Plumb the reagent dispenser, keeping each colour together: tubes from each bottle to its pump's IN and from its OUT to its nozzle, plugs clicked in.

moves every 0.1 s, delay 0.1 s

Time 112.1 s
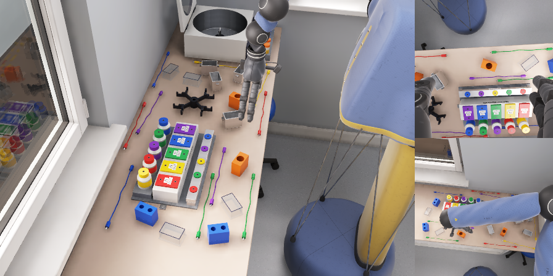C543 R543755573501600500470501405152t500408677i515590678m485590678e566617668

R501499499
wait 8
Rt500501500i500499500m500499500
R498499500t500509500i500491500m500491500
R496499500t500512500i500488500m500488500
R497499500t500511499i500489499m500489499
Rt500508499i500490499m500490499
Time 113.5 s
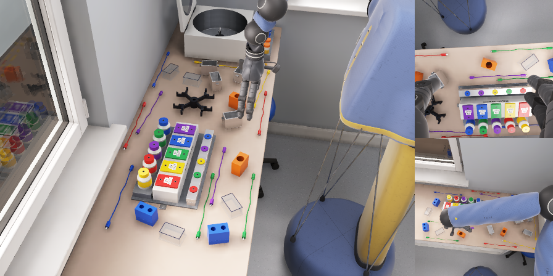C543 R542755573501600500470501405139t500418677i515580679m485580679e566617668

Rt500507500i500489500m500489500
Rt500506500i500488500m500488500
Rt500506500i500488500m500488500
Rt500507500i500488500m500488500
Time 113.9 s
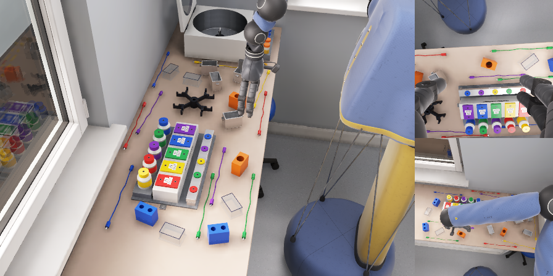C543 R542755573501600500470501405116t500427677i515566678m485566678e566617668

Rt500508500i500488500m500488500
R501499498t500508500i500488500m500488500
Rt500509500i500488498m500488498
Rt500509500i500488492m500488492
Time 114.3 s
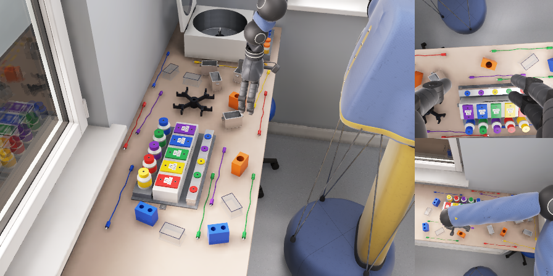C543 R542755573501600500470501405089t500438677i515550678m485550678e566617668

Rt500510500i500488487m500488487
Rt500510500i500488485m500488485
Rt500510498i500489490m500489490
Rt500512490i500489495m500489495
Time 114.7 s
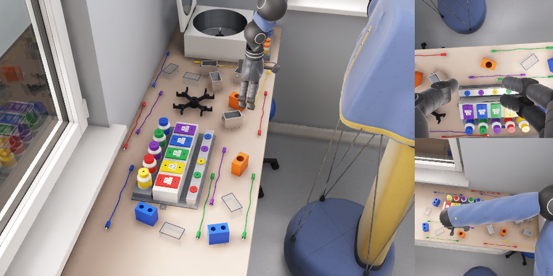C543 R542755573501600500470501405061t500450676i515533662m485533662e566617668

Rt500512485i500491498m500491498
Rt500511485
Rt500510491i500496500m500496500e498499500
R502500499t500508496i500498500m500498500e496498499
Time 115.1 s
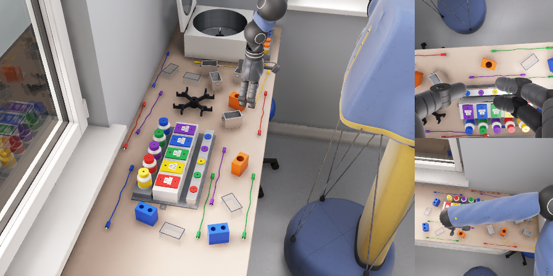C543 R542755573501600500470501405038t500464661i515525660m485525660e566617668

Rt500507499e494497498
Rt500505500e492496498
Rt500504500e492494497
Rt500503500e491494497
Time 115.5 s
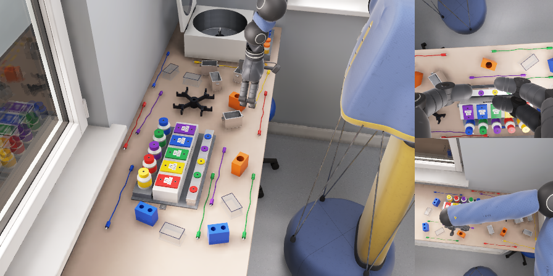C543 R542755573501600500470501405029t500472659i515524660m485524660e564615667

R501500499e490494497
Re490493496
Re490492496
Re491493496
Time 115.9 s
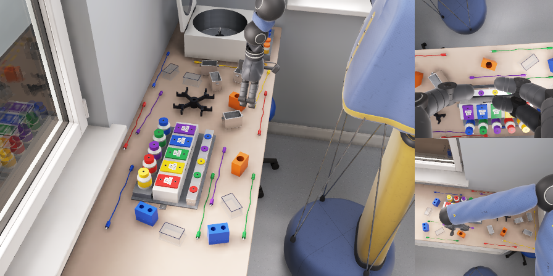C543 R542755573501600501470501405027t500474659i515524660m485524660e560612665

R501499499e492494497
Re493495498
Re493496498
R501498499e494497498
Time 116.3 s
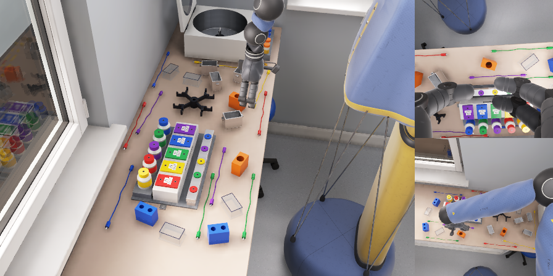C543 R542755573501600500470501405027t500475659i515524660m485524660e556608663

Re496498499
hold
hold
hold
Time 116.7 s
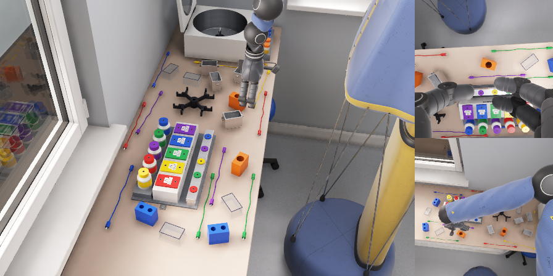C543 R542755573501600500470501405027t500475659i515524660m485524660e556607663

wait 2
R501499500
R501499501 B500501501
R501499503 B500501502
R501499505500501500500 B499502503
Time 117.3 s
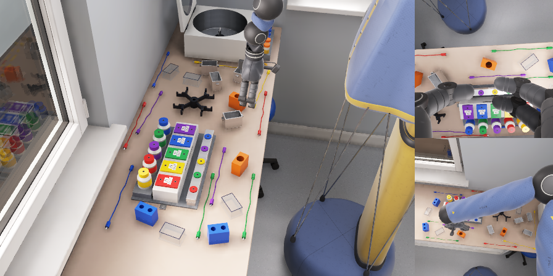C543 R542755573501600500470500405027t500475659i515524660m485524660e555607663

R500499507 B499503504
R500499508500501500500 B499504505
R500499509500501500500 B499505506
R500499511501502500500 B499506507
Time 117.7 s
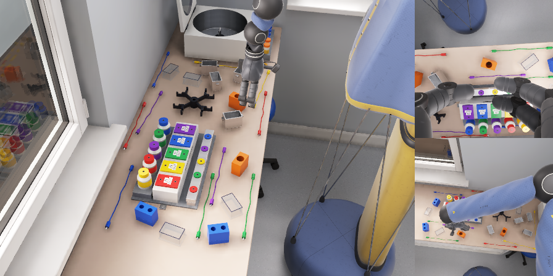C543 R542755573501600500470500405027t500475659i515524660m485524660e555607664

R500499513501502500500 B499506508
R500499515500502500500e501498514 B499506509
R500499517500502500500 B498508511
R499498519500502500500 B498509512
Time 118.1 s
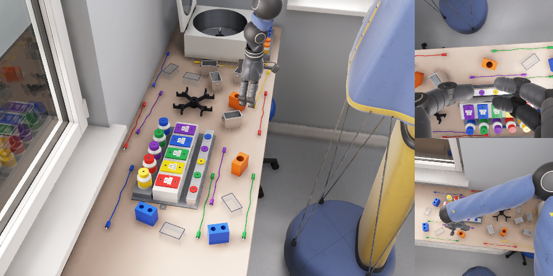C543 R542755574501600500469501405027t500475659i515524660m485524660e553607663

R500499519500502500500 B498509512
R499499521500503500500 B498509513
R499500523501503500500e502499521 B497510514
R499499525501503500500e504497520 B497511515
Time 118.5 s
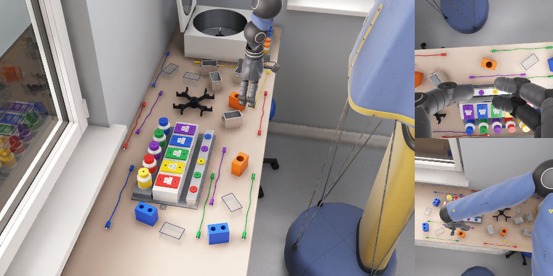C543 R542755574501600500469500405027t500475659i515524660m485524660e551606663

R499499525500503500500e504498523 B498512516
R499499526500504500500 B498513516
R498499528501504500500 B497513517
R498499529501504500500 B497513518
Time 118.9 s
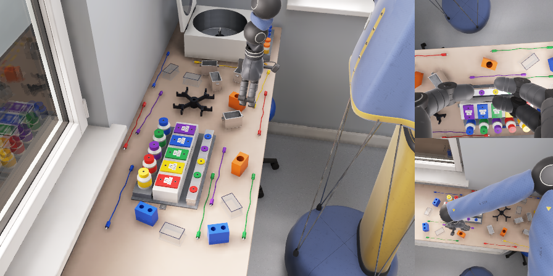C543 R542755574501600500469500405027t500475659i515524660m485524660e550605663

R499499531500504500500e505499530 B497514519
R499499532500504500500 B496514519
R499499533501504500500 B496515520
R499499534501504500500 B497515520
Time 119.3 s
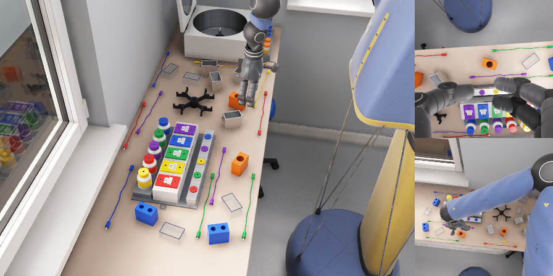C543 R542755574501600500469500405027t500475659i515524660m485524660e548604662

R498499534501504500500e507499533 B497516521
R498499535500504500500e509498534 B496516522
R499499535500504500500e509499535 B496516522
R500499537501505500500 B496516522
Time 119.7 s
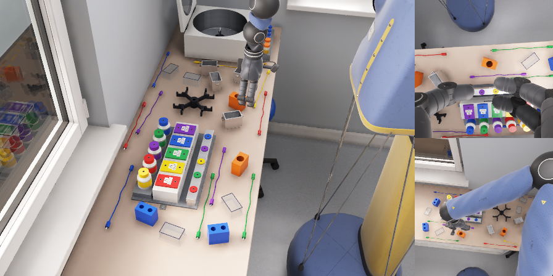C543 R542755574501600500469500405027t500475659i515524660m485524660e547604662

R499499538501505500500 B496517522
R499499538501505500500e510502538 B496517523
R498499538500505500500e512501538 B496517523
R498499538500504500500 B496517523
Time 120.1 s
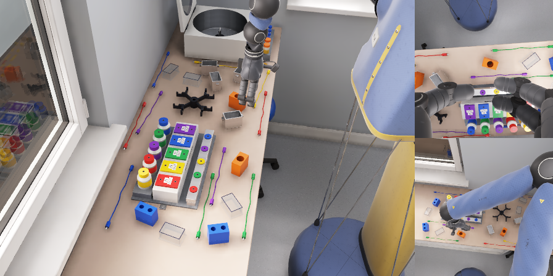C543 R542755575501600500468500405027t500475659i515524660m485524660e546604662

R499498539501504500500 B496518523
R500499539501505500500e513503538 B496518524
R499499539501505500500e515503539 B496518524
R498499539501505501500e515504540 B496517524
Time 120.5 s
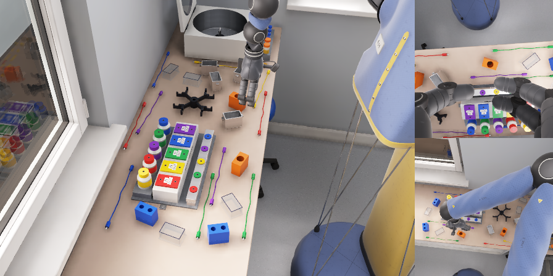C543 R542755575501600500469500405027t500475659i515524660m485524660e547604662

R499498539501505501500e515505541 B496517523
R500499539501505500500e515506541 B496517523
R499499539500505500500e518506541 B496518523
R499499538501505500500e517507540 B496517523
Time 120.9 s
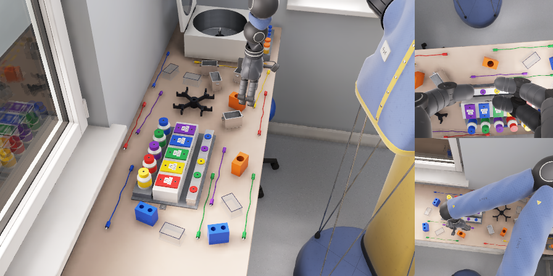C543 R542755575501600500468500405027t500475659i515524660m485524660e550606664

R499498537501505500500e518507539 B496517523
R499499537501504500500e518508540 B496517523
R499499537501504500500e519508540 B496517522
R500499536501504500500e519509539 B496516522
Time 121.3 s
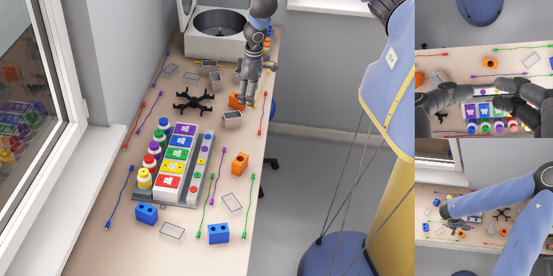C543 R542755575501600500468500405027t500475659i515524660m485524660e553609665

R500499536501505500500e520510539 B496516522
R499498534501505500500e519511538 B496515521
R499498533501504501500e520511537 B497515520
R499499533501504501500e520511536 B497515519
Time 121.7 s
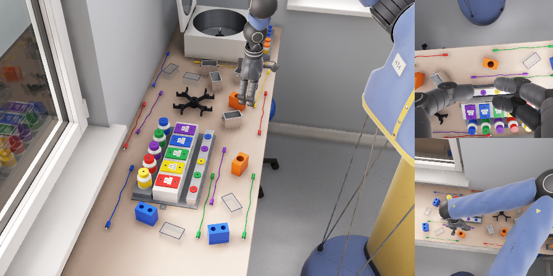C543 R542755575501600500468500405027t500475659i515524660m485524660e555612666

R500499531500504500500e521512535 B497514519
R500498530501504500500e519514534 B497513519
R500499530501503500500 B497513518
R500500528501503500500 B497513517
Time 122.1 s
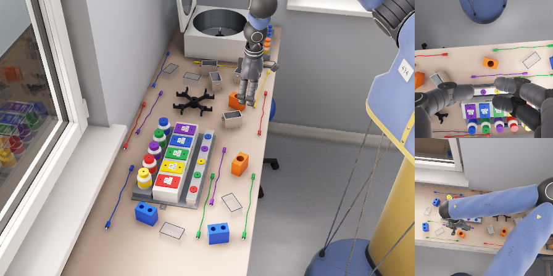C543 R542755575501600500468500405027t500475659i515524660m485524660e560617668

R500499526501503500500e517523534 B497512516
R500498525501504500500e516528533 B497511515
R500499524e516528532 B497511514
R500499523501503501500 B498511514
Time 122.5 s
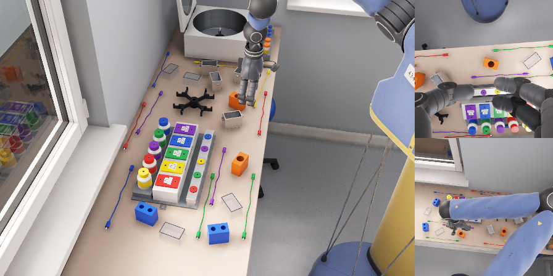C543 R542755575501600500468500405027t500475659i515524660m485524660e565629672

R500498521501503501500 B498510513
R501498518501503500500e514522524 B498509512
R501499517e513524523 B498508511
R501499516500502500500 B499507510
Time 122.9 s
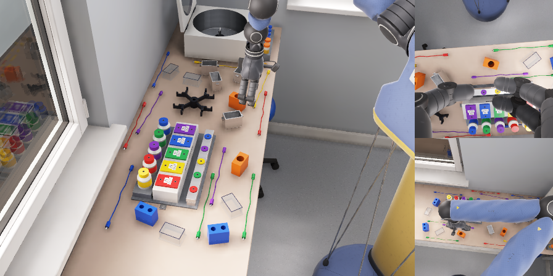C543 R542755575501600500468500405027t500475659i515524660m485524660e567635673

R500499515 B499506509
R500499513501502500500 B499506508
R501499510 B498505507
R502498508 B499504505
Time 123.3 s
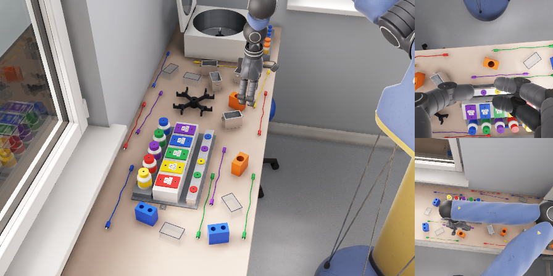C543 R542755575501600500468501405027t500475659i515524660m485524660e570643674

R502498507500501501500 B499504505
R501499506 B499503504
R501499504 B500502503
hold
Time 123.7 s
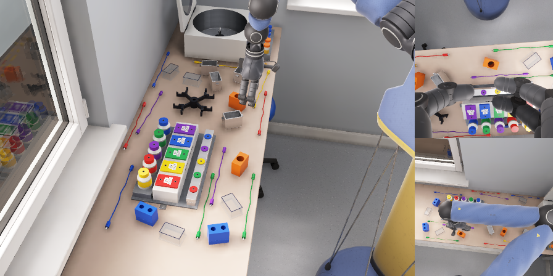C543 R542755575500600500468500405027t500475659i515524660m485524660e571646675

hold
hold
R502498500
hold
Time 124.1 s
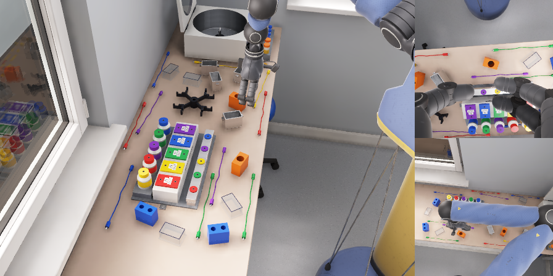C543 R542755575500600500468500405027t500475659i515524660m485524660e571647675

hold
hold
R504505498498496499500
R506514496496491498500e505529511
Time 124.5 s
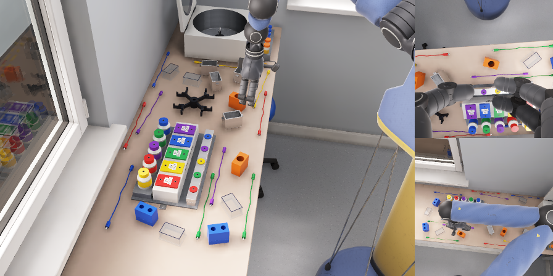C543 R542755575501600500469500405027t500475659i515524660m485524660e571647675

R510526495493485496500e508545517
R512535495490479495500e514547521
R514541498488475495500e520545523
R515546505486473497500e531552528
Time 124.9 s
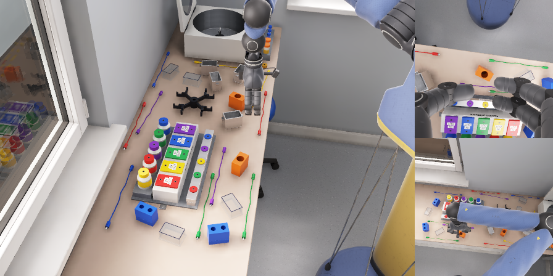C543 R546768573508599489493490401027t500475659i515524660m485524660e573660680

R515549513485472499500
R514545523487475502500
R512537530489479504500
R511532535491481505500
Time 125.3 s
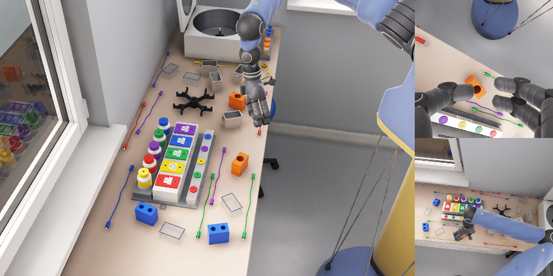C543 R552789581516595473533469411027t500475659i515524660m485524660e594688694

R509527540494483506500e559555519
R508523544497484507500e555548513
R508519551499483508500e557541511
R508516559501482508500e558532510
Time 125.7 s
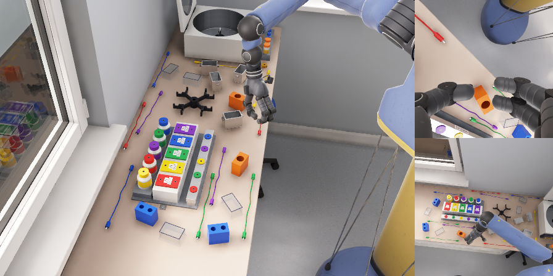C543 R555799597515594469554467423027t500475659i515524660m485524660e613705699

R508510560502484508500e550512509
R506504557504485507500e539493510
R505500554505486507500e530483509
R504497555506485507500e529480509
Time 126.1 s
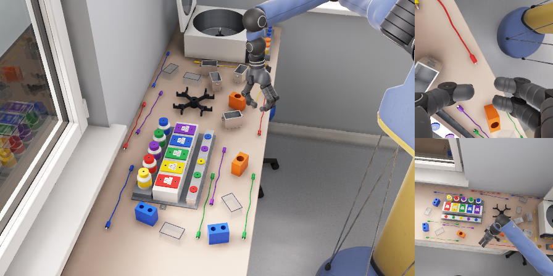C543 R558803625510596475575476439027t500475659i515524660m485524660e639711704

R504495559507483507500e528479508
R502493562508481507500e525476507
R500492564510480507500e522476506
R499493562511479506500e518478505
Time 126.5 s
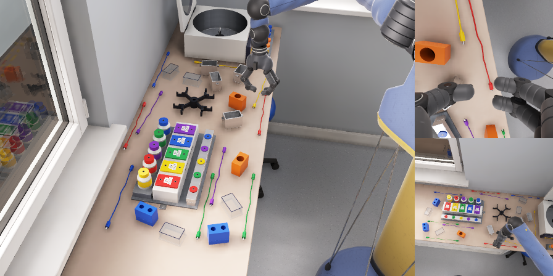C543 R559802651505599486591489459027t500475659i515524660m485524660e651702707

R498497558511480505500
R498510544509485503500e504479503
R499525528507490502500e493471503
R498536515e483472502
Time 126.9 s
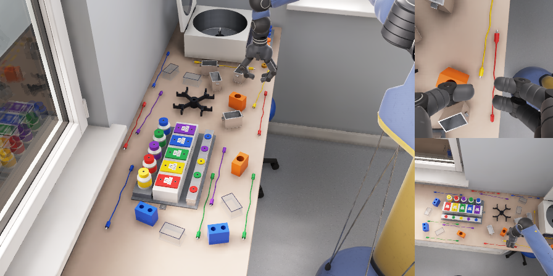C543 R559805670503600497598497479027t500475659i515524660m485524660e656696708

R498541506
R498541501
R499538500e486505499
R500528499
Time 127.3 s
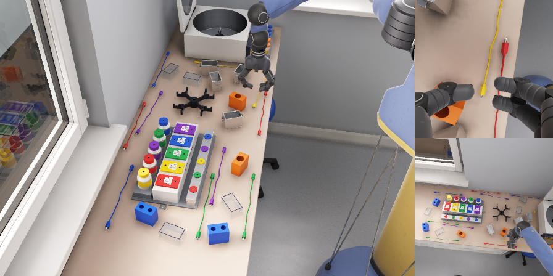C543 R559822674503600500598497481027t500475659i515524660m485524660e649689709

R500516499
R500506498
hold
R501499498
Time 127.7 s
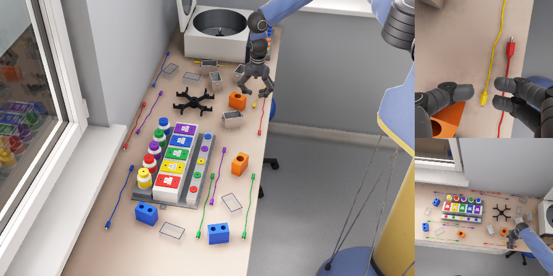C543 R559829674502600500598498481027t500475659i515524660m485524660e646690708

hold
hold
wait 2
R499498498
hold
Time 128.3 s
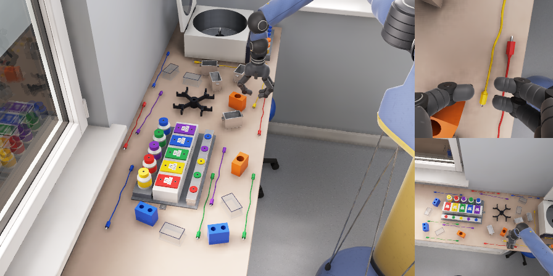C543 R559829674502600500598498481027t500475659i515524660m485524660e646690708

hold
R501499499i500499500m500499500
R502504497500498500500t500501499i500498499m500498499
R503509495500497500500t500508496i500493497m500493497
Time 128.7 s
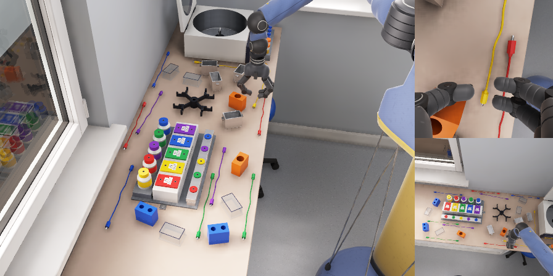C543 R558829674502600500598498481026t500475659i515523660m485523660e645690708

R503515493500497500500t500502499i500498499m500498499e491503499
R503519492500496500500t500508497i500494498m500494498e487504498
R502518493t500499503i500501502m500501502e484500498
R501514496t500502500i500497500m500497500e485494499
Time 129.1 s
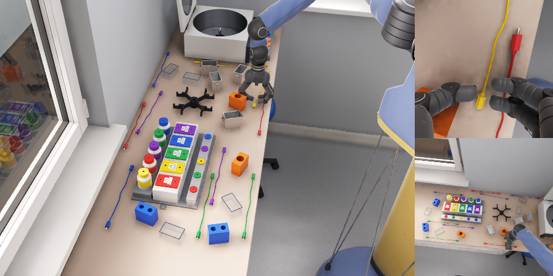C543 R559837671502600500599498487015t500481656i515518658m485518658e642690708

R501509499t500497503i500503502m500503502e488494499
R501505499t500498501i500502501m500502501e488492499
Rt500497502
Rt500496503i500503502m500504502
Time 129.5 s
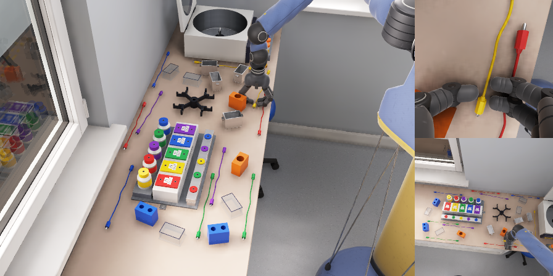C543 R559840671502600500599498487015t500481657i515518659m485518658e637688707

Rt500496503i500504502
Rt500495503
Rt500495504i500505503m500505503
R502501500t500494504
R502499501t500501503i500499502m500499502
Rt500504502i500496501m500496501
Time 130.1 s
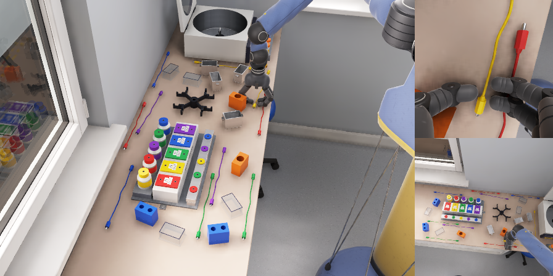C543 R560840671502600499599498487018t500479657i515520659m485520659e637687707

Rt500505500i500495500
Rt500504500i500495500m500495500
Rt500503500i500495500m500495500
Ri500495500m500495500
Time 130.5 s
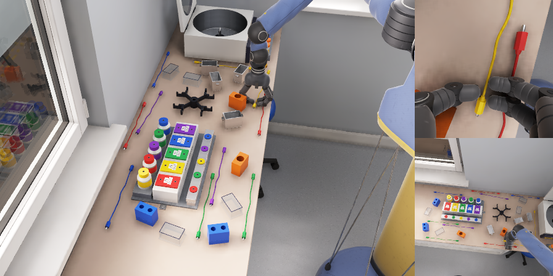C543 R560840671502600499599498487008t500484658i515515660m485515660e637687708

Rt500503500i500495500m500495500
Ri500495500m500495500
Rt500503500i500495500m500500501
Rt500504500i500495500
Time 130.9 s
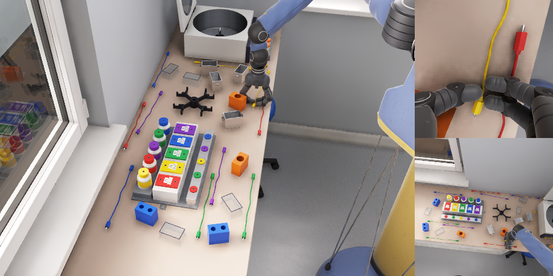C543 R560840671502600500599498487001t500486658i515509660m485510660e637687708

Rt500499500i500495500m500502500
Ri500495500
Rt500501499i500499499m500498499
Rt500505499i500498499m500496499
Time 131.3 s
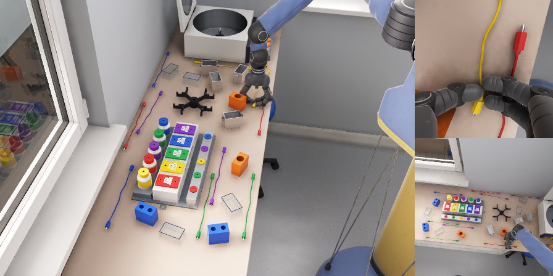C543 R560840671502600500599498487000t500486658i515506660m485511660e637687708

Rt500507498i500497498m500494498
Ri500497498
hold
Rt500505498i500496498
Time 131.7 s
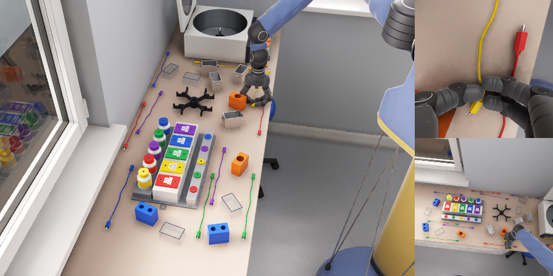C543 R560840671502600500599498487000t500489658i515506659m485509659e637687708

hold
hold
hold
hold
hold
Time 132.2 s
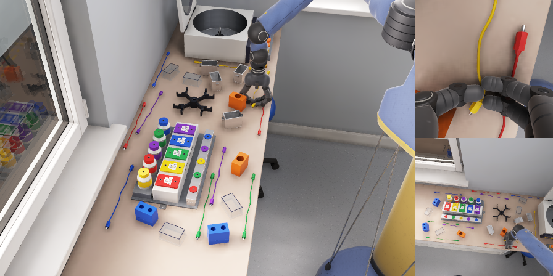C543 R560840671502600500599498487000t500489658i515506659m485509659e637687708

R501497500
R502492500
R502479500499503500500t500504498
R501465501497507500500t500502499i500498499m500498500e522498503
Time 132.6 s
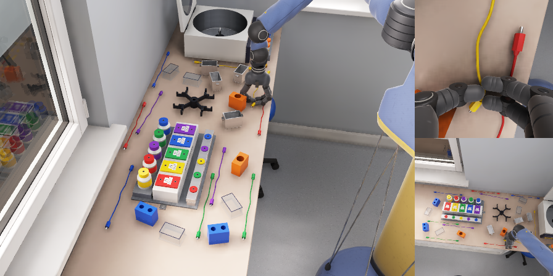C543 R560836671502600499599498485000t500489658i515506660m485508659e640686708

R502451503495512499500e530501503
R503440504493516498500e534499503
R503433505492519497500t500503498i500497498m500497498e532498502
R503431506491520495500t500502499i500498499m500498499e524497501
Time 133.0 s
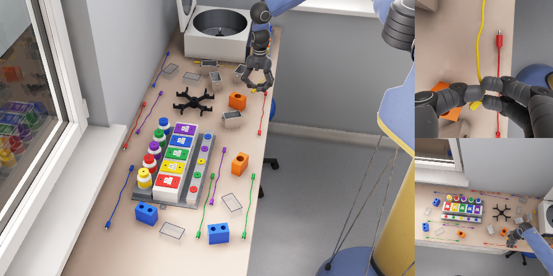C543 R560813673502599490593494465000t500489658i515506660m485508660e655686709

R502431507491520494500e518498500
R502432508491520494500e514498500
R503438509492518494500e509490500
R504444509493516494500e504475500
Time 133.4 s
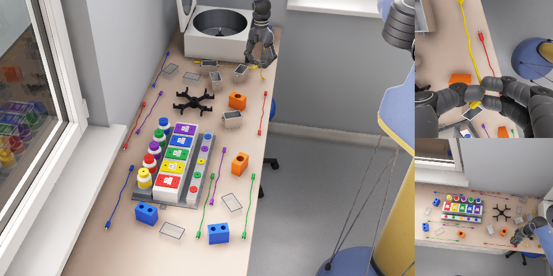C543 R561788676504597478581484444000t500489658i515506660m485508659e663685709

R503447509494515494500e499461500
R503449509494515493500e496455499
R503450509494515493500e495453497
R501451507493515493500e495455496
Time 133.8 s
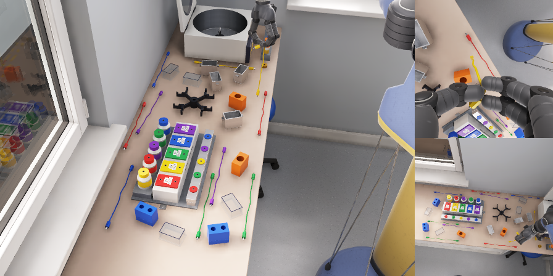C543 R563767680506595468565472429000t500489658i515506660m485508659e666671709

R498449505493516493500e492457495
R494453501493517491500e484459494
R490459495492518490500e480465494
R485465488492518489500e475470494
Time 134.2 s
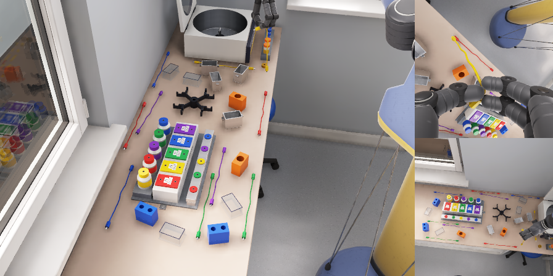C543 R561745681508590456540457419000t500489658i515506660m485508659e662649706

R480470482492518489500e471471493
R475478474492517489500e466473492
R471486467492517488500e463478492
R467494460492517487500e461485493
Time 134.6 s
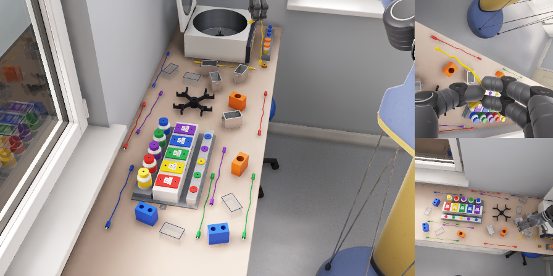C543 R553736674510584446514445418000t500489658i515506660m485508659e655640704

R463500454493517487500e459491493
R461502450493516487500e460510498
R460503447492516487500
R459503446492516487500
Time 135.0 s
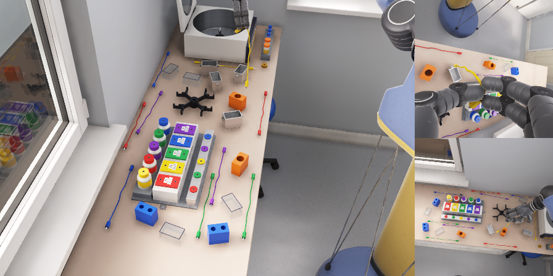C543 R537736654512575436483438424000t500489658i515506660m485508659e639637701

R460503446493515486500
R461503445493515485500
R462504445493514484500
R463506447493513484500
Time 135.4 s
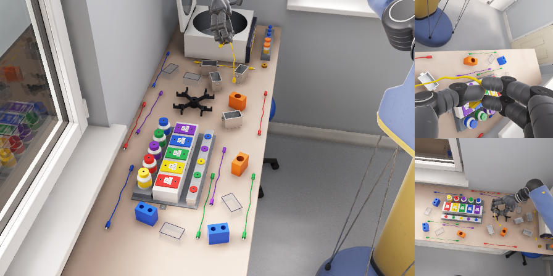C543 R517738629514564425450439439000t500489658i515506660m485508659e619658702

R464509449493513484500
R465511451493513483500
R467512453494512483500
R468513454494512483500
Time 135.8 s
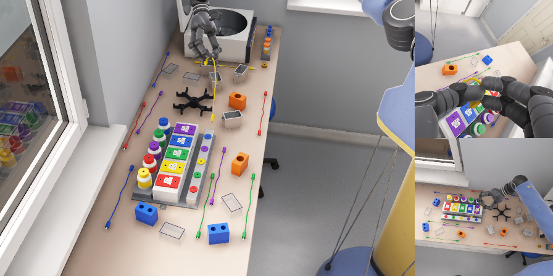C543 R503741611515555418429448452000t500489658i515506660m485508659e606668699

R469513456494512483500
R472514460494510483500
R474515463494509485500
R477517467496507489500
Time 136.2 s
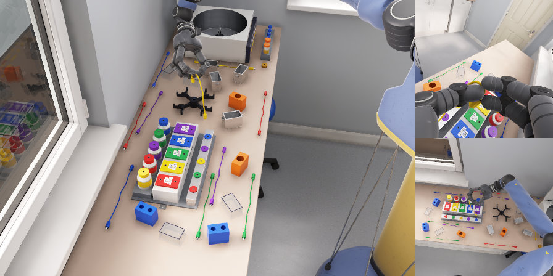C543 R490747593516544411412466467000t500489658i515506660m485508659e591678693

R481517472497505493500
R484513476
R487507480
R490501484
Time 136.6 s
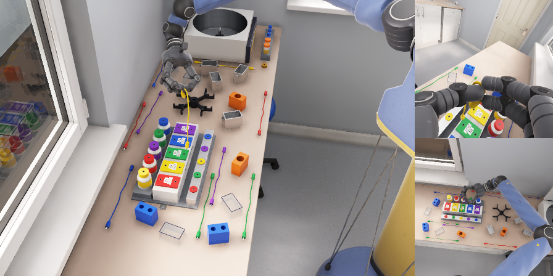C543 R480754580515539409408473473000t500489658i515506660m485508659e580686686

R493499488
R496498493
R499498496
R501498498
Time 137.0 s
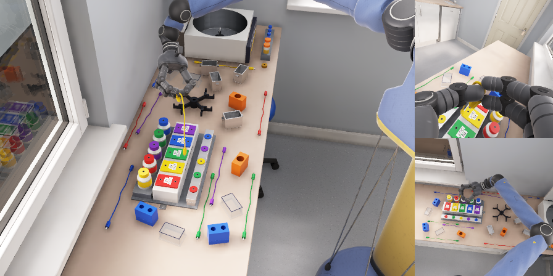C543 R478754577515539409408473473000t500489658i515506660m485508659e577687684

hold
hold
hold
hold
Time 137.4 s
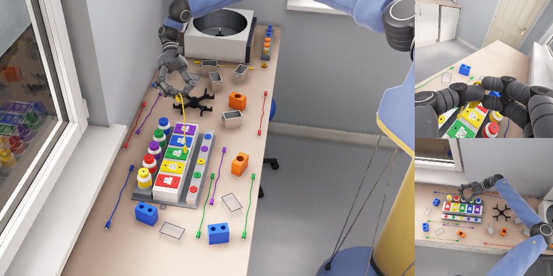C543 R478754577515539409408473473000t500489658i515506660m485508659e577687684

hold
R503498500
hold
hold
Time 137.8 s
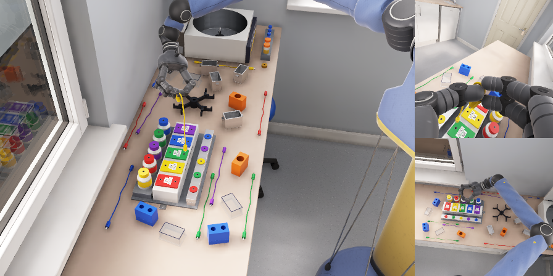C543 R478754577515539409408473473000t500489658i515506660m485508659e577687684

hold
hold
hold
hold
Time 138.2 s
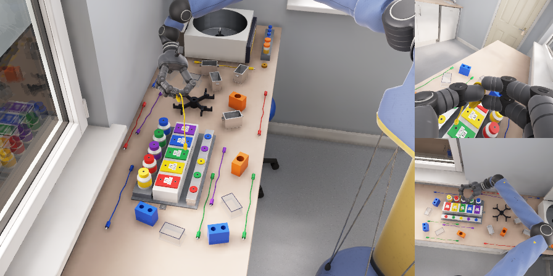C543 R478754577515539409408473473000t500489658i515506660m485508659e577687684

hold
hold
hold
hold
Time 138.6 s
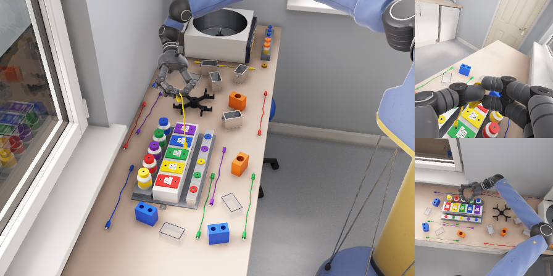C543 R478754577515539409408473473000t500489658i515506660m485508659e577687684

hold
hold
hold
hold
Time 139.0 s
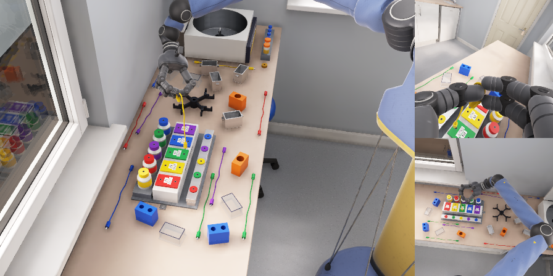C543 R478754577515539409408473473000t500489658i515506660m485508659e577687684

hold
hold
hold
hold
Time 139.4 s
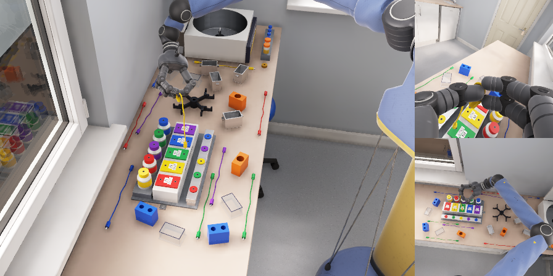C543 R478754577515539409408473473000t500489658i515506660m485508659e577687684

hold
hold
R503503503
R504509506
R503516506
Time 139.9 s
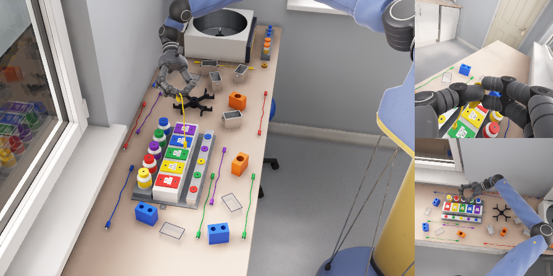C543 R478756578515539409408473473000t500489658i515506660m485508659e578687684

R501521501501500500500
R497521490502499502500e486508489
R493516479503499503500e481509486
R488510468503498504500e476511480
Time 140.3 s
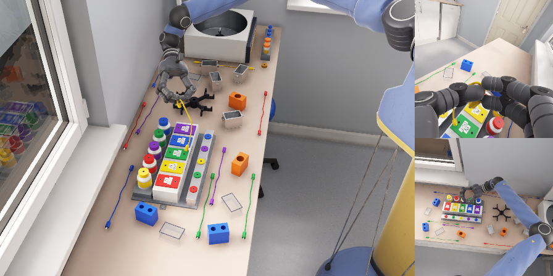C543 R478763577515540410408472473000t500489658i515506660m485508659e575689683

R485509460504498504500
R482509455504498504500
R481511454504499504500
R481515453503499504500
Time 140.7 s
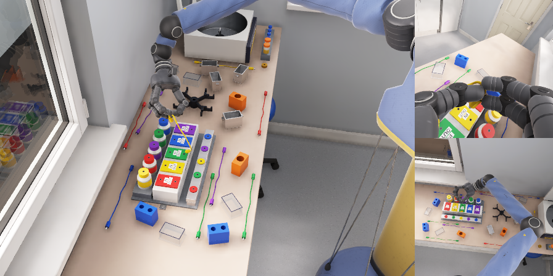C543 R469769560516546412411468468000t500489658i515506660m485508659e562696670

R482519455503498504500t500503499i500497499
R484524458504498504500t500502499
R485526463504499504500t500503499
R488528469504499504500t500503498m500498499e478511469
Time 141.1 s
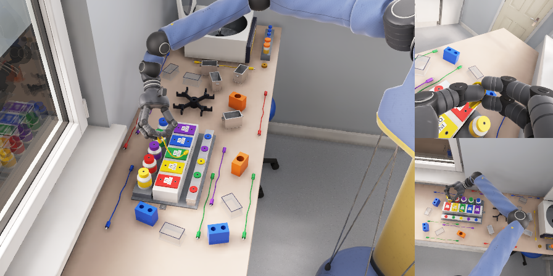C543 R461779542516550415413466463000t500489658i515506660m485508659e550702656

R492528477503499504500t500504498i500496498m500497499
R497526489502499503500
R502524500t500505497
R504518506501500501500m500497498
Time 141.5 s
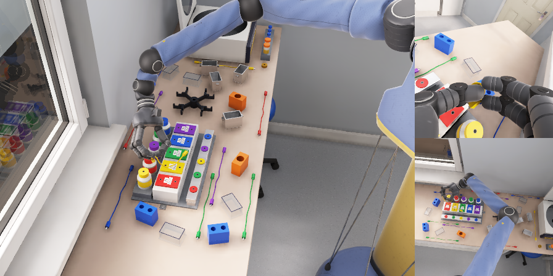C543 R457790534516554417416464461000t500489658i515506660m485507660e545705649

R504511506t500503498i500497498m500498499
R503504503t500502499i500497499m500499499
hold
hold
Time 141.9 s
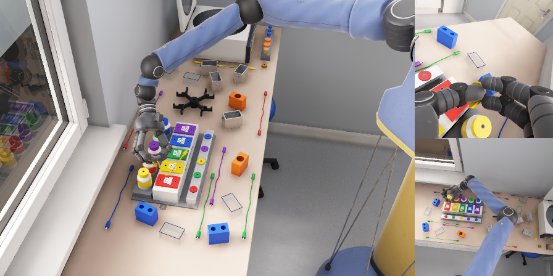C543 R458796536515554417416463460000t500489659i515506660m485507660e546707649

hold
hold
R491500501
R481503502
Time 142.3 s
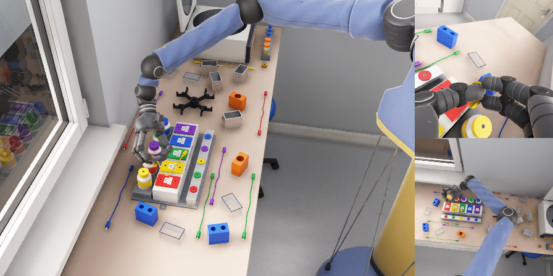C543 R458796536515554417416463460000t500489659i515506660m485508660e545708648

R476508501
R476510500
R486510499t500503498m500498499
R496508497t500504498i500497498
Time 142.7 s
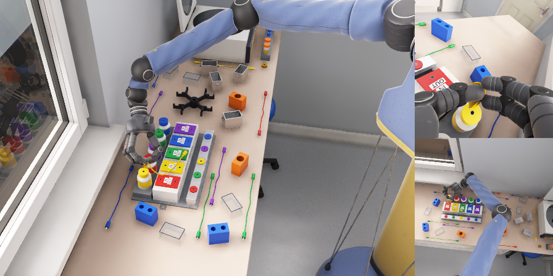C543 R449800537516554417416463460000t500489659i515506660m485508660e540709640

R501507497t500503498
R502506497
R501505498
R501503499
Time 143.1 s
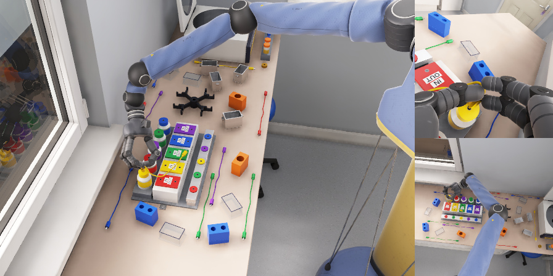C543 R447804536515554417416463460000t500489659i515506660m485508660e538711636

R502501503
R503500508t500504498i500496498m500497499
R503500510
R504500510t500505498i500495498m500496498
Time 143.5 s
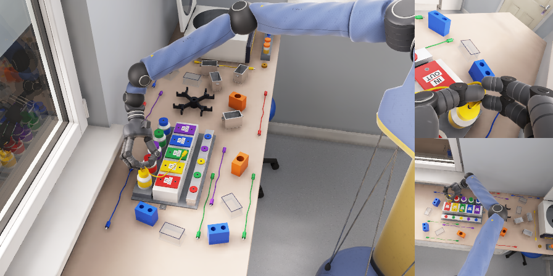C543 R447804537515554417416463460000t500490658i515506660m485509661e538711637

Rt500505497i500495497m500494497
Ri500494497
hold
hold
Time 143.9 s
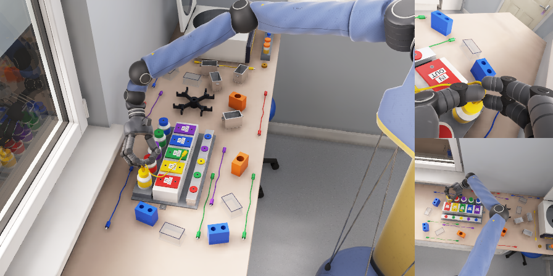C543 R447804539515554417416463460000t500490658i515506660m485509661e539710638

R504505501
R505510502
R505515501
R504518500e496507489
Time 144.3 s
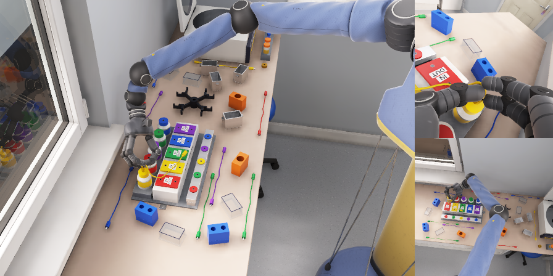C543 R448806539515554417416462460000t500490658i515506660m485511661e539711638

R503514499
hold
R503514500501501499500
hold
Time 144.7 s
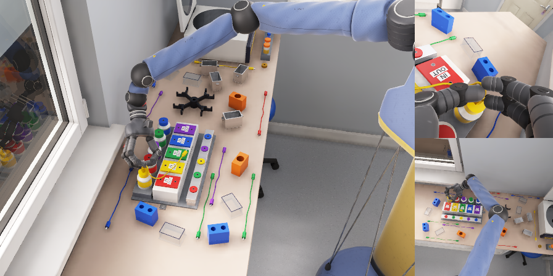C543 R448806539515554417416462460000t500490657i515506659m485511660e539711637

hold
R503505500
R503499499
R503497498
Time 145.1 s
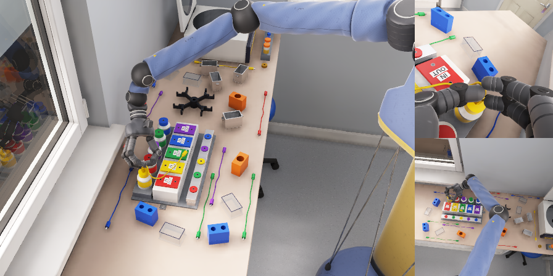C543 R448806539514555418416463461000t500490657i515506660m485511661e539711638

R504498498t500502499i500497499m500495498
R505502499
R505506499
R504510499
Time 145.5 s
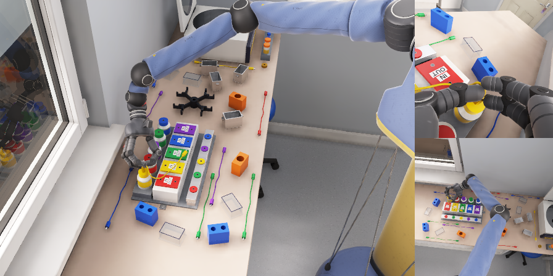C543 R448806539514555418416463461000t500490658i515505660m485510661e540711639

R503513499
R503514499
hold
hold
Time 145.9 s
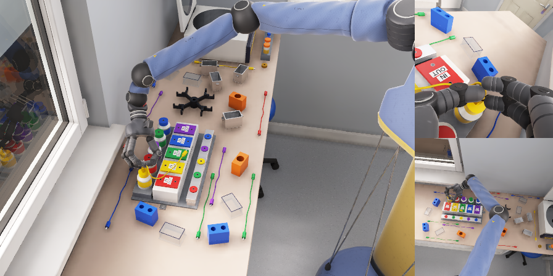C543 R448806539514555417416462461000t500490657i515506659m485511660e539711638

R502505500
R502498500
R502494500
R502491500
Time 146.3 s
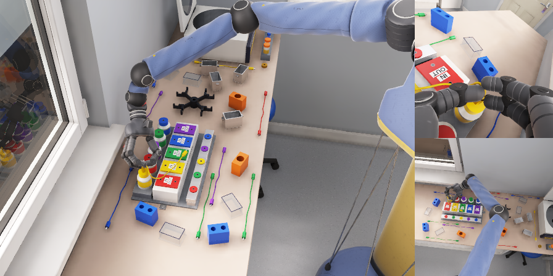C543 R447806539514555418416463461000t500489658i515505660m485510660e539711638

hold
hold
Rt500504498i500497498m500496498
hold
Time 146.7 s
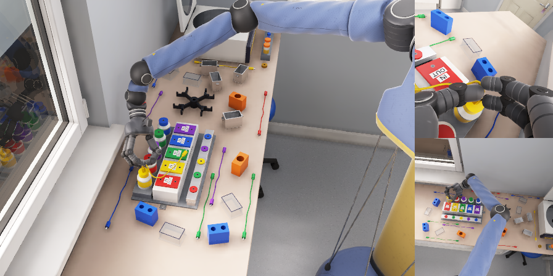C543 R448805539514555418416463461000t500489659i515505660m485508660e540710640

Rt500503498m500498499
Ri500498498
Rt500501499i500502499m500501500
Rt500496499i500508500m500506500
Rt500493500i500512501m500510501
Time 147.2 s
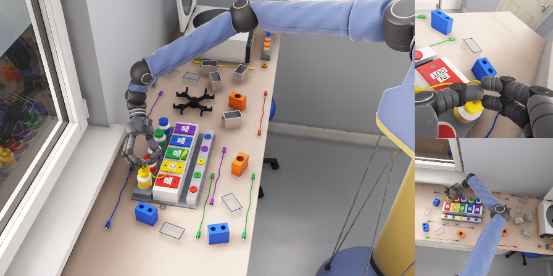C543 R448805539514555418416463461000t500489659i515505660m485508660e540710640

Rt500492501i500511501
Rt500495500
Rt500498500m500502500
hold
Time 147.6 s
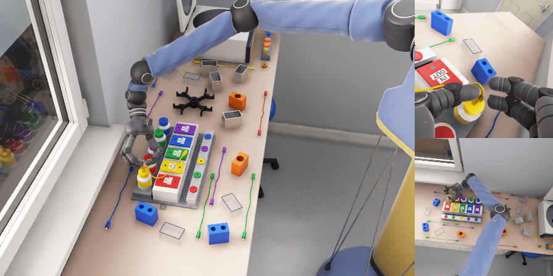C543 R448804539514555418416463461013t500481659i515517660m485517661e540710639

hold
hold
R503495501t500494500i500506500m500506500
R503492504
R504483509
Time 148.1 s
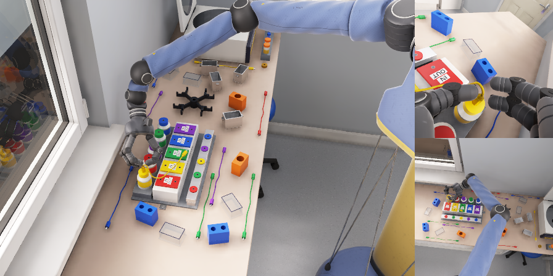C543 R448803540514555418416463461020t500478659i515520660m485520660e540709641

R506476514
R511471518504501498500
R517472519511504497500e508477521
R527484518522509494500e511473523
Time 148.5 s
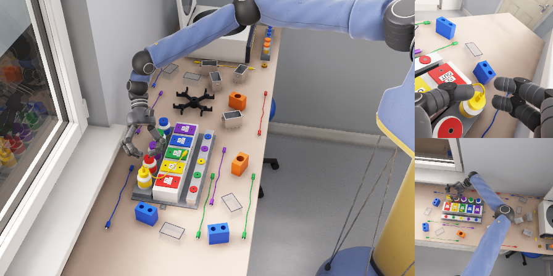C543 R450796545514556419415465461026t500475659i515524660m485523660e543705646

R537500519531514492500e508477519
R542512519537518492500e504483510
R543517519540522493500e498486500
R542518518540524496500
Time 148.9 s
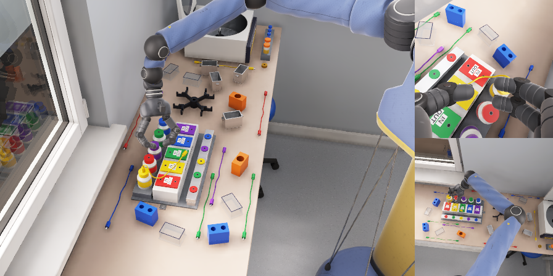C543 R463795554508583445406489469026t500475659i515524660m485523660e549695657

R539519516537523500500
R531520512529518502500
R521520508520512502500
R512517504511506501500
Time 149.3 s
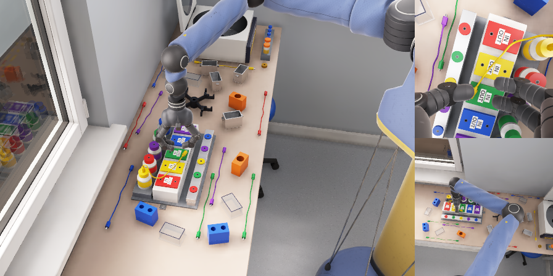C543 R479804562499599490400499499026t500475659i515524660m485523660e545693653

R505511501505502500500
R502504500
hold
hold
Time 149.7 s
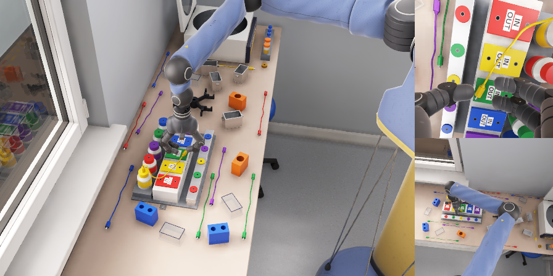C543 R481810564498600500400498504026t500475659i515524660m485523660e543695649

hold
R501504499500502500500t500502500i500499500m500499500
R500510499500505500500t500503499i500498499m500498499
R499516500500507499500t500503500i500497500m500497500
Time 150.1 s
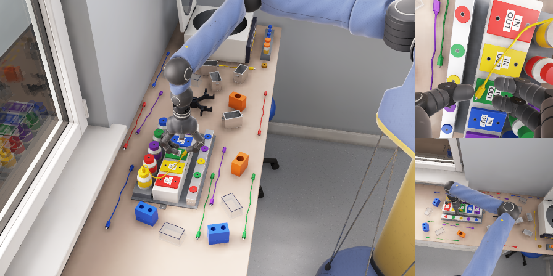C543 R481811564498600500400498506025t500475659i515523660m485523660e542696648

R499519499500507499500t500502499i500498499m500498499
R500518499t500504499i500497499m500497499
R501512499t500499500i500499500m500499500
R502507500t500501499i500498499m500498499
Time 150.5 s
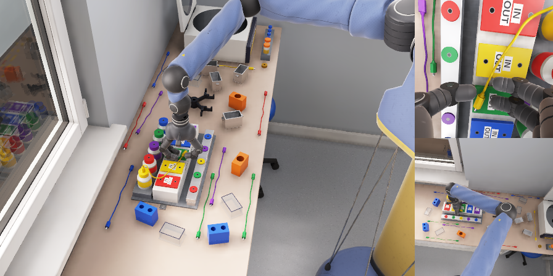C543 R480819564500600500401500514020t500478658i515521660m485520660e541699646

R502505500t500499501i500500501m500501501
hold
Ri500501501
hold
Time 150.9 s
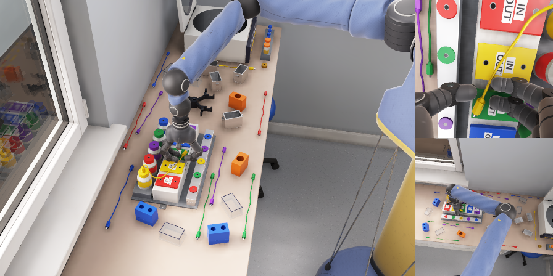C543 R480821564499600500401499514018t500479658i515520659m485519659e542700646

hold
R501500500500502500500t500499501i500502501m500502501
R501499500t500504501i500497501m500497501
Ri500496501m500496501
R501499500500501500500t500504500m500495500
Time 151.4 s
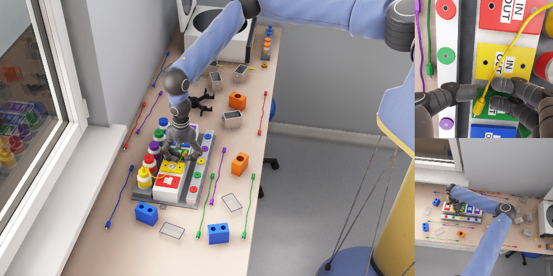C543 R480821564499600500401499515016t500480658i515519660m485519660e542700646

Rt500504500i500495500m500495500e498499497
Ri500495500m500495500
Rt500503500i500495500m500495500
Rt500503500i500495500m500495500
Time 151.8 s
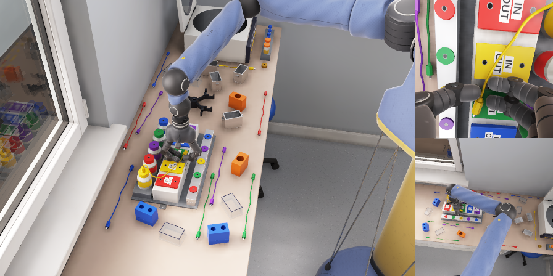C543 R480821564499600500401499516007t500484658i515514660m485513660e541699646

Rt500504500i500495500m500495500
Rt500504500i500495500m500495500
Rt500504500i500495500m500501500
Rt500504500i500495500
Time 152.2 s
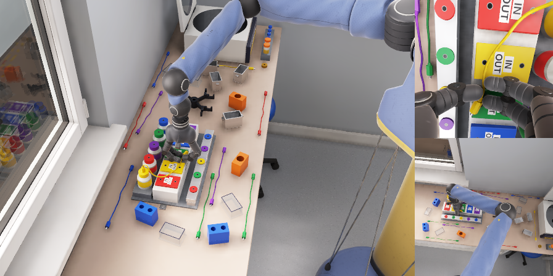C543 R480821564499600500401499516000t500488659i515508660m485508660e541699646

Rt500500499i500495500
Rt500501499i500499499m500496499
Rt500504497i500497498m500494498
Rt500507496i500496497m500493497
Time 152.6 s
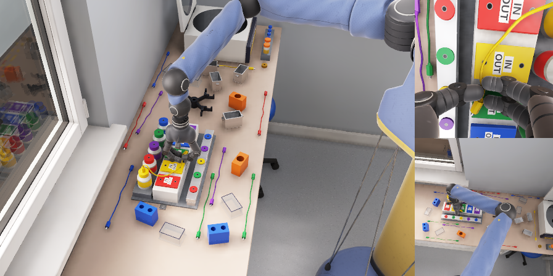C543 R480821564499600500401499516000t500488659i515506660m485510660e541699646

hold
hold
Rt500505497
R501498499
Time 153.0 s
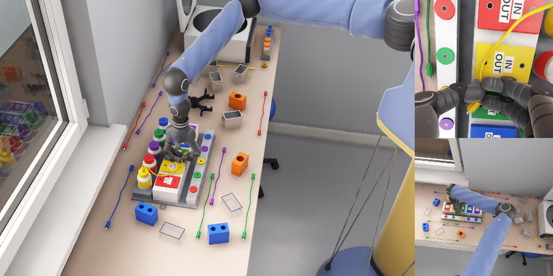C543 R480821564499600500401499516000t500489658i515506659m485507659e541699646

R500495498
R496486497498500502500t500504498i500497499m500496499
R491475496495499503500t500503498i500498499m500498499
R486462496489498506500t500502499i500499499
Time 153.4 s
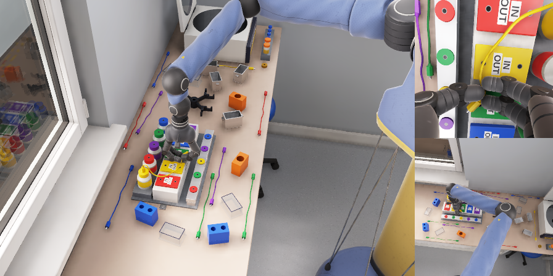C543 R479819563498600499401499516000t500489658i515506659m485507659e542699646

R480452495481497511500m500498499
R476446494476497514500t500503499i500498499e538484550
R475444490473496516500t500503498m500497499e539485547
R478452481472496517500t500504498i500497499
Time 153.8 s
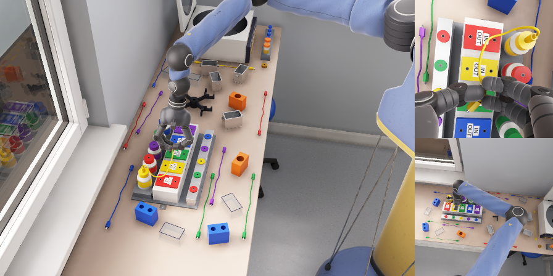C543 R471801561485596476402489514000t500489658i515506660m485507660e552693661

R485467472472496518500m500496498
R496488469474497517500t500505497i500496498
R508511473475498516500t500506497m500495498
R516527478477498515500
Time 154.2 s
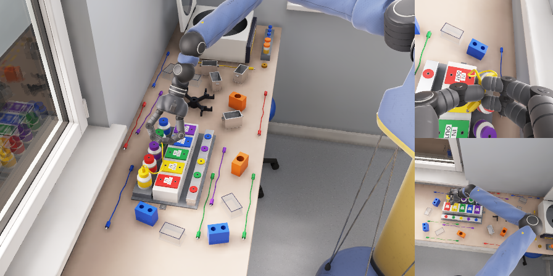C543 R464788548466572440406469517000t500489658i515506660m485507660e567693676

R517534486481498514500
R515534491485499511500i500495498
R509526496490500507500m500495497
R505516498
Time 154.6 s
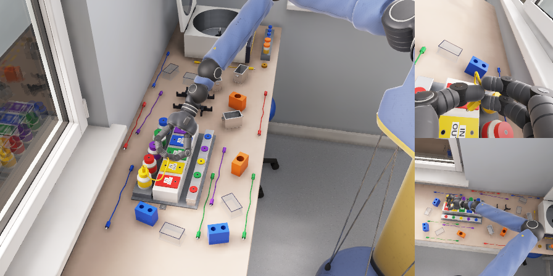C543 R469801542457550425412459524000t500490659i515506660m485506660e570701677

R503506499t500505497i500496498m500496498
Rt500503498i500497499m500497499
Ri500498499m500498499
R501499500
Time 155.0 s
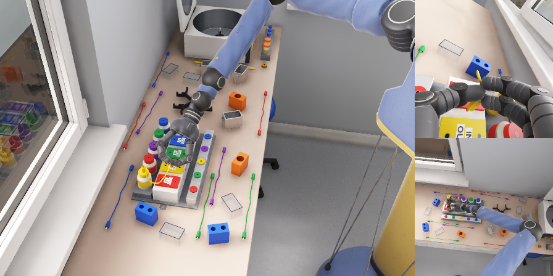C543 R469804542456547424413458525000t500489659i515506660m485507660e570702676

hold
hold
R500498499
hold
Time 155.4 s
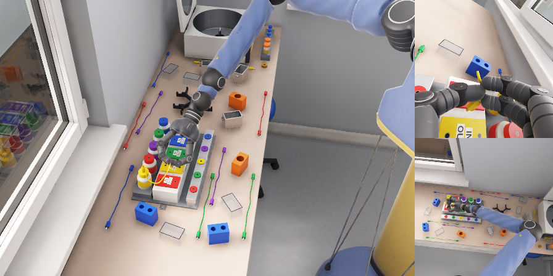C543 R469804542456547423413458525000t500489659i515506660m485507660e569702676

hold
hold
R496500509
R490503518
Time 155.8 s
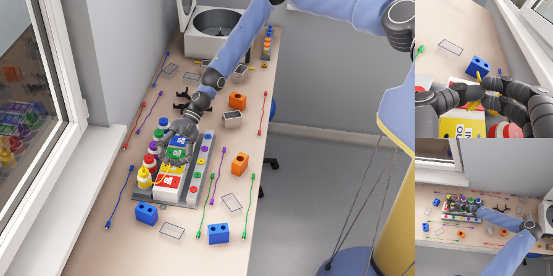C543 R469804542456547423412458525000t500489659i515506660m485507660e569702676

R487507523e499499499
R488510520
R491509511
R496509502
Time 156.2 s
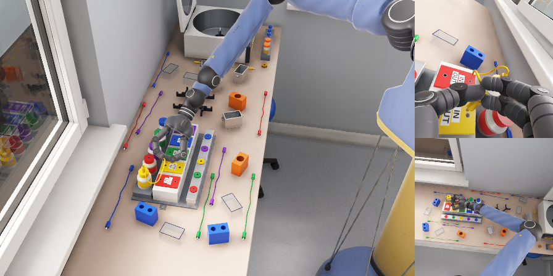C543 R463808551456547423412459525000t500489659i515506660m485507660e569702676

R497507498
R498506497
R500504498
R502503500
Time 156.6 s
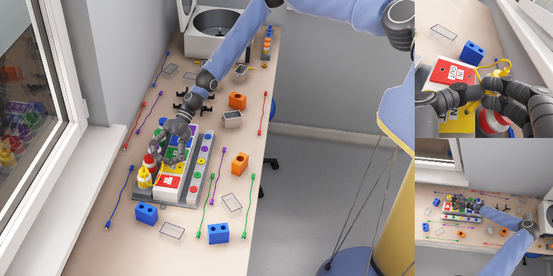C543 R462812550456547423412458525000t500489659i515506660m485507660e568704674

R505501503
R508499506m500497498
R510499508t500504498i500497498m500496498
R510500508i500496498m500495497
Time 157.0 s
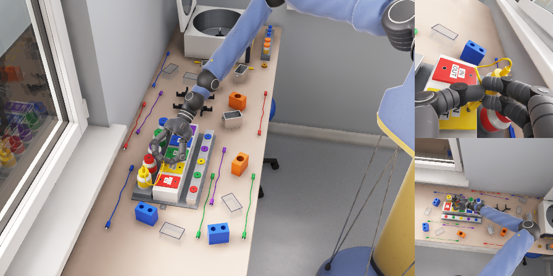C543 R463811552456547424413458525000t500490659i515506660m485507661e569704675

R507500505t500505497
Ri500495498m500494497
Rt500506496i500495497m500493496
hold
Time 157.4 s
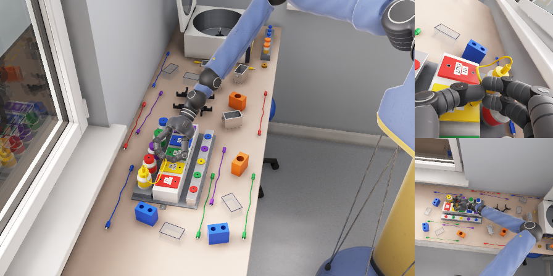C543 R465811554456547423413458525000t500490658i515506660m485508661e570703676

R503501499
R505505500
R506509500
R505514499t500505497
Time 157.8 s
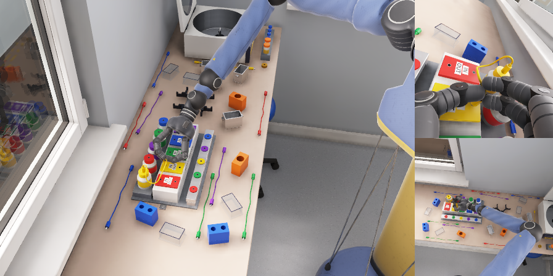C543 R465812554456547423413458525000t500490658i515506660m485509661e570703676

R503517498
R503515498
hold
hold
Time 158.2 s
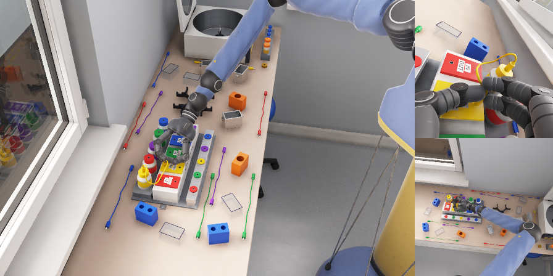C543 R465814554455546424413457525000t500491657i515507659m485510661e570704676

R502505499
R502497500
R502493499
R502491499
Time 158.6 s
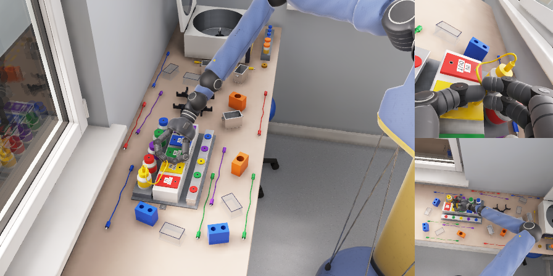C543 R465813554456547424413458525000t500490658i515506659m485509661e570704676

R503491499
hold
hold
hold
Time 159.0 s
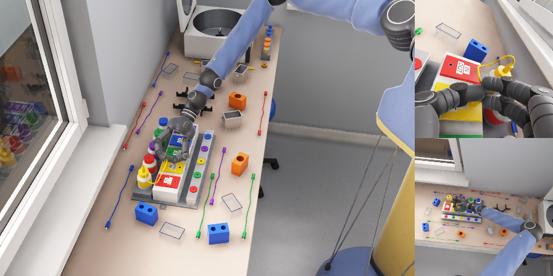C543 R465812554456547424413458525000t500490658i515506660m485508661e571703677

hold
Rt500502498i500499498m500498497
Rt500496499i500506499m500505498
Rt500492500i500511500m500509499
Rt500492500i500511501m500510500
Rt500493501m500506501
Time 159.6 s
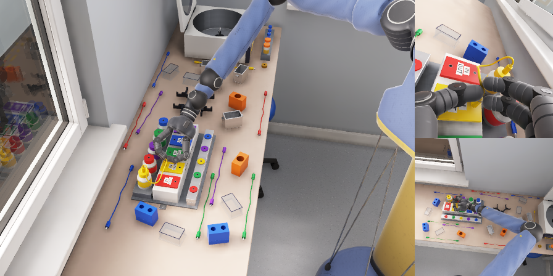C543 R466811554456547423413458525002t500486658i515510659m485511659e571703677

Rt500497501
Rt500499500
Rt500501500
hold
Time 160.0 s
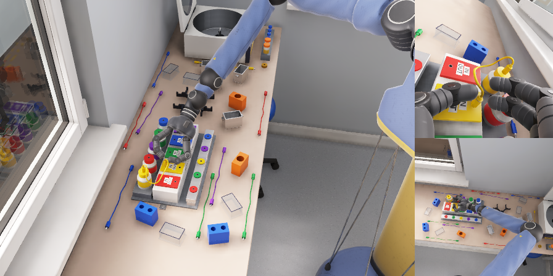C543 R465811554456547423413458525014t500480659i515517660m485517660e571703677

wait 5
R503496501t500494500i500506500m500507500
R504492504
R507484510
R510476515m500502500
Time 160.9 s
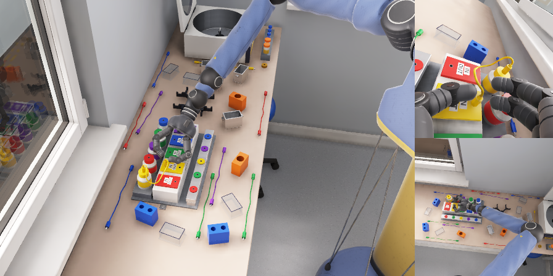C543 R466810554456547424413458525022t500477659i515521660m485521660e572702678

R515469521502499499500i500501500
R520467526505499497500
R528472535510499495500
R536480542515499493500
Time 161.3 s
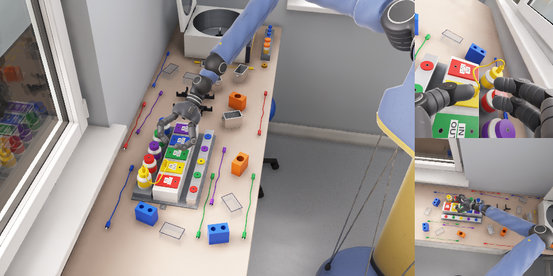C543 R472799563457550425412459523026t500475659i515523660m485523660e580692685

R541488548518499491500
R542492550520499490500
R543497550520498490500e527480515
R543499550520498490500e524485511
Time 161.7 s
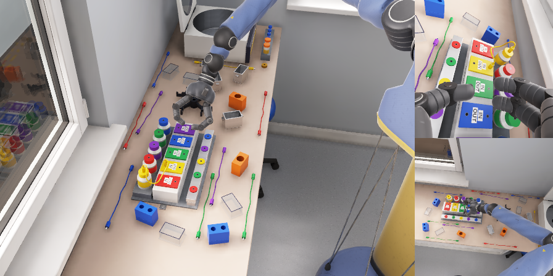C543 R490794585465574442407466512026t500475659i515523660m485523660e597676696

R543501550520498489500
R543502550521498489500
R542504549521498489500
R543506549520499489500
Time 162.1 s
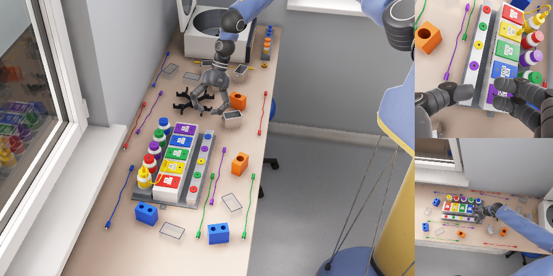C543 R508796607478591464403477502026t500475659i515523660m485523660e606670699

R543508550518499490500
R543509550516498491500e510494503
R543510550514498492500
R543512551512498494500
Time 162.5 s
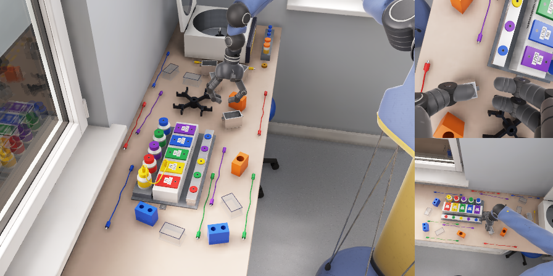C543 R526800628491599486401490496026t500475659i515523660m485523660e612666701

R543514550510498495500
R543515549508499496500e520485504
R542516549505499497500e525483505
R542517550503498498500e526480504
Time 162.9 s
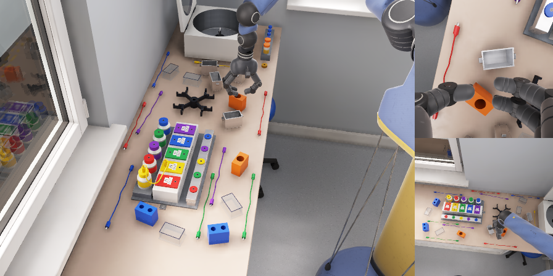C543 R544807650497600499400497493026t500475659i515523660m485523660e622658703

R542518550501498499500e526480503
R542520549e524481502
R540522548500499500500e519487501
R537524544500498500500e514493501
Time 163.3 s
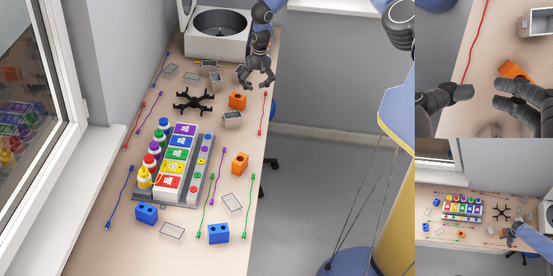C543 R562816671499600500400499491026t500475659i515523660m485523660e632649704

R528525533
R519524522
R510517510
R504509502
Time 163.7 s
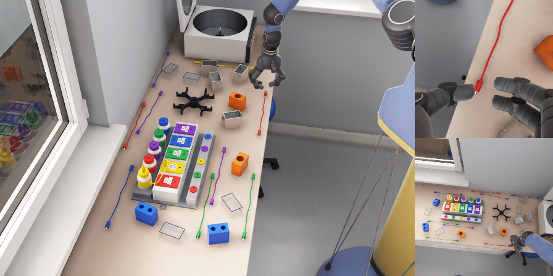C543 R572825683499600499401499489026t500475659i515523660m485523660e634649704

R501503499
hold
hold
hold
hold
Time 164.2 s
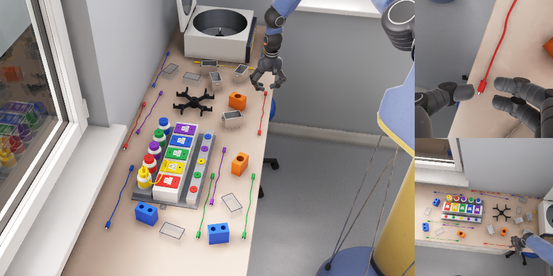C543 R573828684499600499401499489026t500475659i515523660m485523660e633650704

R499499499
hold
hold
hold
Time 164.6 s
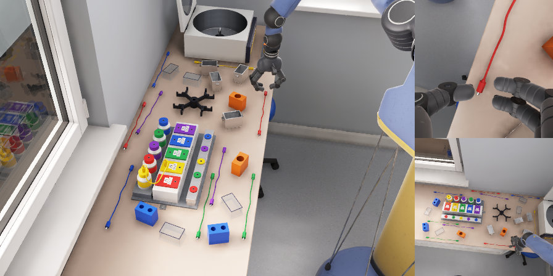C543 R572828684499600499401499489026t500475659i515523660m485523660e632650704

R501504497t500501500i500499500m500499500
R500510494501501500500t500503499i500498499m500498499
R500517492501502501500t500501500i500499500m500499500
R500520492500502501500t500503499i500498499m500498499
R501519495500501500500t500505498i500496499m500496499
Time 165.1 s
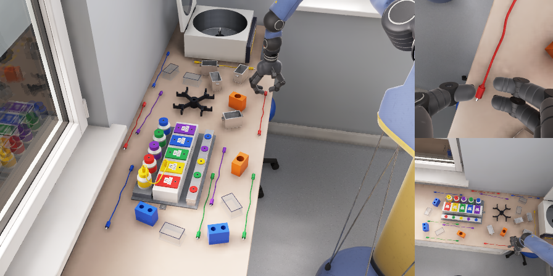C543 R572834682498600500400498491023t500477658i515522660m485522660e627655704

R500514498m500496498
R501509498t500499501i500500501m500500501
R501505499i500501501m500501501
hold
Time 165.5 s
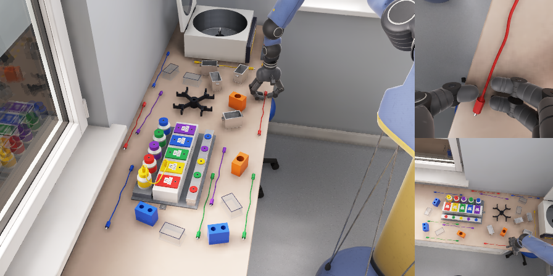C543 R572840681498600500400498492016t500481657i515519659m485519659e624658704

R501501500m500501501
Rt500498502i500502501
Rt500497502
R501501500500501500500i500502502
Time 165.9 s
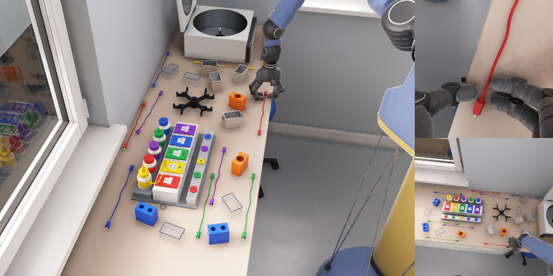C543 R572840681498600500400498492018t500480657i515519659m485520659e623658703

R501500500500502500500t500497503
R500500500500503500500t500502502i500498501m500497501
Rt500504502i500496501m500496501
Ri500495500m500495500
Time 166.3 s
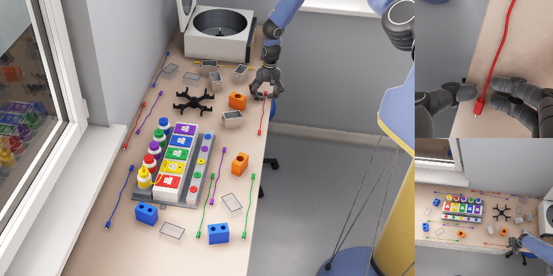C543 R572840681499600500400499495015t500481658i515518660m485518660e624658704

Rt500504500i500495500m500495500
Rt500503500i500495500m500495500
Ri500495500m500495500
Rt500503500i500496500m500495500
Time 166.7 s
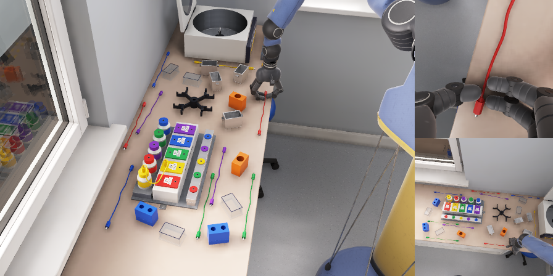C543 R572840681498600500400498495005t500485658i515513660m485513660e624658704

Rt500503501i500496501m500495501
Rt500503501i500496501m500500501
Rt500504500i500496500m500501500
Rt500504500i500495500
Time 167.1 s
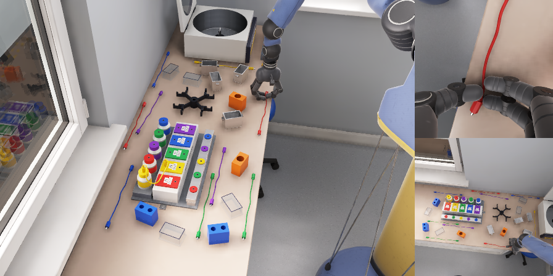C543 R572840681498600500400498495000t500488658i515508660m485510660e624658704

Rt500499500i500495500
Ri500495500
Rt500501499i500499499m500498499
Rt500504498i500499498m500496498
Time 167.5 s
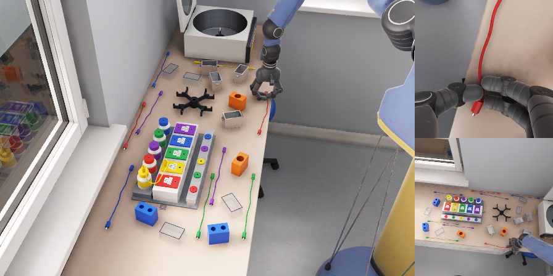C543 R572840681498600500400498495000t500487658i515505660m485511660e624658704

Rt500507497i500497498m500495498
hold
hold
hold
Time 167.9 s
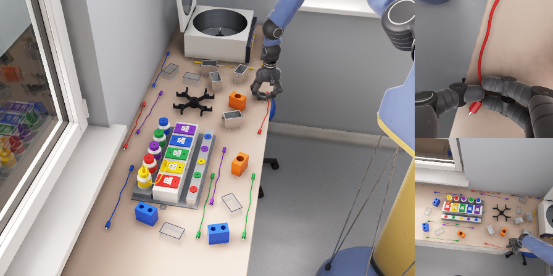C543 R572840681498600500400498495000t500489657i515506659m485509659e624658704

R501497499
R501493499
R501481499499500500500t500504498e512494502
R501468500497499500500t500502499i500498499m500499499
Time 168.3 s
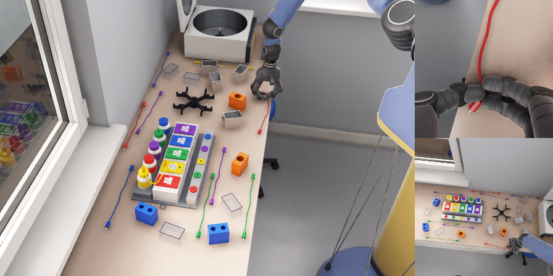C543 R572838681498600500400498495000t500490658i515506659m485509659e624657704

R501452500494498499500m500499500
R501441500491497498500
R501435501490496498500t500503498i500497499m500498499e537471499
R500433500489496498500t500504498
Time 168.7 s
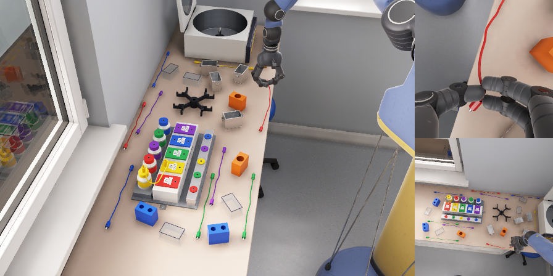C543 R572818681500600491400499492000t500489658i515506660m485509660e637647704

R500432500488496498500i500496498m500497498
R500432500488496498500t500505497
R499433499488496498500m500496498
R497435498489496498500m500497499e516480493
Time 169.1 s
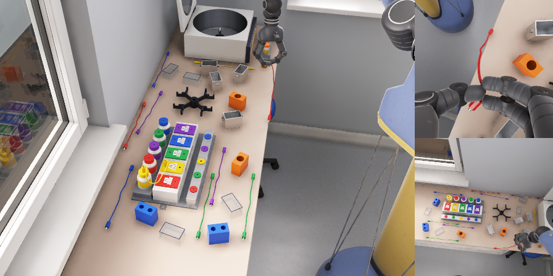C543 R572786681503596473401499485000t500490658i515506660m485508659e655630700

R494441494489496498500t500502499i500498499m500499500
R490448490488496498500
R485457486488496499500
R480464482488496499500
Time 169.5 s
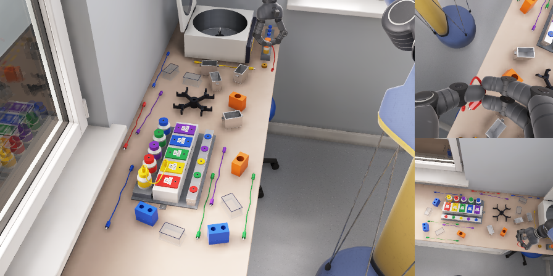C543 R568764678506591459402498480000t500490658i515506660m485508659e659624698

R476471477488496499500
R472475473488496499500
R466482467488496500500
R462489464488497500500
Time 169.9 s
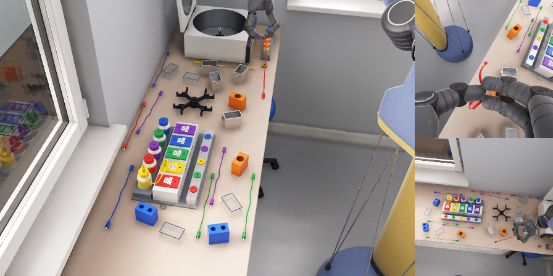C543 R558754669509584447403495475000t500490658i515506660m485508659e653625698

R458494460488497500500
R455496457488497500500
R454497455488497501500
R454497454488497501500
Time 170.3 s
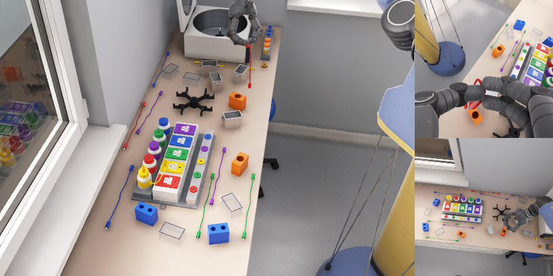C543 R538751650512573433405490472000t500490658i515506660m485508659e634639701

R455497454488498501500
R456498455489498501500
R457500457489498501500
R458502458488498502500
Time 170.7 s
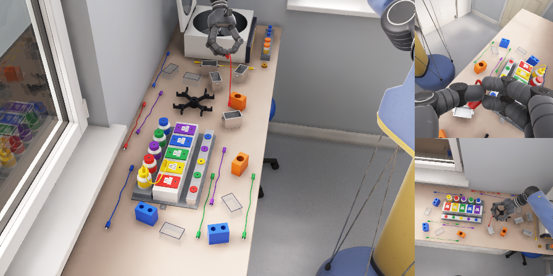C543 R520750633515563424406485470000t500490658i515506660m485508659e621650701

R459503459488498502500
R460504460489498502500
R462504462489499502500
R465503464489499502500
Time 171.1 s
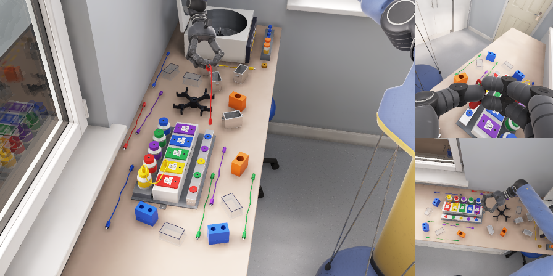C543 R500752614517548414407478470000t500490658i515506660m485508659e598670696

R470502468491499502500
R474502472494500501500
R478500477497501501500
R483499480
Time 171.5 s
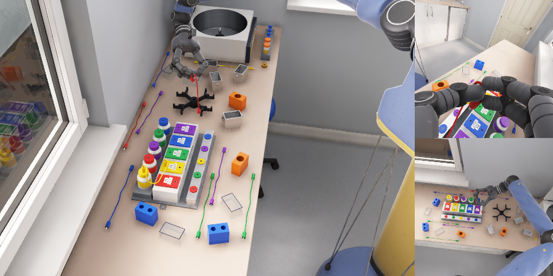C543 R487754602517540410408474471000t500490658i515506660m485508659e587682690

R487498484
R490498487
R493498490
R496498493
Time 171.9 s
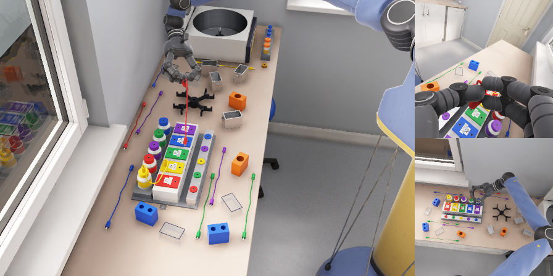C543 R482754597517540410408473471000t500490658i515506660m485508659e582685687

hold
hold
hold
R502498499
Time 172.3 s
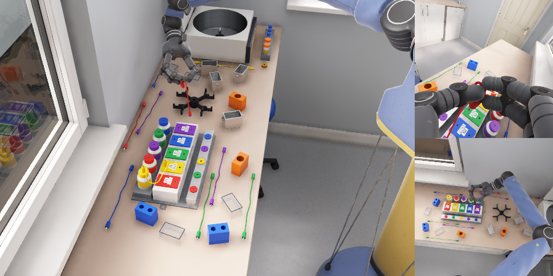C543 R481753596517540410408473471000t500490658i515506660m485508659e581687686

hold
hold
hold
hold
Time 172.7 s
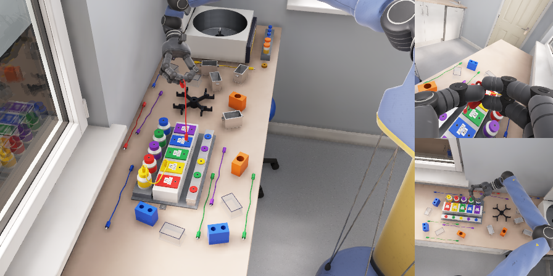C543 R480753596516540410408473471000t500490658i515506660m485508659e580687686

hold
hold
hold
hold
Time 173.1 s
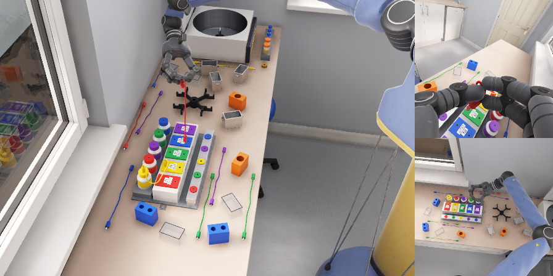C543 R481753596516540410408473471000t500490658i515506660m485508659e581687686

hold
hold
hold
hold
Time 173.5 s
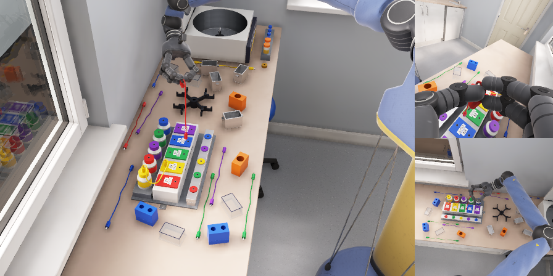C543 R480753596516540410408473471000t500490658i515506660m485508659e580687686

hold
hold
hold
hold
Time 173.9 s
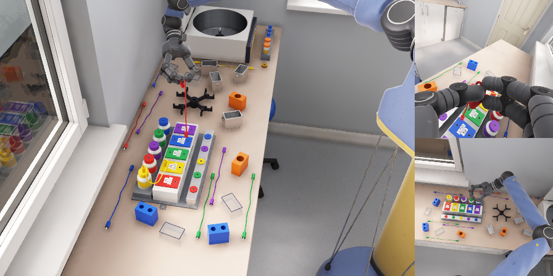C543 R480753596516540410408473471000t500490658i515506660m485508659e581687686

hold
hold
hold
hold
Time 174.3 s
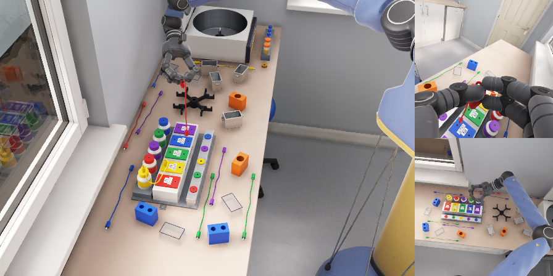C543 R480753596516540410408473471000t500490658i515506660m485508659e581687686

hold
hold
hold
hold
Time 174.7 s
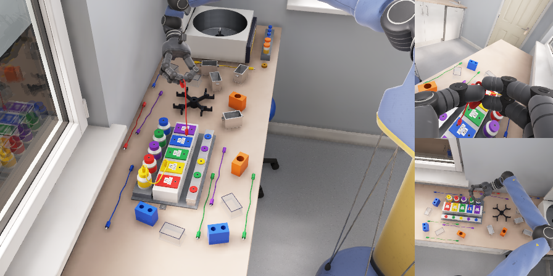C543 R480753596516540410408473471000t500490658i515506660m485508659e581687686

hold
R504504501
R506510503
R505517501
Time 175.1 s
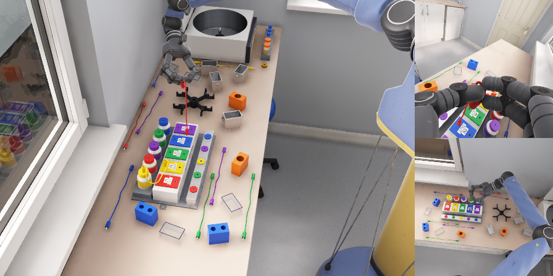C543 R481755597517540410408473471000t500490658i515506660m485508659e581687686

R502521497500499501500
R498521488501499502500e487511490
R493516478503499504500
R489509467503499505500
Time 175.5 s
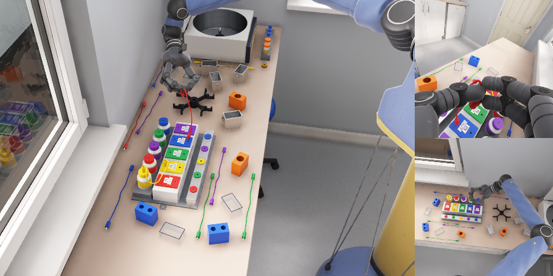C543 R480764594517541410409472470000t500490658i515506660m485508659e579689685

R486507460504498505500
R484508455504498505500
R482510452504498505500
R482514453503499505500
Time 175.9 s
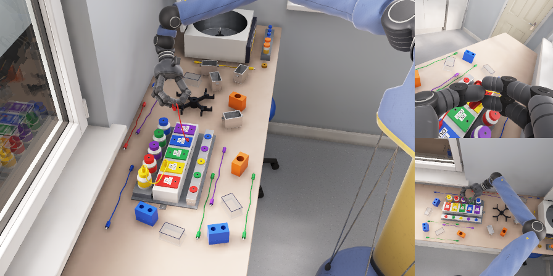C543 R473768577517546413412467466000t500490658i515506660m485508659e570695678

R483517454503499505500
R485521458503499505500
R486524462504498505500
R490525470504498504500
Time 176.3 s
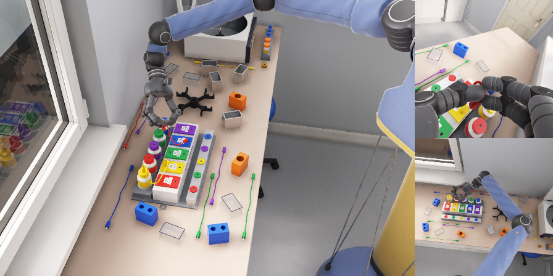C543 R465777559516551415415463462000t500490658i515506660m485508659e559703667

R493524479503499504500
R500526494
R504526506
R507524513
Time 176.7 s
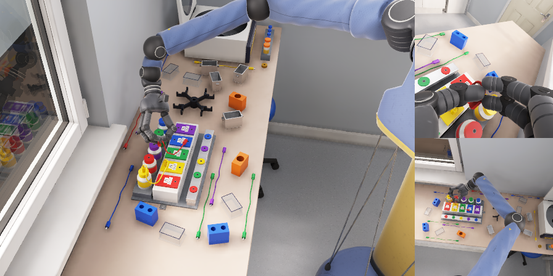C543 R462790553515554417418461459000t500490658i515506660m485508659e554710659

R508523513e500506499
R506517509e499503498
R504511505
R503505502
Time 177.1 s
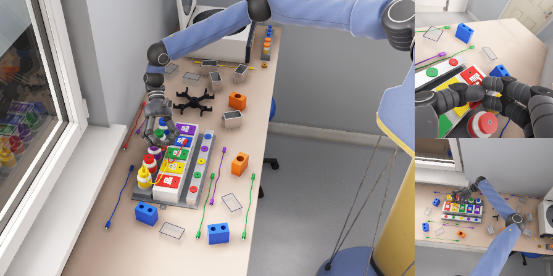C543 R464798557515554417418461459000t500490658i515506660m485508659e555711660

hold
hold
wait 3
R503498500
hold
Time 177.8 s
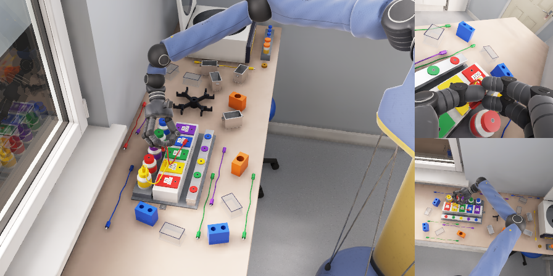C543 R464799558515554417418461459000t500490658i515506660m485508659e556711660

hold
R502497499
hold
hold
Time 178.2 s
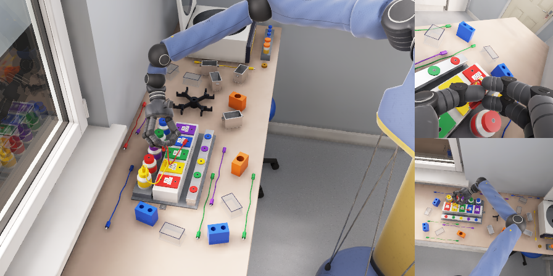C543 R465799558515554417418461459000t500490658i515506660m485508659e556711660

hold
R493498498
R485497496
R481498493
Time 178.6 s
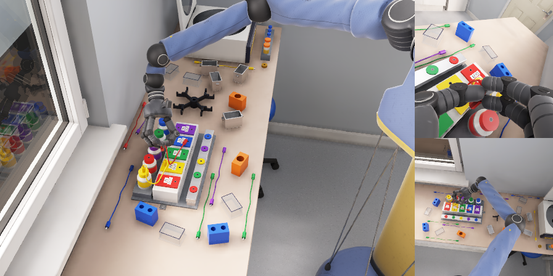C543 R462799557515554417418461459000t500490658i515506660m485508659e555711659

R481499494
R481502494
R483503495
R489506495
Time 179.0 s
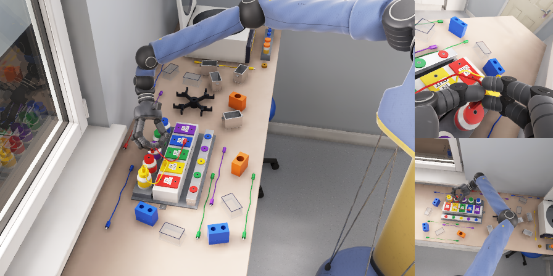C543 R453800555515554417418461459000t500490658i515506660m485508659e548713650

R497507496
R500507496
R501506496
R502505497
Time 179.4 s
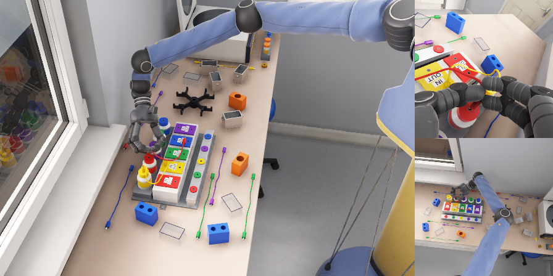C543 R451803554515554417418461459000t500490658i515506660m485508659e545714645

R502503500
R502501504
R503499507t500503499i500497499
R503499509
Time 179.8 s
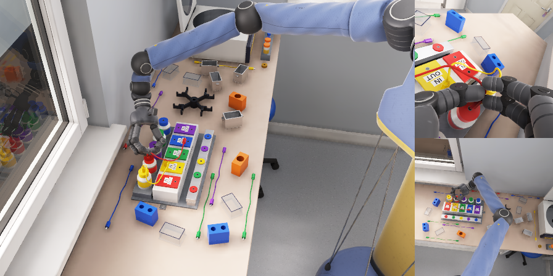C543 R451804554515554417418461459000t500490658i515506660m485509660e544715644

R503499509t500504498i500496498m500496498
R503500506
Rt500505497i500495498m500494497
hold
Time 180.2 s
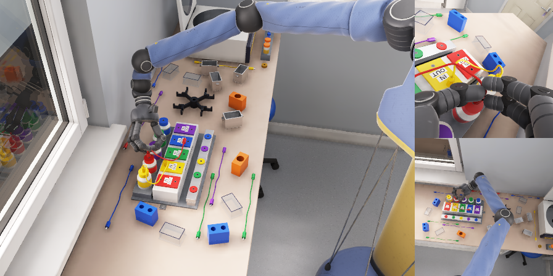C543 R451804557515554417418460459000t500490658i515506660m485511661e545714645

hold
hold
R503504500
R504509501
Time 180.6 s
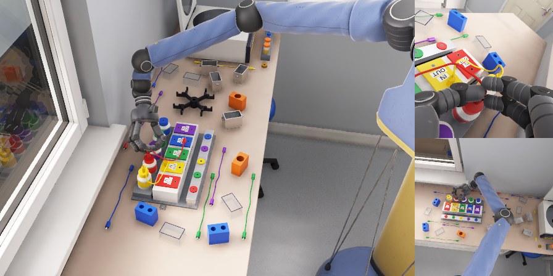C543 R451804557515554417418460459000t500490658i515506660m485511661e545714645

R505513500
R504517499
R503517499i500495498
hold
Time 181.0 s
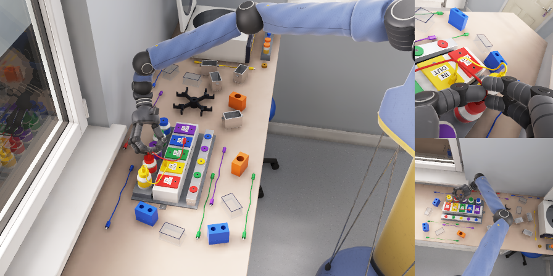C543 R451806557515554417418460459000t500491657i515506659m485512660e544716644

hold
R502504500
R502497500
R502493499
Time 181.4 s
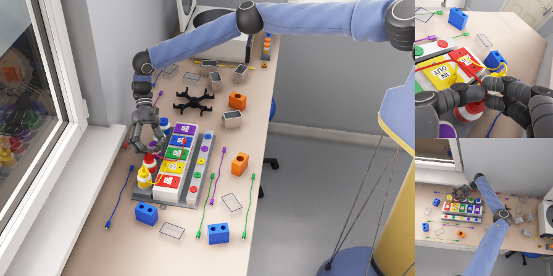C543 R451806557515555418418460459000t500491658i515506660m485512661e544715644

R503490499
hold
hold
Rt500504498i500496498m500497499
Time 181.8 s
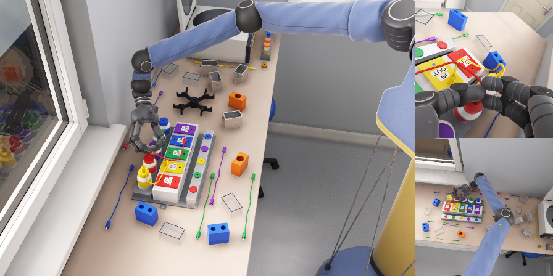C543 R451805557515555418418461459000t500490659i515506660m485508660e545715646

R503495499t500503498i500497498m500498499
hold
Rt500503498
Rt500500499i500501499m500501500
Rt500495499i500507499m500506500
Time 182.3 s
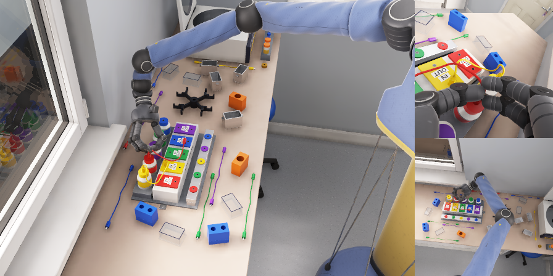C543 R451804557515554417418461459000t500489659i515506660m485508660e545714646

Rt500492500i500511500m500509501
Rt500492500i500510500
Rt500494500
Rt500498500i500503500m500502500
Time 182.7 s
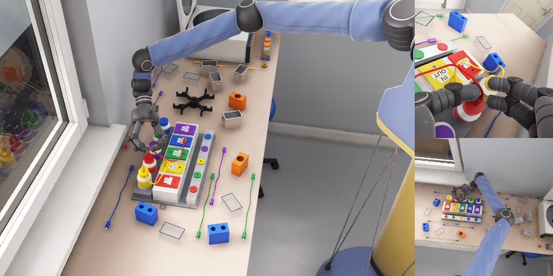C543 R451804557515554417418461459012t500482659i515516660m485516660e545714646

hold
hold
hold
R503496501t500494500i500506500m500506500
R503493503
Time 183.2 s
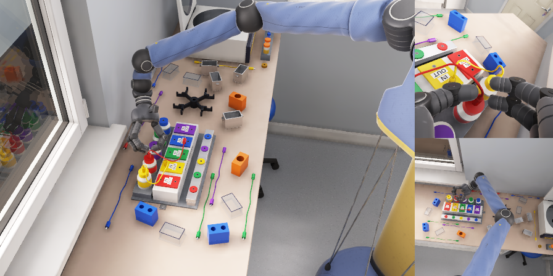C543 R451804557515554417418461459015t500480659i515518660m485517660e545714646

R504485508
R506477513501500500500
R511471517504501500500
R517471518509502499500e511478523
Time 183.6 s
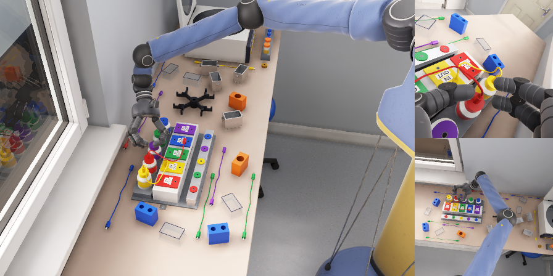C543 R452799561515555418418461459026t500475658i515523660m485523660e547712650

R526484519519505497500e515475526
R533498519530509496500
R539509519536513496500
R540514518539516498500
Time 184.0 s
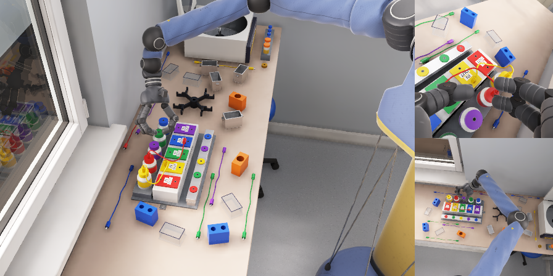C543 R462793569511574434413475457026t500474659i515523660m485523660e555701663

R540519518539517500500
R538520517538517502500
R530521514530513503500
R521521508520509502500e485503483
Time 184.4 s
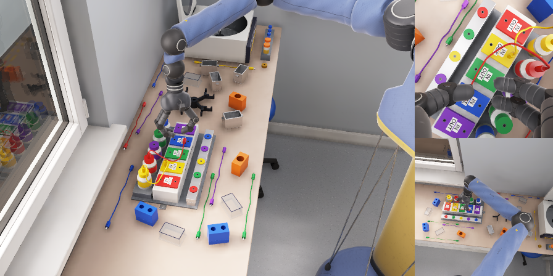C543 R480803579500599486403496476026t500474659i515523660m485523660e556699664

R512517504511505501500e489499488
R505509501e493497493
R502503500
hold
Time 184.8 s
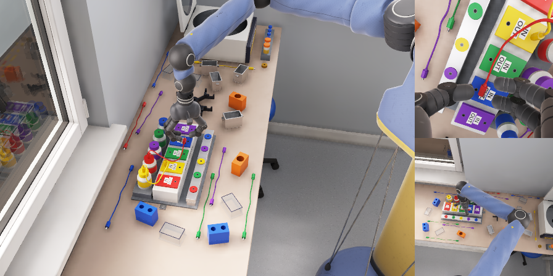C543 R483810581498600499402498481026t500474659i515523660m485523660e553697661

hold
hold
R501504498t500502500m500499500
R500510497t500504499i500498499m500497499
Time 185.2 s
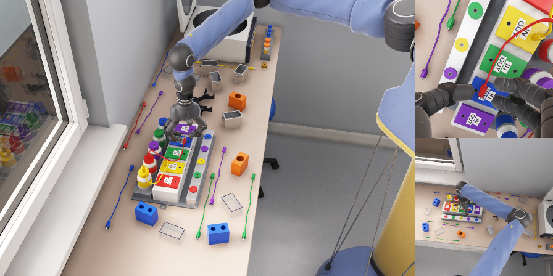C543 R483810581498600500402498481026t500474659i515523660m485523660e553698661

R498516497500501499500t500502500i500499500m500499500
R497519497t500503499i500498499m500498499
R499518498501501500500t500504498i500496499m500496498
R501513500t500505498
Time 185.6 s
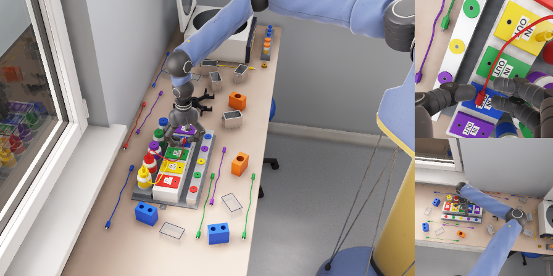C543 R482816580499600499402499482022t500477658i515522660m485521660e551700658

R502508500t500499501i500499501m500500501
R502505500
hold
Ri500501501
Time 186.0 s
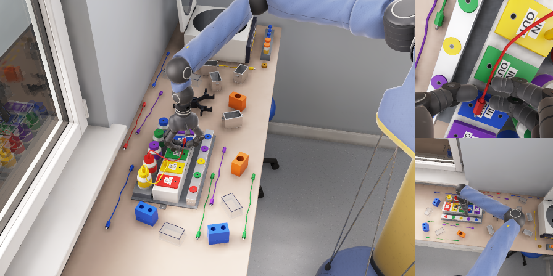C543 R482821580499600500402499483018t500479658i515520659m485519660e551702657

Rt500499501
Rm500502500
hold
R502499500500499500500i500502501
Rt500503501i500497501m500496500
R501499500500499500500t500504501i500496501
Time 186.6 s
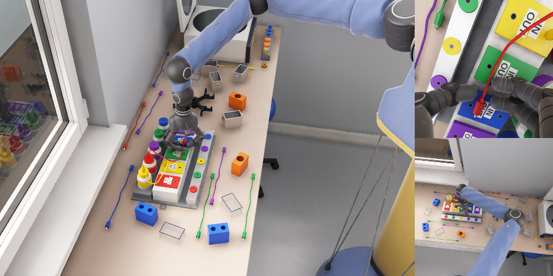C543 R482821580499600500402499482019t500479658i515520660m485521660e551702657

Ri500495500m500495500
Rt500504500i500495500m500495500
Rt500503500i500495500m500495500
R502499500t500503500i500495500m500495500
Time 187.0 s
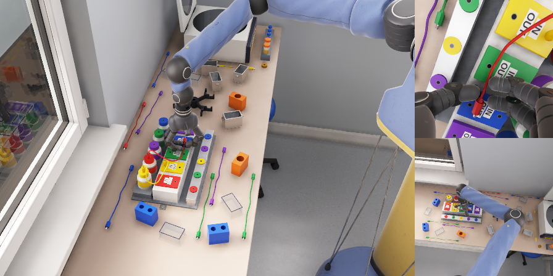C543 R482821580499600500402499481010t500483658i515515660m485516660e551702657

Rt500503500i500495500m500495500
Rt500503500i500495500m500495500
Rt500504500i500495500m500495500
Rt500504500i500495500m500501500
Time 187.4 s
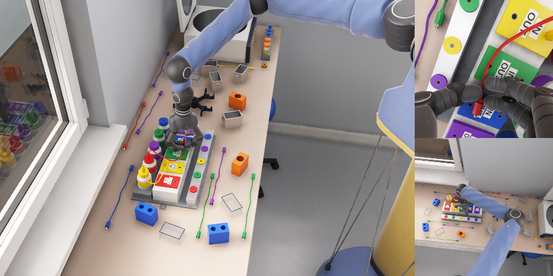C543 R482821580499600500402499481001t500486658i515510660m485510660e551702658

Rt500504500i500495500m500502500
Rt500505500i500495500
Rt500505500
Rt500501498i500498499m500498499
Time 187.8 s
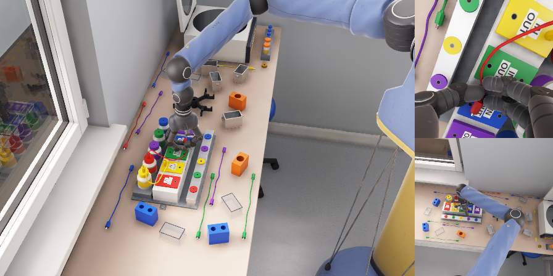C543 R482821580499600500402499481000t500489659i515506660m485511660e551702658

Rt500504497i500496498m500495498
Rt500506495i500494496m500493497
hold
hold
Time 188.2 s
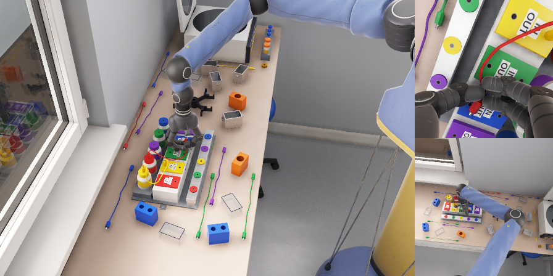C543 R482821580499600500402499481000t500490659i515506660m485508659e551702658

R500497500
R497493499
R492483496499502502500t500505497i500495498m500498499
R488473493498506506500t500504498i500496499m500499500
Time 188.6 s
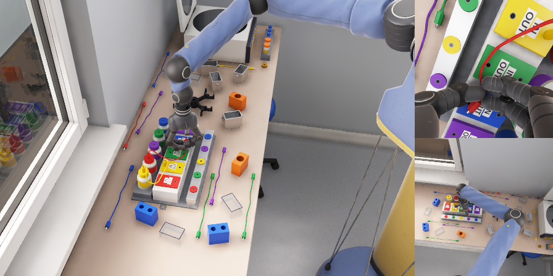C543 R481820580499600500402499481000t500490659i515506660m485507659e551702657

R482463489497512512500t500503498i500497499
R477456485495517516500
R473453481492520519500e510488514
R471453477490521521500i500496498e509490512
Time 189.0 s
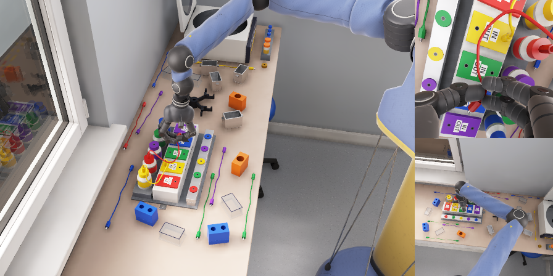C543 R473807576484599497401484497000t500490659i515506660m485508660e553698661

R471456473488521521500t500504497m500498499e507495508
R471460468486521521500t500505497e504500504
R472467462484520521500i500495497m500497498e501504500
R475476456483519521500t500506496
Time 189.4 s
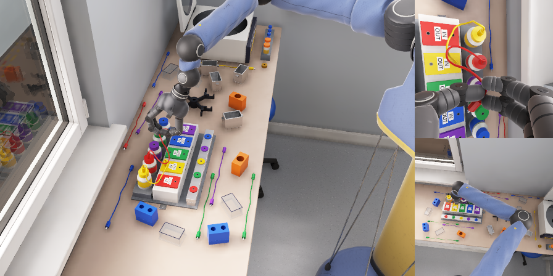C543 R457786563451587491417457536000t500490659i515506660m485507659e555696663

R481490451482518520500i500494497
R488505449481516520500
R497515459482512517500
R504520472485509514500
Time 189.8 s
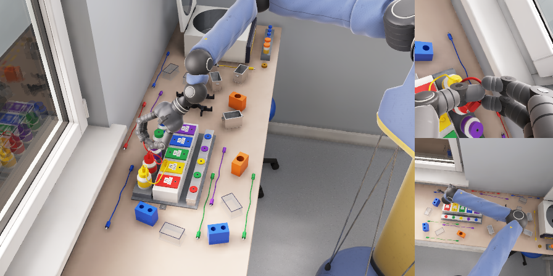C543 R448784543427567487443451566000t500490659i515506660m485507659e552705658

R507522478486508513500
R507526481487507511500
R507530485489505510500e505532493
R506526491493503507500
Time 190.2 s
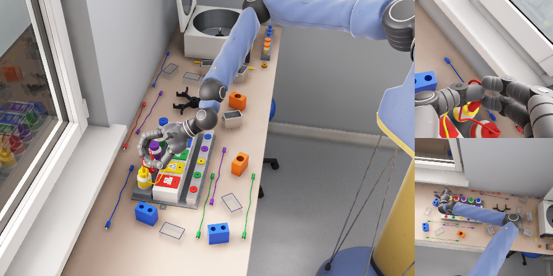C543 R449792535417554485458456580000t500490659i515506660m485507659e553713657

R504518498497501504500
R503508499t500505497i500495498m500498499
Rt500503498i500497499m500499500
hold
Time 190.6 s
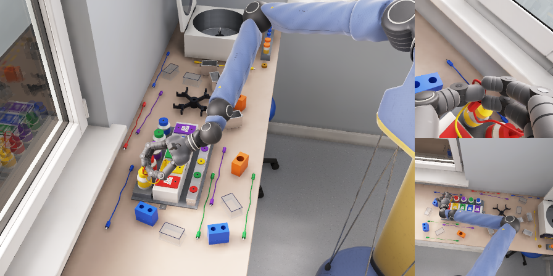C543 R450800533413547484463459583000t500490659i515506660m485507659e554720655

hold
hold
hold
R508504503
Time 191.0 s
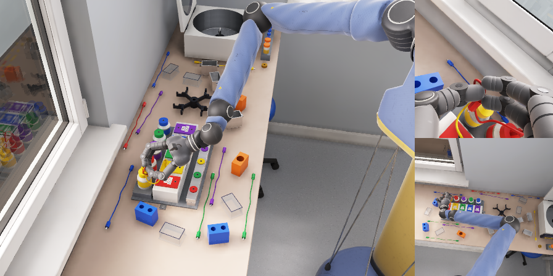C543 R450800533413547484463459583000t500490659i515506660m485507660e554720655

R516510506
R519516507m500499499
R518519506
R510517504
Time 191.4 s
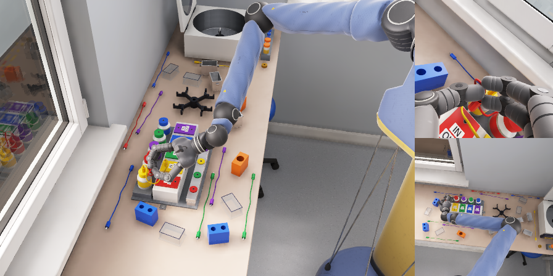C543 R457806536413547484463459583000t500490659i515506660m485507659e556722656

R502511502
R498508501
R498507501e498501497
R499505500
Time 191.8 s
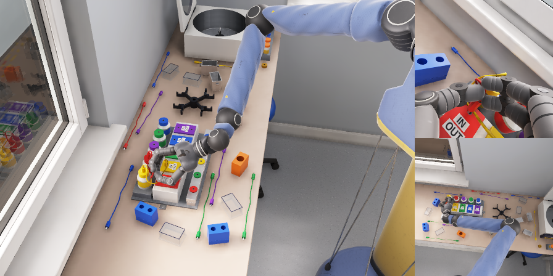C543 R457811536413547484463459583000t500490659i515506660m485507659e556724656

R501502500
R506500500
R510497501
R513497501t500504497i500496498m500498499
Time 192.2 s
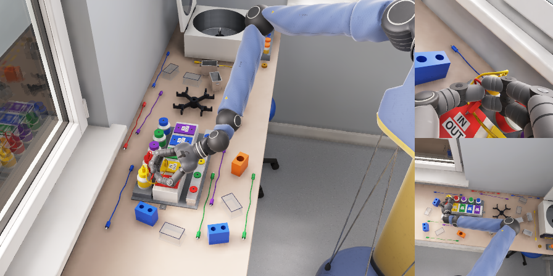C543 R457812537413547484463459583000t500490659i515506660m485507659e556724655

R512498501
R508498500t500503498i500497499m500499500
hold
hold
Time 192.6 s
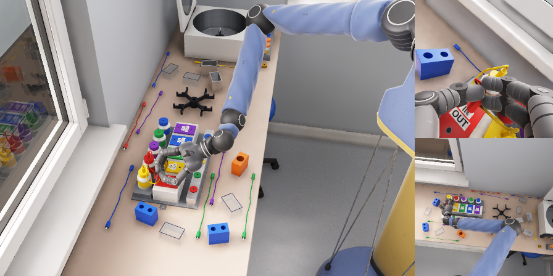C543 R461811537413547484463459583000t500490659i515506660m485508659e557724657

hold
R501493499
R500488499
R498485498
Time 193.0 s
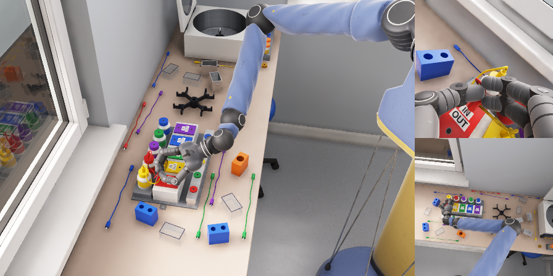C543 R461810537413547484463459583000t500490659i515506660m485507660e557724657

R497486498
hold
R500496499
hold
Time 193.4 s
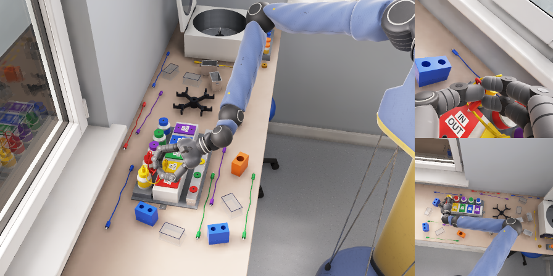C543 R459806536413547484463459583000t500490659i515506660m485507660e557722658

hold
R500502499
R497506498e496501495
R495508497
R493507497
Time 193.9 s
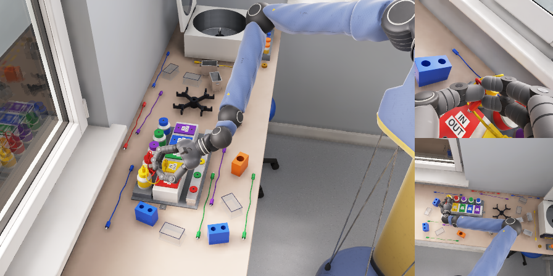C543 R459808536413547484463459583000t500490659i515506660m485507660e557723657

R493504499
R492500502
R493498503
R495498502
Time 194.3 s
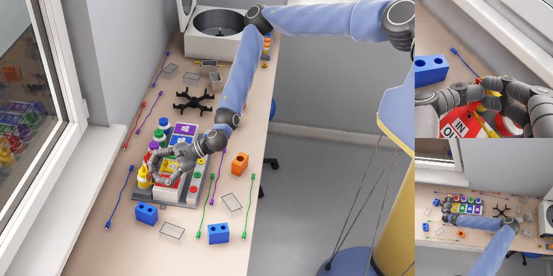C543 R455810536413547484463459583000t500490659i515506660m485507660e556724655

R501496502
R507495501
R511495501
R512495499
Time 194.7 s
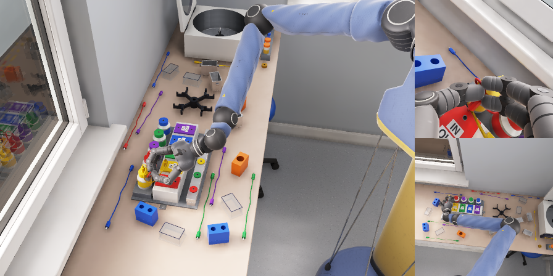C543 R455810537413547484463459583000t500490659i515506660m485507660e556723656

R508496499
R504498499
Ri500497498
Rt500504498
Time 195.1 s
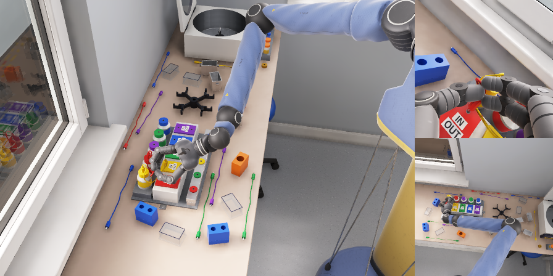C543 R457809537413547484463459583000t500490659i515506660m485507660e557723657

Rm500499499
R501500500
R501501501
R499504501
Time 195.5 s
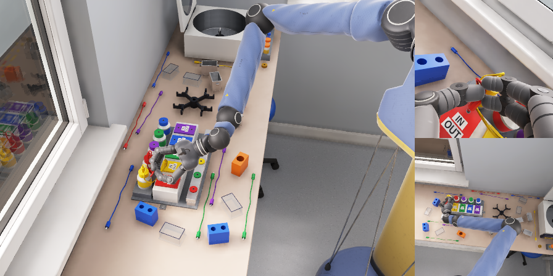C543 R457810537413547484463459583000t500490659i515506660m485507659e557723657

R498505501
R499505500t500503498
R502503500
R506500499i500496498
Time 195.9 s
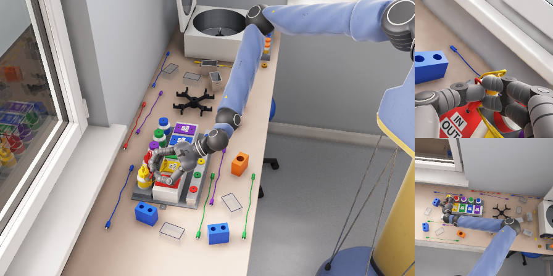C543 R456812537413547484463459583000t500490659i515506660m485508659e557724656

R510499499t500504497m500497499
R513499499i500495498
R512499499t500505497m500496498e500498501
R508499499t500506496i500494497m500495497
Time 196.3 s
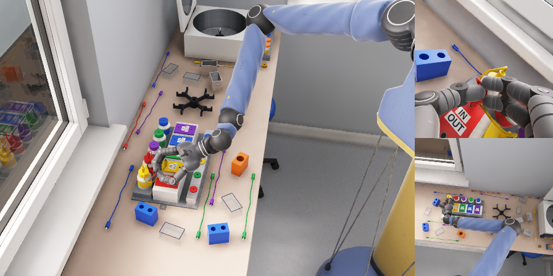C543 R460811537413547484463459583000t500490659i515506660m485510661e557724657

R504500499m500494497
hold
hold
R503504497
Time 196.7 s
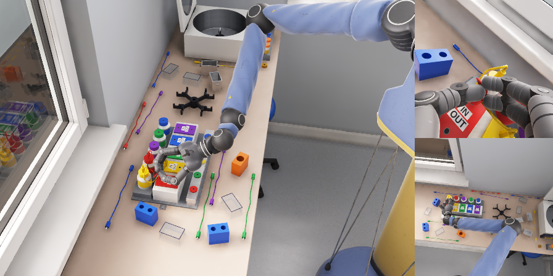C543 R460811537413547484463459583000t500490659i515506660m485510661e557723657

R504508496
R503513496
R501516498
R500515499
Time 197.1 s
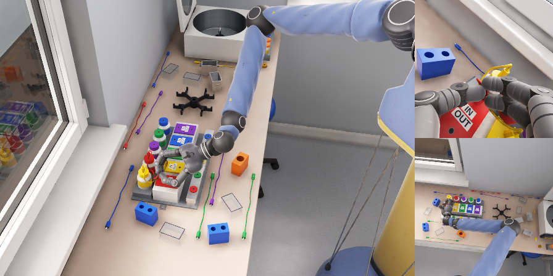C543 R461813536413547484463459583000t500491658i515506660m485512661e557725655

Rt500505497
R501510501i500494498m500491496
hold
R501509501
R501503500
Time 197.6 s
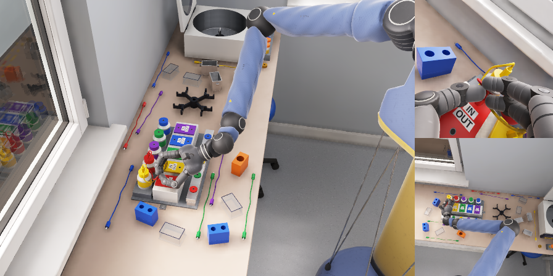C543 R461814536413547484463459583000t500491658i515507659m485513661e557726655

R502497500
R501493499
R502490499t500504498i500495498m500493497
R503491498
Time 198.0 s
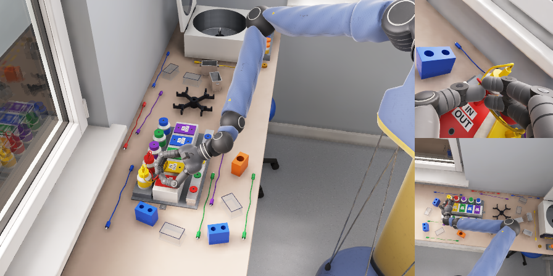C543 R460813536413548484463459583000t500491658i515506660m485510660e557725656

R503493498
Rt500505497
Ri500495497m500494497
Rt500504497i500496498m500496498
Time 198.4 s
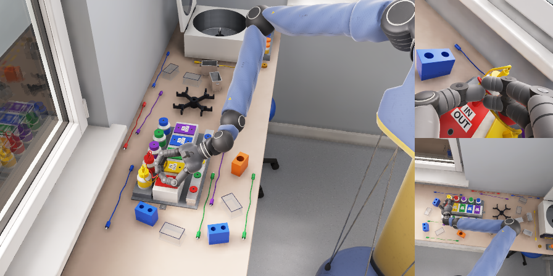C543 R461812536413547484463459583000t500491659i515506660m485509660e557725656

Rt500503498i500497498m500498499
Rt500500499i500500499m500501500
Rt500495499i500507499m500505500
Rt500491500i500511500m500509501
Rt500491500i500511500
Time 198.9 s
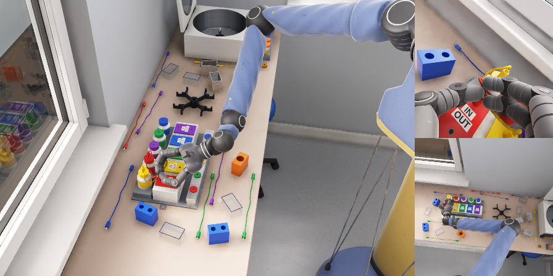C543 R461811536413547484463459583003t500486658i515511659m485513660e557725656

Rm500505500
Rt500498500
R501499500
hold
hold
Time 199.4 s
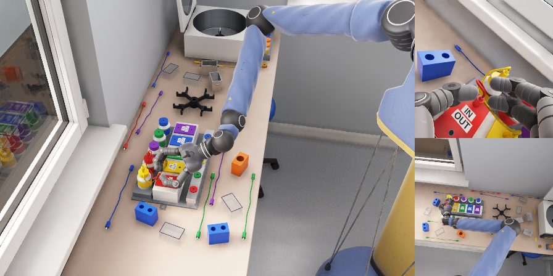C543 R461811536413547484463459583014t500481658i515518660m485517660e557725656

R504496500t500496500i500504500m500504500
R507492501t500494500i500506500m500506500e500494503
R512484502e502490507
R516477502501499500500e504487511
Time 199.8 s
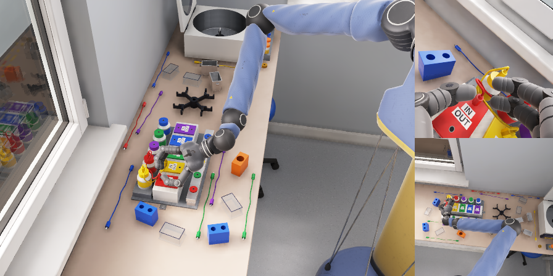C543 R463808537413547484463459583024t500476658i515523660m485522660e557722658

R520472501505497500500
R520472499511494499500
R516482494520489498500
R513494490529483497500
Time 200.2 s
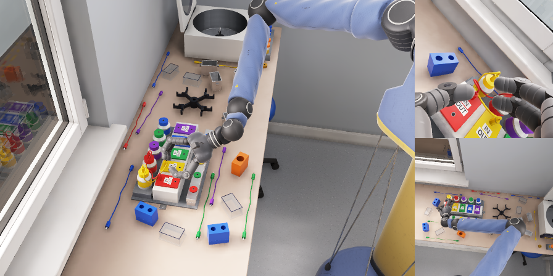C543 R471799536415551484455447572026t500475658i515524660m485523660e559716662

R511503486534478496500e487489489
R510505486536476495500
R510507486537474494500
R510507486537472494500
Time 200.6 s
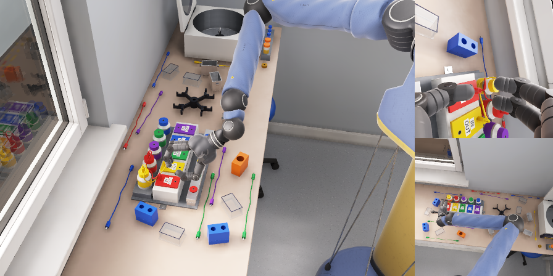C543 R475802530424563486435426518026t500475658i515524660m485523660e552713656

R510507485536469493500e477494473
R510507485535468493500e476492470
R510507486533467493500e478492470
R511508485532466492500e478493470
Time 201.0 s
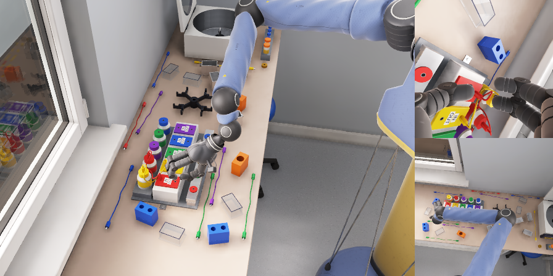C543 R479806525436576487437439452026t500475658i515524660m485523660e543711645

R510508485530465492500e480493470
R510508484529464492500e480492470
R510508484527462492500e482491472
R511508485525461492500
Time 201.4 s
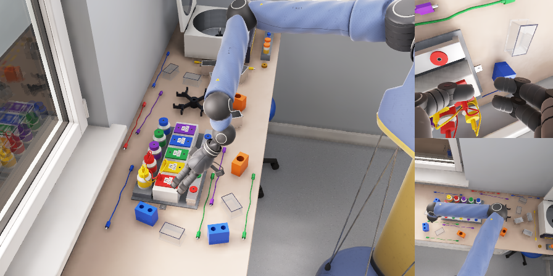C543 R483810519450586490473474407026t500475658i515524660m485523660e535707633

R510507486523460492500
R510507485521459491500
R510508485520459491500e487494473
R510508485518458491500e487491472
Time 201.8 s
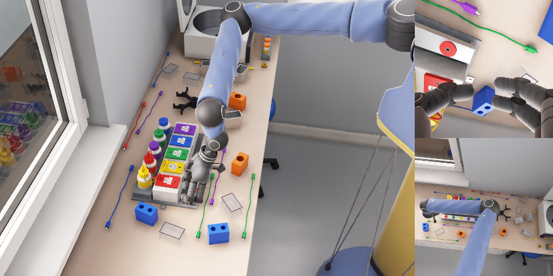C543 R487814514464593493523501403026t500475658i515524660m485523660e531705625

R510507484516457491500
R510507485514456490500
R511508485512456490500
R510508485510456490500
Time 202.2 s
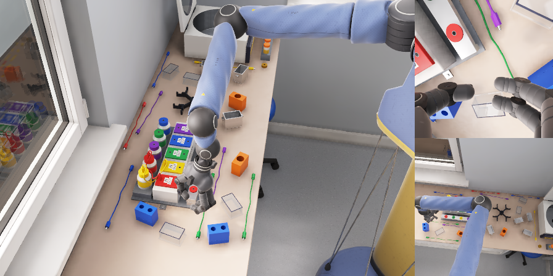C543 R491818507481598497577513438026t500475658i515524660m485523660e526702613

R510509486508456489500e492496474
R510510487506457489500e492495472
R508512489503466491500e495501478
R506515492502476494500
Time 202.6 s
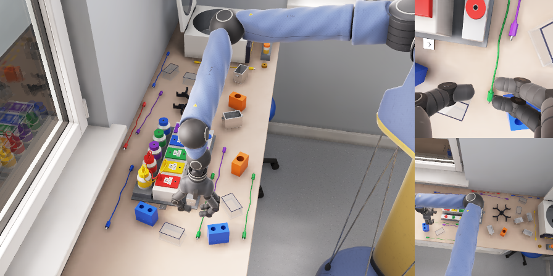C543 R495823502497600500600503497026t500475658i515524660m485523660e522700602

R504514496501487497500
R502509498
R501504500
hold
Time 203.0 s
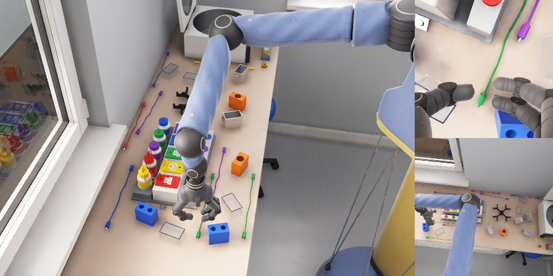C543 R496828500502600501599498513026t500475658i515524660m485523660e521703597

hold
hold
R503503496t500505500i500495500m500495500
R504509493500502500500
R506516490500503500500t500501500i500499500m500499500
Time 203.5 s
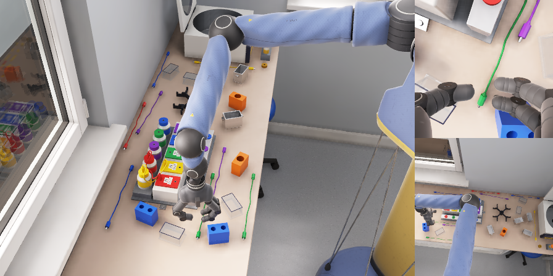C543 R496830499502600500599498513022t500477658i515522660m485521660e521704595

R506519490500503500500t500502499i500500499m500500499
R505518493t500501500i500499500m500499500
R502513497500501501500t500501500i500498500m500498500
R502509499t500502499i500496499m500496499
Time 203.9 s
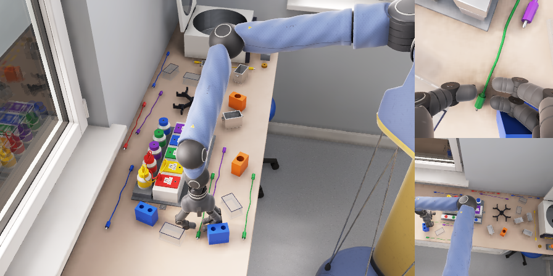C543 R498837496502600501600498509018t500479658i515520660m485520660e522709592

R502506500t500505497i500495498m500495498
Ri500495498m500495498
Rt500499502i500501502m500502502
Ri500503502m500504503
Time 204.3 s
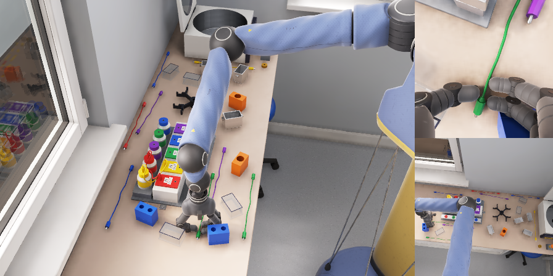C543 R498840496501600500600499509010t500483656i515516658m485515658e522710591

Ri500504502m500505503
Rt500497502m500505503
R501500500500498500500i500503501
R501500500500495500500t500503501i500497501m500498501
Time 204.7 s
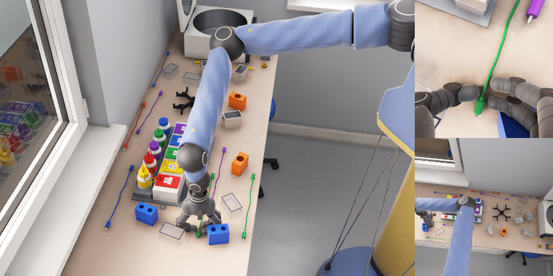C543 R498840496501600500600499509013t500482658i515518660m485517660e522710592

Rt500505501i500496501m500496501
Ri500495500m500495500
Rt500504500i500495500m500495500
Rt500503500i500495500m500495500
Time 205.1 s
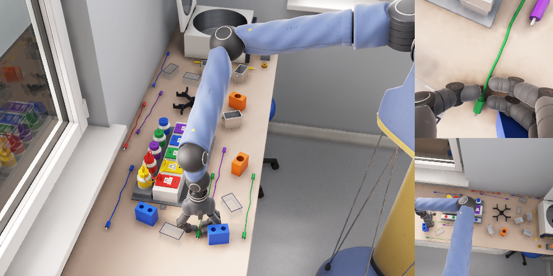C543 R498839496501600500599499513007t500485658i515515660m485514660e522710592

Rt500503500i500495500m500495500
Rt500503500i500495500m500501500
Rt500499500i500495500m500501500
Ri500495500
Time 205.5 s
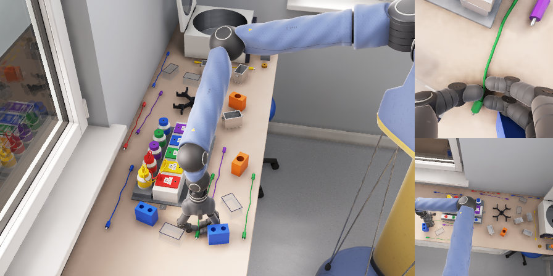C543 R498839496501600500599499513000t500488659i515510660m485511660e522710591

Ri500495500
Ri500495500
Rt500502500i500499500m500499500
Rt500504499i500499499m500497499
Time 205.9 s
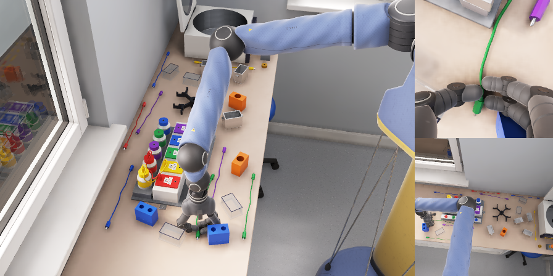C543 R498839496501600500599499513000t500486658i515505660m485512660e522710591

Rt500506497i500497497m500495498
Rt500506497
hold
hold
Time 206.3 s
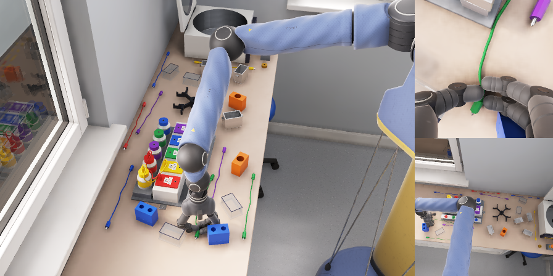C543 R498840496501600500599499513000t500489657i515505659m485510659e522710591

hold
hold
hold
hold
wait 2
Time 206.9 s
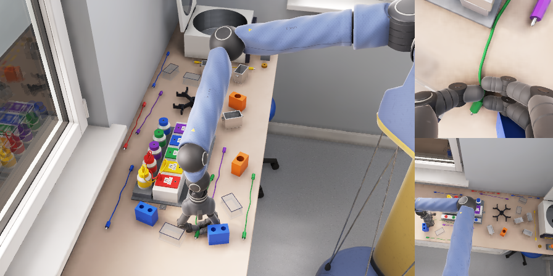C543 R498840496501600500599499513000t500489657i515505659m485510659e522710592

R502497500
R502492500500501500500
R501480501498505500500t500504498i500497499
R501467503496509500500t500502500i500498500m500499500
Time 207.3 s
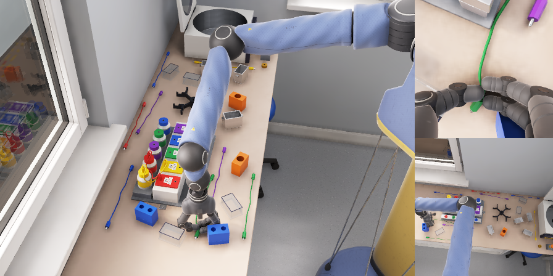C543 R498838496501600500599499512000t500489658i515506659m485509659e522709592

R501452507494516499500e503481533
R501441508492522498500t500502499e505477540
R500434510490526497500t500503498m500498499e509478547
R500433512489527496500t500504498i500497498m500497499e512481548
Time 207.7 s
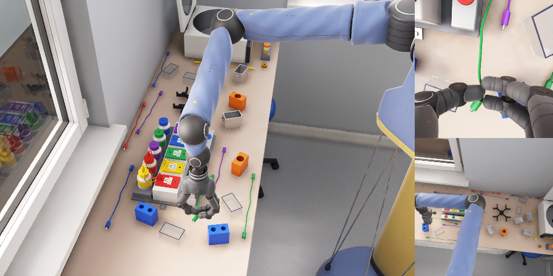C543 R498817499501599490599497486000t500489658i515506660m485510660e523702605

R499433514489528495500i500496498e515482549
R499433515489528493500t500505497m500496498e517482548
R499434518489527492500i500495498e519483547
R499435521489526491500t500503498i500497498m500498499e522483548
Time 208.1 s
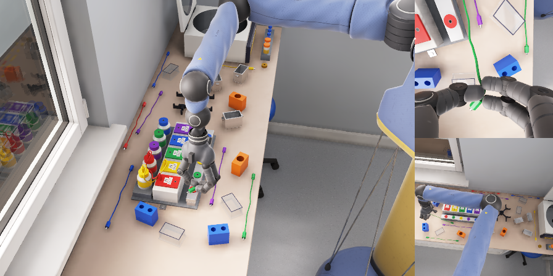C543 R497786506501596472582484446000t500489658i515506660m485508659e532691631

R499436523489526490500i500497499m500499500
R499437525489526489500t500503499
R499439526489526488500
R498441528489525487500
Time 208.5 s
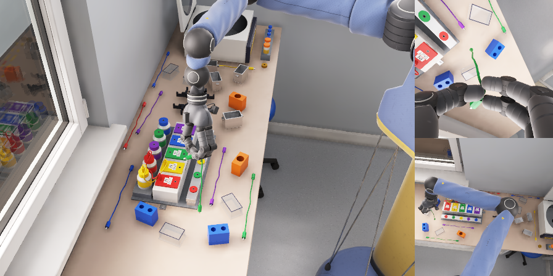C543 R496763515500591459557466425000t500489659i515506660m485509660e540686646

R498443531489524486500
R498447535489523485500e533489541
R498454539489523484500m500498499e537491541
R497460543489523483500e540493540
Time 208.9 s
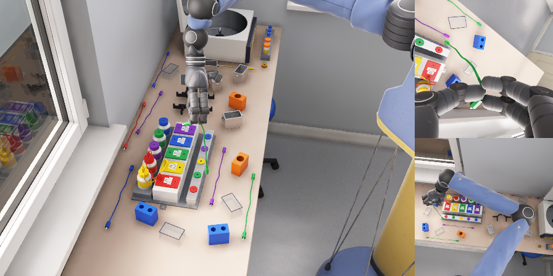C543 R495740529501583445519446418000t500489659i515506660m485509660e553682663

R497466546489522483500
R496469550489521482500t500503498
R496476553489520481500i500496498
R495483555489519481500t500504498m500497499
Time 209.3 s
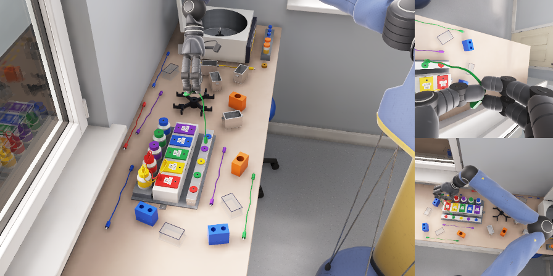C543 R493726549501573432478434428000t500489659i515506660m485508660e571679680

R495493558489519480500t500505497
R495501561489518479500i500495497m500497498
R496508561489517478500
R496513560489516478500t500506497i500494497m500496498
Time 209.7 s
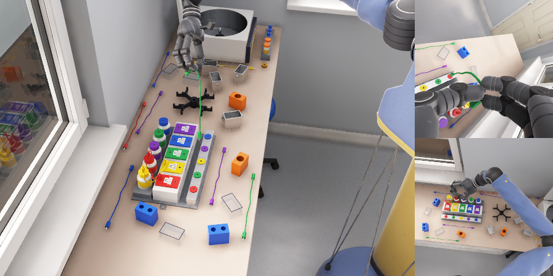C543 R491725577501559420437438453000t500489659i515506660m485508660e593676694

R495521558489515477500t500506496e524501512
R496527556490514477500e518502509
R496531550490513478500
R497534547491512479500
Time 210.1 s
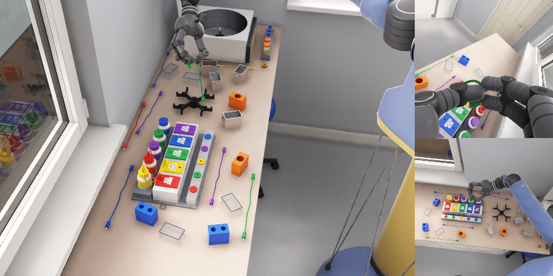C543 R488734598501547412414455475000t500490659i515506660m485508660e601676698

R498534539494508484500
R499533534496505490500t500504498i500495498m500498499
R499528526i500496498
R499521520t500503498m500499499
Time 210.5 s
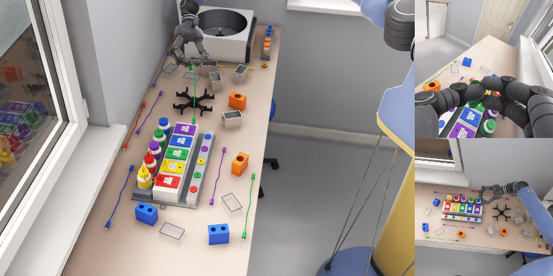C543 R487748615501539408405473488000t500489659i515506661m485508660e603676698

R500512514501500500500
R501504510
R501499506
R501498503
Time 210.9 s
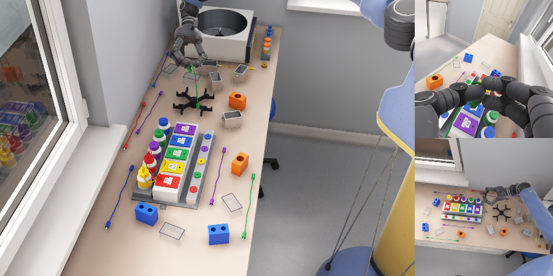C543 R486753621501539408404473488000t500489659i515506661m485508660e602677698

hold
hold
hold
hold
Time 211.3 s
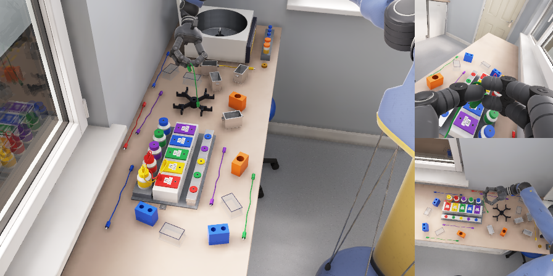C543 R486753622501539408405473488000t500489659i515506661m485508660e602677698

hold
hold
hold
hold
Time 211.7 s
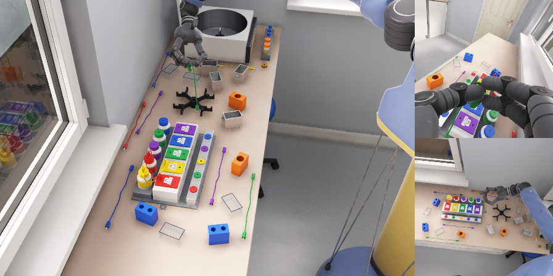C543 R486753621501539408405473488000t500489659i515506661m485508660e602677698

hold
hold
hold
hold
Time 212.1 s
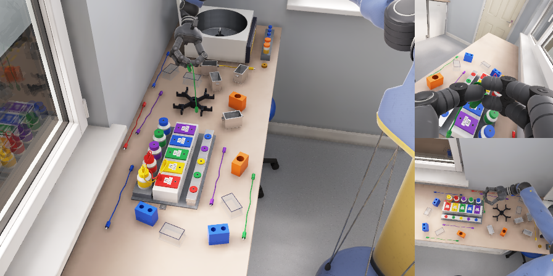C543 R486753621501539408405473488000t500489659i515506661m485508660e602677698

hold
hold
hold
hold
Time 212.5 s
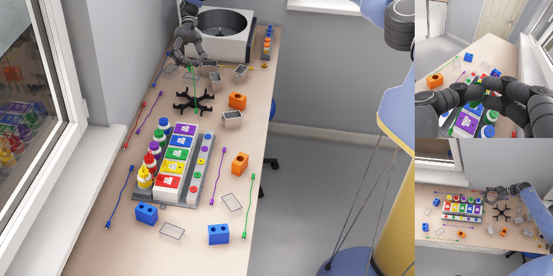C543 R486753621501539408405473488000t500489659i515506661m485508660e602677698

hold
hold
hold
hold
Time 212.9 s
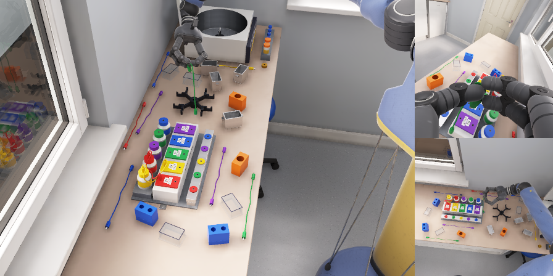C543 R486753621501539408405473488000t500489659i515506661m485508660e602677698

hold
hold
hold
hold
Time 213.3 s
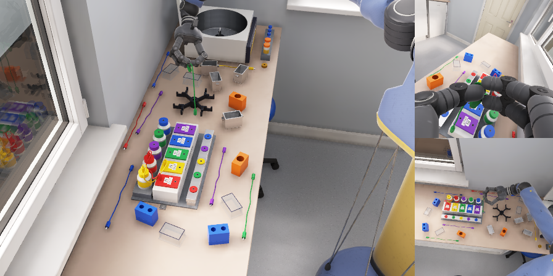C543 R486753621501539408405473488000t500489659i515506661m485508660e602677698

hold
hold
hold
hold
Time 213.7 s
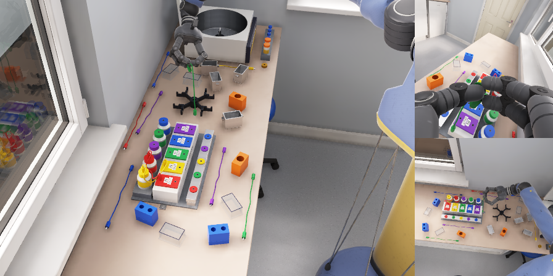C543 R486753621501539408405473488000t500489659i515506661m485508660e602677698

R502503495
R503509491
R502516490
R500521490500500501500
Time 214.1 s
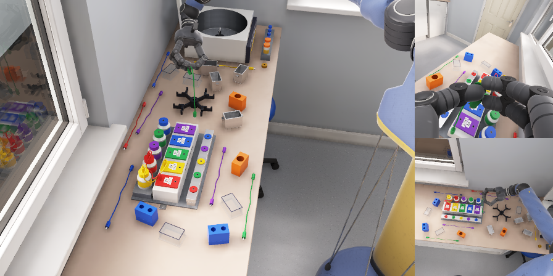C543 R486756619501539408405473488000t500489659i515506661m485508660e601677698

R495521487501500502500
R489517481502499503500
R482512473502499504500
R477508466502499504500
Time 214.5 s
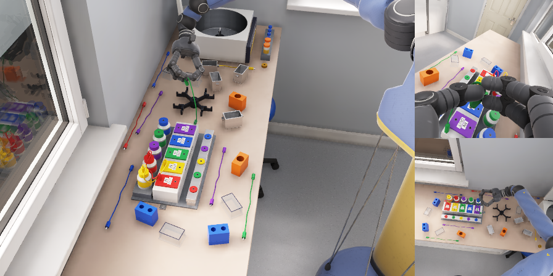C543 R481766611501541409406470486000t500489659i515506661m485508660e593680694

R473508462502498504500m500498499
R471510460503498504500t500504498
R471515460503499504500t500503498
R473517462502499504500t500504498e465511474
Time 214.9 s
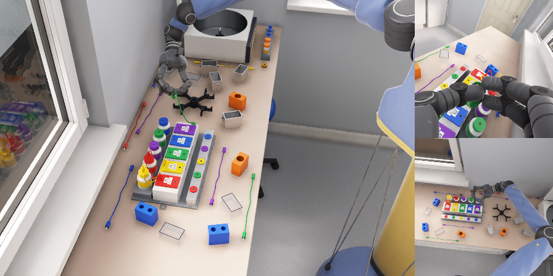C543 R470770597501544410408466482000t500489659i515506661m485508660e583684688

R478521467502499504500
R481522473503499505500t500505497i500495497m500497498
R491526485
R499525496501500502500t500506496i500494497m500496498
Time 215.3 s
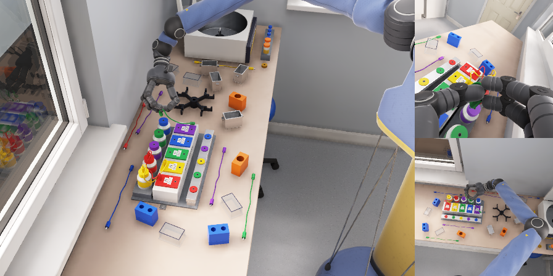C543 R460780584501546411410461479000t500490659i515506661m485508660e570689678

R506525506
R510523510t500504498i500495498m500497499
R509517508t500503498i500497498m500499499
R506510505
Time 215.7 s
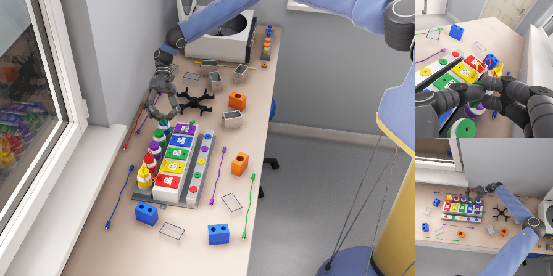C543 R462792587501547412411461479000t500489659i515505661m485508660e568693677

hold
R502500500
Ri500496498
hold
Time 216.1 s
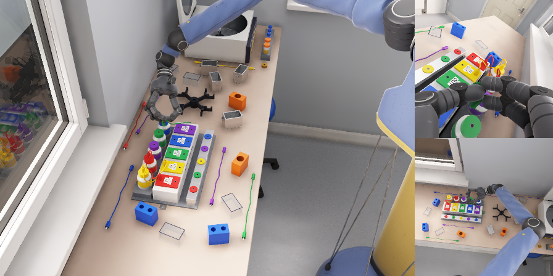C543 R463793587501547412411461479000t500489659i515506661m485508660e568693677

hold
hold
R502497496501499500500
R504495492502497501500
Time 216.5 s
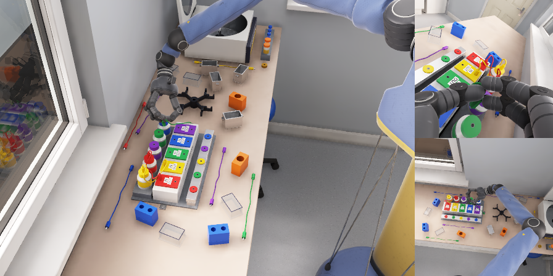C543 R463793587501547412411461478000t500489659i515506661m485508660e568693677

R506493485504494501500
R507492481505492501500
R507490478506490501500m500498499
R508490478506490501500t500504498
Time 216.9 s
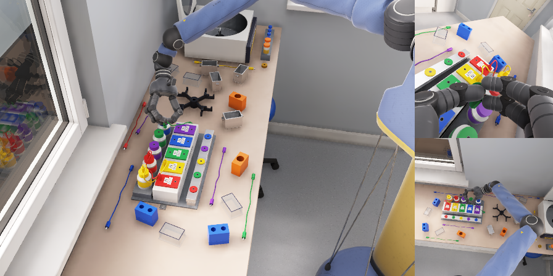C543 R465791581508552415414461469000t500489659i515506661m485508660e565692674

R509489477505489501500i500495498m500497499e476491478
R509490478505489500500i500496498e476490475
R508490477504489500500t500505497i500495497e473491474
R508491479504490500500m500497498
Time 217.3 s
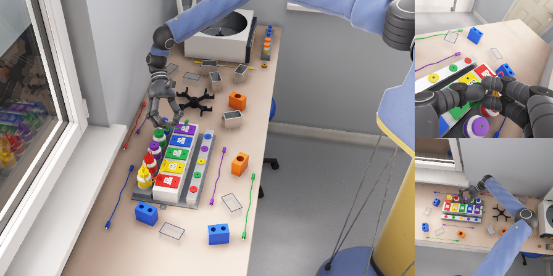C543 R468788572519558421420463453000t500489659i515505661m485508660e558688667

R506492484503492500500i500494497m500496498
R505494490502494500500t500506496
R504497495m500497498
Rt500504498i500496498m500498499
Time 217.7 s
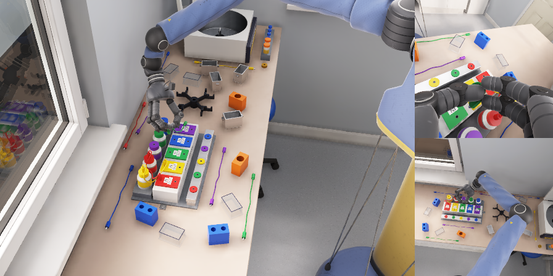C543 R470786567527560425425464444000t500489659i515505661m485508660e551684661

Rt500503498m500499499
hold
hold
hold
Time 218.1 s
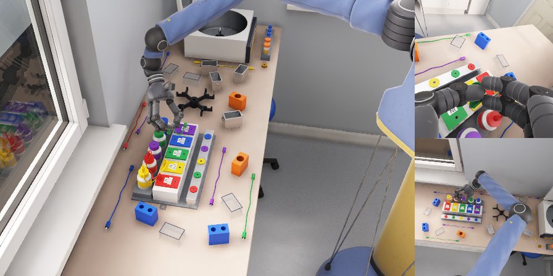C543 R470786566528560425425464444000t500489659i515505661m485508660e551684660

hold
hold
R504498494500498500500
R507497489500497500500
R510497483500495500500
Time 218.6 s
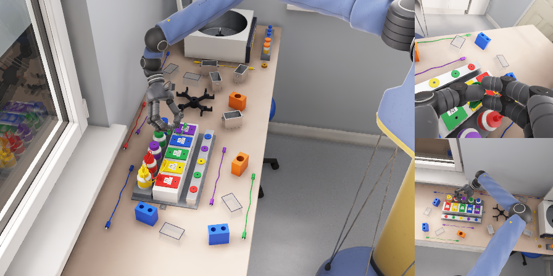C543 R471786566528560425426464443000t500489659i515505661m485508660e550684660

R512497481500495500500
R511499483500496500500
R509503490500497500500
R507508498
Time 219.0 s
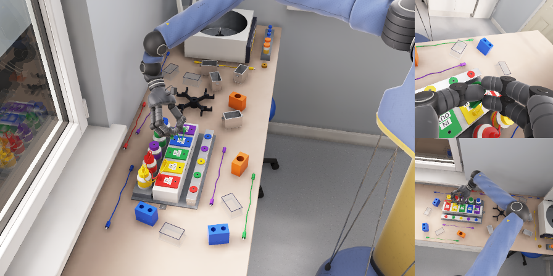C543 R475786558533560427430464438000t500489659i515505661m485508660e547684656

R506512505
R505516510
R505519513
R505521514
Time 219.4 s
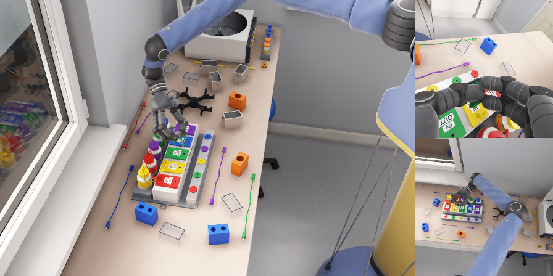C543 R476792561534560428431464438000t500489659i515505661m485508660e548687657

R505520514
R505517512e497503495
R504512509e496502495
R502505504e495504495
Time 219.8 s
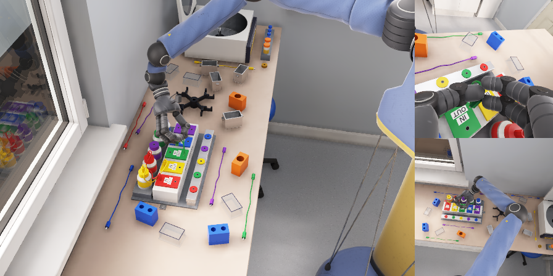C543 R478801567534560428430464438000t500489659i515505661m485508660e548688657

hold
hold
hold
R495501502
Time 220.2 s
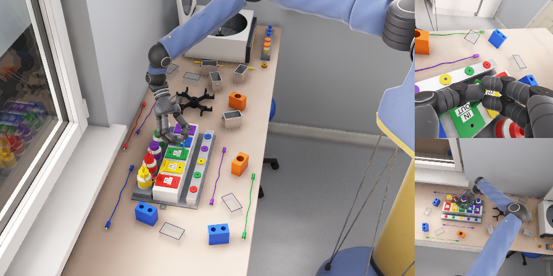C543 R478802567534560428430464438000t500489659i515505661m485508660e548689657

R488505505
R484510505
R485513505
R492512502
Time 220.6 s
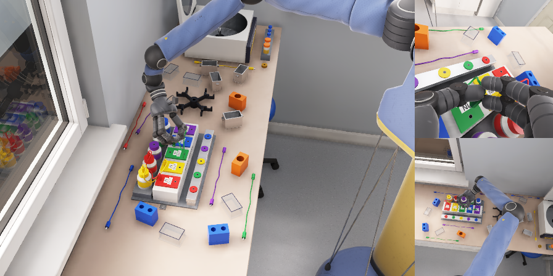C543 R473805569534560428430464438000t500489659i515505661m485508660e545690652

R498509499
R501506496
R501505497
R502505498
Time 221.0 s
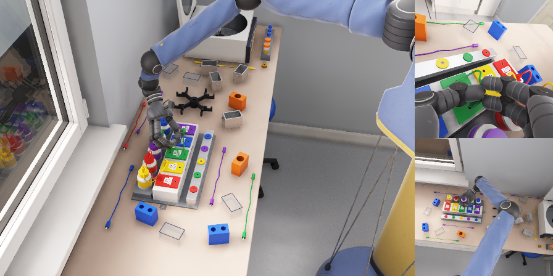C543 R470810569534560428430464438000t500489659i515505661m485508660e542693648

R502504499
R501501502
R500498506
R500497508
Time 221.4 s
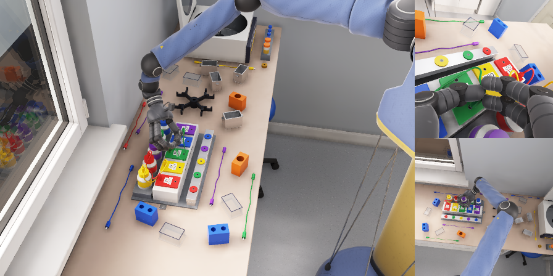C543 R470812569534560428430464438000t500489659i515505661m485509660e542694647

R501498508t500504498m500497499
Rt500505497i500495497m500496498
R501499502
Rt500506496i500494497m500495497
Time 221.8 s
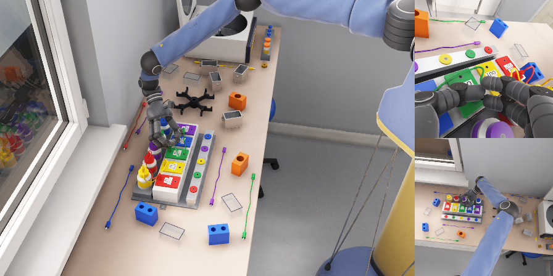C543 R470811572534560428431464438000t500489659i515505661m485509661e542694648

Rm500494497
R502500500
R503504501
R504509502
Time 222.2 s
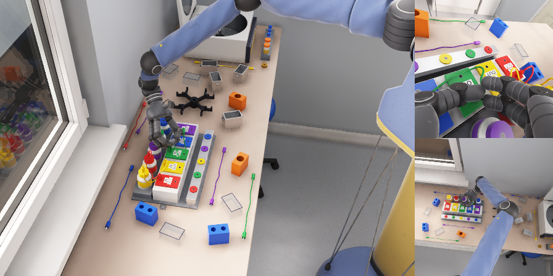C543 R470811572534560428431464438000t500490659i515505661m485510661e542694647

R504514502501500500500
R503516500
R503515500
R503511500t500504498i500495498m500494498
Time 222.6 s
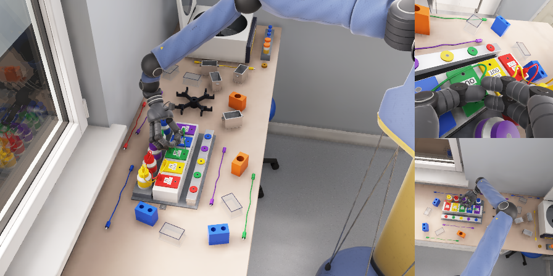C543 R470814572534560428431464438000t500490658i515505660m485511660e541695646

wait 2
Rt500503500i500496499m500494499
R502508500
R502501500
R502495500
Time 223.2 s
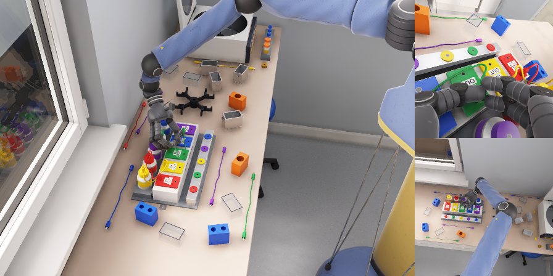C543 R470814572534561428431464437000t500490658i515505660m485512660e541696646

R503491499
R503489499
Rt500503498
hold
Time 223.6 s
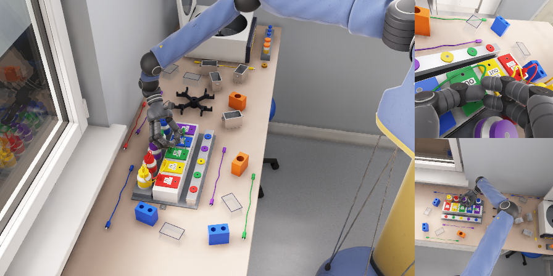C543 R470813572534561428430465437000t500490659i515505661m485509661e542694648

Rt500504497
hold
Rt500505497
Rt500504497
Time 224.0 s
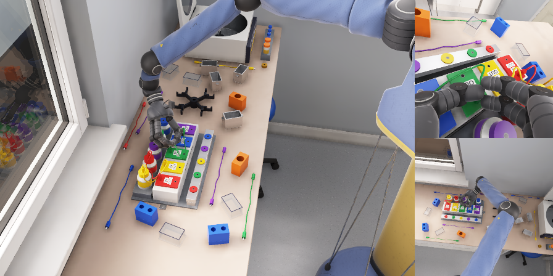C543 R470812572534560428431465437000t500489659i515505661m485506659e542694648

Rt500500498i500502498m500504500
Rt500494499i500509499m500509501
Rt500492499i500512500m500511501
Rt500492500
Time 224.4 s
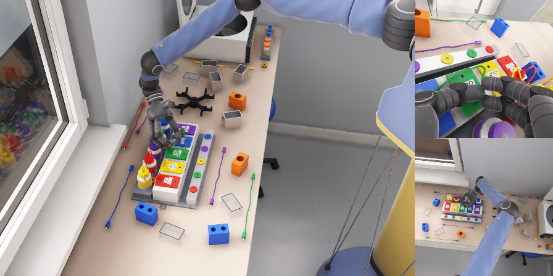C543 R470811572534560428431464437002t500486658i515509659m485511660e542693648

hold
Rt500499500
hold
hold
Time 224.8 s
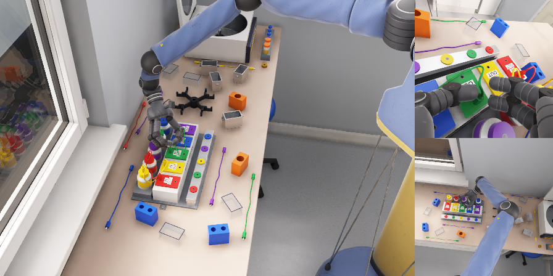C543 R470811572534560428431465437014t500480658i515517660m485517660e542694648

hold
R501495501501501501500t500494500i500507499m500506500
R500490504502503501500
R499481509505507502500
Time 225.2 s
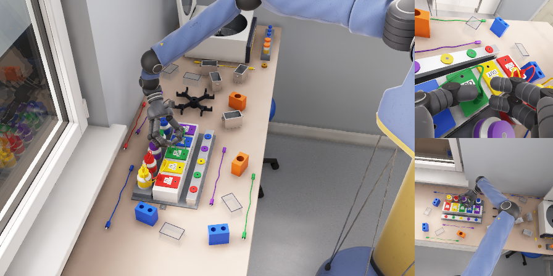C543 R470810573533561428430465438019t500478658i515520660m485520660e542693649

R499473513509510503500i500502500e519482527
R503469518515514503500e525478535
R508472520521516503500
R515489524528517502500
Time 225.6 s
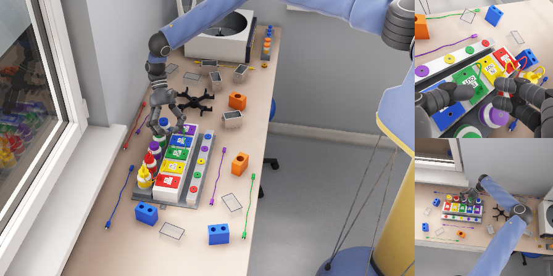C543 R470801579519574435421472445026t500475658i515523660m485523660e552686661

R520505525533517502500
R524517526537518502500
R525521526538519504500e492494493
R521517521531515504500
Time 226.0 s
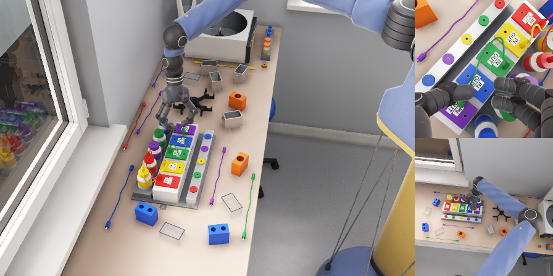C543 R478805591504596474409493459026t500475658i515523660m485523660e560681670

R514510513520510504500
R508505507511505502500
R504501503
hold
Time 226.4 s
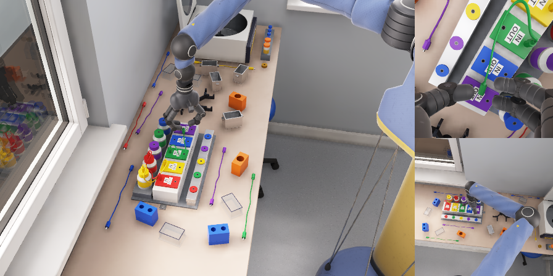C543 R482809597498600499404498471026t500475658i515523660m485523660e557680668

hold
R502499499501500500500
hold
R501500498t500502500
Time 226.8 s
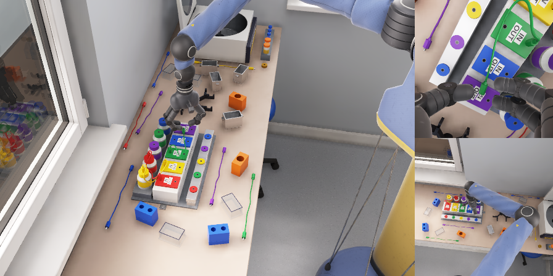C543 R483809598498600500404498471026t500475658i515523660m485523660e556680667

R501505497500503500500t500504499i500499500m500498499
R500511496500505500500t500501500i500501500m500499500
R499517495500507499500t500502499i500499499m500498499
R499520495500508499500t500503499i500497499m500497499
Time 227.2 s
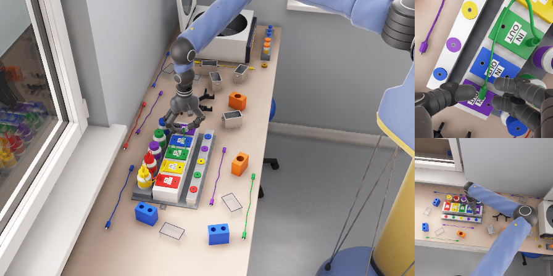C543 R482813596499600500403499475023t500477658i515523660m485522660e555681665

R500518496500505500500t500505498i500495499m500496499
R501512498i500496499m500496499
R502507500t500498501i500501501m500501501
R502504500t500497502i500501501m500502501
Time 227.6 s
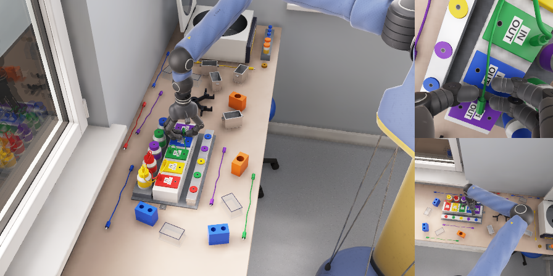C543 R482821595499600500402499481015t500481657i515519659m485519659e552684662

Rt500497502
Ri500500501m500501501
Ri500501501
Rt500498501m500501501
R502500499i500501501
R502501499t500498502i500501502
R502503499
hold
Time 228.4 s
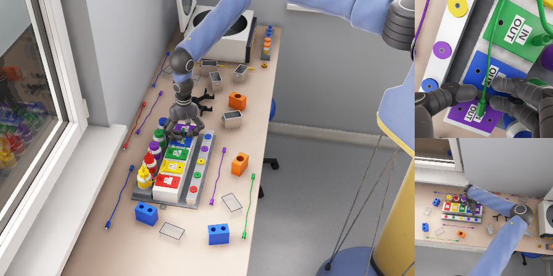C543 R482821595499600500402499481019t500479658i515520659m485520659e552685662

Rt500498502m500502502
Ri500502502
hold
R502502500i500502503
R501500499t500497503
R501499499t500503501i500496501m500496501
Rt500504500i500495500
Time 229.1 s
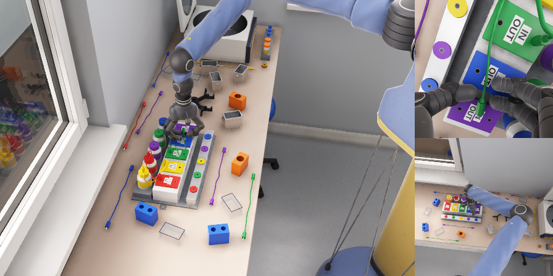C543 R481821595499600500402499481019t500478659i515519660m485520660e552685662

Rt500505500i500495500m500495500
Rt500504500i500495500m500495500
Ri500495500m500495500
Rt500503500i500495500m500495500
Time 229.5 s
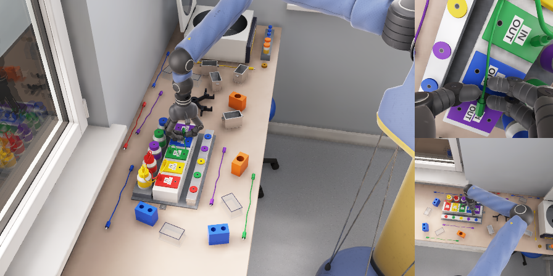C543 R481821595499600500402499481008t500483658i515513660m485514660e552685662

Rt500503500i500495500m500495500
Rt500504501i500496501m500495500
Rt500504501i500496501m500495500
Rt500504500i500495500m500500499
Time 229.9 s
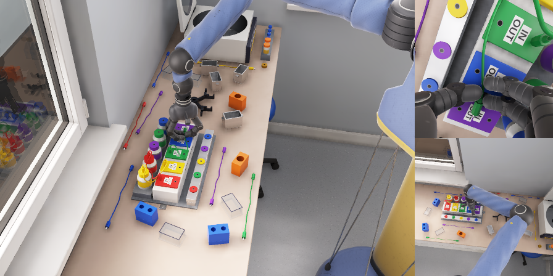C543 R481821595499600500402499481000t500487658i515508660m485509661e552685662

Rt500505500i500495500
Rt500505500m500501500
Rt500500499i500499500
Rt500502498i500497498m500497499
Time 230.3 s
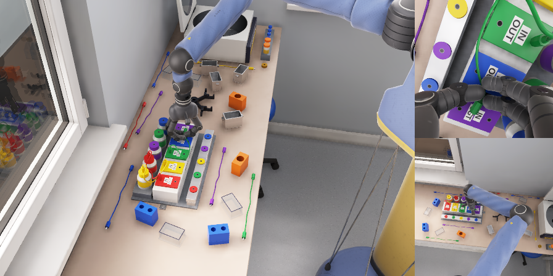C543 R481821595499600500402499481000t500490659i515506661m485510660e552685662

Rt500504497i500495498m500494498
Rt500506497i500494497m500494497
hold
hold
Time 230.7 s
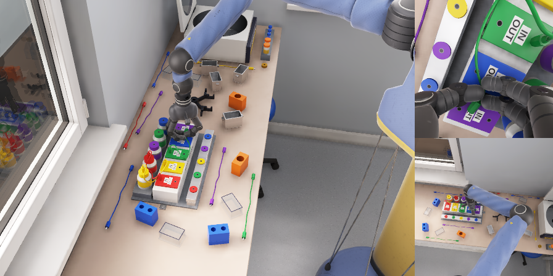C543 R481821595499600500402499481000t500489658i515505660m485507660e552685662

R501497499
R500492498e497496497
R495480496496500501500
R489468495491499502500t500504498i500496498m500498499
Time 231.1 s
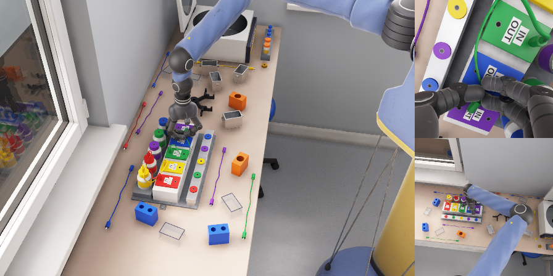C543 R480818594499600498402498481000t500489658i515505660m485507660e553683663

R481456498483498503500
R474449500475497504500t500503498i500497498m500499499
R469445501471496505500m500498499
R467445500469496506500t500504498i500496498
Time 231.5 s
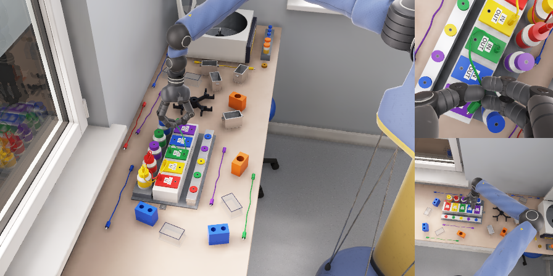C543 R469798593494594467403487480000t500489659i515506660m485507660e564681674

R466447495468496507500m500497498e518499516
R467454491469497508500t500505497i500495498
R476475486471498508500t500506497m500496498
R487498484473498507500i500494497
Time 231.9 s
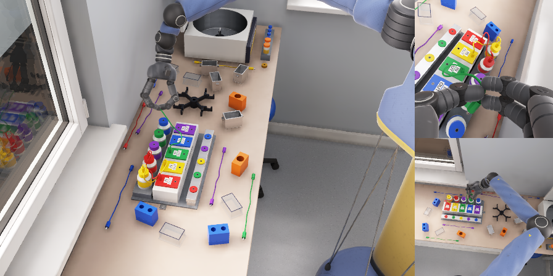C543 R456780589488571431406469485000t500489659i515505660m485507660e570682679

R497517486476498506500
R504529491480499506500t500506496e496518496
R508530495486500504500e494515494
R507520498493500503500e496512495
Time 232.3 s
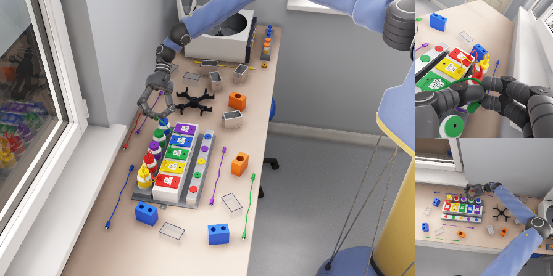C543 R455790584486549414409460492000t500490659i515505660m485507660e570687679

R504509499t500505497i500495497
R502502499m500497498
Rt500503498i500497498m500499499
hold
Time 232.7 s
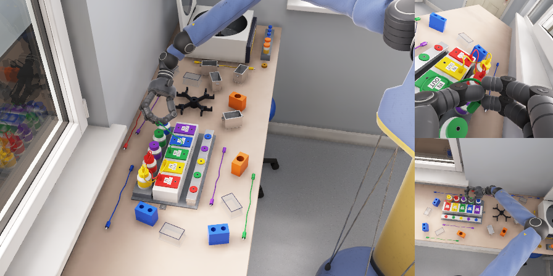C543 R456792584485547413409458493000t500490659i515505660m485507660e570689678

hold
hold
R502504505497500501500
R502510510494500502500
R503517513493500502500m500498499
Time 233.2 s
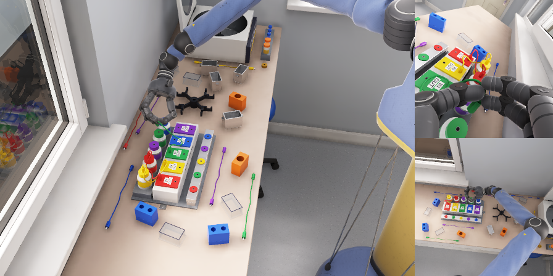C543 R456794585485545412410457494000t500490659i515506660m485507660e569691678

R502519512493500502500
R501515505i500496498
R500510498
R499506495
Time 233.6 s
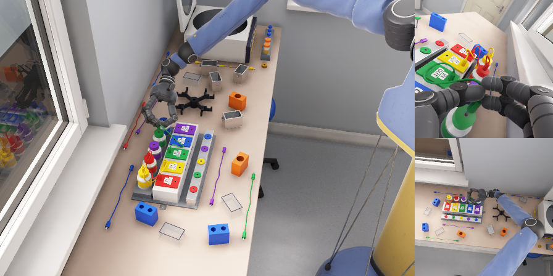C543 R456801589484538409411455497000t500490659i515506660m485507660e568696676

R499506496
R500504497
R501503499
R503500504500501500500
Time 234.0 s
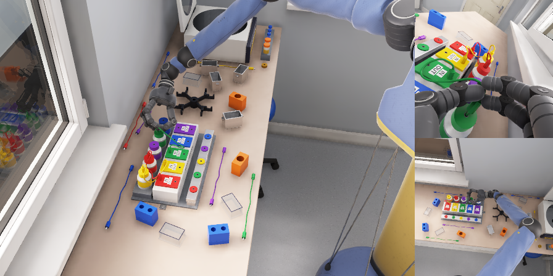C543 R455804587484538409411455497000t500490659i515506660m485507660e566698674

R505497509t500504498
R507497512i500495498m500496498
R507498512t500505497
Ri500494497m500495497
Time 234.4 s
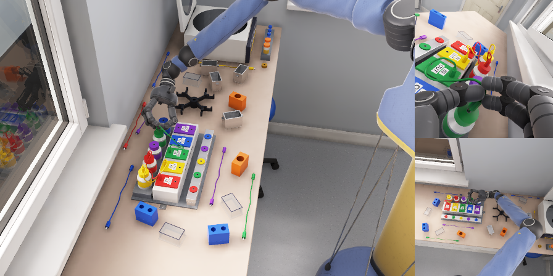C543 R457803591483538409411455498000t500490659i515506660m485508660e569697676

R503499503t500506496
hold
hold
R503504501
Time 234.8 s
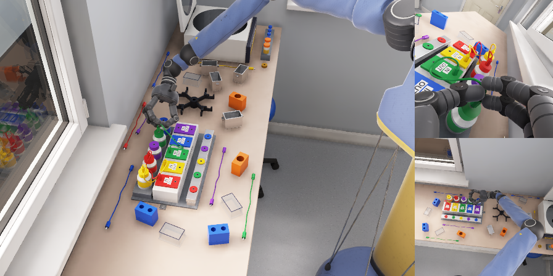C543 R457803592483538409411455498000t500490658i515506660m485508660e569697676

R504509501
R504513500
R503516499t500505497
R502514499
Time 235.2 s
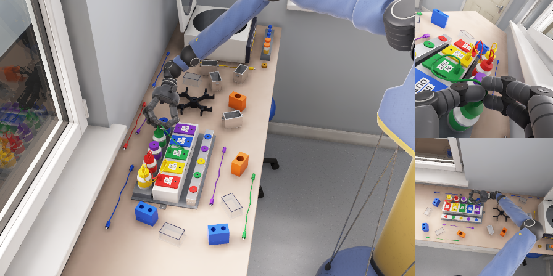C543 R458805592483538409411454498000t500491658i515506660m485511661e568698676

hold
hold
R501509499
R501508499
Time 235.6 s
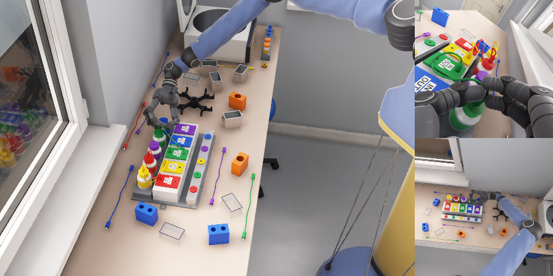C543 R458806592483538409411454498000t500490658i515506660m485512661e568700675

R501503499
R502497500
R502493500
R502490499m500491496
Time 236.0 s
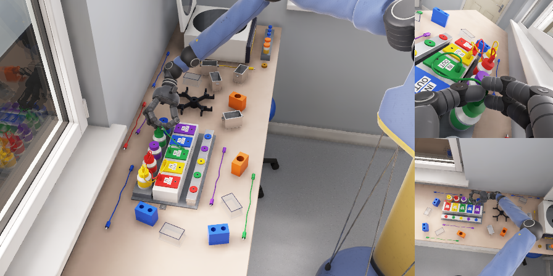C543 R457806592483538409411455498000t500490658i515505660m485510661e569698676

R503491499
hold
hold
hold
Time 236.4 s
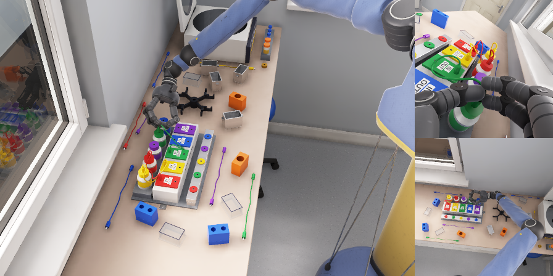C543 R458805592483538409411455498000t500490658i515505660m485508661e569698677

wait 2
Rt500502498i500499498m500498498
Rt500496499i500506499m500504499
Rt500491500i500512500m500509499
Rt500491501i500513501m500509500
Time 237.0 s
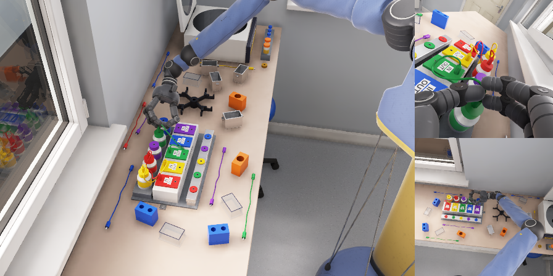C543 R458804592483538409411455498000t500490658i515506660m485509660e569698677

Rt500493501i500508501
Rt500498500i500503500
hold
hold
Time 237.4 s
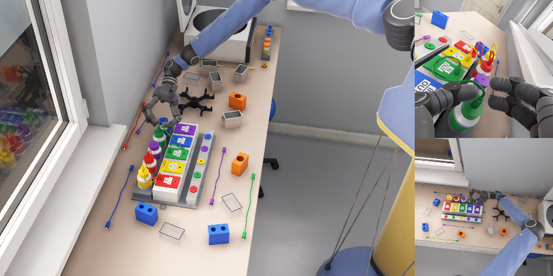C543 R458804592483538409411455498014t500480658i515518660m485517660e569697677

hold
R503495502t500497500i500503500m500503500
R503491506
R505483512
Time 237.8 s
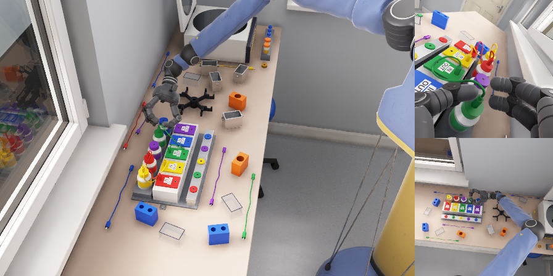C543 R458803593483538409411455498017t500480658i515519660m485519660e570697677

R506474515501499501500
R504464510504499502500
R502458497507498505500
R498461480511497507500
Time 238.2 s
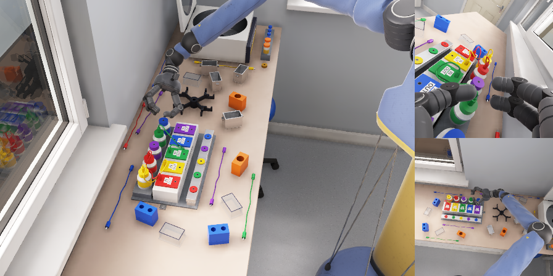C543 R459792598483541410412453496020t500478658i515520660m485521660e575691682

R494467466515496509500e497495499
R491471454518494510500
R490476445521492511500
R486478436523491512500
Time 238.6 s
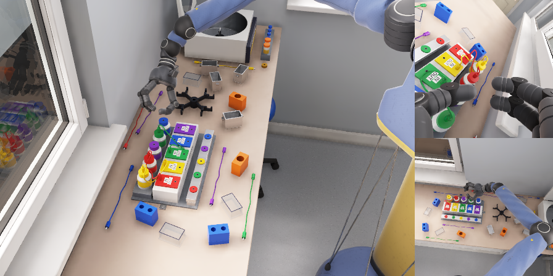C543 R455779579482560422421443475020t500478658i515520660m485521660e573686681

R486486432524490512500
R486493431524490511500
R486501432524489510500
R486507433523489509500e443494436
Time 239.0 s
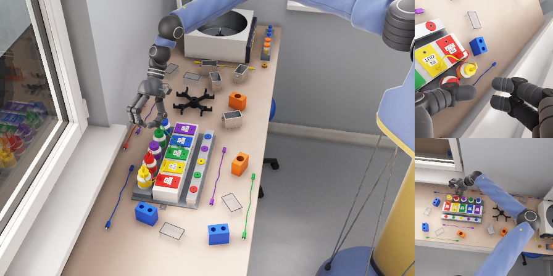C543 R448777552481580443437445445020t500478658i515520660m485521660e554685664

R487513438522489508500e447491432
R488517443521490507500e451498429
R490521448521490506500e458509428
R491524450520490505500e463517426
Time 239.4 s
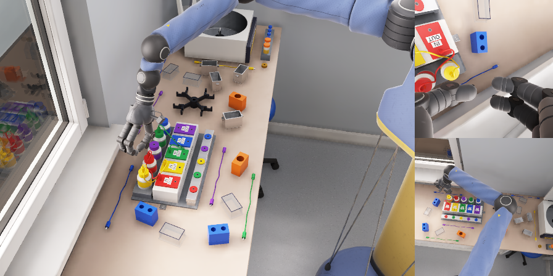C543 R442784529480592466453460421020t500478658i515520660m485521660e534684636

R492527453519490504500e467518423
R492529456518490503500e472514422
R493530458518490502500e478514421
R493533462518490502500e482514418
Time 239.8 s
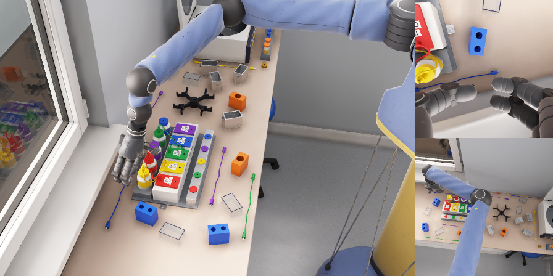C543 R438796511480597487468481407020t500478658i515520660m485521660e522690605

R492536465517491502500e486513415
R489537470516492501500e493518417
R482537479512493501500e498524426
R475538490508496501500
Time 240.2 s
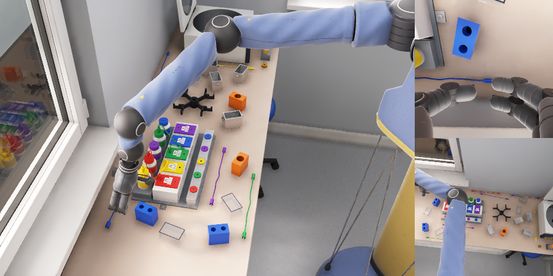C543 R433810499480598505480500402020t500478658i515520660m485521660e518694579

R474535499
R478531502501500501500
R487523504
R496515502
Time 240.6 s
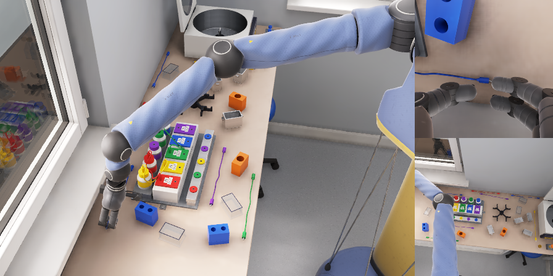C543 R422825498480598509483506402020t500478658i515520660m485521660e519704557

R500507501
hold
hold
hold
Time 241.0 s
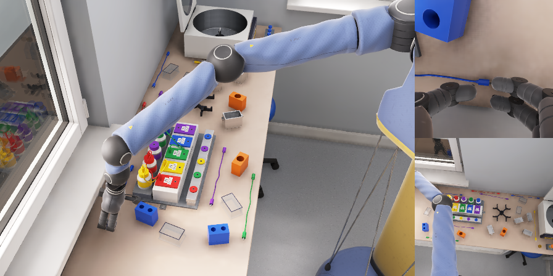C543 R422827498479597509482505402020t500478658i515520660m485521660e519705556

hold
hold
R502498501
hold
hold
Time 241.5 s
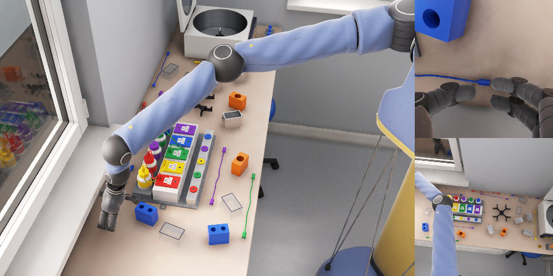C543 R422827499479597509482505402020t500478658i515520660m485521660e519705557

hold
R499503504
R495509508
R492515512
R491517513
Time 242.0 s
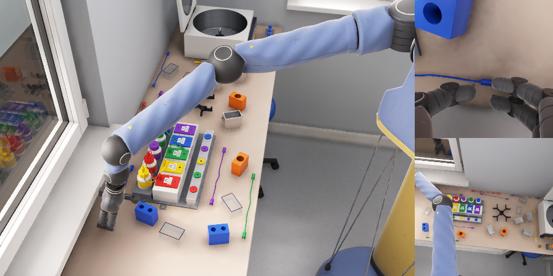C543 R421829500479597509482505402020t500478658i515520660m485521660e520707556

R494517511
R499514505
R502509500
R505505497
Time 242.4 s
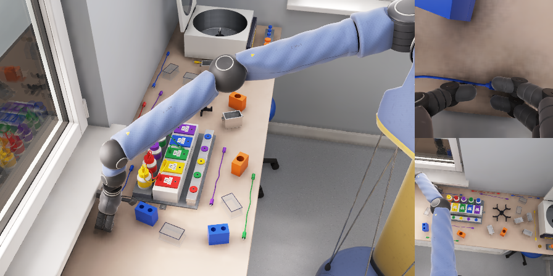C543 R417837504479597509482505402020t500478658i515520660m485521660e522713551

R510502490
R515500483
R517500479500499500500
R518500479i500501501
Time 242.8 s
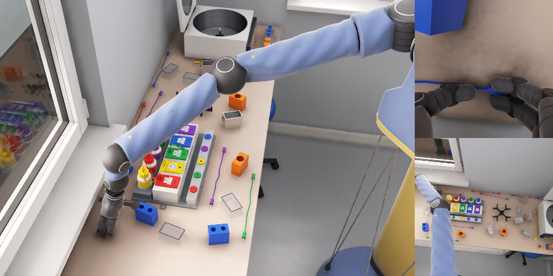C543 R420838501479597509482505402020t500478658i515520659m485520660e522713551

R518500479t500500501
R518500479i500502501
R518500478e503502483
R518500478t500501500
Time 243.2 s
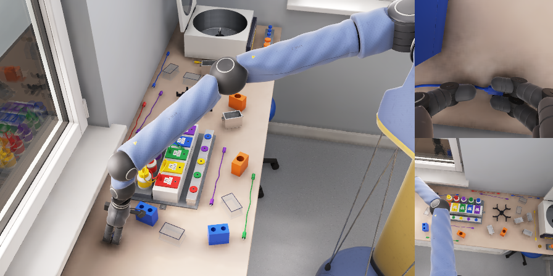C543 R427838491479597509483505402020t500478659i515519659m485520660e522713550

R516500481i500503502
R512500486
R507500492
R504500497i500503502
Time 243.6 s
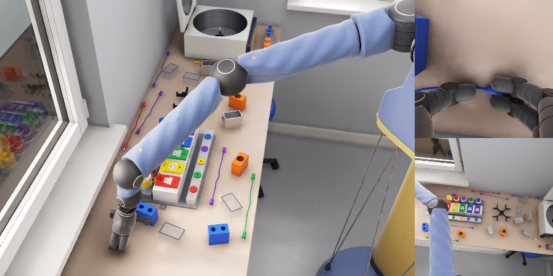C543 R432838484479597509483505402020t500478659i515519659m485520660e522713548

hold
Ri500504503
R503499500t500498500i500507503m500504501
R503496500t500497499i500508503m500504500
R502492500501498500500i500508502m500504500
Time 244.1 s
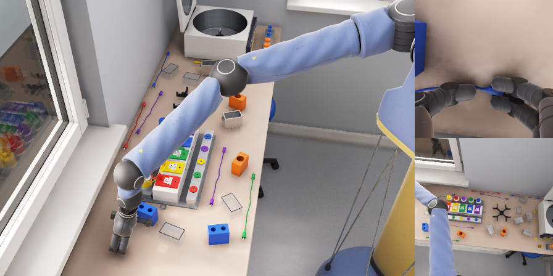C543 R432838484479597508483505402022t500477659i515521660m485522660e522713548

R501486500502490498500t500498500i500506502
R501482500504480496500i500500499m500500499
R502484500505468494500i500497499m500499500
R502490500506459492500i500496498
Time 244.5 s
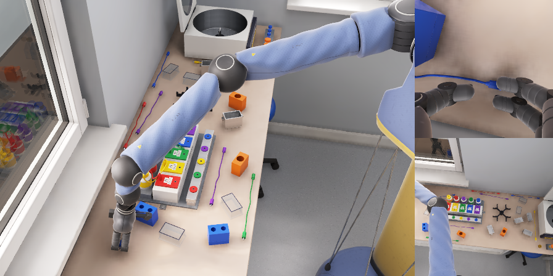C543 R432833484481598508504509400029t500474659i515527661m485524660e521709549

R501493501506454491500
R501494501505453491500e504491475
R501494501504452492500
R501492501503452493500
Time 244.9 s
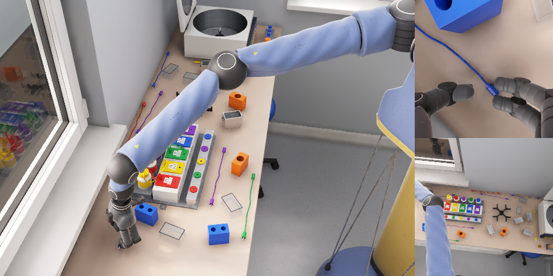C543 R432831485489599505566511426027t500474659i515524660m485524660e521703544

R502494502502452493500
R502493501501452493500
R502494500500453493500
R502494501500458494500
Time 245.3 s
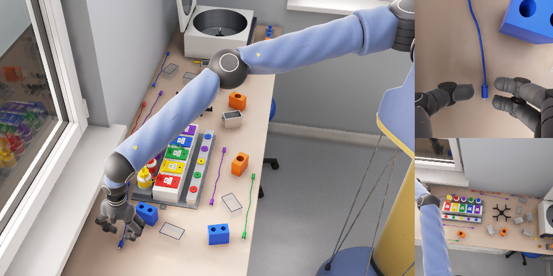C543 R432829485498600502600502496027t500474659i515524660m485524660e521698537

R502495501499470497500
R503497501499482498500
R503498502500491499500e506514486
R503499501
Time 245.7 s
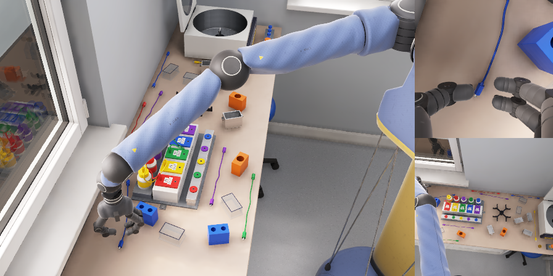C543 R432828485502600500596498526027t500474659i515524660m485524660e522696535

hold
R503499501
R503499500500501500500t500504500i500497500m500497500
R503503501500503500500t500501499i500499499m500499499
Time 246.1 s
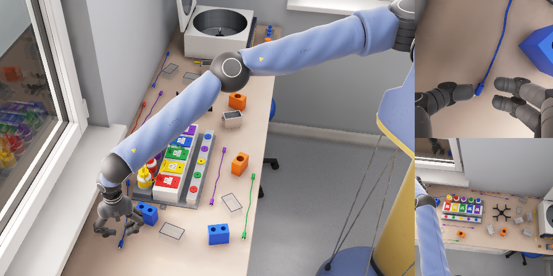C543 R432828485502600501596498527025t500475659i515523660m485523660e522698534

R503509503500506500500t500502500i500497500m500497500
R503516504500508500500t500500499i500499500m500499500
R503520504500509501500t500503498i500497499m500497499
R503518503500506501500t500501500i500500501m500499500
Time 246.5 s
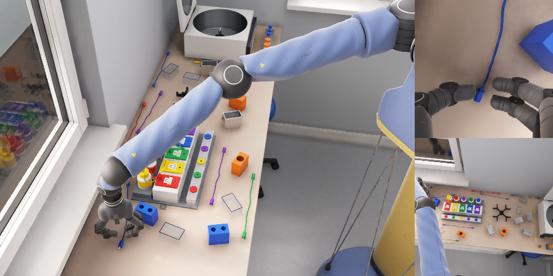C543 R432835486502600500599498517021t500477658i515521659m485521660e524705531

R502512502t500502500i500498500m500498500
R504508501t500499501i500500501m500500501
R504504500t500500501
Rm500501500
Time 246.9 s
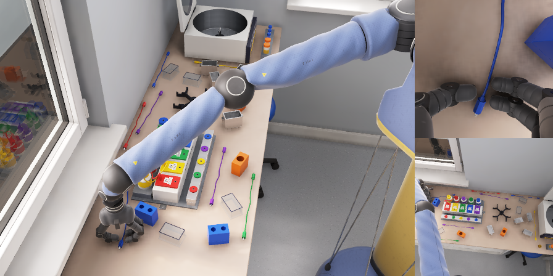C543 R432840486502600500599498515019t500478658i515520660m485520660e526709529

hold
Ri500501500
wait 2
Rt500499501
R504499502500499500500t500503501i500496501m500496501
Rt500504501
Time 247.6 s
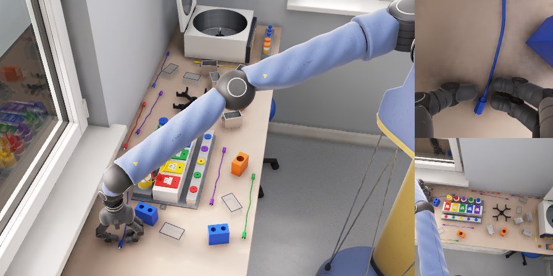C543 R431840486501600500599499516018t500479658i515520660m485520660e526710528

Ri500495500m500495500
R505499502t500504500i500495500m500495500
Rt500503500i500495500m500495500
Rt500503500i500495500m500495500
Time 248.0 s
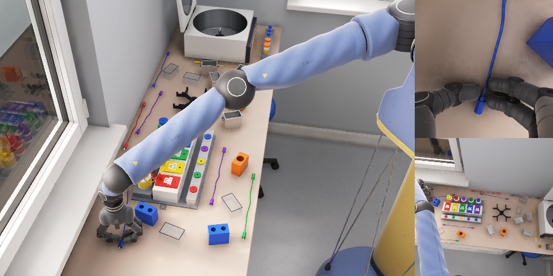C543 R431840486501600500599499516007t500484658i515514660m485514660e526710529

Rt500503500i500495500m500495500
Rt500504500i500495500m500495500
Rt500504500i500495500m500495500
Rt500504500i500495500m500501500
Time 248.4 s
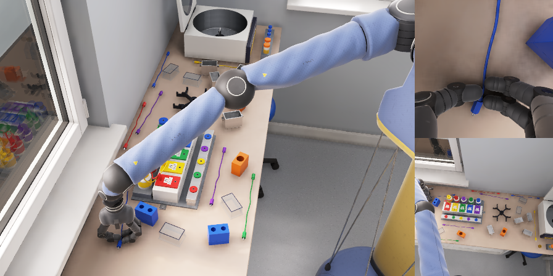C543 R431839486501600500599499516000t500487659i515509660m485509660e526709529

Rt500499500i500495500
Rt500501499i500499499m500498499
Rt500503498i500498498m500495498
Rt500506497i500497497m500493497
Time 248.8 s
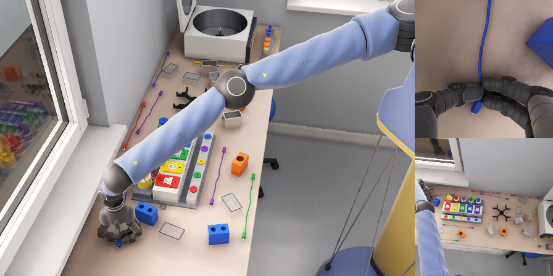C543 R431839486502600500599498516000t500487659i515506660m485510660e526709529

Ri500496497
Rt500506497m500495498
Rt500504497
Rt500504498i500497499m500496499
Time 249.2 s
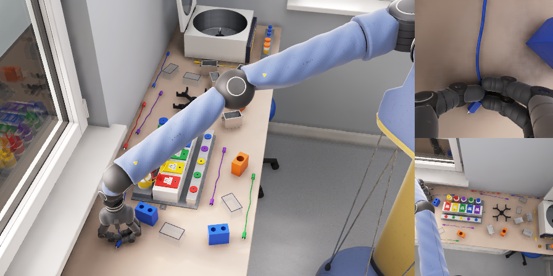C543 R431840486502600500599498516000t500489658i515506659m485507659e526710529

Rt500503498i500498499m500497499
Rt500502499i500499500m500498499
hold
R504497501
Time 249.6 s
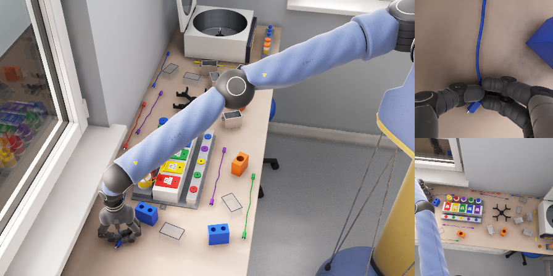C543 R431840486502600500599498516000t500489658i515506659m485507660e526710529

R505495501
R506486501501498501500
R507472501502496503500
R508456502502493506500e483462537
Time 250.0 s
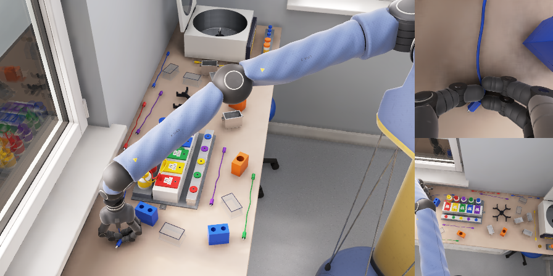C543 R432834486499600501598500519000t500489658i515506659m485507660e522702536

R510444502504489508500e486455541
R509435503505486510500
R509431503506485511500t500503499i500498499m500497499
R507431507507485511500
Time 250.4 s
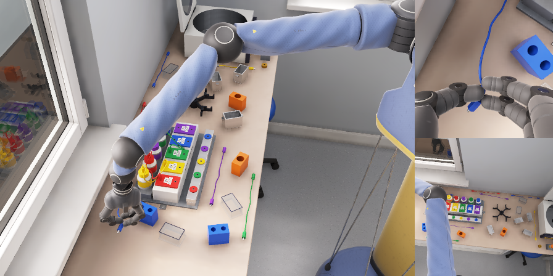C543 R435813487486599505593511534000t500489658i515506659m485507660e517684552

R507434510508485510500t500504498i500497498m500496498
R506439515509486510500t500505497i500496498e502462524
R504442521510486510500m500495497e502471526
R502447527510486510500e504470528
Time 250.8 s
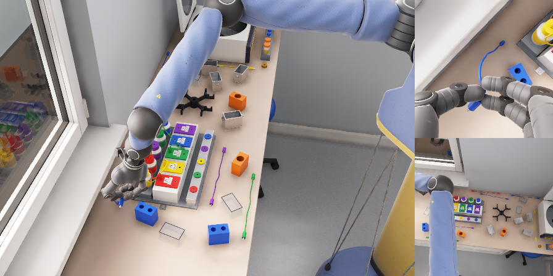C543 R437783495466593513579521558000t500490658i515505659m485507660e518659569

R499451532511486510500
R498453538512487510500t500504498m500496498
R498457542512487510500t500505497m500495498
R498466546513487510500
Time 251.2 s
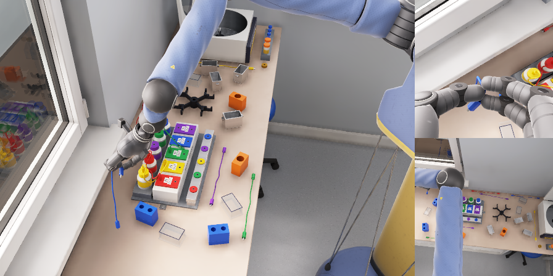C543 R436766508452586518564521574000t500489658i515505659m485507660e520648580

R499478551514488509500t500504498m500496498e507493538
R501488555514489509500t500505497m500495497e506506544
R502495559514489509500i500496498e508507546
R504499562515489509500
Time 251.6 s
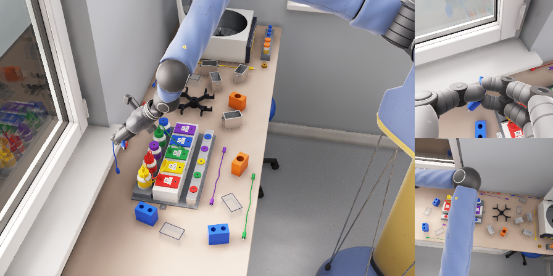C543 R435757531437574523547513587000t500489658i515505659m485507660e524642598

R507499562515490509500m500496498
R510499563516491509500t500503499i500498500m500497499
R512500565516491509500t500502499i500499500m500498499e516504545
R513500567517492509500
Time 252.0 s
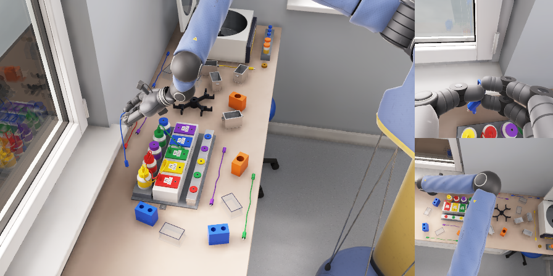C543 R437758558425560527532498595000t500489658i515505660m485507660e530643618

R514500568517493509500i500498499
R513501562515494508500t500503498m500497498
R511500552511496506500e528522556
R510500543508498504500t500504498i500498499m500496498e531530557
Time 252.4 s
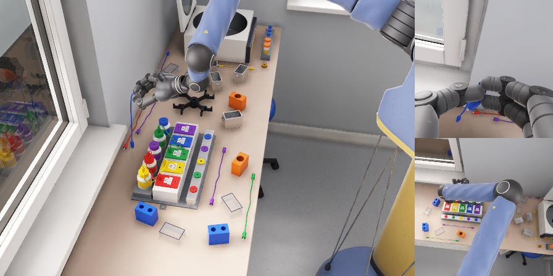C543 R442758585416544530523479595000t500490658i515504659m485507660e540645639

R511501540506498503500t500505498e537533560
R511502539t500503499i500499500m500497499e543532560
R511502538501499501500e548535559
R511503536t500503498i500498499m500496498e551537554
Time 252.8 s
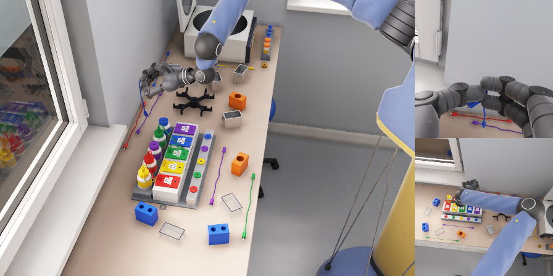C543 R446759605414540532522473594000t500491658i515504660m485507660e561662670

R511503537501499501500e554540550
R511504536e555542544
R512505536i500499499e554542539
R509502527
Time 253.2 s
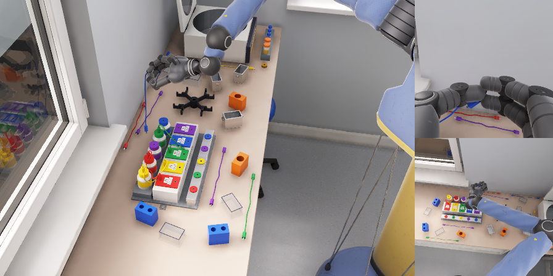C543 R450762619414539532522472593000t500491658i515504659m485506660e577675684

R505499513
R502498503
R502500501500500500500i500498499
R502500503
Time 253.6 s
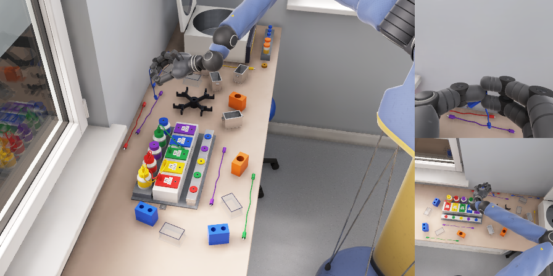C543 R452762625413539531522473594000t500491658i515504659m485506660e589683691

R503499504t500502499
R503498504i500499500
R503499503i500499499e502500501
R503499503e500498501
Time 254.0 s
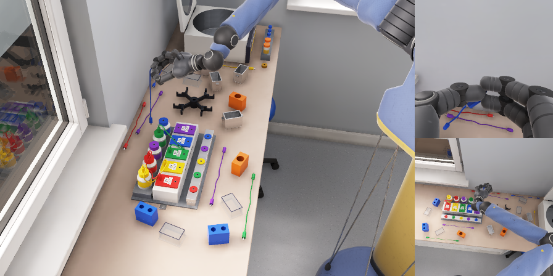C543 R453763627414539532522473594000t500490658i515504659m485506660e591685693

R503499502i500499499e502498501
R503499503e502500502
R502498504e502499502
R503499504e503500502
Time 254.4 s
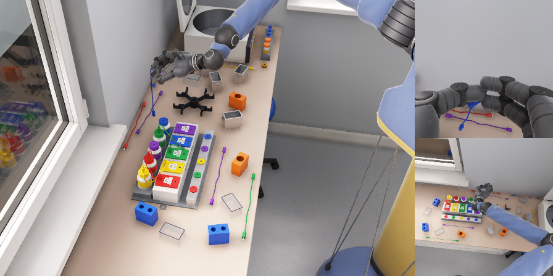C543 R453763628414539532522473594000t500490658i515504659m485506660e592685693

R503498503e502499503
R503499503e501498502
R503500504e500497501
R503499504e501497501
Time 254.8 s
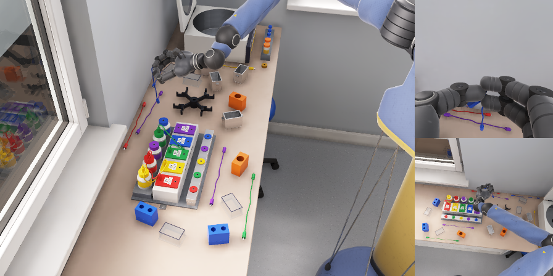C543 R454764630414539531522473594000t500490658i515504659m485506660e594684694

R503499504e501497502
R503498503e500497501
R503498503e500497500
R503498503e500497500
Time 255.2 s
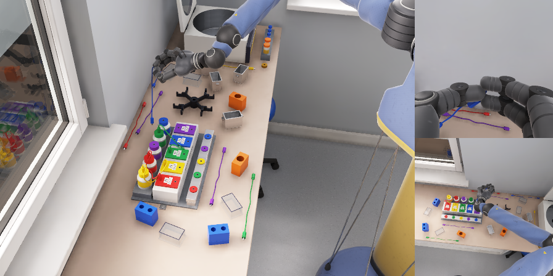C543 R454764632414539531522473594000t500490658i515504659m485506660e594683694

R503499503e500497500
R503499503e500497500
R503499504e501497500
R503499504e500497500
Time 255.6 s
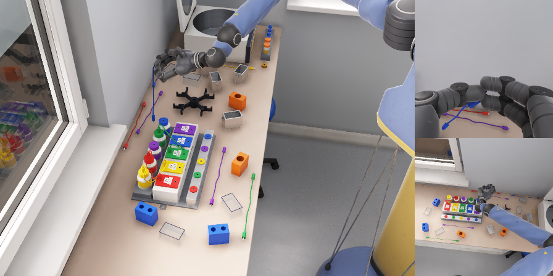C543 R455764634414539532522473594000t500490658i515504659m485506660e595681695

R503499503e499496500
R503499503e499496500
R503499505e500495501
R504499507e501494501
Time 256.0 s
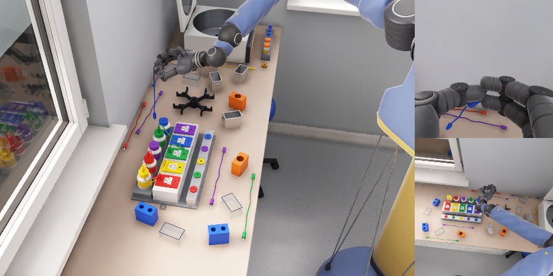C543 R455765635414539532522473594000t500490658i515504659m485506660e596679695

R505499508e503493500
R506499508e503493500
R505499508e503493500
R505499508e503493501
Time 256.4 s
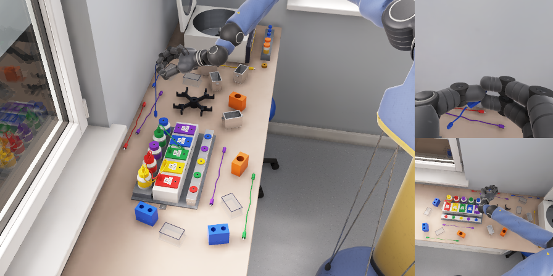C543 R457765639414539532522473594000t500490658i515504659m485506660e597676696

R504500508e502492500
R504499508
R506500510
R509498516e508487503
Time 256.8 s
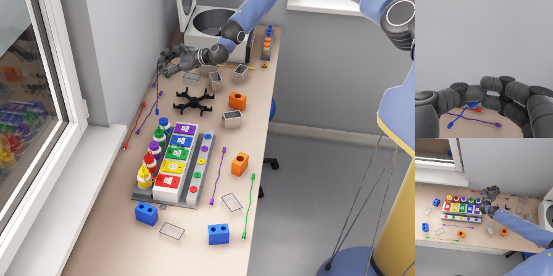C543 R458766642414539531522473594000t500490658i515504659m485506660e598673696

R511498519e507482502
R510498516
R508497512
R506499507
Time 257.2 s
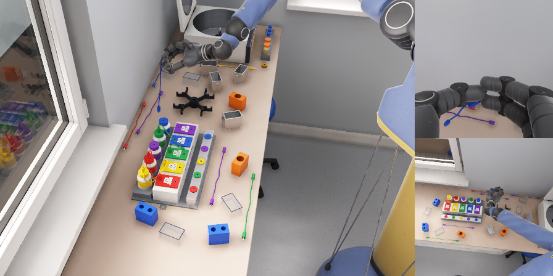C543 R462766650414539531522473594000t500490658i515504659m485506660e602665697

R504499504
hold
R502498501
hold
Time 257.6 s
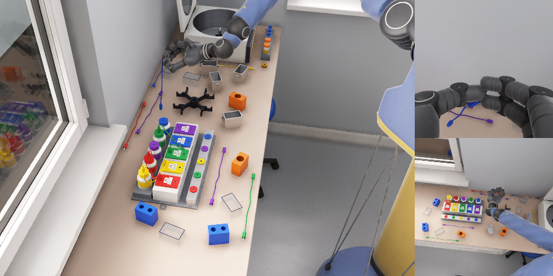C543 R463766651414539531522473594000t500490658i515504659m485506660e602665697

hold
hold
hold
R501497498
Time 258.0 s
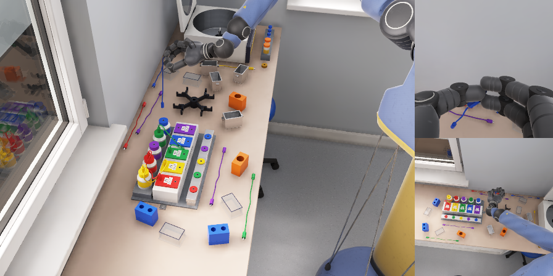C543 R463766651414539531522473594000t500490658i515504659m485506660e603664697

hold
hold
hold
hold
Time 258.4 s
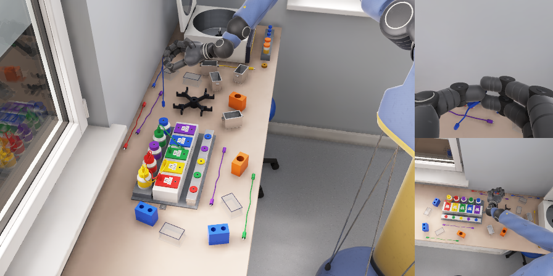C543 R463766651414539532522473594000t500490658i515504659m485506660e602665697

hold
hold
hold
hold
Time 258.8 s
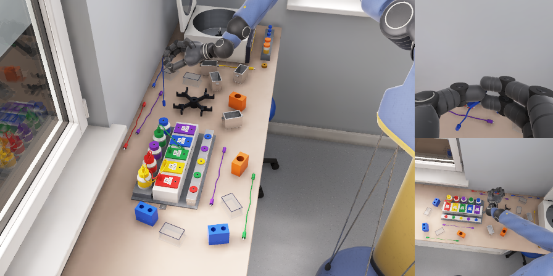C543 R463766651414539531522473594000t500490658i515504659m485506660e602665697

hold
hold
hold
hold
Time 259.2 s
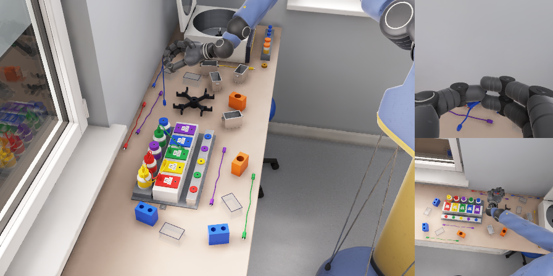C543 R463766651414539531522473594000t500490658i515504659m485506660e602665697

hold
hold
hold
hold
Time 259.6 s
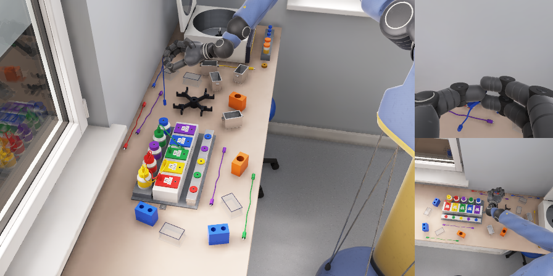C543 R463766651414539531522473594000t500490658i515504659m485506660e602665697

hold
hold
hold
R500504497e494503498
R499510495e488505495
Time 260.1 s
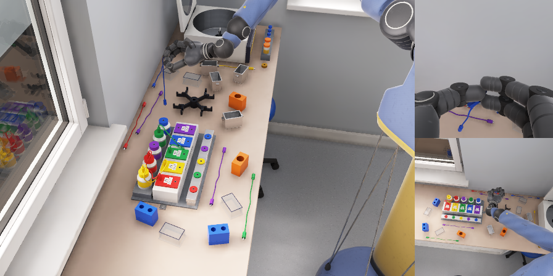C543 R463766651414539531522473594000t500491658i515504659m485506660e602665697

R498513495e485503494
R498511496e486502494
R499510496e488502495
R500509496e489504495
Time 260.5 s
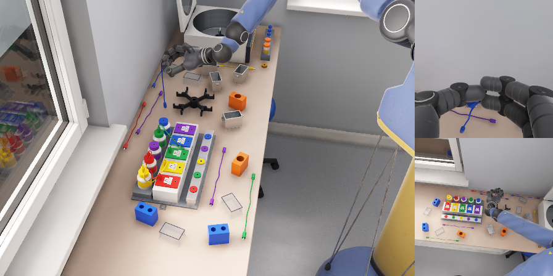C543 R461771650414539532522473594000t500490658i515504659m485506660e597665695

R500508496e490504496
R500509497e489507494
R499513495500499499500e490512494
R498517491501499498500e489516495
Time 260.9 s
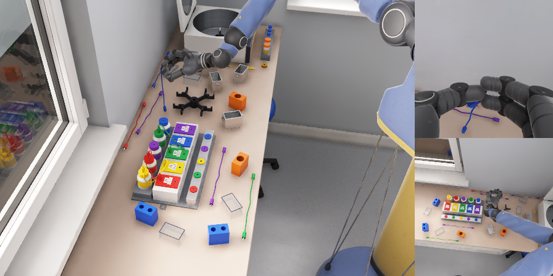C543 R460776648414539532522473594000t500490658i515504659m485506660e593666693

R495516481501499496500
R492512471502498493500
R488507462502497492500
R486505456502497491500
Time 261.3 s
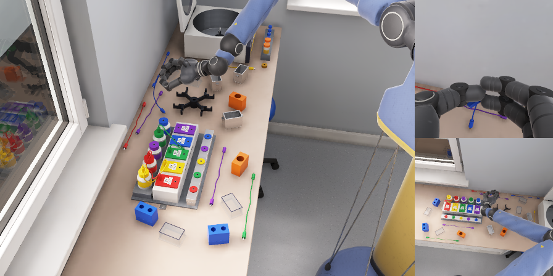C543 R458783641416544531518470594000t500491658i515504659m485506660e590675692

R485506452502497491500
R484508451502497491500
R486511456502498492500
R488512462502498492500
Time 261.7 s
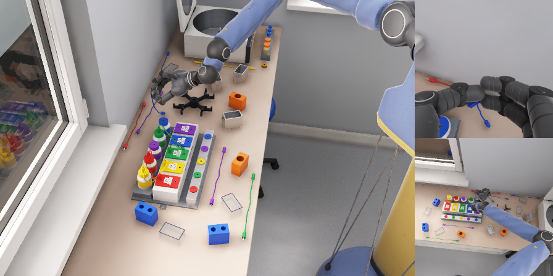C543 R451787622420553528510465593000t500491658i515504659m485506660e585699687

R494511478502498494500
R502508497501498496500
R506504509
R506500511
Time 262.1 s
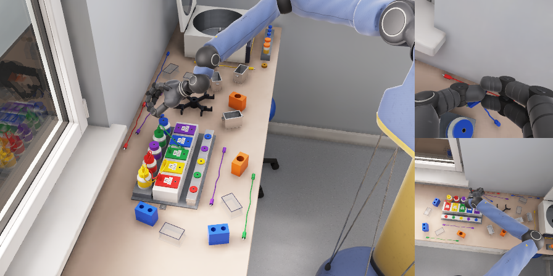C543 R448793613425560527504462593000t500491658i515504659m485506660e581712682

R504499507
hold
R501499500
hold
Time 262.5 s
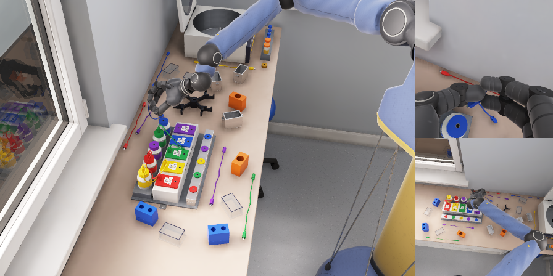C543 R449793615425560527503462593000t500491658i515504659m485506660e581710683

hold
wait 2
R502498500
R502498500
hold
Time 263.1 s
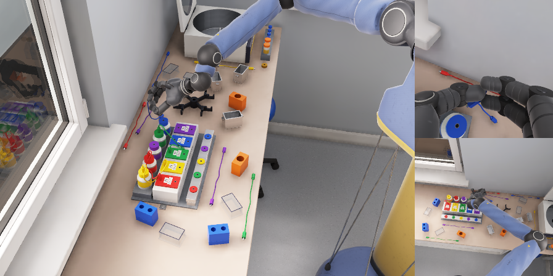C543 R449794615425560527503462593000t500491658i515504659m485506660e581710683

hold
R509503498
R516508496
R519514495
R518517496
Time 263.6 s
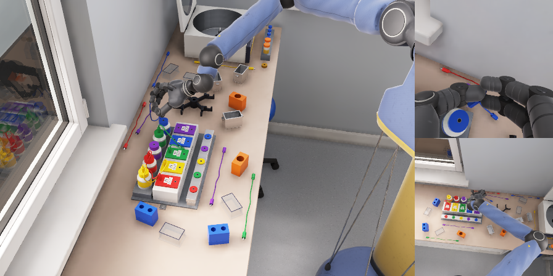C543 R452796615425560527503463593000t500491658i515504659m485506660e582709684

R511515498
R503510501
R499507502
R499505502
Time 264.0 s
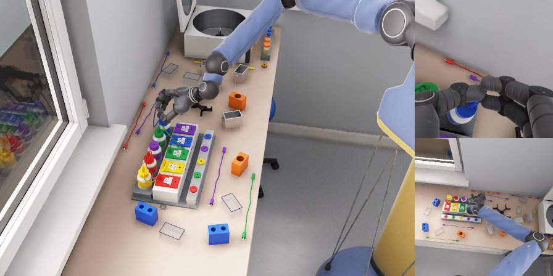C543 R456803614425560527503462593000t500491658i515504659m485506660e582709684

R501504500
R502502499
R505499495
R508498492
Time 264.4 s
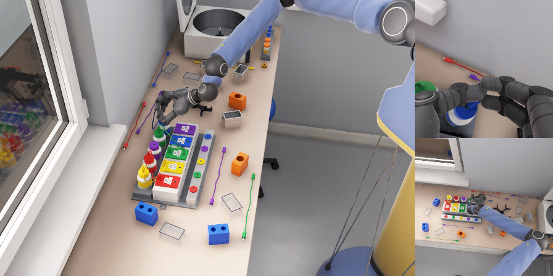C543 R455805615425560527504462593000t500491658i515504659m485507660e581708683

R509498489
R509499489t500503499i500498500
Rt500503498i500498499
Rm500493496
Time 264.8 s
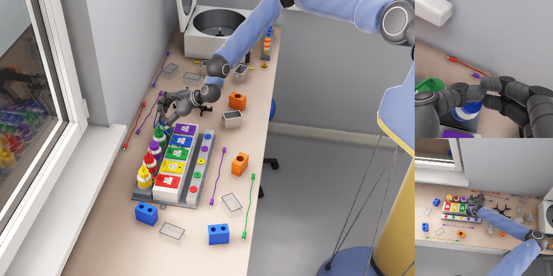C543 R458804612425560527503462593000t500491658i515504659m485509661e581709683

Rt500504498i500498499m500492496
Rt500504498i500498499
Rt500504497
Ri500498499m500491495
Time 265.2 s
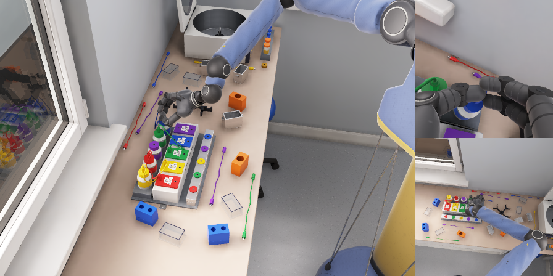C543 R458804611425560527503462593000t500492658i515502658m485509662e581709683

R502499498
hold
Rt500504498
R502502498
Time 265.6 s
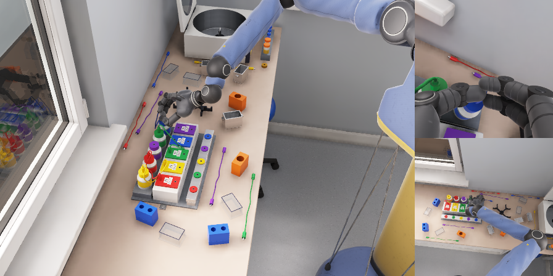C543 R458804611425560527503462593000t500492657i515502658m485509662e581709683

R502506498
R502511498e497503497
R501515498e495502496
R500515499t500502499m500490496e495501496
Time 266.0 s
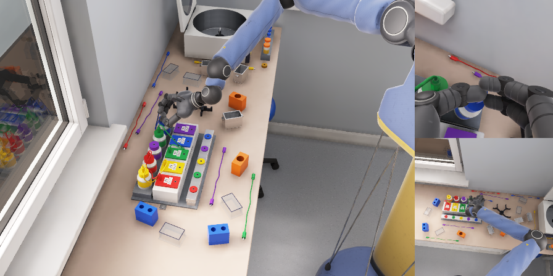C543 R458805611425560527504462592000t500493657i515502658m485511662e580709682

Rt500500501i500500501m500491497
hold
hold
hold
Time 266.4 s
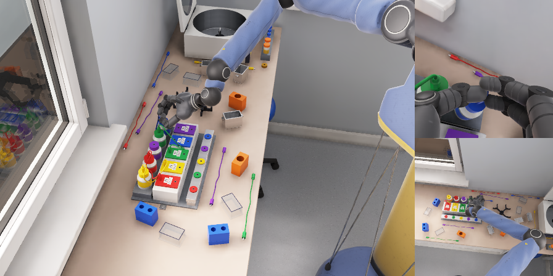C543 R458807611425560527504462592000t500493656i515503659m485512661e579709682

R503502499
R503496499
R502492499
R502490499
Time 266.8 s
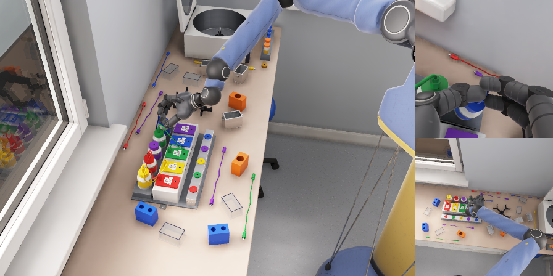C543 R458807611425560527503462593000t500492657i515503659m485511662e579708682

R502491499
Rt500503498i500499499m500493496
Rt500503498m500495497
hold
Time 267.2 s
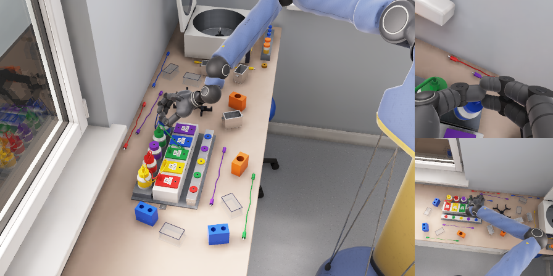C543 R458804611425560527503462593000t500491659i515503659m485507661e579707682

Rm500495498
R502494499t500504497i500498499m500495497
R502492499
Rt500505497i500497499m500494497
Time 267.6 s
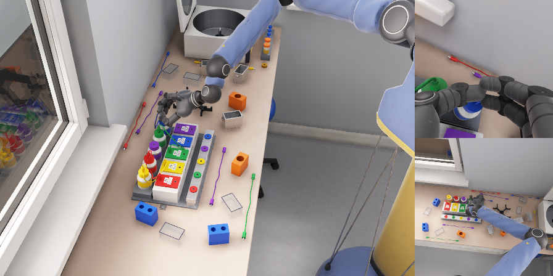C543 R458804611425560527503462593000t500491658i515503659m485506661e579706683

Rm500494497
Rt500506496i500497498m500494496
Rt500506496i500497498
hold
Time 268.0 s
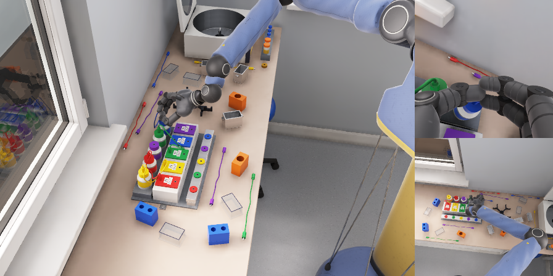C543 R458803611425560527503462593000t500491659i515502659m485505661e580706683

hold
hold
hold
hold
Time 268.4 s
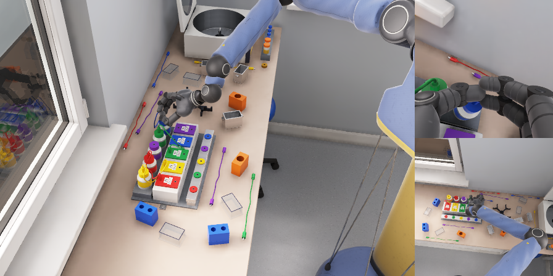C543 R458803611425560527503462593000t500491659i515502659m485505661e580706683

Rt500504497i500499499m500497497
Rt500493500i500511501m500509499
Rt500479500i500521501m500523499
R502497499t500474501i500526501m500523500
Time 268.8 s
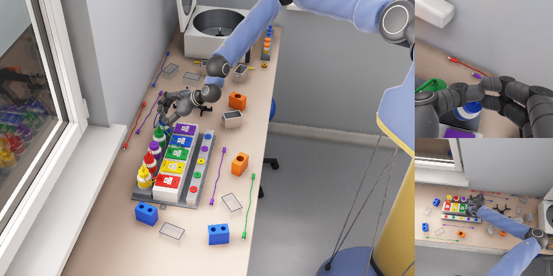C543 R458803611424560527504463593000t500488658i515507659m485509660e580706683

Rt500480500i500524500m500522500
Ri500515500m500512500
hold
hold
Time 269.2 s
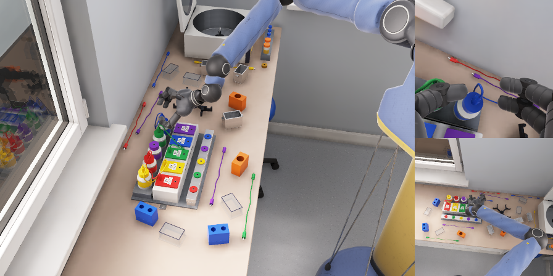C543 R458803611425560527503463593046t500464658i515533660m485533660e579706683

hold
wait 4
R501497501
hold
R502497502
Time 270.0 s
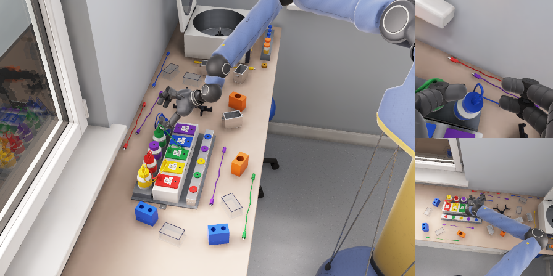C543 R458803611425560527503463593048t500464659i515534660m485534660e580706683

R502497503
R502496503
R501496503
R501496503
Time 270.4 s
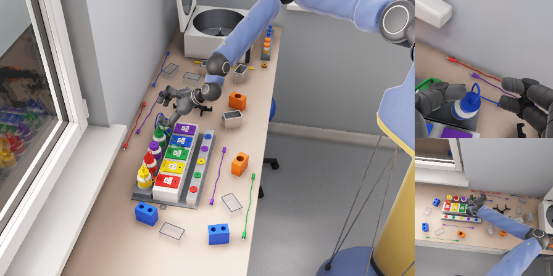C543 R458802612425560527503463593048t500464659i515534660m485534660e580705683

R501497503
R502497503
R502497503
R502496503
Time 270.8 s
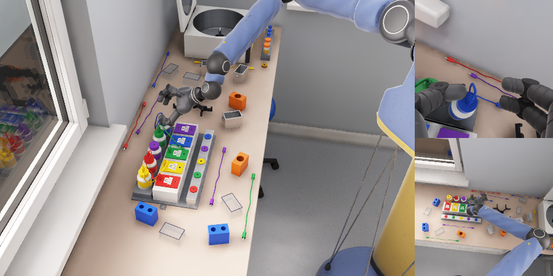C543 R458802614425560527503462593048t500464659i515534660m485534660e580703684

R501496502
R501497502
R501497502
hold
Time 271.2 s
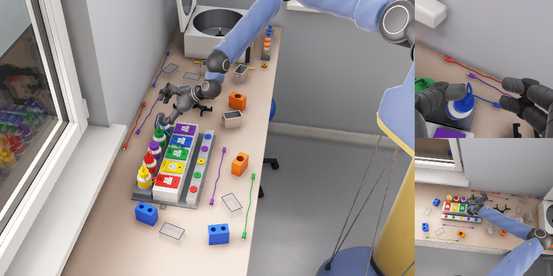C543 R458801615425560527503463593048t500464659i515534660m485534660e581702684

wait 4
R501498499
hold
hold
R503496498t500503500i500497500m500497500
R506492497t500511500i500489500m500489500
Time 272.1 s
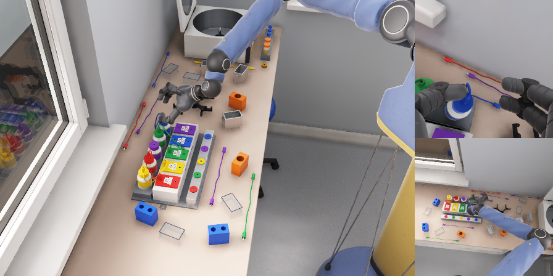C543 R458801616425560527503462593048t500464659i515534660m485534660e581702685

R510483496t500501500i500499500m500499500
R514475496t500504500i500498500m500498500
R516468496497503500500t500504500i500495500m500496500
R514466497492507501500t500505500i500495500m500495500
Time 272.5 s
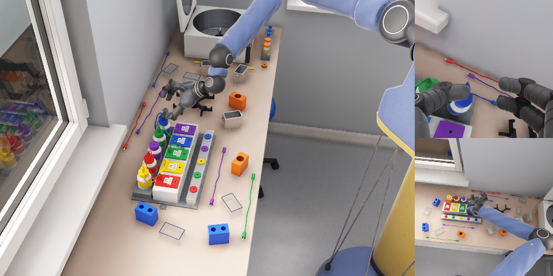C543 R463792614425560527504464593036t500470659i515529660m485529660e582697686

R507473502483514502500t500504500i500495500m500495500
R500483508474521503500t500499499i500499499m500499499
R496493512468527503500t500502499i500498499m500498499
R495500513466530503500t500498500i500499500m500499500
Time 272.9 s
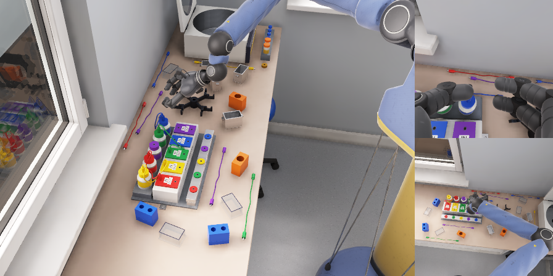C543 R464785616428565526527491596029t500473658i515524660m485524660e583694687

R495504512466532503500t500501500i500498500m500497500
R496506512467533503500t500501501i500500501m500500501
R496508510468534502500t500503500i500499500m500499500
R496509510469535502500t500501500i500501500m500501500
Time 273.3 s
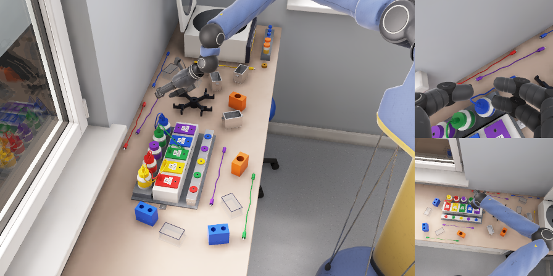C543 R462789622438575522570539560026t500474659i515523660m485523660e582693687

R496510510470536502500
R497510510471536502500
R497510509472537501500
R497511508473538500500
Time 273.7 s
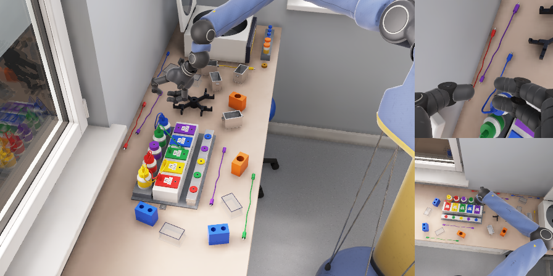C543 R460794626446582519584554505026t500475658i515524660m485523660e582695686

R497511507475539500500
R497512507476540500500
R497512507477541499500
R498512507478541499500
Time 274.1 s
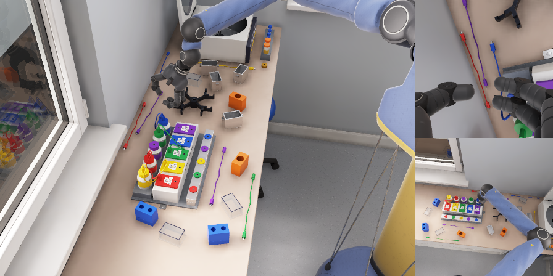C543 R459799629457589515567543440027t500475658i515524660m485524660e580701684

R498511507480542499500
R498512507481542498500e490519488
R498512506482543497500
R498513506484543497500
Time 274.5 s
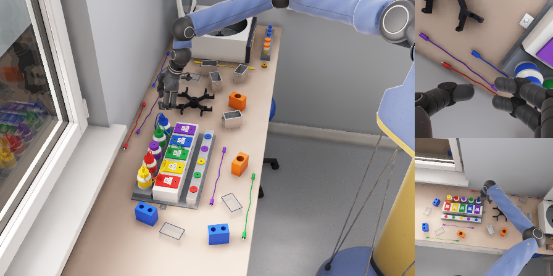C543 R457806632468594511518518403027t500475658i515524660m485524660e577708680

R498513506485544497500
R498513506486545496500e487516484
R498513505488545496500e483509483
R498512505489544495500e482501484
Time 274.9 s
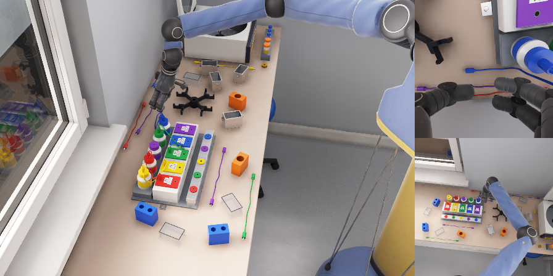C543 R456812635479598507455497411027t500475658i515524660m485524660e573715675

R499513505490544495500e481502483
R498512505492544495500e481502482
R499514503493543494500e479500480
R499513504494541494500e478493481
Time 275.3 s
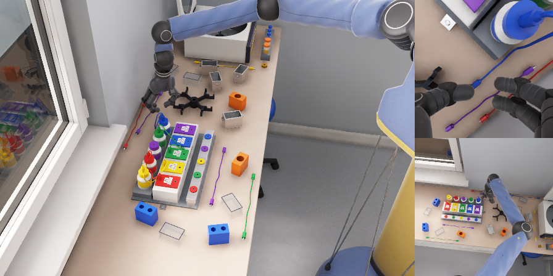C543 R455820637492600502407493464027t500475658i515524660m485524660e564714667

R499515503496533495500e482497482
R500517502498523497500e485506483
R502515501500512498500
R502509501500504500500
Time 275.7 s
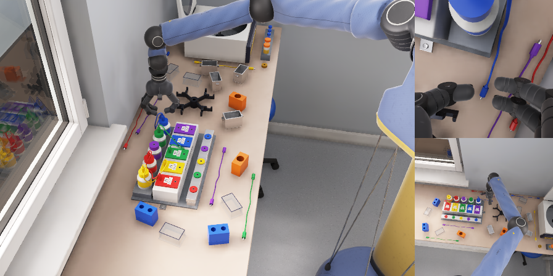C543 R454826638498600500400498499027t500475658i515524660m485524660e559713663

hold
hold
hold
hold
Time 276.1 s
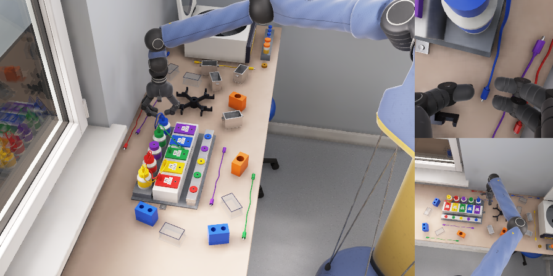C543 R455828638498600500400498500027t500475658i515524660m485524660e559715662

R499504499t500503500i500497500m500497500
R497510500500499500500t500501500i500499500m500499500
R496516501500498500500t500503499i500498499m500498499
R495518502500497500500t500500499i500499500m500499500
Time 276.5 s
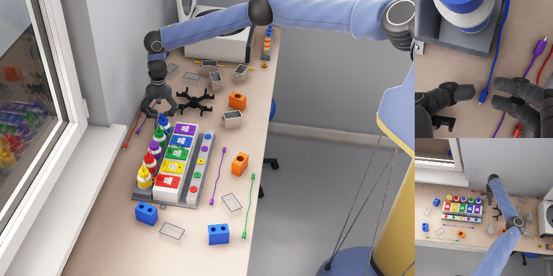C543 R453832638498600500400498499024t500476658i515522660m485522660e558716661

R498517501t500502499i500498499m500498499
R500513500t500500501i500500501m500500501
R502508500t500502500i500498500m500498500
R502505499t500500501i500500501m500500501
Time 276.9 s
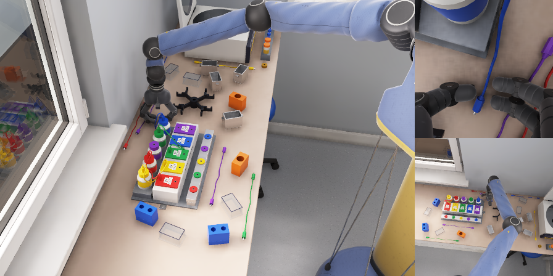C543 R452839639499600500400499497021t500478658i515521660m485521660e556720657

Rt500503499i500497499m500497499
Rt500500501i500500501m500500501
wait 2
R501500499500501500500t500498502m500502501
R501499500500502500500t500503502i500497501m500497501
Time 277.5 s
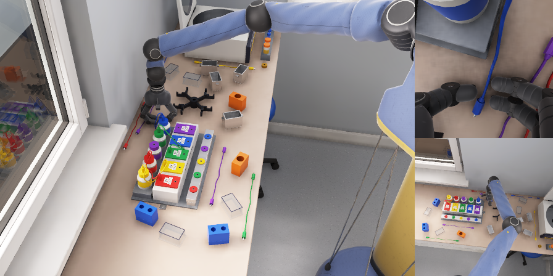C543 R452840639498600500400498497018t500479658i515520660m485519660e556721656

Rt500504501i500496501m500496501
Ri500495500m500495500
Rt500504500i500495500m500494500
Rt500503500i500495500m500495500
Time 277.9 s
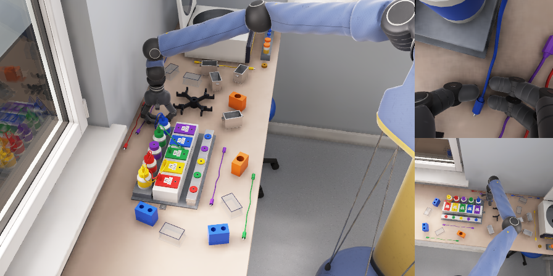C543 R451839639499600500400499499010t500483658i515516660m485515660e555721656

Rt500503500i500495500m500495500
Rt500503500i500495500m500495500
Rt500504500i500495500m500495500
Ri500495500m500499500
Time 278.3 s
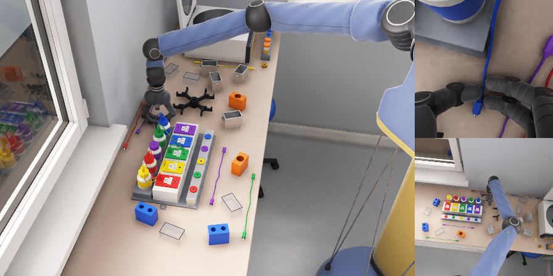C543 R451839639498600500400498499001t500486658i515510660m485510660e556721656

Rt500504500i500495500m500501500
Rt500504500i500495500
Rt500505500i500495500
Rt500501499i500498499m500498499
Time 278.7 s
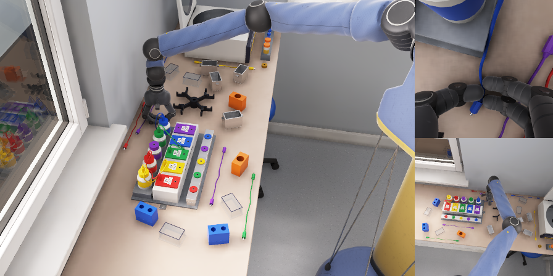C543 R451839639498600500400498499000t500488659i515507661m485510660e556720656

Rt500503497i500496497m500495498
Rt500505496i500494496m500493497
R502500499t500506496
Rt500506497
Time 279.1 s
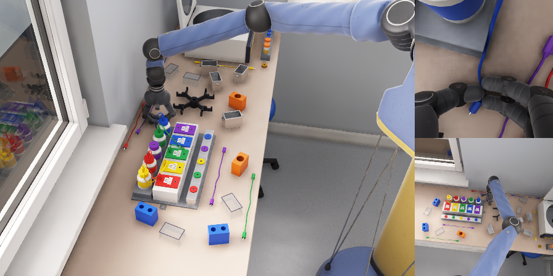C543 R451840639498600500400498499000t500489658i515506660m485508660e555721656

hold
hold
R502497498
R503492496
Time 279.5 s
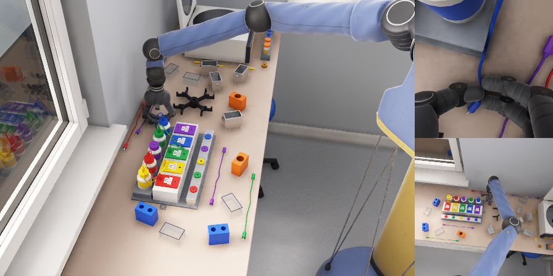C543 R451840639498600500400498499000t500489658i515506660m485507659e555721656

R507482492499501502500t500505498i500495498
R511471489496503505500t500503499i500497499m500498500
R516461487492504508500m500499500
R520455484489505511500t500504498i500496498m500498499
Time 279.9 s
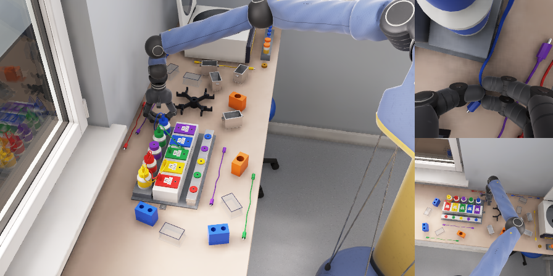C543 R454832635494600497400494502000t500489659i515506660m485507660e564714667

R522453480487506513500m500497498
R522453477485506514500t500505497i500495497
R521453474484506513500t500506497i500494497m500496498
R521452470483506513500t500506496
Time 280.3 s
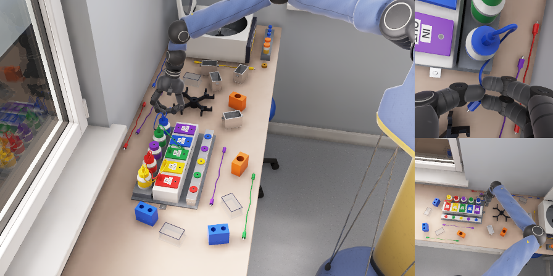C543 R462813626475595481404477513000t500489659i515506660m485507660e581694686

R521453465481506514500
R520454460480506515500
R517459456480505514500e520459510
R512469450480505514500e513481506
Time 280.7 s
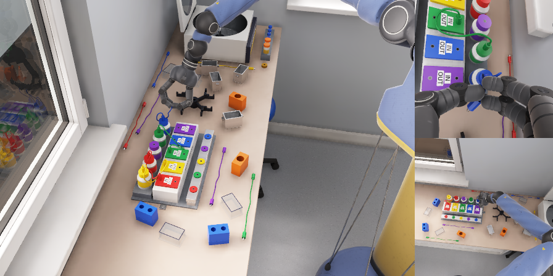C543 R470795611455581463411464529000t500490659i515506660m485507660e593671693

R503483448479505514500
R495502452479504513500
R489515460481503512500
R489526472485503510500
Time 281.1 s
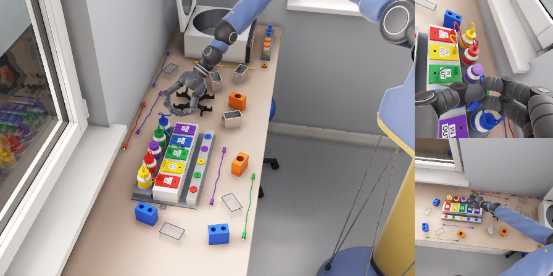C543 R470789592441562449420459543000t500490659i515506660m485507660e593674693

R492526484490502507500
R497519493495501504500
R500509498t500504497i500495497m500497498
Rt500503498i500497498m500499499
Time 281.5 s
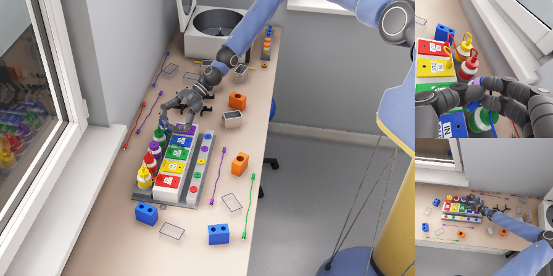C543 R466799584434548442425459552000t500490659i515506660m485507660e588689691

hold
R501499499
hold
hold
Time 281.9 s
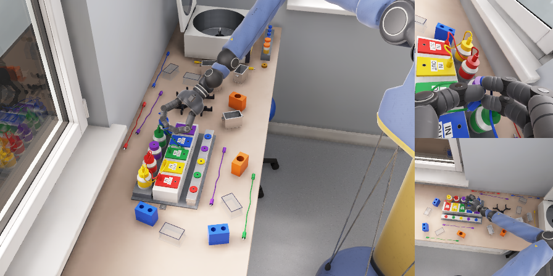C543 R466800584433548442425458552000t500489659i515506660m485507660e588689690

R504504503
R506510506
R507516508
R506518508
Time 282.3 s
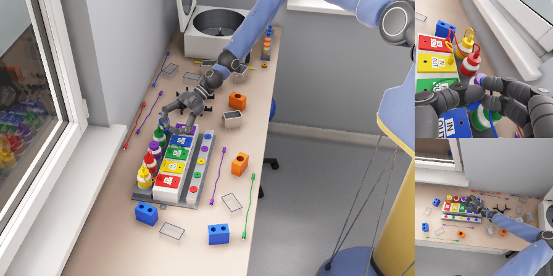C543 R467803585433548443425459552000t500489659i515506660m485507660e588690690

R503516505
R499511501
R498507498
R498506498
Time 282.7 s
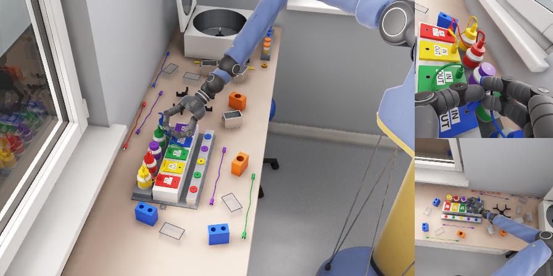C543 R468810588434547442425458552000t500489659i515506660m485507660e587694690

R499505499
R501503500
R506500502
R510499503i500496498m500497499
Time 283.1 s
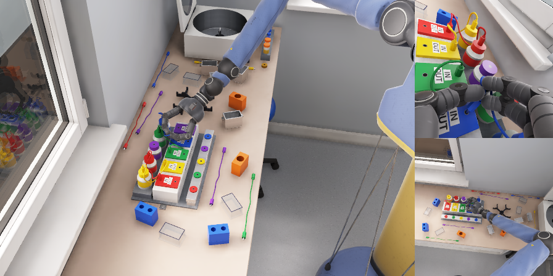C543 R466812587433547442425458552000t500490659i515506660m485507660e587696689

R513498504t500504498i500495498
R512499504t500505497m500496498
R509500503i500494497m500495497
Rt500506496
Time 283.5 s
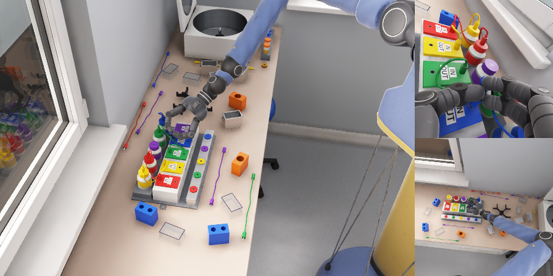C543 R470811589433547443426458552000t500490658i515506660m485509661e588693690

hold
hold
R504505499
R505509499
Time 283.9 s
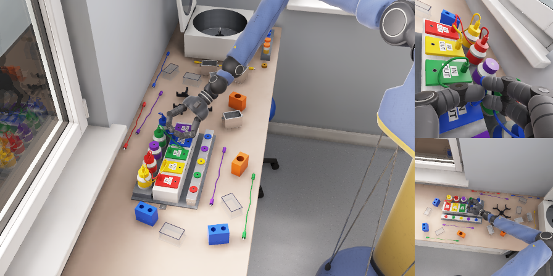C543 R471811589433547443426458552000t500490658i515506660m485509661e588693690

R505514499m500493496
R503517498
R503516499t500505497
R501512500
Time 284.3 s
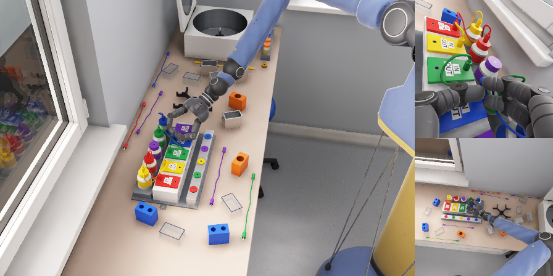C543 R471814589433547442426458552000t500490657i515507659m485512661e587696690

R501512500
hold
R501511500
R501504500
R501497499
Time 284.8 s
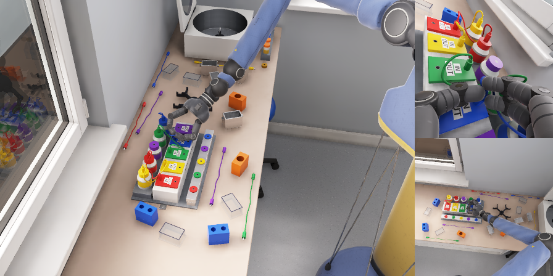C543 R471814589433547443426458552000t500490657i515507659m485512661e587696690

R501493499499500500500
R502491498
R503491498
Rm500494497
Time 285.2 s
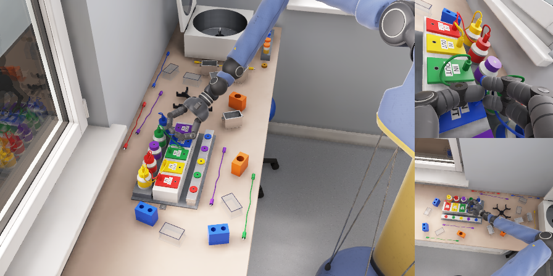C543 R471813589433547443425459552000t500490658i515506660m485509660e588694690

hold
hold
hold
hold
Rt500502498i500498498m500498498
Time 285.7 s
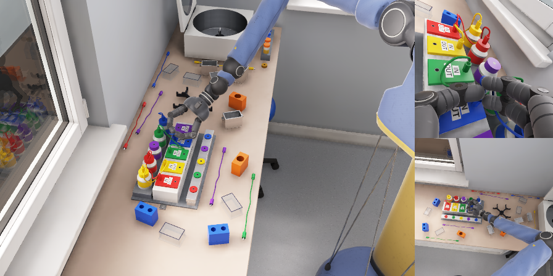C543 R471812589433547442426458552000t500489658i515506660m485508660e588693690

Rt500496499i500506499m500505499
Rt500492500i500511500m500509500
R501496499t500492500i500512500m500509500
Rt500493501i500508501
Rt500497500i500503500
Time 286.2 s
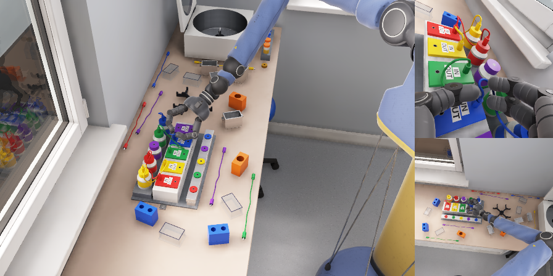C543 R472811589433547442426458552012t500482658i515516660m485516660e588693690

Rt500499500
Rt500501500
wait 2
R503496501t500497500i500503500m500503500
R505493503t500497500
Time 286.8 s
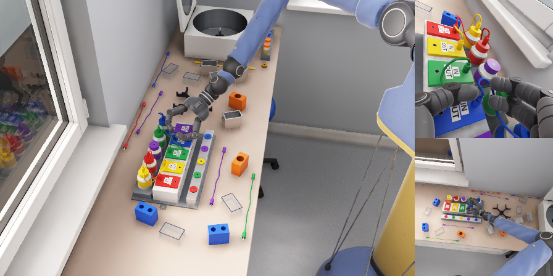C543 R471811589433547442426459552014t500481658i515518660m485517660e588693690

R509485507
R513477510
R514472514504498502500
R511471517509494505500
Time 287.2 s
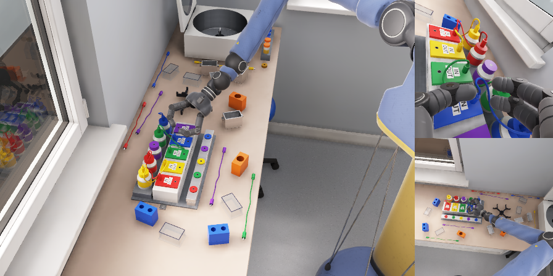C543 R475806592433547442426459552020t500478659i515520660m485520660e590686692

R505480522518488510500
R498492526527483515500
R494501528532479517500
R492504529534476518500
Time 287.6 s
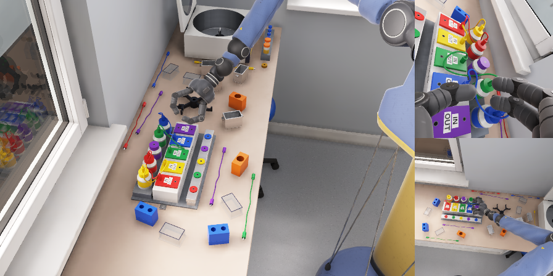C543 R476799602435553445428434521020t500478659i515521660m485520660e593672694

R492505529535475518500
R493505529535474517500
R492504529534472517500
R493505529534471516500
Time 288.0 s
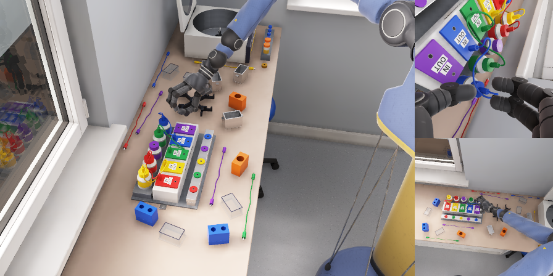C543 R473802614439562451447422467020t500478659i515521660m485520660e593669694

R492505529534470515500
R492505529533470514500
R492505529532469513500
R492505529532468512500
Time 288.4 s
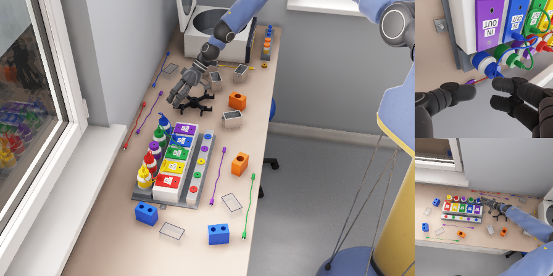C543 R469806628445572459495448415020t500478659i515521660m485520660e593667693

R492505529531466511500
R493505528530465510500
R493505528529466510500
R492504528528466509500
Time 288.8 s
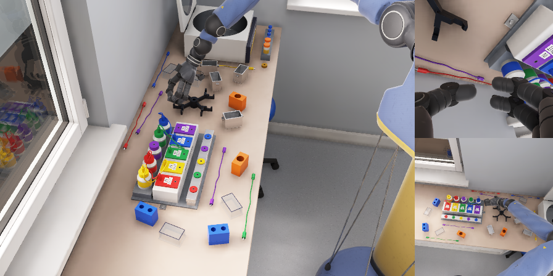C543 R465809641451580466546491412020t500478659i515521660m485520660e591669692

R493504528527466507500
R493504526525466506500
R493505526524465505500
R493505526524465505500
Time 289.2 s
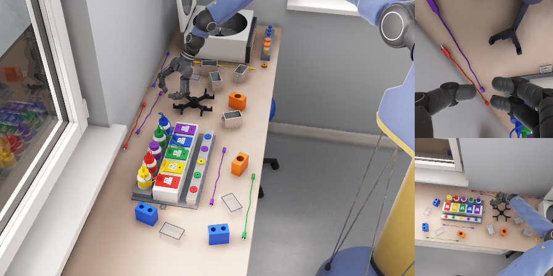C543 R462812653457587474582525449020t500478659i515521660m485520660e589675692

R494505526523465504500
R494505525522465503500
R494504524522465502500
R494504524521465501500e491535492
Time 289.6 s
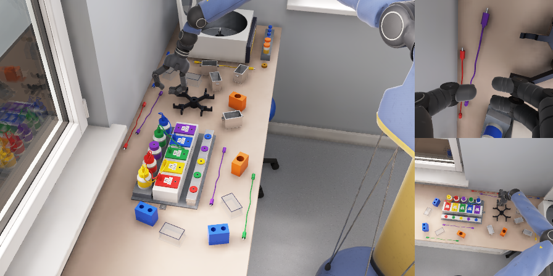C543 R459815664463591482592538506020t500478659i515521660m485520660e588685691

R494504524519465500500e487532489
R493504523518464500500e486532488
R493504523518464499500
R494506523518465498500
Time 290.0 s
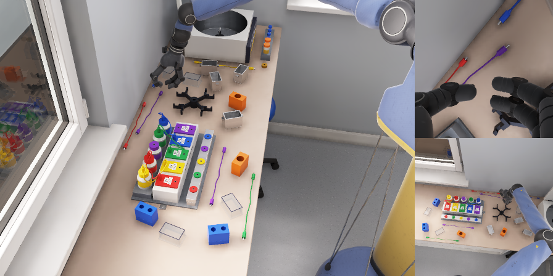C543 R456818675470595490574530560020t500478659i515521660m485520660e583695687

R493504524517465498500
R495508522515467498500
R497511517512474498500
R498513510508483498500
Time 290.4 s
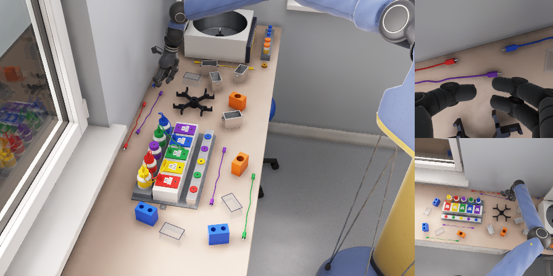C543 R453821684475597497540513590020t500478659i515521660m485520660e579701683

R499510505505492499500
R501507501
hold
hold
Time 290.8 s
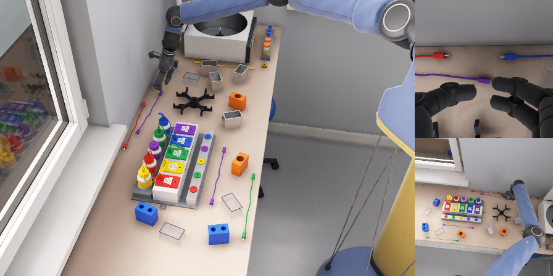C543 R452826687477597501526505597020t500478659i515521660m485520660e576706680

hold
hold
R499504496
R497511493
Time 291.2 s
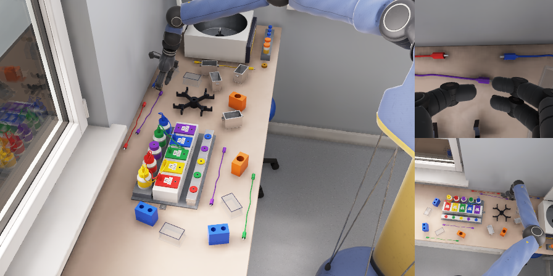C543 R452826687477597501526505596020t500478659i515521660m485520660e576706680

R494517489
R493519488
R496518490
R500514494
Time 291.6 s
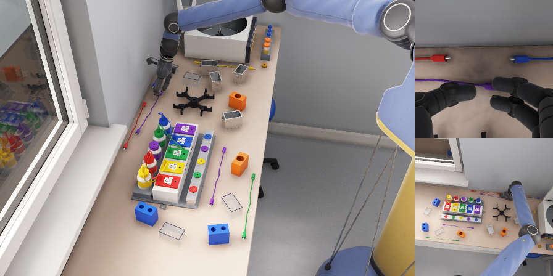C543 R449833684477597501526505596020t500478659i515521660m485520660e572712676

R504508496
R508504494
R513500489
R517499484
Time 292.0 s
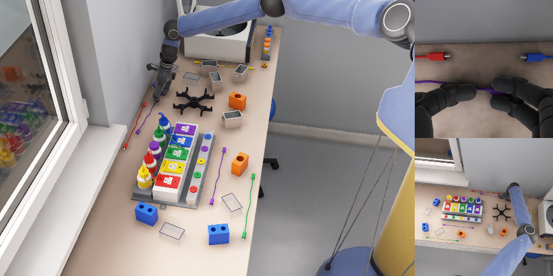C543 R450838681477597501526505596020t500478658i515520660m485520659e573713676

R516499485m500501501
R513499488
R508499493
hold
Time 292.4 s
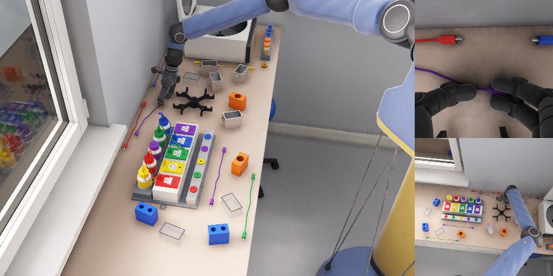C543 R455838675477597501526505596020t500478658i515520660m485520659e576711679

Ri500500501
Rm500501502
R501498499t500497501i500504501m500505502
R501495499500501500500
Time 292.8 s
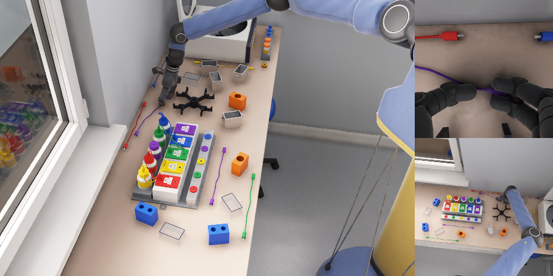C543 R456838675477597501526505596020t500478658i515520660m485520659e576710679

R501490499499502500500t500496500i500504500m500506501
R502478500498508500500t500498500m500504501
R502466500496517500500t500500499i500500499m500500499
R503457499493529500500t500501500
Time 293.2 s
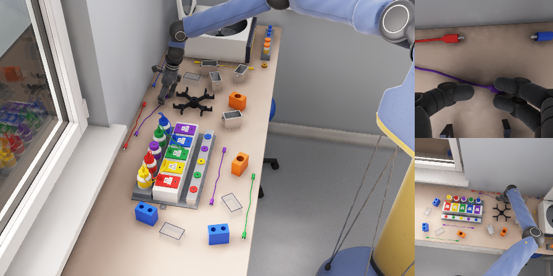C543 R456833675477597501534507594028t500474659i515524660m485526661e578706681

R503453499491538499500m500498499
R503452499490543498500
R503452500490545498500
R503452499491545498500
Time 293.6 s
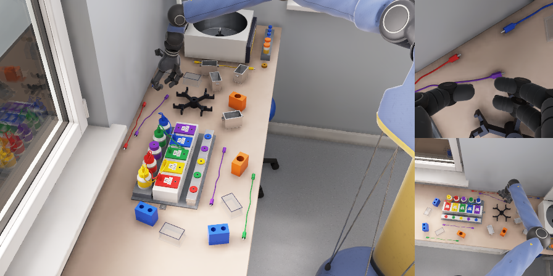C543 R457814675479598501579516559026t500475659i515524660m485524660e580699684

R503451499491546498500
R504451499491546498500
R505452499492545498500
R505455498493542498500
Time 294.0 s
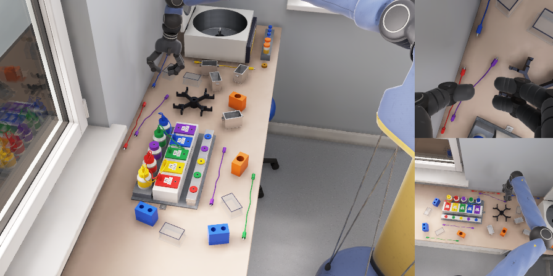C543 R458794674482598501598518496026t500475659i515524660m485524660e580693685

R504458498493540498500
R504468499495531498500
R503481500497518498500e493501494
R503490499499509499500e492500495
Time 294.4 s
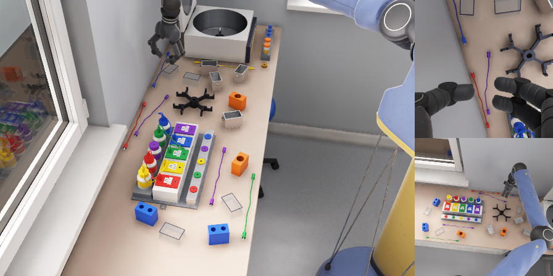C543 R459780674485599501585514449026t500475659i515524660m485524660e580692685

R502491499499507500500e495498497
R503492499499507500500e494498497
R502490500499507500500e495496497
R503491499499506500500e494498497
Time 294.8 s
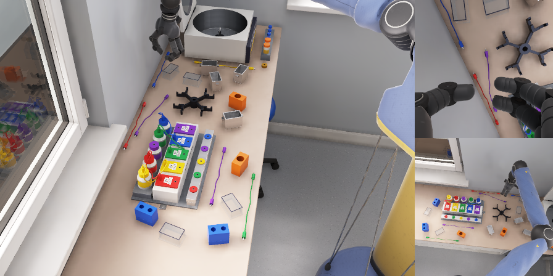C543 R459777674486599501578512439026t500475659i515524660m485524660e579689685

R503491499499506500500e493498497
R503492499499507499500e494497496
R502491499499507500500e493496497
R502491499499507500500e494497497
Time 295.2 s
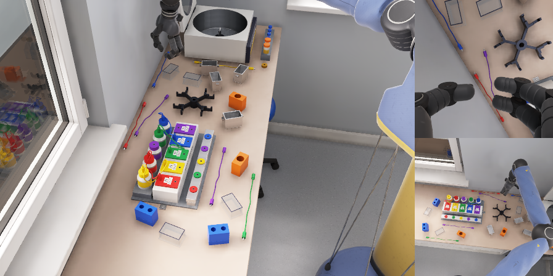C543 R459774674487599501571510430026t500475659i515524660m485524660e579685685

R502490499499507500500e495495498
R503490500499507500500e495495498
R503491500499507500500e495497498
R503492500499507500500e495497498
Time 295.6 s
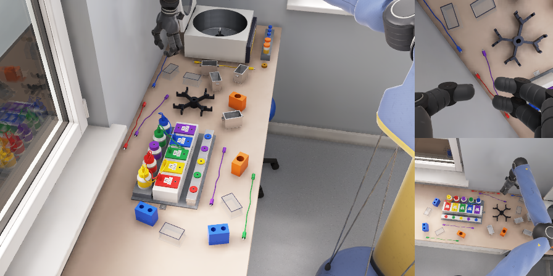C543 R459771674487599500565509424026t500475659i515524660m485524660e579683685

R503493499499506500500
R503493498499506500500
R503493498500507499500
R503492499500507499500
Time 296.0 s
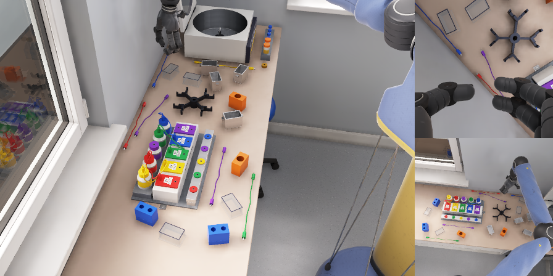C543 R460769674487599500557508418026t500475659i515524660m485524660e579681686

R502492498499507500500
R503492499499507500500
R504493499499506500500
R503492499499506500500
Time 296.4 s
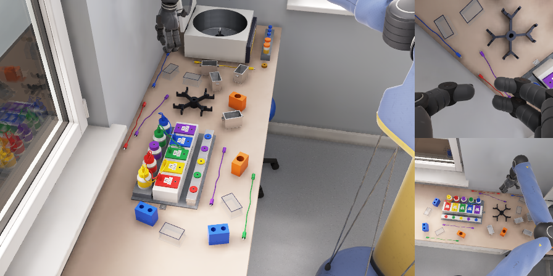C543 R461766674488599501548507413026t500475659i515524660m485524660e579679685

R503493499499507499500
R502492498499507500500
R503492498499507500500
R504493499499507499500
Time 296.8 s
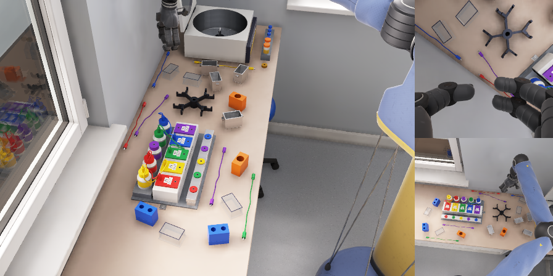C543 R461764673488599500540505408026t500475659i515524660m485524660e579677686

R506498499498517499500
R510505497497533499500
R512519497496543498500
R510533497496546498500
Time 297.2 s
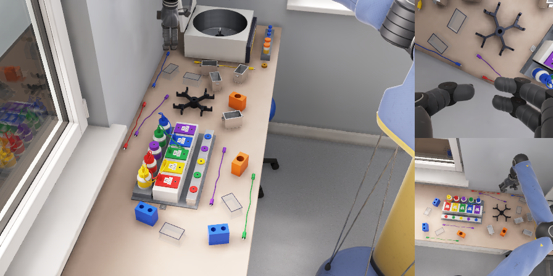C543 R463764673489599501514502401026t500475659i515524660m485524660e580676686

R507542498496546498500
R506544498496546499500
R506543498496546499500
R506543499497546499500
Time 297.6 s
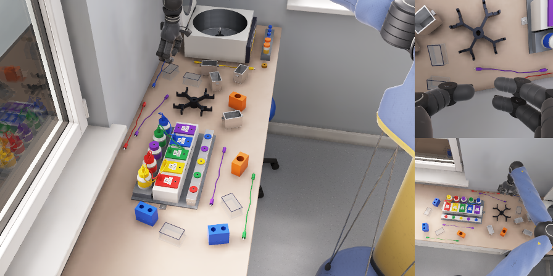C543 R466781672493600501448497414026t500475659i515524660m485524660e578678685

R505543500497546499500
R504544499498546499500
R501543499498543499500
R497541500499539499500e476501480
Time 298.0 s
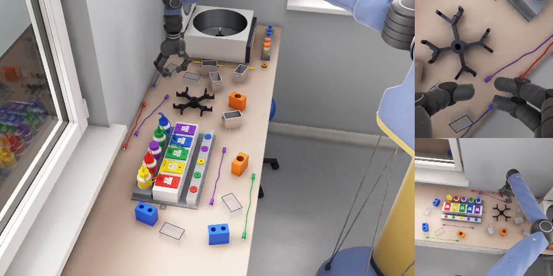C543 R467803672497600501404497474026t500475659i515524660m485524660e572683681

R489538502499529500500e466494473
R477535503500520501500
R473533505500511501500
R479529503
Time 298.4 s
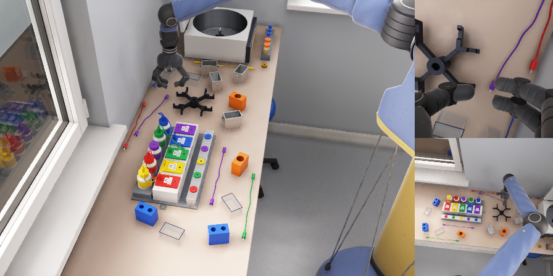C543 R461820673499600500400499510026t500475659i515524660m485524660e559683669

R489521502
R497511501
R501503501
R503500499
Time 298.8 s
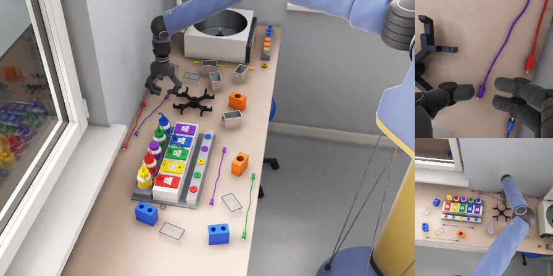C543 R456828674499600500401499511026t500475659i515524660m485524660e555687665

hold
hold
R501499499
R501503500500501500500
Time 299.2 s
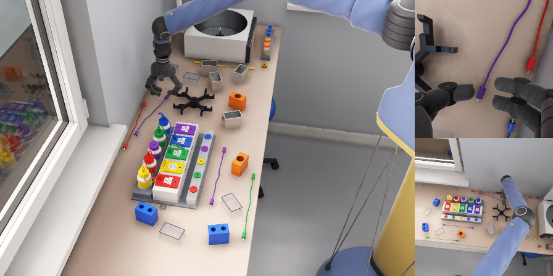C543 R456829674498600500401498510026t500475659i515524660m485524660e555687665

R500508500500502500500t500502498i500498499m500498499
R500515500500503500500t500500499i500499500m500499500
R500519500500503500500t500502499i500498500m500498500
R501517500t500504499i500497499m500497499
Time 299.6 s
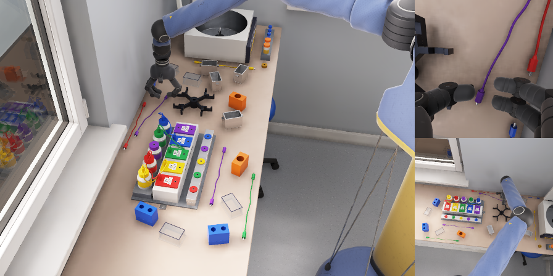C543 R455834674499600500401499514024t500476658i515523659m485523660e552691661

R501512500t500505498i500496498m500496498
R502507499t500499501i500500501m500500501
R502503500t500500501i500499500m500499500
R502500500t500498501i500501501m500501501
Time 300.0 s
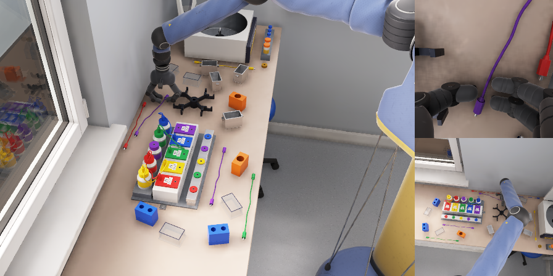C543 R455840674499600500401499514018t500479657i515520659m485520659e551694660

R502499500t500502500i500498500m500498500
Rt500499502i500500501m500500501
hold
Rm500501501
R501499500501501500500t500498502
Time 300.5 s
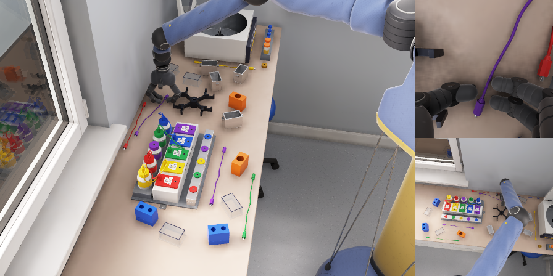C543 R455840674498600500401498514018t500479658i515520660m485520660e551694660

R501499501t500503501i500496500m500496500
R501499501500501500500t500504501m500495500
Ri500495500m500495500
Rt500503500i500495500m500495500
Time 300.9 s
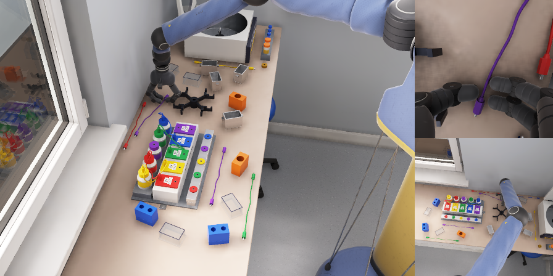C543 R455840675499600500401499516012t500482658i515517660m485516660e551694659

R502499499t500503500i500495500m500495500
Ri500495500m500495500
Rt500503500i500495500m500495500
Rt500503500i500495500m500495500
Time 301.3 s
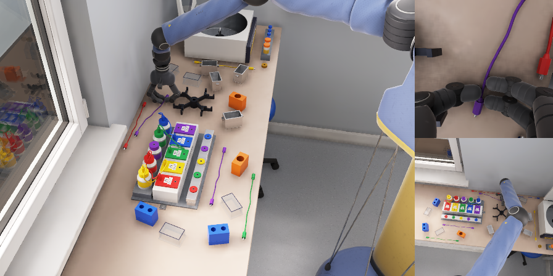C543 R455840674499600500401499516004t500485658i515511660m485511660e551694659

Rt500504500i500495500m500499500
Rt500504500i500495500m500501500
Rt500504500i500495500
Rt500504500i500495500
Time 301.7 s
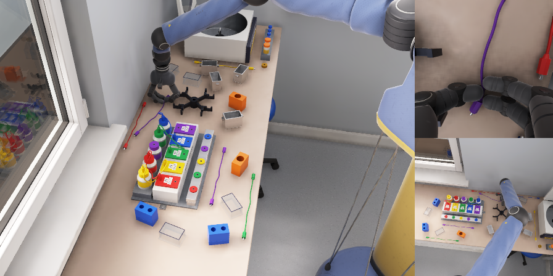C543 R455840674499600500401499516000t500488659i515507660m485510660e551694659

Rt500505500
Rt500501499i500498499m500498499
Rt500503497i500496497m500495498
Rt500506496i500494496m500493497
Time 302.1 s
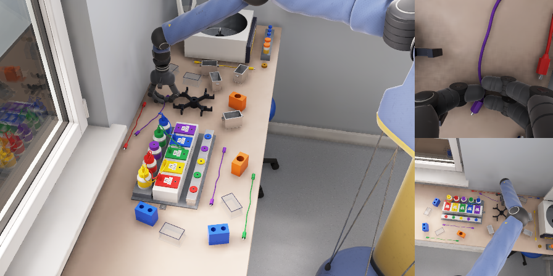C543 R455840674499600500401499516000t500489659i515506661m485511660e551694659

hold
hold
hold
Re498512494
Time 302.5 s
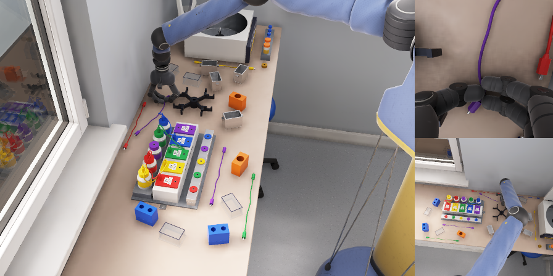C543 R455840674499600500401499516000t500489658i515506660m485508659e551694659

Re500518496
Re501519496
Re499517494
Re499516493
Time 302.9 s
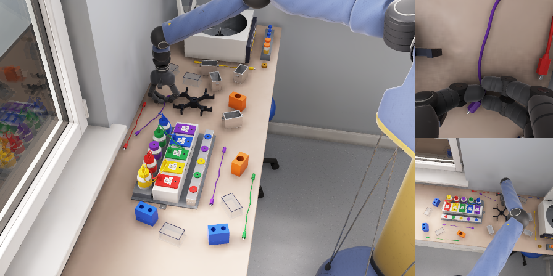C543 R455840674498600500401498516000t500489658i515506660m485507659e553698661

Re499518493
Re499518493
R503500499t500505498i500495498m500497499e499518493
Rt500505497e497517492
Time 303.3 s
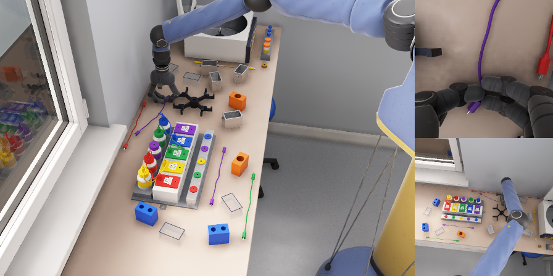C543 R455840674498600500401498516000t500489658i515506660m485507659e554702661

Ri500494497m500497498e498517492
Rt500506497e498518492
Re499518492
Re498518491
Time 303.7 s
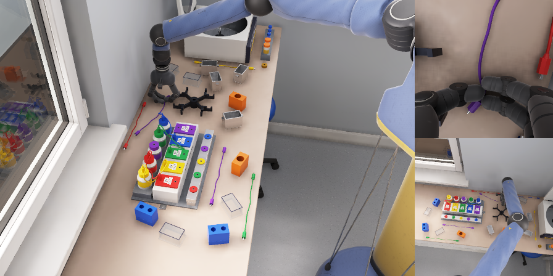C543 R455840674498600500401498516000t500489658i515506660m485507659e556707662

R503500499e497518491
Re496518490
Re497518490
Re497518490
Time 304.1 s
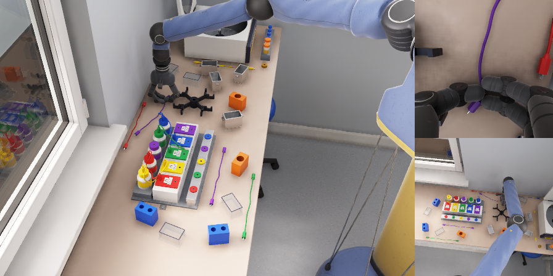C543 R455840674498600500401498516000t500490658i515506660m485507659e557711662

Re497517490
Re497517490
Re497517489
Re496519488
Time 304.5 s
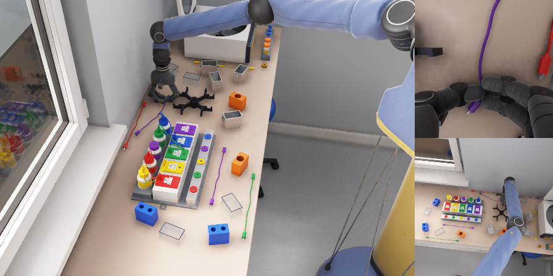C543 R455839675498600500401498516000t500490658i515506660m485507659e559717662

R503500499
R503498499
R503494499
R503481498
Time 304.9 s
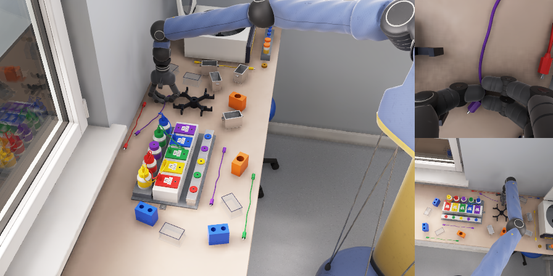C543 R455839675498600500401498516000t500490659i515506660m485507659e560719662

R504466498t500504497i500496498m500498499
R505450498t500503498
R507440498m500499500
R507435497500499500500
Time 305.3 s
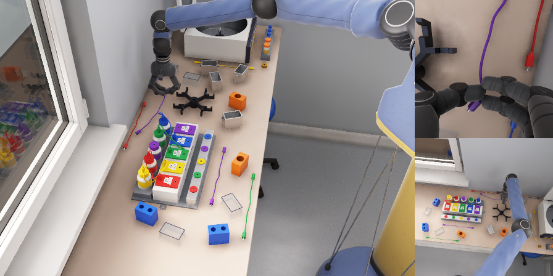C543 R456824674498600501401498516000t500490659i515506660m485507659e563712668

R508436497500496500500t500504498m500498499
R509445496501487502500t500505497i500495497
R509455496502477504500m500497498
R509466497505466506500t500506496i500494497m500496498
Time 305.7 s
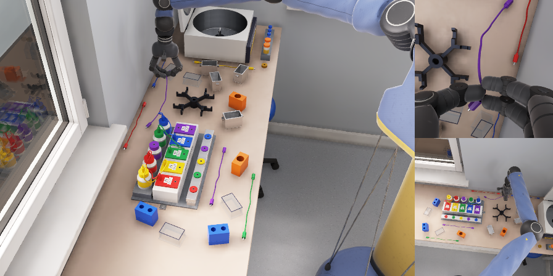C543 R459798673494600502400494497000t500490659i515506660m485507659e572697679

R509473497507459507500
R508477496509455507500t500503498i500496498m500499499
R508478496511454507500
R507479496512455507500m500499500
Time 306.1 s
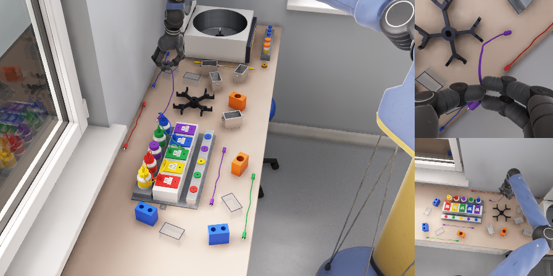C543 R462789672480598508422490438000t500490659i515506660m485507659e584685688

R506479497514456506500
R505478497516456505500
R505478497518456505500
R505479497519457504500
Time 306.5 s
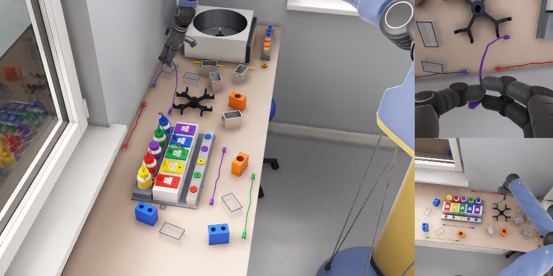C543 R463781671468594512469502405000t500490659i515506660m485507660e591676692

R504479497521458504500
R504480496523459503500
R503480496524460503500
R502481495525460502500
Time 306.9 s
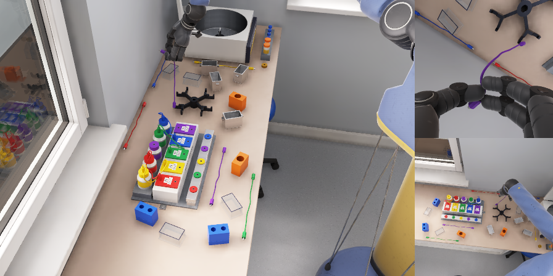C543 R464773670454587518527533410000t500490659i515506660m485507660e598664696

R502480494527461502500t500504498m500498499
R501481493529462502500i500495498
R500482493531464501500t500505497m500497498
R498486491532465500500i500494497
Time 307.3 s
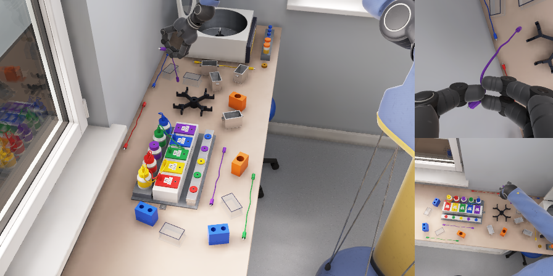C543 R463765667440577522568564465000t500490659i515506660m485507659e604653696

R497491490533466500500t500506496m500497498
R496498490533468499500
R495502489534470499500e494503498
R495504489535472499500
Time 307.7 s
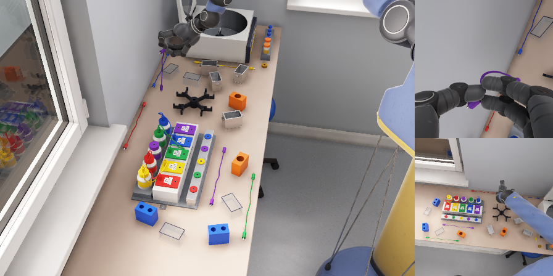C543 R461764663429566526571563532000t500490659i515506660m485507659e603650695

R496506489535474499500
R496507490534476498500
R495508489534477498500
R495508490534479498500
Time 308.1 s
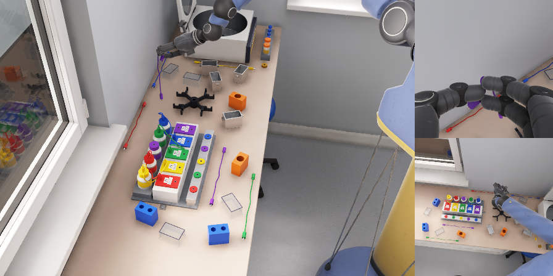C543 R458766660422556529555537575000t500490659i515506660m485507659e600652694

R496508490533481498500
R496508491532483498500
R497508491529485498500
R497506492526488499500
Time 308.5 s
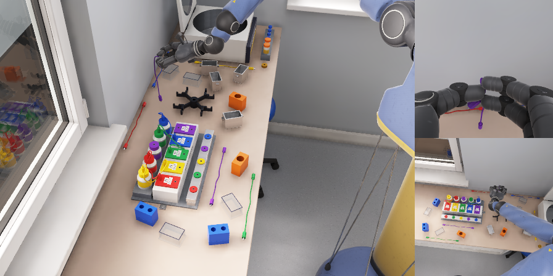C543 R455771656416545531532494595000t500490659i515506660m485507659e595657693

R497502493518492499500
R498501495509496500500
R498498496
R499498496t500504498i500496498m500499500
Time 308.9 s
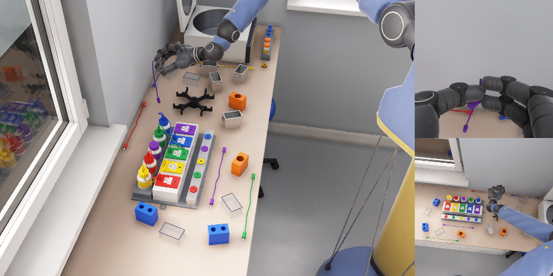C543 R453772654414539532522473594000t500490659i515506660m485507659e592662692

R499497497t500503499
R500498498t500503498
hold
hold
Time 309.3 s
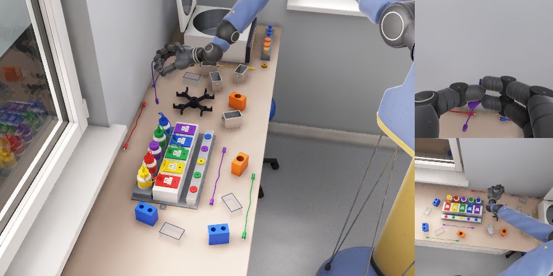C543 R453772653413539532522473594000t500490659i515506661m485507660e592663692

R502498499
hold
hold
hold
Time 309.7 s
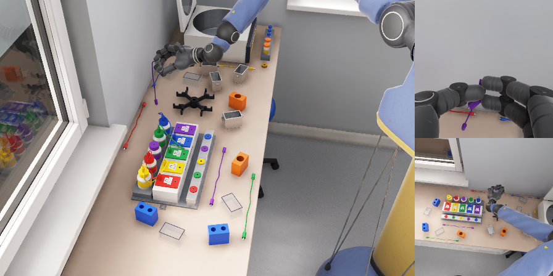C543 R453772653413539531522473594000t500490659i515506661m485507660e592663692

hold
hold
hold
hold
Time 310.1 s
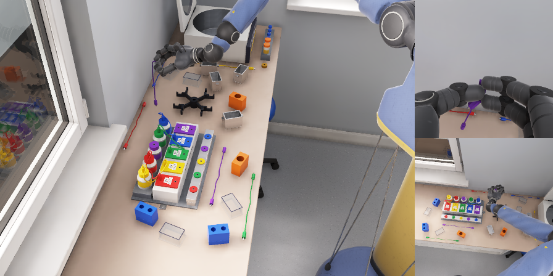C543 R453772653413539531522473594000t500490659i515506661m485507660e592663692

hold
hold
hold
hold
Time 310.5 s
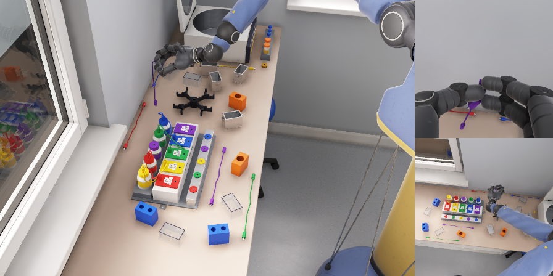C543 R453772653413539531522473594000t500490659i515506661m485507660e592663692

hold
R501503499
R500509499
R500517498500499499500
R501520496
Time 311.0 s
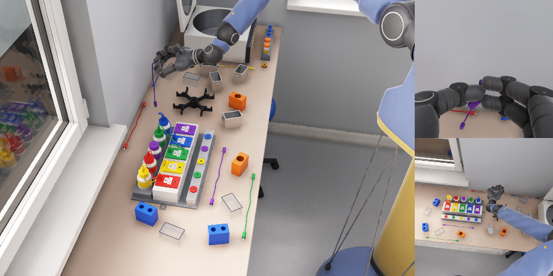C543 R452775653413539531522473594000t500490659i515506661m485507660e591667692

R505519488501499497500
R508514479502499495500
R510508469502498494500
R512506461502498493500
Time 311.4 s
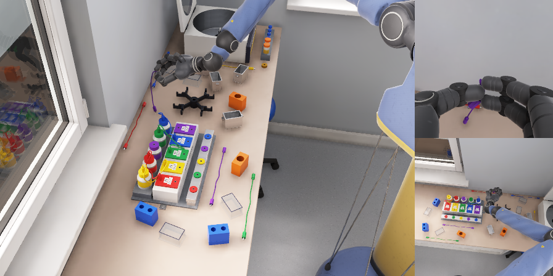C543 R454783648415543531519471594000t500490659i515506660m485507660e590673692

R514505456502498493500
R515507454502498493500
R514509453501498493500
R514512453501498493500
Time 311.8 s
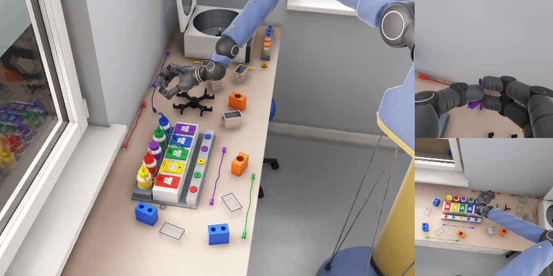C543 R459786630418550529513466593000t500490659i515506661m485507660e588684691

R513515457502498493500
R512516463502497493500
R509515476501498494500
R504512489501499496500
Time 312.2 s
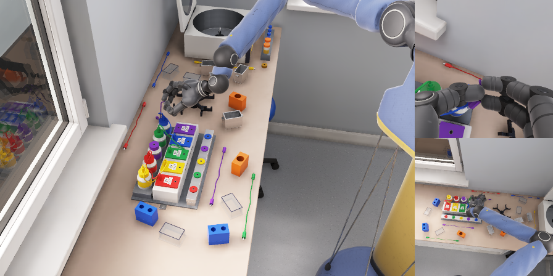C543 R464793612423557528506463593000t500490659i515506660m485507660e585702687

R501507499500499497500
R500502505
R500499505
hold
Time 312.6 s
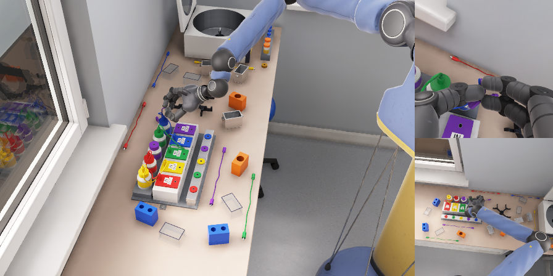C543 R464797611425560526503463593000t500490659i515506660m485507660e584706686

hold
hold
R506503499
R510509500
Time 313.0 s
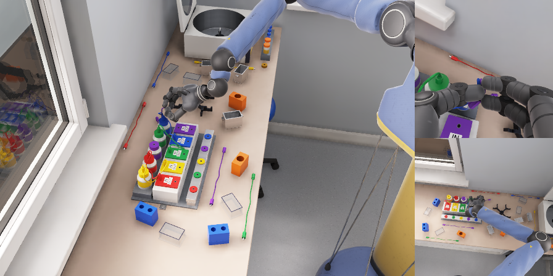C543 R465798611425561526503463593000t500490659i515506660m485507660e584706686

R512513500
R511515499
R511518499
R510519499
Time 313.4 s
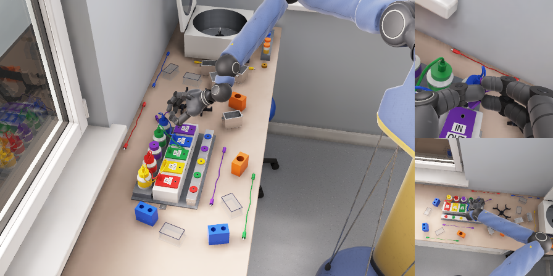C543 R468804611425561527503463593000t500490659i515506660m485507660e585706686

R507515500e498500498
R503510501e495496497
R500506502e494495496
R500506502e494495497
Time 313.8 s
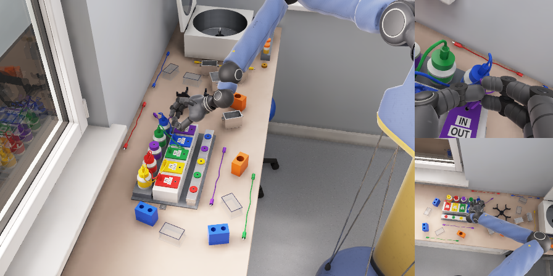C543 R470811612425560527503463593000t500490659i515506660m485507660e583706685

R500504501e496497498
R502502499e498499499
R506500496e498500498
R510497493
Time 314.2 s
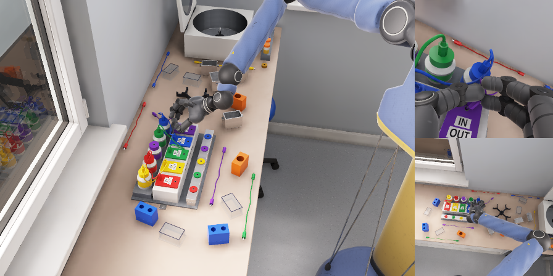C543 R470812612425560527503463593000t500490659i515506660m485507660e582705685

R512497490t500504498i500495498
R511498490t500505497m500496497
R508499493i500494497
Rt500506497
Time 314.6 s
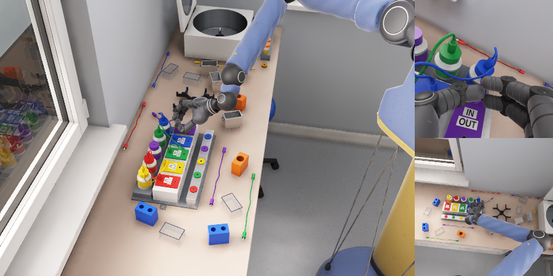C543 R474812609425560527503463593000t500490659i515506660m485510661e582705685

Rm500494497
hold
Rt500506496
R501504498
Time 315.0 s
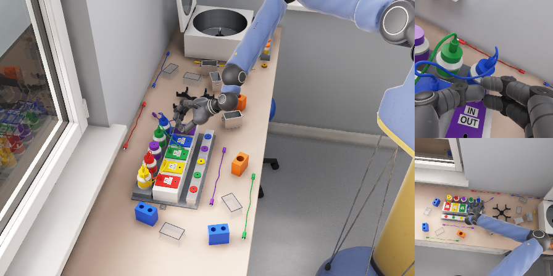C543 R474812609425560527503463593000t500490659i515506661m485510661e582705685

R501509497
R501513498500500500500m500493496e495505495
R501516499e492501494
R500515500e494502495
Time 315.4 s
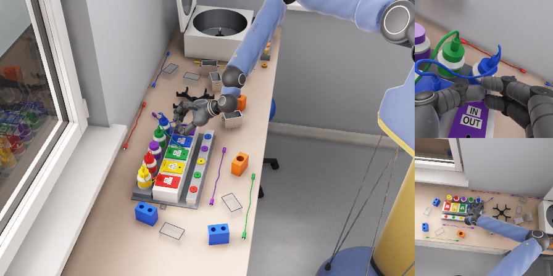C543 R473814608425560527503463593000t500490658i515506660m485512661e580705683

Rt500503498i500495498m500493497e497502497
hold
Rt500504498i500494498m500492497
hold
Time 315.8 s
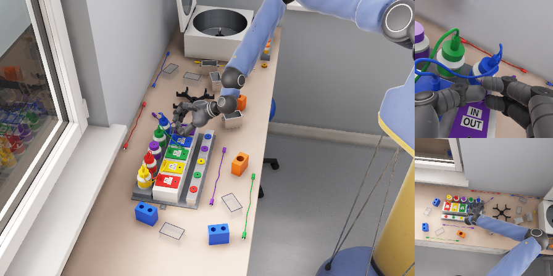C543 R473814608425560527503463593000t500491657i515506659m485512660e579705683

R502509500
R502503500
R502496500
R502492499
R502489499t500503499i500496499m500495498
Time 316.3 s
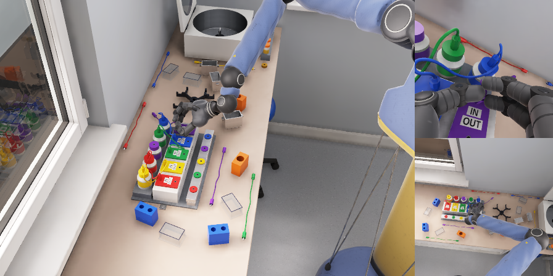C543 R473814608425561527503463593000t500490658i515506660m485511661e580704683

Rm500495498
Rt500504498i500495498
R501495498
Rt500504498i500496498m500499500
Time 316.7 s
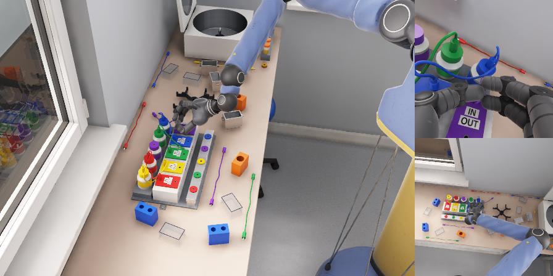C543 R473812608425560527503463593000t500489659i515505661m485506659e580703684

hold
Rt500505497m500499499
R501495499i500495497
R501494499t500506496m500498499
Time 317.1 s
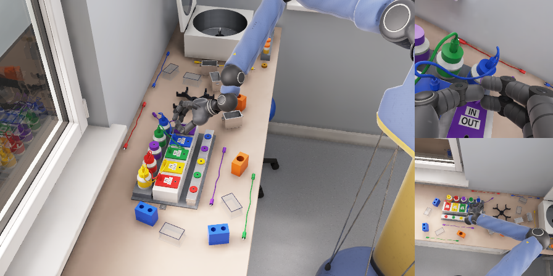C543 R473812608425560527503463593000t500489659i515505661m485506659e580703684

hold
Ri500494496
Rt500507495m500498499
hold
hold
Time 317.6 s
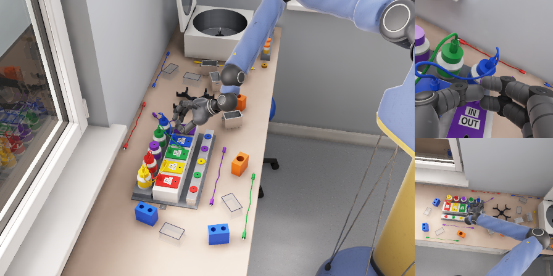C543 R473812608425560527503463593000t500489659i515505661m485504658e580703684

Rt500504496i500497497m500502500
Rt500497498i500505498m500508501
Rt500492499i500511499m500513502
Rt500492500i500513500
Rt500493500i500509501
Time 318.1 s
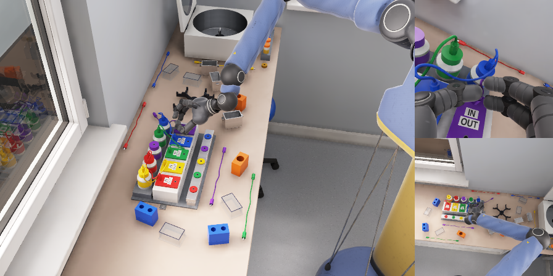C543 R473811608425560527503463593009t500483658i515514660m485515660e580702684

Rt500497500
Rt500499500i500501500
Rt500501500
hold
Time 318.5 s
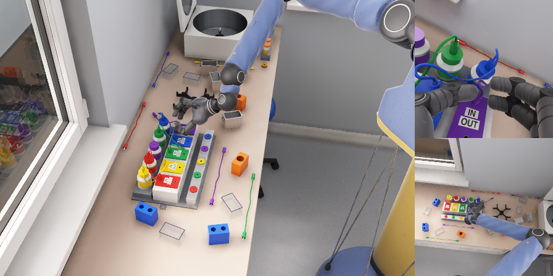C543 R473811608425560527503463593014t500480658i515517660m485517660e580703684

hold
hold
hold
R503495499t500494500i500506500m500507500
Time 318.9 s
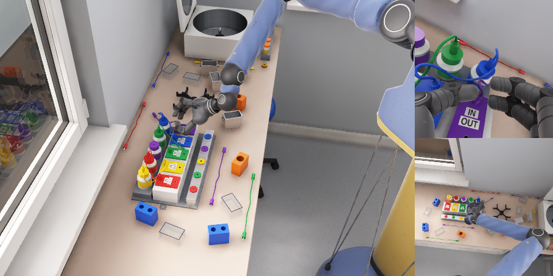C543 R473811608425560527503463593014t500481658i515517660m485517660e580703684

R506491498
R510482496
R514473495500501500500m500502500
R515463495496503500500
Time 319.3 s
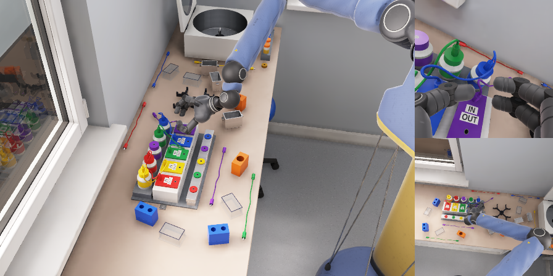C543 R476806607425560526503463593025t500475658i515523660m485523660e580701684

R513457497491507501500
R507459500485512501500
R500465504480517501500
R496468506477520500500
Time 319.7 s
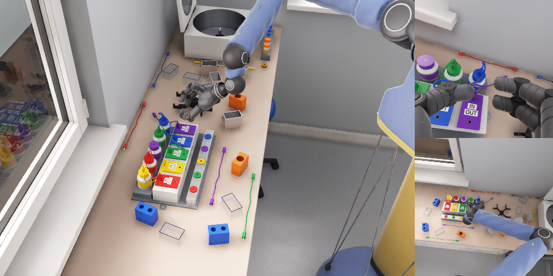C543 R480791606427563525515479597026t500475658i515523660m485524660e581695686

R495468507475523500500
R494465507473526500500
R492464510471529500500
R489462514468533500500
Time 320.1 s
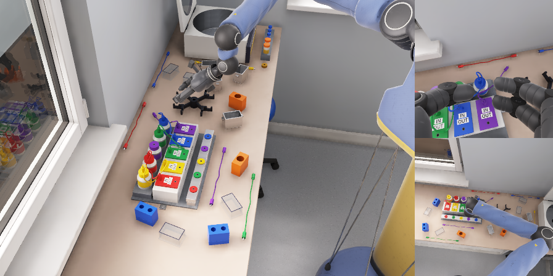C543 R477776610436573522551519584026t500475658i515523660m485524660e582689687

R486463518468537500500
R484466520469538499500
R481475523471539499500
R479485526472539498500
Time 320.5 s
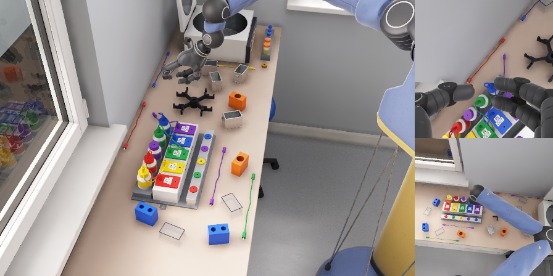C543 R470763619448583518584546529026t500475658i515523660m485524660e582685687

R480499527474540498500
R481511526475541498500
R482521523477542497500
R484528521479543496500
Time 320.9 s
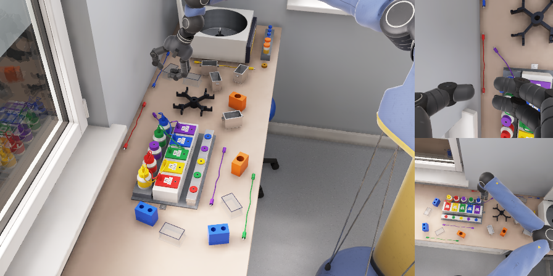C543 R462766629459590513585543468026t500475658i515523660m485524660e581687686

R487533517481544496500
R489534515482544496500
R490535513484544495500
R491536513486545494500
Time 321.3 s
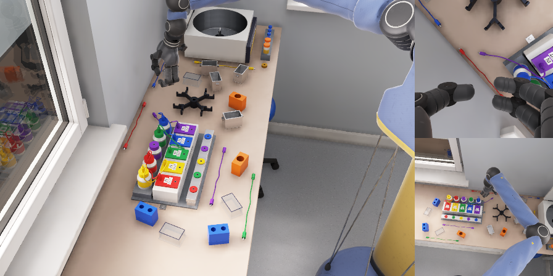C543 R456781637474596508547520414026t500475658i515523660m485524660e575695682

R493537511488546493500
R494538509489546493500e478523476
R495539508491545493500e476515475
R494538508493545492500e475512472
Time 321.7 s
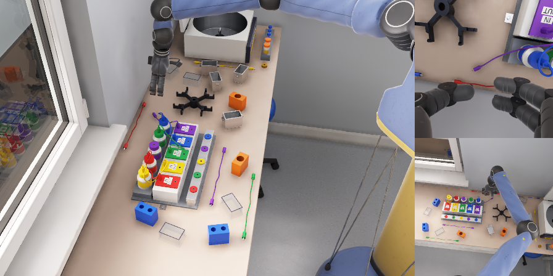C543 R453801642490600502475499403026t500475658i515523660m485524660e565707671

R496540505495537493500e475511472
R497543504497527495500e479510475
R500541503499515498500e485513481
R501538501500506500500
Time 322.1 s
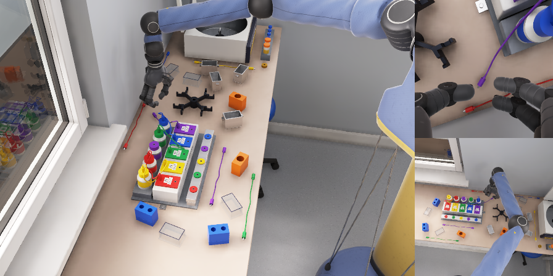C543 R451819644499600498438498422026t500475658i515523660m485524660e557711662

R502528500
R502517499
R502506500
hold
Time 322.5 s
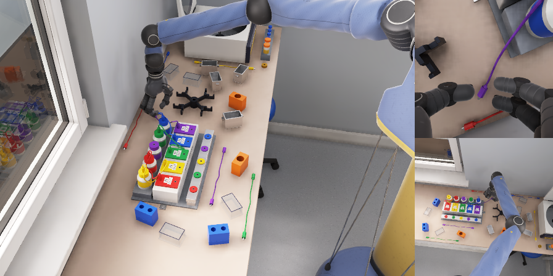C543 R451828644499600498437498423026t500475658i515523660m485524660e557714660

hold
R501503498t500501500
R499509498500499500500t500503499i500498499m500498499
R498516496500498500500t500503500i500497500m500497500
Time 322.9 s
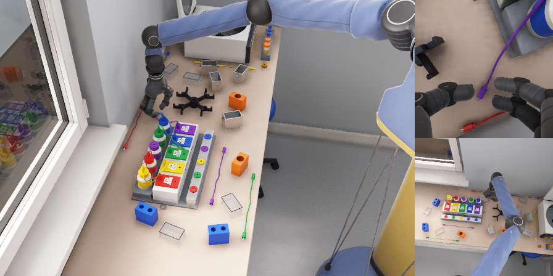C543 R451830644499600498437498422025t500475658i515523660m485524660e557715660

R498519496500498500500t500502500i500499500m500499500
R500518497501498500500t500503499i500498499m500497499
R501512499t500500501i500499500m500499500
R502508499t500501500i500498500m500498500
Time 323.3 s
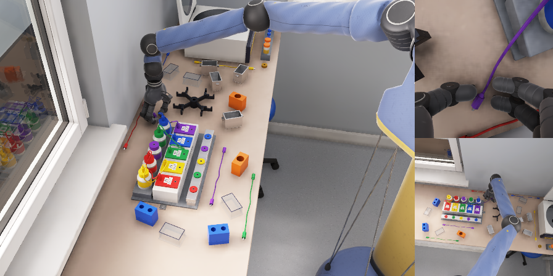C543 R449838643499600499439499420019t500479658i515521659m485521659e554720655

R502504500t500498501i500501501m500501501
R502501500t500499500i500500501m500500501
Rt500499501
hold
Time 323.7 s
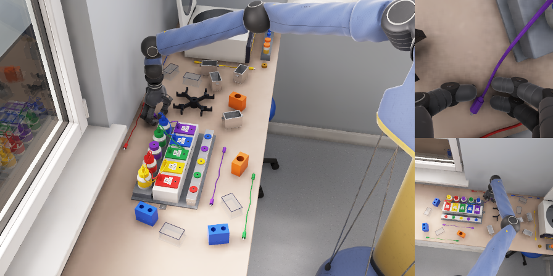C543 R449840643499600499439498420019t500478658i515520660m485520660e554720655

hold
R502499499i500501501
R503498499t500503501i500496501m500496501
Rt500505500m500495500
Ri500495500m500495500
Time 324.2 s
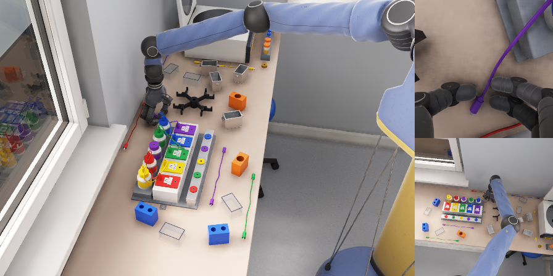C543 R450839642499600499439499420014t500481658i515517660m485517660e554720655

Rt500504500i500495500m500495500
Rt500503500i500495500m500495500
Rt500503500i500495500m500495500
Rt500503500i500495500m500495500
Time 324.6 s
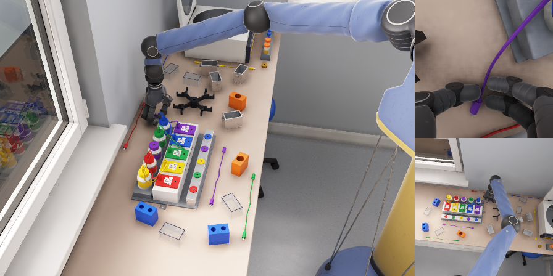C543 R450839642499600499439499420004t500485658i515512660m485511660e554720655

Rt500504500i500495500m500495500
Rt500504500i500495500m500495500
Rt500504500i500495500m500501500
Rt500505500i500495500
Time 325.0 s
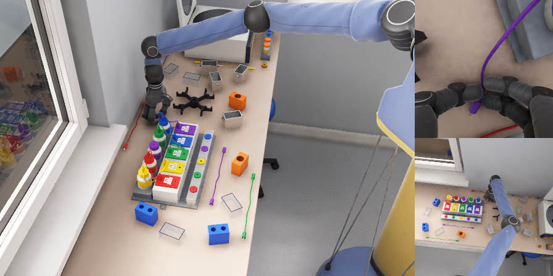C543 R450839643499600499439499420000t500487659i515508660m485508660e554720655

Rt500501499i500499499m500498499
Rt500503498i500497498m500494498
Rt500505496i500495497m500492497
Rt500506496i500495497
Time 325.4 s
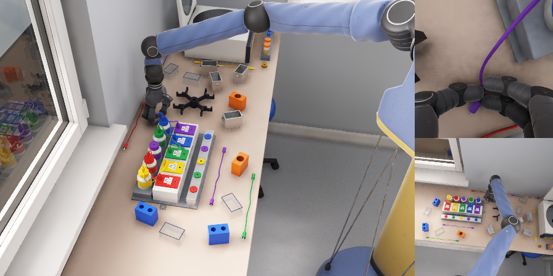C543 R450839642499600499439499420000t500489659i515507660m485506660e554720655

hold
hold
R502495499
R503490498t500504498i500497499m500497499
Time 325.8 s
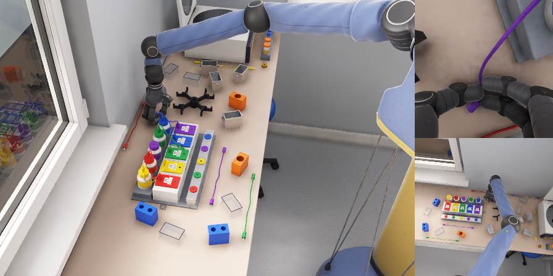C543 R450839642499600499439499420000t500489658i515506660m485506659e554720655

R504480496498500500500t500502499i500498499m500498499
R506469495496500500500
R509455498493502500500
R512444501489505499500t500503498m500497499e511477520
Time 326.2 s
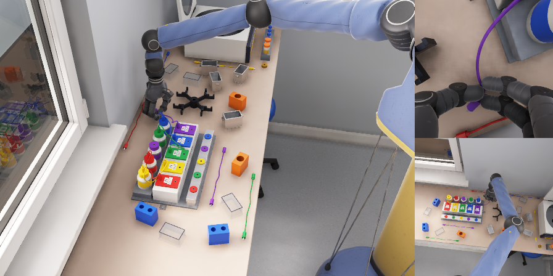C543 R452828641499600494439494421000t500489658i515506660m485506660e558715661

R514438501486506499500t500504498i500497499e510466523
R515436499485505498500t500505497i500496498m500496498e512458522
R517436495485505498500e513463521
R518437491484506498500t500506496i500495497m500495497e514474519
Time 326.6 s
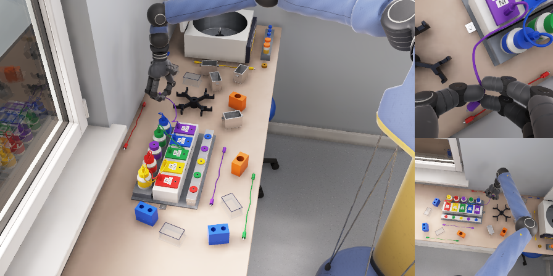C543 R457805640499597477433482428000t500489658i515506660m485506660e563702671

R519439489484506497500t500506497e514482516
R519441486484505497500e513485514
R518446476484505497500e512489512
R516451465484505496500e509489508
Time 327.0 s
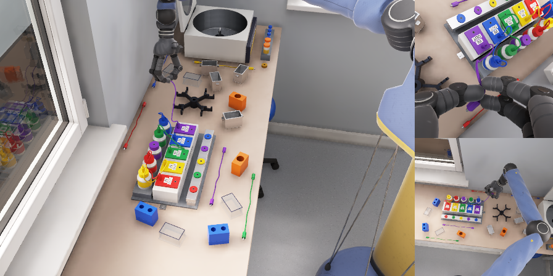C543 R464780635499591457427470439000t500489658i515506660m485506660e573690681

R514460456484505496500e506493506
R510466450484504496500
R505481445484504496500
R499494441484504496500
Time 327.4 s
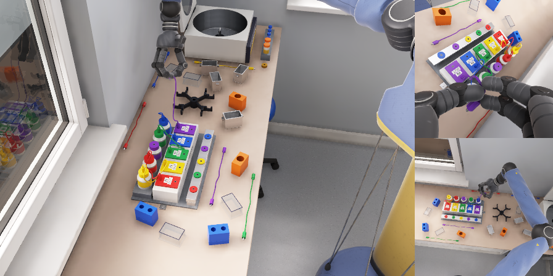C543 R469765616500580440421463451000t500489659i515506660m485506660e578686685

R494506441484504495500
R491514444484504495500
R489523450484505496500
R488529457484504496500
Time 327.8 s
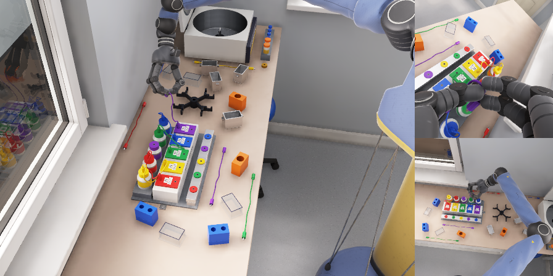C543 R465768592501565424416459464000t500489659i515506660m485506660e575691682

R488533463485504496500
R487534468487504496500
R491533474491503498500
R495532480
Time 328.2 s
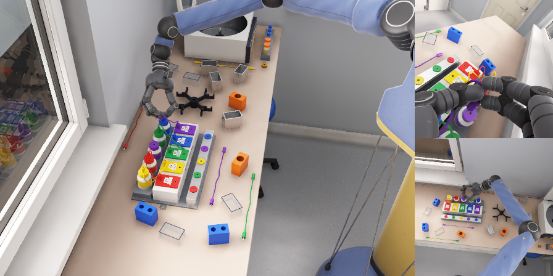C543 R459784576501548412412459476000t500489659i515506660m485506660e568707673

R498530485498501500500
R499527488t500504498i500497499m500497499
R500519491t500502498i500498499m500498499
R500511494
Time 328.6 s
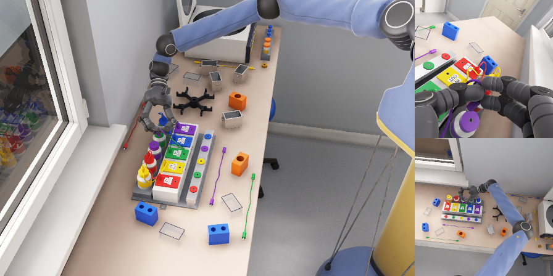C543 R458795571501547412412459478000t500489659i515506660m485506660e566714669

hold
R502500499
Rt500503499
hold
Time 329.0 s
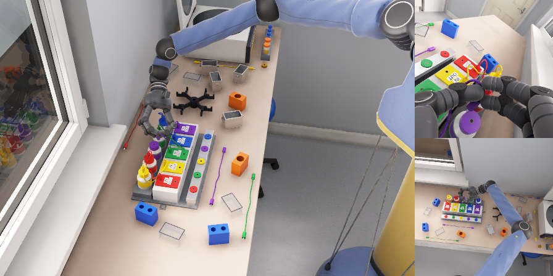C543 R458797570500547412412459478000t500488658i515506660m485506660e565716668

R501498499
R497499500
R493501502
R490506502
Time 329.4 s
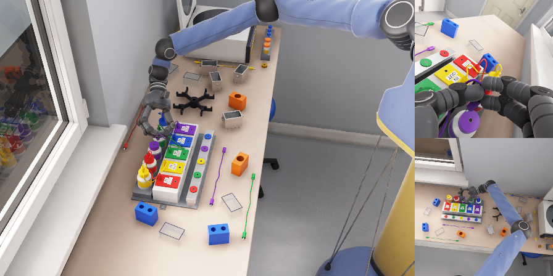C543 R456797571500547412412459478000t500489659i515506660m485506660e563716667

R491510502
R494510499
R498508497
R501507496
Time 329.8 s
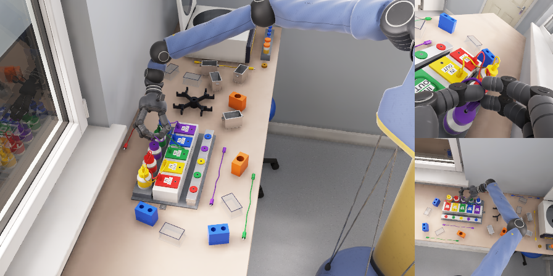C543 R452802571501546411412459478000t500489659i515506660m485506660e560719662

R501506497
R501505498
R502503499
R503500504t500503498m500497499
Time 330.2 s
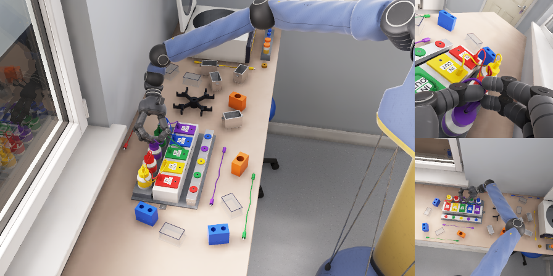C543 R452804570500547412412459478000t500489659i515506660m485506660e559720661

R505499509i500497498m500496498
R506499512t500504497i500496498
R506499512t500505497m500495497
Rt500504498
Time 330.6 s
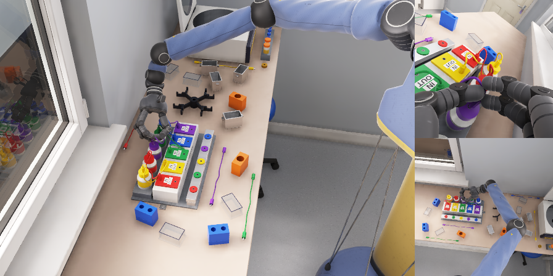C543 R453803574500547412412458478000t500489658i515506660m485507661e561719663

R504500502m500494497
Rt500505497i500495498
Rm500493496
R504501500
R505504500
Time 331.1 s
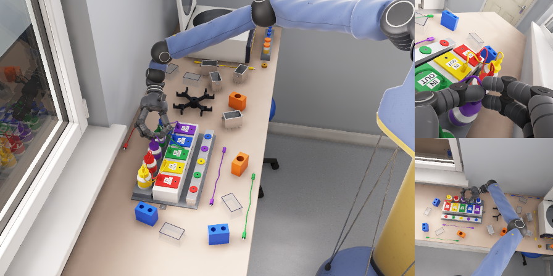C543 R453803575500547412412458478000t500489658i515506660m485508661e561719663

R506508500
R506513499
R505516498
R504515498i500495498
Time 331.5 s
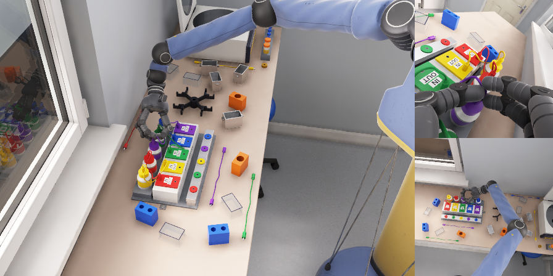C543 R454806575500547412412458478000t500490658i515506660m485510661e561720663

R503511499
hold
hold
R502504499
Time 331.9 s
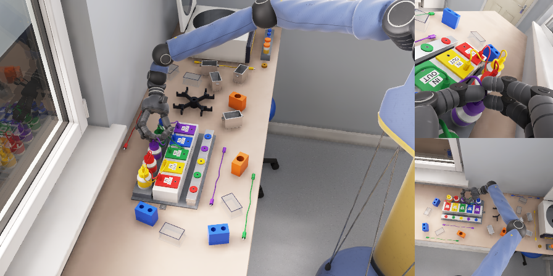C543 R454806575500547412412458478000t500490657i515506659m485510661e561720662

R502497499
R502493499
R503490499
hold
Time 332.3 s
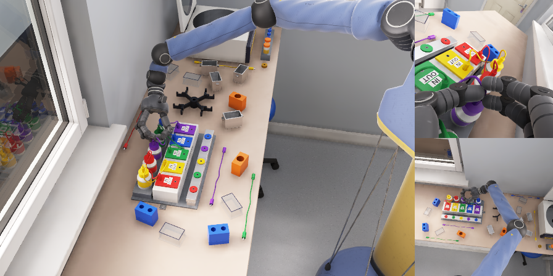C543 R454805575500547412412459478000t500489658i515506660m485508661e561720663

R504493499i500496498m500494497
R503494499t500506497
Ri500495497
Rm500493496
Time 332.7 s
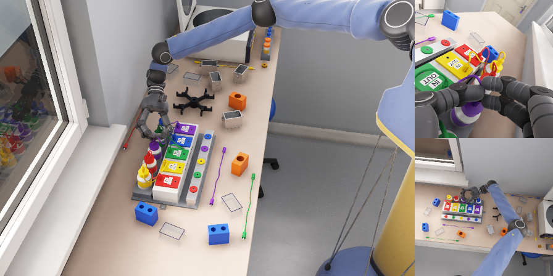C543 R454804575500547412412459478000t500489659i515506660m485507661e562719664

Rm500494496
Rt500503497i500499498m500498497
Rt500497499i500507500m500505499
Rt500493500i500512500m500510499
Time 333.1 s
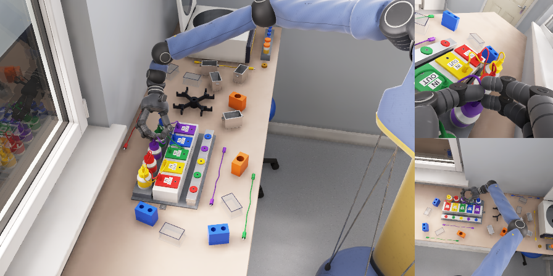C543 R454804574500547411412459478000t500489659i515505660m485507661e562719664

Rt500492500i500512501m500511501
Rt500493500i500507500
Rt500497500
Rt500500499
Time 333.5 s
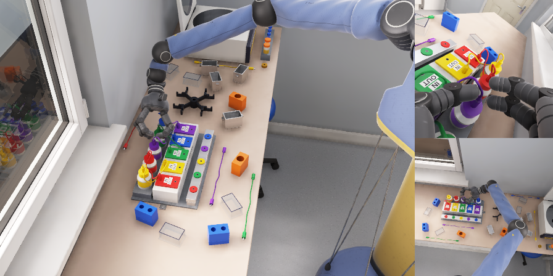C543 R454803574500547412412459478015t500480659i515517660m485517660e562719664

Rt500501500
hold
hold
hold
R503496502t500497500i500503500m500503499
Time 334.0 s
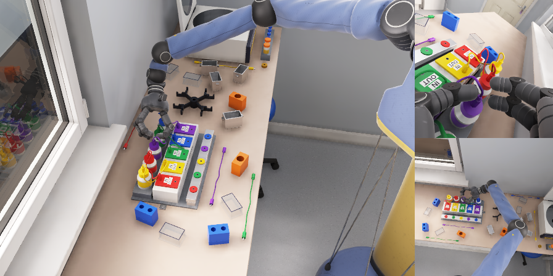C543 R454803574500547412412459478014t500481658i515518660m485517660e562719664

R503493504
R505484510m500503500
R508476515501500501500
R515471519506499503500
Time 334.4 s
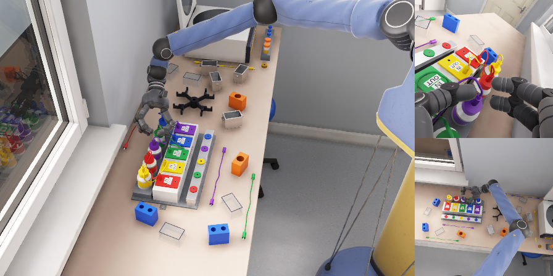C543 R455798579500547412412458478020t500478658i515520660m485520660e564715668

R523473518512498506500
R533484516523495512500
R541497513532493516500
R544505510536491517500
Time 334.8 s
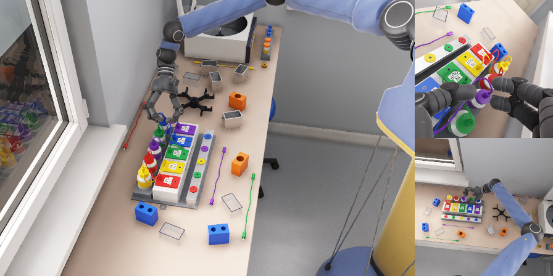C543 R465792585497567426419455463020t500478658i515520660m485521660e572703678

R544511509538490515500
R544515509539488513500
R547519509539486512500
R553524511540483511500
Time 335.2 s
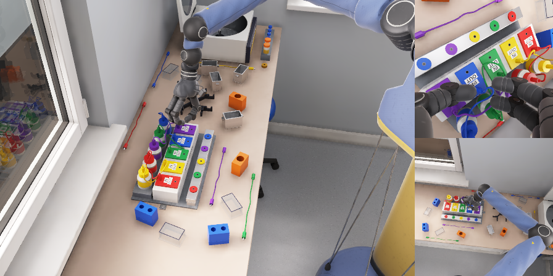C543 R486800591485596476438472426020t500478658i515521660m485521660e577693683

R555527512534481508500
R554528512526480504500e493511494
R552531513517480501500
R548533513510480499500
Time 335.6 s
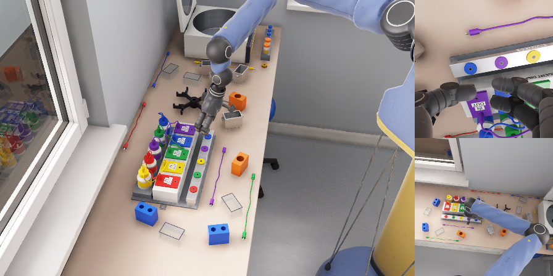C543 R506811597478597507461498408020t500478658i515521660m485521660e575697681

R538533511505484498500
R526529507503490498500
R514520503501495499500
R506512500
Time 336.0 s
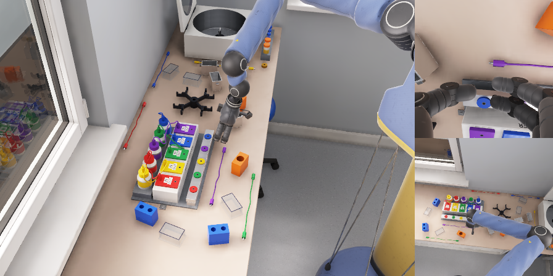C543 R520825601478597510481505402020t500478658i515521660m485521660e578697684

R502504499
R502500499
hold
hold
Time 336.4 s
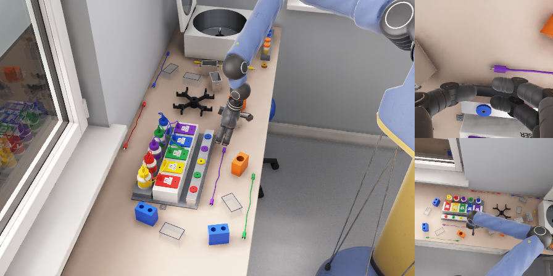C543 R520826601478597509481505402020t500478658i515521660m485521660e579698684

R503505499
R505512498
R506518497500499500500
R507521497
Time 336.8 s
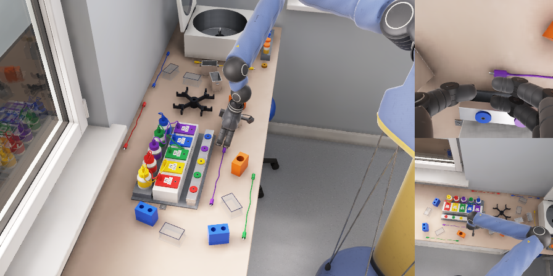C543 R521830600479597509481505402020t500478658i515521660m485521660e578699683

R506519498
R504514499
R506507501500500500500
R510503503
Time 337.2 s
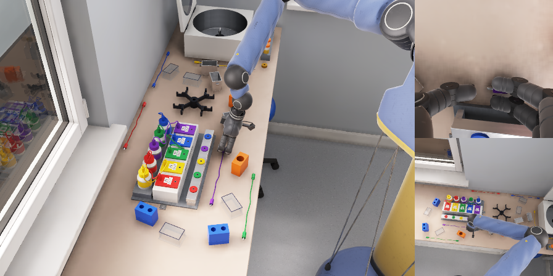C543 R523838600479597509482505402020t500478658i515520660m485521660e578703682

R517500505
R521500507
R520500507i500501501
R516500505
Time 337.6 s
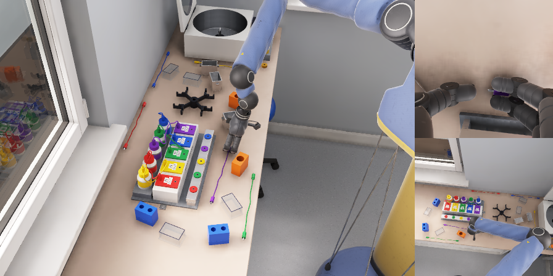C543 R529838602479597509481505402020t500478658i515520659m485521660e580701684

R510500502
Ri500501502
hold
hold
R502495500t500497500i500505502m500503500
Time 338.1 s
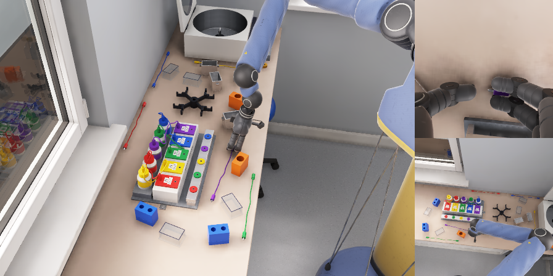C543 R532838603479597509481505402020t500478658i515520659m485521660e581699685

R502490500500503500500i500506502m500504500
R501483497497512498500t500498500m500503500
R500478494493522496500i500501499m500501500
R499479491491533495500i500499499
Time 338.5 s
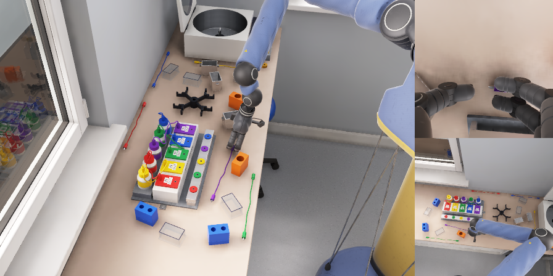C543 R533835603481598509474503403027t500475658i515525661m485524660e582697686

R499483489490541493500
R499487486491545493500
R500491485493546493500
R500495483495546495500
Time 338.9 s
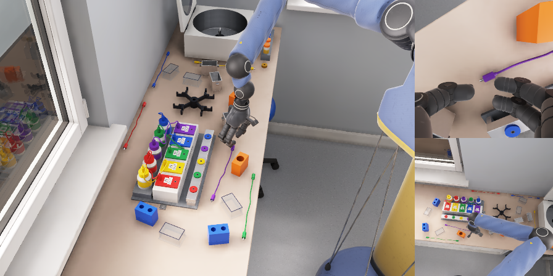C543 R532828599492600502427496432027t500475658i515524660m485524660e580696685

R500499483497545498500e491511491
R500501486499537499500e491508492
R501502491500525500500
R502502495500513500500
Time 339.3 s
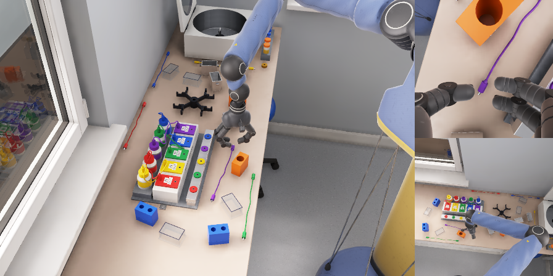C543 R532828592498600500401498488026t500475658i515524660m485524660e577701682

hold
hold
Ri500499500m500499500
R500503499t500501500
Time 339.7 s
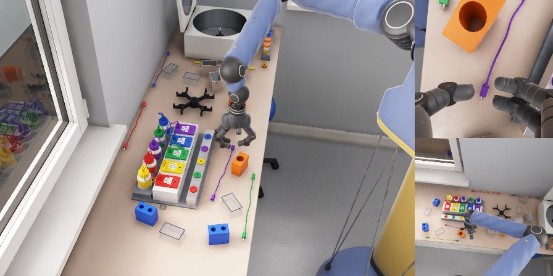C543 R532828591499600500400499499026t500475658i515524660m485524660e576702681

R498509498500498500500t500503499i500497499m500497499
R497516497500497500500t500501500i500499500m500499500
R497519497500496501500t500502499i500497499m500498499
R499518498t500499500i500499500m500499500
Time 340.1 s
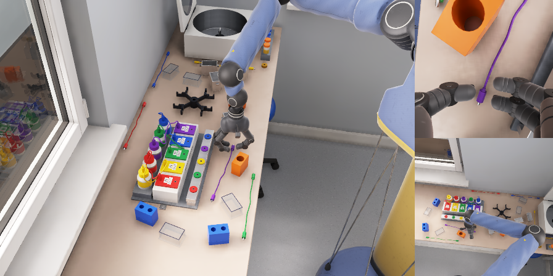C543 R530835590498600500400498496023t500477658i515522660m485522660e574706679

R501513500t500502499i500498499m500498499
R502508500t500501501i500499501m500499501
R502505499t500501500i500499500m500499500
Rt500499501i500500501m500501501
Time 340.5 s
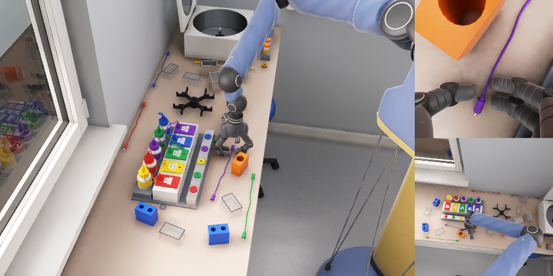C543 R530840590498600500400498495020t500478658i515520660m485521660e574708678

Rt500500501m500500501
Rm500500501
hold
Rt500499502
R501499499
R501498499t500503501i500496500m500496500
Rt500504501i500495500m500494500
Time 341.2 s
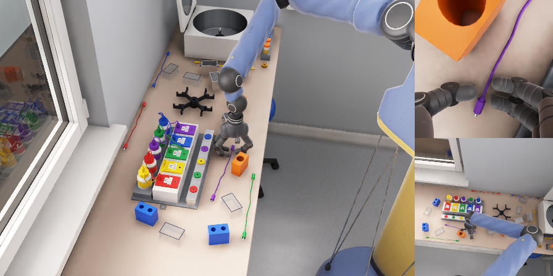C543 R530839590498600500400498495019t500479659i515520660m485520661e574708678

R501499499500500500500t500505500i500495500
Rt500504500i500495500m500494500
Rt500503500i500495500m500494500
Rt500503500i500495500m500494500
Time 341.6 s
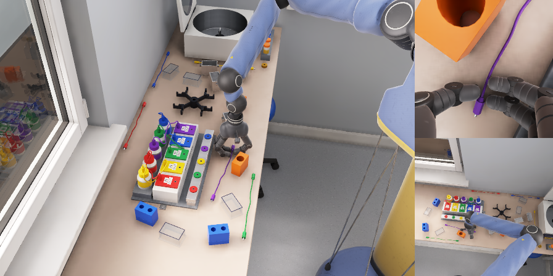C543 R530839590498600500400498495008t500484659i515514660m485514661e574708678

R501499500t500504500i500495500m500494500
Rt500504500i500495500m500494500
Rt500504500i500494500m500499500
Rt500505499i500494499
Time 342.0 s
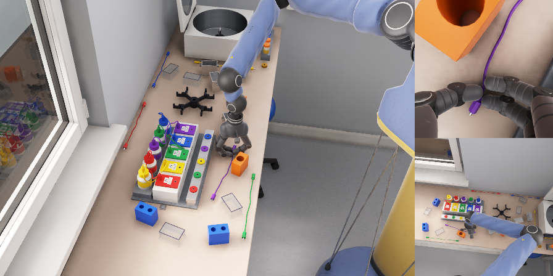C543 R530839590498600500400498495000t500487659i515508661m485507661e574708678

Rt500500499i500494499m500501499
Rt500502498i500498498m500496498
Rt500504497i500497497m500493497
Rt500507497i500496497m500492497
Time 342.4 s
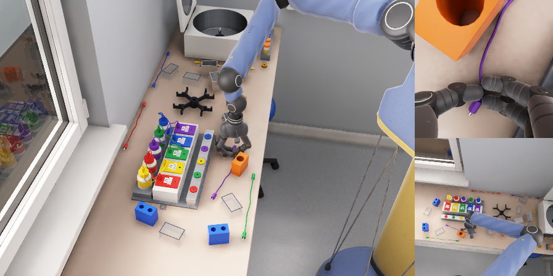C543 R530839590498600500400498495000t500488658i515506660m485507660e574708678

Rt500505498i500497498m500495498
Rt500503499i500498499m500497499
Rt500502499
hold
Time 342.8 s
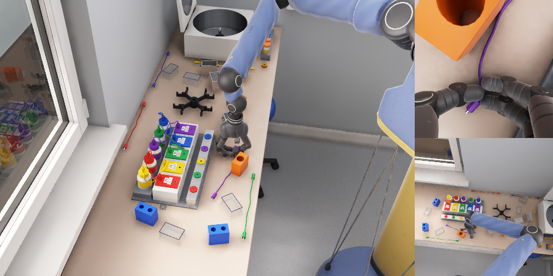C543 R530839590498600500400498495000t500489658i515506660m485506660e574708678

hold
R501496499
R501492499
R501481498498499499500
R500468498495497498500
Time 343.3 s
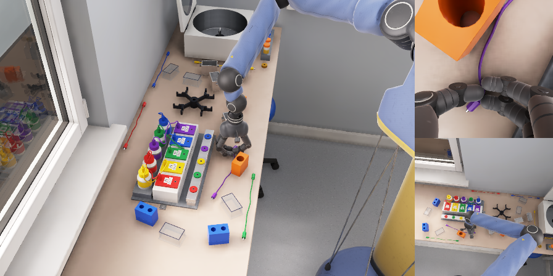C543 R530838590498600500400498495000t500489658i515506660m485506660e574707679

R499453497491495497500
R499442496488494496500
R499436495486493495500t500503498m500496498
R498434493485492495500t500504498
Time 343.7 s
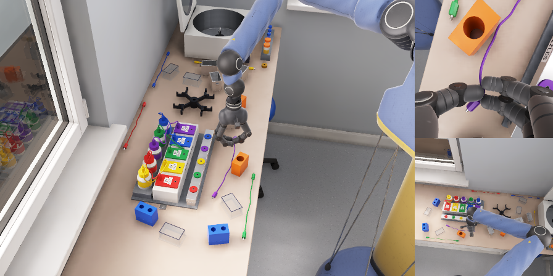C543 R529821589502599489401501489000t500489658i515506660m485506660e579696685

R497434491485492496500t500505497i500497498
R497435489484492496500m500495497
R496435487484492496500t500506497i500496498
R495436486484492496500
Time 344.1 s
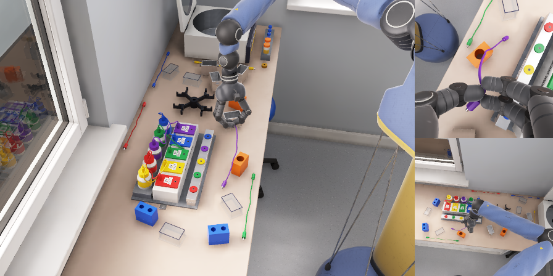C543 R528790584511594467403502476000t500489658i515505659m485506660e589679692

R495437486483493497500
R496438488483493497500m500494497
R499440494483493498500
R500445500483493498500e517485508
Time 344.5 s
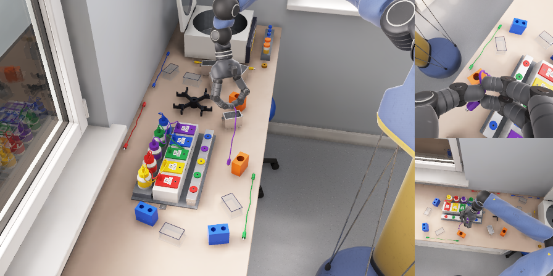C543 R526764579518583448406499465000t500489658i515506660m485506660e595671694

R502458508483494498500e520487510
R504472514482494499500e522485509
R507486523482494500500
R510498529483494500500
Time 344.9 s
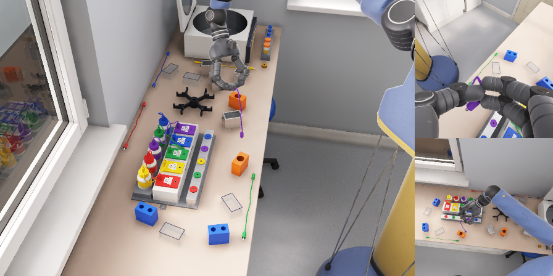C543 R527749583524568431410490458000t500489658i515505660m485505660e604664698

R511508535483495500500
R512519540483496500500
R513526543484496500500
R514530541486497500500
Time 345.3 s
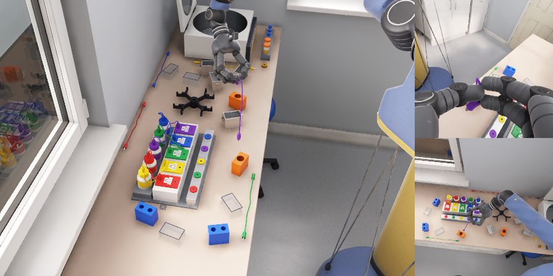C543 R531752596529552420413481456000t500489658i515505659m485505660e610659700

R513533537490498500500
R511533532495499500500
R509527525498499500500
R508519519
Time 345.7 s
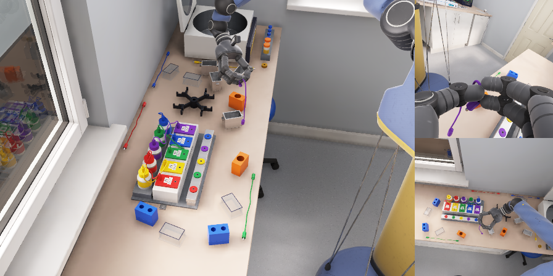C543 R536767614532539413414473457000t500489658i515505659m485505660e608660699

R507509514t500505497m500495497
R506502510t500503498i500498499m500496498
R504499506t500502499m500497499
R503499502
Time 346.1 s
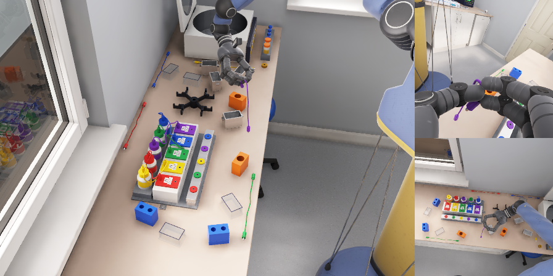C543 R538771619532539413414473456000t500489658i515505660m485505660e608659699

R502499500
Rm500497498
hold
hold
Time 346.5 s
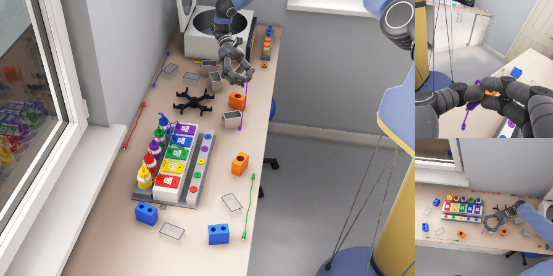C543 R538771620532539414414473456000t500489659i515505660m485505661e608659699

hold
hold
hold
hold
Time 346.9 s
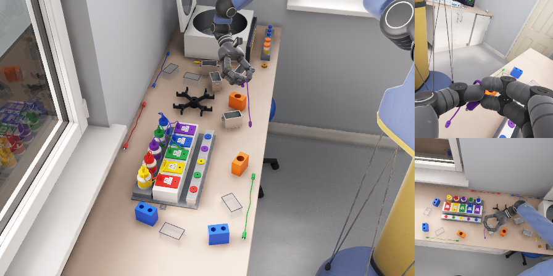C543 R538771620532539414414473456000t500489659i515505660m485505661e608659699

hold
hold
hold
hold
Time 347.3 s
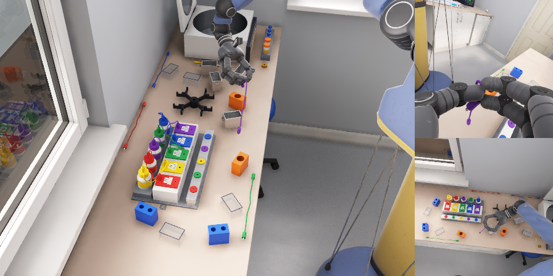C543 R538771620532539414414473456000t500489659i515505660m485505661e608659699

hold
hold
hold
hold
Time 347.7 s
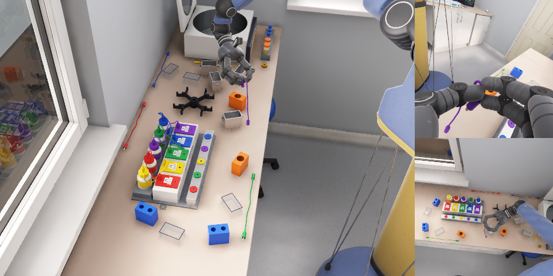C543 R538771620532539414414473456000t500489659i515505660m485505661e608659699

hold
hold
hold
hold
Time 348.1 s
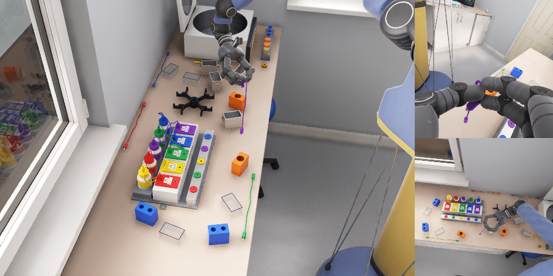C543 R538771620532539414414473456000t500489659i515505660m485505661e608659699

hold
hold
hold
hold
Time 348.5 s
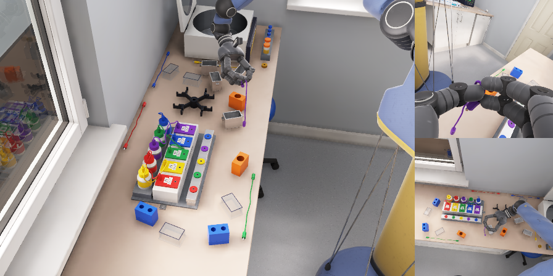C543 R538771620532539414414473456000t500489659i515505660m485505661e608659699

hold
hold
hold
hold
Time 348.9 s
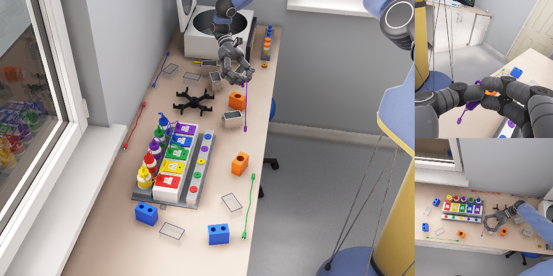C543 R538771620532539414414473456000t500489659i515505660m485505661e608659699

hold
R503504500
R505511500
R505518499500500501500
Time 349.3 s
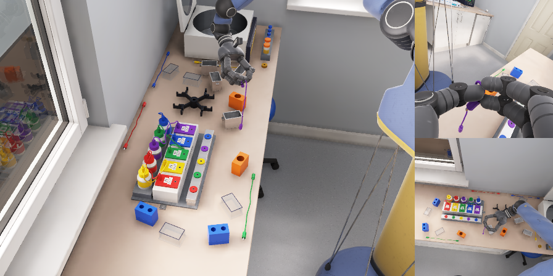C543 R538772620532539414414473456000t500489659i515505660m485505661e608659699

R502523497
R495521490501499502500
R488516482501499504500
R481511473501498505500t500503498m500496498
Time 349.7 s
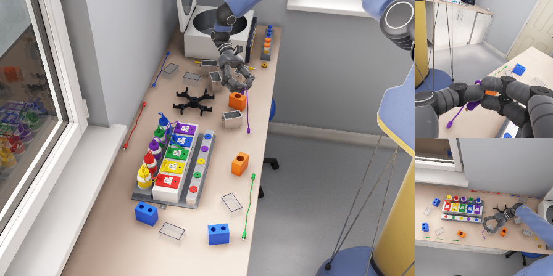C543 R537782618532540414415472455000t500489659i515505660m485505661e602666697

R476508467501498505500m500497498
R473508462501499505500
R471510461501499505500
R470513460501498505500
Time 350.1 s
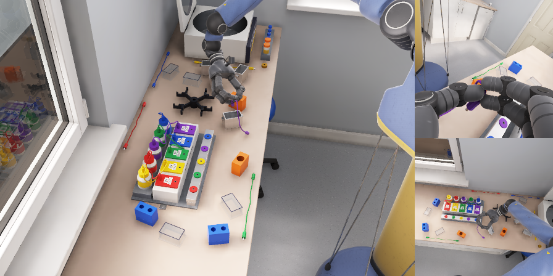C543 R528786606532542415418467453000t500489659i515505660m485505660e596674695

R470516460500498505500m500496498
R472519463500499505500m500497498
R476522468501499505500m500496498
R483524476501499504500t500504498i500497499
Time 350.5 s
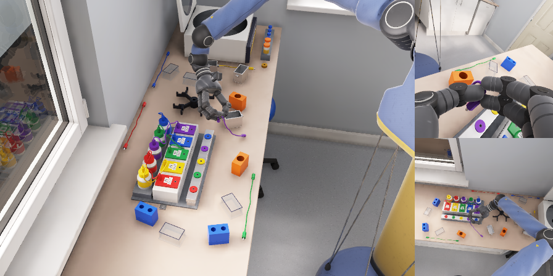C543 R514793590531545416422462451000t500489659i515505660m485505660e584689688

R490524484501499504500t500505497m500495497
R498524495i500496498
R506523504t500506497m500494497
R508518507t500505497m500495497e497505497
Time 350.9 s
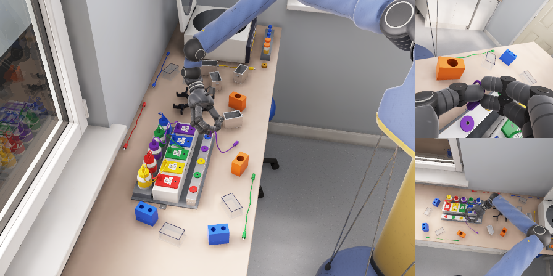C543 R509804582531547417425459449000t500489659i515505660m485505660e578699683

R506511505t500503498i500498499m500497498
R503503502
hold
hold
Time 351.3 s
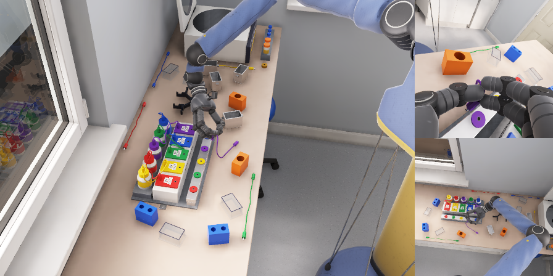C543 R510810585530547417425459449000t500489659i515505660m485505660e577699683

R494500496
R487502492
R484506490
R485509491
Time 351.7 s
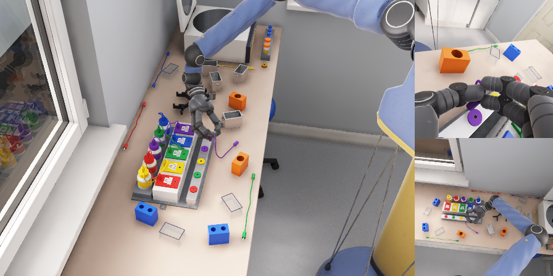C543 R507811583530547417425458449000t500489659i515505660m485505660e575702681

R492510492
R498508494
R502507496
R502506496
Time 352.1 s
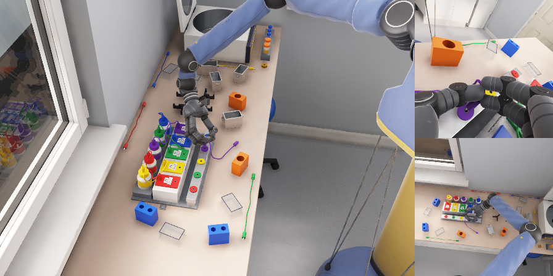C543 R503816580530547417425459449000t500489659i515505660m485505660e571707677

R501505497
R501503500
R502501505
R502499509t500504498m500496498
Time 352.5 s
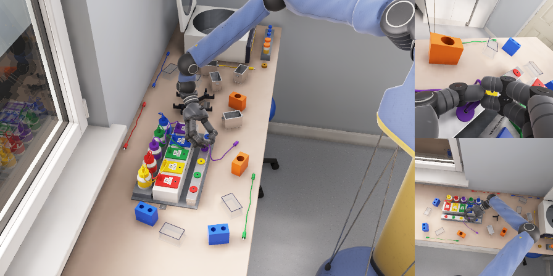C543 R503818579530547417425458449000t500489659i515505660m485506660e571708676

R502499512i500497499m500495498
R502499512t500505497i500496498m500494497
R503499508
Rt500506497i500495498m500492496
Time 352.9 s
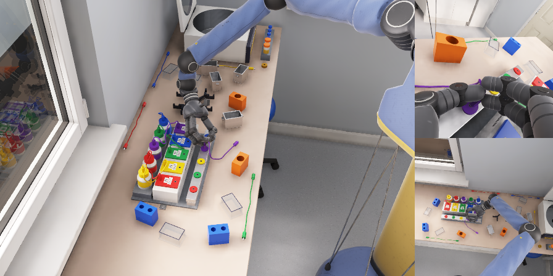C543 R503817584530547417425458449000t500490658i515506660m485507662e571707676

hold
hold
R504504501m500492495
R504509502
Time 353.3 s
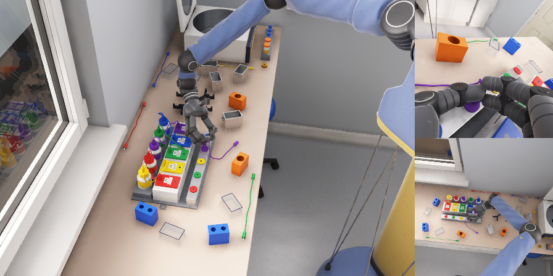C543 R503817584530547417425458449000t500490659i515506660m485508662e571707676

R505514501m500491495
R504516500
R504514499
hold
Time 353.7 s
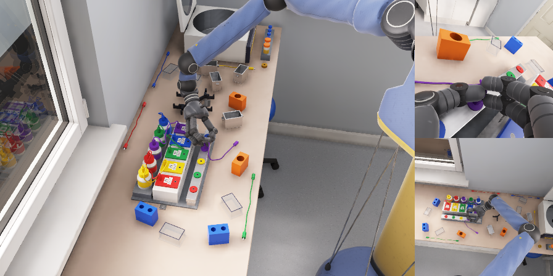C543 R503820584530547417425458449000t500490658i515506660m485510662e571708676

hold
hold
R503504500
R502497500
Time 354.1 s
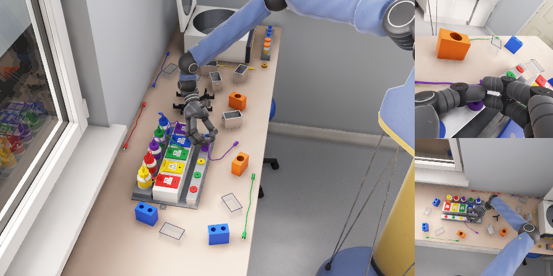C543 R503820584530548417425458449000t500490658i515506660m485510662e571709676

R502493500
R503490500
Ri500495497
Rt500506496
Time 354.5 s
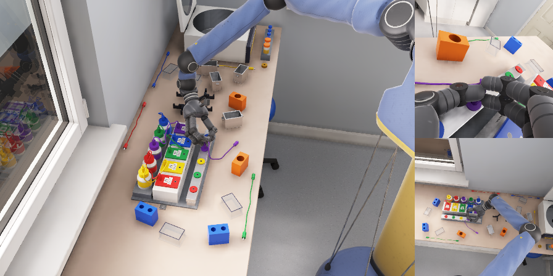C543 R503818584530547417425459449000t500490659i515505660m485507662e572707676

Ri500495497
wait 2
Rt500503497i500499498m500496496
R502496500t500496499i500507499m500504498
Rt500492499i500512499m500510498
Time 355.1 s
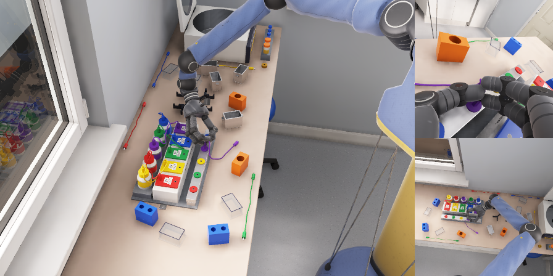C543 R503818584530547417425458449000t500489659i515505660m485507662e572707677

Rt500492500i500512501m500511500
Rt500494500
Rt500498500m500503500
Ri500501500
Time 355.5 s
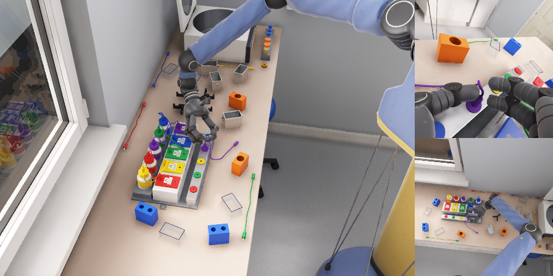C543 R503817585530547417425458449014t500481658i515517660m485517660e572707677

hold
hold
hold
R501496501t500494500i500506500m500506500
R500493504
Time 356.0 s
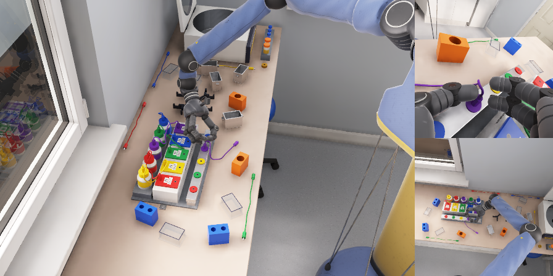C543 R503817585530547417425459449014t500481658i515517660m485517660e572707677

R498485509
R497478513501500500500
R498472516505501500500m500501500
R503472516511503499500
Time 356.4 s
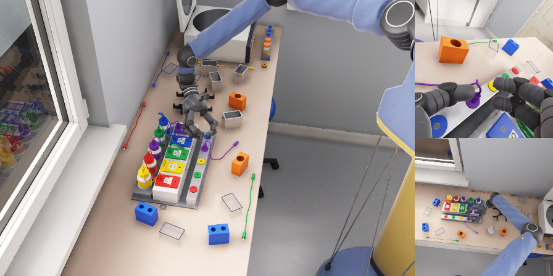C543 R502812588530548417425459449025t500475658i515523660m485523660e573704678

R512483512523507499500
R519495506533511499500
R523503502537514500500
R523506501537516502500
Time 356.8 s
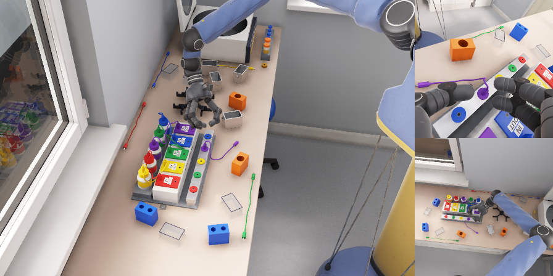C543 R506807594524570433419476447026t500475658i515523660m485523660e580692686

R523510501536518503500
R525512501535521505500
R527513500533523506500
R529514501526525506500
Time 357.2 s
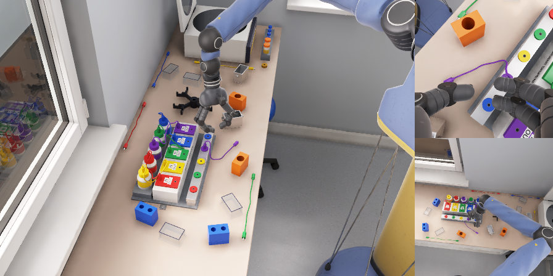C543 R516813596506597478405499468026t500475658i515523660m485523660e581690686

R529516502517525504500e490509493
R529518504509525502500e496504497
R527518504504524501500
R523520504502518500500
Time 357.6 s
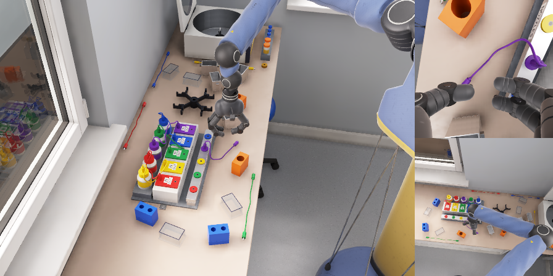C543 R528820598498600500400498504026t500475658i515523660m485523660e579692685

R515519502500512500500
R507514500500506500500
R503508500
R502504500
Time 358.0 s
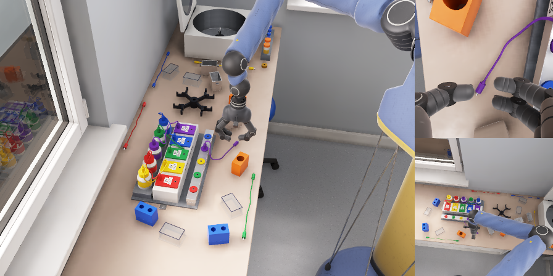C543 R533827598498600501402498520026t500475658i515523660m485523660e579694684

hold
hold
R501498499
hold
hold
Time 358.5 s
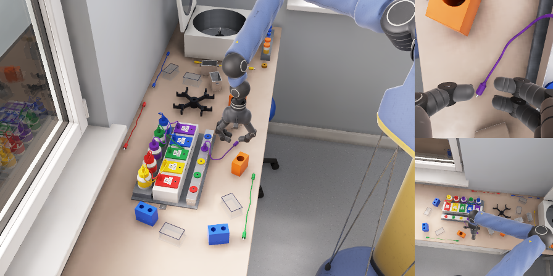C543 R533828598498600501402498519026t500475658i515523660m485523660e579695684

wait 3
R500504499500502500500t500501500i500499500m500499500
R499510498500505500500t500503499i500497499m500498499
R498516497500507500500t500501500i500499500m500499500
R498519497500507500500t500503499i500498499m500498499
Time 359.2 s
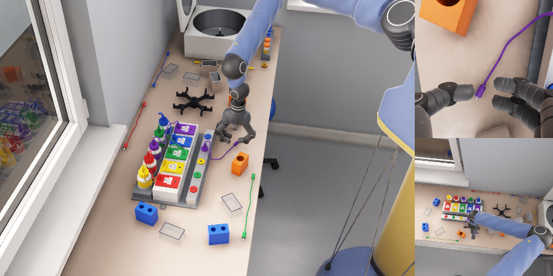C543 R532831598498600501403498523024t500476658i515522660m485523660e578696683

R499518498500505500500t500505498i500497498m500496498
R500513499t500501500i500499500m500499500
R501508499i500499500m500499500
R501505499i500501501m500502501
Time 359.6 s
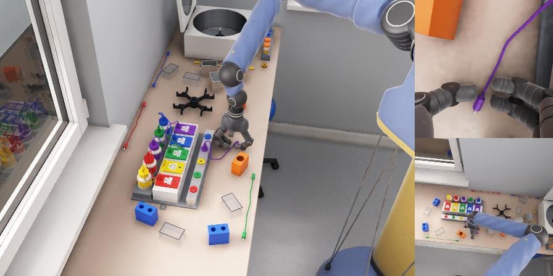C543 R531839598499600501405499530018t500479657i515520659m485520659e576701681

Rt500499501m500500501
hold
Rt500499502i500501501
hold
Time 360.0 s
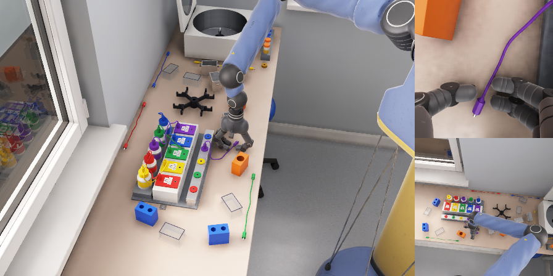C543 R531840597499600501405498530019t500478657i515520659m485520660e576701681

hold
Rt500499503
R501500500t500503502i500497501m500496501
Rt500504501i500496500m500495500
Ri500495500m500495500
Rt500503500i500495500m500495500
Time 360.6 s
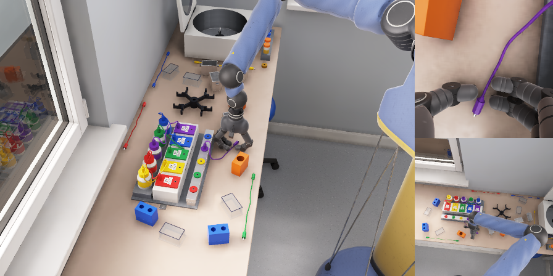C543 R531839597499600501404499530015t500481658i515518660m485518660e576701681

Ri500495500m500495500
Rt500503501i500495500m500495500
Rt500503501i500495500m500495500
Rt500503500i500496500m500495500
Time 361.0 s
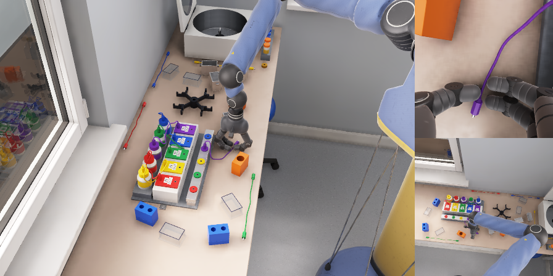C543 R531840597499600501405499530004t500485658i515512660m485511660e576701681

Rt500503500i500495500m500495500
R501500500t500504500i500495500m500501500
hold
Rt500504500i500495500
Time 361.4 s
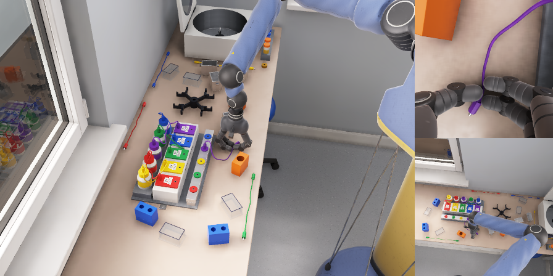C543 R531839597499600501405498530000t500487658i515508660m485508660e576701681

Rt500504500i500495500
Rt500504500
Rt500501499i500499499m500498499
Rt500503498i500497498m500496499
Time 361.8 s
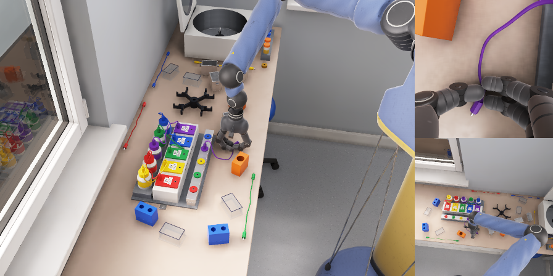C543 R531839597498600501405498530000t500489659i515506661m485511660e576700681

Rt500506496i500495497m500494497
hold
hold
hold
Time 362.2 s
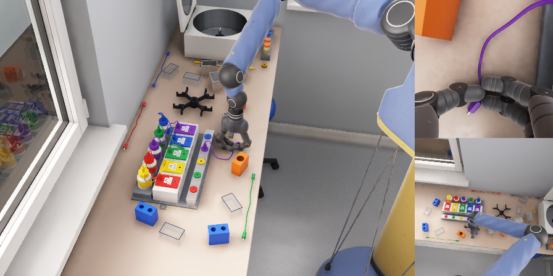C543 R531840598499600501405498530000t500490658i515506660m485508659e576701681

R500497499
R498492498499500501500
R495480498497499502500t500504498m500497499
R491467498494498504500t500503499i500497499m500499500
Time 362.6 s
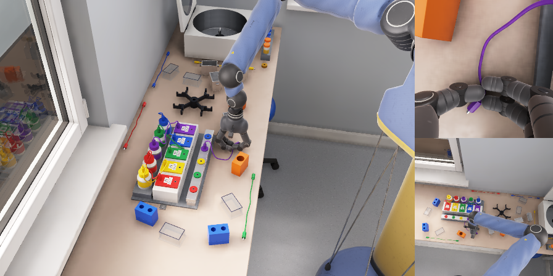C543 R530839597498600500405498530000t500490658i515506660m485508659e576700681

R487454499488496507500t500502499
R484446499483495510500t500503498
R480442501480494512500t500504498i500496498m500498499
R475441500478494514500m500497499
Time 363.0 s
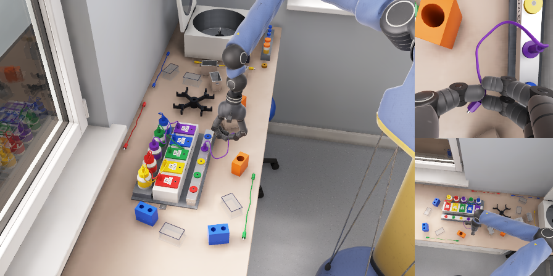C543 R524822597489598485404493526000t500490659i515506660m485508660e586686690

R470442500477494515500t500505497i500495497m500497498
R466445500477493516500m500496498e537466514
R459453499478494516500t500506497i500494497
R453463498478495516500
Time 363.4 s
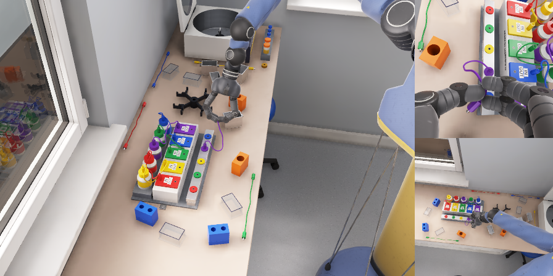C543 R512798596473585455404481521000t500490659i515506660m485507659e603667698

R450483497478495517500
R451502498479495517500
R463519499483497515500t500503498i500496498m500498499
R476528499487498512500m500499499
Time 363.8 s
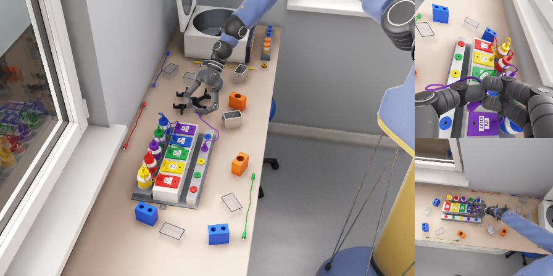C543 R491789594461561431409466522000t500490659i515506660m485507659e602669698

R490525499492500507500
R498516499
R502506500
R502501499500500501500
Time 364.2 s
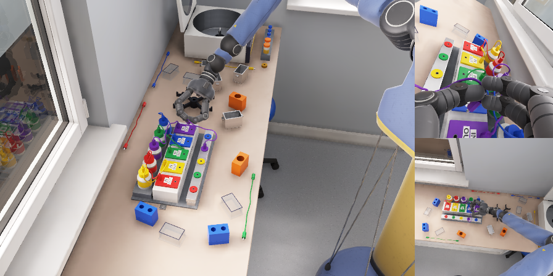C543 R484799594456547424412459525000t500490659i515506660m485507659e595679695

hold
hold
R501499500
hold
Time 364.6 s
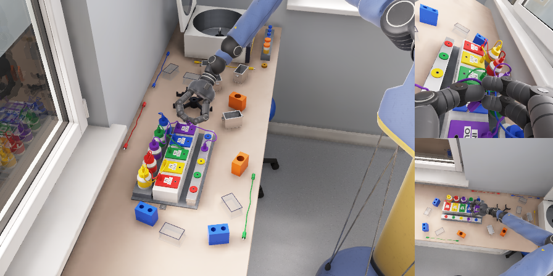C543 R484799594456547424412459525000t500490659i515506660m485507659e595679695

hold
R502498500
hold
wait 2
R503505507
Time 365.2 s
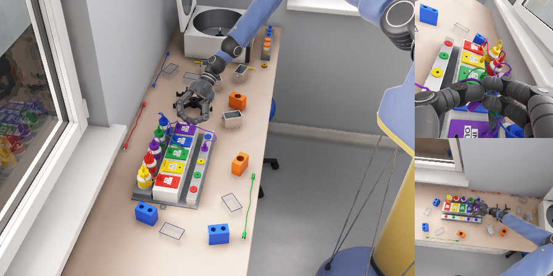C543 R484799594456547424412459525000t500490659i515506660m485507659e595679695

R506512514
R507518517
R507520515
R503517508
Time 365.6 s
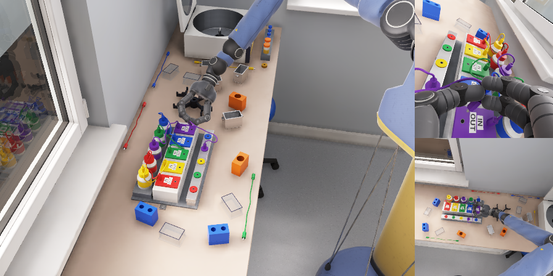C543 R486807601456547423412459525000t500490659i515506660m485507659e594681694

R499511501
R498507498
R499506498
R500505498
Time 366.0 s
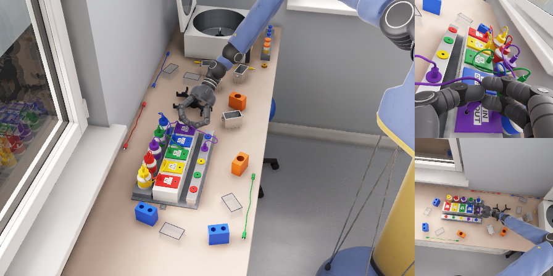C543 R485811601456547423412459525000t500490659i515506660m485507659e592683693

R501503499
R505500503
R509498507m500498499
R511497509t500504498i500495498m500497499
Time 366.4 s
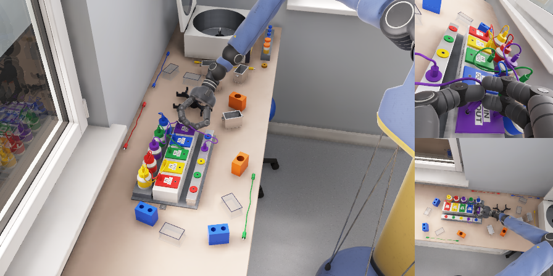C543 R486812601456547423413458525000t500490659i515506660m485508659e591684693

R511498509
Rt500505497
Ri500494497m500494497
R502500499
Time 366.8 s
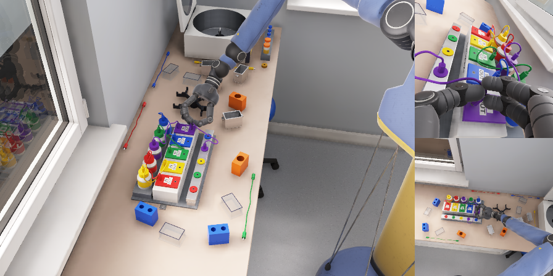C543 R488811604456547424413458525000t500490659i515506661m485510661e593682694

Rt500506496
R503501500
R504504500
R505508500
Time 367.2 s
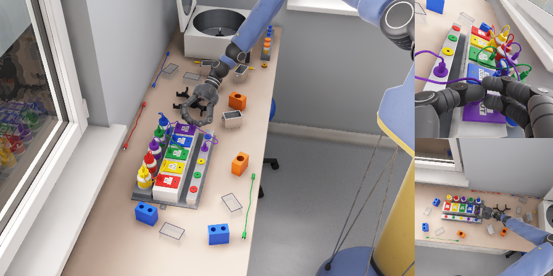C543 R488811604456547424413458525000t500490659i515506661m485510661e593682694

R504513499
R502517498
R502516498t500503498i500495498m500493497
hold
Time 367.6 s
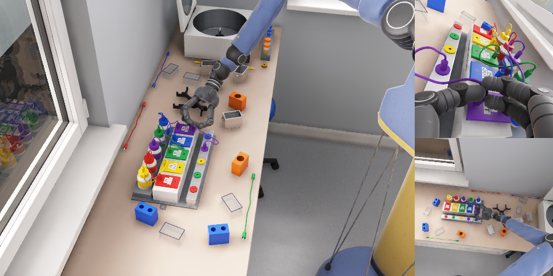C543 R489814604455546423413458525000t500490658i515506660m485512661e592684693

Rt500504498
hold
R501510500
R501504500t500505498i500494498m500491497
R502498500
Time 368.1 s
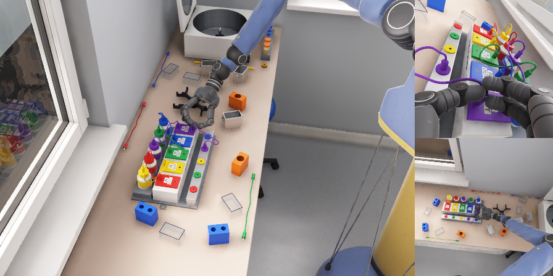C543 R489814604455547424413458525000t500490658i515506660m485513661e592684693

R501493499
R502491498
R503491498
hold
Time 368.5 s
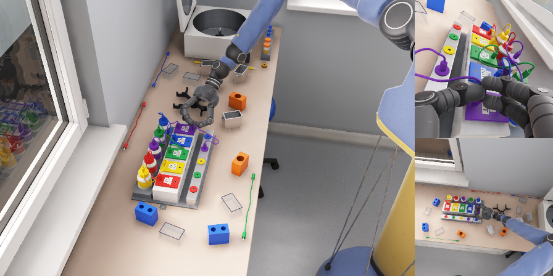C543 R489812604456547424412459525000t500490659i515506661m485509661e593682694

Rt500506496
hold
hold
Rt500502498i500498498m500498498
Rt500496499i500506499m500504499
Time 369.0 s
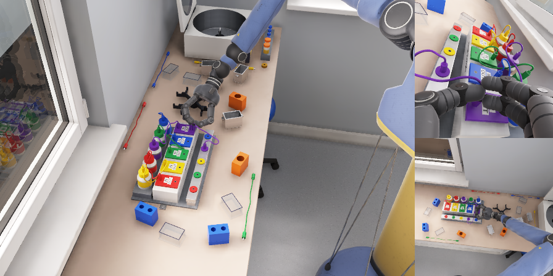C543 R489812604456547424413458525000t500490659i515505661m485509660e593682694

Rt500492500i500511500m500508500
Rt500491500i500512500m500509500
Rt500493500
Rt500497500
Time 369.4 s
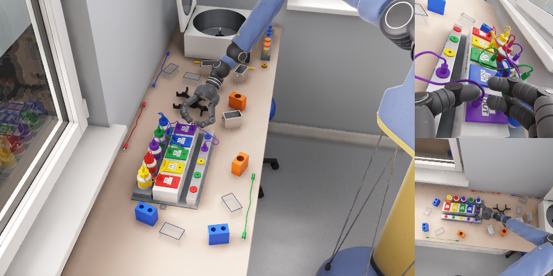C543 R489811604456547424413458525011t500482659i515516660m485516660e594681694

Ri500501500
Rt500501500
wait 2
R502496501t500494500i500506500m500506500
R504493504
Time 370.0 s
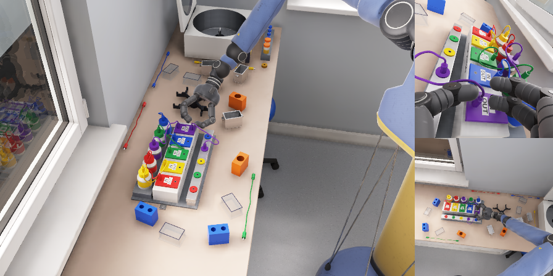C543 R489811604456547424412459525014t500481658i515518660m485518660e594682694

R507485509
R510478512501500500500
R514471509504499499500
R519468503508499497500
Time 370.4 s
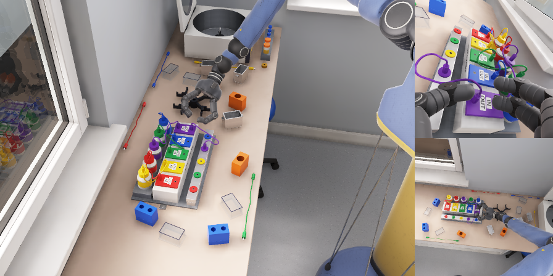C543 R492805608456548424412458525026t500475658i515523660m485523660e599673697

R525475488515498494500
R531486474522497492500
R532493466526496490500
R531497466526495490500
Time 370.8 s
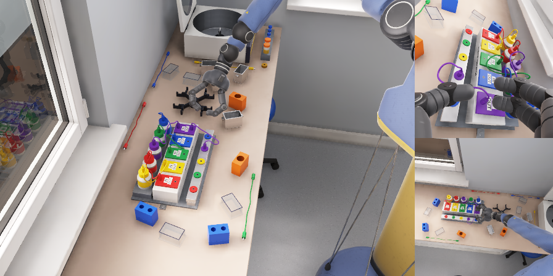C543 R501798604461565434409461515026t500475658i515524660m485524660e605664698

R530500466525495490500
R529502468524495490500
R528502469522495490500
R527503469520495490500
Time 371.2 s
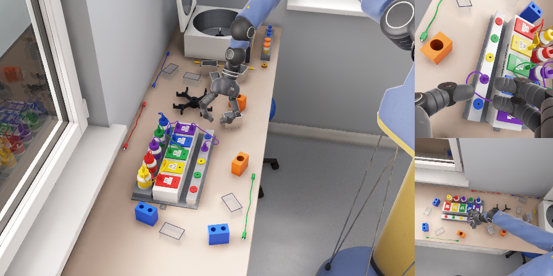C543 R514799591475588460404472497026t500475658i515524660m485524660e599669696

R527504468520495491500
R528505466518495492500
R530506465516494492500e449554460
R530507465514494493500
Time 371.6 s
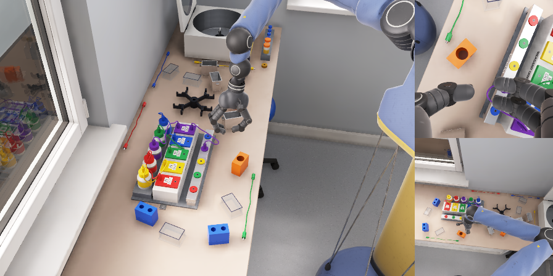C543 R526801579489598483402486484026t500475658i515524660m485524660e582689687

R527506469510495495500
R524507474506496497500e474525472
R522506476504496498500e477511477
R522506476503496498500e476502477
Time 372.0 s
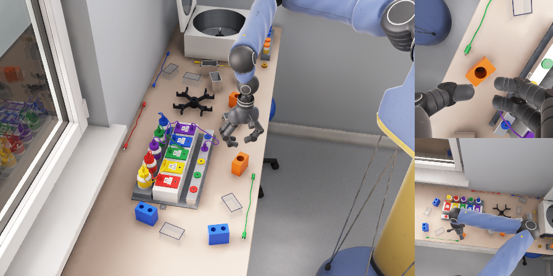C543 R538804566497600497403496475026t500475658i515524660m485524660e564705670

R527511472503495499500e475505474
R534517465501494499500e476513470
R532526468500494500500e479511472
R522534478500496500500e483504478
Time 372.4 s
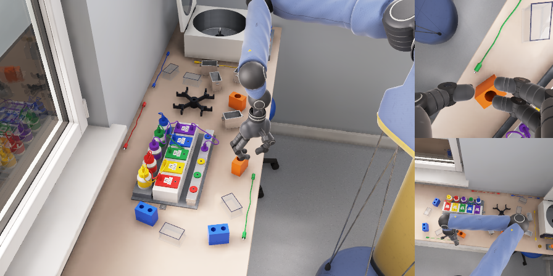C543 R548809556498600499405498468026t500475658i515524660m485524660e555708661

R512536490e490499487
R505534497e497502495
R502525500
R502515500
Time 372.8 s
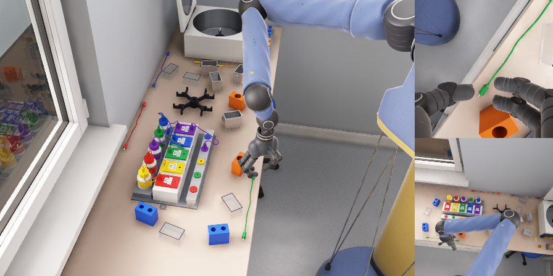C543 R553826550498600500406498465026t500475658i515524660m485524660e549710653

R502505500
hold
hold
hold
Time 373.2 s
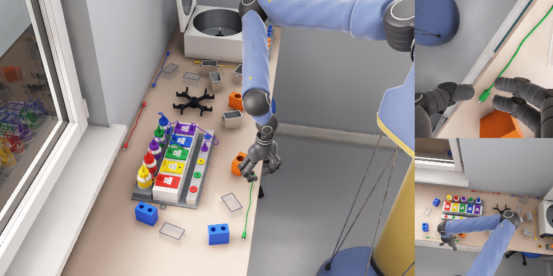C543 R553828550498600499406498465026t500475658i515524660m485524660e549711653

R498504500500502500500t500503500i500498500m500499500
R494509501500505500500i500499500
R490515502500507500500t500504499i500497499m500498499
R489519502500508500500t500501500i500499500m500499500
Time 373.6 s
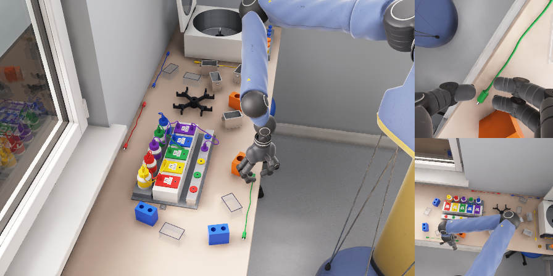C543 R551832551498600499404498471022t500478658i515522660m485523660e550712653

R493518501500506500500t500502499i500498499m500498499
R498513500t500500501i500499501m500498501
R501509500t500501500i500498500m500499500
R501506500500500501500t500499501i500500501m500499501
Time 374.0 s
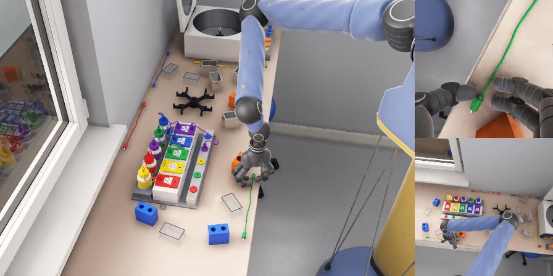C543 R549839551499600500403499476020t500479658i515521660m485521660e550715652

R501502499
hold
hold
R502501499500499500500
R503500499500498500500t500502501i500496500m500496500
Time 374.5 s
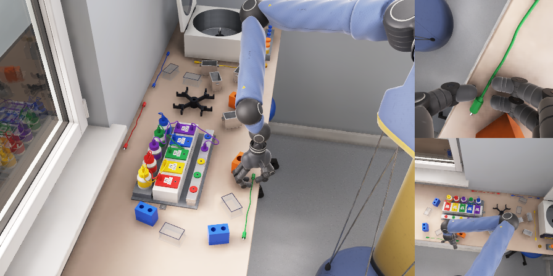C543 R549839551498600499403498476019t500479658i515520660m485520660e550716652

Rt500503501m500495500
R503500499t500503501i500495500
Rt500503501i500496500m500495500
Rt500503501i500496500m500496500
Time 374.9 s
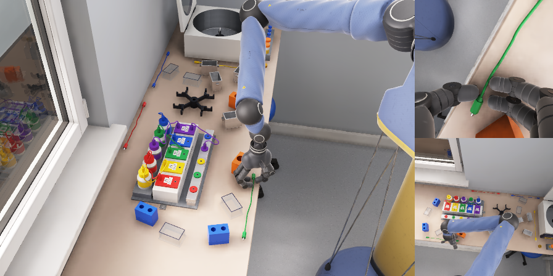C543 R549839551499600499403498474012t500482658i515516660m485516660e550716652

Rt500503501i500496501m500496501
Rt500503501i500496501m500496501
Rt500503500i500495500m500495500
R501500500t500504500i500495500m500495500
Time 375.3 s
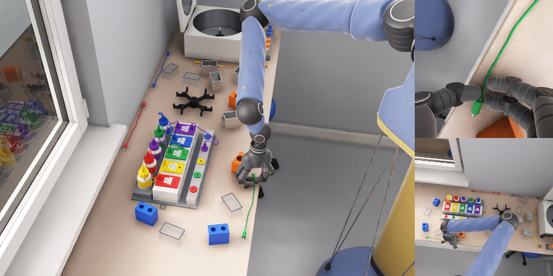C543 R549839551498600499403498474003t500486658i515511660m485511660e550716652

Rt500504500i500495500m500499500
Rt500504500i500495500m500501500
Rt500499500i500495500
Rt500500499i500499499m500498499
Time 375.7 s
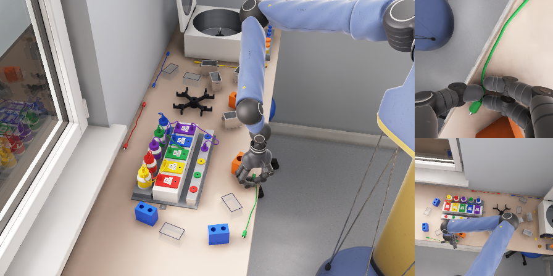C543 R549839551498600499403498474000t500488659i515507660m485510660e550716652

Rt500503498i500498498m500496498
Rt500506498i500497498m500494498
Rt500506497i500496498m500495498
hold
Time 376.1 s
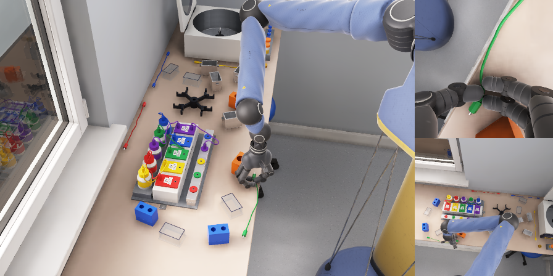C543 R549839551498600499403498474000t500488658i515506659m485508659e550716652

Rm500496498
hold
hold
hold
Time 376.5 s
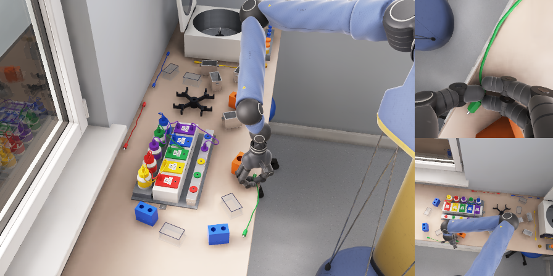C543 R549840551498600499403498474000t500489657i515506659m485508659e550716652

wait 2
R502497500
R502492499
R501480498497500501500t500504499
R501466497493501503500t500502499i500498499m500498499e513479523
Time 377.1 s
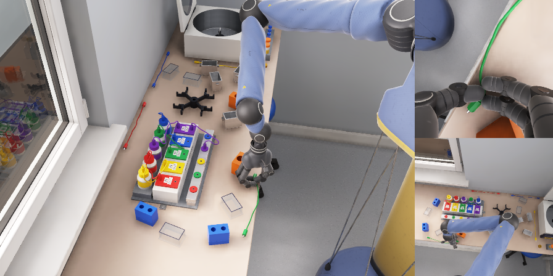C543 R549838551498600499403498474000t500489658i515506659m485507659e551714654

R501451497489503504500e522468538
R501440497485505505500t500502499i500498499e534462550
R501435496482505505500t500503499e544460555
R501433493480505505500t500503498i500497499m500497499e549458553
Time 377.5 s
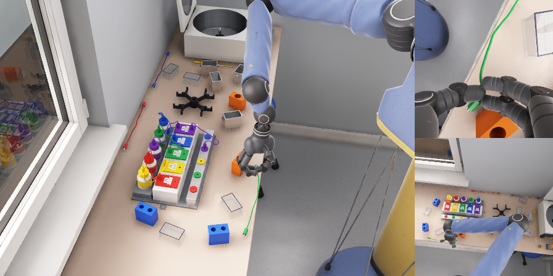C543 R549820549492599485403489479000t500489658i515506659m485507659e558704666

R500433490479504504500t500504498
R499435487479504504500i500496498m500496498
R498436485479504504500t500505497
R498436485478504504500m500496498
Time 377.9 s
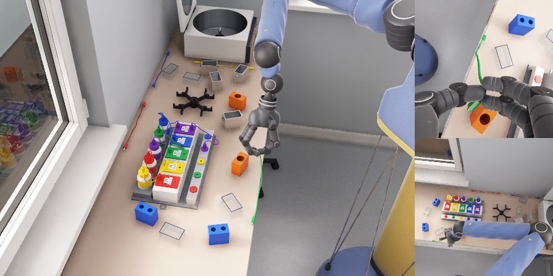C543 R548792545484590459403478490000t500489658i515506660m485507660e577688684

R497436487478504503500
R496439491478504503500
R494449497478503503500
R493461504478503503500e554476523
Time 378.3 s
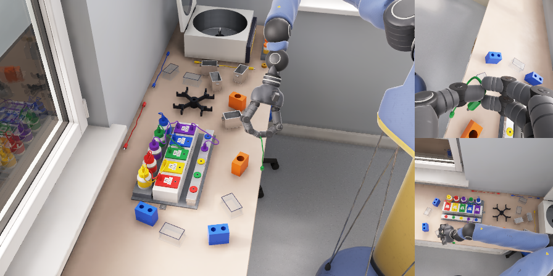C543 R547766539476574437404472504000t500489658i515506660m485507659e596677695

R492478512478503503500
R491493517478502502500
R490503522482502502500
R491506524487502502500
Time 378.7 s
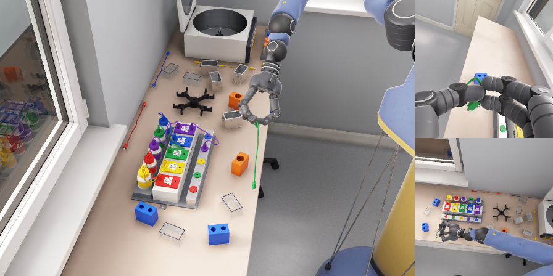C543 R542755544471548417405473517000t500489658i515506660m485506659e616668703

R493505525492501501500
R494502525496500501500
R495500523t500504498i500497499m500498499
R497499519t500502499i500498499m500499499
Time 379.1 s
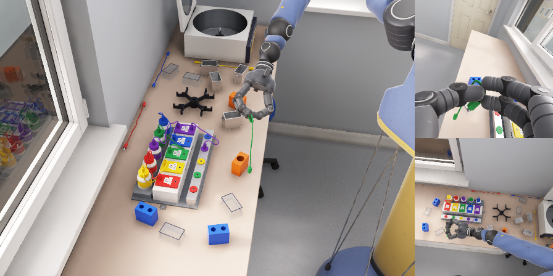C543 R539757555469540414406473521000t500489658i515506660m485506659e623664704

R498499513
R499499508
hold
hold
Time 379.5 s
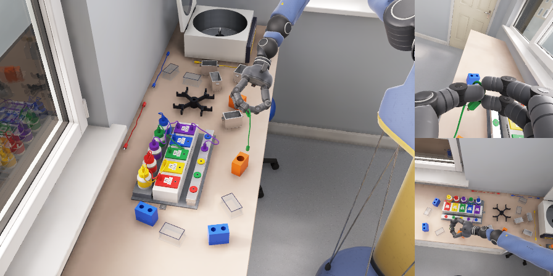C543 R538757560469539413406473521000t500489658i515506660m485507659e625662704

R501498499
hold
hold
hold
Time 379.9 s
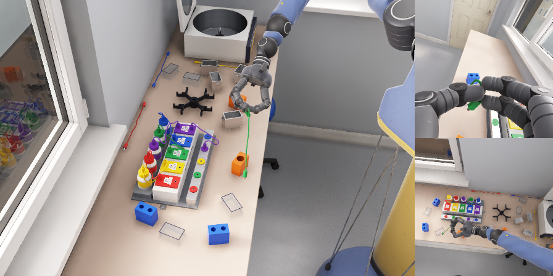C543 R537757560469539413406473521000t500489658i515506660m485507659e625662705

hold
hold
hold
hold
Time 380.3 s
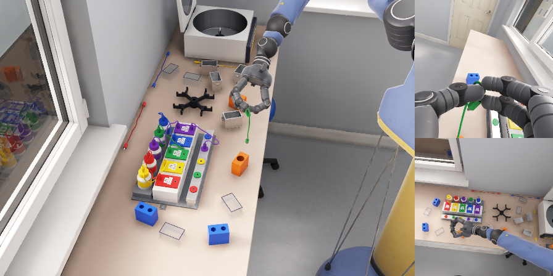C543 R537757560469539413406473521000t500489658i515506660m485507659e625662705

hold
hold
hold
hold
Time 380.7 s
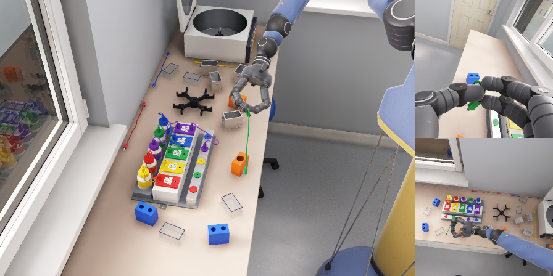C543 R537757560469539413406473521000t500489658i515506660m485507659e625662705

hold
hold
hold
hold
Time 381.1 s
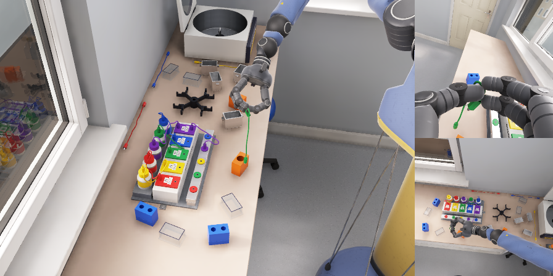C543 R537757560469539413406473521000t500489658i515506660m485507659e625662704

hold
hold
hold
hold
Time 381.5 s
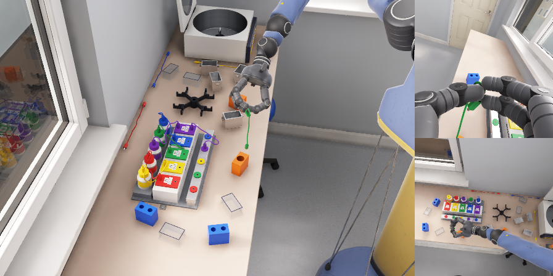C543 R537757560469539413406473521000t500489658i515506660m485507659e625662705

hold
hold
hold
hold
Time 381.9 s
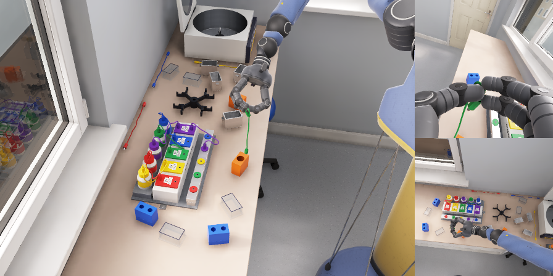C543 R537757560469539413406473521000t500489658i515506660m485507659e625662705

hold
hold
hold
hold
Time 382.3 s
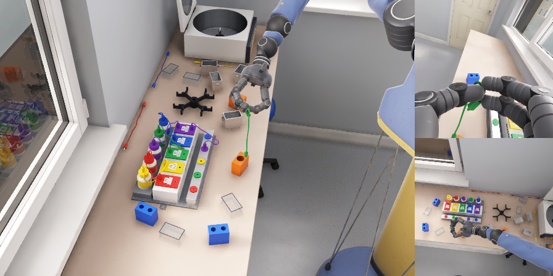C543 R537757560469539413406473521000t500489658i515506660m485507659e625662705

hold
hold
hold
hold
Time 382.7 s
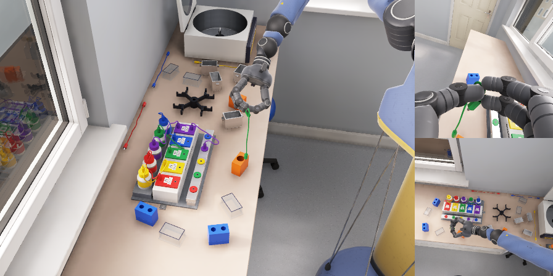C543 R537757560469539413406473521000t500489658i515506660m485507659e625662705

hold
hold
R502505499
R501514498
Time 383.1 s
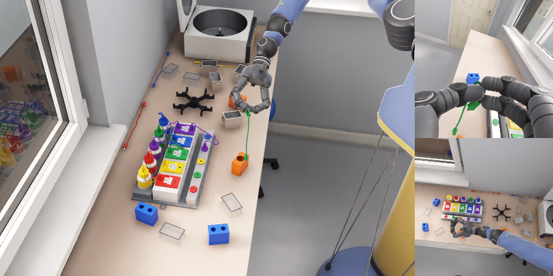C543 R537757560469539413406473521000t500489658i515506660m485507659e624662704

R500527497
R500537497e476516494
R500540498e476518494
R499537498e477516494
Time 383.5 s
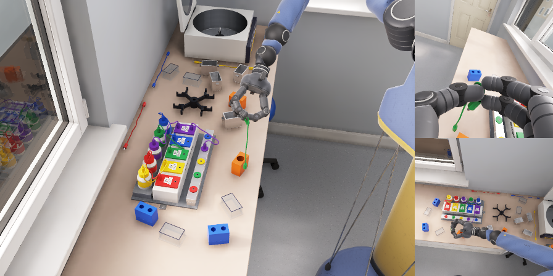C543 R537767559469539413406473521000t500489658i515506660m485507659e618666703

R496529496502500500500
R492522493504499501500
R482514488506499502500m500498499
R473510483507499502500
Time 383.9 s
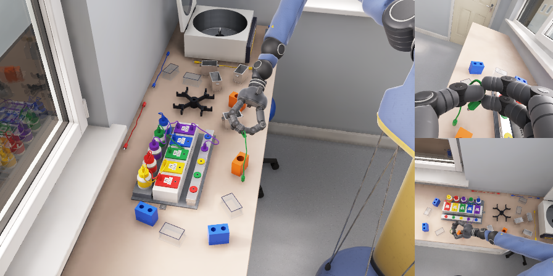C543 R534782557470542414406471519000t500489658i515506660m485507659e606674699

R465507479507498502500
R460506477508498502500t500503498
R457508476508498502500t500504498i500497499m500497499
R457510476508498502500
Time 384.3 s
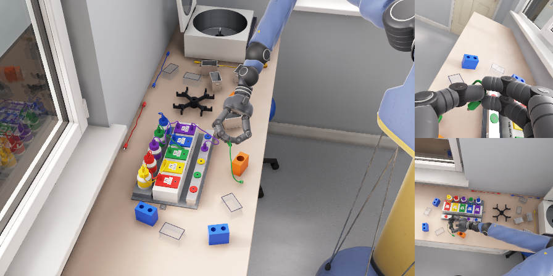C543 R520786550471548417406468514000t500489658i515506660m485507659e596680695

R459513477507498502500t500505497i500496498m500496498
R463516479507498502500t500506497i500495498
R471519483507498502500m500496498e469515478
R480521488507499502500
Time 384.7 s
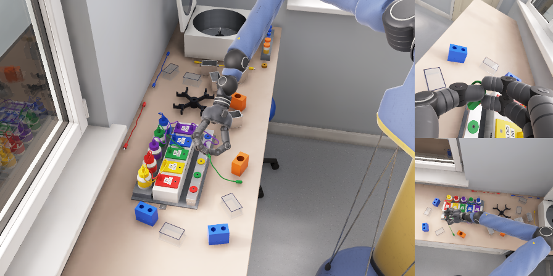C543 R502792540473556421407464507000t500489658i515506660m485506660e581689686

R493523495
R506524502502500500500t500504498i500497498m500497499
R513523506t500503498m500498499
R513523507
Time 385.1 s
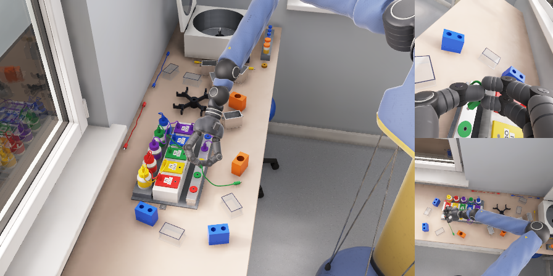C543 R497803538473560425407463503000t500490659i515506660m485506660e574693681

R510517505i500497499
R507511502
R504504500
R503501500
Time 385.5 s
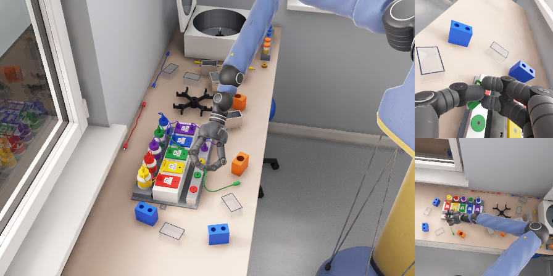C543 R501811540473560425407463503000t500489659i515506660m485506660e574696680

hold
hold
R493499504
R485501508
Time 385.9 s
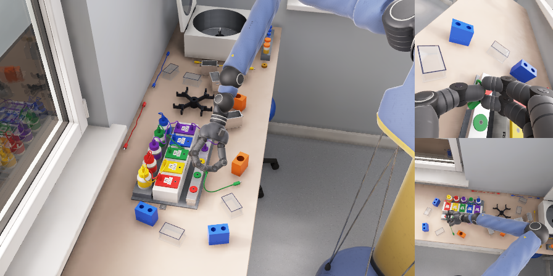C543 R502811540473560425407463503000t500489659i515506660m485506660e574696681

R482505510
R483508510
R489509506
R495508501
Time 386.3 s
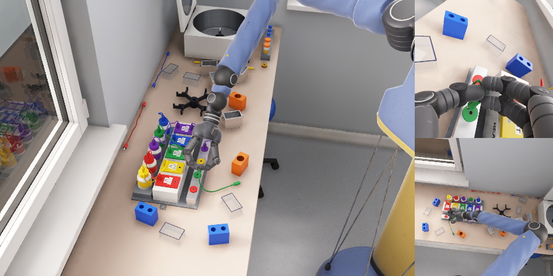C543 R495814544473560425407463503000t500489659i515506660m485506660e573697680

R499507498
R500506498
R500505498
R501503500
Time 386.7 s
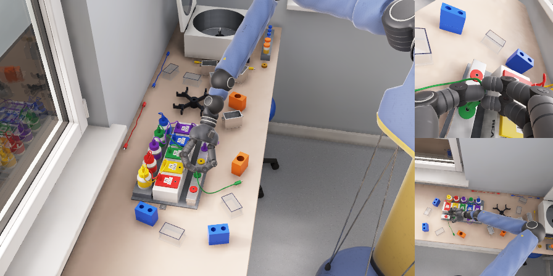C543 R493818544473560425407463503000t500489659i515506660m485506660e571699678

R504500503
R507498507
R509497509
R509498509i500497498m500496498
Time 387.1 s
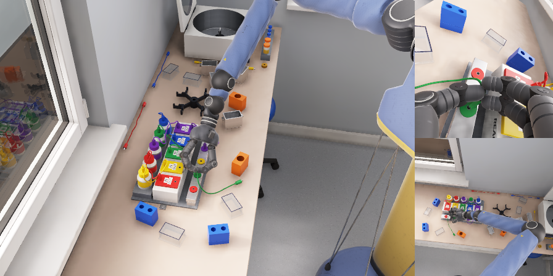C543 R494818546473560425407463503000t500490658i515506660m485508661e572698679

R506499506t500504498i500496498
Rm500494497
R502500500t500505497
R502500500501500500500i500495497m500493496
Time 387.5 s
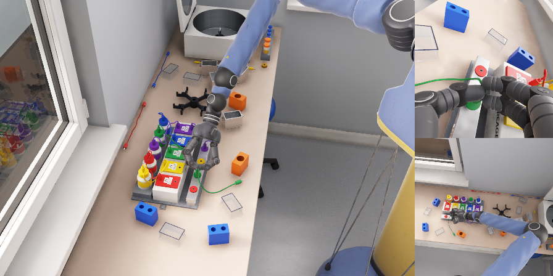C543 R495818548473560425407463503000t500490658i515506660m485509661e573697680

Rt500506497
hold
hold
R503504500e496500497
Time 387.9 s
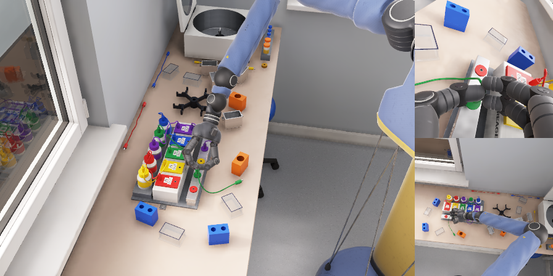C543 R495818548473560425407462503000t500490658i515506660m485509661e574697680

R504509500
R504514500500500500500
R504517499
R503514499
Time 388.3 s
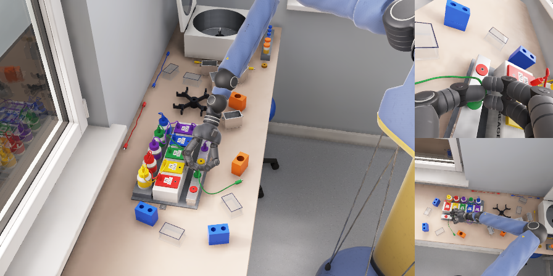C543 R495820548473560425408462503000t500491658i515507660m485511661e572698679

hold
hold
R502504500
R502497500
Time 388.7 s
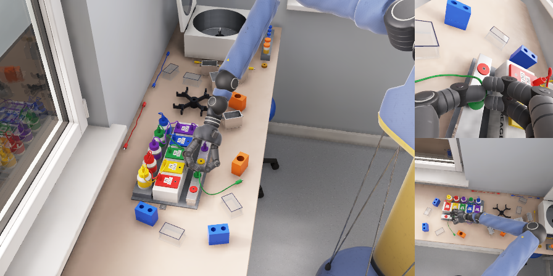C543 R496820548472560425408462503000t500491657i515507659m485511661e572698679

R502493499
R502490499t500502499i500496499m500493498
R502491498t500503498m500494497
Ri500496498
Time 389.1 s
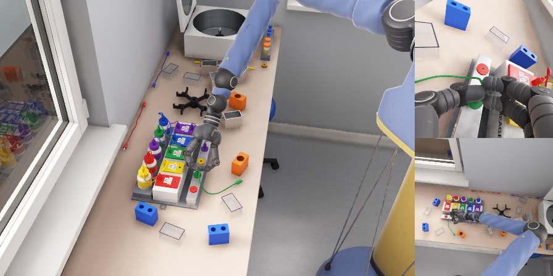C543 R495819548473561425407462503000t500490659i515506660m485508661e573697680

Rt500503498m500497498
hold
Rt500504497m500497498
Rt500505497m500496498
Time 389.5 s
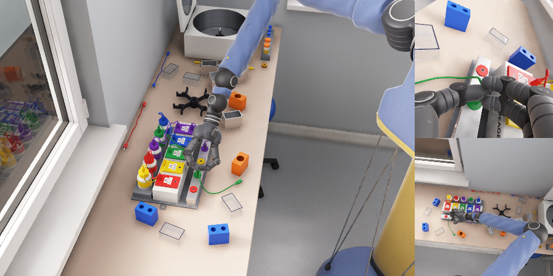C543 R496818548473560425407462503000t500489659i515505660m485507660e573697680

R502495499i500496498
R502494499t500506497
Rt500506496i500495497m500495497
Rt500506496m500496498
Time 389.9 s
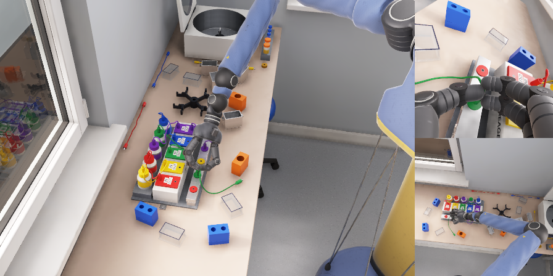C543 R496818548473560425407462503000t500489659i515505660m485506660e573697680

Ri500496497
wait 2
Rt500503497i500500498m500502500
Rt500496498i500507499m500509501
Rt500492500i500512500m500513501
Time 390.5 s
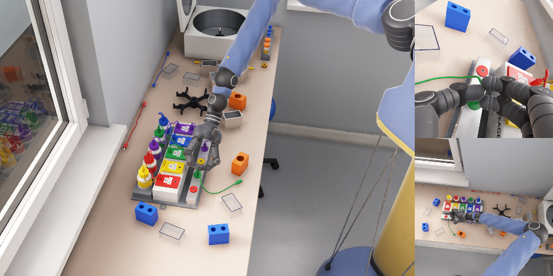C543 R496818548473560425407463503000t500489659i515505660m485504659e573697680

Rt500491500m500512501
Ri500507501
Rt500498500
hold
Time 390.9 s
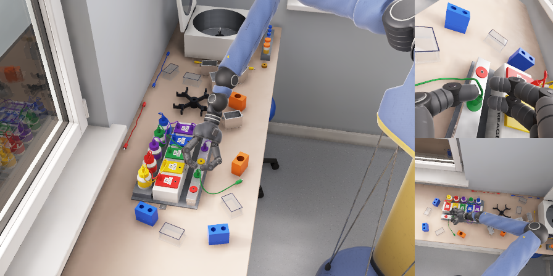C543 R496817548473560425407462503014t500480659i515517660m485518660e573696680

hold
hold
R502495502t500494500i500506500m500506500
R503491504
R504482509
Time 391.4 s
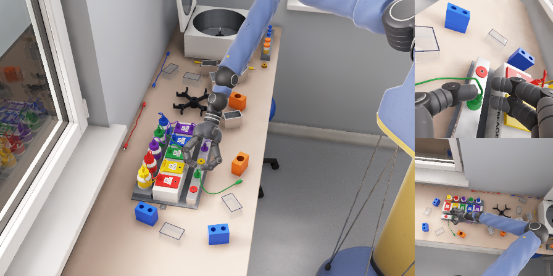C543 R496816549473560425407462503022t500477659i515521660m485522660e574695681

R506473513500499501500
R507463515503496504500
R508456513507492508500
R507453506513484515500
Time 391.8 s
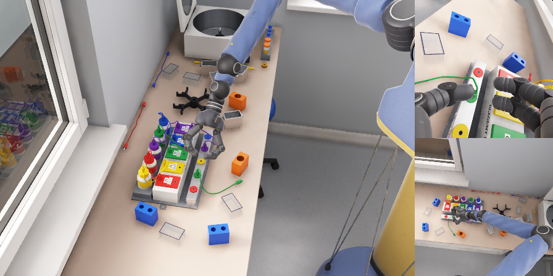C543 R499802554473562426410457496026t500475659i515523660m485524660e583688688

R506454500519476522500
R505455497523469525500
R505456496524466526500
R506456495524463525500
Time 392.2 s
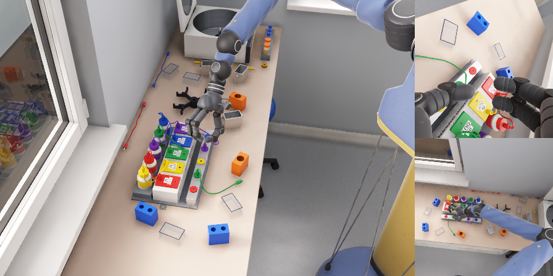C543 R501784555477574437440438449026t500475659i515523660m485524660e585683689

R507456495524462523500
R508455494524460521500
R509456493523459520500e473496483
R511457493522458518500e470494480
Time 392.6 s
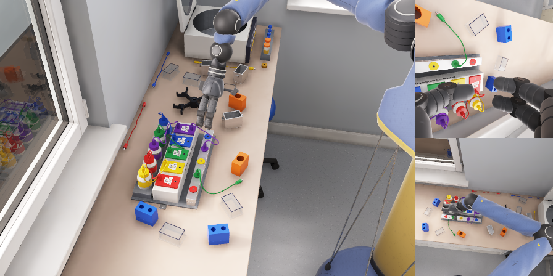C543 R503769554482585450492448415026t500475659i515523660m485524660e580682686

R513458492522457515500e467493475
R516461491521456513500e464493472
R518466490520457511500
R517480491516465507500
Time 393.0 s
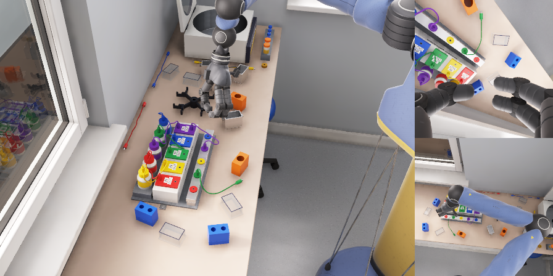C543 R510752551487594469561483423026t500475659i515523660m485524660e565679675

R514494493512474504500
R511500495509479502500e485495485
R511501495508481502500
R512504494509479502500e486482485
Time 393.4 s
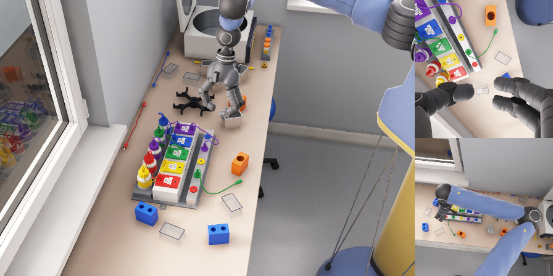C543 R514751550491597478583495444026t500475659i515523660m485524660e559677669

R514516493511469502500e483476480
R516528491514457503500e477478472
R516536492513453503500e479492475
R513537495510453502500
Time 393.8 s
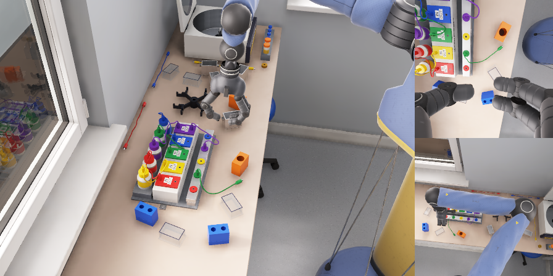C543 R520762547495600492600505499026t500475659i515523660m485524660e548669657

R512539498507452501500
R511539498505452500500
R510539497504453500500e492512489
R509538495504453500500e490511487
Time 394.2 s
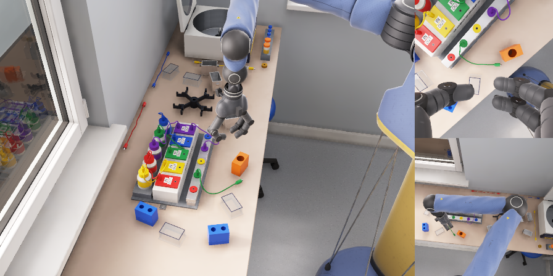C543 R524779546498600499577502564026t500475659i515523660m485524660e543674650

R508538496504452500500e491514490
R508539496502452500500e495515491
R508541499501453500500e497517495
R506538499501453500500
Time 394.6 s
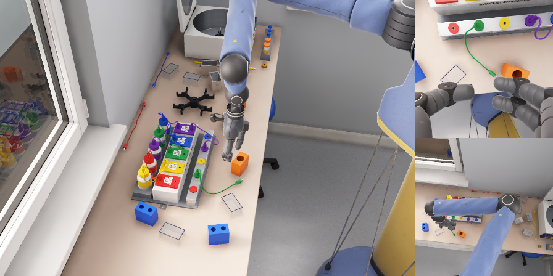C543 R527794545499600501525499597026t500475659i515523660m485524660e540678646

R506537499501453500500
R506538498500454499500
R506539498500454499500e498515495
R505538498500456500500e497513492
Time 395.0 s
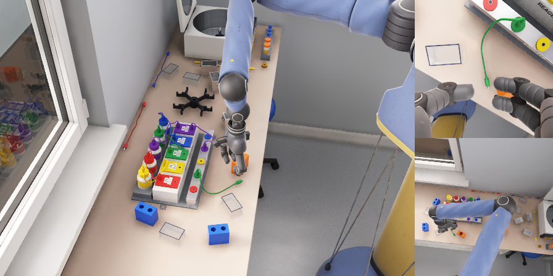C543 R529813544500600502451498587026t500475659i515523660m485524660e537686642

R504535498500465501500
R504532500500476500500
R503520500500488500500
R502511500
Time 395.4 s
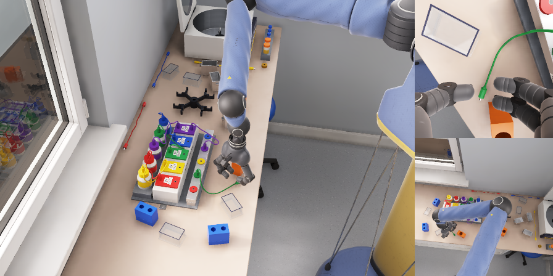C543 R530826544499600502422498563026t500475659i515523660m485524660e536690639

R501503500
R502500500
hold
hold
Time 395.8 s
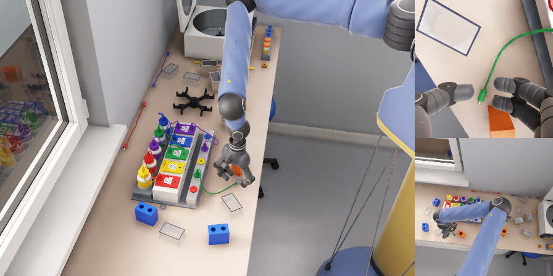C543 R530828544499600501422498563026t500475659i515523660m485524660e536692638

R501504501t500503500i500497500m500497500
R502510503t500503499i500498499m500499499
R502516505t500503500i500498500m500497500
R501519506500501501500t500502499i500499499m500499499
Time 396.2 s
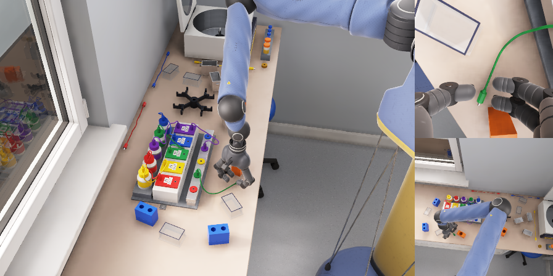C543 R530832545499600501422498563022t500477658i515521660m485522660e536694638

R501518504t500503498i500497498m500497499
R502514501t500499500i500499500m500499500
R502508499t500501500i500498500m500498500
R501505500t500499501i500501501m500500501
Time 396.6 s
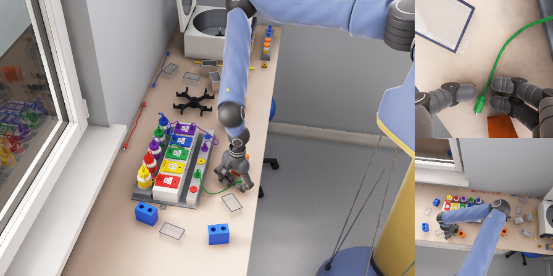C543 R530839546498600502423498563019t500478657i515520659m485520659e536697638

R501502500
Rt500499502m500501501
hold
hold
R501500500500499500500m500501501
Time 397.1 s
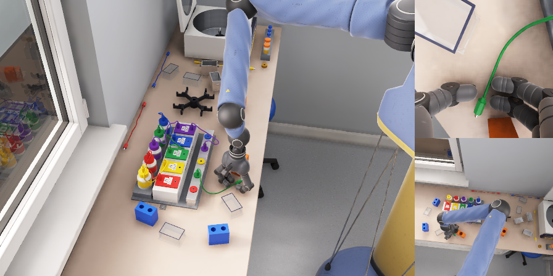C543 R530840546498600501423498563019t500479657i515520660m485520660e536698638

R500500500500498500500t500503502i500496501m500497501
Rt500504501m500496500
Ri500495500m500495500
Rt500503501i500495500m500495500
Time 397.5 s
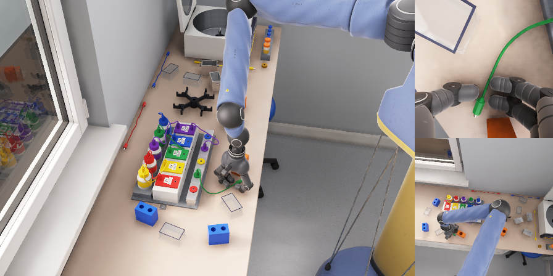C543 R530839546499600501422498562011t500482658i515516660m485516660e536698638

Rt500503501i500495500m500495500
Ri500495500m500495500
R501500500t500503500i500495500m500495500
Rt500503500i500495500m500495500
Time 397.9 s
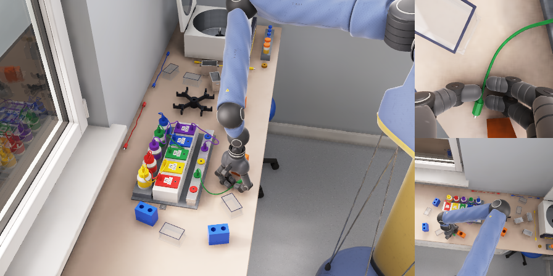C543 R530839546499600501422498562004t500485658i515512660m485511660e536698638

Rt500503500i500495500m500495500
Rt500504501i500495500m500501500
Ri500495500
Rt500504500i500495500
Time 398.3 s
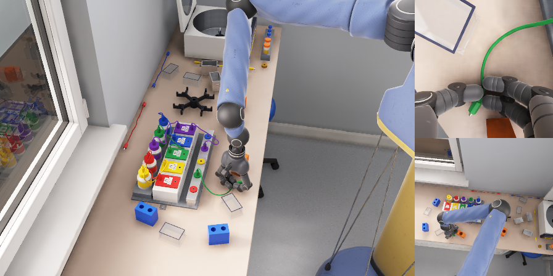C543 R530839546498600501422498562000t500488658i515507660m485509660e536698638

Rt500505500
Rt500501499i500499499m500499499
Rt500503498i500497498m500496499
Rt500505497i500495497m500494498
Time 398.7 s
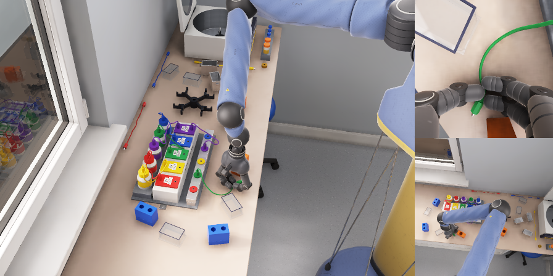C543 R530839546498600501422498562000t500489658i515506660m485510660e536698638

Rt500506497i500494497m500494498
hold
hold
R500497500
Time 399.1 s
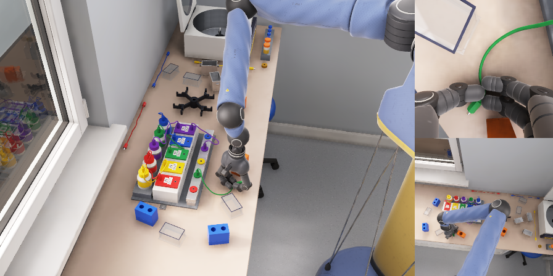C543 R530839546498600501422498562000t500490658i515506660m485507659e536698638

R499493500e500495502
R495482500500502503500t500505497m500498498e501490503
R491471501501504506500t500503498i500496498m500499499
R487459503501508512500
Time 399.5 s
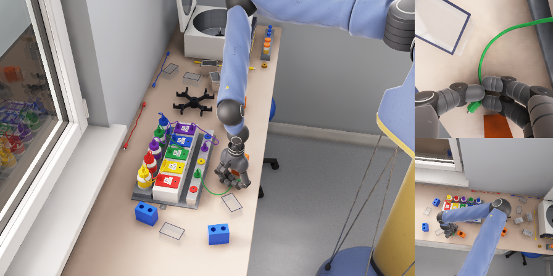C543 R528835547496600501423496564000t500490659i515506660m485507659e536696639

R484452506501511518500
R480450512501513522500
R478453518501513523500t500504498i500495498m500498499e506484514
R475458523499513523500t500505497e510485516
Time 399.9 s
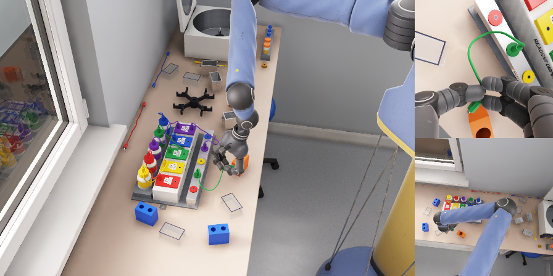C543 R518813552467594505440475576000t500490659i515506660m485508659e540687645

R472462524498513524500i500494497m500497498e511492517
R466470519497513524500t500506496e507498510
R460477511496512524500
R457486505496511524500
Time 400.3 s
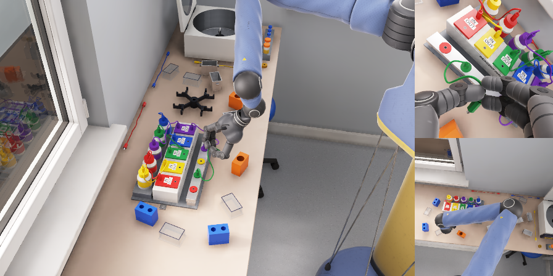C543 R505801560443581509463464586000t500490659i515506661m485507659e542684650

R455490501495510523500
R458496496496507518500
R463502493497505513500e496507494
R471509490e495503492
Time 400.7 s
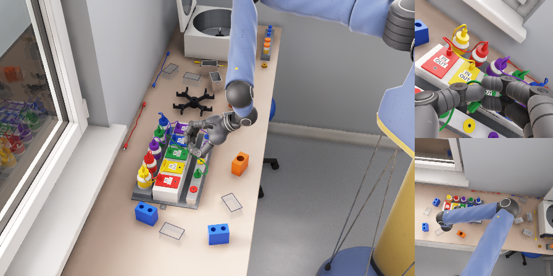C543 R483799560423562513486463592000t500490659i515506660m485507659e540688645

R478512488500500503500
R487511491
R495507494
R500503497
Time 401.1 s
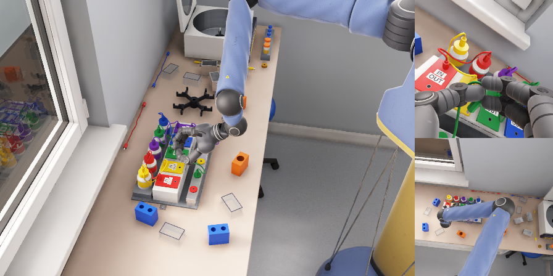C543 R476804557421560514487462592000t500490659i515506660m485507659e538689642

Rt500504498i500495498m500499500
Rt500503498i500497498
hold
hold
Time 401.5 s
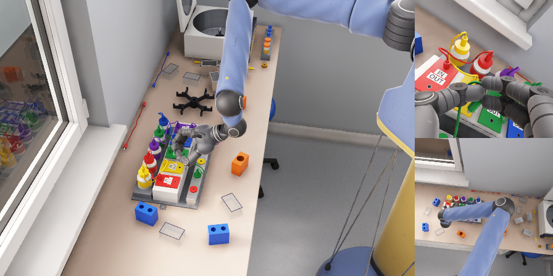C543 R476804557421560513487462592000t500490659i515506660m485507659e538689642

hold
R502497498
hold
Rm500499500
R502498498
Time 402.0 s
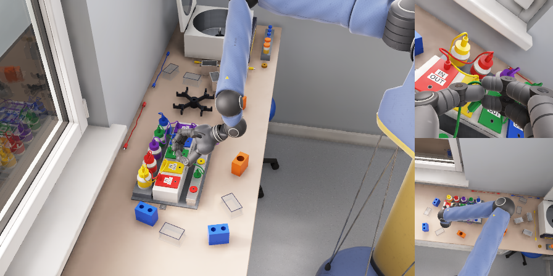C543 R476804557421560513487462592000t500490659i515506660m485507659e538689642

hold
hold
R503499508500501502500
R504501518501500504500
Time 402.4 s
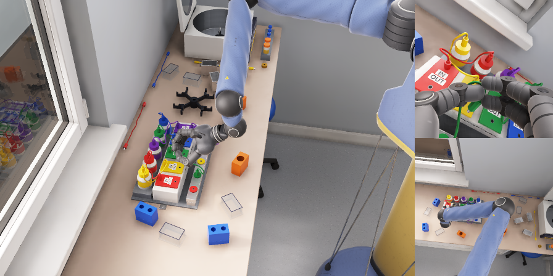C543 R476804556421560513487462592000t500490659i515506660m485507660e538689642

R504504523501500505500i500496498m500499499
R504504522501500505500
R504507521501500504500
R503508520501500504500
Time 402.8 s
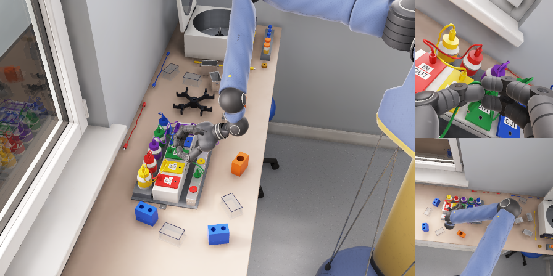C543 R477806565418555515490460591000t500490659i515506660m485507659e542686648

R501508513
R499507506e494488489
R499507502e495496492
R499506502e495498493
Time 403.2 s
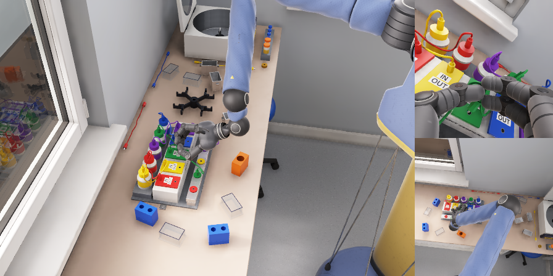C543 R477810571416552515491459591000t500490659i515506660m485507659e540679646

R500504500e497500494
R502502499e498500495
R506500497e499502498
R510498495e499503500
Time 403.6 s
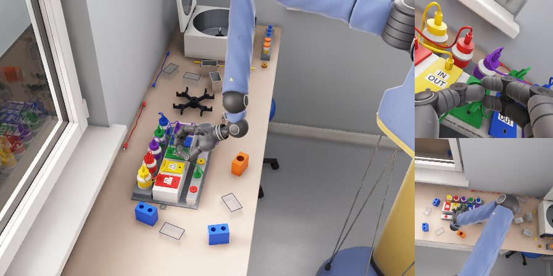C543 R476812572416552515491459591000t500490658i515506660m485508660e539679645

R513498495t500504498i500495498m500497499e501504500
R513498495t500505497m500496498e500503498
R509499496i500494497e499502498
Rt500506497m500495497e498500497
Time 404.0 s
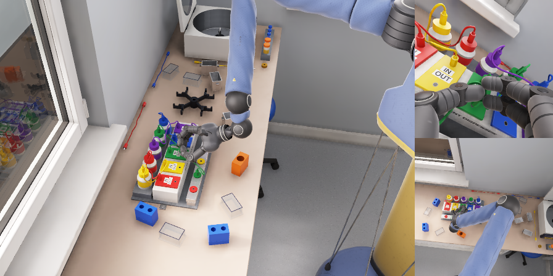C543 R480812571416552515491459591000t500490658i515506660m485509660e540680646

hold
hold
R503504498
R504509497
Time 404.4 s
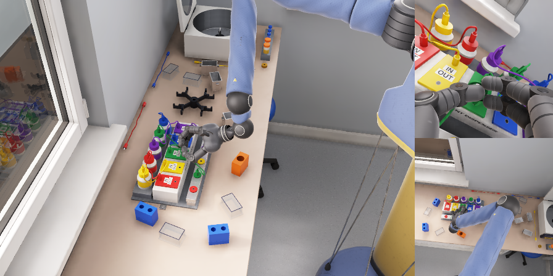C543 R480812570416552515491459591000t500490659i515506661m485510661e540681646

R503513498e492502485
R501515499e490501484
R501514500e492501486
Re494500489
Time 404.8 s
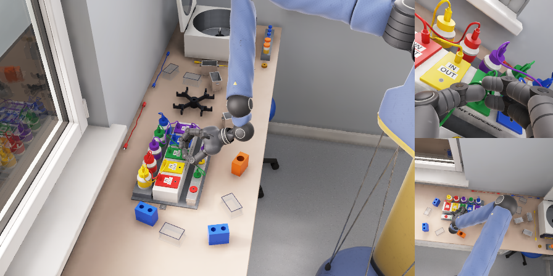C543 R481814570416552515491459591000t500491658i515506660m485513661e538682643

R502510501e495501492
Re495500491
hold
R502509501
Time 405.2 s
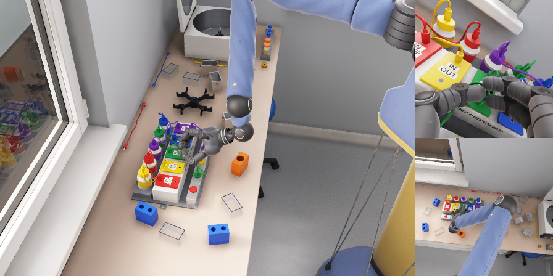C543 R480815569416552515491459591000t500492657i515507660m485514661e538682643

R502502501
R502495502
R501494502
R502496501
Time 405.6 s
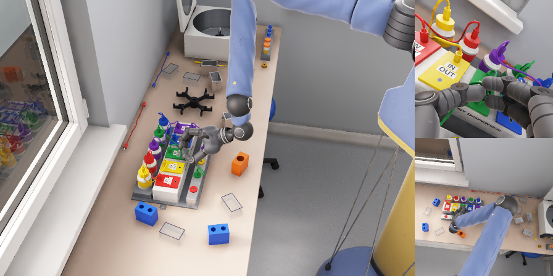C543 R480814571416553515491459591000t500491658i515506661m485510660e539681645

R502500499t500504497e495497493
R502504498i500495497e493499490
R502508498t500503498m500496498e494503492
R502511499t500504498m500495498e495505493
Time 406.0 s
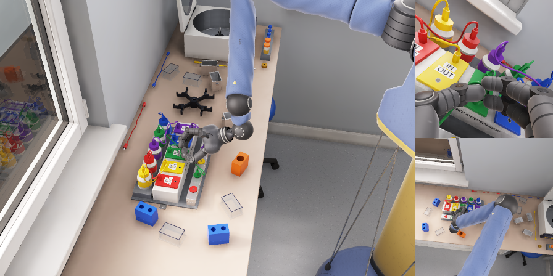C543 R480814571416552515491459591000t500490658i515506660m485510661e538680643

R502511501t500504498i500494498m500493497e497504493
Rt500505498i500493498e495501492
hold
Rt500504498
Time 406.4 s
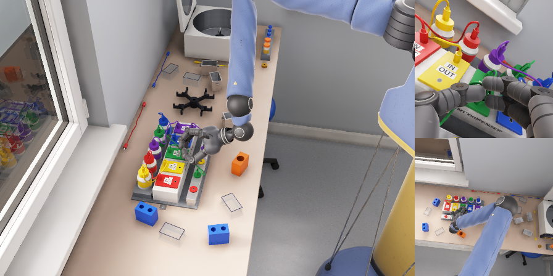C543 R480814570416552515491459591000t500491657i515507660m485512661e539682644

R502509501
R502504500
R503497499
R503493498
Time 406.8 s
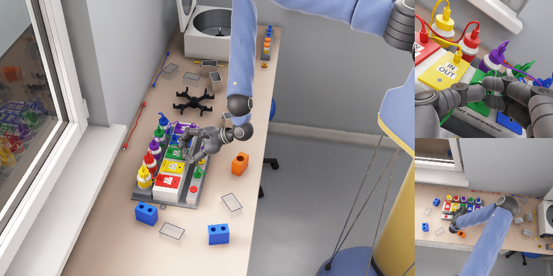C543 R480814570416552515491459591000t500491658i515506660m485512661e539682645

R502490498
hold
R503493497m500494497
Rm500496498
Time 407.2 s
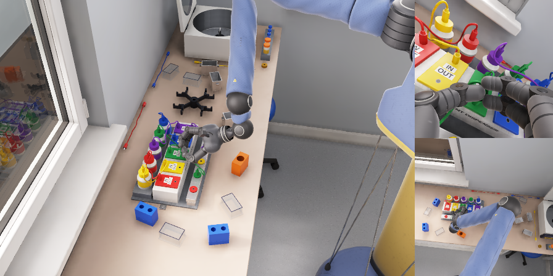C543 R481813570416552515491459591000t500490659i515505661m485508660e540682647

Ri500495497
Rt500504497m500498499
Rt500503498m500499500
R501496499
R501495499
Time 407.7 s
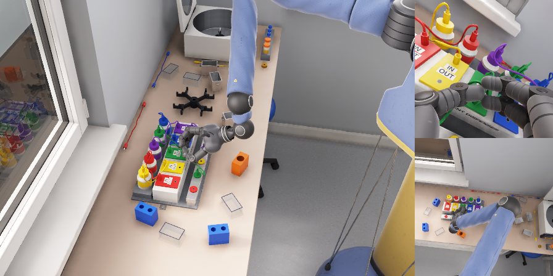C543 R481812570416552515491459591000t500490659i515505661m485507659e540682647

hold
hold
R501496498t500505497m500499499
Rt500501498i500499498m500502500
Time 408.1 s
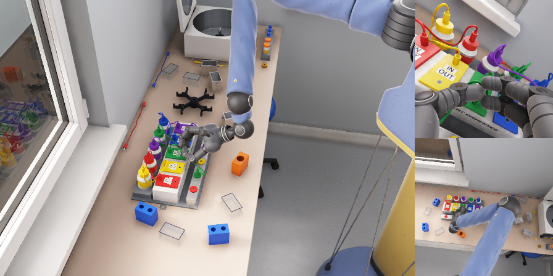C543 R481812570416552515491459591000t500490659i515505661m485506659e541682647

Rt500490499i500513499m500514501
Rt500478501i500526500m500524502
Rt500476500i500526500m500524501
Rt500481500i500519500m500517500
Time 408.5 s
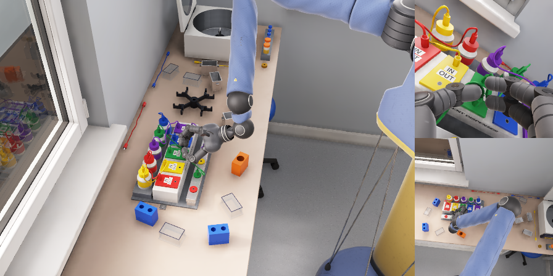C543 R481811570416552515491459591023t500476659i515521661m485522660e541682648

hold
Rt500497500
Rt500501500
hold
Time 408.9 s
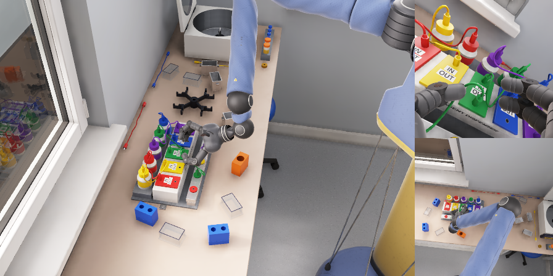C543 R481811570416552515491459591049t500462659i515534660m485534660e541682648

hold
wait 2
R501498500
R501497501
R501497501
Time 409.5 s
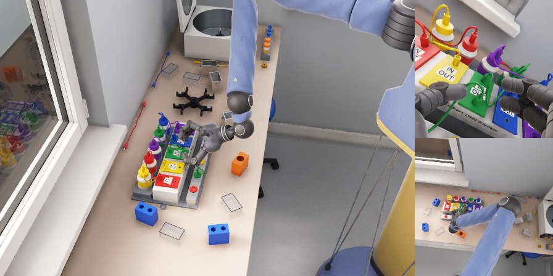C543 R481811570416552515491459591048t500464659i515534660m485534660e541682648

R501497502
R501497502
R501497502
R501497502
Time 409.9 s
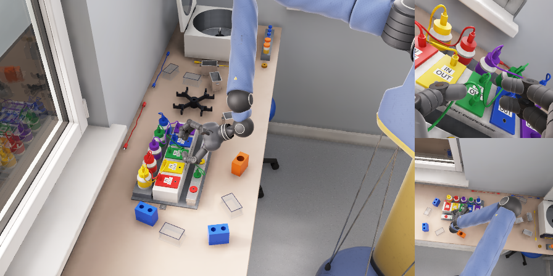C543 R481811571416552515491459591048t500464659i515534660m485534660e541680648

R501496503
R501496503e500495501
R501497502e500497501
R501497502e500497501
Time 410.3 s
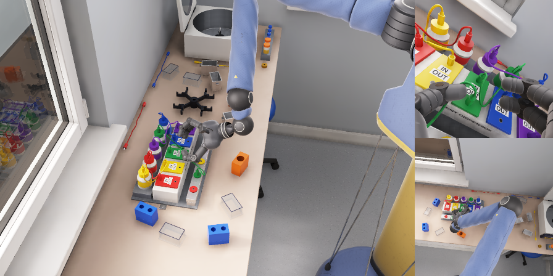C543 R480810573416552515491459591048t500464659i515534660m485534660e542679649

R501497502e501498502
R501497502e504500504
R501497502e504500504
R502497502e502499503
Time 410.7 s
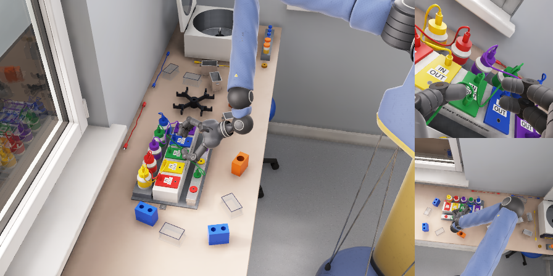C543 R480809574416552515491459591048t500464659i515534660m485534660e543679651

Re500498499
R501498499
hold
hold
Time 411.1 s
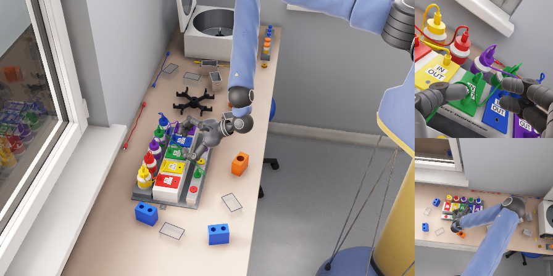C543 R480809574416552515491459591048t500464659i515534660m485534660e543679651

hold
hold
R501498500
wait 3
R503496499
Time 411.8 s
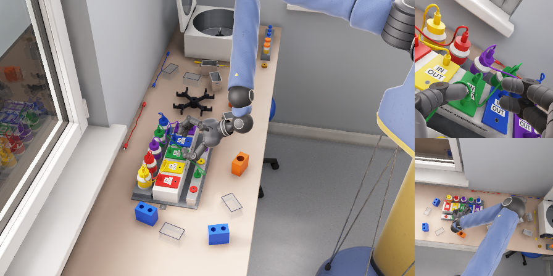C543 R480809574416552515491459591048t500464659i515534660m485534660e543679651

R506492499
R512483498e511501514
R516475497499500500500t500504500i500496500m500496500
R515471501496502500500t500511500i500488500m500488500e524506531
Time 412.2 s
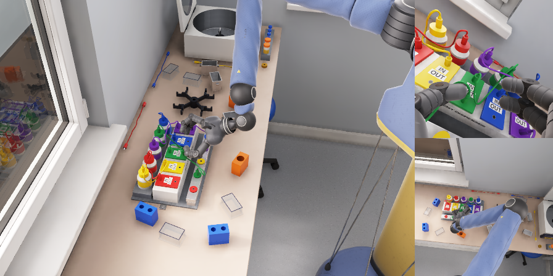C543 R483805574416552515491459591048t500464659i515534660m485534660e546679654

R511469503493504500500t500511500i500488500m500488500e529511532
R505470509489507499500t500501500i500500499m500500499e532515533
R496472517483512498500t500502499i500500499m500500499e531511530
R490475522479515498500t500501500i500496500m500496500e530503527
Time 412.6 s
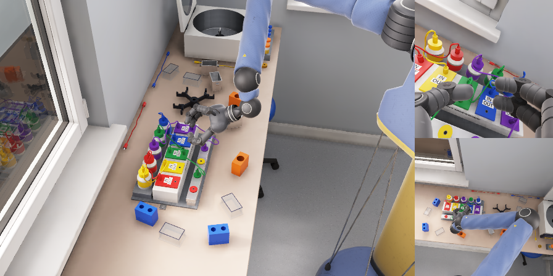C543 R487793577418555514497472596031t500472659i515526660m485526660e558683668

R485478528474519497500t500503500i500495500m500496501e530495527
R480480537468524497500t500504500i500495500m500496500e535492530
R476482544465529496500t500501500i500499500m500499500
R475486546464531496500t500503499i500498499m500498499
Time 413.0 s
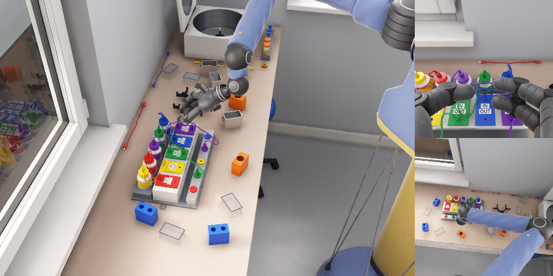C543 R478784594426566513533518593023t500476659i515521660m485522660e575682682

R474491547465532496500t500499500i500499500m500499500
R474495547467533496500t500502499i500497499m500498499
R474498546468534495500t500501501i500500501m500499501
R474501546469536495500t500502500i500499500m500499500
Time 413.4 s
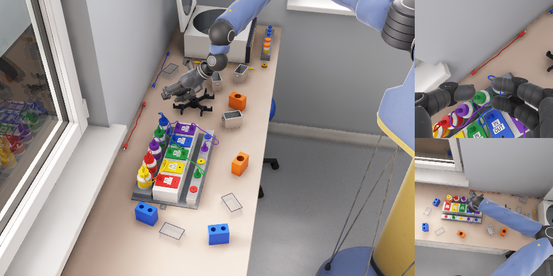C543 R468783611435575512567549555021t500477658i515520659m485521659e583681688

R474505546471537495500t500500501i500501501m500501501
R475509546473538494500m500500501
R475512546474539494500m500500501
R476515544476540495500m500499500
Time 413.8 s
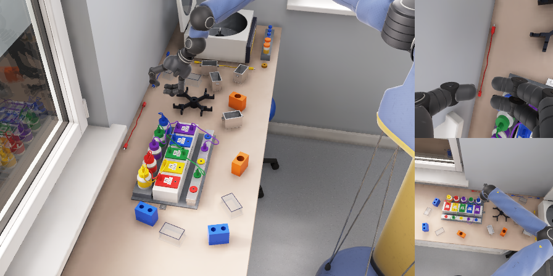C543 R457787631448585509584553489021t500478659i515520660m485521661e584681689

R476518543478541495500
R477521542479542494500e473500482
R478524540481542494500t500501500e469501478
R478526539482543494500e464505473
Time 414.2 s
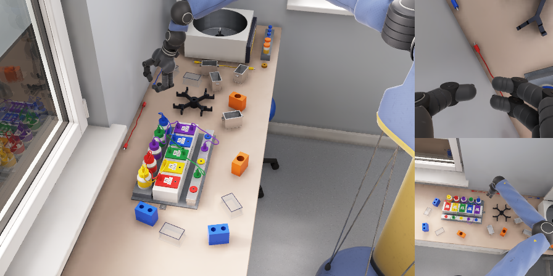C543 R446796650462592507562531428020t500477659i515520660m485520660e577681684

R481530536484542493500e463510469
R484533531487539494500e461513466
R488535523492530495500e466518466
R493533514496518498500e473518473
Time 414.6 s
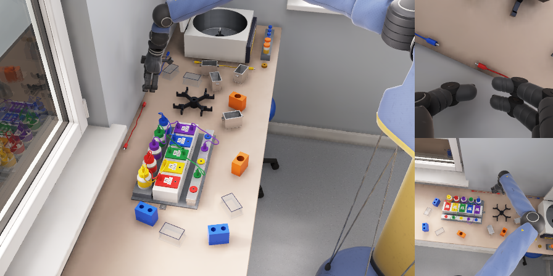C543 R438811664475597504512508401019t500478659i515520660m485520660e563684673

R498526506499509499500e484517480
R501515501e490513487
R503507499e494508491
hold
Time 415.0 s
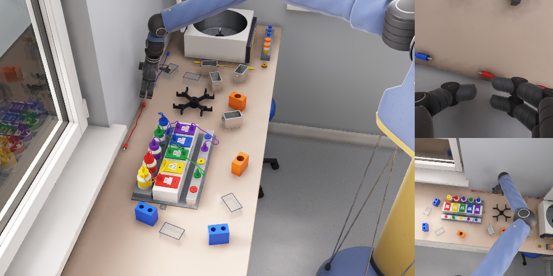C543 R437821667478597505500505400019t500478659i515520660m485520660e557689666

hold
hold
hold
R500505502
R499512505
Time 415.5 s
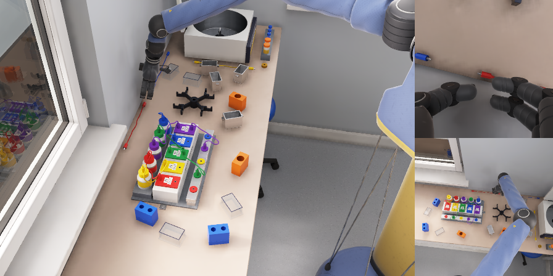C543 R437822667477597505500505400019t500478659i515520660m485520660e556690666

R498520507500501500500
R497523509500502501500
R497524509
R498522508500501500500
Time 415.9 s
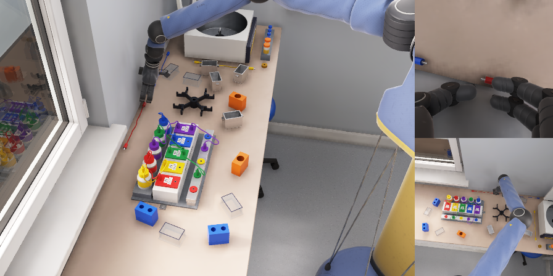C543 R435830670478597505499505400019t500478659i515520660m485520660e553694662

R499516503
R501511499
R507505495
R513500489500500501500
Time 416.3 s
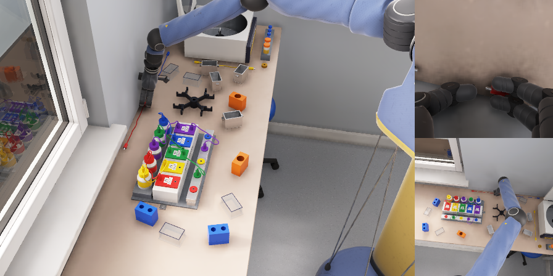C543 R434838672478597505498505400019t500478659i515520659m485520660e551699659

R519499486m500501500
R521499484m500502500
R522499482i500502501
R522499482e505496507
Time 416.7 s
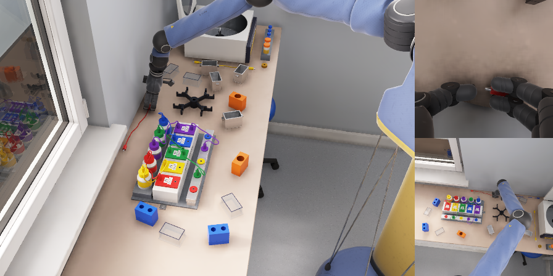C543 R440839667477597505498505400019t500478659i515519659m485520660e555697664

R522499481
R521499482i500503502m500501501
R519499485
R515499489i500503502
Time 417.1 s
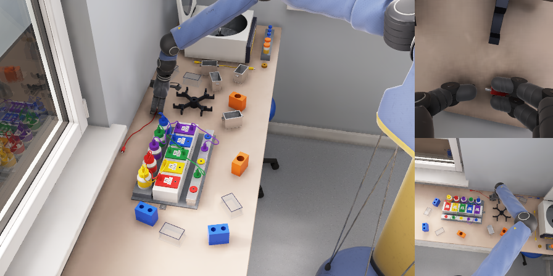C543 R449838659477597505498505400019t500478659i515520659m485521660e561694670

R510500494
Ri500503502
hold
hold
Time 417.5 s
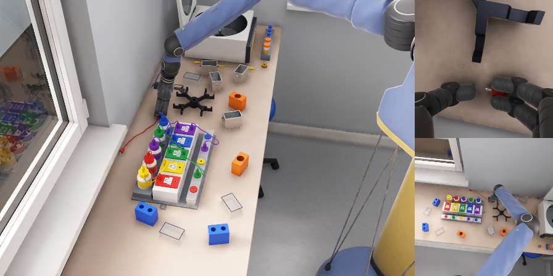C543 R452838657477597505498505400019t500478659i515520660m485521660e562693671

hold
hold
Rm500500501
R502497500t500497500i500507503m500503501
R502493500500501500500i500508503m500504501
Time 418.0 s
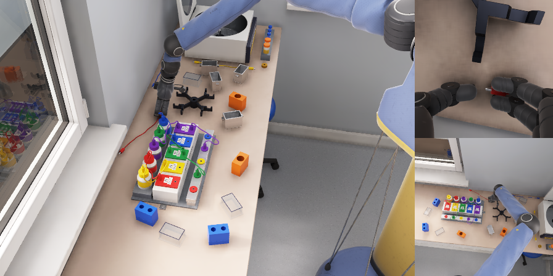C543 R452838657477597505498505400020t500478659i515520660m485521660e562693671

R501486499499506500500i500508502m500504500
R501476497497515499500i500503500m500501500
R501470495494527498500i500498498m500500499
R501470493491538497500i500496498m500499499
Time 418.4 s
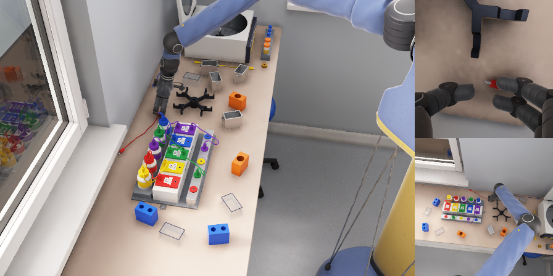C543 R452834656479598505488503401028t500476659i515528662m485525661e563692672

R500473489490545496500
R499477486491548496500e485502486
R499485483492549495500e481503481
R499495481493549495500
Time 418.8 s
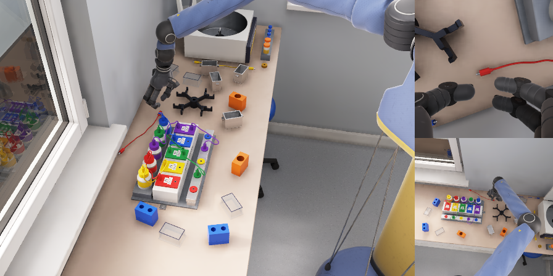C543 R452822651487599503426492433026t500475659i515524660m485524660e560691670

R499506482494548495500
R500515487496546495500
R500515491497537496500
R501511494498525497500
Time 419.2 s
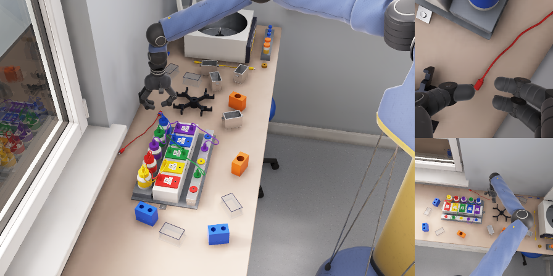C543 R451826645496600501400496496026t500475659i515524660m485524660e553697662

R502504498499514499500
R502500498500505500500
hold
hold
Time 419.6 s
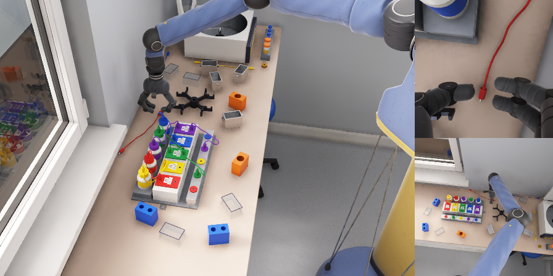C543 R451828644498600500401498514026t500475659i515524660m485524660e552698660

hold
R500503500500498500500t500500499i500499500
R500509501500496500500t500502498i500497499m500498499
R500516501500494500500t500500499i500499500m500499500e490509486
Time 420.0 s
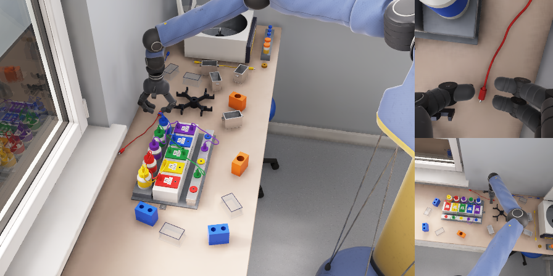C543 R450830644498600500401498512026t500476658i515524660m485524660e552699659

R500518501500493500500t500502499i500498499m500498499
R500516501t500502501i500498500m500498500
R502513500t500501500i500499500m500499500
R501508500t500503499i500497499m500497499
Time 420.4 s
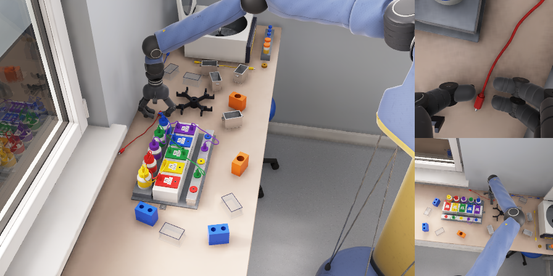C543 R450838645499600500400499504021t500478658i515521660m485522659e549702656

R501504500t500499500i500499500m500500501
R502501499t500502500i500498500m500498500
Rt500499501i500500501m500500501
Rt500502500i500498500m500498500
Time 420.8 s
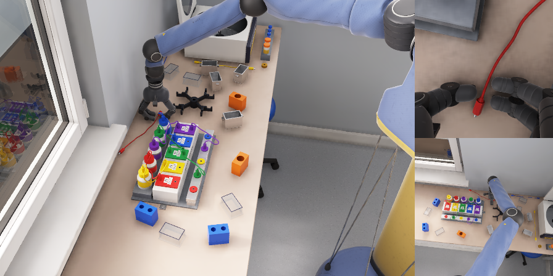C543 R450840645498600500400498505019t500479657i515520659m485520659e549703655

Rt500504499i500497499m500497499
Rt500502499i500498499m500498499
R501499500t500501500m500499500
R501498500500501500500i500499500m500499500
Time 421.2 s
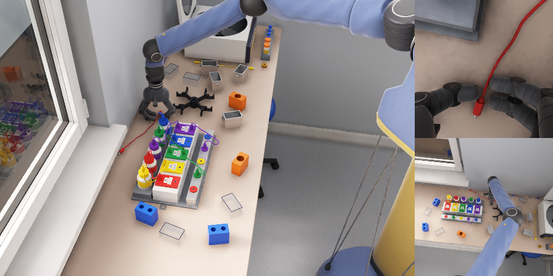C543 R450840645498600500400498505013t500482656i515517658m485518659e549703655

R501497500500502500500t500502500i500498500m500498500
Rt500504499i500497499m500497499
Ri500497499m500497499
Rt500503499i500497499m500497499
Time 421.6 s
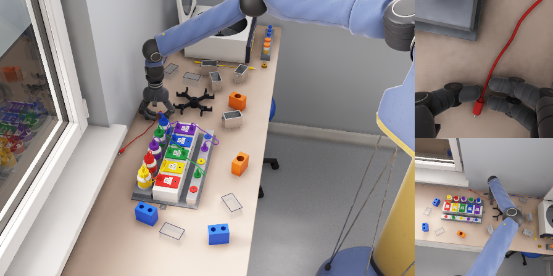C543 R450840645498600500400498506009t500484656i515515658m485516658e549703655

Rt500500503i500500502m500499502
Rt500501503i500498502m500498502
Rt500502502i500498502m500497502
Rt500504501i500496501m500496501
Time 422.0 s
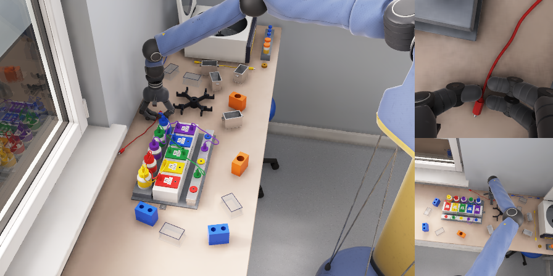C543 R450840645498600500400498506005t500486658i515514659m485514660e549703655

Rt500504500i500495500m500495500
Rt500504500i500495500m500495500
Rt500504500i500495500m500501500
Rt500499500i500495500
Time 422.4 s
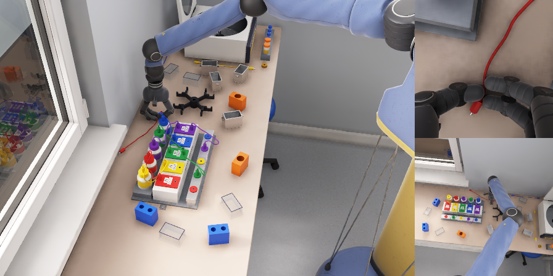C543 R450839645498600500400498506000t500489659i515510660m485510661e549703655

Ri500494500
Rt500500499i500499499m500499499
Rt500504498i500499498m500496498
Rt500506497i500498497m500495497
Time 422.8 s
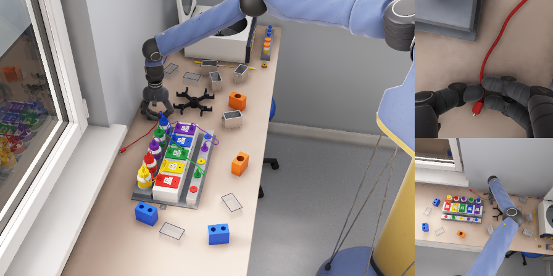C543 R449840645498600500400498506000t500489658i515507660m485511660e549703655

Rt500507497i500496498m500494498
Rt500505497i500496498m500496498
Rt500502499i500498499m500498500
Rm500499500
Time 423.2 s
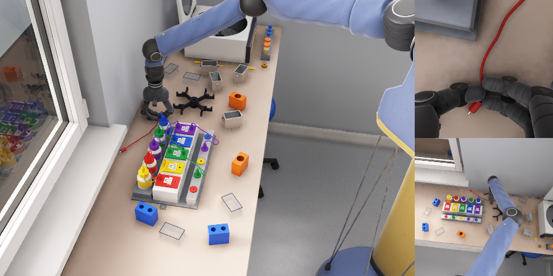C543 R450840645498600500400498506000t500490658i515507659m485509659e549703655

hold
hold
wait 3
R502496499
R502492499
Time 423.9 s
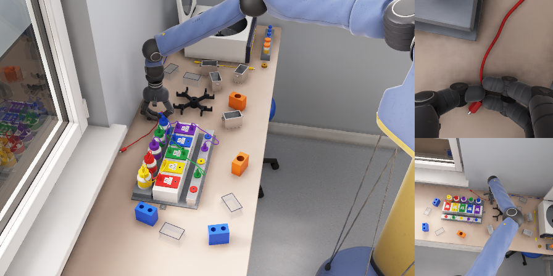C543 R450840645498600500400498506000t500490658i515507659m485509660e549703655

R502480499498500502500
R502466500495500503500
R503449502491500505500
R504438500488500506500t500503499m500498499
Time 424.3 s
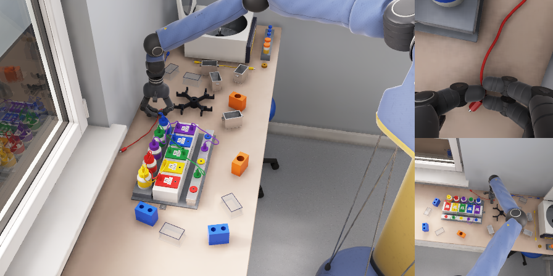C543 R450830645495600495400496506000t500490658i515507660m485509660e556697664

R505433500486501507500t500503498i500497499e530475534
R505432499485501507500t500504498m500497499
R506431498485500507500t500505497i500496498m500496498
R508432497485500507500i500495498
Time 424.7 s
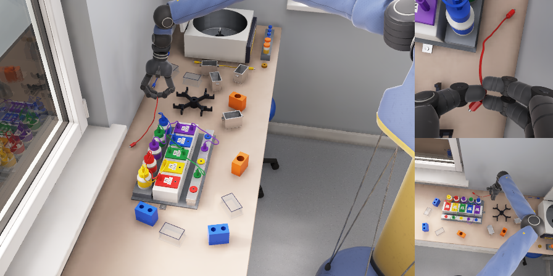C543 R451806644486597479401487509000t500491658i515507660m485509660e567688676

R510433496484500507500
R513433496484500507500
R516436494485498506500
R519440491486496505500
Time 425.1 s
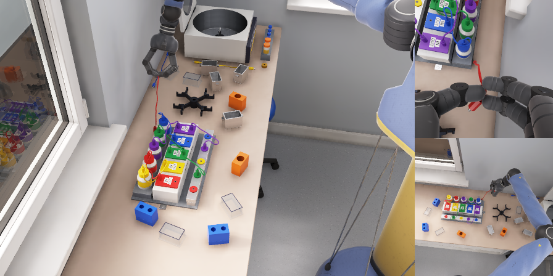C543 R454778643476589460403479512000t500491658i515507660m485508660e584681689

R522447487486494505500
R526453484487491504500
R529456482488489504500e519498510
R532458479488488504500
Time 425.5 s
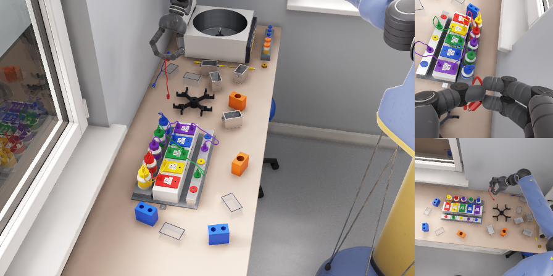C543 R464754637474577441404473507000t500491658i515507660m485508659e600676697

R536460474488489504500t500506497
R540465471489489503500
R541473466491490501500
R542481461493492499500m500496498
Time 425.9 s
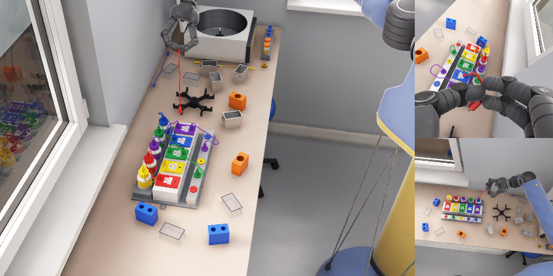C543 R477740627479567429405469499000t500491658i515507660m485508659e609675701

R543489458494493498500
R543493456494493498500e515504506
R542495455494493498500e510505503
R540498455495493497500e506504503
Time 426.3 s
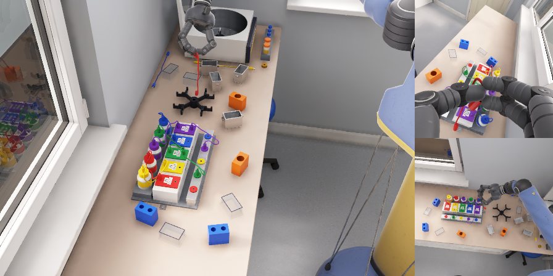C543 R495734610487561422405470492000t500491659i515507660m485508659e617675703

R538504455495493497500e503501501
R537513455495493497500e500505501
R533514457494493498500
R531519459494494498500
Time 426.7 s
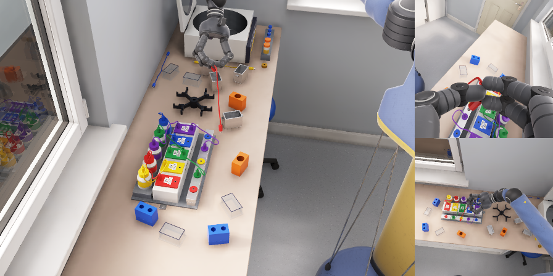C543 R512737589498556417405472484000t500491659i515507660m485508659e620677704

R530521462494494498500
R527520464494494498500
R525520467494494499500
R523520470494495499500e489505496
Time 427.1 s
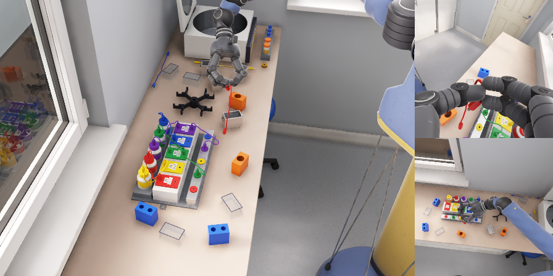C543 R522745575506550413406473479000t500491659i515507660m485508659e617677703

R522520472494495498500
R521519473495495498500
R518515477496496499500
R517511479497497500500
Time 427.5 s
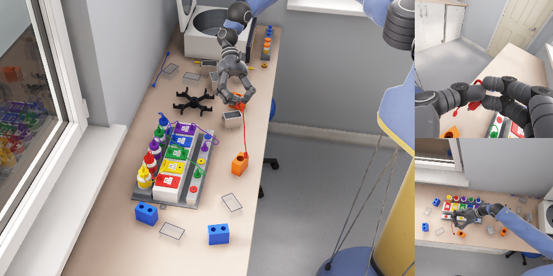C543 R531753563513542410407473474000t500491659i515507660m485508659e611679701

R515505481498498500500t500504497i500496498m500498499
R514501484t500502499i500497499m500499500
R511499487
R509499490
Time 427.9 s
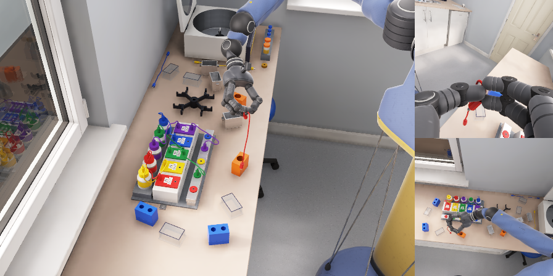C543 R537756555516539409408473472000t500491659i515507660m485508660e607679700

R507498492t500503498
R504498495
hold
R502499499
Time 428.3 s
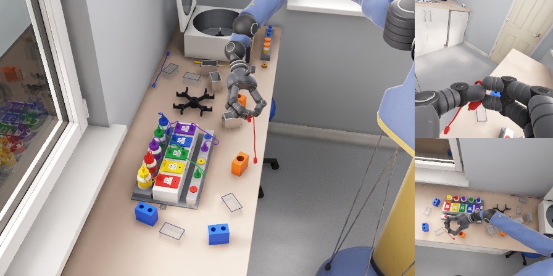C543 R540756552516539410408473472000t500491659i515507660m485508660e606679700

hold
hold
hold
hold
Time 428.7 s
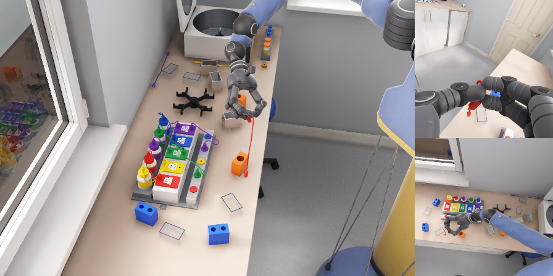C543 R540757551516539409408473472000t500491659i515507660m485508660e606679700

hold
hold
hold
hold
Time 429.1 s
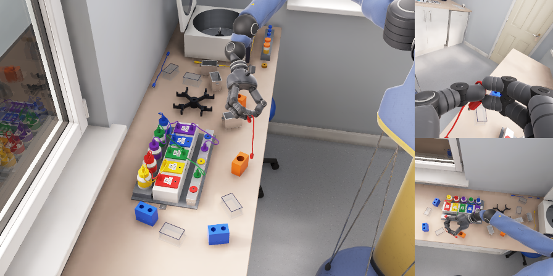C543 R540757551516539409408473472000t500491659i515507660m485508660e606679700

hold
hold
hold
hold
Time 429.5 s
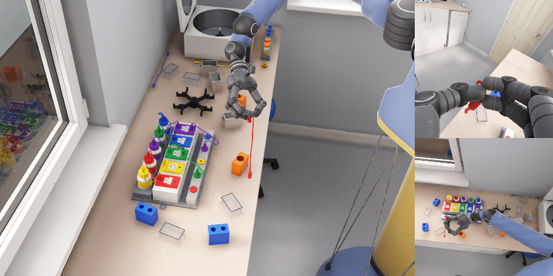C543 R540757552516539409408473472000t500491659i515507660m485508660e606679700

hold
hold
hold
hold
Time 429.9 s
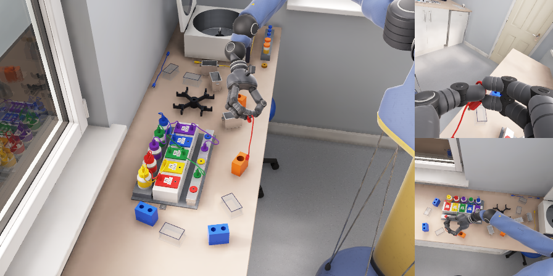C543 R540757552516539409408473472000t500491659i515507660m485508660e606679700

hold
hold
hold
hold
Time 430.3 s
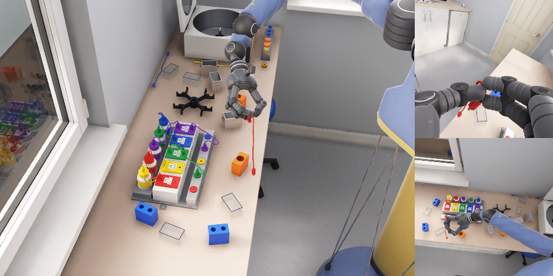C543 R540757552516539409408473472000t500491659i515507660m485508660e606679700

hold
hold
hold
hold
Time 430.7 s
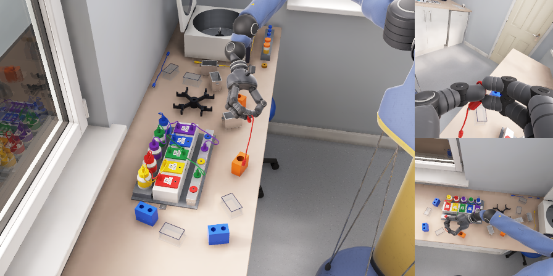C543 R540757552516539409408473472000t500491659i515507660m485508660e606679700

hold
hold
R502505499
R502514499
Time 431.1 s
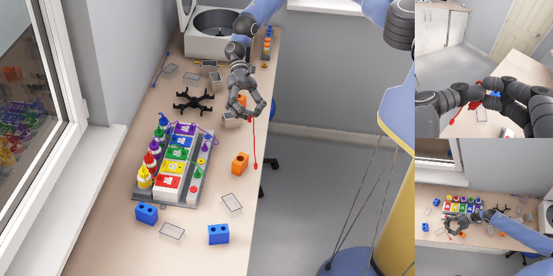C543 R540757551516539409408473472000t500491659i515507660m485508660e606679700

R503527500
R503537501
R504540500
R502537499
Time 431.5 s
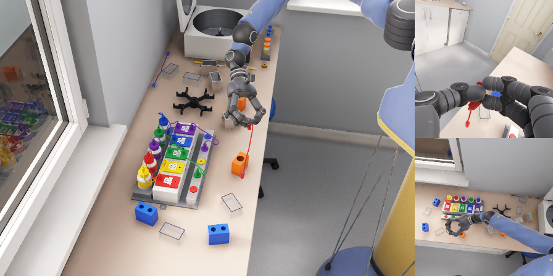C543 R540767552517539409408473472000t500491659i515507660m485508660e602680698

R498530496501500501500i500497498m500498499
R492523492503500503500t500504497i500496498
R484516486504499504500t500504498i500497498
R476510481505499505500t500503498
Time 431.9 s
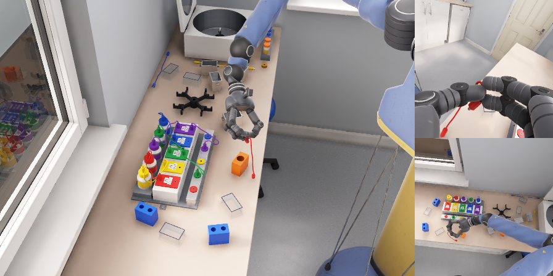C543 R538781550516540410408472471000t500491659i515507660m485508660e594682694

R468508475505499505500t500504497
R464507472505498505500t500503498
R461510470505498505500t500504498e460508472
R461512470505499505500t500504497i500496498m500497498e458506469
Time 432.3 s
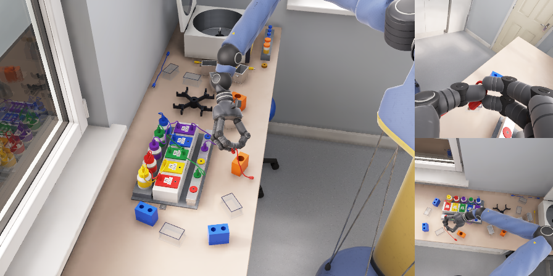C543 R525786541516547413411468467000t500491659i515507660m485508660e580686686

R463517471505499505500t500505497i500495498
R465521473505498505500
R470525476505498505500t500503498i500497498m500499499
R474526479505499505500
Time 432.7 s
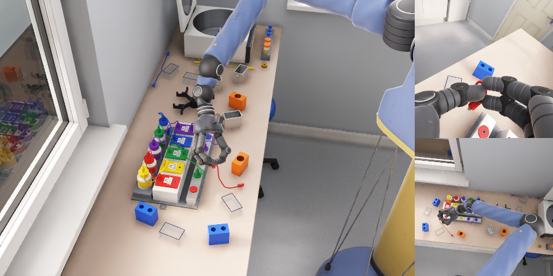C543 R509794529516554417415465461000t500491659i515507660m485508660e562689672

R482526485504499505500
R490525491504499504500
R498519497m500498499
R501510500
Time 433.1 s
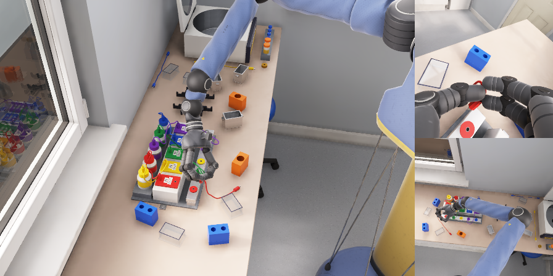C543 R499807522514560421418462457000t500491659i515507660m485508660e552694660

R503504501
hold
hold
Ri500497499
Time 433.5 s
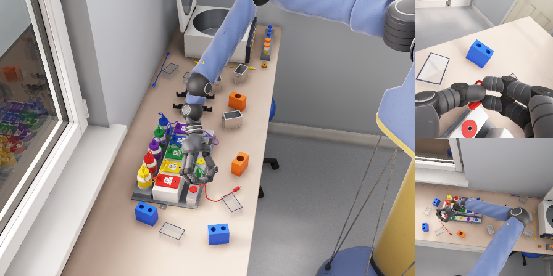C543 R500810523514560421418462457000t500491659i515507660m485508660e552695660

R500499500
R495501504
R490505507e495501494
R487510509
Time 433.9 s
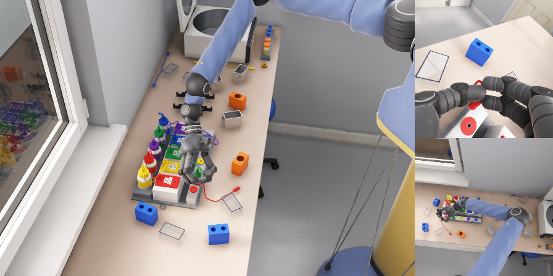C543 R497811524514560421418462457000t500491659i515507660m485508659e551695660

R486513509
R491514505
R497510499
R500507497
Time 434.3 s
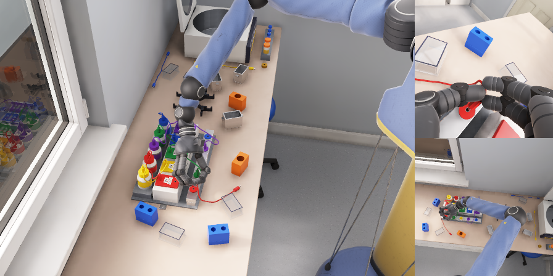C543 R493816526514560421418462457000t500491659i515507660m485508659e549696657

R501506497
R501505498
R501503500
R502499506
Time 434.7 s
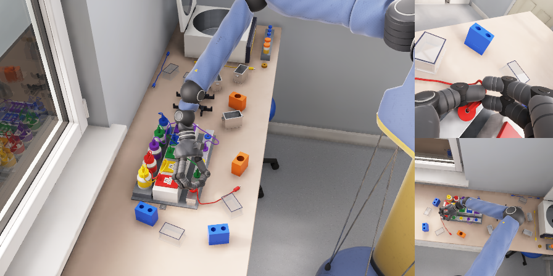C543 R493819525514560421418462457000t500491659i515507660m485508659e548698656

R503497511t500504498i500496498
R503497514m500497499
R504498513t500505497i500495498m500496498
R503499508
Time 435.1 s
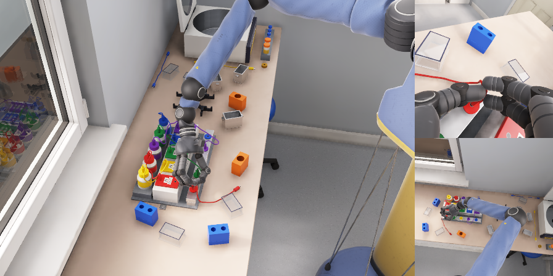C543 R493818529514560421418462457000t500491659i515507660m485510661e550697658

R503500503i500495497m500494496
Rt500506496i500494497m500493496
hold
R502500501
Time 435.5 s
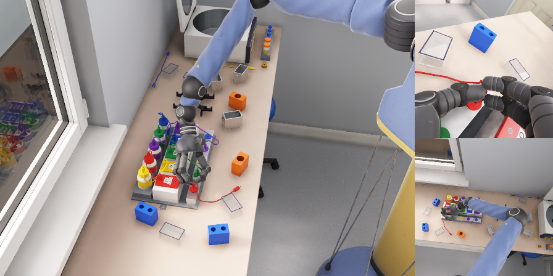C543 R493818531514560421418462457000t500491659i515507660m485511661e551697659

hold
hold
hold
hold
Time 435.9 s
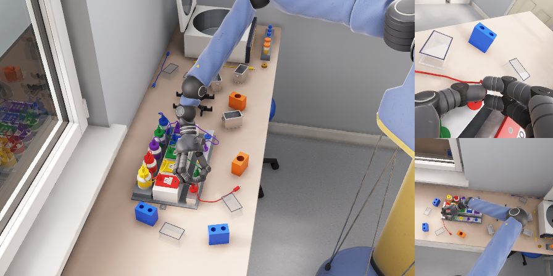C543 R493818531514560421418462457000t500491659i515507660m485511661e551697659

R502500500
hold
hold
hold
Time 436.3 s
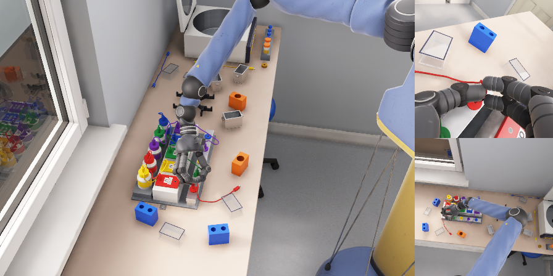C543 R493818531514560421418462457000t500491659i515507660m485511661e551697659

hold
hold
hold
hold
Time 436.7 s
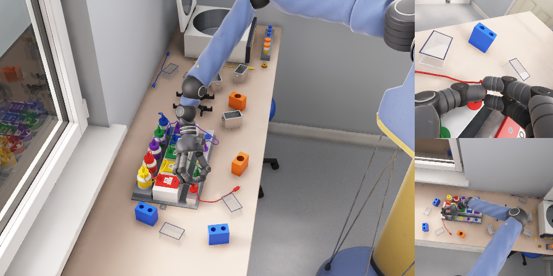C543 R493818531514560421418462457000t500491659i515507660m485511661e551697659

hold
hold
hold
hold
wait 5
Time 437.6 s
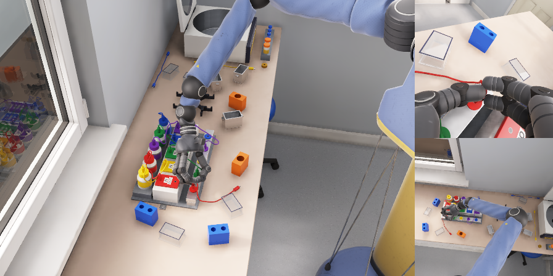C543 R493818531514560421418462457000t500491659i515507660m485511661e551697659

hold
hold
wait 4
R502504501
R503509502
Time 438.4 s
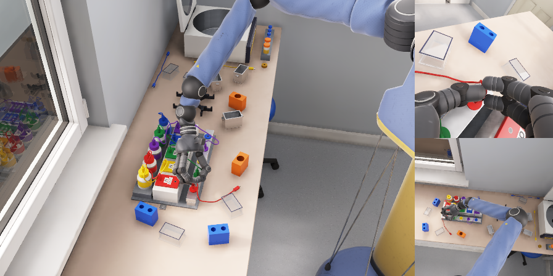C543 R493818531513560421418462457000t500491659i515507660m485511661e551697659

R503514501
R503517500e494507491
R503515500
Ri500494498
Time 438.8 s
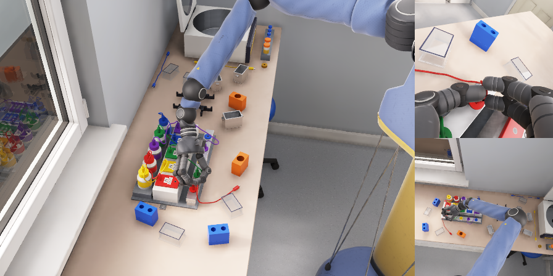C543 R494820531513560421418461457000t500491657i515507659m485512661e550698658

hold
hold
hold
R502504500
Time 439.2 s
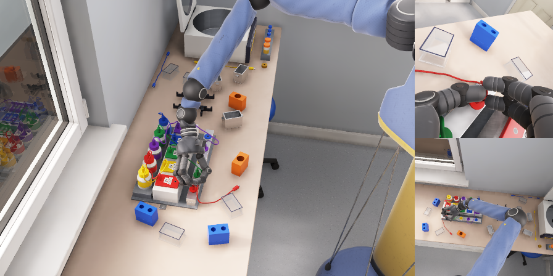C543 R494820531513560421418461457000t500492657i515508659m485512660e550698658

R502497500
R502493499
R502490499
R503491499t500505497i500495498m500494497
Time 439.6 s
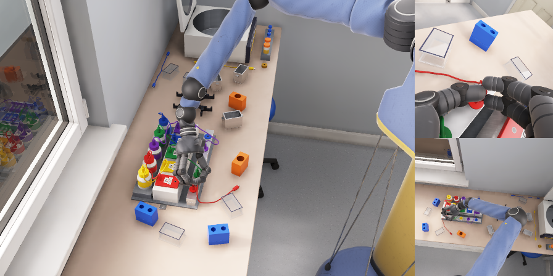C543 R493819531514560421418462457000t500491658i515507660m485510661e551697659

Rt500504498
Ri500496498m500497499
hold
Ri500496497m500497498
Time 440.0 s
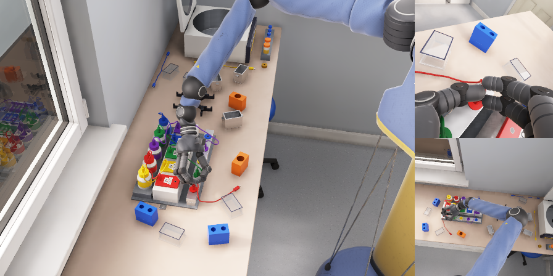C543 R494818531514560421418462457000t500491659i515506661m485508660e551697659

Rt500506496i500495497m500496498
hold
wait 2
Rt500501498i500501498m500501499
Rt500494499i500508499m500507500
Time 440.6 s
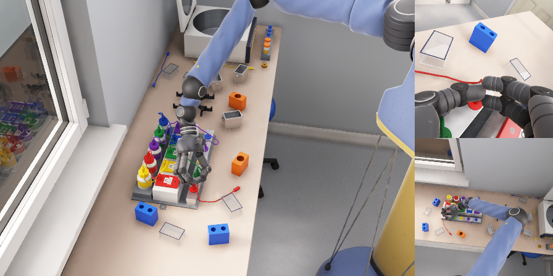C543 R494818531514560421418462457000t500491659i515506661m485508660e551697659

Rt500491500i500511500m500509501
Rt500490501m500508501
hold
Rt500498500i500502500
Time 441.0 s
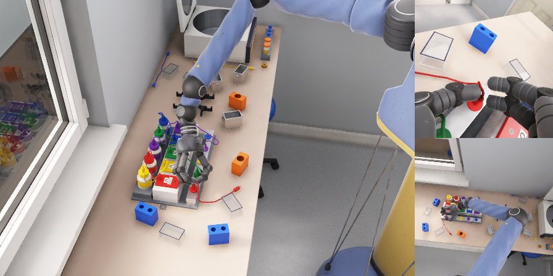C543 R494818531514560421418462457012t500481659i515516660m485516660e551697659

hold
hold
hold
hold
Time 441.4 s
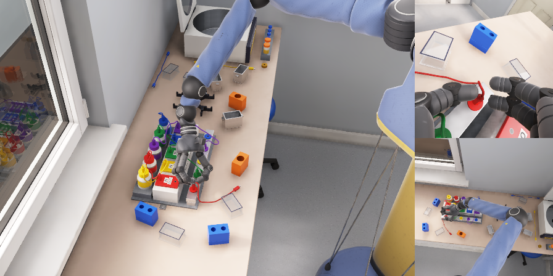C543 R494818531514560421418462457014t500481659i515517660m485517660e551697659

hold
hold
hold
R501495502t500494500i500506500m500506500
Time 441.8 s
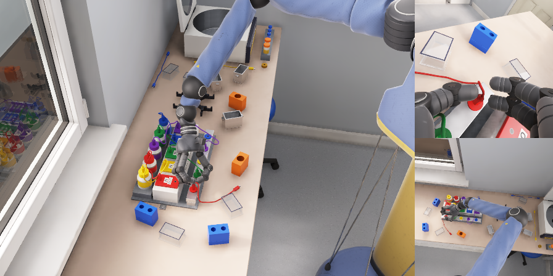C543 R494818531514560421418462457014t500481659i515517660m485517660e551697659

R500491505
R499483510
R499474513500499501500
R500465515501496504500
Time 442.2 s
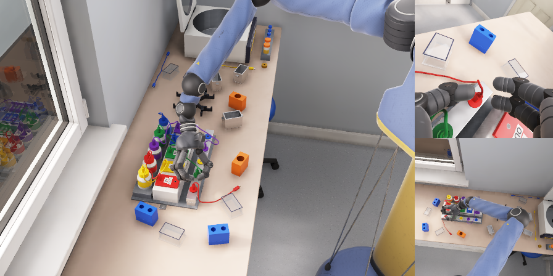C543 R493814534514560421418462457025t500475659i515523660m485523660e554694663

R501461514502492510500e510478513
R504465507504484520500
R507470502507476529500
R510475498509469533500
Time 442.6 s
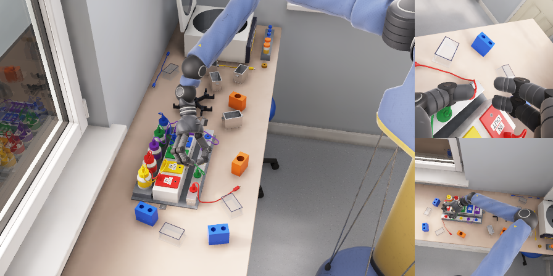C543 R494799539513566426436448443026t500474659i515523660m485523660e558685668

R511477498509466534500
R513480497510463533500
R516482498511461531500e491482490
R518483497511460529500e489478487
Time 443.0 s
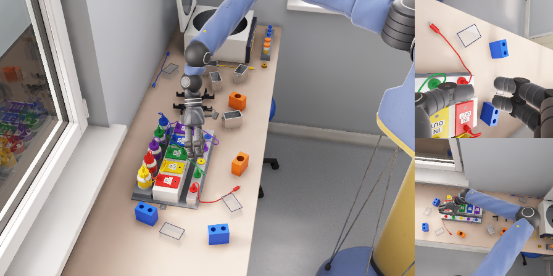C543 R498791539510580441500441419026t500475659i515523660m485523660e556677667

R519486496511459526500
R521491496512457524500
R522496496513456522500
R522500496513455520500e480484474
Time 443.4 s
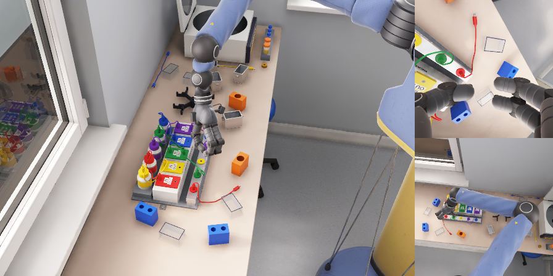C543 R506787538507591460566466433026t500475659i515523660m485523660e551670661

R521504496513455518500e479483472
R520509496513454515500e476484465
R518512496514453513500e474486460
R517514496514453510500e474488458
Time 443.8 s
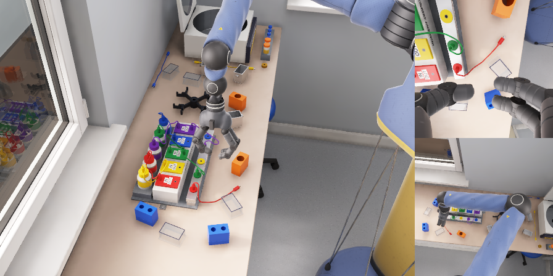C543 R514790538502598480599495487026t500475659i515523660m485523660e542663647

R516515497512453508500e478491461
R515516498509453506500e483495468
R513516499506453504500e488499477
R512517499504454502500e491507484
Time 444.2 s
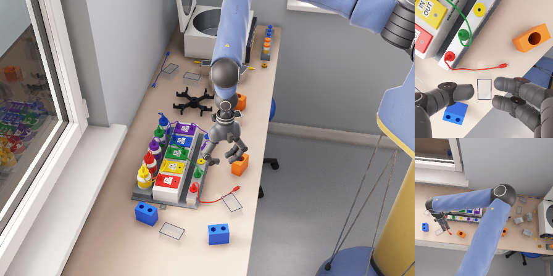C543 R520798537499600496584503553026t500475659i515523660m485523660e534660634

R511518499504455501500e493518491
R511518499503454501500e495517494
R511518499503453501500e495511493
R510518499502453501500e495506491
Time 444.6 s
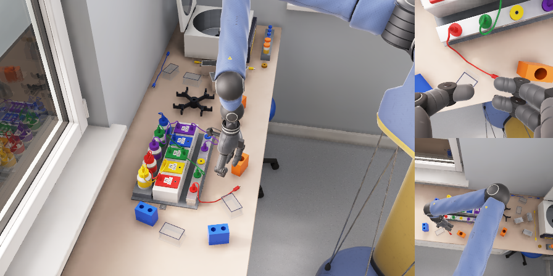C543 R523805537499600500540501592026t500475659i515523660m485523660e532664631

R509518499502453500500e495506491
R509519499501452500500e496505492
R508520500501452500500e496507492
R507519500501454500500e499518502
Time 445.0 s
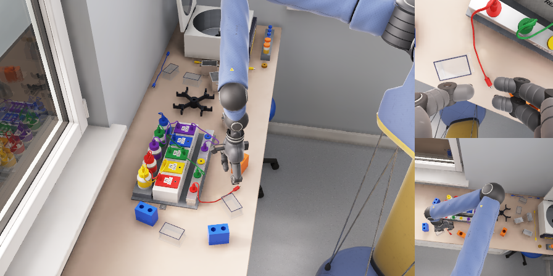C543 R527815537498600501463499593026t500475659i515523660m485523660e529667624

R507519499501456499500e499523502
R507522500501465499500
R505521499500475500500e502531509
R503517499500486500500e505535514
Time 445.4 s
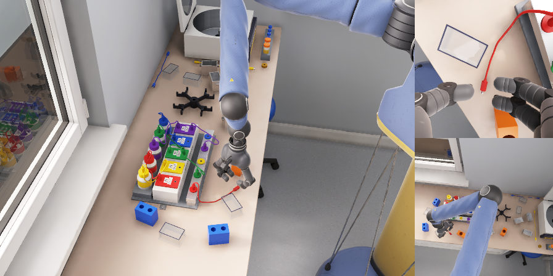C543 R529823537499600501421498561026t500475659i515523660m485523660e528673623

R502511501e505526510
R501504500
hold
hold
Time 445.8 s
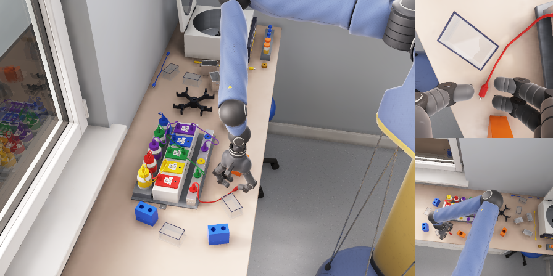C543 R530828537499600501414498551026t500475659i515523660m485523660e529683627

hold
R500504500500501501500t500502499i500499499m500499499
R498510501500502501500t500504499i500497499m500497499
R497516501500504500500t500502500i500499500m500499500
R497519501500504500500t500503499i500498499m500498499
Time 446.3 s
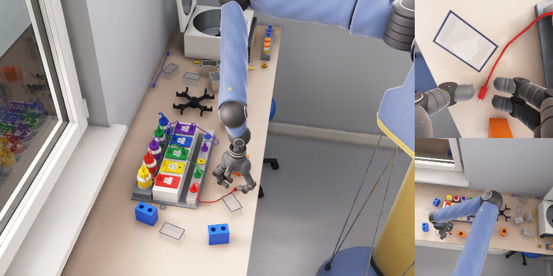C543 R529831537498600501415498552024t500476658i515522660m485522660e529685626

R499517500500503500500t500505498i500497499m500496499
R500514500i500496498m500496498
R501508499t500498501i500501501m500501501
R502505500t500497502i500501501m500502501
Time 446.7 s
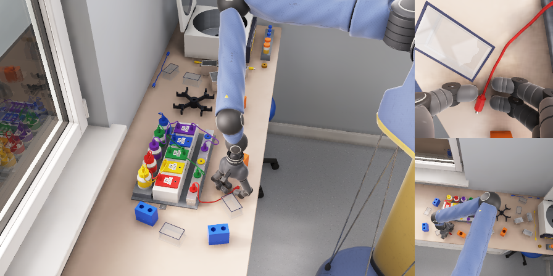C543 R528838537499600501417498556015t500481656i515519659m485519659e528689624

hold
R501500500
Rt500498502i500500501
hold
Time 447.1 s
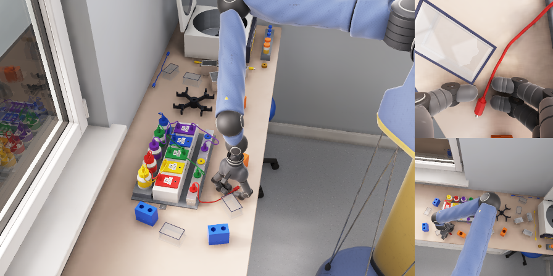C543 R528840537499600501417498556018t500479658i515520660m485520660e528690624

Rm500500501
R501500500500499500500t500497503i500501501
R501499500500498500500t500502502i500496501m500496501
R501499499500498501500t500504501i500495500m500495500
Ri500495500m500495500
R501500500t500504500i500494500m500495500
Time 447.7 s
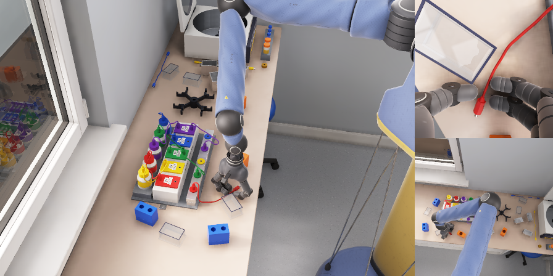C543 R528839537498600501416498554013t500482658i515517660m485517660e529690625

Rt500503500i500495500m500495500
Ri500495500m500495500
Rt500503501i500495500m500495500
Rt500504501i500495500m500495500
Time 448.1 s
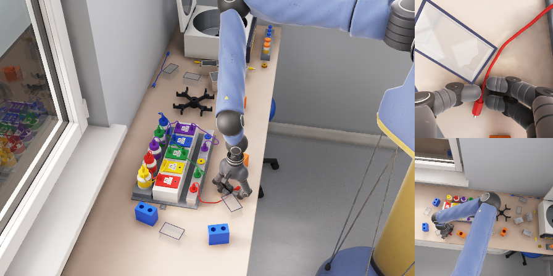C543 R528839537498600501416498554004t500485658i515511660m485511660e529690625

Rt500504500i500495500m500495500
Rt500504500i500494500m500500499
Rt500505500
hold
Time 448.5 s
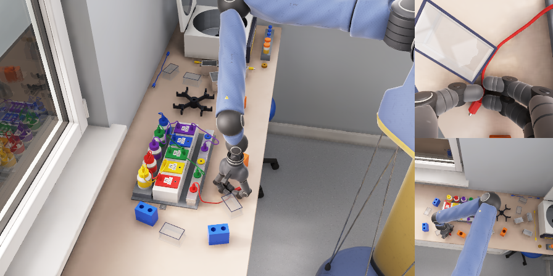C543 R528839537498600501416498554000t500488659i515507661m485508660e529690625

Rt500501499i500498499m500498500
Rt500502497i500496497m500495498
Rt500505496i500494496m500493497
hold
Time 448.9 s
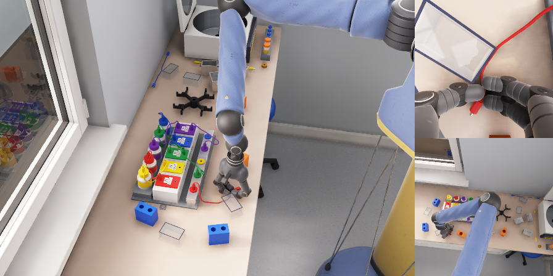C543 R528839537498600501416498554000t500489658i515505660m485508660e529690625

Ri500494497
hold
hold
R502497501
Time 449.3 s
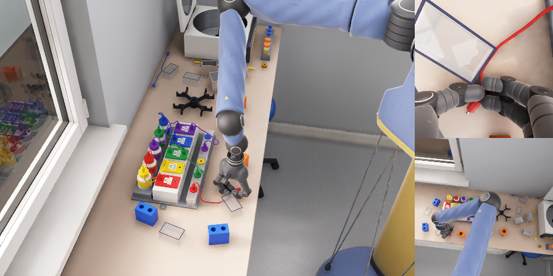C543 R528839537498600501416498554000t500489658i515505660m485507659e529690625

R501492502
R499481504500502502500i500495498m500497499
R498469506501504506500t500503498i500496498m500498499e504484511
R497457506501508513500t500502499i500497499m500499500e504477510
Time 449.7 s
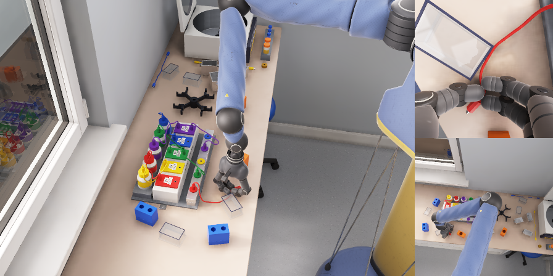C543 R527836538497600501417497555000t500489658i515505660m485507659e529688627

R495448504501512518500t500503498i500497498
R489445502501515522500i500496498m500498499
R482447500500516524500t500504498
R472451498498515525500t500505497i500495497m500497498
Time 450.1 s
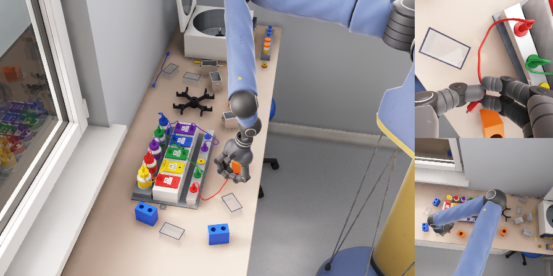C543 R523814541470595505432475569000t500489658i515505660m485507660e530676628

R465456496497515525500m500496498e490483475
R460468492496514525500t500506497i500494497e484488461
R458479488496513525500
R463490486496511522500
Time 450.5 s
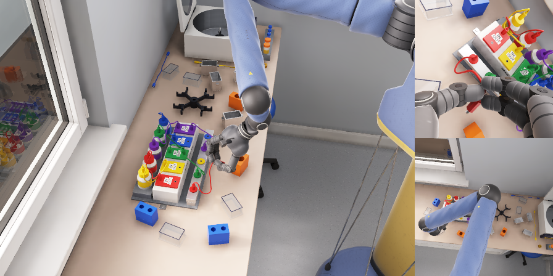C543 R506798540441580509460461583000t500489658i515505660m485507660e524671615

R468496486496509518500e486504451
R471499487495507517500e487494444
R468501483495506516500e488494439
R465506478496505515500e491501440
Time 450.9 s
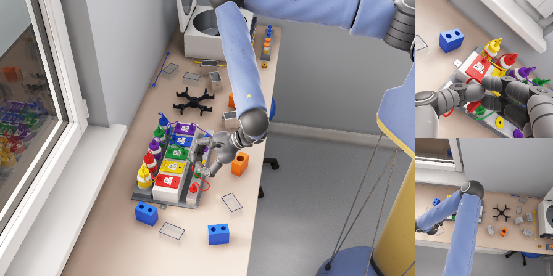C543 R491796535424564512481460589000t500489659i515505661m485507660e519669592

R465513474497504510500e494511457
R468519473499502505500e496517474
R475522476e498518485
R481522480e498516489
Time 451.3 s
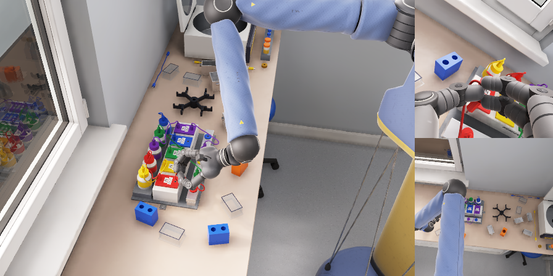C543 R476803525417555515490460591000t500489659i515505661m485507660e517675577

R489517486e500514497
R495510491e499513505
R499505496e501509508
R501501499t500505497i500495497m500497498e500504507
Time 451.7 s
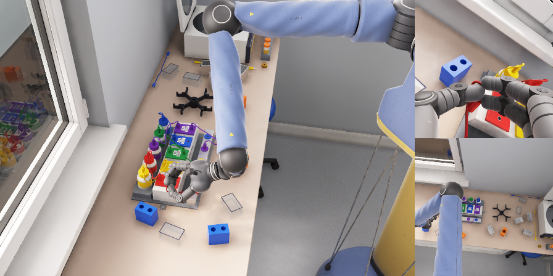C543 R471810520417555515490460591000t500489659i515505661m485507660e517680576

Rt500503498i500496498m500498499
Ri500497498
hold
R502497506500500502500
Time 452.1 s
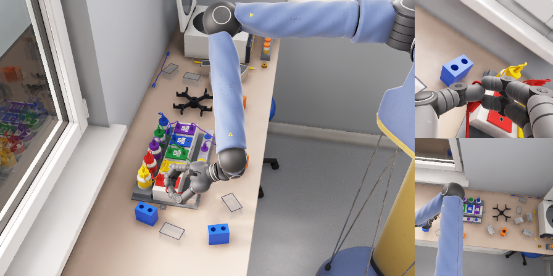C543 R471810520417555514490461591000t500489659i515505661m485507660e517680577

R502494517501500505500
R503494524502500506500
R503496526503500506500
R503499526503500506500i500496498
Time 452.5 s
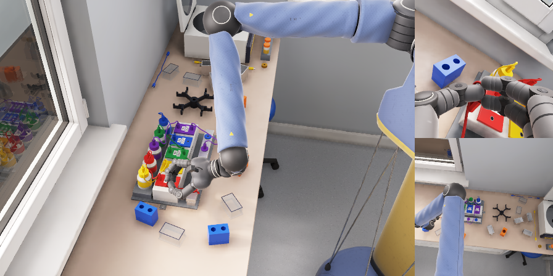C543 R471808526415550515492459591000t500489659i515505661m485507660e517681579

R503501524503500506500t500504498e499501487
R501502518502501505500t500505497i500495497m500497498e498497480
R499503508m500496498e499500487
R499507504e500506501
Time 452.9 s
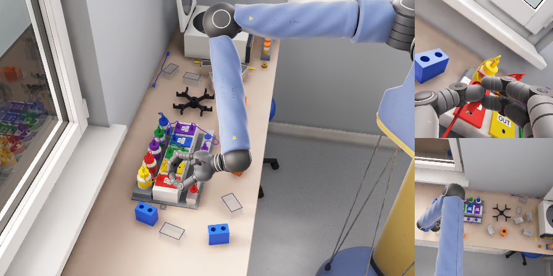C543 R471809536411543516495455589000t500489659i515505661m485507660e517682575

R498508503t500504498i500496498m500498499e500509511
R499504502t500503498i500497498e500508515
R502503500e500508512
R507502497i500496498e499503498
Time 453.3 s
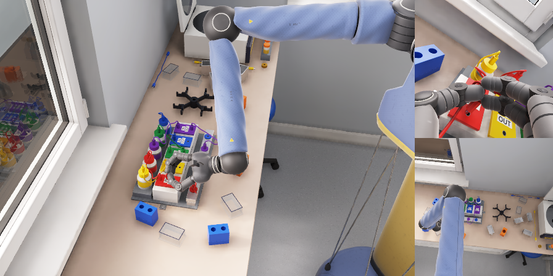C543 R469812538411543517496455589000t500489659i515505661m485507660e517686580

R511500494t500504498e498496481
R514499492i500495498m500496498e497490467
R514499492500499500500t500505497i500494497e498487463
R511499495m500494497e500490472
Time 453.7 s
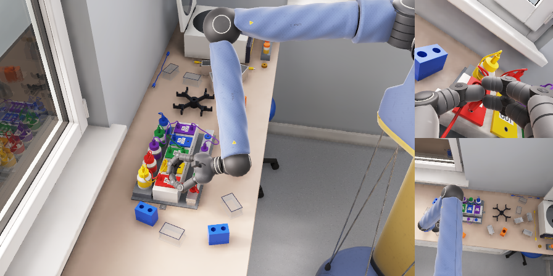C543 R472812536411543517495455589000t500490658i515506661m485510661e516682569

R506500498
hold
Rt500503498i500496498m500495497
hold
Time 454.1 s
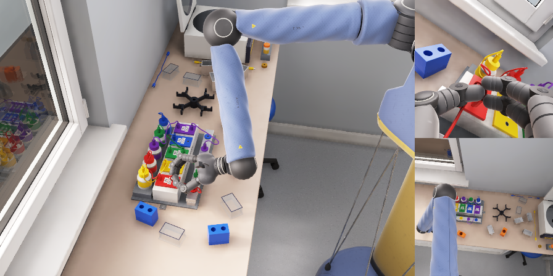C543 R474811535411543516495455589000t500490658i515506660m485510661e516681566

R503503498
R504506497m500495498
R504511498
R502516499
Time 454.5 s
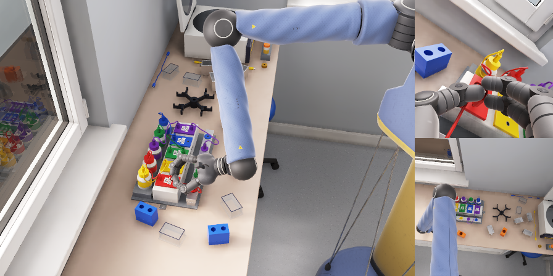C543 R474812535411543516495455589000t500490658i515506660m485512661e516682565

R502517501500501500500
hold
hold
Ri500495498m500489496
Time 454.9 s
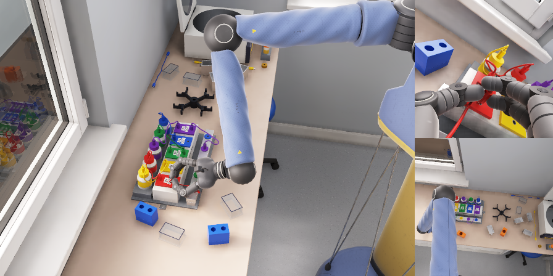C543 R473816535411543517496455589000t500489659i515506661m485515662e517685564

hold
Rt500506496i500494497m500488495
R505501499
R506499499
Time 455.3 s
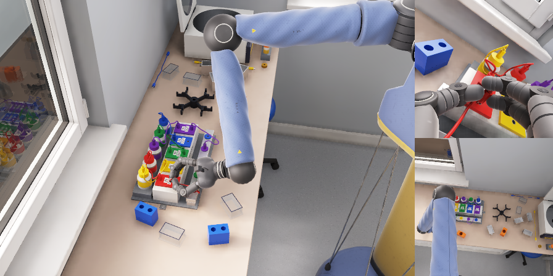C543 R473816535411543517496455589000t500489659i515506661m485515662e517685564

R507499499
R507501499500500500500e500500501
R506505499e499506503
R504510500e499510500
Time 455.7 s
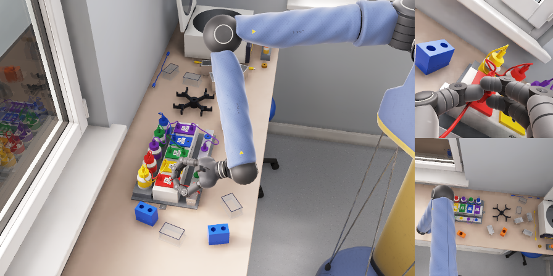C543 R475815534411543517495455589000t500488660i515503659m485514662e517684563

R504514500
R503517501t500506496i500495500
R503517502m500487495
R502516502i500494499
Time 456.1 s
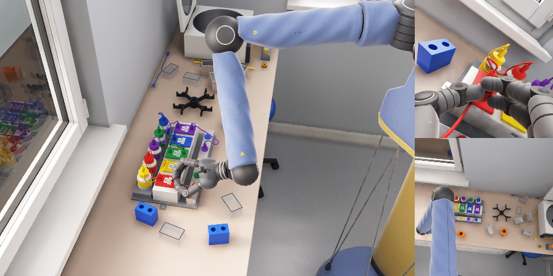C543 R475816534411542517495454589000t500490659i515507659m485517663e517687562

R502513500m500484493
hold
hold
R502502500
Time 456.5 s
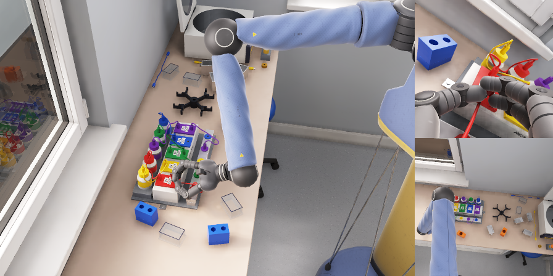C543 R475818534411543517495455589000t500492657i515504659m485518664e517687562

R501497499
R501494499
R502493499
R503494499t500502499i500497498m500492496
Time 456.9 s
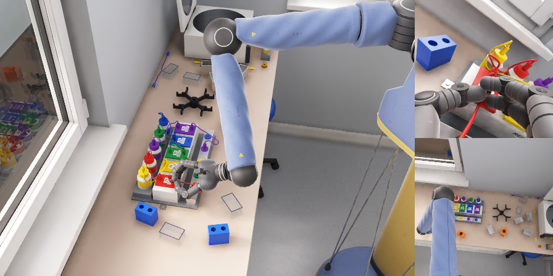C543 R475817534411543517495455589000t500492656i515503659m485508660e517686562

R503495499500499500500t500502499i500496498
hold
Rt500503499
Rm500497499
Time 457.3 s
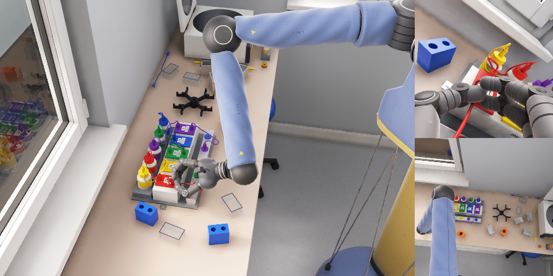C543 R475816534411543516494455589000t500492657i515503659m485505659e517685563

hold
R503497499i500495498
R503494500
Rm500497498
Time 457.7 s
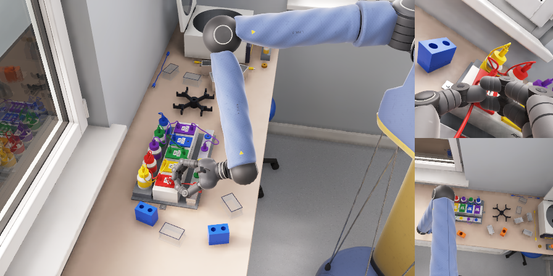C543 R475816534411544516494456589000t500492657i515503660m485505659e517685563

Rt500504498
hold
hold
R502498499t500501500i500501499m500499500
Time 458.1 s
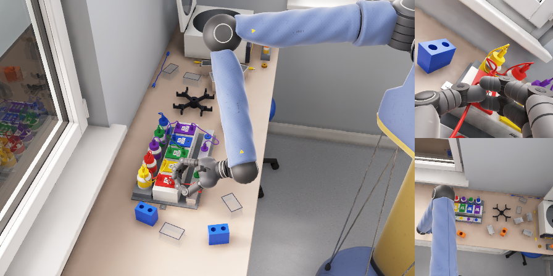C543 R475815534411544516494456589000t500492657i515503660m485505659e517684563

R502498499t500499501i500502499m500501500
Ri500502499
R502494500i500501500
R501488499m500499500
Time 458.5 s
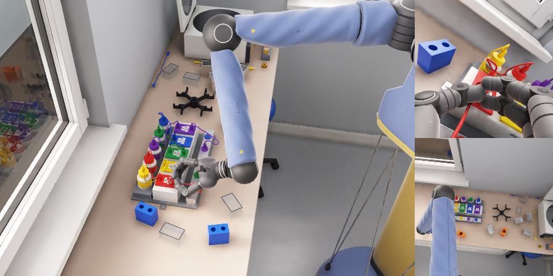C543 R475815534411544516494456589000t500492657i515506660m485506660e517684563

R500486493500501499500i500499500
R499487486499501498500
R497491478498500495500
R494494473498500493500i500500499e500484516
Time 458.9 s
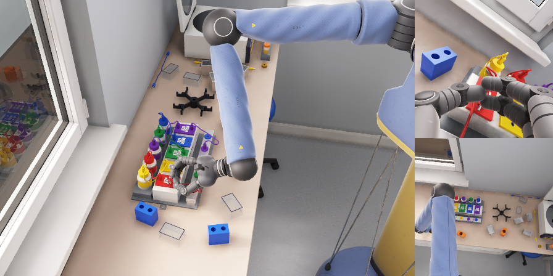C543 R474810530412546516494457590000t500492657i515505660m485506660e516680564

R494496474498500493500e500494523
R496497478497500494500e499503528
R498497487e500505522
R500498495
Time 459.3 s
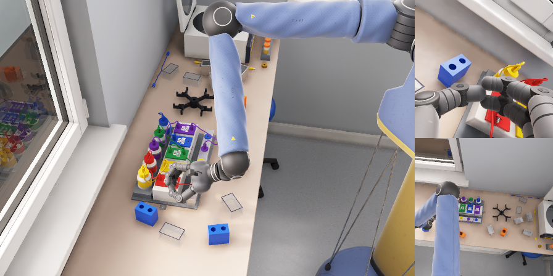C543 R471810520417554515491460591000t500492657i515506659m485506660e516678572

hold
hold
hold
hold
hold
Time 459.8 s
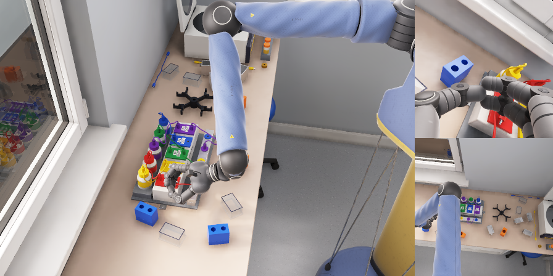C543 R471810520417554514490461591000t500492657i515506659m485506660e516677573

R503499501
hold
hold
hold
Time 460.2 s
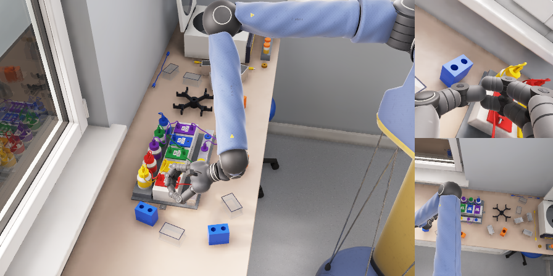C543 R471810520417554514490461591000t500492657i515506659m485506660e517678573

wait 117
R502496501499501494500t500499500i500501500m500501499e501496528
R502492503497501486500t500493501i500507501m500507500e504490554
R501487508493502477500t500486501i500514500m500515500e507480571
R502487511491503469500t500485501i500516500m500516500
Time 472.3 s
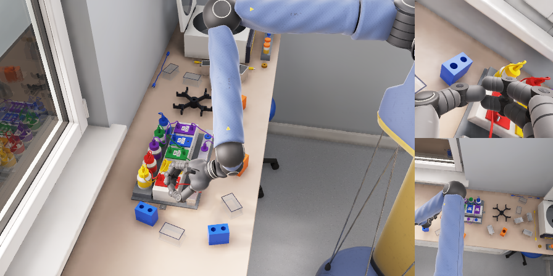C543 R471809521422561515488463592000t500490658i515507660m485507660e517676583

R501483511490504466500i500512500m500512500e516485572
R502488513491504465500e517512566
R501491518491504464500e515530556
R500496522492504467500e511526536
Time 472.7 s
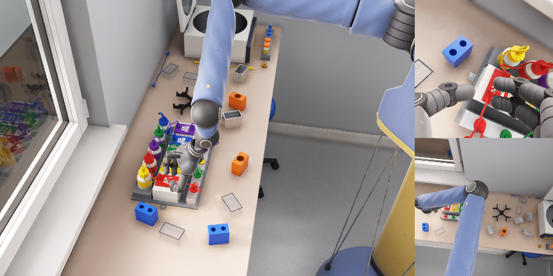C543 R473805526464593507481485597025t500475659i515523660m485523660e525675615

R499500523494504471500
R501504518496503480500
R501503511498501490500
R503502506499500497500
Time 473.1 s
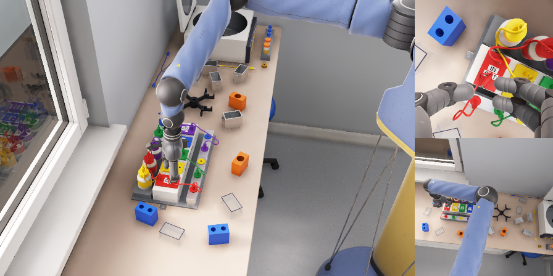C543 R473806534499600500483499598026t500475659i515524660m485524660e526679620

R502500503
hold
hold
hold
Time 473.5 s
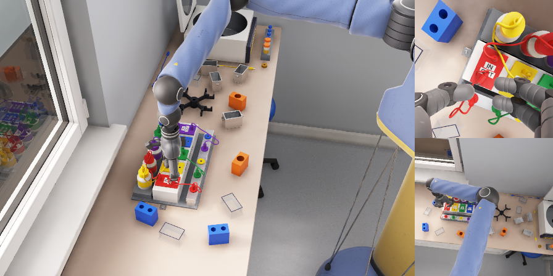C543 R474807536500600500482500598026t500475659i515524660m485524660e527679621

hold
hold
R501498498
hold
hold
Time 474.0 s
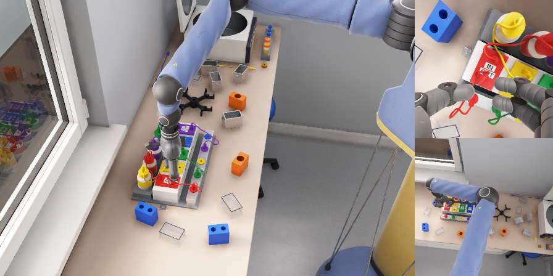C543 R473807535500600500482500598026t500475659i515524660m485524660e527679621

hold
R502503500501511500500t500501500
R503509500501523500500t500503499i500499500m500499500
R503516500501531500500t500503500i500497500m500497500e498515494
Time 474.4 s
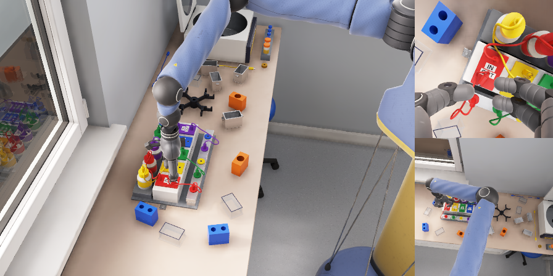C543 R473808535500600500488500599026t500475659i515524660m485524660e526680620

R503519500501532500500t500502500i500499500m500499500e498514493
R502520500501522500500t500503499i500497499m500497499
R502517500t500499500i500500501m500500501
R502511500t500501500i500498500m500498500
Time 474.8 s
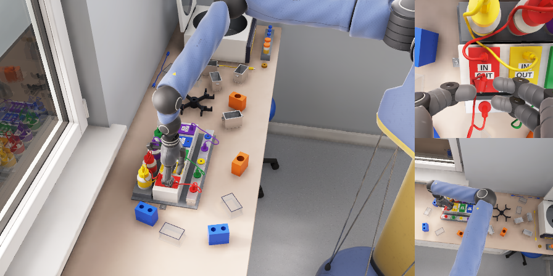C543 R474816536501600502528498596021t500478658i515522660m485522660e526685618

R502506500t500499501i500500501m500500501
R501502499
hold
hold
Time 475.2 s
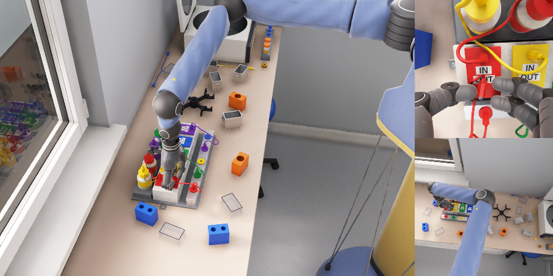C543 R474820536501600502529498596020t500478658i515521660m485521660e525687617

Rt500499500
hold
hold
Rt500504501i500495500m500495500
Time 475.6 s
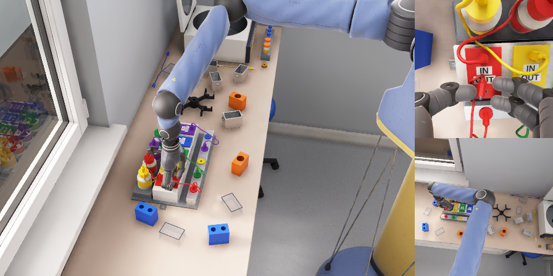C543 R474820536501600502529498596021t500478658i515521661m485521660e525687617

R501499499i500494500
Rt500504500m500494499
Rt500504500i500494500m500494500
R502499500i500494500m500495500
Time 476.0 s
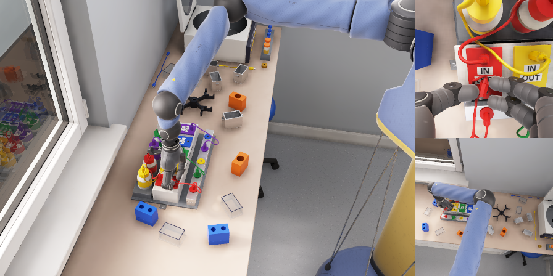C543 R474820535501600502529498596011t500482659i515515661m485515660e525687617

Rt500500499i500499499m500495500
Rt500498500m500495500
Rm500495500
Rt500499500m500495500
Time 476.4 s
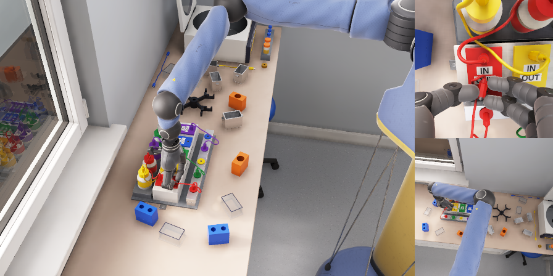C543 R474820535501600502529498596008t500481658i515514660m485509660e525687617

Rt500502500i500499500m500499499
Rt500506498i500496499m500497498
Rt500509496i500494497m500495496
Rt500509496i500493497m500493496
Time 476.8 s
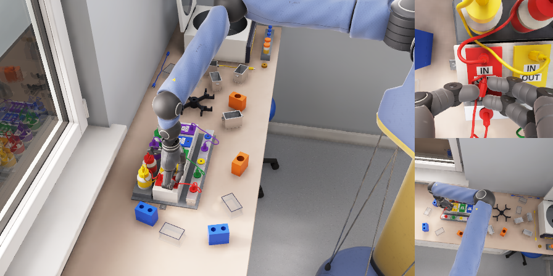C543 R474820535501600502529498596005t500483658i515513660m485508660e525687617

Rt500506497i500495498m500495497
hold
Rt500506497m500495498
hold
Rt500507497i500495498m500494498
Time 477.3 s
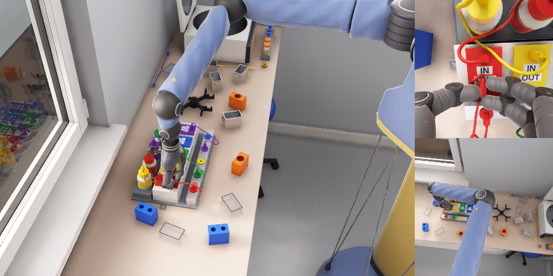C543 R474820535501600502529498596003t500484658i515512659m485508660e525687617

Rt500508496i500494497m500493497
Rt500509495
Ri500493497
hold
R501496500
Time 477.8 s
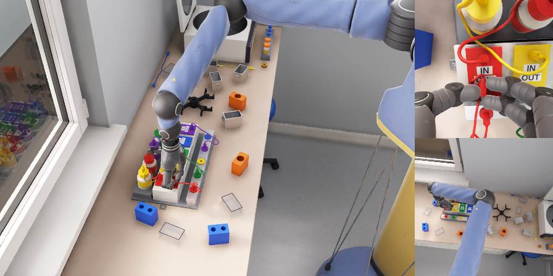C543 R474820535501600502529498596003t500484658i515512660m485508660e525687617

R501493500
R501488499
R502484499t500508496i500494497
R502483499t500507497i500495498m500494498
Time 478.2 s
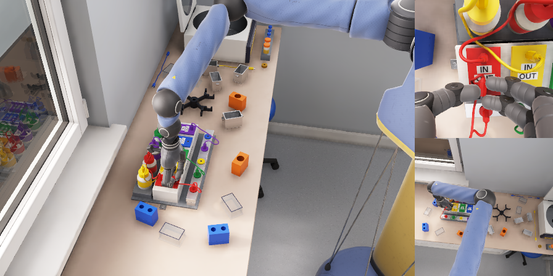C543 R474816535501600502529498596003t500484659i515512660m485507660e526686618

R502485500
R501491499m500494497
R501496499t500507496
hold
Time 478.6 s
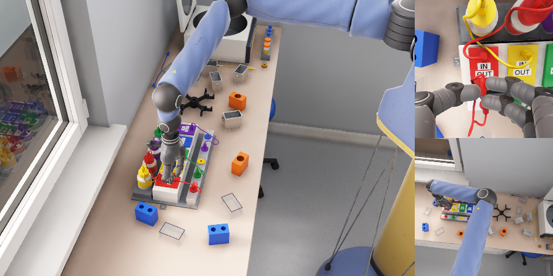C543 R474813535501600502529498596003t500484659i515512660m485507661e526684619

hold
R503493499
R505487498
R509477497
R514469497500499500500
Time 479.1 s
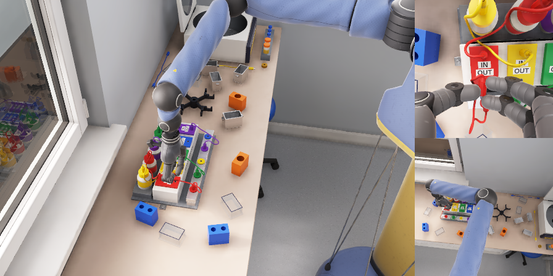C543 R475810535501600502529498596003t500484659i515512660m485507661e526682620

R524466496500496500500
R534468497500492500500t500508495i500495497
R541470497500489500500i500494497m500493496
R545473498500487499500t500509494i500493496e507484515
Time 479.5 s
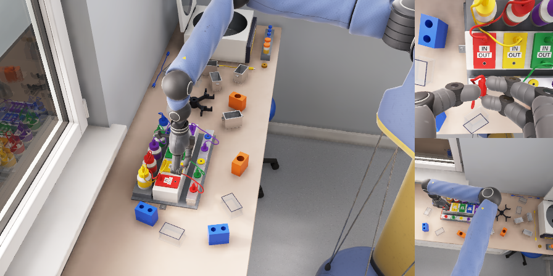C543 R486796534499600501521499598003t500484659i515512660m485507661e529676627

R548482499500486499500e506477511
R551492503501486499500e506483512
R552500506501487499500e506495513
R552508508501487498500e506505514
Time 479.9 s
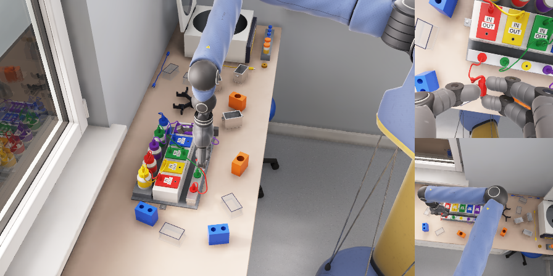C543 R506790534499600502501498600003t500484659i515511660m485507661e532670632

R550511509500487499500e507507514
R548512509500489499500
R542512508500493499500
R535514507500496499500
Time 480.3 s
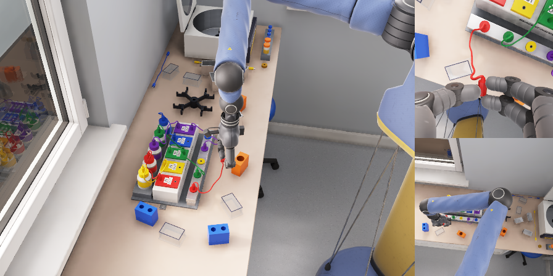C543 R526795538499600502485498599003t500484659i515511660m485507661e534673637

R530515506
R528516506
R526515506e503508505
R526513506
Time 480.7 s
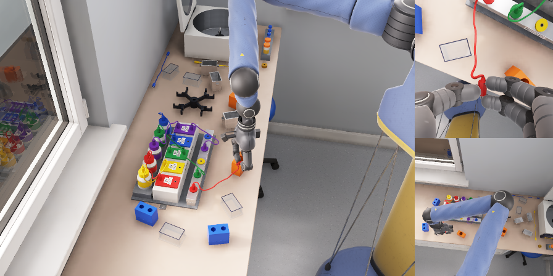C543 R537802541500600502482498598003t500484659i515511660m485507661e535676638

R523509505
R520505504
R518502503
R515500502
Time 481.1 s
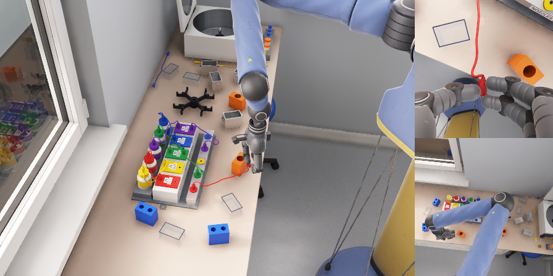C543 R546806543500600502482498598003t500484659i515511660m485507661e535679639

R511498501
R508498501
hold
hold
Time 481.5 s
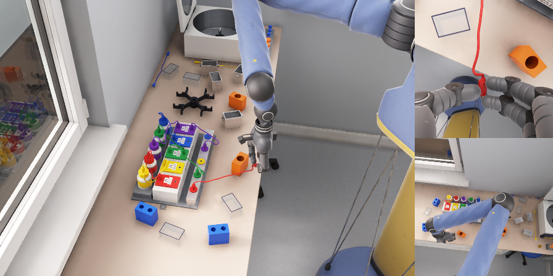C543 R551806544500600502482498598003t500484659i515511660m485507660e536680640

hold
R503498500500496500500
R504498501500490500500
R506497502500485500500
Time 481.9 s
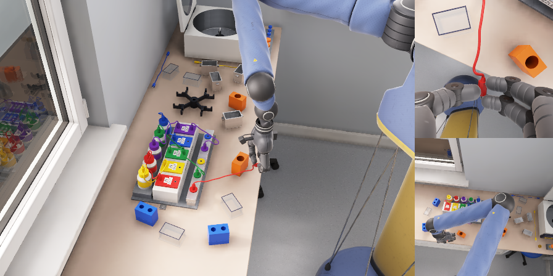C543 R552806544500600502476498597003t500484659i515511660m485507660e536680640

R507497502500482500500
R507497502500483500500e503498506
R506498502500487500500e503497505
hold
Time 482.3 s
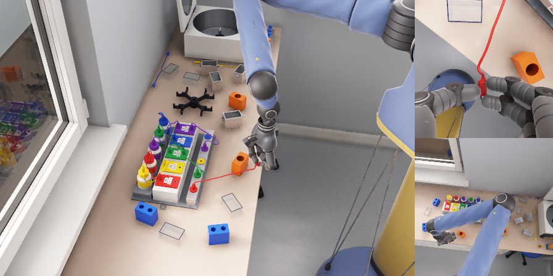C543 R553806545500600501454499589003t500484659i515512660m485507660e537679641

hold
hold
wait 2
R503498500500496500500
R503498501500492500500
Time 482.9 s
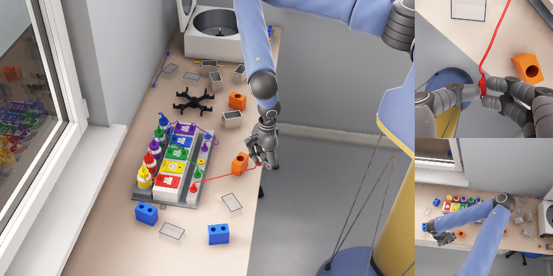C543 R554806545500600501453499588003t500484659i515512660m485507660e537679641

R503498501500490500500
R503498501500491501500
hold
R503498500500498500500
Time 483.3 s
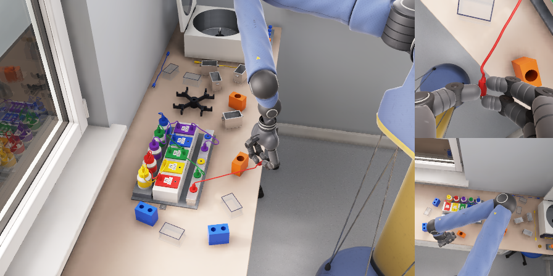C543 R554806546499600501442498581003t500484659i515512660m485507660e537679642

hold
hold
hold
hold
R497500498500499500500
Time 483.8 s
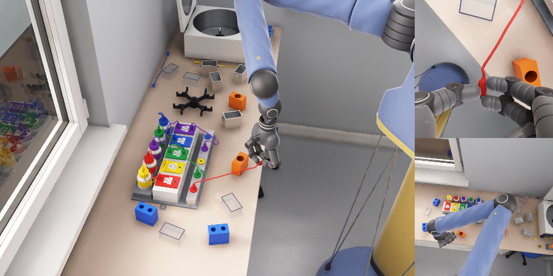C543 R554806546499600501441499581003t500484659i515512660m485507660e537679642

R490501497500497500500
R480504495500494501500
R473509494500492501500
R470517494500492500500
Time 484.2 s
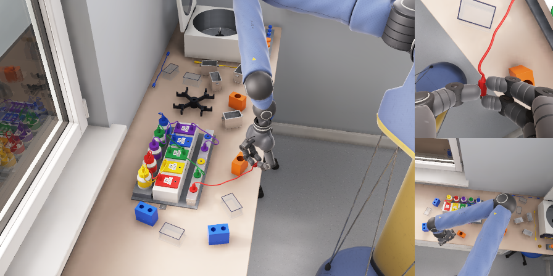C543 R548807545499600501436499577003t500484659i515512660m485507660e537679642

R471524495500492500500
R475528497500492501500e496508493
R479529497500493501500
R487528498500496501500
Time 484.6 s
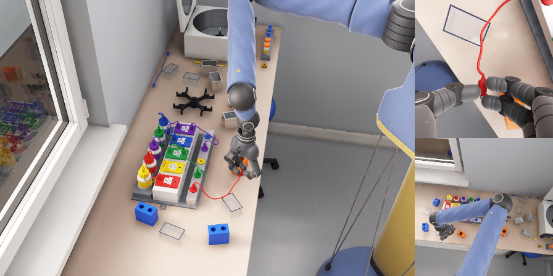C543 R536818543500600501427499569003t500484659i515512660m485507660e535683638

R495528500500498501500
R500529500
R501528500
R501523500
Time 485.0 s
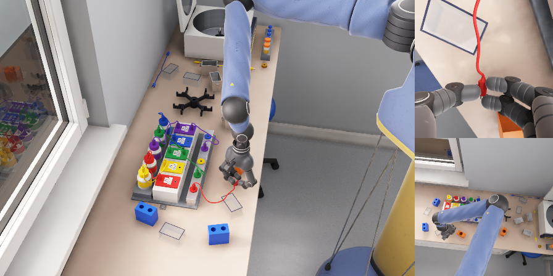C543 R533833543499600502425498567003t500484659i515511660m485507660e533690633

R501517500
R501510500
R501505500t500507496i500495498m500494497
R501501500t500502499i500498499m500498499
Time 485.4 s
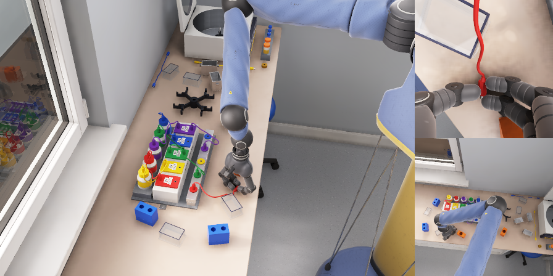C543 R533838543499600501425498567003t500484659i515511660m485507660e533693633

Rt500499500i500501500m500501500
Rt500498500i500502500m500502500
Rt500496500i500504500m500504500
Rt500495500i500505500m500505500
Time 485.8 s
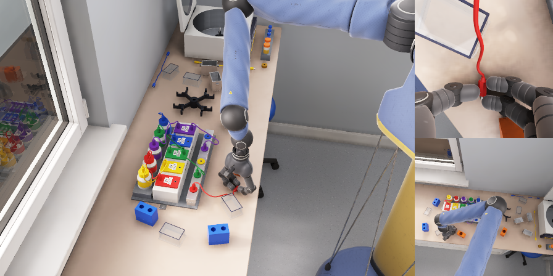C543 R533839543499600501426498567007t500482659i515513660m485509660e533694633

Rt500490500i500510500m500516500
Rt500493500i500508500m500513500
Rt500498500i500505500m500509500
Rt500502500m500502500
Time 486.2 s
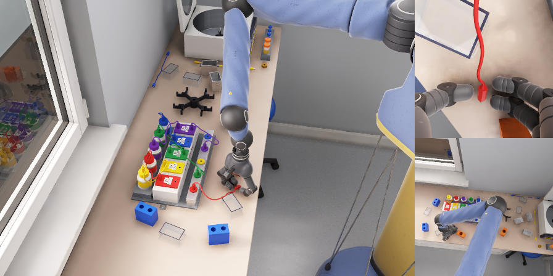C543 R533839543499600501426498567026t500474659i515522660m485522660e533694633

hold
hold
hold
R501497497498498503500
R500495495496495507500
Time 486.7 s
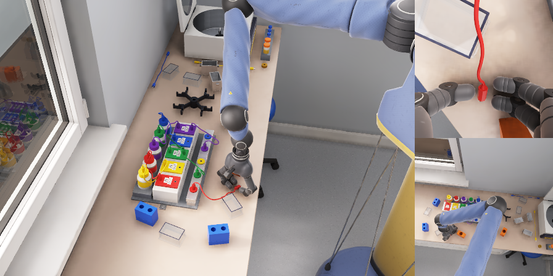C543 R533839543498600501425498567024t500476659i515522660m485523660e533694633

R499493495495492510500
R499493494493491511500
R499495493493491512500
R499496493493491512500
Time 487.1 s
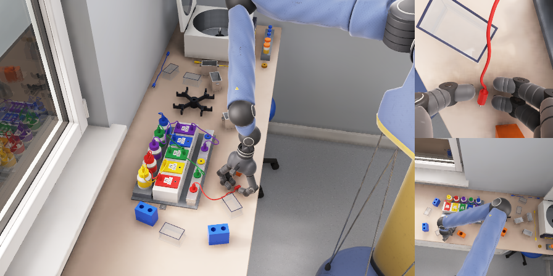C543 R531837540485599492419492558024t500476659i515522660m485522660e536694639

R499497494494492511500
R499498496494494509500
R500499497
R501499499498499502500
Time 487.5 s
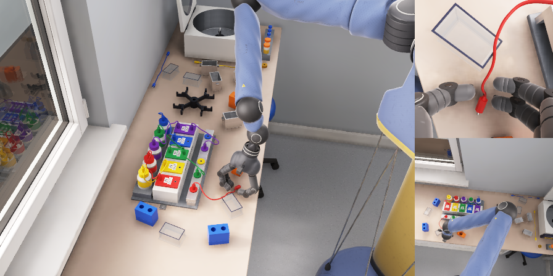C543 R530836538472594482415485551024t500476659i515522660m485522660e542697647

hold
hold
R501497500
R501496500t500505500i500496500m500496500
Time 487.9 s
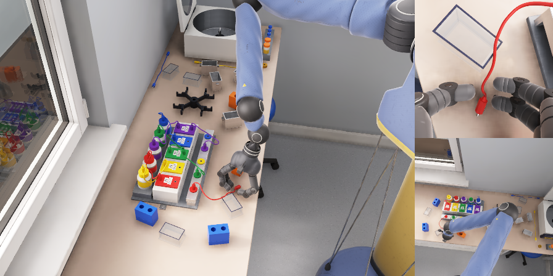C543 R530836538472594481415485550024t500476659i515522660m485522660e542697648

Rt500506500i500495500m500495500
Ri500495500
Rt500503500i500495500m500495500
Rt500503500i500495500m500495500
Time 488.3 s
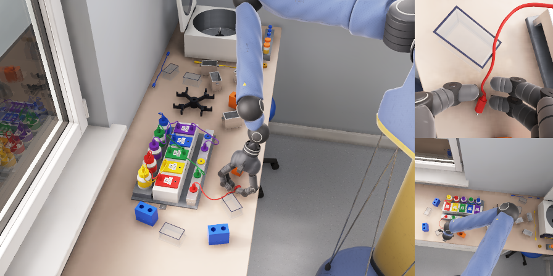C543 R530835538472594481415485550014t500481659i515518660m485518660e543696648

Rt500503500i500495500m500495500
Rt500504500i500495500m500495500
Rt500504500i500495500m500495500
Rt500504500i500495500m500495500
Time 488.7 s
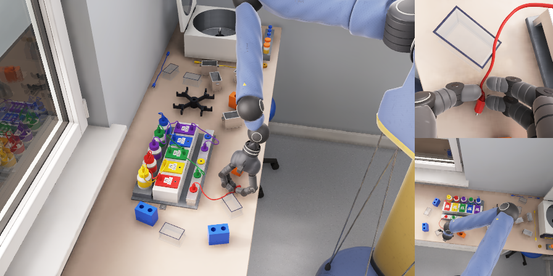C543 R530835538472594481415485550003t500486659i515511660m485511660e542696648

Rt500504499i500495500m500495500
Rt500505499i500495500m500501500
Rt500505499i500494499
Rt500505499
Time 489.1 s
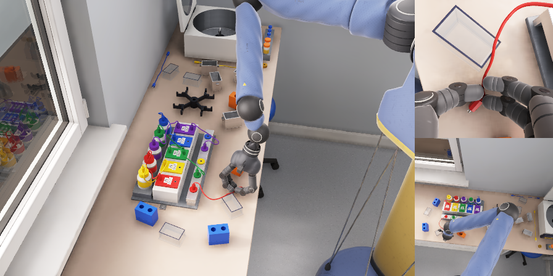C543 R530835538472594481415485550000t500489659i515507661m485510660e542696648

Rt500505499i500496499
Rt500505499
Rt500502498i500497498m500498499
Rt500503497i500495497m500496498
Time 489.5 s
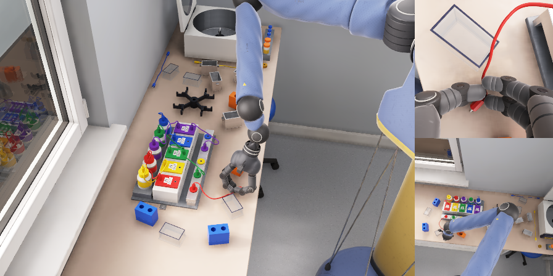C543 R530835538472594481415485550000t500492660i515506662m485512660e542696648

Rt500504497i500494497
Rt500505497m500496499
Ri500495497m500496499
Rt500505496i500495497m500496498
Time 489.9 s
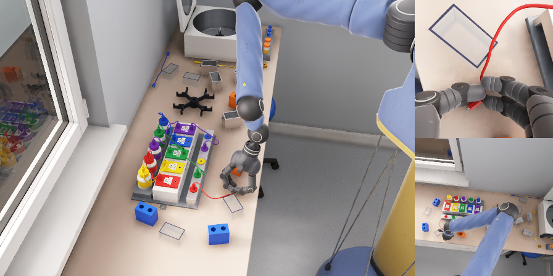C543 R530835538472594481415485550000t500492659i515504661m485510660e543696648

Rt500505496
Rt500503498i500497499m500497499
Ri500499499m500498499
hold
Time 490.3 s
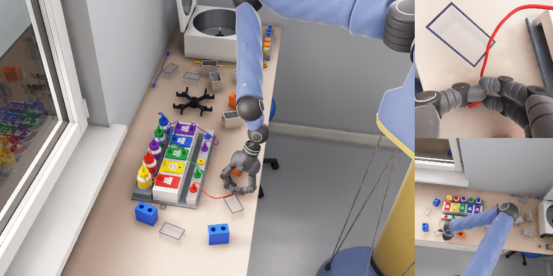C543 R530835538472594481415485550000t500492659i515502659m485509660e543696648

R501499500501500499500
R501499500504501495500
R500500500506503491500
R500501500508504488500i500499500e482492472
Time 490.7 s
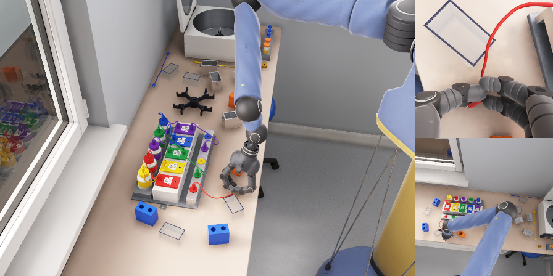C543 R530836538476596484415487551000t500493659i515502659m485509660e541696646

R500502501510504486500t500503498i500498500m500497499
R500502501510504487500t500504497i500498499
R501504502509504488500i500497498m500496498
R501503502506502493500
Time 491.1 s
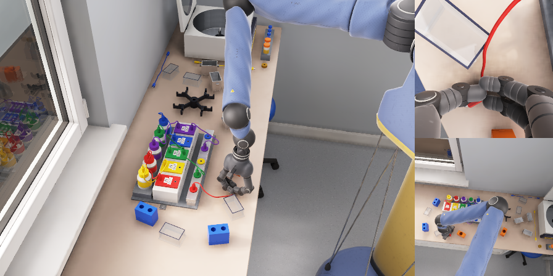C543 R530838539496600499417497555000t500493658i515502659m485509660e532693632

R501501501m500497498
R501500501t500499499i500504500m500501499
Rt500489501i500514501m500509500
Rt500483501i500517501m500514501
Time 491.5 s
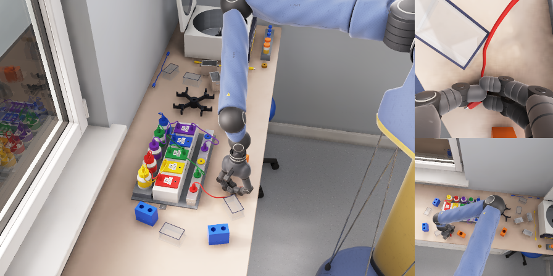C543 R530839540498600501417498555000t500490658i515506659m485511659e531693630

R501499499t500485501i500518501
hold
Ri500506500m500503500
hold
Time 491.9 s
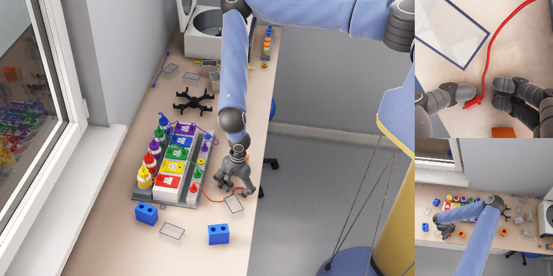C543 R530839540498600501417498555024t500476659i515523660m485523660e531694630

hold
hold
hold
hold
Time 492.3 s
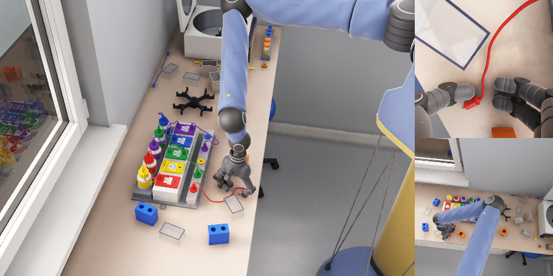C543 R530839540498600501417498555026t500475659i515524660m485523660e531694630

hold
R505499500500509498500t500502500i500498500m500498500
R509500501500518496500
R510500502500522496500
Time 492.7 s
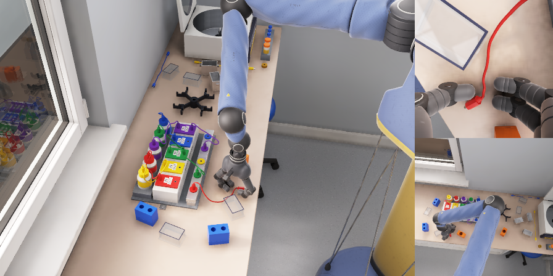C543 R531839540500600501422499562024t500476659i515523660m485523660e531694630

R509501503501520496500
R507500502501512497500
hold
R502499499500501500500
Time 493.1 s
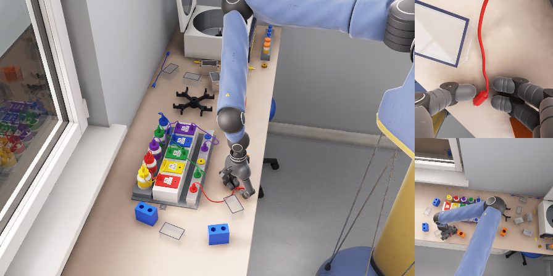C543 R534839541505600501438502579022t500477659i515521659m485522660e532696631

hold
Ri500501501
R501499499
R501499498500500501500
R501499498499501502500t500504500i500497501m500496500
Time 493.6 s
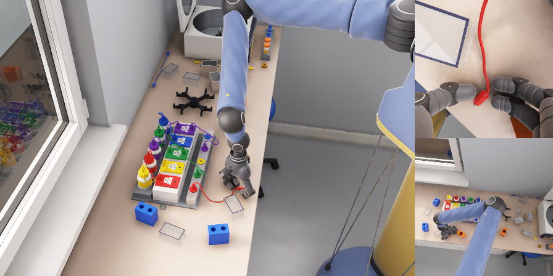C543 R534839541505600501439502579022t500477659i515521660m485522660e532696631

Rt500505500i500496501m500495500
Ri500495501m500495500
R502500499t500504500i500495500m500495500
Rt500503500i500495500m500495500e499499498
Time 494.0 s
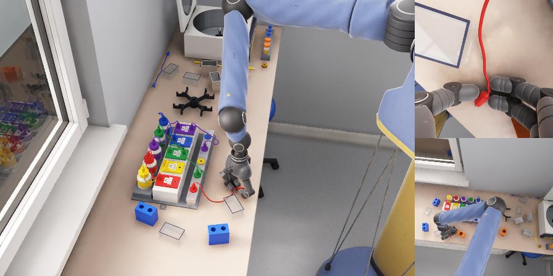C543 R534839540503600500439502580012t500482659i515517660m485516660e533696632

Rt500503500i500495500m500495500
R501499500t500503500i500495501m500495500
Rt500499499i500495500m500500499
Ri500495500m500501499
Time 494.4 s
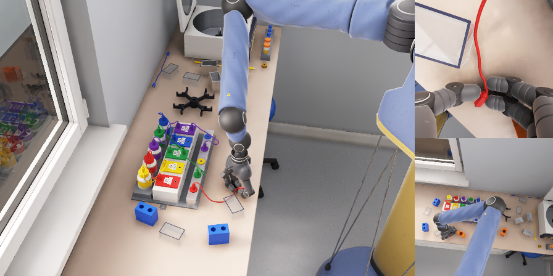C543 R534839540503600500439502579006t500484659i515512660m485513661e532695632

Rt500499499i500495500
Ri500495500
Ri500495500
Rt500501500i500498500
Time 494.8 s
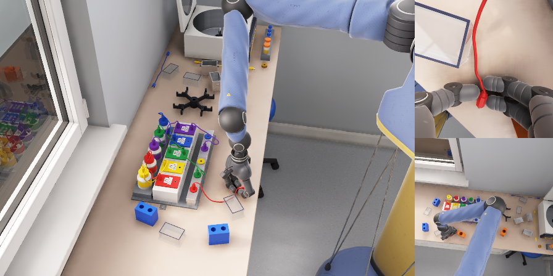C543 R534839541503600500439502579006t500482659i515506660m485514660e532695632

Rt500510496i500495497m500493497
Rt500518490i500488492m500486493
Rt500524484i500483488m500481489
Rt500522485
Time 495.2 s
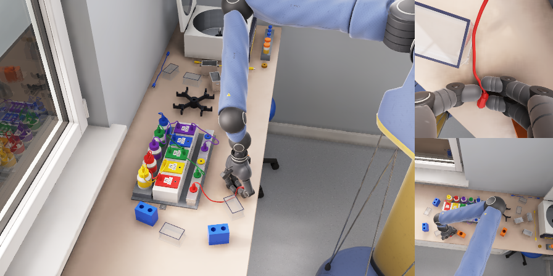C543 R534839541503600500439502579000t500486658i515504658m485513659e532695632

Ri500485491m500481489
hold
hold
Rm500480489
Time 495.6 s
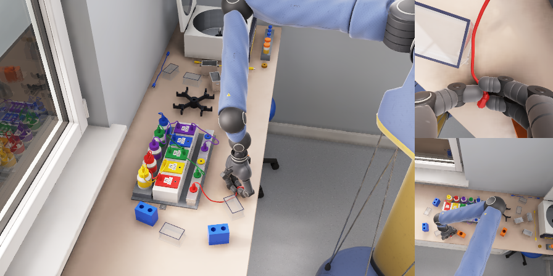C543 R534839541504600500439502579000t500488657i515501657m485513659e532695632

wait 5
R501495499
R501491499
R501482499501501501500
R500473499501502503500
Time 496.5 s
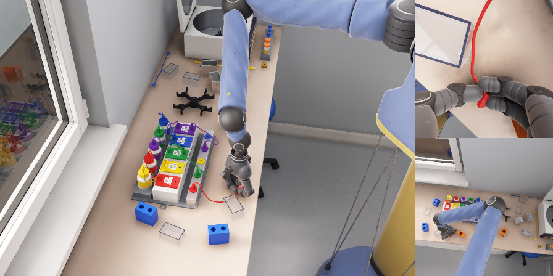C543 R534837540503600500439502580000t500488657i515501657m485513659e532694632

R497460497501505509500
R493451498502508516500e500479502
R487448498502511521500e497477495
R479449497502513523500e492478488
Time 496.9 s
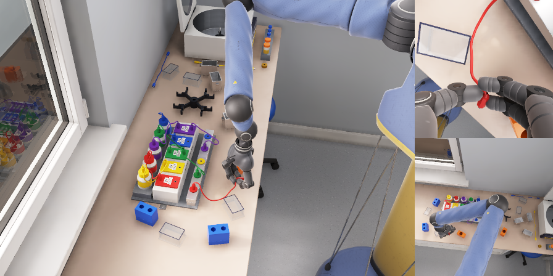C543 R531820540487599503447491584000t500488657i515500657m485513659e532685633

R470454496501513524500e490481482
R462458495500512525500e488480476
R457465494498512525500e486471465
R455473494497512525500e483465453
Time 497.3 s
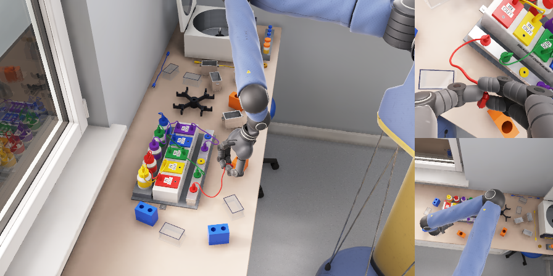C543 R519803539460591507466478592000t500488657i515500657m485513659e529678627

R453481493497511526500e483477447
R450488490496510526500e484491446
R451497490496509524500e485495440
R452500490496507522500e487501441
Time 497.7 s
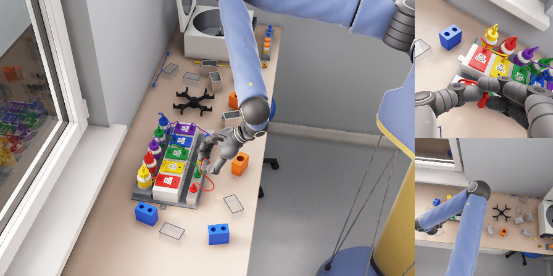C543 R495795537429570512493476597000t500487657i515500657m485513659e521668601

R455506488497505517500e492511460
R460513487498503510500e497523489
R467519489499501505500e500524504
R474520492e501523512
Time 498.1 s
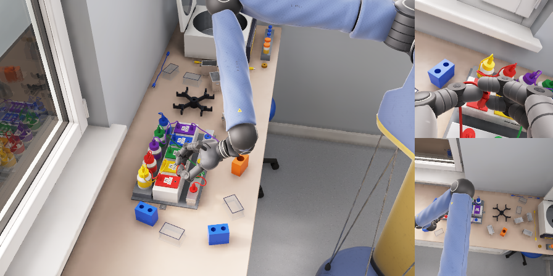C543 R475799532418555515504480598000t500488657i515500657m485513659e518674591

R483515494e501520516
R492509498e504516518
R498503499
hold
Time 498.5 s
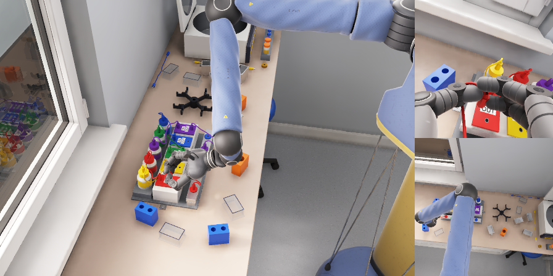C543 R469805530417555515504479598000t500488657i515499656m485513659e519680594

hold
hold
hold
hold
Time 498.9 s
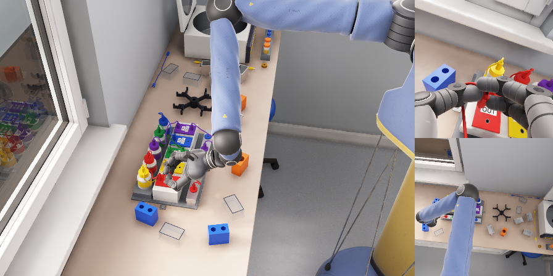C543 R468805530417554514503480598000t500488657i515499656m485513659e519681596

R506502505e504509513
R509506510e505518524
R511511514e506517522
R510513511e503510512
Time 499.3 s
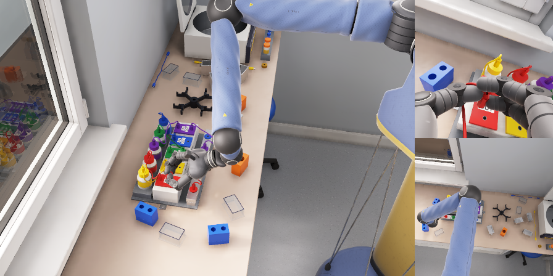C543 R470807532418555514503480598000t500488657i515499656m485513659e520684600

R506512507e504509510
R502509503e504508509
R500507501e504508511
R500506501e504506510
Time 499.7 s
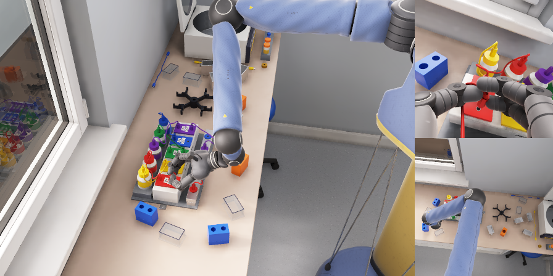C543 R471813536417554514503480598000t500488657i515499656m485513659e522691606

R501504501
R503503499
R504500498
R506499498
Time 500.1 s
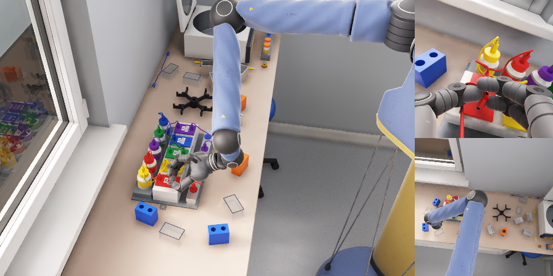C543 R471815536417554514503480598000t500488657i515499656m485513660e522692607

R506499498
R506499498
hold
hold
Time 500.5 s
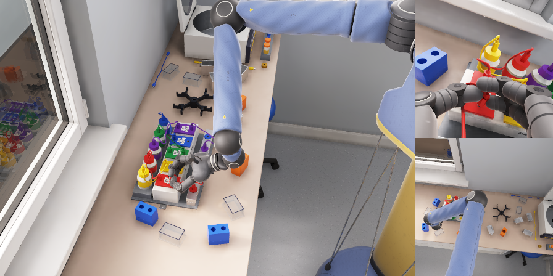C543 R472815536417555514503480598000t500488657i515499656m485513660e522693607

hold
hold
hold
hold
R503498499
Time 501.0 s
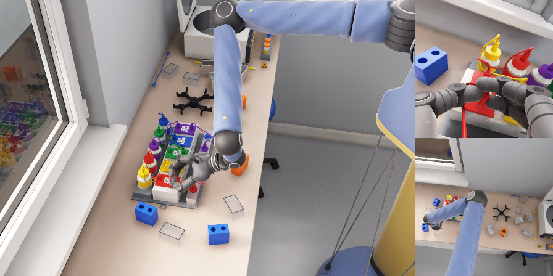C543 R472815536417555514503480598000t500488657i515499656m485513660e522693607

hold
hold
hold
hold
hold
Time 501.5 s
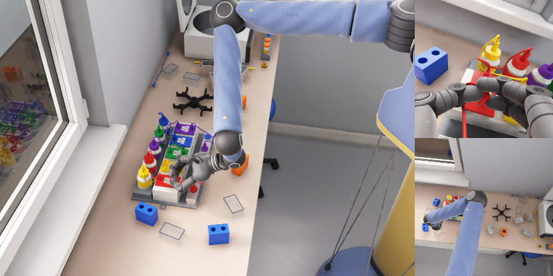C543 R472815536417555514503480598000t500488657i515499655m485513660e522693607

hold
hold
hold
hold
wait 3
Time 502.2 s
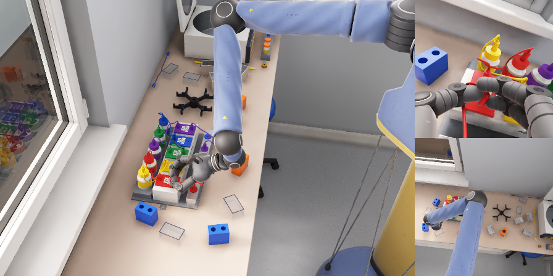C543 R472815536417555514503480598000t500488657i515499655m485513660e522693607

hold
hold
hold
hold
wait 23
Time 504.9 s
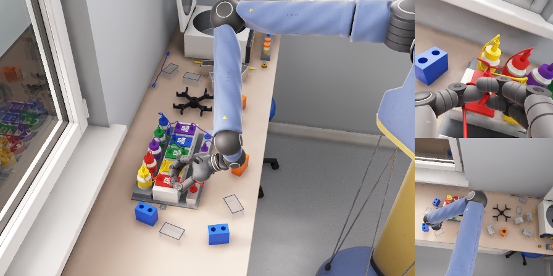C543 R473815536417555514503480598000t500488657i515498655m485513660e522693607

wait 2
R502503499
R502508499
R503510499
R503509500
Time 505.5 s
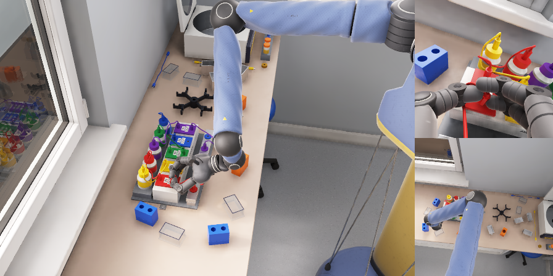C543 R473817536417554514503480598000t500489656i515498654m485514660e522694606

R502508500
hold
hold
hold
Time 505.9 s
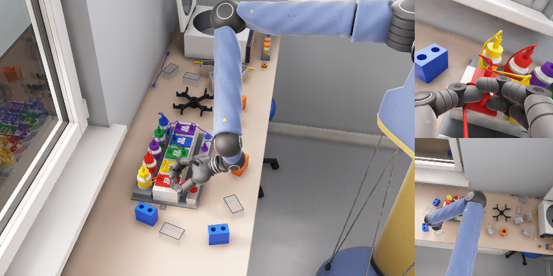C543 R472818536417555514503479598000t500489656i515498655m485514659e522694606

hold
hold
hold
R503502500
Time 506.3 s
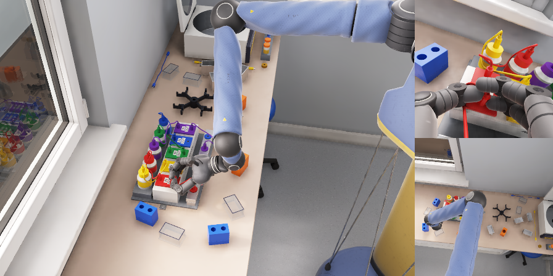C543 R472818536417555514503479598000t500489657i515498655m485514659e522694606

R503499500
R503497499
hold
R502497499
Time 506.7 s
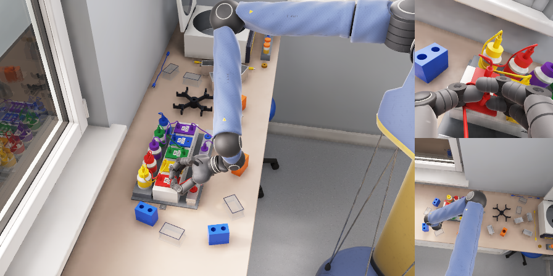C543 R472818536418555514503479598000t500488657i515498655m485514659e522694606

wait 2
R502497499t500517488i500493496m500482491
Rt500507495i500505501m500492496
Rt500493501i500518504m500504500
Rt500489502i500518504m500508501
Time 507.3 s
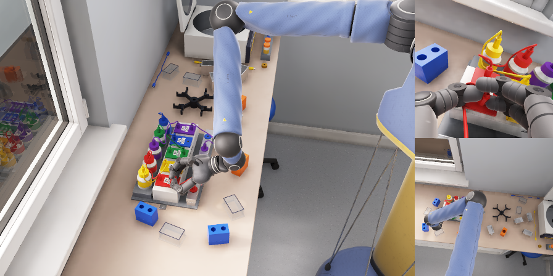C543 R472818536417554514503480598000t500488657i515499655m485514659e522694606

Rt500487503i500523506m500508501
Rt500488503i500521505m500506501
Rt500491502i500509502m500502500
Rt500492502i500501500
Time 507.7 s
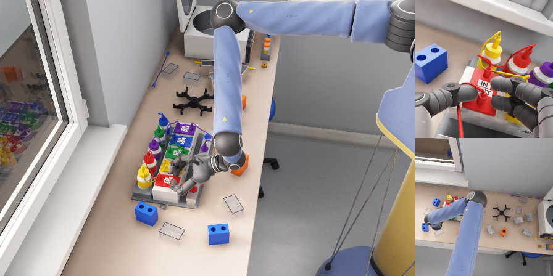C543 R473817536417554514503480598022t500478658i515524661m485522660e522694607

hold
Ri500497499
hold
Ri500499500
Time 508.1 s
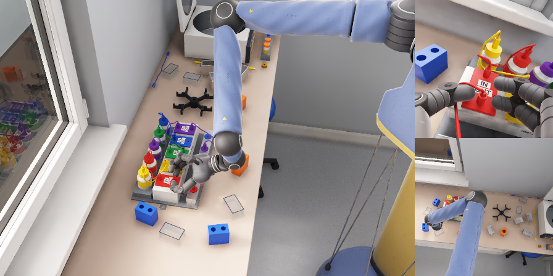C543 R472817536417555514503480598024t500475658i515522660m485522660e522694607

hold
Rt500496502
Rt500497503
R503496498
R505492497
R505491497t500497502
hold
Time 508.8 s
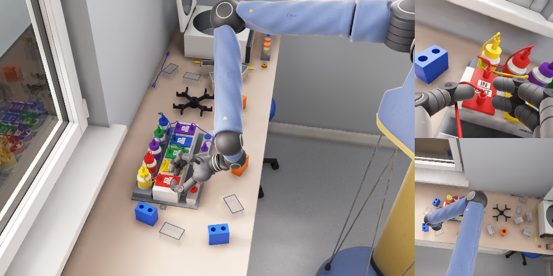C543 R473816536417555514503480598024t500475659i515522660m485522660e523694607

Rt500498501
Rt500499501
hold
R504497498t500502499i500499500m500499500
R507496497t500505497i500497499m500497499
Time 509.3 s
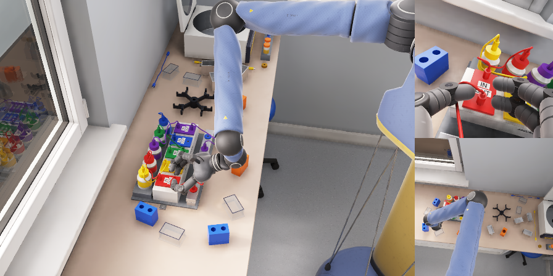C543 R473815536417554514503480598023t500476660i515522660m485522660e523694607

R512491496t500502498i500499499m500499499
R518483495t500500499i500499500m500499500
R520478497500501500500t500499501i500501501e495493485
R516478499499502500500t500499501e489469471
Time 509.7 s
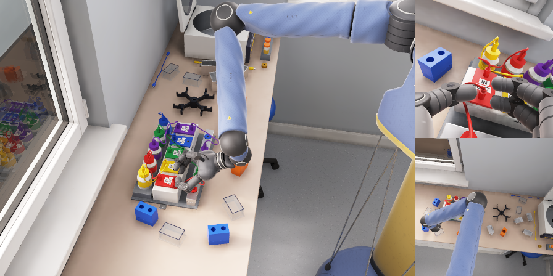C543 R478811535418555513503480598019t500479658i515520660m485521659e523696607

R511478500498502500500e489453467
R510478502498503500500e491455470
R512477510494506500500e498463488
R516472527485513499500e507469527
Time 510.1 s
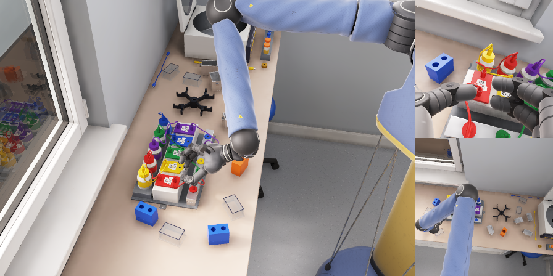C543 R483802536418555513506484599020t500478659i515521660m485520660e519681595

R521473541478518497500e515479562
R520475544476519497500
R519481541477519498500
R517482539478519498500
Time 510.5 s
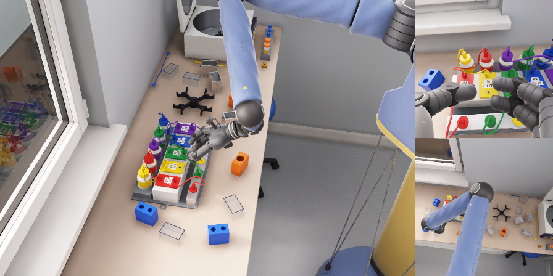C543 R490792552423562514529514595020t500478659i515521660m485520660e524671614

R517487538479520498500
R518488539480520498500
R518490540481519498500e543503570
R517490540481520499500
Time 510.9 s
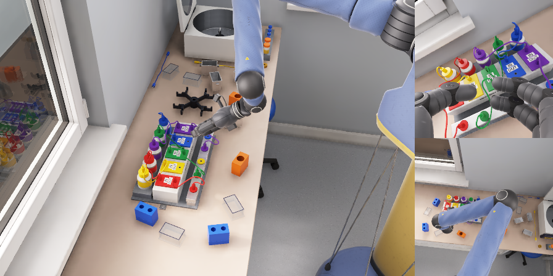C543 R498787571430570516557542570020t500478659i515521660m485520660e542670649

R518491539481520499500
R518492539482520498500
R518492540483521498500
R517493540483522498500
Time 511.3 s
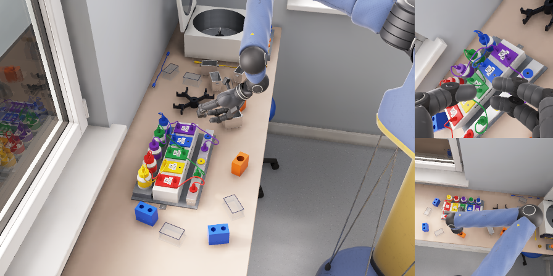C543 R504785586436575516573554541020t500478659i515521660m485520660e558673668

R518494540482523499500
R519495543482524499500
R520496546482526499500
R522497550482528498500e572522539
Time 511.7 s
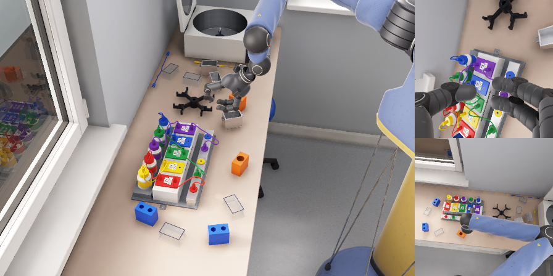C543 R512783604443580517581558499020t500478659i515521660m485520660e583681688

R523498553481531498500
R524498557481534499500
R524499559481536499500e576525523
R525501561482537499500
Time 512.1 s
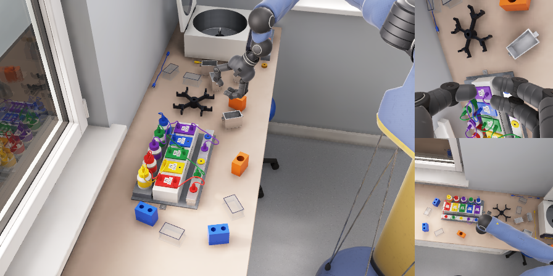C543 R522783627453586518569548447020t500478659i515521660m485520660e613690702

R525504560483538499500
R526506561485539498500e556517508
R526507561486539498500e551518504
R525508560487540499500e545513502
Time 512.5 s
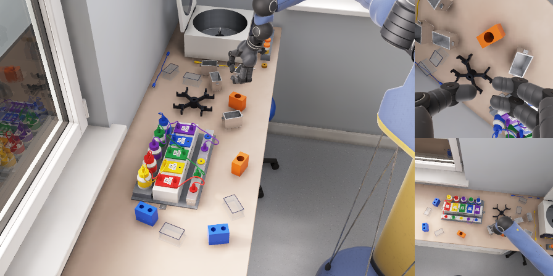C543 R533785653465592518528528408020t500478659i515521660m485520660e641698707

R525509559488540499500e538510500
R524510559490541499500e532508500
R524513559492541499500e525507499
R524515559493541499500
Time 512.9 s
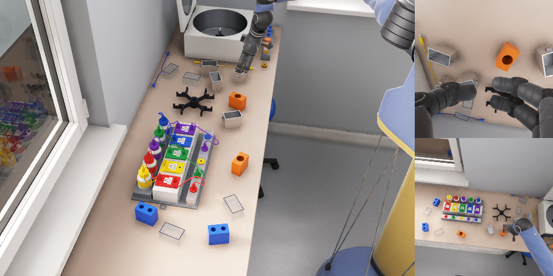C543 R543790679478596518470511405020t500478659i515521660m485520660e659703707

R524517558494542499500
R524517558496542499500
R523518557497542499500
R523521557499542499500e500500500
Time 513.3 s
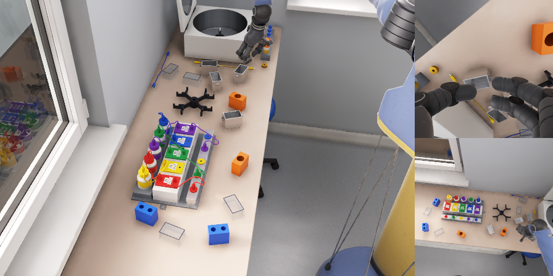C543 R554798704491598519421504439020t500478659i515521660m485520660e666703707

R522524556500542499500e495503500
R521527553502541500500e491505500
R521529551503540500500e488509499
R517528542503534500500e484502500
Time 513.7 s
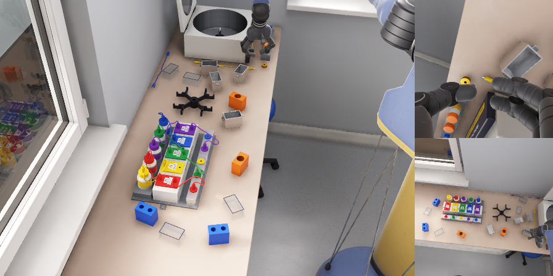C543 R565811731506598519400505504020t500478659i515521660m485520660e666705707

R512527530503524500500e478486503
R506521517503514500500e477479504
R502513506502506500500e484486502
R500505499e489493501
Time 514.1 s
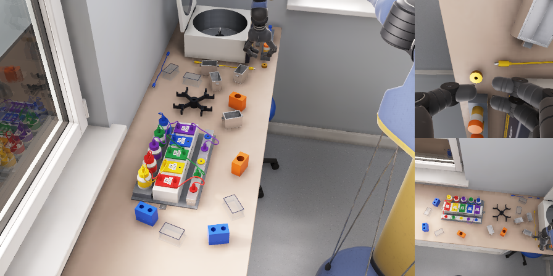C543 R569821740511597519404505529020t500478659i515521660m485520660e660698708

R500501498
hold
hold
hold
hold
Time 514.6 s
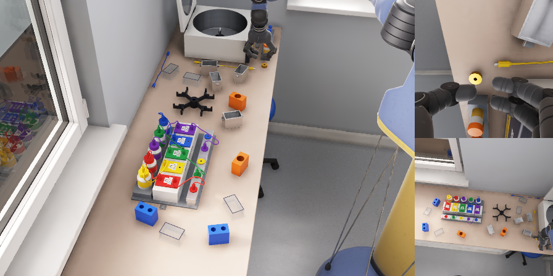C543 R569822740511597520404505529020t500478659i515521660m485520660e659697708

hold
R499499498
hold
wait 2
R498505497501501500500e486493501
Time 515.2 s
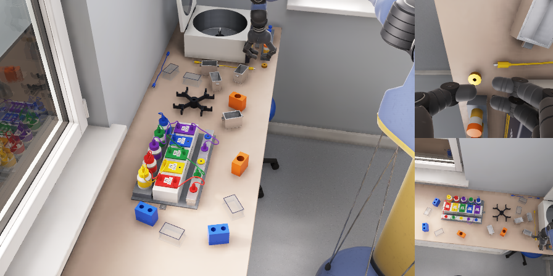C543 R568822740511597520404505528020t500478659i515521660m485520660e659697708

R497513496501503500500e477487501
R495521494500504500500e468484500
R495525493500505500500e468490499
R495525493500504500500
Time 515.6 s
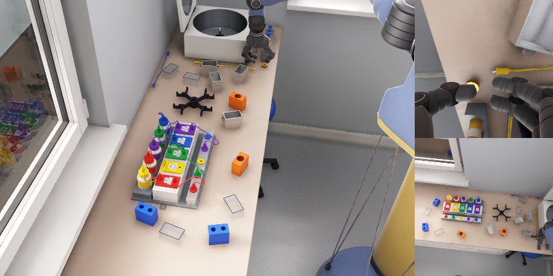C543 R567829738512597520406505533020t500478659i515521660m485520660e652692709

R497521495500503500500
R500514496
R504510497
R512504494
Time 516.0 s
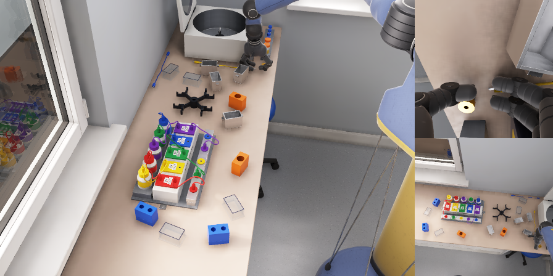C543 R566838737514597519407506536020t500478659i515521660m485520660e645693708

R518500491
R523499489
R524499487e518502501
R521500483e516505500
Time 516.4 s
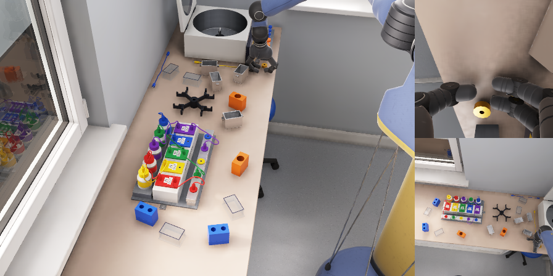C543 R574838732513597520407505536020t500478659i515521660m485520660e653692709

R515500479
R510499476
R508499475
R506499477500500500500
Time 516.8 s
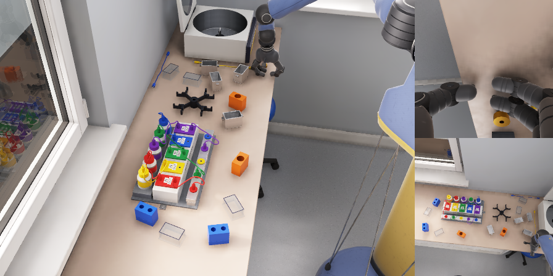C543 R579838724513597519407505536020t500478659i515520660m485520660e657692709

R505500482
R503500490
hold
hold
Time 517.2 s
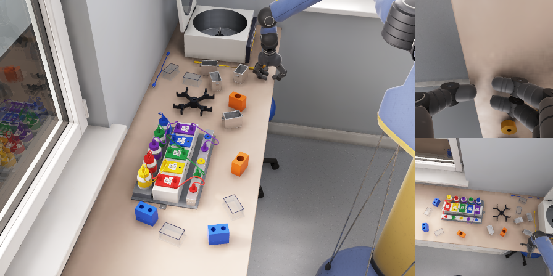C543 R581838719513597519407505536020t500478659i515520659m485520660e659692709

R500499499
R500498499t500496500i500506501m500504500e498505500
R500492501499499500500t500494500i500509501m500506500
R500485506497499501500i500509501
R496483515496498501500i500504500
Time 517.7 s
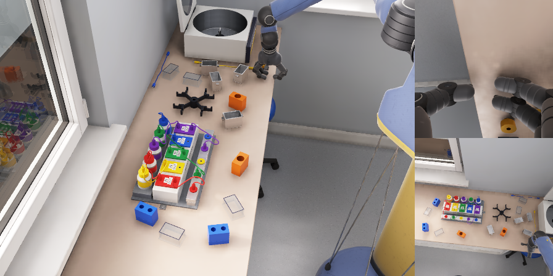C543 R580837719512598518407505535029t500474659i515526660m485524660e660692709

R493486524495497501500i500499500
R486491529495497502500e491502500
R481495530496498502500e483505500
R472498523498499501500e471508499
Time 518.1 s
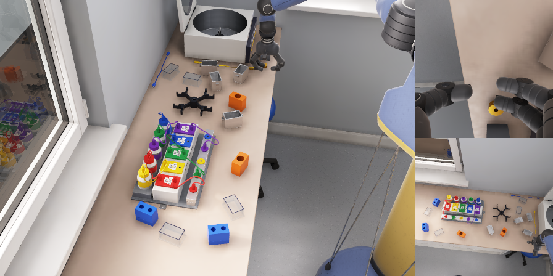C543 R575832731509599511405505531032t500472658i515527660m485526660e660691709

R466500515
R466502509
R472505506
R483509503
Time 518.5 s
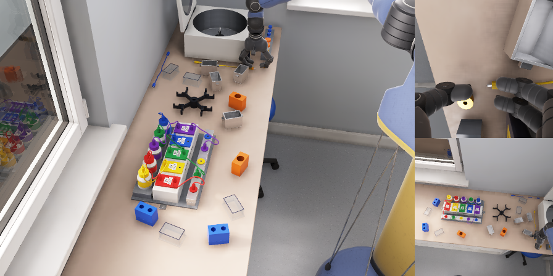C543 R563834737509599510405506531032t500472659i515527660m485526660e650692708

R493511501
R499509500
R501506499
hold
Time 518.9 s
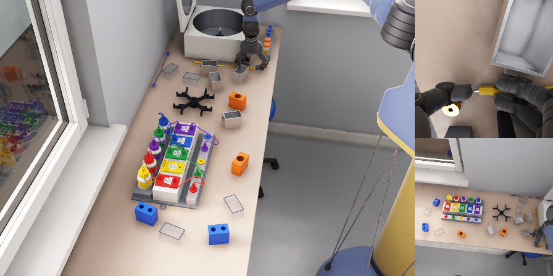C543 R560838738509599510405506531032t500472659i515527660m485526660e642693708

hold
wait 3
R502499499
hold
hold
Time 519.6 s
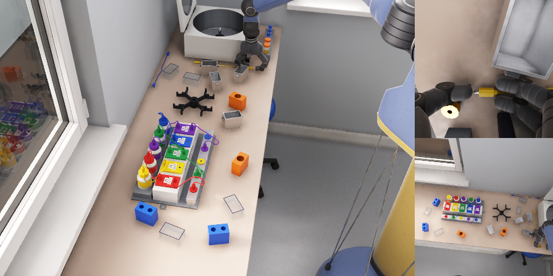C543 R560839738509599511405505531032t500472659i515526660m485526660e642693708

hold
R504499498
R508499497
R515499495i500501500
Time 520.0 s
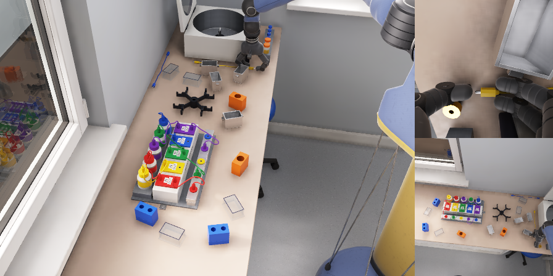C543 R561839737509599511405505531032t500472659i515526660m485526660e644693708

R521499493e516504501
R524499493
R524499492
R524499491
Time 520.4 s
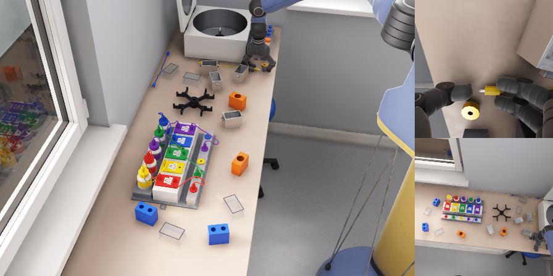C543 R570839734509599511405505531032t500472659i515527660m485526660e653693709

R523499491
R517499487
R511499481e506503500
R506499476e502504500
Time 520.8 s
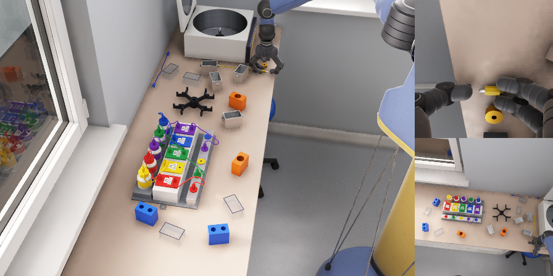C543 R577839730508599511405505531032t500472659i515527660m485526660e660692709

R504499476e502506499
R503499479i500500501e500505499
R503499484e496501500
R501500490i500499500
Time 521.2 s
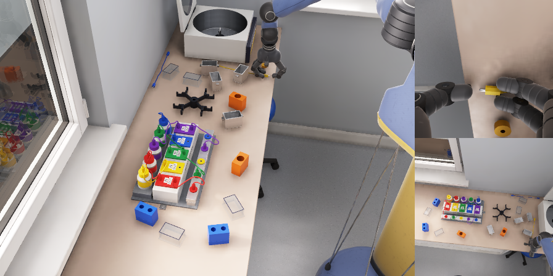C543 R579839721508599511405505531032t500472659i515527660m485526660e663693708

hold
hold
R500499499m500501501
R500498499t500503500i500498501m500498501
R500495499t500504498i500497499m500497499
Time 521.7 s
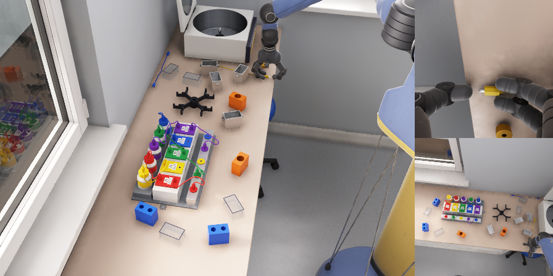C543 R579839720509599510405505531032t500472659i515526660m485526660e663693708

R500490499500502500500t500511496i500492497m500491497
R498484499500510502500t500515492i500487494m500487494
R495481499500519503500t500512495i500490496m500490496e507507499
R491483500500532505500t500493504i500505503m500505503e507515498
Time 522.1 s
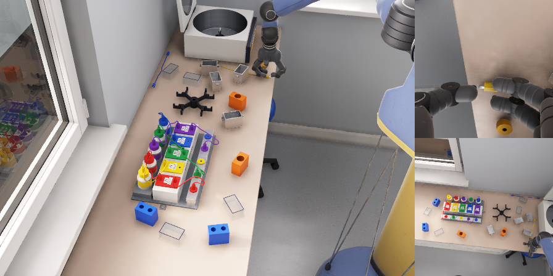C543 R579835720508599510407504537014t500482655i515518657m485518657e665692708

R489487500500542506500e508521497
R488490500499547507500e505522497
R488491500499548506500e505524496
R489493500499546505500e502523496
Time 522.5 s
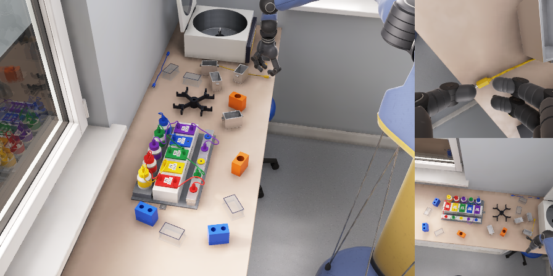C543 R574830720504600506441498581023t500477658i515522660m485522660e670699707

R490495499498540504500e501521496
R494498499499527503500
R496500499500514502500
R498500499500505501500
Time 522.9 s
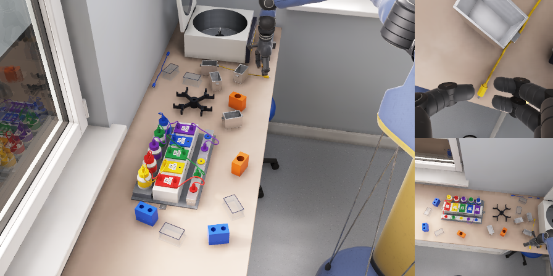C543 R570828721500600502496498600025t500475659i515523660m485523660e672708706

hold
hold
hold
hold
R500504500t500503500i500497500m500497500
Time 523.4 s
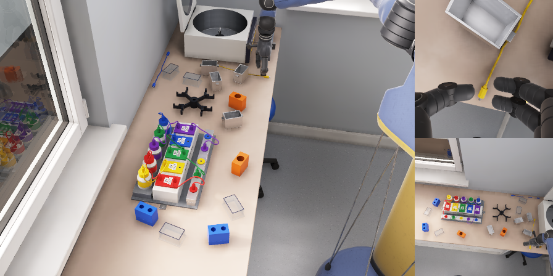C543 R570828721500600502498498600025t500475659i515523660m485523660e672708706

R501510501t500505499i500498499m500498499
R501516502t500502500i500498500m500498500
R501519502t500503499i500498499m500498499
R500518501t500506497i500496498m500495498
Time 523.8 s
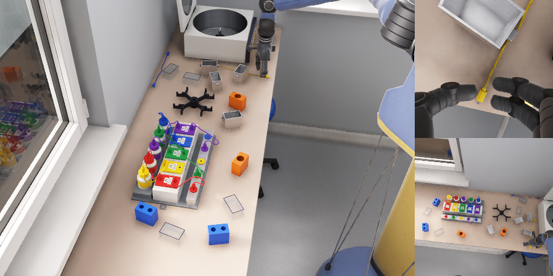C543 R570834722500600502498498600020t500479658i515521659m485521660e671710705

R501513499t500500499i500499500m500499500
R501508499t500497501i500501501m500501501e493508499
R500505499500500500500e493508499
Rt500498502i500501501
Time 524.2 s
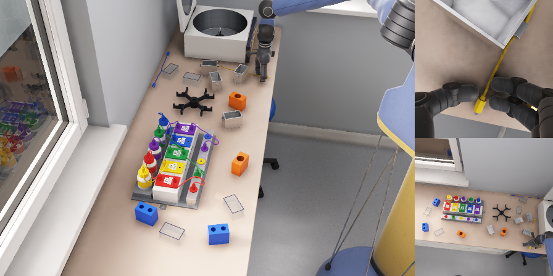C543 R570839722500600502498498600017t500480657i515519659m485519659e670711705

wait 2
Rt500498502i500501501m500501501
R500499500t500503502i500497501m500497501
Rt500504501i500496500m500496500
R501499499501501500500i500495500m500495500
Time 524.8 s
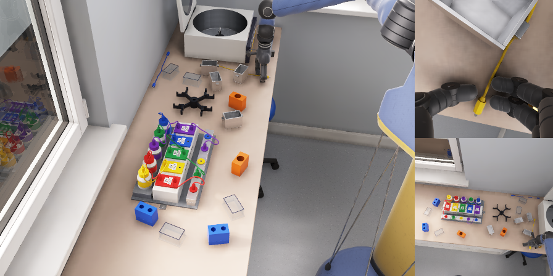C543 R570840722500600501498499600018t500479658i515520660m485520660e669712705

R501500499t500503500i500495500m500495500
Rt500503500i500495500m500495500
Ri500495500m500495500
Rt500503501i500495500m500495500
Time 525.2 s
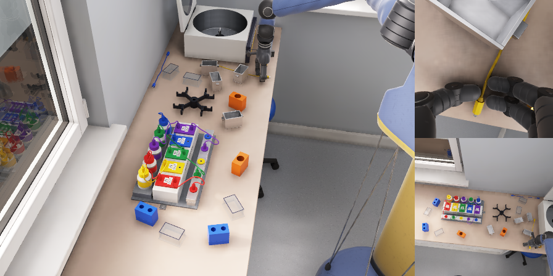C543 R570840722500600502499498600007t500484658i515514660m485514660e670712705

Rt500503501i500495500m500495500
Rt500504501i500495500m500495500
Rt500504500i500495500m500501500
Rt500504500i500495500
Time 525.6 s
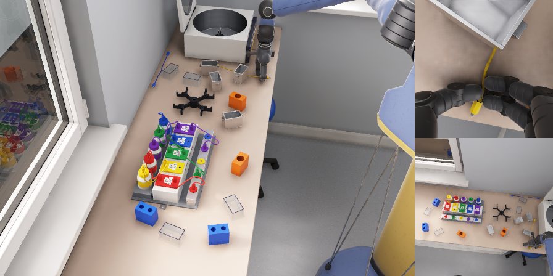C543 R570839722500600502499498600000t500488659i515508660m485508660e670712705

Rt500500499i500499499m500499499
Rt500502498i500498498m500495498
Rt500504497i500496497m500493497
Rt500506497m500493497
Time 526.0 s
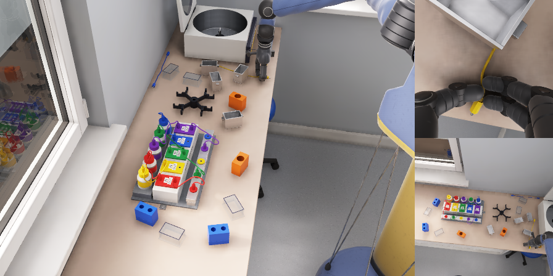C543 R570840722500600502499498600000t500488658i515507660m485508660e670712705

hold
Ri500496498
hold
hold
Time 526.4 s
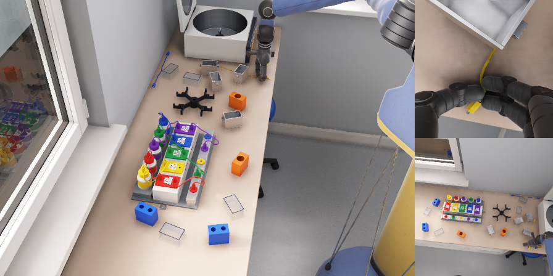C543 R570840722500600502499498600000t500489658i515506659m485507659e670712705

R500496499
R500491500
R500479503t500504498m500496498
R500466505499499500500t500502499i500498499m500498499
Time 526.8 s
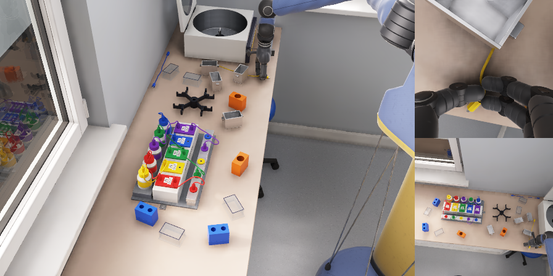C543 R570836723500600502499498600000t500489658i515506659m485507659e671710705

R500452507498497501500i500499500e506487502
R498442509496495503500i500498499e508485502
R497435511494493505500t500503499m500497499e510483502
R496431513492490506500t500503498i500497498e507483502
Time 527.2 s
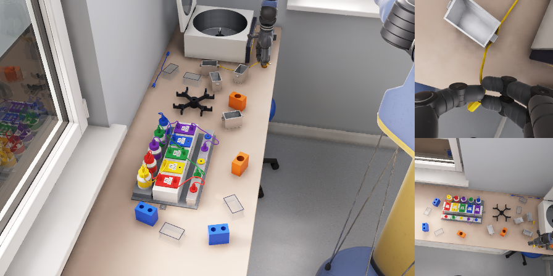C543 R569816727496600498493502600000t500489658i515506660m485507660e675705706

R495431514491489507500t500504498m500496498e504483502
R492430513491488509500t500505498i500496498m500495498e502482502
R490431510492488509500t500505497e498473503
R490433507492488509500e495466503
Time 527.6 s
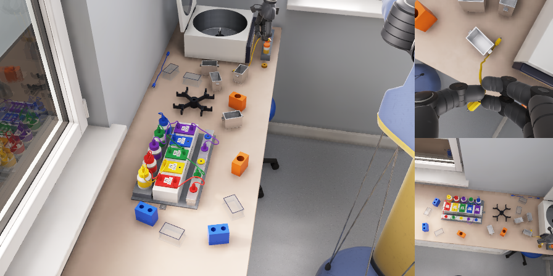C543 R567784733485597484474512596000t500490658i515506660m485506660e681694707

R489440498492488510500i500495498e495469503
R489449489493488511500t500505497e500476501
R490460480493489511500e504475501
R490467472493489511500e507472500
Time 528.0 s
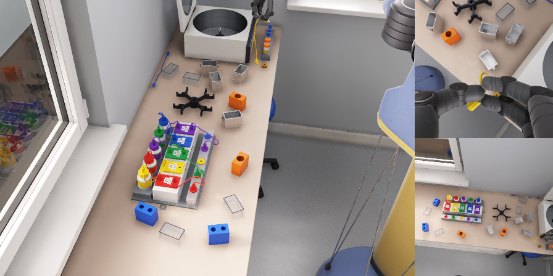C543 R563764731476593472458516590000t500490658i515506660m485506660e682684707

R491476463493489512500m500495497e514471498
R491483455494489513500e516471495
R492492446494490513500e520489495
R492496439494490514500e522514495
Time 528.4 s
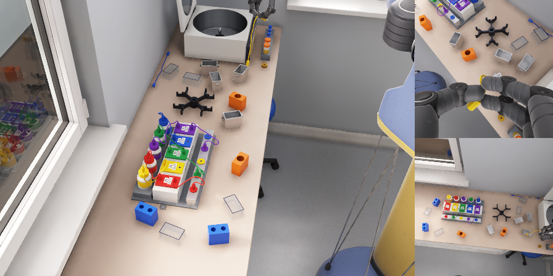C543 R559755715466585460442515580000t500490658i515506660m485506660e689672705

R492499434493490514500
R492501431494490514500
R491500429494491515500
R491500428495491515500
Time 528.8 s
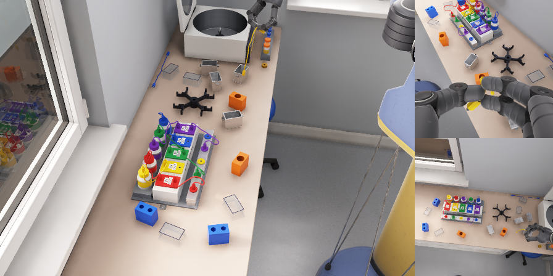C543 R555755684456573448428506570000t500490658i515506660m485506660e702684702

R491500427495491515500e511546493
R490500427495492515500e510549491
R490501428495493516500e508549490
R490501427496493516500e504546490
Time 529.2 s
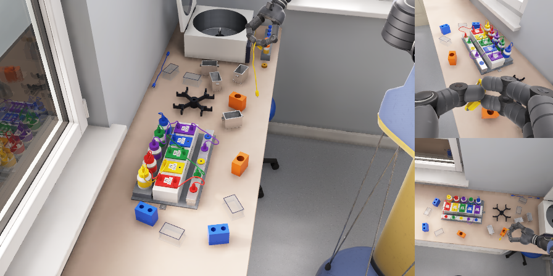C543 R551755658449561440422495562000t500489658i515506660m485506660e706698699

R491500427496493516500e500545490
R491500427496493515500e497545490
R490500430497494514500e493522497
R489500432497496512500e486485509
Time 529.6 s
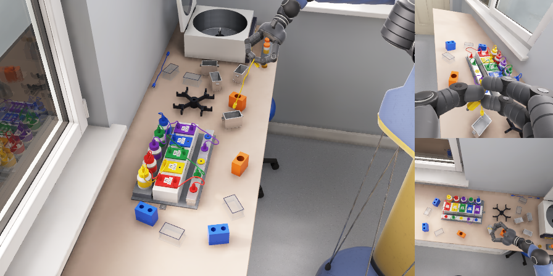C543 R547754628443547432419480555000t500489658i515506660m485506660e708716695

R490501435498497508500e476465517
R491502437e470482515
R491502441499500502500
R490502445
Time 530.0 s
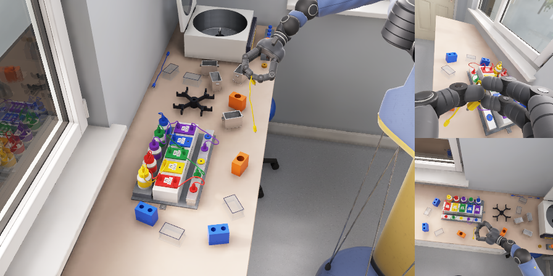C543 R543755599442540429419473552000t500489658i515506660m485506660e695710701

R490502448e461514506
R491502451e458513504
R491502454e459511504
R491501457e458509503
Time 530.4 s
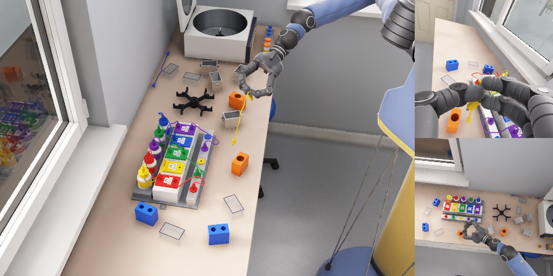C543 R539756581441539429419473552000t500489658i515506660m485506660e682714703

R492501461e461507503
R493500466e464505501
R494500471e468503501
R496499474e471501500
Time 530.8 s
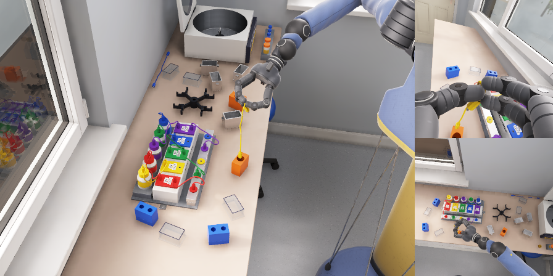C543 R535757566441539429419473552000t500489658i515506660m485506660e665717704

R497499479t500504498i500497498m500497498e477501500
R498498483t500502499i500498499m500498499
R499499488
R500499492
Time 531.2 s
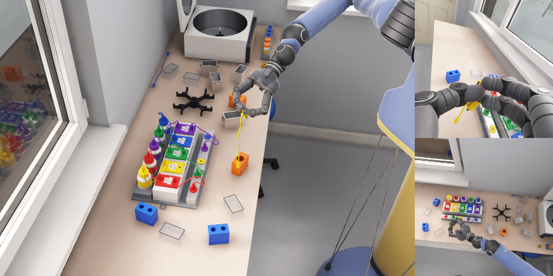C543 R534757558441539429419473553000t500489658i515506660m485506660e651716704

hold
hold
hold
hold
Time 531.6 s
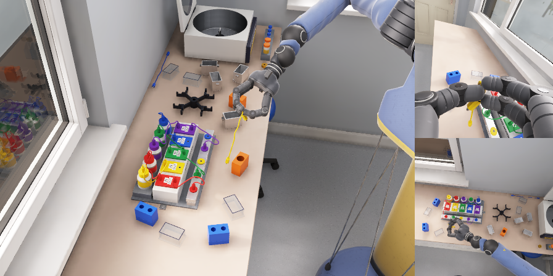C543 R533757557441539429419473552000t500489658i515506660m485506660e650716704

hold
hold
hold
hold
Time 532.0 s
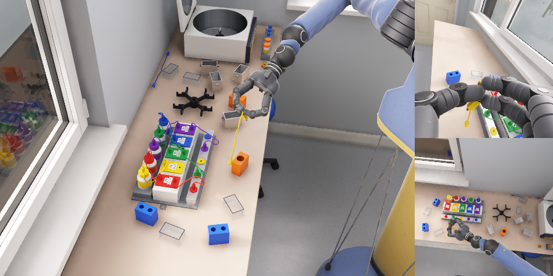C543 R533757557441539429419473552000t500489658i515506660m485506660e650716704

hold
hold
hold
hold
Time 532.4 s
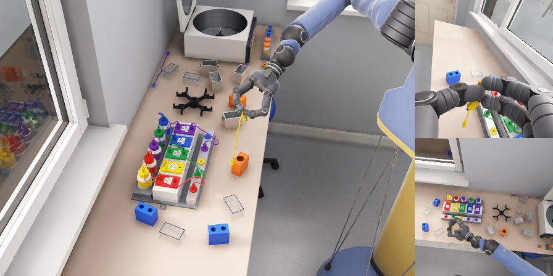C543 R533757557441539429419473552000t500489658i515506660m485506660e650716704

hold
hold
hold
hold
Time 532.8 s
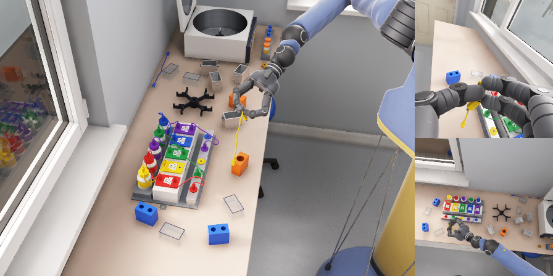C543 R533757557441539429419473552000t500489658i515506660m485506660e650716704

hold
hold
hold
hold
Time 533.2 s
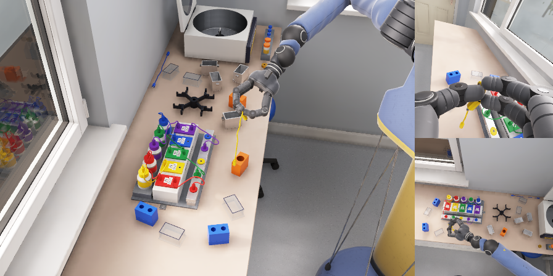C543 R533757557441539429419473552000t500489658i515506660m485506660e650716704

hold
hold
hold
hold
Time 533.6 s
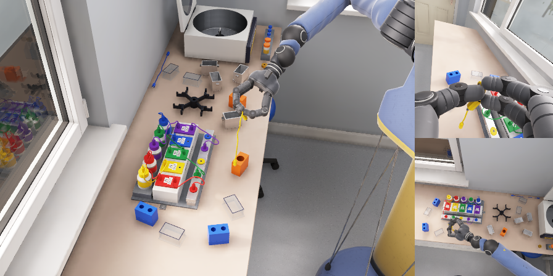C543 R533757557441539429419473552000t500489658i515506660m485506660e650716704

hold
R502506498
R503515497e505507498
R506526496e506512496
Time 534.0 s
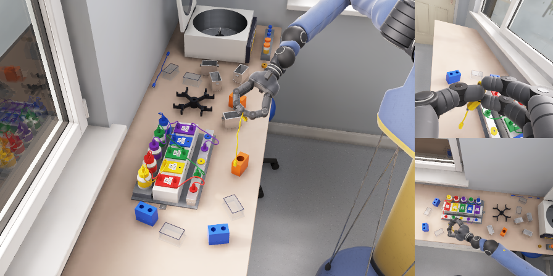C543 R534760556441539429419473552000t500489658i515506660m485506660e650717704

R508533495e501505498
R506529497e486479505
R503518499e471455509
R502511498e462450506
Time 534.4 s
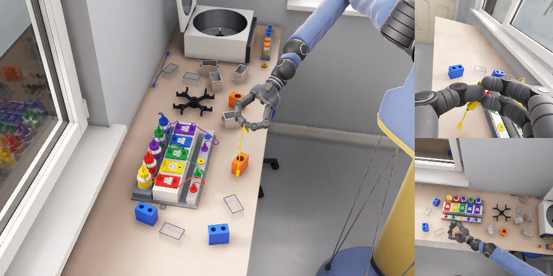C543 R535771556441539429419473553000t500489658i515506660m485506660e648716704

R502508496e468463503
R502508497e480482499
R502507498e487488500
R502507499e487488500
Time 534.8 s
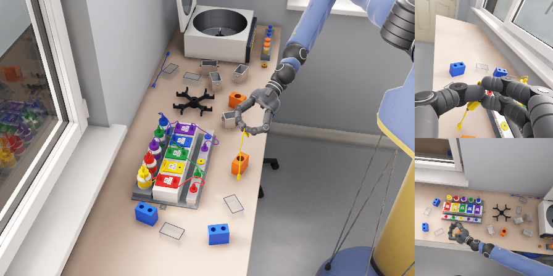C543 R536775555441539429419474552000t500489658i515506660m485506660e634700706

R503508499e484486499
R501509499501500501500e481487497
R494512499e475487496
R485515500503499501500e469489492
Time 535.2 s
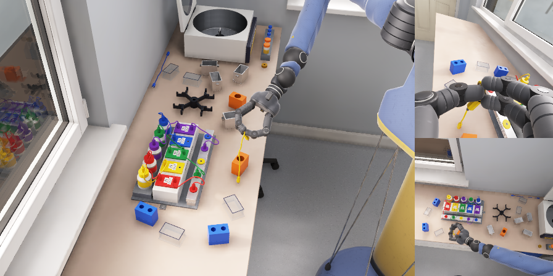C543 R535780555441539429419473552000t500489658i515506660m485506660e623693704

R473513502504498502500e466485492
R463508503504498503500e464484490
R456507504505499502500e463485488
R452507505505499502500e465487488
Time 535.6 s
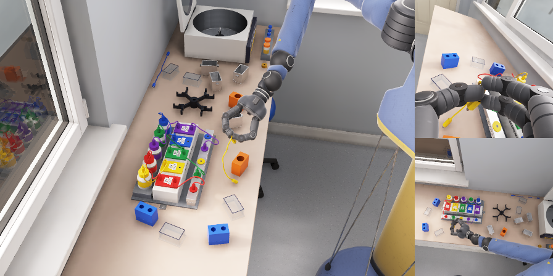C543 R523785556442541430418468548000t500489658i515506660m485506660e611689701

R450508505505498502500t500503498m500497498e468493487
R449510505505498502500m500498499
R451513506505499502500
R457516505504499503500m500497498
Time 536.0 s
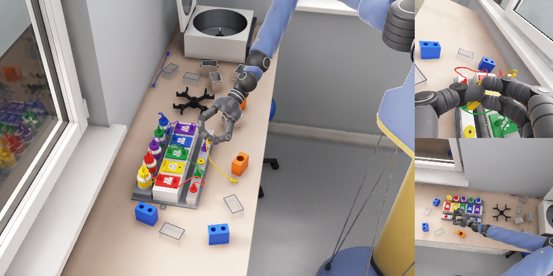C543 R501790559443545431418463543000t500489658i515506660m485506660e596686695

R469520504504499502500t500504498i500497498
R481522502504499502500i500496498m500496498
R497523500t500505497
R509523499
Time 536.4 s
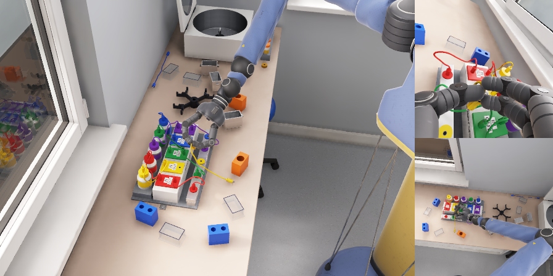C543 R488799560444547432418459539000t500489658i515506660m485506660e585687689

R513518500t500504498i500497498
R510511499t500502499i500498499m500498499
R505505499
hold
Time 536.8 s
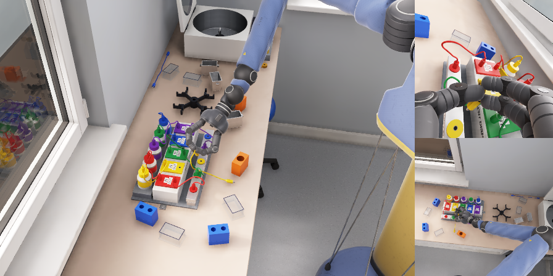C543 R492806560443547432418458540000t500489658i515506660m485506660e581689686

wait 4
R502498500
hold
R502498500
hold
hold
R505504504e504503502
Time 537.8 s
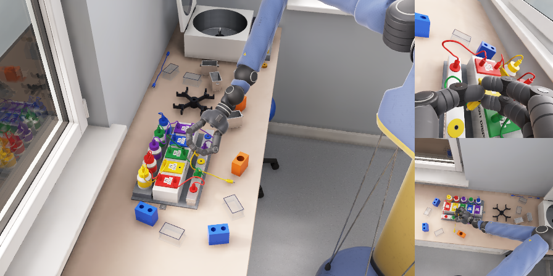C543 R492806560443547432418458540000t500489658i515506660m485506660e581689686

R508510508e504506502
R509517511
R508518510
R504515505
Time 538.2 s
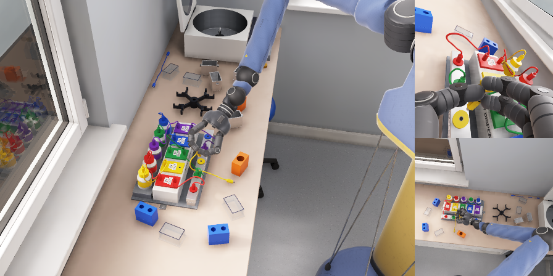C543 R495811563443547432418458540000t500489658i515506660m485506660e582691687

R500511500
R498508497
R498506497
R499504499
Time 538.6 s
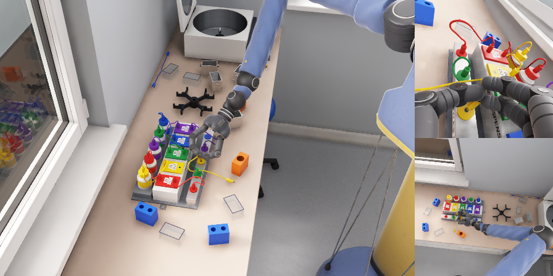C543 R495817564443547432418459540000t500489658i515506660m485506660e578693684

R501503500
R506501502
R510499504t500503498i500497498m500497498
R512499506t500504498m500496498
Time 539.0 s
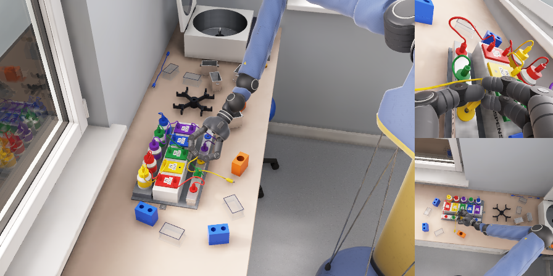C543 R495818564443547432418458540000t500490658i515506660m485507661e578693684

R512499505i500496498m500495497
R509500503
Rt500505497i500495498m500493496
hold
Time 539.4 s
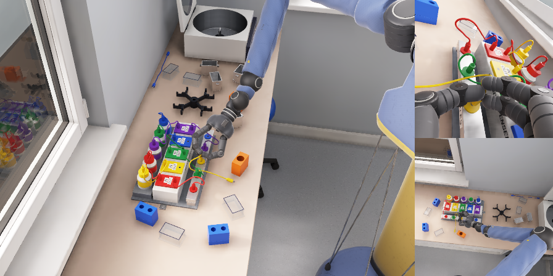C543 R498817566443547432418458540000t500490658i515506660m485509661e581693686

hold
hold
hold
hold
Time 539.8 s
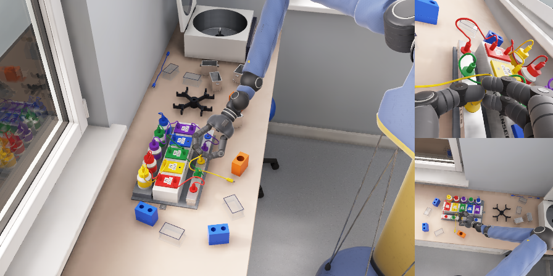C543 R498818566443547432418458540000t500490658i515506660m485509661e581693686

hold
hold
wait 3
R503504499
R504509499
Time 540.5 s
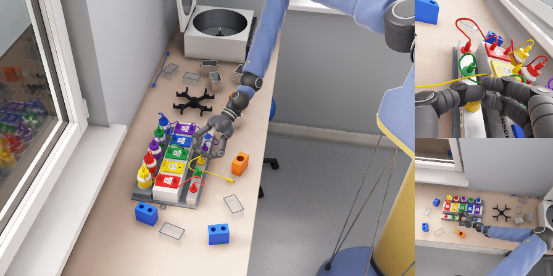C543 R498818566443547432418458540000t500490658i515506660m485509661e581693686

R504514499
R503517498
R502514499
hold
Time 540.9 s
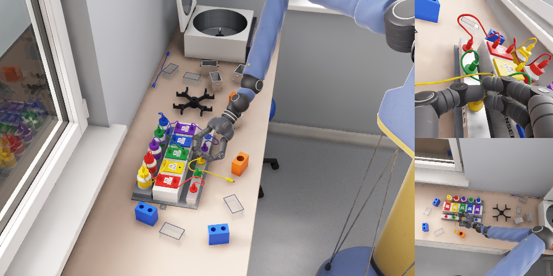C543 R498820566443546432419458540000t500491658i515506659m485511661e579694684

hold
R502504500
R502497500
R502493499
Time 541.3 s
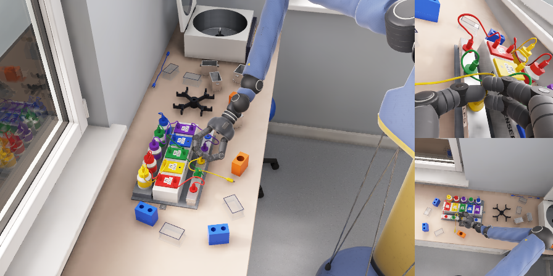C543 R498820566443547433418458540000t500490658i515506660m485511661e580694685

R503491499i500496498
R503492498t500504498m500493497
R503494498t500505497
Ri500495497m500493496
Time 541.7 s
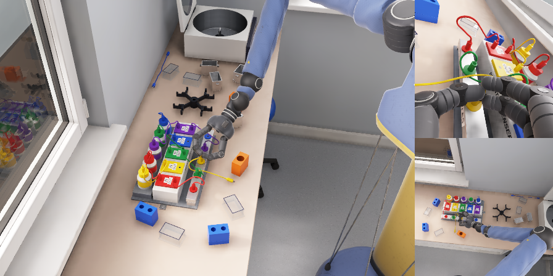C543 R498819566443547433418458540000t500490659i515506660m485508661e581693686

Rt500506496
hold
hold
Rt500502498i500499498m500497497
Rt500496499i500506499m500504498
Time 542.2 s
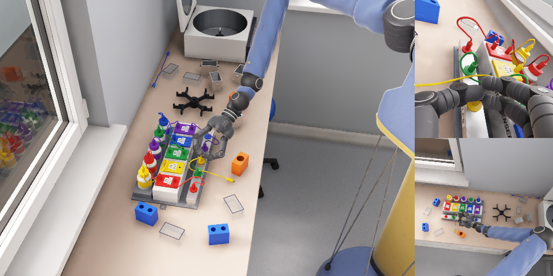C543 R499818566443547432418458540000t500490659i515506660m485508661e581693686

Rt500492500i500511500m500509499
Rt500492500i500512501m500510500
Rt500494501
Rt500498500i500503500m500503500
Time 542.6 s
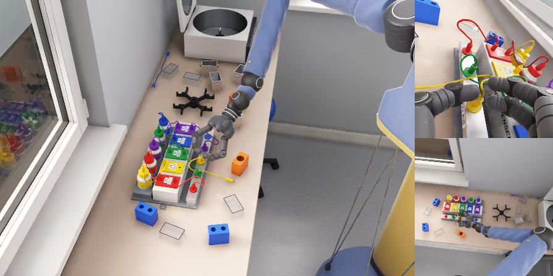C543 R499817566443547432418458540011t500482658i515516660m485516660e581693686

hold
hold
hold
R503496501t500496500i500504500m500504500
R505492504t500494500i500506500m500506500
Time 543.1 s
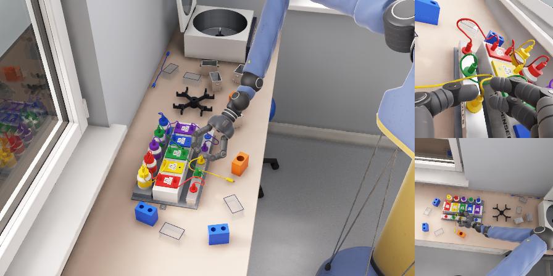C543 R499818566443547432418458540014t500481658i515517660m485518660e581693686

R508485508
R511476512501499500500
R513466513504497502500
R512459512509494505500
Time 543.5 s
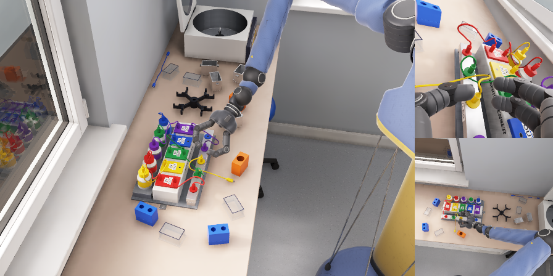C543 R501812569443547432418458539025t500475658i515523660m485523660e587689690

R509455505519488510500
R506455500528481514500
R503455496533475516500
R502456495535472517500e513495506
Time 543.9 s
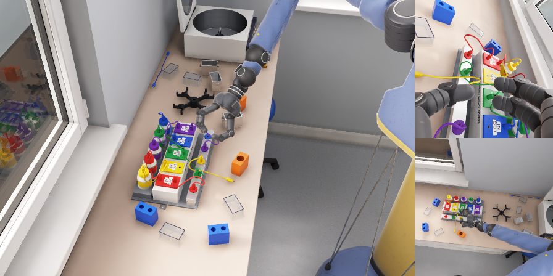C543 R506793572448559438422437506026t500475658i515523660m485523660e605680699

R502456494535469516500e502499501
R502455494534467514500e490501496
R503455492533465512500
R504456490532464511500
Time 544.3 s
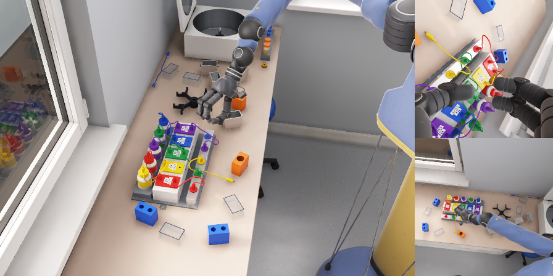C543 R506778571457574448446433450026t500475658i515523660m485523660e605680699

R505456489530462509500
R505457488529461507500
R507460485528459505500
R508464483525460503500
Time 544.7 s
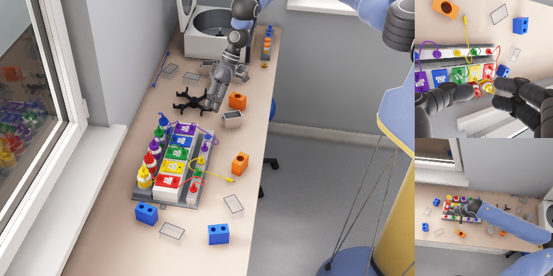C543 R508761568469587463494459409026t500475658i515523660m485523660e590680692

R507477487518471501500
R506491491511483500500
R506499493507488500500
R505499494506489500500
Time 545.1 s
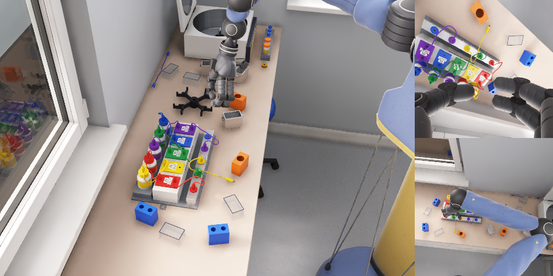C543 R511752563479595476538485409026t500475658i515523660m485523660e572679680

R504499494506490499500e487496490
R503499493505490499500
R504499493505490500500
R505500494505490500500
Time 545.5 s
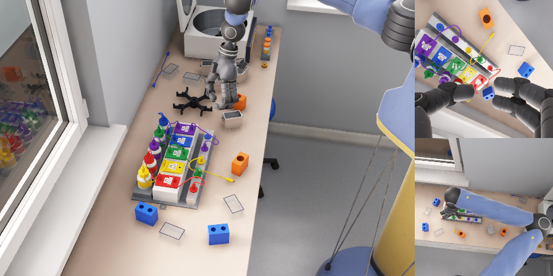C543 R512752561483597481552492415026t500475658i515523660m485523660e566677675

R506507492508481499500
R507520489513469498500e474475473
R508531487514460498500e472470469
R508539488514452498500e473476470
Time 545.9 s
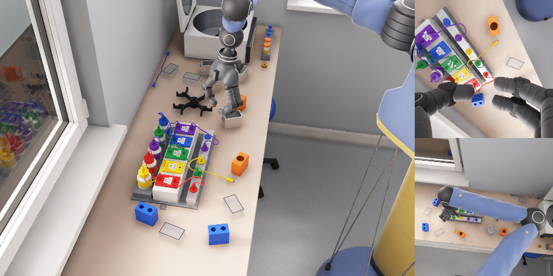C543 R514756559488598487571499429026t500475658i515523660m485523660e560674670

R507542491511450498500e477493473
R507540493507453498500e484506482
R507539495505454499500e487510484
R506538495504455499500e488511486
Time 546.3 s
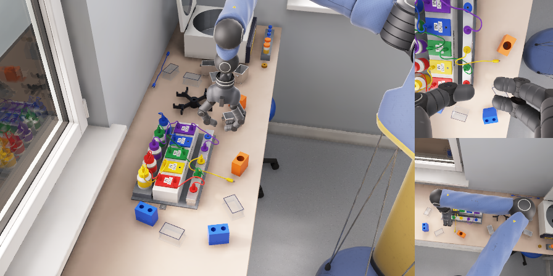C543 R517773555497600498600503491026t500475658i515523660m485523660e549668658

R506538494504455498500e487512485
R505538493503455499500e489514487
R504539494501454499500e492512490
R504539496500454499500
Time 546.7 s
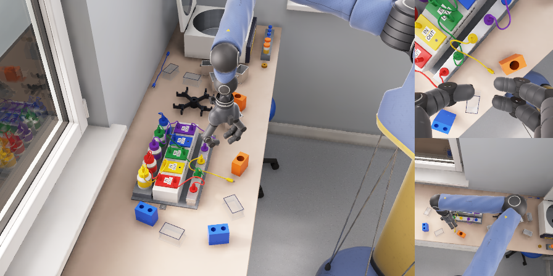C543 R518790553500600502584499555026t500475658i515523660m485523660e543673650

R504538497500455500500
R504538497500455500500
R504539497500455500500
R504539497500456499500e493511490
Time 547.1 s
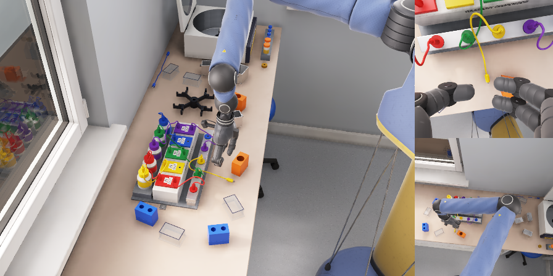C543 R519807551500600502532498595026t500475658i515523660m485523660e540679646

R504536497500463500500
R503532498500473500500
R503525499500484500500
R501515500499493500500
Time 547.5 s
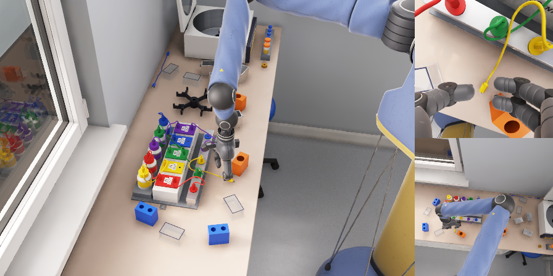C543 R520824550500600503479497598026t500475658i515523660m485523660e536684640

R501506500
hold
R502498499
hold
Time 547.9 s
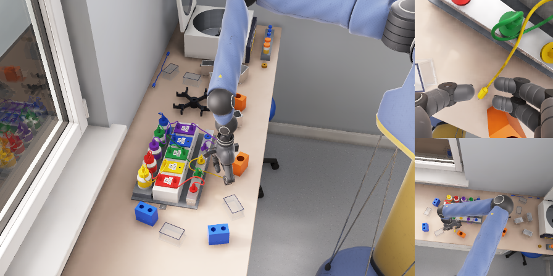C543 R520828550500600502472498596026t500475658i515523660m485523660e536686640

hold
R501504502500504501500t500502500i500499500m500499500e501501501
R501510505500508501500t500504499i500498499m500497499e501503501
R502516508500511500500t500502500i500499500m500499500
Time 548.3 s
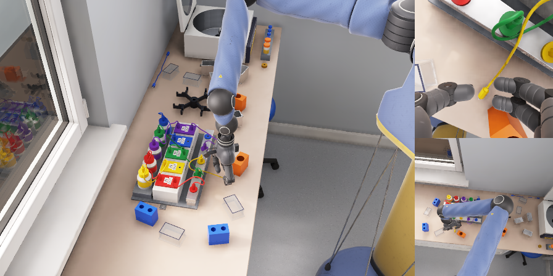C543 R520829550500600502475498597025t500475658i515523660m485523660e536686640

R502520509500512500500t500503499i500498499m500498499
R501517506500509501500t500504499i500497499m500497499
R502514502t500505498i500496498m500496498
R502509500t500498501i500501501m500501501
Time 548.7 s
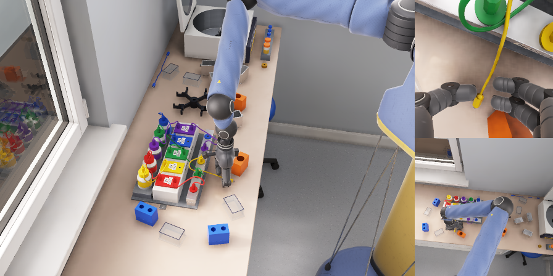C543 R521837554500600502489498599019t500479657i515521659m485521659e537690640

R502505500500500500500t500497502i500501501m500501501
R501501499
Rt500497502i500500501
Rm500501501
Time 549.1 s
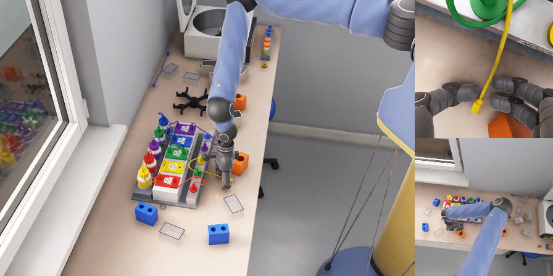C543 R521840554500600502490498600018t500480657i515520659m485520659e536691640

hold
Rt500496502
R501500498500498500500t500496503
R500499497500497500500t500502502i500496501m500497501
Rt500504501m500496500
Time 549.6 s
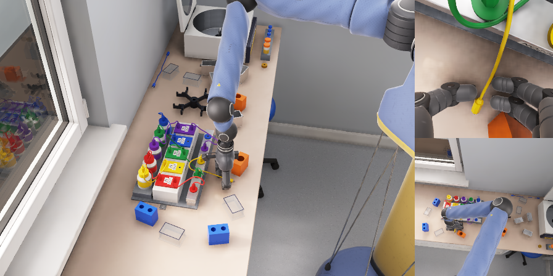C543 R521840554500600502489498599019t500479658i515520660m485520660e536691640

Ri500495500m500495500
Rt500503500i500495500m500495500
Rt500503500i500495500m500495500
Ri500495500m500495500
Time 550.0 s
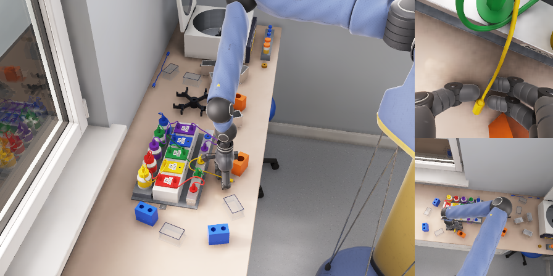C543 R520839553500600502488498599009t500483658i515514660m485515660e536691639

Rt500503501i500495500m500495500
Rt500503501i500495500m500495500
Rt500503500i500495500m500495500
Rt500504500i500495500m500501500
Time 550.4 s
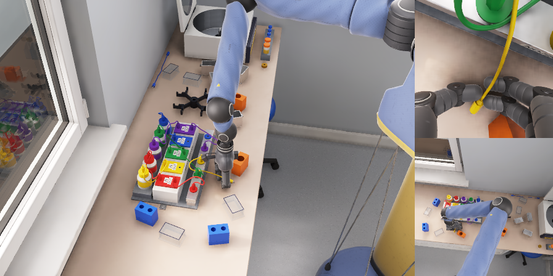C543 R520839553500600502488498599000t500487658i515508660m485509660e536691639

Rt500499500i500495500m500502500
Rt500501500i500499500m500499500
Rt500502499i500499499m500495499
Rt500505498i500498498m500494498
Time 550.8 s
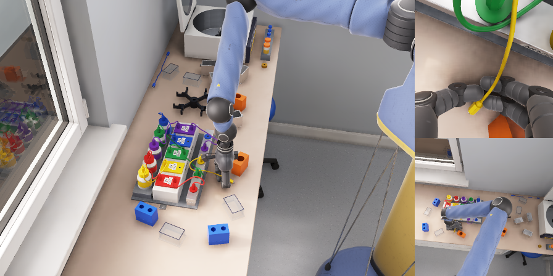C543 R520840553500600502488498599000t500488658i515504660m485509660e536691639

Ri500497498m500495498
Rt500504498m500496498
Rm500497499
hold
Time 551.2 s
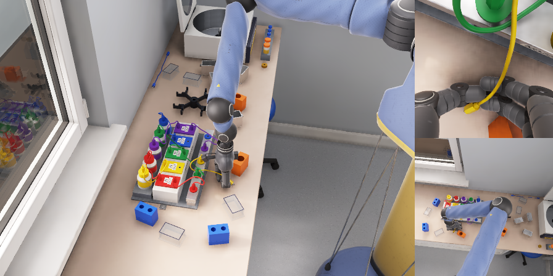C543 R520840553500600502488498599000t500491657i515504659m485504658e536691639

Ri500497499
hold
hold
Rt500499500i500503500m500503500
Rt500492501i500511501m500511501
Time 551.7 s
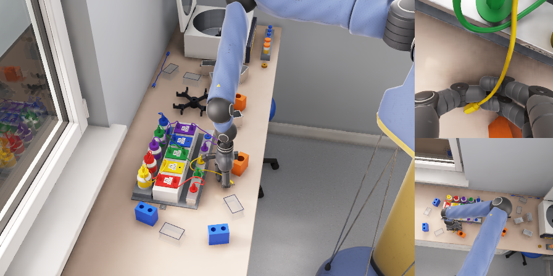C543 R520840553500600502488498599000t500491657i515503659m485504658e536691639

Rt500487502i500516502m500516502
Rt500488502i500514502
Rt500490502i500511501m500509501
Ri500508500m500505500
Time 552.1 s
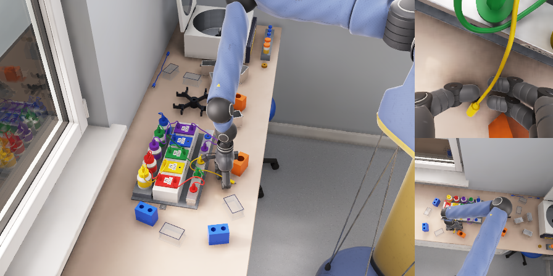C543 R520839553500600502488498599013t500481658i515516660m485517660e536691639

Rt500495501m500504500
Ri500502500m500501500
Ri500498500m500499500
Rt500501501i500499500m500499500
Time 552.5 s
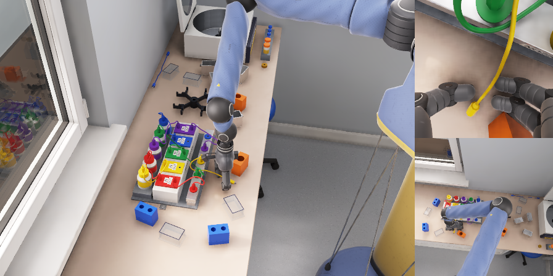C543 R520839553500600502488498599023t500476658i515522660m485521660e536691639

Rt500505499i500498499m500498499
Rt500507498i500497498m500497498
R502499500500500502500t500507498i500496498m500496498
R504493499498498508500i500497499m500497499
R506489498496496514500t500496502i500501502m500502502
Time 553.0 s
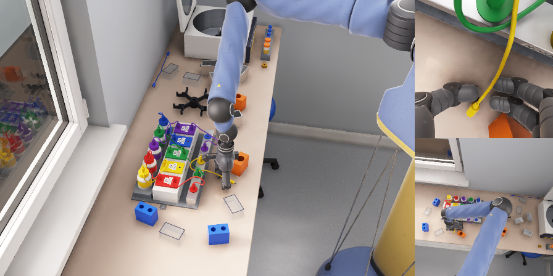C543 R520840553498600501487498599013t500483656i515519658m485518658e536691639

R507490496495495517500
R507495494495496516500
R504497496497498510500
hold
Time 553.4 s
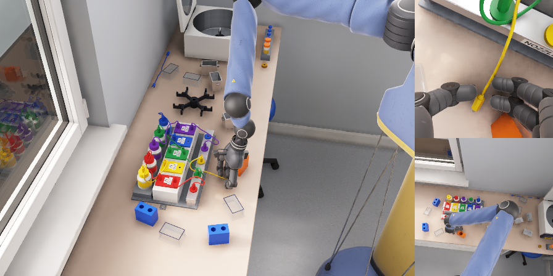C543 R522837551476597494481501598020t500478658i515521660m485520660e542692648

hold
hold
hold
R500500499498500500500
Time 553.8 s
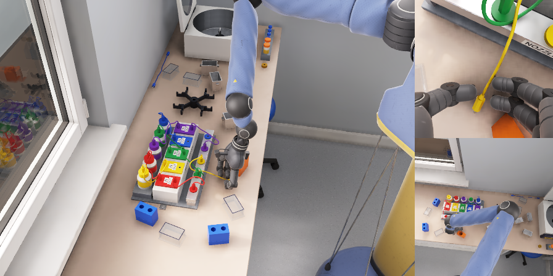C543 R522837551475597494481501598020t500478658i515521660m485520660e542692649

R498502499496500499500t500505500i500496500m500496500
Ri500495500m500495500
R500499500498500500500t500505500i500495500m500495500
Rt500503500i500495500m500495500
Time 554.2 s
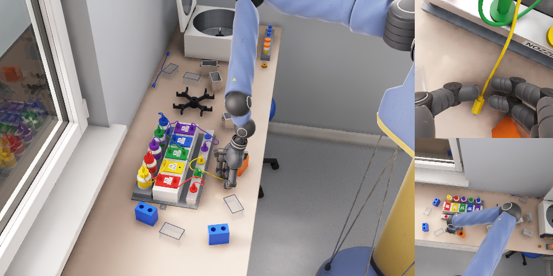C543 R521837551476597490481505598011t500483658i515516660m485516660e544693651

Rt500503500i500495500m500495500
Rt500503500i500495500m500495500
R501499499t500503500i500495500m500495500
Rt500504500i500495500m500495500
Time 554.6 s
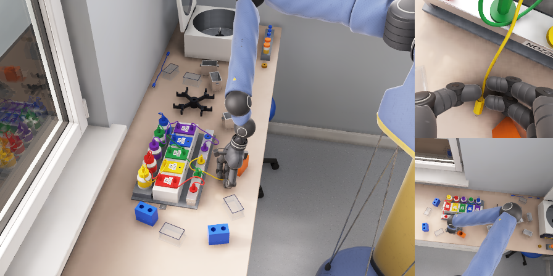C543 R521838551476596490481506598003t500486659i515511661m485511660e544693651

Rt500504500i500494500m500500499
Rt500500499i500494499m500501499
Rt500499499i500494499
Rt500503498i500498498m500496499
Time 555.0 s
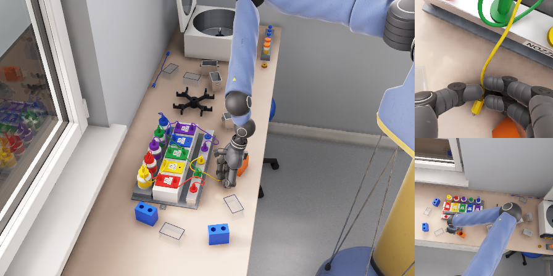C543 R521838551476596490481506598001t500486659i515506661m485511660e544693651

Rt500506497i500498497m500494498
Rt500505498i500499498m500495499
Rm500497499
hold
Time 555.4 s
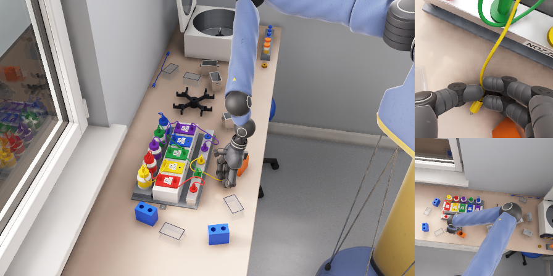C543 R521838551476596490481506598000t500487658i515507660m485509660e544693651

hold
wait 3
R500493499
R499488499e501494502
R498485499e501492502
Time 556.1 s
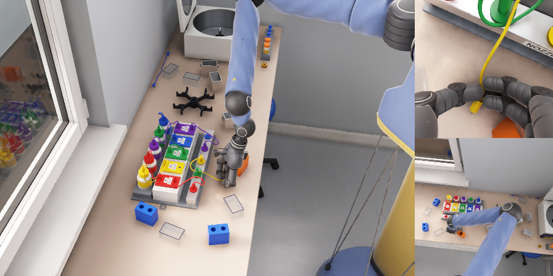C543 R521837551476596490481506598000t500488658i515507660m485509660e544693652

R498486499
R499490499
hold
hold
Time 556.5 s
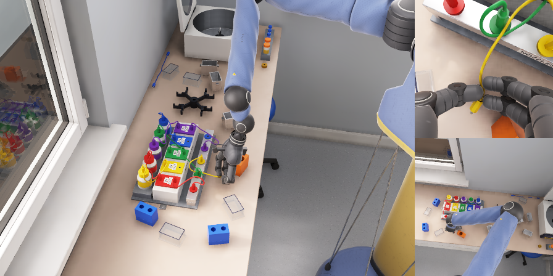C543 R520832550476596490481506598000t500488658i515507660m485509660e545690652

R501499500
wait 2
R501495500
R500489500
R497477500501501503500
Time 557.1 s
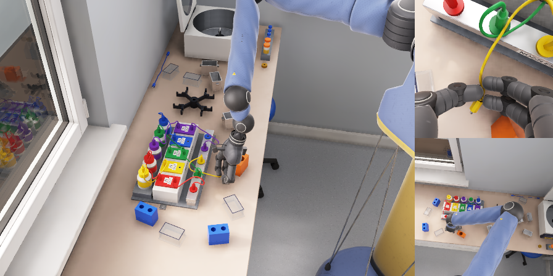C543 R519831551476596490481506598000t500488658i515507660m485509660e545689653

R495465501502501506500
R492453503504500511500e504483505
R488447504506500515500t500504498
R482447504507501517500i500497498m500496498
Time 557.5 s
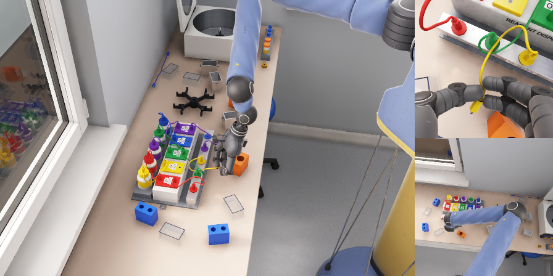C543 R517818552468594492481502598000t500488658i515507660m485509660e546685655

R475451505507501517500t500505497
R467456504507501517500t500505497i500496498m500495498e492486490
R463464503507501517500t500506497e488487485
R459477501507502518500i500496498e486495479
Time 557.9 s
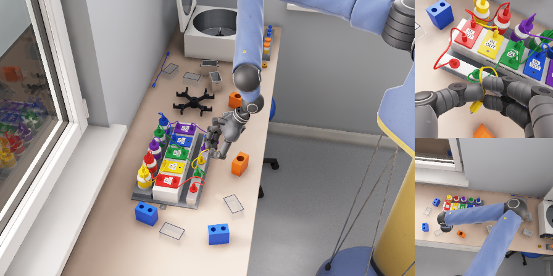C543 R506798555446584501483489598000t500488658i515507660m485509660e545678653

R457489499508502518500m500495497e483504474
R456497497508501518500e483508472
R457503496507501518500e483511473
R459506497506501517500e486512476
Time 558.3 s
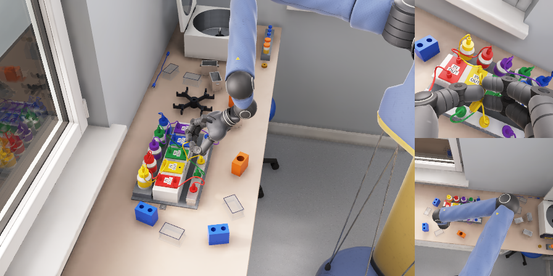C543 R484792555426566510490474596000t500489658i515506660m485509660e536679640

R463507496506501515500e487511476
R474514496504501511500e489508479
R485518495502500506500e492502485
R494517497501500503500e494500489
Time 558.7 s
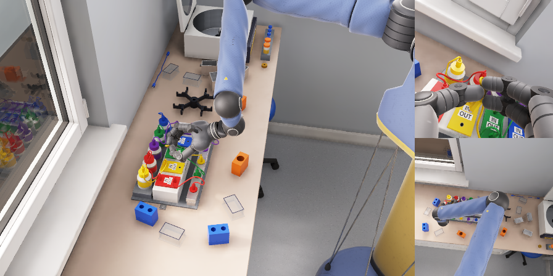C543 R469797554415551515497466594000t500489658i515506660m485509660e531683632

R499510497e496498491
R502504497t500505497m500496498e497495494
Rt500503499i500498499m500497499e499494496
Rt500502499m500498499
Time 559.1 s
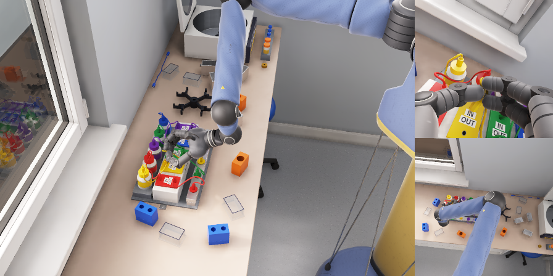C543 R468801554415550516497466594000t500489658i515506660m485509660e531684630

hold
hold
hold
R502498498
R503498497
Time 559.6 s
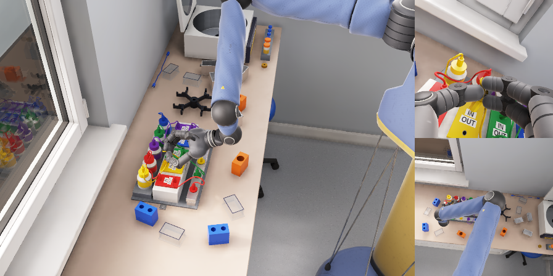C543 R468801553415550515497466594000t500489658i515506660m485509660e530683629

hold
hold
hold
R513514502
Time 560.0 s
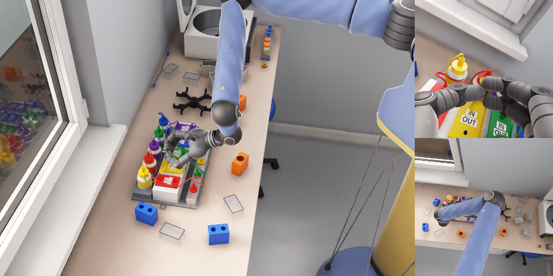C543 R468801553415550515497466594000t500489658i515506660m485509660e530684629

R522528505
R518526504m500497499
R507513501
R502505499
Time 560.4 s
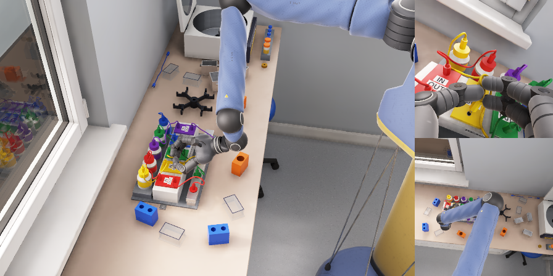C543 R473811555415550516497466594000t500488658i515506660m485509660e529688627

R503502499
R507499497
R510497495
R512497494
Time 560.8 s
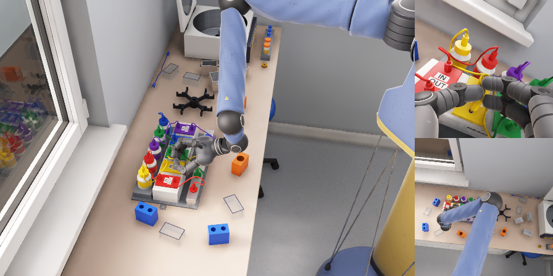C543 R474812555415550516497466594000t500489658i515506660m485509661e529688627

R512497494
hold
R505498497t500503498
Ri500497499m500496498
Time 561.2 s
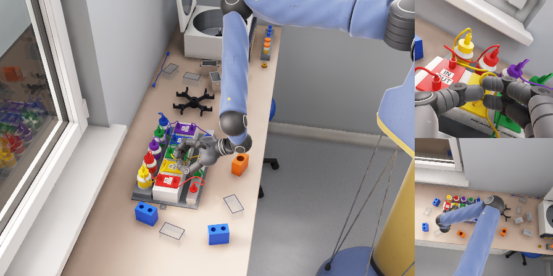C543 R477811553415550515497466594000t500489658i515506660m485509661e531694630

hold
R503499498t500504497i500497498m500495497
R503502497t500505497i500496498
R504507496m500494497
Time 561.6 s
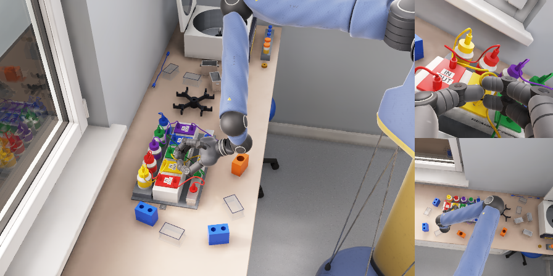C543 R477812553415550515497466594000t500489658i515506660m485510661e531695629

R503512497t500506497
R502514498
R501512498
Ri500495498
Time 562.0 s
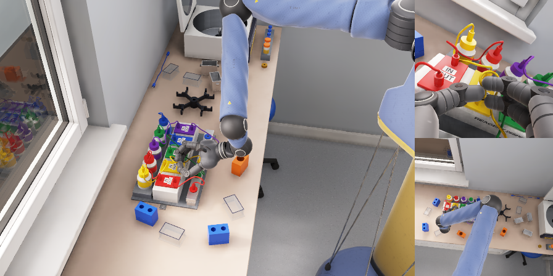C543 R477814553414549516497466594000t500490658i515507659m485512661e530694626

hold
hold
R503502499
R503497499
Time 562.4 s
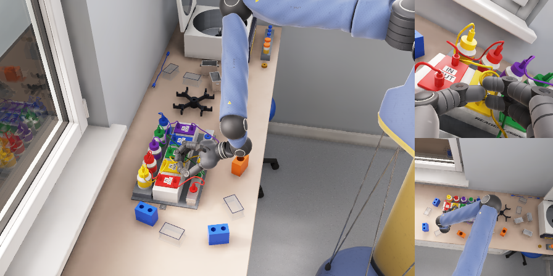C543 R477814553415550516497466594000t500490658i515507659m485513661e529693626

R502493499
R502490498t500503498i500496498m500493497
R503490497t500502499i500498499m500495498
Ri500497499
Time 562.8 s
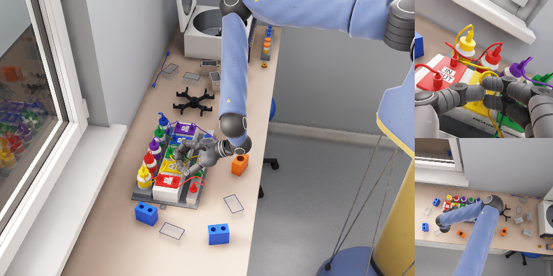C543 R477813553415550516497466594000t500490658i515506660m485509661e531695628

Rt500503498m500496498
Rt500504497i500496498m500495497
Rt500505497
Rt500502498i500500499m500498498
Rt500496499i500507500m500504499
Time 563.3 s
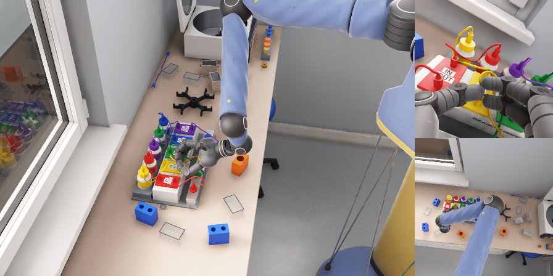C543 R477813553415550516497466594000t500489659i515506660m485509661e531695629

Rt500493499i500511500m500508499
Rt500493500i500510500
Rt500494500
Ri500503500
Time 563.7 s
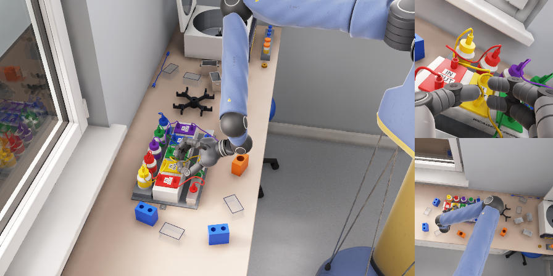C543 R477812553415550515497466594011t500482658i515516660m485516660e531695629

Rt500499500
Rt500501500
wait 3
R505496498t500497500i500503500m500504500
R507493497
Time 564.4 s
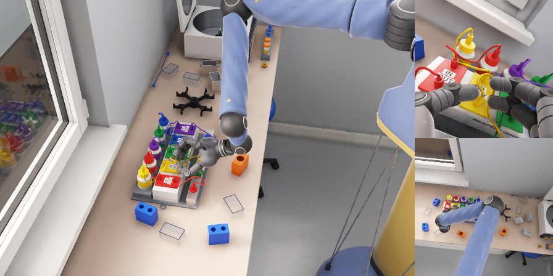C543 R477812553415550515497466594014t500481658i515517660m485517660e531695629

R509490497
R511488497500500500500m500501500e502508503
R511487496e501511500
R510486495e505520503
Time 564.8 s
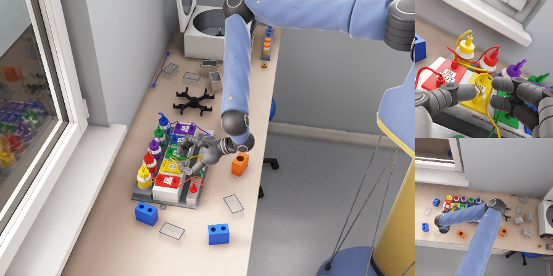C543 R480809553415550515497466594020t500478658i515520660m485521660e534700633

R510487497500501500500e510528509
R509488499499501500500e513524513
R507488502498502501500e512520515
R507489502498502501500e514519517
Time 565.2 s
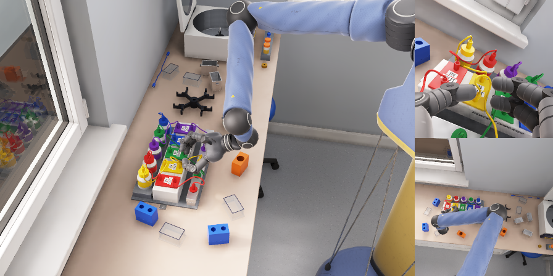C543 R482804552415551515497467594020t500478658i515520660m485521660e538711636

R508489499498501500500e519521517
R508488501498502500500e519522521
R508487500498502501500e520522520
R508486500498501501500e520521516
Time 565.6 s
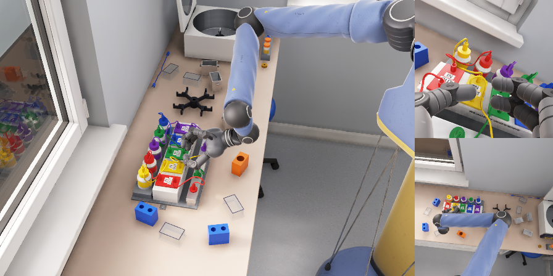C543 R483801554416552515499470596020t500478658i515520660m485521660e547721645

R508486501497502501500e516517515
R505486505495503501500e506492514
R503487510493504500500e498465515
R501488511492505500500e497455518
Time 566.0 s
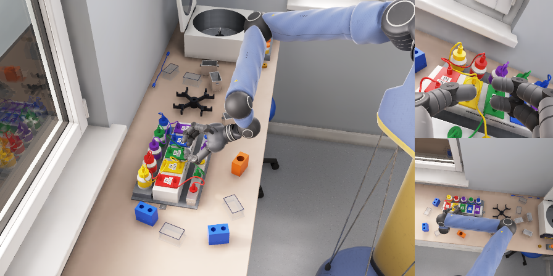C543 R484797557416552515502475597020t500478658i515520660m485521660e555728652

R501488512492505499500e503459520
R502488512492505499500
R502488512491505499500
R501488513491506499500
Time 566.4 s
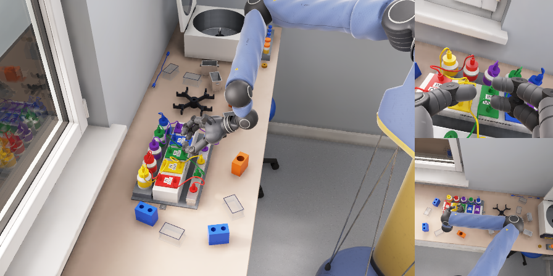C543 R483794564418555515510488599020t500478658i515520660m485521660e557712661

R497487525486510498500
R492485543477516497500
R488483558470522497500
R487487564468524496500
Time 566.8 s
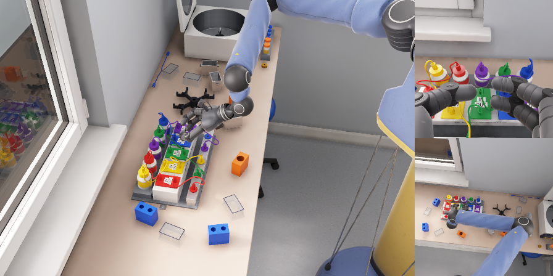C543 R481791575422560516525508596020t500478658i515520660m485521660e564703671

R485492566468526496500
R484495566470527496500
R484497566471528496500
R484497567472529496500
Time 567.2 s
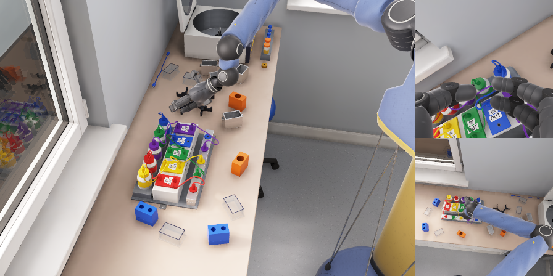C543 R475788602431571514559545568020t500478658i515520660m485521660e581688686

R485500567473530495500
R484503566474531495500
R483506565475531495500
R483509564477532495500
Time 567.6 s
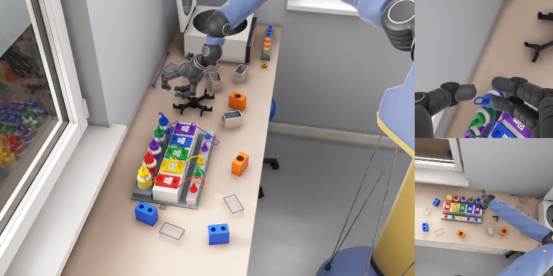C543 R468789631441580512581557514020t500478658i515520660m485521660e592678693

R482511564478534495500
R482512563479535495500
R482513563480535495500
R482514562482535494500
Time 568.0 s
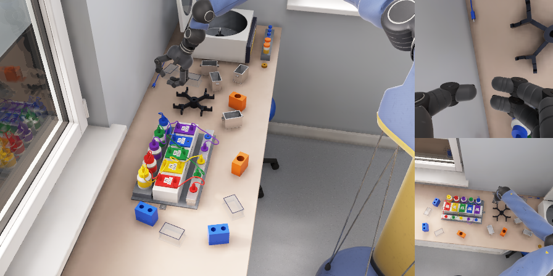C543 R459795661455589509575543449020t500478658i515520660m485521660e592678693

R482518561483537494500
R481524557485537494500
R482528552487535494500e462532474
R484528545490531495500
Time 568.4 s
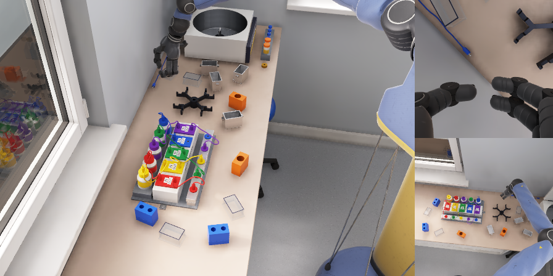C543 R451805687468594506539519410020t500478658i515520660m485521660e581688686

R485524539492528495500
R489526533495522496500
R490525525497516497500
R495518515499509498500
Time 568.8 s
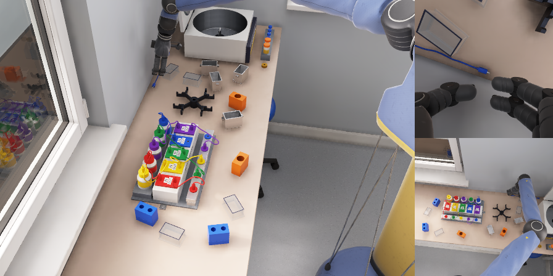C543 R445816702476597504507506400020t500478658i515520660m485521660e569697677

R498510506501503500500
R502503502
hold
R502498498501500500500
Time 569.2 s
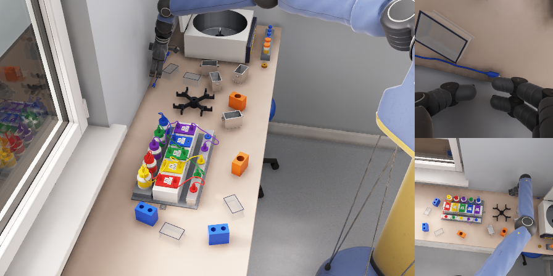C543 R443822707477597505499505400020t500478658i515520660m485521660e563703671

hold
hold
R501504499t500504500i500497500m500497500
R500510500501500500500t500505500i500495500m500495500
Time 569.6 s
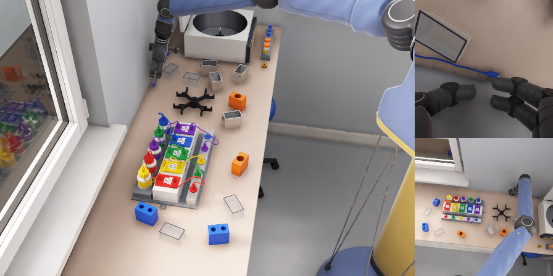C543 R443822707478597505499505400020t500478658i515520660m485521660e563703670

R498517499502501500500t500505500i500495500
R497521499503501501500t500499500i500499500m500499500
R498522498t500501499i500499499m500499499
R500519499t500499500i500499500m500499500
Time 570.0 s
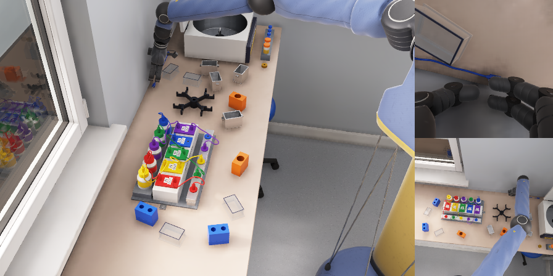C543 R441829707478597507498507400011t500482658i515516660m485516660e559708665

R502515499501500500500t500502499i500497499m500498499
R503511499t500504498i500496498m500496498
R503507498t500502501i500500501m500499501
R504504499t500501500i500500501m500500501
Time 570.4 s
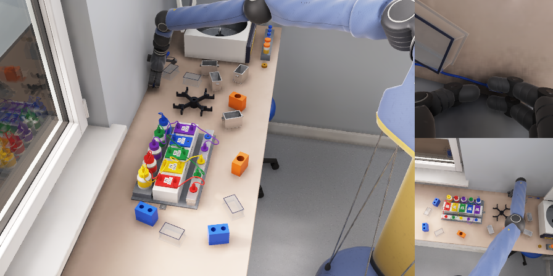C543 R440837707478597508498508400008t500483657i515514659m485515659e555713659

Rt500502500i500498500m500498500e489508483
R505500497t500499501i500501501m500501501
Rt500499502i500502501
Rt500498502
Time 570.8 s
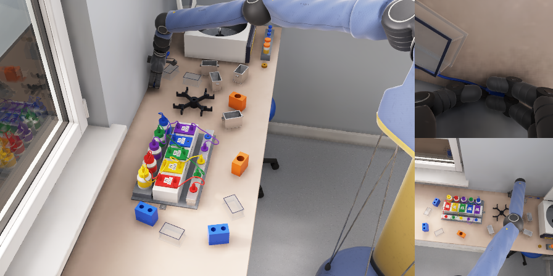C543 R440838708478597509498509400005t500485657i515513659m485513659e554714657

Ri500503502
Rt500498502i500503502m500502501
R505499496i500504502
R506500493t500497502
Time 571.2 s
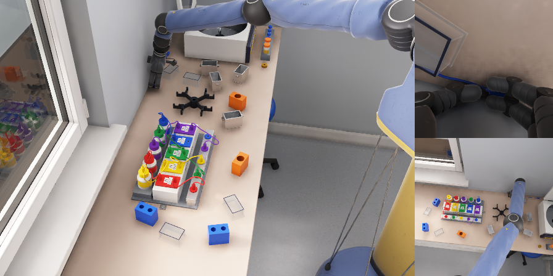C543 R440838708478597509498509400006t500485658i515513659m485514660e554714658

R507500490i500504502m500502501
R508500484
R509500479
R512500476t500500501i500503502
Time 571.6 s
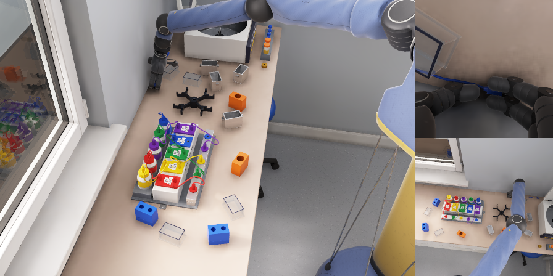C543 R441838705478597509498509400009t500483659i515514660m485515660e557712662

R514500477m500501501
R517500479500499500500
R518500480i500502502
R519500480499499500500t500501500
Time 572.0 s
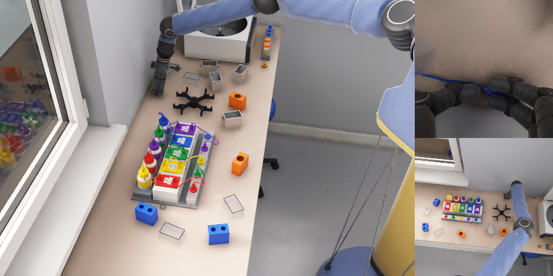C543 R446838696477597509498509400010t500483659i515515660m485515660e565708670

R518500481499499500500
R515501484
R511501488
R507501493t500501499
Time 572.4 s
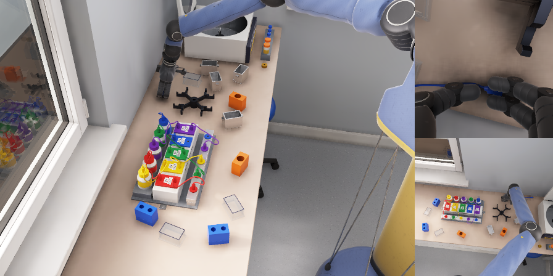C543 R453838688477597509499509400009t500483659i515515660m485515661e571704677

hold
Rm500499500
hold
R503499498
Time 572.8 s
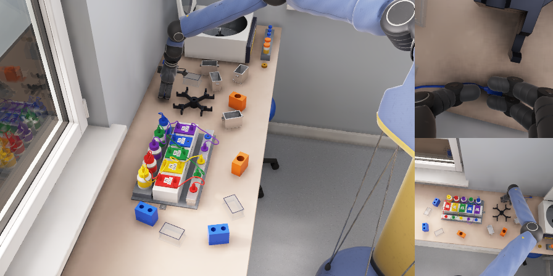C543 R454838687478597508499508400009t500483659i515515660m485515660e571703677

R502495499t500502499
R502488499500498500500t500495499i500509502m500507500
R502476499501495500500t500491499i500511500m500510499
R502470498502489498500t500491501i500507499m500508500
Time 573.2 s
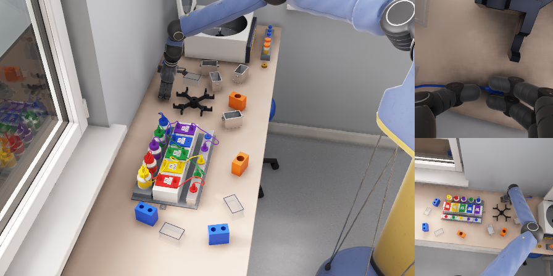C543 R454837687478597508501508400011t500484658i515518662m485516660e572702678

R503475497504477495500t500495501i500502499
R503484496505465492500i500499499
R503489497506459491500
R502492497506456491500
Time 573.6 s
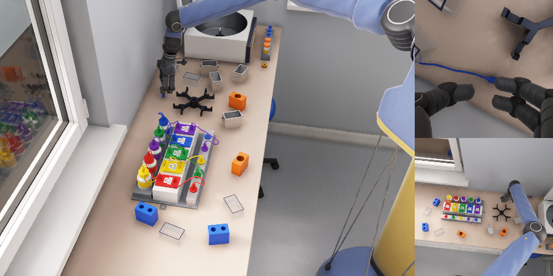C543 R454827686482598506540513409026t500475659i515524661m485523660e571699678

R503493496504456491500
R504492496503455491500
R503492497503455492500
R503493496502455492500e474503475
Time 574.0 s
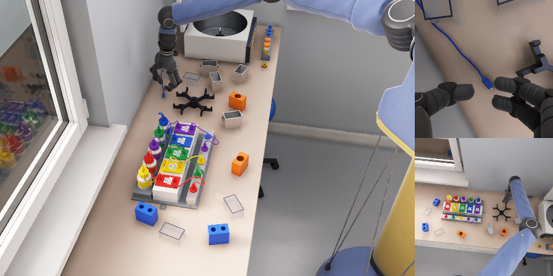C543 R455825685491600503588509454026t500475659i515524660m485523660e565699673

R503493497501457493500
R501494496500459493500
R502498498499468495500
R501500498499481497500
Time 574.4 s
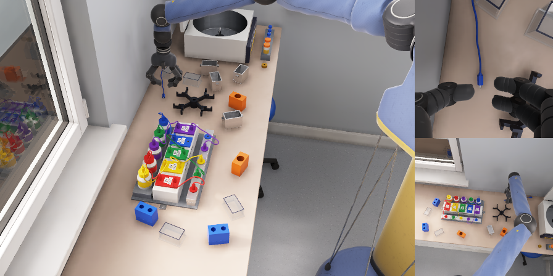C543 R456823684500600501599500513026t500475659i515524660m485523660e558699666

R502499500500492499500
hold
hold
hold
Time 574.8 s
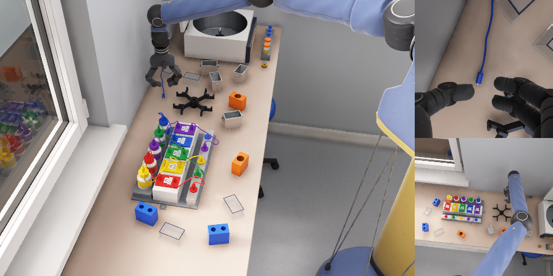C543 R455823684501600500597499525026t500475659i515524660m485523660e557699665

R501504501500499500500t500501500m500499500
R499510503500497500500t500503499i500498499m500498499
R497517506500495500500t500503500i500497500m500497500
R496521509500494500500t500502499i500498499m500498499
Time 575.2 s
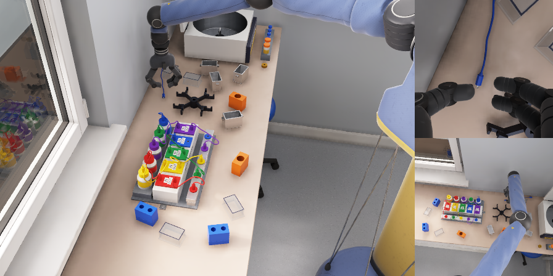C543 R455827685502600500596499527024t500476659i515523660m485522660e553702661

R497523509501494500500t500504498i500497499m500497499
R499520507501495500500t500500499i500499500m500499500
R502515503t500501499i500498499m500498499
R503511500t500499502i500500501m500501501
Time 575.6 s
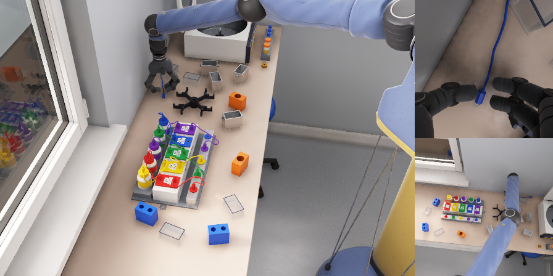C543 R452836689502600500594498534018t500479657i515520659m485520659e548709651

R505507499
R505504497t500499501
R506501498
hold
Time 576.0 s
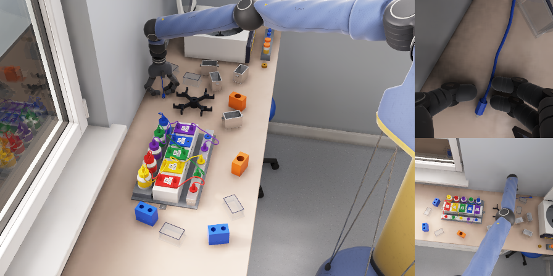C543 R452840689502600500594498535019t500479658i515520660m485520660e545713646

hold
R506500498500498500500t500499501
R506499498500497500500t500503501i500496500m500496500
Rt500504501i500495500m500495500
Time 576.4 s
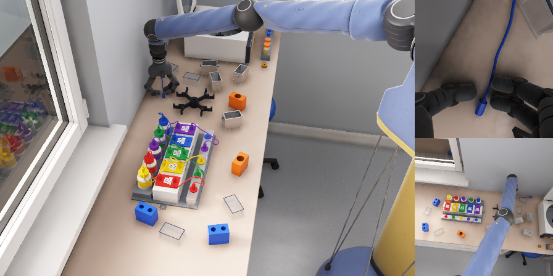C543 R452840689502600500593498537019t500479658i515520660m485520660e544713645

Rt500504501i500495500
Rt500503501i500495500m500495500
Rt500503500i500495500m500495500
Ri500495500
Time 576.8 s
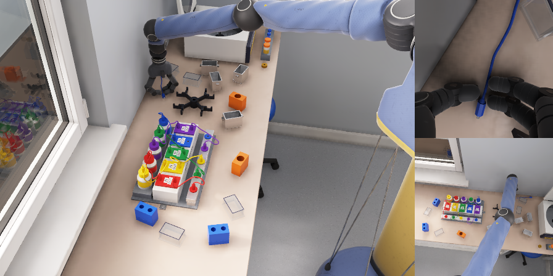C543 R451840690501600501593498538008t500483658i515514660m485514660e545713646

Rt500503500i500495500m500495500
Rt500503501i500495501m500496501
Rt500503501i500495501m500496501
Rt500504500i500495500m500495500
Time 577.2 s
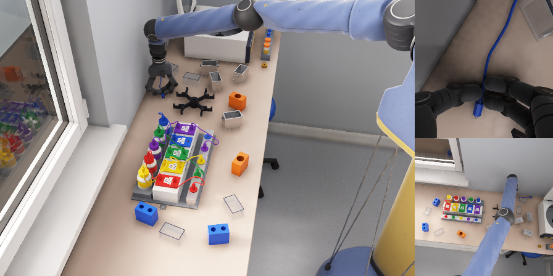C543 R451840690502600501593498538000t500487658i515508660m485509660e545713646

Rt500504500i500495500m500501500
Rt500505500m500501500
hold
Rt500500499i500498499m500498499
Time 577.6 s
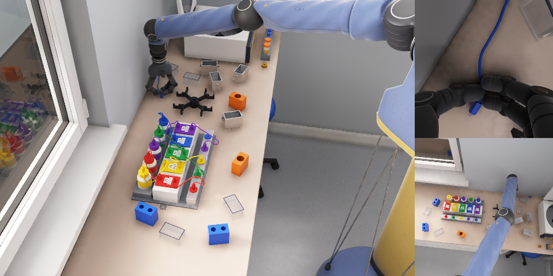C543 R451840690502600501593498537000t500489659i515505661m485509660e545713646

R507500497t500502498i500496498m500496498
Rt500505497i500494497m500494498
Rt500506497i500494497m500494498
Rm500495498
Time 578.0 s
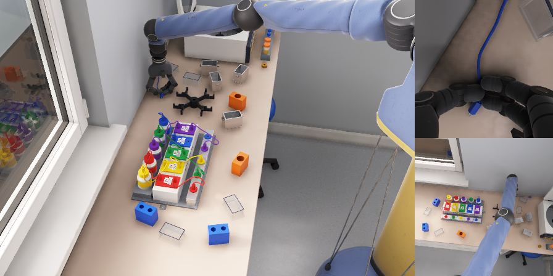C543 R451840690502600501593498538000t500489658i515505660m485507660e545713646

hold
hold
R507496497
R507493497
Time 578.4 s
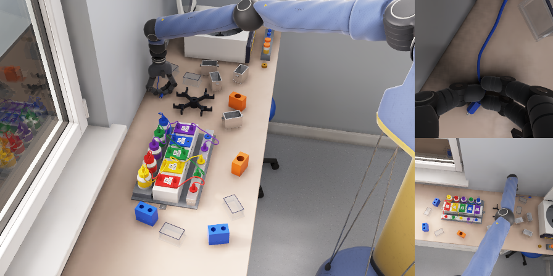C543 R451840690502600501593498538000t500489658i515505660m485506660e545713646

R507488497500500502500t500505497i500495497m500497498
R505483498501500505500t500503498i500496498m500498499
R504480501501500507500e524492533
R502481500501500508500t500504498e524497528
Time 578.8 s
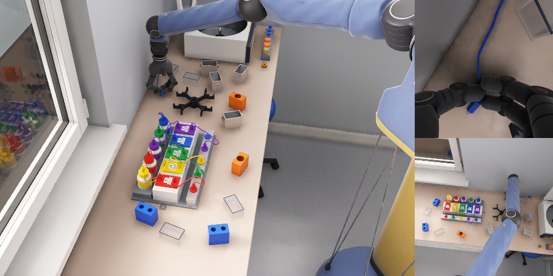C543 R452836690499600502593501537000t500489659i515505660m485506660e552707657

R500481500501500511500e530494533
R498480500502500515500t500505497i500495497m500497498
R498478501502500517500
R499478500502500517500t500506497i500494497m500496498
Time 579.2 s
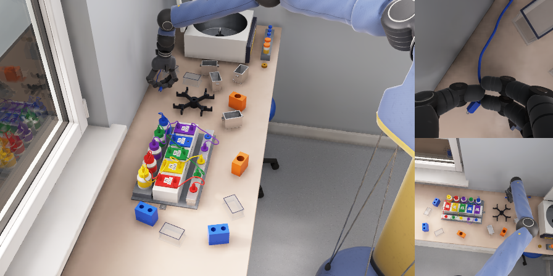C543 R451828690480598506591516538000t500489659i515505660m485506660e571698678

R498479500502500517500
R496472501502499521500
R492457503503499527500t500506496
R491444505503499526500
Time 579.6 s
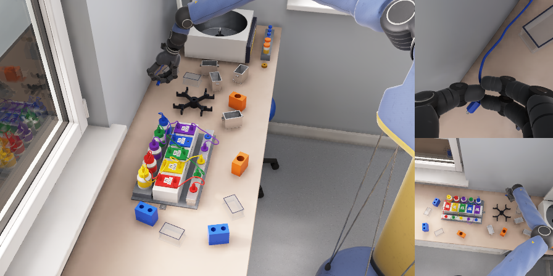C543 R449820690459591509585534539000t500490659i515505661m485506660e582689687

R491439505501500516500
R490438505500500507500
R491436505
R494434505499500501500
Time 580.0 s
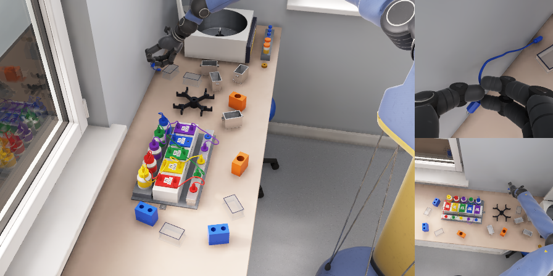C543 R444795692439578512575553541000t500490659i515505661m485506660e594676694

R500434504497502501500
R505439502492506501500
R510450500481515502500
R515462497470524503500
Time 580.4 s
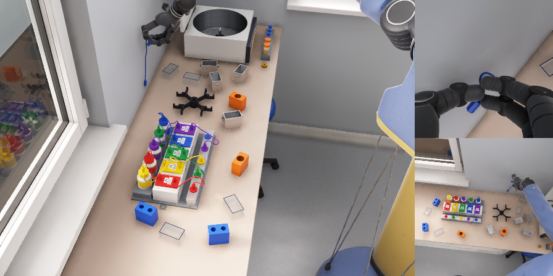C543 R443769694438578510575556535000t500490659i515505661m485506660e601667697

R520473494463529502500e522494508
R524479493461530500500e523495508
R527482489460531499500e524495508
R531484487460531497500e527494508
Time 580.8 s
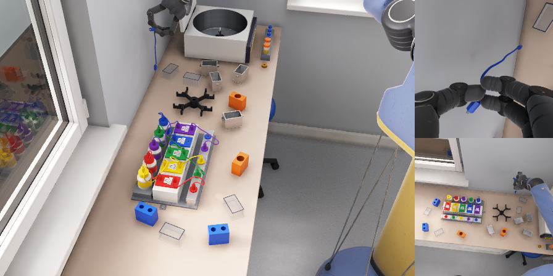C543 R450757692437578496576560475000t500490659i515505661m485506660e612662701

R534488483460530495500e528498508
R536494481460530493500e529502508
R536498478459530492500e529508508
R536502476460529490500
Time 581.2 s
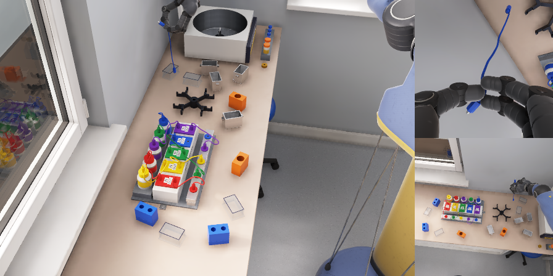C543 R463752685437575481552524418000t500490659i515505661m485506660e626660704

R536502474459528489500
R536503472459528487500
R537502471458528484500e531520506
R536502469458527482500e529526505
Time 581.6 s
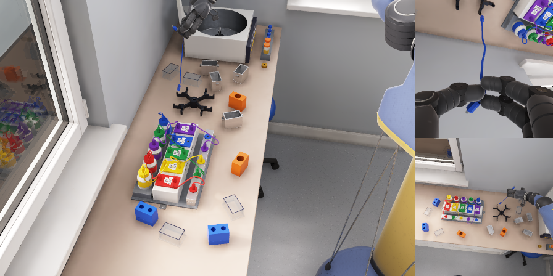C543 R480753672437568464506458410000t500490659i515505661m485506660e645666708

R535503468458526481500
R535503467459525479500
R536504467459524477500
R535503467458523476500e528534501
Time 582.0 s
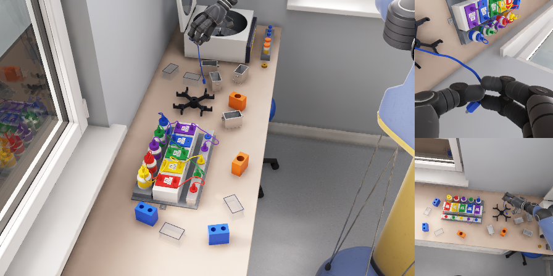C543 R493754661438561451465422448000t500490659i515505661m485506660e655674709

R536503466458522474500e531539498
R536503465458521472500e531542496
R537504464458520470500
R537506464461517472500
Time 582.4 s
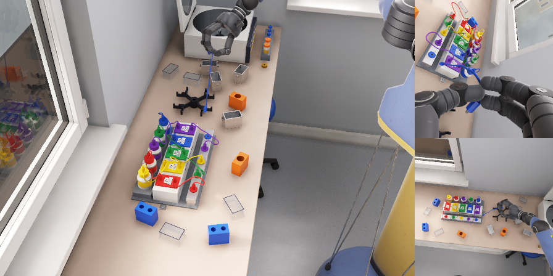C543 R508755646439550438429431514000t500490659i515505661m485506660e670689708

R537510465471511479500
R536514465482506486500e527525492
R535517466491503493500e524519492
R534520468e523512493
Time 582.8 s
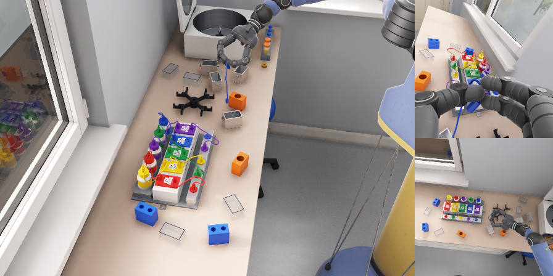C543 R523759631441540430419470550000t500490659i515505661m485506660e684702705

R533520470t500505497i500495497m500497498e520507494
R532520472t500504497e518506494
R529518474t500503498i500497498m500498499
R526515477e509490499
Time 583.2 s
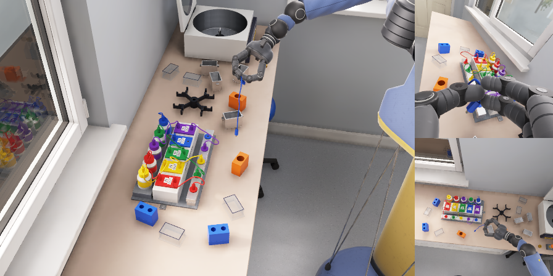C543 R537767619441539429419473552000t500490659i515505661m485506660e694707701

R522509479i500496498e501476504
R518504483e498471506
R514501486e496475505
R511499489500499500500
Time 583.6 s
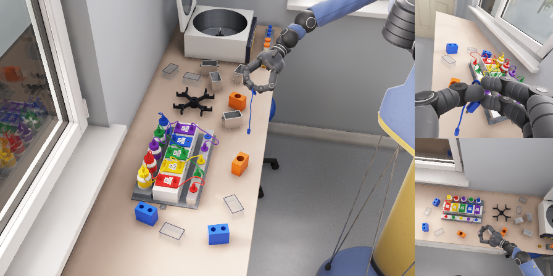C543 R547772610441539429419473552000t500490659i515504661m485506660e697699702

R508499492i500497498
R505499495
R502499497
hold
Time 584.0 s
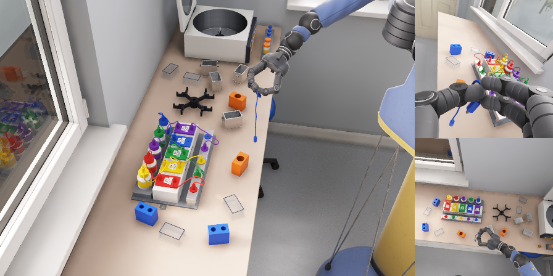C543 R550772607442539429419473552000t500489659i515504661m485506660e698695702

R500499498
hold
hold
hold
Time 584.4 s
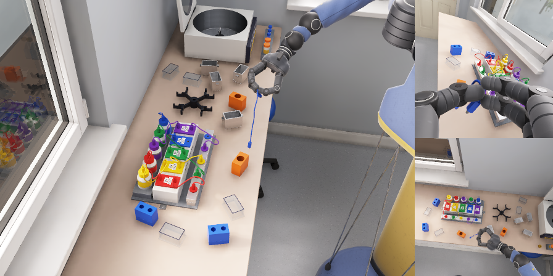C543 R550772607442539429419473552000t500489659i515504661m485506660e698695702

R498500499
R497500499
hold
hold
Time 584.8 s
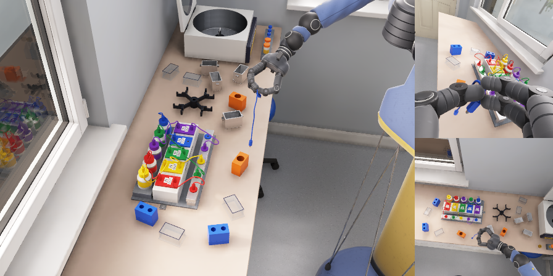C543 R550772607442539429419473552000t500489659i515504661m485506660e697695702

hold
hold
hold
hold
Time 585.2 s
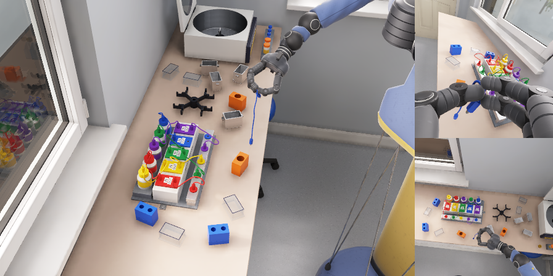C543 R550772607442539429419473552000t500489659i515504661m485506660e697695702

hold
hold
hold
hold
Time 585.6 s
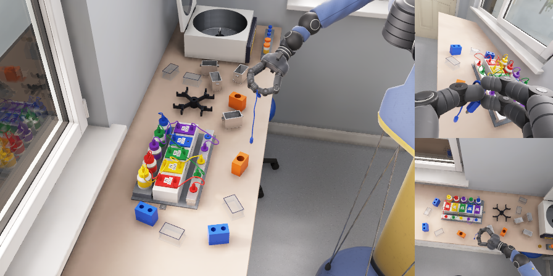C543 R550772607442539429419473552000t500489659i515504661m485506660e697695702

hold
hold
hold
hold
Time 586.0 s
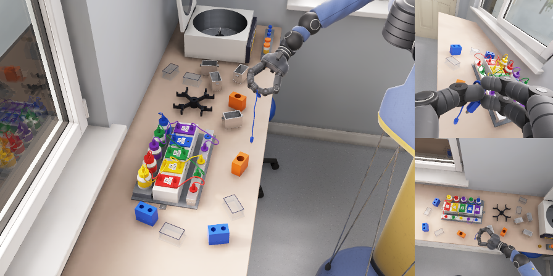C543 R550772607442539429419473552000t500489659i515504661m485506660e697695702

hold
hold
hold
hold
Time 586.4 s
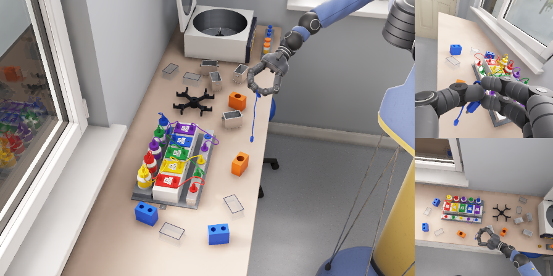C543 R550772607442539429419473552000t500489659i515504661m485506660e697695702

hold
hold
hold
hold
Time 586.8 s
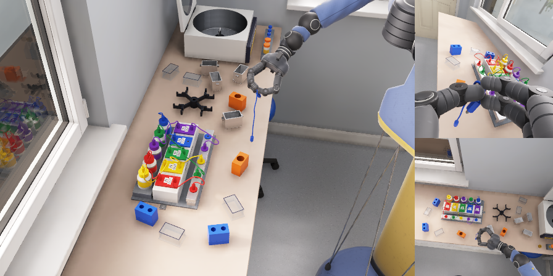C543 R550772607442539429419473552000t500489659i515504661m485506660e697695702

hold
hold
hold
hold
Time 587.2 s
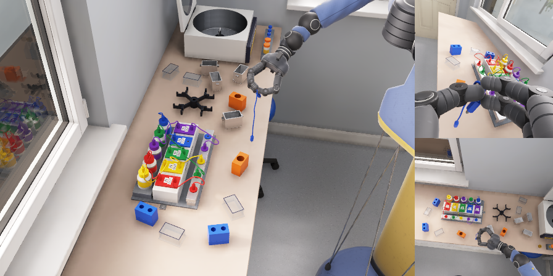C543 R550772607442539429419473552000t500489659i515504661m485506660e697695702

R502505501
R503511503
R502518503
R499522501501500500500e493510501
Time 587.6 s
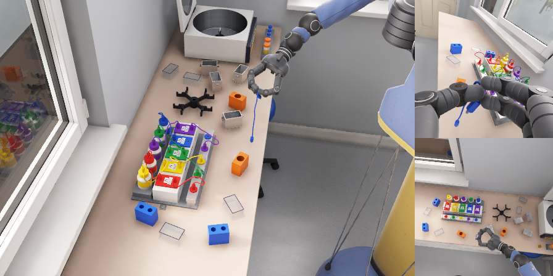C543 R551775608442539429419473552000t500489659i515504661m485506660e697696702

R490521497503499500500e482513503
R479517492504499501500e470514505
R467513487504499502500i500496498
R460509484504498502500
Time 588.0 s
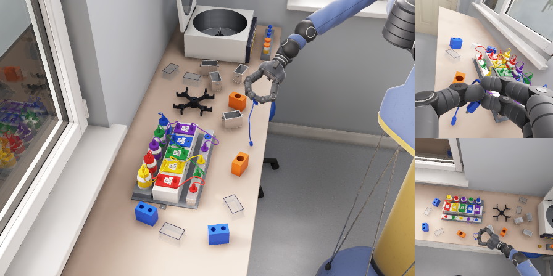C543 R545784607442540429419470550000t500489659i515504661m485506660e686702704

R455508483505498501500t500504498e443509507
R452509482505499501500t500505497i500495497m500497498e440511504
R452513481505499502500e438509502
R454516482505498502500t500506497i500494497m500496498e437507499
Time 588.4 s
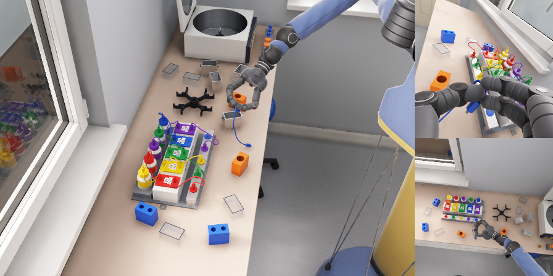C543 R525788600443543430418465545000t500490659i515504661m485506660e661706706

R457521484505498502500t500506496e439504497
R462522486504499502500e441498495
R474520490503499501500m500496497e442480496
R485517494503500501500e443464496
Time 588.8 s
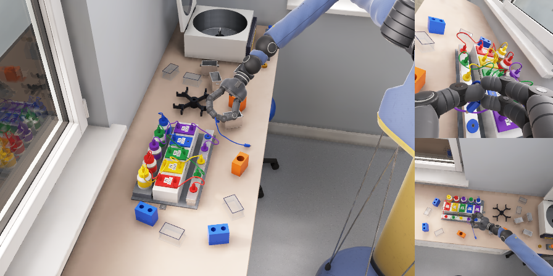C543 R509797594444545431418461541000t500490659i515504661m485506660e641707706

R492516495503500501500t500505497i500495497m500497498e447463494
R499518497e453471491
R507521501501500501500t500503498i500496498m500498499e461476491
R511519503e472486492
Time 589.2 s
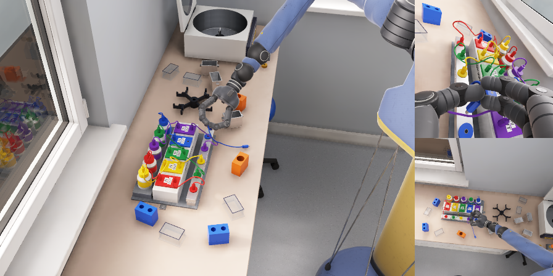C543 R504805593444547432417459539000t500490659i515504661m485506660e619692703

R510513502e481493494
R506505501i500497498e488496496
Re493499497
R501498499
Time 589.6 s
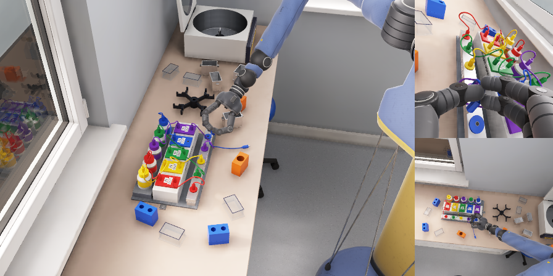C543 R507811594444547432418459539000t500489659i515504661m485506660e611688701

hold
hold
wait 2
R502497501
hold
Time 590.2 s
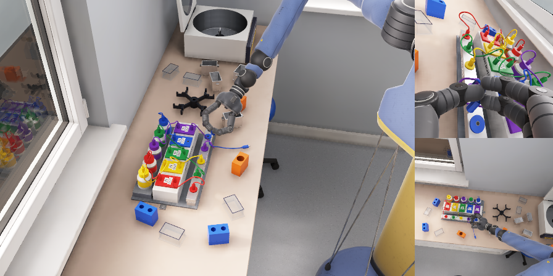C543 R507811594444547432418458539000t500489659i515504661m485506660e611688701

hold
hold
R496499505499500501500
R491501510498500503500e480494493
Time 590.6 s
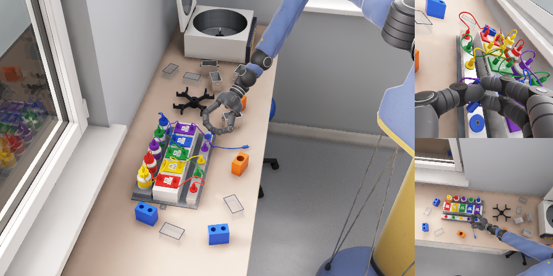C543 R507811594444547432418458539000t500489659i515504661m485506660e611688701

R488505511497500504500e470493489
R489510509498500503500i500496498e466497486
R491510505498500502500t500504498
R496508501t500503498
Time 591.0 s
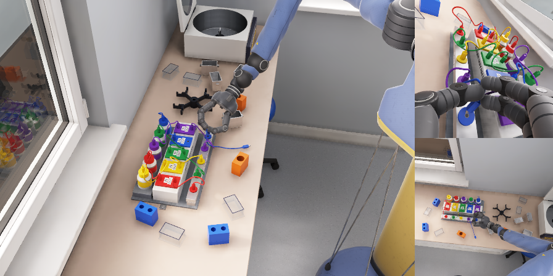C543 R502814599442543430419456540000t500489659i515504661m485506660e603686698

R497506498
R498506498
R499505499
R502503499i500497498
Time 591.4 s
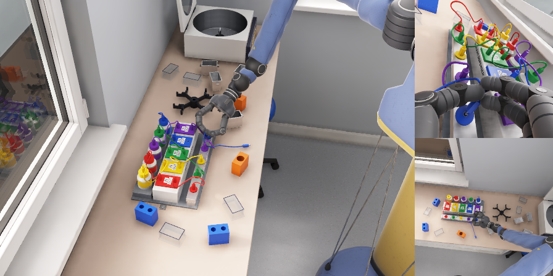C543 R500818598442542430420456540000t500489659i515504661m485506660e595686695

R507500502t500504498i500496498
R511498505
R513498507t500505497i500495497m500496498
R513498507e502498502
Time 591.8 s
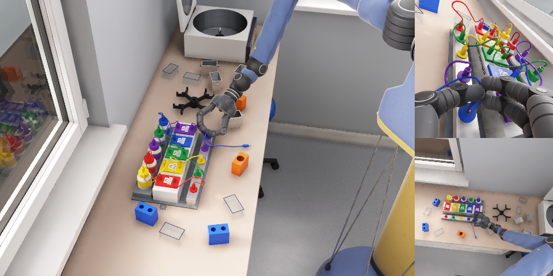C543 R502818599442542430420456541000t500490659i515505661m485508661e596686695

Rt500505497i500494497m500494497
Rt500506496m500494496
Ri500494496
hold
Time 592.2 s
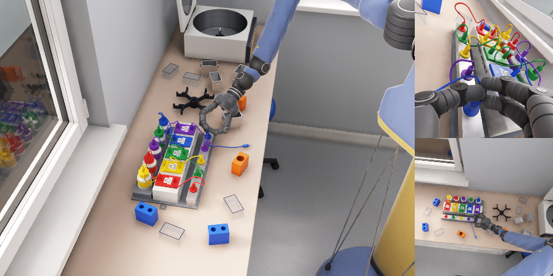C543 R504817600442541430420456541000t500490659i515505661m485508661e597685696

R504501501
R505505501
R506509501
R504513500
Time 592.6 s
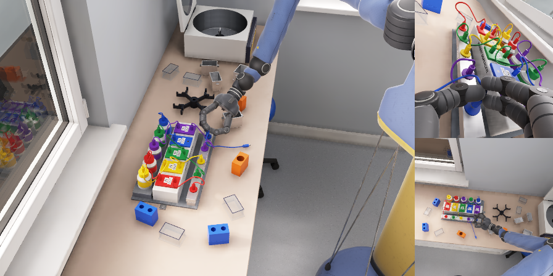C543 R505818601442541430420456540000t500490658i515505660m485509661e597685696

R502516499e480507490
R501513499500500500500e483507491
Re487505493
hold
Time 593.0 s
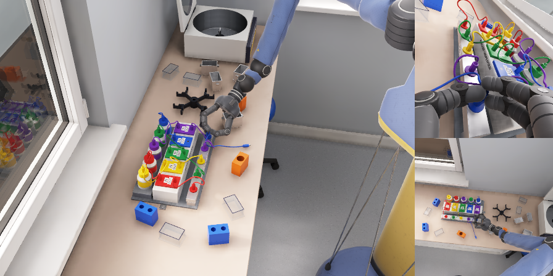C543 R505820601442541430420455540000t500491657i515505660m485513661e594687694

hold
hold
R499502499
R499495499
R498494498
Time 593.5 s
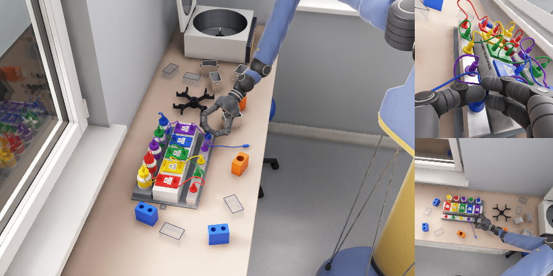C543 R505820601442542430420456540000t500491657i515505660m485511661e595687695

R498496497
R500500498
R501504498i500494497
R501509498
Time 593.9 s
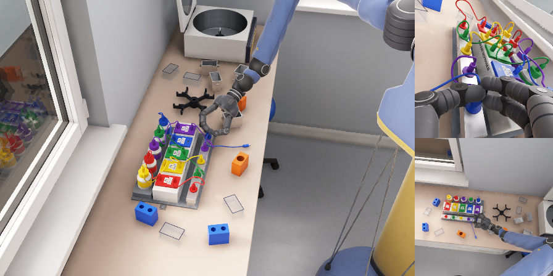C543 R504820601442541430420456540000t500491657i515505660m485509660e595686695

R501512499t500505498
R501513499
hold
hold
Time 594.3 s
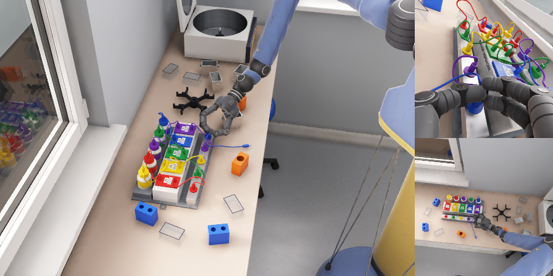C543 R505820601442541430420455540000t500492657i515506660m485510660e594687694

R501504500
R501497500
R501493498
R501490498
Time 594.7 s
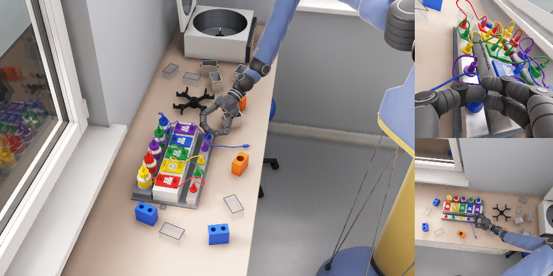C543 R505819601442542430420456540000t500491658i515505660m485509660e597686696

hold
hold
hold
R502496499
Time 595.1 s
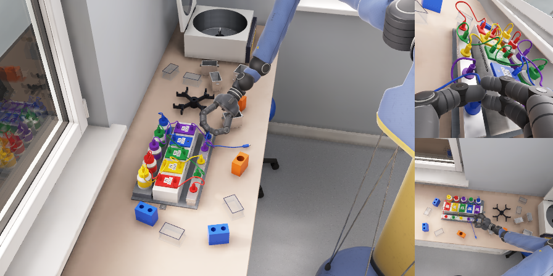C543 R505818601442542430420456540000t500491658i515504661m485507660e598686696

hold
hold
Rt500502498i500499497m500498498
Rt500495499i500507498m500505499
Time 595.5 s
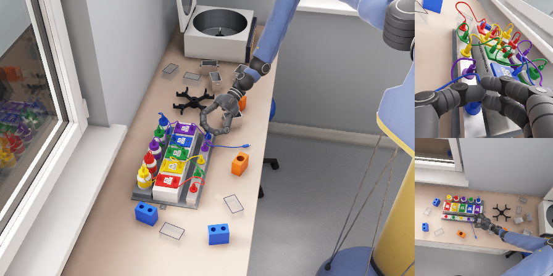C543 R505818601442541430420456540000t500490658i515504661m485507660e598686696

Rt500491500i500513499m500509499
Rt500491501m500510501
Rt500493501i500508501m500507501
Rt500498500
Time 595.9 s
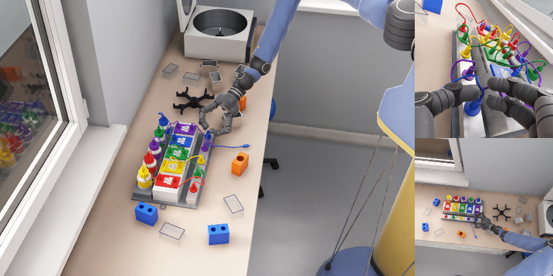C543 R505817600442541430420456541011t500482658i515515660m485516660e598686696

Rm500501500
hold
hold
hold
R503496501t500494500i500506500m500506500e497499500
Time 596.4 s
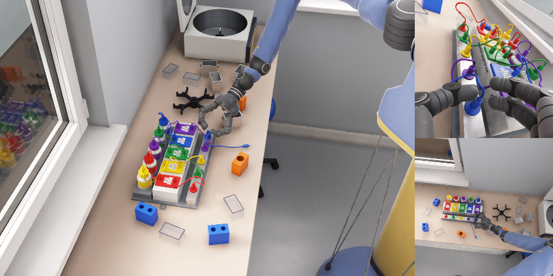C543 R505818601442542430420456540014t500481658i515517660m485518660e598686696

R505493504e501495502
R509485508e512490507
R512477512501500501500e521485510
R513470514505498503500
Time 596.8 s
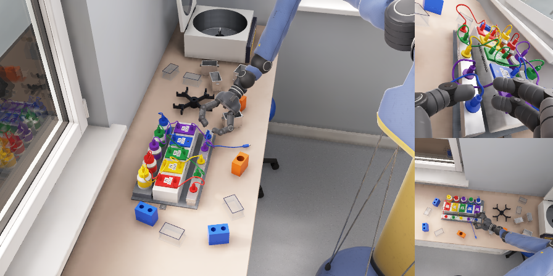C543 R507814603442542430420456540025t500475658i515523660m485523660e605681699

R514467512510494506500
R512473507520488511500
R510480501528483515500
R509487497534478517500
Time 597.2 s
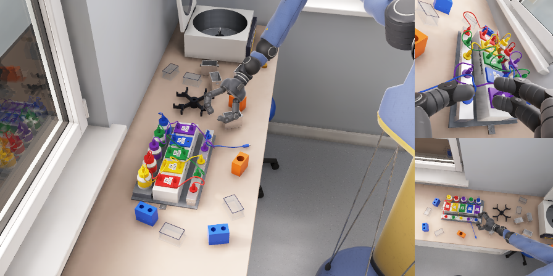C543 R512803607444549433423440520026t500475658i515523660m485523660e619673704

R510490496536474518500
R510493495535471517500
R511494494534469516500
R511496494533468514500
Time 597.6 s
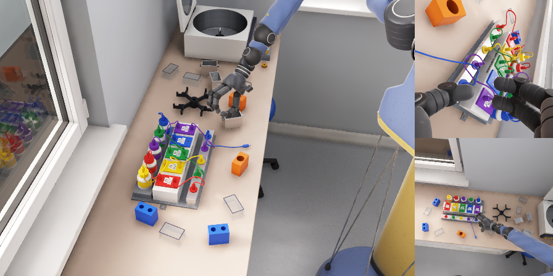C543 R516800606453568444445427458026t500475658i515523660m485523660e622666704

R512497494532466512500
R511499494531464511500
R511501494530463509500e482506495
R511502494528461507500e479511494
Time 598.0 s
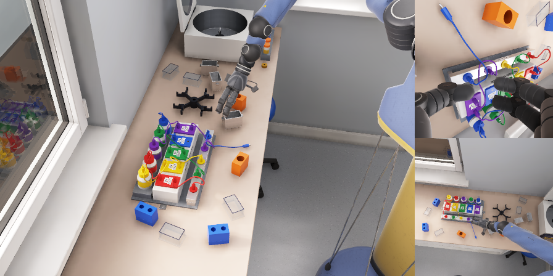C543 R521800605462581455485447416026t500475658i515523660m485524660e618665703

R510502493527460506500
R510503493525459504500
R509505493524458501500
R508506494523457499500
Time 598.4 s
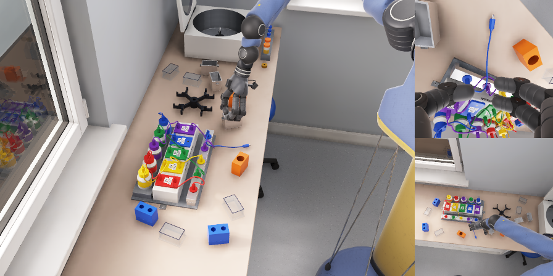C543 R525802603475593471542484411026t500475658i515523660m485524660e609669700

R508507494521456498500
R509507493519456496500
R509508493517455494500
R509508494514455495500
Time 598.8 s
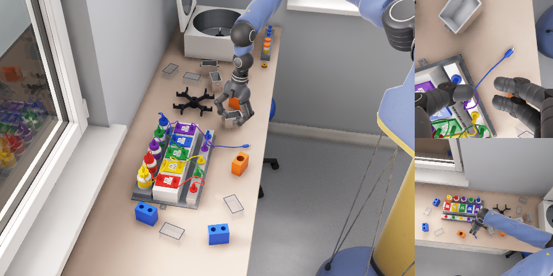C543 R529805602489599489588504452026t500475658i515523660m485524660e594678694

R508508494510455496500
R509509495506455497500
R509510496504455498500
R509509497502455499500
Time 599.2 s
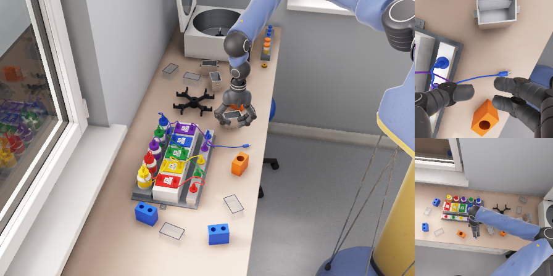C543 R532810600498600500597502526026t500475658i515523660m485524660e583686688

R508508497502455499500
R507509497501455499500
R507510496501454499500
R507509497501454499500
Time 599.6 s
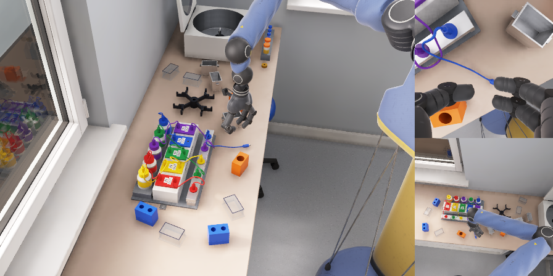C543 R535814599499600501560500580026t500475658i515523660m485524660e581688687

R508509497501455499500e497501498
R507509498501455499500e498500499
R506509498501455500500e499501499
R507511499501456499500
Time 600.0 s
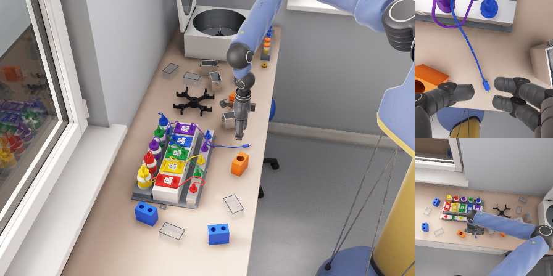C543 R537819598499600502497498600026t500475658i515523660m485524660e580689686

R506511498500459499500
R504514498500468499500
R503516499500478500500
R502513499500489500500
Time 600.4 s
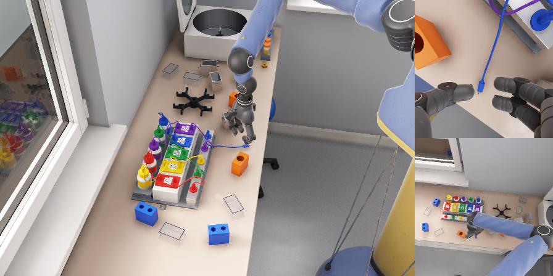C543 R539825598499600502447498585026t500475658i515523660m485524660e579692685

R502508499
R502503500
R502500500
hold
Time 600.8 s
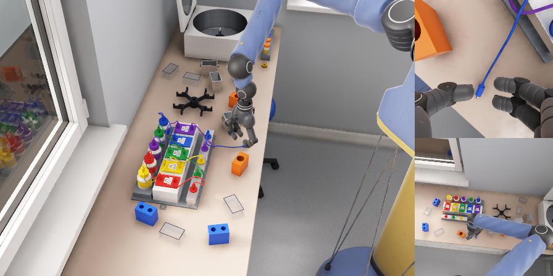C543 R539828598499600502442498581026t500475658i515523660m485524660e578693684

hold
R501504499499501503500t500503500i500497500m500497500
R500510499498502505500i500498499m500498499
R500515499497503506500i500498500m500497500
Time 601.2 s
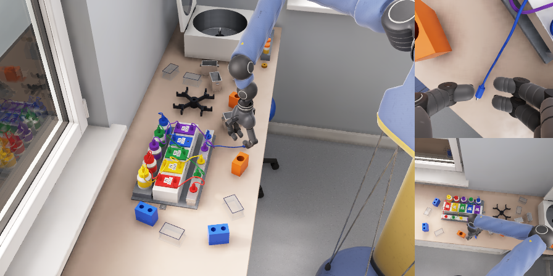C543 R539831597496600500443497582022t500477658i515522660m485522660e579692685

R500518499497504507500t500502499i500499499m500499499
R501517499498503505500t500501500i500499500m500499500
R502514500t500501500i500499500m500499500
R501509499t500503499i500497499m500497499
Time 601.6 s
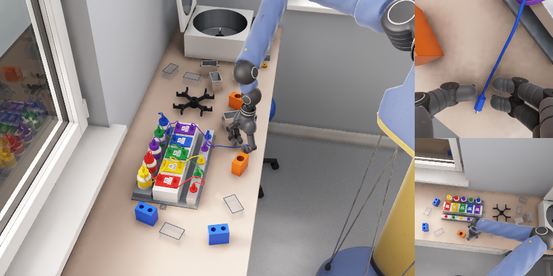C543 R539837597490599498446496584020t500478658i515521659m485521660e580693685

R501505499t500500501i500500501m500500501
Rt500499501m500501501
Ri500501501
hold
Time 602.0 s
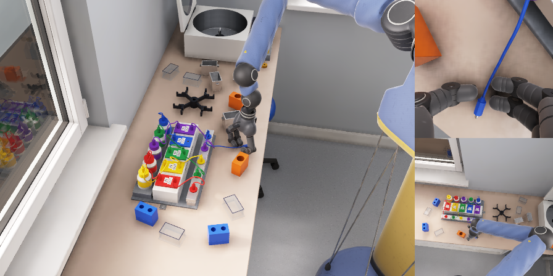C543 R539839597490599498446496584018t500480658i515520660m485519659e580694685

Rt500497502m500502502
Rm500503502
R501500500500499500500
R500499499500498499500t500502502i500496500m500498502
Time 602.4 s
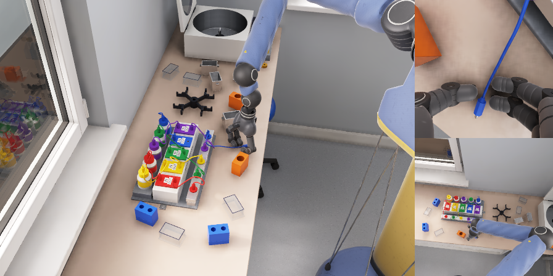C543 R539839597490599498446496584018t500479658i515520660m485519659e580694685

R500498499t500504501i500495500m500497501
Ri500495500m500496501
Rt500504500i500495500m500495500
Rt500504500i500495500m500495500
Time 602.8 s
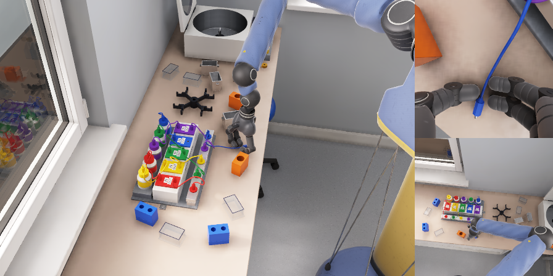C543 R538839597491600498445497583011t500483659i515516660m485516660e580694685

Ri500495500m500495500
Rt500504500i500495500m500495501
Rt500504500i500494500m500495501
Rt500504499i500494499m500501500
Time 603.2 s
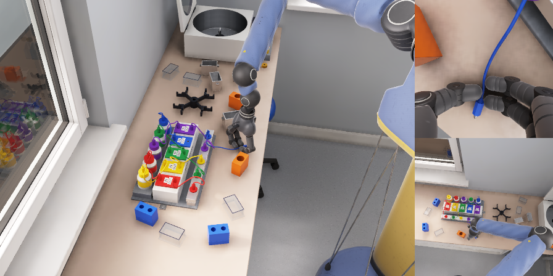C543 R538839597491600498445497583002t500486659i515510661m485511660e580694685

Rt500505499i500494499
Rt500505499i500494499
Rt500501499i500498499m500498500
Rt500503497i500496497m500495498
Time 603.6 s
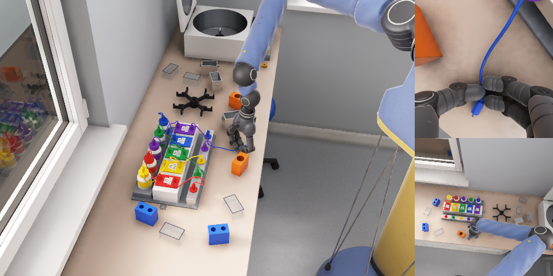C543 R538839597491600498445497583000t500489659i515507661m485512660e580694685

Rt500505496i500495496m500493498
Rt500506496i500494496
Rt500504498i500496498m500497499
Rt500502499i500497499m500499500
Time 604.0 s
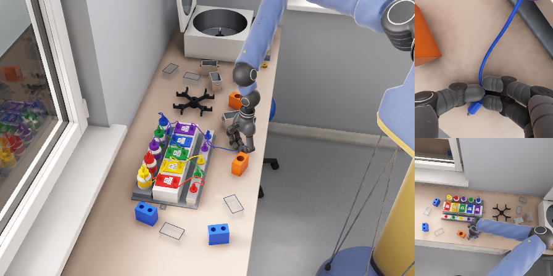C543 R538839597491600498445497583000t500489658i515506660m485508659e580694685

hold
hold
R500496499
R499491498t500503498
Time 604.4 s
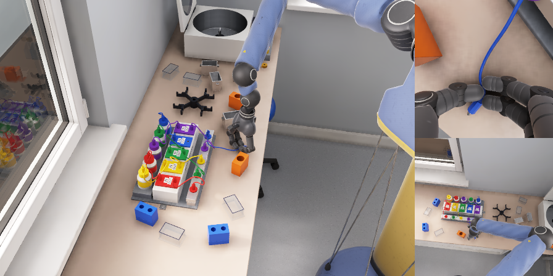C543 R538839597491600498445497583000t500488659i515506661m485508660e580694685

R498479497501501502500
R496466496502503504500
R493451494503505509500
R489440492504508514500i500497498m500498499
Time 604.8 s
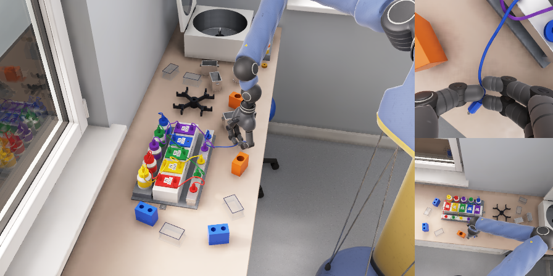C543 R536829596487599500447493585000t500489659i515506661m485508660e581692686

R483436490504510518500t500504498i500496498m500497499
R475438489504510519500t500505497
R465444489504510519500i500495497m500497498
R457452490503510519500t500506497m500496498e480505485
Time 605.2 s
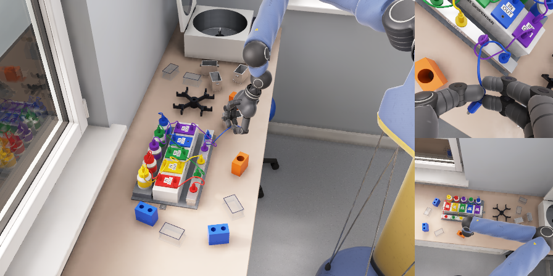C543 R527803593463592508463477590000t500489659i515506661m485508660e581688687

R448466492503510520500e476508484
R441478494502510521500
R442492496502509522500i500494497
R447502498501508521500
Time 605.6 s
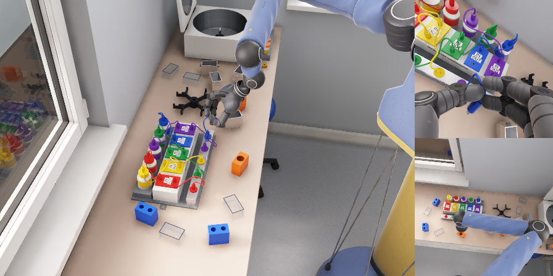C543 R503791591441579517484468593000t500489659i515506660m485508660e572692680

R458507499501507519500
R466507499500505516500
R471507499500504514500
R477508500500503512500e506497505
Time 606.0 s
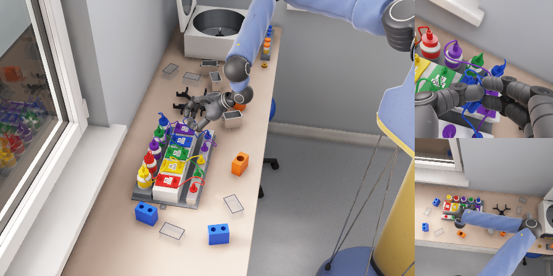C543 R483794592424561525503465594000t500489659i515506660m485508660e567699675

R484510498500502509500e503493505
R488509498499501508500e503488503
R491509498499501506500e499488501
R495508499e498491499
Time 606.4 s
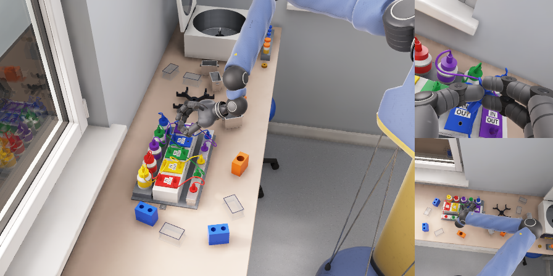C543 R476799592419552527509466594000t500489659i515506660m485508660e567697675

R499505499e497492498
Ri500495497m500497498e499496499
Rt500503498i500496498m500498499
Ri500497498m500499499
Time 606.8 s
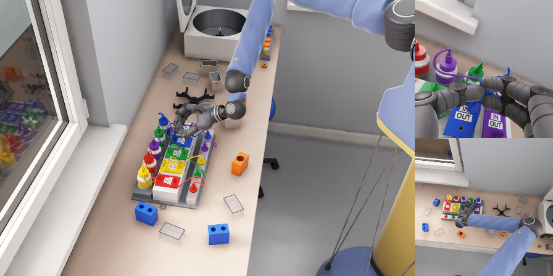C543 R476801592419552527509466594000t500489659i515506660m485508660e566695674

hold
hold
hold
R501498498
hold
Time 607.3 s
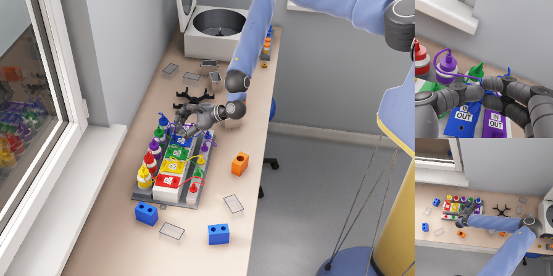C543 R476801592419552526509467594000t500489659i515506660m485508660e566695674

hold
hold
R504500497501500502500
R507503496502500503500
R509504497502500503500
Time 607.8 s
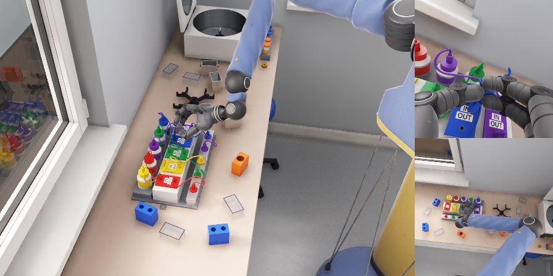C543 R476802591418551527510466594000t500489659i515506660m485508660e565695674

R509506496502500503500
R508507497502500503500
R507507497502500503500
R507508499502500502500
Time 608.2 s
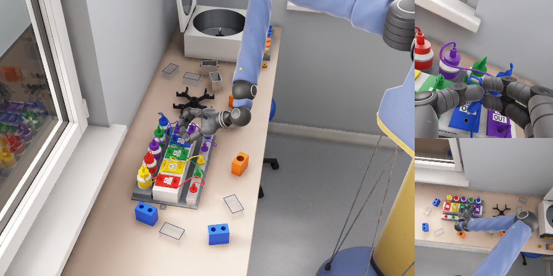C543 R479805590416546528511464593000t500489659i515506660m485508660e555687665

R506508501501500502500m500498499
R503508504
R500508504
R501509504
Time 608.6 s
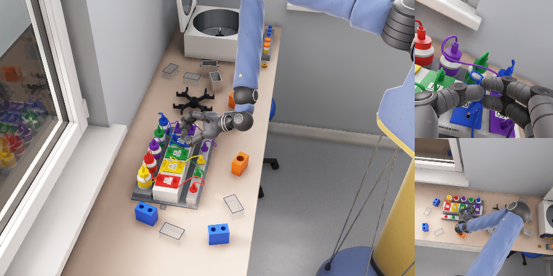C543 R480808590415544528512463592000t500489659i515506660m485508660e548683657

R501507502
R501504501
R504500498
R508497494
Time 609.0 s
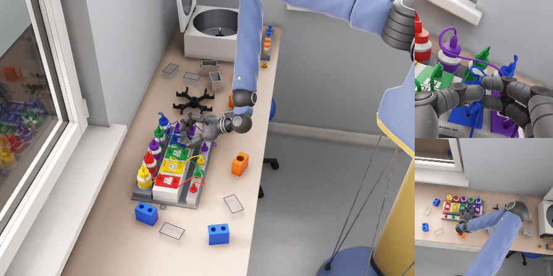C543 R479811591415544529512463592000t500489659i515506660m485508660e547684656

R510496492
R511496492
R509497494
hold
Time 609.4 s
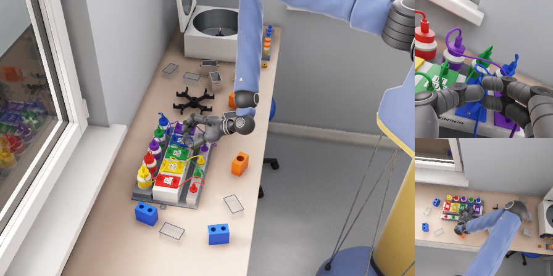C543 R483811589415544529512463592000t500489659i515506660m485508660e546684655

R502499499501500500500
R501498500
hold
hold
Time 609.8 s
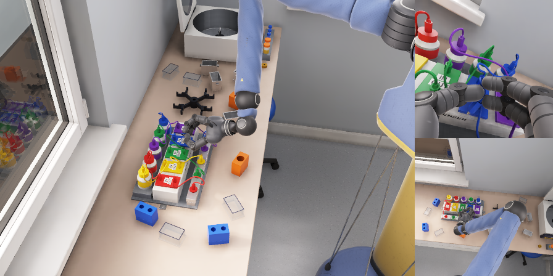C543 R483811588415544529512462592000t500489659i515506660m485508660e546685655

hold
R502499500
hold
R502499500
hold
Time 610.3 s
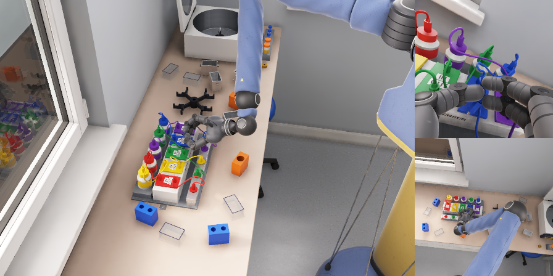C543 R483811588415544529512462592000t500489659i515506660m485508660e546684655

hold
hold
R502496499499500499500
R501492500499500497500e522512528
R500491501499499496500e528515532
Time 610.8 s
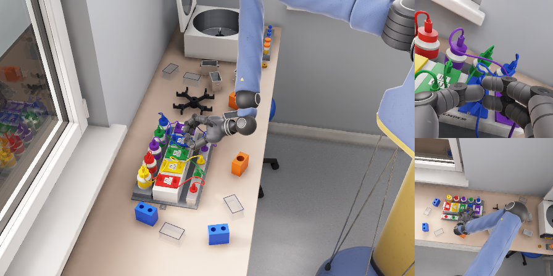C543 R484810588416546529511463592000t500489659i515506660m485508660e550687660

R497491502499499496500
R495493501499499496500t500504498i500496498
R494492502499499496500t500503498e518512518
R488491502499498496500i500497498e514506512
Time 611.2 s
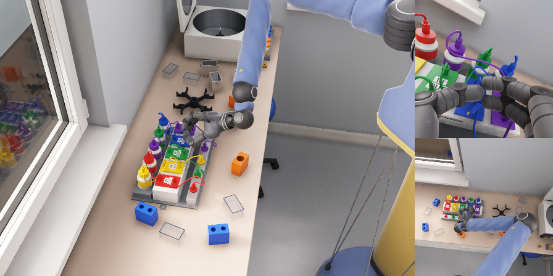C543 R482808589418551527508463593000t500489659i515506660m485508660e561694670

R481489503499498494500e511505510
R482492505499498494500e509503507
R486493504499499495500
R493495503t500503499
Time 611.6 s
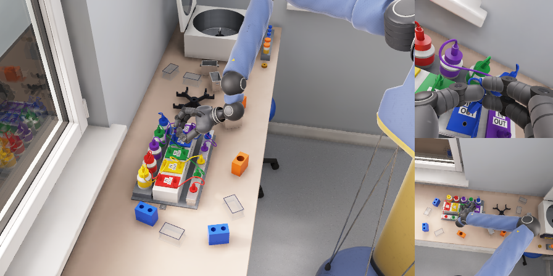C543 R474805591422558524503464593000t500489658i515506660m485508660e564696673

R498496501500500498500
hold
R502498498500500500500
hold
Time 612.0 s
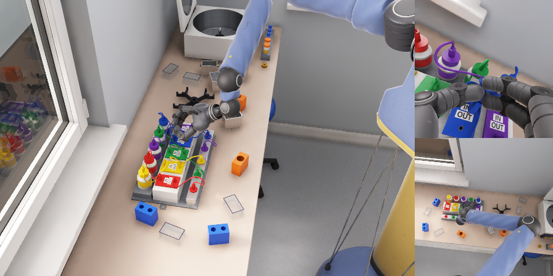C543 R474805591423559524502464593000t500489659i515507660m485508660e564695673

hold
hold
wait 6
Re501502502
hold
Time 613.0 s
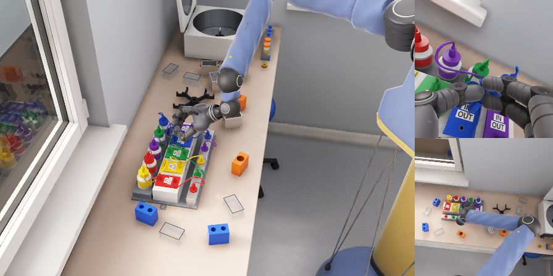C543 R474805591423559524502464593000t500489659i515507660m485508660e564696673

hold
Re501502501
hold
Re502504502
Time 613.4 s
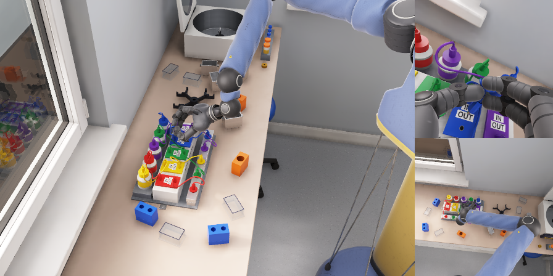C543 R474805591423559524502464593000t500489659i515507660m485508660e564696673

R501497499e502504502
Re502505502
R501497499e501504502
Re501504502
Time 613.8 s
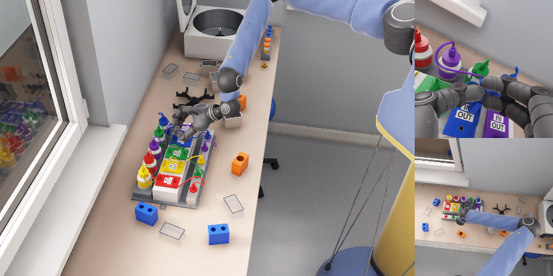C543 R474805591423559524502464593000t500489659i515507660m485508660e565699674

Re501505502
Re501505502
Re501506502
Re501506502
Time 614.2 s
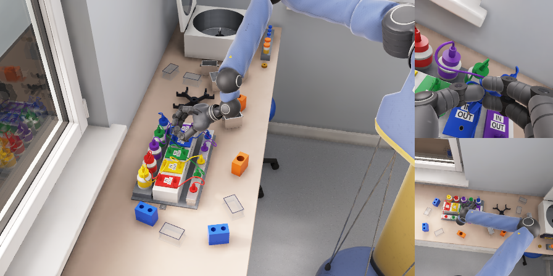C543 R474805591423559524502464593000t500489659i515507660m485508660e565700674

Re501506502
Re501506502
Re501507502
Re501507502
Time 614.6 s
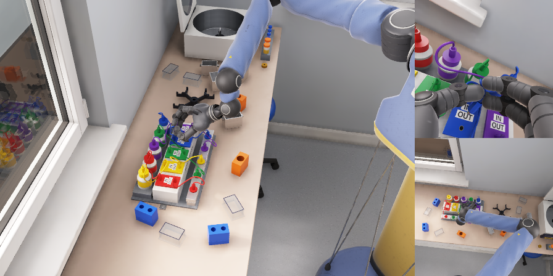C543 R474805591423559524502464593000t500489659i515507660m485508660e565704674

Re501507502
Re501507502
Re501508502
Re501508502
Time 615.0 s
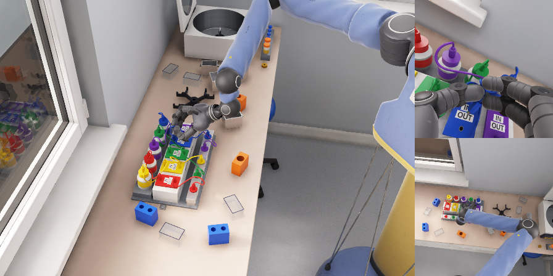C543 R473805591423559524502464593000t500489659i515507660m485508660e565706674

Re501508501
Re501508501
Re501508502
Re501508502
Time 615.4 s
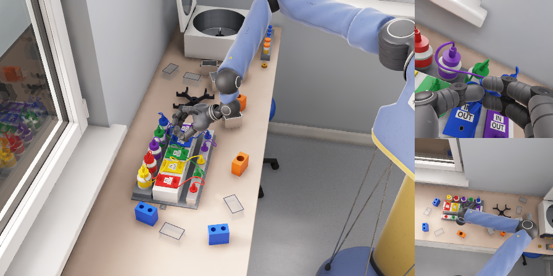C543 R474805591423559524502464593000t500489659i515507660m485508660e565710674

Re501509501
Re501509501
Re501509501
Re501508502
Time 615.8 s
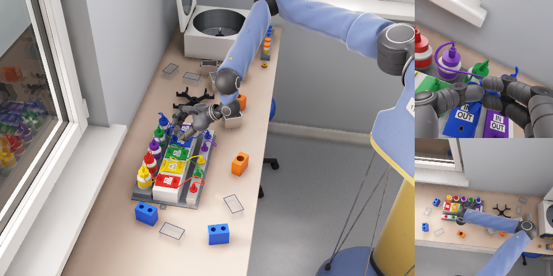C543 R473805592423559524502464593000t500489659i515507660m485508660e565713674

Re501509501
R502497498e501509501
Re501509501
Re501508501
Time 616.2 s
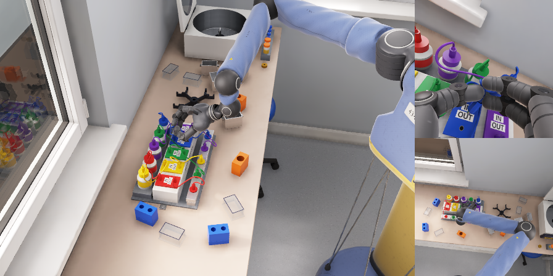C543 R474805591423559524502464593000t500489659i515507660m485508660e565717674

Re501509502
Re501509502
Re501509502
Re501509502
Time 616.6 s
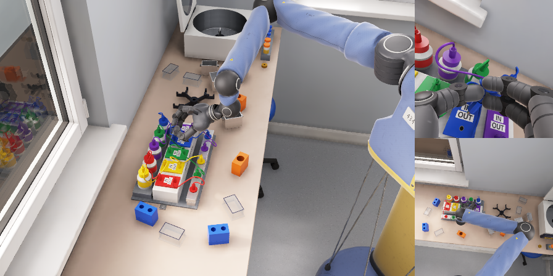C543 R474805591423559524502464593000t500489659i515507660m485508660e565722674

Re502508502
Re502506502
Re502505502
Re502505502
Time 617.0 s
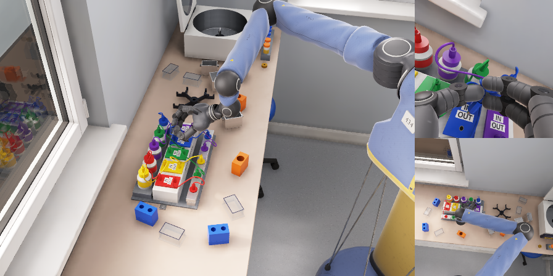C543 R474805591423559524502464593000t500489659i515507660m485508660e565724674

Re502505502
Re502505502
Re502505503
Re502506503
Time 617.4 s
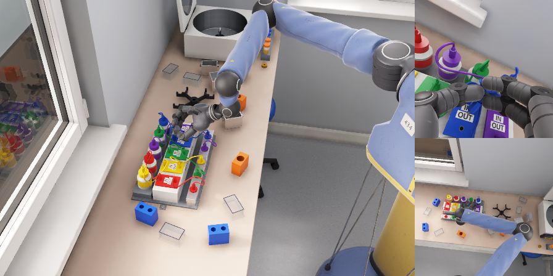C543 R474805591423559524502464593000t500489659i515507660m485508660e564726674

Re502507502
Re502507502
Re502507502
Re502507502
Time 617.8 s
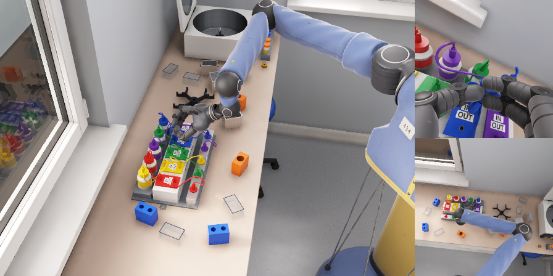C543 R474805591423559524502464593000t500489659i515507660m485508660e564729674

Re502507503
Re502506503
Re502506502
Re502504503
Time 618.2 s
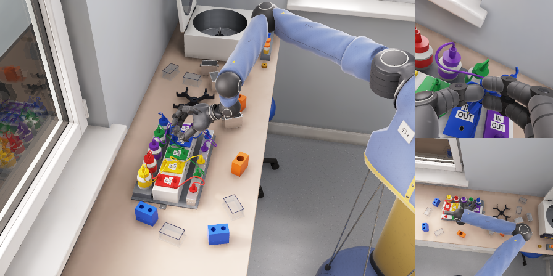C543 R474805592423559524502464593000t500489659i515507660m485508660e564731674

hold
hold
hold
Re502497503
hold
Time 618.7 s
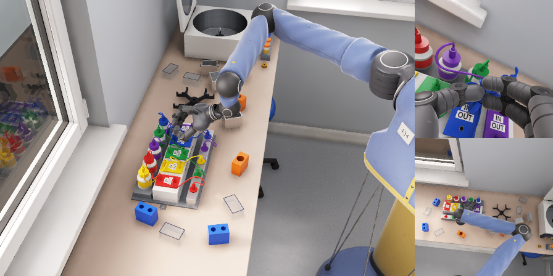C543 R473805591423559524502464593000t500489659i515507660m485508660e564732674

Re502498503
Re502499503
Re502498502
Re502498502
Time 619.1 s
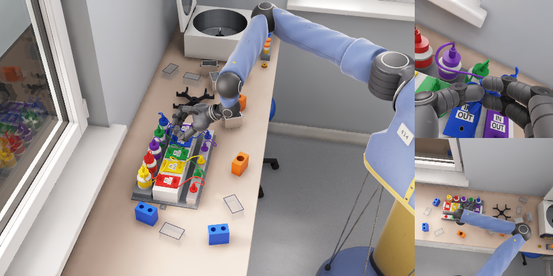C543 R474805592423559524502464593000t500489659i515507660m485508660e563731673

hold
R502499499
hold
Re503500503
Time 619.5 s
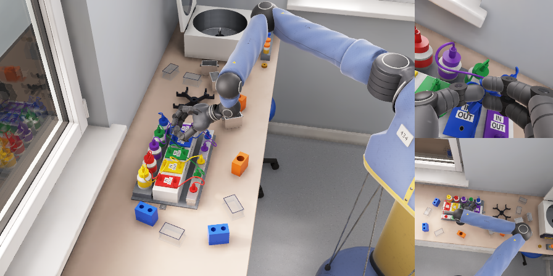C543 R474805592423559524502464593000t500489659i515507660m485508660e563730673

hold
hold
Re503500503
hold
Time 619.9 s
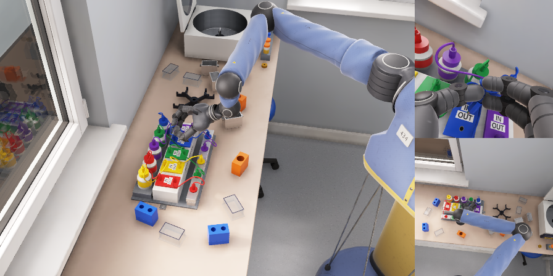C543 R473805592423559524502464593000t500489659i515507660m485508660e563730673

Re503500503
hold
hold
Re503501503
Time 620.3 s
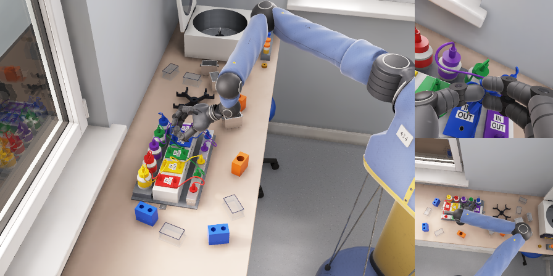C543 R474805592423559524502464593000t500489659i515507660m485508660e563730673

hold
hold
Re503500503
hold
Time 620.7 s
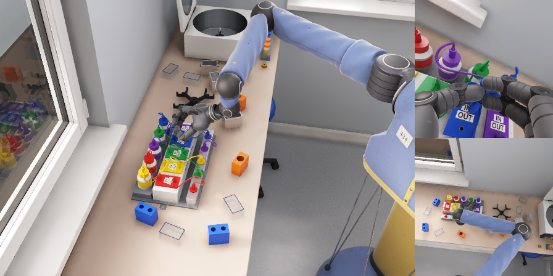C543 R473805592423559524502464593000t500489659i515507660m485508660e563730673

hold
hold
Re503501503
hold
hold
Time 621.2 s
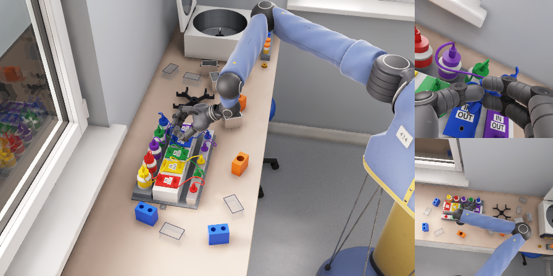C543 R473805592423559524502464593000t500489659i515507660m485508660e563730673

hold
hold
hold
Re503500503
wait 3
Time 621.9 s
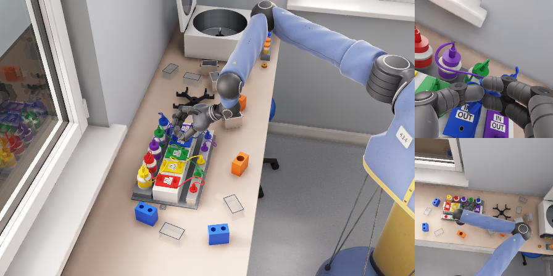C543 R473805592423559524502464593000t500489659i515507660m485508660e563729673

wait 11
R503500499501499502500
R506502499501497504500
R509506498502495507500
R511507498503493508500
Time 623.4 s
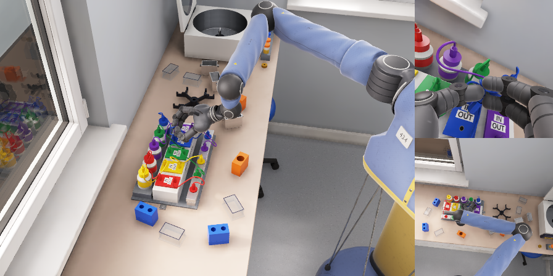C543 R474806591421556523501463593000t500489659i515507660m485508660e564730674

R511506498502494507500t500504498i500496498
R509503499501496506500i500495498m500497499
R506500498t500505497
Ri500494497m500496498
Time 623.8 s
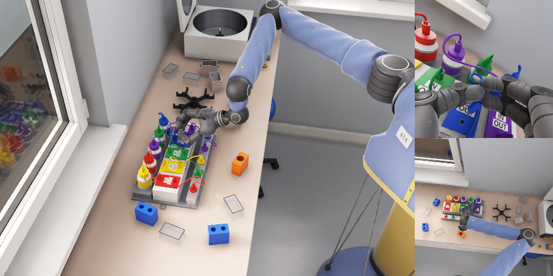C543 R477809591414548519498460592000t500489659i515507660m485508660e573733682

Ri500495497
Rt500503498i500497498m500498499
hold
hold
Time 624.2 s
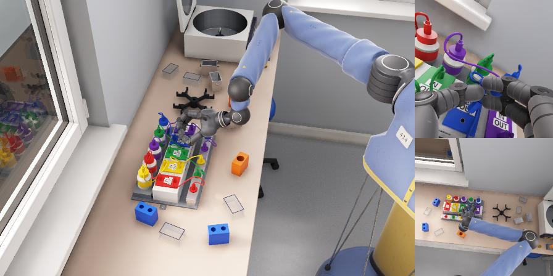C543 R477809591414547518498460592000t500489659i515506660m485508660e576733683

R503496497
R503496496
hold
hold
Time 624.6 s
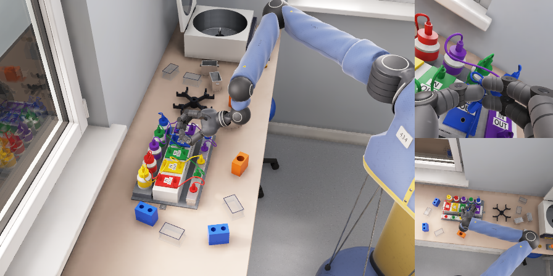C543 R478809591413547518498460592000t500489659i515506660m485508660e576733683

hold
R506500497
R509503495
R506505496501500500500
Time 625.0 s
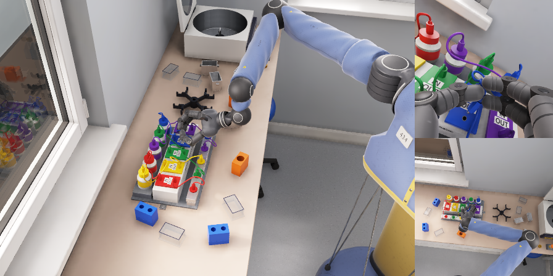C543 R479810591414547518498461592000t500489659i515507660m485508660e575733683

R502505499
R501504500
R502502499
hold
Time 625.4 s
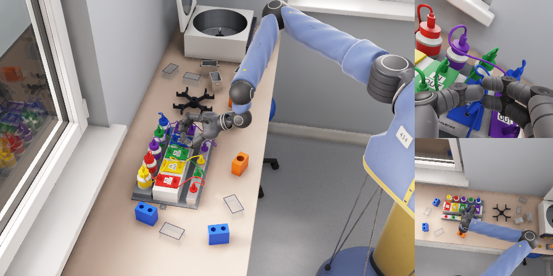C543 R479812591414547518498460592000t500489659i515507660m485508660e575733683

Ri500496498
Rt500504498
Ri500495498m500497499
R503498497t500505497i500494497m500496498
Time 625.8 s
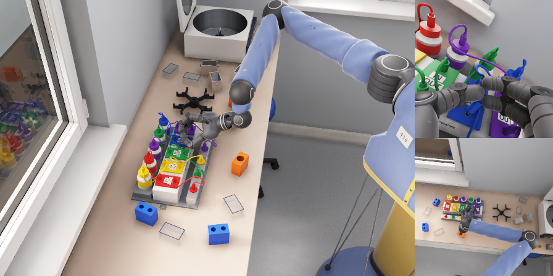C543 R479813591414547518498460592000t500489659i515507660m485508660e576734683

R507497495t500506497
R511496492
R513496491
R513497492
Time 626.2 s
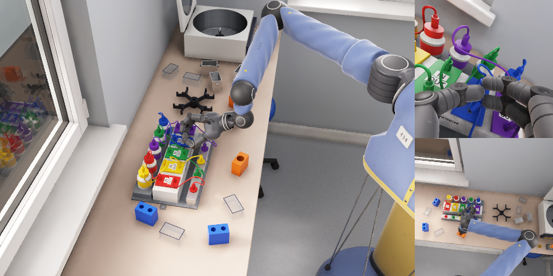C543 R482812589413547518497460592000t500490659i515507661m485509660e573734681

Rm500495497
R504498496t500503498i500495498m500496498
Rt500504498
hold
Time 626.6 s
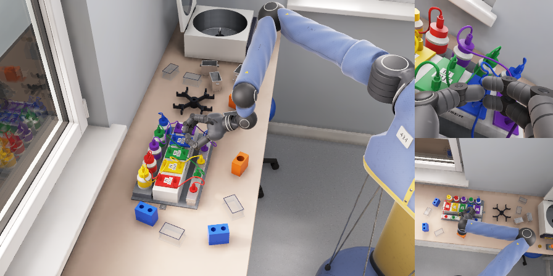C543 R483812588413547518497460592000t500489659i515507661m485509660e571734680

R502499498t500505497i500495497
R504503497i500494497m500495497
R505509496t500506496m500494497
R504513496t500505497m500494497
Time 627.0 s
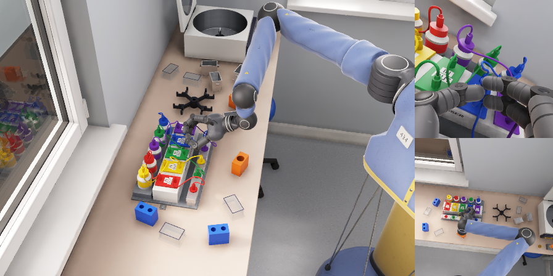C543 R484813588413547518498460592000t500490658i515507660m485510660e570734679

R502516497t500504498i500495498m500494498
R502512497t500502499i500496499m500495498
R503511498i500496499
hold
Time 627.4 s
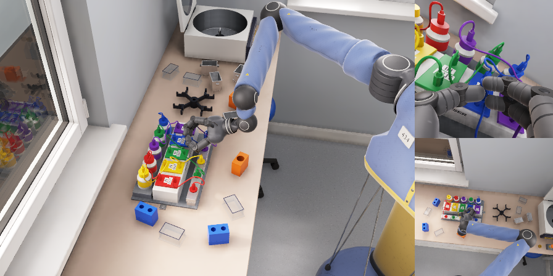C543 R483814588413546518498460592000t500490657i515507659m485513660e573734681

hold
R503503497
R503496497
R503492496
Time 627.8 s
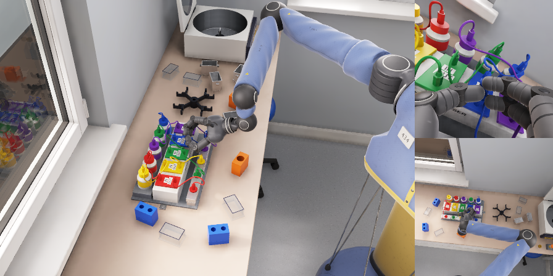C543 R484814588414547518497460592000t500490658i515506660m485512660e572734681

R502489497
R503490497
Rt500503498m500497499
Rt500504498i500496498m500497499
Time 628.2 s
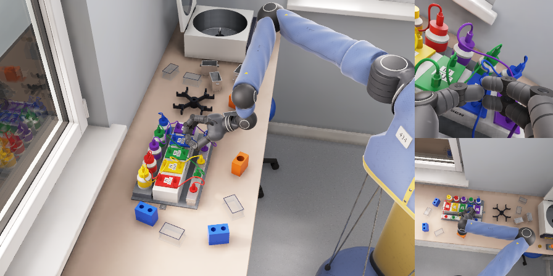C543 R484813588414547518497460592000t500489659i515506661m485508660e570734679

hold
Rt500505497m500496498
R503495497t500506497i500495497
R503494496m500496498
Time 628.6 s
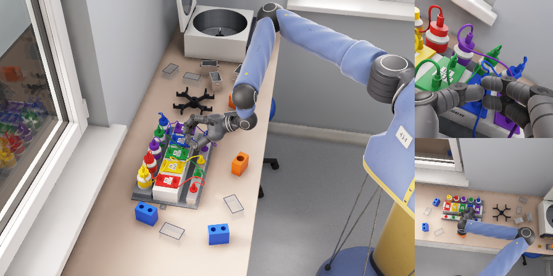C543 R484812588413547518498460592000t500489659i515506661m485508660e570734679

R503493496t500506496
Rt500505497
Rt500504498i500496498m500499500
hold
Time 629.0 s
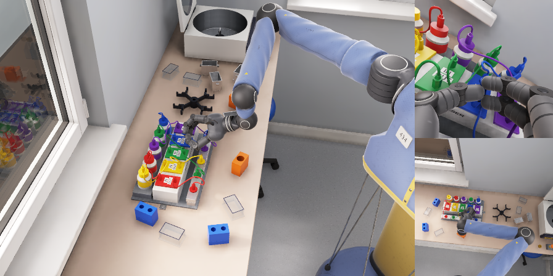C543 R484812588414547518498460591000t500489659i515506661m485507659e569734678

hold
Rt500504497
Rt500501498i500501498m500502500
Rt500496499i500507499m500507501
Rt500493499i500511499m500510501
Rt500493499i500510500m500509500
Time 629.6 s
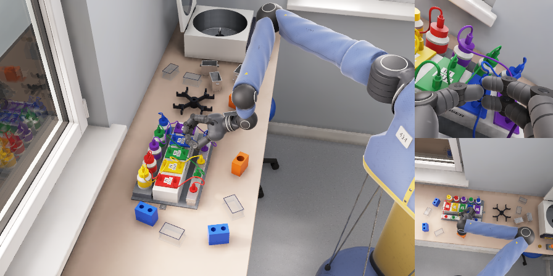C543 R484812588413547518498460592000t500488659i515507660m485509660e569734678

Rt500495500m500505500
Rt500498500
hold
hold
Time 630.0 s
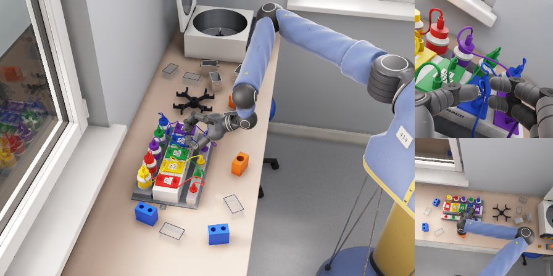C543 R484811588414547518498460592014t500481659i515517660m485517660e569734678

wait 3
R505495497
R507491496500498499500
R513483495499496497500
R518474496499494496500t500497500i500504500m500504500
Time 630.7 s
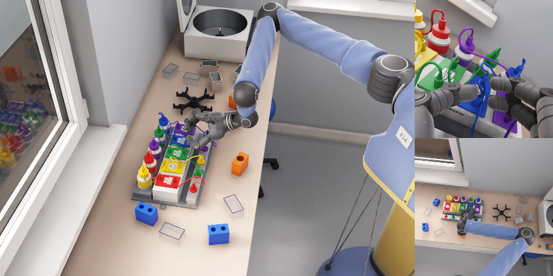C543 R485810588414548517496460591014t500481659i515517660m485517660e570734679

R520463495499492495500t500488501i500512500m500513500
R520455495500491494500t500487501i500513500m500513500
R517448495500491494500t500491501i500509500
R513446496500492495500t500497500
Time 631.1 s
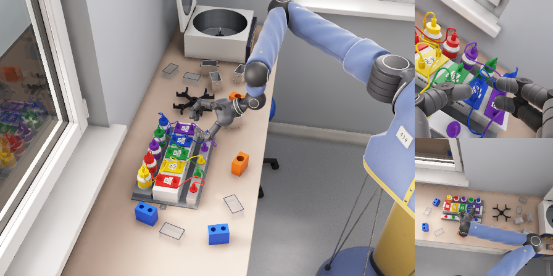C543 R493794586416554506482462590036t500470659i515528660m485528660e581731687

R508447498499493496500t500499499
R505451499500494496500t500500499
R504465499500496497500
R503478498
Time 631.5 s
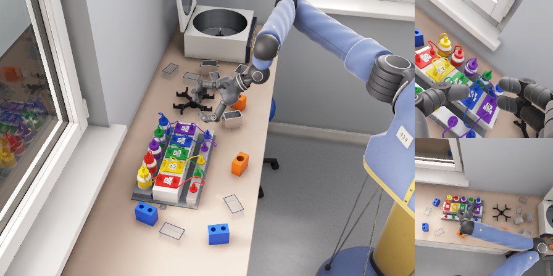C543 R496774585420559497470463588040t500468658i515530660m485531660e588728691

R501490499
R501496499500500500500
hold
hold
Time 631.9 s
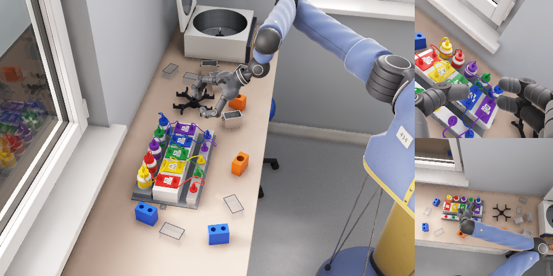C543 R496771585420560497469464588040t500468658i515530660m485531660e588728691

hold
hold
R501499500
hold
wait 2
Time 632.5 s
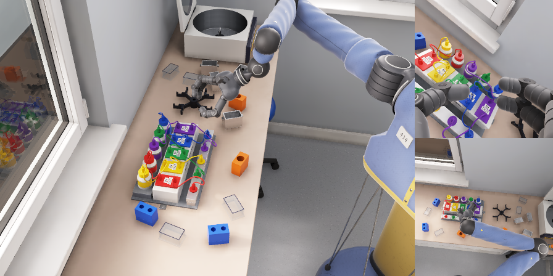C543 R495771585420560497469464588040t500468658i515530660m485531660e589728691

hold
hold
hold
hold
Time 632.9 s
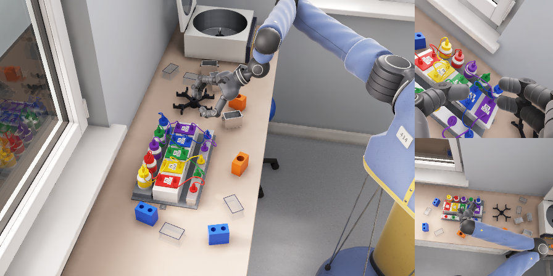C543 R495771585420560497469464588040t500468658i515530660m485531660e589728691

hold
hold
hold
hold
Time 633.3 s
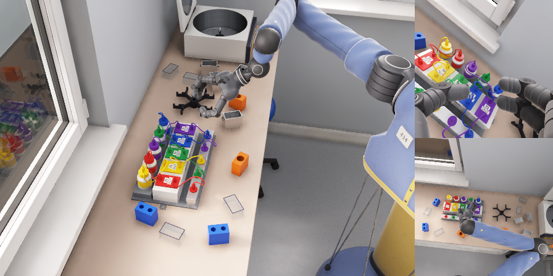C543 R495771585420560497469464588040t500468658i515530660m485531660e589728691

done
